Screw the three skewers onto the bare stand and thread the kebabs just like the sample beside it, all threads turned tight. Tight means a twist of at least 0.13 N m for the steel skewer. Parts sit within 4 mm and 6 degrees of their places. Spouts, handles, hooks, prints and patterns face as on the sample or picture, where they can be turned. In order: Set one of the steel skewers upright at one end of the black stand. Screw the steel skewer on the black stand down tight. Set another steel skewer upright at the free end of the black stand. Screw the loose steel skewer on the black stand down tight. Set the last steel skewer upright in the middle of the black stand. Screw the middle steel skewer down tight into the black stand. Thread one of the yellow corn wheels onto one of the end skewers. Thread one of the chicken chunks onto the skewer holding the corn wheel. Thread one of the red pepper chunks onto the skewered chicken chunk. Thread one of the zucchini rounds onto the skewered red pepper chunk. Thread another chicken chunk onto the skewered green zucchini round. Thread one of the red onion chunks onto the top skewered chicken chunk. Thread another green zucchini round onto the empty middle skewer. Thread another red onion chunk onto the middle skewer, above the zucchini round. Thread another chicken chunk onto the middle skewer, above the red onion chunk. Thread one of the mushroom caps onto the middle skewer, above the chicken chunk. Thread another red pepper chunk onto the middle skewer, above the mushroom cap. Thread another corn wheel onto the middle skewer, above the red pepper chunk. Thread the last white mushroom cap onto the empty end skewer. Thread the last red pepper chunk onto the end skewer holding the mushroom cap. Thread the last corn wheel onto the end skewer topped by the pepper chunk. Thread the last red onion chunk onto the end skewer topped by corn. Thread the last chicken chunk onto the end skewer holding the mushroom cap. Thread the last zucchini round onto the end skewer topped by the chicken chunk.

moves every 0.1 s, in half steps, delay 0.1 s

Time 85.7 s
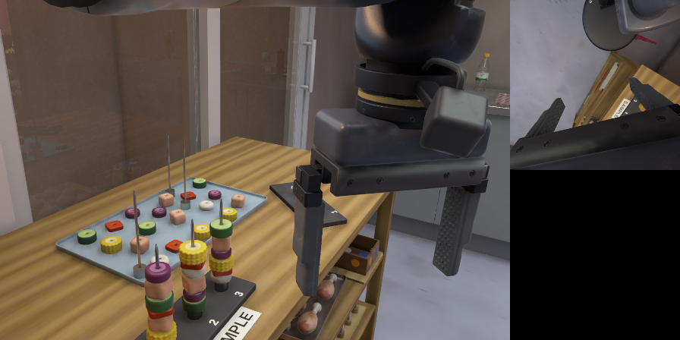C521 R524551324499600500403499475110e469486262

hold
R500494500
R500480500e500482500
R500464500e500464500
R500456500e500456500
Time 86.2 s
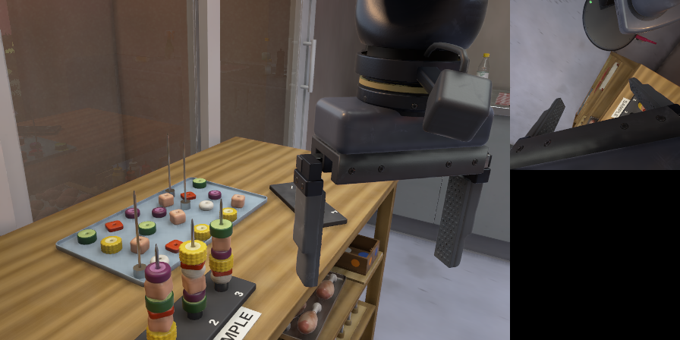C521 R524549324500600500403499475110e469484262

R500462500e500460500
R500470500e501462502
R500486500
hold
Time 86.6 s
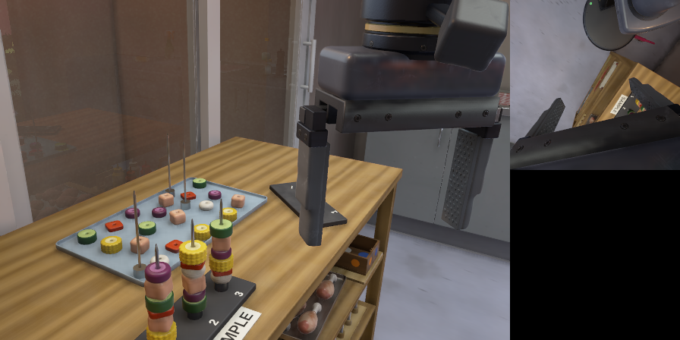C521 R524540324499600500403499475110e469475262

hold
R501498502
hold
hold
B499496506
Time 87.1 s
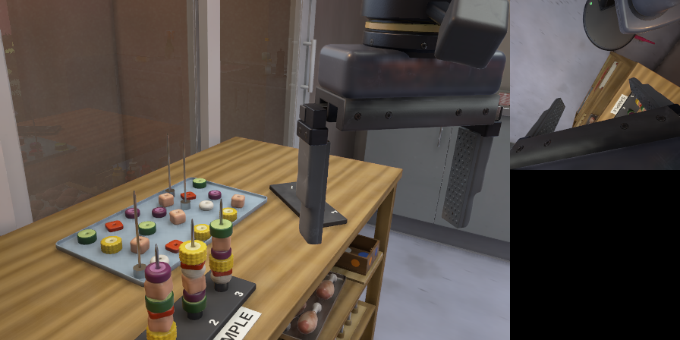C521 R524540324500600500403499475110e469475262

B497488517
B496479530
B495471541
B494464551
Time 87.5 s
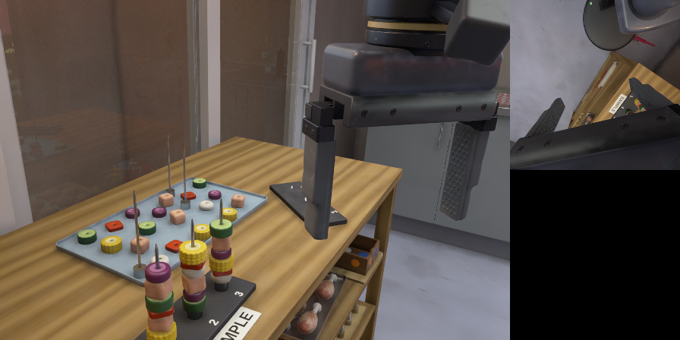C521 R526540327500600500405500469110e474475262

B493458559
B492453566
B491450571
B492448575
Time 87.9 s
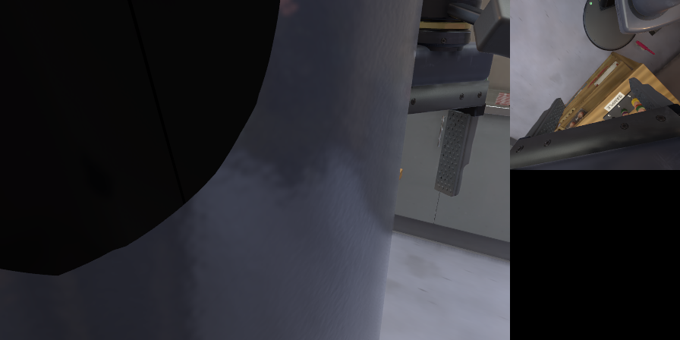C521 R531540337500600500413500451110e491475263

B492447575
B492447575
B492450571
B493454566
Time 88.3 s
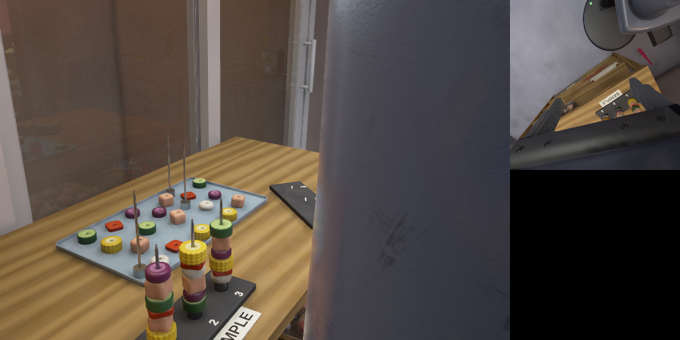C521 R534540351500600500426499433110e512475269

B493458560
B494464551
B495472540
B496480530
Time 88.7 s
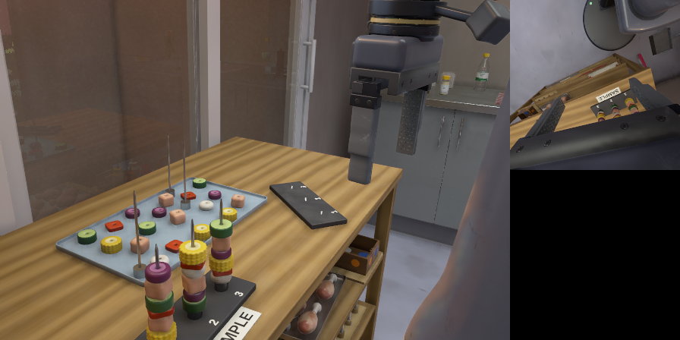C521 R534540361500600499439499421110e528475277

B497488518
hold
B500495500
B501489499
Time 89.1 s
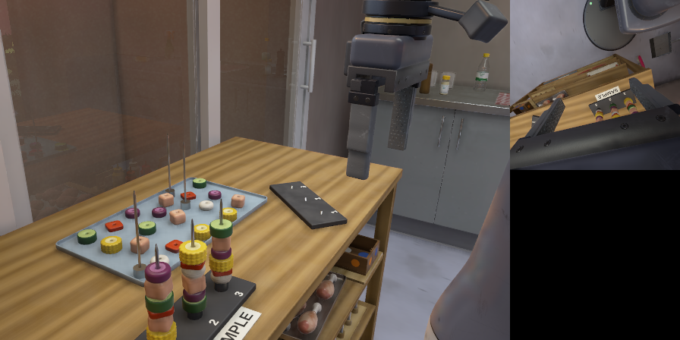C521 R534540364500600499442499418110e533475280

B501481500
B501474500
B502467499
B502461499
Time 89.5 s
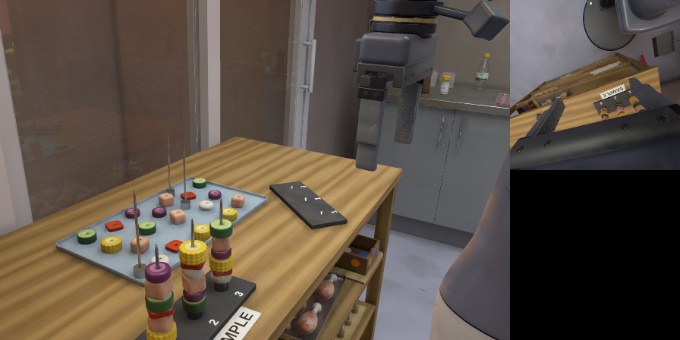C521 R539540371500600500442500418110e537475287

B502454500
B503450500
B503445500
B503442500
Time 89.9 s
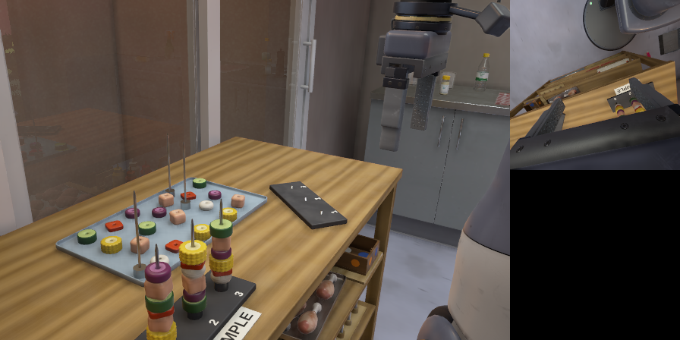C521 R550540389500600500442500418110e547475304

B503436500
B504434500
B504430500
B504429500
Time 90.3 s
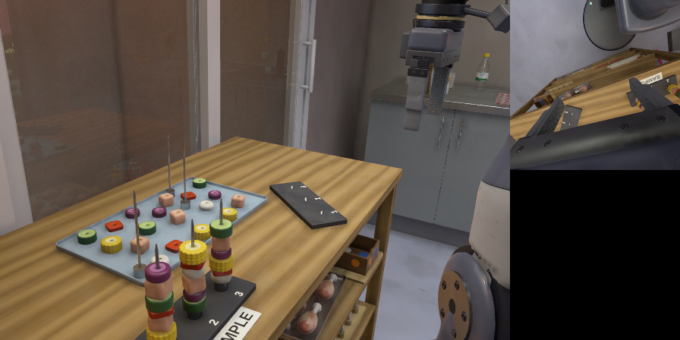C521 R565540413500600500442500418110e561475327

B504431500
B504430500
B504431500
B503430500
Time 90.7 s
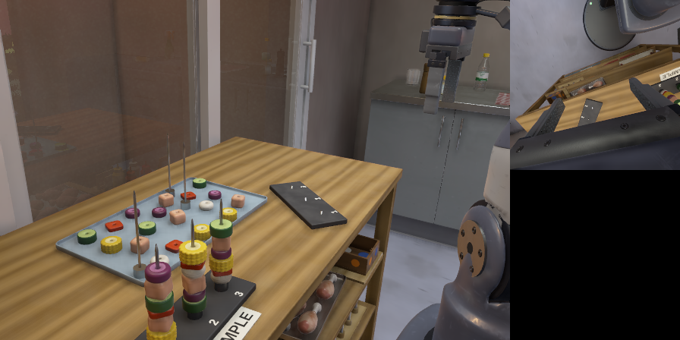C521 R581540440500600500442500418110e578475353

B503434500
B503438500
B504441499
B503446499
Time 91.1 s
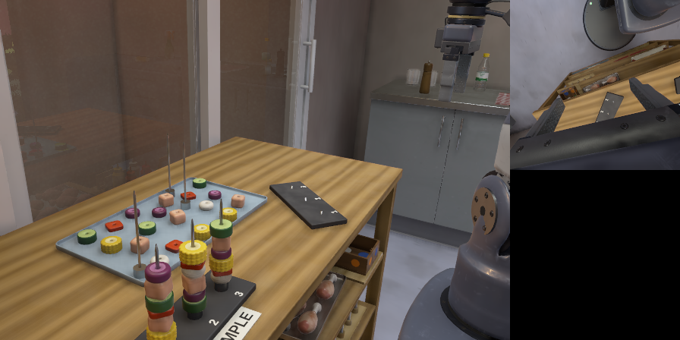C521 R597540465500600499442499418110e594475379

B503450500
B502456500
B502461500
B502467500
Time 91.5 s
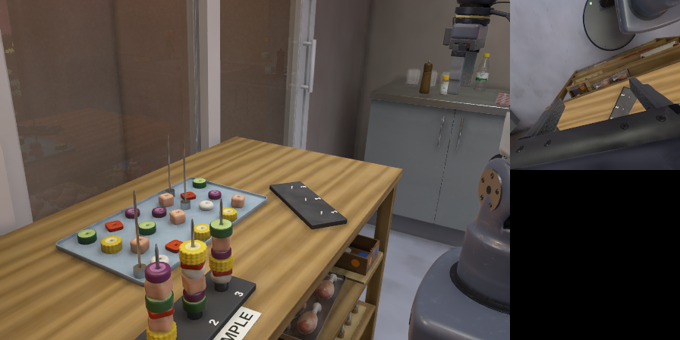C521 R608540483500600499442499419110e605475398

B501474500
B501481500
B501489500
hold
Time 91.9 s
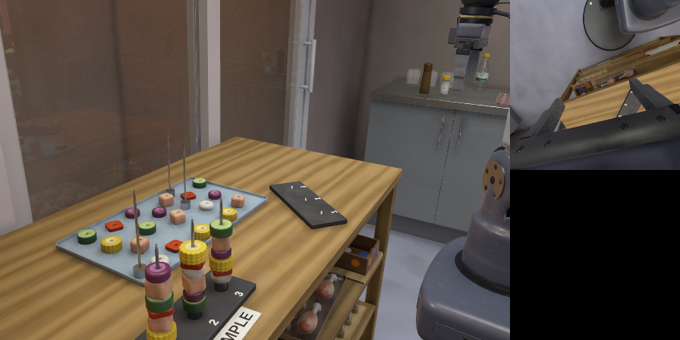C521 R614540492500600499442499418110e612475408

hold
hold
hold
hold
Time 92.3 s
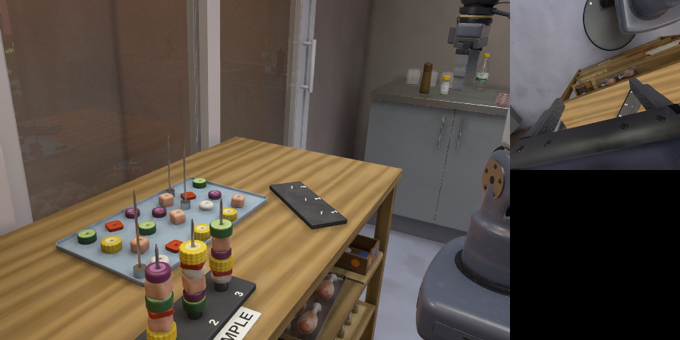C521 R614540492500600500442499418110e612475409

R485504501500498500460
R463508503503496501460
R435512503503492501460
R412516503502490504460
R399520503502488504460
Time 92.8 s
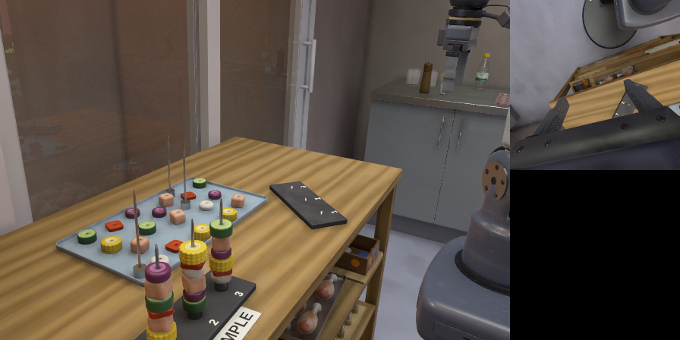C521 R608541492500600501444500417094e613475409

R394522503502488504460
R396522502503488505460
R394522503501488506460
R394522503500488504500
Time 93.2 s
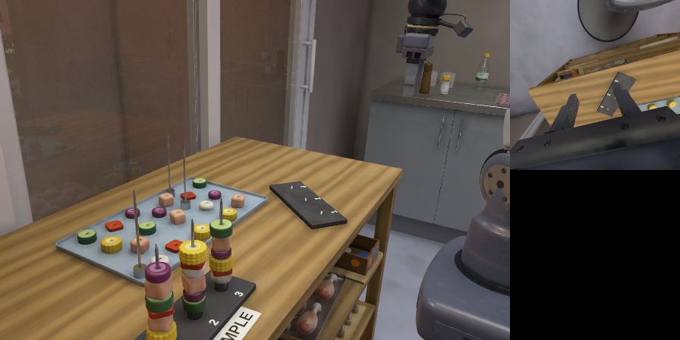C521 R584546493497600502453501412054e614474414

R395522505502488504500
R394522503503488505500
R394522503501488506500
R394522503501488506500
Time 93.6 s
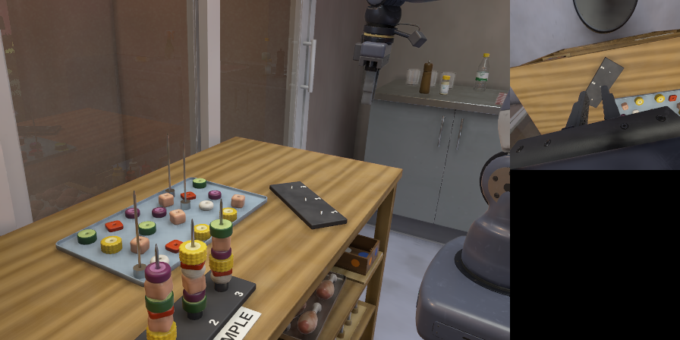C521 R561551494495600503461501408023e608474424

R393522504501488506500
R393520504501486506500
R395520505503486505500
R399522503503488505500
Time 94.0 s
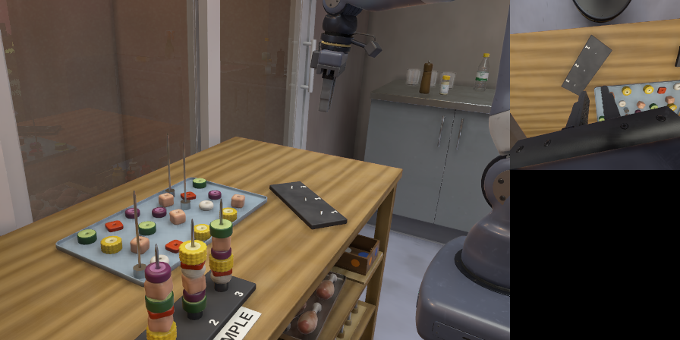C521 R537556495491600502470500405023e598477434

R398522501500488504500
R396522502500488504500
R399520503501488506500
R399520503501488506500
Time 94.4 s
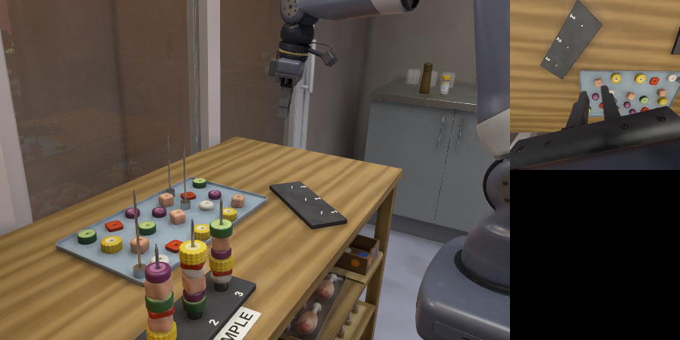C521 R514561496488599502479500402023e583482442

R397520504501488506500
R399520503500488504500
R398522501500488504500
R399522503503488505500
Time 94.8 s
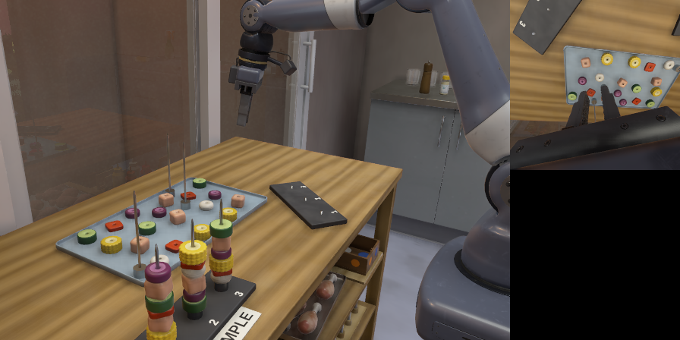C521 R491565497485599501488499401023e568492449

R401520502501488506500
R405518502500488504500
R409520501500490504500
R434520502500492504500
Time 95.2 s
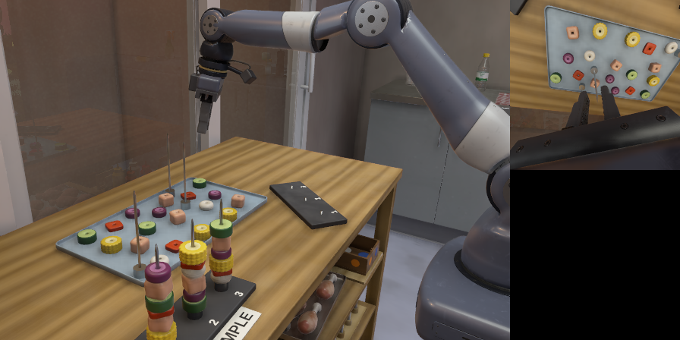C521 R469570498482598500498500400023e551508454

R464518500502494504500
R487508502
R498502501
hold
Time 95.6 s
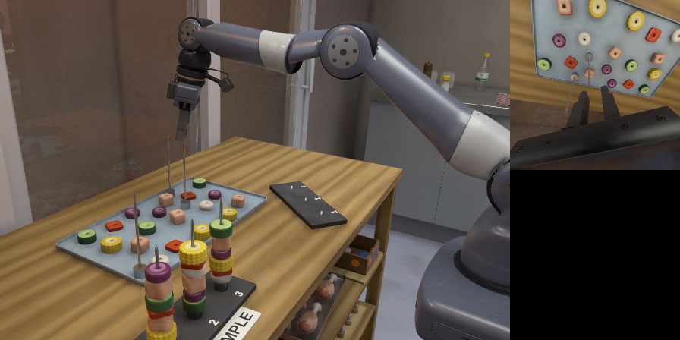C521 R458574498481598500502500400023e543519456

hold
hold
hold
R504496500
hold
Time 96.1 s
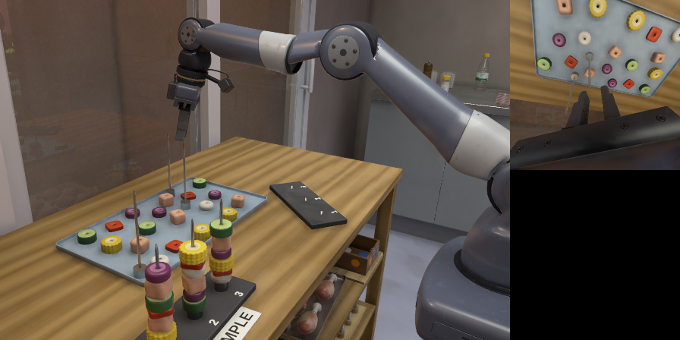C521 R458574498480598500502500400023e543519456

R504496500
hold
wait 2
R503512505498500501492
R503528510
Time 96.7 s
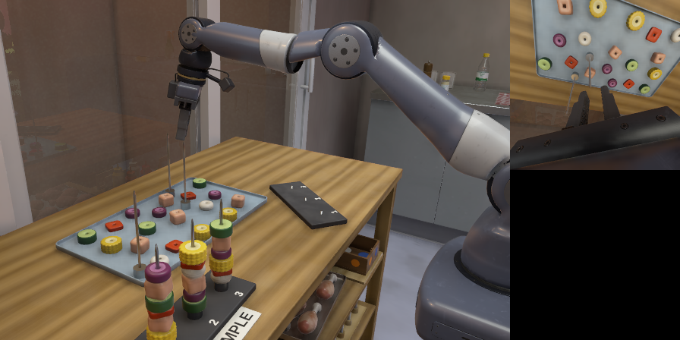C521 R459574498480598500502500400023e543519456

R502556508500500500500
R501576502
R502568499
R504546500
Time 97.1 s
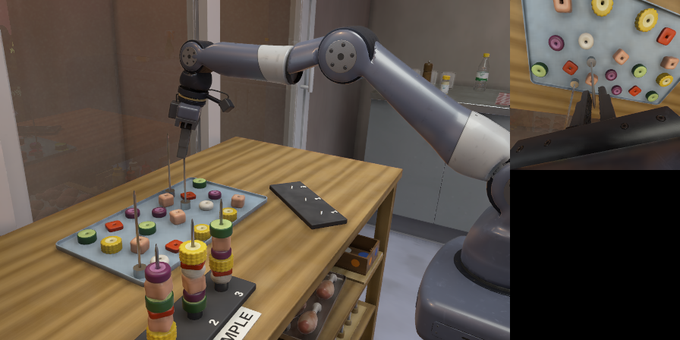C521 R458588499480598499502500400015e543521457

R503520501
R503506501
R502498499
hold
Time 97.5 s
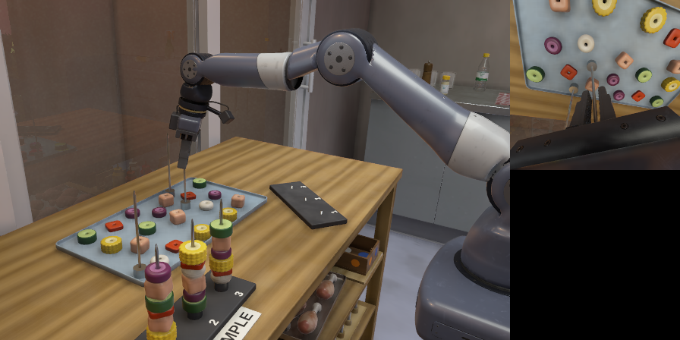C521 R458592499480598499502500400015e542522458

hold
hold
R503498501500500500486
hold
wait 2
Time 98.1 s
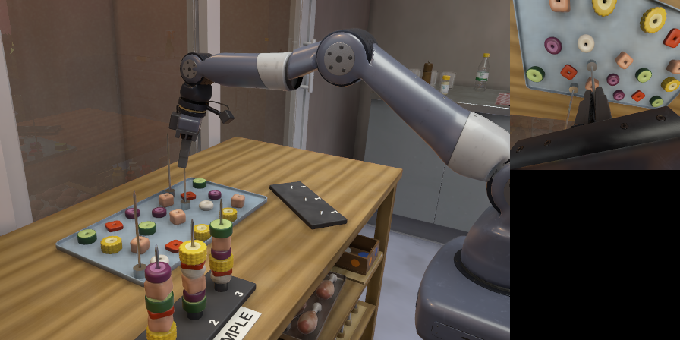C521 R458592499480598500502500400006e542522458

hold
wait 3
R502482499
R504462500
R514448497500494500500
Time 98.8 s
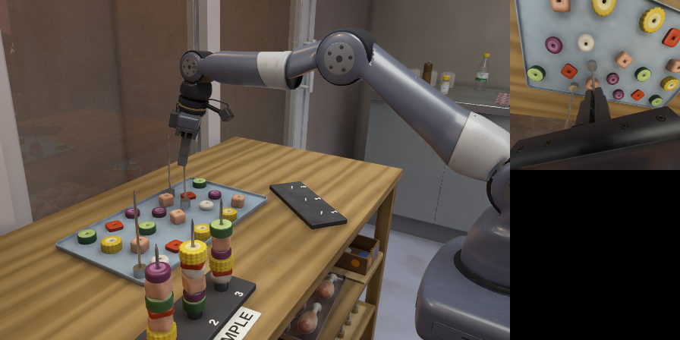C521 R458590499480598499502500400004e542522458

R530448497500484500500
R561464492500462500500
R592484488500442500500
R609492486500430500500
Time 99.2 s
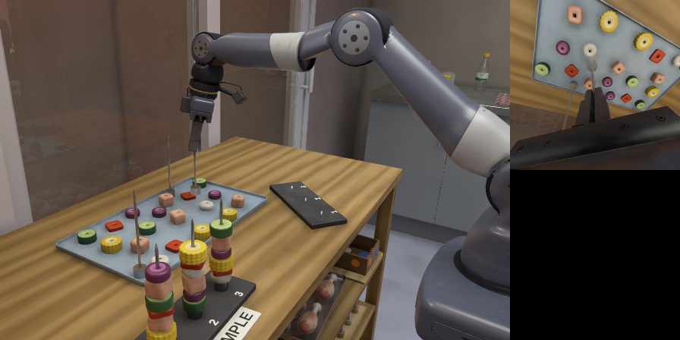C521 R468582498481598496522500403004e548513456

R614494486499426498500
R614496486499426498500
R612496487500426500500
R612494487502426499500
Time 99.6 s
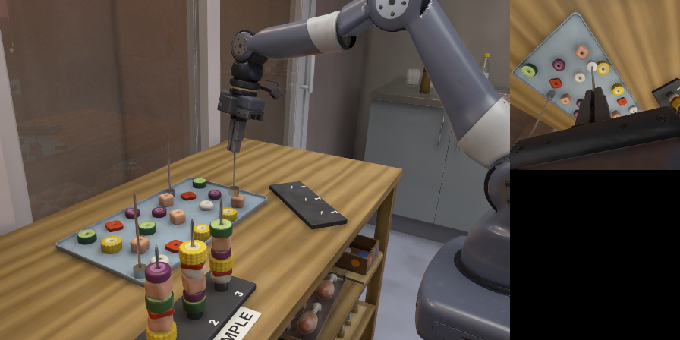C521 R492581495485598486570500429004e562498455

R614494486501424497500
R616494487501424497500
R613494489499426498500
R613494489499426498500
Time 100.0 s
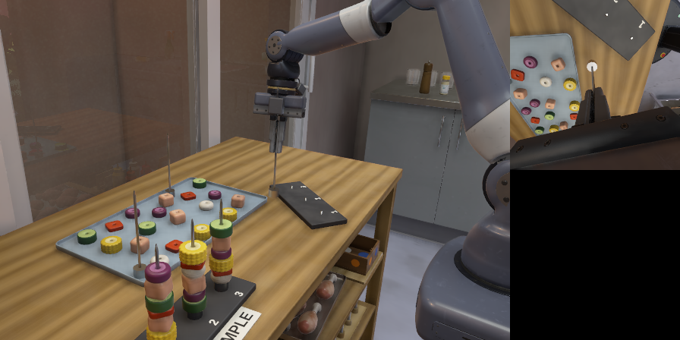C521 R517580491495598481598500478004e574489451

R609498491499428498500
R600508491500432500500
R581520493502440499500
R549528496501452497500
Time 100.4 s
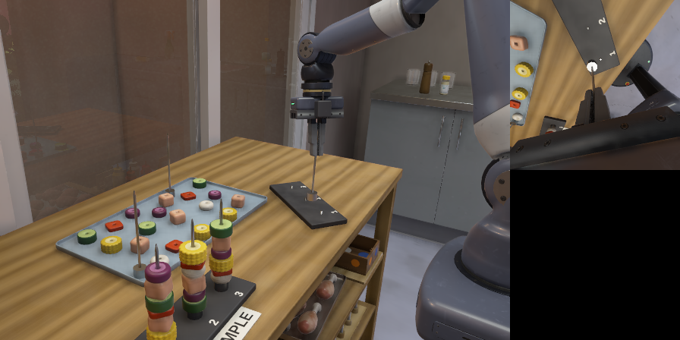C521 R539581489505598481595501530004e585483447

R518532500499468498500
R504522500500484500500
hold
hold
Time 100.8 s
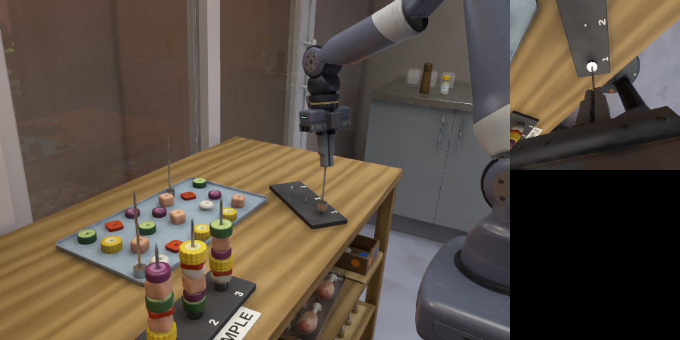C521 R543587489510598482587500549004e585483447

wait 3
R500500500
hold
R500500500
hold
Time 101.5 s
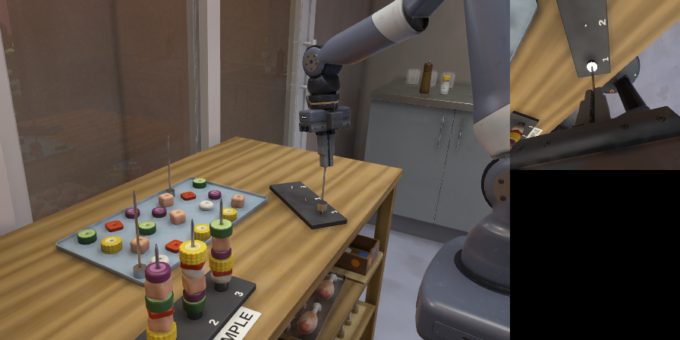C521 R543587489510598483587500548004e585483447

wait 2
R503500501
R504504503
R502508504
R501508502
R502508499
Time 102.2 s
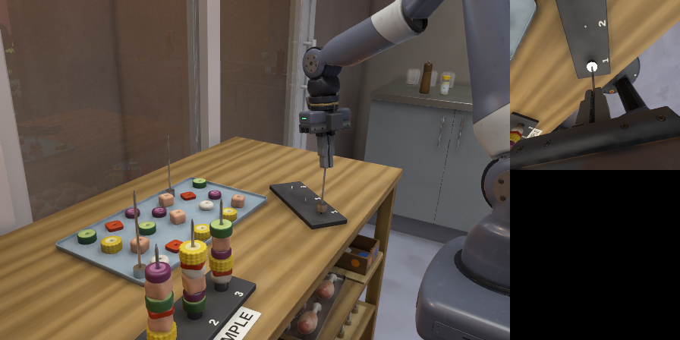C521 R543588489510598483587500549004e585484448

R502510499
R502510499
R502498499
hold
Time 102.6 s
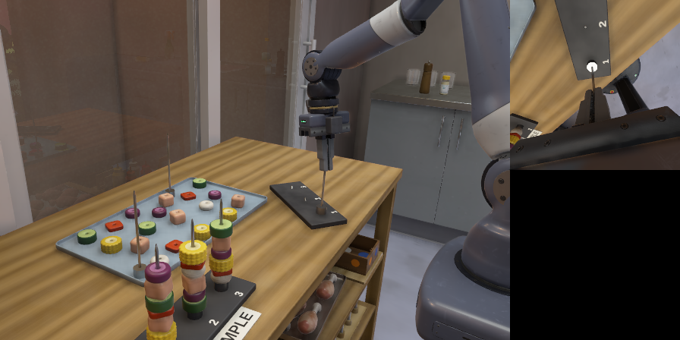C521 R543589489510598482587500549004e584484449

hold
hold
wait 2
R502500499500500500510
hold
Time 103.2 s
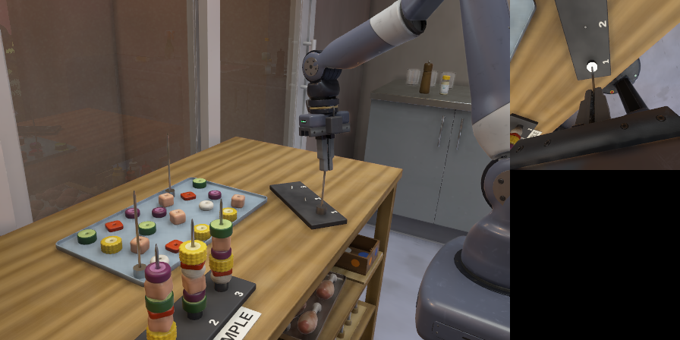C521 R543589489510598482587500549005e584484448

hold
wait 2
R501498502506498504500
R500498504516496510500
R498498505522494513500
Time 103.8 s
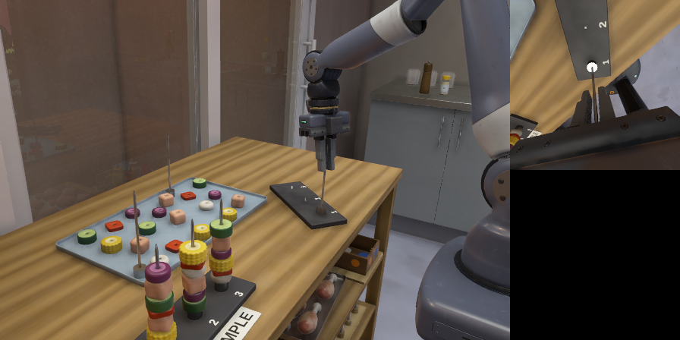C521 R543589489509598484587500549014e585484448

R498498505522494513500
R499498503516496510500
hold
hold
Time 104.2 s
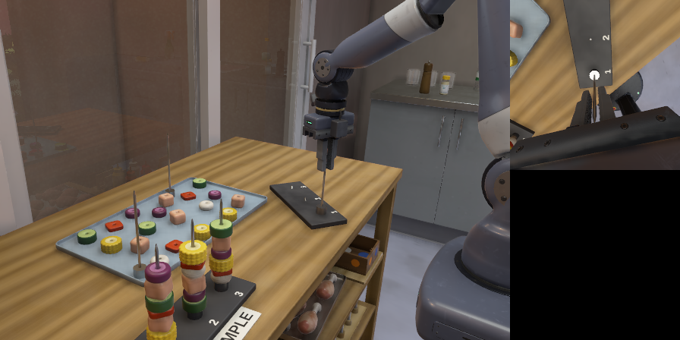C521 R543589490501600498585500552014e589480442

R501500502500500500486
hold
R502500499
hold
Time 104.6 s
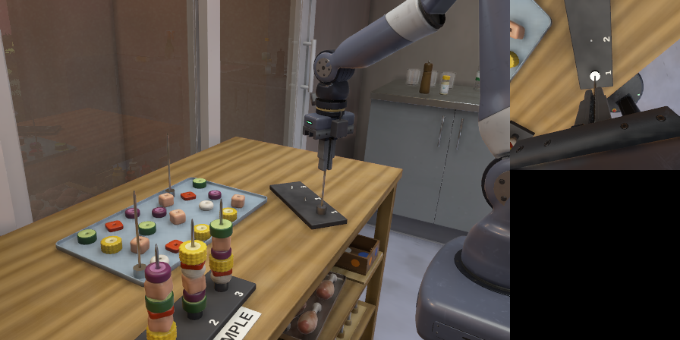C521 R543589491500600500585500553004e589480442

hold
hold
R502500499500530500500
R502500499500562500500
R502500499500584500500
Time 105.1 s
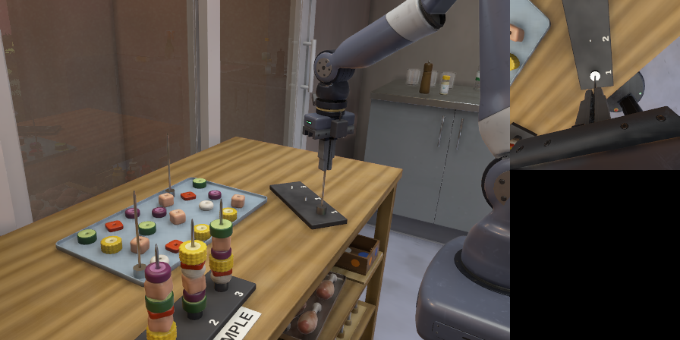C521 R543589491500600500590500544004e589480442

R502500499500598500500
R502500499500606500500
R502500499498610501500
R500500500498608501500
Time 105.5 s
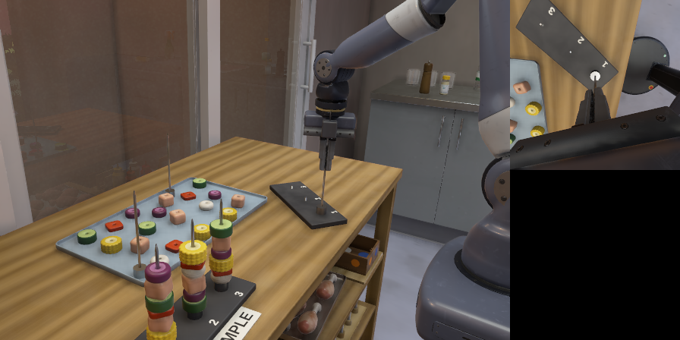C521 R543589491500600500597500475004e589480442

R500500500501610502500
R500500500501608502500
R500500500501610502500
R500500500501606502500
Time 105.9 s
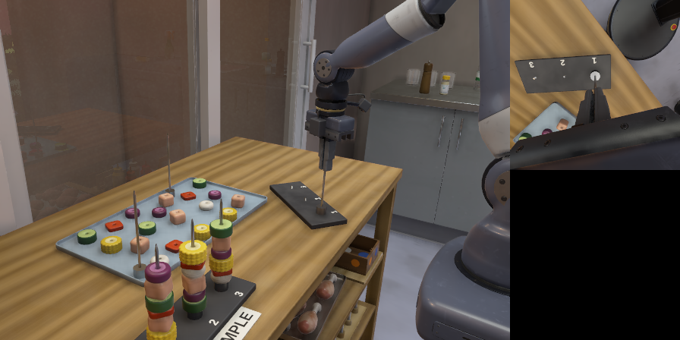C521 R543589490501600500547499412004e589480442

R500500500501606502500
R500500500501608502500
R501500502501610502500
R499500503501608502500
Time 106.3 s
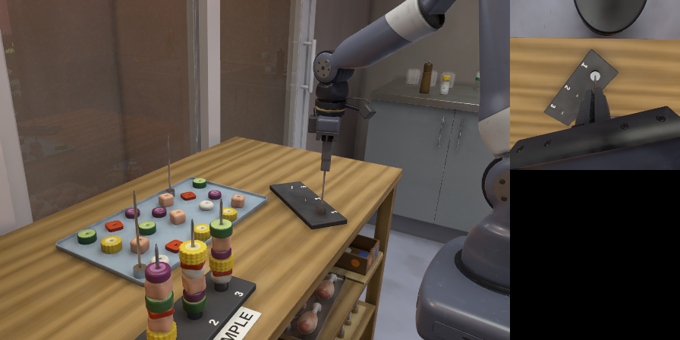C521 R543589490501600499467500406004e589480442

R499500503503606501500
R501500502503608501500
R501500502503608501500
R501500502503606501500
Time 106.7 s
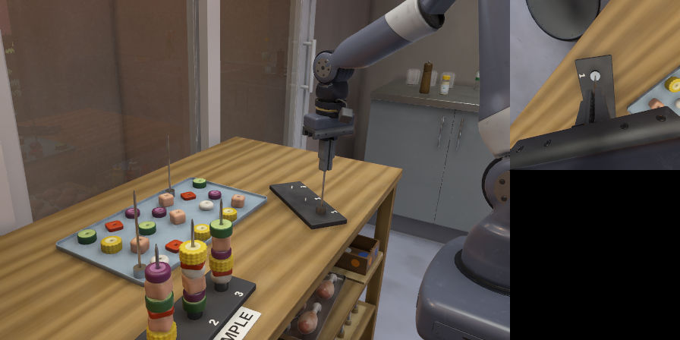C521 R543589490501600499413500451004e589480442

R501500502503608501500
R501500502503608501500
R501500502502608499500
R503500501502608499500
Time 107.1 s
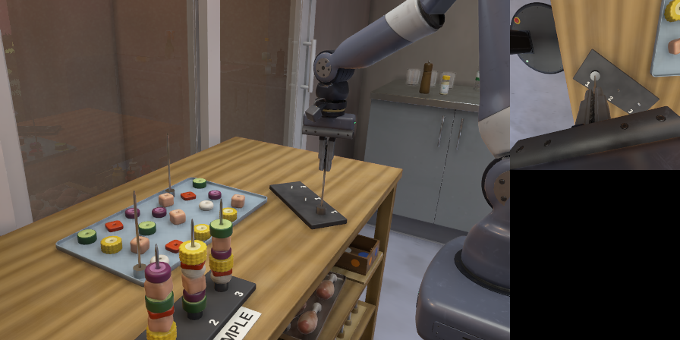C521 R543589490500600499408500540004e589480442

R503500501502608499500
R503500501502606499500
R503500501502608499500
R503500501500608500500
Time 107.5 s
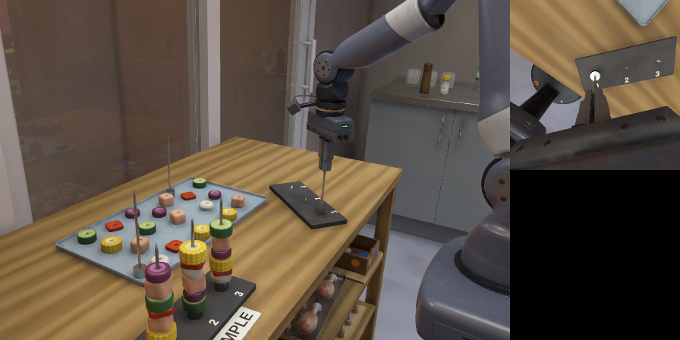C521 R542589490500600499467500594004e589480442

R503500501500606500500
R503500501500592500500
R502500499500574500500
R502500499500544500500
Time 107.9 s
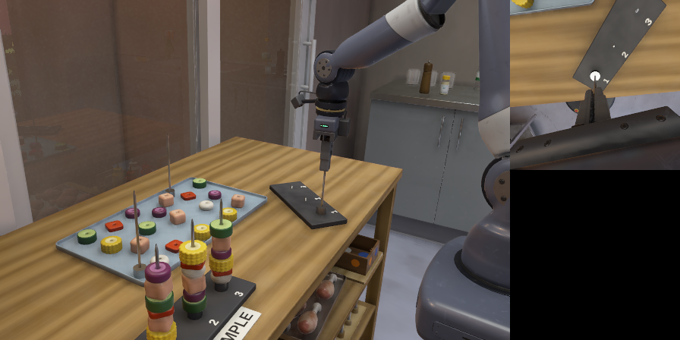C521 R543589491500600500541500591004e589480442

hold
hold
hold
R502500499500500500510
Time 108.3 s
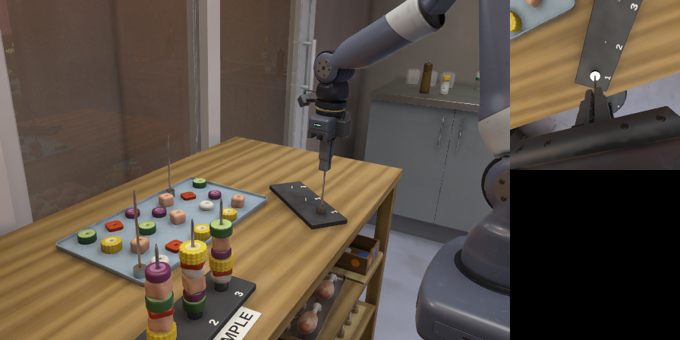C521 R543590491500600500558500581004e589480442

R502500499500500500509
hold
hold
R502500499500484500500
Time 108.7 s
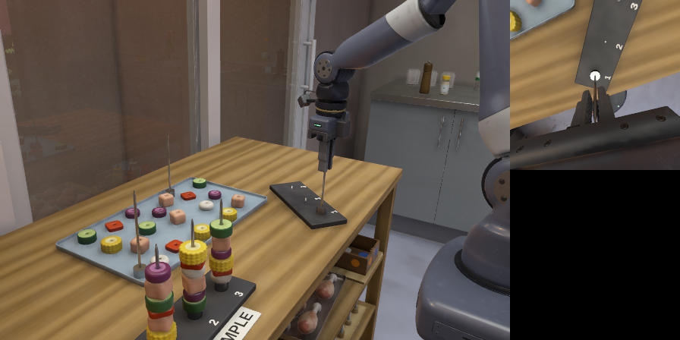C521 R543590490500600500558500581013e589480442

R502500499500456500500
R503498501500426500500
R501498502500406500500
R500500500500398500500
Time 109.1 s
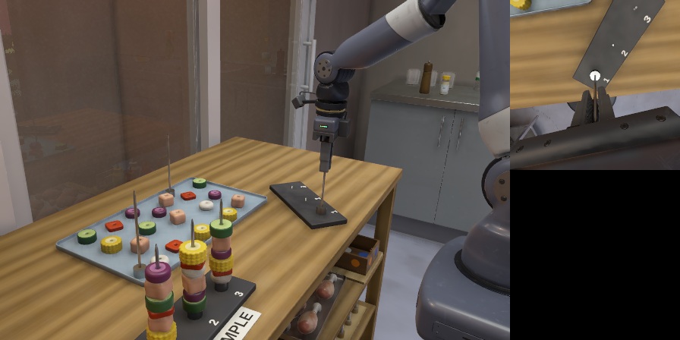C521 R543590490500600500529500596013e589480442

R502500499502394499500
R502498499502390499500
R502498499500390500500
R500500500500392500500
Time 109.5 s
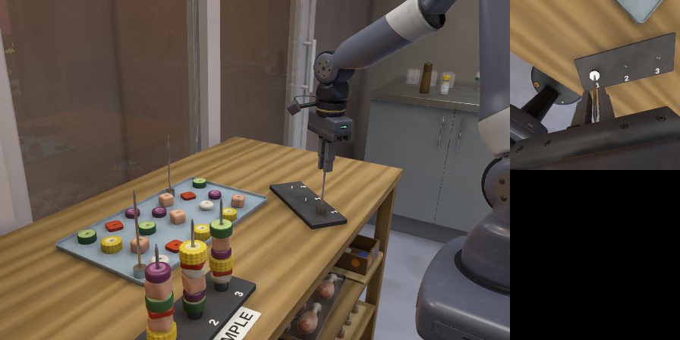C521 R543590490500600500451500587013e589480442

R502500499500392500500
R502500499499390498500
R503498501499390498500
R500498500500392500500
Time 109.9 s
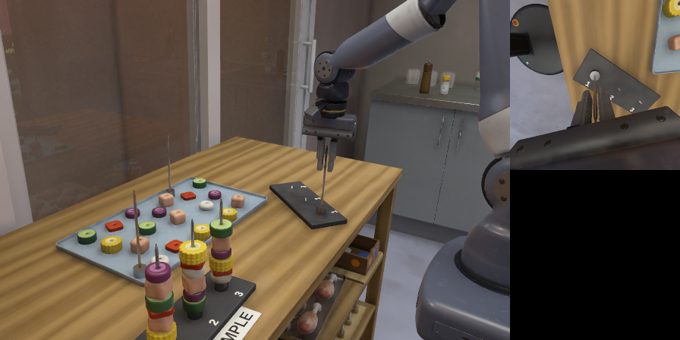C521 R543590490500600500406500533013e589480442

R500500500500392500500
R502500499500390500500
R502500499500392500500
R502498499500392500500
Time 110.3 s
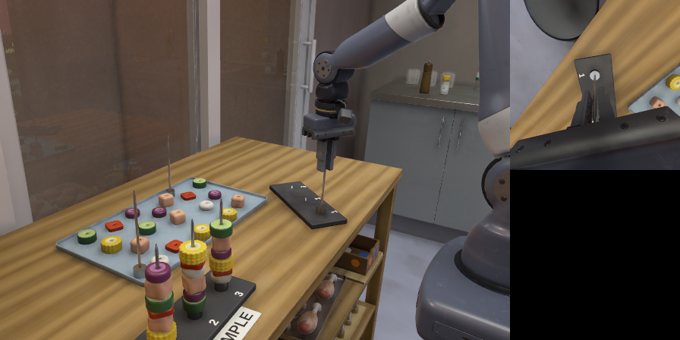C521 R543590490500600500417500444013e589480442

R500498500500394500500
R501500502500392500500
R503500501500392500500
R502500499502392499500
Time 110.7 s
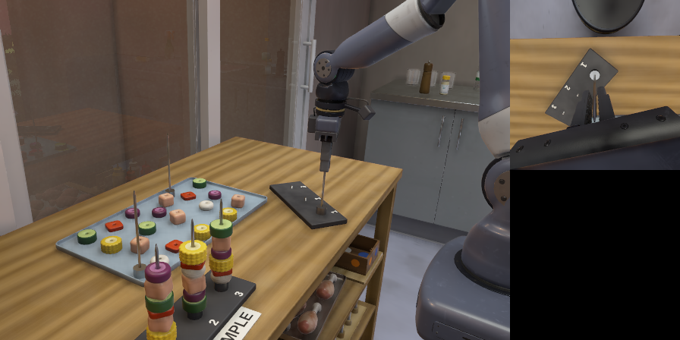C521 R543590490500600500485500401013e589480442

R502500499502392499500
R502498499500392500500
R503498501500390500500
R500500500500392500500
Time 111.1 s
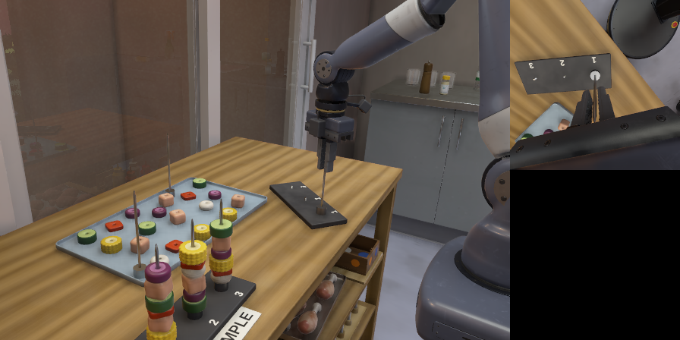C521 R543590490500600500562500422013e589480442

R500500500500390500500
R502498499500392500500
R502498499500394500500
R502500499500400500500
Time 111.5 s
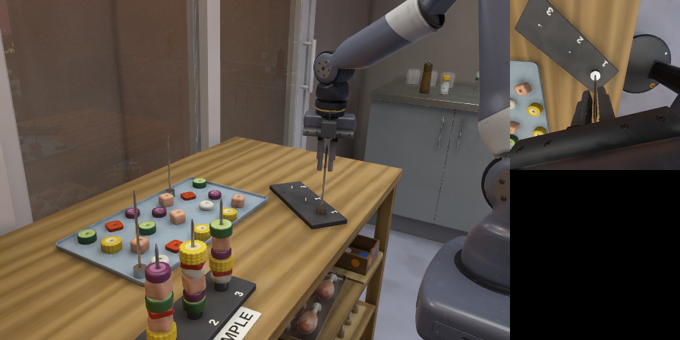C521 R543590490500600500600500493013e589480442

R500500500502416499500
R502500499502442499500
R502500499500474500500
hold
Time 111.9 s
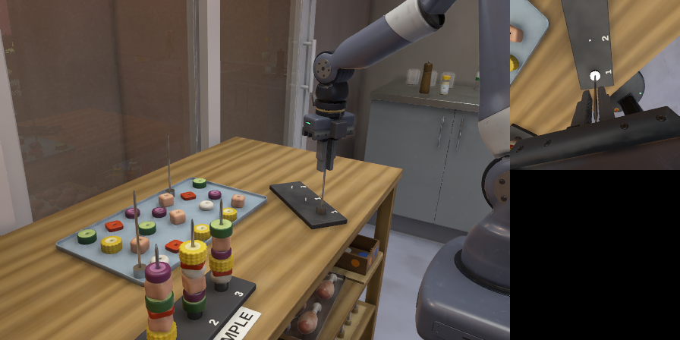C521 R543590490500600500585500552013e589480442

hold
R501498502500500500487
hold
R502500499
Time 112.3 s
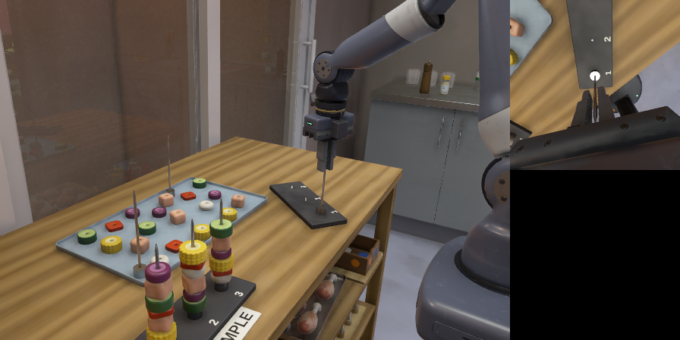C521 R543590491500600500584500555007e589480442

hold
hold
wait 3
R502500499500530500500
R502500499500562500500
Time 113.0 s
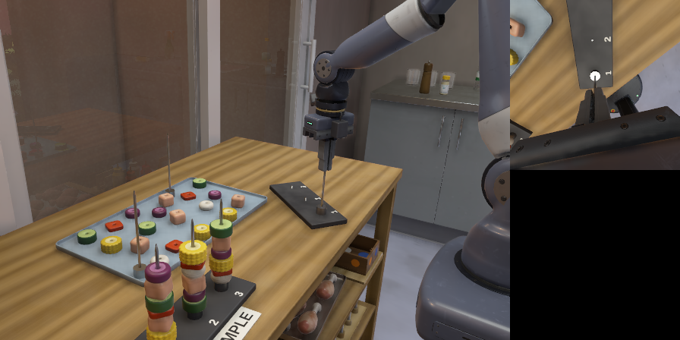C521 R543590491500600500584500555004e589480442

R502500499500586500500
R502500499500600500500
R502500499500608500500
R502500499500608500500
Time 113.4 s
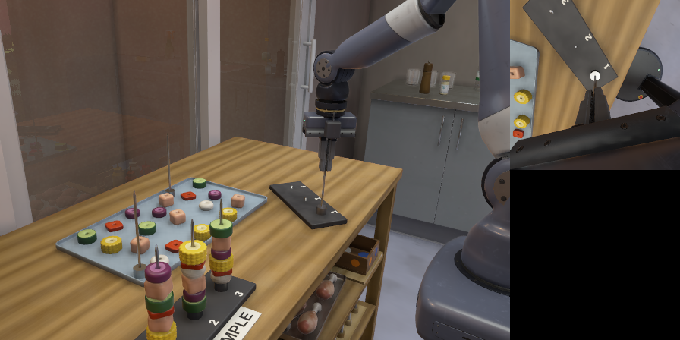C521 R543590491500600500600500496004e589480442

R502500499500606500500
R500500500501608502500
R500500500501608502500
R500500500501606502500
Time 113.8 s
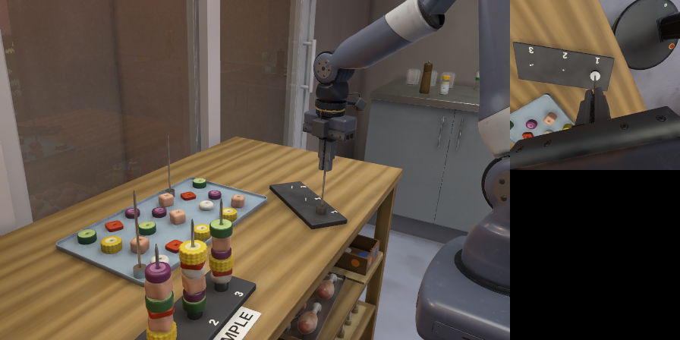C521 R543590491500600500565500424004e589480442

R500500500501608502500
R500500500501608502500
R500500500501606502500
R500500500501608502500
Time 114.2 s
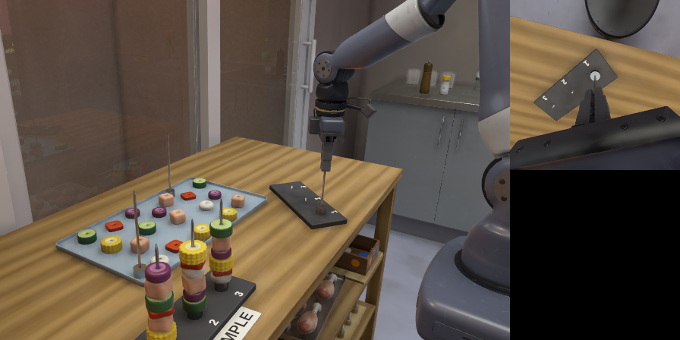C521 R543590490501600500488500401004e589480442

R500500500501608502500
R500500500501608502500
R500500500501608502500
R501500502501608502500
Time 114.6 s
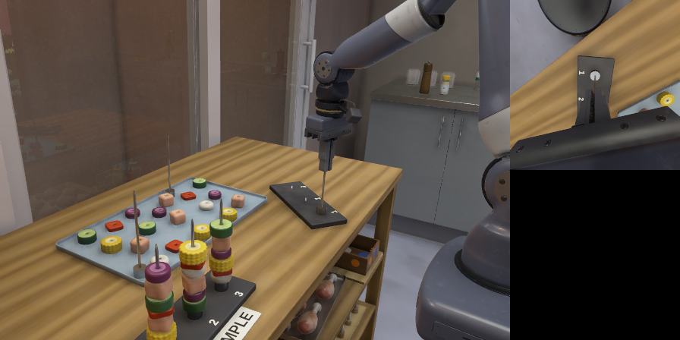C521 R543590490500600499419500441004e589480442

R501500502500610500500
R501500502500612500500
R500500500501610502500
R501500502501608502500
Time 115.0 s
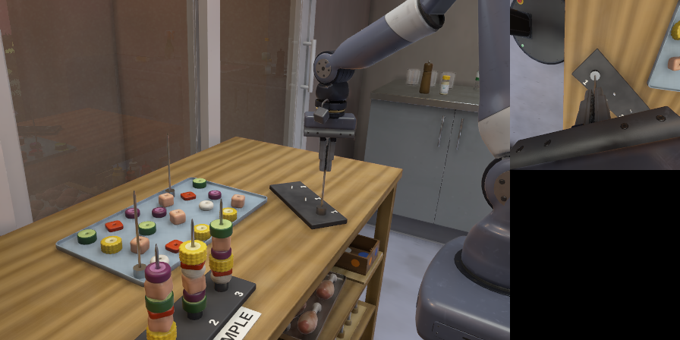C521 R543590490500600499402500520004e589481442

R501500502500608500500
R503500501500608500500
R502500499501610502500
R502500499500608500500
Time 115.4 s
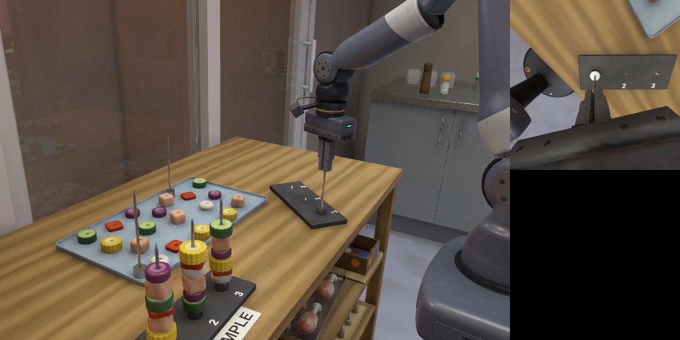C521 R543590490500600499448500585004e589481442

R502500499500610500500
R502500499500608500500
R502500499500592500500
R502500499500574500500
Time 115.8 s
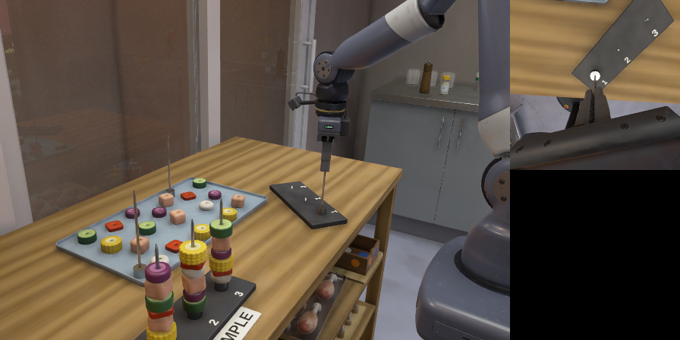C521 R543590491500600500526500596004e589481442

R502500499500542500500
R502500499500514500500
hold
hold
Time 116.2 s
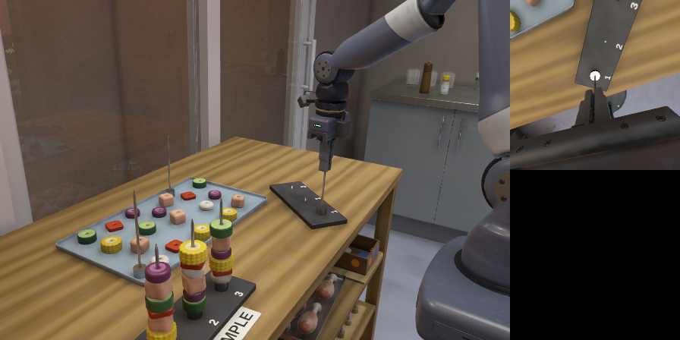C521 R543590491500600500558500581004e589481442

R502500499500500500510
R502500499500500500509
hold
hold
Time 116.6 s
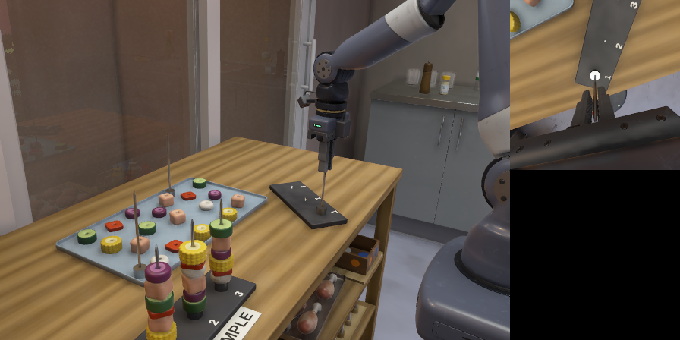C521 R543590490500600500559500581014e589481442

R500498500500494500500
R500498500500470500500
R502500499500440500500
R502500499500414500500
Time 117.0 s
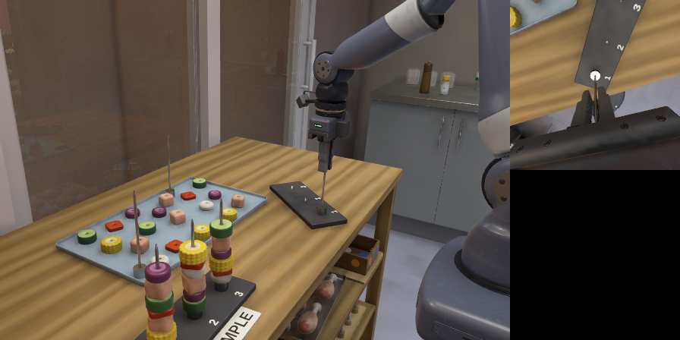C521 R543590490500600500551500586013e589481442

R502498499500398500500
R500498500500394500500
R501500502500392500500
R503500501500394500500
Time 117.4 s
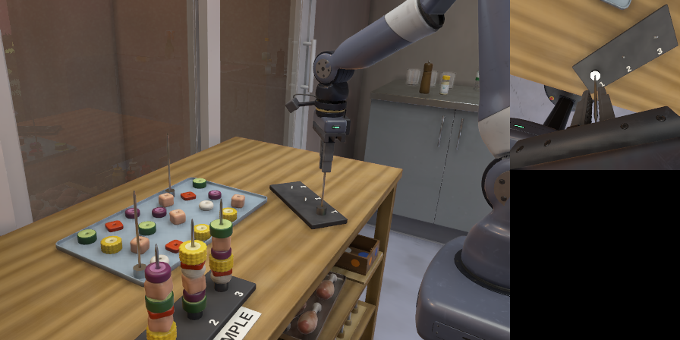C521 R543590490500600500480500598013e589481442

R502498499500392500500
R502498499500390500500
R502500499500392500500
R502500499500390500500
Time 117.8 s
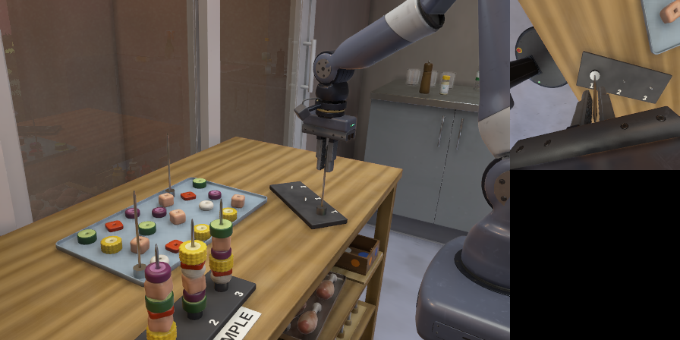C521 R543590490500600500415500553013e589480442

R500500500500390500500
R500500500500392500500
R503500501500392500500
R503498501500394500500
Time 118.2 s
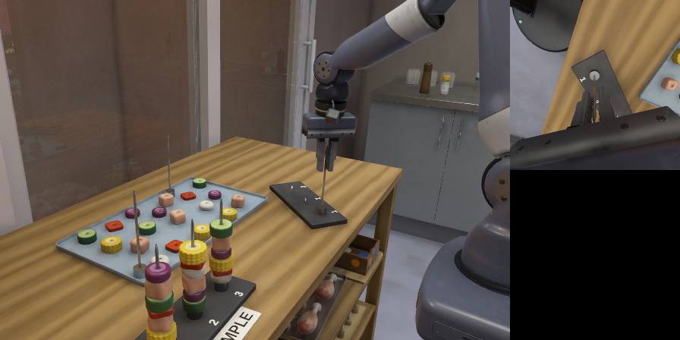C521 R543590490500600500402500482013e589480442

R502498499500394500500
R502498499500390500500
R502500499502388499500
R500500500502392499500
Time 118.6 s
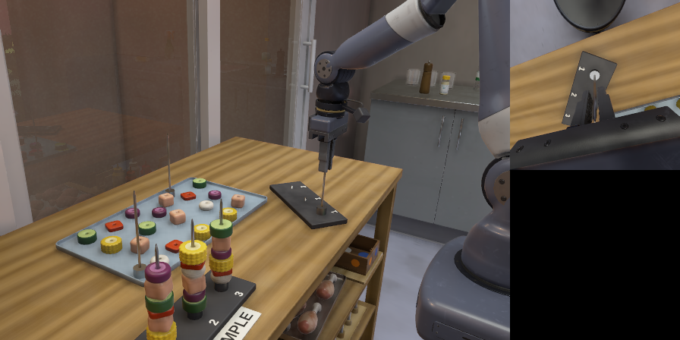C521 R543590490500600500446500416013e589480442

R500500500499392498500
R502500499499390498500
R502500499500392500500
R502498499500392500500
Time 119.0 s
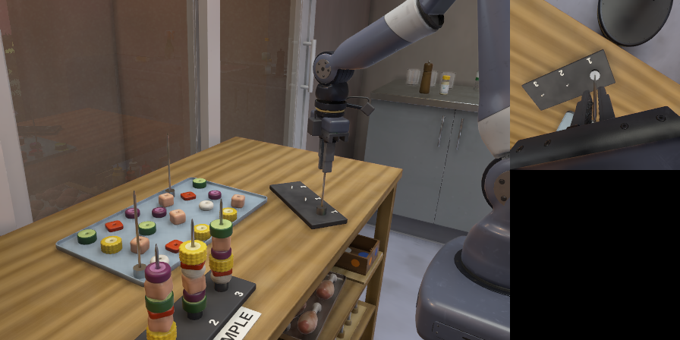C521 R543590490500600500536499407013e589481442

R503498501500392500500
R501498502500392500500
R500500500500392500500
R502500499500392500500
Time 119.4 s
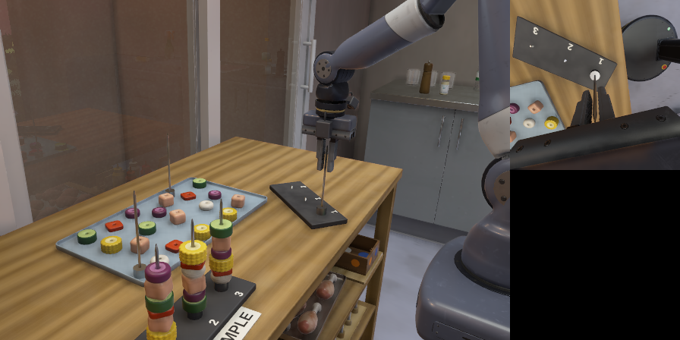C521 R543590491500600500589500453013e589481442

R502500499500392500500
R502498499501408502500
R500498500500428500500
R502500499500458500500
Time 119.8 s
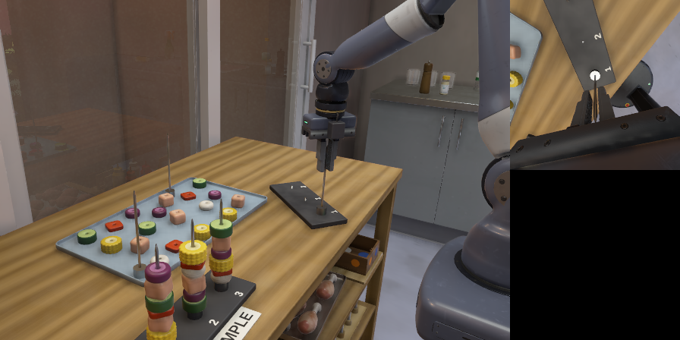C521 R543590490500600500592500538013e589480442

R500500500500486500500
hold
R502500499500500500487
hold
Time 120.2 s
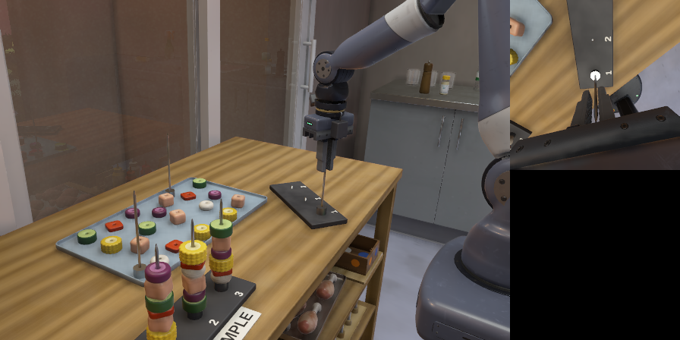C521 R543590491500600500584500555013e589481442

hold
hold
hold
hold
R502498499500530500500
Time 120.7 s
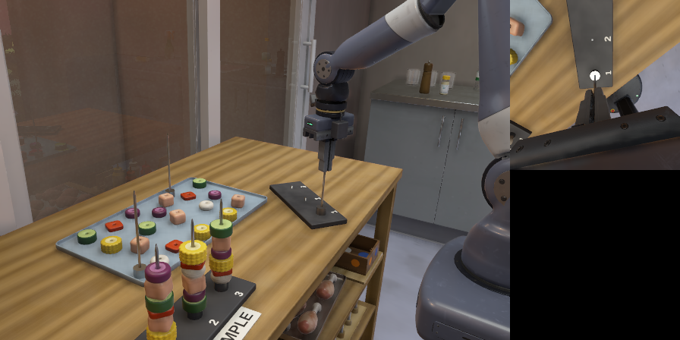C521 R543590490500600500583500555004e589480442

R502498499500564500500
R502498499500588500500
R500498500500600500500
R500498500500604500500
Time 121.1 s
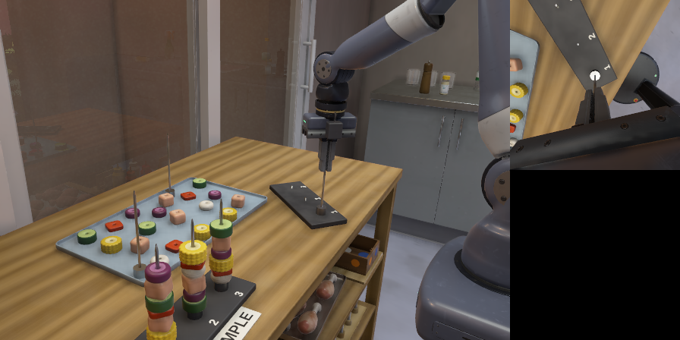C521 R543590490500600500600500507004e589480442

R502498499501610502500
R503498501501608502500
R501498502500608500500
R500498500500610500500
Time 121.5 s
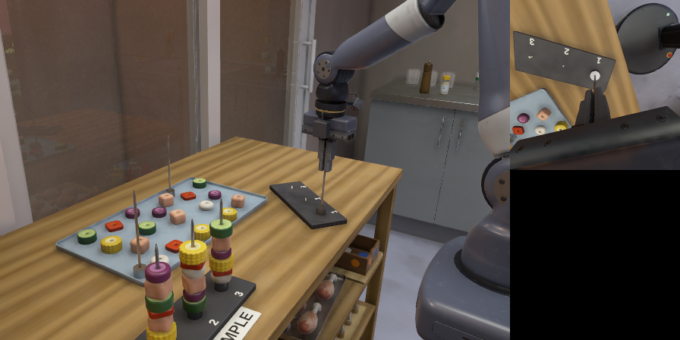C521 R543590490500600500573500431004e589480442

R502498499501608502500
R502498499501608502500
R502498499500608500500
R503498501501608502500
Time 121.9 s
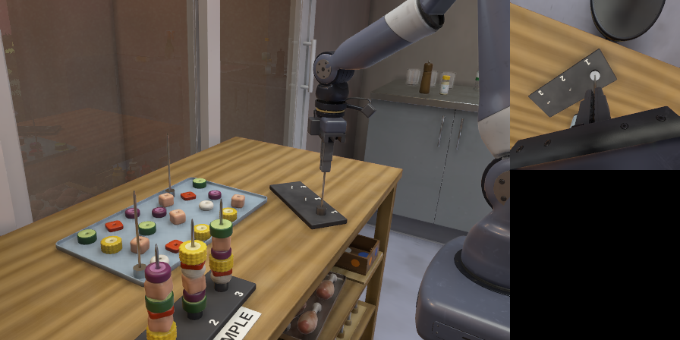C521 R543590490500600500498500400004e589481442

R503498501501606502500
R500498500501606502500
R500498500501610502500
R500498500501608502500
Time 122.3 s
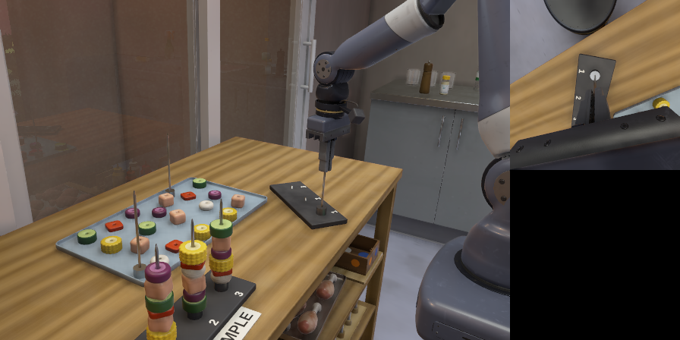C521 R543590490500600499426500433004e589481442

R500498500501610502500
R500498500501608502500
R500498500501608502500
R500498500501610502500
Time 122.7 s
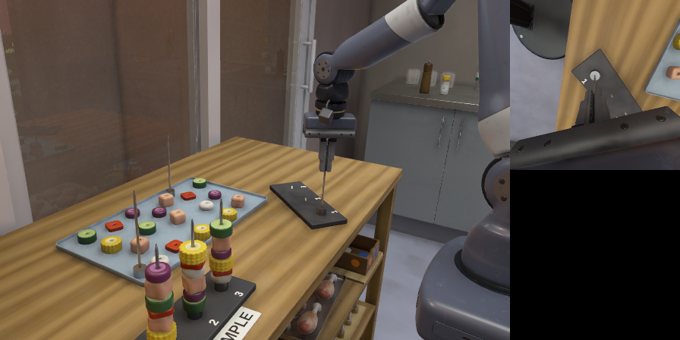C521 R543590490500600499400500510004e589481442

R500498500501606502500
R500498500500610500500
R500498500500610500500
R502498499500608500500
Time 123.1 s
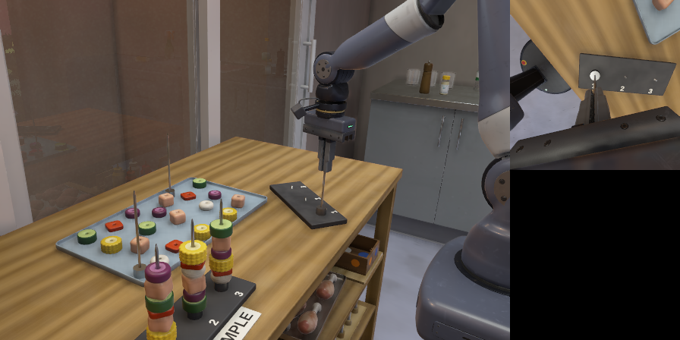C521 R543590490500600499439501579004e589481442

R502498499500610500500
R502498499500610500500
R502498499500606500500
R502498499500594500500
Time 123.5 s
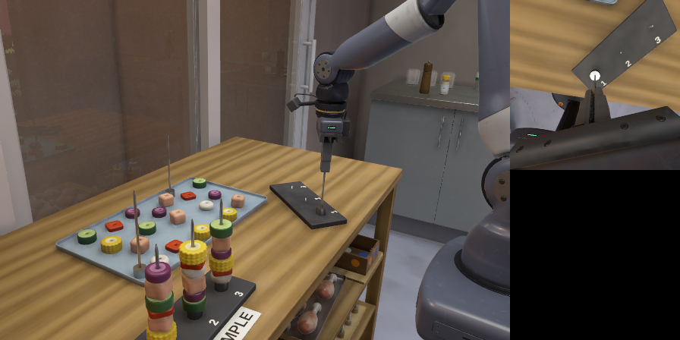C521 R543590490500600500517500599004e589481442

R502498499500574500500
R503498501500542500500
R501498502500514500500
hold
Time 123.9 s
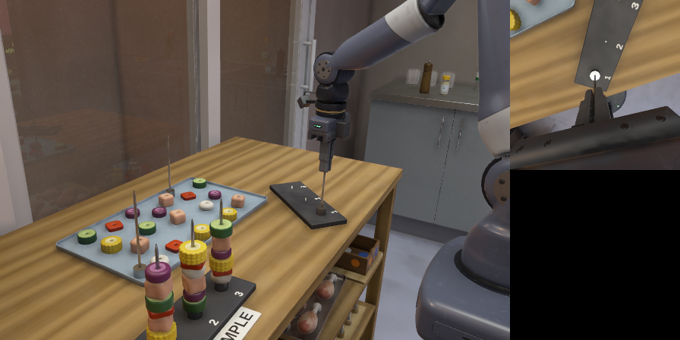C521 R543590490500600499558500581004e589481442

hold
R502498499500500500510
R502498499500500500509
hold
hold
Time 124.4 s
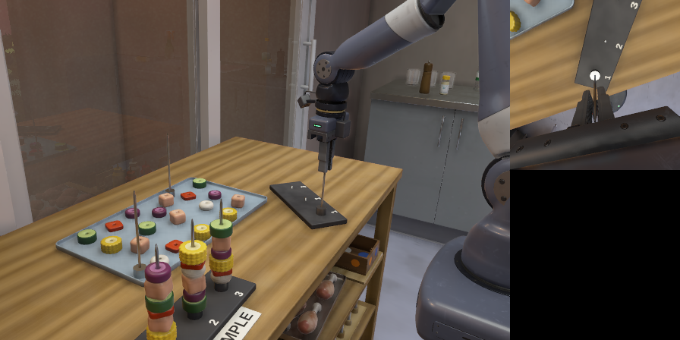C521 R543590490500600500558500581013e589481442

R500500500500484500500
R500500500500456500500
R502500499500428500500
R502500499500408500500
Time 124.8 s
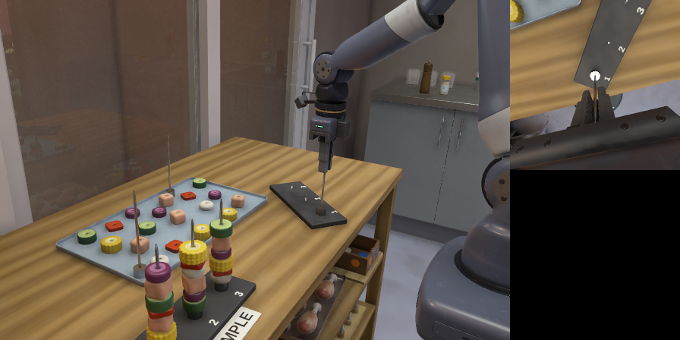C521 R543590490500600500545500589013e589481442

R503500501500394500500
R503498501500392500500
R502498499500390500500
R500498500500390500500
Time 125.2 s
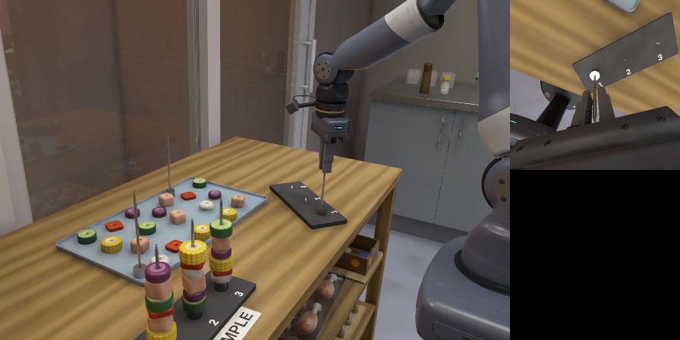C521 R543590491500600500481500598013e589481442

R500500500500392500500
R502500499500392500500
R502500499500394500500
R502498499500392500500
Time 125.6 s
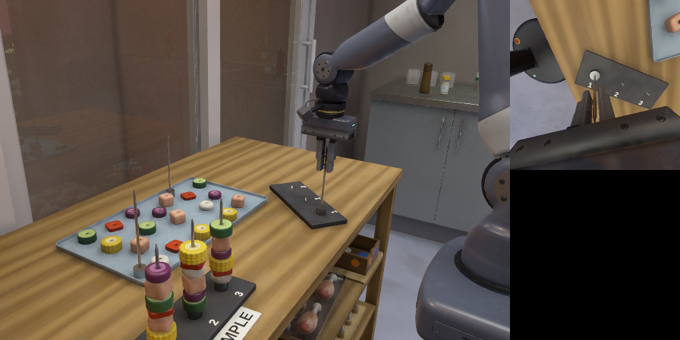C521 R543590490500600500415500552013e589481442

R502500499500392500500
R503500501500392500500
R501500502500392500500
R500498500500392500500
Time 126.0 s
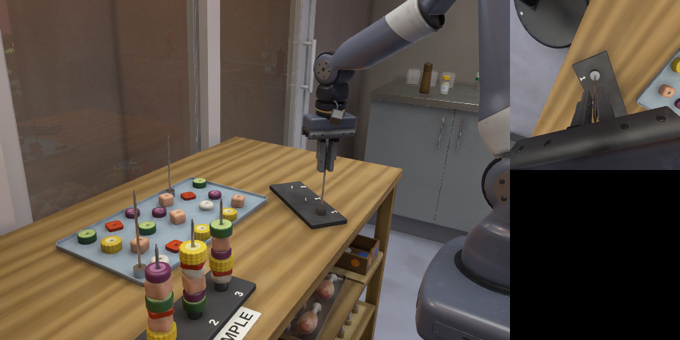C521 R543590490500600500407500463013e589481442

R502498499500392500500
R502498499500394500500
R502500499502392499500
R500500500502392499500
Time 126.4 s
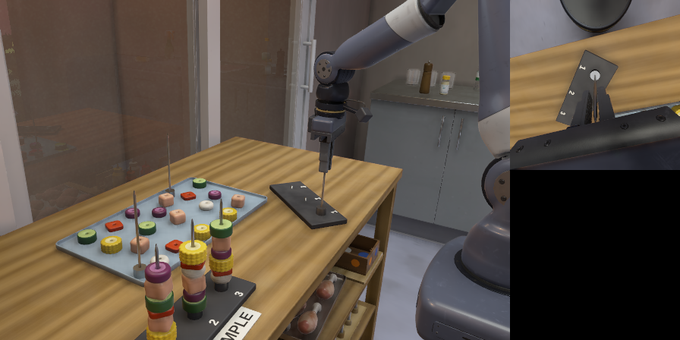C521 R543590490500600500464499407013e589480442

R502500499500390500500
R502500499500390500500
R502498499500392500500
R500498500502390499500
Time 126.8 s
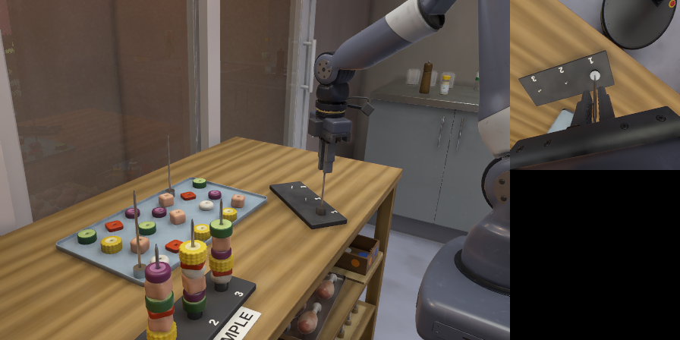C521 R543590490500600500544500410013e589480442

R501500502502392499500
R502500499500392500500
R502498499499390498500
R502498499500390500500
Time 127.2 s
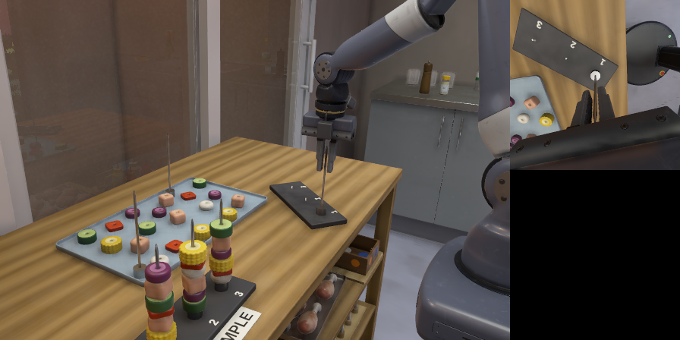C521 R543590490500600500596500472013e589481442

R500500500500400500500
R503500501500418500500
R503500501500440500500
R502498499500474500500
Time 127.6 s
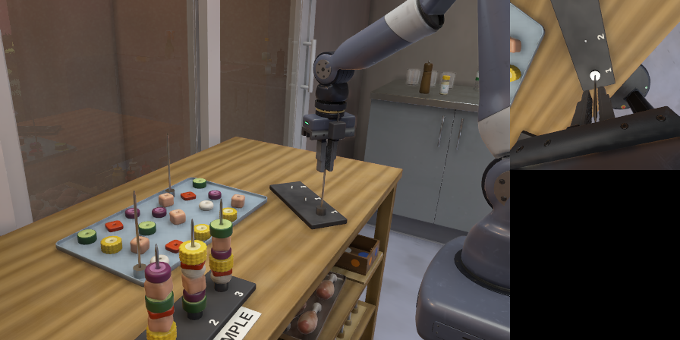C521 R543590490500600500592500538013e589481442

hold
hold
R501500502500502500487
hold
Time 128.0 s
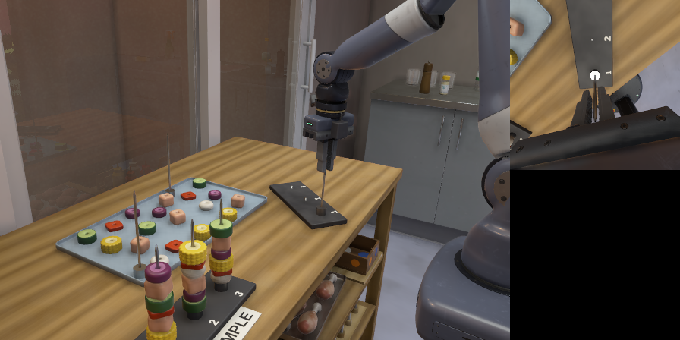C521 R543590490500600500584500555013e589481442

R502500499
hold
hold
hold
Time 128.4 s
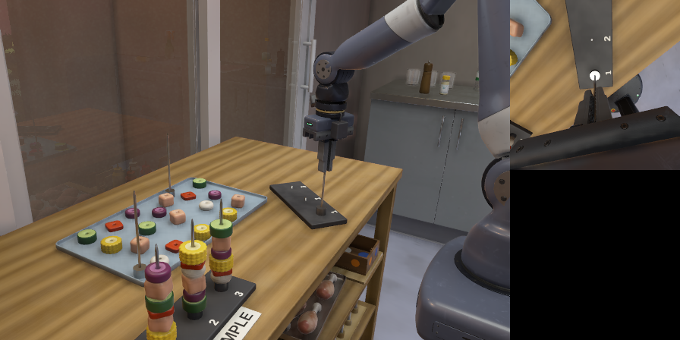C521 R543590490500600500584500554004e589481442

hold
hold
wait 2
R502498499500528500500
R502498499500562500500
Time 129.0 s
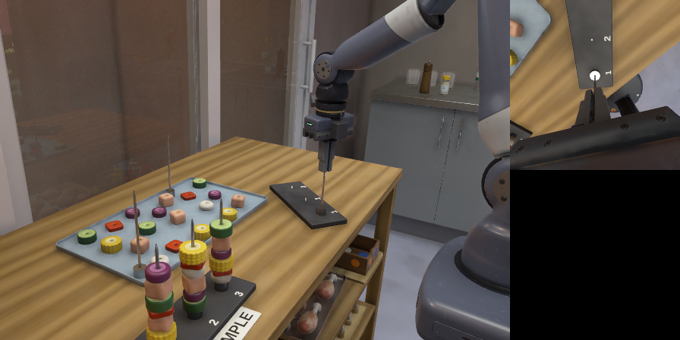C521 R543590490500600500585500552004e589481442

R500500500500586500500
R500500500500600500500
R502500499501606502500
R502500499501608502500
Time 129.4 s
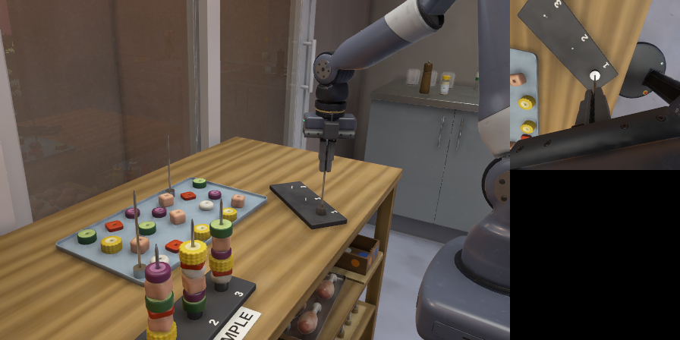C521 R543590490500600500599500487004e589481442

R501500502500608500500
R501500502500604500500
R502500499501580502500
R502498499500550500500
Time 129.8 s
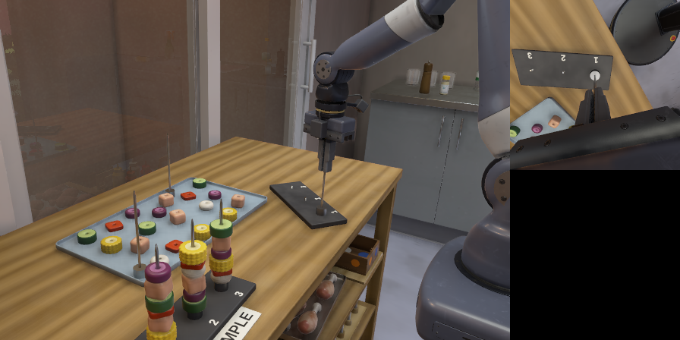C521 R543590490500600500561500420004e589481443

R500498500500538500500
R502498499500536500500
R502500499500534500500
R502500499500540500500
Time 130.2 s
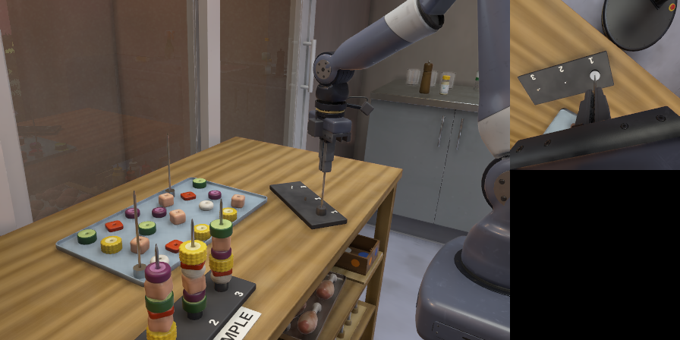C521 R543590490500600500535500406004e589481442

R502500499500566500500
R502500499500588500500
R502500499500576500500
R502500499500550500500
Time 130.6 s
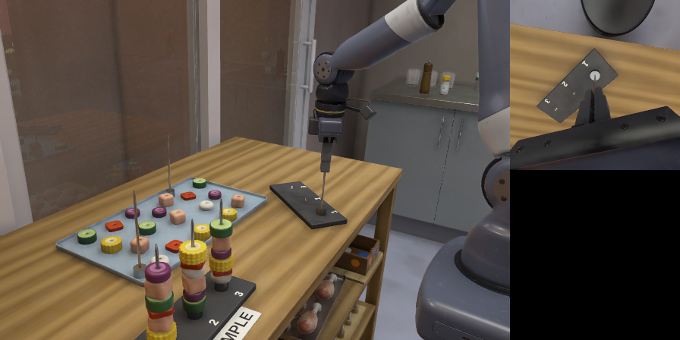C521 R543590490500600500483500401004e589481442

R502500499500538500500
R502500499500536500500
R502498499500536500500
R502498499500540500500
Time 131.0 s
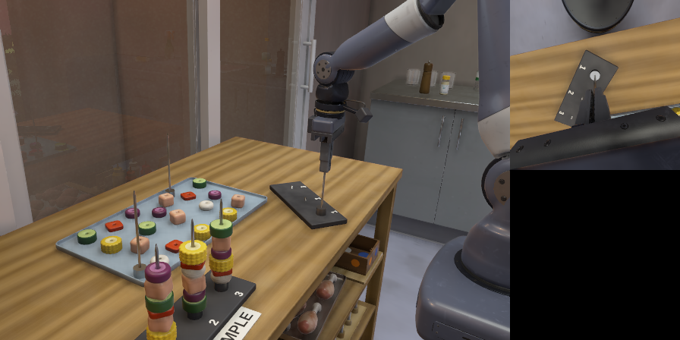C521 R543590490500600500454500411004e589481442

R502500499500566500500
R502500499500592500500
R500500500500604500500
R502500499501606502500
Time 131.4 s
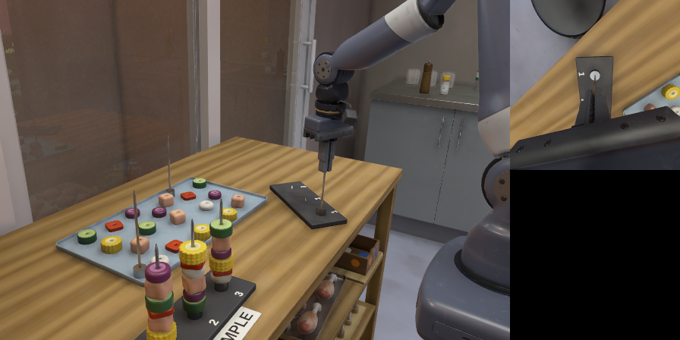C521 R543590490500600500414500450004e589481442

R502500499501608502500
R500500500500602500500
R500500500500576500500
R500500500501550502500
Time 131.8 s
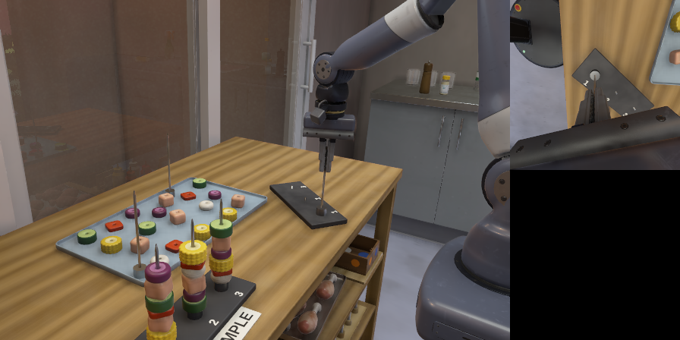C521 R543590490500600499403500524004e589481443

R502500499500494500500
hold
hold
hold
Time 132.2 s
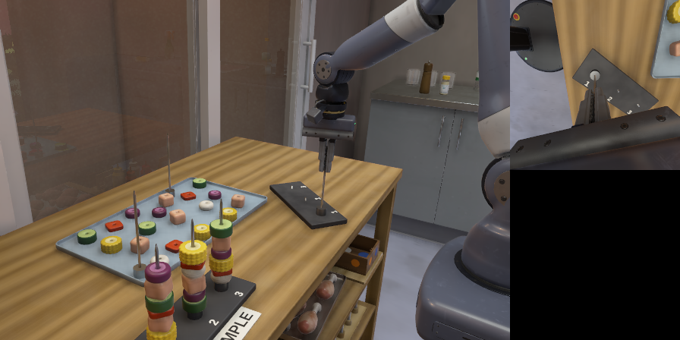C521 R543590490500600500404500527004e589481442

hold
R500500500500518500500
R500500500500538500500
R500500500500554500500
R500500500500562500500
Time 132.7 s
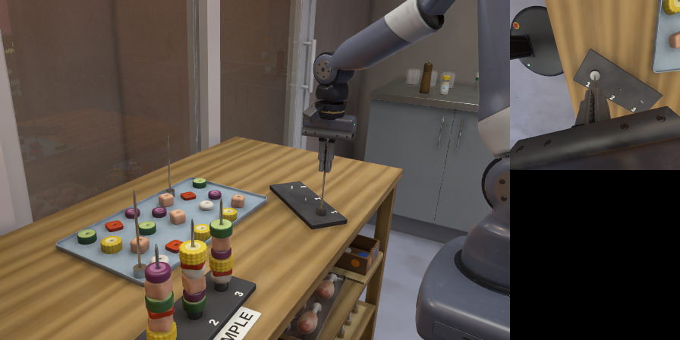C521 R543590490500600500408500540004e589481442

R500500500500558500500
R500500500500546500500
R502500499500526500500
hold
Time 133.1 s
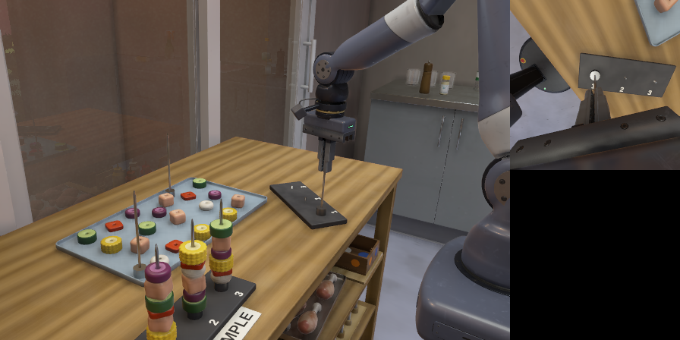C521 R543590490500600499432501574004e588481443

hold
R501502502500510500500
R501502502500520500500
R502502499500524500500
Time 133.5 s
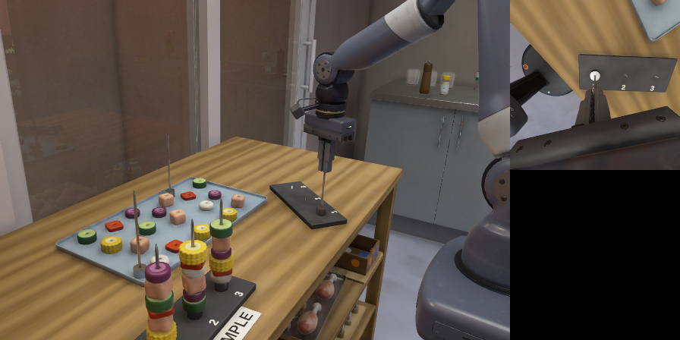C521 R543590490500600499436500577004e588481443

R502502499500522500500
R500502500500514500500
hold
hold
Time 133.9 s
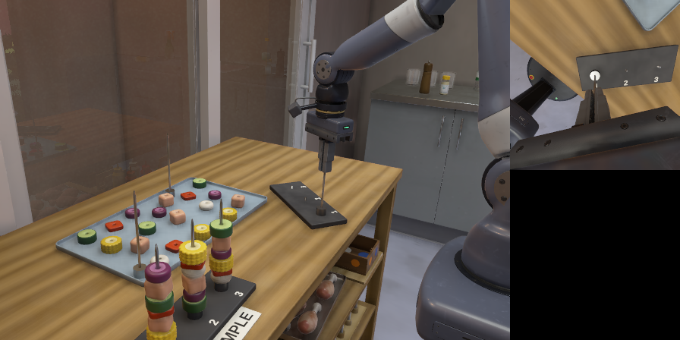C521 R543590490500600500449501586004e588481443

R502502499500510500500
R503502501500520500500
R503502501500524500500
R500502500500524500500
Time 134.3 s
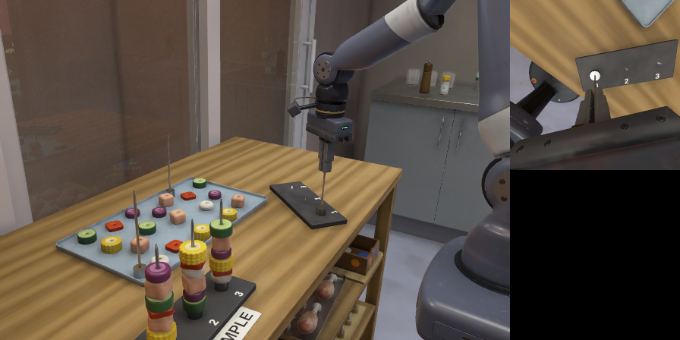C521 R543590490500600499456501590004e589481443

R500502500500514500500
hold
hold
R502502499500510500500
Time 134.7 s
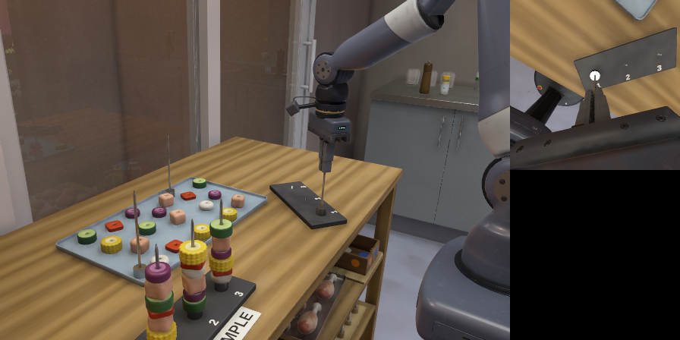C521 R543590490500600499466501594004e588481443

R502500499500520500500
R500500500500524500500
R500500500500522500500
R503500501500514500500
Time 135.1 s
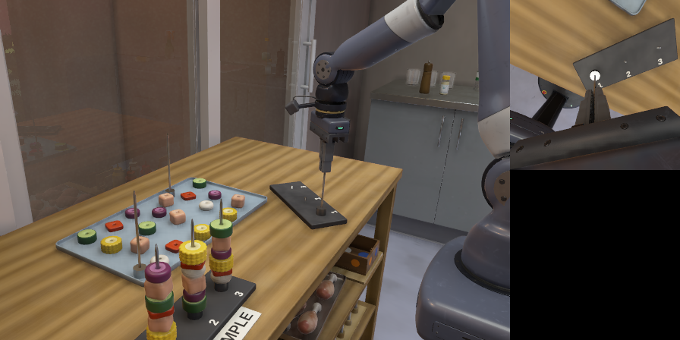C521 R543590490500600499478501598004e588481442

hold
hold
R502502499500510500500
R502502499500520500500
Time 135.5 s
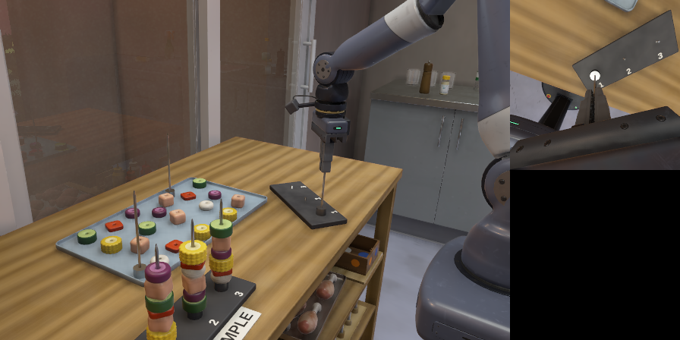C521 R543590490500600499484501599004e589481443

R500502500500522500500
R500502500500522500500
R502502499500514500500
hold
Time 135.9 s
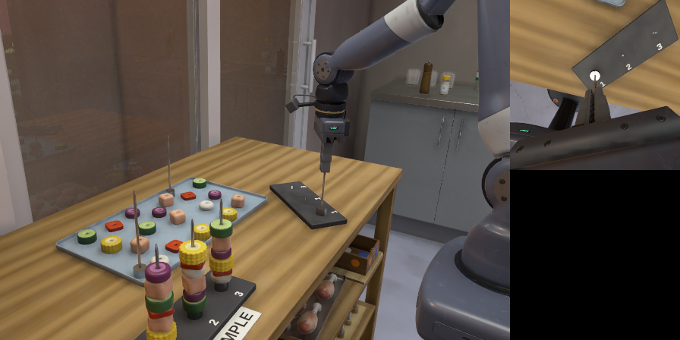C521 R543590490500600499499501600004e588481443

hold
R502500499500502500518
hold
R500498500500500500500
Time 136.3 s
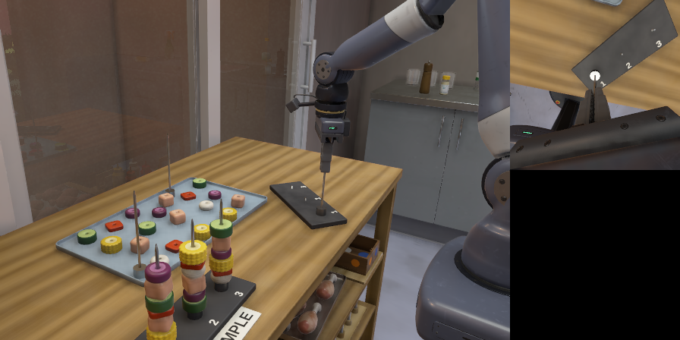C521 R543590490500600500502500600006e589481442

R501498502
hold
hold
hold
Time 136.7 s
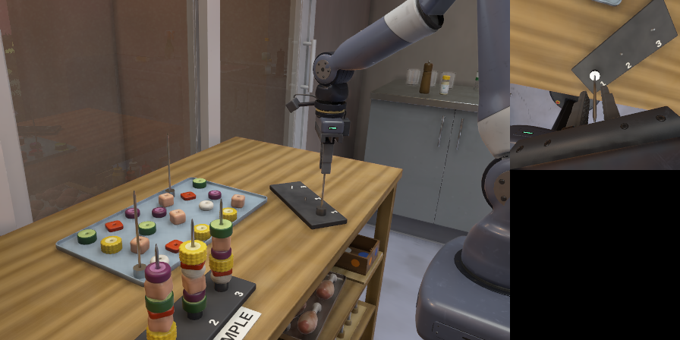C521 R543590491500600499502501600022e589481443

hold
R502482499500500500514
R502460499
R502432499501500502500
R498414501
R488430504501500502500
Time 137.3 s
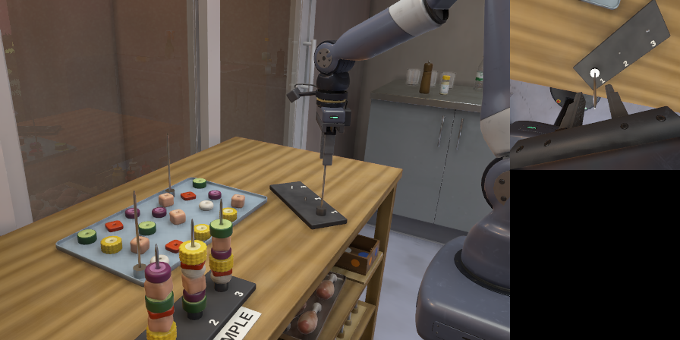C521 R543584490500600500502500600036e592479439

R469464509501500506500
R439502517500500513500
R417528526499500521500
R403540530499498525500
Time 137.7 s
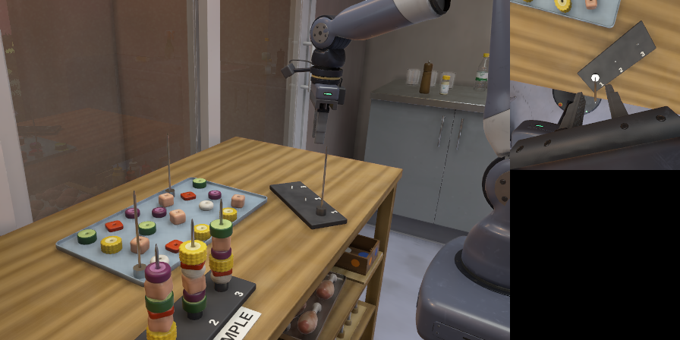C521 R535573493494600500502500600036e592479439

R401540529500498527500
R398542528500500527500
R396542529501500529500
R396540529501500529500
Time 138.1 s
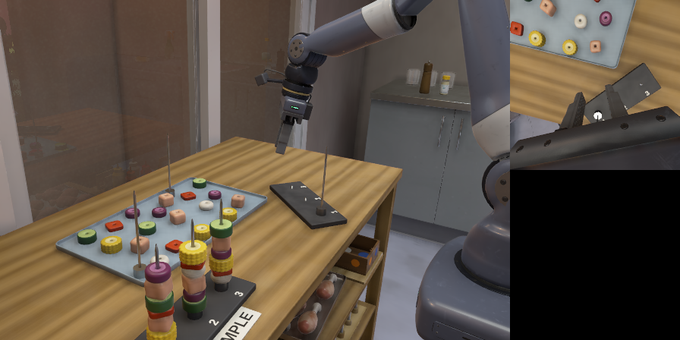C521 R513582499476597500501501600036e580485448

R399540530501500529500
R399540530501500529500
R396540529501500529500
R396538529501500529500
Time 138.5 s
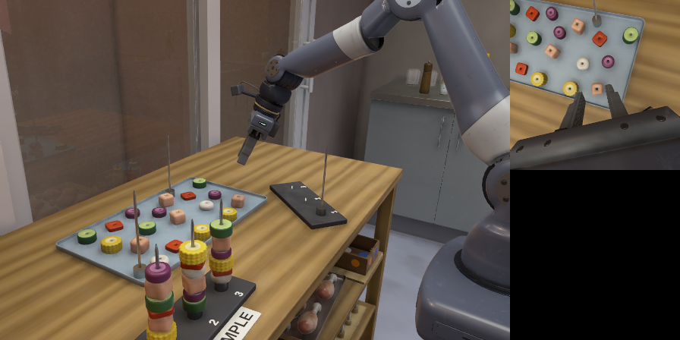C521 R491591506457590500501501600036e569495457

R401538529502500526500
R399540530503500528500
R400538527500500527500
R402538519499502521500
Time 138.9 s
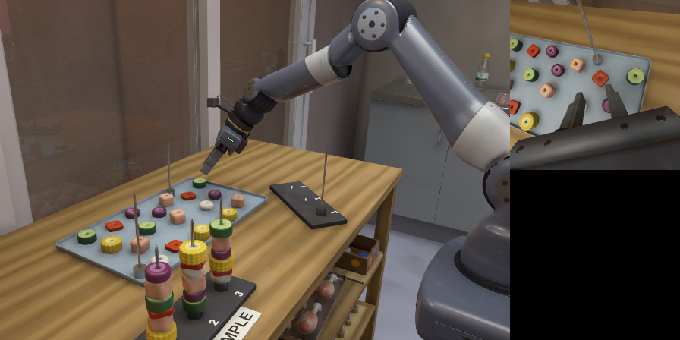C521 R467600513440580500500500600036e557510465

R406538513500502513500
R428528504502500508500
R455518500
R480506501
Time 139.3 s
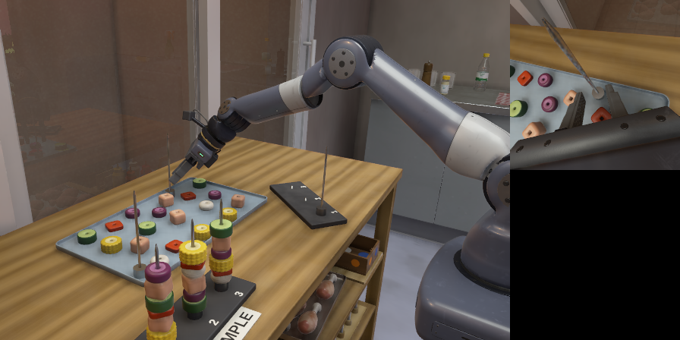C521 R448608516432574500500500600036e547527469

hold
hold
R502498499
R502500499
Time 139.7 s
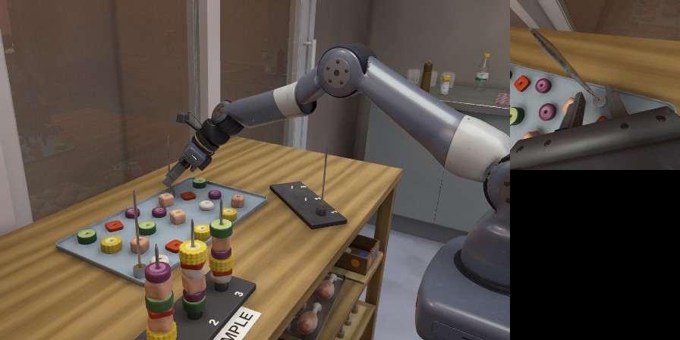C521 R445609516432573500501500600036e545530469

R503510501
R503522501
R503526501
R503524501
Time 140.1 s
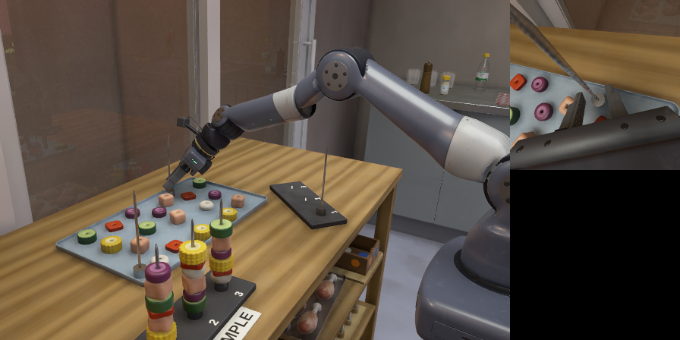C521 R445612516432573500501500600036e545531469

R503520501
R502516499
hold
R502502499
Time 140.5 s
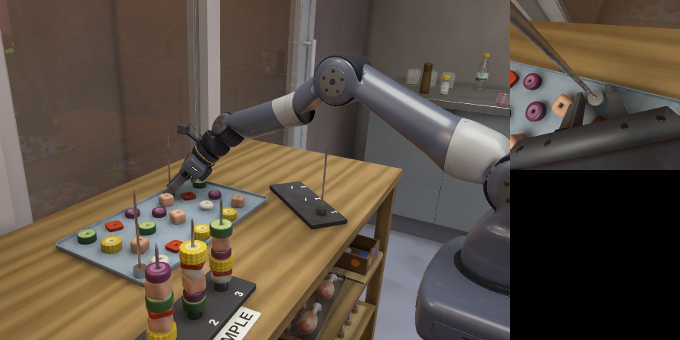C521 R445617517432573500501500600036e544534470

hold
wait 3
R504498498
hold
hold
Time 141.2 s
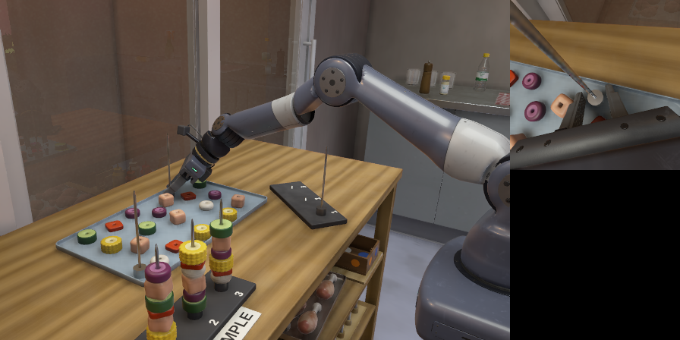C521 R445617517432573500501500600036e544534470

hold
R502496499500500500492
hold
R502498499500500500492
R502498499500500500492
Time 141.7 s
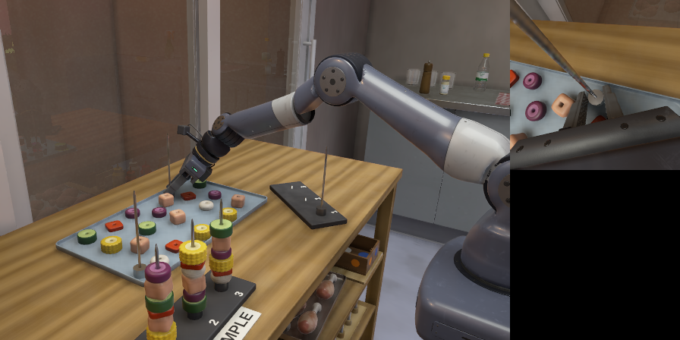C521 R445617516432573500501500600027e544534470

hold
R503498501500500500492
hold
R502498499500500500492
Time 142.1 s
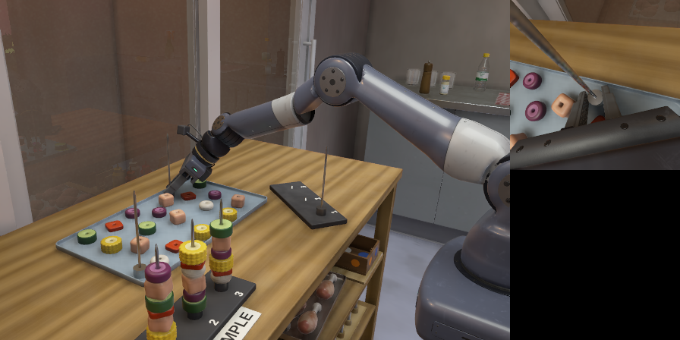C521 R445617516432573500501500600024e544534470

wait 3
R503482501
R504466500
R512450501
R524446504500498500500
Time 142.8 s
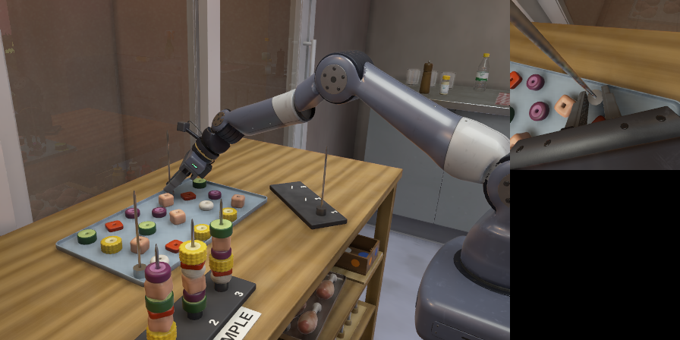C521 R445614516432573500501500600024e544532470

R554466509500494500500
R582488513500490500500
R599498516500486500500
R602500516500486500500
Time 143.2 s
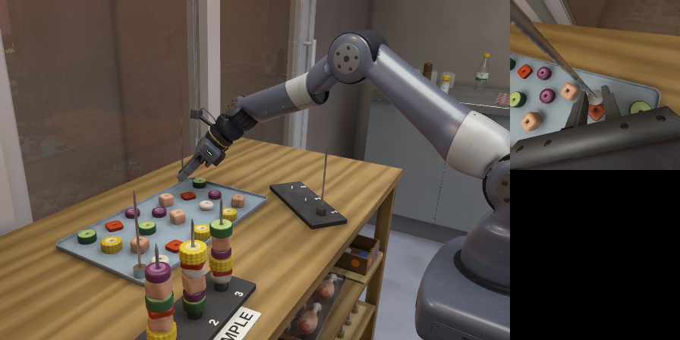C521 R457606518432573498496500600024e551522471

R604502516500486500500
R603502514499486498500
R605500515499486498500
R606500516500486500500
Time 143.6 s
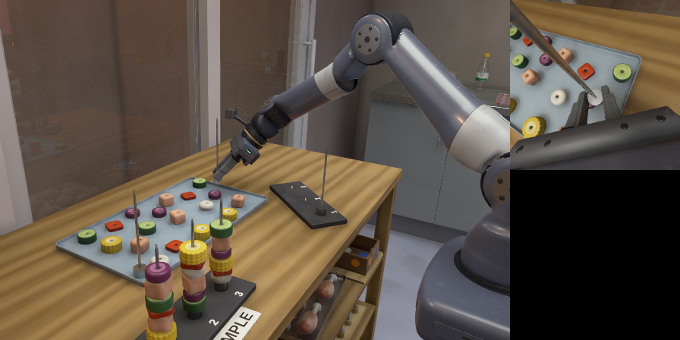C521 R479607521432573491486500599024e562514475

R604500516500486500500
R604502516499486498500
R605502515499486498500
R603500514500488500500
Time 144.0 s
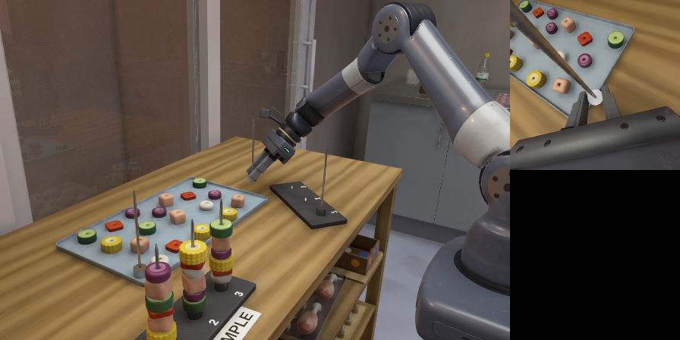C521 R502607525434573484476500597024e574510480

R598502514500488500500
R584504512499488498500
R553512507499490498500
R525522501500494500500
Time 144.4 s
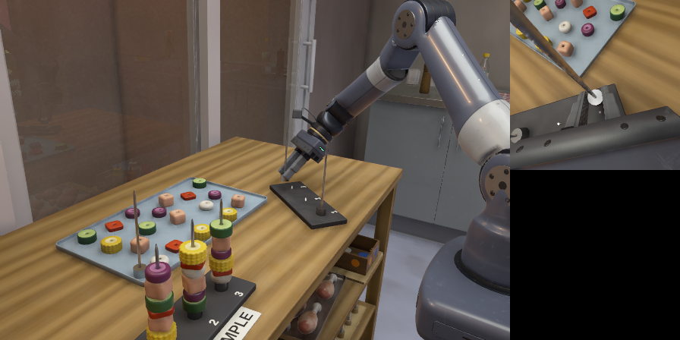C521 R523608528436573477467500594024e584508484

R509516500
hold
hold
hold
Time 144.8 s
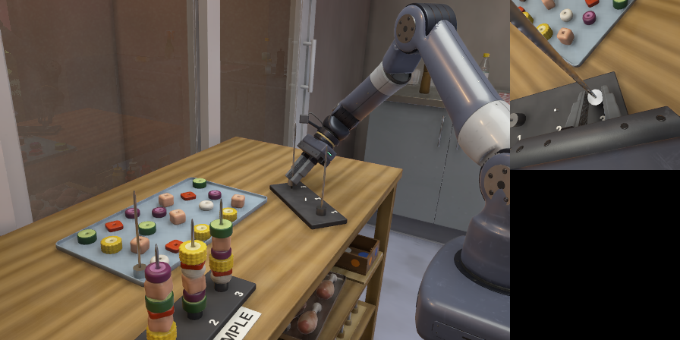C521 R526611528436573476464500593024e585510486

hold
R499498498
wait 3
R501500497
R502502499
R502504499
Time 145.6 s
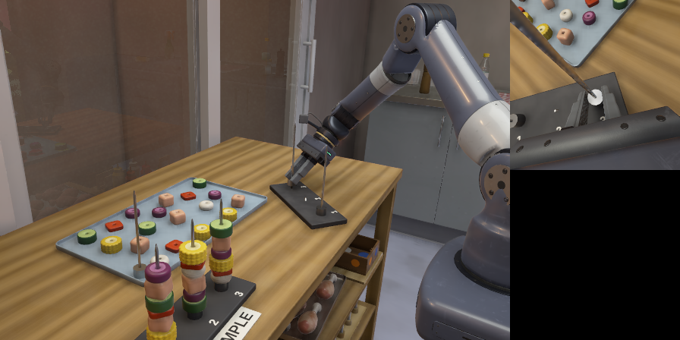C521 R526611528436573476464500593024e585510486

R502506499
R501508497
R502508499
R502508499
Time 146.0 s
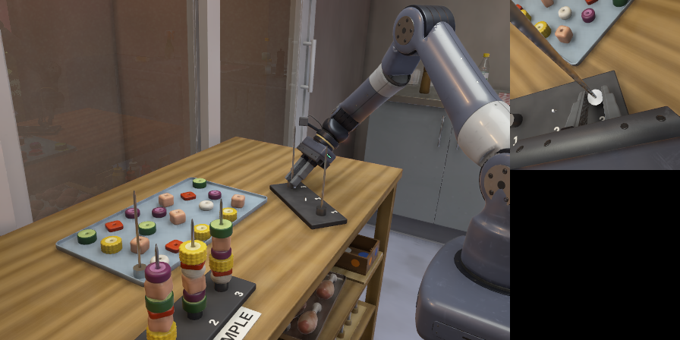C521 R526613528436573476464500593024e585511486

R502498499
hold
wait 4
R501498497500500500513
hold
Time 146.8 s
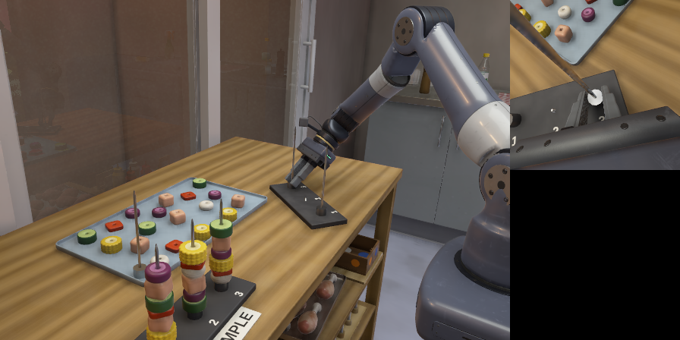C521 R526613528436573476464500593024e585511487

hold
hold
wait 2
R504482500
R507462501
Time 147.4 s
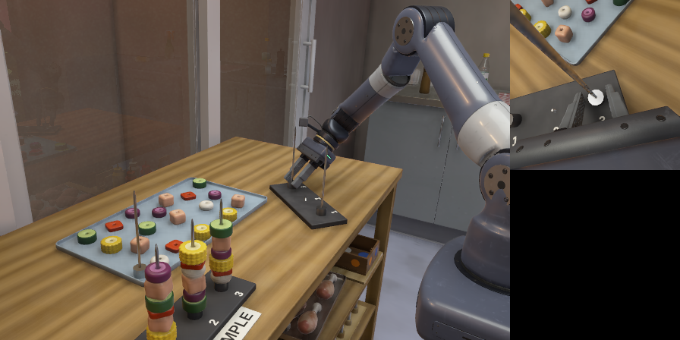C521 R526613528436573476464500593037e585511487

R510432502
R513410503
R513396505
R513394505
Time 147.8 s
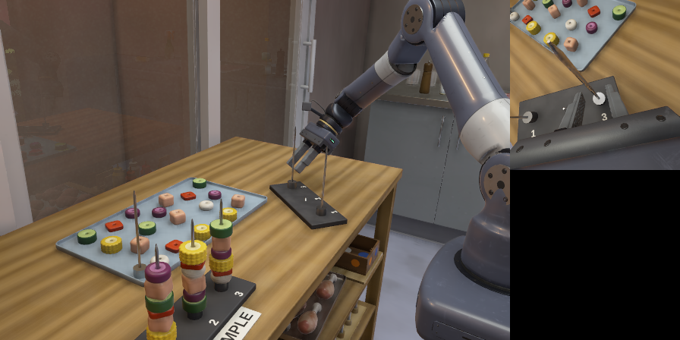C521 R528600529436573476464500593037e588504482

R515394504
R515398504500496500485
R508420498501482497500
R502444495503462492500
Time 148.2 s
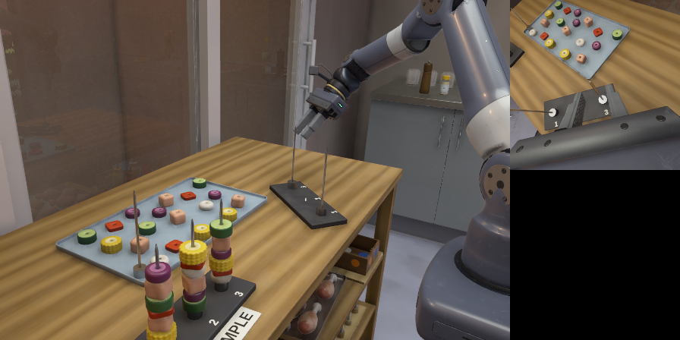C521 R531577530437573475463500593033e592496474

R502470490507440488500
R505490488512424488500
R506498490514418488500
R508496494516416488500
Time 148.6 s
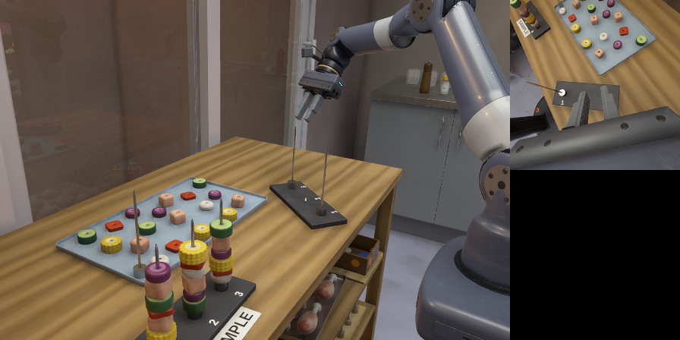C521 R532569528458580457428499570022e587501478

R509496496518418491500
R509496496520418495500
R507496496521416498500
R504496500521418501500
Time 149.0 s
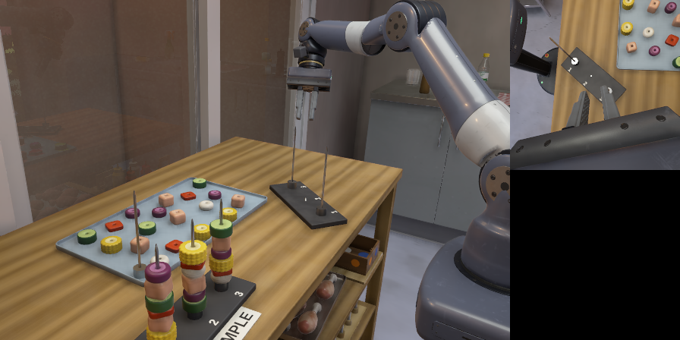C521 R533569528489587452402500521022e577509481

R504496503520416504500
R502494504519416506500
R497494504516418510500
R496494504515416513500
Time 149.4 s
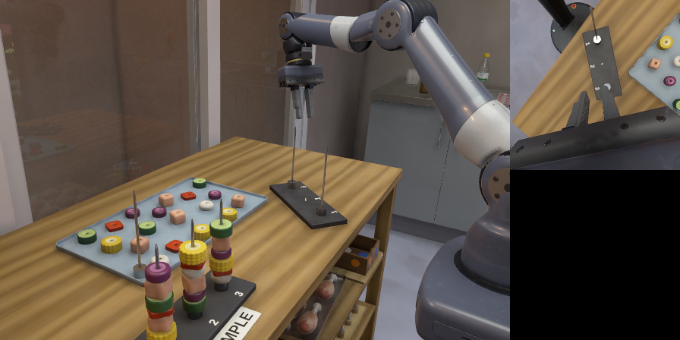C521 R534568529516594471413500452022e572507476

R495496503514416515500
R494494501511416517500
R492494502507416519500
R490498503505418520500
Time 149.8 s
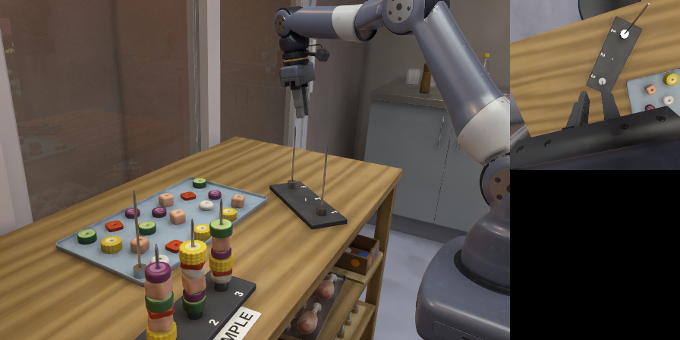C521 R532567529517598492459500409022e573499468

R490498498503418519500
R489498496498416519500
R491500495496414515500
R495502498497414508500
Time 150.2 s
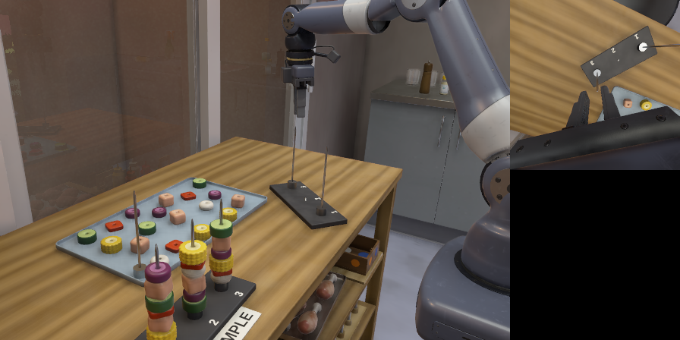C521 R530567529504600500521499402022e577494463

R496504497499414503500
R498506496500414500500
R501508497500414500500
R501508497500412500500
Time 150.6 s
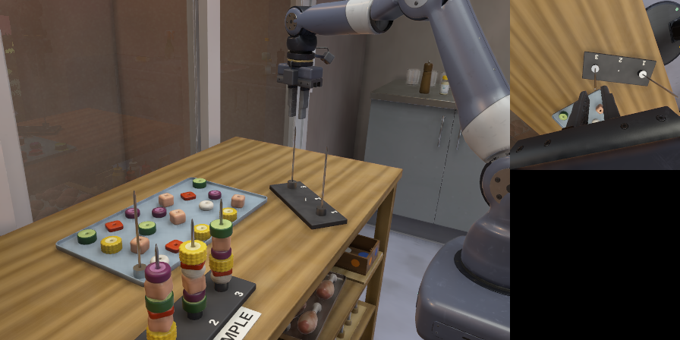C521 R529568529500600500576500435022e578494463

R500506500500414500500
R500506500500416500500
R502506499500416500500
R504506498500420500500
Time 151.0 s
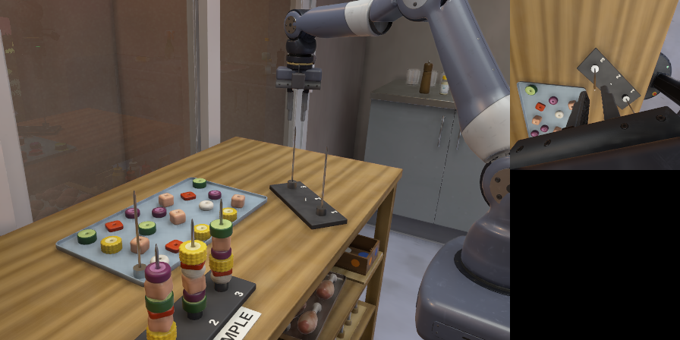C521 R528570529500600500599500487022e577494463

R504504498500440500500
R502502499500462500500
R502500499500480500500
hold
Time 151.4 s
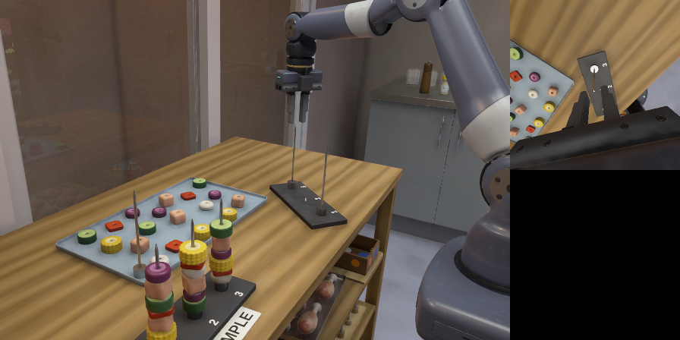C521 R528571529500600500592500540022e577494464

hold
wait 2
R501514497501500502493
R501534497
R499560498
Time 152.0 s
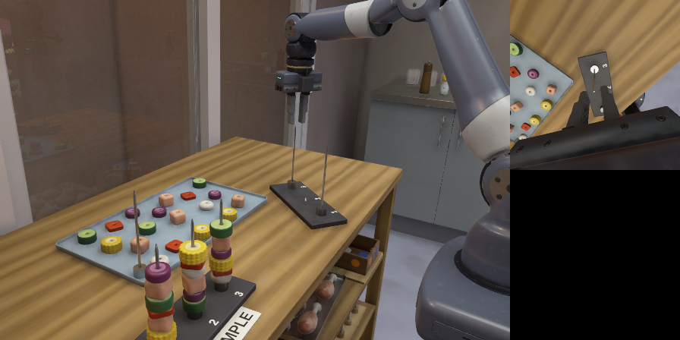C521 R528573529500600500590500543018e577494464

R499576498
R501566497
R502540499
R502520499
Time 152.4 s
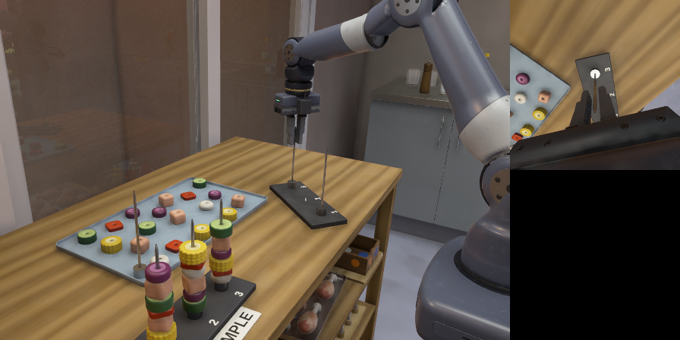C521 R528587529500600500590500543015e575497466

hold
hold
R502498499500500500485
hold
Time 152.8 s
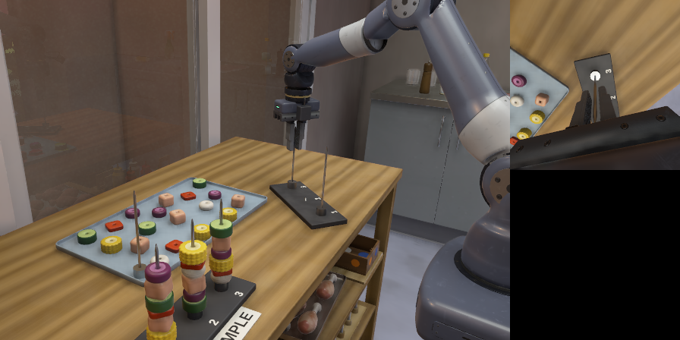C521 R528590529500600500590500543015e575498467

hold
hold
hold
hold
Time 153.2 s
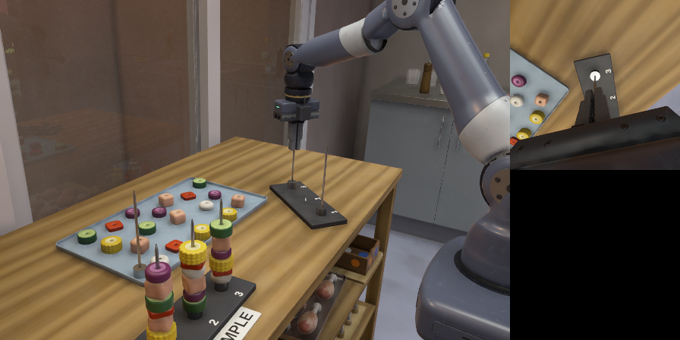C521 R528590529500600500590500543004e575498467

R501498497500530500500
R501498497500564500500
R502498499500586500500
R502498499500600500500
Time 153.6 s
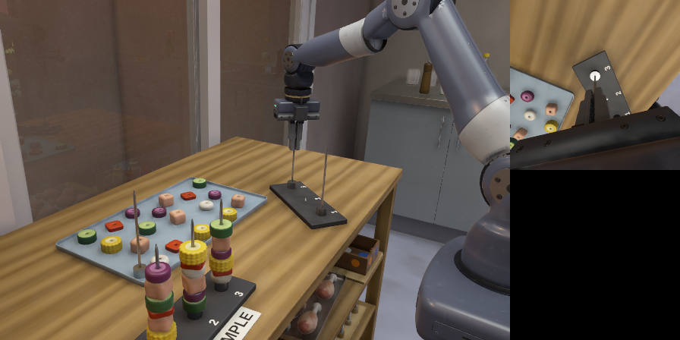C521 R528590529500600500599500512004e574498467

R502498499500606500500
R502498499501608502500
R501498497501608502500
R502498499501608502500
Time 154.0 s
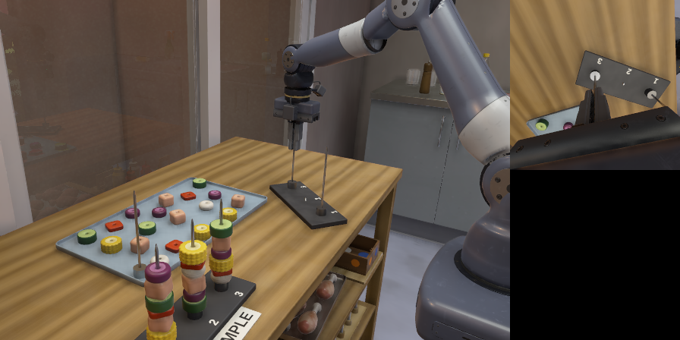C521 R528590529500600500578500437004e574498467

R502498499501610502500
R502498499501610502500
R502498499501608502500
R502498499501608502500
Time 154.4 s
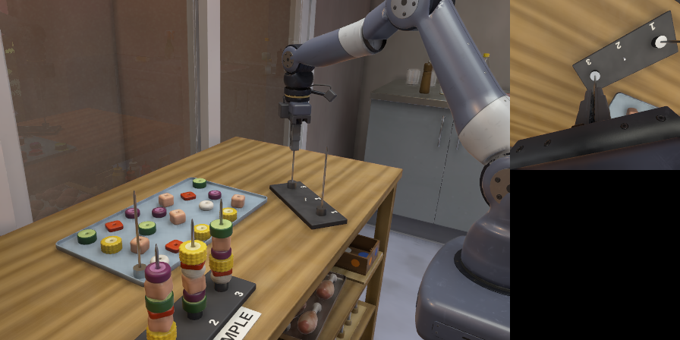C521 R528590529500600500507500400004e574498467

R502498499501608502500
R502498499501610502500
R502498499501608502500
R502498499501606502500
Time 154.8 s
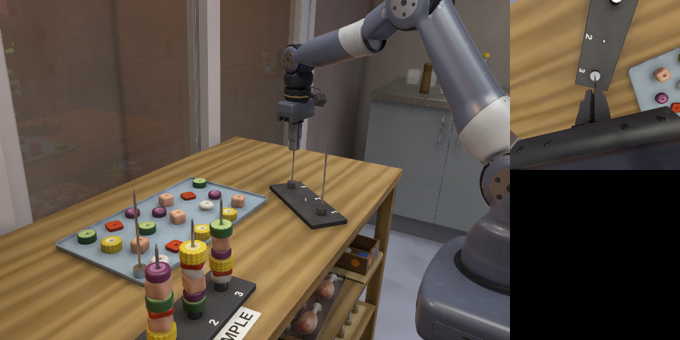C521 R528590529500600499431500428004e574498467

R502498499503608501500
R502498499503608501500
R502498499503608501500
R502498499503608501500
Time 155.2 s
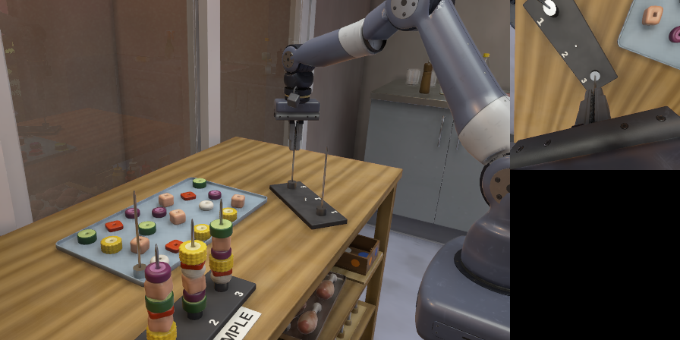C521 R528590529500600499400500501004e574498467

R502498499503608501500
R502498499502608499500
R502498499502606499500
R502498499502608499500
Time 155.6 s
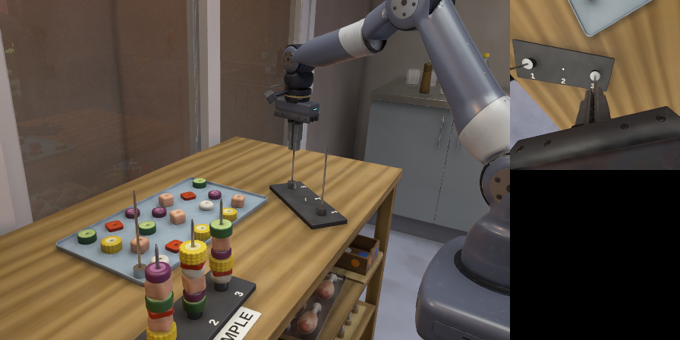C521 R528590529500600499433500574004e574498467

R502498499502610499500
R502498499502610499500
R502498499500608500500
R502498499500604500500
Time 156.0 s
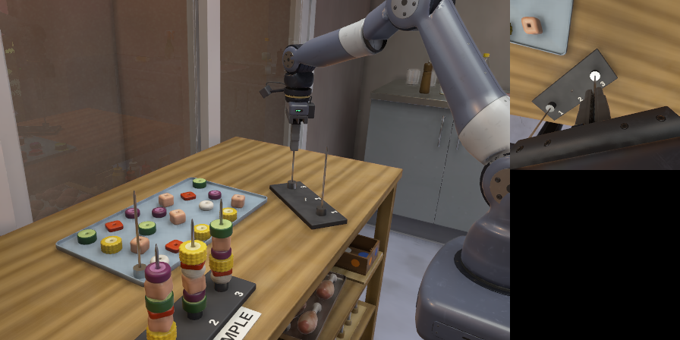C521 R528590529500600500509500600004e574498467

R502498499500590500500
R502498499500574500500
R502498499500544500500
hold
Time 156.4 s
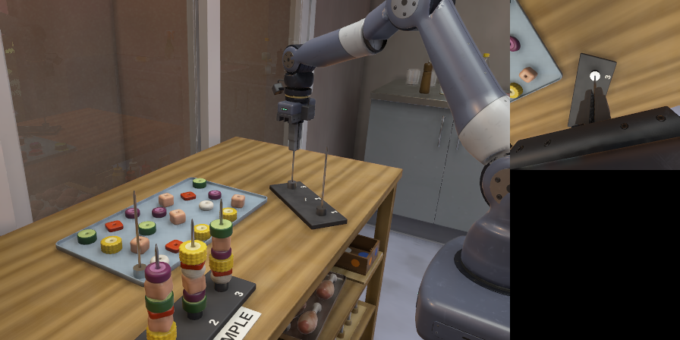C521 R528590529500600500562500578004e574498467

hold
hold
R502498499500500500510
R502498499500500500509
hold
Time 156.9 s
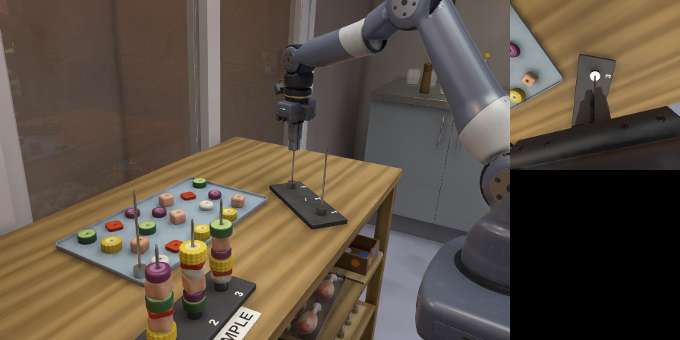C521 R528590529500600500568500574005e574498467

hold
R503498496500484500500
R503498496500454500500
R502498499500426500500
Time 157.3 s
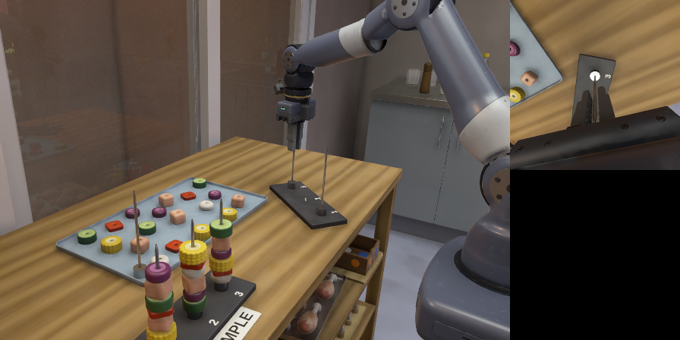C521 R528590529500600500567500575013e574498467

R502500499502406499500
R502500499502396499500
R502498499500394500500
R502498499500390500500
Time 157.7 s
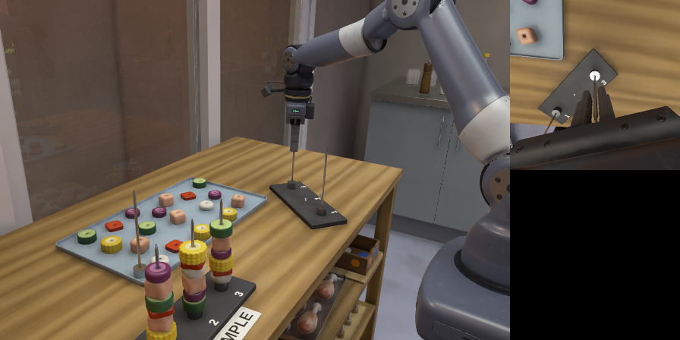C521 R528590529500600500503500600013e574498467

R502498499500390500500
R502498499500394500500
R502498499500392500500
R502500499500392500500
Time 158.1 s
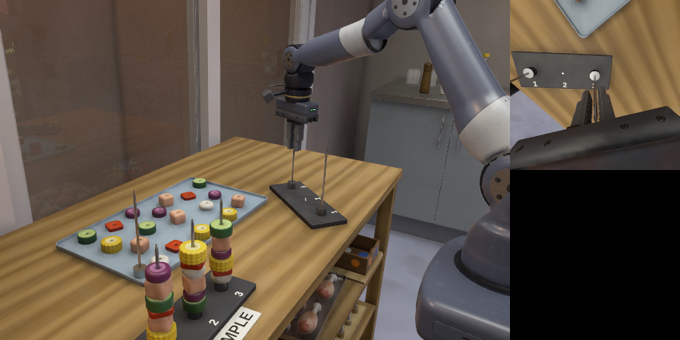C521 R528590529500600500436500577013e575498467

R502498499500392500500
R502498499502392499500
R502498499502394499500
R501498497499390498500
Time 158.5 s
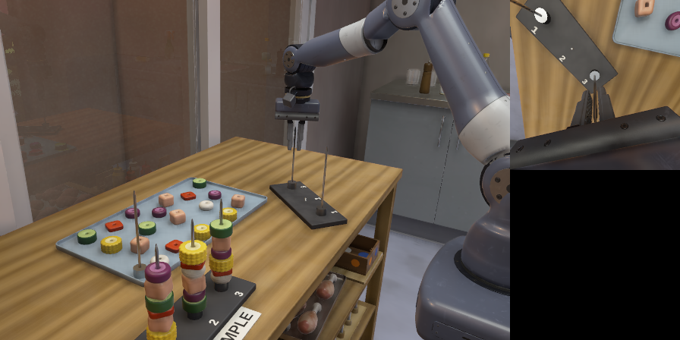C521 R528590529500600500400500495013e575498467

R502498499499390498500
R502500499500392500500
R502500499500392500500
R502498499500390500500
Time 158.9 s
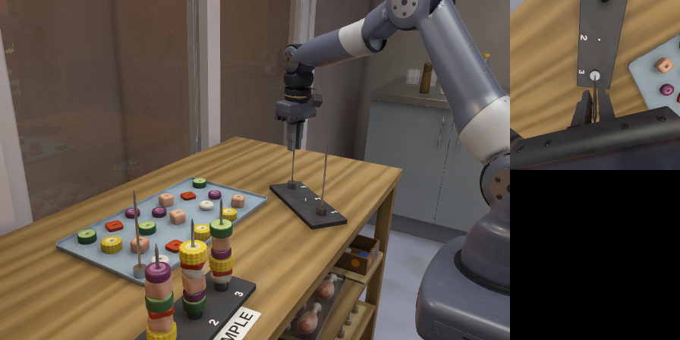C521 R528590529500600500436500423013e574498467

R502498499500392500500
R502498499502390499500
R502498499502394499500
R501498497500392500500
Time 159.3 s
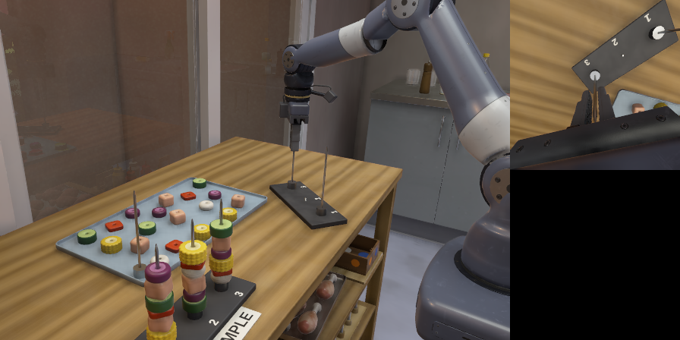C521 R528590529500600500515500401013e574498467

R502498499500392500500
R504500498500392500500
R504500498500390500500
R502498499500392500500
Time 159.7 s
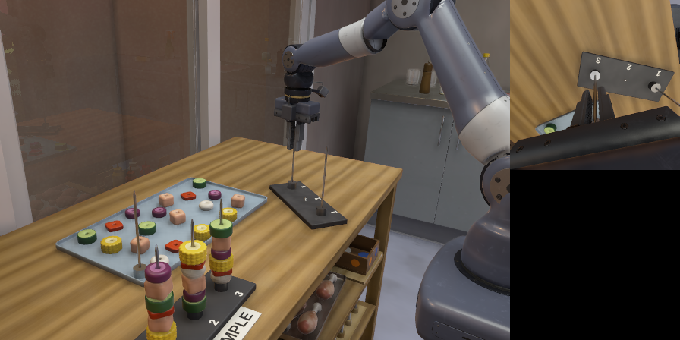C521 R528590529500600500583500444013e574498467

R502498499502390499500
R502498499502400499500
R502498499500414500500
R502498499500442500500
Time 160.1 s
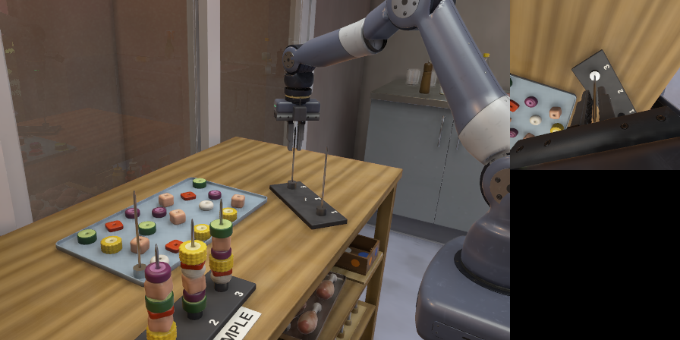C521 R528590529500600500598500520013e574498467

R502498499500474500500
R502498499500494500500
hold
R502500499500500500487
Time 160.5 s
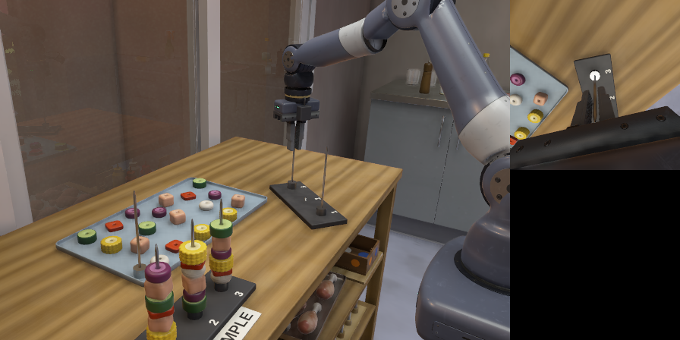C521 R528590529500600500589500545013e574498467

hold
hold
R502498499
hold
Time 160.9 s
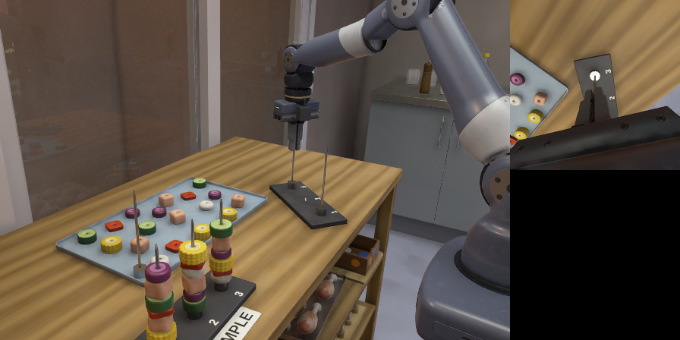C521 R528590529500600500589500545004e574498467

hold
R502498499500530500500
R502498499500562500500
R502498499500586500500
R502498499500602500500
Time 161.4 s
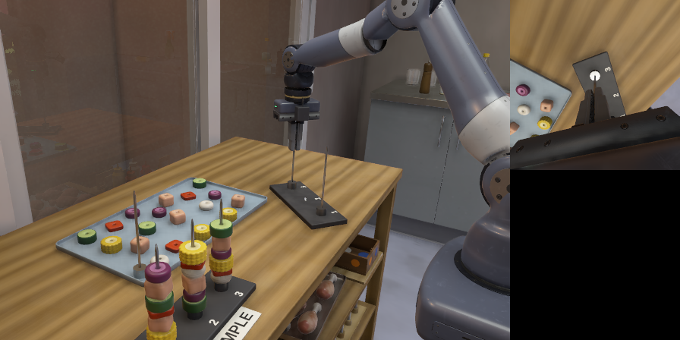C521 R528590529500600500597500524004e574498467

R502498499501608502500
R502498499501608502500
R502498499500608500500
R502498499500606500500
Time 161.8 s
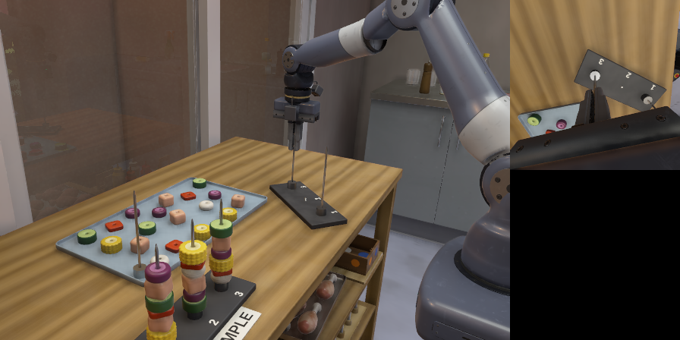C521 R528590529500600500584500446004e574498467

R502498499501610502500
R502498499501610502500
R502498499501608502500
R502498499501610502500
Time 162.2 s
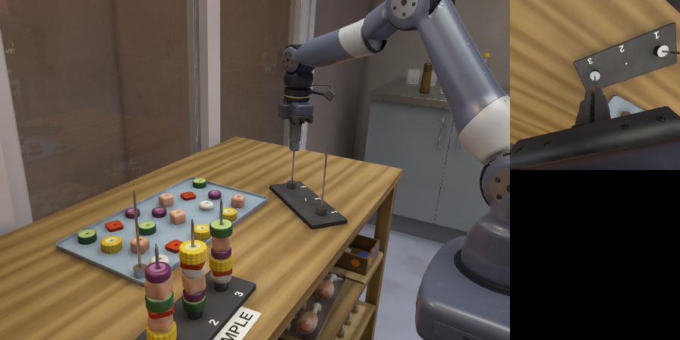C521 R528590529500600500519500402004e574498467

R502498499501608502500
R502498499501610502500
R502498499501608502500
R502498499501608502500
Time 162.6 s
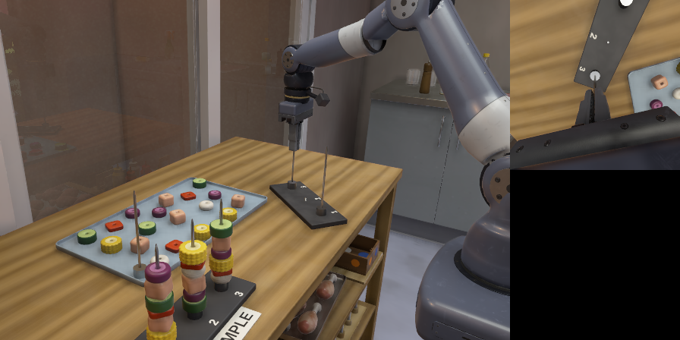C521 R528590529500600499440500420004e574498467

R502498499501610502500
R502498499501610502500
R502498499503610501500
R502498499503608501500
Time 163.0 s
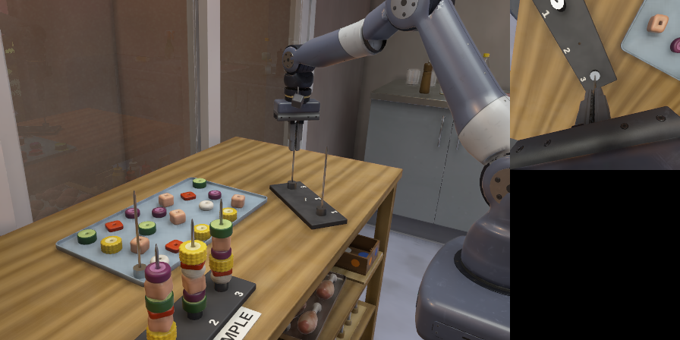C521 R528590529500600499401500490004e574498467

R502498499503608501500
R502498499502608499500
R502498499502608499500
R502498499503608501500
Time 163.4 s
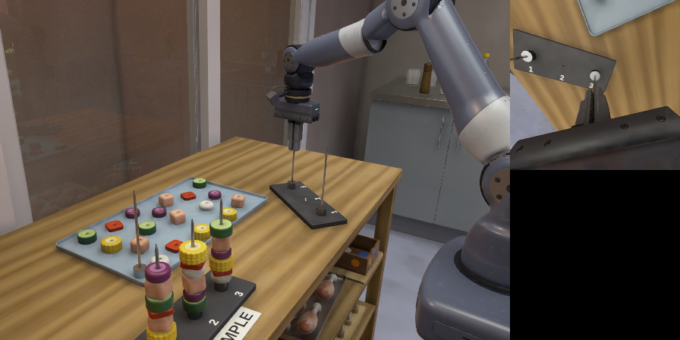C521 R528590529500600499425500566004e574498467

R502498499500610500500
R502498499500610500500
R501498497502610499500
R502498499500606500500
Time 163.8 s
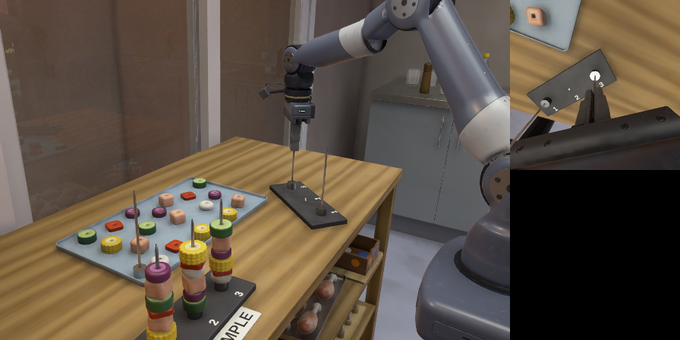C521 R528590529500600499498501600004e574498467

R502498499500594500500
R502498499500572500500
R502498499500542500500
hold
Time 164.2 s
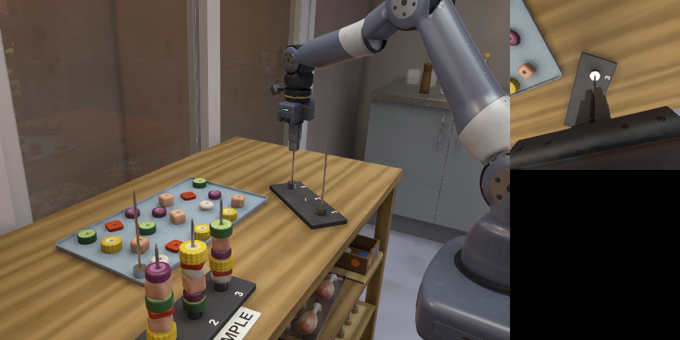C521 R528590529500600500562500579004e574498467

hold
hold
R502498499500500500510
R502498499500500500509
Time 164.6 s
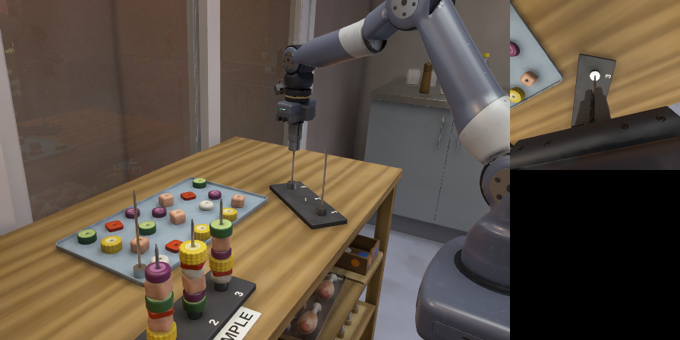C521 R528590529500600500567500574004e574498467

hold
hold
R502498499500484500500
R502498499500456500500
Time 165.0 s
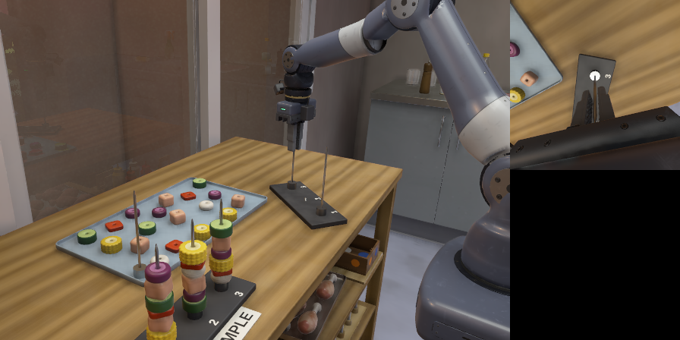C521 R528590529500600500566500575013e574498467

R501500497500428500500
R501500497502406499500
R502498499502396499500
R504498498500390500500
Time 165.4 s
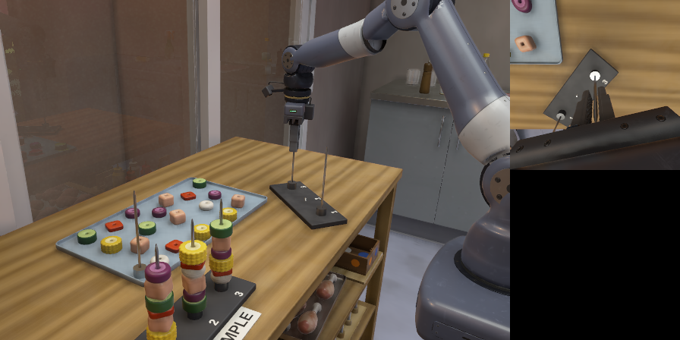C521 R528590529500600500513500599013e574498467

R504498498500392500500
R502498499500390500500
R502498499500390500500
R502498499500392500500
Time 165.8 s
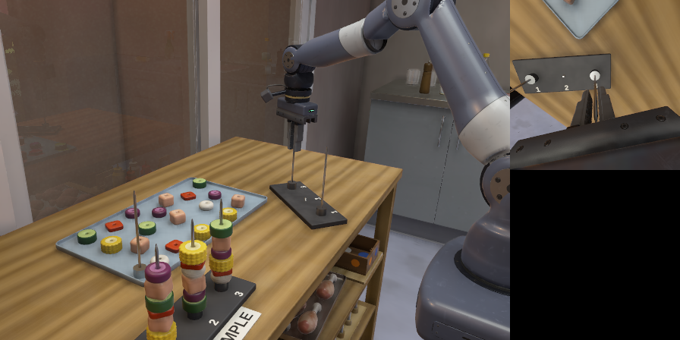C521 R528590529500600500436500577013e574498467

R502498499500392500500
R502498499500392500500
R502500499500392500500
R502500499500390500500
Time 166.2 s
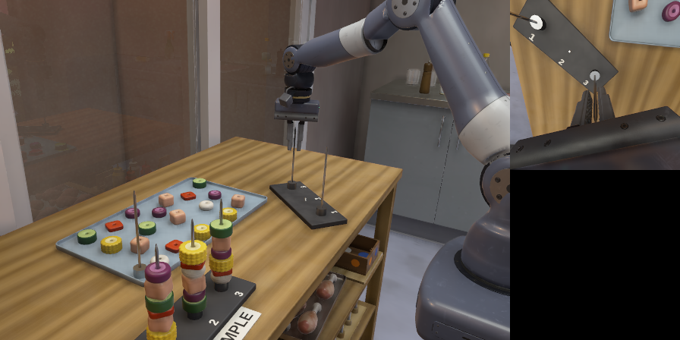C521 R528590529500600500401500515013e575498467

R502498499502392499500
R502498499502392499500
R502498499499390498500
R502498499499390498500
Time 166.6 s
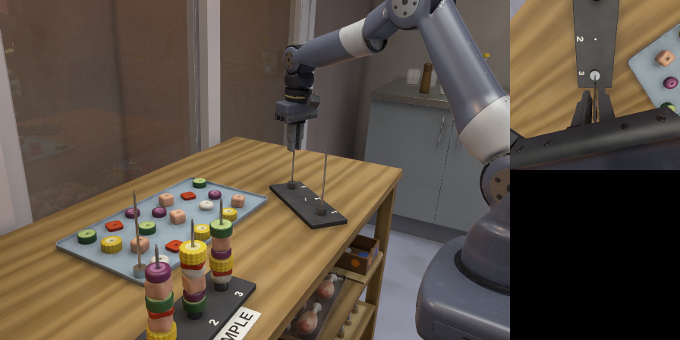C521 R528590529500600500429500430013e575498467

R502498499500390500500
R501498497500392500500
R502500499502390499500
R502500499502392499500
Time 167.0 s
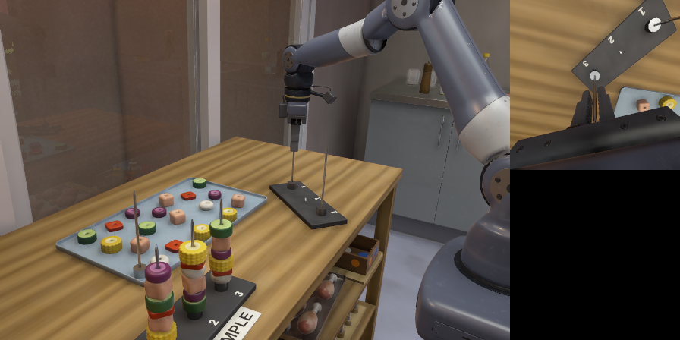C521 R528590529500600500503500400013e574498467

R502498499500392500500
R502498499500392500500
R502498499500390500500
R502498499500390500500
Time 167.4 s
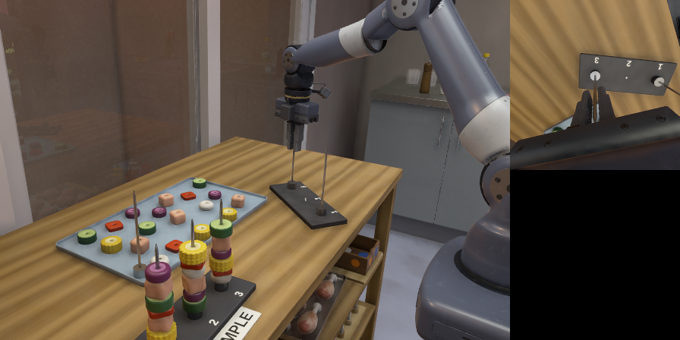C521 R528590529500600500576500435013e574498467

R502498499500392500500
R502500499500392500500
R502500499502400499500
R502498499502418499500
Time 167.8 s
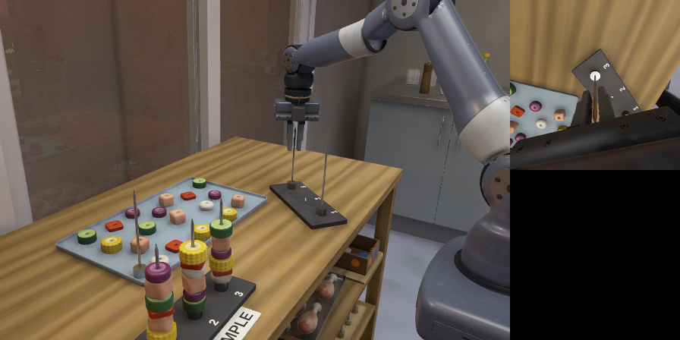C521 R528590529500600500599500511013e574498467

R501498497500440500500
R502498499500474500500
hold
hold
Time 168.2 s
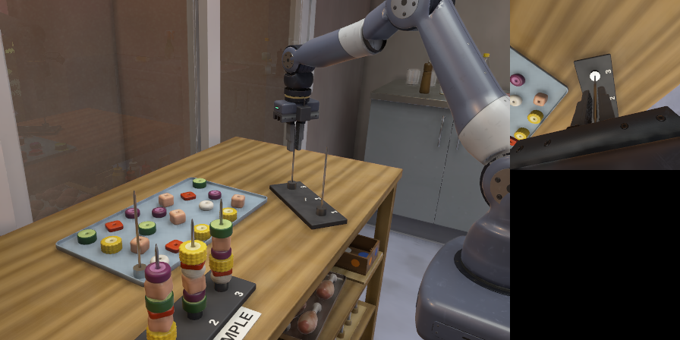C521 R528590529500600500589500545013e574498467

R503498496500500500487
hold
R502498499
hold
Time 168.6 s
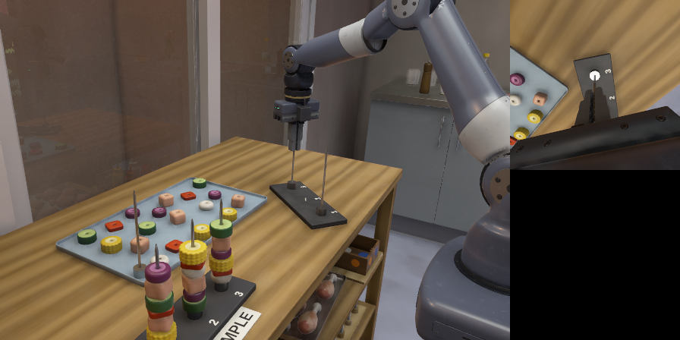C521 R528590529500600500589500545004e574498467

hold
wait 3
R502498499500530500500
R502498499500562500500
R502498499500586500500
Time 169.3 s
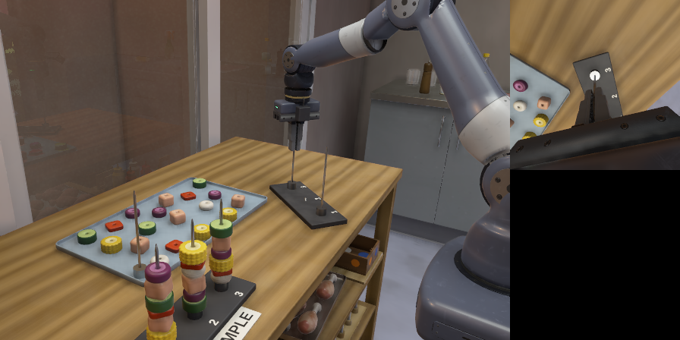C521 R528590529500600500593500536004e574498467

R502498499500600500500
R502500499500608500500
R502500499501610502500
R502498499501610502500
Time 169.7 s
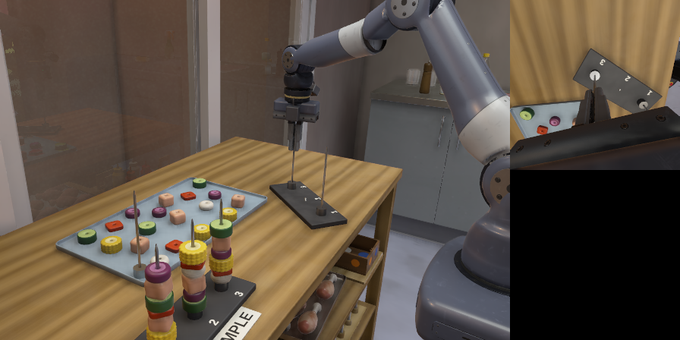C521 R528590529500600500594500466004e574498467

R503498501501610502500
R502498499501610502500
R502500499501610502500
R504500498501608502500
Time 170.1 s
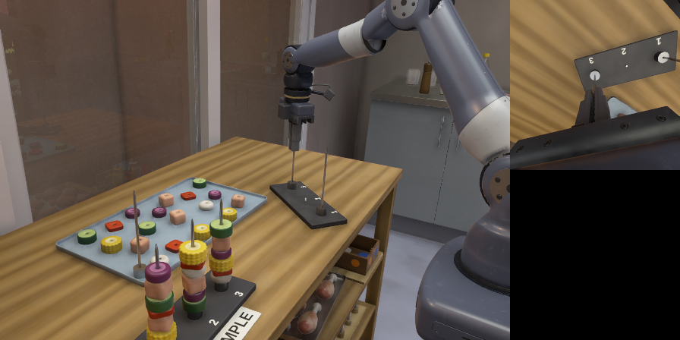C521 R528590529500600500529500404004e574498467

R504500498501610502500
R504500498501608502500
R502498499501608502500
R502498499501606502500
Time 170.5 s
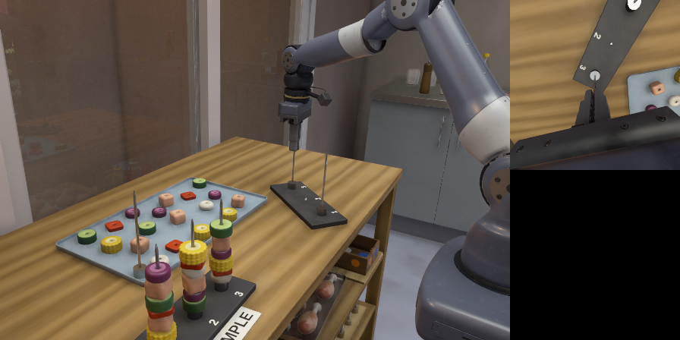C521 R528590529500600499449500414004e574498467

R501500497501610502500
R501498497501608502500
R501498497503608501500
R501498497503608501500
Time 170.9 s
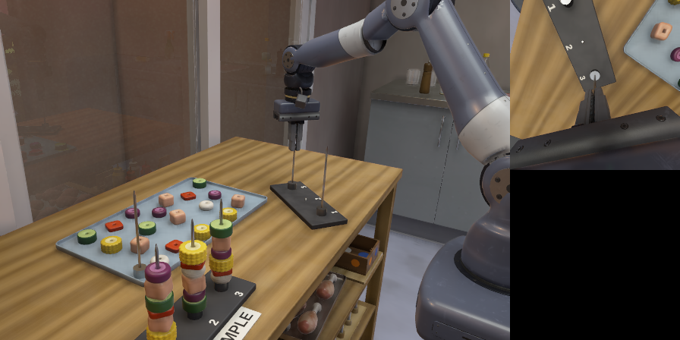C521 R528590529500600499402500479004e574498467

R502498499503610501500
R502500499503610501500
R502500499503608501500
R500498500502608499500
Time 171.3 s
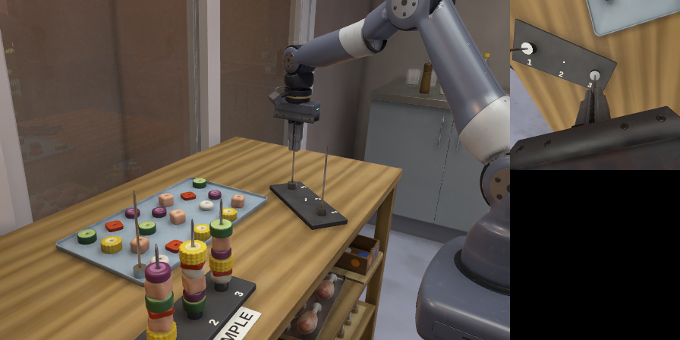C521 R528590529500600499419500558004e574498467

R500498500502608499500
R502498499502608499500
R502498499502610499500
R502500499500610500500
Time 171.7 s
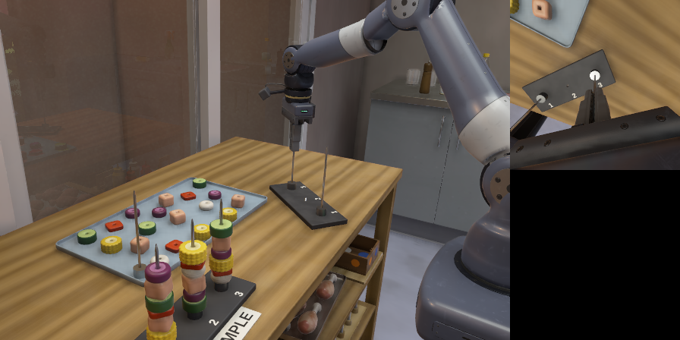C521 R528590529500600499477501597004e574498467

R502500499500606500500
R500498500500592500500
R500498500500576500500
R500498500500544500500
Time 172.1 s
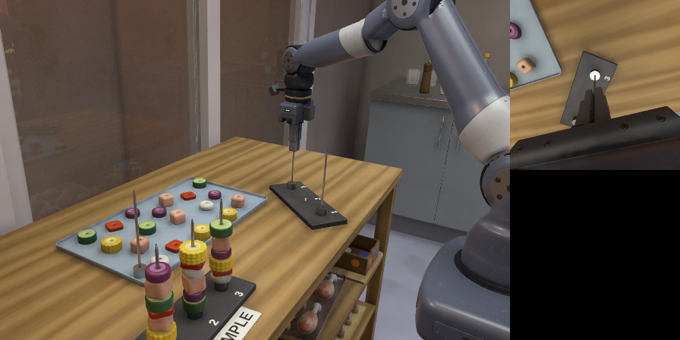C521 R528590528500600500557500582004e574498467

hold
hold
R503498501500500500510
R503498501500500500509
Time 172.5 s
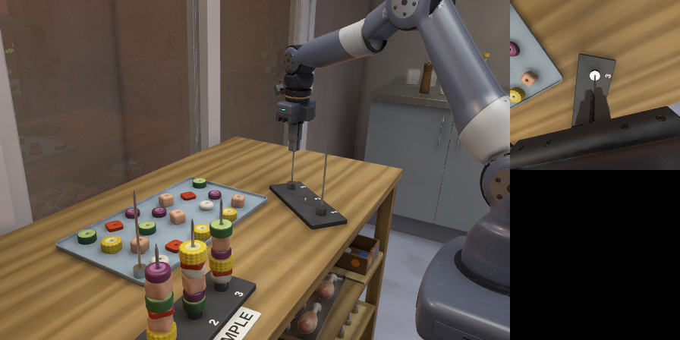C521 R528590528500600500567500574005e574498467

hold
R502500499500498500500
R501500497500494500500
R501498497500472500500
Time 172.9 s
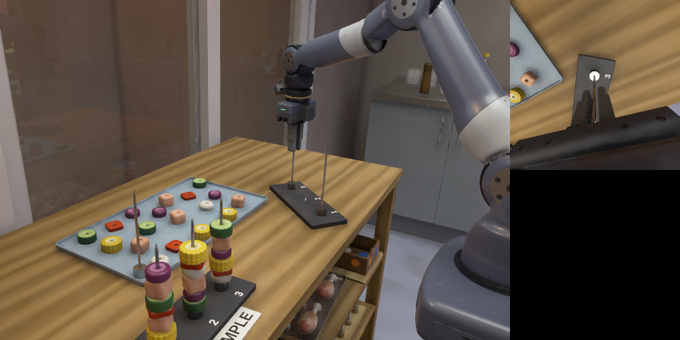C521 R528590529500600500567500574013e574498467

R502498499500444500500
R502498499500420500500
R502500499500406500500
R502498499500400500500
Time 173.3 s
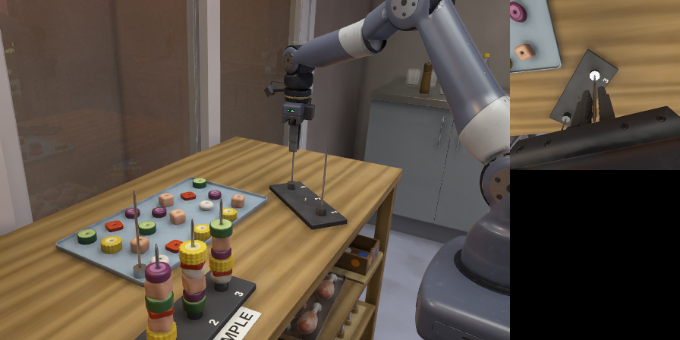C521 R528590529500600500526500597013e574498467

R502498499500396500500
R502498499500398500500
R502498499500396500500
R502500499500398500500
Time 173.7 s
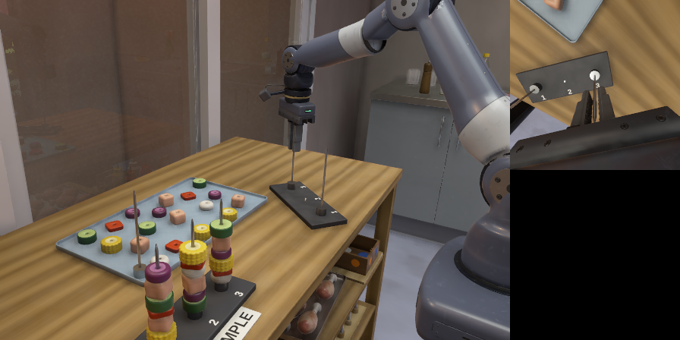C521 R528590529500600500450500587013e574498467

R502500499500398500500
R502498499500398500500
R502498499500398500500
R502498499500400500500
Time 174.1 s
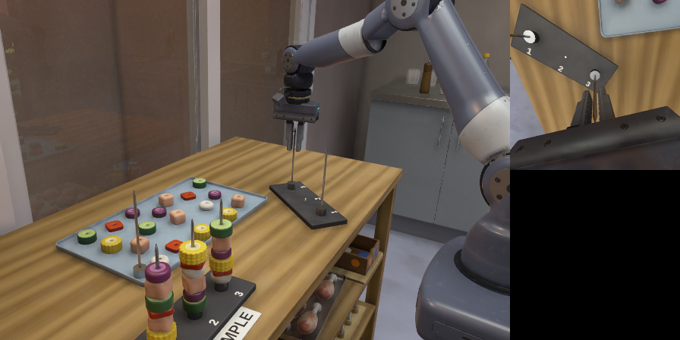C521 R528590529500600500404500527013e574498467

R502498499500396500500
R502498499500396500500
R502498499500398500500
R502498499500398500500
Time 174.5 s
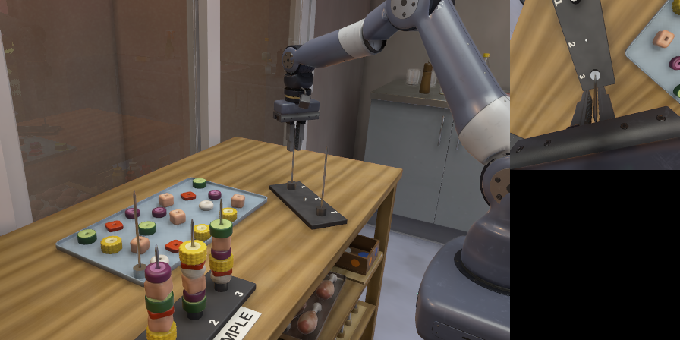C521 R528590529500600500408500460013e574498467

R503500496500398500500
R503500496500398500500
R502498499502398499500
R502498499502396499500
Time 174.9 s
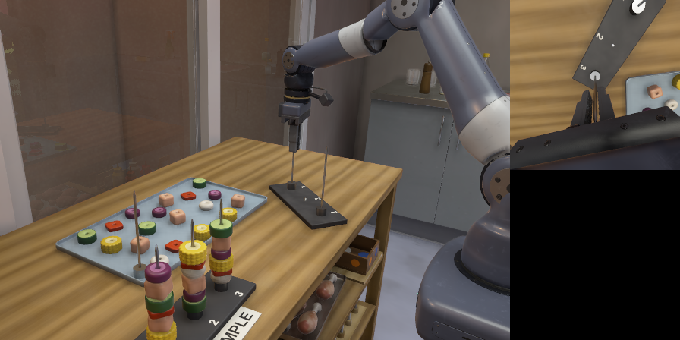C521 R528590529500600500472500404013e574498467

R502498499500396500500
R502498499500400500500
R502498499500398500500
R502498499500398500500
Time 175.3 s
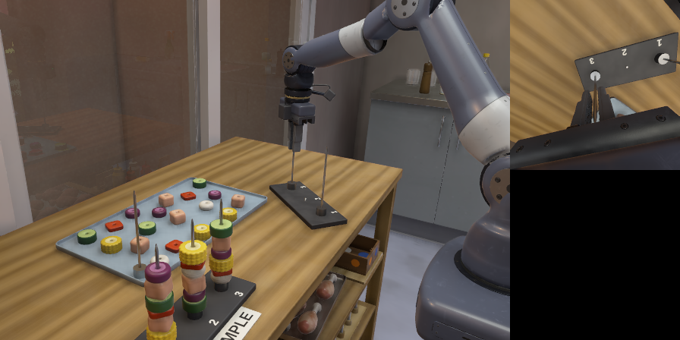C521 R528590529500600500547500412013e574498467

R502500499500396500500
R502500499500396500500
R502498499502402499500
R502498499502412499500
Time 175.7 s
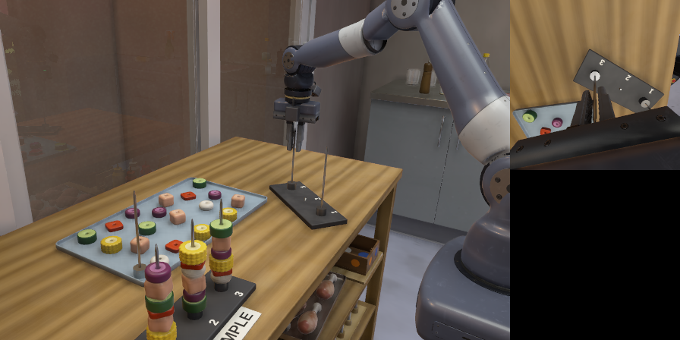C521 R528590529500600500596500471013e574498467

R502498499500430500500
R502498499500460500500
R502498499500486500500
hold
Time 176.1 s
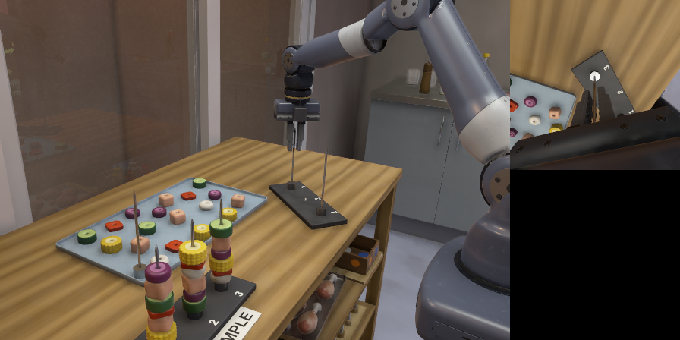C521 R528590529500600500599500513013e574498467

R502500499500500500487
hold
hold
hold
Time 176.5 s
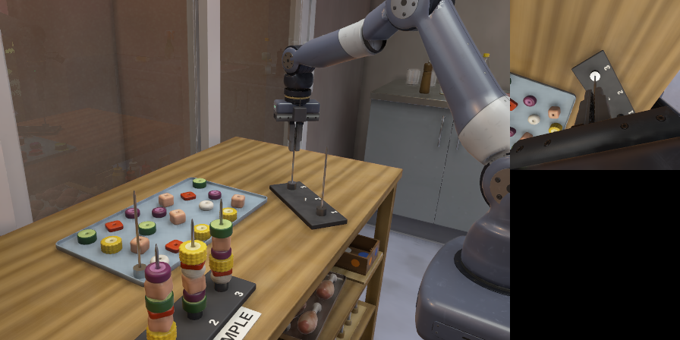C521 R528590529500600500599500514004e574498467

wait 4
R504498498
hold
hold
R504498498500530500500
R504498498500562500500
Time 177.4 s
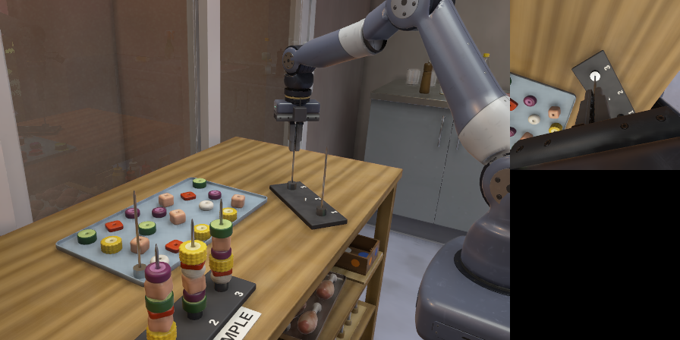C521 R528590529500600500599500511004e574498467

R504498498500586500500
R504498498500598500500
R504498498500602500500
R502498499501606502500
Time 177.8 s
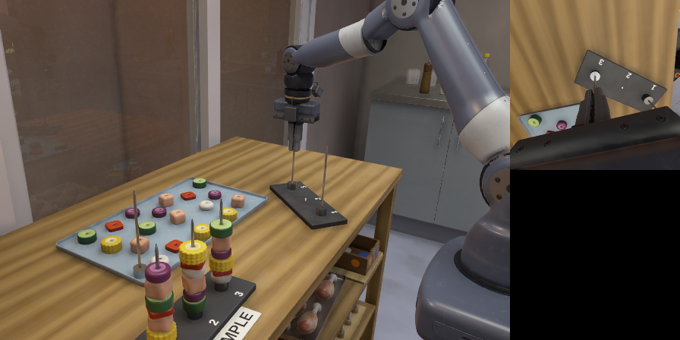C521 R528590529500600500584500446004e574498467

R502498499501606502500
R502498499501606502500
R502498499501606502500
R502498499501606502500
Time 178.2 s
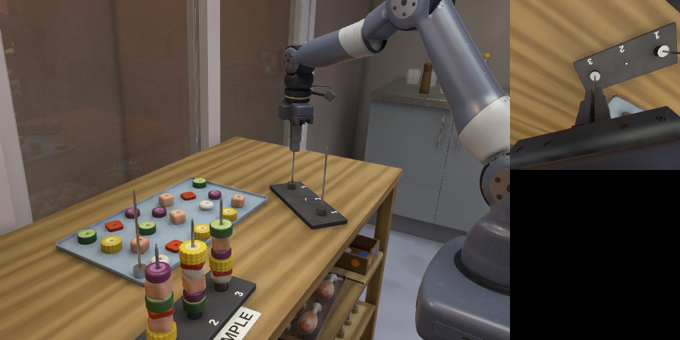C521 R528590529500600500519500402004e574498467

R502498499501606502500
R502500499501604502500
R502500499501604502500
R502500499501608502500
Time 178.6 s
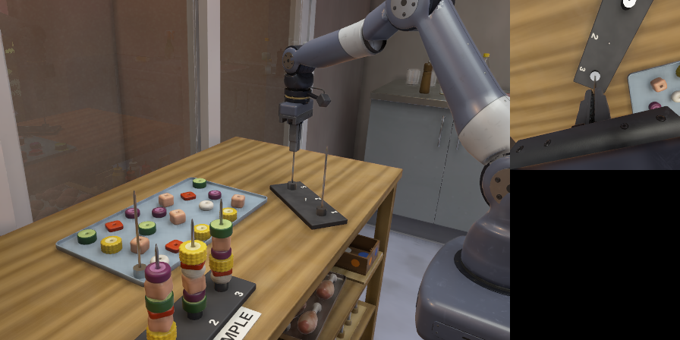C521 R528590529500600499451500413004e574498467

R503500501503606501500
R503500501503608501500
R503500501503606501500
R503500501503604501500
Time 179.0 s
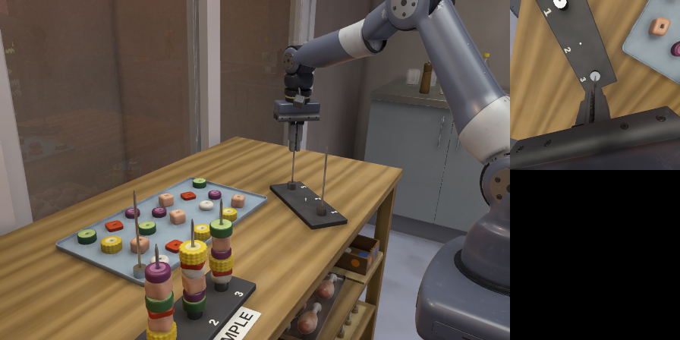C521 R528590528500600499401500486004e574498467

R503500501503606501500
R503502501502606499500
R503502501502606499500
R502502499502602499500
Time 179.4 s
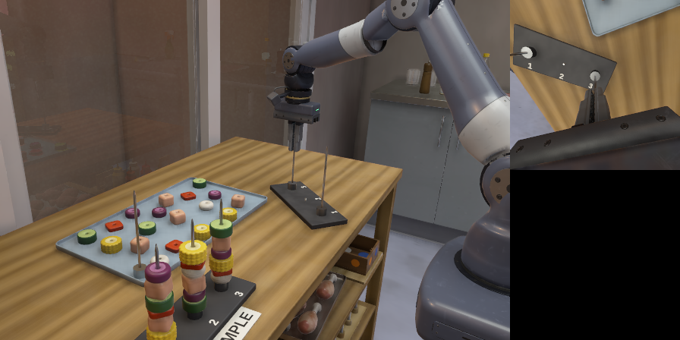C521 R528590529500600499416500554004e574498467

R502502499500590500500
R502502499501574502500
R502500499501542502500
hold
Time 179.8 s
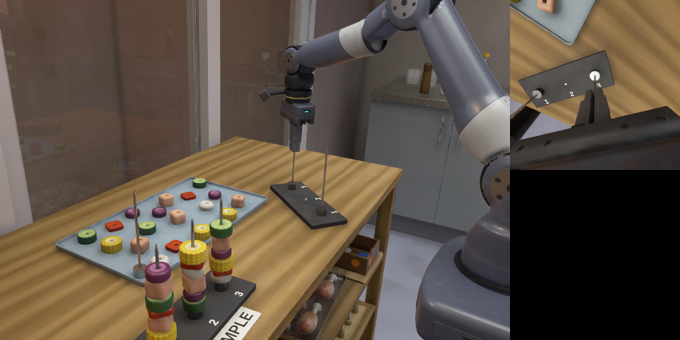C521 R528591529500600500471500596004e574498467

hold
hold
R502500499500500500518
hold
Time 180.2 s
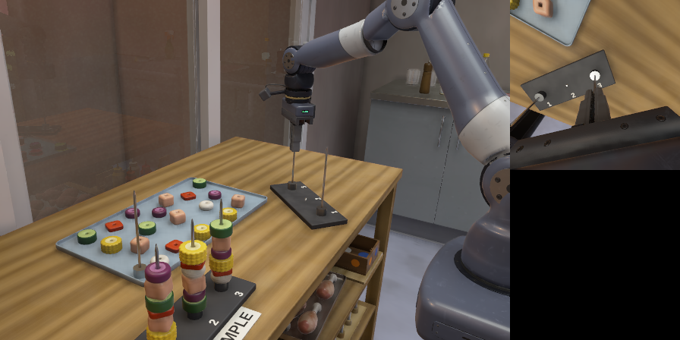C521 R528591529500600499474501596004e574498467

hold
hold
hold
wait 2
R502482499501488502500
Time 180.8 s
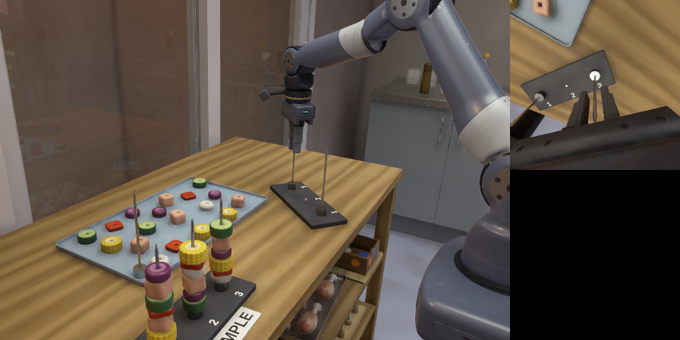C521 R528591529500600499474501596022e574498467

R502462499503474501500
R502434499502454499500
R501414497499438498500
R496414488500434500500
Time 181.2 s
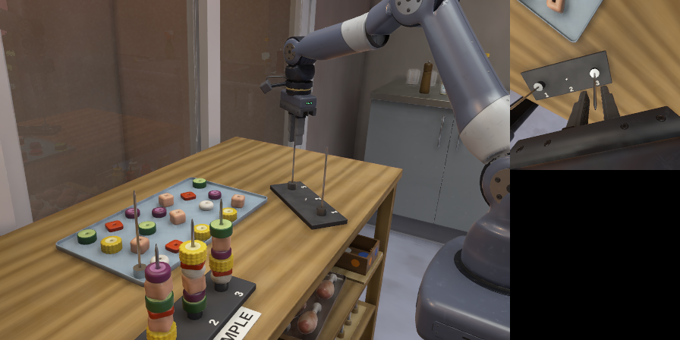C521 R528583529500600500455500589022e576496465

R488424475500434500500
R472454449500432500500
R460484424500428500500
R454498411499426498500
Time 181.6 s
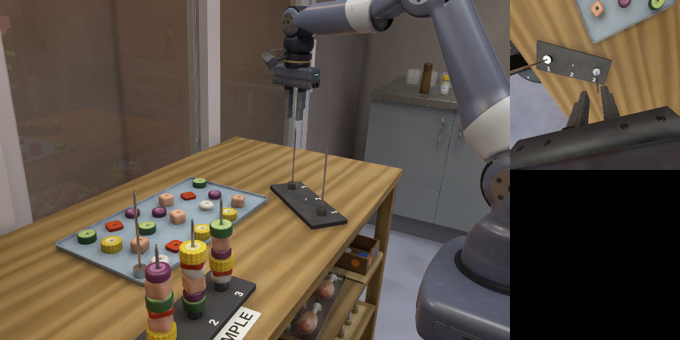C521 R525568523500600500417500556022e577492459

R453502409499426498500
R453504409500424500500
R453504409500424500500
R448504409498422501500
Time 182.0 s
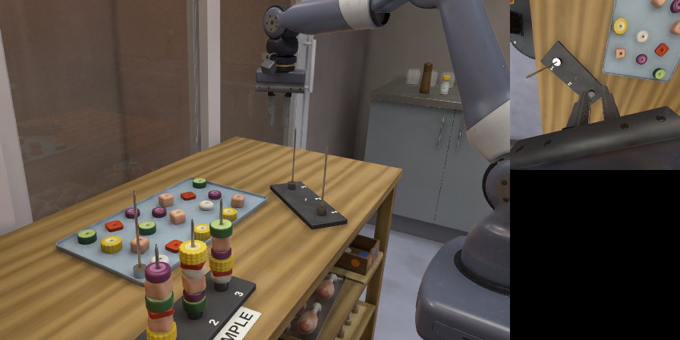C521 R515568506500600500400500509022e575488450

R448504412498424501500
R446502413500424500500
R444502414500424500500
R441504417500424500500
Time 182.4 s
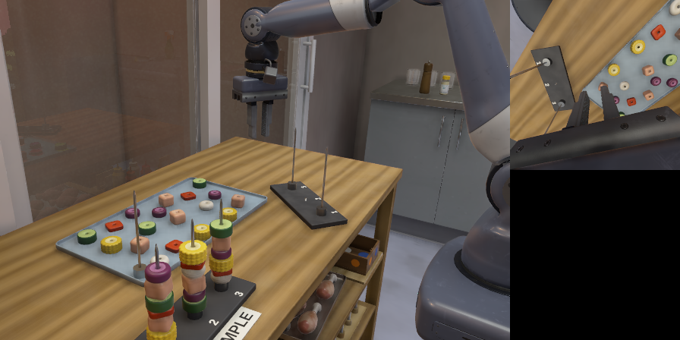C521 R502569484500600501416500446022e571487442

R439504418500422500500
R436504420498422501500
R434502421498424501500
R432504422500424500500
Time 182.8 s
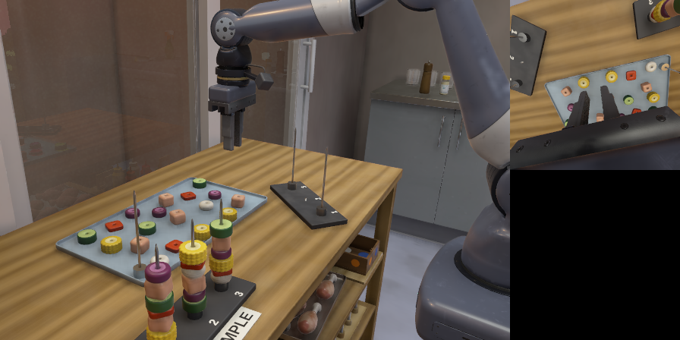C521 R490570468500600501454501411022e564490436

R431504425500424500500
R431504429500424500500
R433502428500424500500
R432502426498424501500
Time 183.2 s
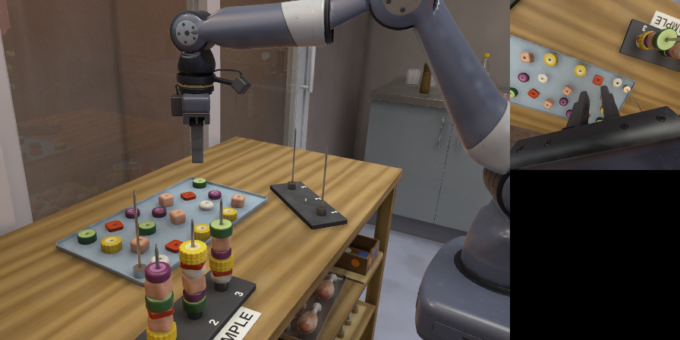C521 R472571450500600501518500402022e553497431

R433504428498424501500
R434504430500426500500
R441504435500432500500
R456510452501446502500
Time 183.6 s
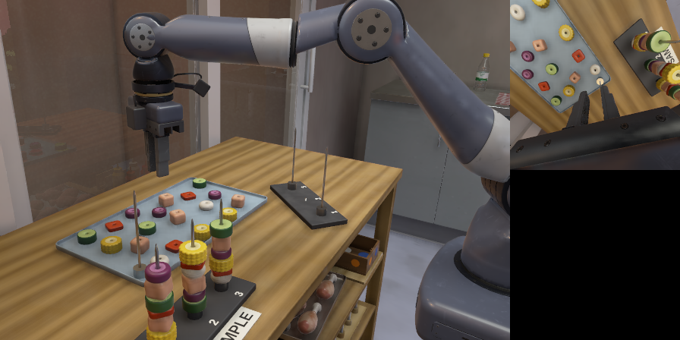C521 R456572434501600500569500428022e540510425

R476514474499466503500
R492506488498484501500
hold
R503498501
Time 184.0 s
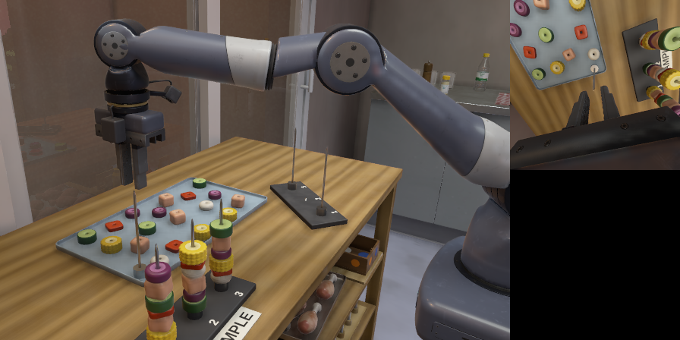C521 R449575427500600500587500450022e533519422

hold
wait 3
R504496503
hold
hold
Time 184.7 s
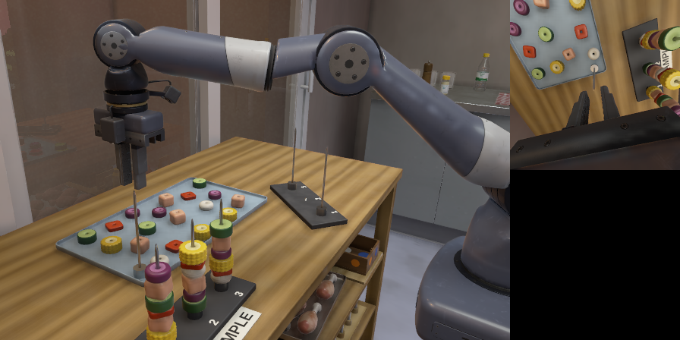C521 R449574427500600500587500450022e533520422

hold
R503514501501500502493
R503534501
R503558501500500500500
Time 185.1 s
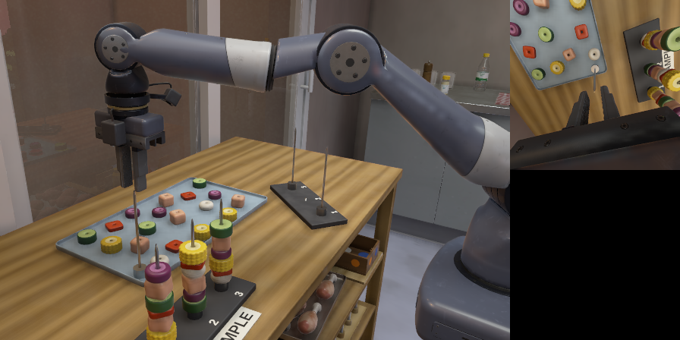C521 R449577427500600500587500450022e534519422

R503576501
R503566501
R503540501
R504520503
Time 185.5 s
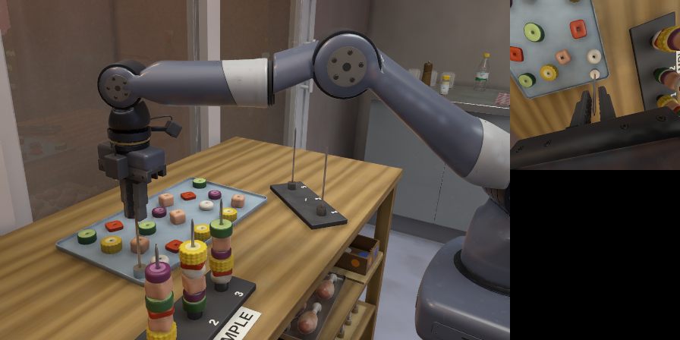C521 R449590427500600500587500450015e533521422

hold
hold
hold
R502496499500500500485
hold
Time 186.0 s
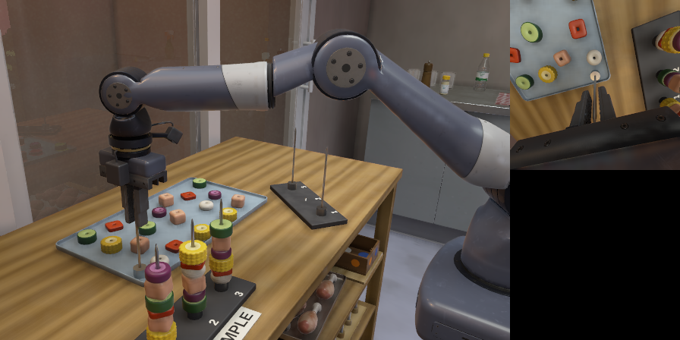C521 R449593427500600500587500450015e533521422

hold
hold
hold
hold
hold
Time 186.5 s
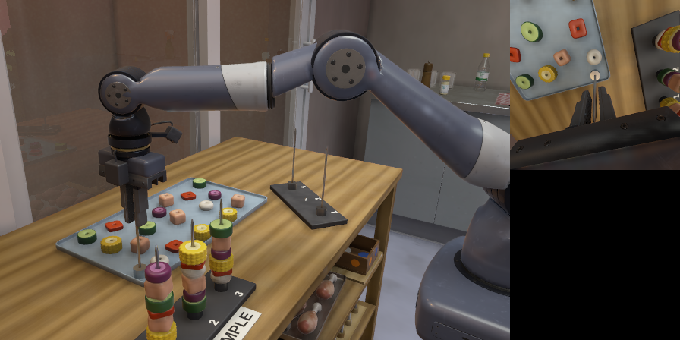C521 R449593427500600500587500450015e532521422

hold
hold
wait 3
R504482500500496500500
R505464502500492500500
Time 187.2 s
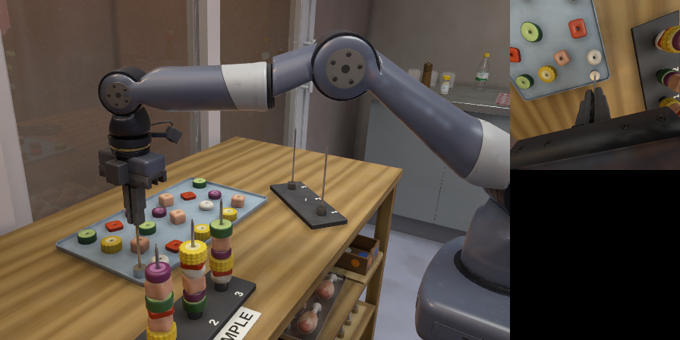C521 R449593427500600500587500450004e532521422

R511450508501488502500
R521448519500486500500
R542466540500482500500
R563488560500480500500
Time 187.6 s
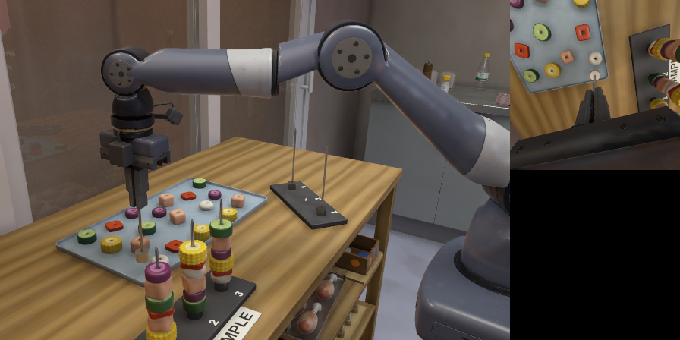C521 R451584429500600500591500458004e535517423

R576496572500478500500
R577498574500478500500
R579498575500476500500
R580498576500476500500
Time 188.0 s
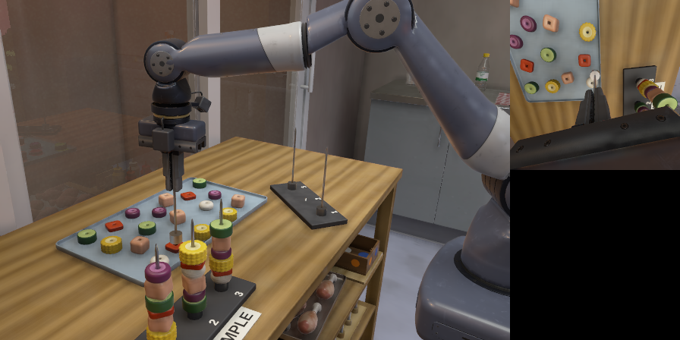C521 R466583443500600500596500473004e547503429

R578498575502478499500
R578498575502478499500
R579498575500476500500
R580498576499476498500
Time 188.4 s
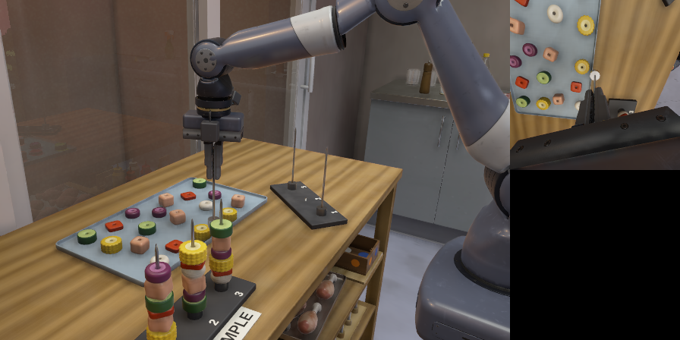C521 R483583460500600500600501491004e558494435

R579498575501476497500
R577498574502478499500
R578498575500478500500
R580500576500476500500
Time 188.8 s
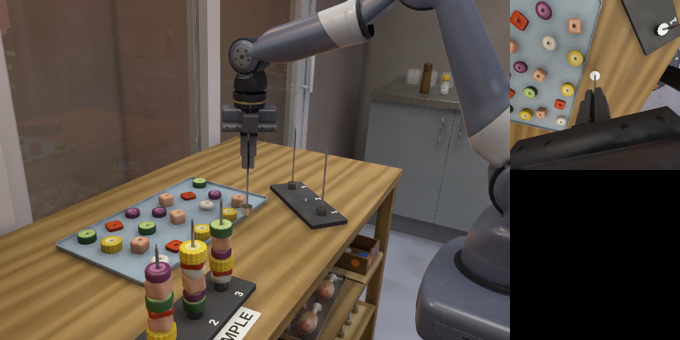C521 R498583474500600500600500507004e568489441

R577500574502476499500
R579498575502476499500
R580498576500476500500
R577500574500476500500
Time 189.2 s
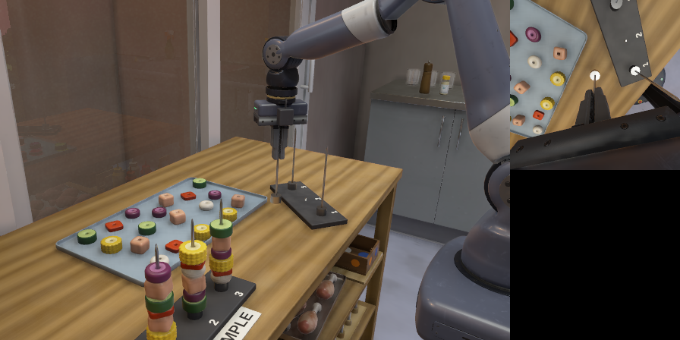C521 R517583492500600500596500527004e576486446

R572500569502478499500
R563502560502482499500
R545512540502486499500
R521522519500490500500
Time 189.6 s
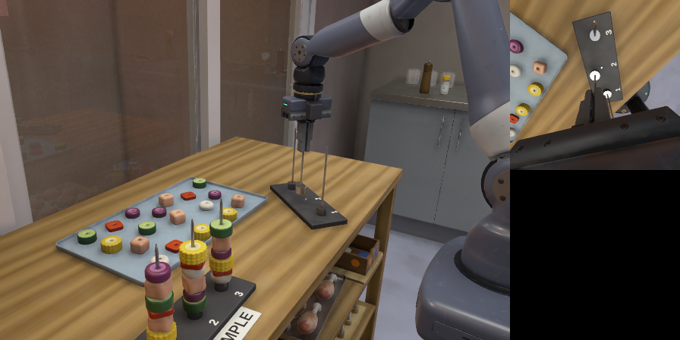C521 R533583507500600500591500542004e582486451

R507516505
hold
hold
hold
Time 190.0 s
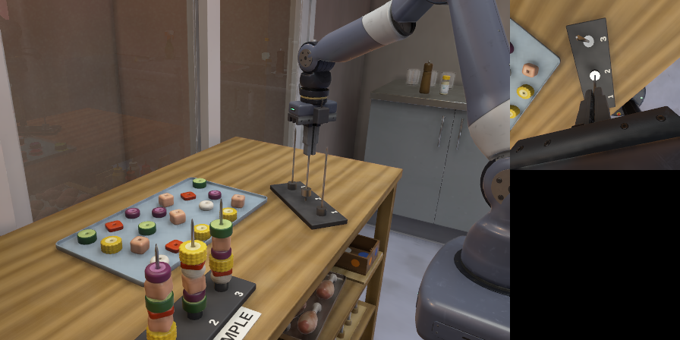C521 R536587510500600500589500546004e582487454

hold
R499500498
R498500496
hold
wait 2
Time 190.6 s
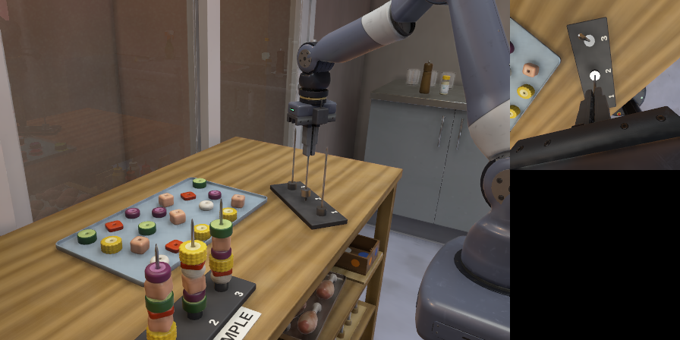C521 R535587510500600500589500546004e582487454

R504500498
R504502498
R504504498
R502508499
R502510499
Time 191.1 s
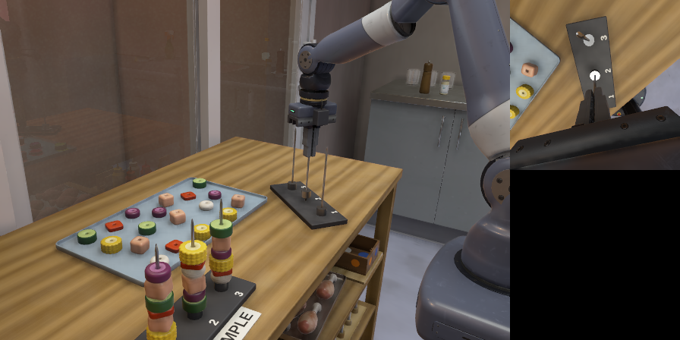C521 R536588509500600500589500546004e582487454

R502508499
R502508499
R502508499
R502498499
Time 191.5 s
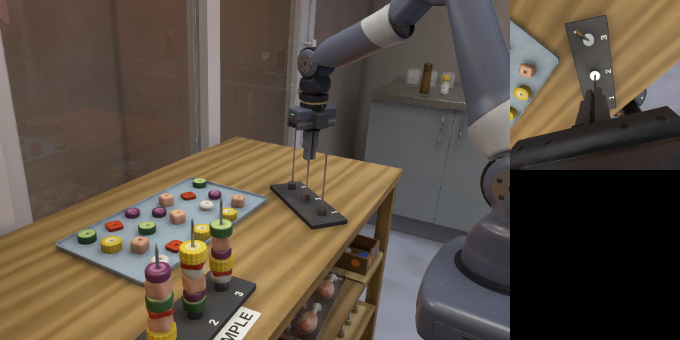C521 R536590509500600500589500546004e581487454

hold
hold
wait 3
R502498499500528500500
R500498500500560500500
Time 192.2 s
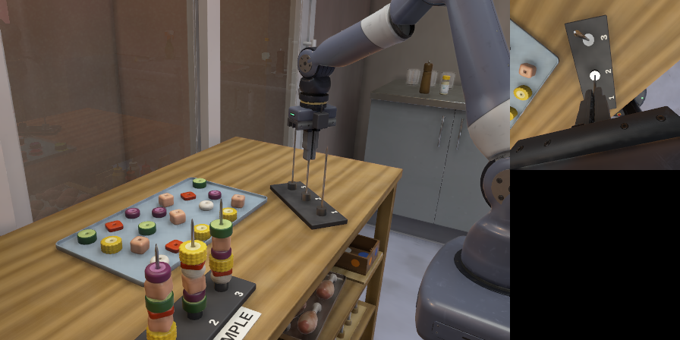C521 R536590509500600500589500546004e582487454

R500498500500584500500
R500498500501602502500
R500498500501606502500
R500498500500606500500
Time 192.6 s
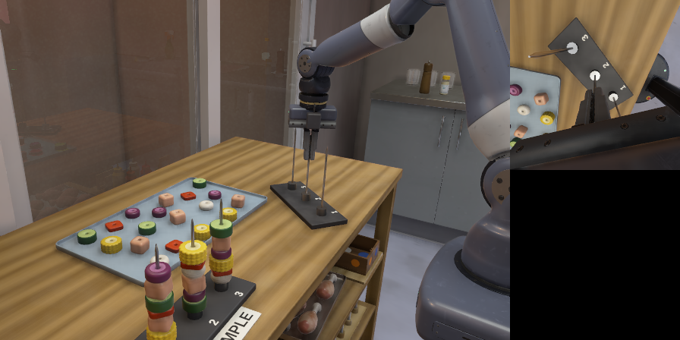C521 R535590509500600500599500487004e581487454

R500498500501608502500
R501498502501608502500
R501498502501608502500
R501498502501602502500
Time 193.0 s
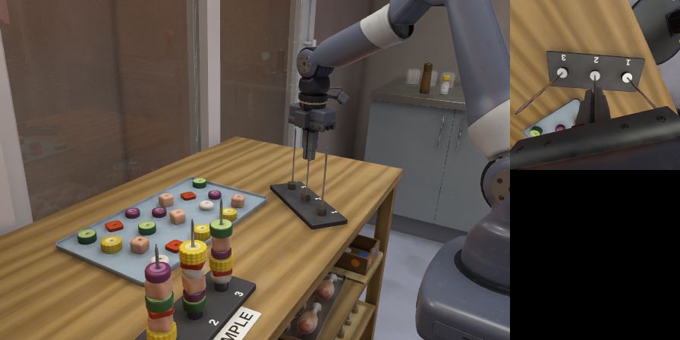C521 R535590509500600500559499419004e581488454

R501498502501576502500
R503498501501552502500
R502498499501538502500
R502498499501536502500
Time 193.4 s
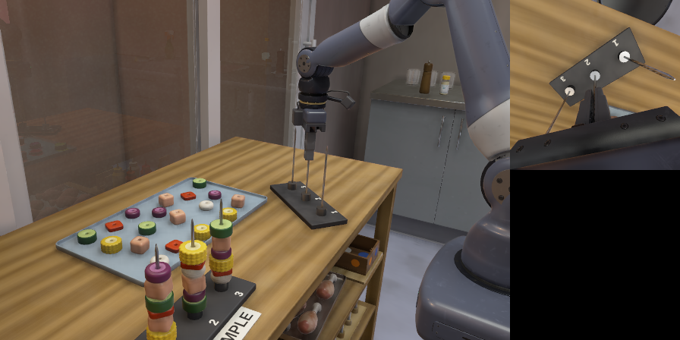C521 R535590509500600500503500400004e581488455

R502498499501536502500
R501498502501542502500
R503498501501566502500
R503498501501592502500
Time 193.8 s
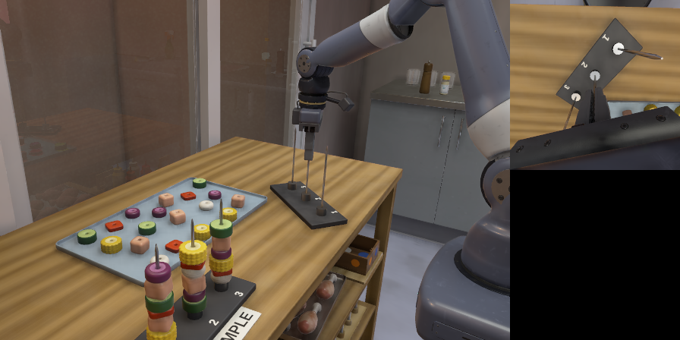C521 R535590510501600499474500403004e581488455

R503498501501604502500
R503498501503608501500
R503498501503606501500
R503498501503608501500
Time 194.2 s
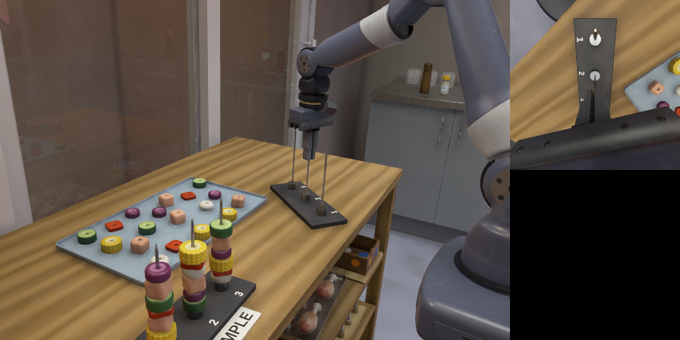C521 R535590510500600499415500447004e581488455

R503498501503608501500
R503498501503606501500
R503498501503608501500
R502498499503608501500
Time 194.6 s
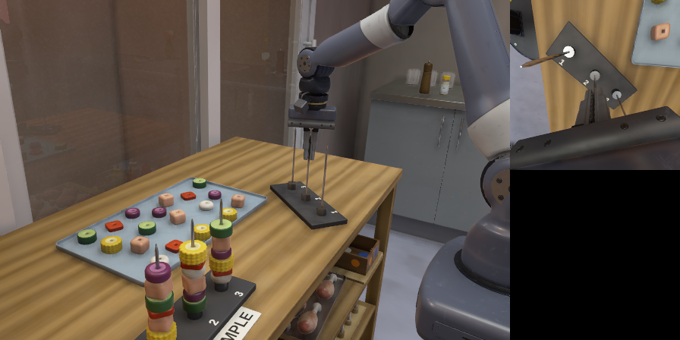C521 R536590510500600499404500527004e581488455

R502498499502606499500
R502498499502606499500
R504498498502608499500
R502498499502610499500
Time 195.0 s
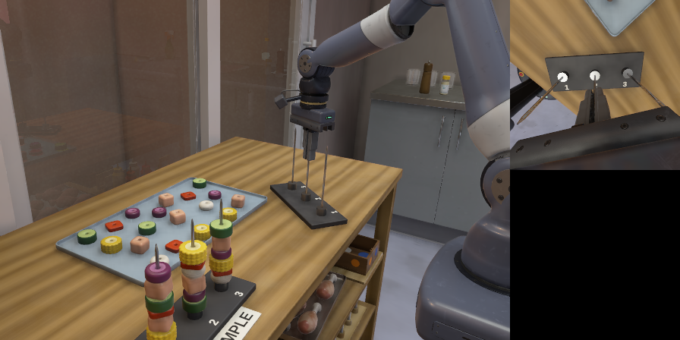C521 R536590510500600499453500588004e581487455

R502498499502608499500
R502498499502608499500
R502498499502590499500
R502498499502570499500
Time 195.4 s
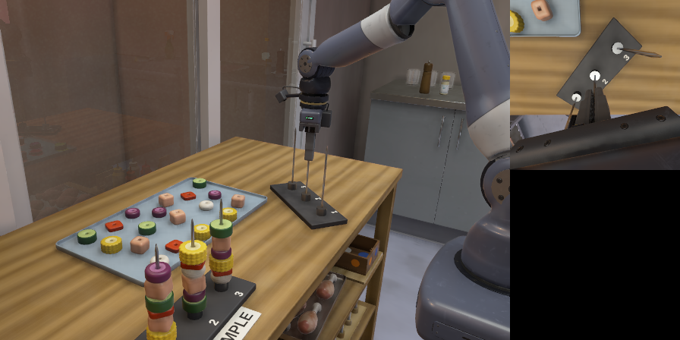C521 R536590509500600500534500594004e581487454

R502498499502542499500
hold
hold
hold
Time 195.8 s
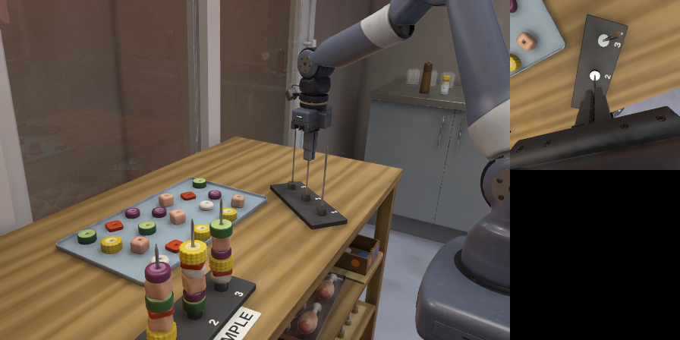C521 R536590509500600500563500578004e581487454

R502498499500500500510
R502498499500500500509
hold
hold
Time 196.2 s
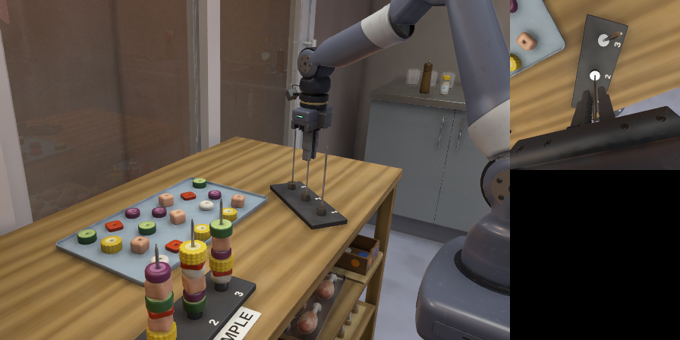C521 R536590509500600500563500577013e581487454

R502500499500484500500
R500500500500456500500
R501500502500428500500
R503498501500406500500
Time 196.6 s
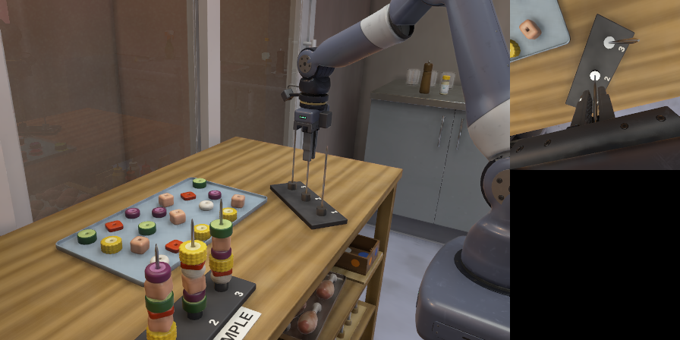C521 R535590509500600500544500590013e581487454

R502498499500396500500
R502498499502390499500
R502500499502392499500
R502500499500390500500
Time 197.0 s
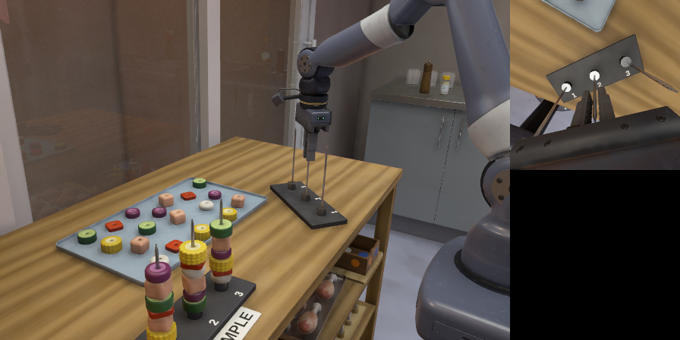C521 R536590510500600500466500594013e581487454

R502498499500394500500
R502498499500394500500
R502498499500392500500
R502500499499394498500
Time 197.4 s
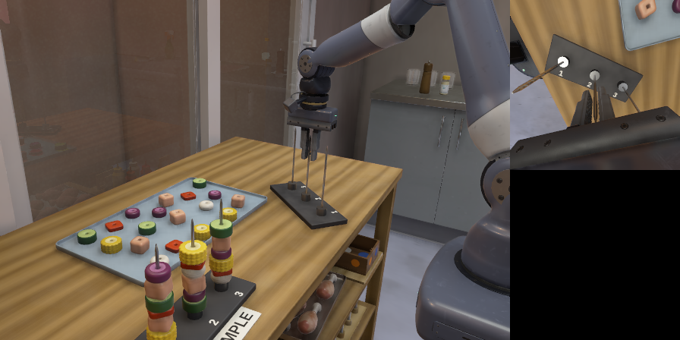C521 R536590509500600500408500540013e582487454

R502500499499390498500
R500500500500390500500
R500498500500392500500
R502498499502390499500
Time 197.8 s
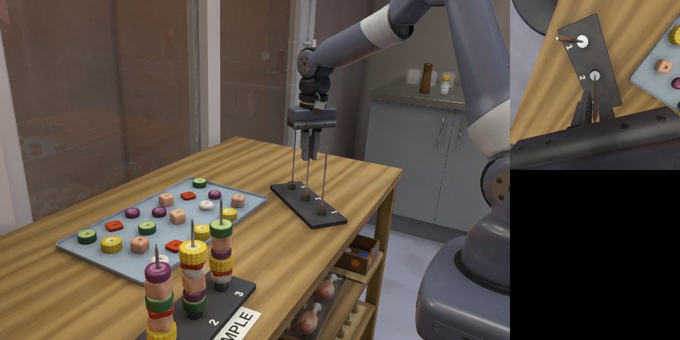C521 R535590510500600500408500460013e581488455

R502498499500390500500
R502498499500392500500
R502500499500392500500
R502500499500390500500
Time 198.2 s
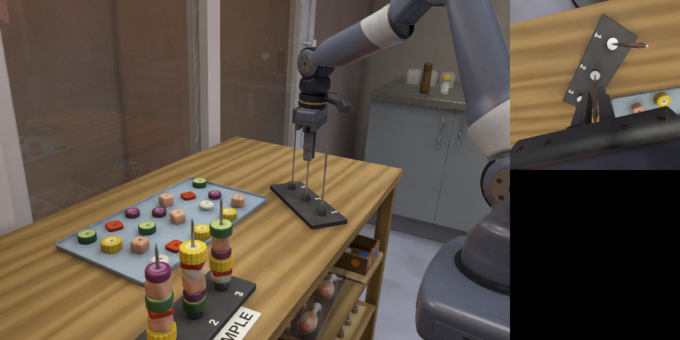C521 R536590510500600500468500405013e581487454

R502498499502392499500
R502498499502392499500
R502498499500390500500
R502500499500390500500
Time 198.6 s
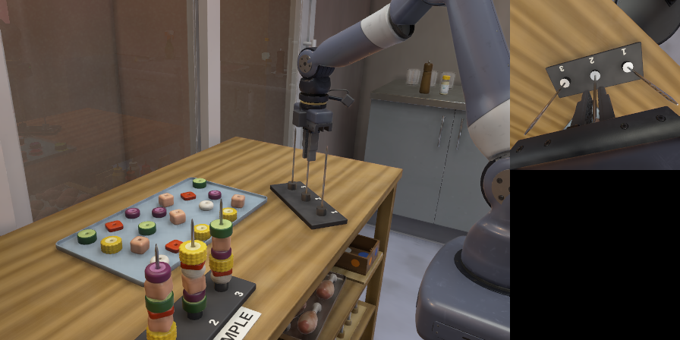C521 R536590509500600500548500412013e581487454

R502500499500392500500
R502498499502390499500
R500498500502394499500
R500498500500394500500
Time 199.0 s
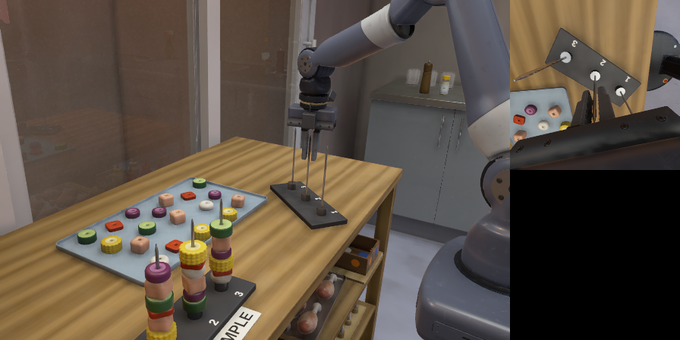C521 R536590510500600500597500476013e582487454

R502500499500398500500
R502500499500414500500
R502498499500444500500
R502498499500474500500
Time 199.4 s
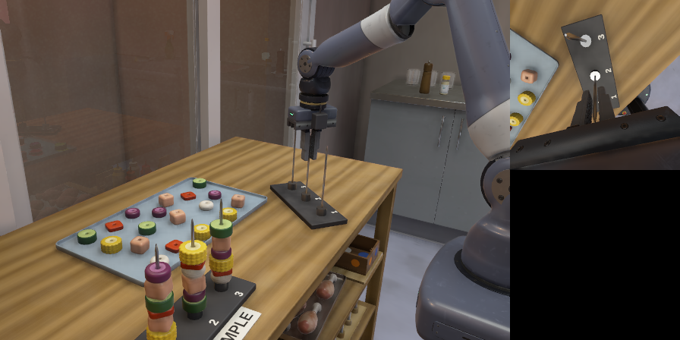C521 R535590509500600500590500544013e581487454

hold
hold
R502500499500500500487
hold
hold
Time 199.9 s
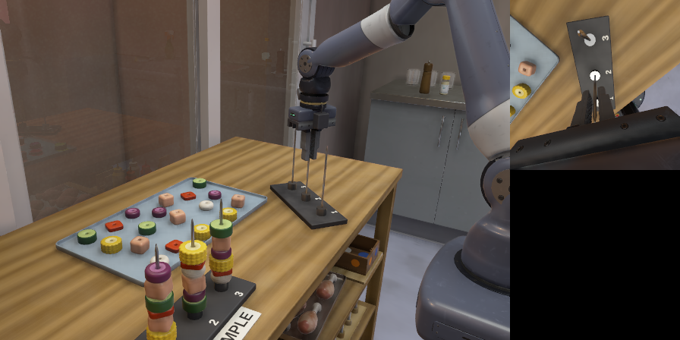C521 R536590509500600500587500549011e581487454

hold
hold
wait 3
R502498499500530500500
R502498499500562500500
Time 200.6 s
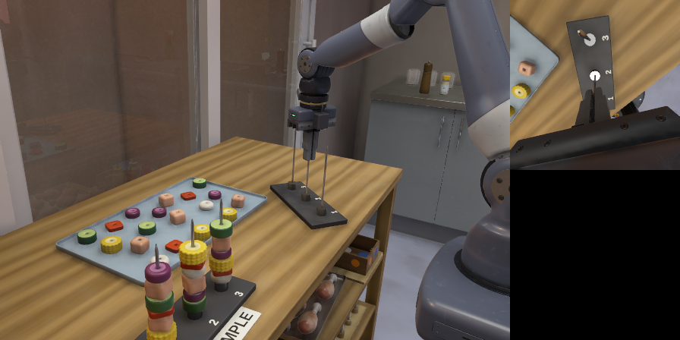C521 R536590509500600500587500549004e581487454

R502498499500584500500
R502498499500602500500
R503498501500608500500
R503498501501608502500
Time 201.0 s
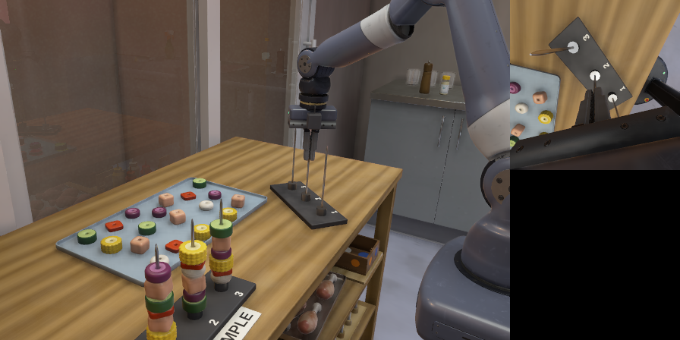C521 R535590509500600500600500491004e581487454

R502498499501610502500
R502498499501610502500
R502498499501610502500
R502498499501608502500
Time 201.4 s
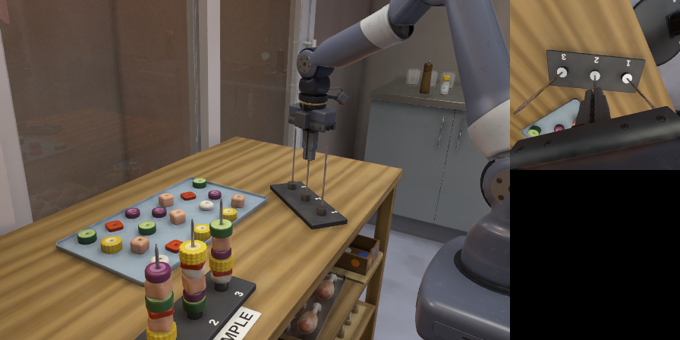C521 R535590509500600500568500427004e581487454

R502498499501610502500
R502498499501610502500
R502498499501608502500
R502498499501606502500
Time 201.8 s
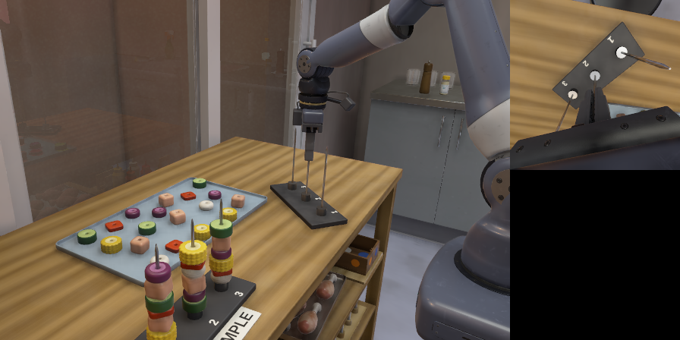C521 R535590510500600500481500402004e581488455

R502498499501610502500
R502498499501610502500
R502498499501608502500
R502498499503608501500
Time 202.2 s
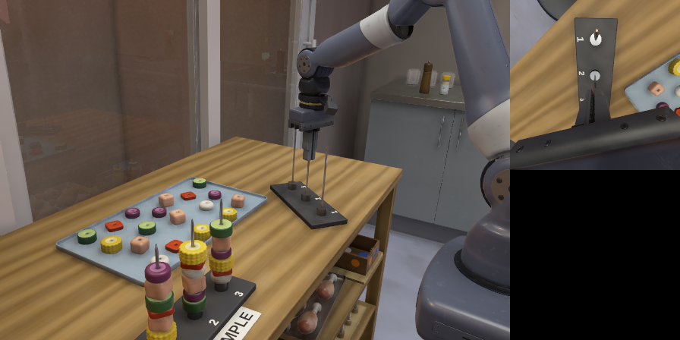C521 R535590510500600499416500446004e581488455

R502498499503608501500
R502498499503612501500
R502498499503608501500
R502498499503606501500
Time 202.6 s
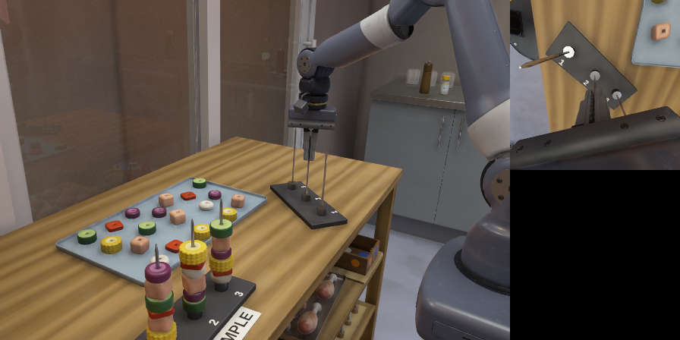C521 R536590510500600499404500527004e581488455

R502498499503608501500
R502498499502608499500
R502498499502608499500
R502498499502608499500
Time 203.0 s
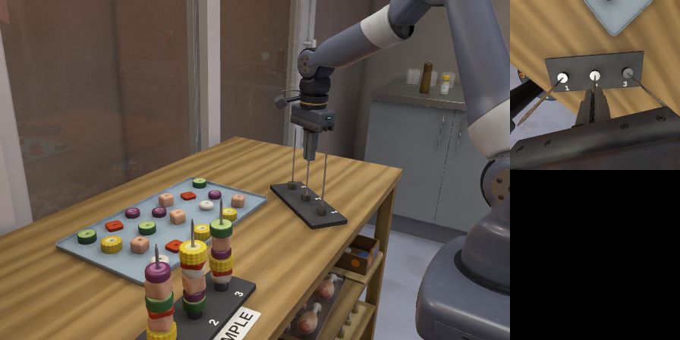C521 R536590510500600499454500589004e581488455

R500498500500608500500
R502498499500604500500
R502498499500594500500
R500498500500572500500
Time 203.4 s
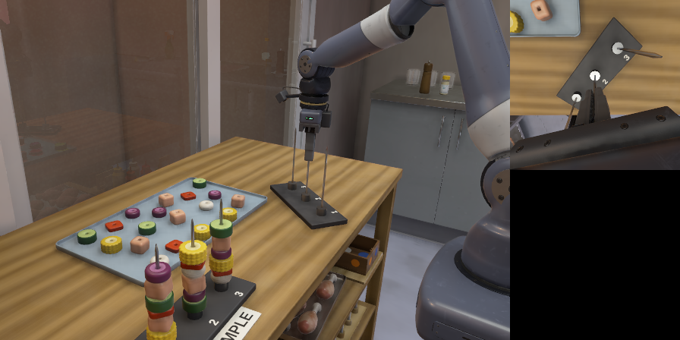C521 R536590509500600500534500594004e581487455

R500498500500542500500
hold
R502498499500502500500
hold
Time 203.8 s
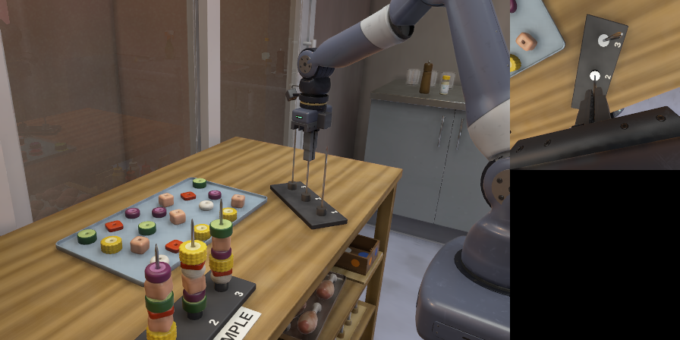C521 R536590509500600500563500577004e581488455

R500498500500500500510
R500498500500500500509
hold
hold
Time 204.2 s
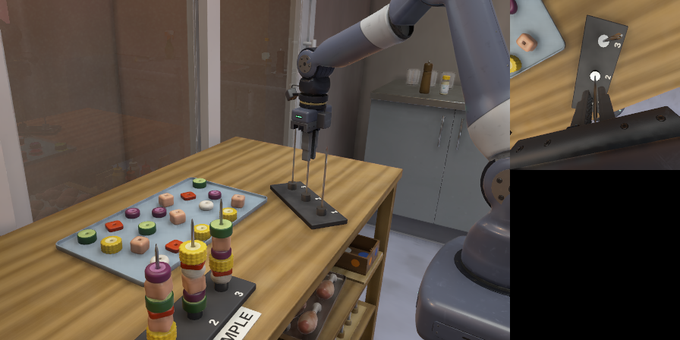C521 R535590510500600500564500577013e581488455

R504500498500494500500
R504500498500470500500
R502498499500442500500
R500498500502416499500
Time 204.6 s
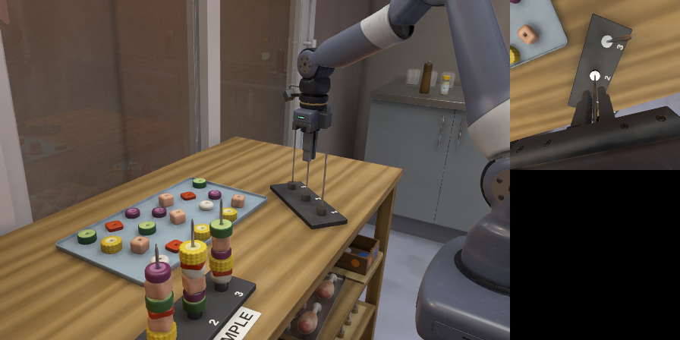C521 R536590509500600500550500586013e581488455

R502500499502400499500
R502500499500392500500
R503498501500394500500
R502498499500390500500
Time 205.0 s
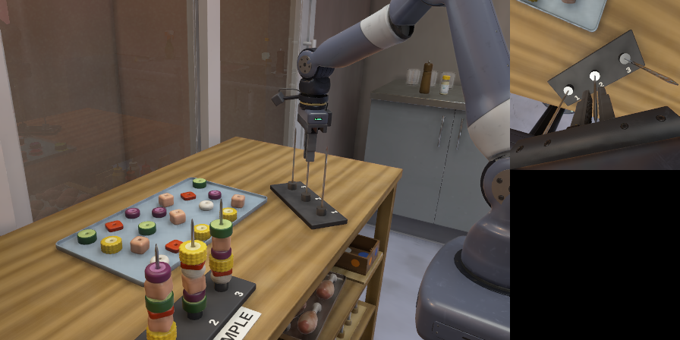C521 R535590509500600500488500599013e581487454

R502498499500390500500
R502498499500392500500
R502500499499390498500
R502500499499392498500
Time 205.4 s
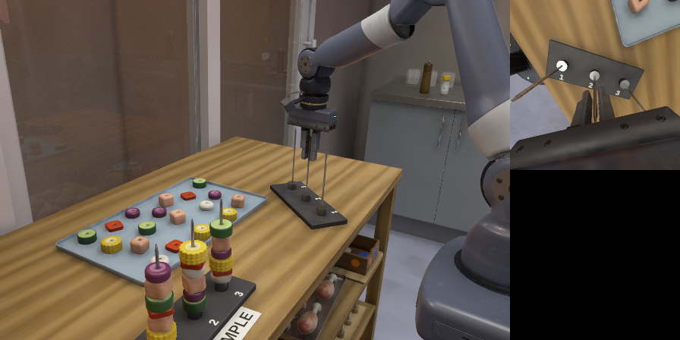C521 R536590510500600500413500550013e581487454

R500498500500390500500
R502498499500392500500
R502500499502392499500
R502500499500390500500
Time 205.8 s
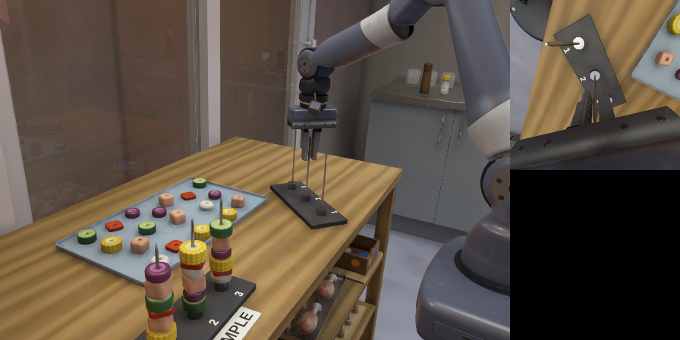C521 R536590510500600500405500470013e581488455

R502498499500390500500
R502498499500392500500
R502498499500392500500
R500500500500390500500
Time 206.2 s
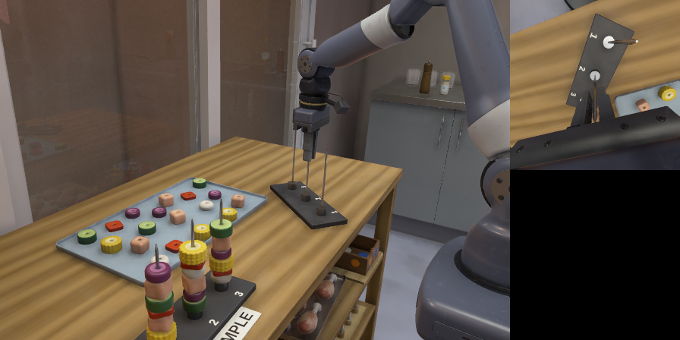C521 R536590509500600500458500409013e581487454

R500500500502392499500
R502498499502390499500
R502498499500390500500
R502498499500390500500
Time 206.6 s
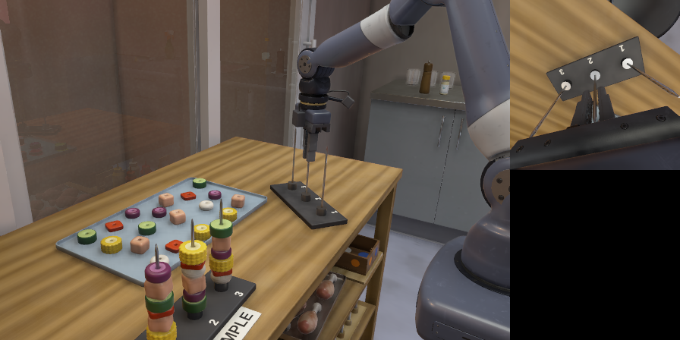C521 R535590509500600500539500408013e581487454

R502500499502394499500
R502500499502392499500
R502498499500390500500
R502498499499390498500
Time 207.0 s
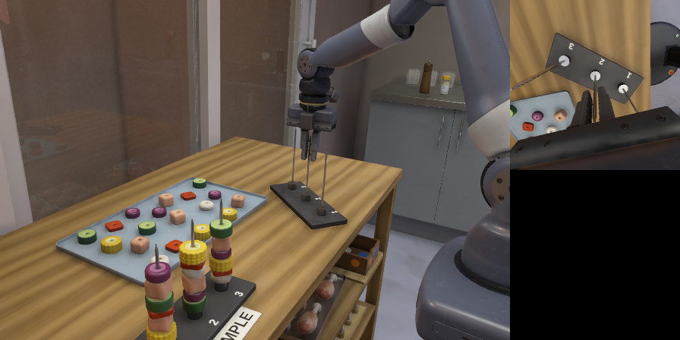C521 R535590509500600500590500455013e581487454

R502498499500394500500
R502500499500408500500
R503500501500426500500
R500498500500456500500
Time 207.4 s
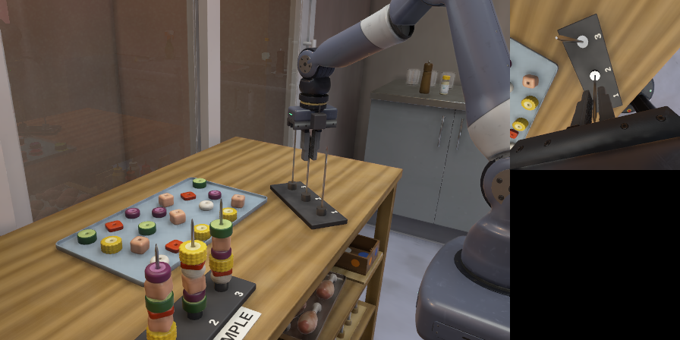C521 R536590509500600500595500531013e581487454

R502498499
hold
R502500499500502500487
hold
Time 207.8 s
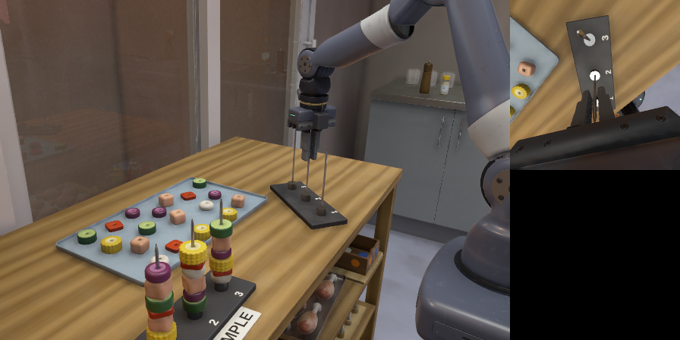C521 R536590509500600500587500549013e581487454

hold
hold
hold
hold
R502498499500528500500
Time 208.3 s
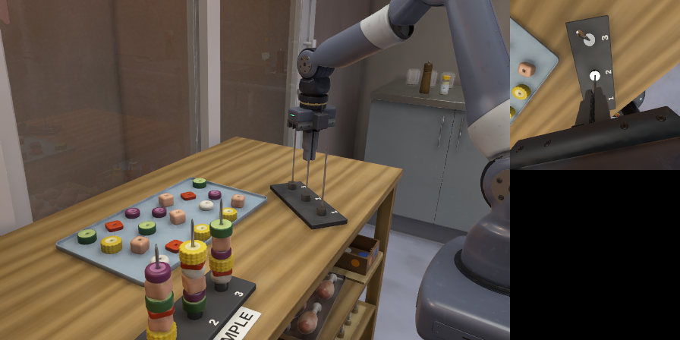C521 R536590509500600500588500548004e581488455

R502498499500562500500
R502498499501586502500
R502498499501600502500
R500498500500606500500
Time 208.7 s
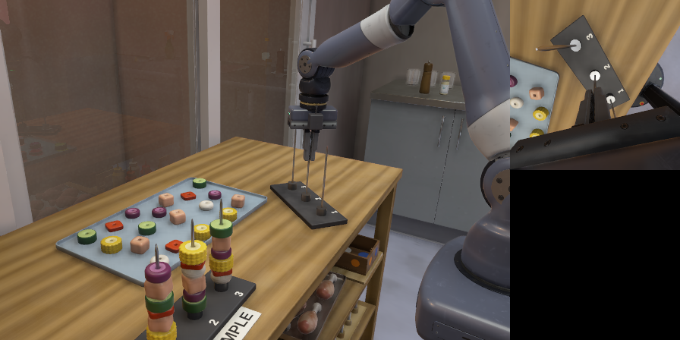C521 R536590509500600500600500500004e581487454

R500498500500606500500
R502498499501608502500
R502498499501608502500
R502498499501608502500
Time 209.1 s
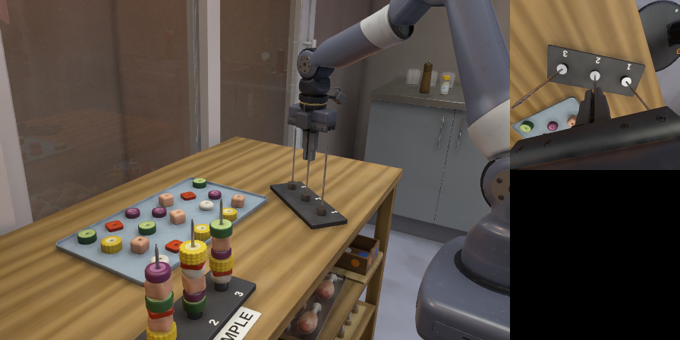C521 R536590509500600500568500426004e581488455

R502498499501606502500
R502498499501608502500
R502498499501610502500
R502498499501610502500
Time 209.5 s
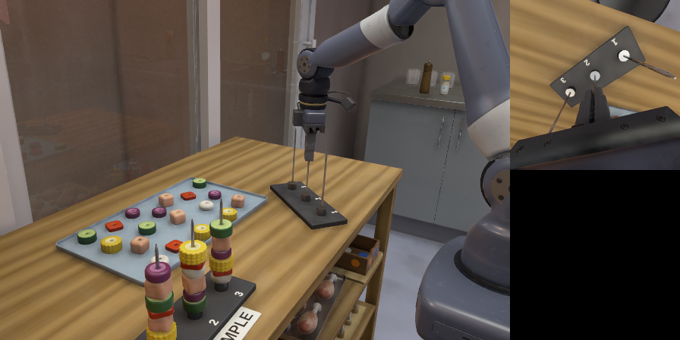C521 R535590509500600500493500400004e581488455

R502498499501610502500
R502498499501608502500
R502498499501608502500
R502498499501610502500
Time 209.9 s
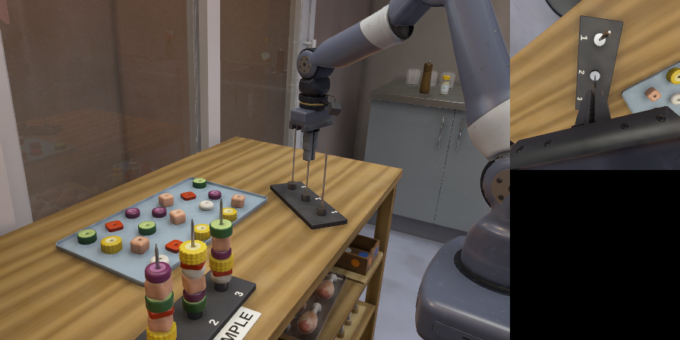C521 R536590510500600499421500438004e581488455

R502498499501608502500
R502498499501606502500
R502498499501608502500
R502498499501610502500
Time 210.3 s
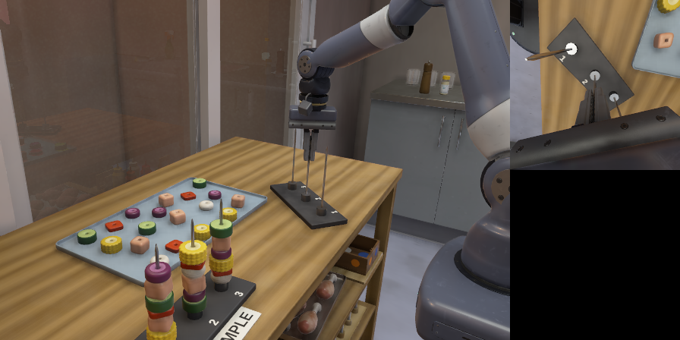C521 R536590510500600499401500516004e581488455

R502498499503608501500
R502498499500610500500
R502498499500610500500
R502498499502610499500
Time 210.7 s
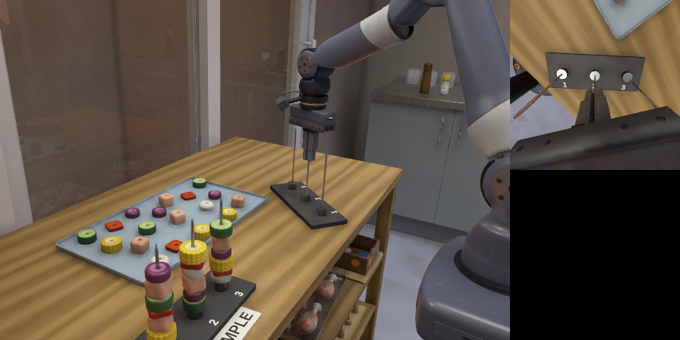C521 R536590510500600499445501583004e581488455

R502498499500608500500
R502498499500608500500
R502498499500606500500
R502498499500594500500
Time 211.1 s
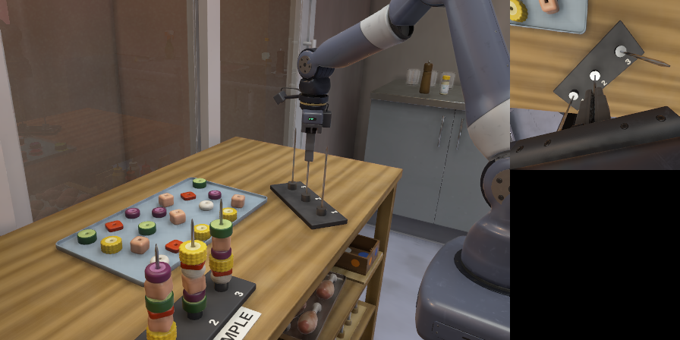C521 R536590509500600500523500597004e581488455

R502498499500572500500
R502498499500542500500
hold
hold
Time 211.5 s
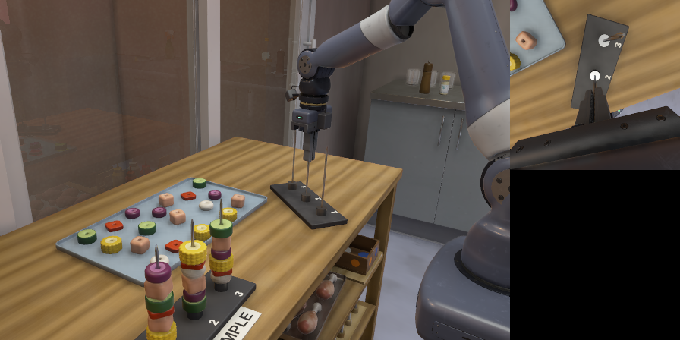C521 R536590509500600500563500578004e581488455

hold
R502498499500500500510
R502498499500500500509
hold
hold
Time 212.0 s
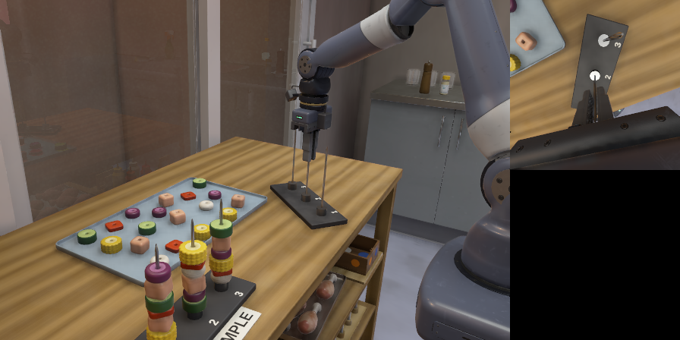C521 R536590509500600500563500578013e581488455

R500500500500486500500
R500500500502458499500
R502498499502432499500
R502498499500412500500
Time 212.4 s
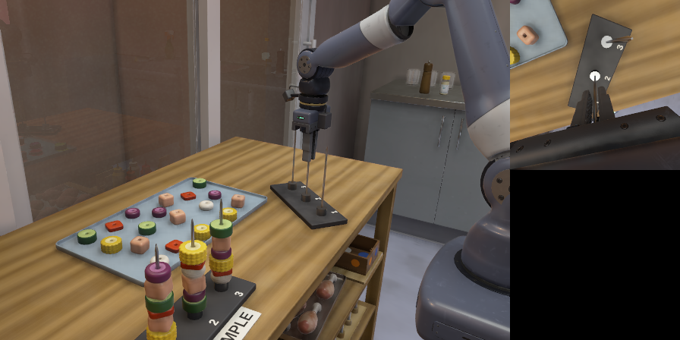C521 R535590510500600500551500586013e581488455

R502500499500404500500
R502500499500400500500
R502498499500400500500
R502498499500400500500
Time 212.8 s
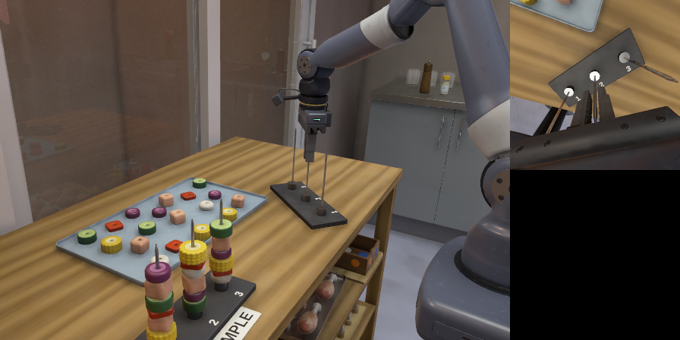C521 R535590510500600500492500600013e581488454

R502498499500406500500
R502498499500420500500
R502500499500446500500
R502500499500478500500
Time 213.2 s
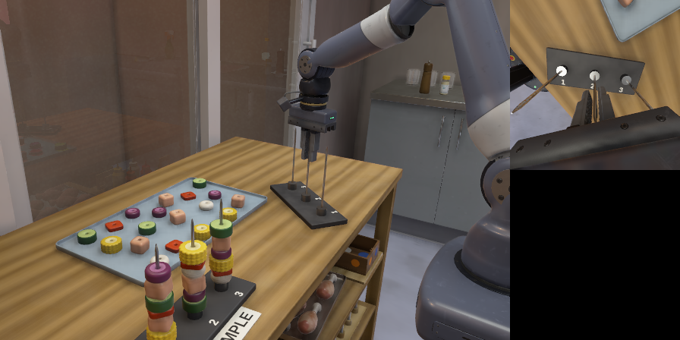C521 R535590509500600500424500565013e581487454

hold
R502498499500500500500
R502498499500500500487
hold
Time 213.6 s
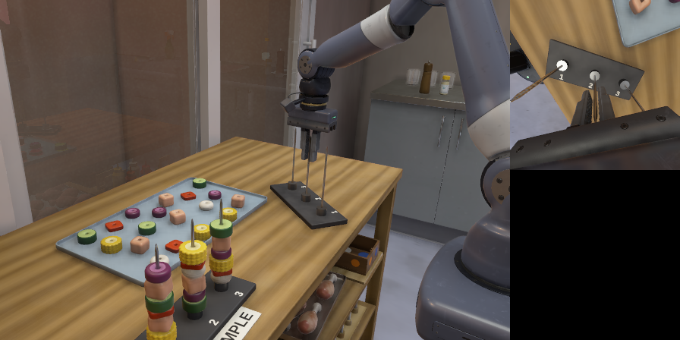C521 R536590509500600500418500557013e581487454

hold
hold
hold
hold
R502500499500520500500
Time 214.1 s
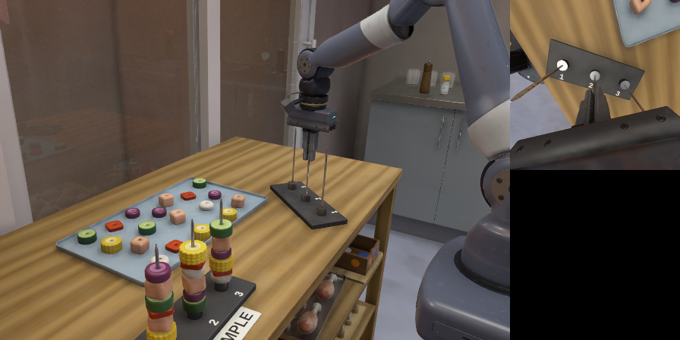C521 R536590509500600500418500557004e581488455

R502500499501542502500
R502500499501558502500
R502500499501568502500
R502500499501564502500
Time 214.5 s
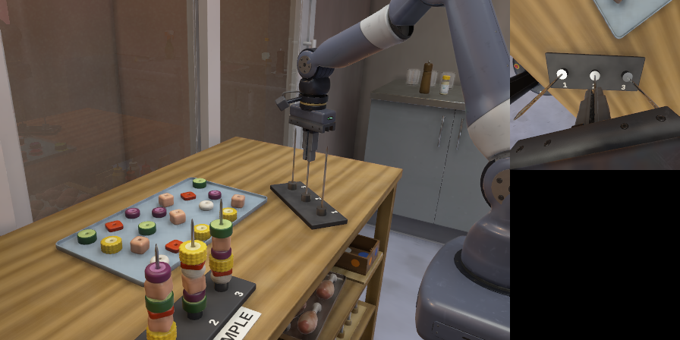C521 R536590509500600500442500581004e581488455

R502500499501550502500
R502500499501528502500
hold
hold
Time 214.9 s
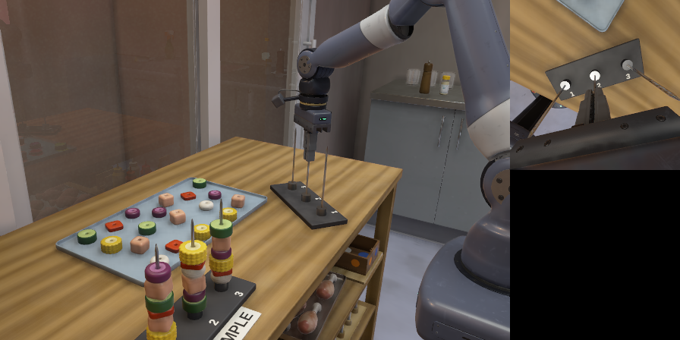C521 R536590509500600500469500595004e581488455

R502500499501500502518
hold
R500498500
hold
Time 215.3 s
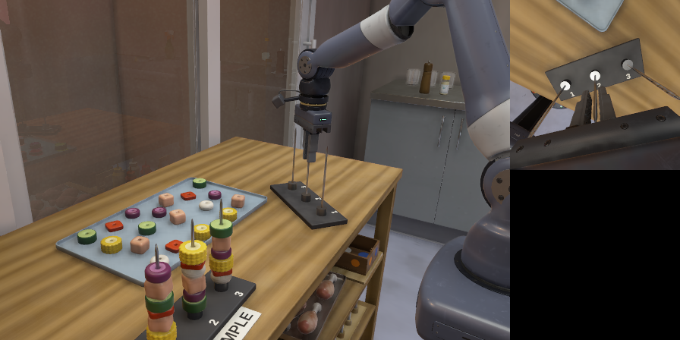C521 R536590509500600500469500595019e581488455

hold
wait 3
R502482499500500500515
R502460499500498500500
R503432501
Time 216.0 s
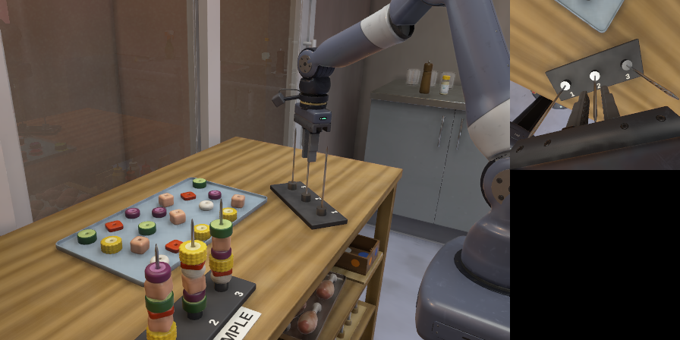C521 R535589509500600500469500595023e582487454

R504420500500496500500
R510436502499496503500
R518468505496498506500
R528512506493498517500
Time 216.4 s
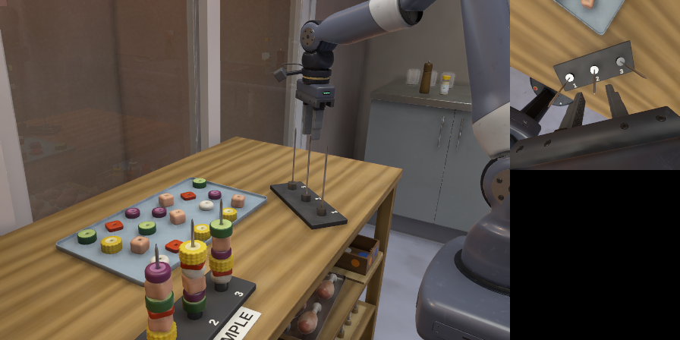C521 R536574510499600500466500594037e586484450

R534546501489496528500
R533562490487496533500
R527570478486496534500
R522574467486496536500
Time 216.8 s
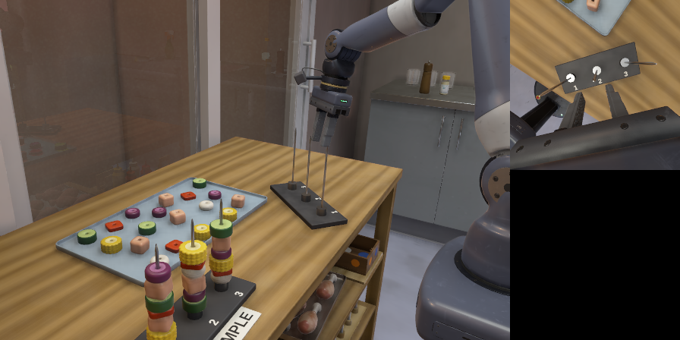C521 R542580510484598494464500593037e592483451

R517570462486498536500
R513566458486498534500
R510568457486496534500
R508566458486496534500
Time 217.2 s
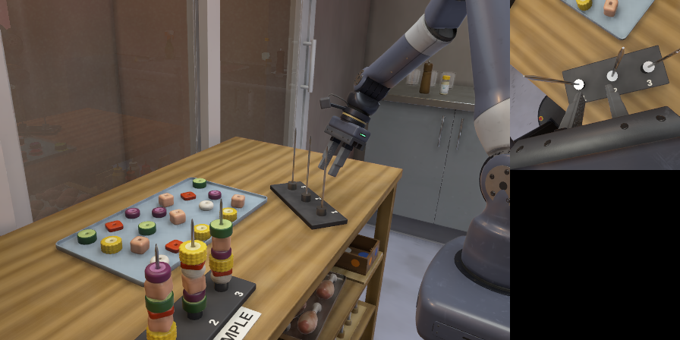C521 R546596503458589483462500593037e594485459

R504560458486496531500
R491542464490496521500
R483520475495498509500
R487508487
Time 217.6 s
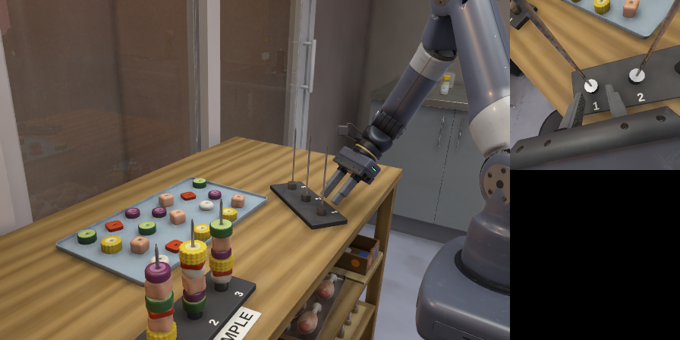C521 R546610493438574473460500592037e594493471

hold
hold
R502498499
R501500497
R496506496
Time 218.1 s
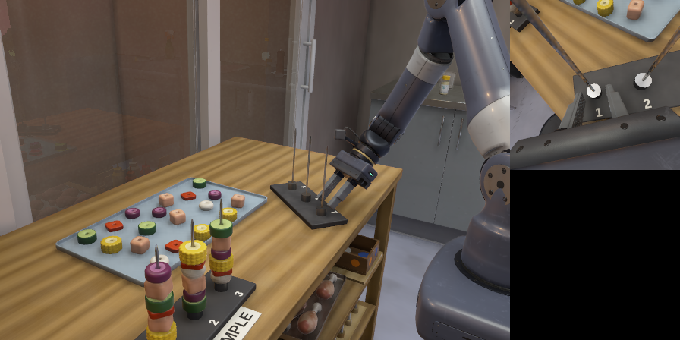C521 R544611492438573472460500591037e593494471

R489512492
R487514491
R487514491
hold
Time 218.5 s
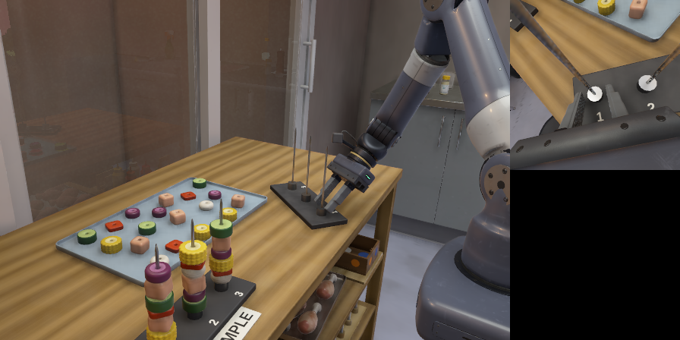C521 R542613491438573472459500591037e591495472

hold
hold
R501500497500500500463
hold
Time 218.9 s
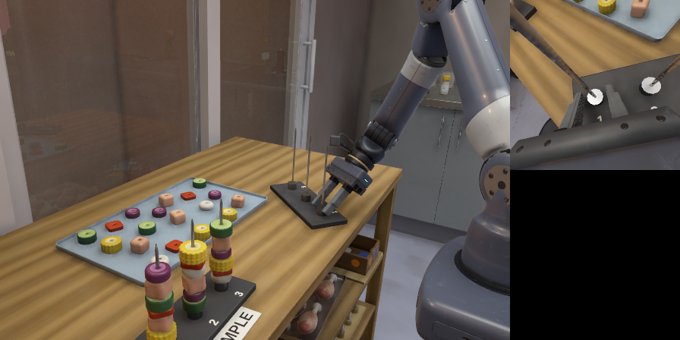C521 R541615490438573472460500591037e590496473

R500498500
hold
hold
hold
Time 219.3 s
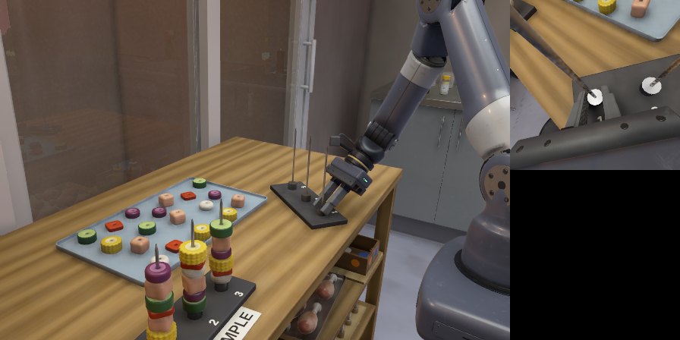C521 R541615490438573472460500592024e590496473

R500498500500508500500
R501498502501522502500
R501498502500524500500
R503498501500514500500
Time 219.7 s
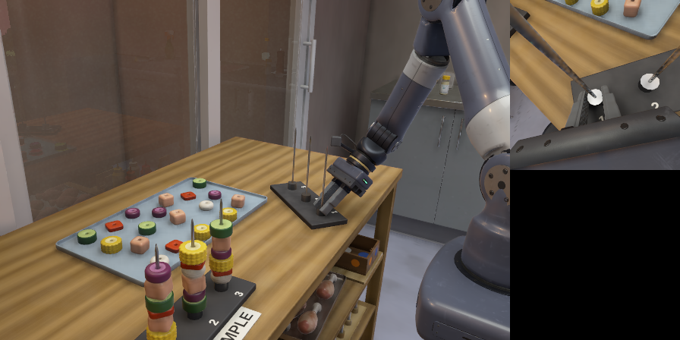C521 R541615490436573477467500594024e590495472

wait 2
R502498499
hold
R502498499500506500500
R503498501502514499500
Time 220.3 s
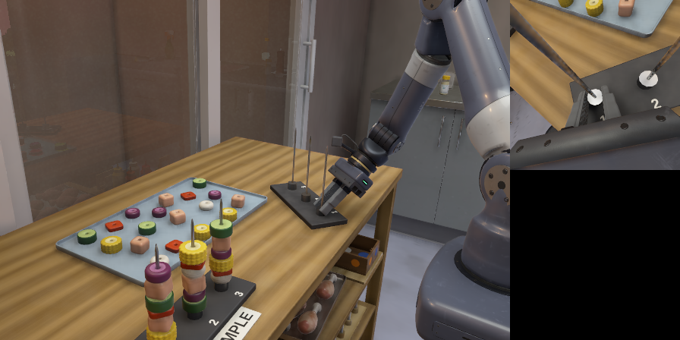C521 R541615490434573481473500596024e591494471

R503498501500514500500
R502498499500508500500
hold
hold
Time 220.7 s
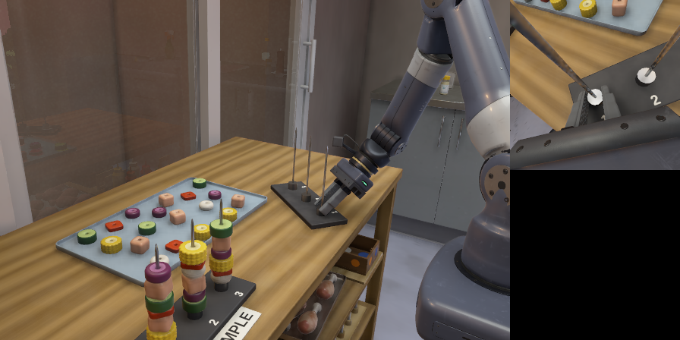C521 R541615490433573486479500598024e591493470

R500498500500502500513
hold
hold
R502500499
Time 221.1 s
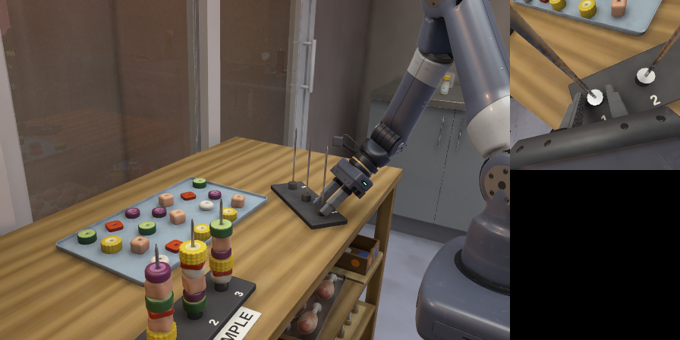C521 R541615490433573486480500598037e591493470

hold
hold
R515492504
R530486507
R541480520
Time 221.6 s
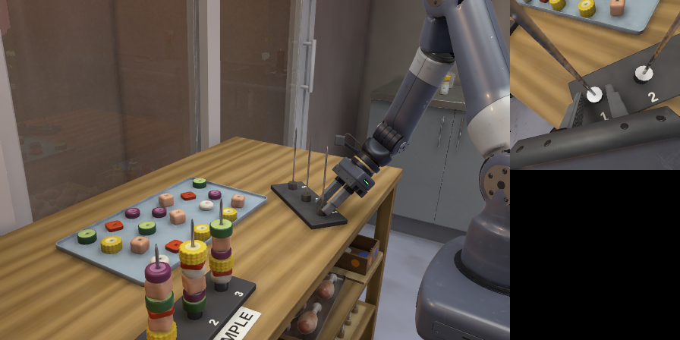C521 R542614490433573486480500598037e592493470

R539480534500496500500
R510488555500486500500
R476498570500476500500
R459504570500474500500
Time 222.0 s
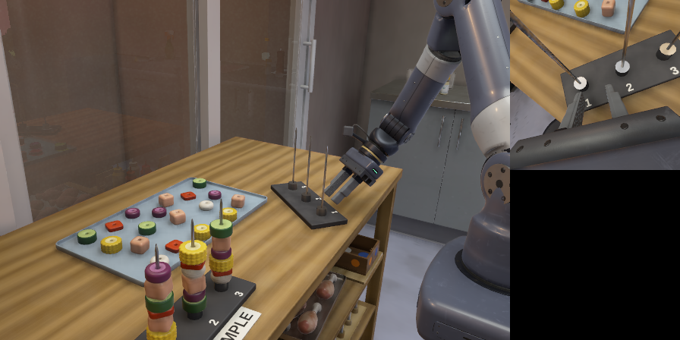C521 R547610500434573482473500596037e597493471

R456508555500478500500
R461510528500488500500
R464512509
R471512495
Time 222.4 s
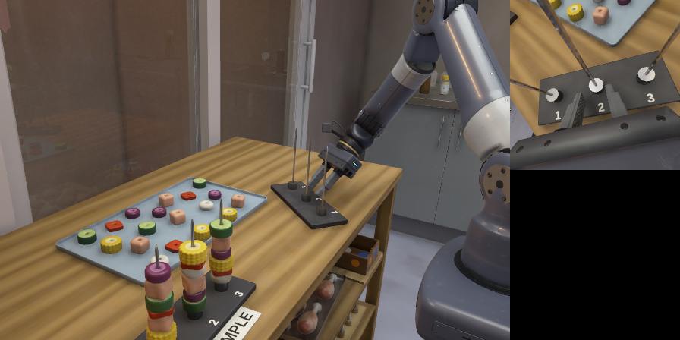C521 R538613510438573472460501592037e591501479

R477512489
R488506493
hold
R502498499
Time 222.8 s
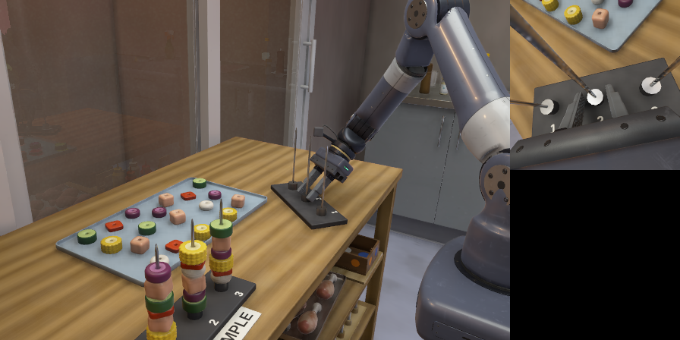C521 R534615509437573473460500592037e587503480

hold
R501500497500500500463
hold
hold
R502498499
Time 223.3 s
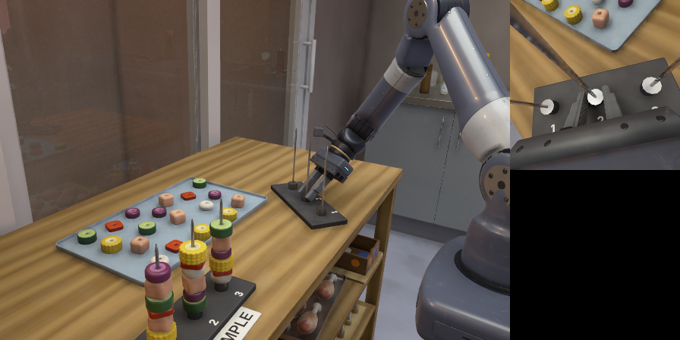C521 R534615509437573473461500592025e587503480

R502498499
hold
R502498499500502500500
R502498499500514500500
R501498502500526500500
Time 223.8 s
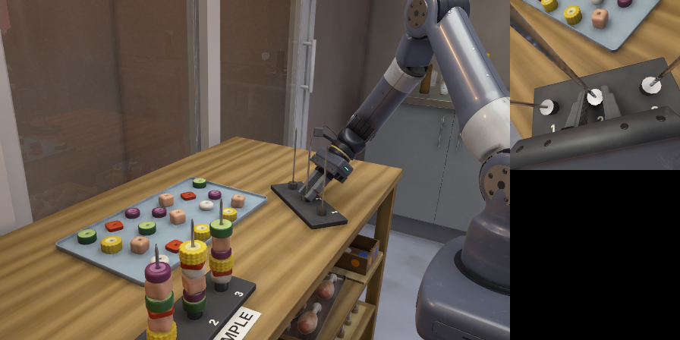C521 R534615509437573474462500593024e588503480

R503498501500520500500
hold
R502498499500502500500
hold
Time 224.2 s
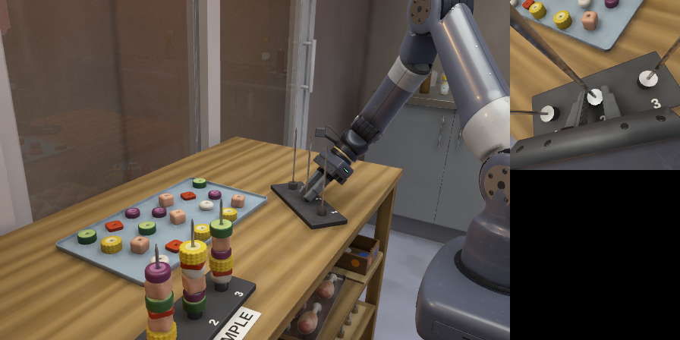C521 R534615509434573481473500596024e588501478

hold
R500498500501514502500
R501498502501530502500
R501498502500534500500
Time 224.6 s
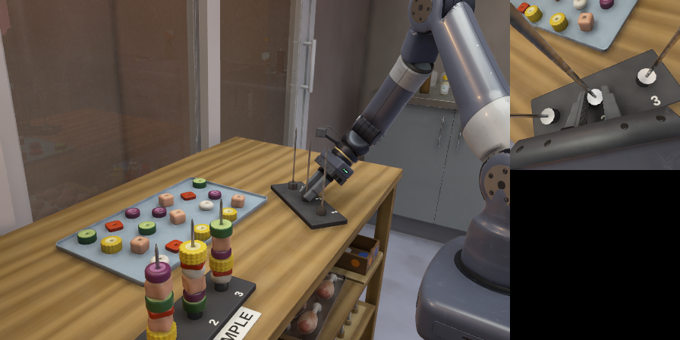C521 R534615509433573487481500598024e588500478

R503498501502532499500
R502498499502520499500
hold
R502498499500500500500
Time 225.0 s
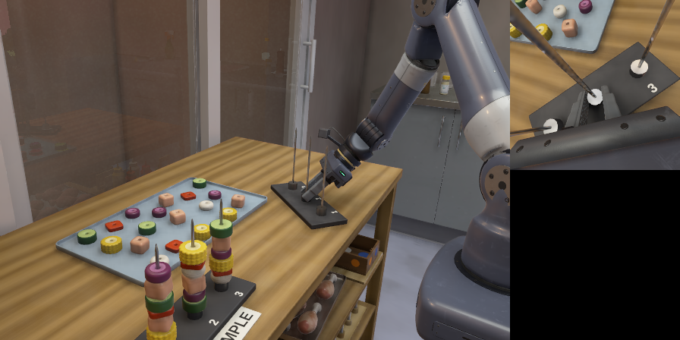C521 R534615510432573500500500600024e588497474

hold
R502498499500502500500
R502498499500514500500
R502498499500526500500
R503498501500530500500
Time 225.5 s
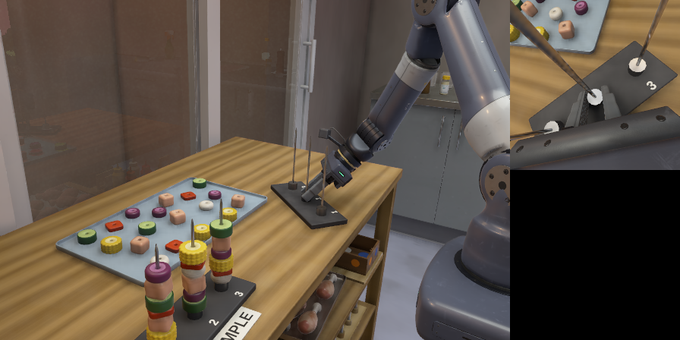C521 R534615510432573505508500600024e588497473

R503498501500528500500
R502498499500518500500
hold
hold
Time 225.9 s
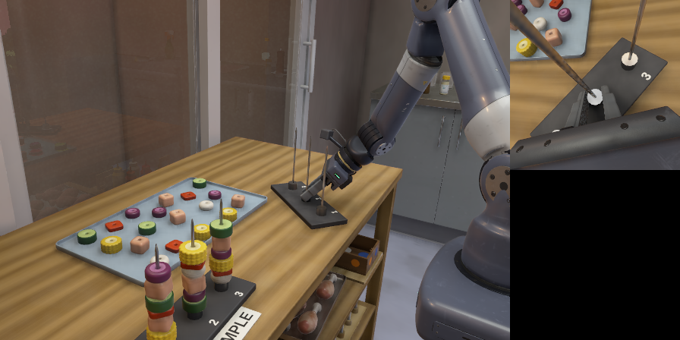C521 R534615510434573517525500597024e587495470

R502498499500500500510
hold
hold
hold
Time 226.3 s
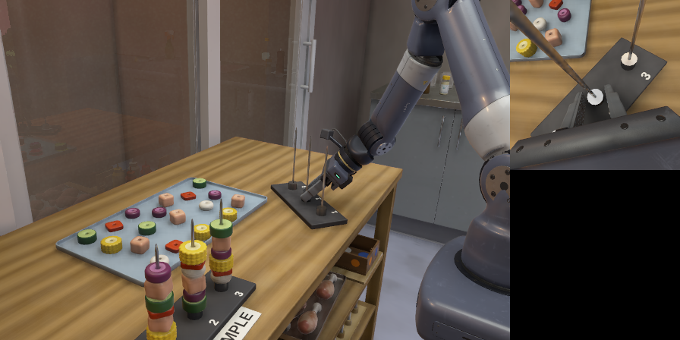C521 R534615510434573517525500597034e587495470

R502498499500498500500
R501498497500494500500
R499498498500488500500
R499500498500478500500
R501500497500468500500
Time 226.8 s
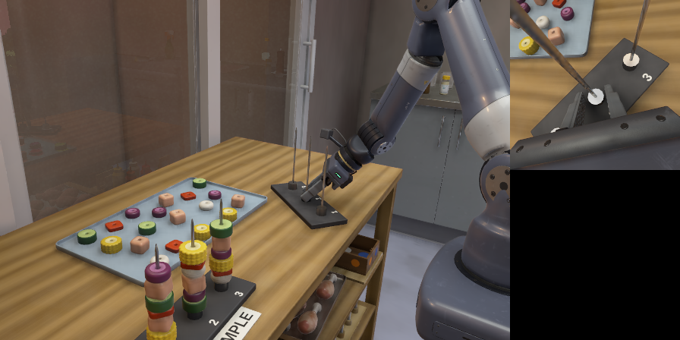C521 R534614510433573514520500598034e587495471

R504500498500464500500
R503500496500464500500
R501500497500464500500
R501498497500464500500
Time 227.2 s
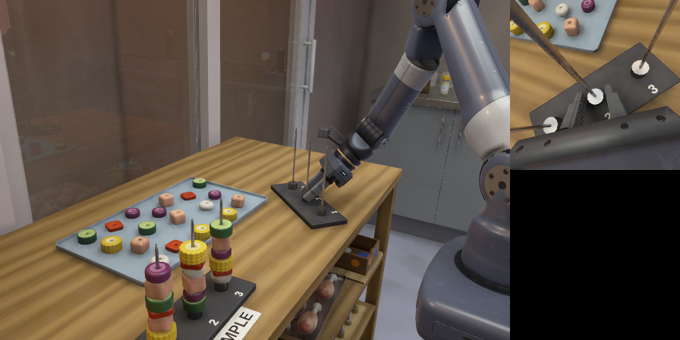C521 R534615510432573498497500600034e588498475

R501498497500464500500
R501498497500466500500
R501500497500474500500
R501500497500484500500
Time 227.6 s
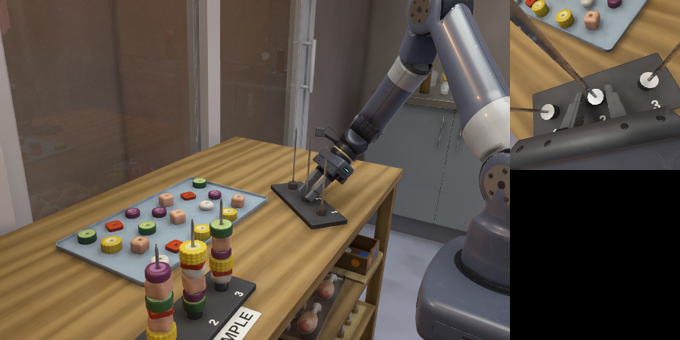C521 R534615509436573478467500594034e588502479

hold
R502498499500498500500
hold
hold
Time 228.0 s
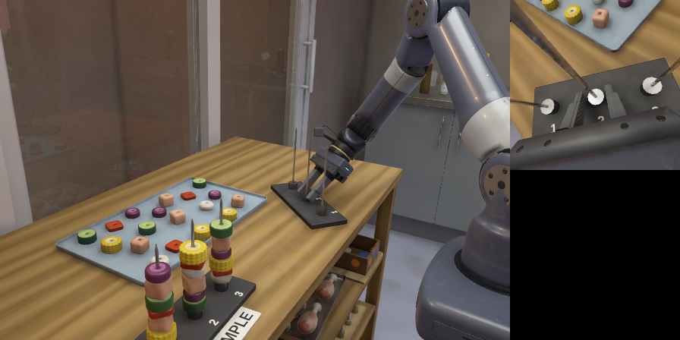C521 R534615509438573473460500592034e588503480

R500500500500500500466
hold
R501498497
R501498497
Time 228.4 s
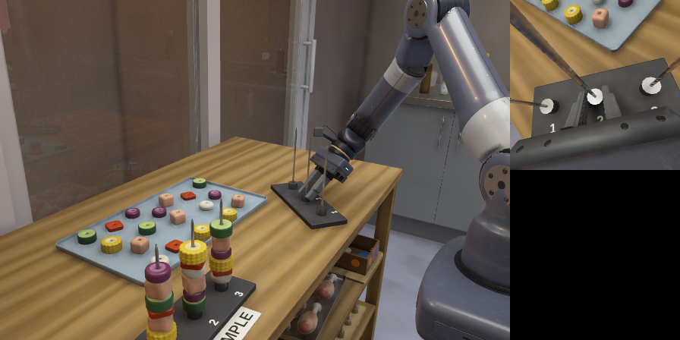C521 R534615509438573473460500592025e587503480

R501498497500502500500
R499498498500516500500
R499498498501528502500
R500498500501534502500
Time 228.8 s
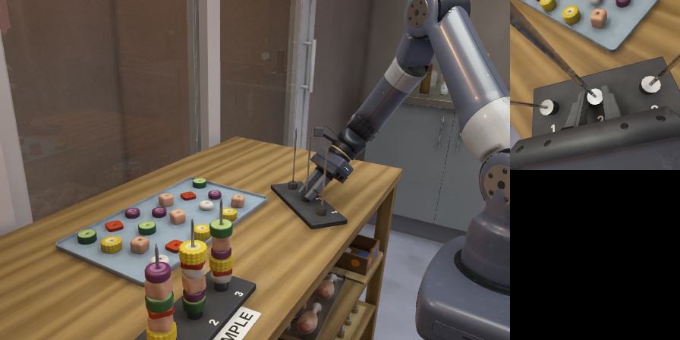C521 R534615509437573474462500593024e588502479

R500498500500532500500
R502498499500520500500
hold
hold
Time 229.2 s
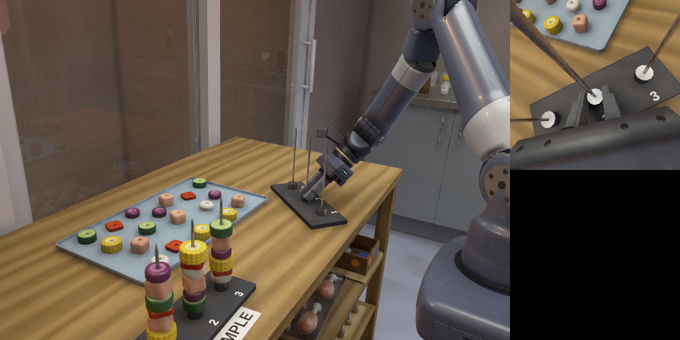C521 R534615509432573491486500599024e588499476

R500498500500514500500
R500498500500530500500
R500498500500536500500
R503498501500532500500
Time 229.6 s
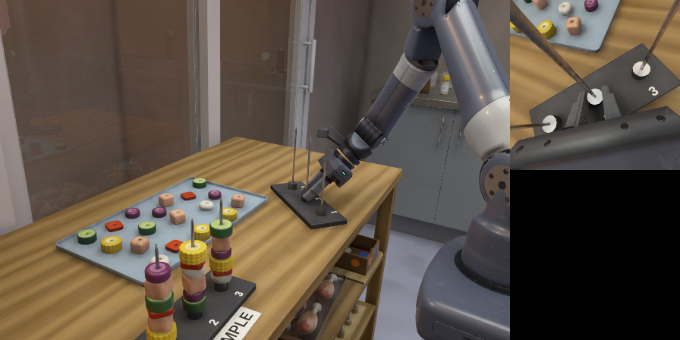C521 R534615510432573498497500600024e588498475

R502498499500518500500
R502498499500506500500
hold
hold
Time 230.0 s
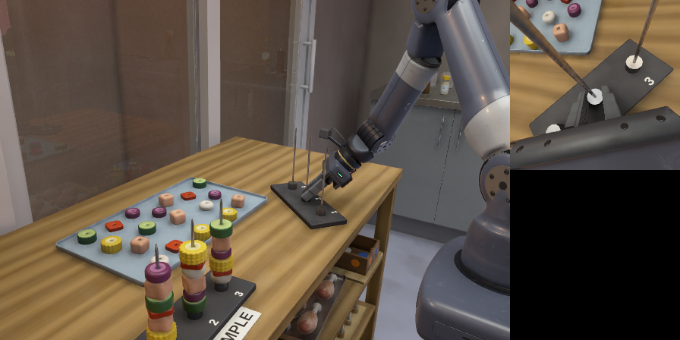C521 R534615510432573509513500599024e588496472

R502498499500512500500
R502498499500524500500
R502498499500518500500
hold
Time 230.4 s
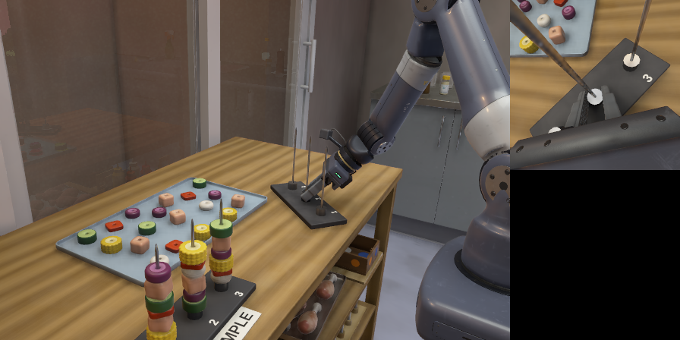C521 R534615510433573515522500598024e587495471

hold
R502498499500500500510
hold
hold
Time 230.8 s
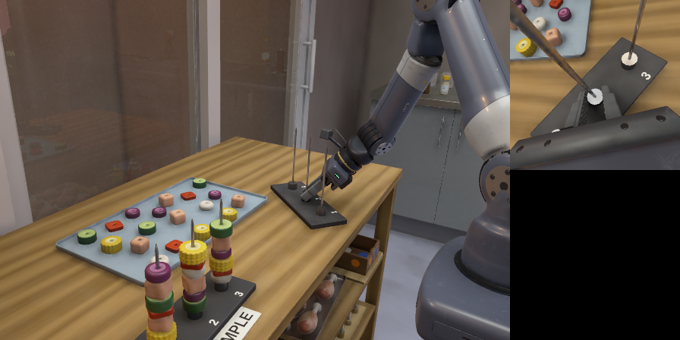C521 R534615510434573517524500597029e587495470

hold
hold
R500498500500494500500
R500498500500486500500
R501500497500478500500
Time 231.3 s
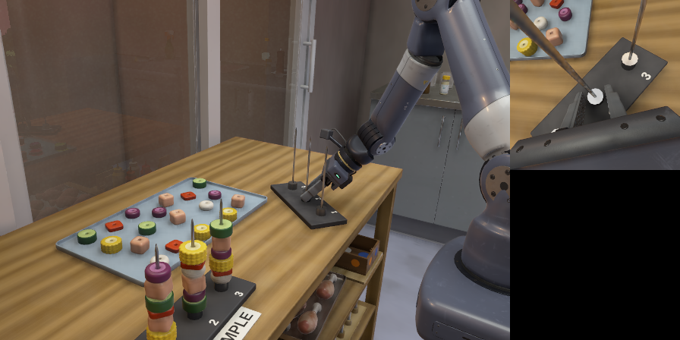C521 R534615510434573516523500597034e587495470

R501500497500470500500
R501498497500466500500
R503500496500464500500
R503500496500462500500
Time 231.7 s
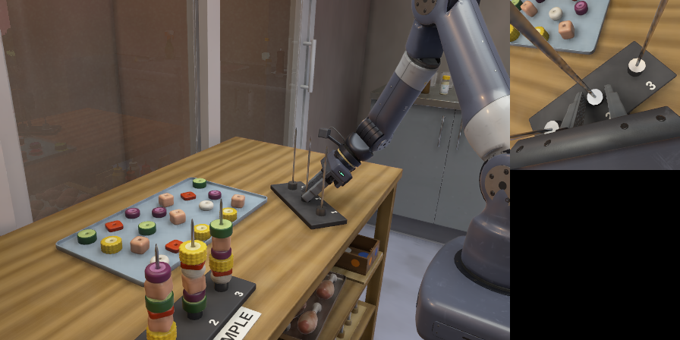C521 R534615510432573501502500600034e588497474

R501498497500462500500
R501498497500464500500
R501500497500468500500
R501500497500474500500
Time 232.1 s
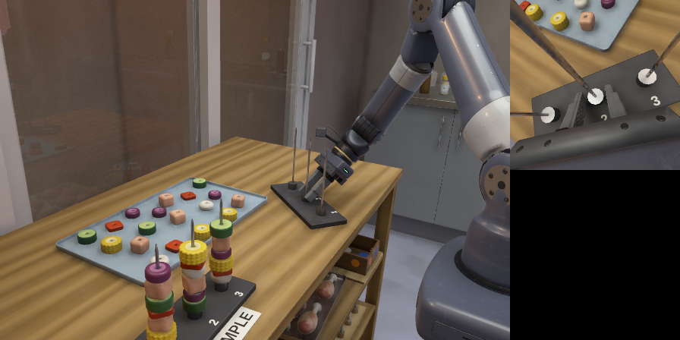C521 R534615509434573482474500596034e588500478

R501500497500484500500
R502498499500492500500
hold
hold
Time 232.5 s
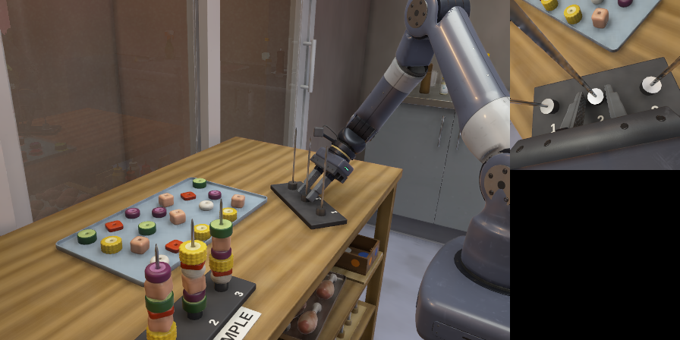C521 R534615509438573473460500592034e587503480

hold
R501500497500500500466
hold
R499498498
hold
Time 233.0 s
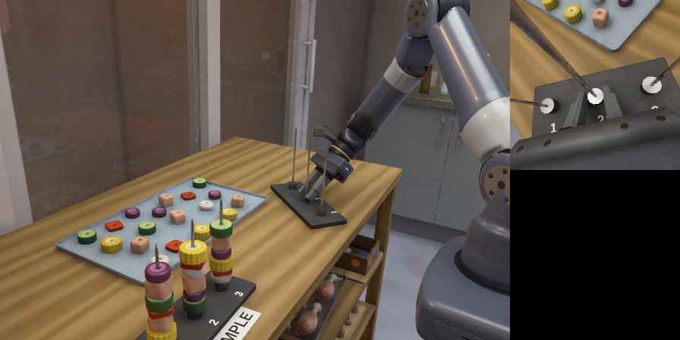C521 R534615509438573473460500592025e587503480

hold
hold
R499498498499508503500
R500498500499522503500
R500498500500532500500
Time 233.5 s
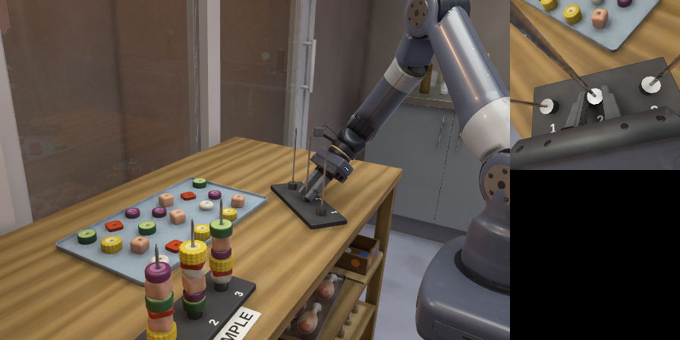C521 R534615509437573475463500593024e588502480

R500498500500534500500
R500498500500526500500
R502498499500512500500
hold
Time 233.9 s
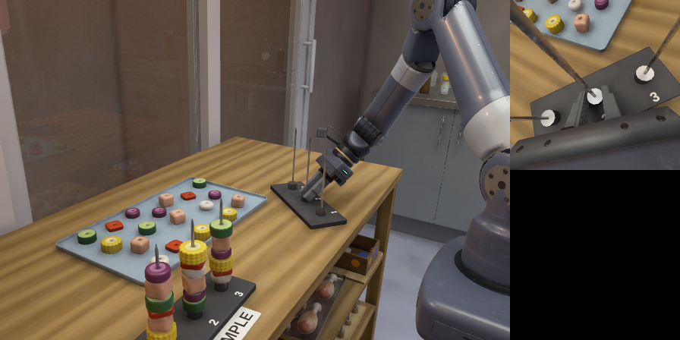C521 R534615509433573490485500599024e588499476

hold
R500498500500516500500
R500498500500530500500
R501498502500534500500
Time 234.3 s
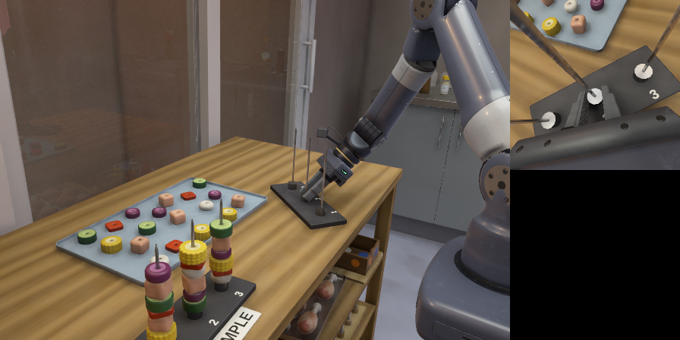C521 R534615510432573494491500600024e588498475

R501498502500532500500
R502498499500520500500
hold
hold
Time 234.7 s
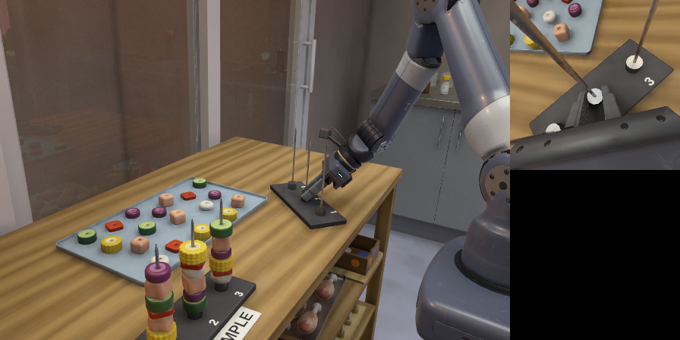C521 R534615510432573509513500599024e587496472

R502498499500512500500
R502498499500522500500
R502498499500518500500
hold
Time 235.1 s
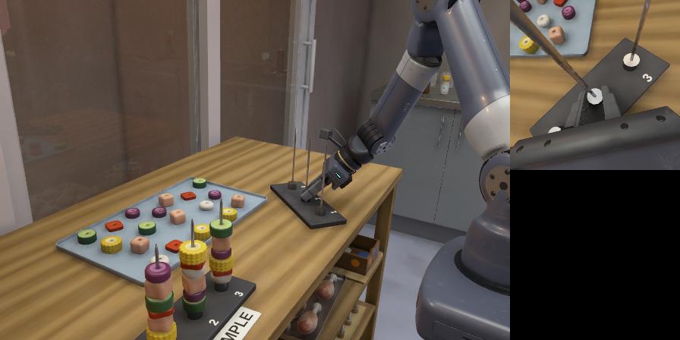C521 R534615510433573515522500598024e587495471

hold
hold
R502498499500498500510
hold
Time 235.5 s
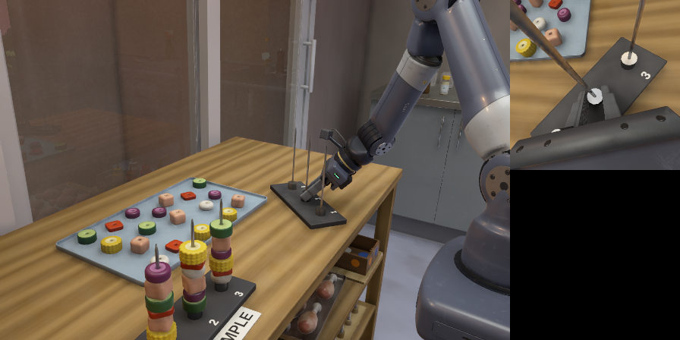C521 R534615510434573517525500597024e586495470

R502498499500500500500
hold
R502498499500498500500
R502498499500492500500
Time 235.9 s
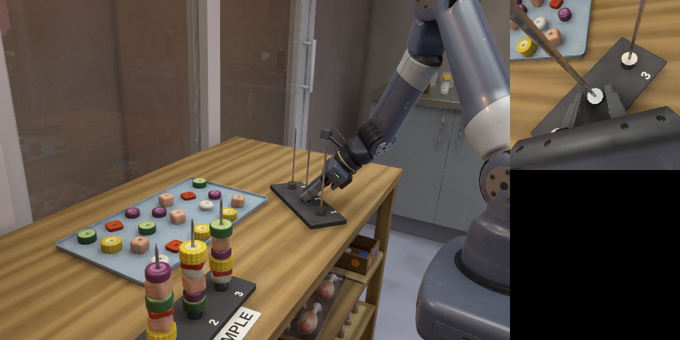C521 R534615510434573516524500597034e587495470

R499500498500482500500
R499500498500472500500
R501500497500466500500
R503500496500464500500
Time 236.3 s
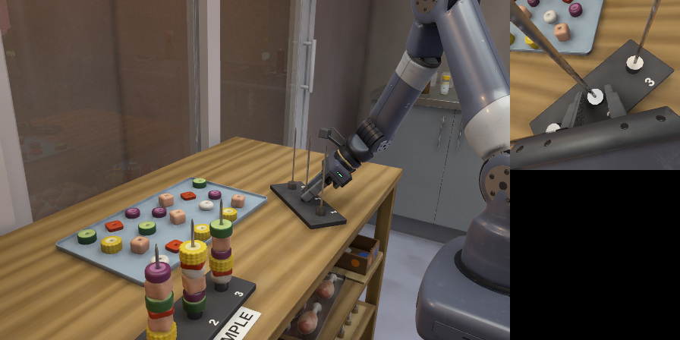C521 R534615510432573506508500600034e588496472

R503500496500464500500
R503498496500464500500
R501498497500464500500
R501500497500464500500
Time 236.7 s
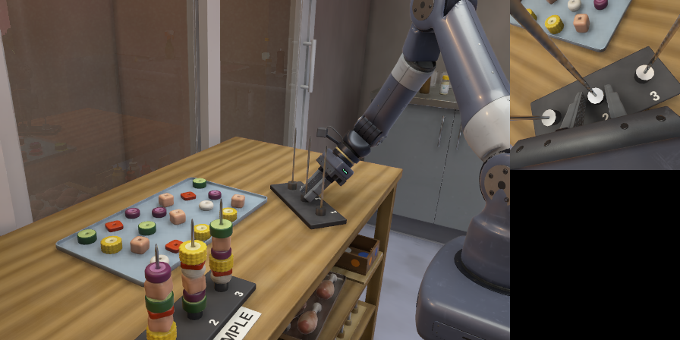C521 R534615509433573487480500598034e588499476

R501500497500470500500
R501498497500478500500
R501498497500488500500
hold
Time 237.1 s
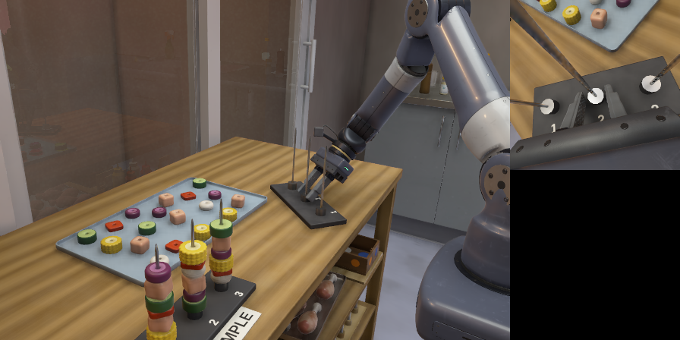C521 R534615509437573474461500592034e588502480

hold
hold
R500498500500500500466
hold
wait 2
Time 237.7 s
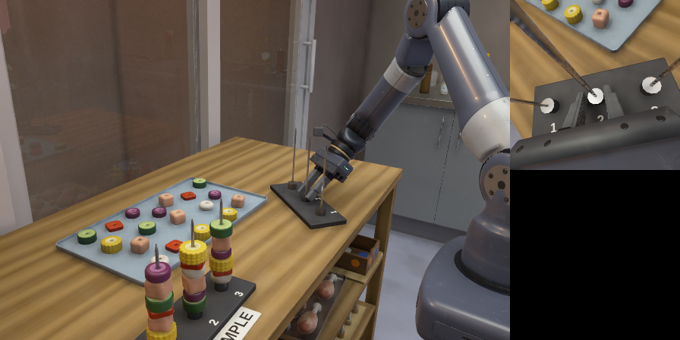C521 R534615509438573473460500592026e587503480

hold
hold
R501500497499508503500
R499500498499522503500
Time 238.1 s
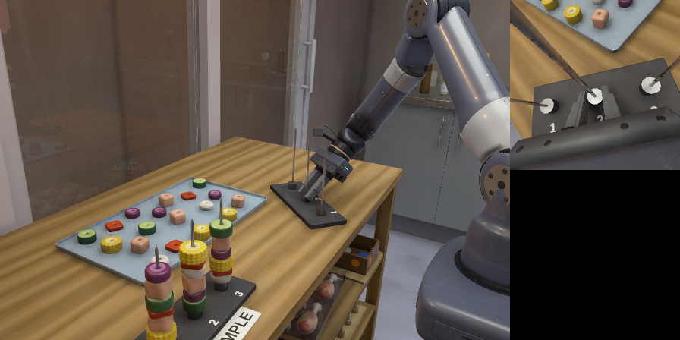C521 R534615509437573473461500592024e587503480

R500500500500532500500
R500500500500536500500
R502500499500526500500
R502500499499512498500
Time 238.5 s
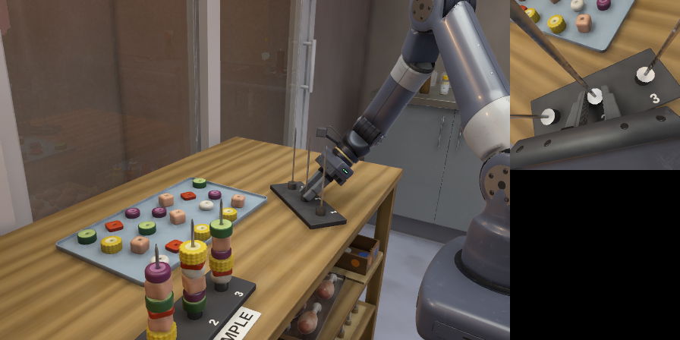C521 R534615509432573487481500598024e588500477

hold
hold
R500498500500516500500
R500498500500530500500
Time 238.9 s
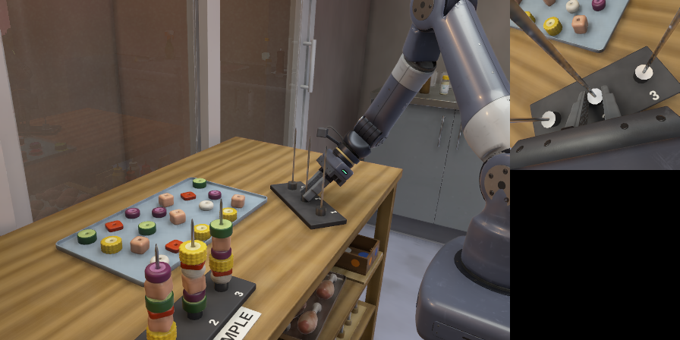C521 R534615510432573492488500599024e588499476

R500498500500534500500
R503498501500532500500
R502498499500520500500
hold
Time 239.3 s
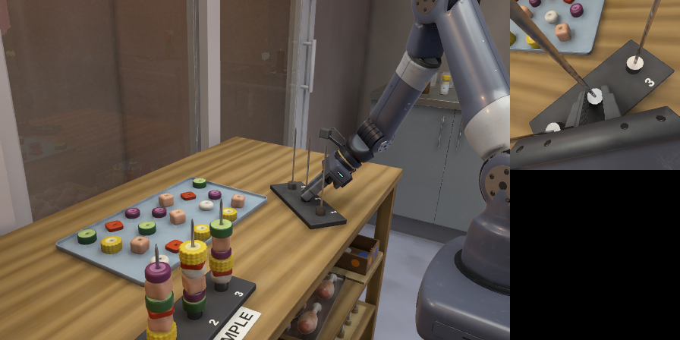C521 R534615510432573509512500599024e588496473

hold
R502498499500512500500
R502498499500522500500
R502498499500516500500
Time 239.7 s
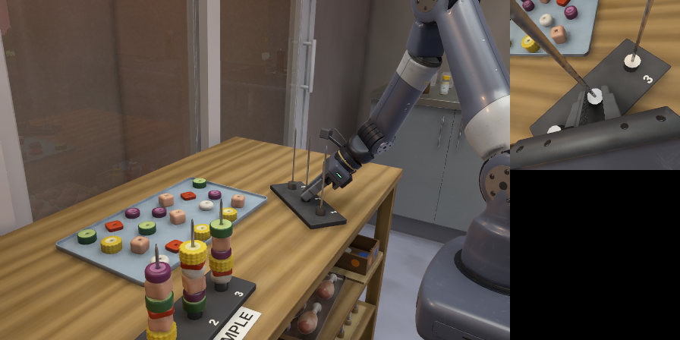C521 R534615510433573514520500598024e587495471

hold
hold
R502498499500500500510
hold
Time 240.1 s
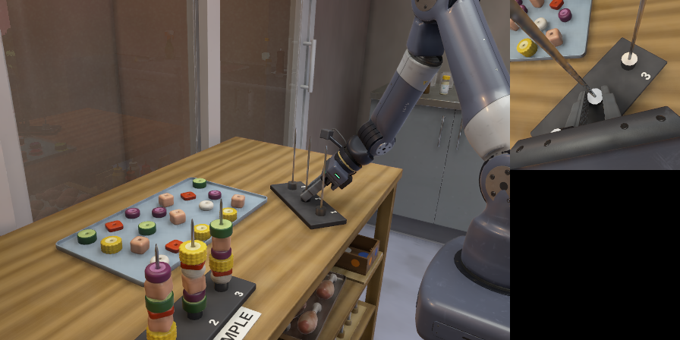C521 R534615510433573517524500597024e587495470

hold
hold
hold
R500500500500494500500
R500500500500488500500
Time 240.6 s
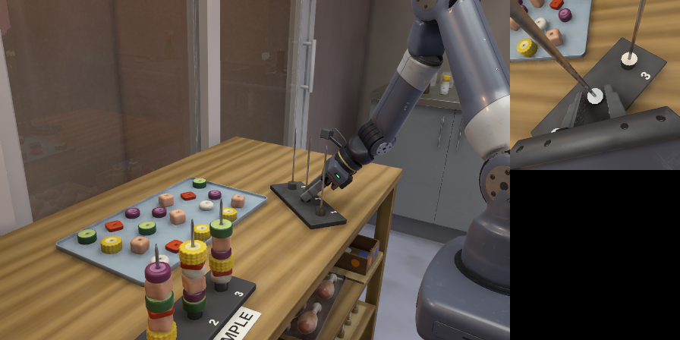C521 R534615510433573517524500597034e587495470

R501500497500478500500
R501500497500470500500
R502498499500466500500
R503498496500464500500
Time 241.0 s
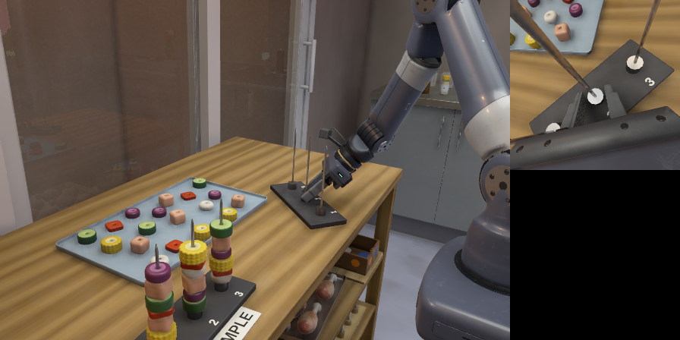C521 R534615510432573506509500600034e588496473

R503500496500462500500
R501500497500462500500
R500500496500464500500
R501498497500468500500
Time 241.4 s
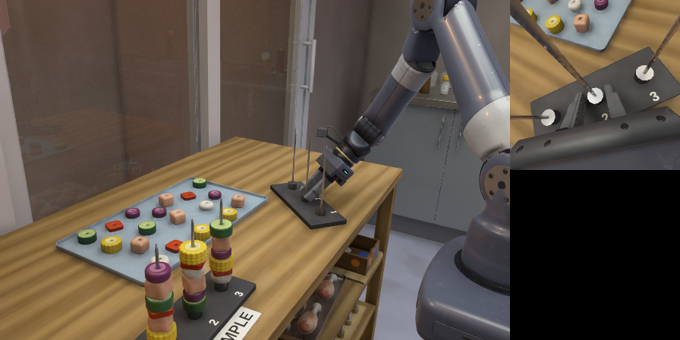C521 R534615509433573486480500598034e588500477

R501498497500476500500
R501500497500484500500
R501500497500492500500
hold
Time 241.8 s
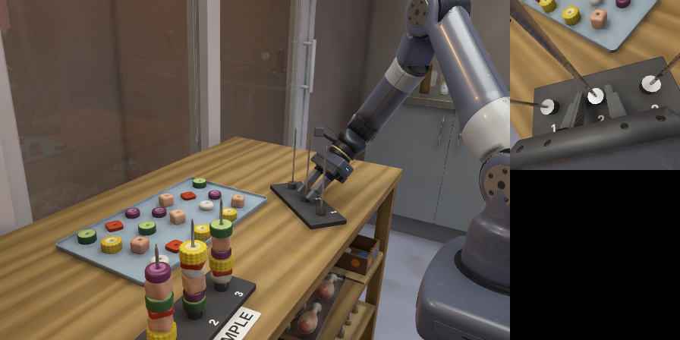C521 R534615509437573474461500592034e588503480

R502498499
hold
R502498499500500500466
hold
R500498500
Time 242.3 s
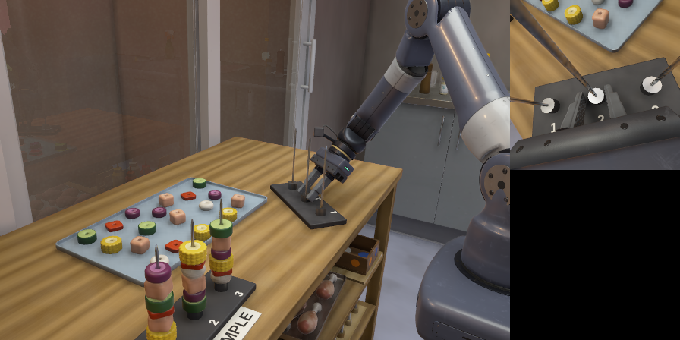C521 R534615509437573473460500592034e588503480

hold
R499500498500502500500
R499500498500516500500
R498498501500528500500
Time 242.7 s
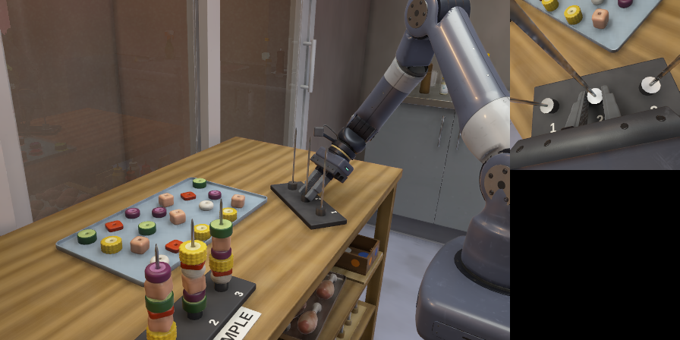C521 R534615509437573473461500592024e588503480

R498498501500534500500
R500498500500532500500
R502498499500520500500
hold
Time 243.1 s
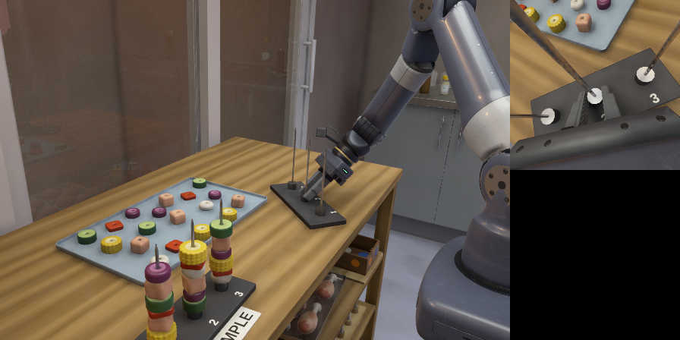C521 R534615509433573489483500599024e588499477

hold
R500498500500514500500
R500498500500530500500
R501498502500536500500
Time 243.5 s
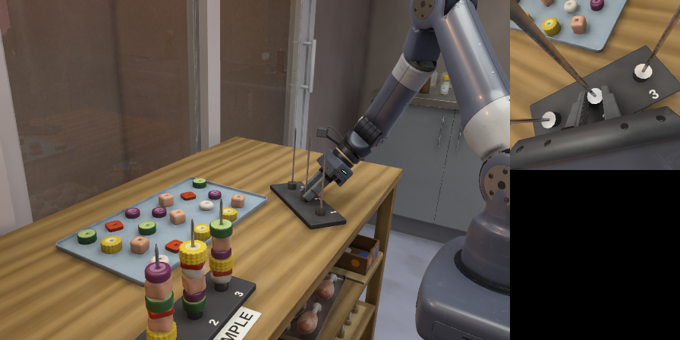C521 R534615510432573494491500600024e588498475

R503498501500532500500
R502498499500518500500
R502498499500506500500
hold
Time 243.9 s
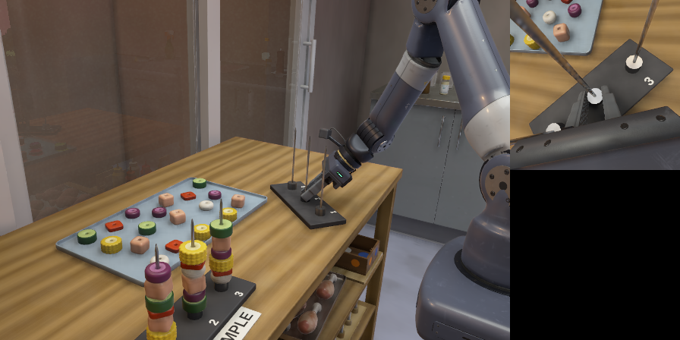C521 R534615510432573509513500599024e587496472

hold
R502498499500512500500
R503498501500522500500
R502498499500516500500
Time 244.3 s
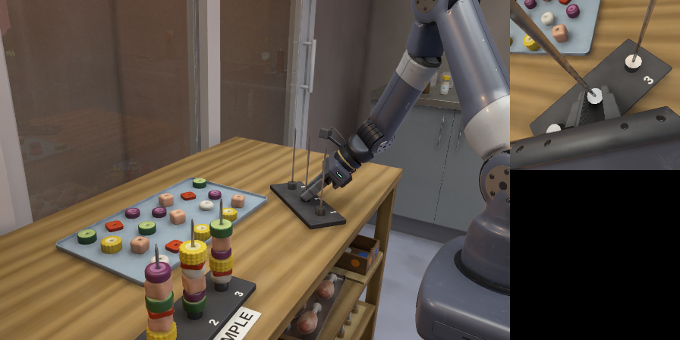C521 R534615510433573512517500599024e587495471

R502498499500506500500
hold
hold
R502498499500500500510
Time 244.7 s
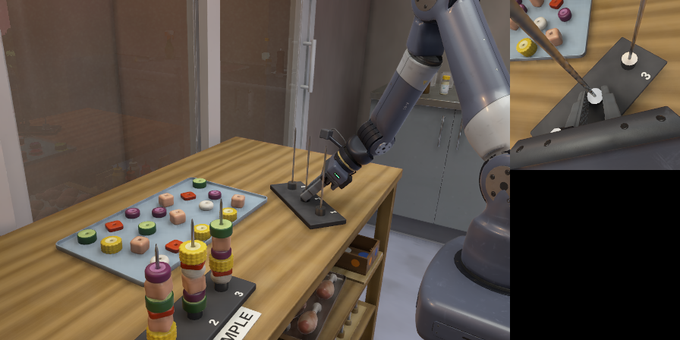C521 R534615510434573517524500597024e587495470

hold
hold
hold
R500500500500498500500
R502500499500492500500
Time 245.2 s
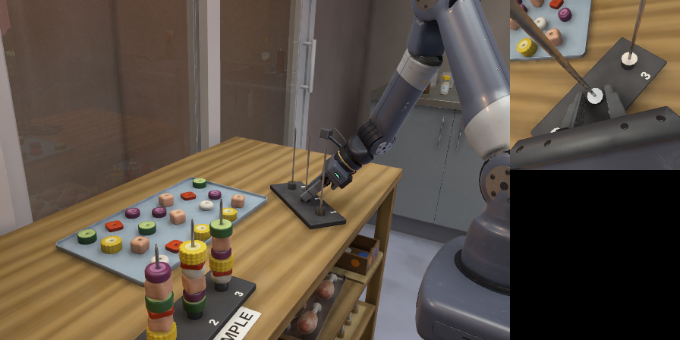C521 R534615510434573517524500597034e587495470

R501500497500482500500
R501498497500472500500
R501498497500468500500
R501500497500464500500
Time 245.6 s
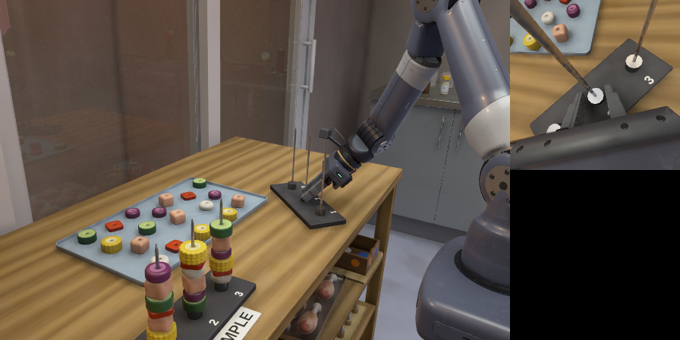C521 R534615510432573508511500599034e588496472

R501500497500462500500
R503500496498464501500
R501498497498464501500
R501500497500464500500
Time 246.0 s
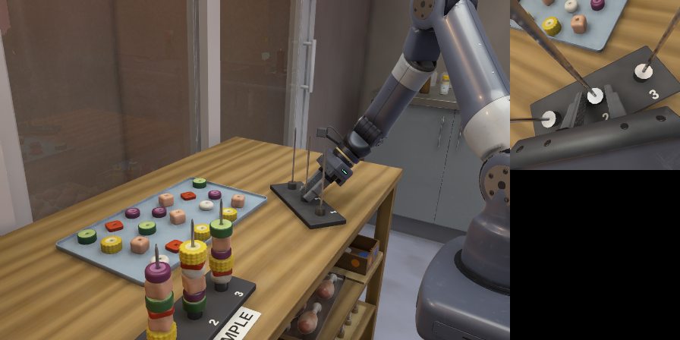C521 R534615509433573489484500599034e588499476

R501500497500470500500
R501498497500480500500
R501498497500488500500
hold
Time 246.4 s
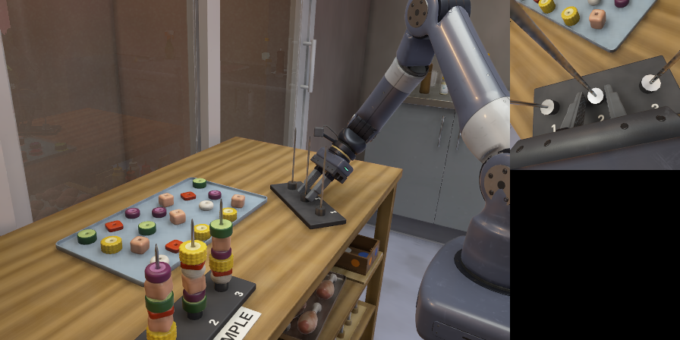C521 R534615509437573474462500593034e588503480

hold
R502498499
hold
R502498499500500500466
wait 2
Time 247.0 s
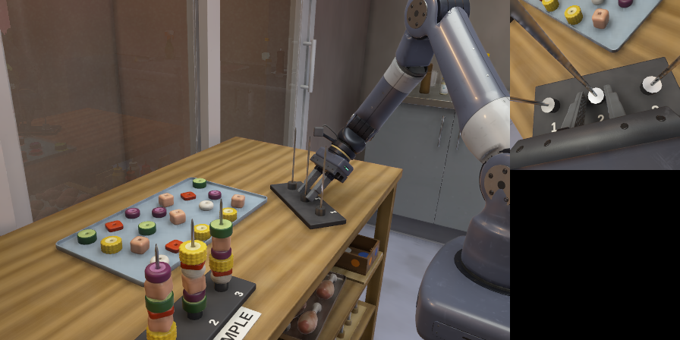C521 R534615509437573473460500592032e588503480

hold
R499500498501508502500
R499500498501524502500
R500500500500526500500
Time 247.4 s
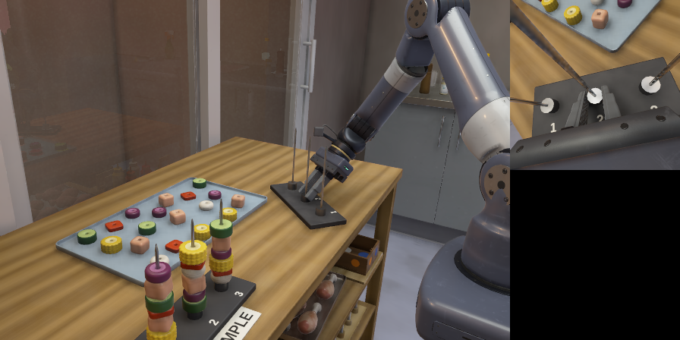C521 R534615509437573473461500592024e588502480

hold
hold
R502500499500512500500
R500500500500520500500
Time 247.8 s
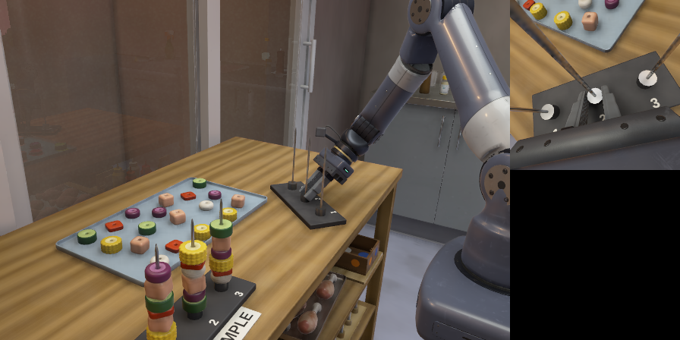C521 R534615509434573481473500596024e588501478

R502500499500514500500
hold
hold
R500500500500510500500
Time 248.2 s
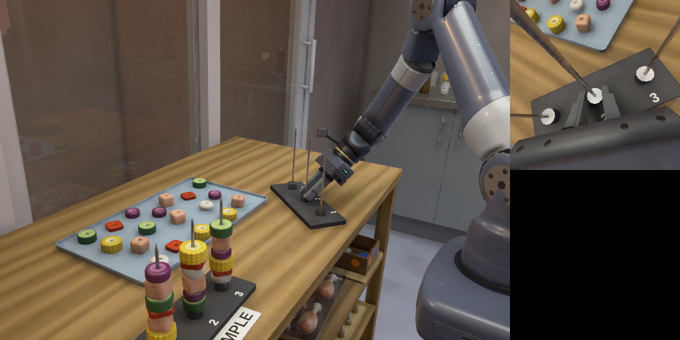C521 R534615509432573487482500598024e588500477

R500500500500518500500
hold
hold
R502500499499502498500
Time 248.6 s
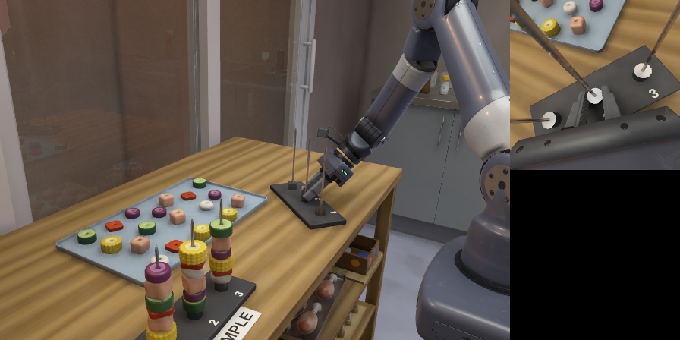C521 R534615509432573493489500599024e588499476

hold
hold
R502500499500502500513
hold
hold
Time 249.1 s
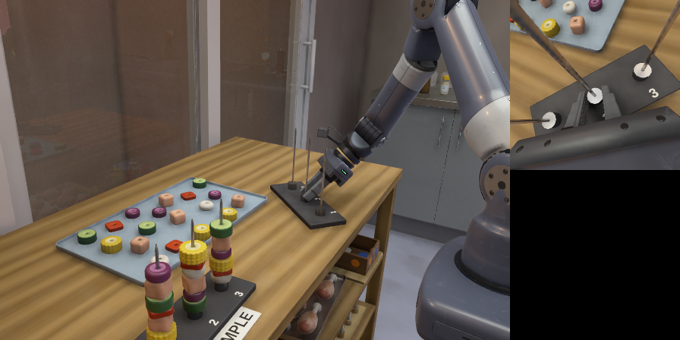C521 R534615509432573493490500599029e588498476

hold
hold
R500498500
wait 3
R516492501
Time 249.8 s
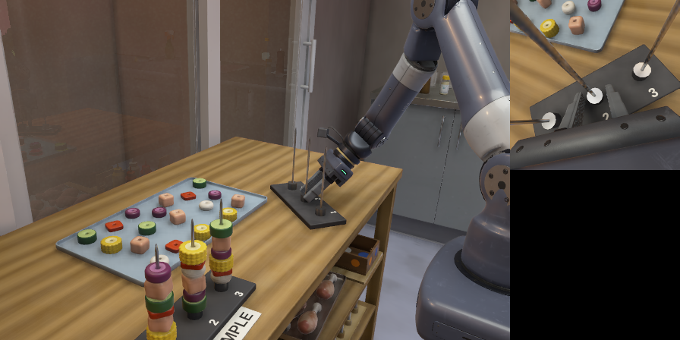C521 R534615510432573493491500600037e588498476

R533486504
R541480515500496500500
R538480528500492500500
R511488548500482500500
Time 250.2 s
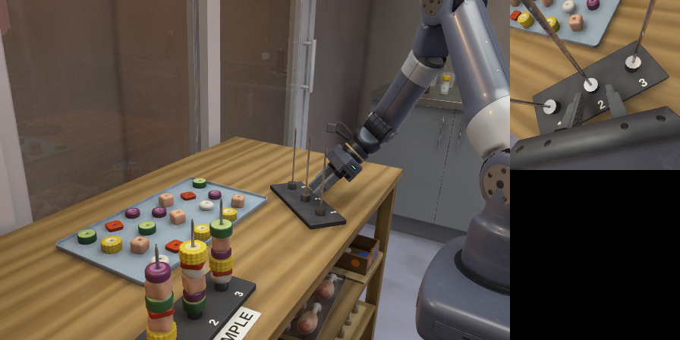C521 R540611512432573492488500599037e592497475

R478496564500470500500
R459502571500466500500
R456504564500468500500
R460502540500478500500
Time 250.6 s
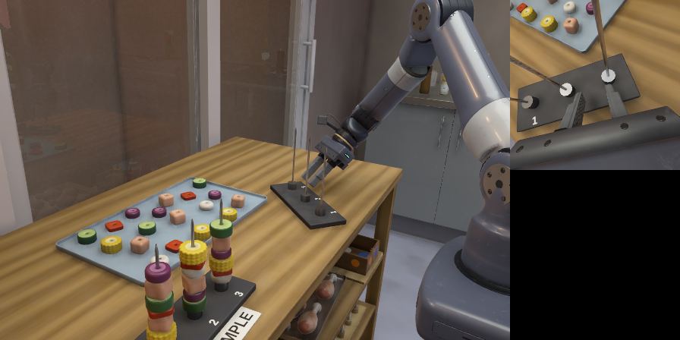C521 R536611526435573477467500594037e591505483

R466500512
R480498501
R493498499503500501500
hold
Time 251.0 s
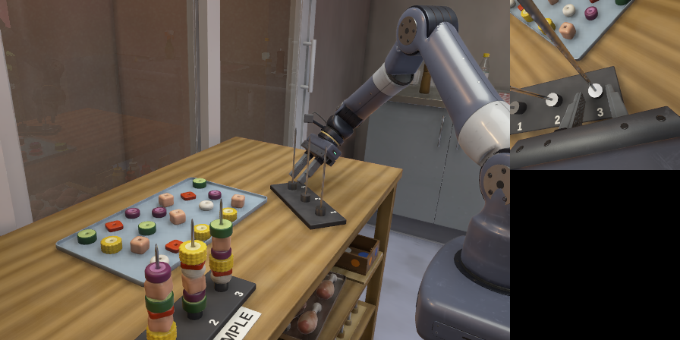C521 R530611530437573473461500592037e587511487

hold
R496504496
R490512494
R487514491
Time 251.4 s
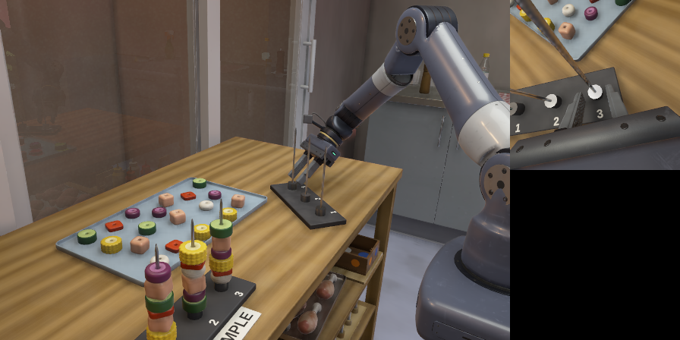C521 R529612529437573473461500592037e586511487

R488512493
R493508495
R499502498
hold
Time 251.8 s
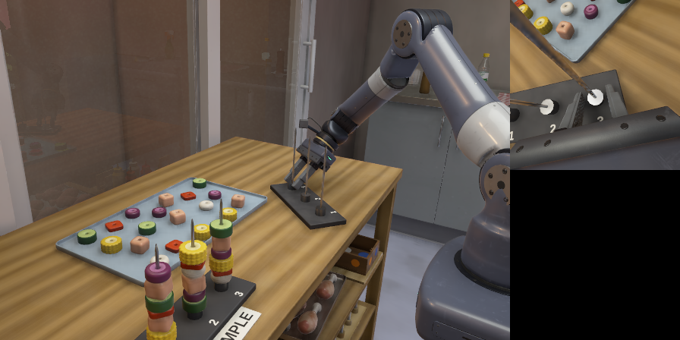C521 R526615528437573473461500592037e585513488

hold
hold
R502498499500500500463
hold
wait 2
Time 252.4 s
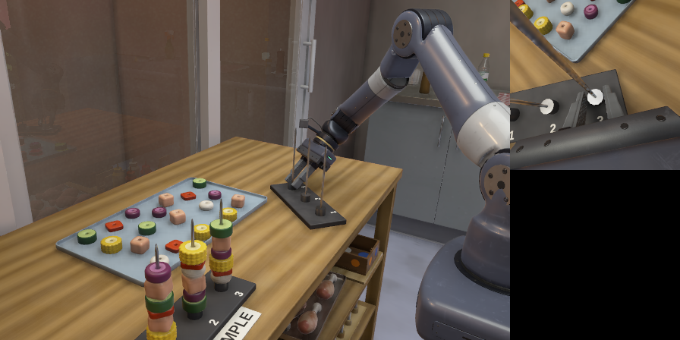C521 R527615528437573473461500592029e585513488

R499498498500502500500
R500498500500516500500
R500498500500528500500
R500498500500522500500
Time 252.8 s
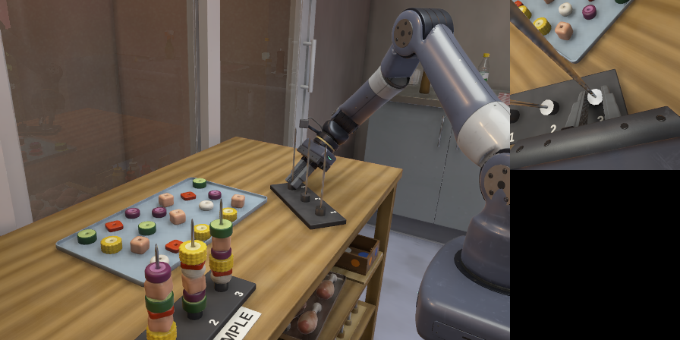C521 R527615528436573476465500594024e585512487

hold
hold
R502498499500510500500
R502498499500518500500
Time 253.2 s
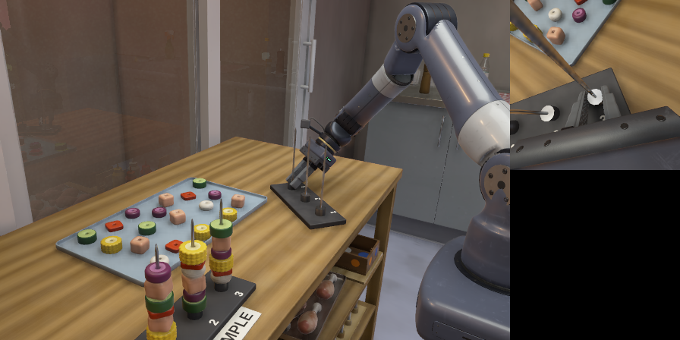C521 R526615529434573482474500597024e585510486

hold
hold
hold
R500498500500504500513
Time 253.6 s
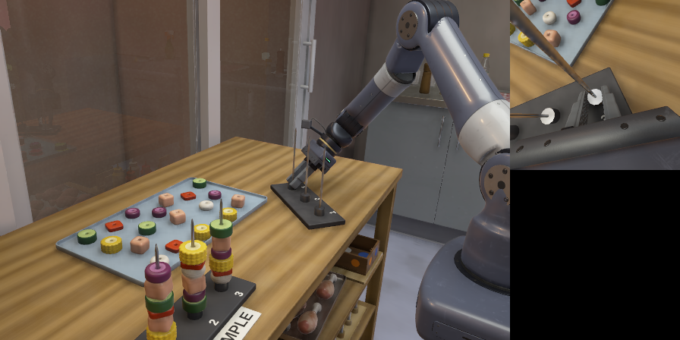C521 R526615529433573487481500598024e585508485

hold
hold
hold
R501500497500500500500
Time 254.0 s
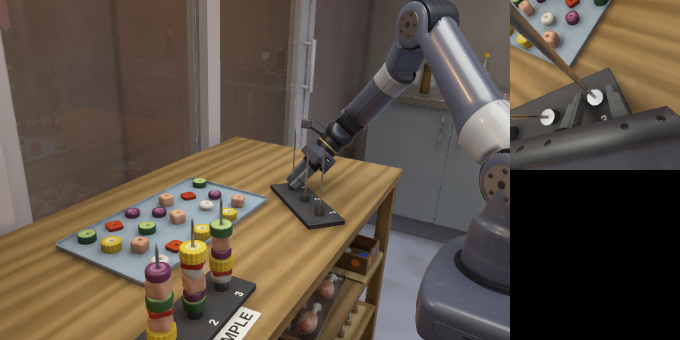C521 R526614529433573488482500598037e585508484

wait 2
R502498499
hold
R502488499
R504474500
R509448500
R512420501
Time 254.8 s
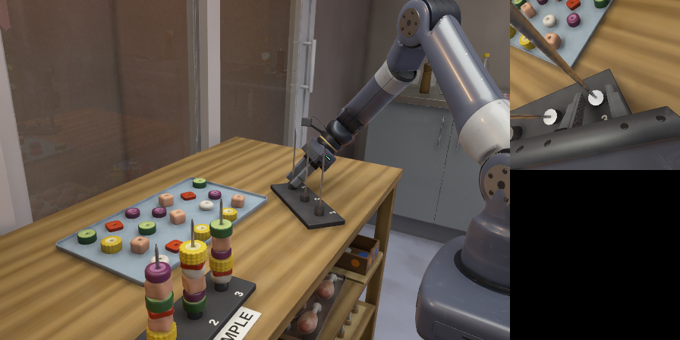C521 R527612529433573488482500598037e586507483

R514398502
R516394501
R516392501
R514394502
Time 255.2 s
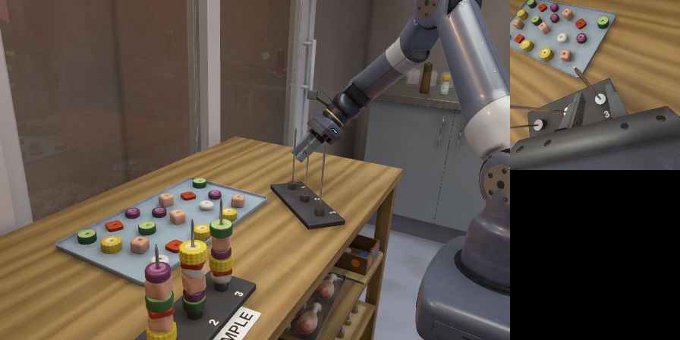C521 R530592529433573488482500598037e591497474

R505410497498500501517
R490438489
R468472476500504500500
R442508460500508500500
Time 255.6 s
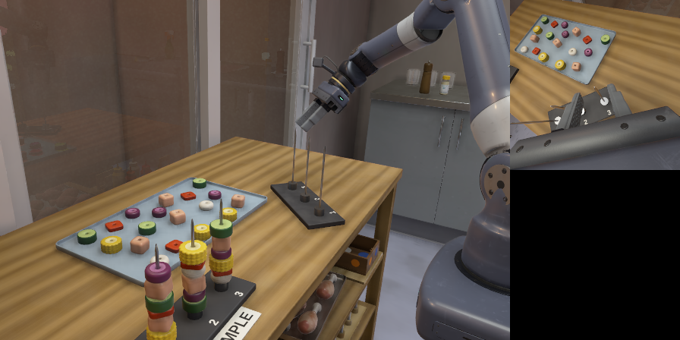C521 R530573529433573488482500598047e594490466

R424532451500510500500
R418540447501512502500
R418542447501512502500
R421544445500512500500
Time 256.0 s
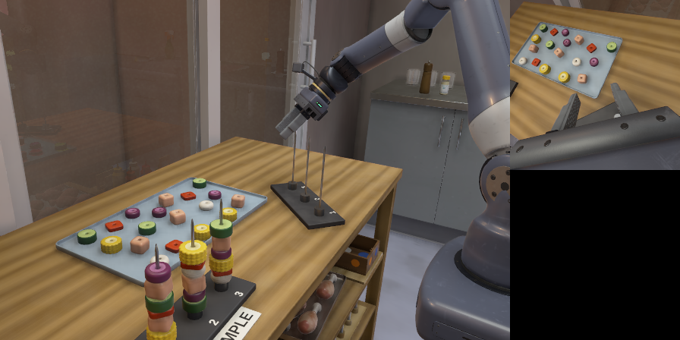C521 R515578519432573493490500599054e588489462

R424546442500512500500
R430548439500512500500
R439554436500512500500
R451560433501512502500
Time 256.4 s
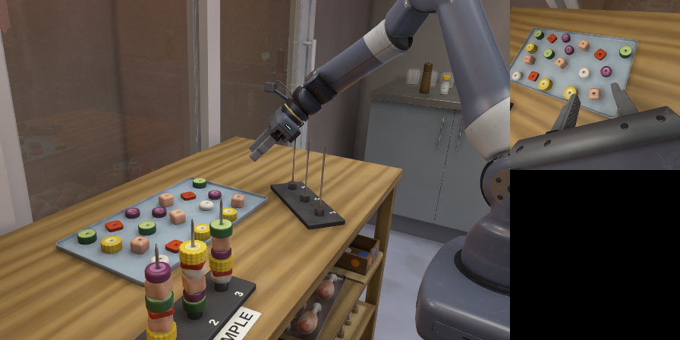C521 R500587508432573498498500600054e578491458

R462564432501512502500
R471564432500512500500
R478556442500510500500
R483540457500506500500
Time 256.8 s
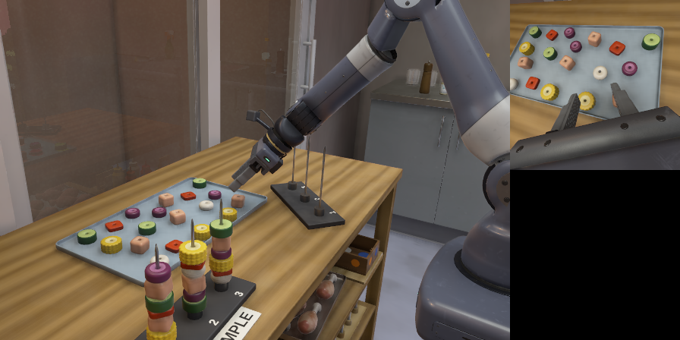C521 R488603492432573506508500600054e568494455

R489520478500504500500
hold
R501498497
hold
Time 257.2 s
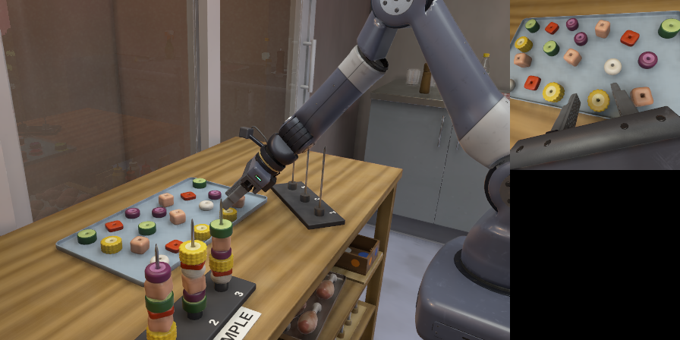C521 R485609486432573508512500599054e563497453

hold
R503508501
R501518502
R500528500
R500532500500500500496
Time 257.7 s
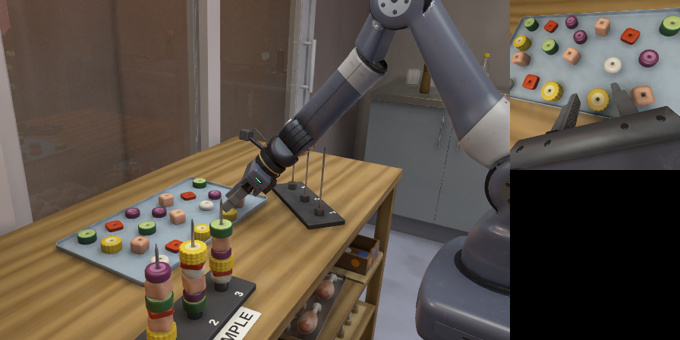C521 R485611486432573508512500599054e562498454

R502530499
R502518499
R504508498500500500496
hold
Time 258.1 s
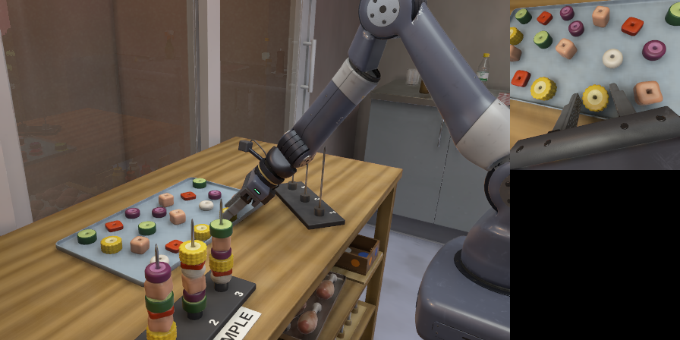C521 R485617486432573508512500599050e559502456

R502498499500500500496
hold
R502498499501500502496
hold
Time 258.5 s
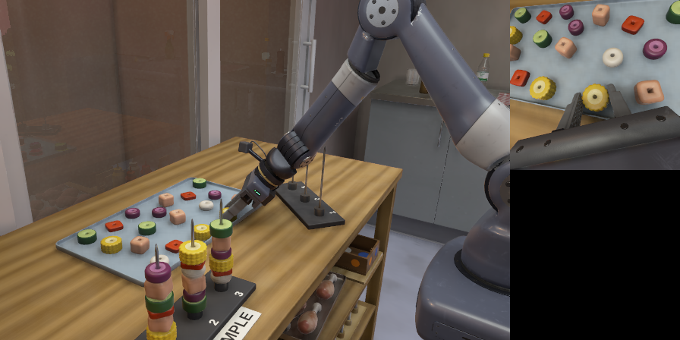C521 R485617486433573508512500599042e559502456

R503498501500500500496
hold
hold
hold
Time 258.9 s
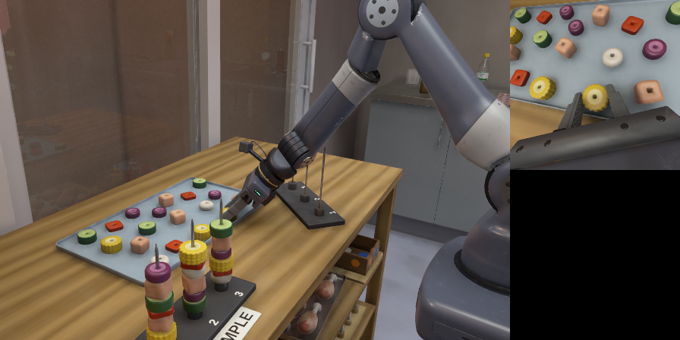C521 R485617486432573508512500599039e559502456

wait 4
R503482501
R504462500
R516436501500496500500
R532416502500492500500
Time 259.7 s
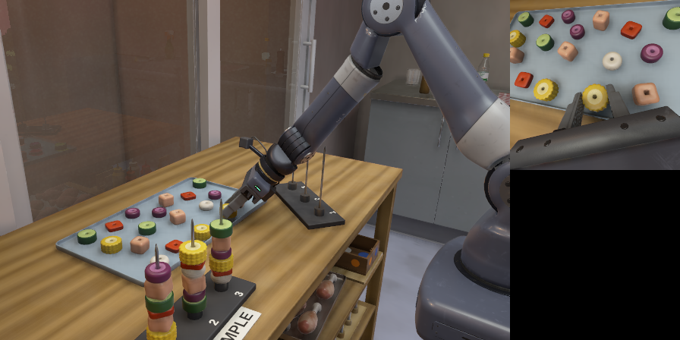C521 R485613486432573508512500599039e561499455

R556418506500486500500
R577426507500482500500
R584428507498480501500
R581432507498480501500
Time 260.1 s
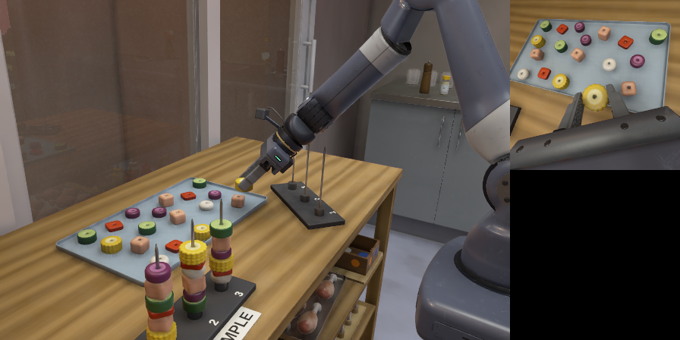C521 R496596487432573502502499600039e576488450

R583430506500480500500
R585430505500480500500
R586430507499478498500
R584434507499478498500
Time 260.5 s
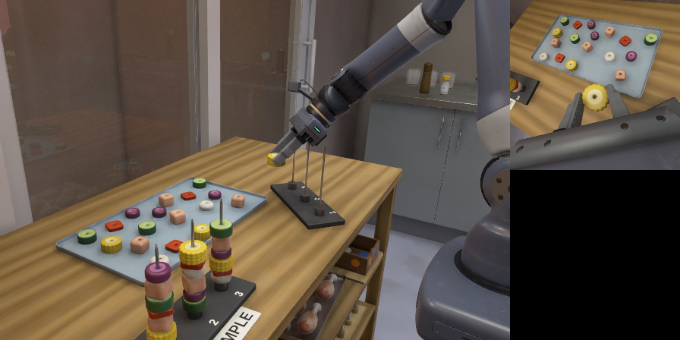C521 R515581488432573492488500599039e592480445

R589448507500480500500
R589466507500482500500
R570486506500484500500
R546502504500490500500
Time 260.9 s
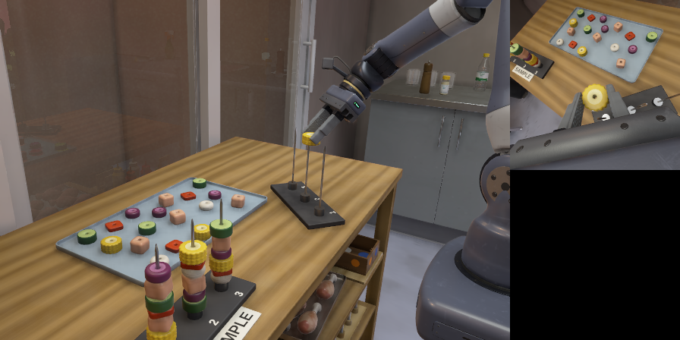C521 R534570489434573482473500596039e602477439

R523506502
R507502501500498500500
hold
hold
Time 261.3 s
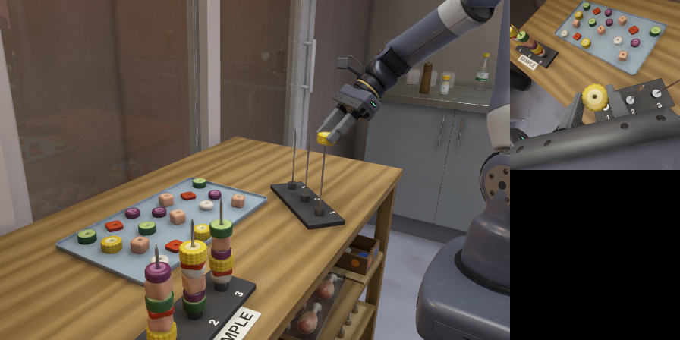C521 R540570490435573479469500595039e603477440

hold
hold
R498500501
hold
hold
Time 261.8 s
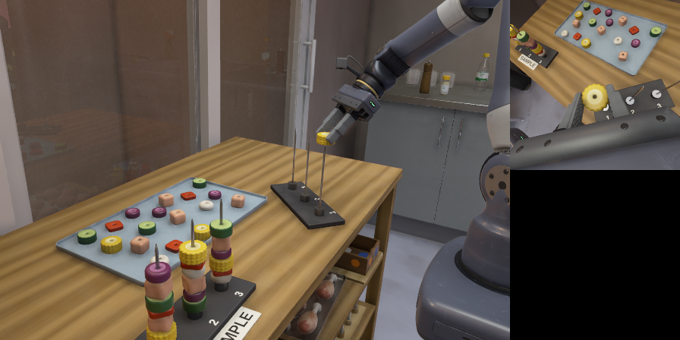C521 R540570490436573479468500595039e603477440

hold
R501502497
R500508496
R501512497
R502514499
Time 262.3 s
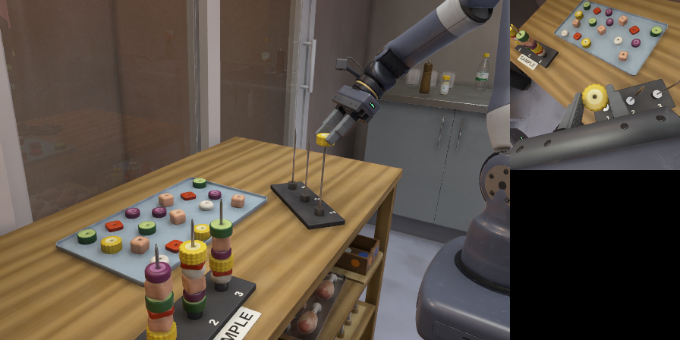C521 R540571489435573479468500595039e603477440

R502518499
R500518500
R500518500
R502516499500500500510
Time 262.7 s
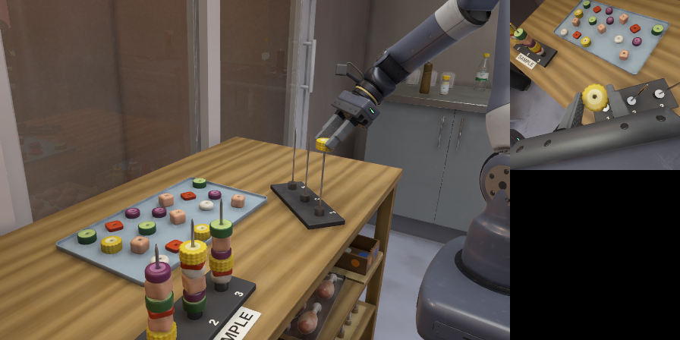C521 R539574489435573479468500595039e602478442

hold
R500506500
R500500500
hold
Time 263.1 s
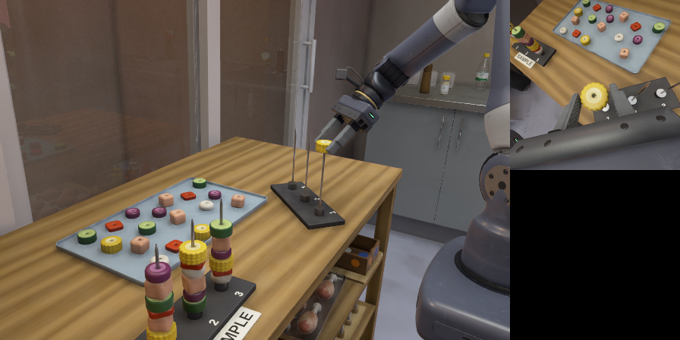C521 R540576489435573478468500595049e602478443

hold
R500466500
R500436500
R502452499
hold
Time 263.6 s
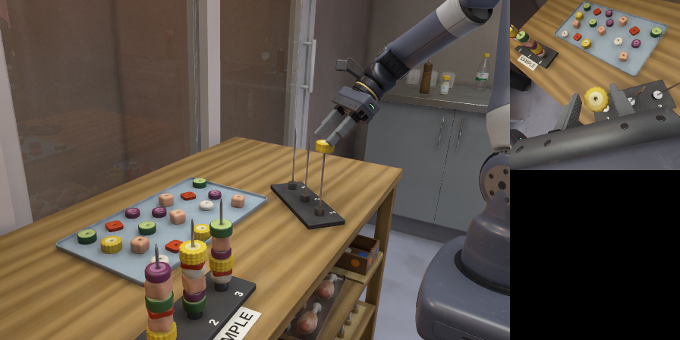C521 R539571489435573479469500595049e603477439

hold
R500500500500500500463
hold
hold
R502500499
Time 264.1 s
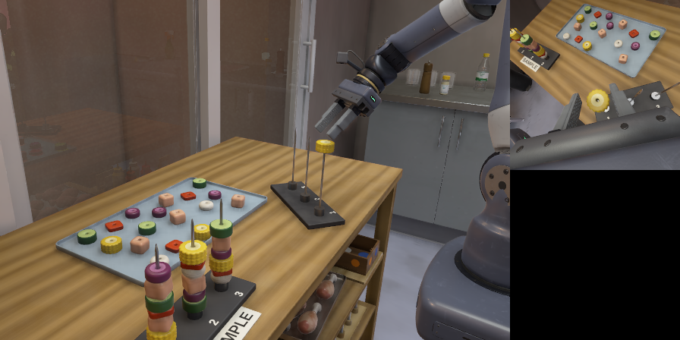C521 R539567489435573479468500595049e604477438

hold
hold
hold
hold
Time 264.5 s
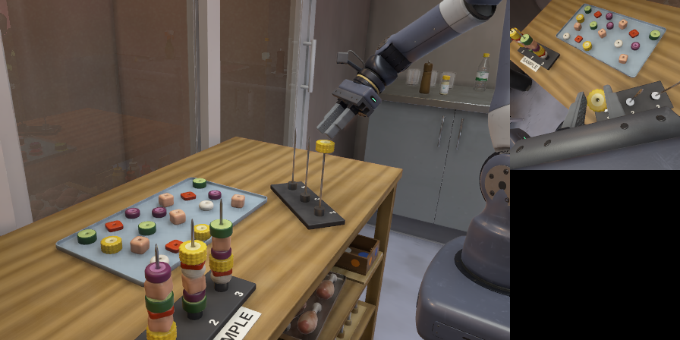C521 R539567489435573479468500595027e604477438

hold
hold
R500502500
R500512500
R500528500
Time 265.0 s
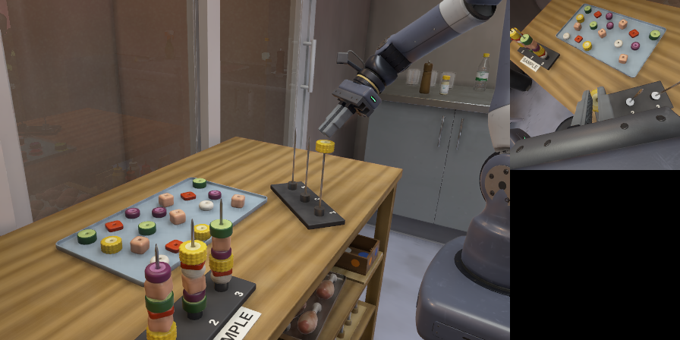C521 R539568489435573479468500595012e604477438

R500552500
R500572500
R502588499499500498500
R500596500
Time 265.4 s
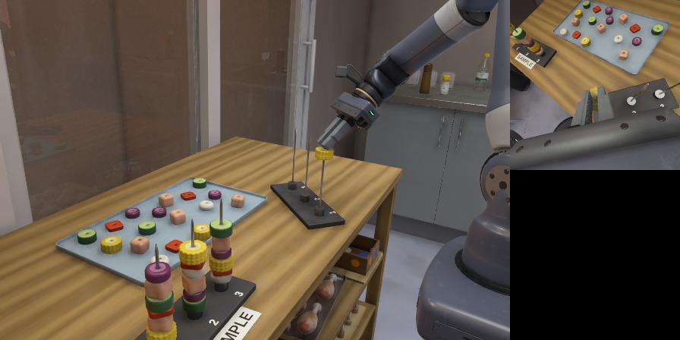C521 R539577489434572479468499595012e601479444

R499596498
R499594498
R499586498
R499576498
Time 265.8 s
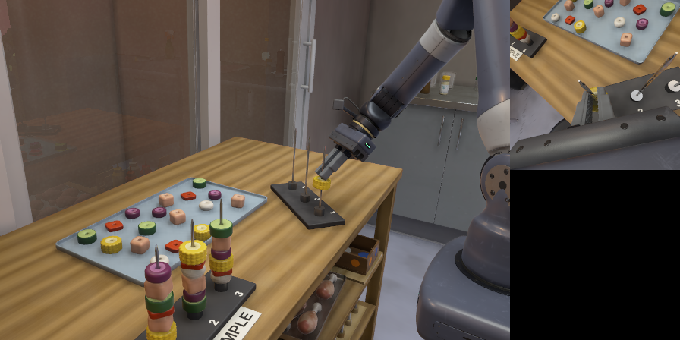C521 R539595490434572478468500595012e596484457

R499556498
R499536498
R499522498
hold
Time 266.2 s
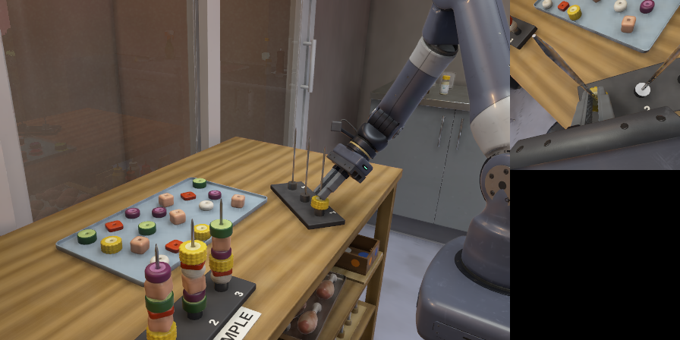C521 R539606490434572478469500595012e592490465

hold
R502494499501500497530
R503474501
R505440502
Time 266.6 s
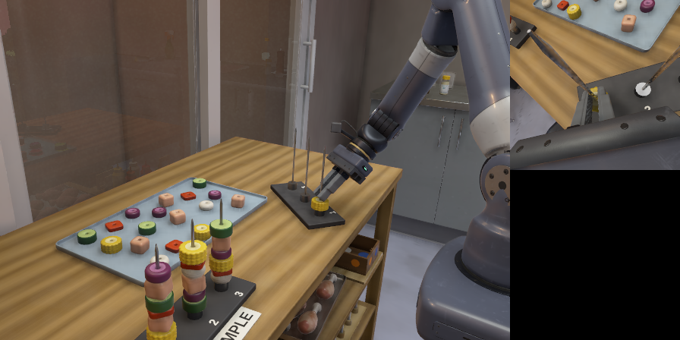C521 R539606490434572478469500595012e593490465

R513410505
R516398505
R516396505
R510400506
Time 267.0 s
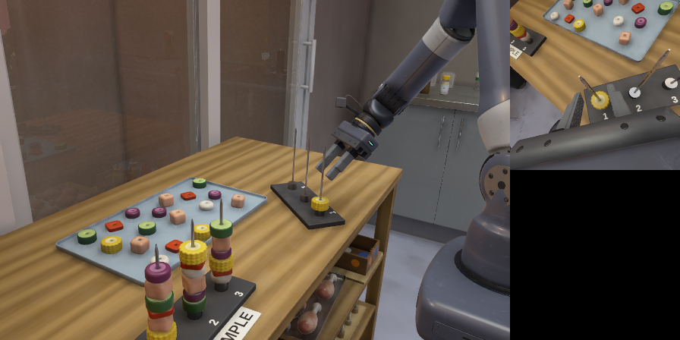C521 R541592490435573479469500595042e599482452

R499412507500498500500
R471444510500488500500
R444472512498476501500
R425502515498468501500
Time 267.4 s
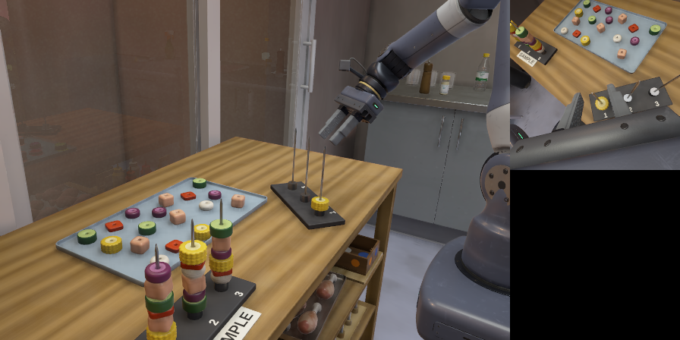C521 R540571492436573477465499594042e602478443

R418518514500464500500
R421532512500464500500
R426542512499464503500
R433552513501464502500
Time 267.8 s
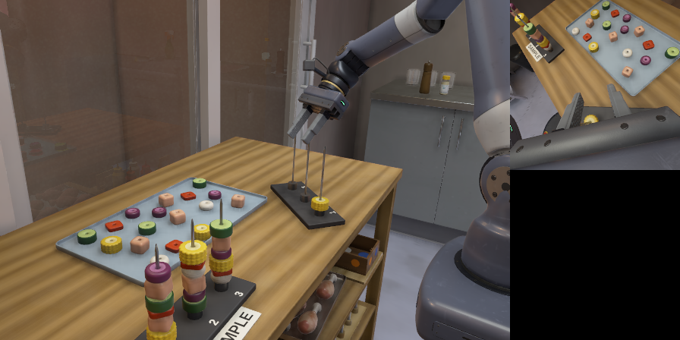C521 R523574495445574460442500581042e590486457

R438558511500464500500
R444562508500466500500
R446568509501464502500
R449568510501464502500
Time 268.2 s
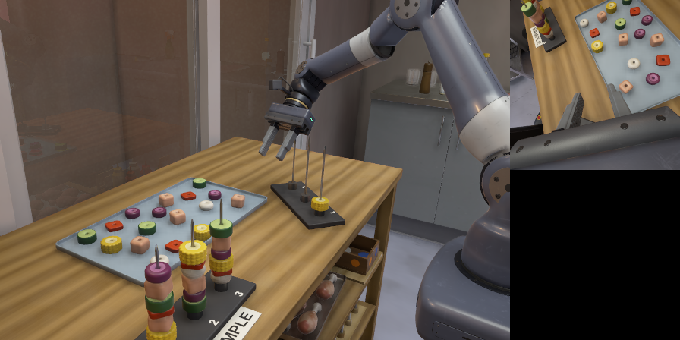C521 R509587498458573446421501562042e575501470

R451568509500464500500
R451568509500466500500
R453560510501470502500
R464542509501476502500
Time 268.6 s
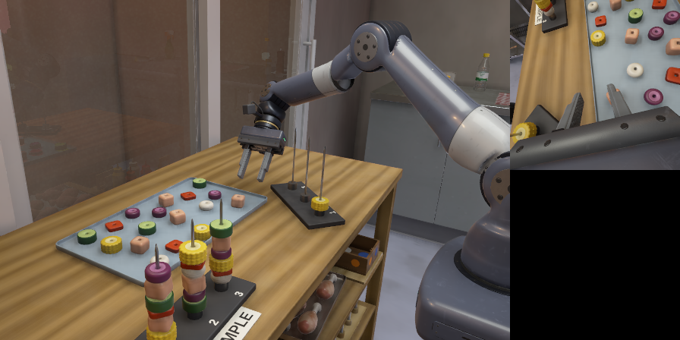C521 R499600500473573438409501541042e560522479

R476524505500484500500
R488510504
hold
R502496499501500502500
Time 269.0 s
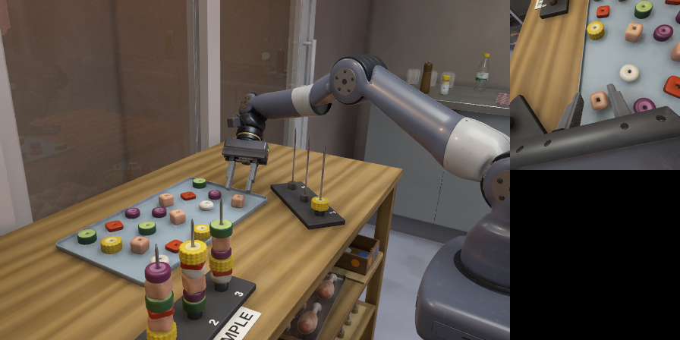C521 R491609502483573434403501525042e554536482

R502498499
hold
R502500499
R502508499
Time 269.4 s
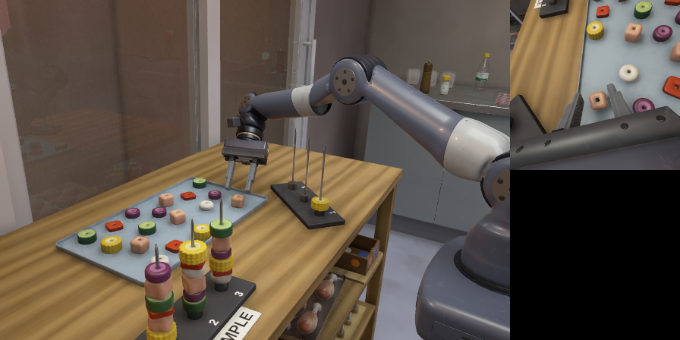C521 R491608502483573434403500525042e554536482

R502518499
R502528499
R502534499500500500497
R502528499
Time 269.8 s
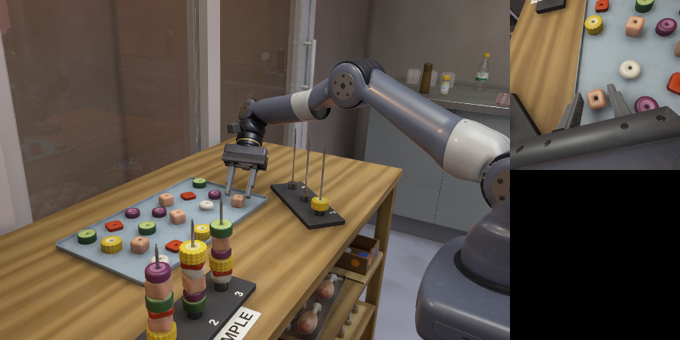C521 R491613502483573434403500525042e553538483

R502518499500502500497
R502508499
R502502499500500500497
hold
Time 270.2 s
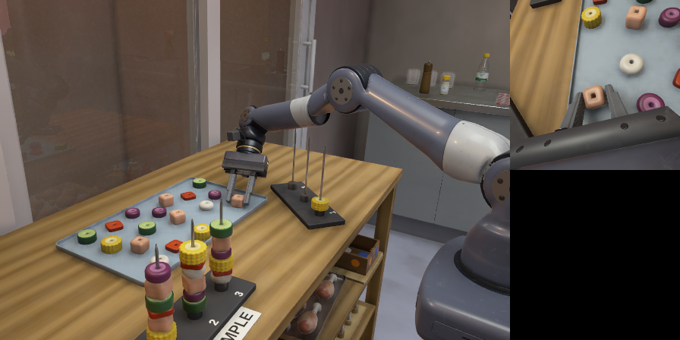C521 R491617503482573434403500526033e553541483

R502498499500500500497
hold
R502498499500500500497
hold
R502498499501500502497
R502498499501500502497
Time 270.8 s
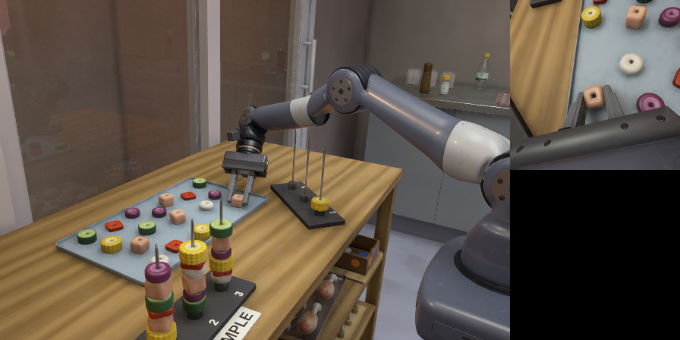C521 R491617503483573434403500526030e553541483

R502498499500500500497
R502498499500500500497
R502498499500500500497
R502498499500500500497
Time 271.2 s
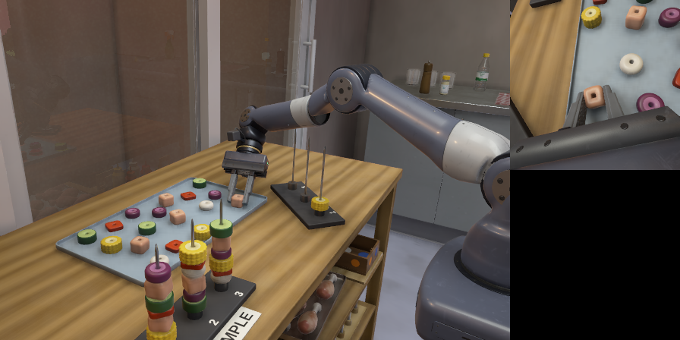C521 R491617503482573434403500526029e553541483

R502490499500500500497
R504474498500500500497
R512452496500506500497
R525432492500516500497
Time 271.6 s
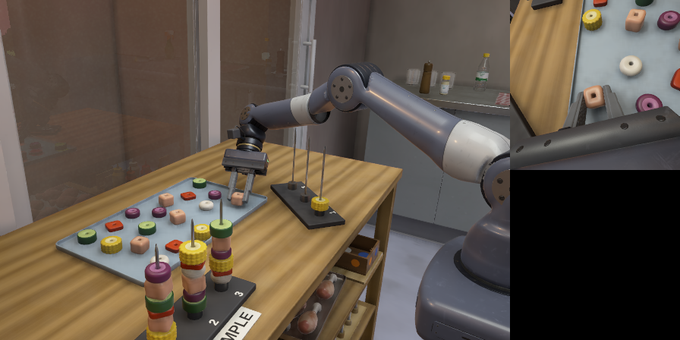C521 R491615503482573434403500526029e553539483

R539422489500526500497
R549426487500532500497
R554428487500536500497
R555426484500538500497
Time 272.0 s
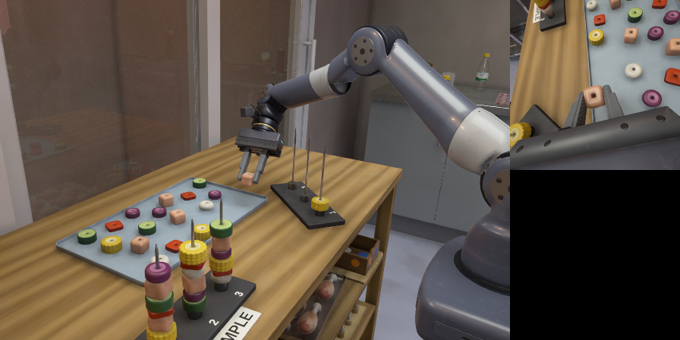C521 R499600500471573438410500543029e562518478

R555430484500536500497
R556430486500536500497
R558432487500536500497
R562434485500536500497
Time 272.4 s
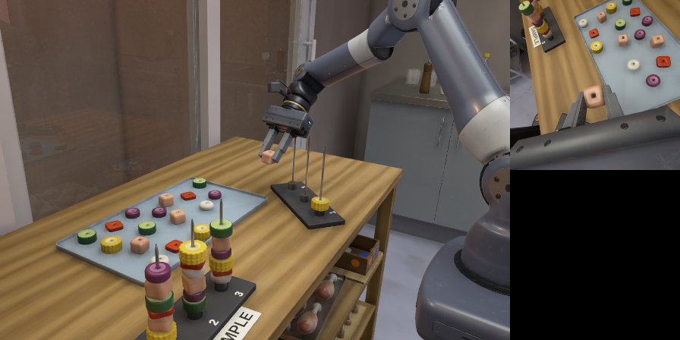C521 R511584497454573450426500567029e578497468

R564440484500536500497
R565450483500534500497
R570466483498534501497
R578486482499534498497
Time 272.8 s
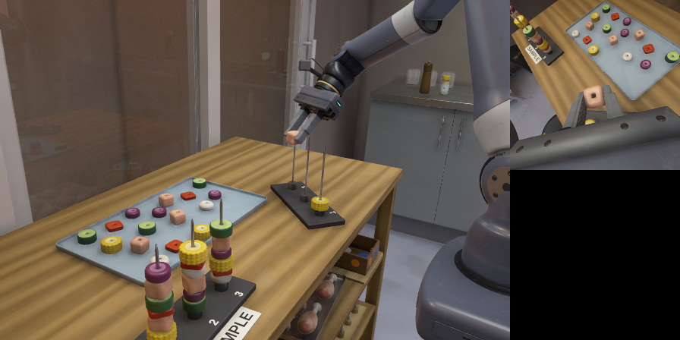C521 R523573494443573462444499583029e593483453

R570500483499528498500
R549506487500520500500
R528506493500512500500
R510502497499504498497
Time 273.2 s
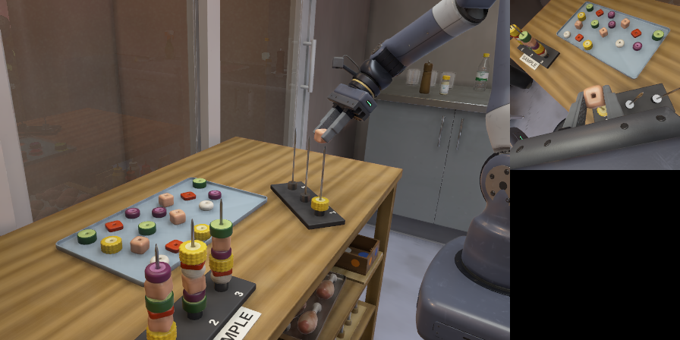C521 R539570490435573477467500594029e602478441

R502500499499500498497
R500500500500500500497
R500500500500500500497
R500500500
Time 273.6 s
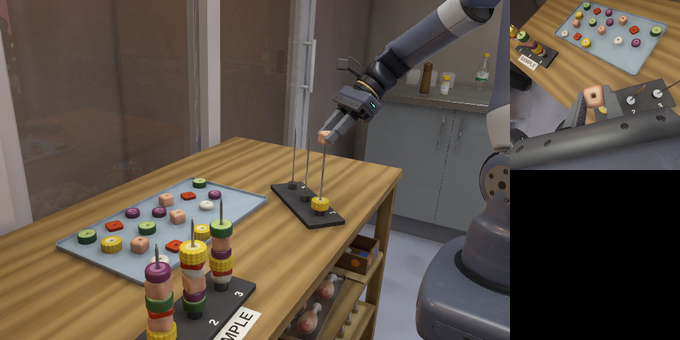C521 R540571489435573479469500595029e603477440

R499504498500500500497
R499510498500500500497
R500518500
R500528500
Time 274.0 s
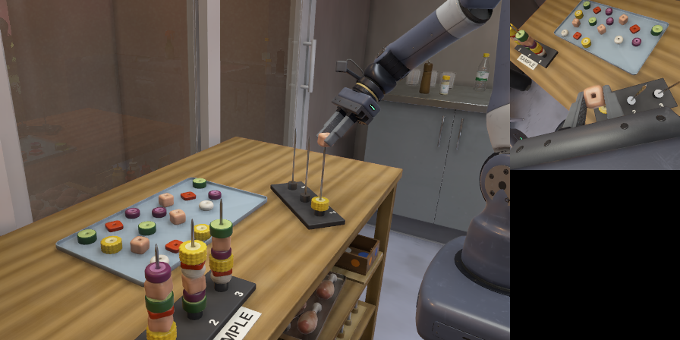C521 R540572489435573478469500595029e603477441

R500538500
R500554500500500500497
R501572502502500499497
R501582502502500499497
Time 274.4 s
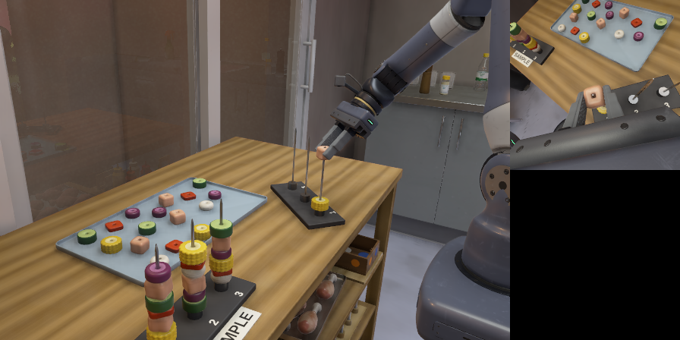C521 R539582489435573478469500595029e600479446

R500586500500500500497
R502582499500500500497
R502574499502500499497
R501560502501500497497
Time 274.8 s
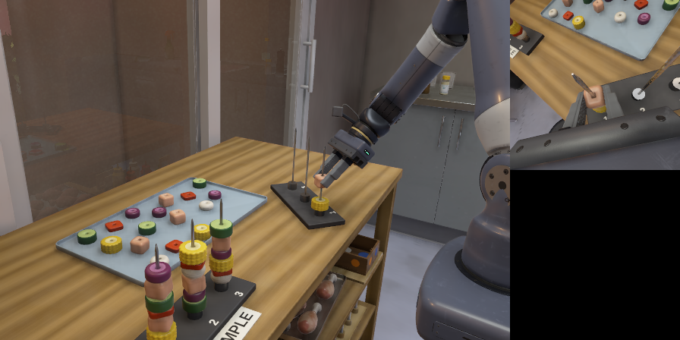C521 R539599489435572478469500595029e595485458

R501542502
R500524500
hold
hold
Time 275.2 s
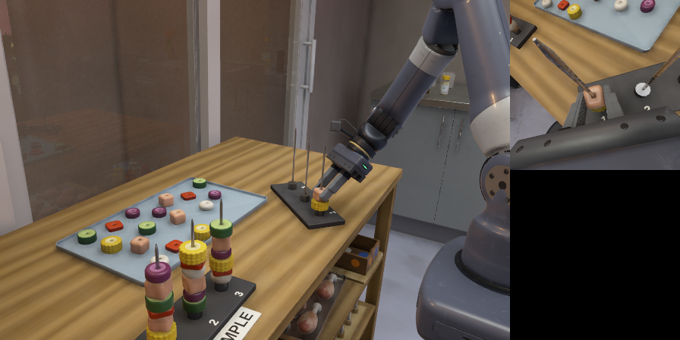C521 R539606489435573478468500595029e592489465

R500504500
R500498500502500499511
hold
hold
hold
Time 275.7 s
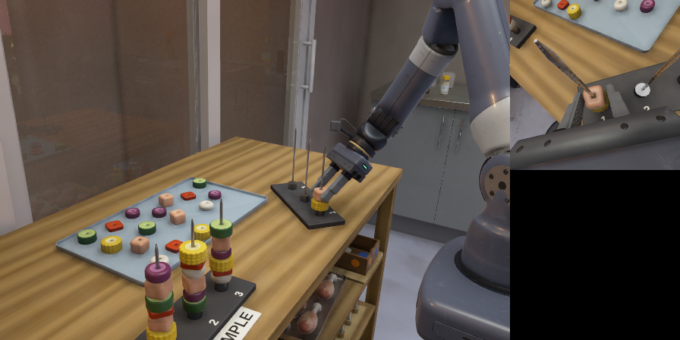C521 R539606490435573479468500595040e593489464

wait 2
R516492505
R532482511500500500506
R540468509
R532454502
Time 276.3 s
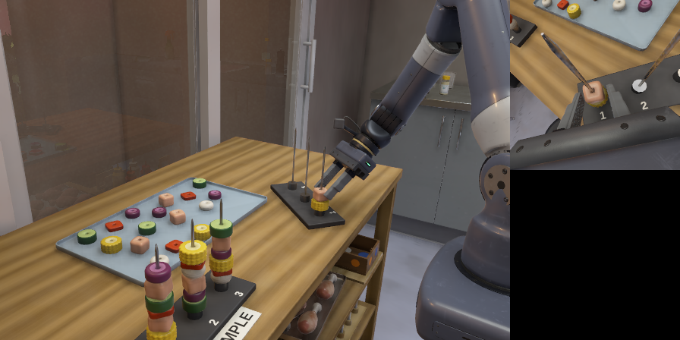C521 R541604490435573479469500595040e595488464

R497440486500496500500
R460430469500494500500
R433428464500494500500
R421436472498494501500
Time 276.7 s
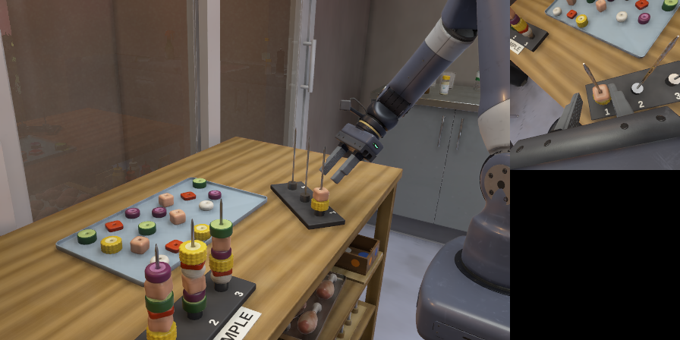C521 R542591488436573477466500594046e598482453

R406452486498492501500
R400472501500492500500
R400496518501494502500
R401514531499494503500
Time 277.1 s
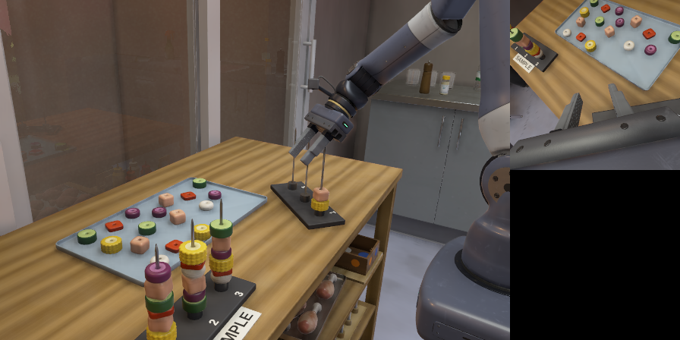C521 R522581485438574474461500592046e593481448

R406528540499494503500
R410536544501494502500
R412540548501494502500
R415542549500494500500
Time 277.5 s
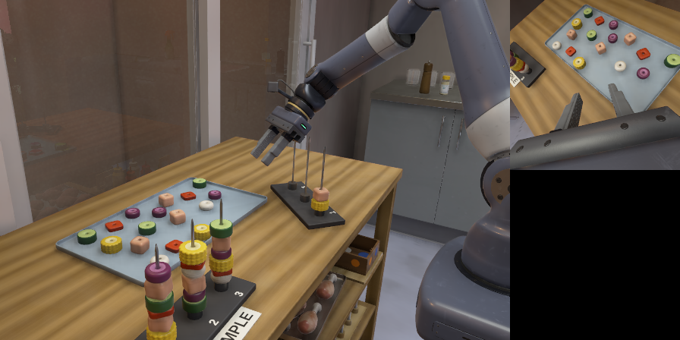C521 R504585492438573471457500590046e579491459

R412542548500494500500
R414542547501496502500
R414542547501496502500
R416542546501494502500
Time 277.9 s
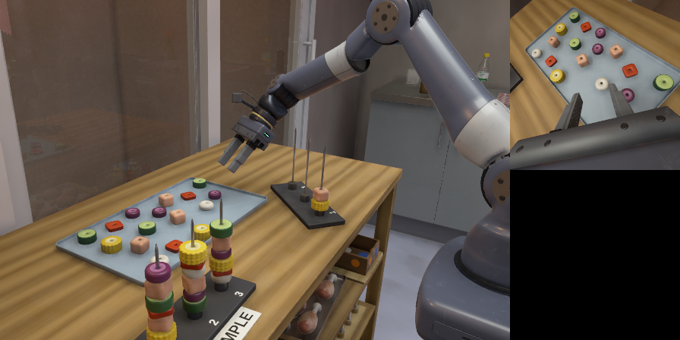C521 R482595503441573467452501588046e564507470

R417546539501494502500
R422548532501496502500
R442542522501496502500
R466528512
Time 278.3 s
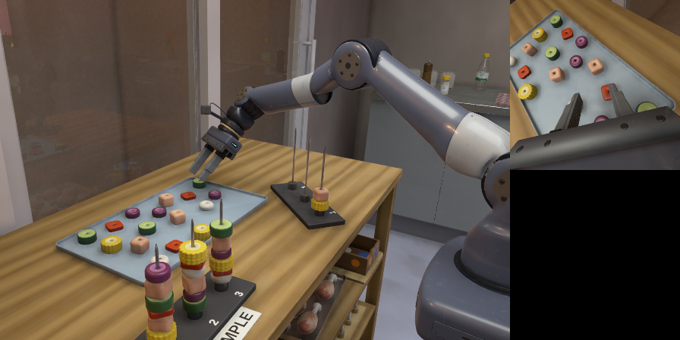C521 R463604512442574465448500586046e552530477

R487512506
hold
R501500502
hold
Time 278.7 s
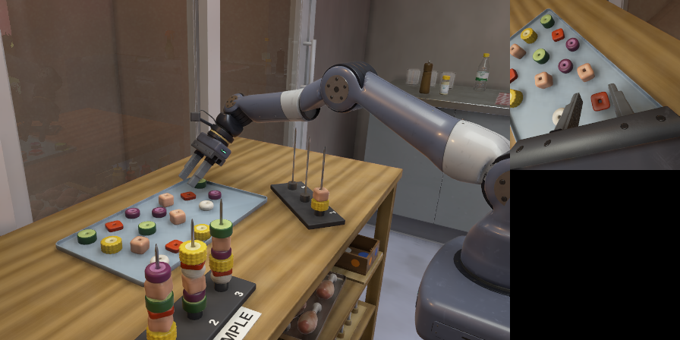C521 R458608514442573464447500585046e549539479

hold
R502508499
R502518499
R502530499
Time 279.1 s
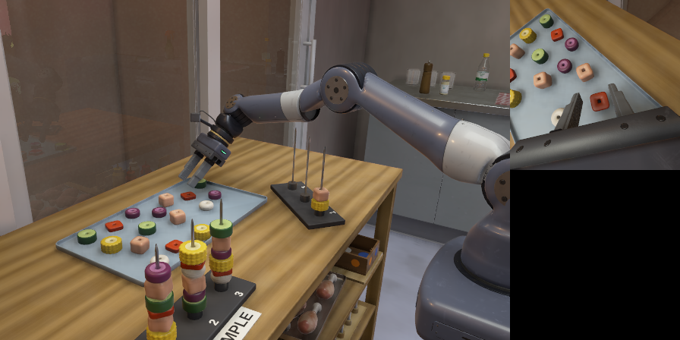C521 R457609514442573464447500585046e549540479

R503534501500500500497
R503528501
R502518499500500500497
R502508499500500500497
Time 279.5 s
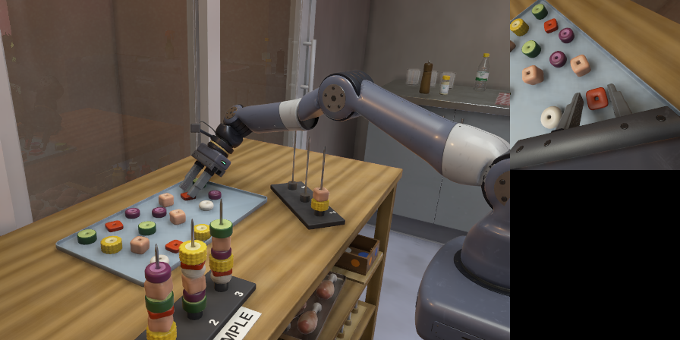C521 R458616514442573464447500585043e548544480

hold
R502498499500500500497
hold
R502498499500500500497
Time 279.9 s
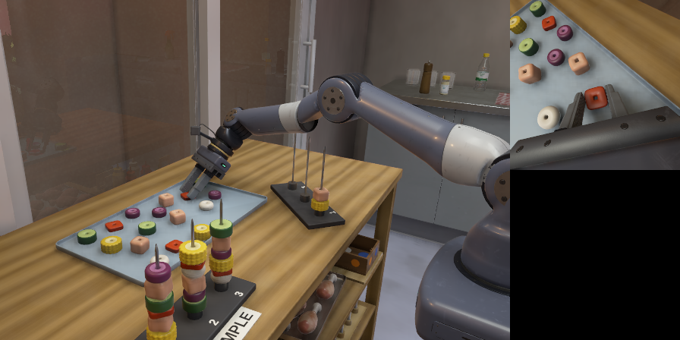C521 R457617514442573464447500585037e548545480

hold
R502498499500500500497
hold
R502498499501500502497
hold
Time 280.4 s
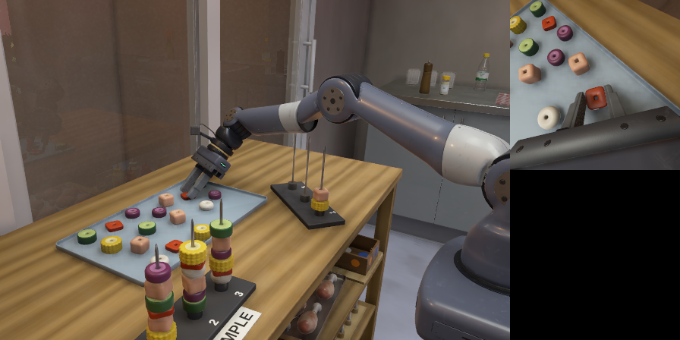C521 R457617514442573464447500585033e548545480

R504490498500500500497
R504474498
R518454496500500500497
R543440488500504500500
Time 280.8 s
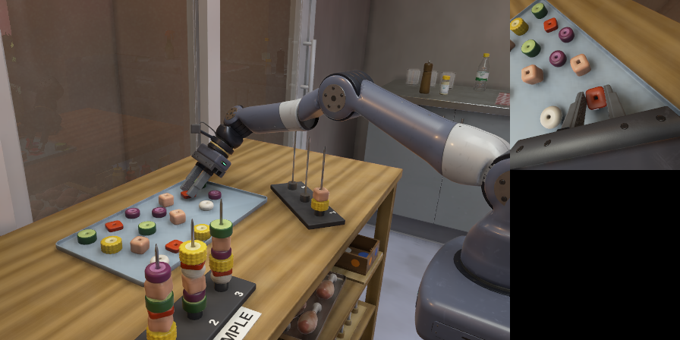C521 R458615514442573464447500585032e548543479

R568434480500506500500
R585440473500506500497
R590448475500506500500
R592448474500506500500
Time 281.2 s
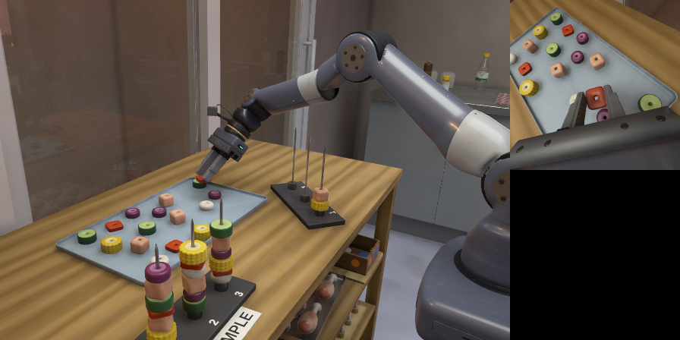C521 R471602510440573467451500587031e557521475

R593448472499506498500
R596446473499508498500
R596446473499508498500
R594446474500506500500
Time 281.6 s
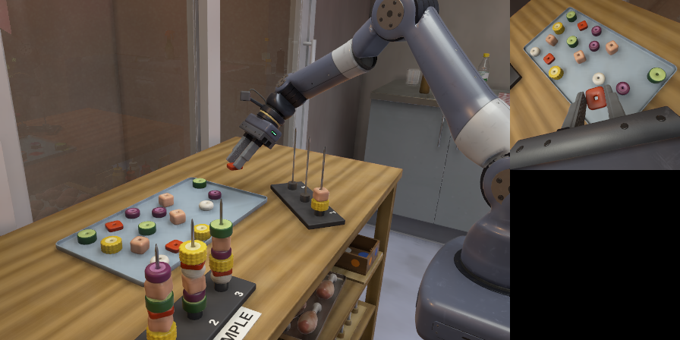C521 R488593505439573469455500589031e571501468

R594448474500506500500
R594448474499508498500
R590448474499506498500
R593446472500506500500
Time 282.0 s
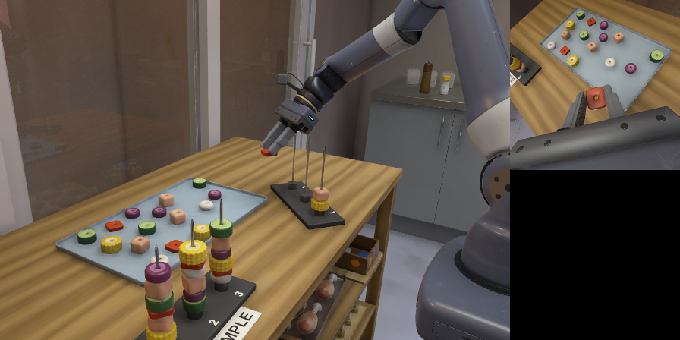C521 R511580498437573474461499592031e586487457

R594456474500506500500
R594470474499506498500
R582486477499506498500
R559498484
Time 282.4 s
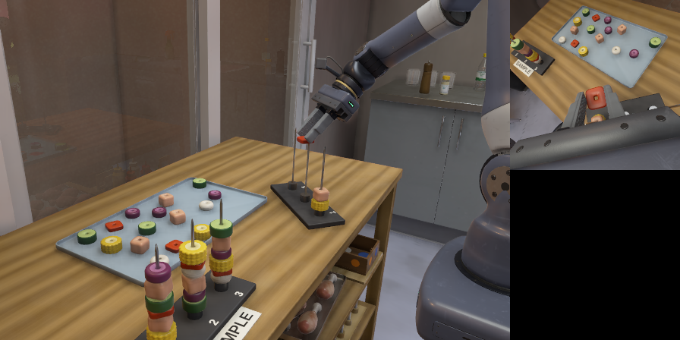C521 R531571492435573478466499594031e599479444

R534504492497502499500
hold
R502500499500500500500
R500500500
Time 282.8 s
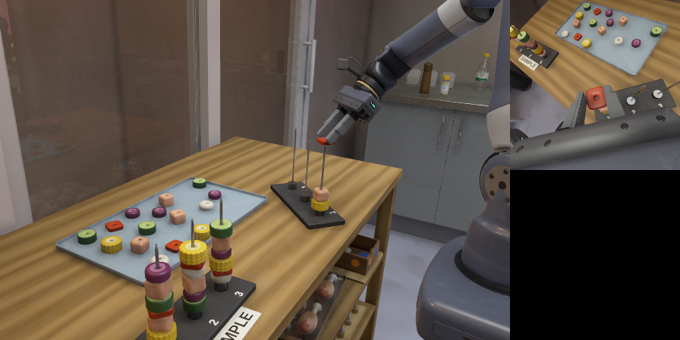C521 R540571489435573478469500595031e603477440

hold
R500502500
R500506500
R500512500
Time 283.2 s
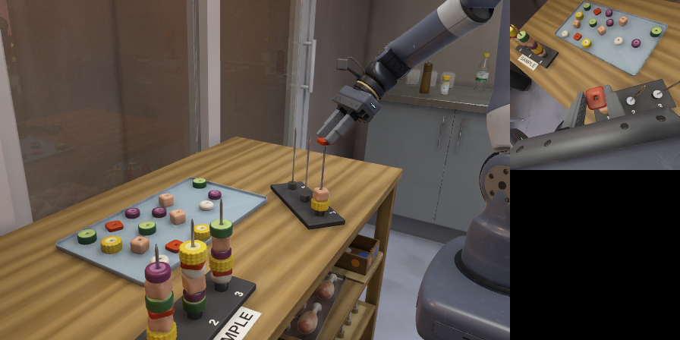C521 R540571489435573479469500595031e603477440

R502520499
R502532499
R502544499
R500558500
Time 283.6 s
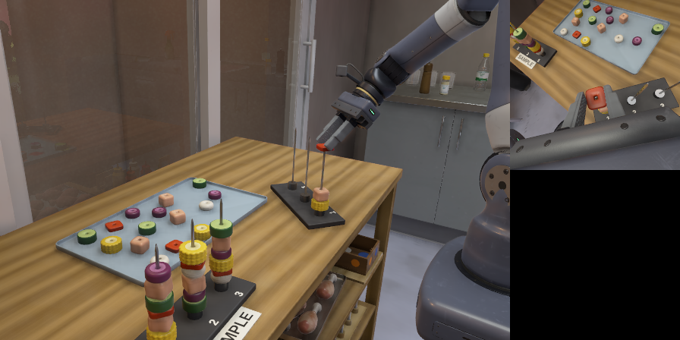C521 R540574489435573479469500595031e602478443

R500574500
R502580499
R502576499
R502564499
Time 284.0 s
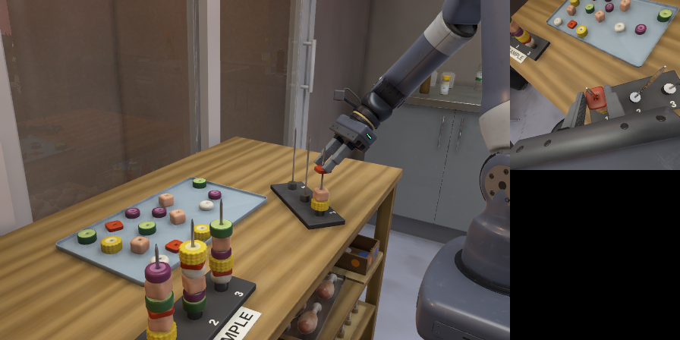C521 R539590489435573478468500595031e598482453

R502546499
R502526499
hold
R500508500501500497500
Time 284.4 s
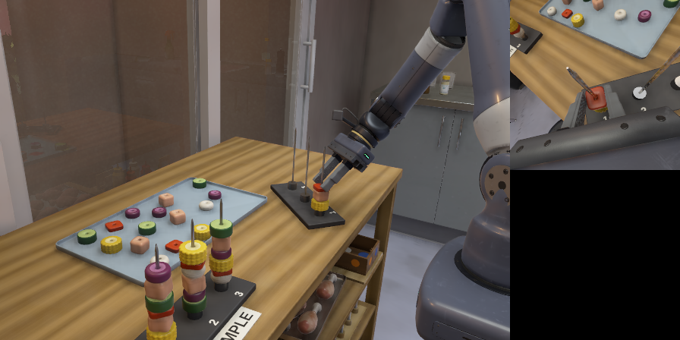C521 R540599489434572478469500595032e595486460

hold
hold
R500502500
R500498500499500498512
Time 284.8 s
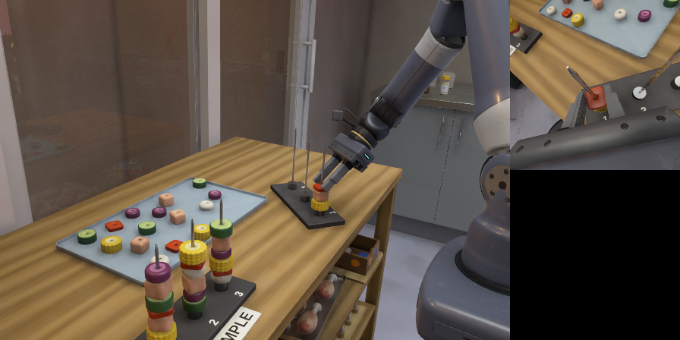C521 R540599489435573479469500595032e595486460

hold
hold
hold
hold
hold
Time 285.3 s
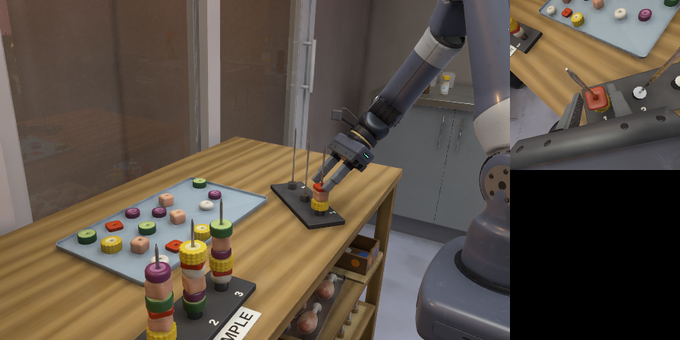C521 R539599489435573478468500595044e595486460

R516492505
R531484509500500500506
R535474512
R525466510
R487458500
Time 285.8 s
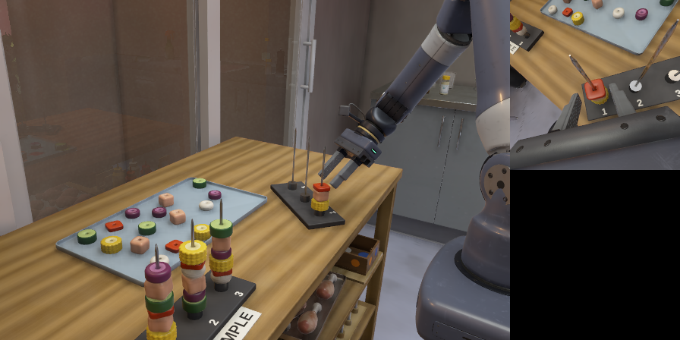C521 R545596491435573478468500595050e598484458

R445456487
R418452478
R409450478
R406454477
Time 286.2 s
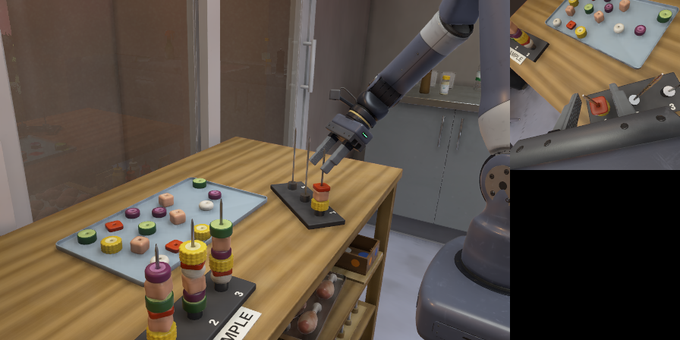C521 R538588490435573478468501595050e597481451

R405460475501500502500
R401470475
R399482476
R398498475
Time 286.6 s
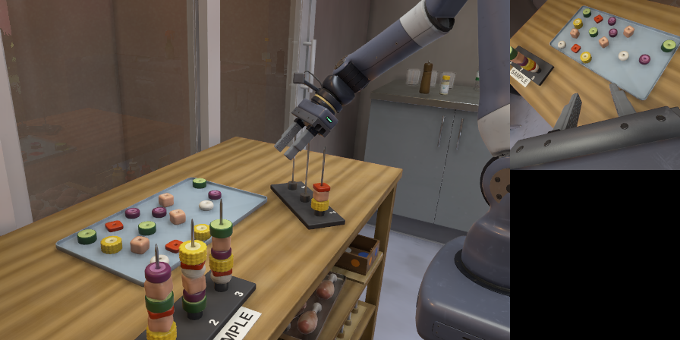C521 R514578484436573478468500595050e591481446

R400512474
R403526476
R406536477
R406546477
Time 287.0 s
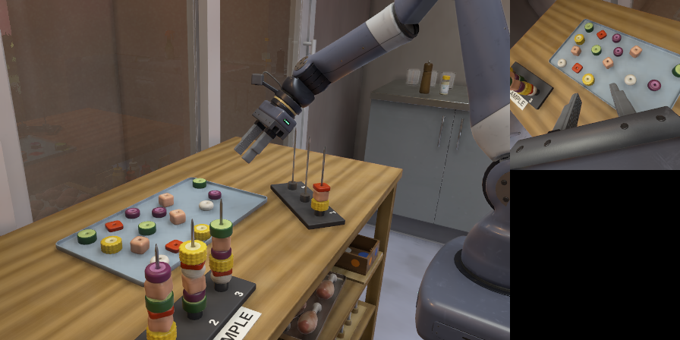C521 R491580479436573478468500595050e579486447

R412550479
R412554479
R413554478
R414554480
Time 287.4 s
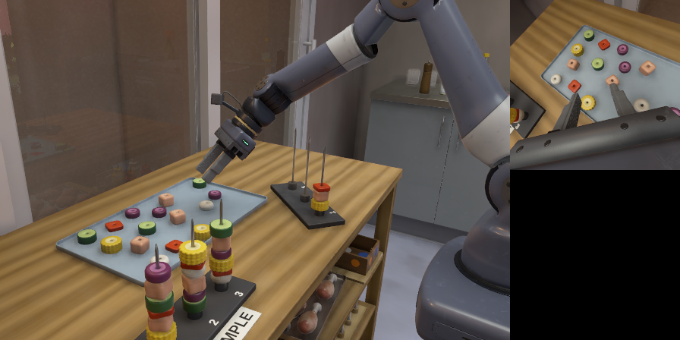C521 R470590474436573478468500595050e563495450

R414554480
R414556480
R424552482
R443542488
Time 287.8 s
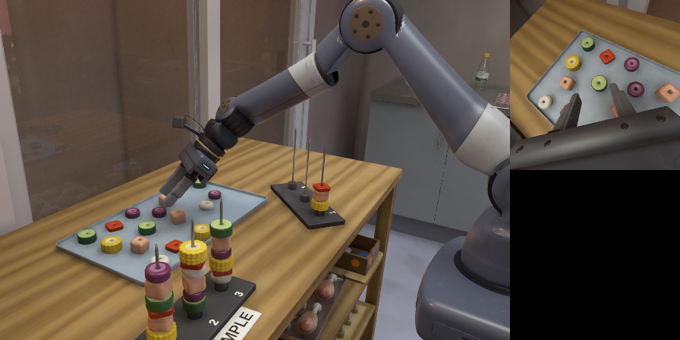C521 R450602470436573478468500595050e548509451

R466526495
R486512498
hold
hold
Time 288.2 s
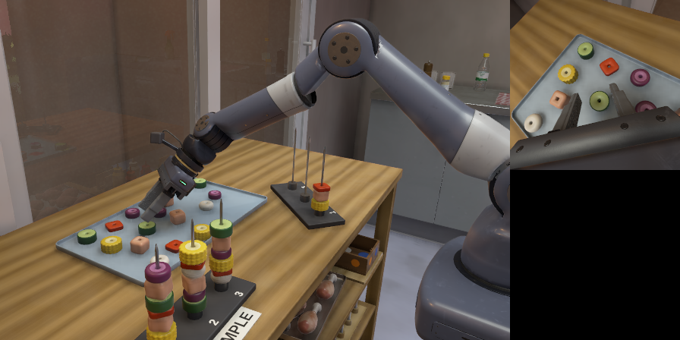C521 R441609468436573478468500595050e541518451

hold
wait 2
R505496502
hold
hold
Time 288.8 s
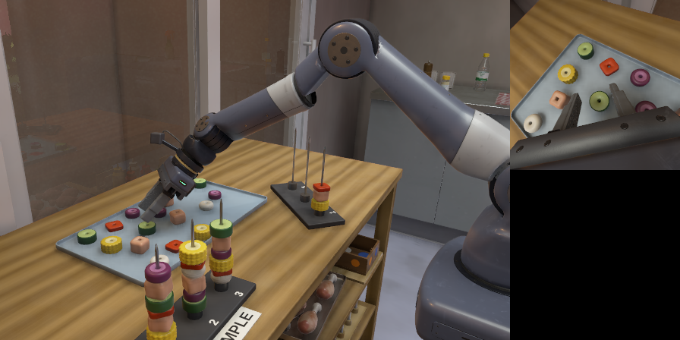C521 R441609468435573478468500595050e542517451

hold
R502508499
R502518499
R502528499
R502534499500500500497
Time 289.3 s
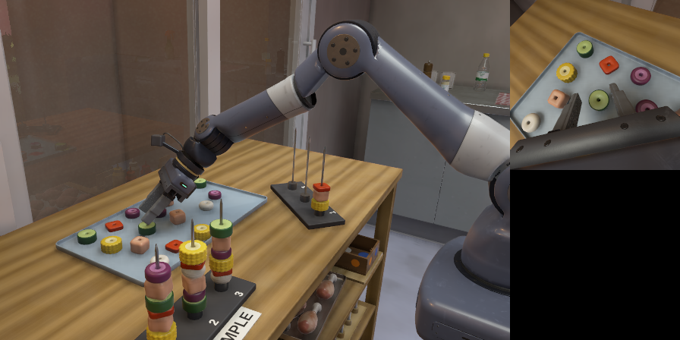C521 R441610468436573478468500595050e541519451

R503530501
R503518501501500502497
R503508501501500502497
R502500499500500500497
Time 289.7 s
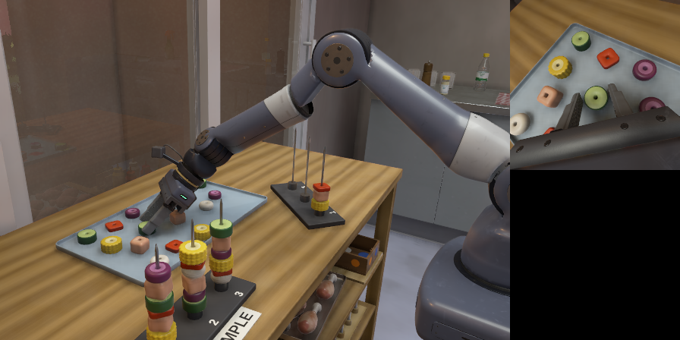C521 R441617468435573478468500595045e539522452

R502498499500500500497
R503498501500500500497
R503498501500502500497
R503496501500502500497
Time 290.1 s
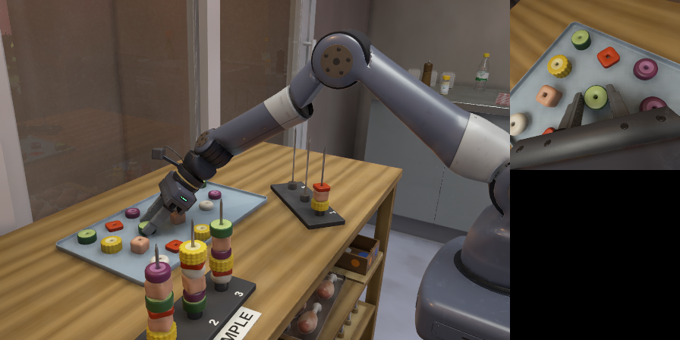C521 R441617468435573478468500595039e539522452

R502496499500500500497
hold
R503496501500500500497
R504482500
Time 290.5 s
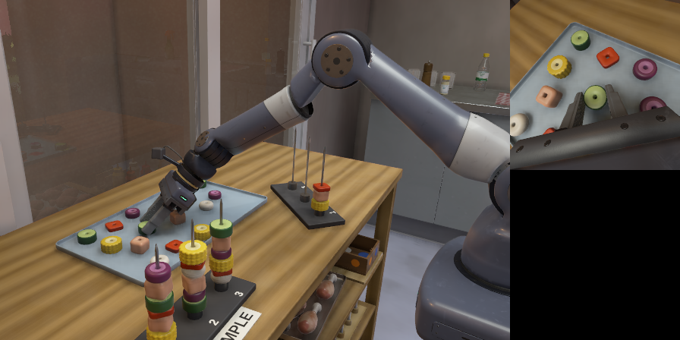C521 R441617468435573479469500595036e539522452

R509464500500500500497
R532448506
R561442515500500500497
R584444521
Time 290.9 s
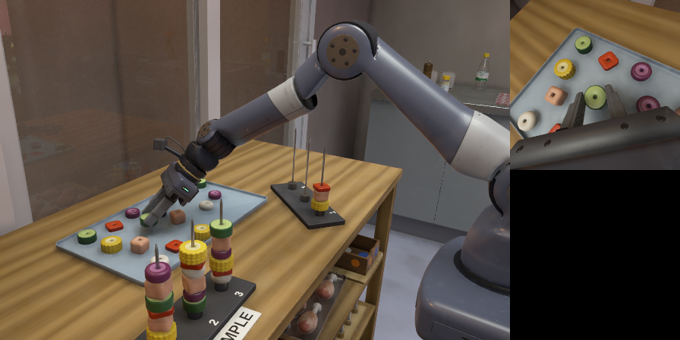C521 R444611468435573479469500595034e542517451

R596450522
R598452523
R598454523
R601454524
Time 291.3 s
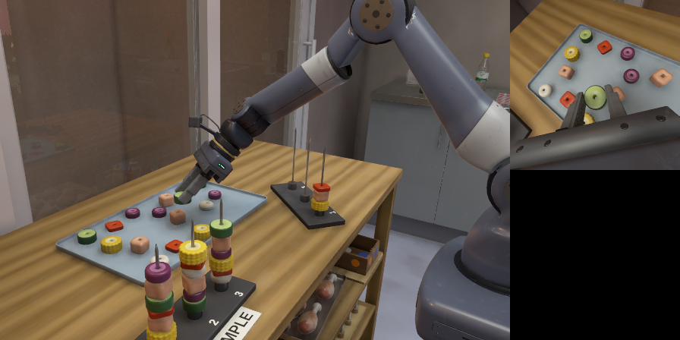C521 R463599473435573479469500595034e556502451

R601454524
R603452523
R600454522
R601454524
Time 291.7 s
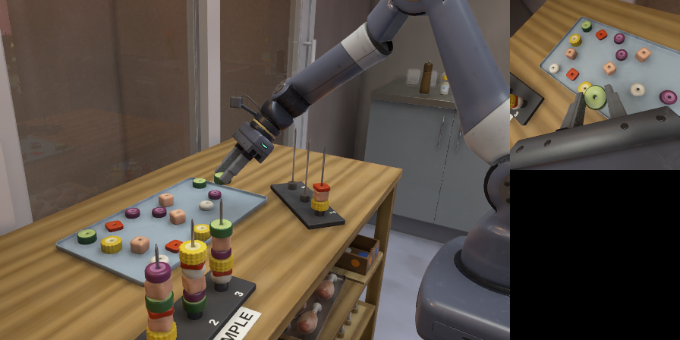C521 R485589477435573479469500595034e572490450

R599454525
R598454523
R598456523
R601454524
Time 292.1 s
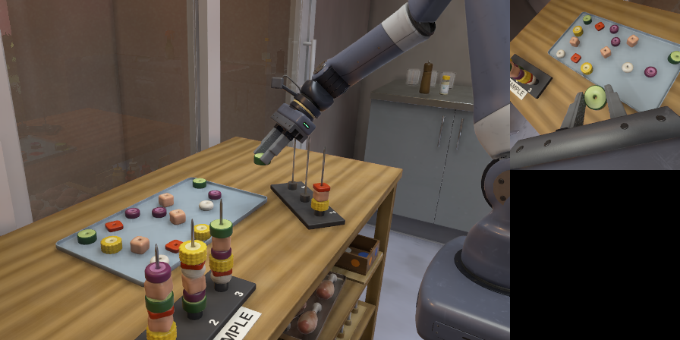C521 R507579482435573479469500595034e587482446

R599456525
R601468524
R598482523
R576494518
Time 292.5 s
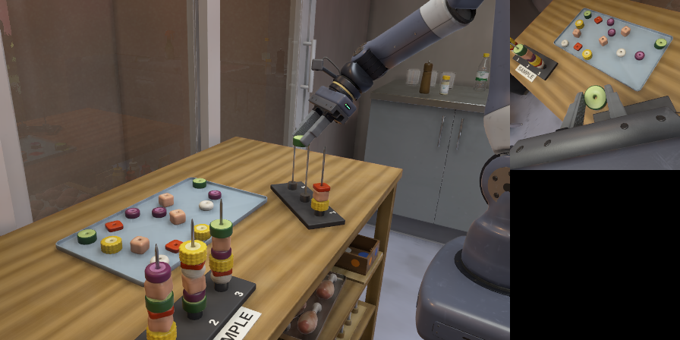C521 R526571486435573479469499595034e600478440

R548504512
R523506506
hold
hold
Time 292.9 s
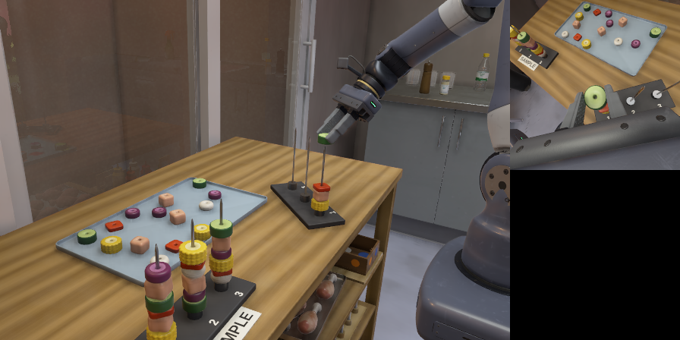C521 R540570489435573479469499595034e603477439

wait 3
R500500500
hold
R500500500
R500500500
hold
R500500500
R500502500
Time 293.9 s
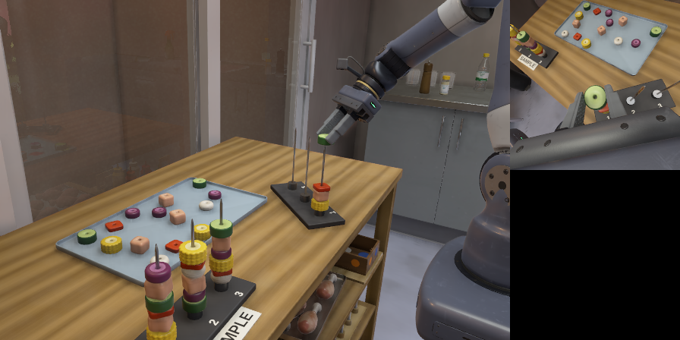C521 R540571489435573479469500595034e603477440

R499508498
R499516498
R500524500
R502534499
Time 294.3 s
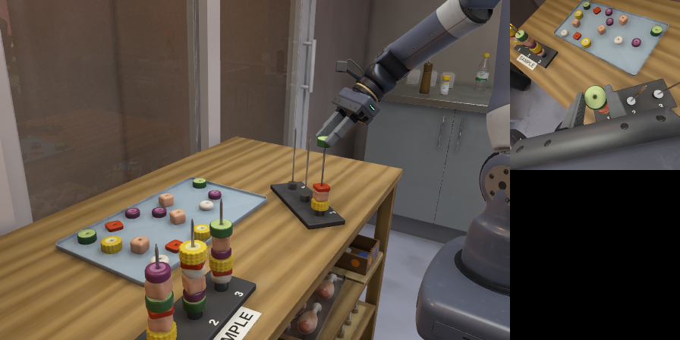C521 R539573489435573479469500595034e603478441

R502544499
R500560500
R500574500
R500574500
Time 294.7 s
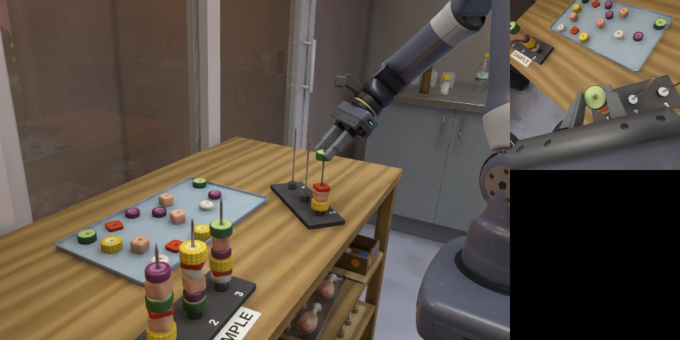C521 R539582489435573479469500595034e600480447

R500566500
R502548499
R502532499
R500516500
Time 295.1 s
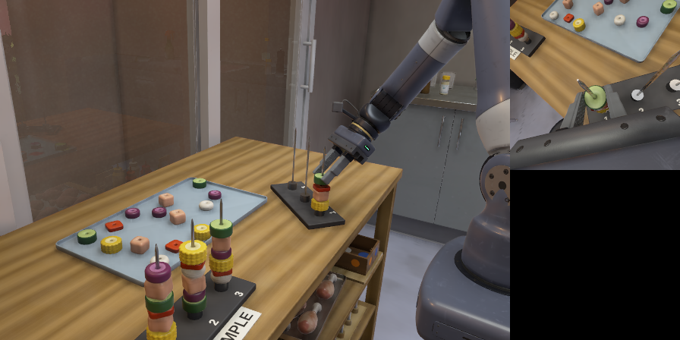C521 R539595489435573479469500595034e596484457

hold
R500506500499500498497
hold
hold
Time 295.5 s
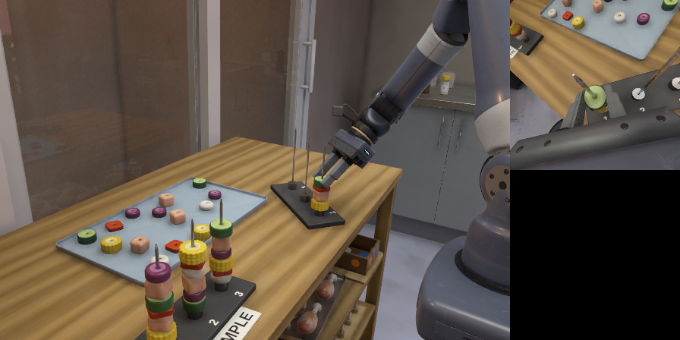C521 R539597489435573479469500595033e595485458

hold
R500502500
R500498500502498499514
hold
R500498500500500500500
hold
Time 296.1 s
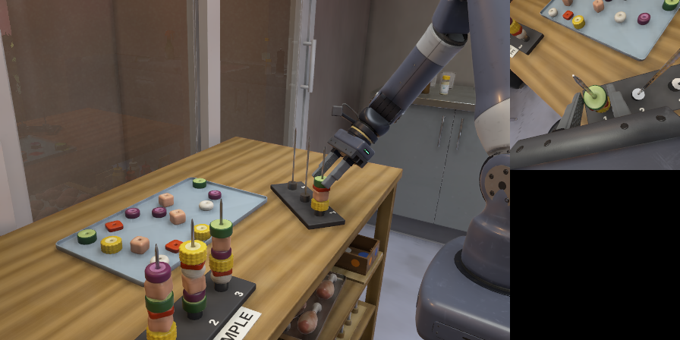C521 R539597489435573478468500595046e595485458

hold
hold
R504482500
R510462502
R516432505
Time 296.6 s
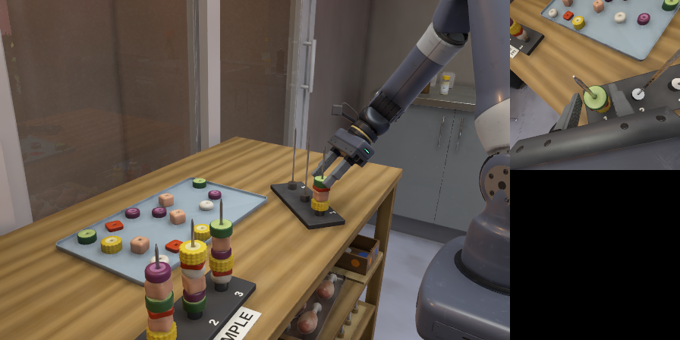C521 R540595490435573478468500595047e596484457

R519410506
R518408505
R507420505500500500495
R475460499500496500500
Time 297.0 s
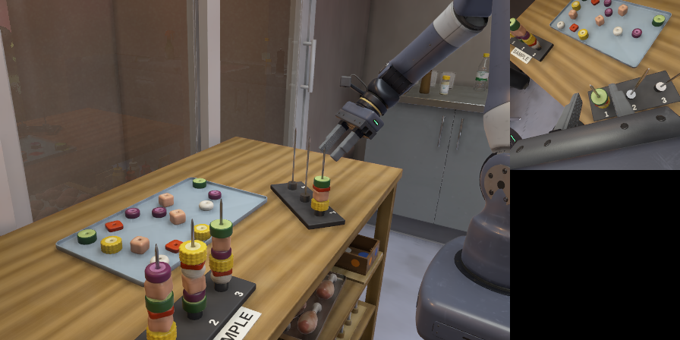C521 R543578491435573479469500595047e602479445

R443496493500494500500
R416526488500492500500
R403538485500490500500
R401542484498490501500
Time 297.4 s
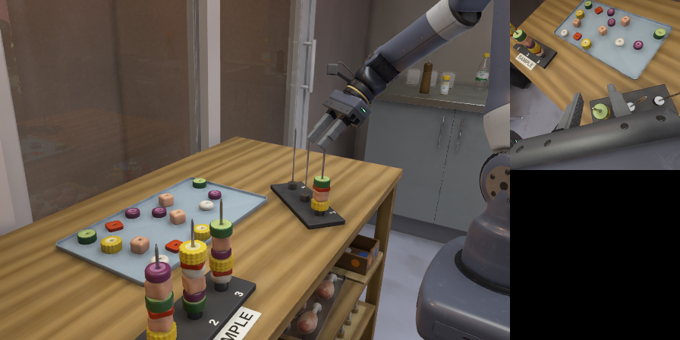C521 R533575490436573476465500594042e599479445

R403542485499490503500
R401544484501490502500
R402542486501490502500
R401542484501490502500
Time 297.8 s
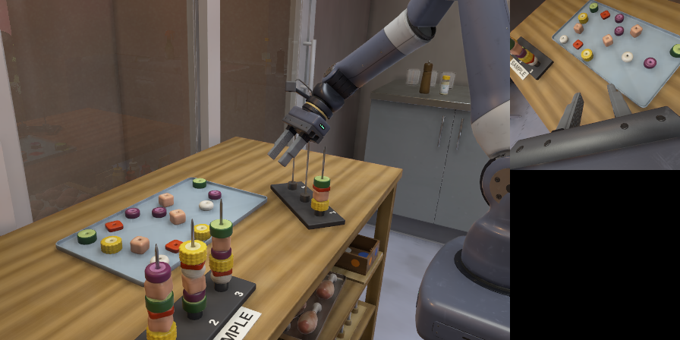C521 R511584487439573471457500590042e585486454

R403542485500490500500
R403542485500490500500
R403542485501490502500
R401542484501490502500
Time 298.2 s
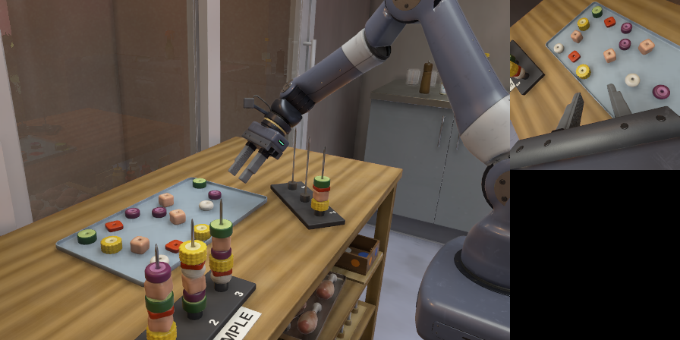C521 R491593484441573466451501587042e569496459

R402542486501490502500
R404542487501490502500
R413540487501490502500
R432534489
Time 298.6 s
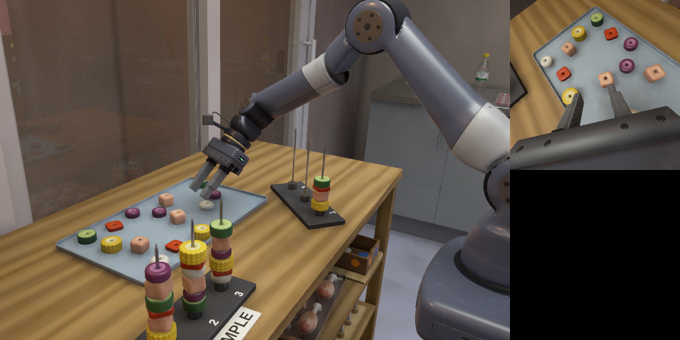C521 R469602481444573462444500583042e554511462

R459522494500496500500
R484508499
hold
hold
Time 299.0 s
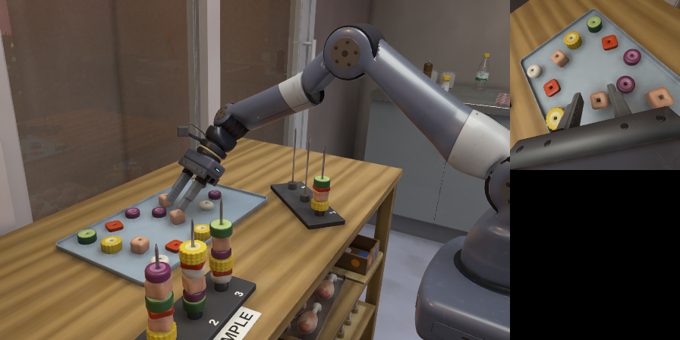C521 R456608479446574459440501580042e546520463

hold
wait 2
R504498500
hold
hold
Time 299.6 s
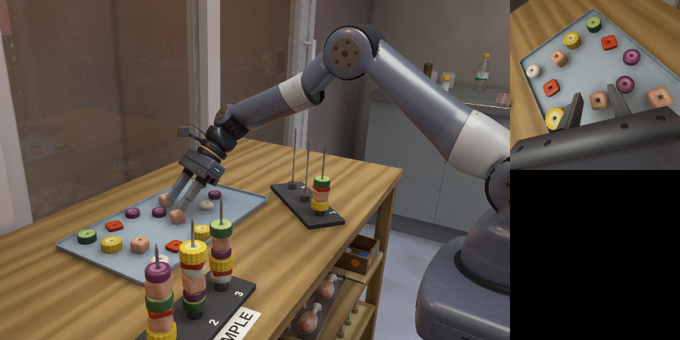C521 R456608479446573459440500580042e546520463

hold
R502508499
R502518499
R502528499
R502534499501500502497
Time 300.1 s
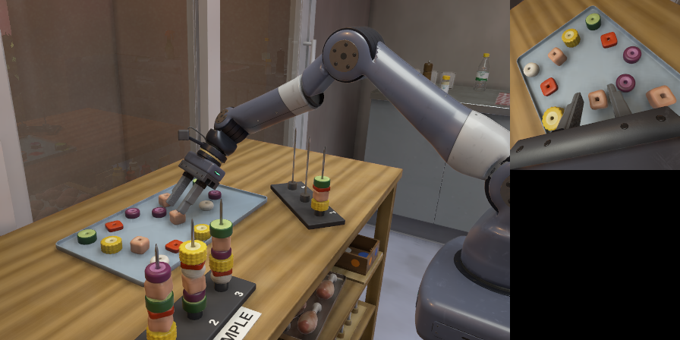C521 R456611479446573459440500580042e546521463

R502528499
R503518501500500500497
R503508501500500500497
hold
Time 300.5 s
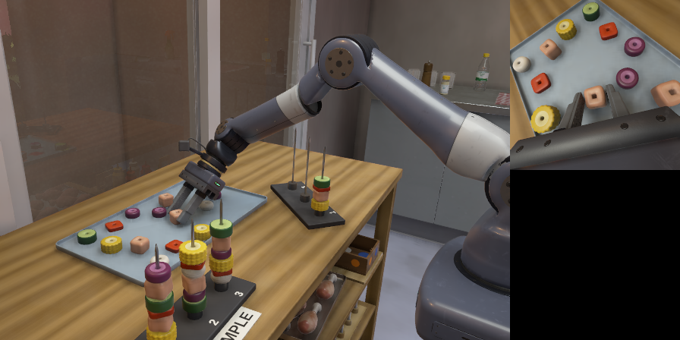C521 R456617479446573459440500580036e544525464

R502498499500500500497
hold
R502498499500500500497
hold
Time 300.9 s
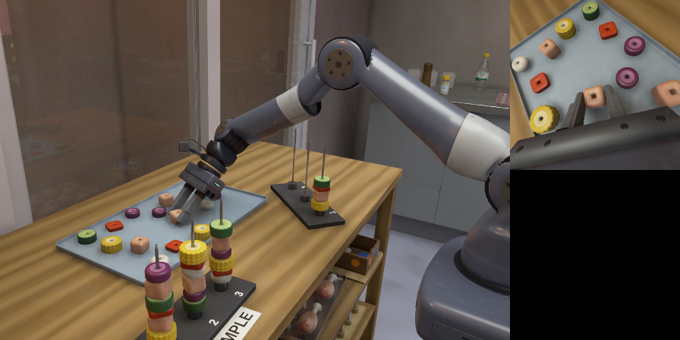C521 R456617479446573459440500580031e544525464

R502498499500500500497
hold
R503494501500500500497
R503480501500500500497
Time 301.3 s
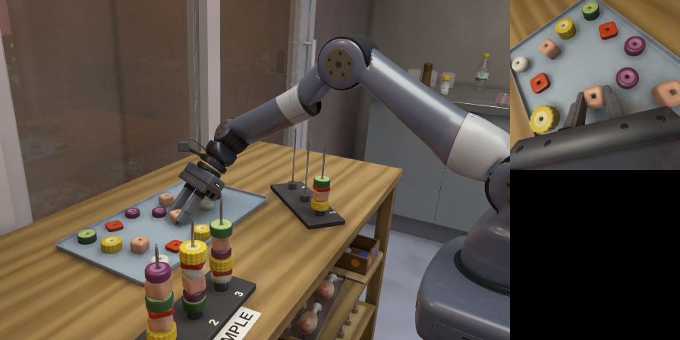C521 R456617479446573459440500580029e544525464

R509464500498500501497
R530448503498504501497
R557438507500506500497
R579438510500508500497
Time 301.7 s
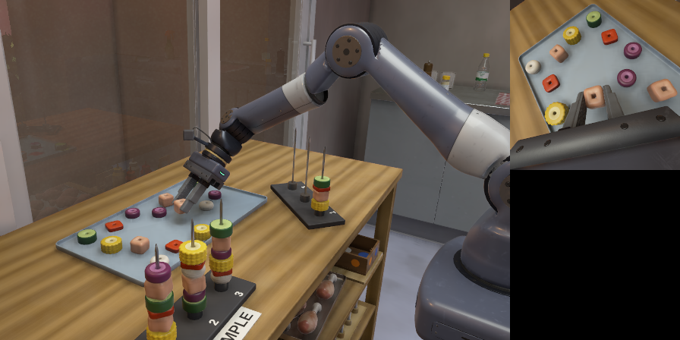C521 R461609480445573460441500581029e547519463

R589446512500510500497
R591448513500510500497
R596446513500510500497
R595448511500510500497
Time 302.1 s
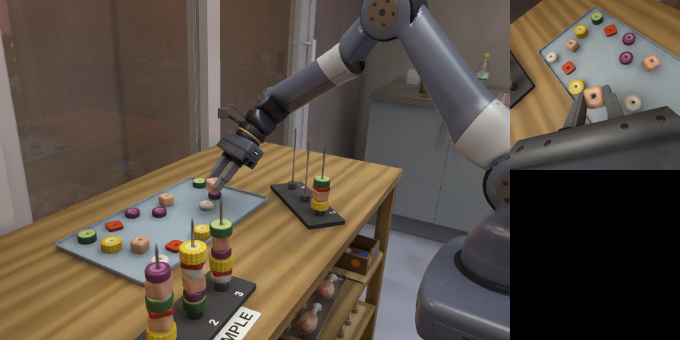C521 R477598482442573464447500585029e561503461

R596446513500510500497
R595446511499510498497
R595446511499510498497
R595448511500510500497
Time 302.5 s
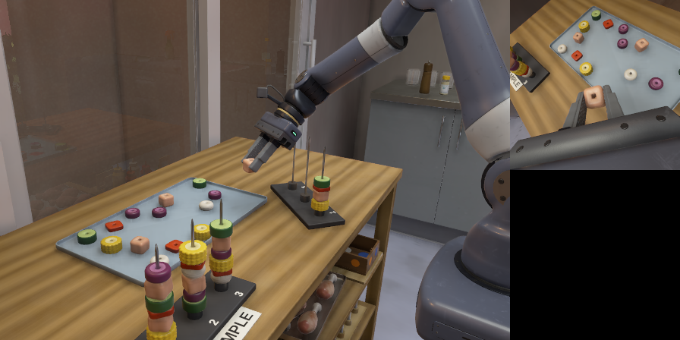C521 R500585485439573469455500589029e577490455

R596448513500510500497
R594448514499510498497
R593450512499510498497
R596462513500510500497
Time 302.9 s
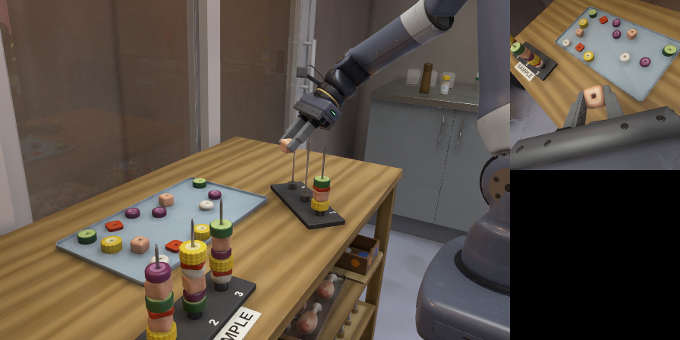C521 R521574487436573474462500593029e592481447

R591478513500508500497
R572494511499506498497
R548504507499504498497
R521506503502502499497
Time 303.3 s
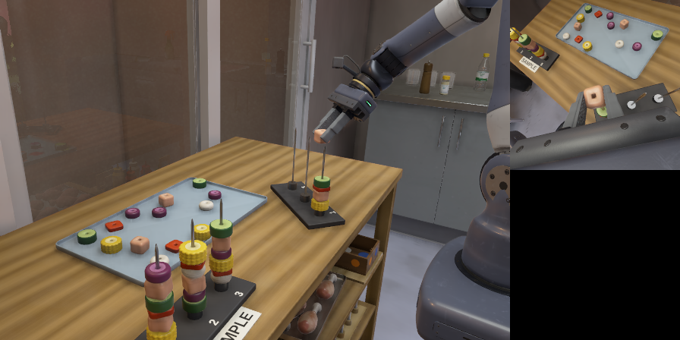C521 R538570489435573478468500595029e602477440

R505502502502500499497
R500500500499500498497
hold
hold
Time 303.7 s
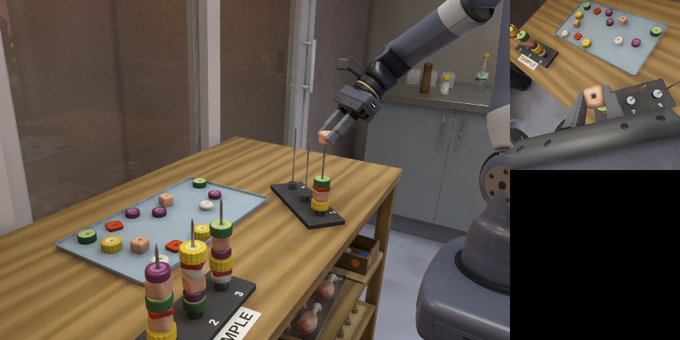C521 R540571489435573479469500595029e603477440

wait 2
R500498500500500500497
R500500500500500500497
R500500500
R500500500501500502497
R500498500501500502497
R502498499500500500497
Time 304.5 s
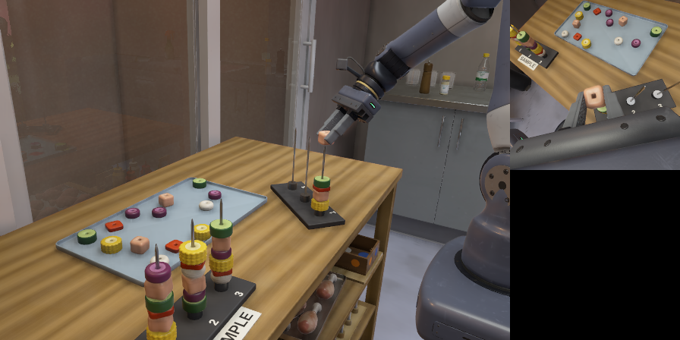C521 R540571489435573479469500595029e603477440

R502502499
R500508500
R499516498
R499522498500500500497
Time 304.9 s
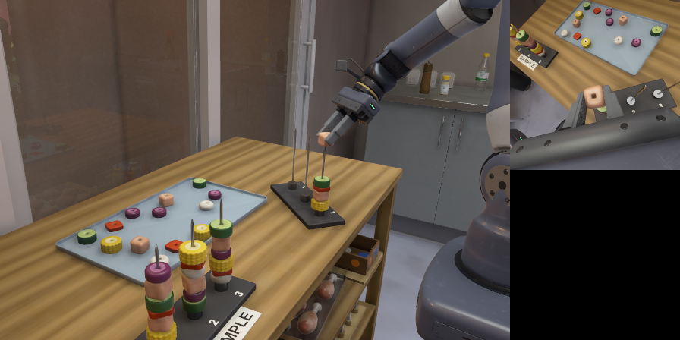C521 R540572489435573479469500595029e603477440

R500536500500500500497
R503554501500500500497
R503566501500500500497
R502572499499500498497
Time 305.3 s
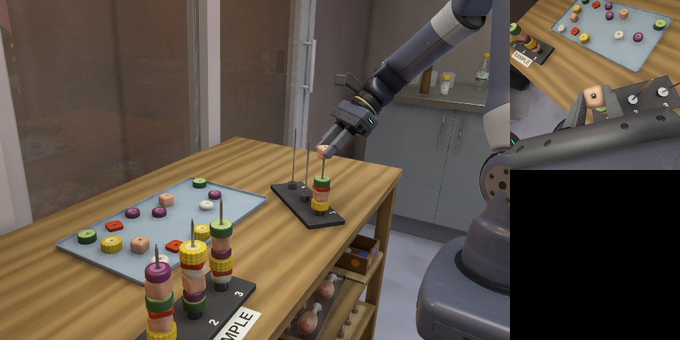C521 R539581489435573479469500595029e601479445

R502562499499500498497
R502546499502500499497
R502526499502500499500
R502512499
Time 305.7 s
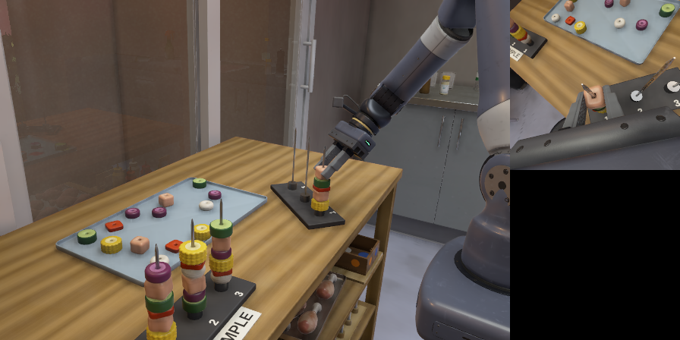C521 R539592489435573479469500595029e597483454

hold
hold
R500502500
R500498500499500498511
hold
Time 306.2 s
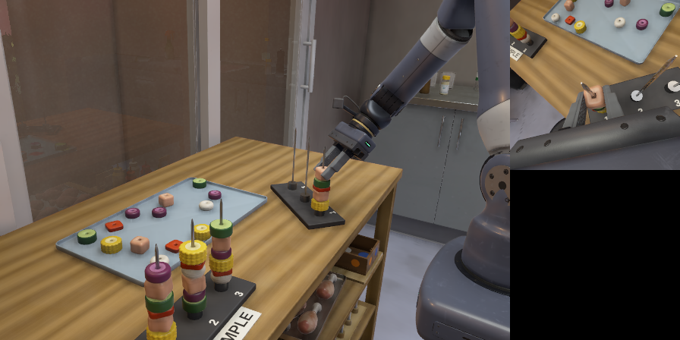C521 R539592489435573478469500595030e597483455

hold
R502498499
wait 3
R505484502
R510466502
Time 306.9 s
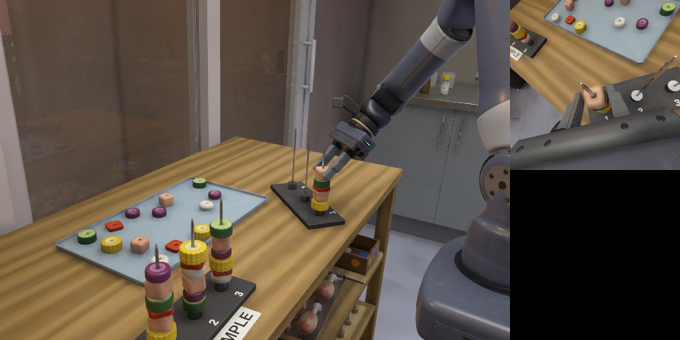C521 R539592489435573478469500595040e597483454

R516440505
R519420506500500500506
R514418506
R501436506
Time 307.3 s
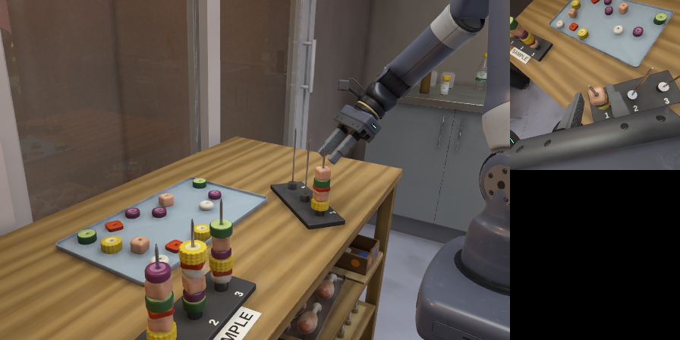C521 R542582490435573478469500595040e602479446

R480464505
R463492503
R447508502
R433516504501500502500
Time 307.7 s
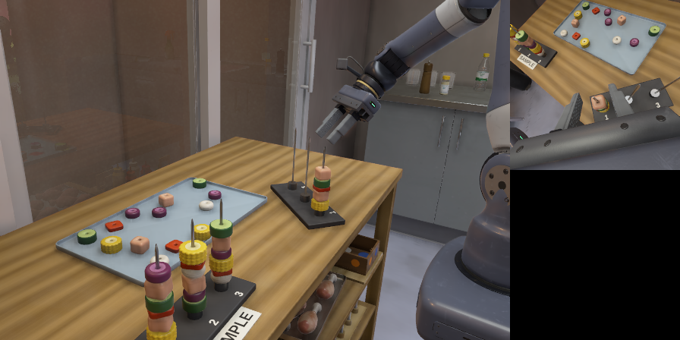C521 R539571491436573478469500595046e602478442

R419524509
R411532513
R409538518
R411542524
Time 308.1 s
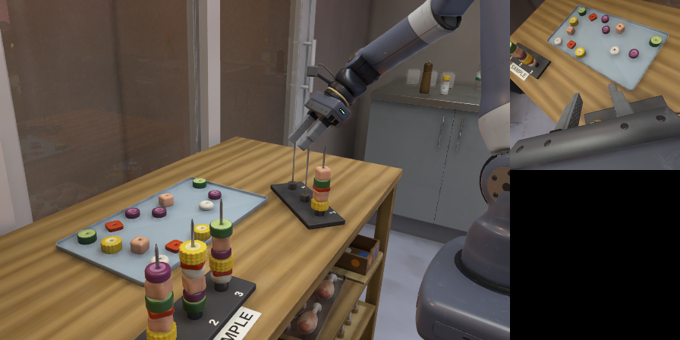C521 R525575493435573478468500595046e593482449

R417548530
R419552535
R427554541
R430556544
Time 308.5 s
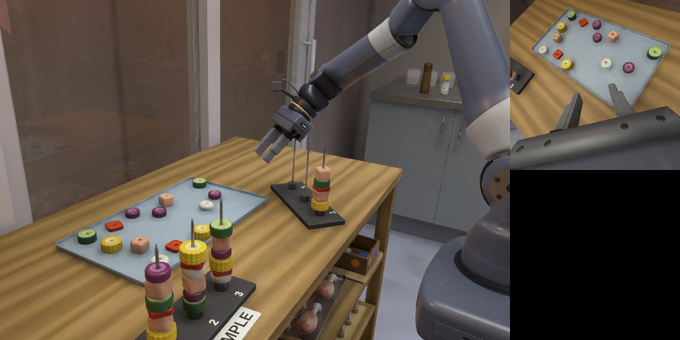C521 R505585499435573478468500595046e580491460

R430558544
R431556541
R430556539
R432552534
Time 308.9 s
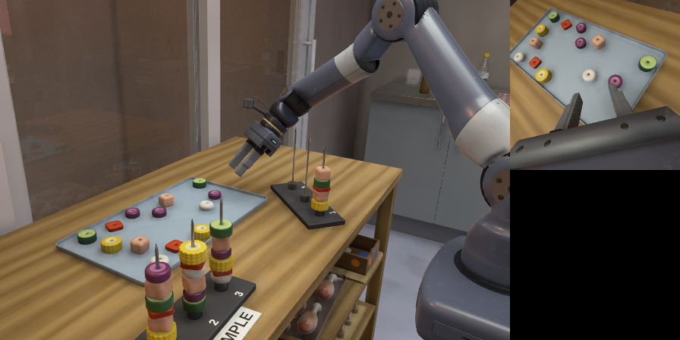C521 R487599510435573478468500595046e567506471

R449538523
R469522513
R487508506
hold
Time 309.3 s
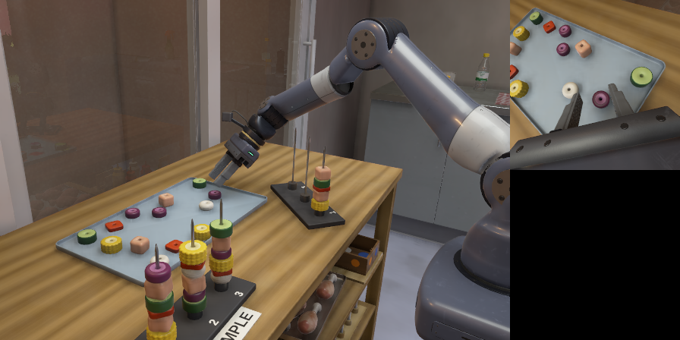C521 R475608515435573478468500595046e559518476

hold
hold
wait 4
R502506499
R502518499
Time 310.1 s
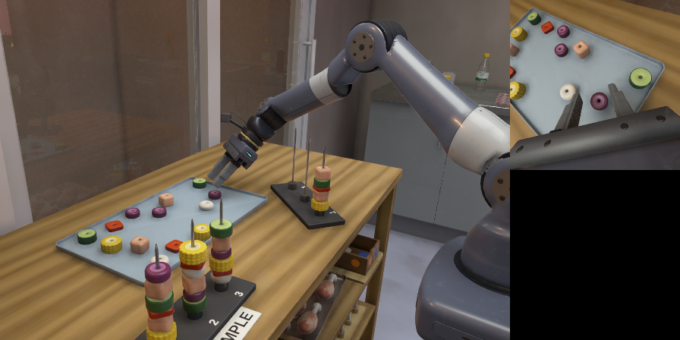C521 R475609515435573478469500595046e559519476

R502530499
R502532499500500500497
R502528499500500500497
R502518499
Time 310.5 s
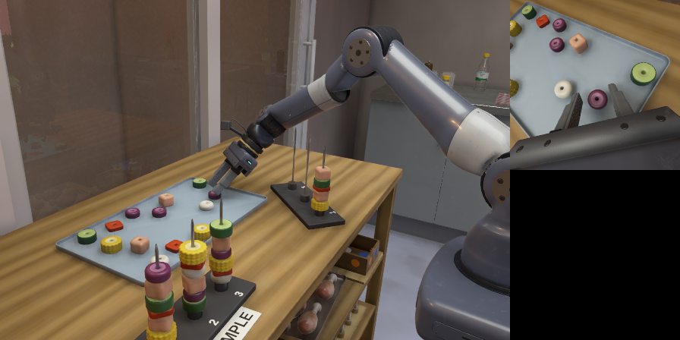C521 R475614515435573478468500595046e558522477

R502506499500500500497
hold
R502500499
R502500499500500500497
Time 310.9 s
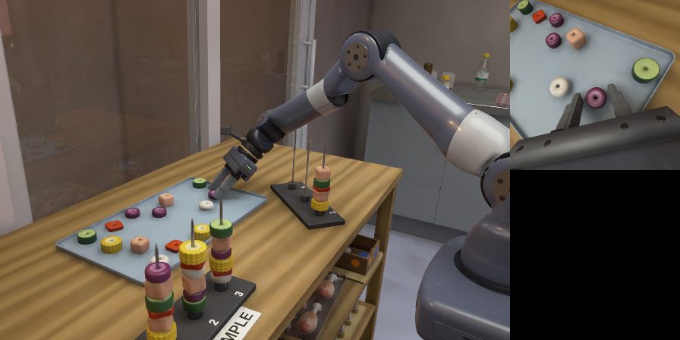C521 R475617516435573478468500595044e557523478

hold
R502498499500500500497
hold
R502498499500500500497
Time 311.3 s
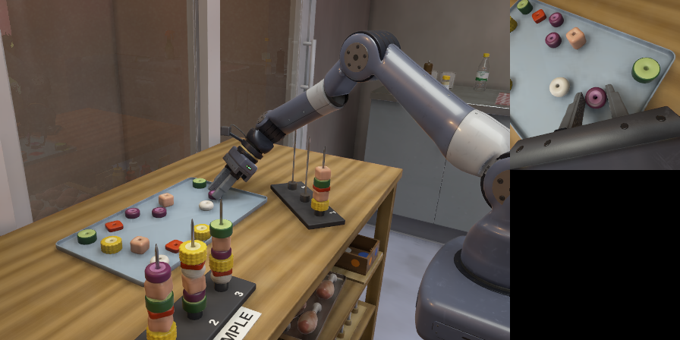C521 R475617516435573478468500595037e557524478

hold
R502498499500500500497
hold
R502498499501500502497
hold
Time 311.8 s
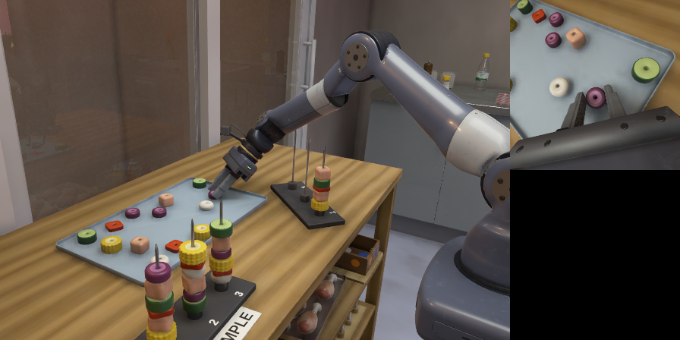C521 R475617516436573478468500595033e557524478

R502498499500500500497
R502498499500500500497
R502498499500500500497
R502496499500500500497
R502480499500500500497
R504462498500500500497
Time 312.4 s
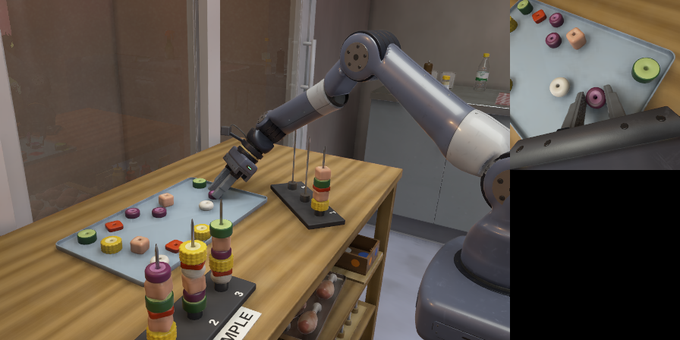C521 R475617515435573478468500595032e557523478

R517438494500500500497
R536420487500500500497
R560420477500500500497
R576432469500500500497
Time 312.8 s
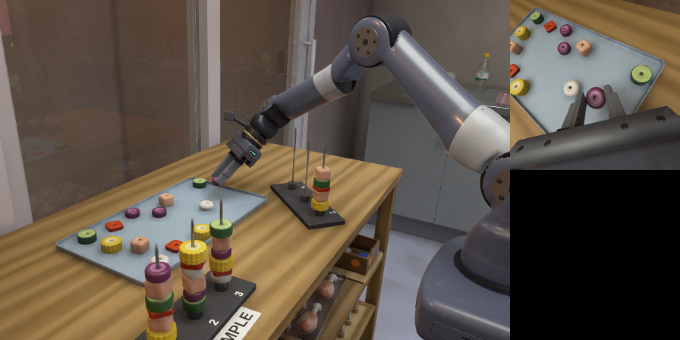C521 R478605514435573479469500595032e562514474

R586438466500500500497
R586438466500500500497
R586438466500500500497
R586438466499498498497
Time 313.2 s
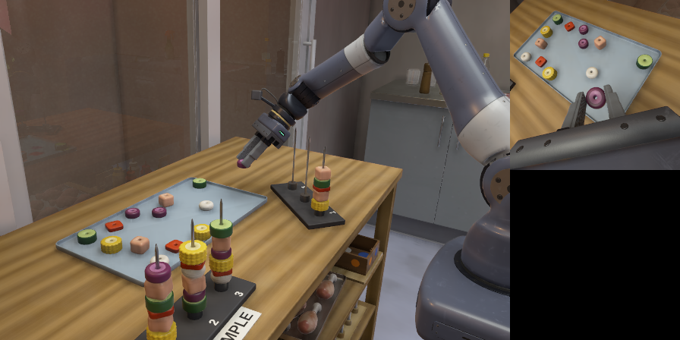C521 R496590507435573479469499595032e575497466

R588438465499498498497
R586438466500500500497
R588438465500500500497
R588444465499498498497
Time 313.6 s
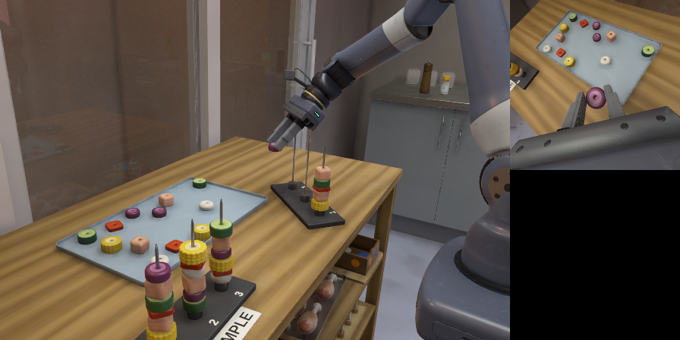C521 R514577499435573480469499595032e589485454

R591464464
R590486466
R570502474498500501500
R545510482
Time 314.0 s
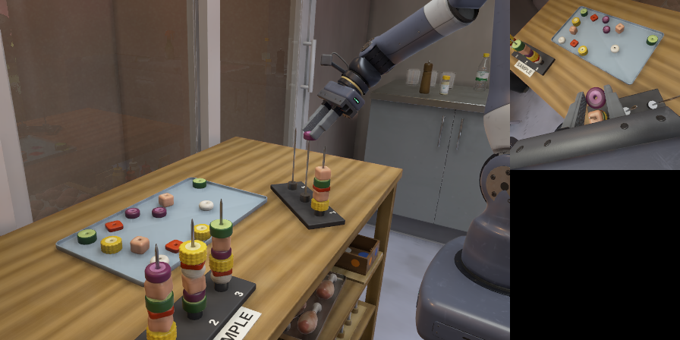C521 R534569492435573479469499595032e601478442

R522508491499500498497
R508502498499500498497
R502500499500500500497
R500500500500500500497
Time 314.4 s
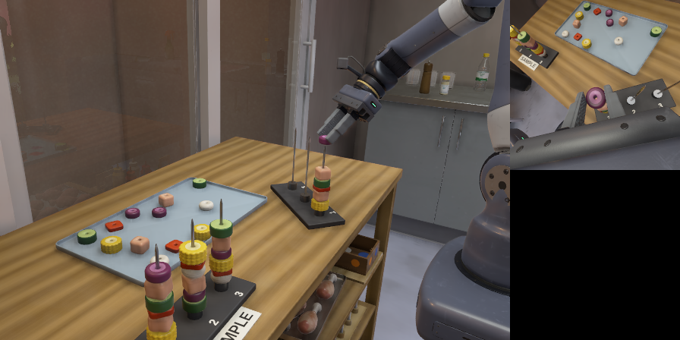C521 R540570489435573479469500595032e603477439

R500498500500500500497
R500500500500498500497
R500502500500500500497
R499506503500500500497
R498510501500500500497
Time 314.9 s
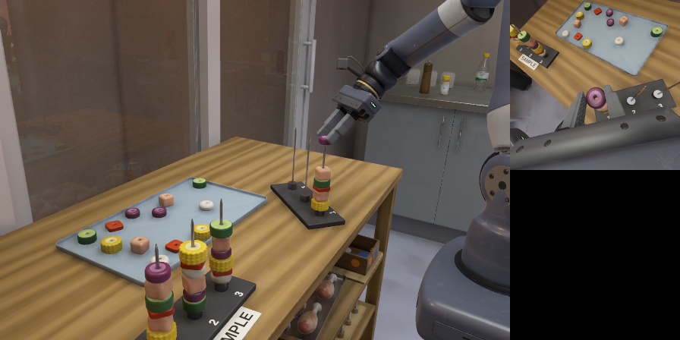C521 R540571489435573479469500595032e603477440

R500514500
R502516499500500500497
R503518501500500500497
R502520499500500500497
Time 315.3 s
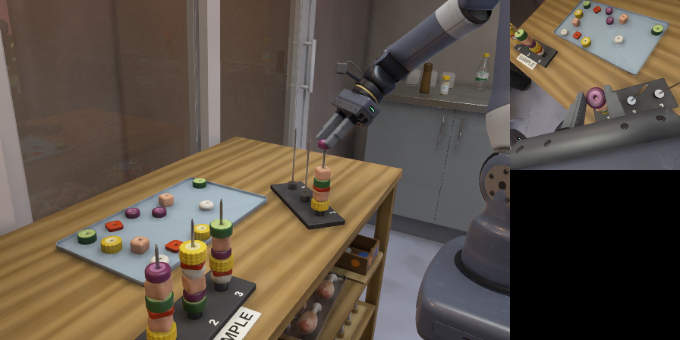C521 R540573489435573479469500595032e602478442

R500516500500500500497
R500510500500500500509
hold
hold
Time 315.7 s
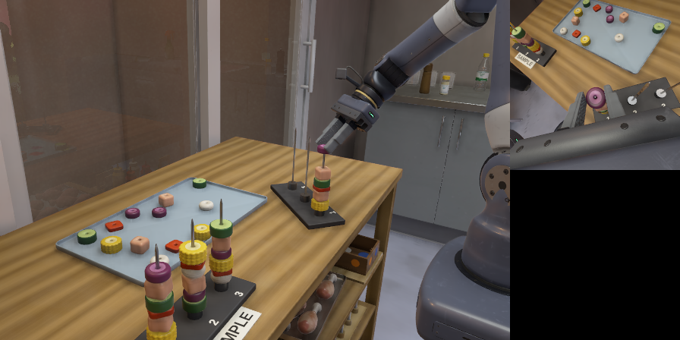C521 R540576489435573478469500595033e602478443

hold
hold
hold
R501470502
R501444502
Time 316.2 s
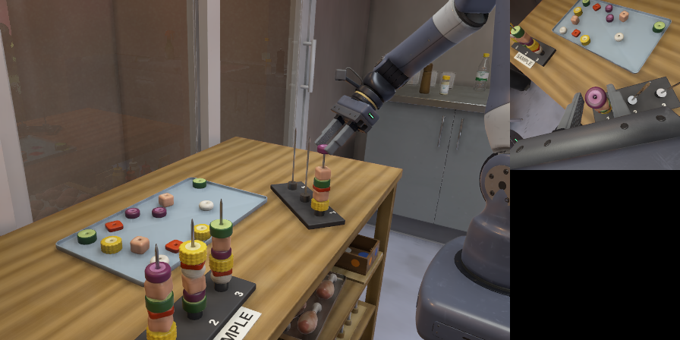C521 R539576489435573478469500595041e602478444

R501458497
hold
hold
R501500502500500500471
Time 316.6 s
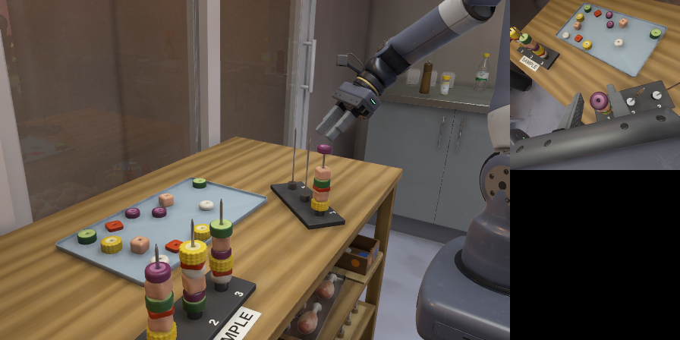C521 R539569489435573478469500595041e603477439

hold
hold
hold
hold
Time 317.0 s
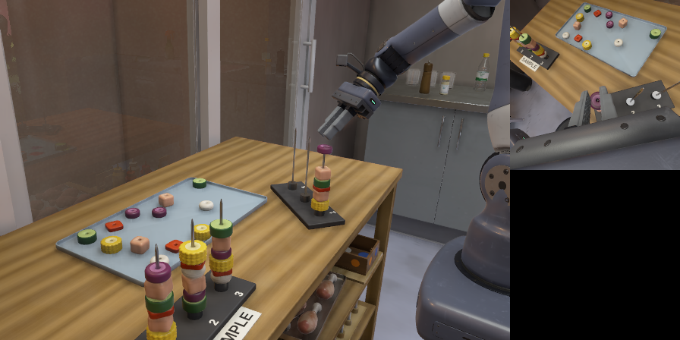C521 R539569489435573479469500595018e603477439

hold
R502502499
R502516499
R500532500
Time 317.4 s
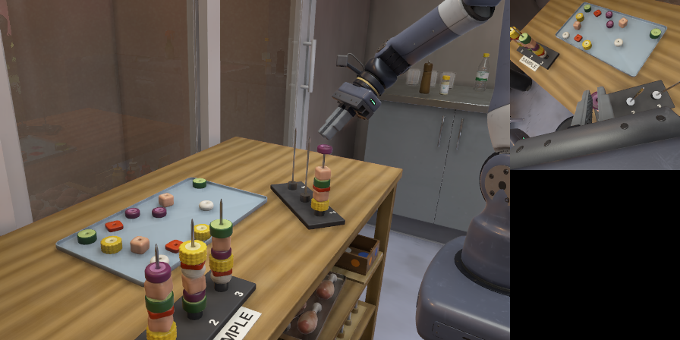C521 R540569489435573479469500595012e603477439

R500550500
R500560500
R502554499
R502540499
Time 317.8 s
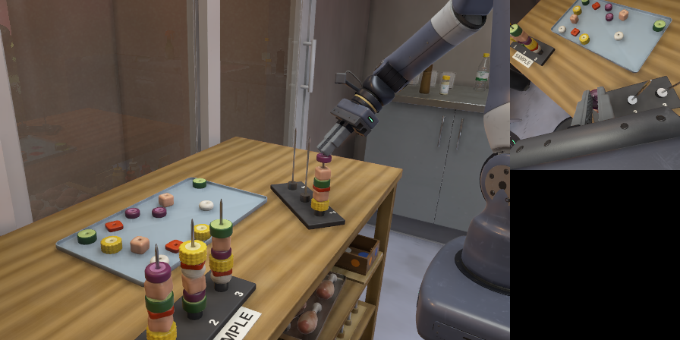C521 R539580490435573478469500595012e601479445

R502522499
hold
R501508497501500497500
hold
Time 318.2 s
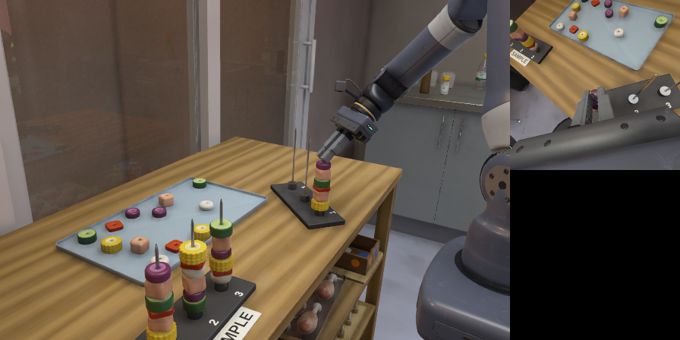C521 R539583490434572479469500595012e600480448

R502504499501500497538
R503492501
R507474501
R515448504
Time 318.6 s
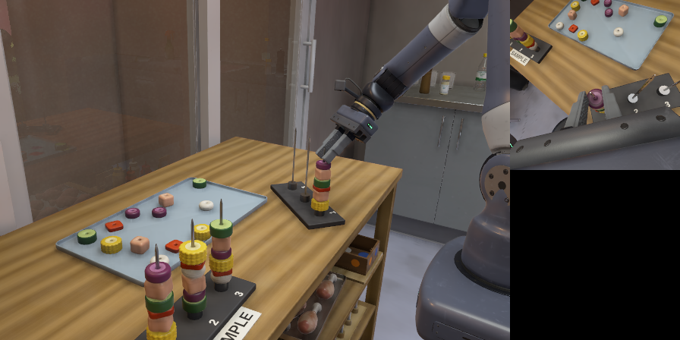C521 R540581490435573479469500595030e600480447

R516438505
R487458497
R454488487500502500500
R423512480500504500500
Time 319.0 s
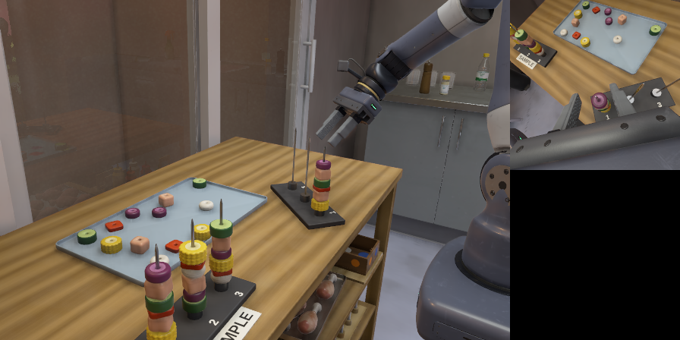C521 R539572490435573479469500595050e603477441

R407522475500506500500
R400528474500506500500
R400528474501506502500
R402528473499506503500
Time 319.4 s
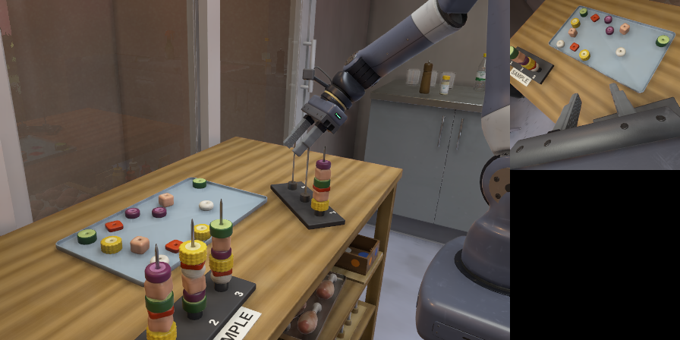C521 R519577485435574482473500596050e595479443

R399528472499506503500
R400528474500506500500
R400528474500506500500
R402528473501506502500
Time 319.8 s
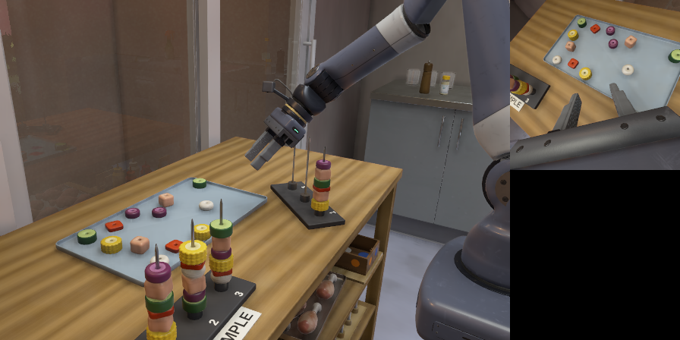C521 R499582480434573484477500597050e583483446

R402528473501506502500
R402526473501508502500
R403526475
R403528475501506502500
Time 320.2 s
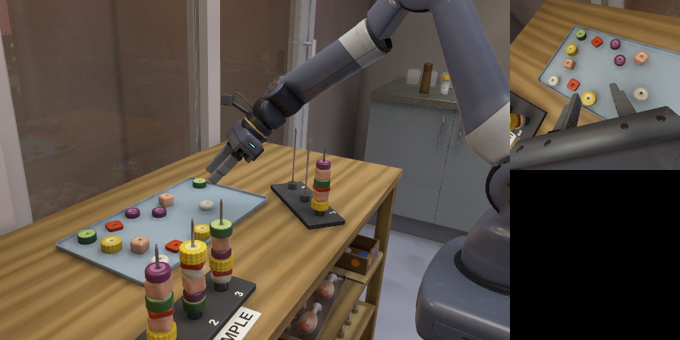C521 R474589473433573488482500598050e569490446

R403528475500508500500
R400526474500506500500
R400526474501506502500
R403526475499506503500
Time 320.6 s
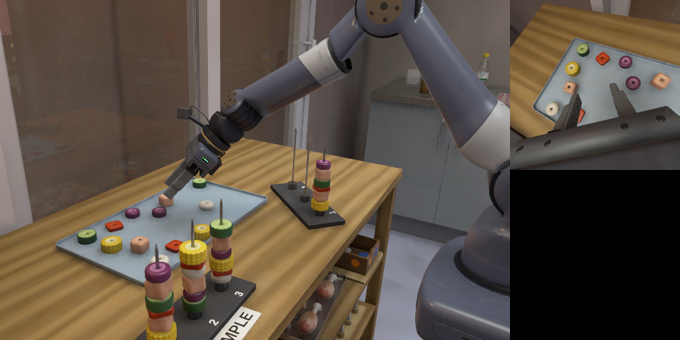C521 R452596468433574490486500599050e554500445

R402528473499506503500
R403528475501506502500
R404526474501506502500
R408526476501506502500
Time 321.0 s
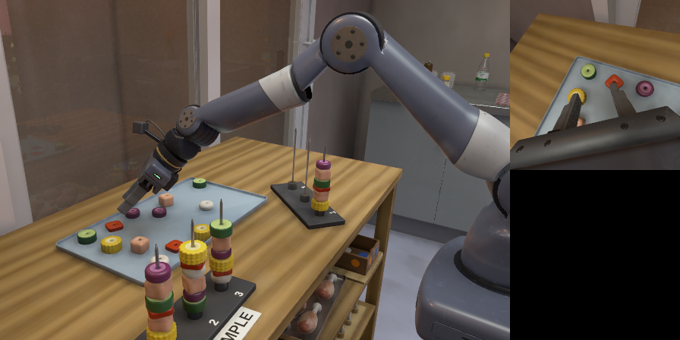C521 R430602462432573493490500600050e540515443

R413528478500506500500
R438524484
R463516489501502502500
R484506499
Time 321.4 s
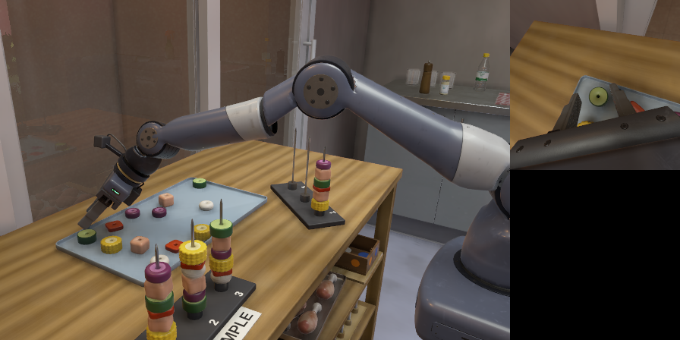C521 R413608457433574496493500600050e530533440

hold
hold
R503498501
R503500501
R503508501
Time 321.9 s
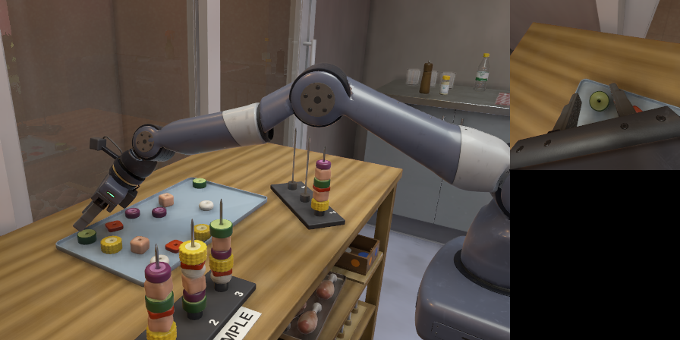C521 R412609457432573496494499600050e528536439

R503518501
R503528501
R503532501498500501497
R503526501
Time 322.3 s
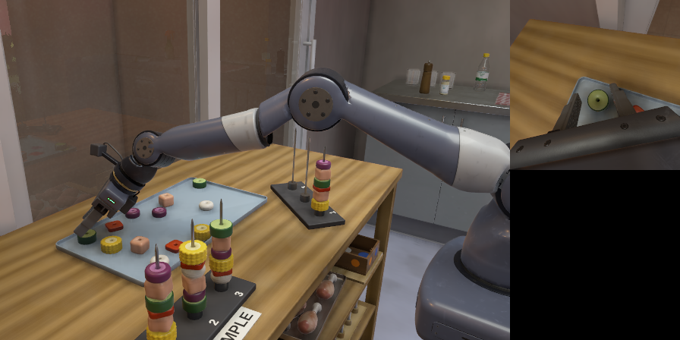C521 R412613457432573496494499600050e527539439

R504518500500500500497
R504506500
R502500499500500500497
hold
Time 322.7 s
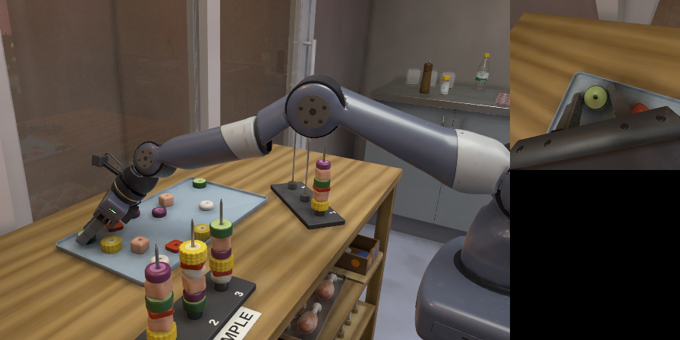C521 R412617457432573496494500600044e527541440

R503498501500500500497
hold
R503496501500500500497
hold
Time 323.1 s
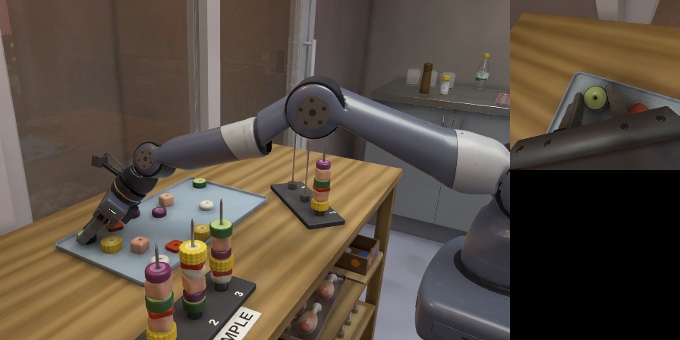C521 R412618458432573496494500600038e527542440

R503498501500500500497
R503496501
R504482500501500502497
R508464503
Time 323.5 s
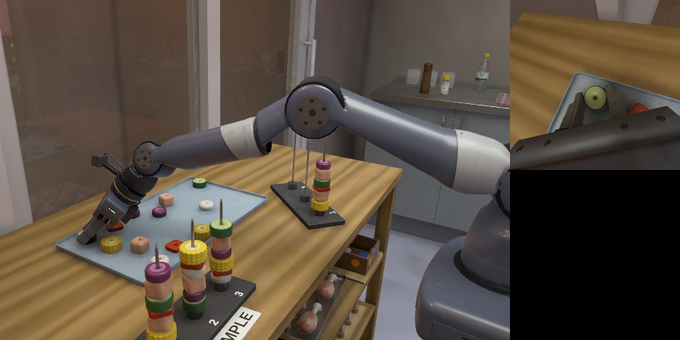C521 R412617458432574496494500600036e527542440

R528452511500500500497
R554448523500498500500
R577450533500496500500
R588460539500494500500
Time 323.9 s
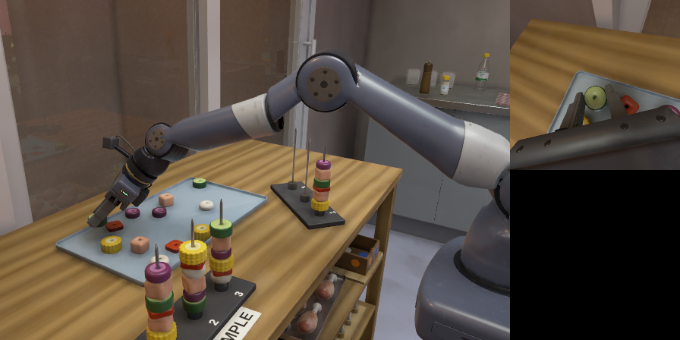C521 R420607461432573496493499600035e531530441

R591466540499494498500
R594466541499494498500
R593466539500494500500
R594466541500494500500
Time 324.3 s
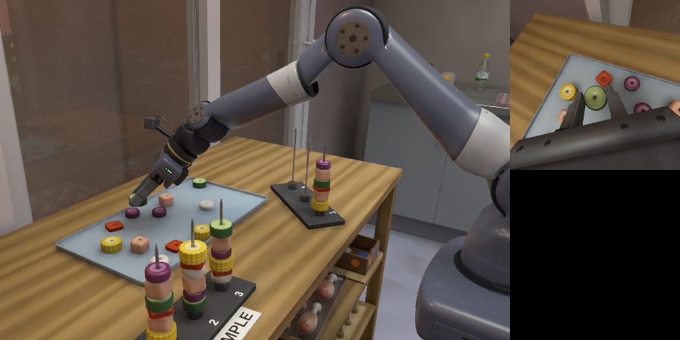C521 R440600469432573492489500599035e543513445

R594464541499494498500
R594464541499494498500
R591466540500494500500
R593466539500494500500
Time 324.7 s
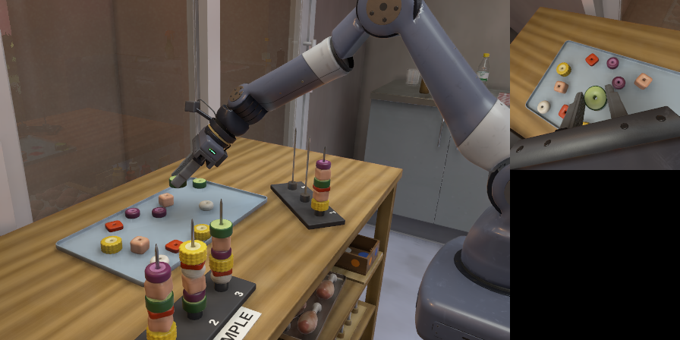C521 R457593477432573490485500599035e556500449

R596464540499494498500
R594464541499494498500
R591466540500494500500
R591466540500494500500
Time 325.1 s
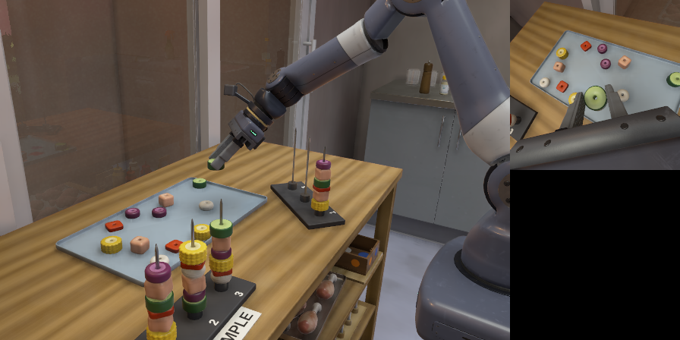C521 R480585486433573486480500598035e570492451

R594464541499494498500
R594464541499494498500
R593466539500494500500
R591466540500494500500
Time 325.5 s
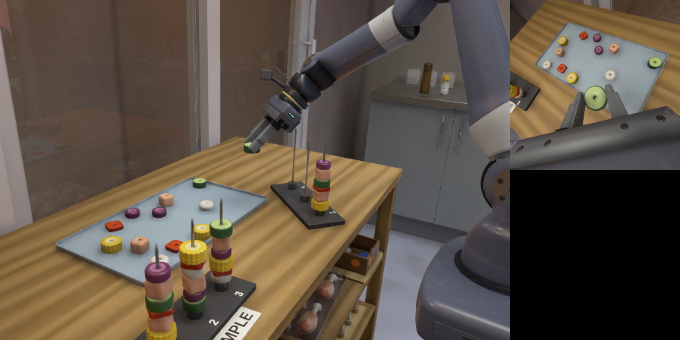C521 R500577495433573483476500597035e582486452

R591468540499494498500
R594468541501494497500
R590478538502494499500
R585492536500494500500
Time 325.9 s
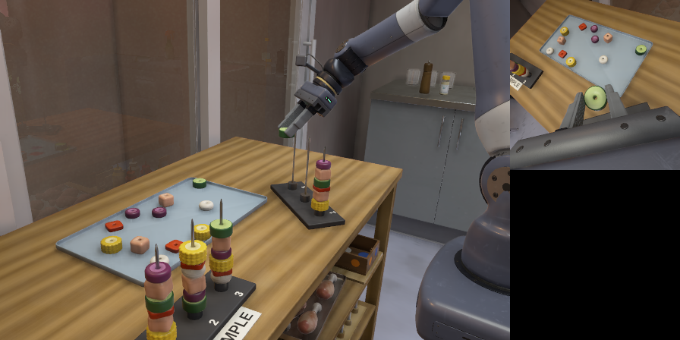C521 R521570503434573481472500596035e592483452

R568502529
R543506519499498498500
R520504508
R505502502
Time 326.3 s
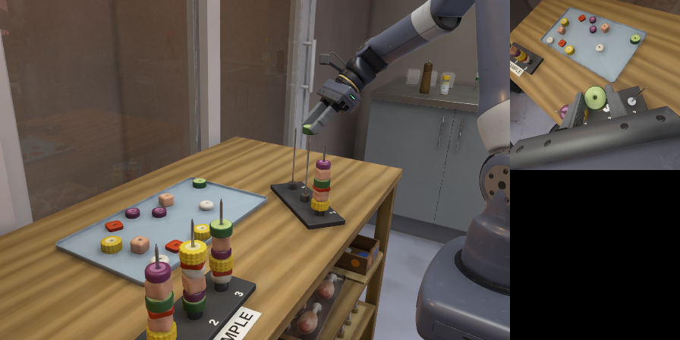C521 R533570509435573479469500595035e597483455

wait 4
R499498498
hold
hold
R500500500
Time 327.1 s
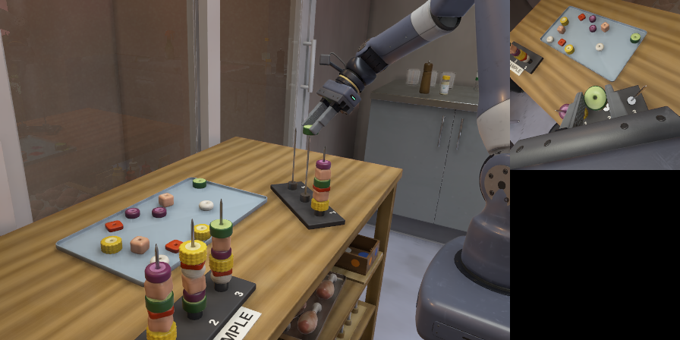C521 R533571509435573479469500595035e597483455

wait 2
R499504498
R499510498
R500518500
R502526499
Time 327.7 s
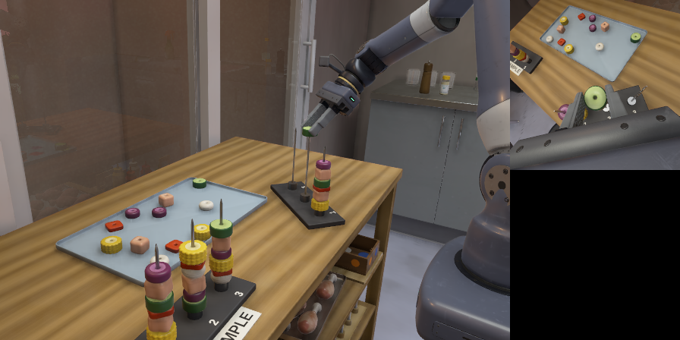C521 R533571508435573479469500595035e597483455

R502542499
R502558499500498500500
R502574499
R502586499
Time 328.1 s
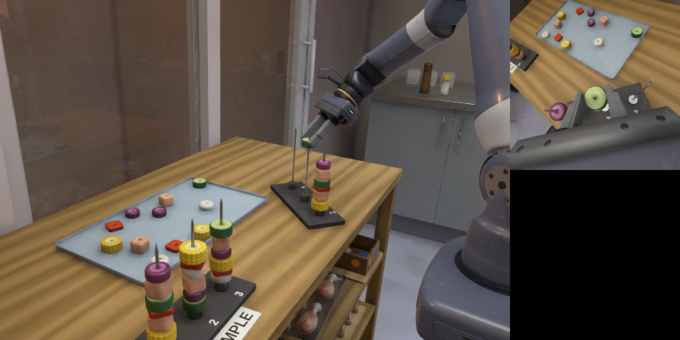C521 R533580509435573479469500595035e595486460

R502592499
R502592499
R502584499
R502574499
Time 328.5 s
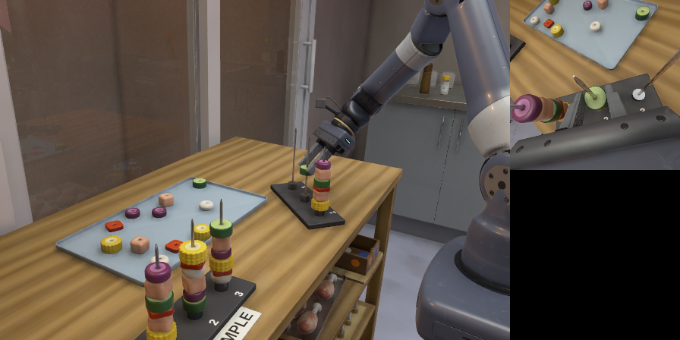C521 R533599509435573478468500595035e591493470

R502558499
R501538497
R501518497
R502508499
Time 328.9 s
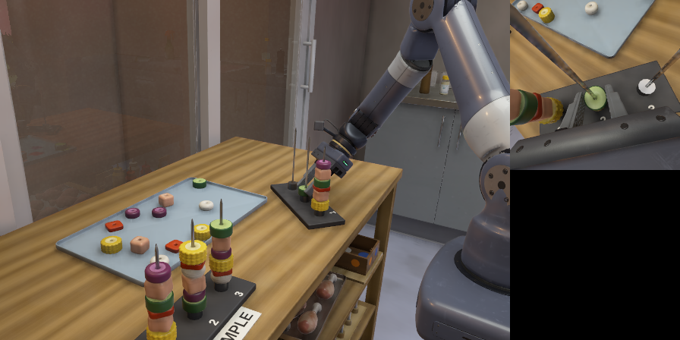C521 R533611509435573478469500595036e588499477

hold
hold
R502504499
R502500499501500497512
R502498499
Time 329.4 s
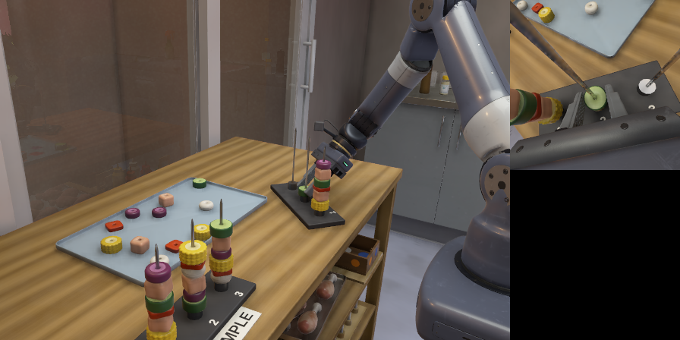C521 R533611509435573478469500595036e588499477

hold
hold
hold
hold
R502482499
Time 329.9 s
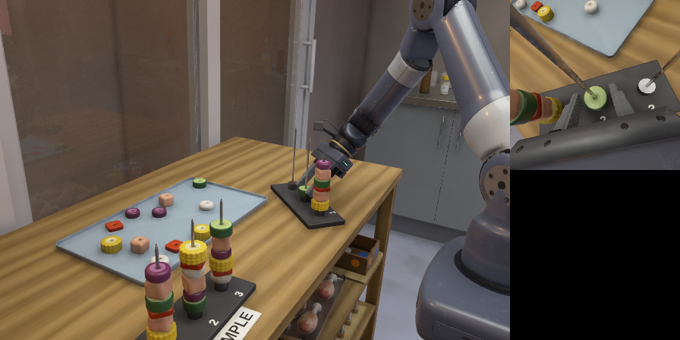C521 R533611509435573479469500595047e588499476

R504462500
R513434503
R515410504
R515398504
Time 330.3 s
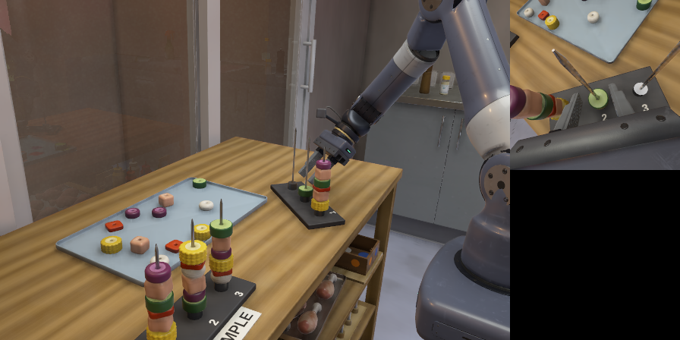C521 R534600509436573479469500595047e591495472

R516394505
R513398505
R507410501
R485438496501502502500
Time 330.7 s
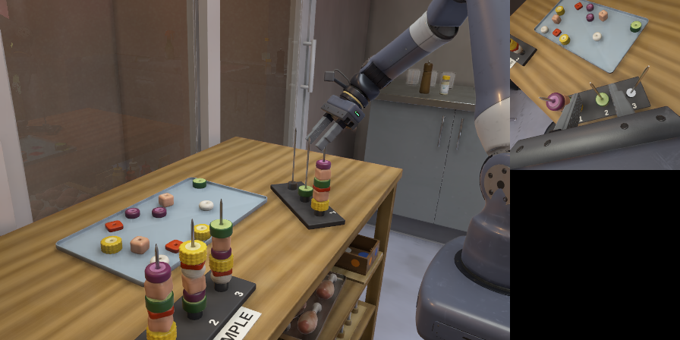C521 R537580510436573479469500595047e597486460

R456476488501504502500
R427510483498506501500
R409528478498506501500
R403536475500506500500
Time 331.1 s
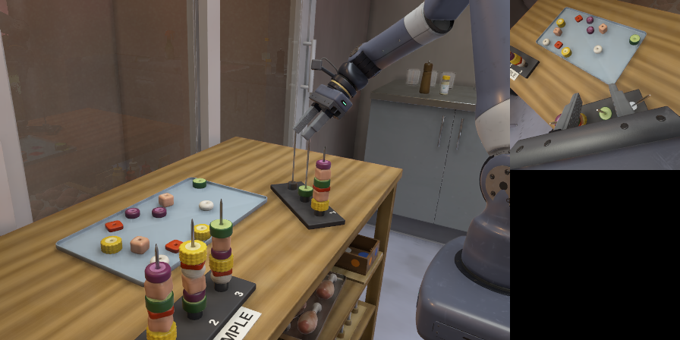C521 R528574508435573480471500596047e595484456

R403536475501508502500
R405536475501508502500
R406536477500508500500
R403536475500508500500
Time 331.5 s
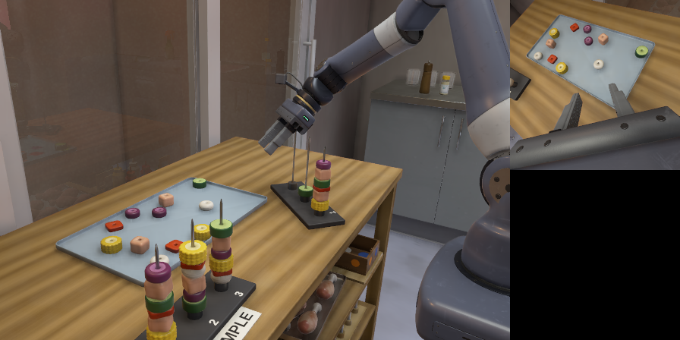C521 R504583503434573484477500597047e584488458

R403536475501510502500
R405534475501508502500
R405534475501508502500
R403536476501508502500
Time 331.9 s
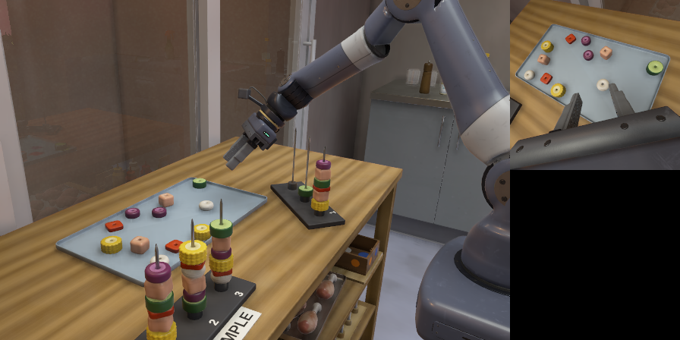C521 R483591498433573488483500598047e571495459

R403536475500508500500
R405536475500508500500
R408536476501508502500
R411542477501508502500
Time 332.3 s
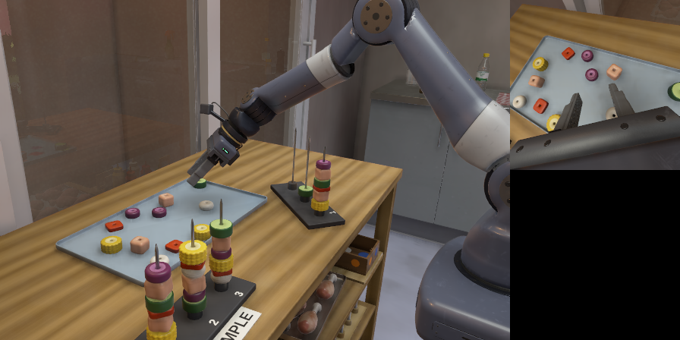C521 R461599492433573492489500599047e557504458

R421544481501508502500
R442536486501506502500
R464522491501504502500
R485510496
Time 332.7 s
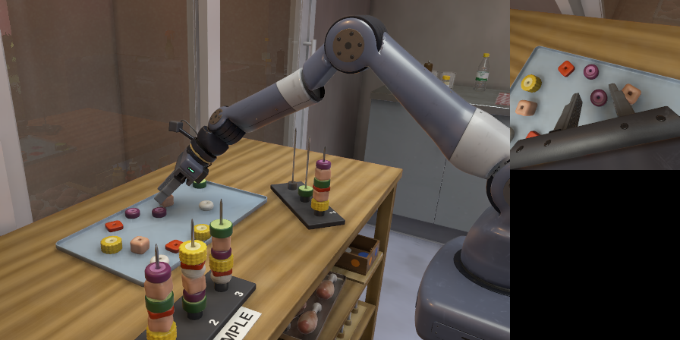C521 R445608489432573496493500600047e545516456

hold
hold
hold
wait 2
R505496502
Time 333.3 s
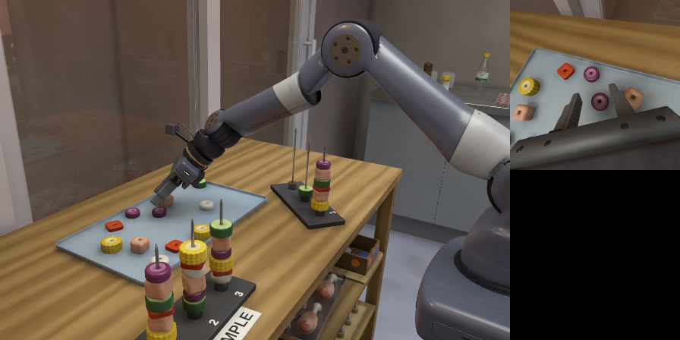C521 R444609488432573496494500600047e544518456

hold
hold
hold
R503508501
R503518501
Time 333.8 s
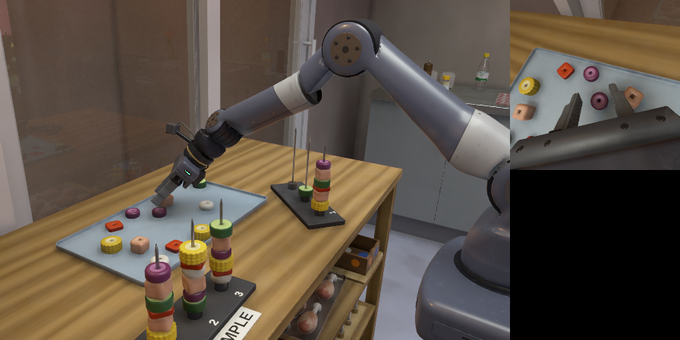C521 R444609489432573496494500600047e544518456

R500528500
R500534500500500500497
R502528499
R503518501500500500497
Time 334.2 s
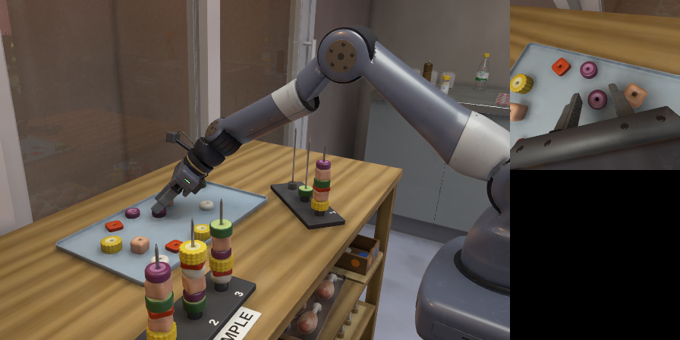C521 R444615489432573496494500600044e542521457

R503506501
R503500501500500500497
hold
R502498499500500500497
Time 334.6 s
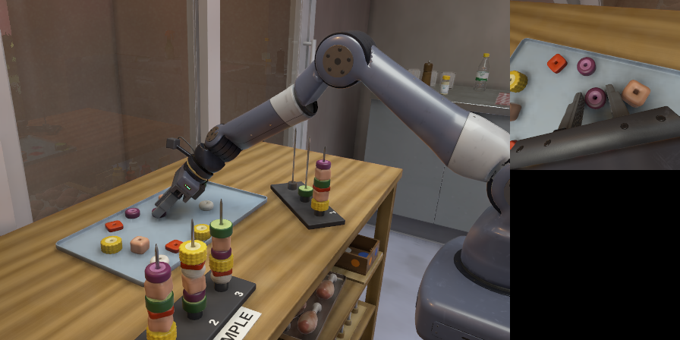C521 R444617489432573496494500600038e541523458

hold
R502498499500500500497
hold
R503498501500500500497
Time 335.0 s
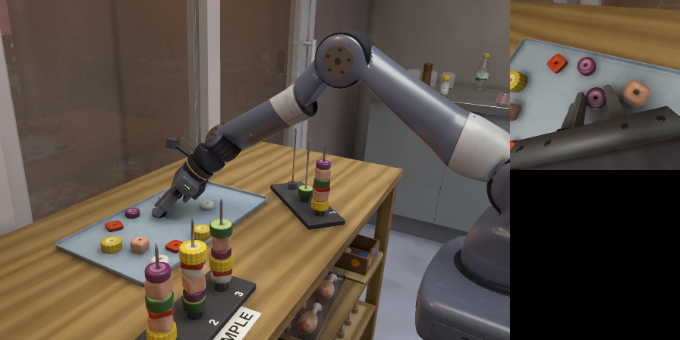C521 R444617489432573496494500600032e541523458

hold
R502498499500500500497
hold
R502498499500500500497
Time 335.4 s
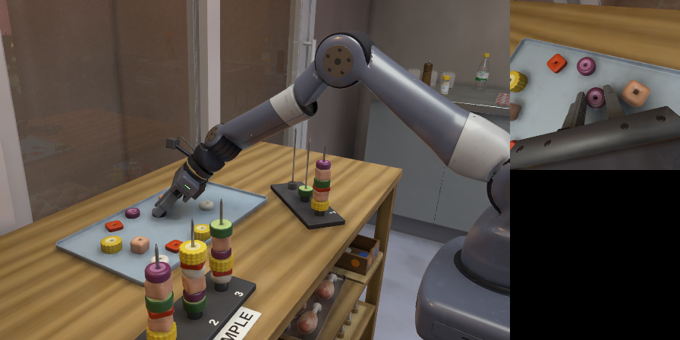C521 R444617489432573496494500600031e541523458

R503498501500500500497
R503498501500500500497
R503498501500500500497
R502496499500500500497
R504484500500500500497
R507466501501500502497
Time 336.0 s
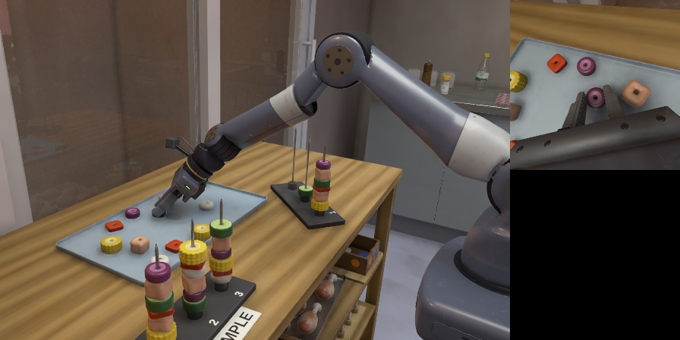C521 R444617489432573496494500600030e541523458

R528448506501498502497
R553442512500496500497
R573442517500494500497
R583450519497494499497
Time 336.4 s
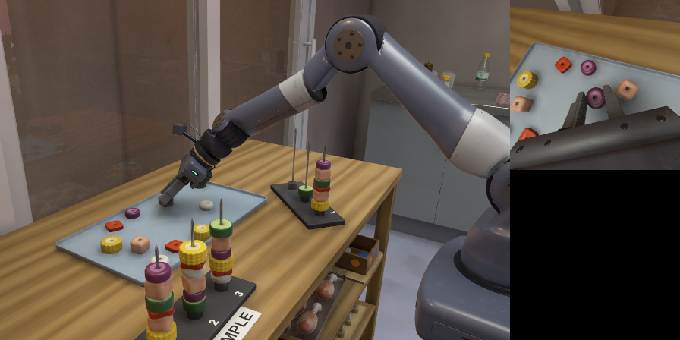C521 R449607490432573495493499600030e547514457

R588452521499492498497
R593452521500492500497
R593452521500492500497
R590454520500492500497
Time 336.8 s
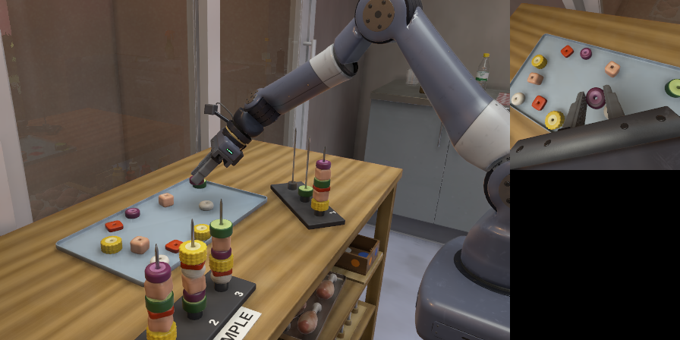C521 R468597494432573492487500599030e560502458

R591454522500492500497
R590454520499492498497
R590452520499492498497
R593452521500492500500
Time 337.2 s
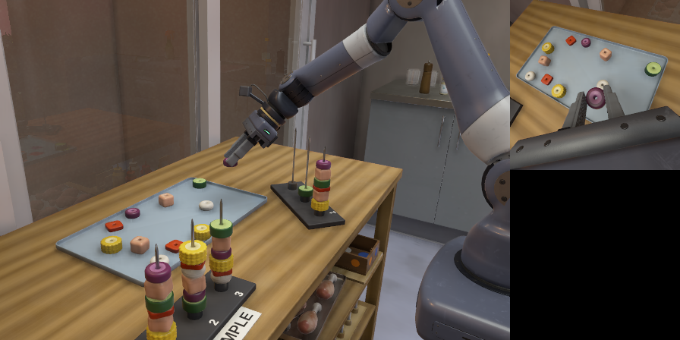C521 R488587499433573488482500598030e573493458

R593454521500492500497
R590454520499492498497
R588452521499492498497
R591456522500492500500
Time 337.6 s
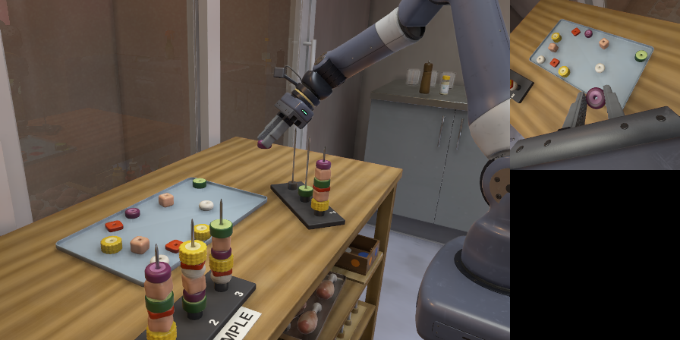C521 R508576503433573484476500597030e586486455

R591470522500492500497
R588484521499492498497
R568496515499494498497
R543504510500496500497
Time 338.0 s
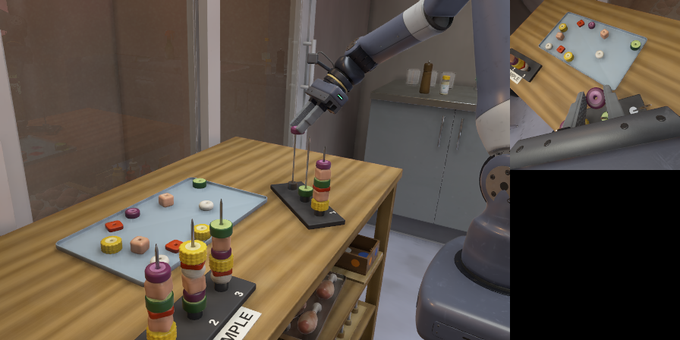C521 R528570507435573480470500596030e596483454

R521506505500498500497
R507502501500500500497
hold
hold
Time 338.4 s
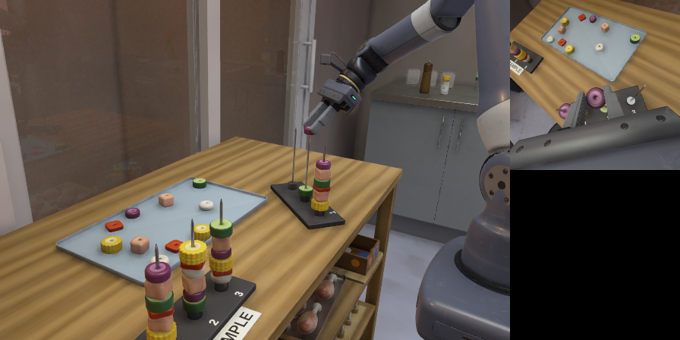C521 R534570509435573479469500595030e597483455

R499500498
hold
R499502498
R497506499
R497510499
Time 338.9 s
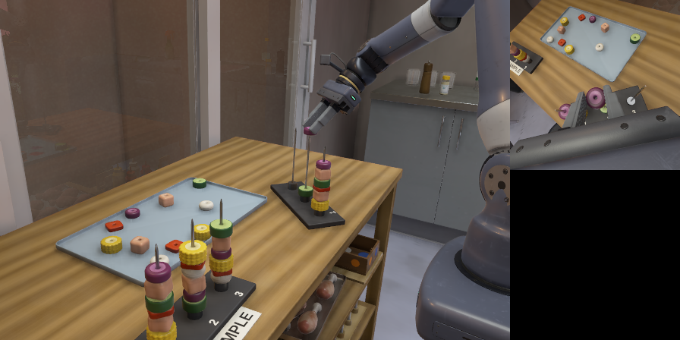C521 R533571509435573479469500595030e597483455

R500514500
R502516499
R502518499
R502518499499500498497
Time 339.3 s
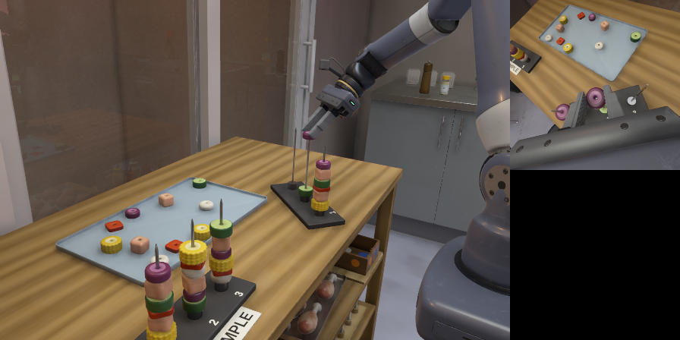C521 R533573509435573479469500595030e597484456

R500514500499500498497
R499508498500500500511
hold
R502500499
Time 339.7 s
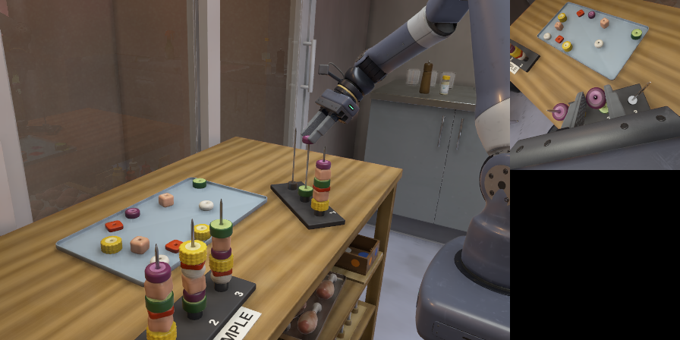C521 R533576509435573479469500595037e596485458

hold
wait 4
R499500498
hold
hold
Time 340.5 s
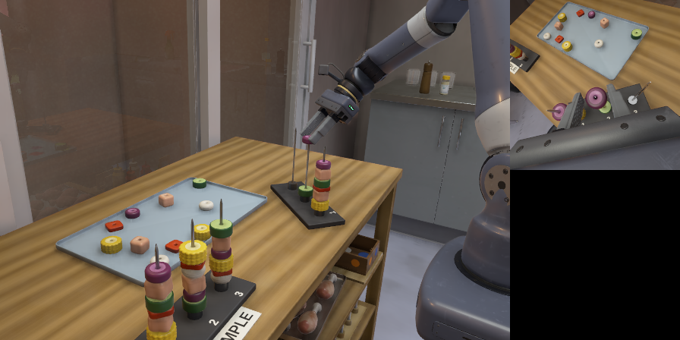C521 R533577509435573479469500595041e596485458

hold
R499468498
R500444500
R502458499
hold
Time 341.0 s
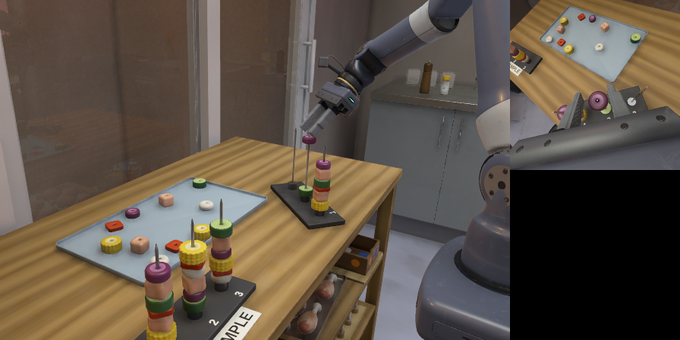C521 R533570509435573479469500595041e597483455

hold
R500500500500498500471
hold
hold
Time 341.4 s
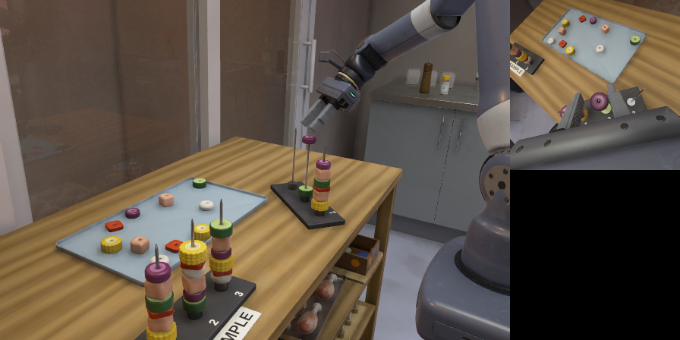C521 R533569509435573478469500595039e597483454

hold
hold
hold
R501500497
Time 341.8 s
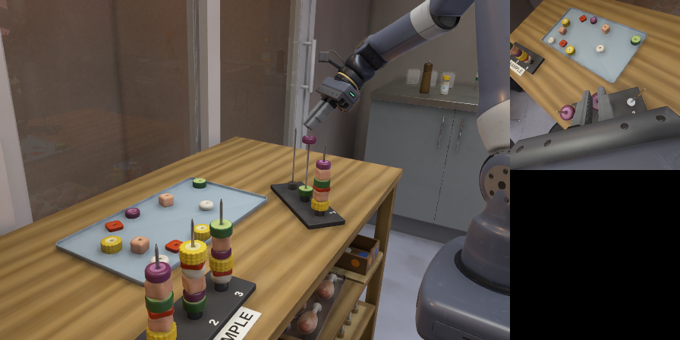C521 R533569509435573478468500595012e597483455

R501514497
R500534500
R500560500
R502582499
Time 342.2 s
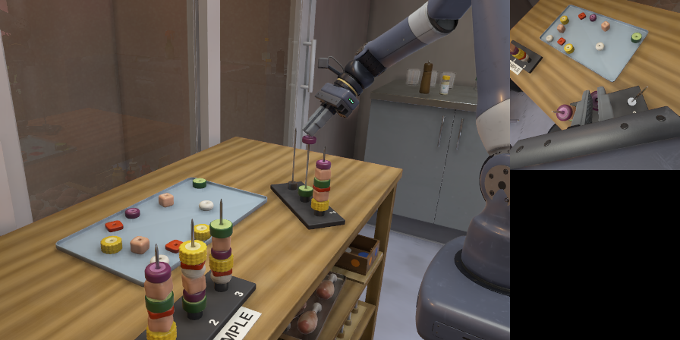C521 R532573509435573478468500595012e597484456

R502594499
R502596499
R502592499
R504580498
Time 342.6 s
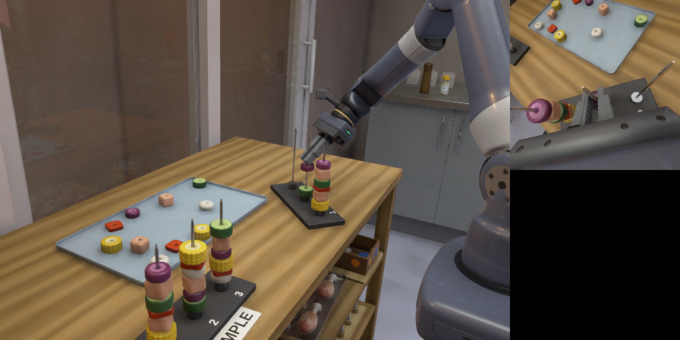C521 R532593509435573478468500595012e593490466

R503560496
R501540497
R501520497
hold
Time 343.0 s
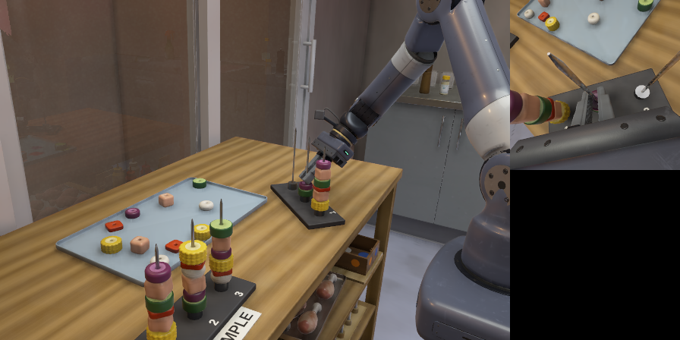C521 R532604509435573478468500595012e590496473

hold
R502492499501500497527
R504470498
R507436501
R513410505
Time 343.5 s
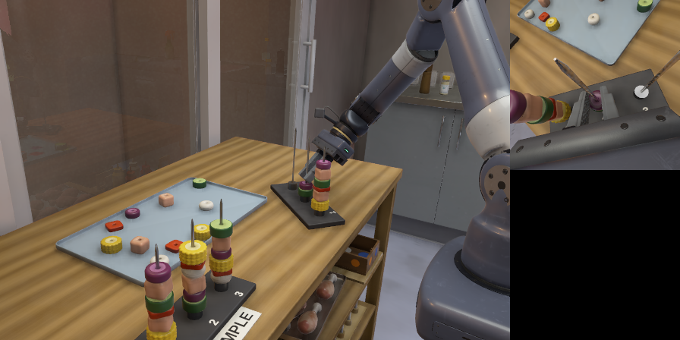C521 R533601509435573478468500595025e591494471

R519398506
R518398505
R506412499
R493432490500498500500
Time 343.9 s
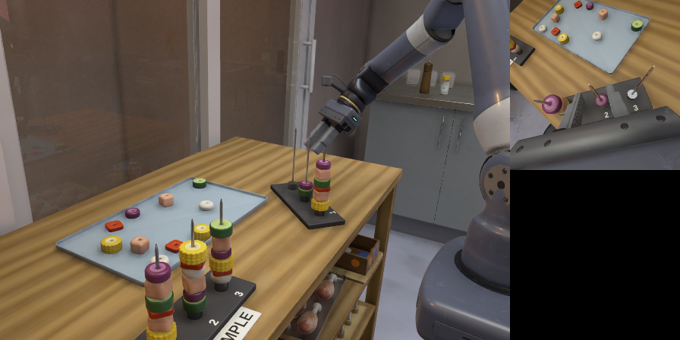C521 R536581510436573479468500595039e596486460

R463474471498490501500
R438506457498484501500
R424526446500480500500
R421532443501478502500
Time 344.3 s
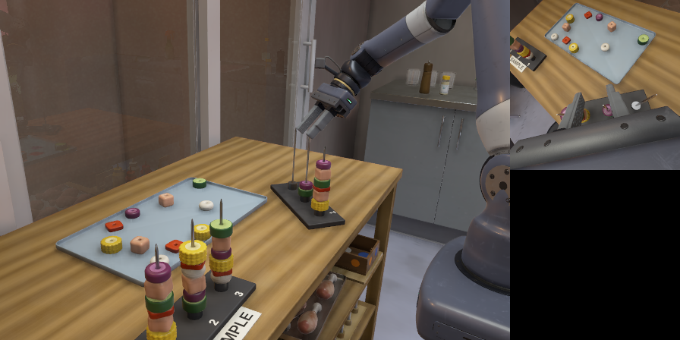C521 R529573504437573474462500593039e595484456

R417532441501478502500
R418532442500478500500
R420532442500476500500
R421532443500478500500
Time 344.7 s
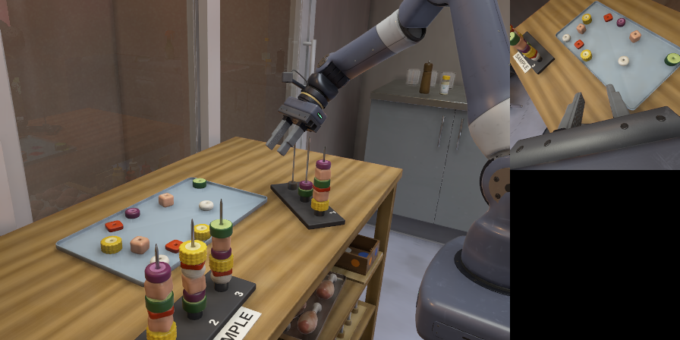C521 R510580492442573464447500585039e584488457

R421530443501478502500
R418532442499478503500
R421532443498478501500
R421532443500478500500
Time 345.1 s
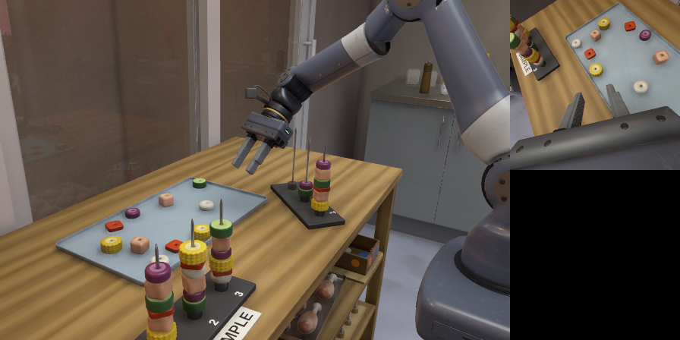C521 R492588480449573454433500574039e570495459

R420530442501478502500
R422530442500478500500
R423530444500478500500
R421530445499478503500
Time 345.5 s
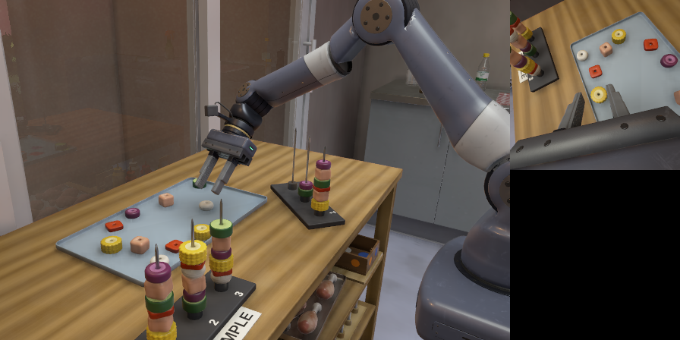C521 R476594468457573447422500563039e555506458

R421532443499478503500
R422532442500478500500
R425530443500480500500
R430530450499482503500
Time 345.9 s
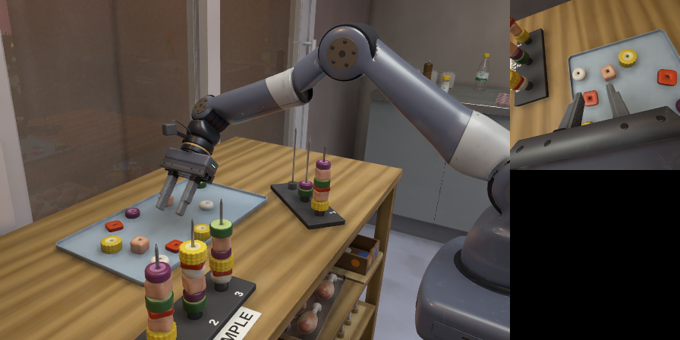C521 R455602455469574440411501546039e541522455

R448526463499486503500
R471516478501490502500
R488506490
hold
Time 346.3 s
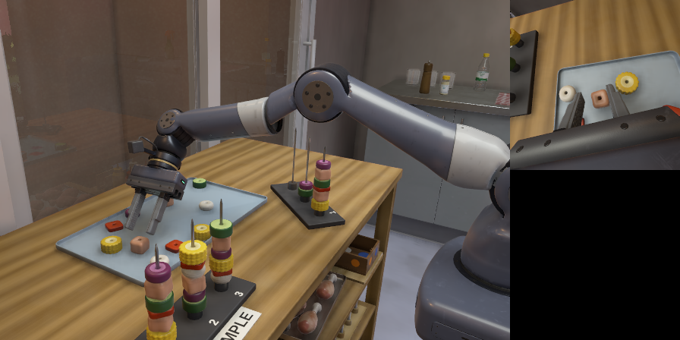C521 R444608447475573437407500537039e532539452

R501498502
hold
hold
hold
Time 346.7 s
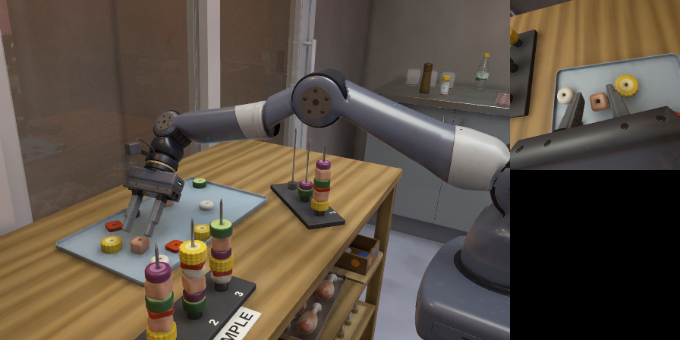C521 R443609446476573437407500536039e531540451

hold
hold
R504496503
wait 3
R502508499
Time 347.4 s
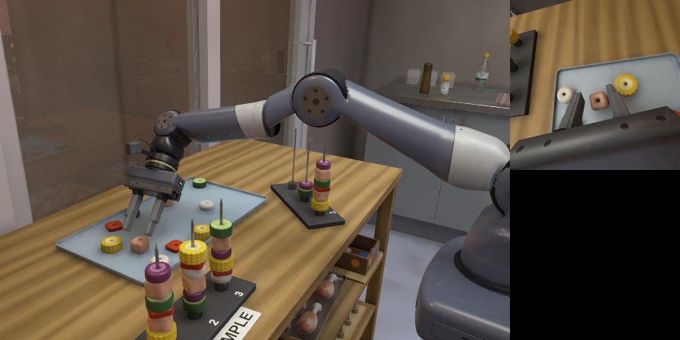C521 R443608446476573437407500536039e531540452

R502518499
R504528500
R504532500
R503528501
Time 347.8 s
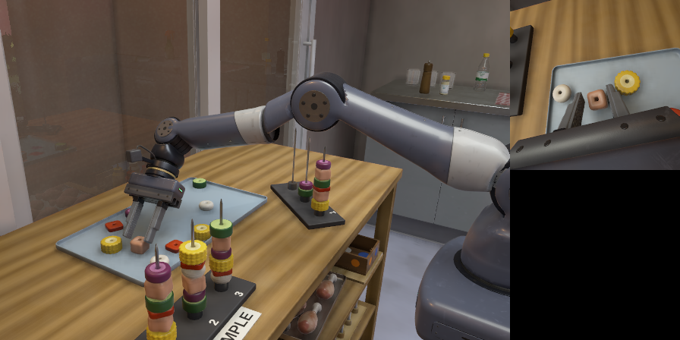C521 R443613446476573437407500536039e531542452

R503518501
R503508501
hold
hold
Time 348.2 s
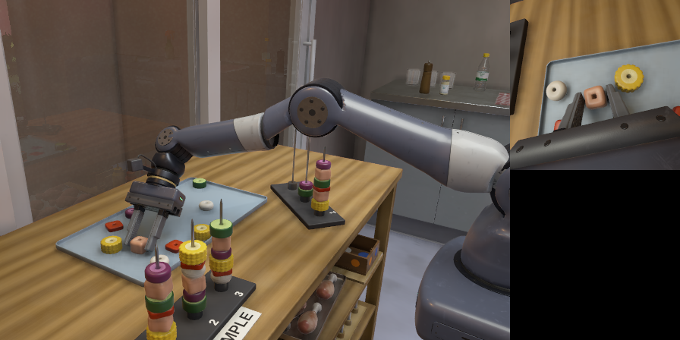C521 R443617446476573437407500536039e530545452

R503498501500500500497
R503498501500500500497
R502498499500500500497
hold
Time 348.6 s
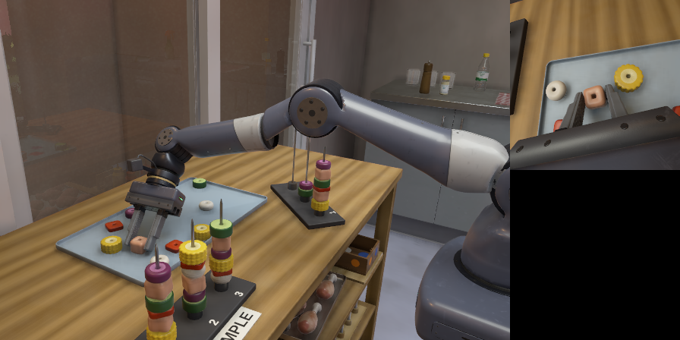C521 R443617447476573437407500536033e530545452

R504498500500500500497
hold
R503498501498500501497
hold
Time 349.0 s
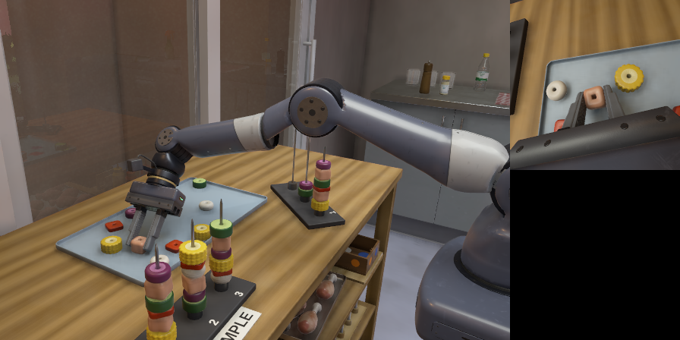C521 R443617446476573437407500536030e530545452

R502498499500500500497
R502498499500500500497
R502498499500500500497
R503498501500500500497
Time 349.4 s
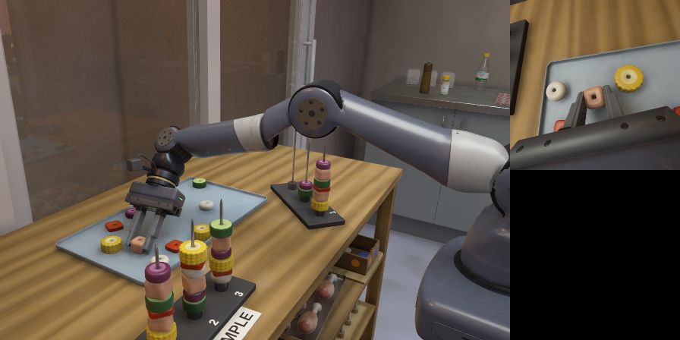C521 R443617446476573436407500536029e530545452

R503498501500500500497
R503494501500500500497
R504482500500500500497
R508464503500502500497
R527450518500506500497
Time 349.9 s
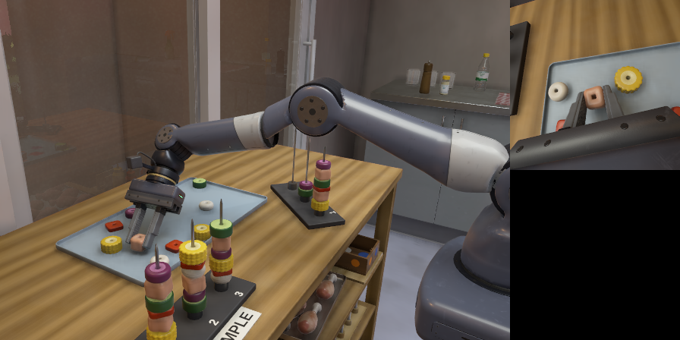C521 R443615446476573436407500536029e530544452

R548444534501512502497
R568446547501518502497
R578454553500522500497
R581456556499522498497
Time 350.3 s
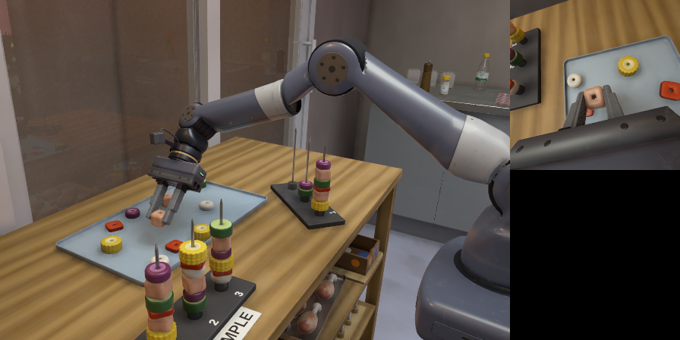C521 R454604454468573440411499546029e538526454

R582458558499522498497
R581458556500522500497
R582456558500524500497
R582458558500522500497
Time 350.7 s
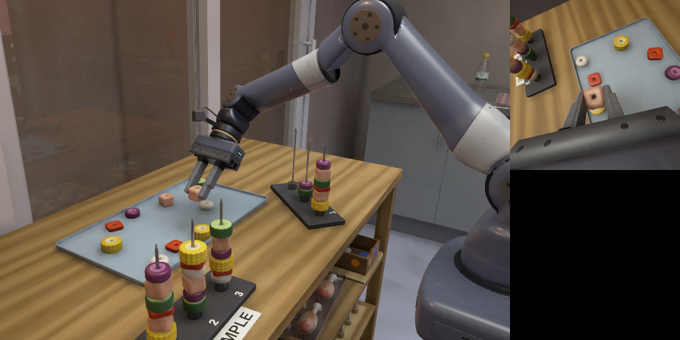C521 R472595467458573446421500561029e553508457

R582460558502522499497
R582458558501522497497
R583456555499522498497
R580458554500522500497
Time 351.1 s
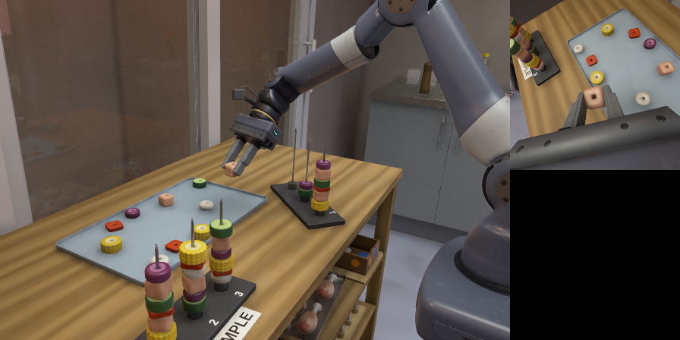C521 R490586479450573454433500574029e568496458

R580460554500522500497
R582458558500522500500
R581458556500522500497
R582458558500524500497
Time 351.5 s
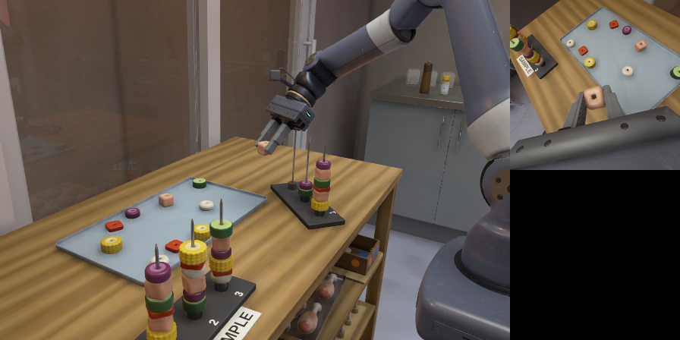C521 R508577491442573464447500585029e582488457

R582462558500522500497
R582474558501522497500
R578486553501520497497
R562496540500516500500
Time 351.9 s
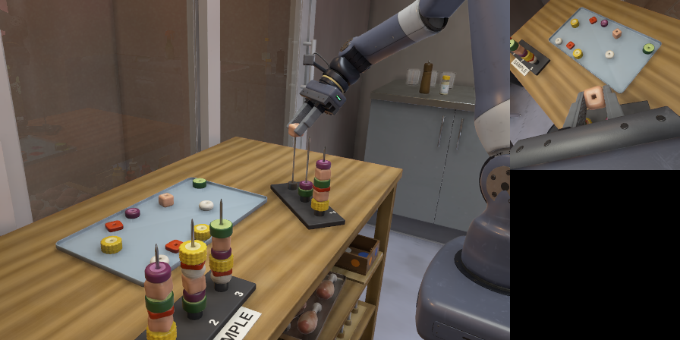C521 R526570504437573474462500593029e593484454

R540504527500510500500
R518504513500506500500
hold
hold
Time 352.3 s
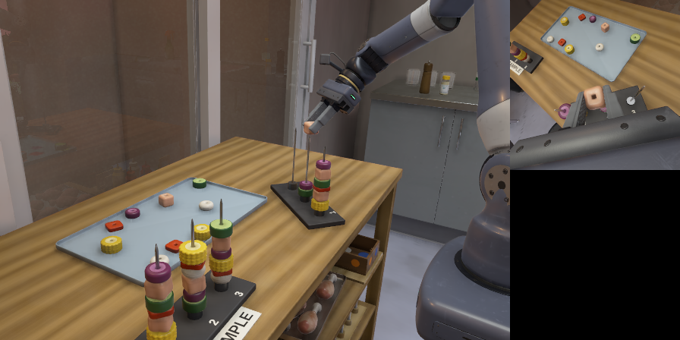C521 R533570509435573479469500595029e597483455

hold
hold
R501500497
R498500496
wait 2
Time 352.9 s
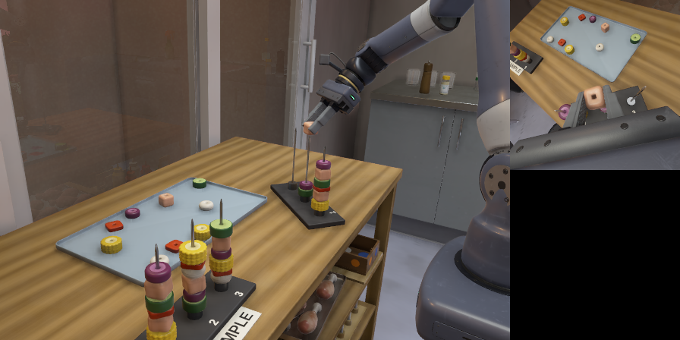C521 R533571509435573479469500595029e597483455

R502500499
hold
R502502499
R502506499
R499514498
R499522498
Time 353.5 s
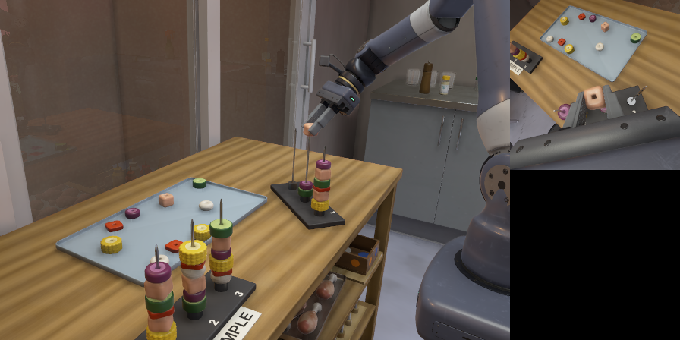C521 R533572509435573479469500595029e597483455

R502536499
R502552499500500500497
R502570499500500500497
R502586499499500498497
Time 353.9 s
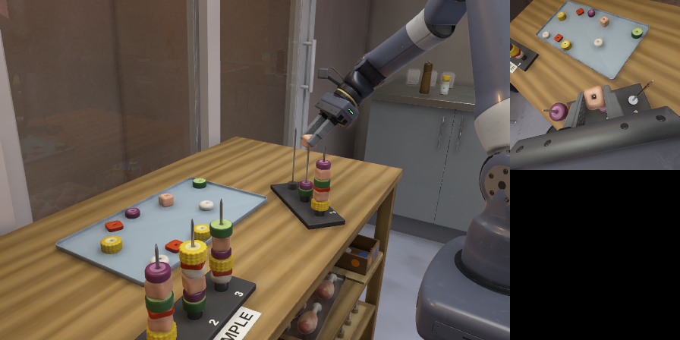C521 R533580509435573479469500595029e596485459

R502590499501500497497
R502586499502500499497
R502572499
R502552499
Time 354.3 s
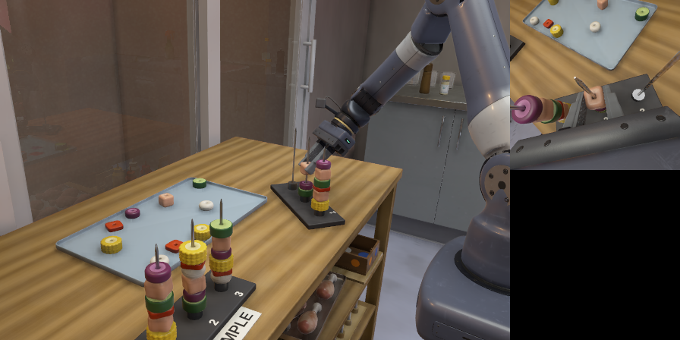C521 R533596509435573479469500595029e592492468

R504530498
hold
hold
R502504499
R502498499499500498511
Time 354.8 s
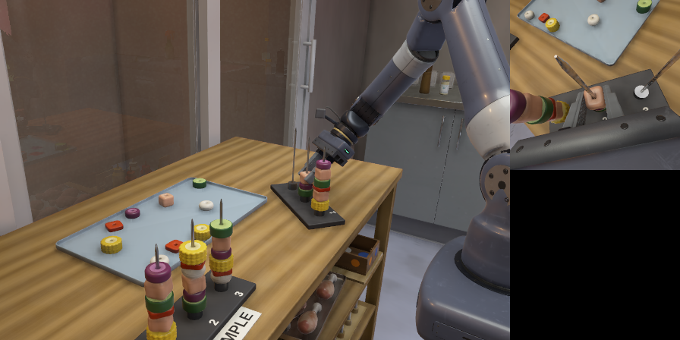C521 R533603509434572479469499595029e590495472

hold
hold
hold
hold
hold
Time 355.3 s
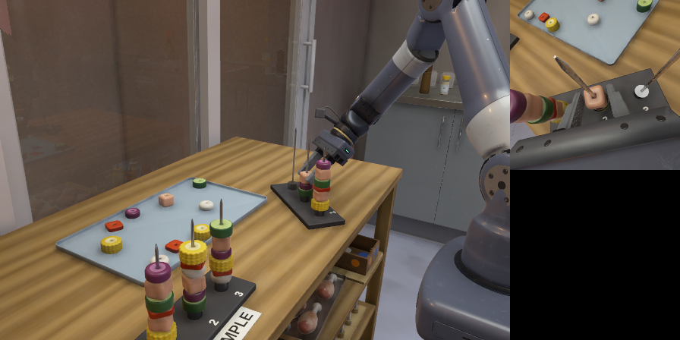C521 R533603509435573479469500595040e590495472

R515492504
R531484509500500500508
R538470510
R529456504
R494444487
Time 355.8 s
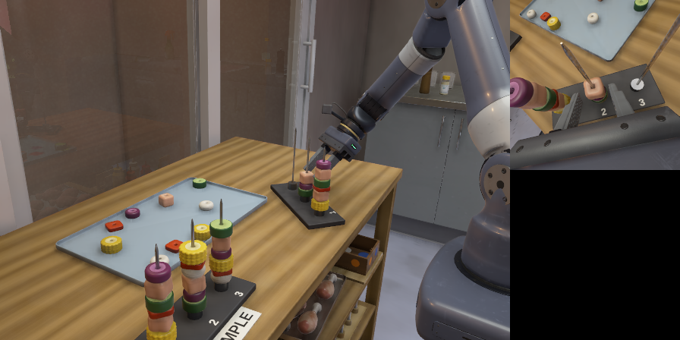C521 R538599510435573479469500595048e594493471

R454436471
R430438463
R419442462
R410460467
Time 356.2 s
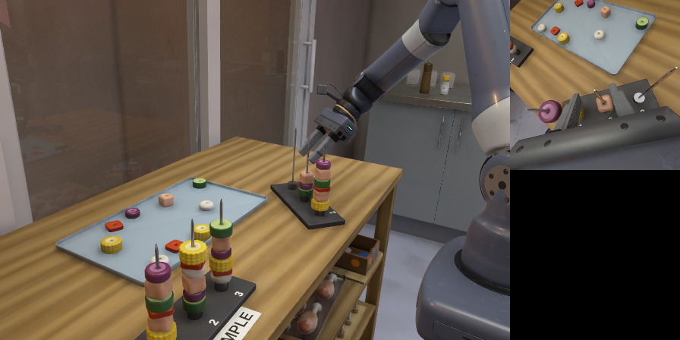C521 R533588507435573479469500595048e593487461

R401478471
R398506479
R403530488
R409552496
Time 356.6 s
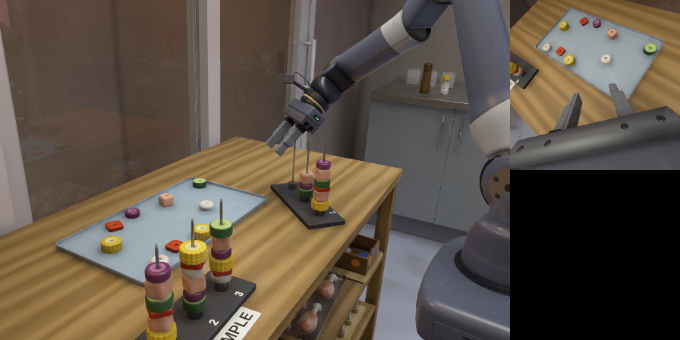C521 R509582499435573478469500595048e585488457

R418562501
R419568502
R419568502
R419566498
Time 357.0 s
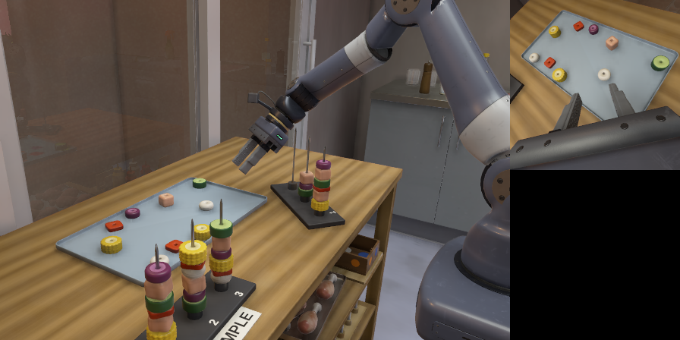C521 R490594499435573478469501595048e571498464

R423560493
R443544493
R464528495
R483514497
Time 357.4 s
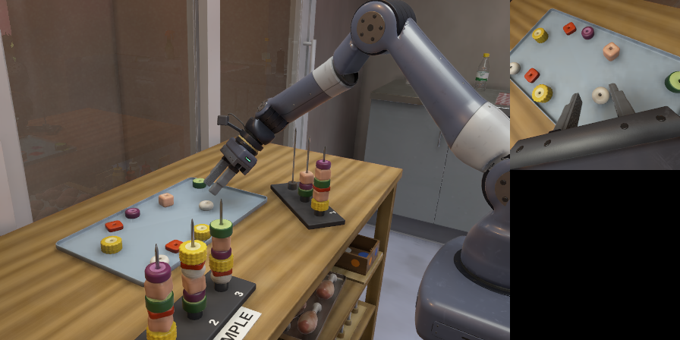C521 R474606498436573478468501595048e558510467

hold
hold
hold
hold
hold
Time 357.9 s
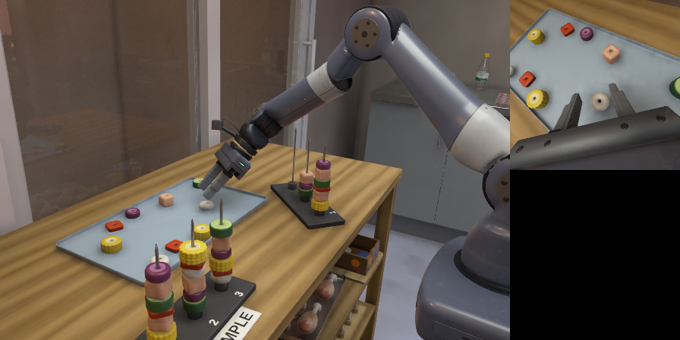C521 R471609498435573478469500595048e556512467

R504498500
hold
R503498501
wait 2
R502506499
R502516499
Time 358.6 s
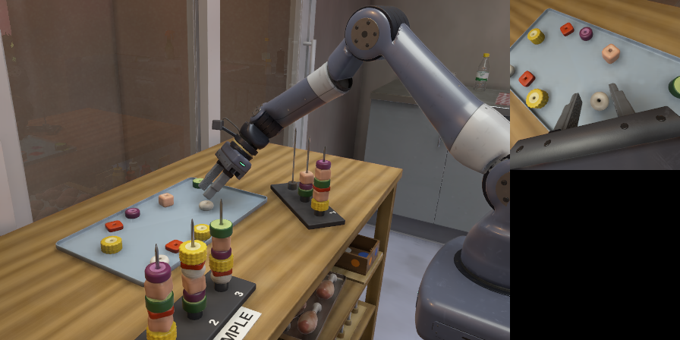C521 R471609498435573478469500595048e557512467

R502528499
R503532501500500500497
R503530501
R502518499
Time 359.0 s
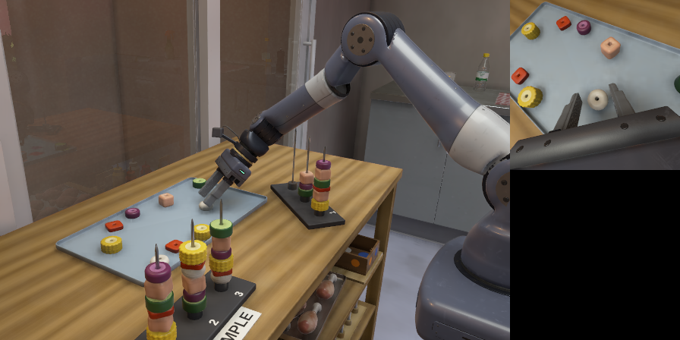C521 R471614498435573478469500595048e555515469

R502508499500500500497
hold
R502498499500500500497
hold
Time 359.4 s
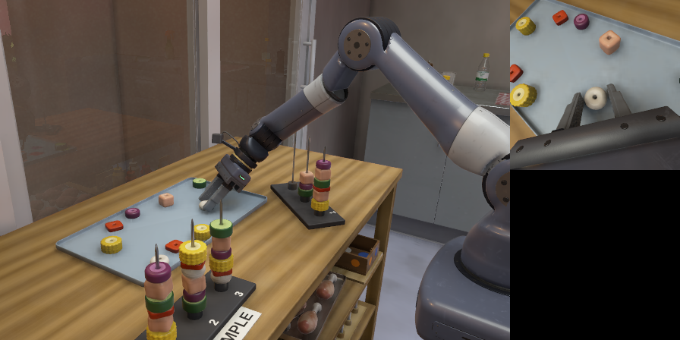C521 R471617499435573478469500595042e554517470

R502498499500500500497
hold
R502498499501500502497
hold
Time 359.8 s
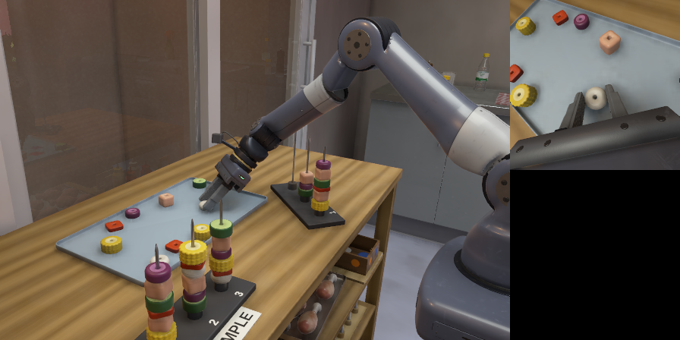C521 R471617498435573478469501595036e554517470

R503498501500500500497
hold
hold
R502484499
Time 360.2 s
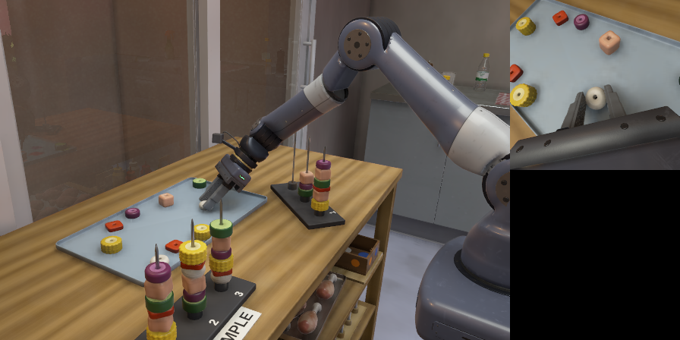C521 R471617499435573478469500595033e554517470

R506466499500500500497
R523446502
R546434506
R565430510
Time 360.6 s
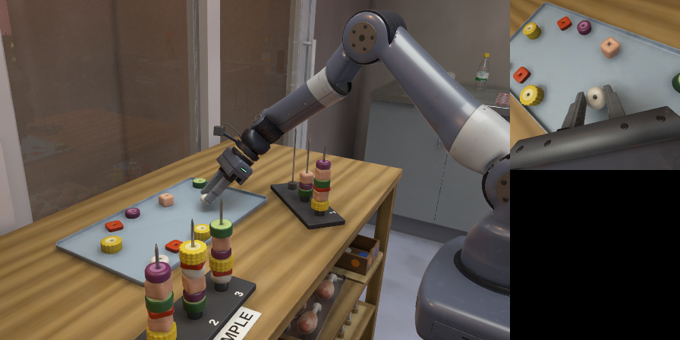C521 R473611499435573478469500595032e557512468

R576432514
R580436514
R578438513
R580438514
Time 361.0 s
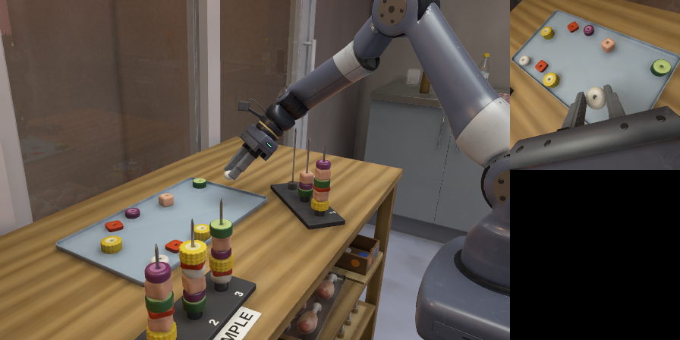C521 R486598501435573479469500595032e569500465

R580438514
R580436514
R579436515
R579440515
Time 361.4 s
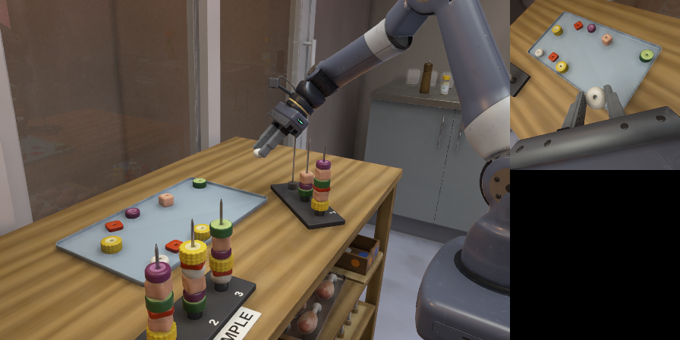C521 R504584504435573479469500595032e582490461

R580440514
R584458512
R582478513
R566494512
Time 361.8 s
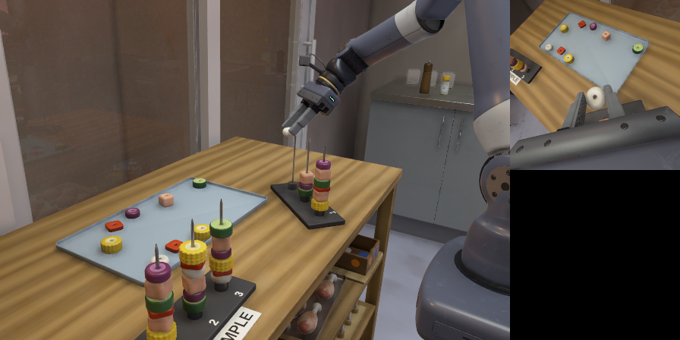C521 R521571507435573479469500595032e593484455

R542502508
R520504504
hold
hold
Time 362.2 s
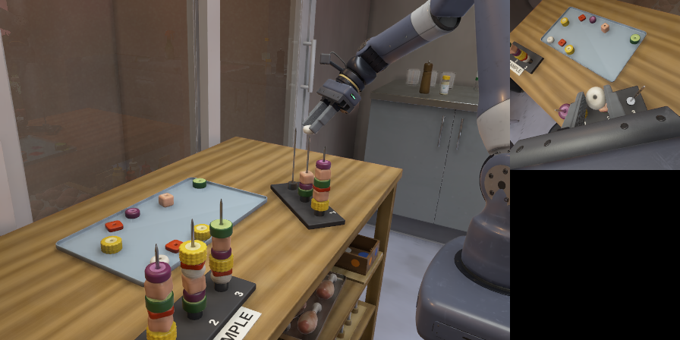C521 R534570509435573478469500595032e597483455

hold
hold
hold
R499498498
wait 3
R499504498
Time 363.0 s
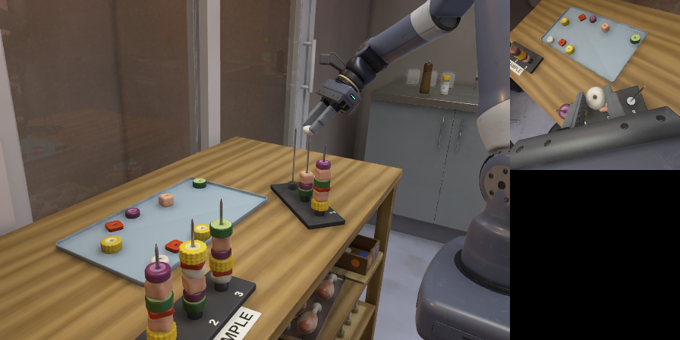C521 R533570509435573478469500595032e597483455

R499508498
R499514498
R502520499
R502530499
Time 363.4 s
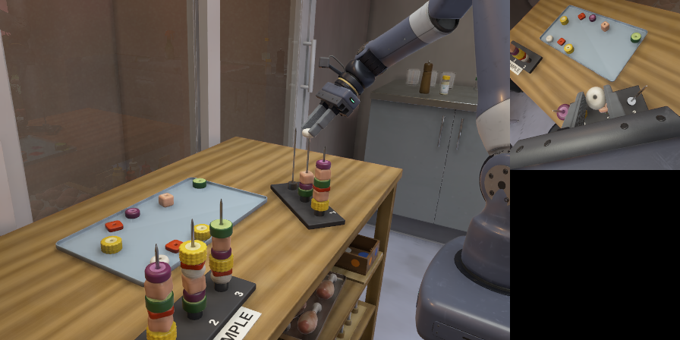C521 R533573509435573478469500595032e597484456

R502540499
R502556499
R500570500
R499574498
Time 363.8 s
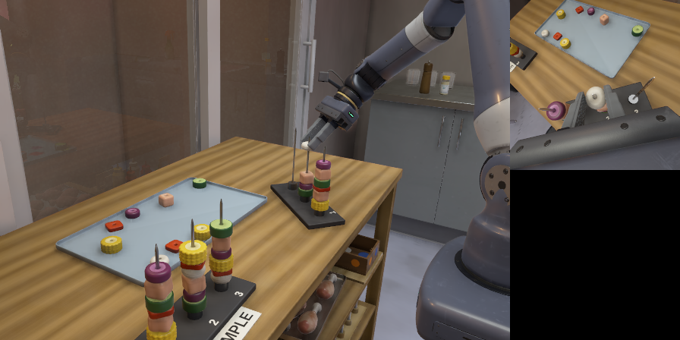C521 R533580509435573479469500595031e595486460

R502570499
R502554499
R499536498
R501518497
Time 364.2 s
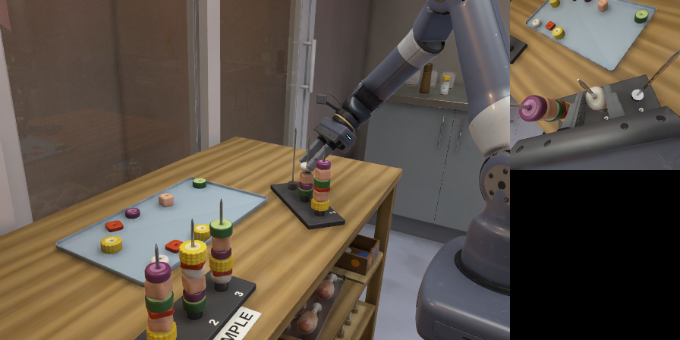C521 R533595509435573478469500595031e592491467

R502506499
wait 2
R502500499
R502498499501498497514
hold
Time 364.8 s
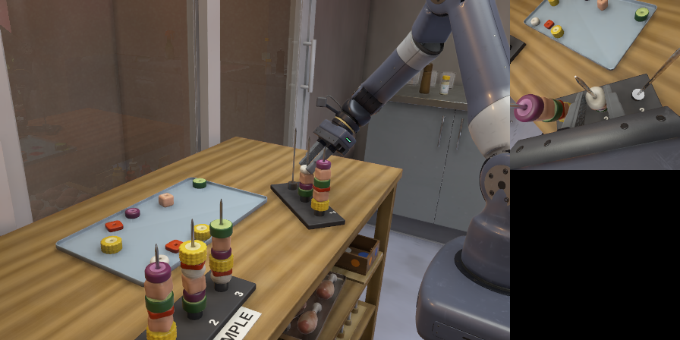C521 R533596509435573478469500595031e592492468

hold
hold
hold
hold
R504482500
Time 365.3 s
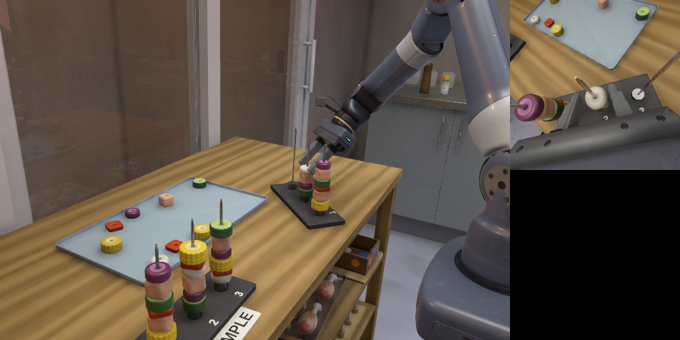C521 R533596509436573478468500595045e592492468

R508462503
R515436504
R521416505
R518410505
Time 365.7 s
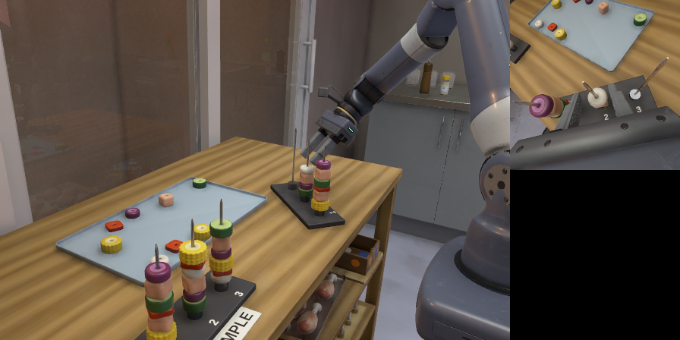C521 R534590509436573478468500595045e594488464

R508424498
R483458479500496500500
R456494461500490500500
R434518448500484500500
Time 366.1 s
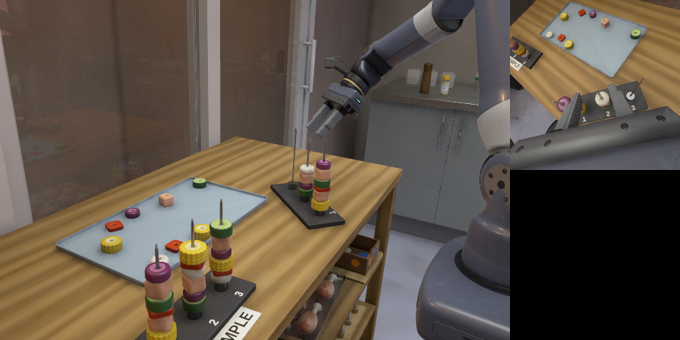C521 R537573509436573478468500595045e598483456

R424530442498480501500
R422536436499480503500
R422536438501480502500
R424534437500480500500
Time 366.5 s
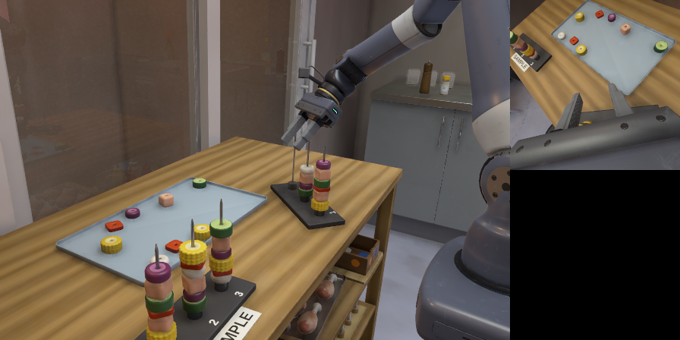C521 R520578496439573469454500589045e589485456

R425532439500482500500
R422536436500482500500
R422534438500482500500
R425534439501480502500
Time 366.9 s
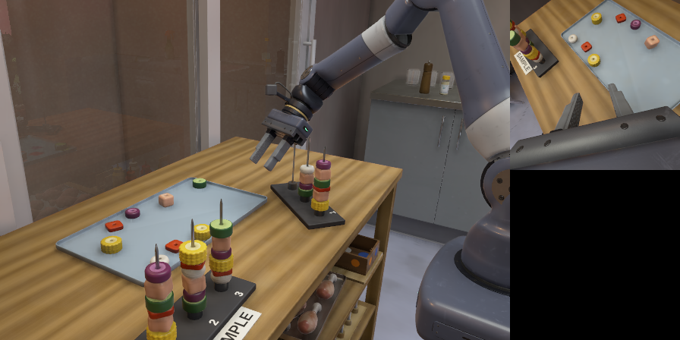C521 R502586482445574460442500581045e577490457

R425534439499480503500
R425534439498482501500
R425534439500482500500
R425534439501480502500
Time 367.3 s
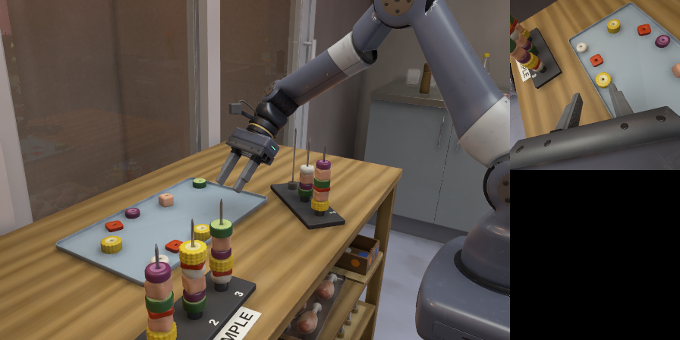C521 R484594469451573452430500572045e564498456

R425536439501480502500
R430542441500482500500
R440544447500484500500
R455536460498486501500
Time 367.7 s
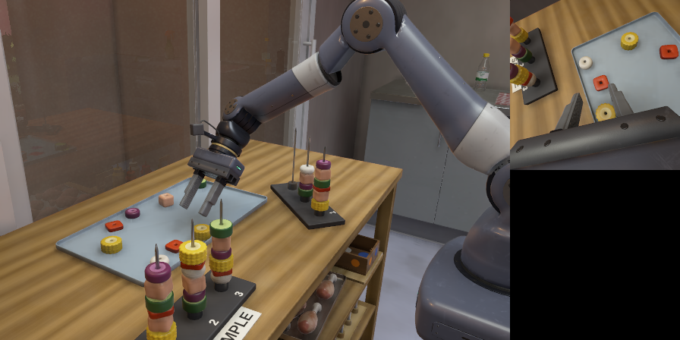C521 R468603456459574446420500560045e550509454

R472522476499492503500
R488508490501498502500
hold
hold
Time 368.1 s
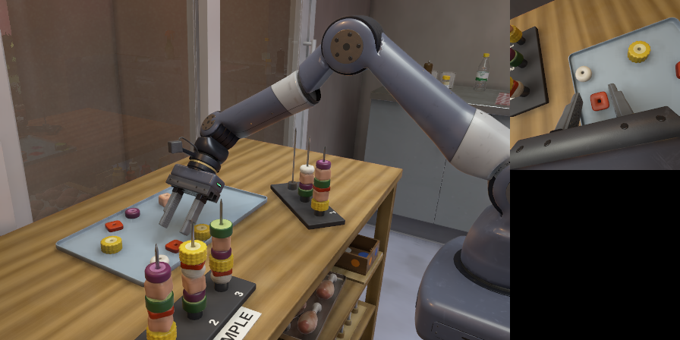C521 R460609450463573443416500555045e543516452

hold
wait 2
R505498502
hold
hold
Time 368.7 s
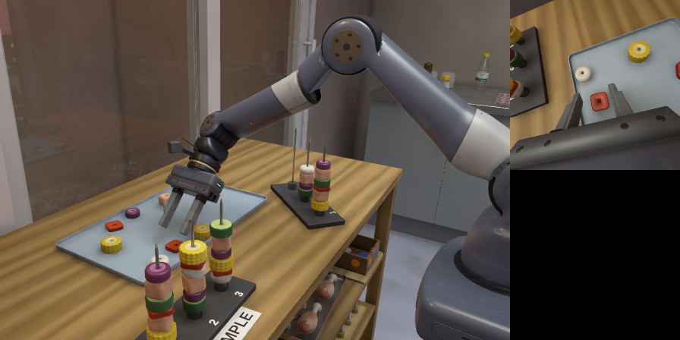C521 R460609450463573443416500555045e543516452

hold
R502508499
R502518499
R502528499
R502534499500500500497
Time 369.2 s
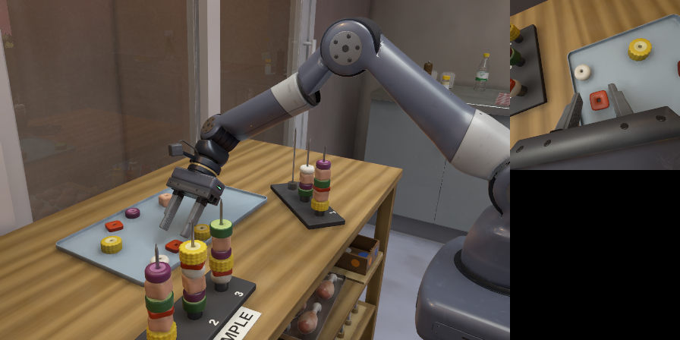C521 R461611450463573443416500555045e542518453

R503530501
R503518501500500500497
hold
R502502499500502500497
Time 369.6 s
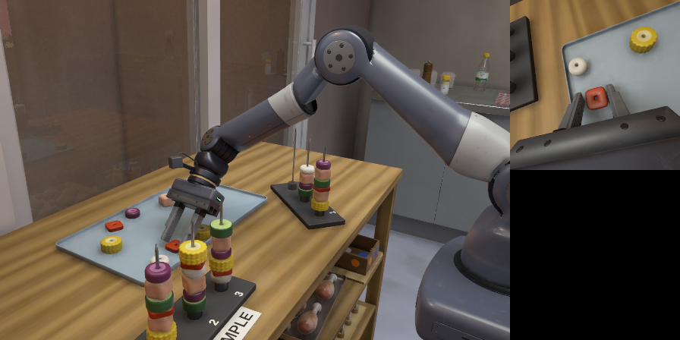C521 R460617450463573443416500555039e540521454

hold
R503498501501500502497
hold
R502498499500500500497
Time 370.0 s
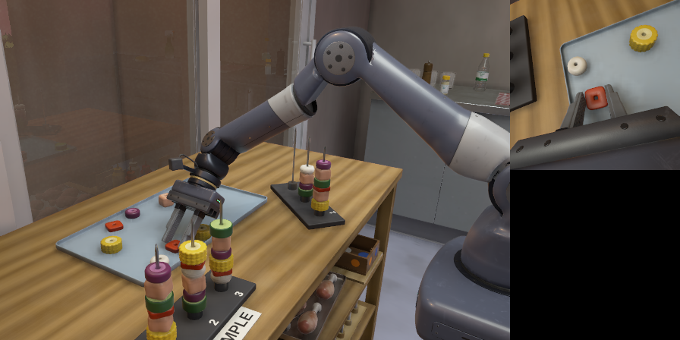C521 R460618450462573444417500555034e540521453

R502498499
R502498499500500500497
R503496501
R503482501498500501497
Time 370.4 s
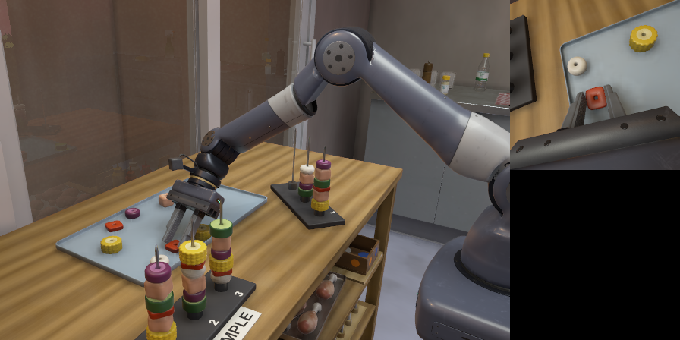C521 R460617450462574444417500555032e540521453

R506466504
R524450517500504500497
R543440532500510500500
R560442549500516500500
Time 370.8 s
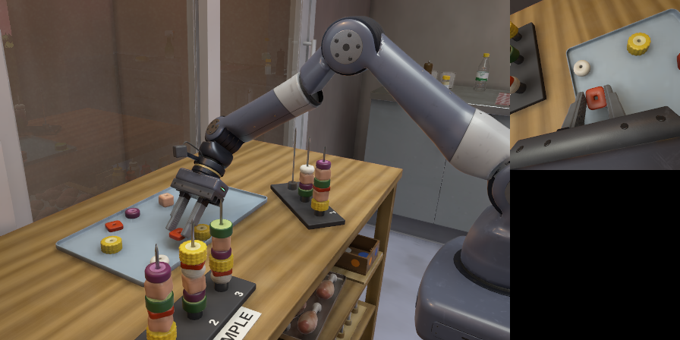C521 R463609452461573444418500557032e543517453

R569450557500518500500
R571452558500518500500
R574452559500520500497
R573454558500520500500
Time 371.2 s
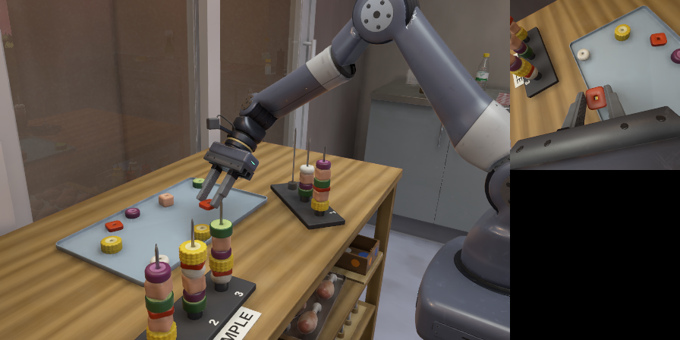C521 R476600463454573449426500567032e557503456

R573454558500518500500
R574452559500518500500
R574454559499518498500
R574452559499518498500
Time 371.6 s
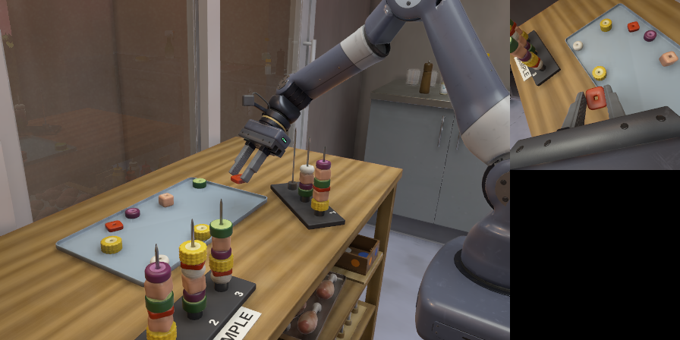C521 R494588478446573457438500578031e571494457

R574452559502520499500
R573454558502520499500
R574452559500518500500
R575452561500518500500
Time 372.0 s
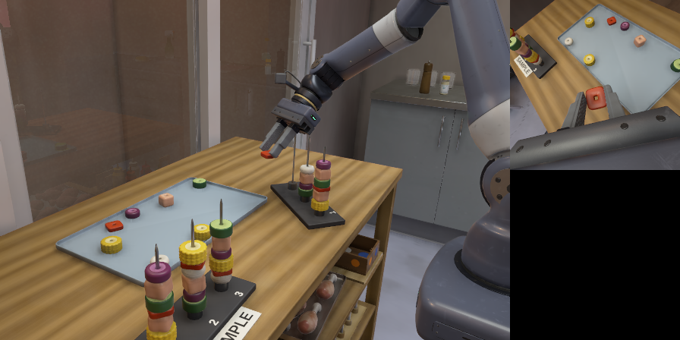C521 R511578490441573466450500587031e584487455

R575456561500520500500
R574470559500520500500
R570484557500518500500
R553498543500512500500
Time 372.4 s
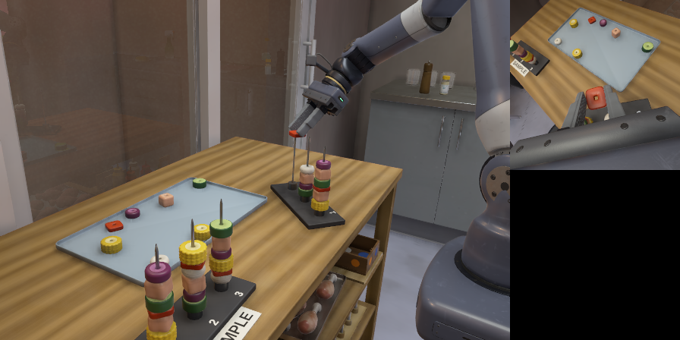C521 R527570504436573475464500593031e594483454

R534504528499508498500
R518504513
hold
hold
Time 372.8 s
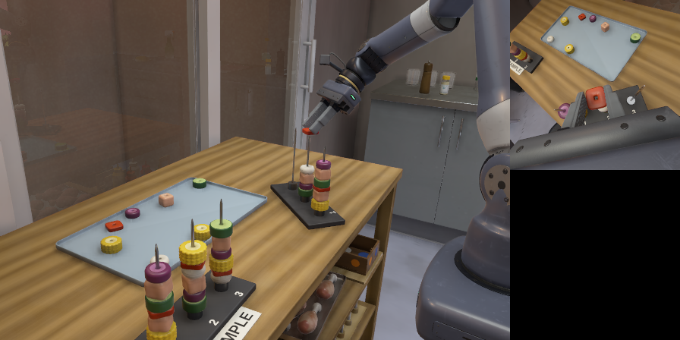C521 R533571509435573478469501595031e597483456

hold
hold
R499500498
R498500496
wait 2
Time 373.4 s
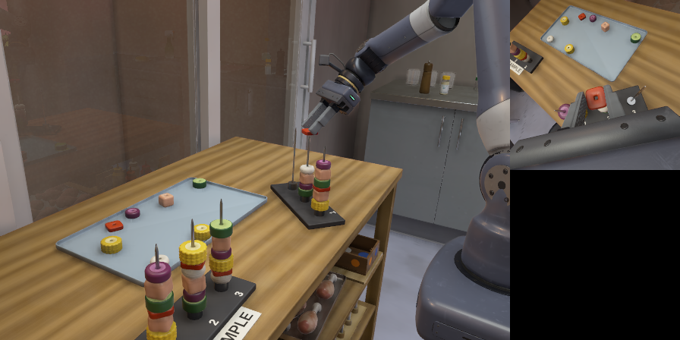C521 R533571509435573478468501595031e597483455

hold
R502504499
R502510499
R502518499
R502528499
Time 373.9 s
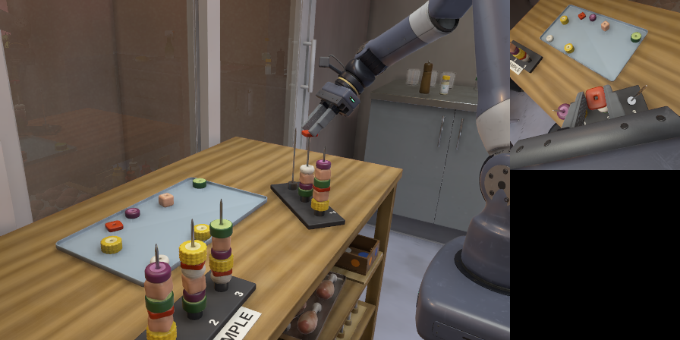C521 R533572509435573478468500595031e597484456

R502542499
R502556499
R500568500
R502572499
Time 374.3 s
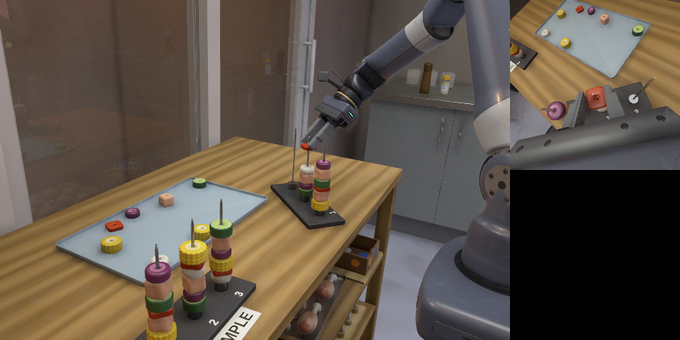C521 R533582509435573478468500595031e595486460

R502558499502500499500
R502536499
R501518497
R502508499
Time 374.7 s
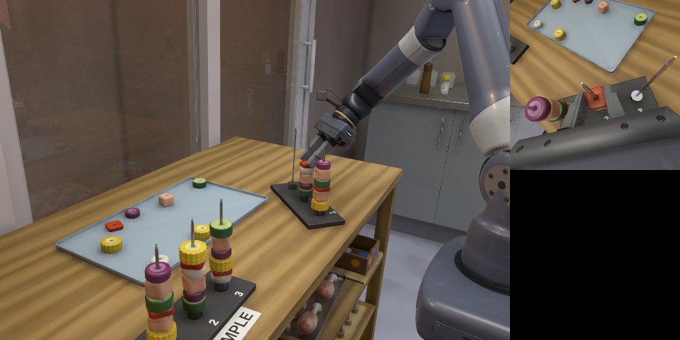C521 R533592509435573479468500595032e593490466

hold
hold
R502502499
R502498499499500498512
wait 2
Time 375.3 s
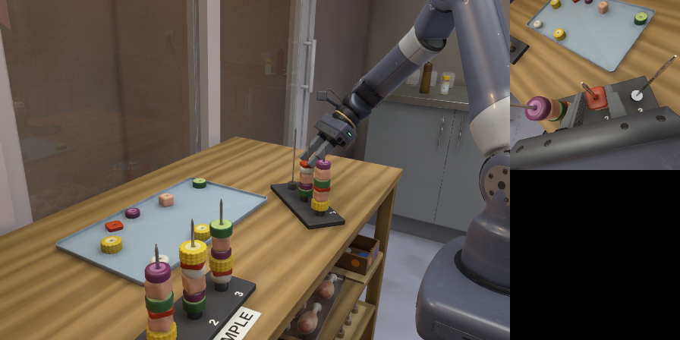C521 R533592509435573478469500595039e593490466

hold
hold
hold
R504482500
R510464502
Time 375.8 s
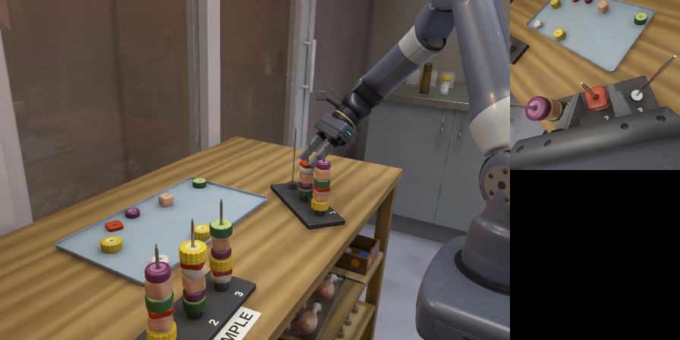C521 R533591509435573478469500595044e593490466

R518436505
R521416507500500500510
R512422501
R496442491
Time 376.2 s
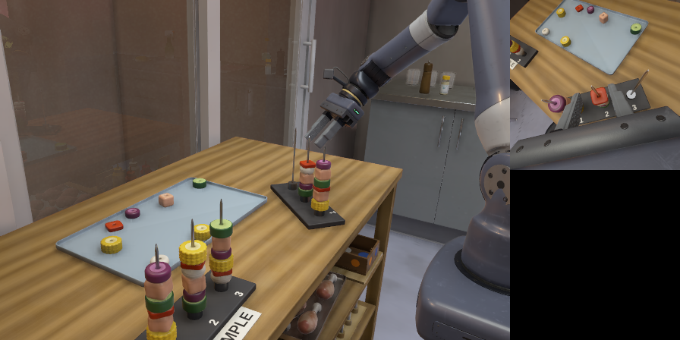C521 R537577510435573479469500595050e597485460

R463476476
R437508462
R419524453
R413528450
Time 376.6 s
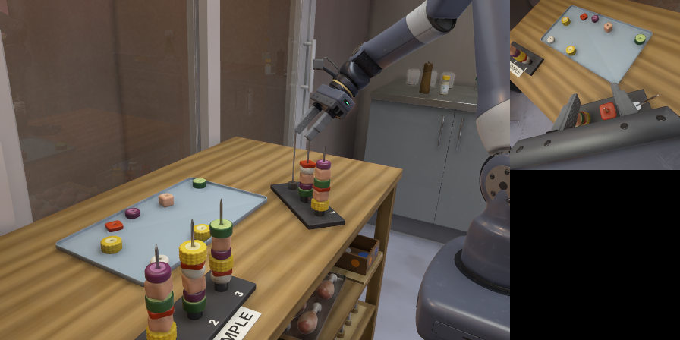C521 R527574504436573478468500595054e595483454

R413528450501500502500
R415528450
R415528450
R414528449
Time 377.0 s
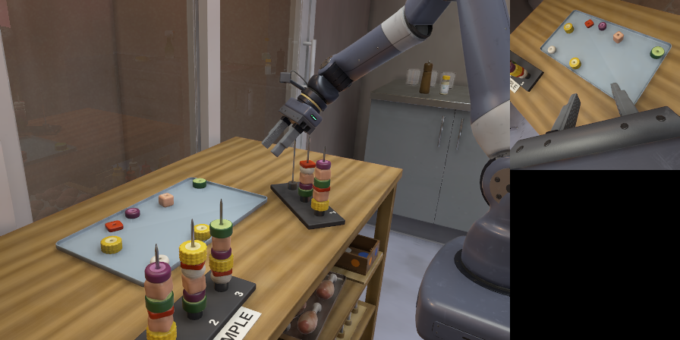C521 R507580493435573478468500595054e586485453

R414528449
R415528450
R415528450
R415528450
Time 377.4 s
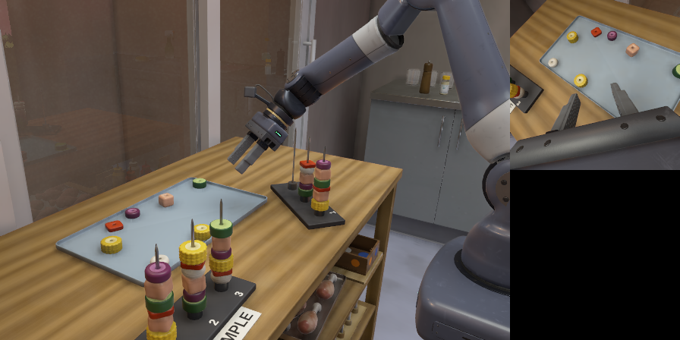C521 R487587482436573478468500595054e575489452

R415528450
R414528449
R414528449
R415528450
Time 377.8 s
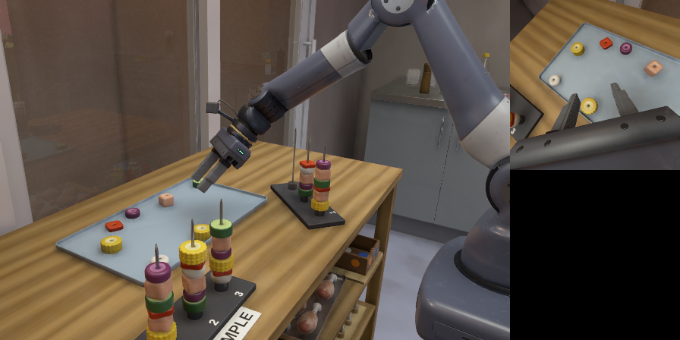C521 R470593473436573478468500595054e562496450

R415528450
R414528449
R415526450
R415528450
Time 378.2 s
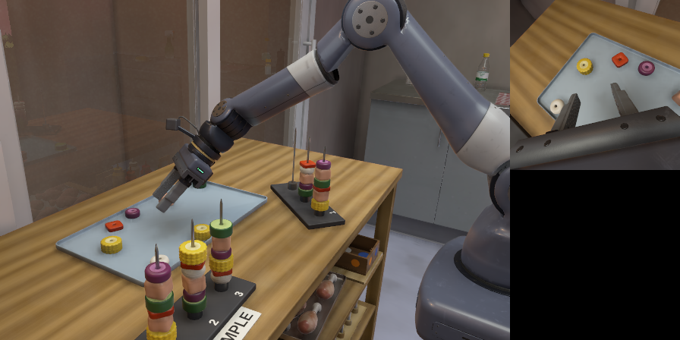C521 R449600460436574478468500595054e549505446

R418528451
R425526457
R443522466
R468516480
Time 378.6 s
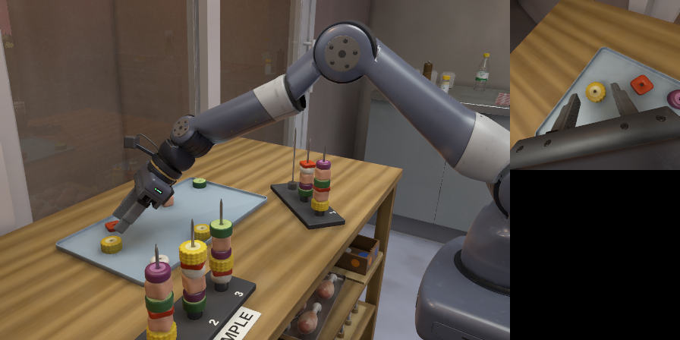C521 R430607450436574478468500595054e538518442

R488506493
hold
hold
hold
hold
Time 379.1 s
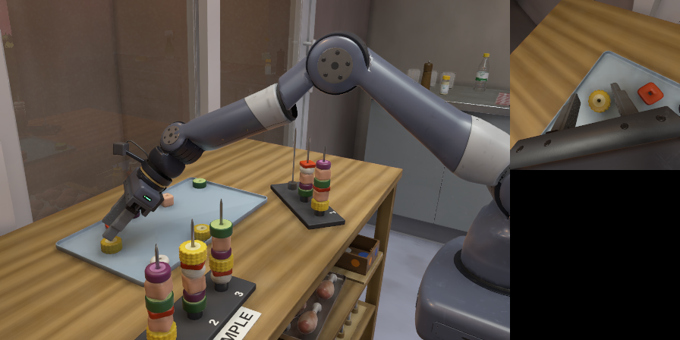C521 R427609448436573478468500595054e535523440

hold
R505496502
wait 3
R503508501
R504518503
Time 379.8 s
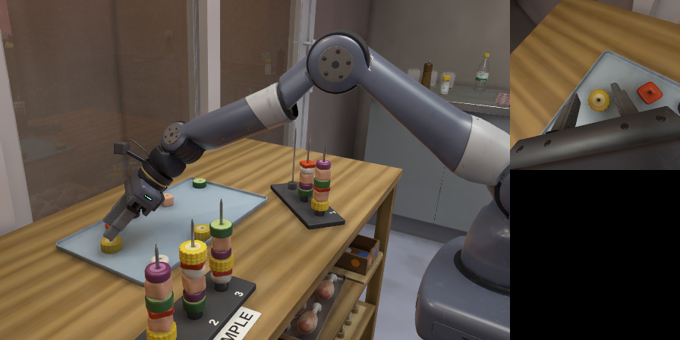C521 R428609449436573478468500595054e535522440

R501528502
R501532502500500500496
R503528501
R503516501501500502496
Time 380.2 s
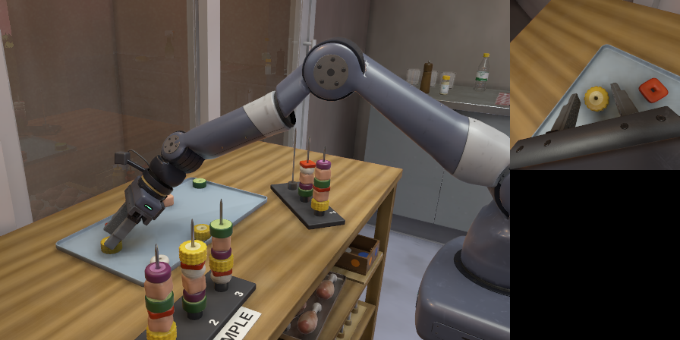C521 R427615449436573478468500595052e533526441

R503508501500500500496
R504502500500500500496
R503498501500500500496
R503496501500500500496
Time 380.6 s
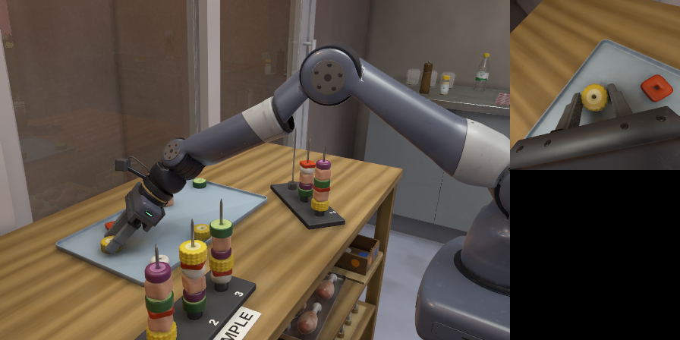C521 R427617449436573479468500595044e532527441

R503498501500500500496
R503498501500500500496
hold
R502498499501500502496
hold
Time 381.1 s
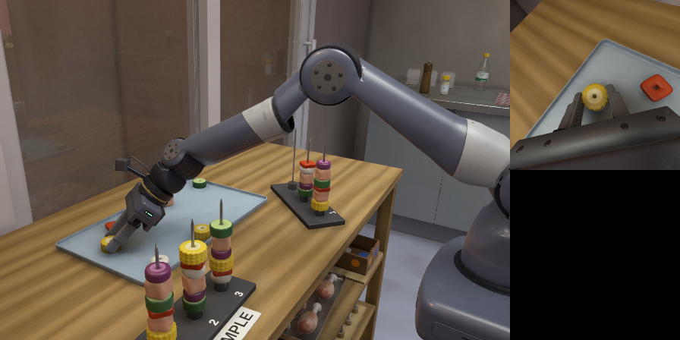C521 R427617449436574479468500595039e532527441

hold
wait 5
R503482501
R508464503
R528450515
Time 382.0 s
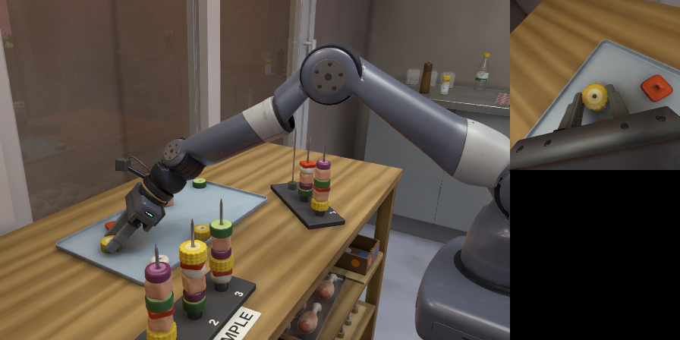C521 R427617449435573479468499595039e533527441

R553446530
R572450542
R583458546497500499500
R587462549
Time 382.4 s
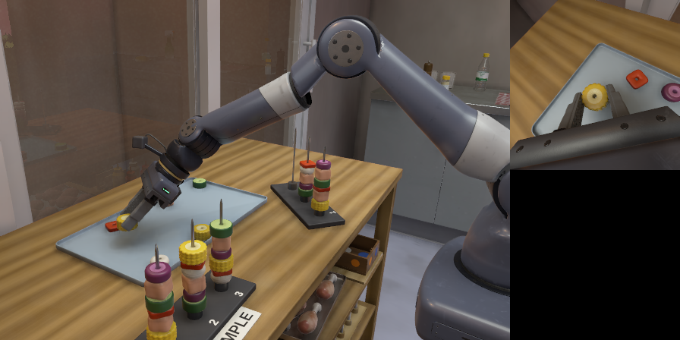C521 R438606455435573479468499595039e541514443

R588460552
R588462552
R590462551
R589462550
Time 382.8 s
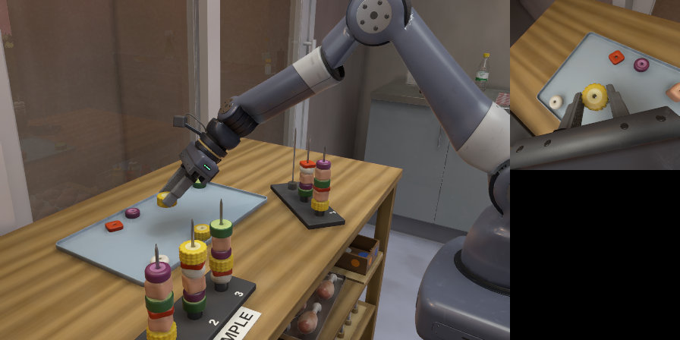C521 R454598464435573478469500595039e553502448

R587462549
R587462550
R587462550
R587462550
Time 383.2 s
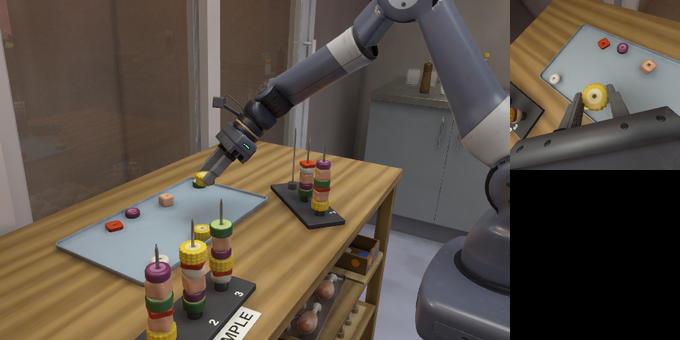C521 R476589476435573478469500595039e566493451

R587462550
R590460551502500499500
R587462549
R587462549
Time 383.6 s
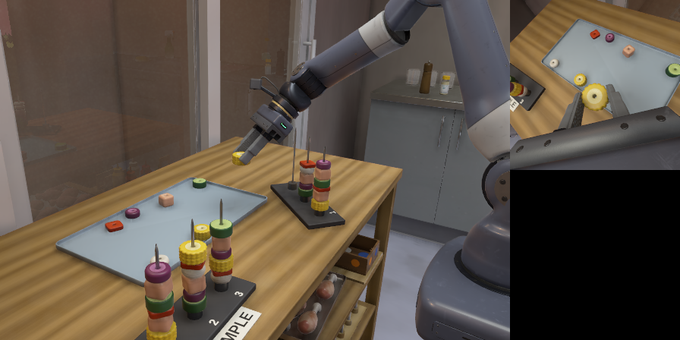C521 R495581487435573479469500595039e579487452

R587464550
R585464550
R587464550
R587476550
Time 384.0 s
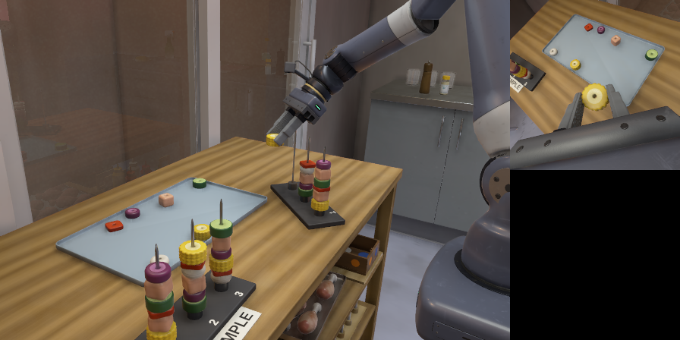C521 R512574496435573479469500595039e590483452

R582488549
R563500538
R539506521499500498500
R519506511
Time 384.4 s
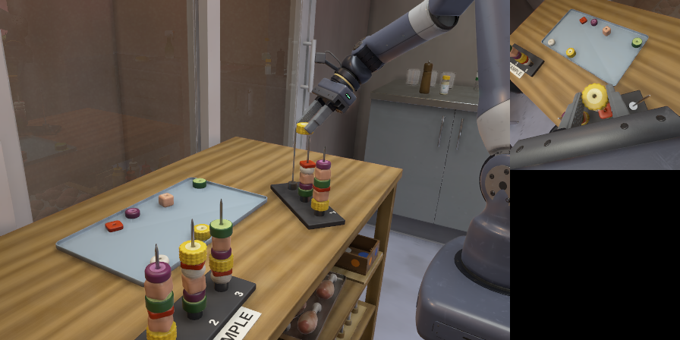C521 R530569507435573479469499595039e597483454

hold
hold
R501498497
hold
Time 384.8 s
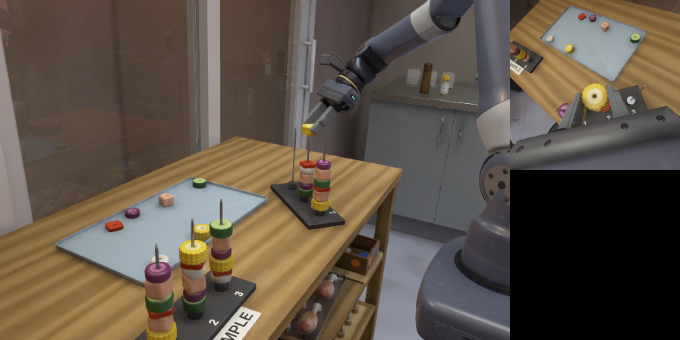C521 R533571509435573479469500595039e597483455

R499502498
R499506498
R499512498
R499514498
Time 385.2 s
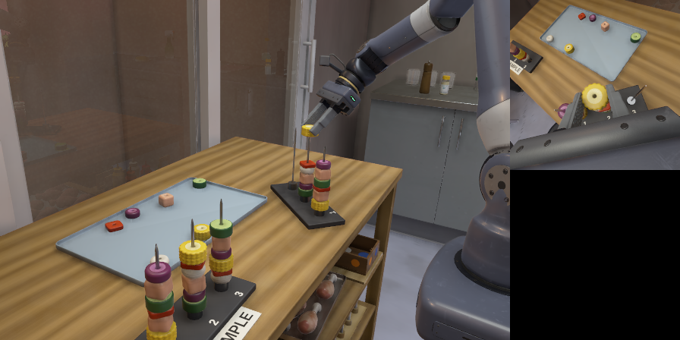C521 R533572509435573479469500595039e597483455

R502516499
R502518499
R502520499
R502518499499500498510
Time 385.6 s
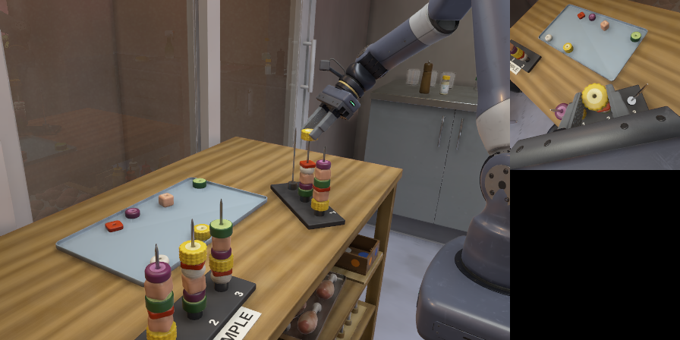C521 R533574509435573479469500595039e597484457

R501516497
R499510498
hold
hold
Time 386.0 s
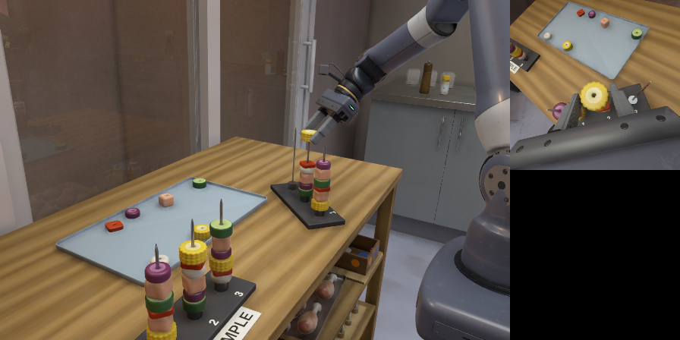C521 R533576509435573478469500595049e596485458

hold
R500464500
R500434500
R501450497
hold
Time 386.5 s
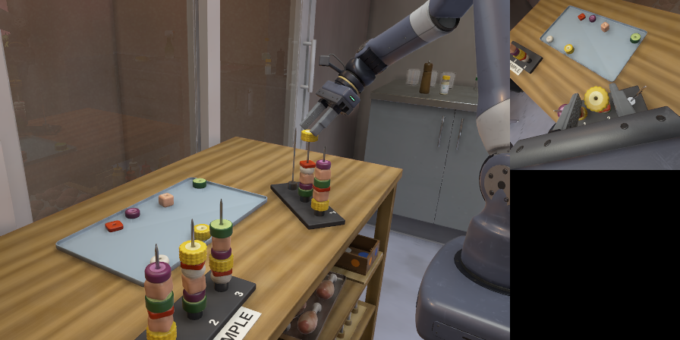C521 R533569509435573479469500595049e597483454

hold
R500500500500500500463
hold
hold
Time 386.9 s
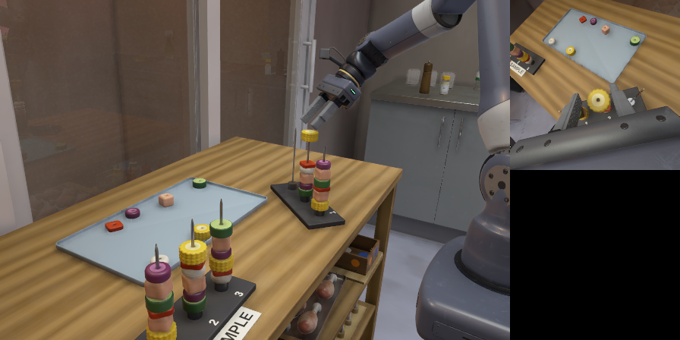C521 R533567509435573479469500595048e598482453

hold
hold
hold
R502500499
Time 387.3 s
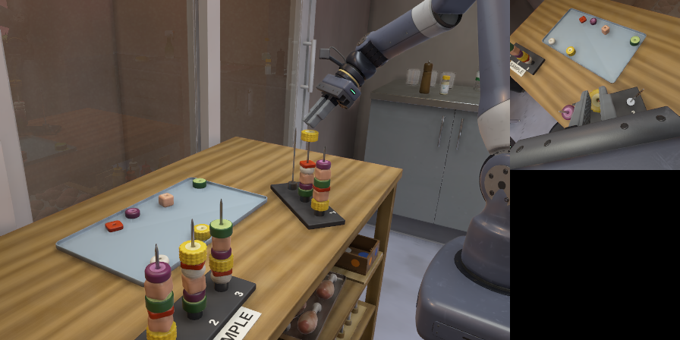C521 R533567509435573479469500595017e598482454

R502510499
R500524500
R500546500
R502562499
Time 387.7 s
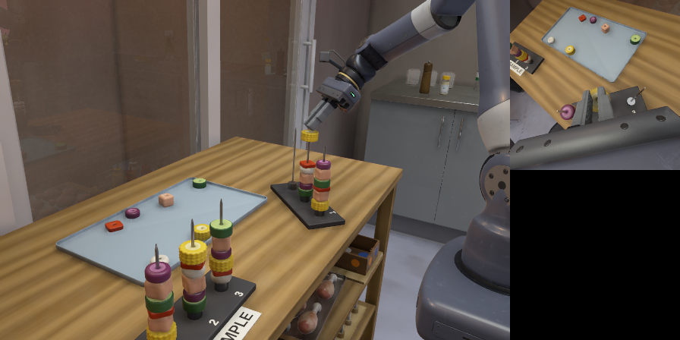C521 R533570509435573479469500595012e597483455

R502572499
R499568498
R499552498
R499538498
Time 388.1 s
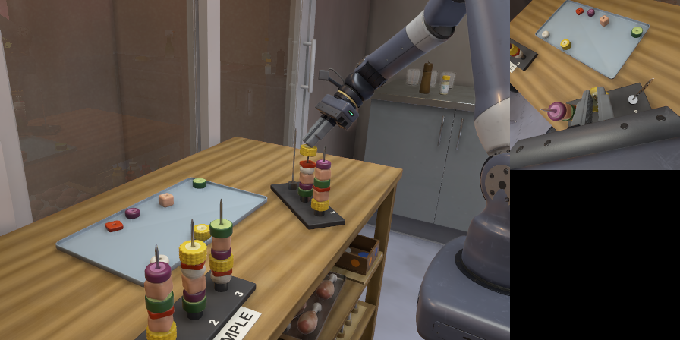C521 R533580509434572479469500595012e595486460

R499524498
hold
hold
R499516498
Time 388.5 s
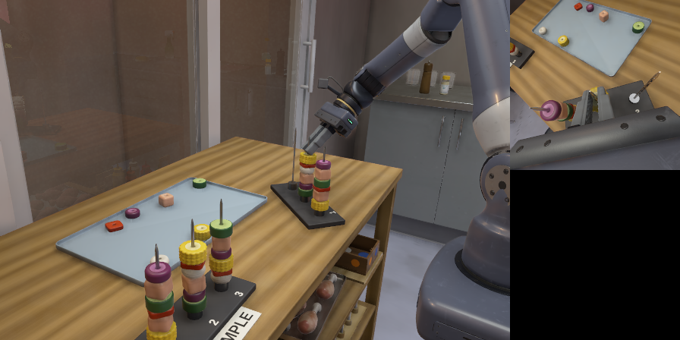C521 R533584509435573479469500595012e594487462

R499520498
hold
hold
R502500499501500497533
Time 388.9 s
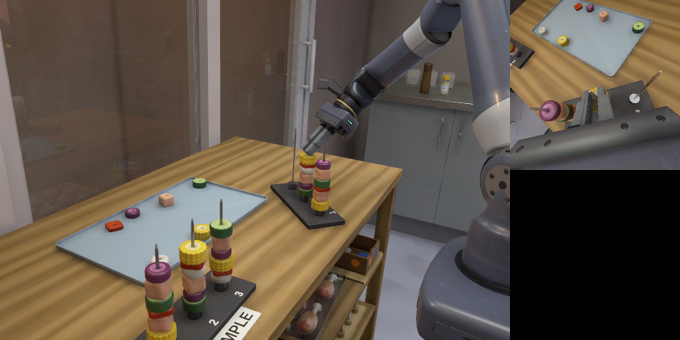C521 R533585509434572479469500595012e594488463

R504480500
R514448502
R521424503
R506442490
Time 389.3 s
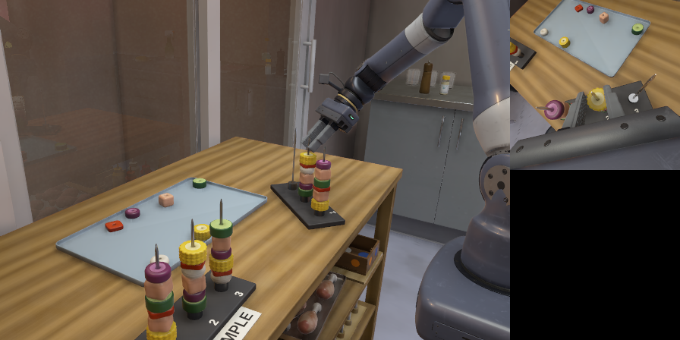C521 R533582509435573479469500595030e596486459

R480474470501504497500
R451504451500506496500
R432522435500508496500
R425532430502510495500
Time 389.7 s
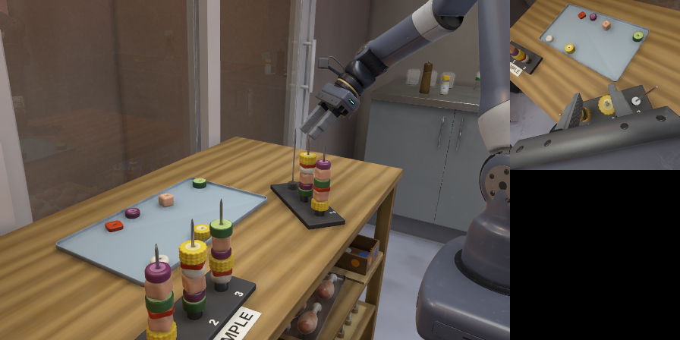C521 R532572505436574481471500596045e597482452

R424532428503510496500
R424532428503508496500
R424532428500508496500
R424532428500510496500
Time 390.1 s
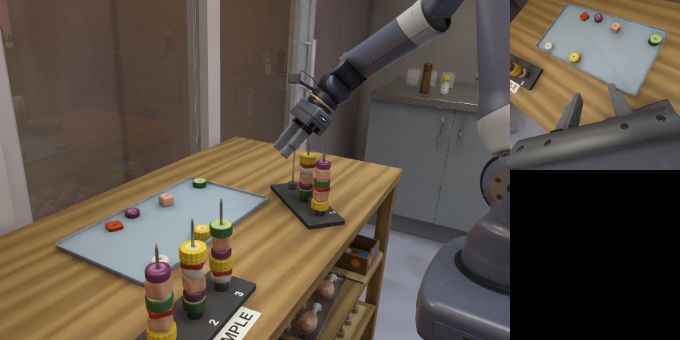C521 R513580488438577486478499598045e590481446

R427532429500510496500
R427530429500510496500
R425530430502510495500
R425532430503508496500
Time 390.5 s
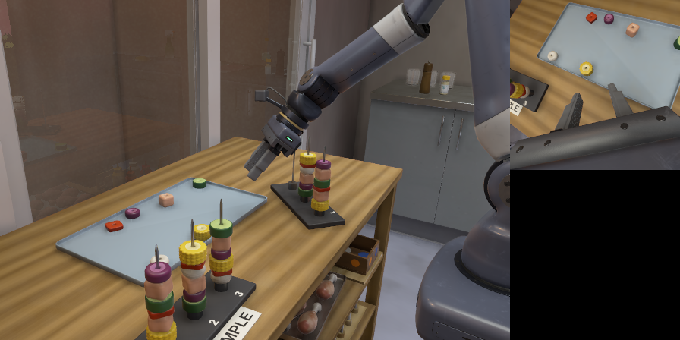C521 R496588472440580491485500599045e580483441

R425532430501508497500
R425530430500510496500
R427530429500510496500
R427530429498508496500
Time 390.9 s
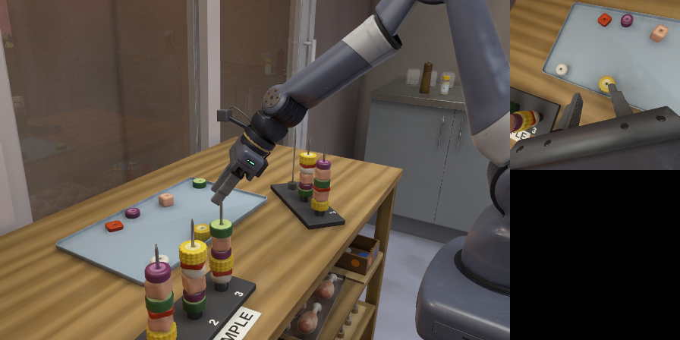C521 R481594459443582495491500600045e568488436

R428532431498508496500
R434540434500510496500
R440544438500510496500
R455536453499508498500
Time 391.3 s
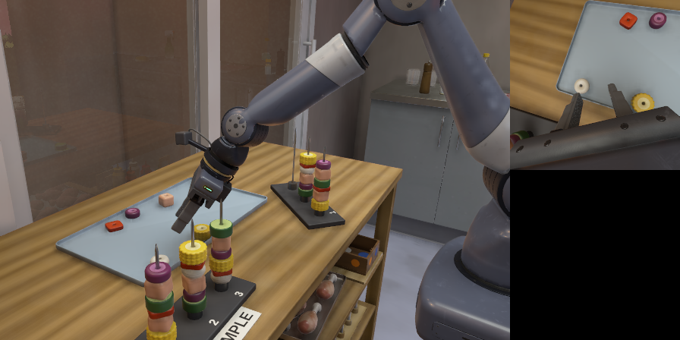C521 R465602444446584499498500600045e554496430

R473524473
R490510489500502500500
hold
hold
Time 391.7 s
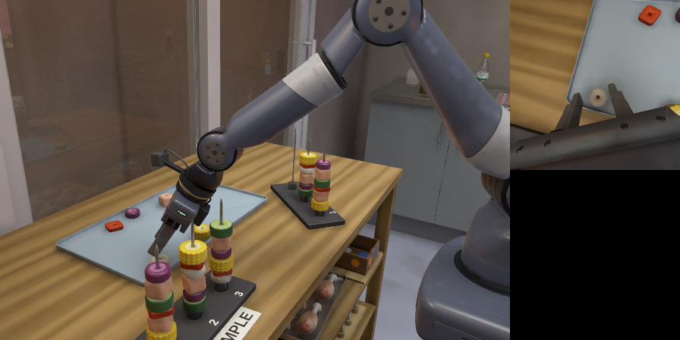C521 R455609435448585502503499600045e547502426

hold
hold
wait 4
R503506501
R504518503
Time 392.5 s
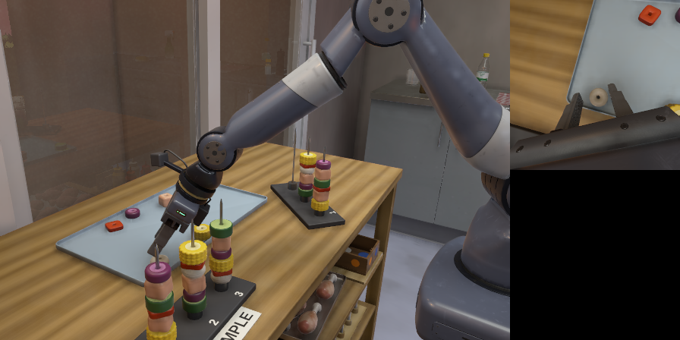C521 R455609435448585502503499600045e547502426

R504528503
R503534501
R503528501
R503520501
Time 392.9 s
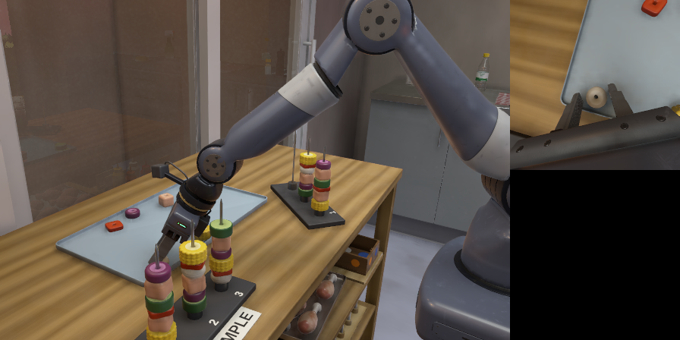C521 R455615435448585502503500600045e544505426

hold
R503500501
R503498501498500501497
hold
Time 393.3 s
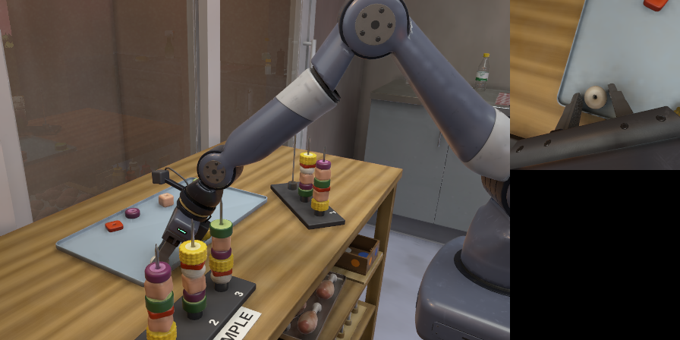C521 R455618435448585502503500600045e543506426

R503498501500500500500
R503498501500500500497
hold
R503498501500500500497
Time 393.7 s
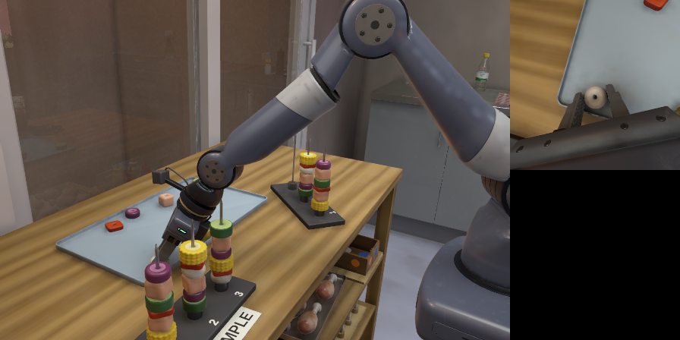C521 R455618435448585501503500600039e543507427

hold
R503498501500500500497
hold
hold
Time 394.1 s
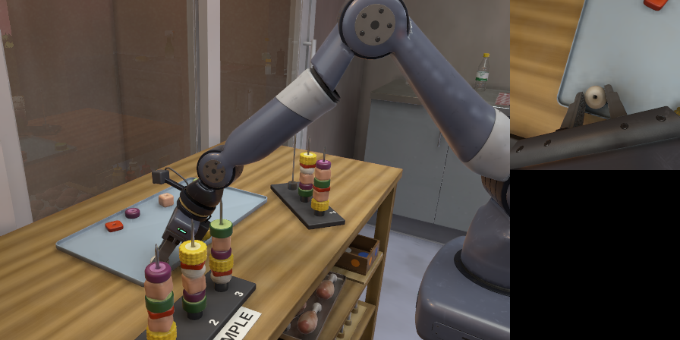C521 R455618435448585501503500600034e543507427

R503498501500500500497
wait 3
R503482501
R506464504
R520450522501498502500
R536446545500496500500
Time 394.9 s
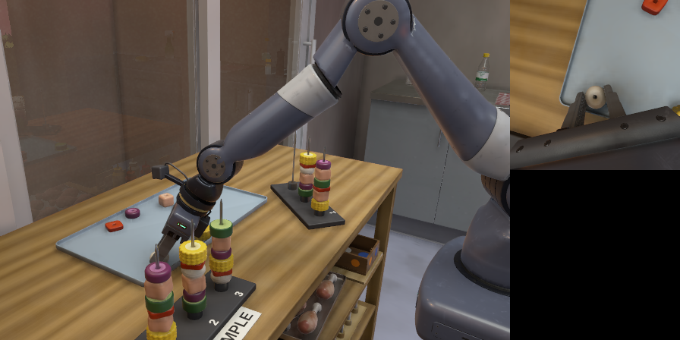C521 R455614436448585502503500600032e545504426

R547450564500494500500
R557458574500492500500
R561462579500492500500
R561462577500492500500
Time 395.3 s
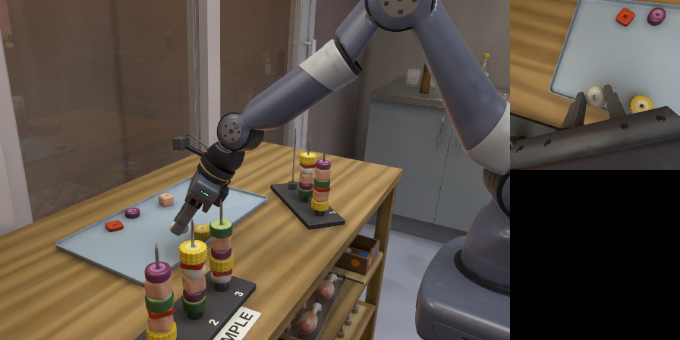C521 R465604448447585499498500600032e555496433

R561460579500492500500
R561462579502490499500
R560464575502490499500
R559460578500492500500
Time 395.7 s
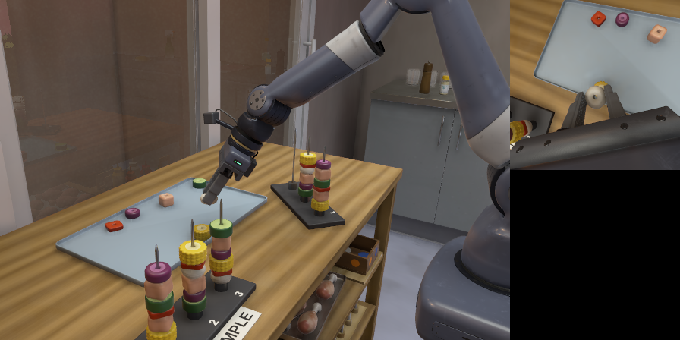C521 R478596465448585496492500600032e565490440

R559462578499492498500
R561462579499492498500
R561462577500492500500
R561462577502492499500
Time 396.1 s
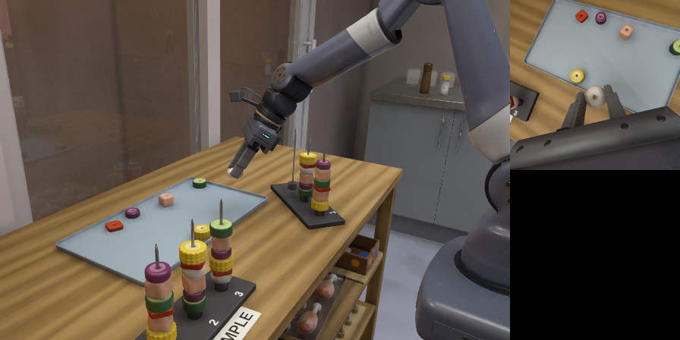C521 R491588482448585492485500599032e575487446

R560464575502492499500
R560462575500492500500
R558462576500492500500
R559464578500492500500
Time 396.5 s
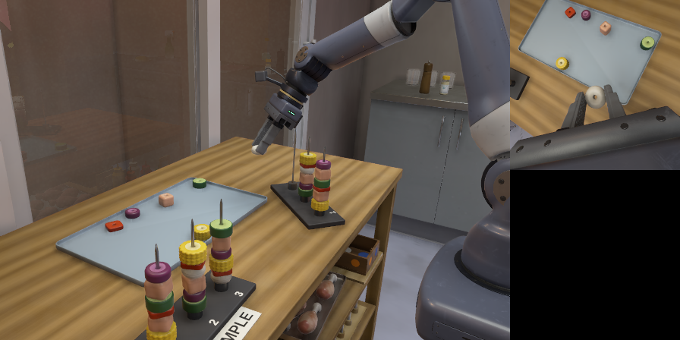C521 R504579499449585489479500598032e582486451

R560464575500492500500
R561464577500492500500
R559478574499492498500
R556490573501494497500
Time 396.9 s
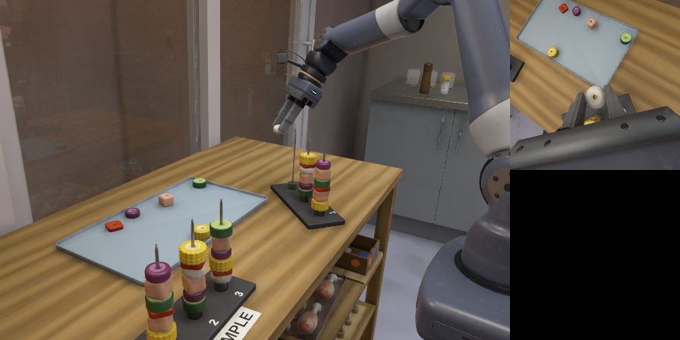C521 R517571516449585486473500596032e587487458

R542500553502496499500
R528504533501496502500
R514504515
hold
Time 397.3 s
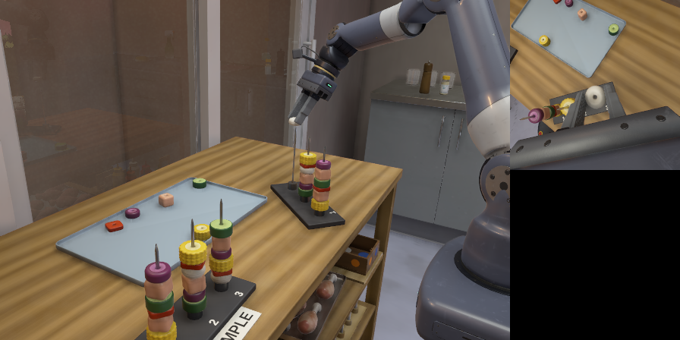C521 R527570528450585484469500595032e589491466

hold
hold
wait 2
R498500496
hold
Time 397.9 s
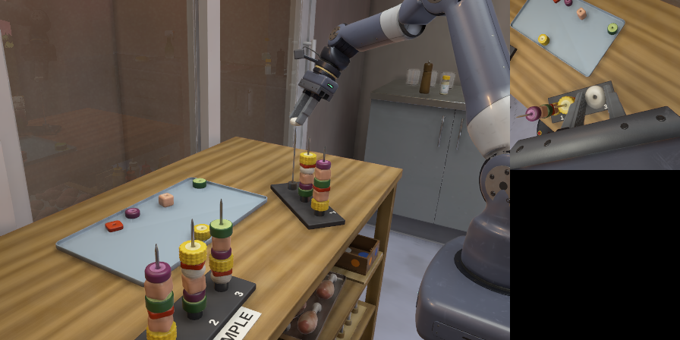C521 R527571529450585484469500595032e589491467

hold
R501498497
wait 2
R502502499
R502508499
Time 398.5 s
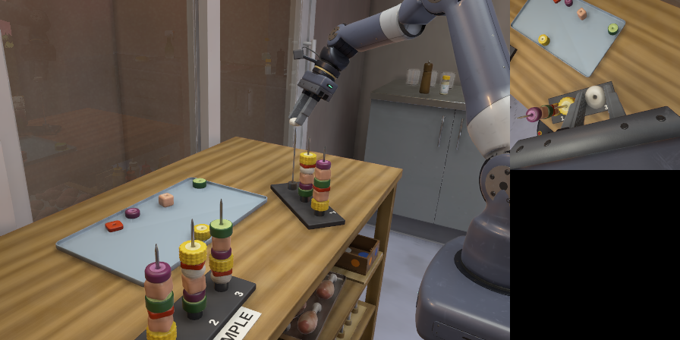C521 R527571528450585484469500595032e589491466

R502512499
R502514499
R501516497
R501518497
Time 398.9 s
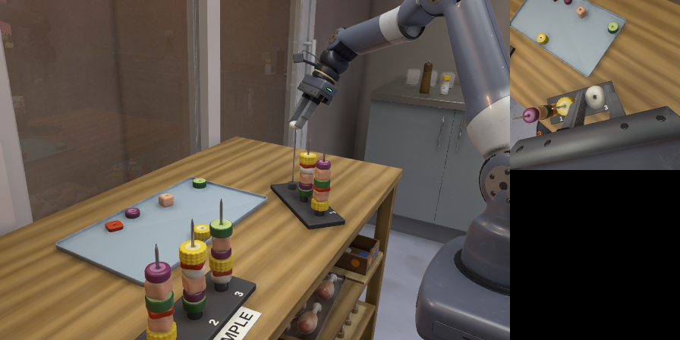C521 R527573528450585484469500595032e589492467

R501516497
R501512497499500498511
hold
hold
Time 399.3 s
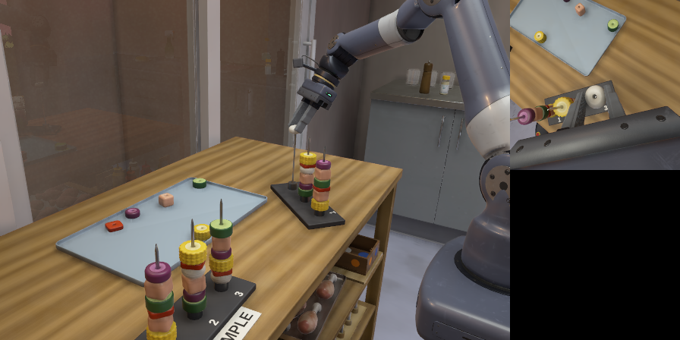C521 R527576528450585484469500595035e588493468

R502498499
hold
hold
R502466499
R502440499
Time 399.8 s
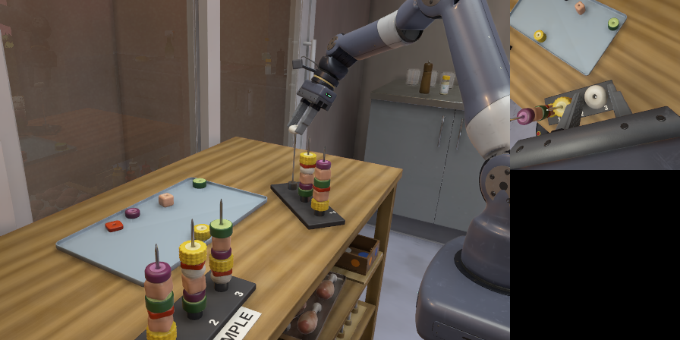C521 R527577528450585483469500595043e588493468

R502454499500500504500
R500484500496500511500
R500498500494500519500
R499498498492500524500
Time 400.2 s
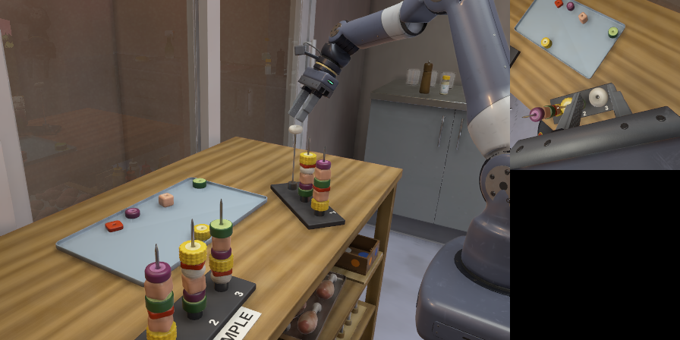C521 R527568528447583483469500595043e590491466

R501498497495500521500
R502498499495500513500
hold
R500500500499500503500
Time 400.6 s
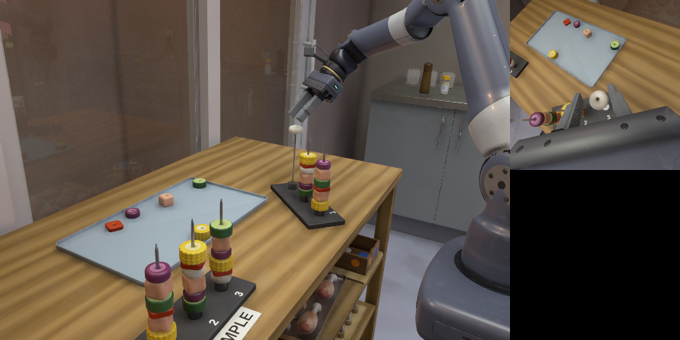C521 R527568528437575480469499595043e592492468

hold
R501498497500500500469
R501498497
hold
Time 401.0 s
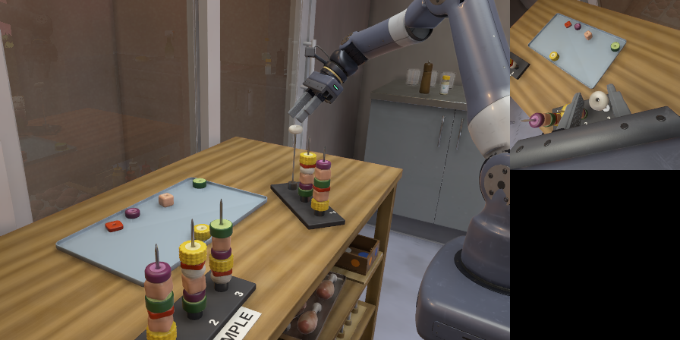C521 R527568528435573479469500595041e592492469

hold
hold
hold
R502506499
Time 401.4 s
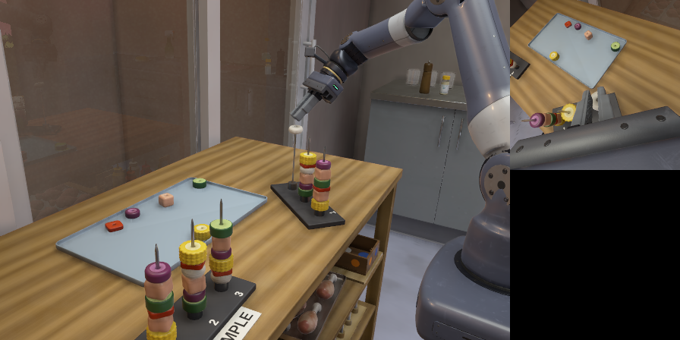C521 R527568528435573479469500595012e592492469

R502518499
R502538499
R501560497
R501580497
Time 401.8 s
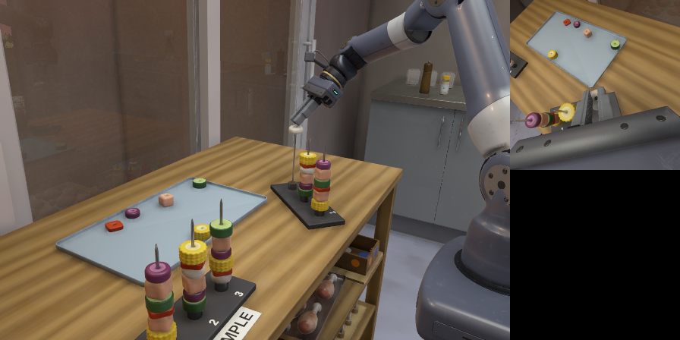C521 R527572528435573479469500595012e592493470

R502590499
R501590497
R501594497
R501588497
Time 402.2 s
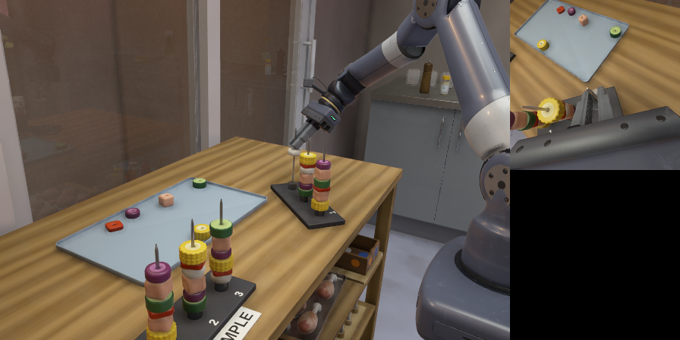C521 R527587528435573479469500595012e589499477

R501574497
R501558497
R501540497
R501526497
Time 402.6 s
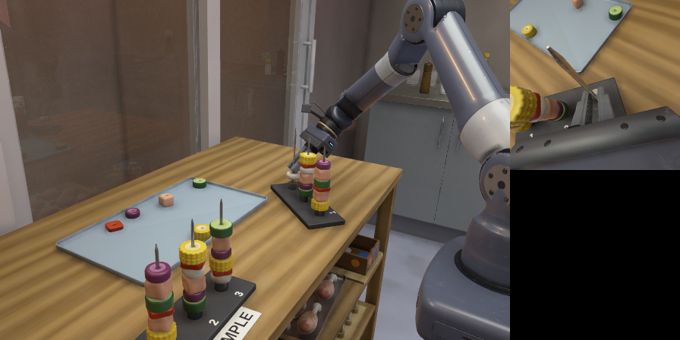C521 R527605528435573479469500595012e587506483

hold
hold
R501490497499500498535
R504470498
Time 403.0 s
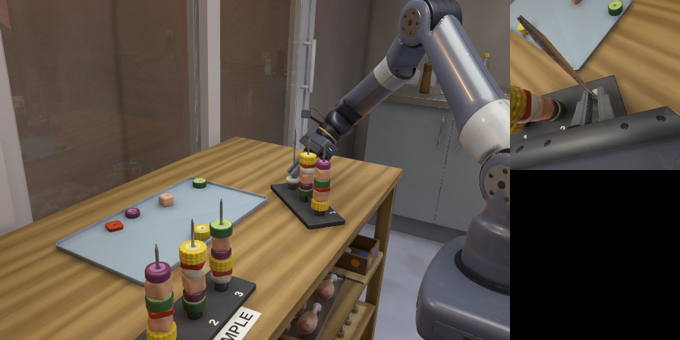C521 R527608528435573479469500595012e586507484

R507434501
R513408505
R515398504
R515396504
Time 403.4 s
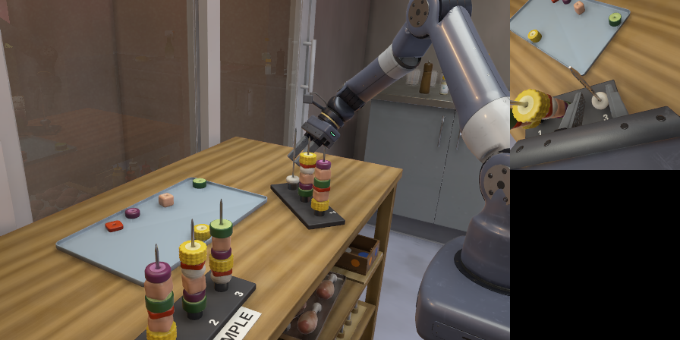C521 R527598529435573479469500595037e589501479

R512400501
R504412498
R479450484500498500500
R449486469500496500500
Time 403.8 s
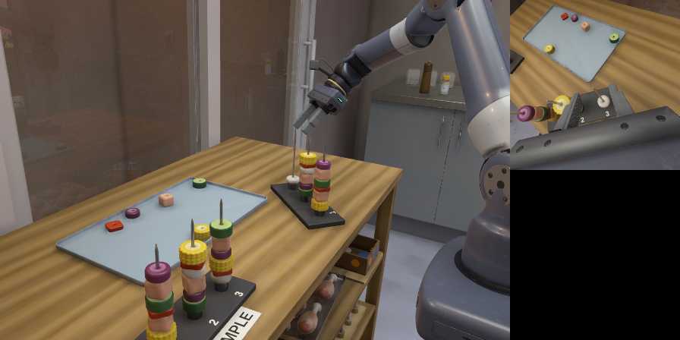C521 R530574529435573479469500595047e593493471

R426514459500496500500
R414526453501496502500
R413530450501494502500
R413530450500494500500
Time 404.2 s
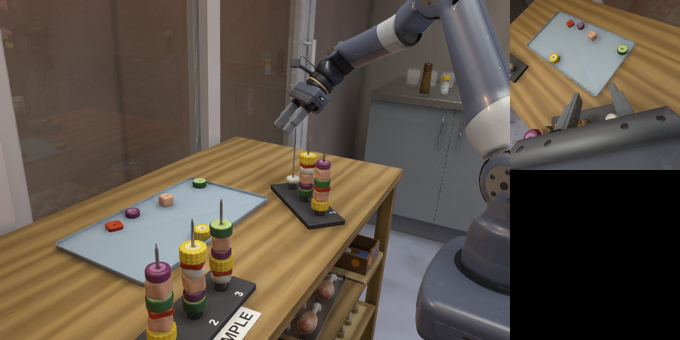C521 R515575521436573477466500594047e586493468

R413528450500496500500
R412528448500496500500
R415528450501496502500
R413530451501496502500
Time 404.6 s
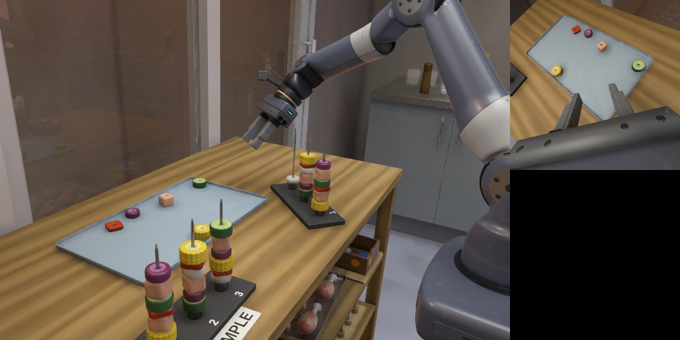C521 R495582510437574474462500593047e575497467

R413528451500494500500
R414528449
R415528450501496502500
R413528450499494503500
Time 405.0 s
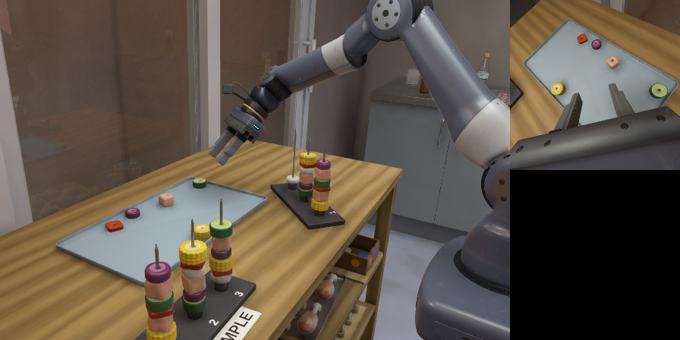C521 R478588501438574472459500591047e564504465

R416528452
R415528450500496500500
R414528449501494502500
R415528450501496502500
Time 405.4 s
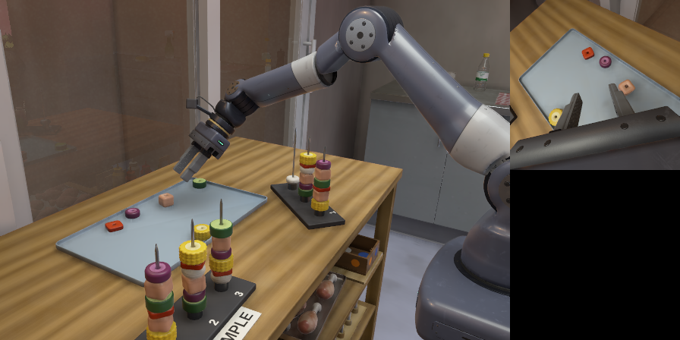C521 R458595490439573470456501590047e551514462

R416528452500496500500
R416528452500496500500
R416530452499496503500
R421528454499496503500
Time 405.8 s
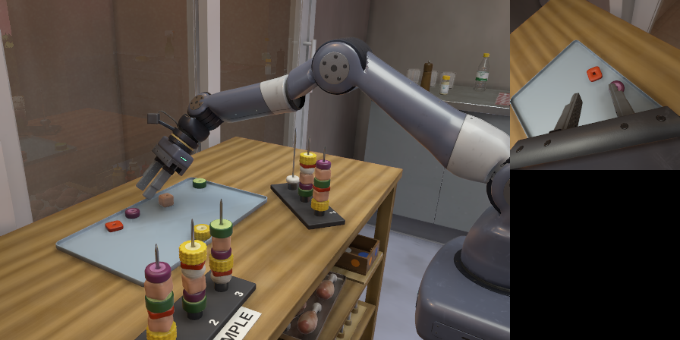C521 R436602478441574467452500588047e539528459

R443524466501496502500
R466516481
R488506493
hold
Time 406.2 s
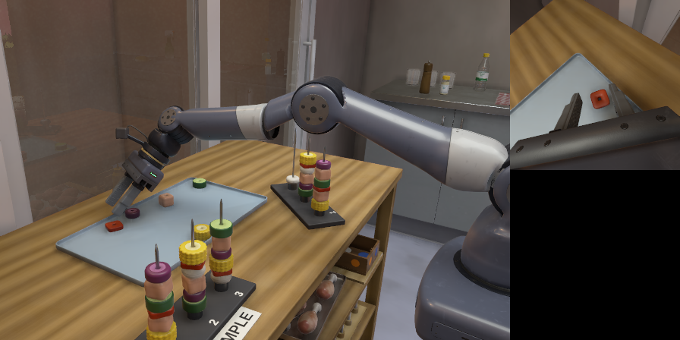C521 R423608471441573466450500586047e531545456

R502496499
hold
R503500501
R503508501
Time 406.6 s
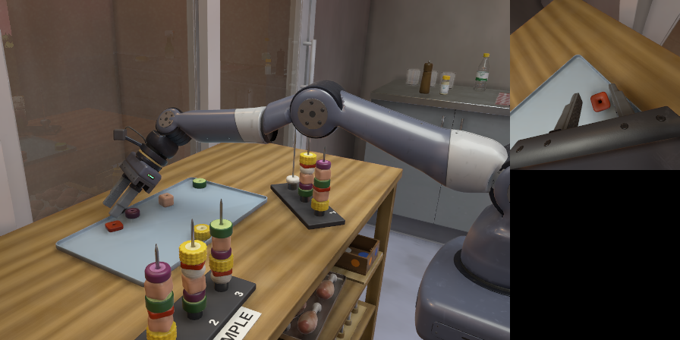C521 R422608471441573466450500586047e531546455

R501518502
R501528502
R503532501500500500497
R503528501
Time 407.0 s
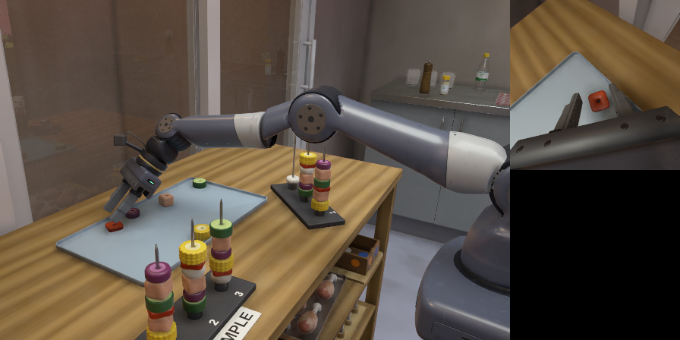C521 R422612471441573466450500586047e530549456

R503518501500500500497
R503508501500500500497
R503500501
R503498501500500500497
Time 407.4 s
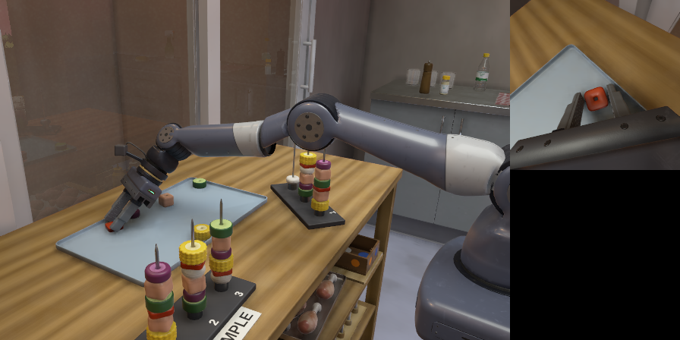C521 R422617471441573466450500587041e530552456

hold
R504498500500500500497
hold
R502496499500500500497
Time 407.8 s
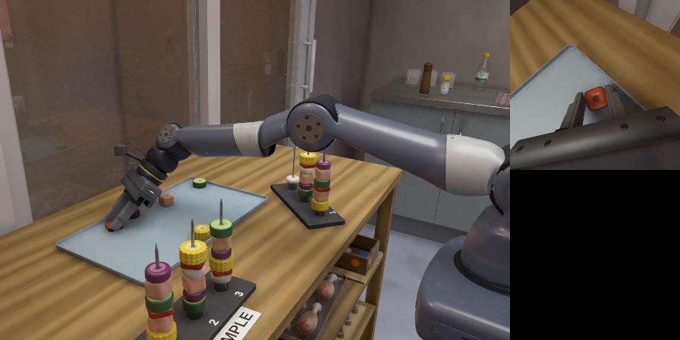C521 R422618471441573466450500587035e530553456

hold
R502498499500498500497
hold
R504498500501500502497
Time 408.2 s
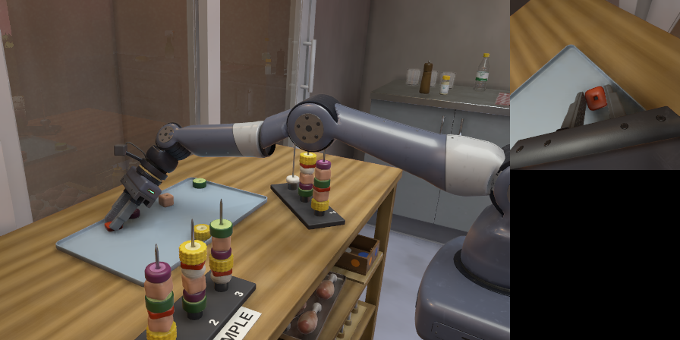C521 R422617471442573466449500586033e530553456

hold
R503498501500500500497
hold
hold
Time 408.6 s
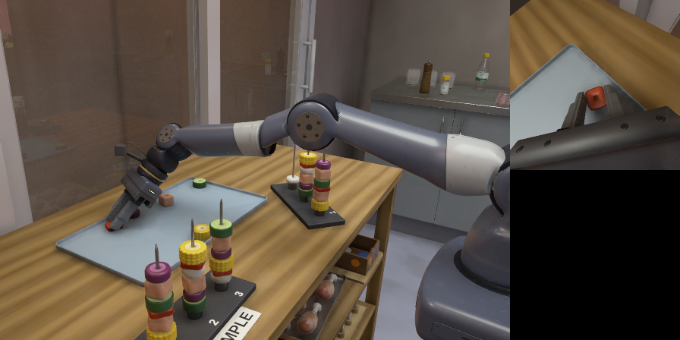C521 R422617471441573466449499586032e530553456

R504498498498500501497
hold
R503488501
R503474501
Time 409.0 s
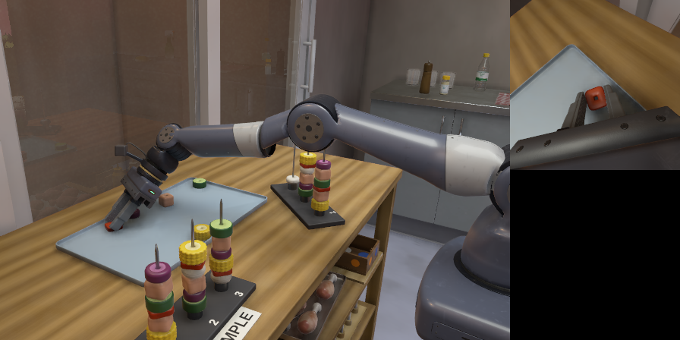C521 R422618471441573465449500586032e530553456

R517458507500502500500
R539448521
R562446534500504500500
R578454544500506500500
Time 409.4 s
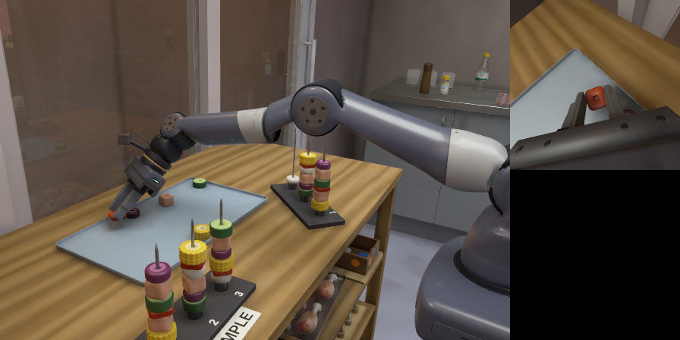C521 R425610473441573466450500587032e533543457

R586458547500508500500
R588462548500508500500
R589462550502506499500
R587462549501506497500
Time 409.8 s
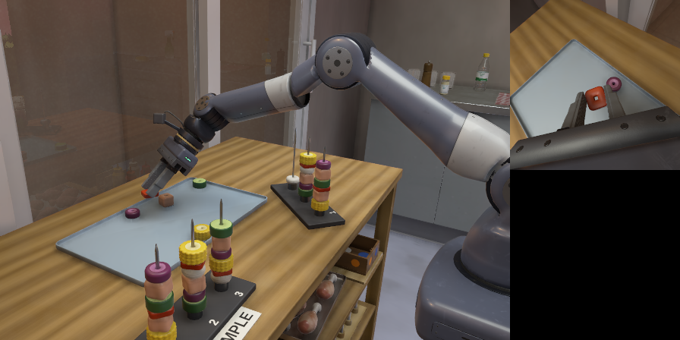C521 R443601483438573469455500589032e544522460

R586462547499506498500
R586462547500506500500
R586462547500506500500
R586462547499506498500
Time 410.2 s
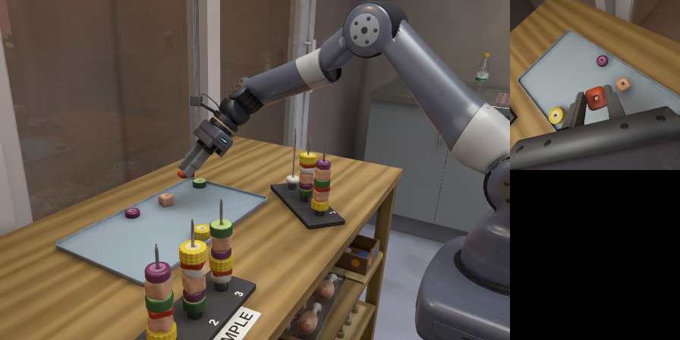C521 R462592493437573473460500592032e556509463

R588462548499508498500
R587462546500508500500
R587462546500506500500
R587462549500506500500
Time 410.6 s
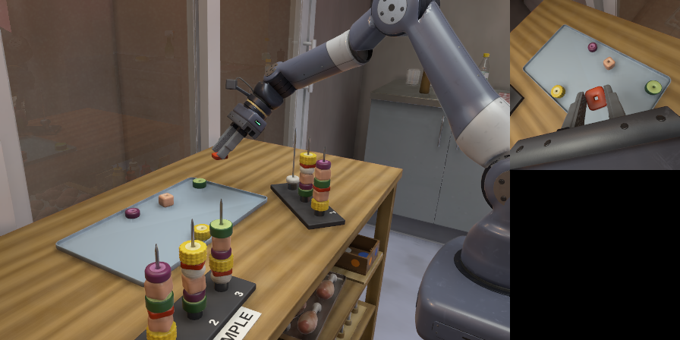C521 R479585502436573476465500594032e569500464

R587462549500506500500
R586464547499506498500
R586462547499508498500
R587462546500508500500
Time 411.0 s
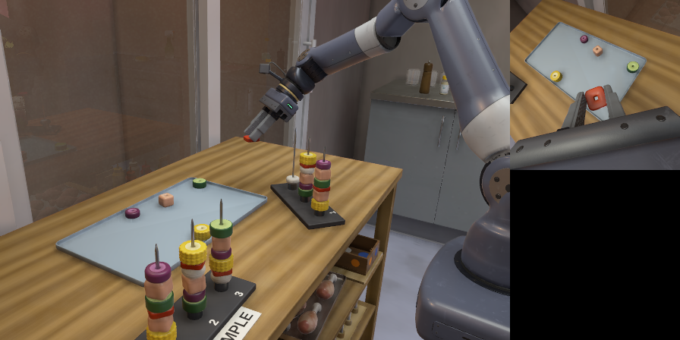C521 R500576514435573479470500595032e580494465

R587470546500506500500
R585484545502506499500
R573494540502506499500
R552502528500504500500
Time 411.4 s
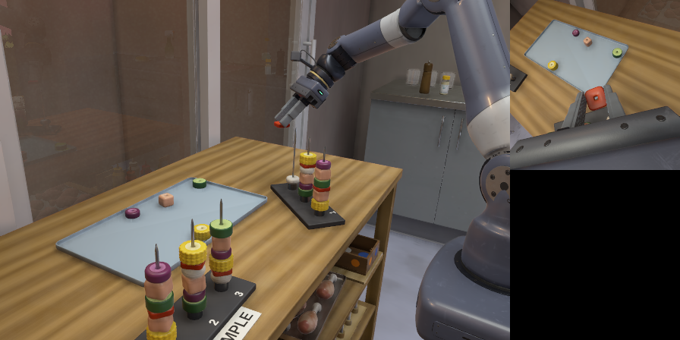C521 R519570524434573483475500597032e590491466

R529504514
R511502504
R502500499
hold
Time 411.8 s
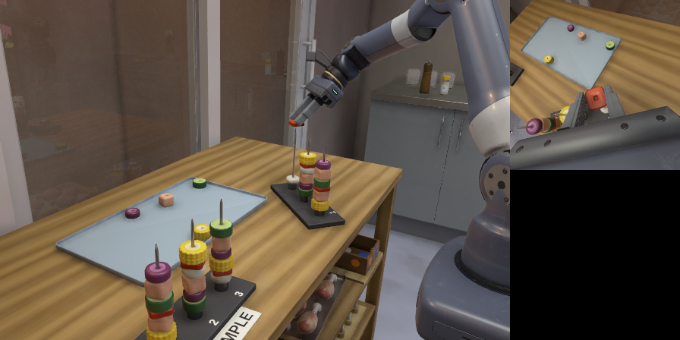C521 R527571528433573484477500597032e593491467

hold
R502504499
R502508499
R502514499
R501524497
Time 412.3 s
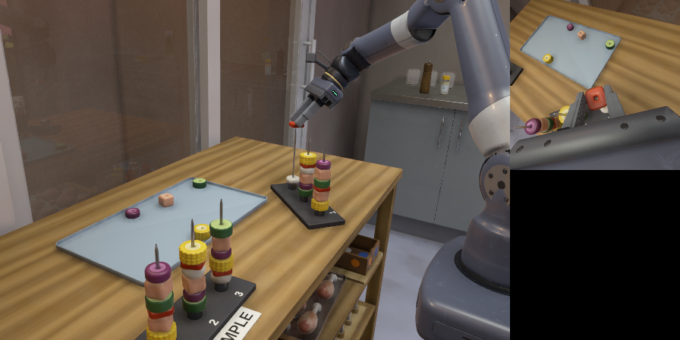C521 R527572528434573484477500597032e593491468

R501534497
R502546499
R502562499
R501578497
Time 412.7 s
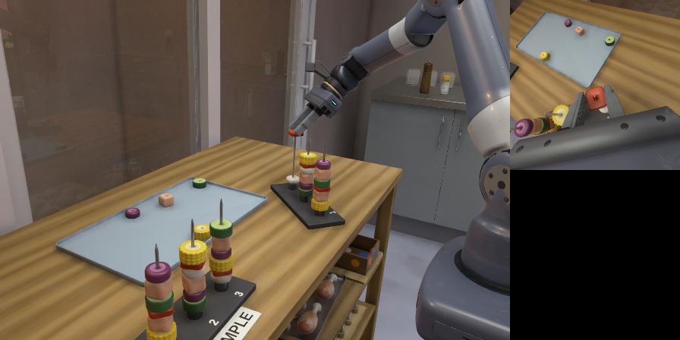C521 R527579528433573484477500597032e591493470

R501586497
R502584499
R502580499
R501568497
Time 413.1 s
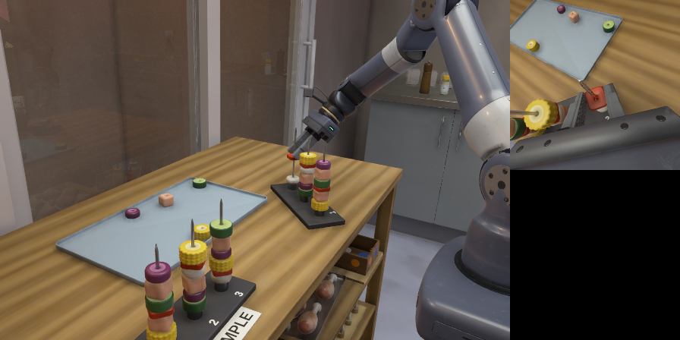C521 R526596529433573484477500597032e589500477

R501552497
R502536499
R502516499
hold
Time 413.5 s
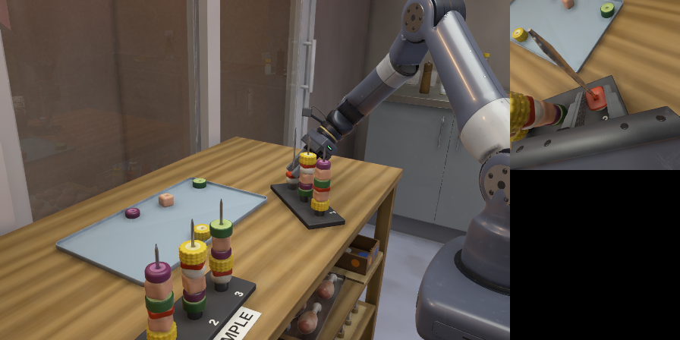C521 R526607529433573484477500597032e587505482

R501504497
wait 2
R501502497
R501498497499500498512
hold
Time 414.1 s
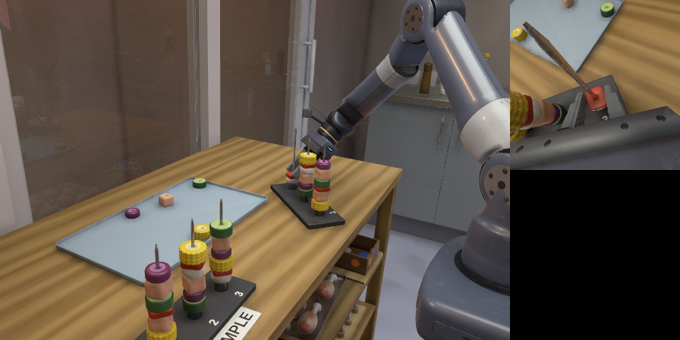C521 R526607529433573484477500597032e587505482

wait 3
R502498499
hold
hold
R504482500
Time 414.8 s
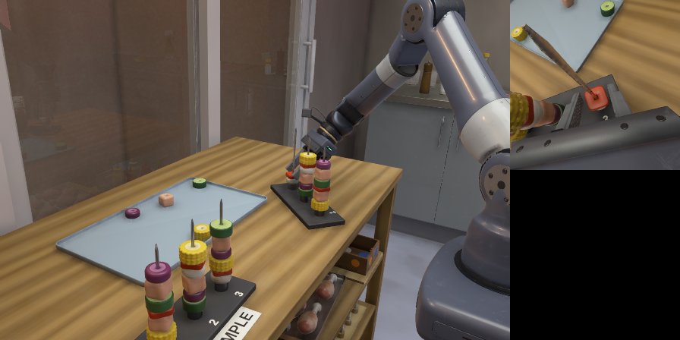C521 R527607528434573484477500597044e587505482

R507460501
R512432501
R515408504
R519394502
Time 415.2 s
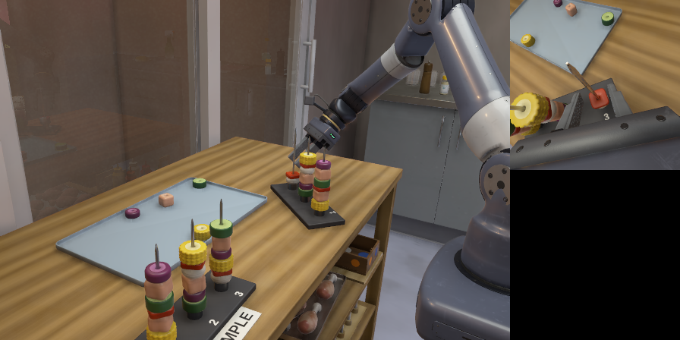C521 R528599529434573484477500597044e589501479

R517394503500500500510
R510408497
R500426491
R475468472500502500500
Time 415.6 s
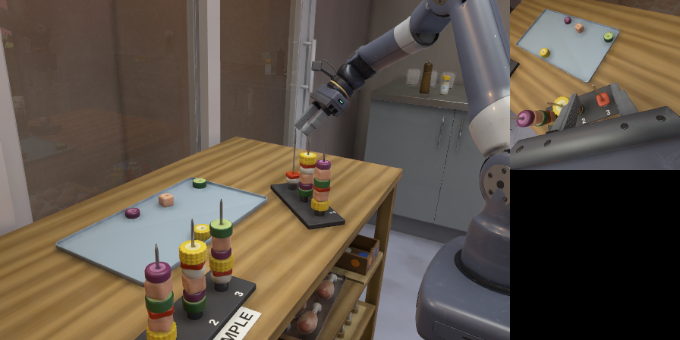C521 R531575529434573484477500597054e594492469

R449506456500504500500
R430530441500504500500
R426538436500506500500
R426540436501506502500
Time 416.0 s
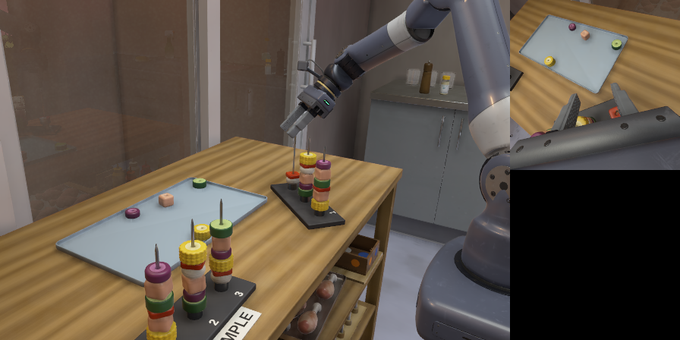C521 R519577519434573486480500598054e590489464

R426540436501506502500
R428540435500506500500
R427542434500506500500
R426542432
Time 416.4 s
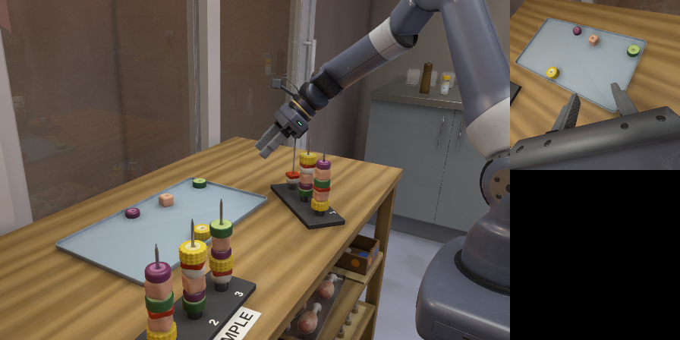C521 R502586505433573490485500599054e582490460

R429540433500504500500
R433540428500506500500
R439540426501506502500
R444540418501506502500
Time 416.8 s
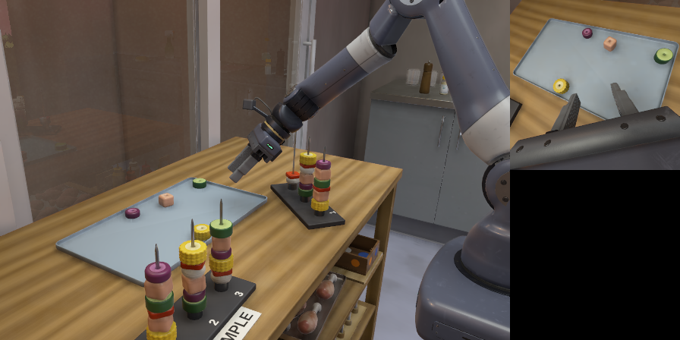C521 R488594492433574492488500599054e571493455

R451540415498506501500
R460538415498506501500
R466536418
R475528436500502500500
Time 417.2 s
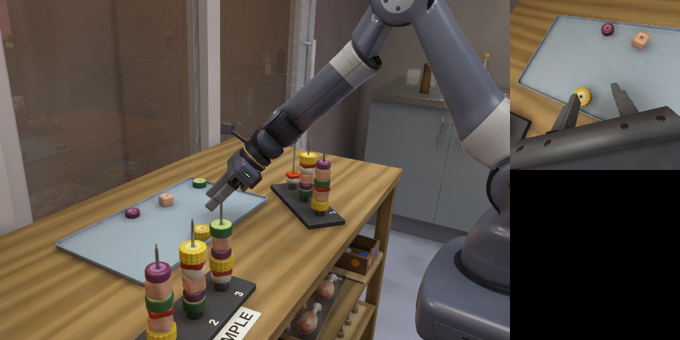C521 R475605472432573495493500600054e562496449

R482520460500502500500
R492510484
hold
hold
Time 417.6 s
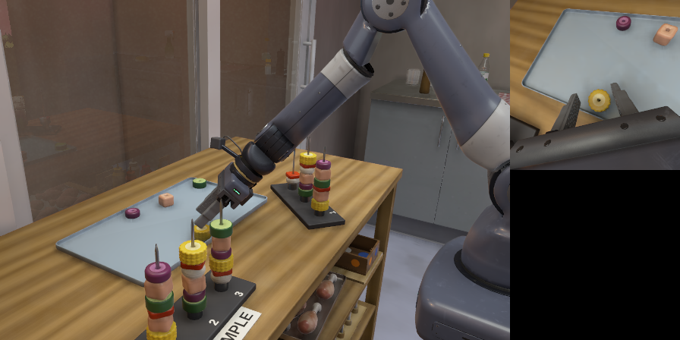C521 R472609464432573496494500600054e556498445

hold
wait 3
R504496503
hold
R503498501
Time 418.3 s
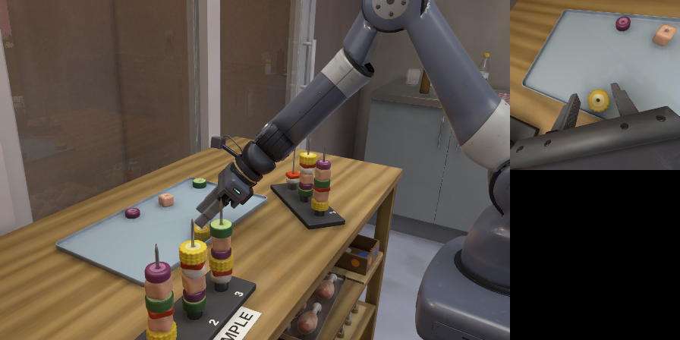C521 R472609464432573496494500600054e557498445

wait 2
R502514499
R502530499500502500496
R502534499
R502526499501500502496
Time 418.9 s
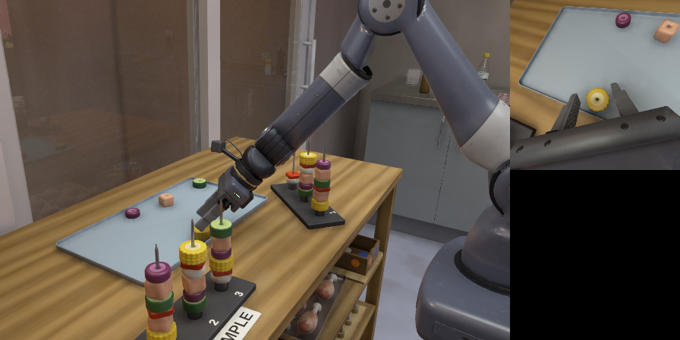C521 R472611464432573496494500600054e555500445

R503514501
R503504501500500500496
hold
R503498501500500500496
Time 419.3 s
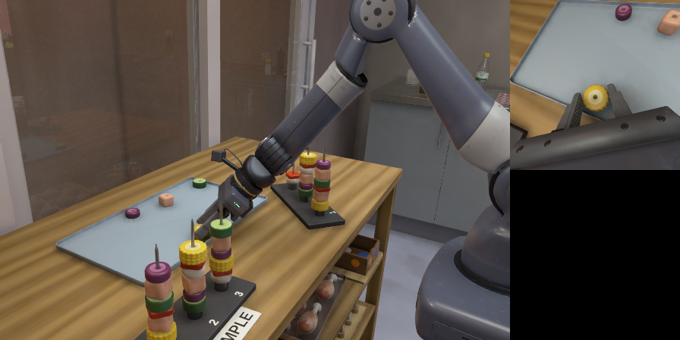C521 R472616464432573496495500600042e553502446

hold
hold
R502498499500500500506
hold
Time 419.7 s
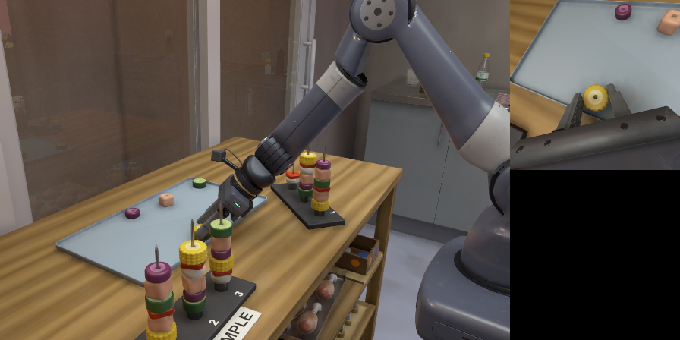C521 R472616465432573496495500600042e553502446

R502496499
R503482501
R504464504
R520446523500498500500
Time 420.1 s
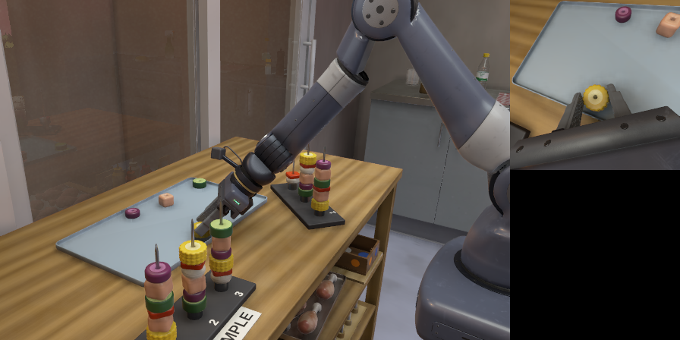C521 R472613465432573496495500600042e553501446

R539436543500494500500
R553438558500492500500
R561444568500492500500
R562448572500492500500
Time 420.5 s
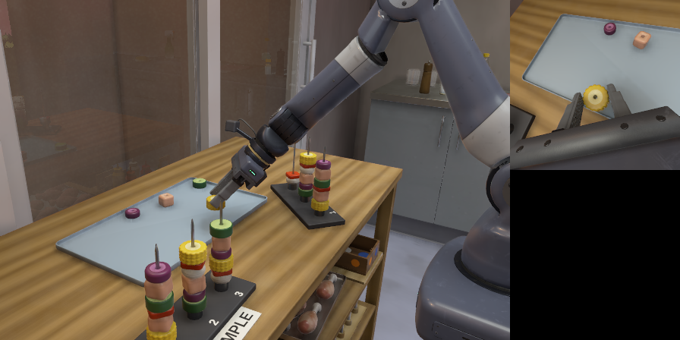C521 R479602473432573494491500600042e564494448

R560448571500492500500
R560448571500492500500
R561448570500492500500
R562448572500492500500
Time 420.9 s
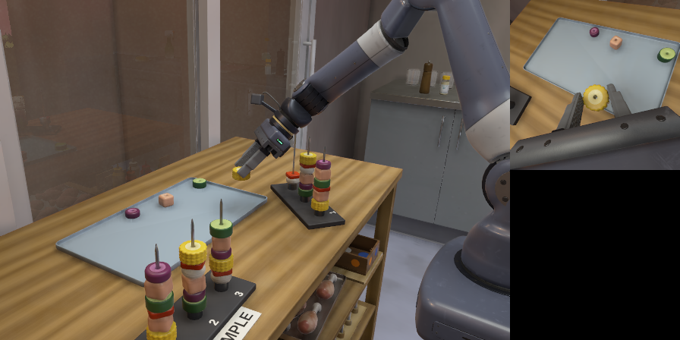C521 R494589490433573489484500599042e575489453

R561448570500490500500
R559448569500490500500
R561446573500492500500
R561448570500492500500
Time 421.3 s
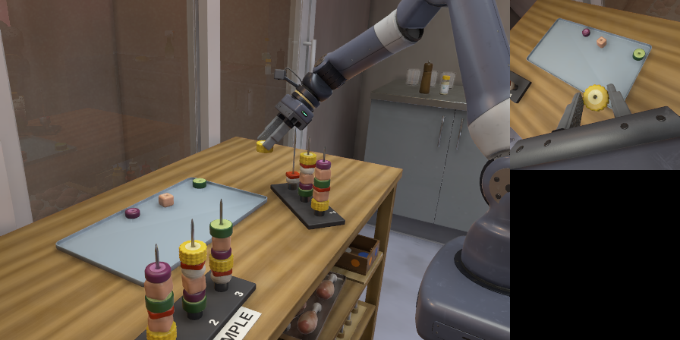C521 R506579504433573485478500597042e584488457

R561450570500492500500
R561464570500492500500
R561480570500492500500
R547494555500494500500
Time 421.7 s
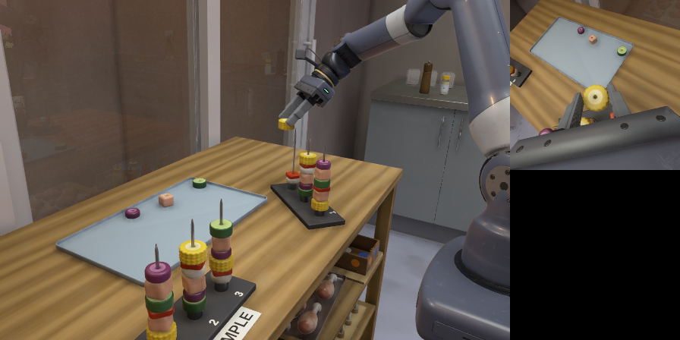C521 R521568522435573480471500596042e590489463

R530504534
R514504515
hold
hold
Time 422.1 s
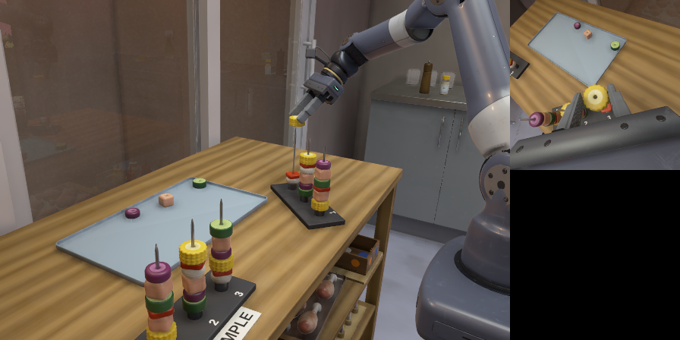C521 R527569528435573479469500595042e592492469

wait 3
R501500497
R500500496
hold
hold
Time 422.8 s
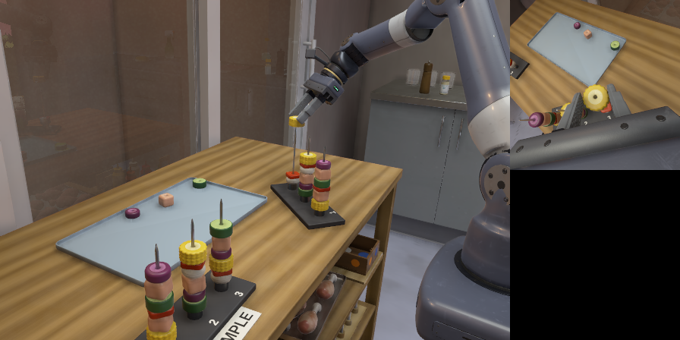C521 R527569528435573479469500595042e592492469

hold
R500502500
R500506500
R500510500
R502514499
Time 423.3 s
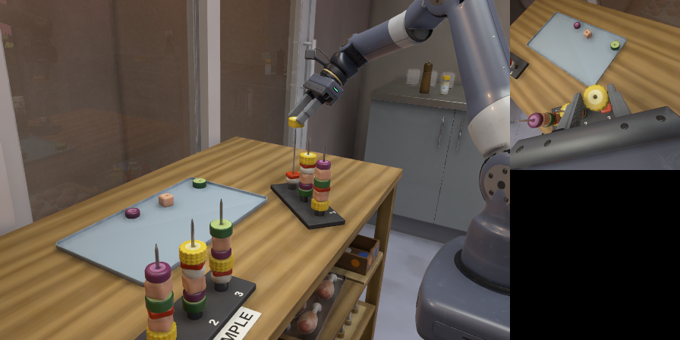C521 R527570528435573479469500595042e592492469

R502516499
R502518499
R501520497
R501518497499498498510
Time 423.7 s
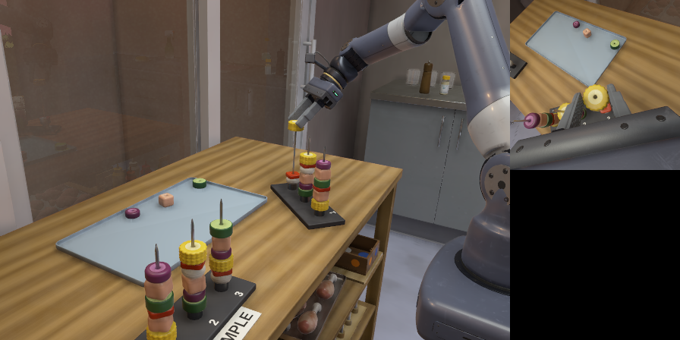C521 R527572528435573479469500595042e592493470

R501516497499498498507
hold
R502498499
hold
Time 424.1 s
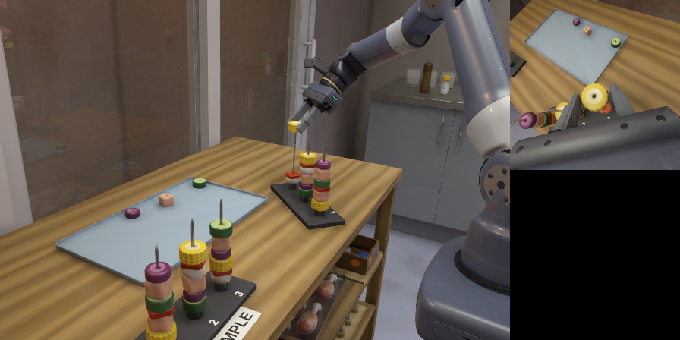C521 R527575528435573478468500595049e591494471

hold
hold
R499468498
R499444498
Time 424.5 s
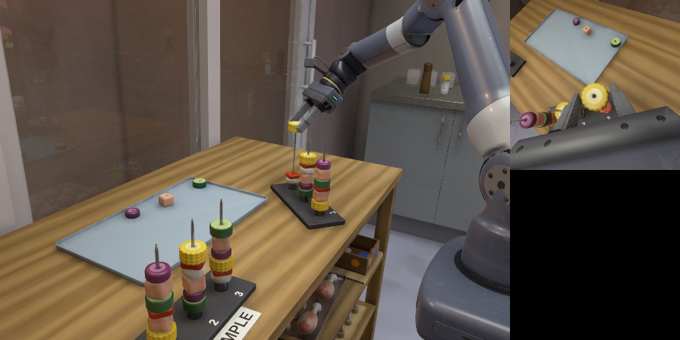C521 R527574528435573478468500595049e591494471

R501458497502502499500
R502486499
R502498499500500500500
hold
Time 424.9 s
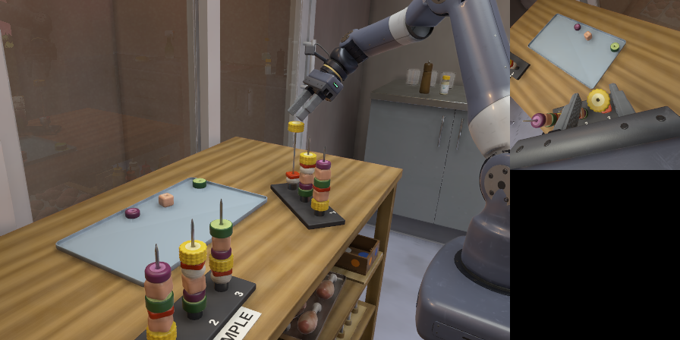C521 R527567528435573479469500595049e592491468

hold
R501498497500500500463
hold
hold
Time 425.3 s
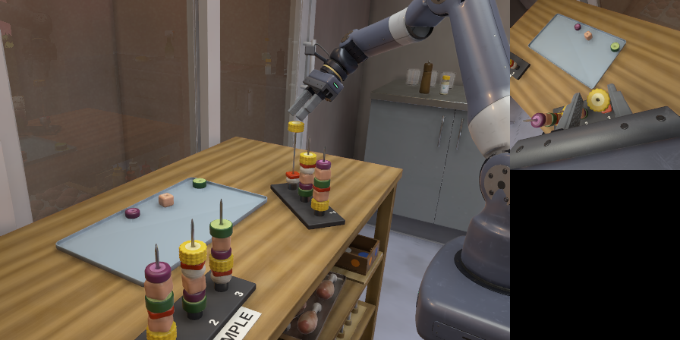C521 R527567528435573479469500595039e592492468

hold
hold
hold
R500502500
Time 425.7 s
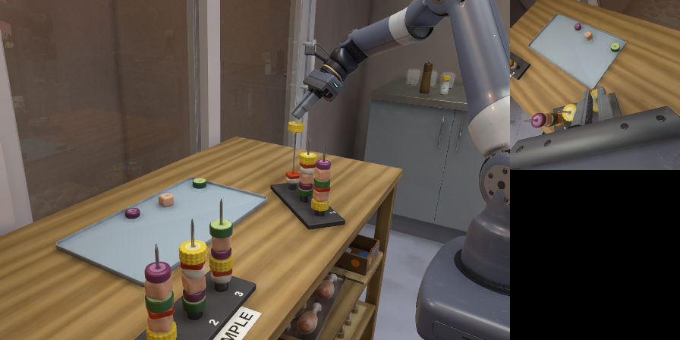C521 R527567528435573479469500595012e592492468

R500514500
R502530499
R502554499
R502580499
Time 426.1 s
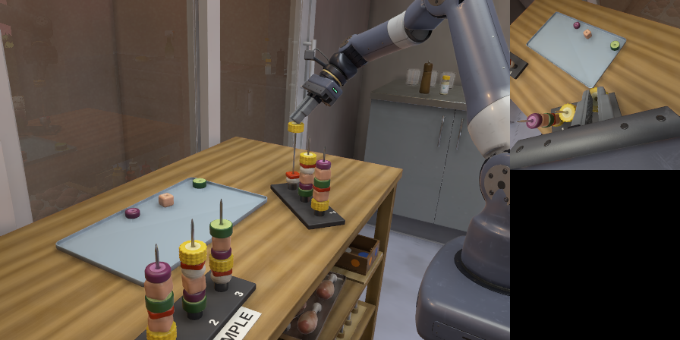C521 R526571528435573479469499595012e592492469

R499602498
R501604497
R501598497
R502586499
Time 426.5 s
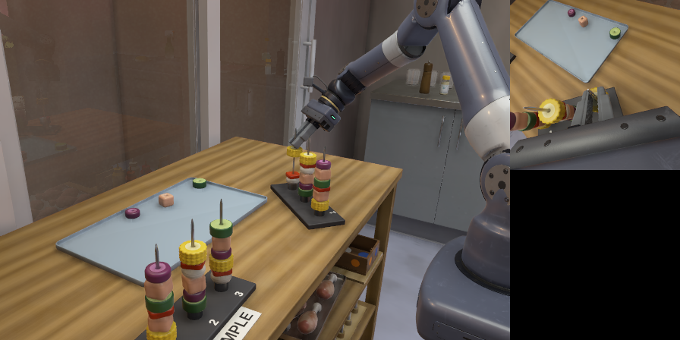C521 R526589528434572479469500595012e590498475

R501564497
R501546497
R501528497
hold
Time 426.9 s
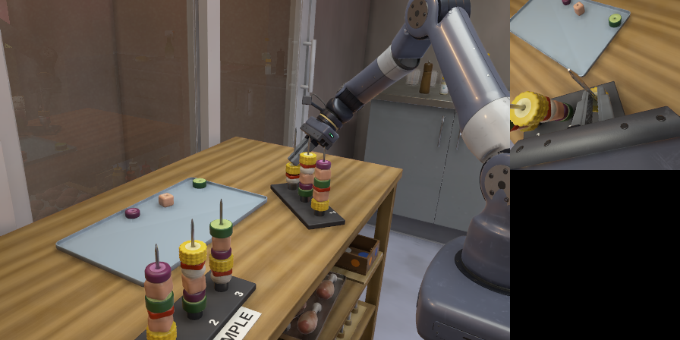C521 R526599528434572479469500595012e588503480

hold
hold
R502496499499500498534
R507484501
R526474507
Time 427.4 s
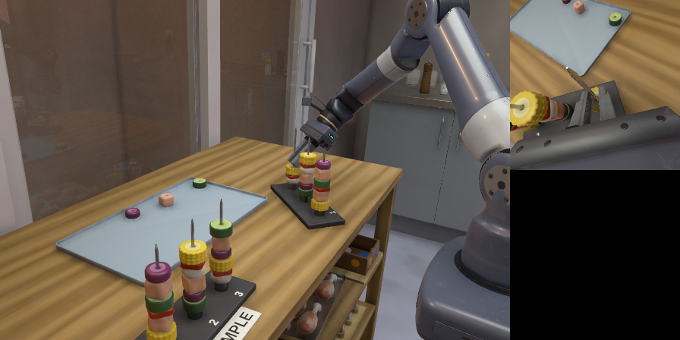C521 R527599528435573479469500595020e588503480

R538470510
R513464500500502500500
R473460486500504500500
R441458471500506500500
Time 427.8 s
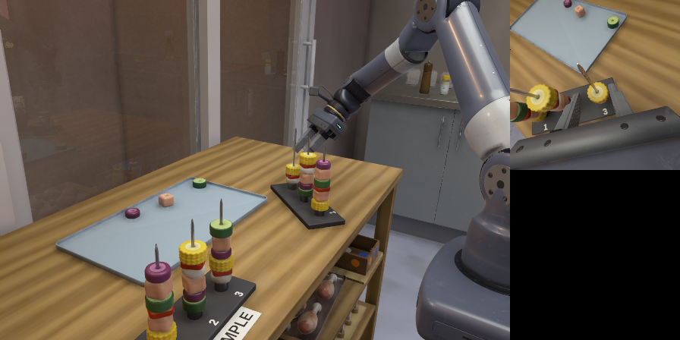C521 R530592529435573479470500595046e591500478

R422454465500506500500
R414452462500508500500
R414454462500508500500
R414460462501508502500
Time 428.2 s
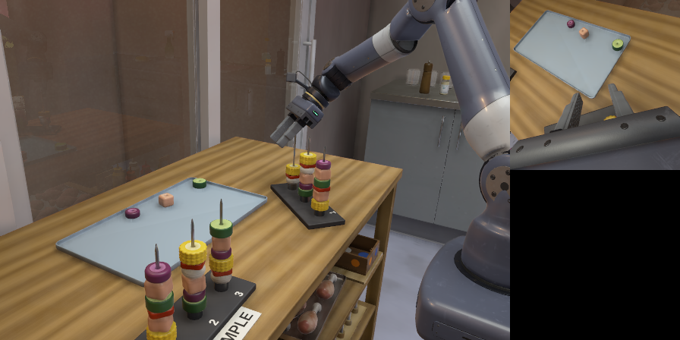C521 R515583523434573482475500597046e585495470

R409468460501508502500
R408480459500508500500
R405492458500508500500
R408508459501510502500
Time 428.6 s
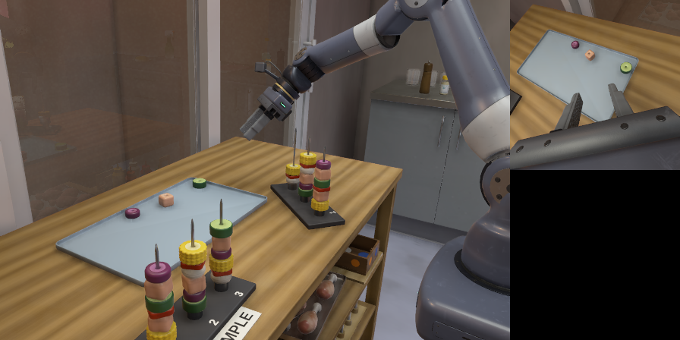C521 R492576513433573487481500598046e578494463

R409518460501510502500
R412530461500508500500
R415538464501508502500
R419544462501508502500
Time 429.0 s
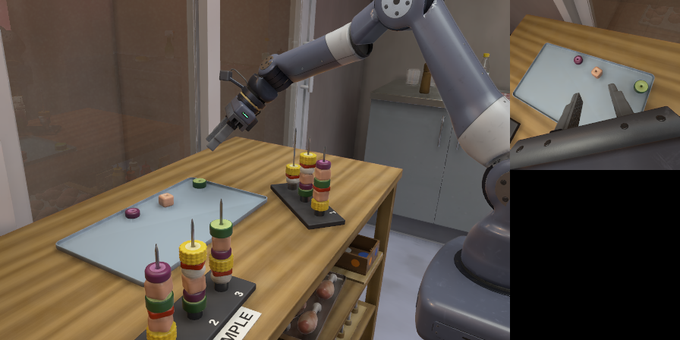C521 R472582505433574492488500599046e567498460

R419546462500508500500
R420548464500508500500
R420548464501508502500
R419548462501508502500
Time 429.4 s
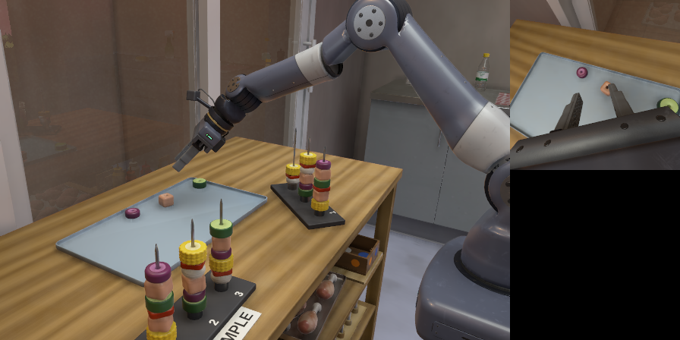C521 R455591498433574495493500600046e555507458

R420548464501508502500
R423548467501508502500
R430548468500508500500
R447536475500506500500
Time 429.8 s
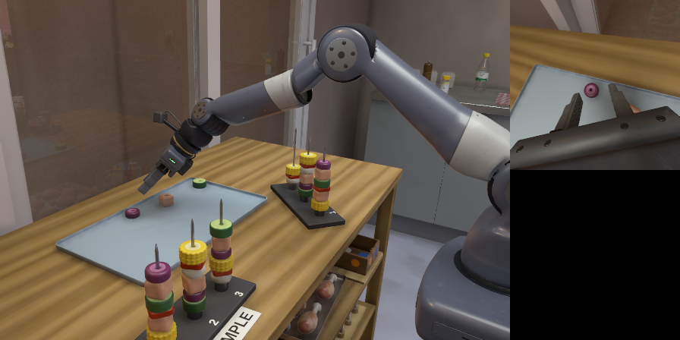C521 R435604490432574500500500600046e542520455

R468522485499504503500
R488510493
hold
R503496501
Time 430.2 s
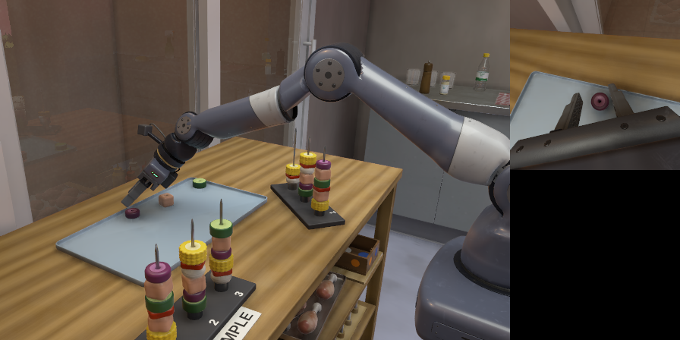C521 R428609487432573502503500600046e536528453

hold
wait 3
R505498502
hold
hold
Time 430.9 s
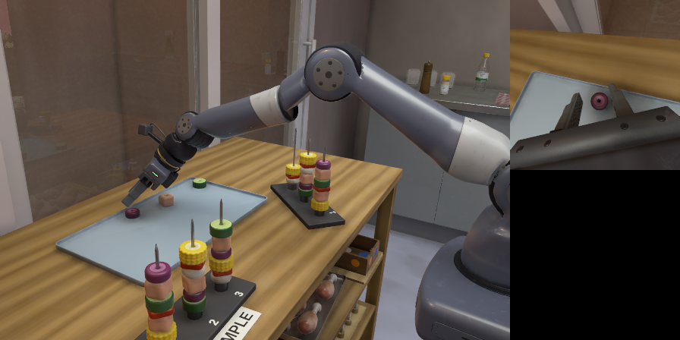C521 R428609487432573502503500600046e536528453

hold
R502506499
R502516499
R501528502
R503534501500500500497
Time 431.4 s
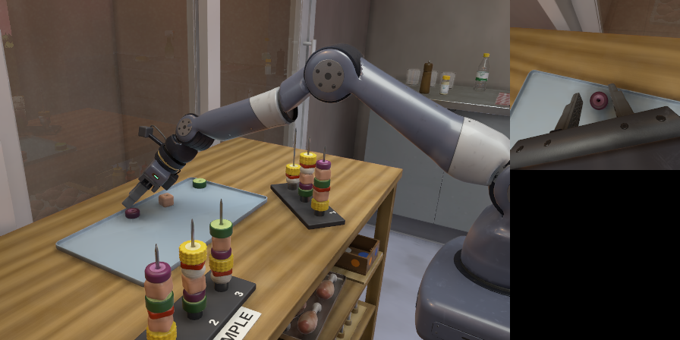C521 R428611487432573502503500600046e536529453

R502528499
R502518499500500500497
R503508501500500500497
R503500501500500500497
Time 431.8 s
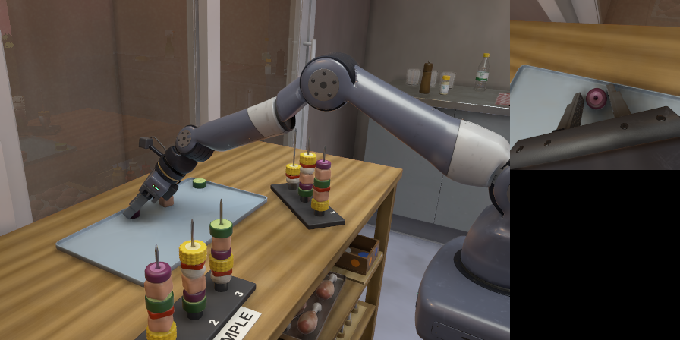C521 R428617487432573502503500600041e535533454

R503496501500500500497
R502498499500500500497
R502498499500500500497
R502498499500500500497
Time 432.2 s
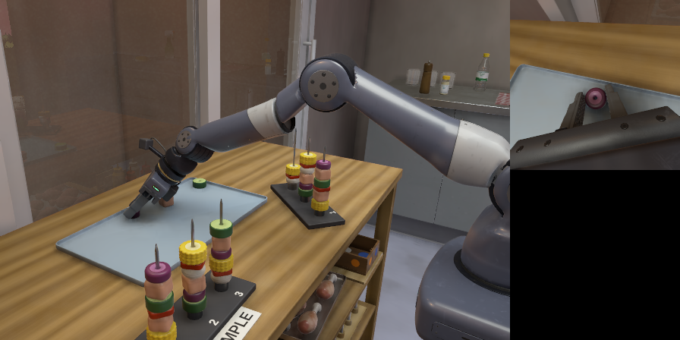C521 R428617487432573502503500600035e535533454

R503498501501500502497
R504498500501500502497
R504498500500500500497
R502498499500500500497
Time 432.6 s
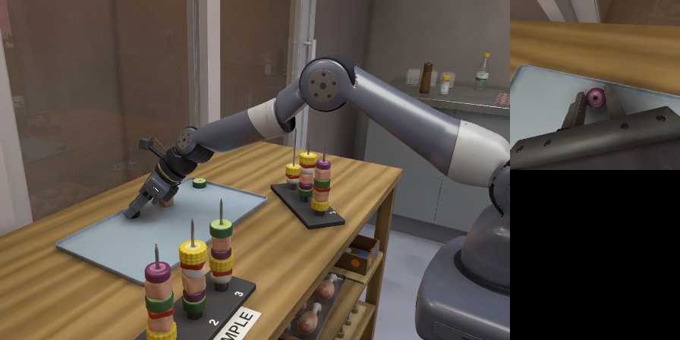C521 R428617487432573502503500600032e535533454

R502496499500500500497
R503482501500500500497
R506464504500500500497
R529450513500498500497
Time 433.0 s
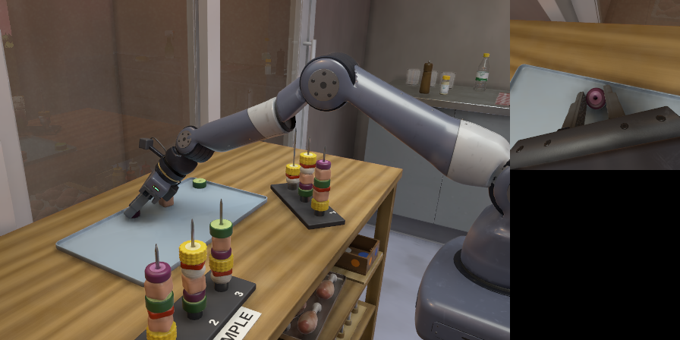C521 R428616487432573502503500600031e535532454

R553444521500496500497
R573446531500494500497
R586454538500490500497
R591458540500490500497
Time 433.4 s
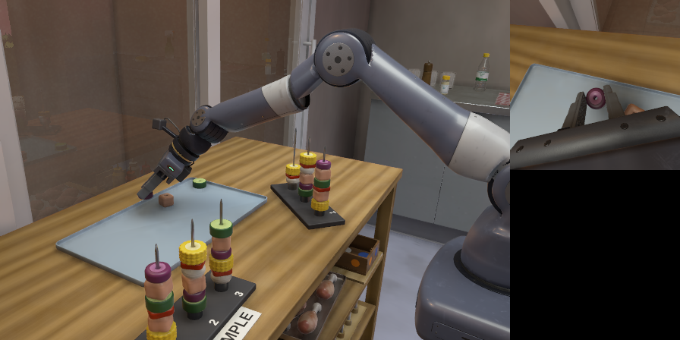C521 R436606490432573501501500600031e542520455

R590458538499490498497
R591456540499490498497
R591458540500492500497
R590458538500492500497
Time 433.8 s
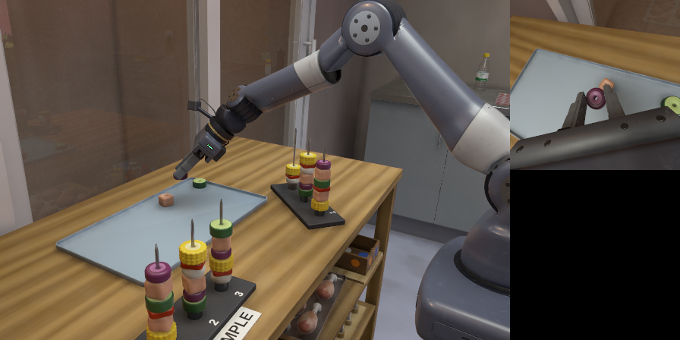C521 R455597498432573496493500600031e555508460

R589458536499490498497
R590458538499490498497
R590458538500490500497
R590456538500490500497
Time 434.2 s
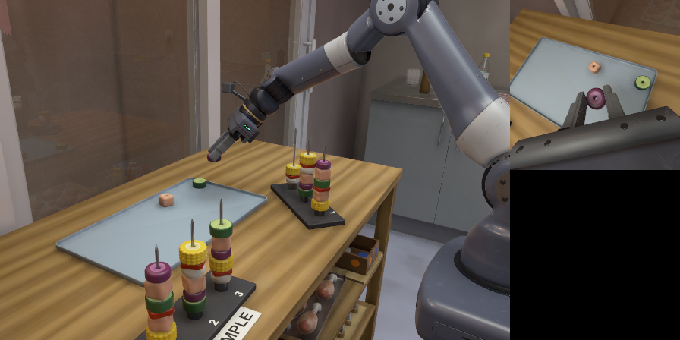C521 R475588507432573491487500599031e567499463

R590458538500490500497
R589460536500492500497
R593458539499492498497
R590456538499490498497
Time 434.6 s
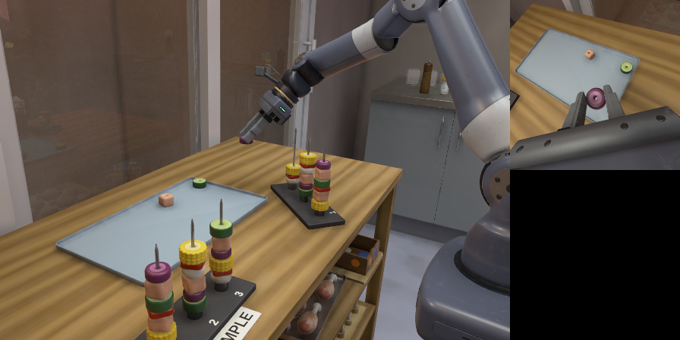C521 R494579515433573486479500598031e579494464

R588460537500490500497
R589472536500492500497
R585486536500492500497
R568498529500492500497
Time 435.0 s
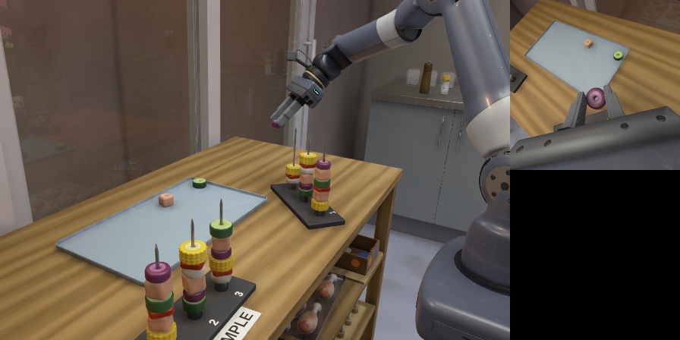C521 R514570523434573482473500596031e588492466

R542506517499496498497
R519504506
R506500499502500499500
hold
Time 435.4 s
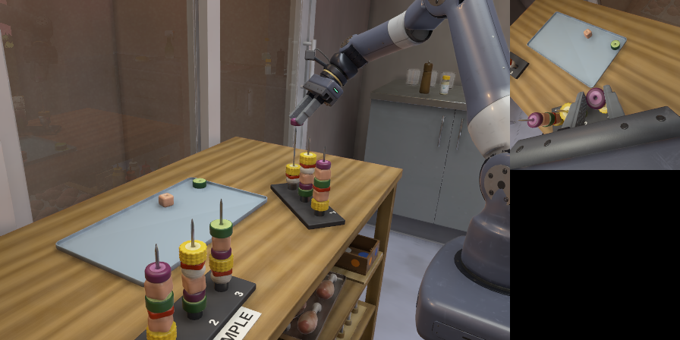C521 R527570528435573478469501595031e592492469

hold
R500500500500500500497
R500498500500500500497
R499500498500500500497
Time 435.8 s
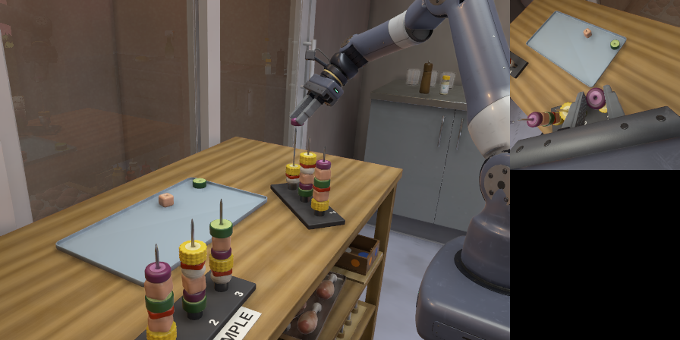C521 R527570528435573479469500595031e592492469

R498506496500500500497
R497508499500500500497
R499504498500500500497
R501504497500500500497
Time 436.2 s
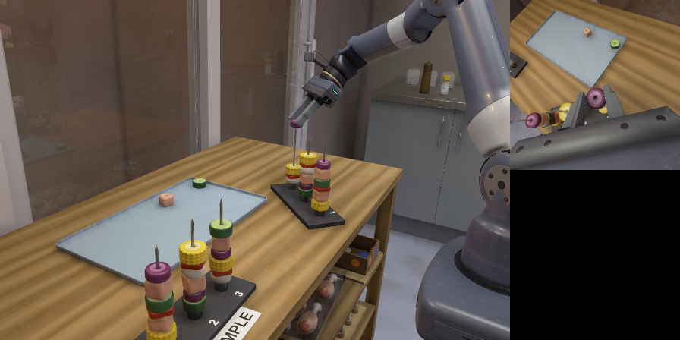C521 R526571528436574479469500595031e592493470

R502508499501500502497
R502514499501500502497
R502518499500500500497
R502518499499500498497
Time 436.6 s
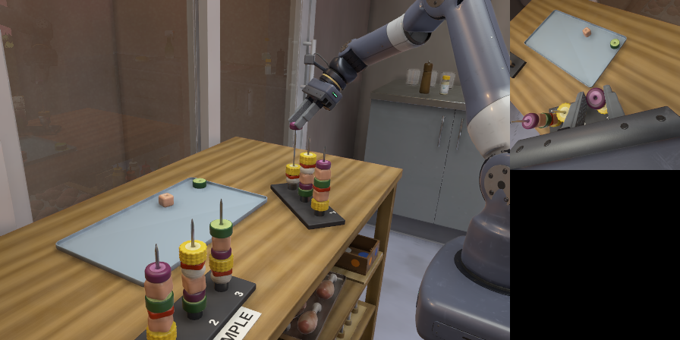C521 R526573528435573479469499595031e591493470

R502516499499500498497
R501510497500500500510
hold
hold
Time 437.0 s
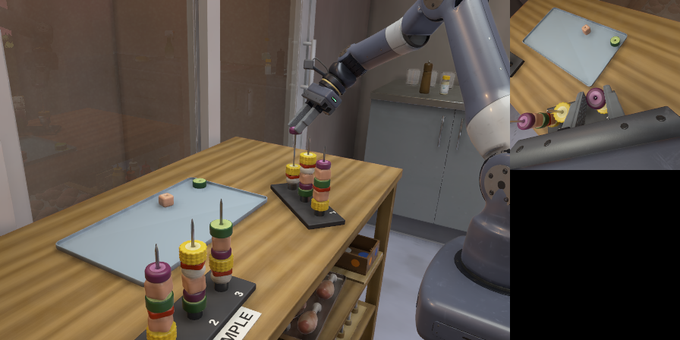C521 R526576528435573479469500595032e591494471

hold
hold
hold
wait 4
R501470497
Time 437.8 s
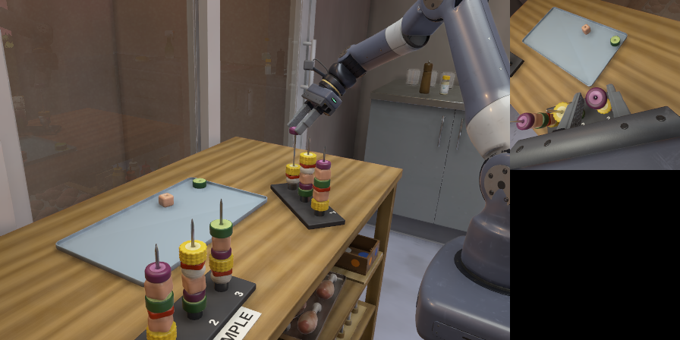C521 R526576528435573479469500595041e591494471

R502446499
R502458499
hold
hold
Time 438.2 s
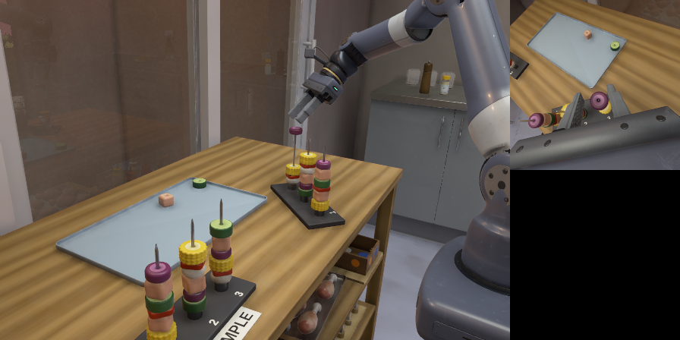C521 R526569528435573479469500595041e592492469

R501500497500500500472
hold
hold
hold
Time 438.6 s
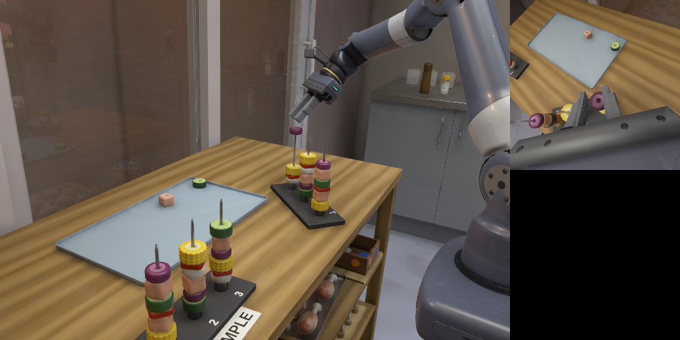C521 R526569528435573479469500595021e592492469

hold
hold
R502500499
R500510500
R500524500
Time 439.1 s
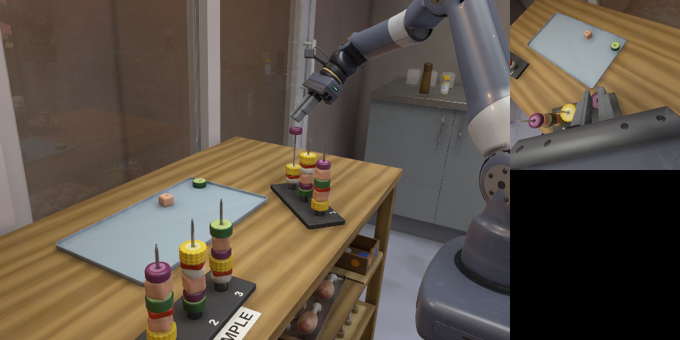C521 R526569528435573479469500595013e592492469

R501546497
R502564499
R502578499
R502582499
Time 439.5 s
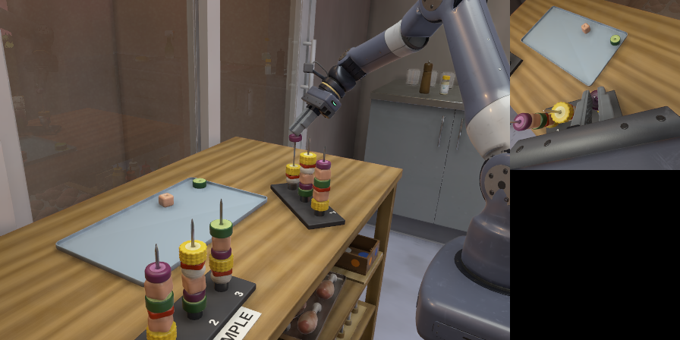C521 R526580528435573479469500595013e591495472

R501574497
R502560499
R504544498
R504530498
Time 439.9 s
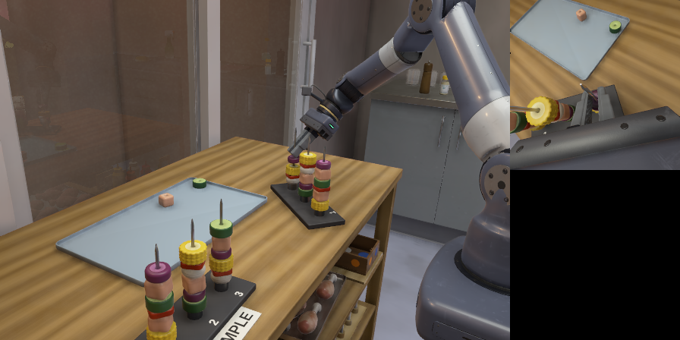C521 R526594528435573479469500595013e588500478

R501516497
R501510497
hold
hold
R504496498499498498531
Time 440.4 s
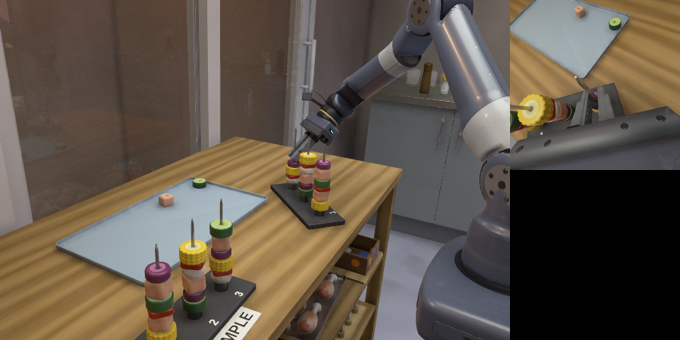C521 R526596528435573479469499595013e588501479

R509484500
R524472508
R535466512
R510464502500498500500
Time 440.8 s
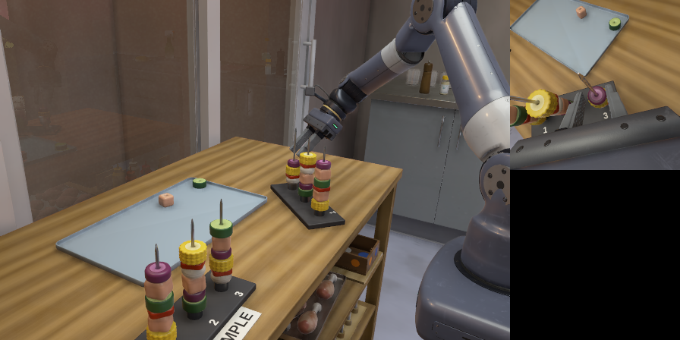C521 R530592530435573478468500595040e590500478

R470462488500496500500
R435458477500492500500
R416456470500490500500
R408456467500490500500
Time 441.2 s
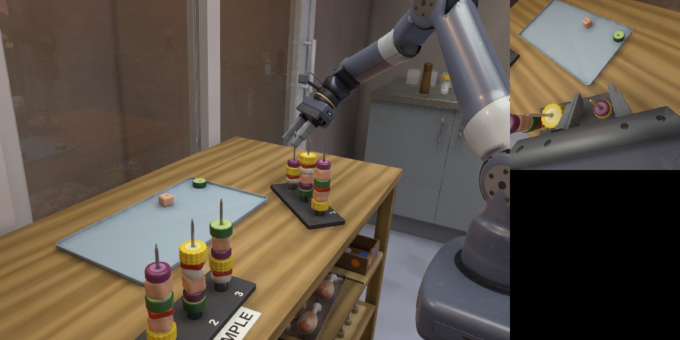C521 R524585528436573476465500594044e588498475

R405464467500490500500
R404480467501490502500
R403494466501490502500
R404506465500492500500
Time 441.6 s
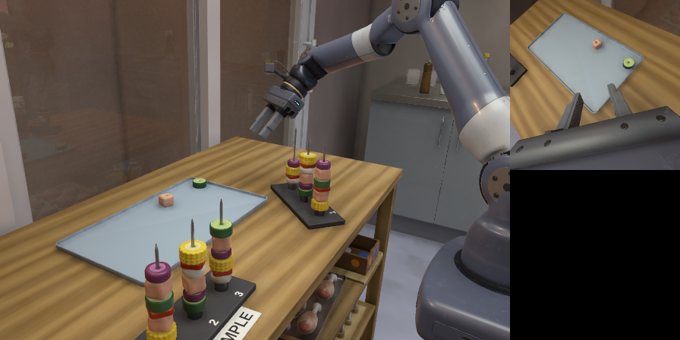C521 R500578520439573471457500590044e578500472

R407520466500492500500
R412536470501490502500
R414548471499490503500
R419554471499490503500
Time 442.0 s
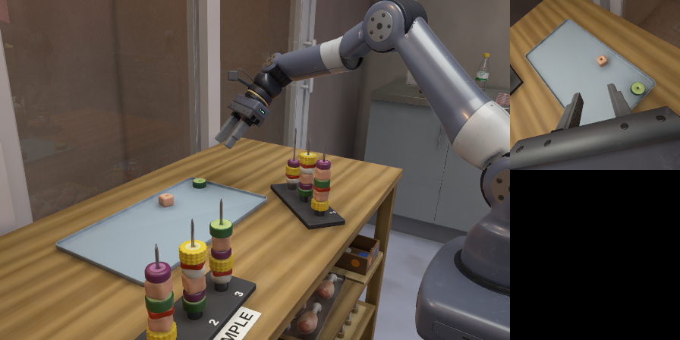C521 R479584513441574466450500587044e566509473

R421558472501492502500
R423560471500492500500
R424558473500490500500
R424558473501490502500
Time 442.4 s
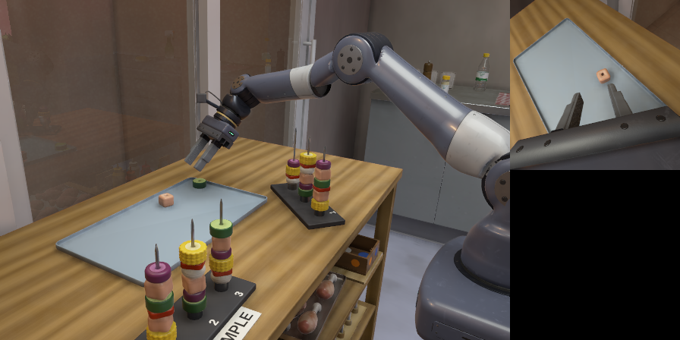C521 R461597507444573462444501583044e553524474

R429556473501492502500
R446542480501494502500
R467524487
R486508494
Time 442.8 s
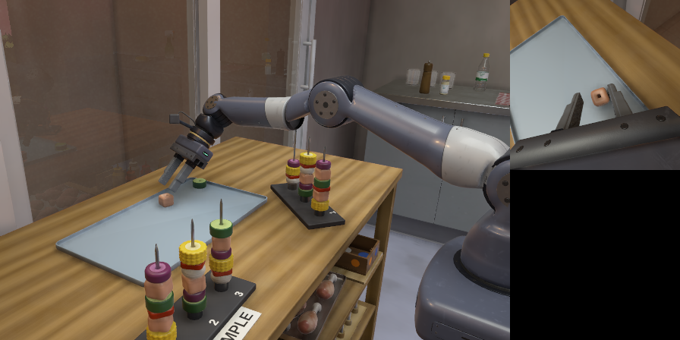C521 R446608503446573459439500579044e543546474

hold
hold
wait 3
R504496503
hold
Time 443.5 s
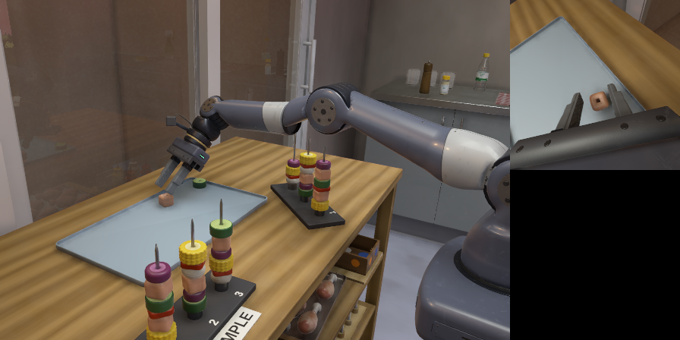C521 R445609502446573459439500579044e541549474

hold
hold
R502508499500498500500
R502518499
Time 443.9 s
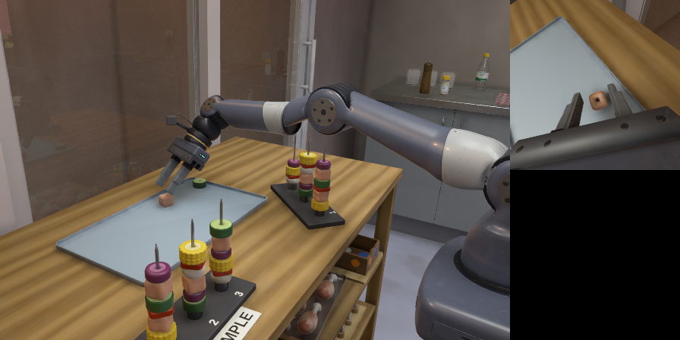C521 R445608502446573459439500579044e542550474

R502530499
R504534498500500500497
R504528498500500500497
R502520499500500500497
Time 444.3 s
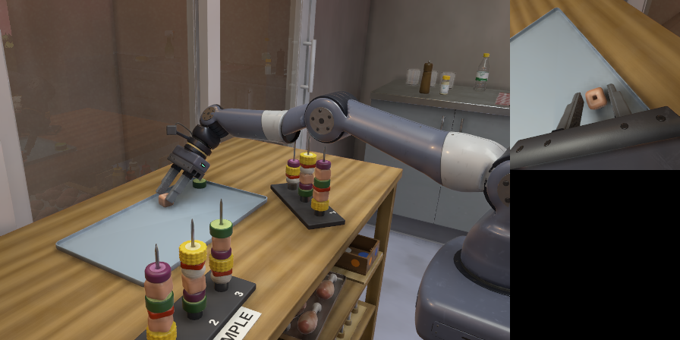C521 R445615502446573458439500579040e541554474

R502506499500500500497
R504500498500500500497
R502498499500500500497
R502498499500500500497
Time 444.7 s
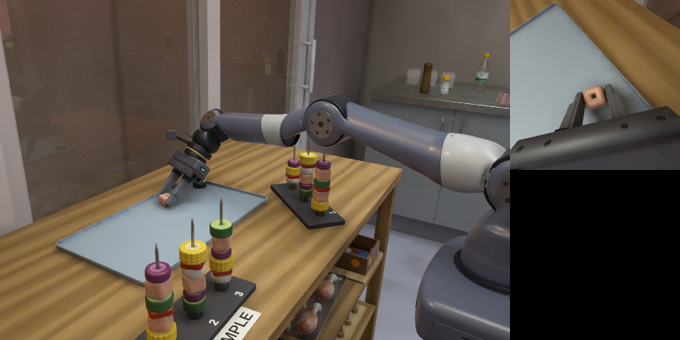C521 R445617502446573458439500579034e541556475

R502498499500500500497
R502498499500500500497
R504498498500500500497
R504498498500500500497
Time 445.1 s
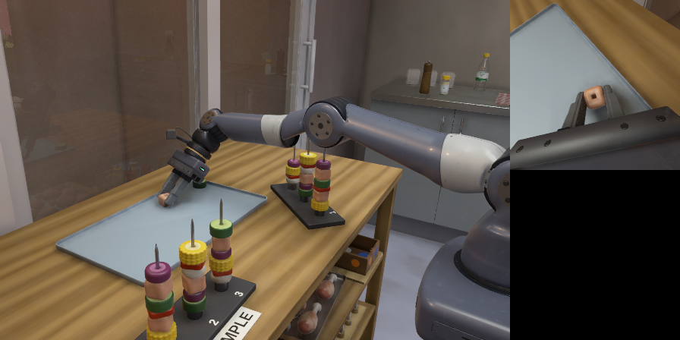C521 R445617502447573458439500579030e541557475

R502498499500500500497
R502498499500500500497
R502500499501500502497
R502500499501500502497
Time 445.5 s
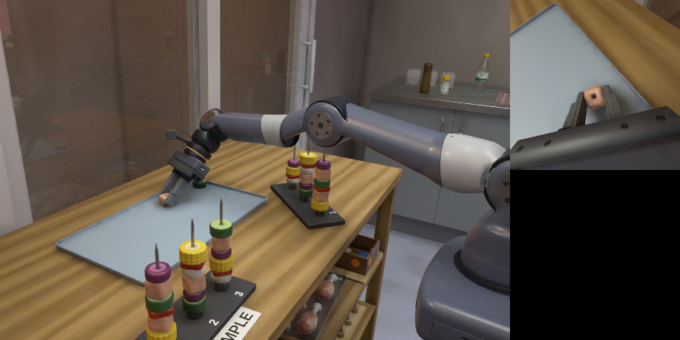C521 R445617502447573458438500579029e541556475

R503490501500500500497
R504474500500500500497
R518454505500504500497
R542440513500506500497
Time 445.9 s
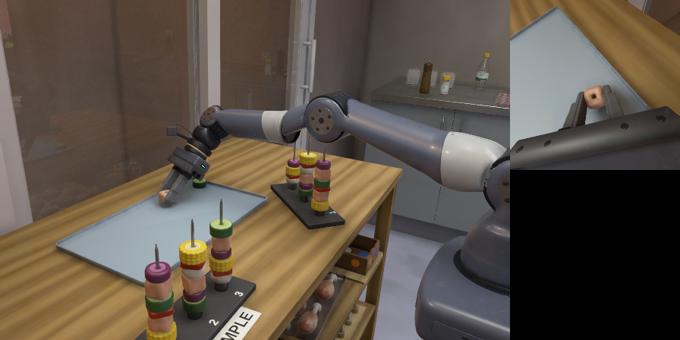C521 R446614502446573459439500579029e541554474

R567434523500510500497
R582440526500512500497
R590446529500512500497
R593448530500514500497
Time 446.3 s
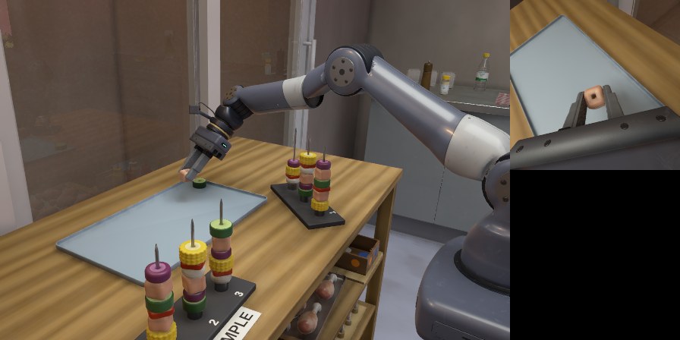C521 R461601507443573463445500584029e550530475

R593446530500514500497
R589448527499512498497
R590448529499512498497
R590448529500512500497
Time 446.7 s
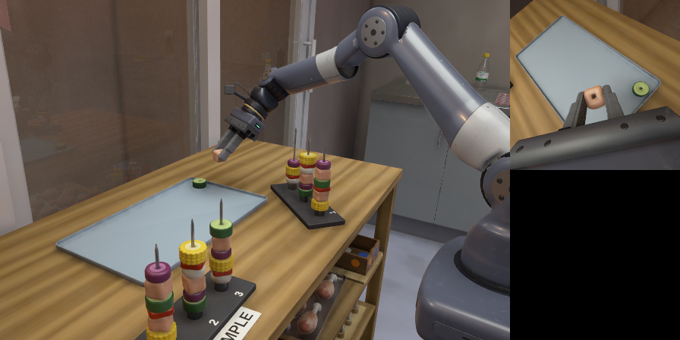C521 R478590513439573469454500589029e563512474

R593446530500514500497
R592446528499514498497
R593446530499514498497
R590448529500514500497
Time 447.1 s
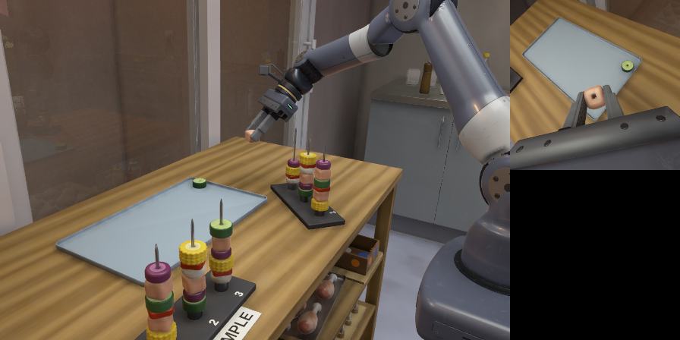C521 R498579519436573475463500593029e577499471

R590456529500512500497
R595468529500512500497
R581486524500510500497
R555500517499508498497
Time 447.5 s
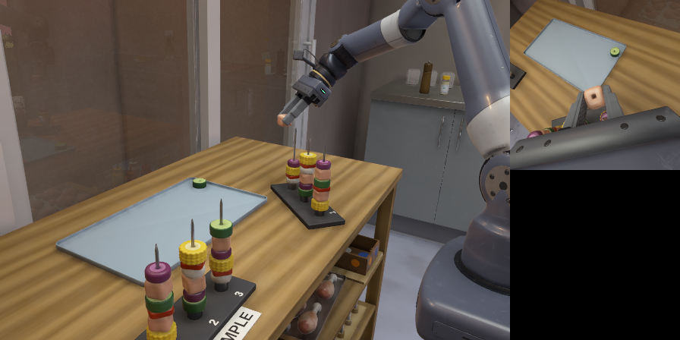C521 R521569527434573482474500597029e589492467

R532506511499504498497
R513502503500502500497
R504500498500500500497
R502498499502500499497
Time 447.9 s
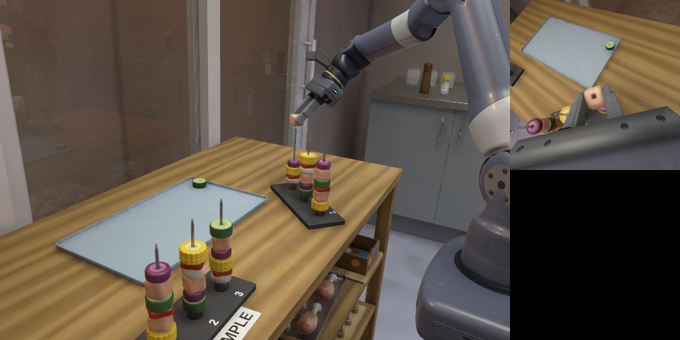C521 R527570528433573484477500597029e593491467

R500498500500500500497
R499500498500500500497
R499506498500500500497
R499510498500500500497
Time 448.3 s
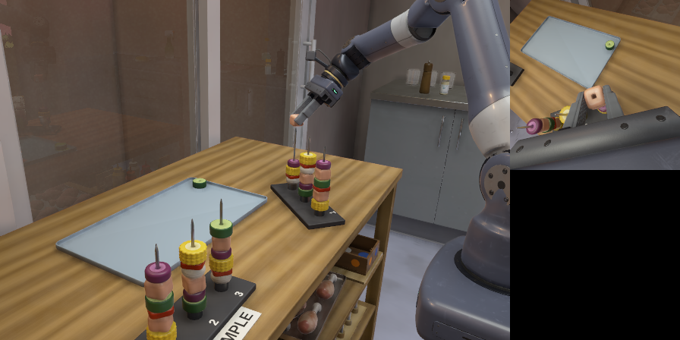C521 R527570529434573484477500597029e593491467

R502516499500500500497
R502524499500500500497
R501534497500500500497
R501548497500500500497
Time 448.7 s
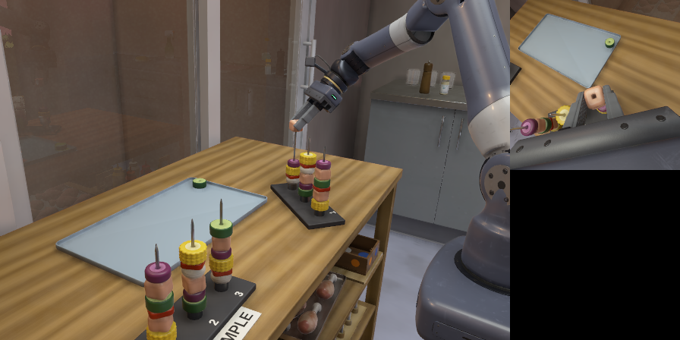C521 R527574528434573484477500597029e592492469

R502566499500500500497
R502574499500500500497
R502570499500500500497
R502556499501500497497
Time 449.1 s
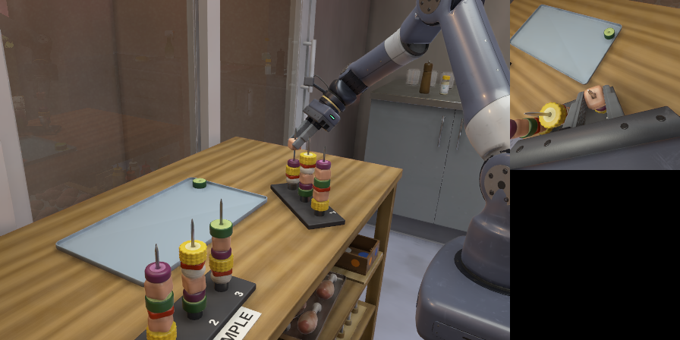C521 R526588528433573484477500597029e590496473

R502540499501500497497
R501524497500500500497
R502510499500500500497
hold
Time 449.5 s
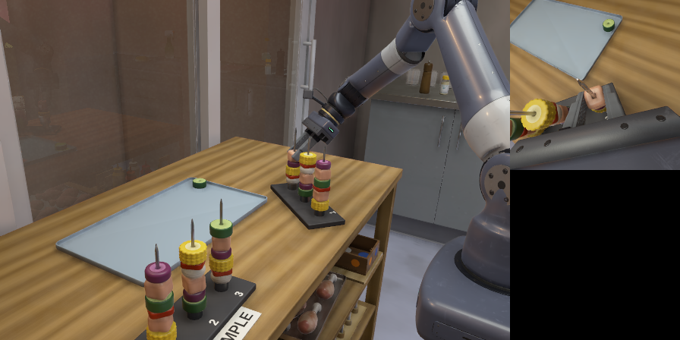C521 R526595529433573484477500597029e589499477

hold
R502502499
R502498499499500498511
hold
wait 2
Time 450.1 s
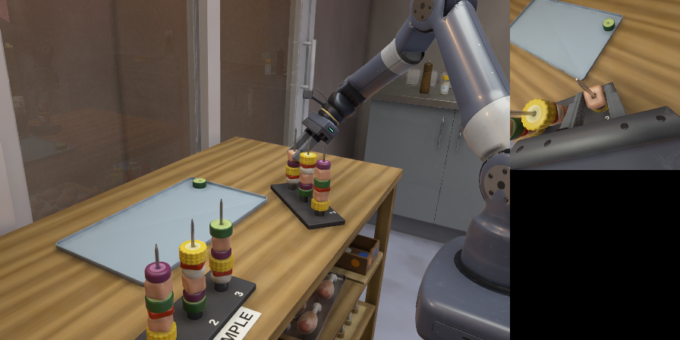C521 R527595529434573484477501597039e589499477

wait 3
R501498497
R500498496
hold
hold
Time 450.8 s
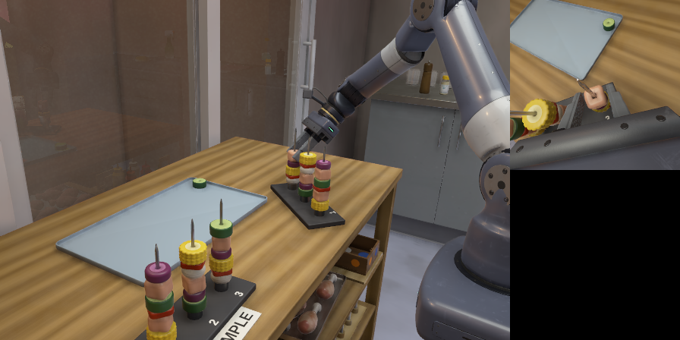C521 R526594528434573484477500597040e589499477

hold
R504484500
R509464500
R517438503
R521416505
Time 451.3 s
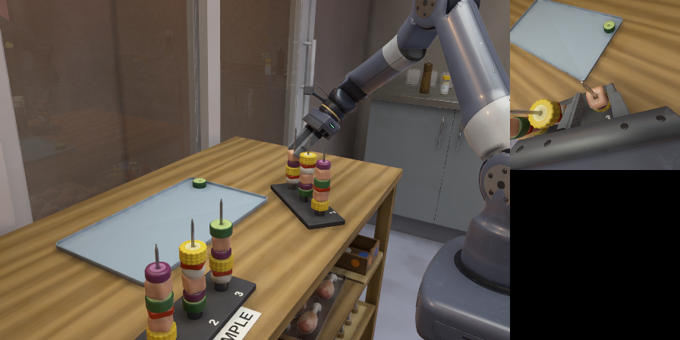C521 R527592528434573484477501597040e590497475

R516412505
R506428504500500500504
R479458504
R450490502500498500500
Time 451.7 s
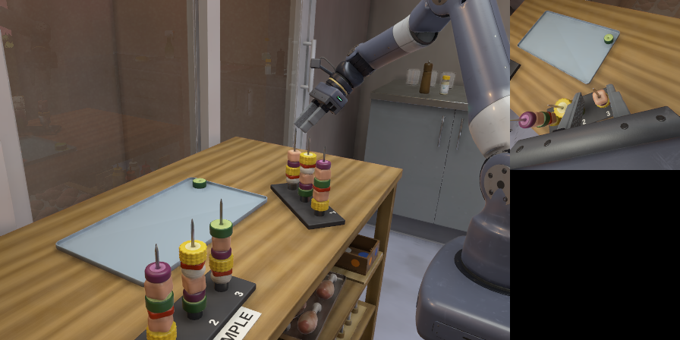C521 R530574530434573484477500597042e594492469

R426518503
R412528503501496502500
R408536503
R408540503500498500500
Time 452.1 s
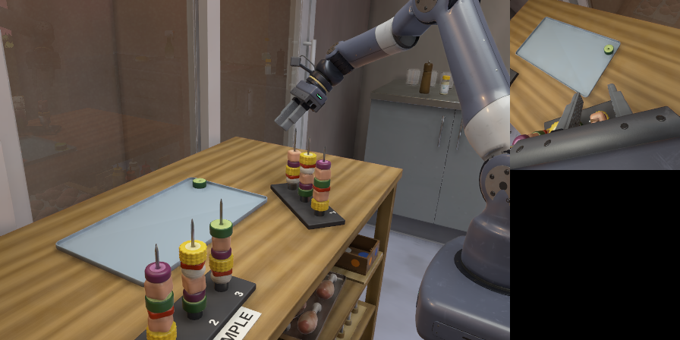C521 R515575531434573483475500597044e586496472

R410544502500498500500
R412548503501498502500
R414554502501498502500
R416558501501496502500
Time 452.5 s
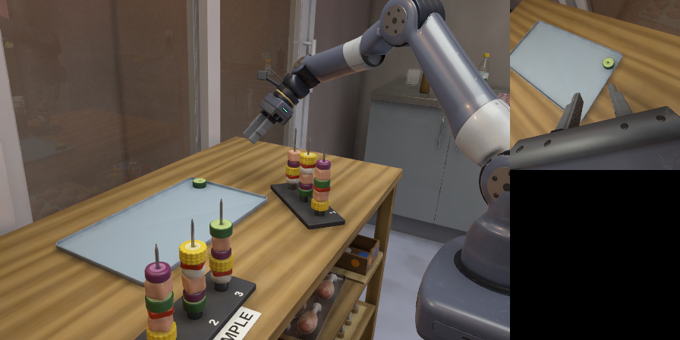C521 R497584532435573481473501596044e574508478

R417558503
R419560504501498502500
R421560503501498502500
R426556503500498500500
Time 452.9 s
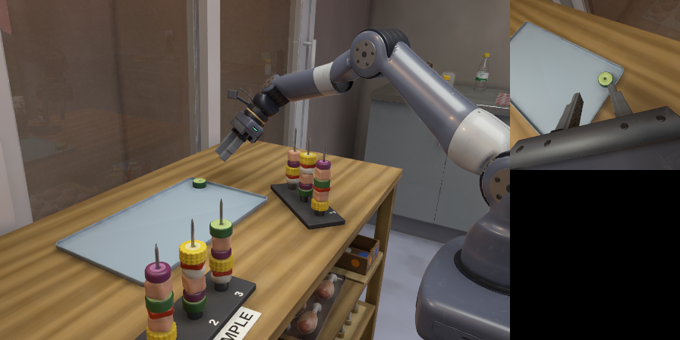C521 R476599533435573479470500595044e562525483

R445540501500498500500
R465524502
R485508501
hold
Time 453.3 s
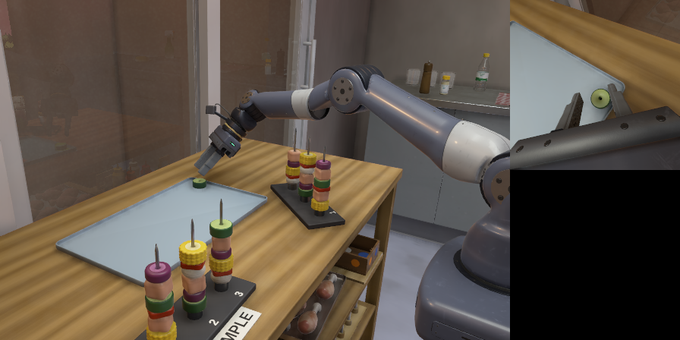C521 R463608534436573478469501595044e554542485

hold
hold
hold
hold
R502506499
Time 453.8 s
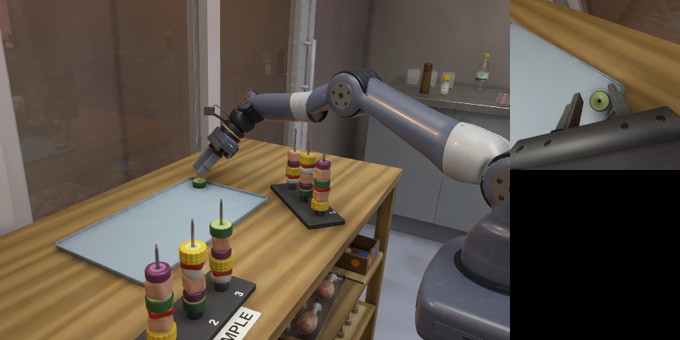C521 R462609534435573479469500595044e553543485

R502516499
R502524499
R503528501
R503526501
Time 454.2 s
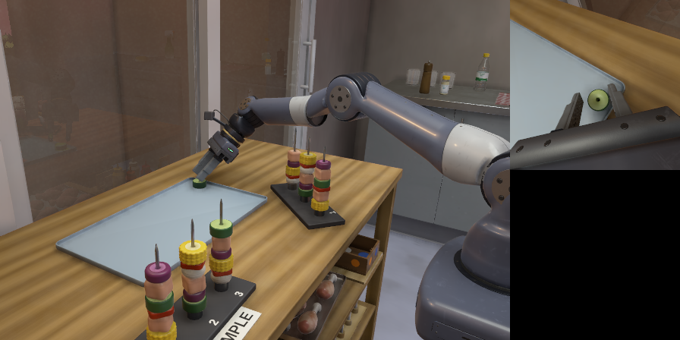C521 R462613534435573478469500595044e553545485

R502516499
hold
R502502499
hold
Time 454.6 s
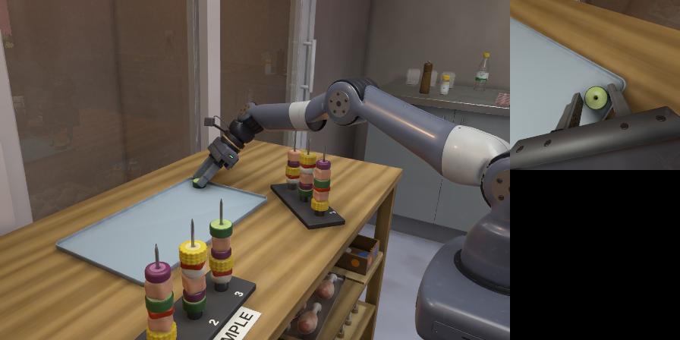C521 R462616534435573479469500595044e553548485

R502498499500500500497
hold
R504498498500500500497
R504498498500500500497
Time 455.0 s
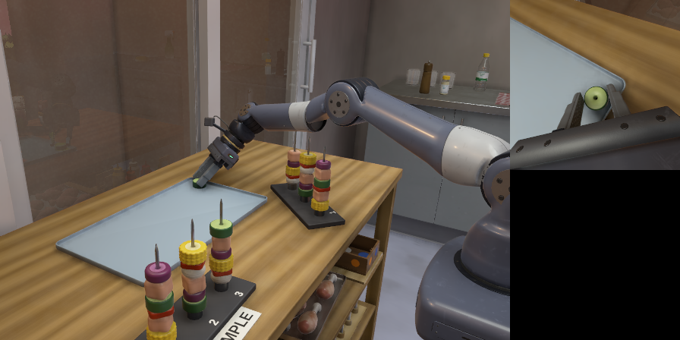C521 R462616534435573478469500595040e553548485

R502498499
R502498499501500502497
hold
R502500499502500499497
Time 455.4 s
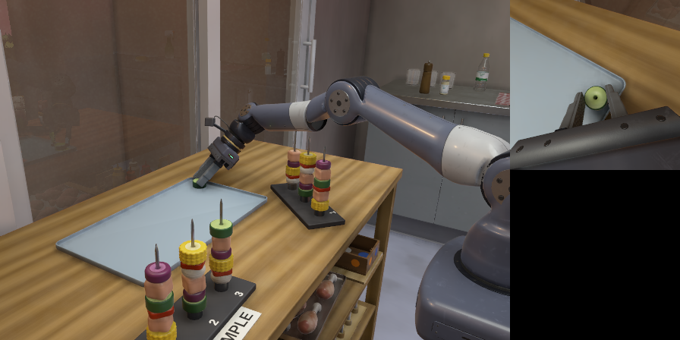C521 R462616534435573479469500595036e553548485

hold
R501498497500500500497
hold
R502498499500500500497
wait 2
R502484499500500500497
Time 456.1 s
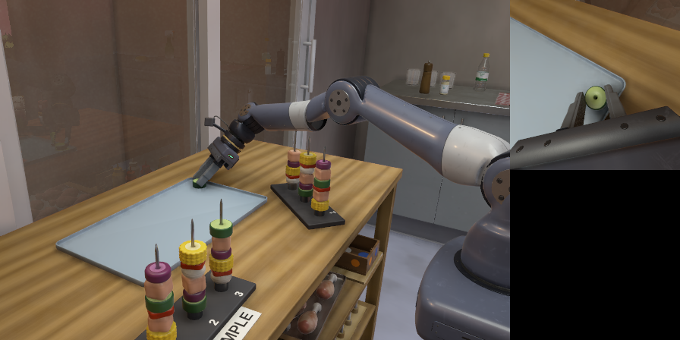C521 R462616534435573479469500595033e553547485

R506466499
R523446497
R547432495
R566428494
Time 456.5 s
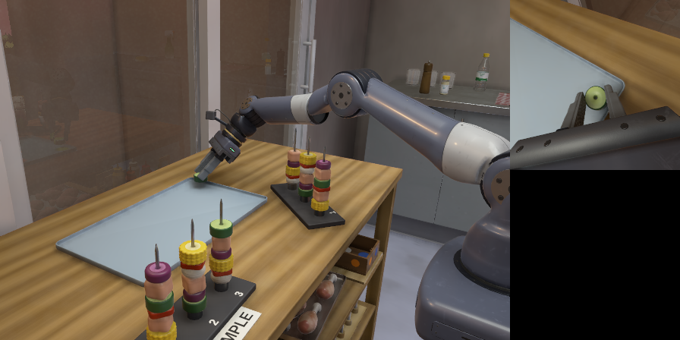C521 R463612534435573479469500595033e554541485

R579434492
R583436492
R581438493
R582438495
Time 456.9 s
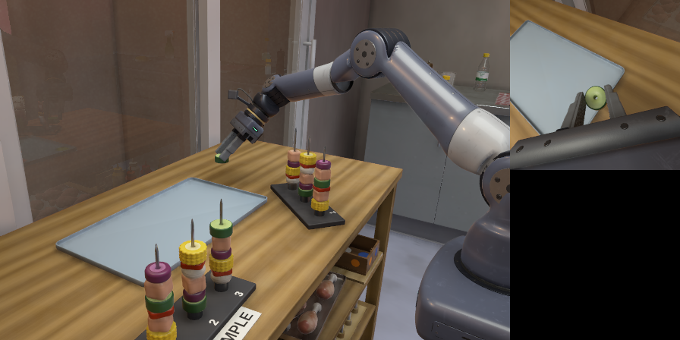C521 R478597533435573479469500595033e564520482

R583438492
R581438493
R581438493
R583436492
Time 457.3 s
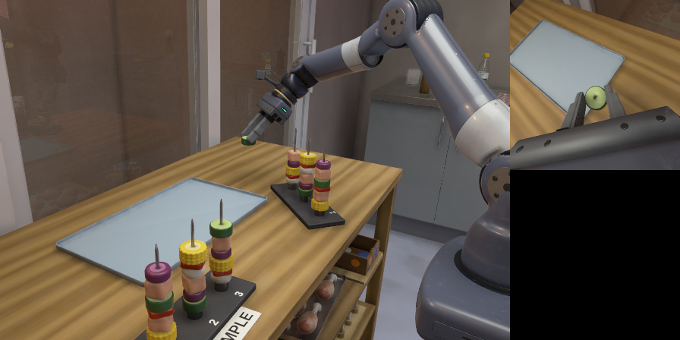C521 R496583531435573479469500595033e576505477

R581442493
R586456493
R585474491
R568492493
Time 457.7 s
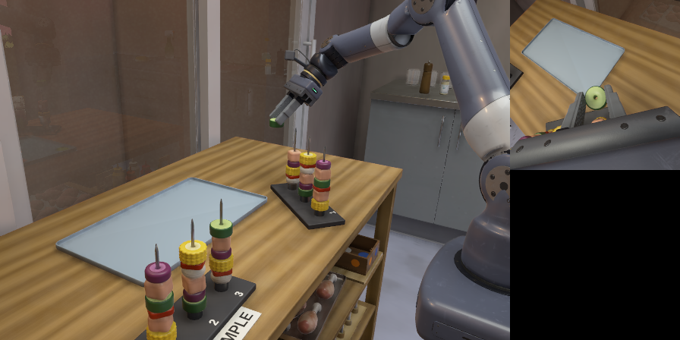C521 R517570529435573479469500595033e587495471

R543502497
R521504496
R505500497500498500500
hold
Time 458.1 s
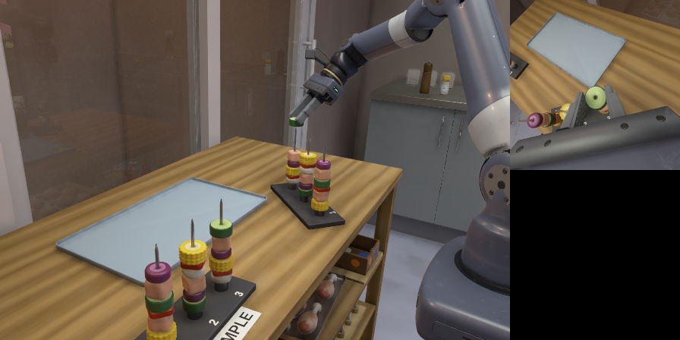C521 R527569528435573479469500595033e592492469

hold
hold
R499504498
R499508498
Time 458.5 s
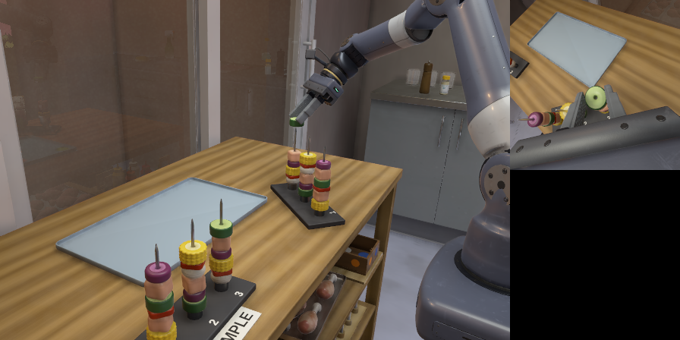C521 R527570528435573479468500595033e592492469

R502512499
R502514499
R502516499
R501518497
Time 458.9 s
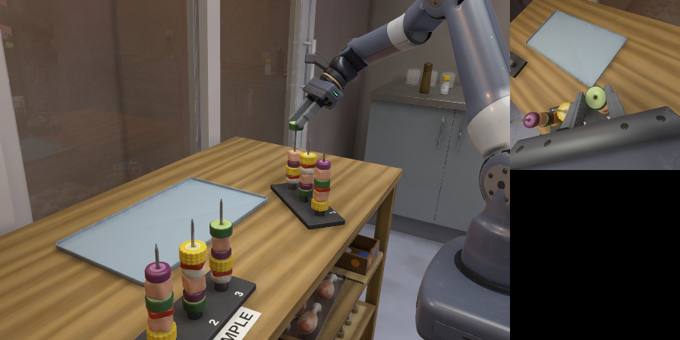C521 R527572528435573479468500595033e592493470

R502516499
R502510499499500498511
hold
R501500497
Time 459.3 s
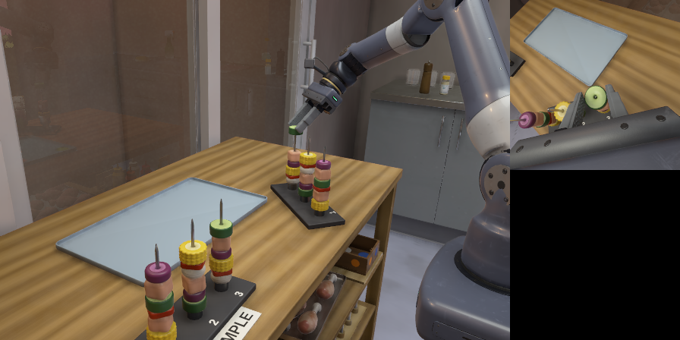C521 R527575528435573478468500595036e591494471

hold
hold
hold
R500470500
R500446500
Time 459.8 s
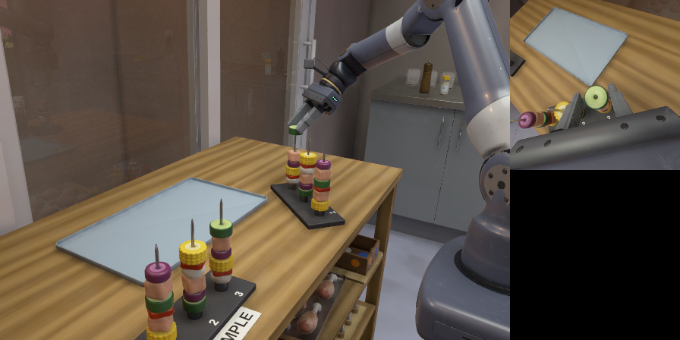C521 R527575528435573478468500595044e591494471

R501460497
hold
R500498500
R500498500501500502468
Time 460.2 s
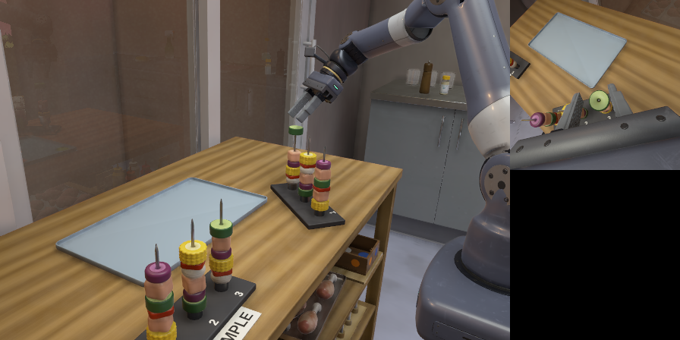C521 R527568528436573478468500595044e592492469

hold
R502500499500500500500
R502500499
hold
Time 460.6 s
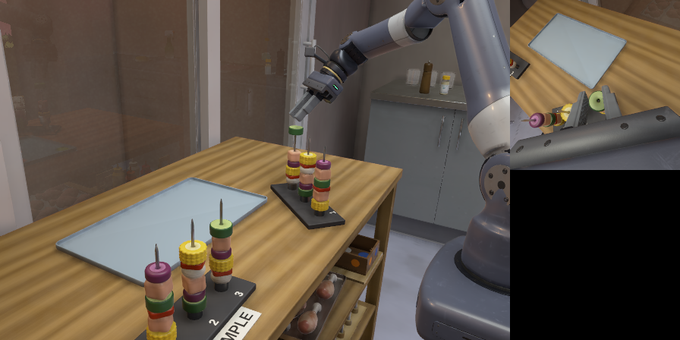C521 R526568528435573479468500595021e592492469

hold
R501500497
R502508499
R502522499
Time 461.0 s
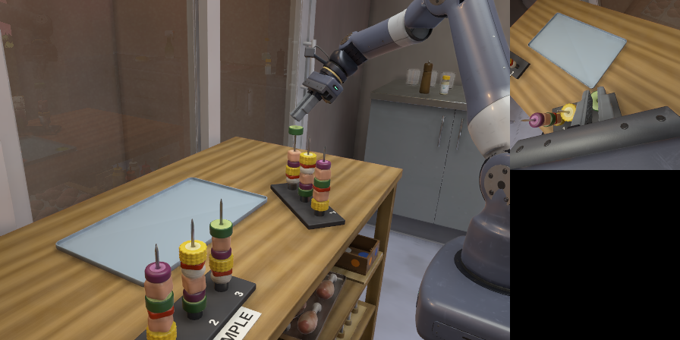C521 R527569528435573478468500595012e592492469

R502544499
R501558497
R502558499
R502552499
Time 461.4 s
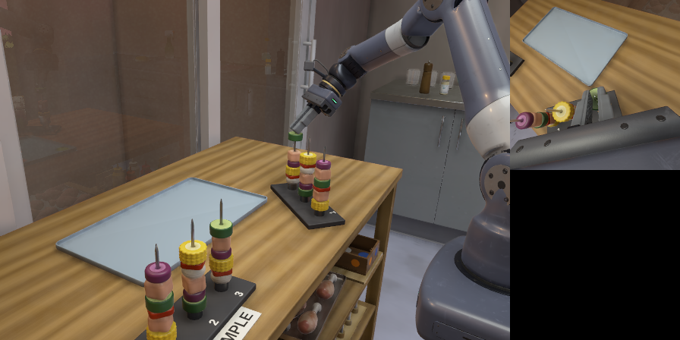C521 R527577528435573478468500595012e591494472

R502540499
R499526498
R499514498
hold
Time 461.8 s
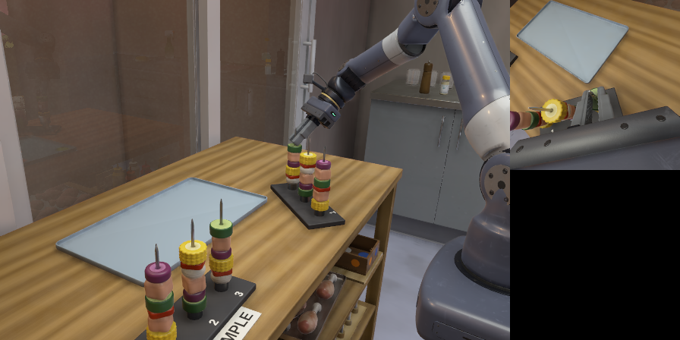C521 R526585528435573478468500595012e590497475

hold
R504496500499500498540
R513482503499500498540
R537470511502500499540
R563462520502500499537
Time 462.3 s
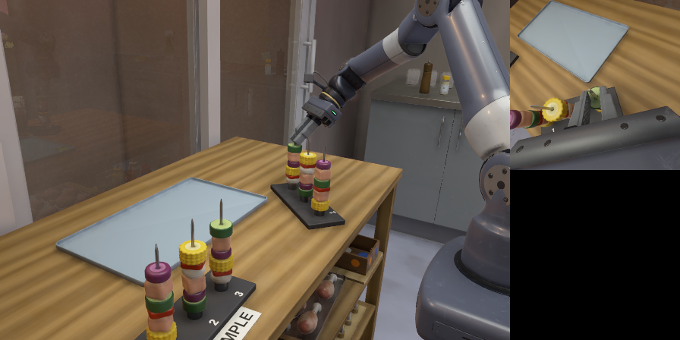C521 R528584529435573478468500595023e590497474

R579456524
R577452524
R561460519
R539474512
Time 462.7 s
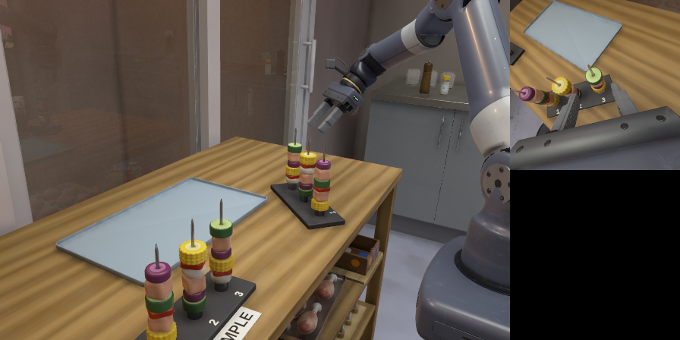C521 R543574534435573479469500595059e598494473

R519486506
hold
hold
hold
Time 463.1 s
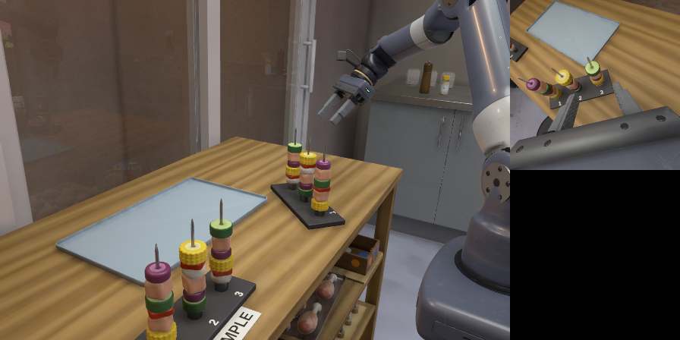C521 R548571536435573479468500595060e601493473

hold
hold
hold
hold
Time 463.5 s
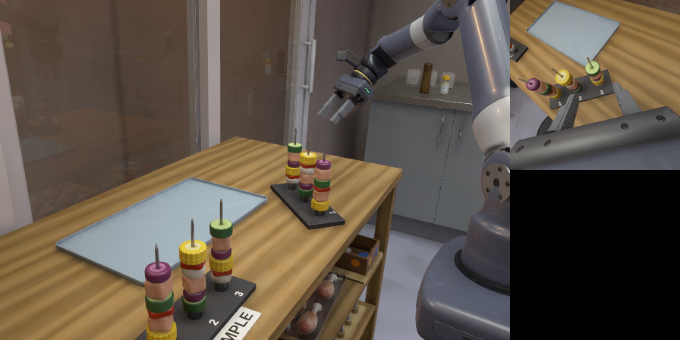C521 R548571536435573479468500595060e601493473

hold
hold
hold
hold
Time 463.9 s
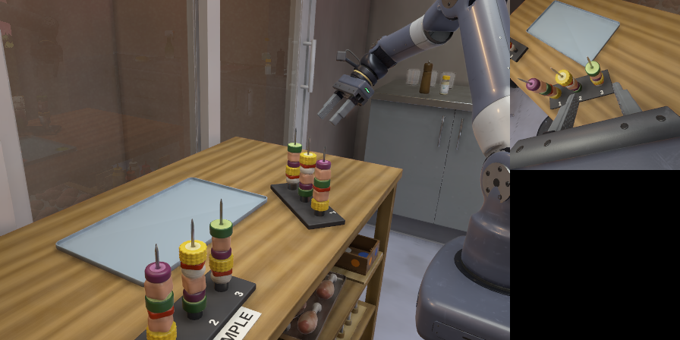C521 R548571536435573479468500595060e601493473

done
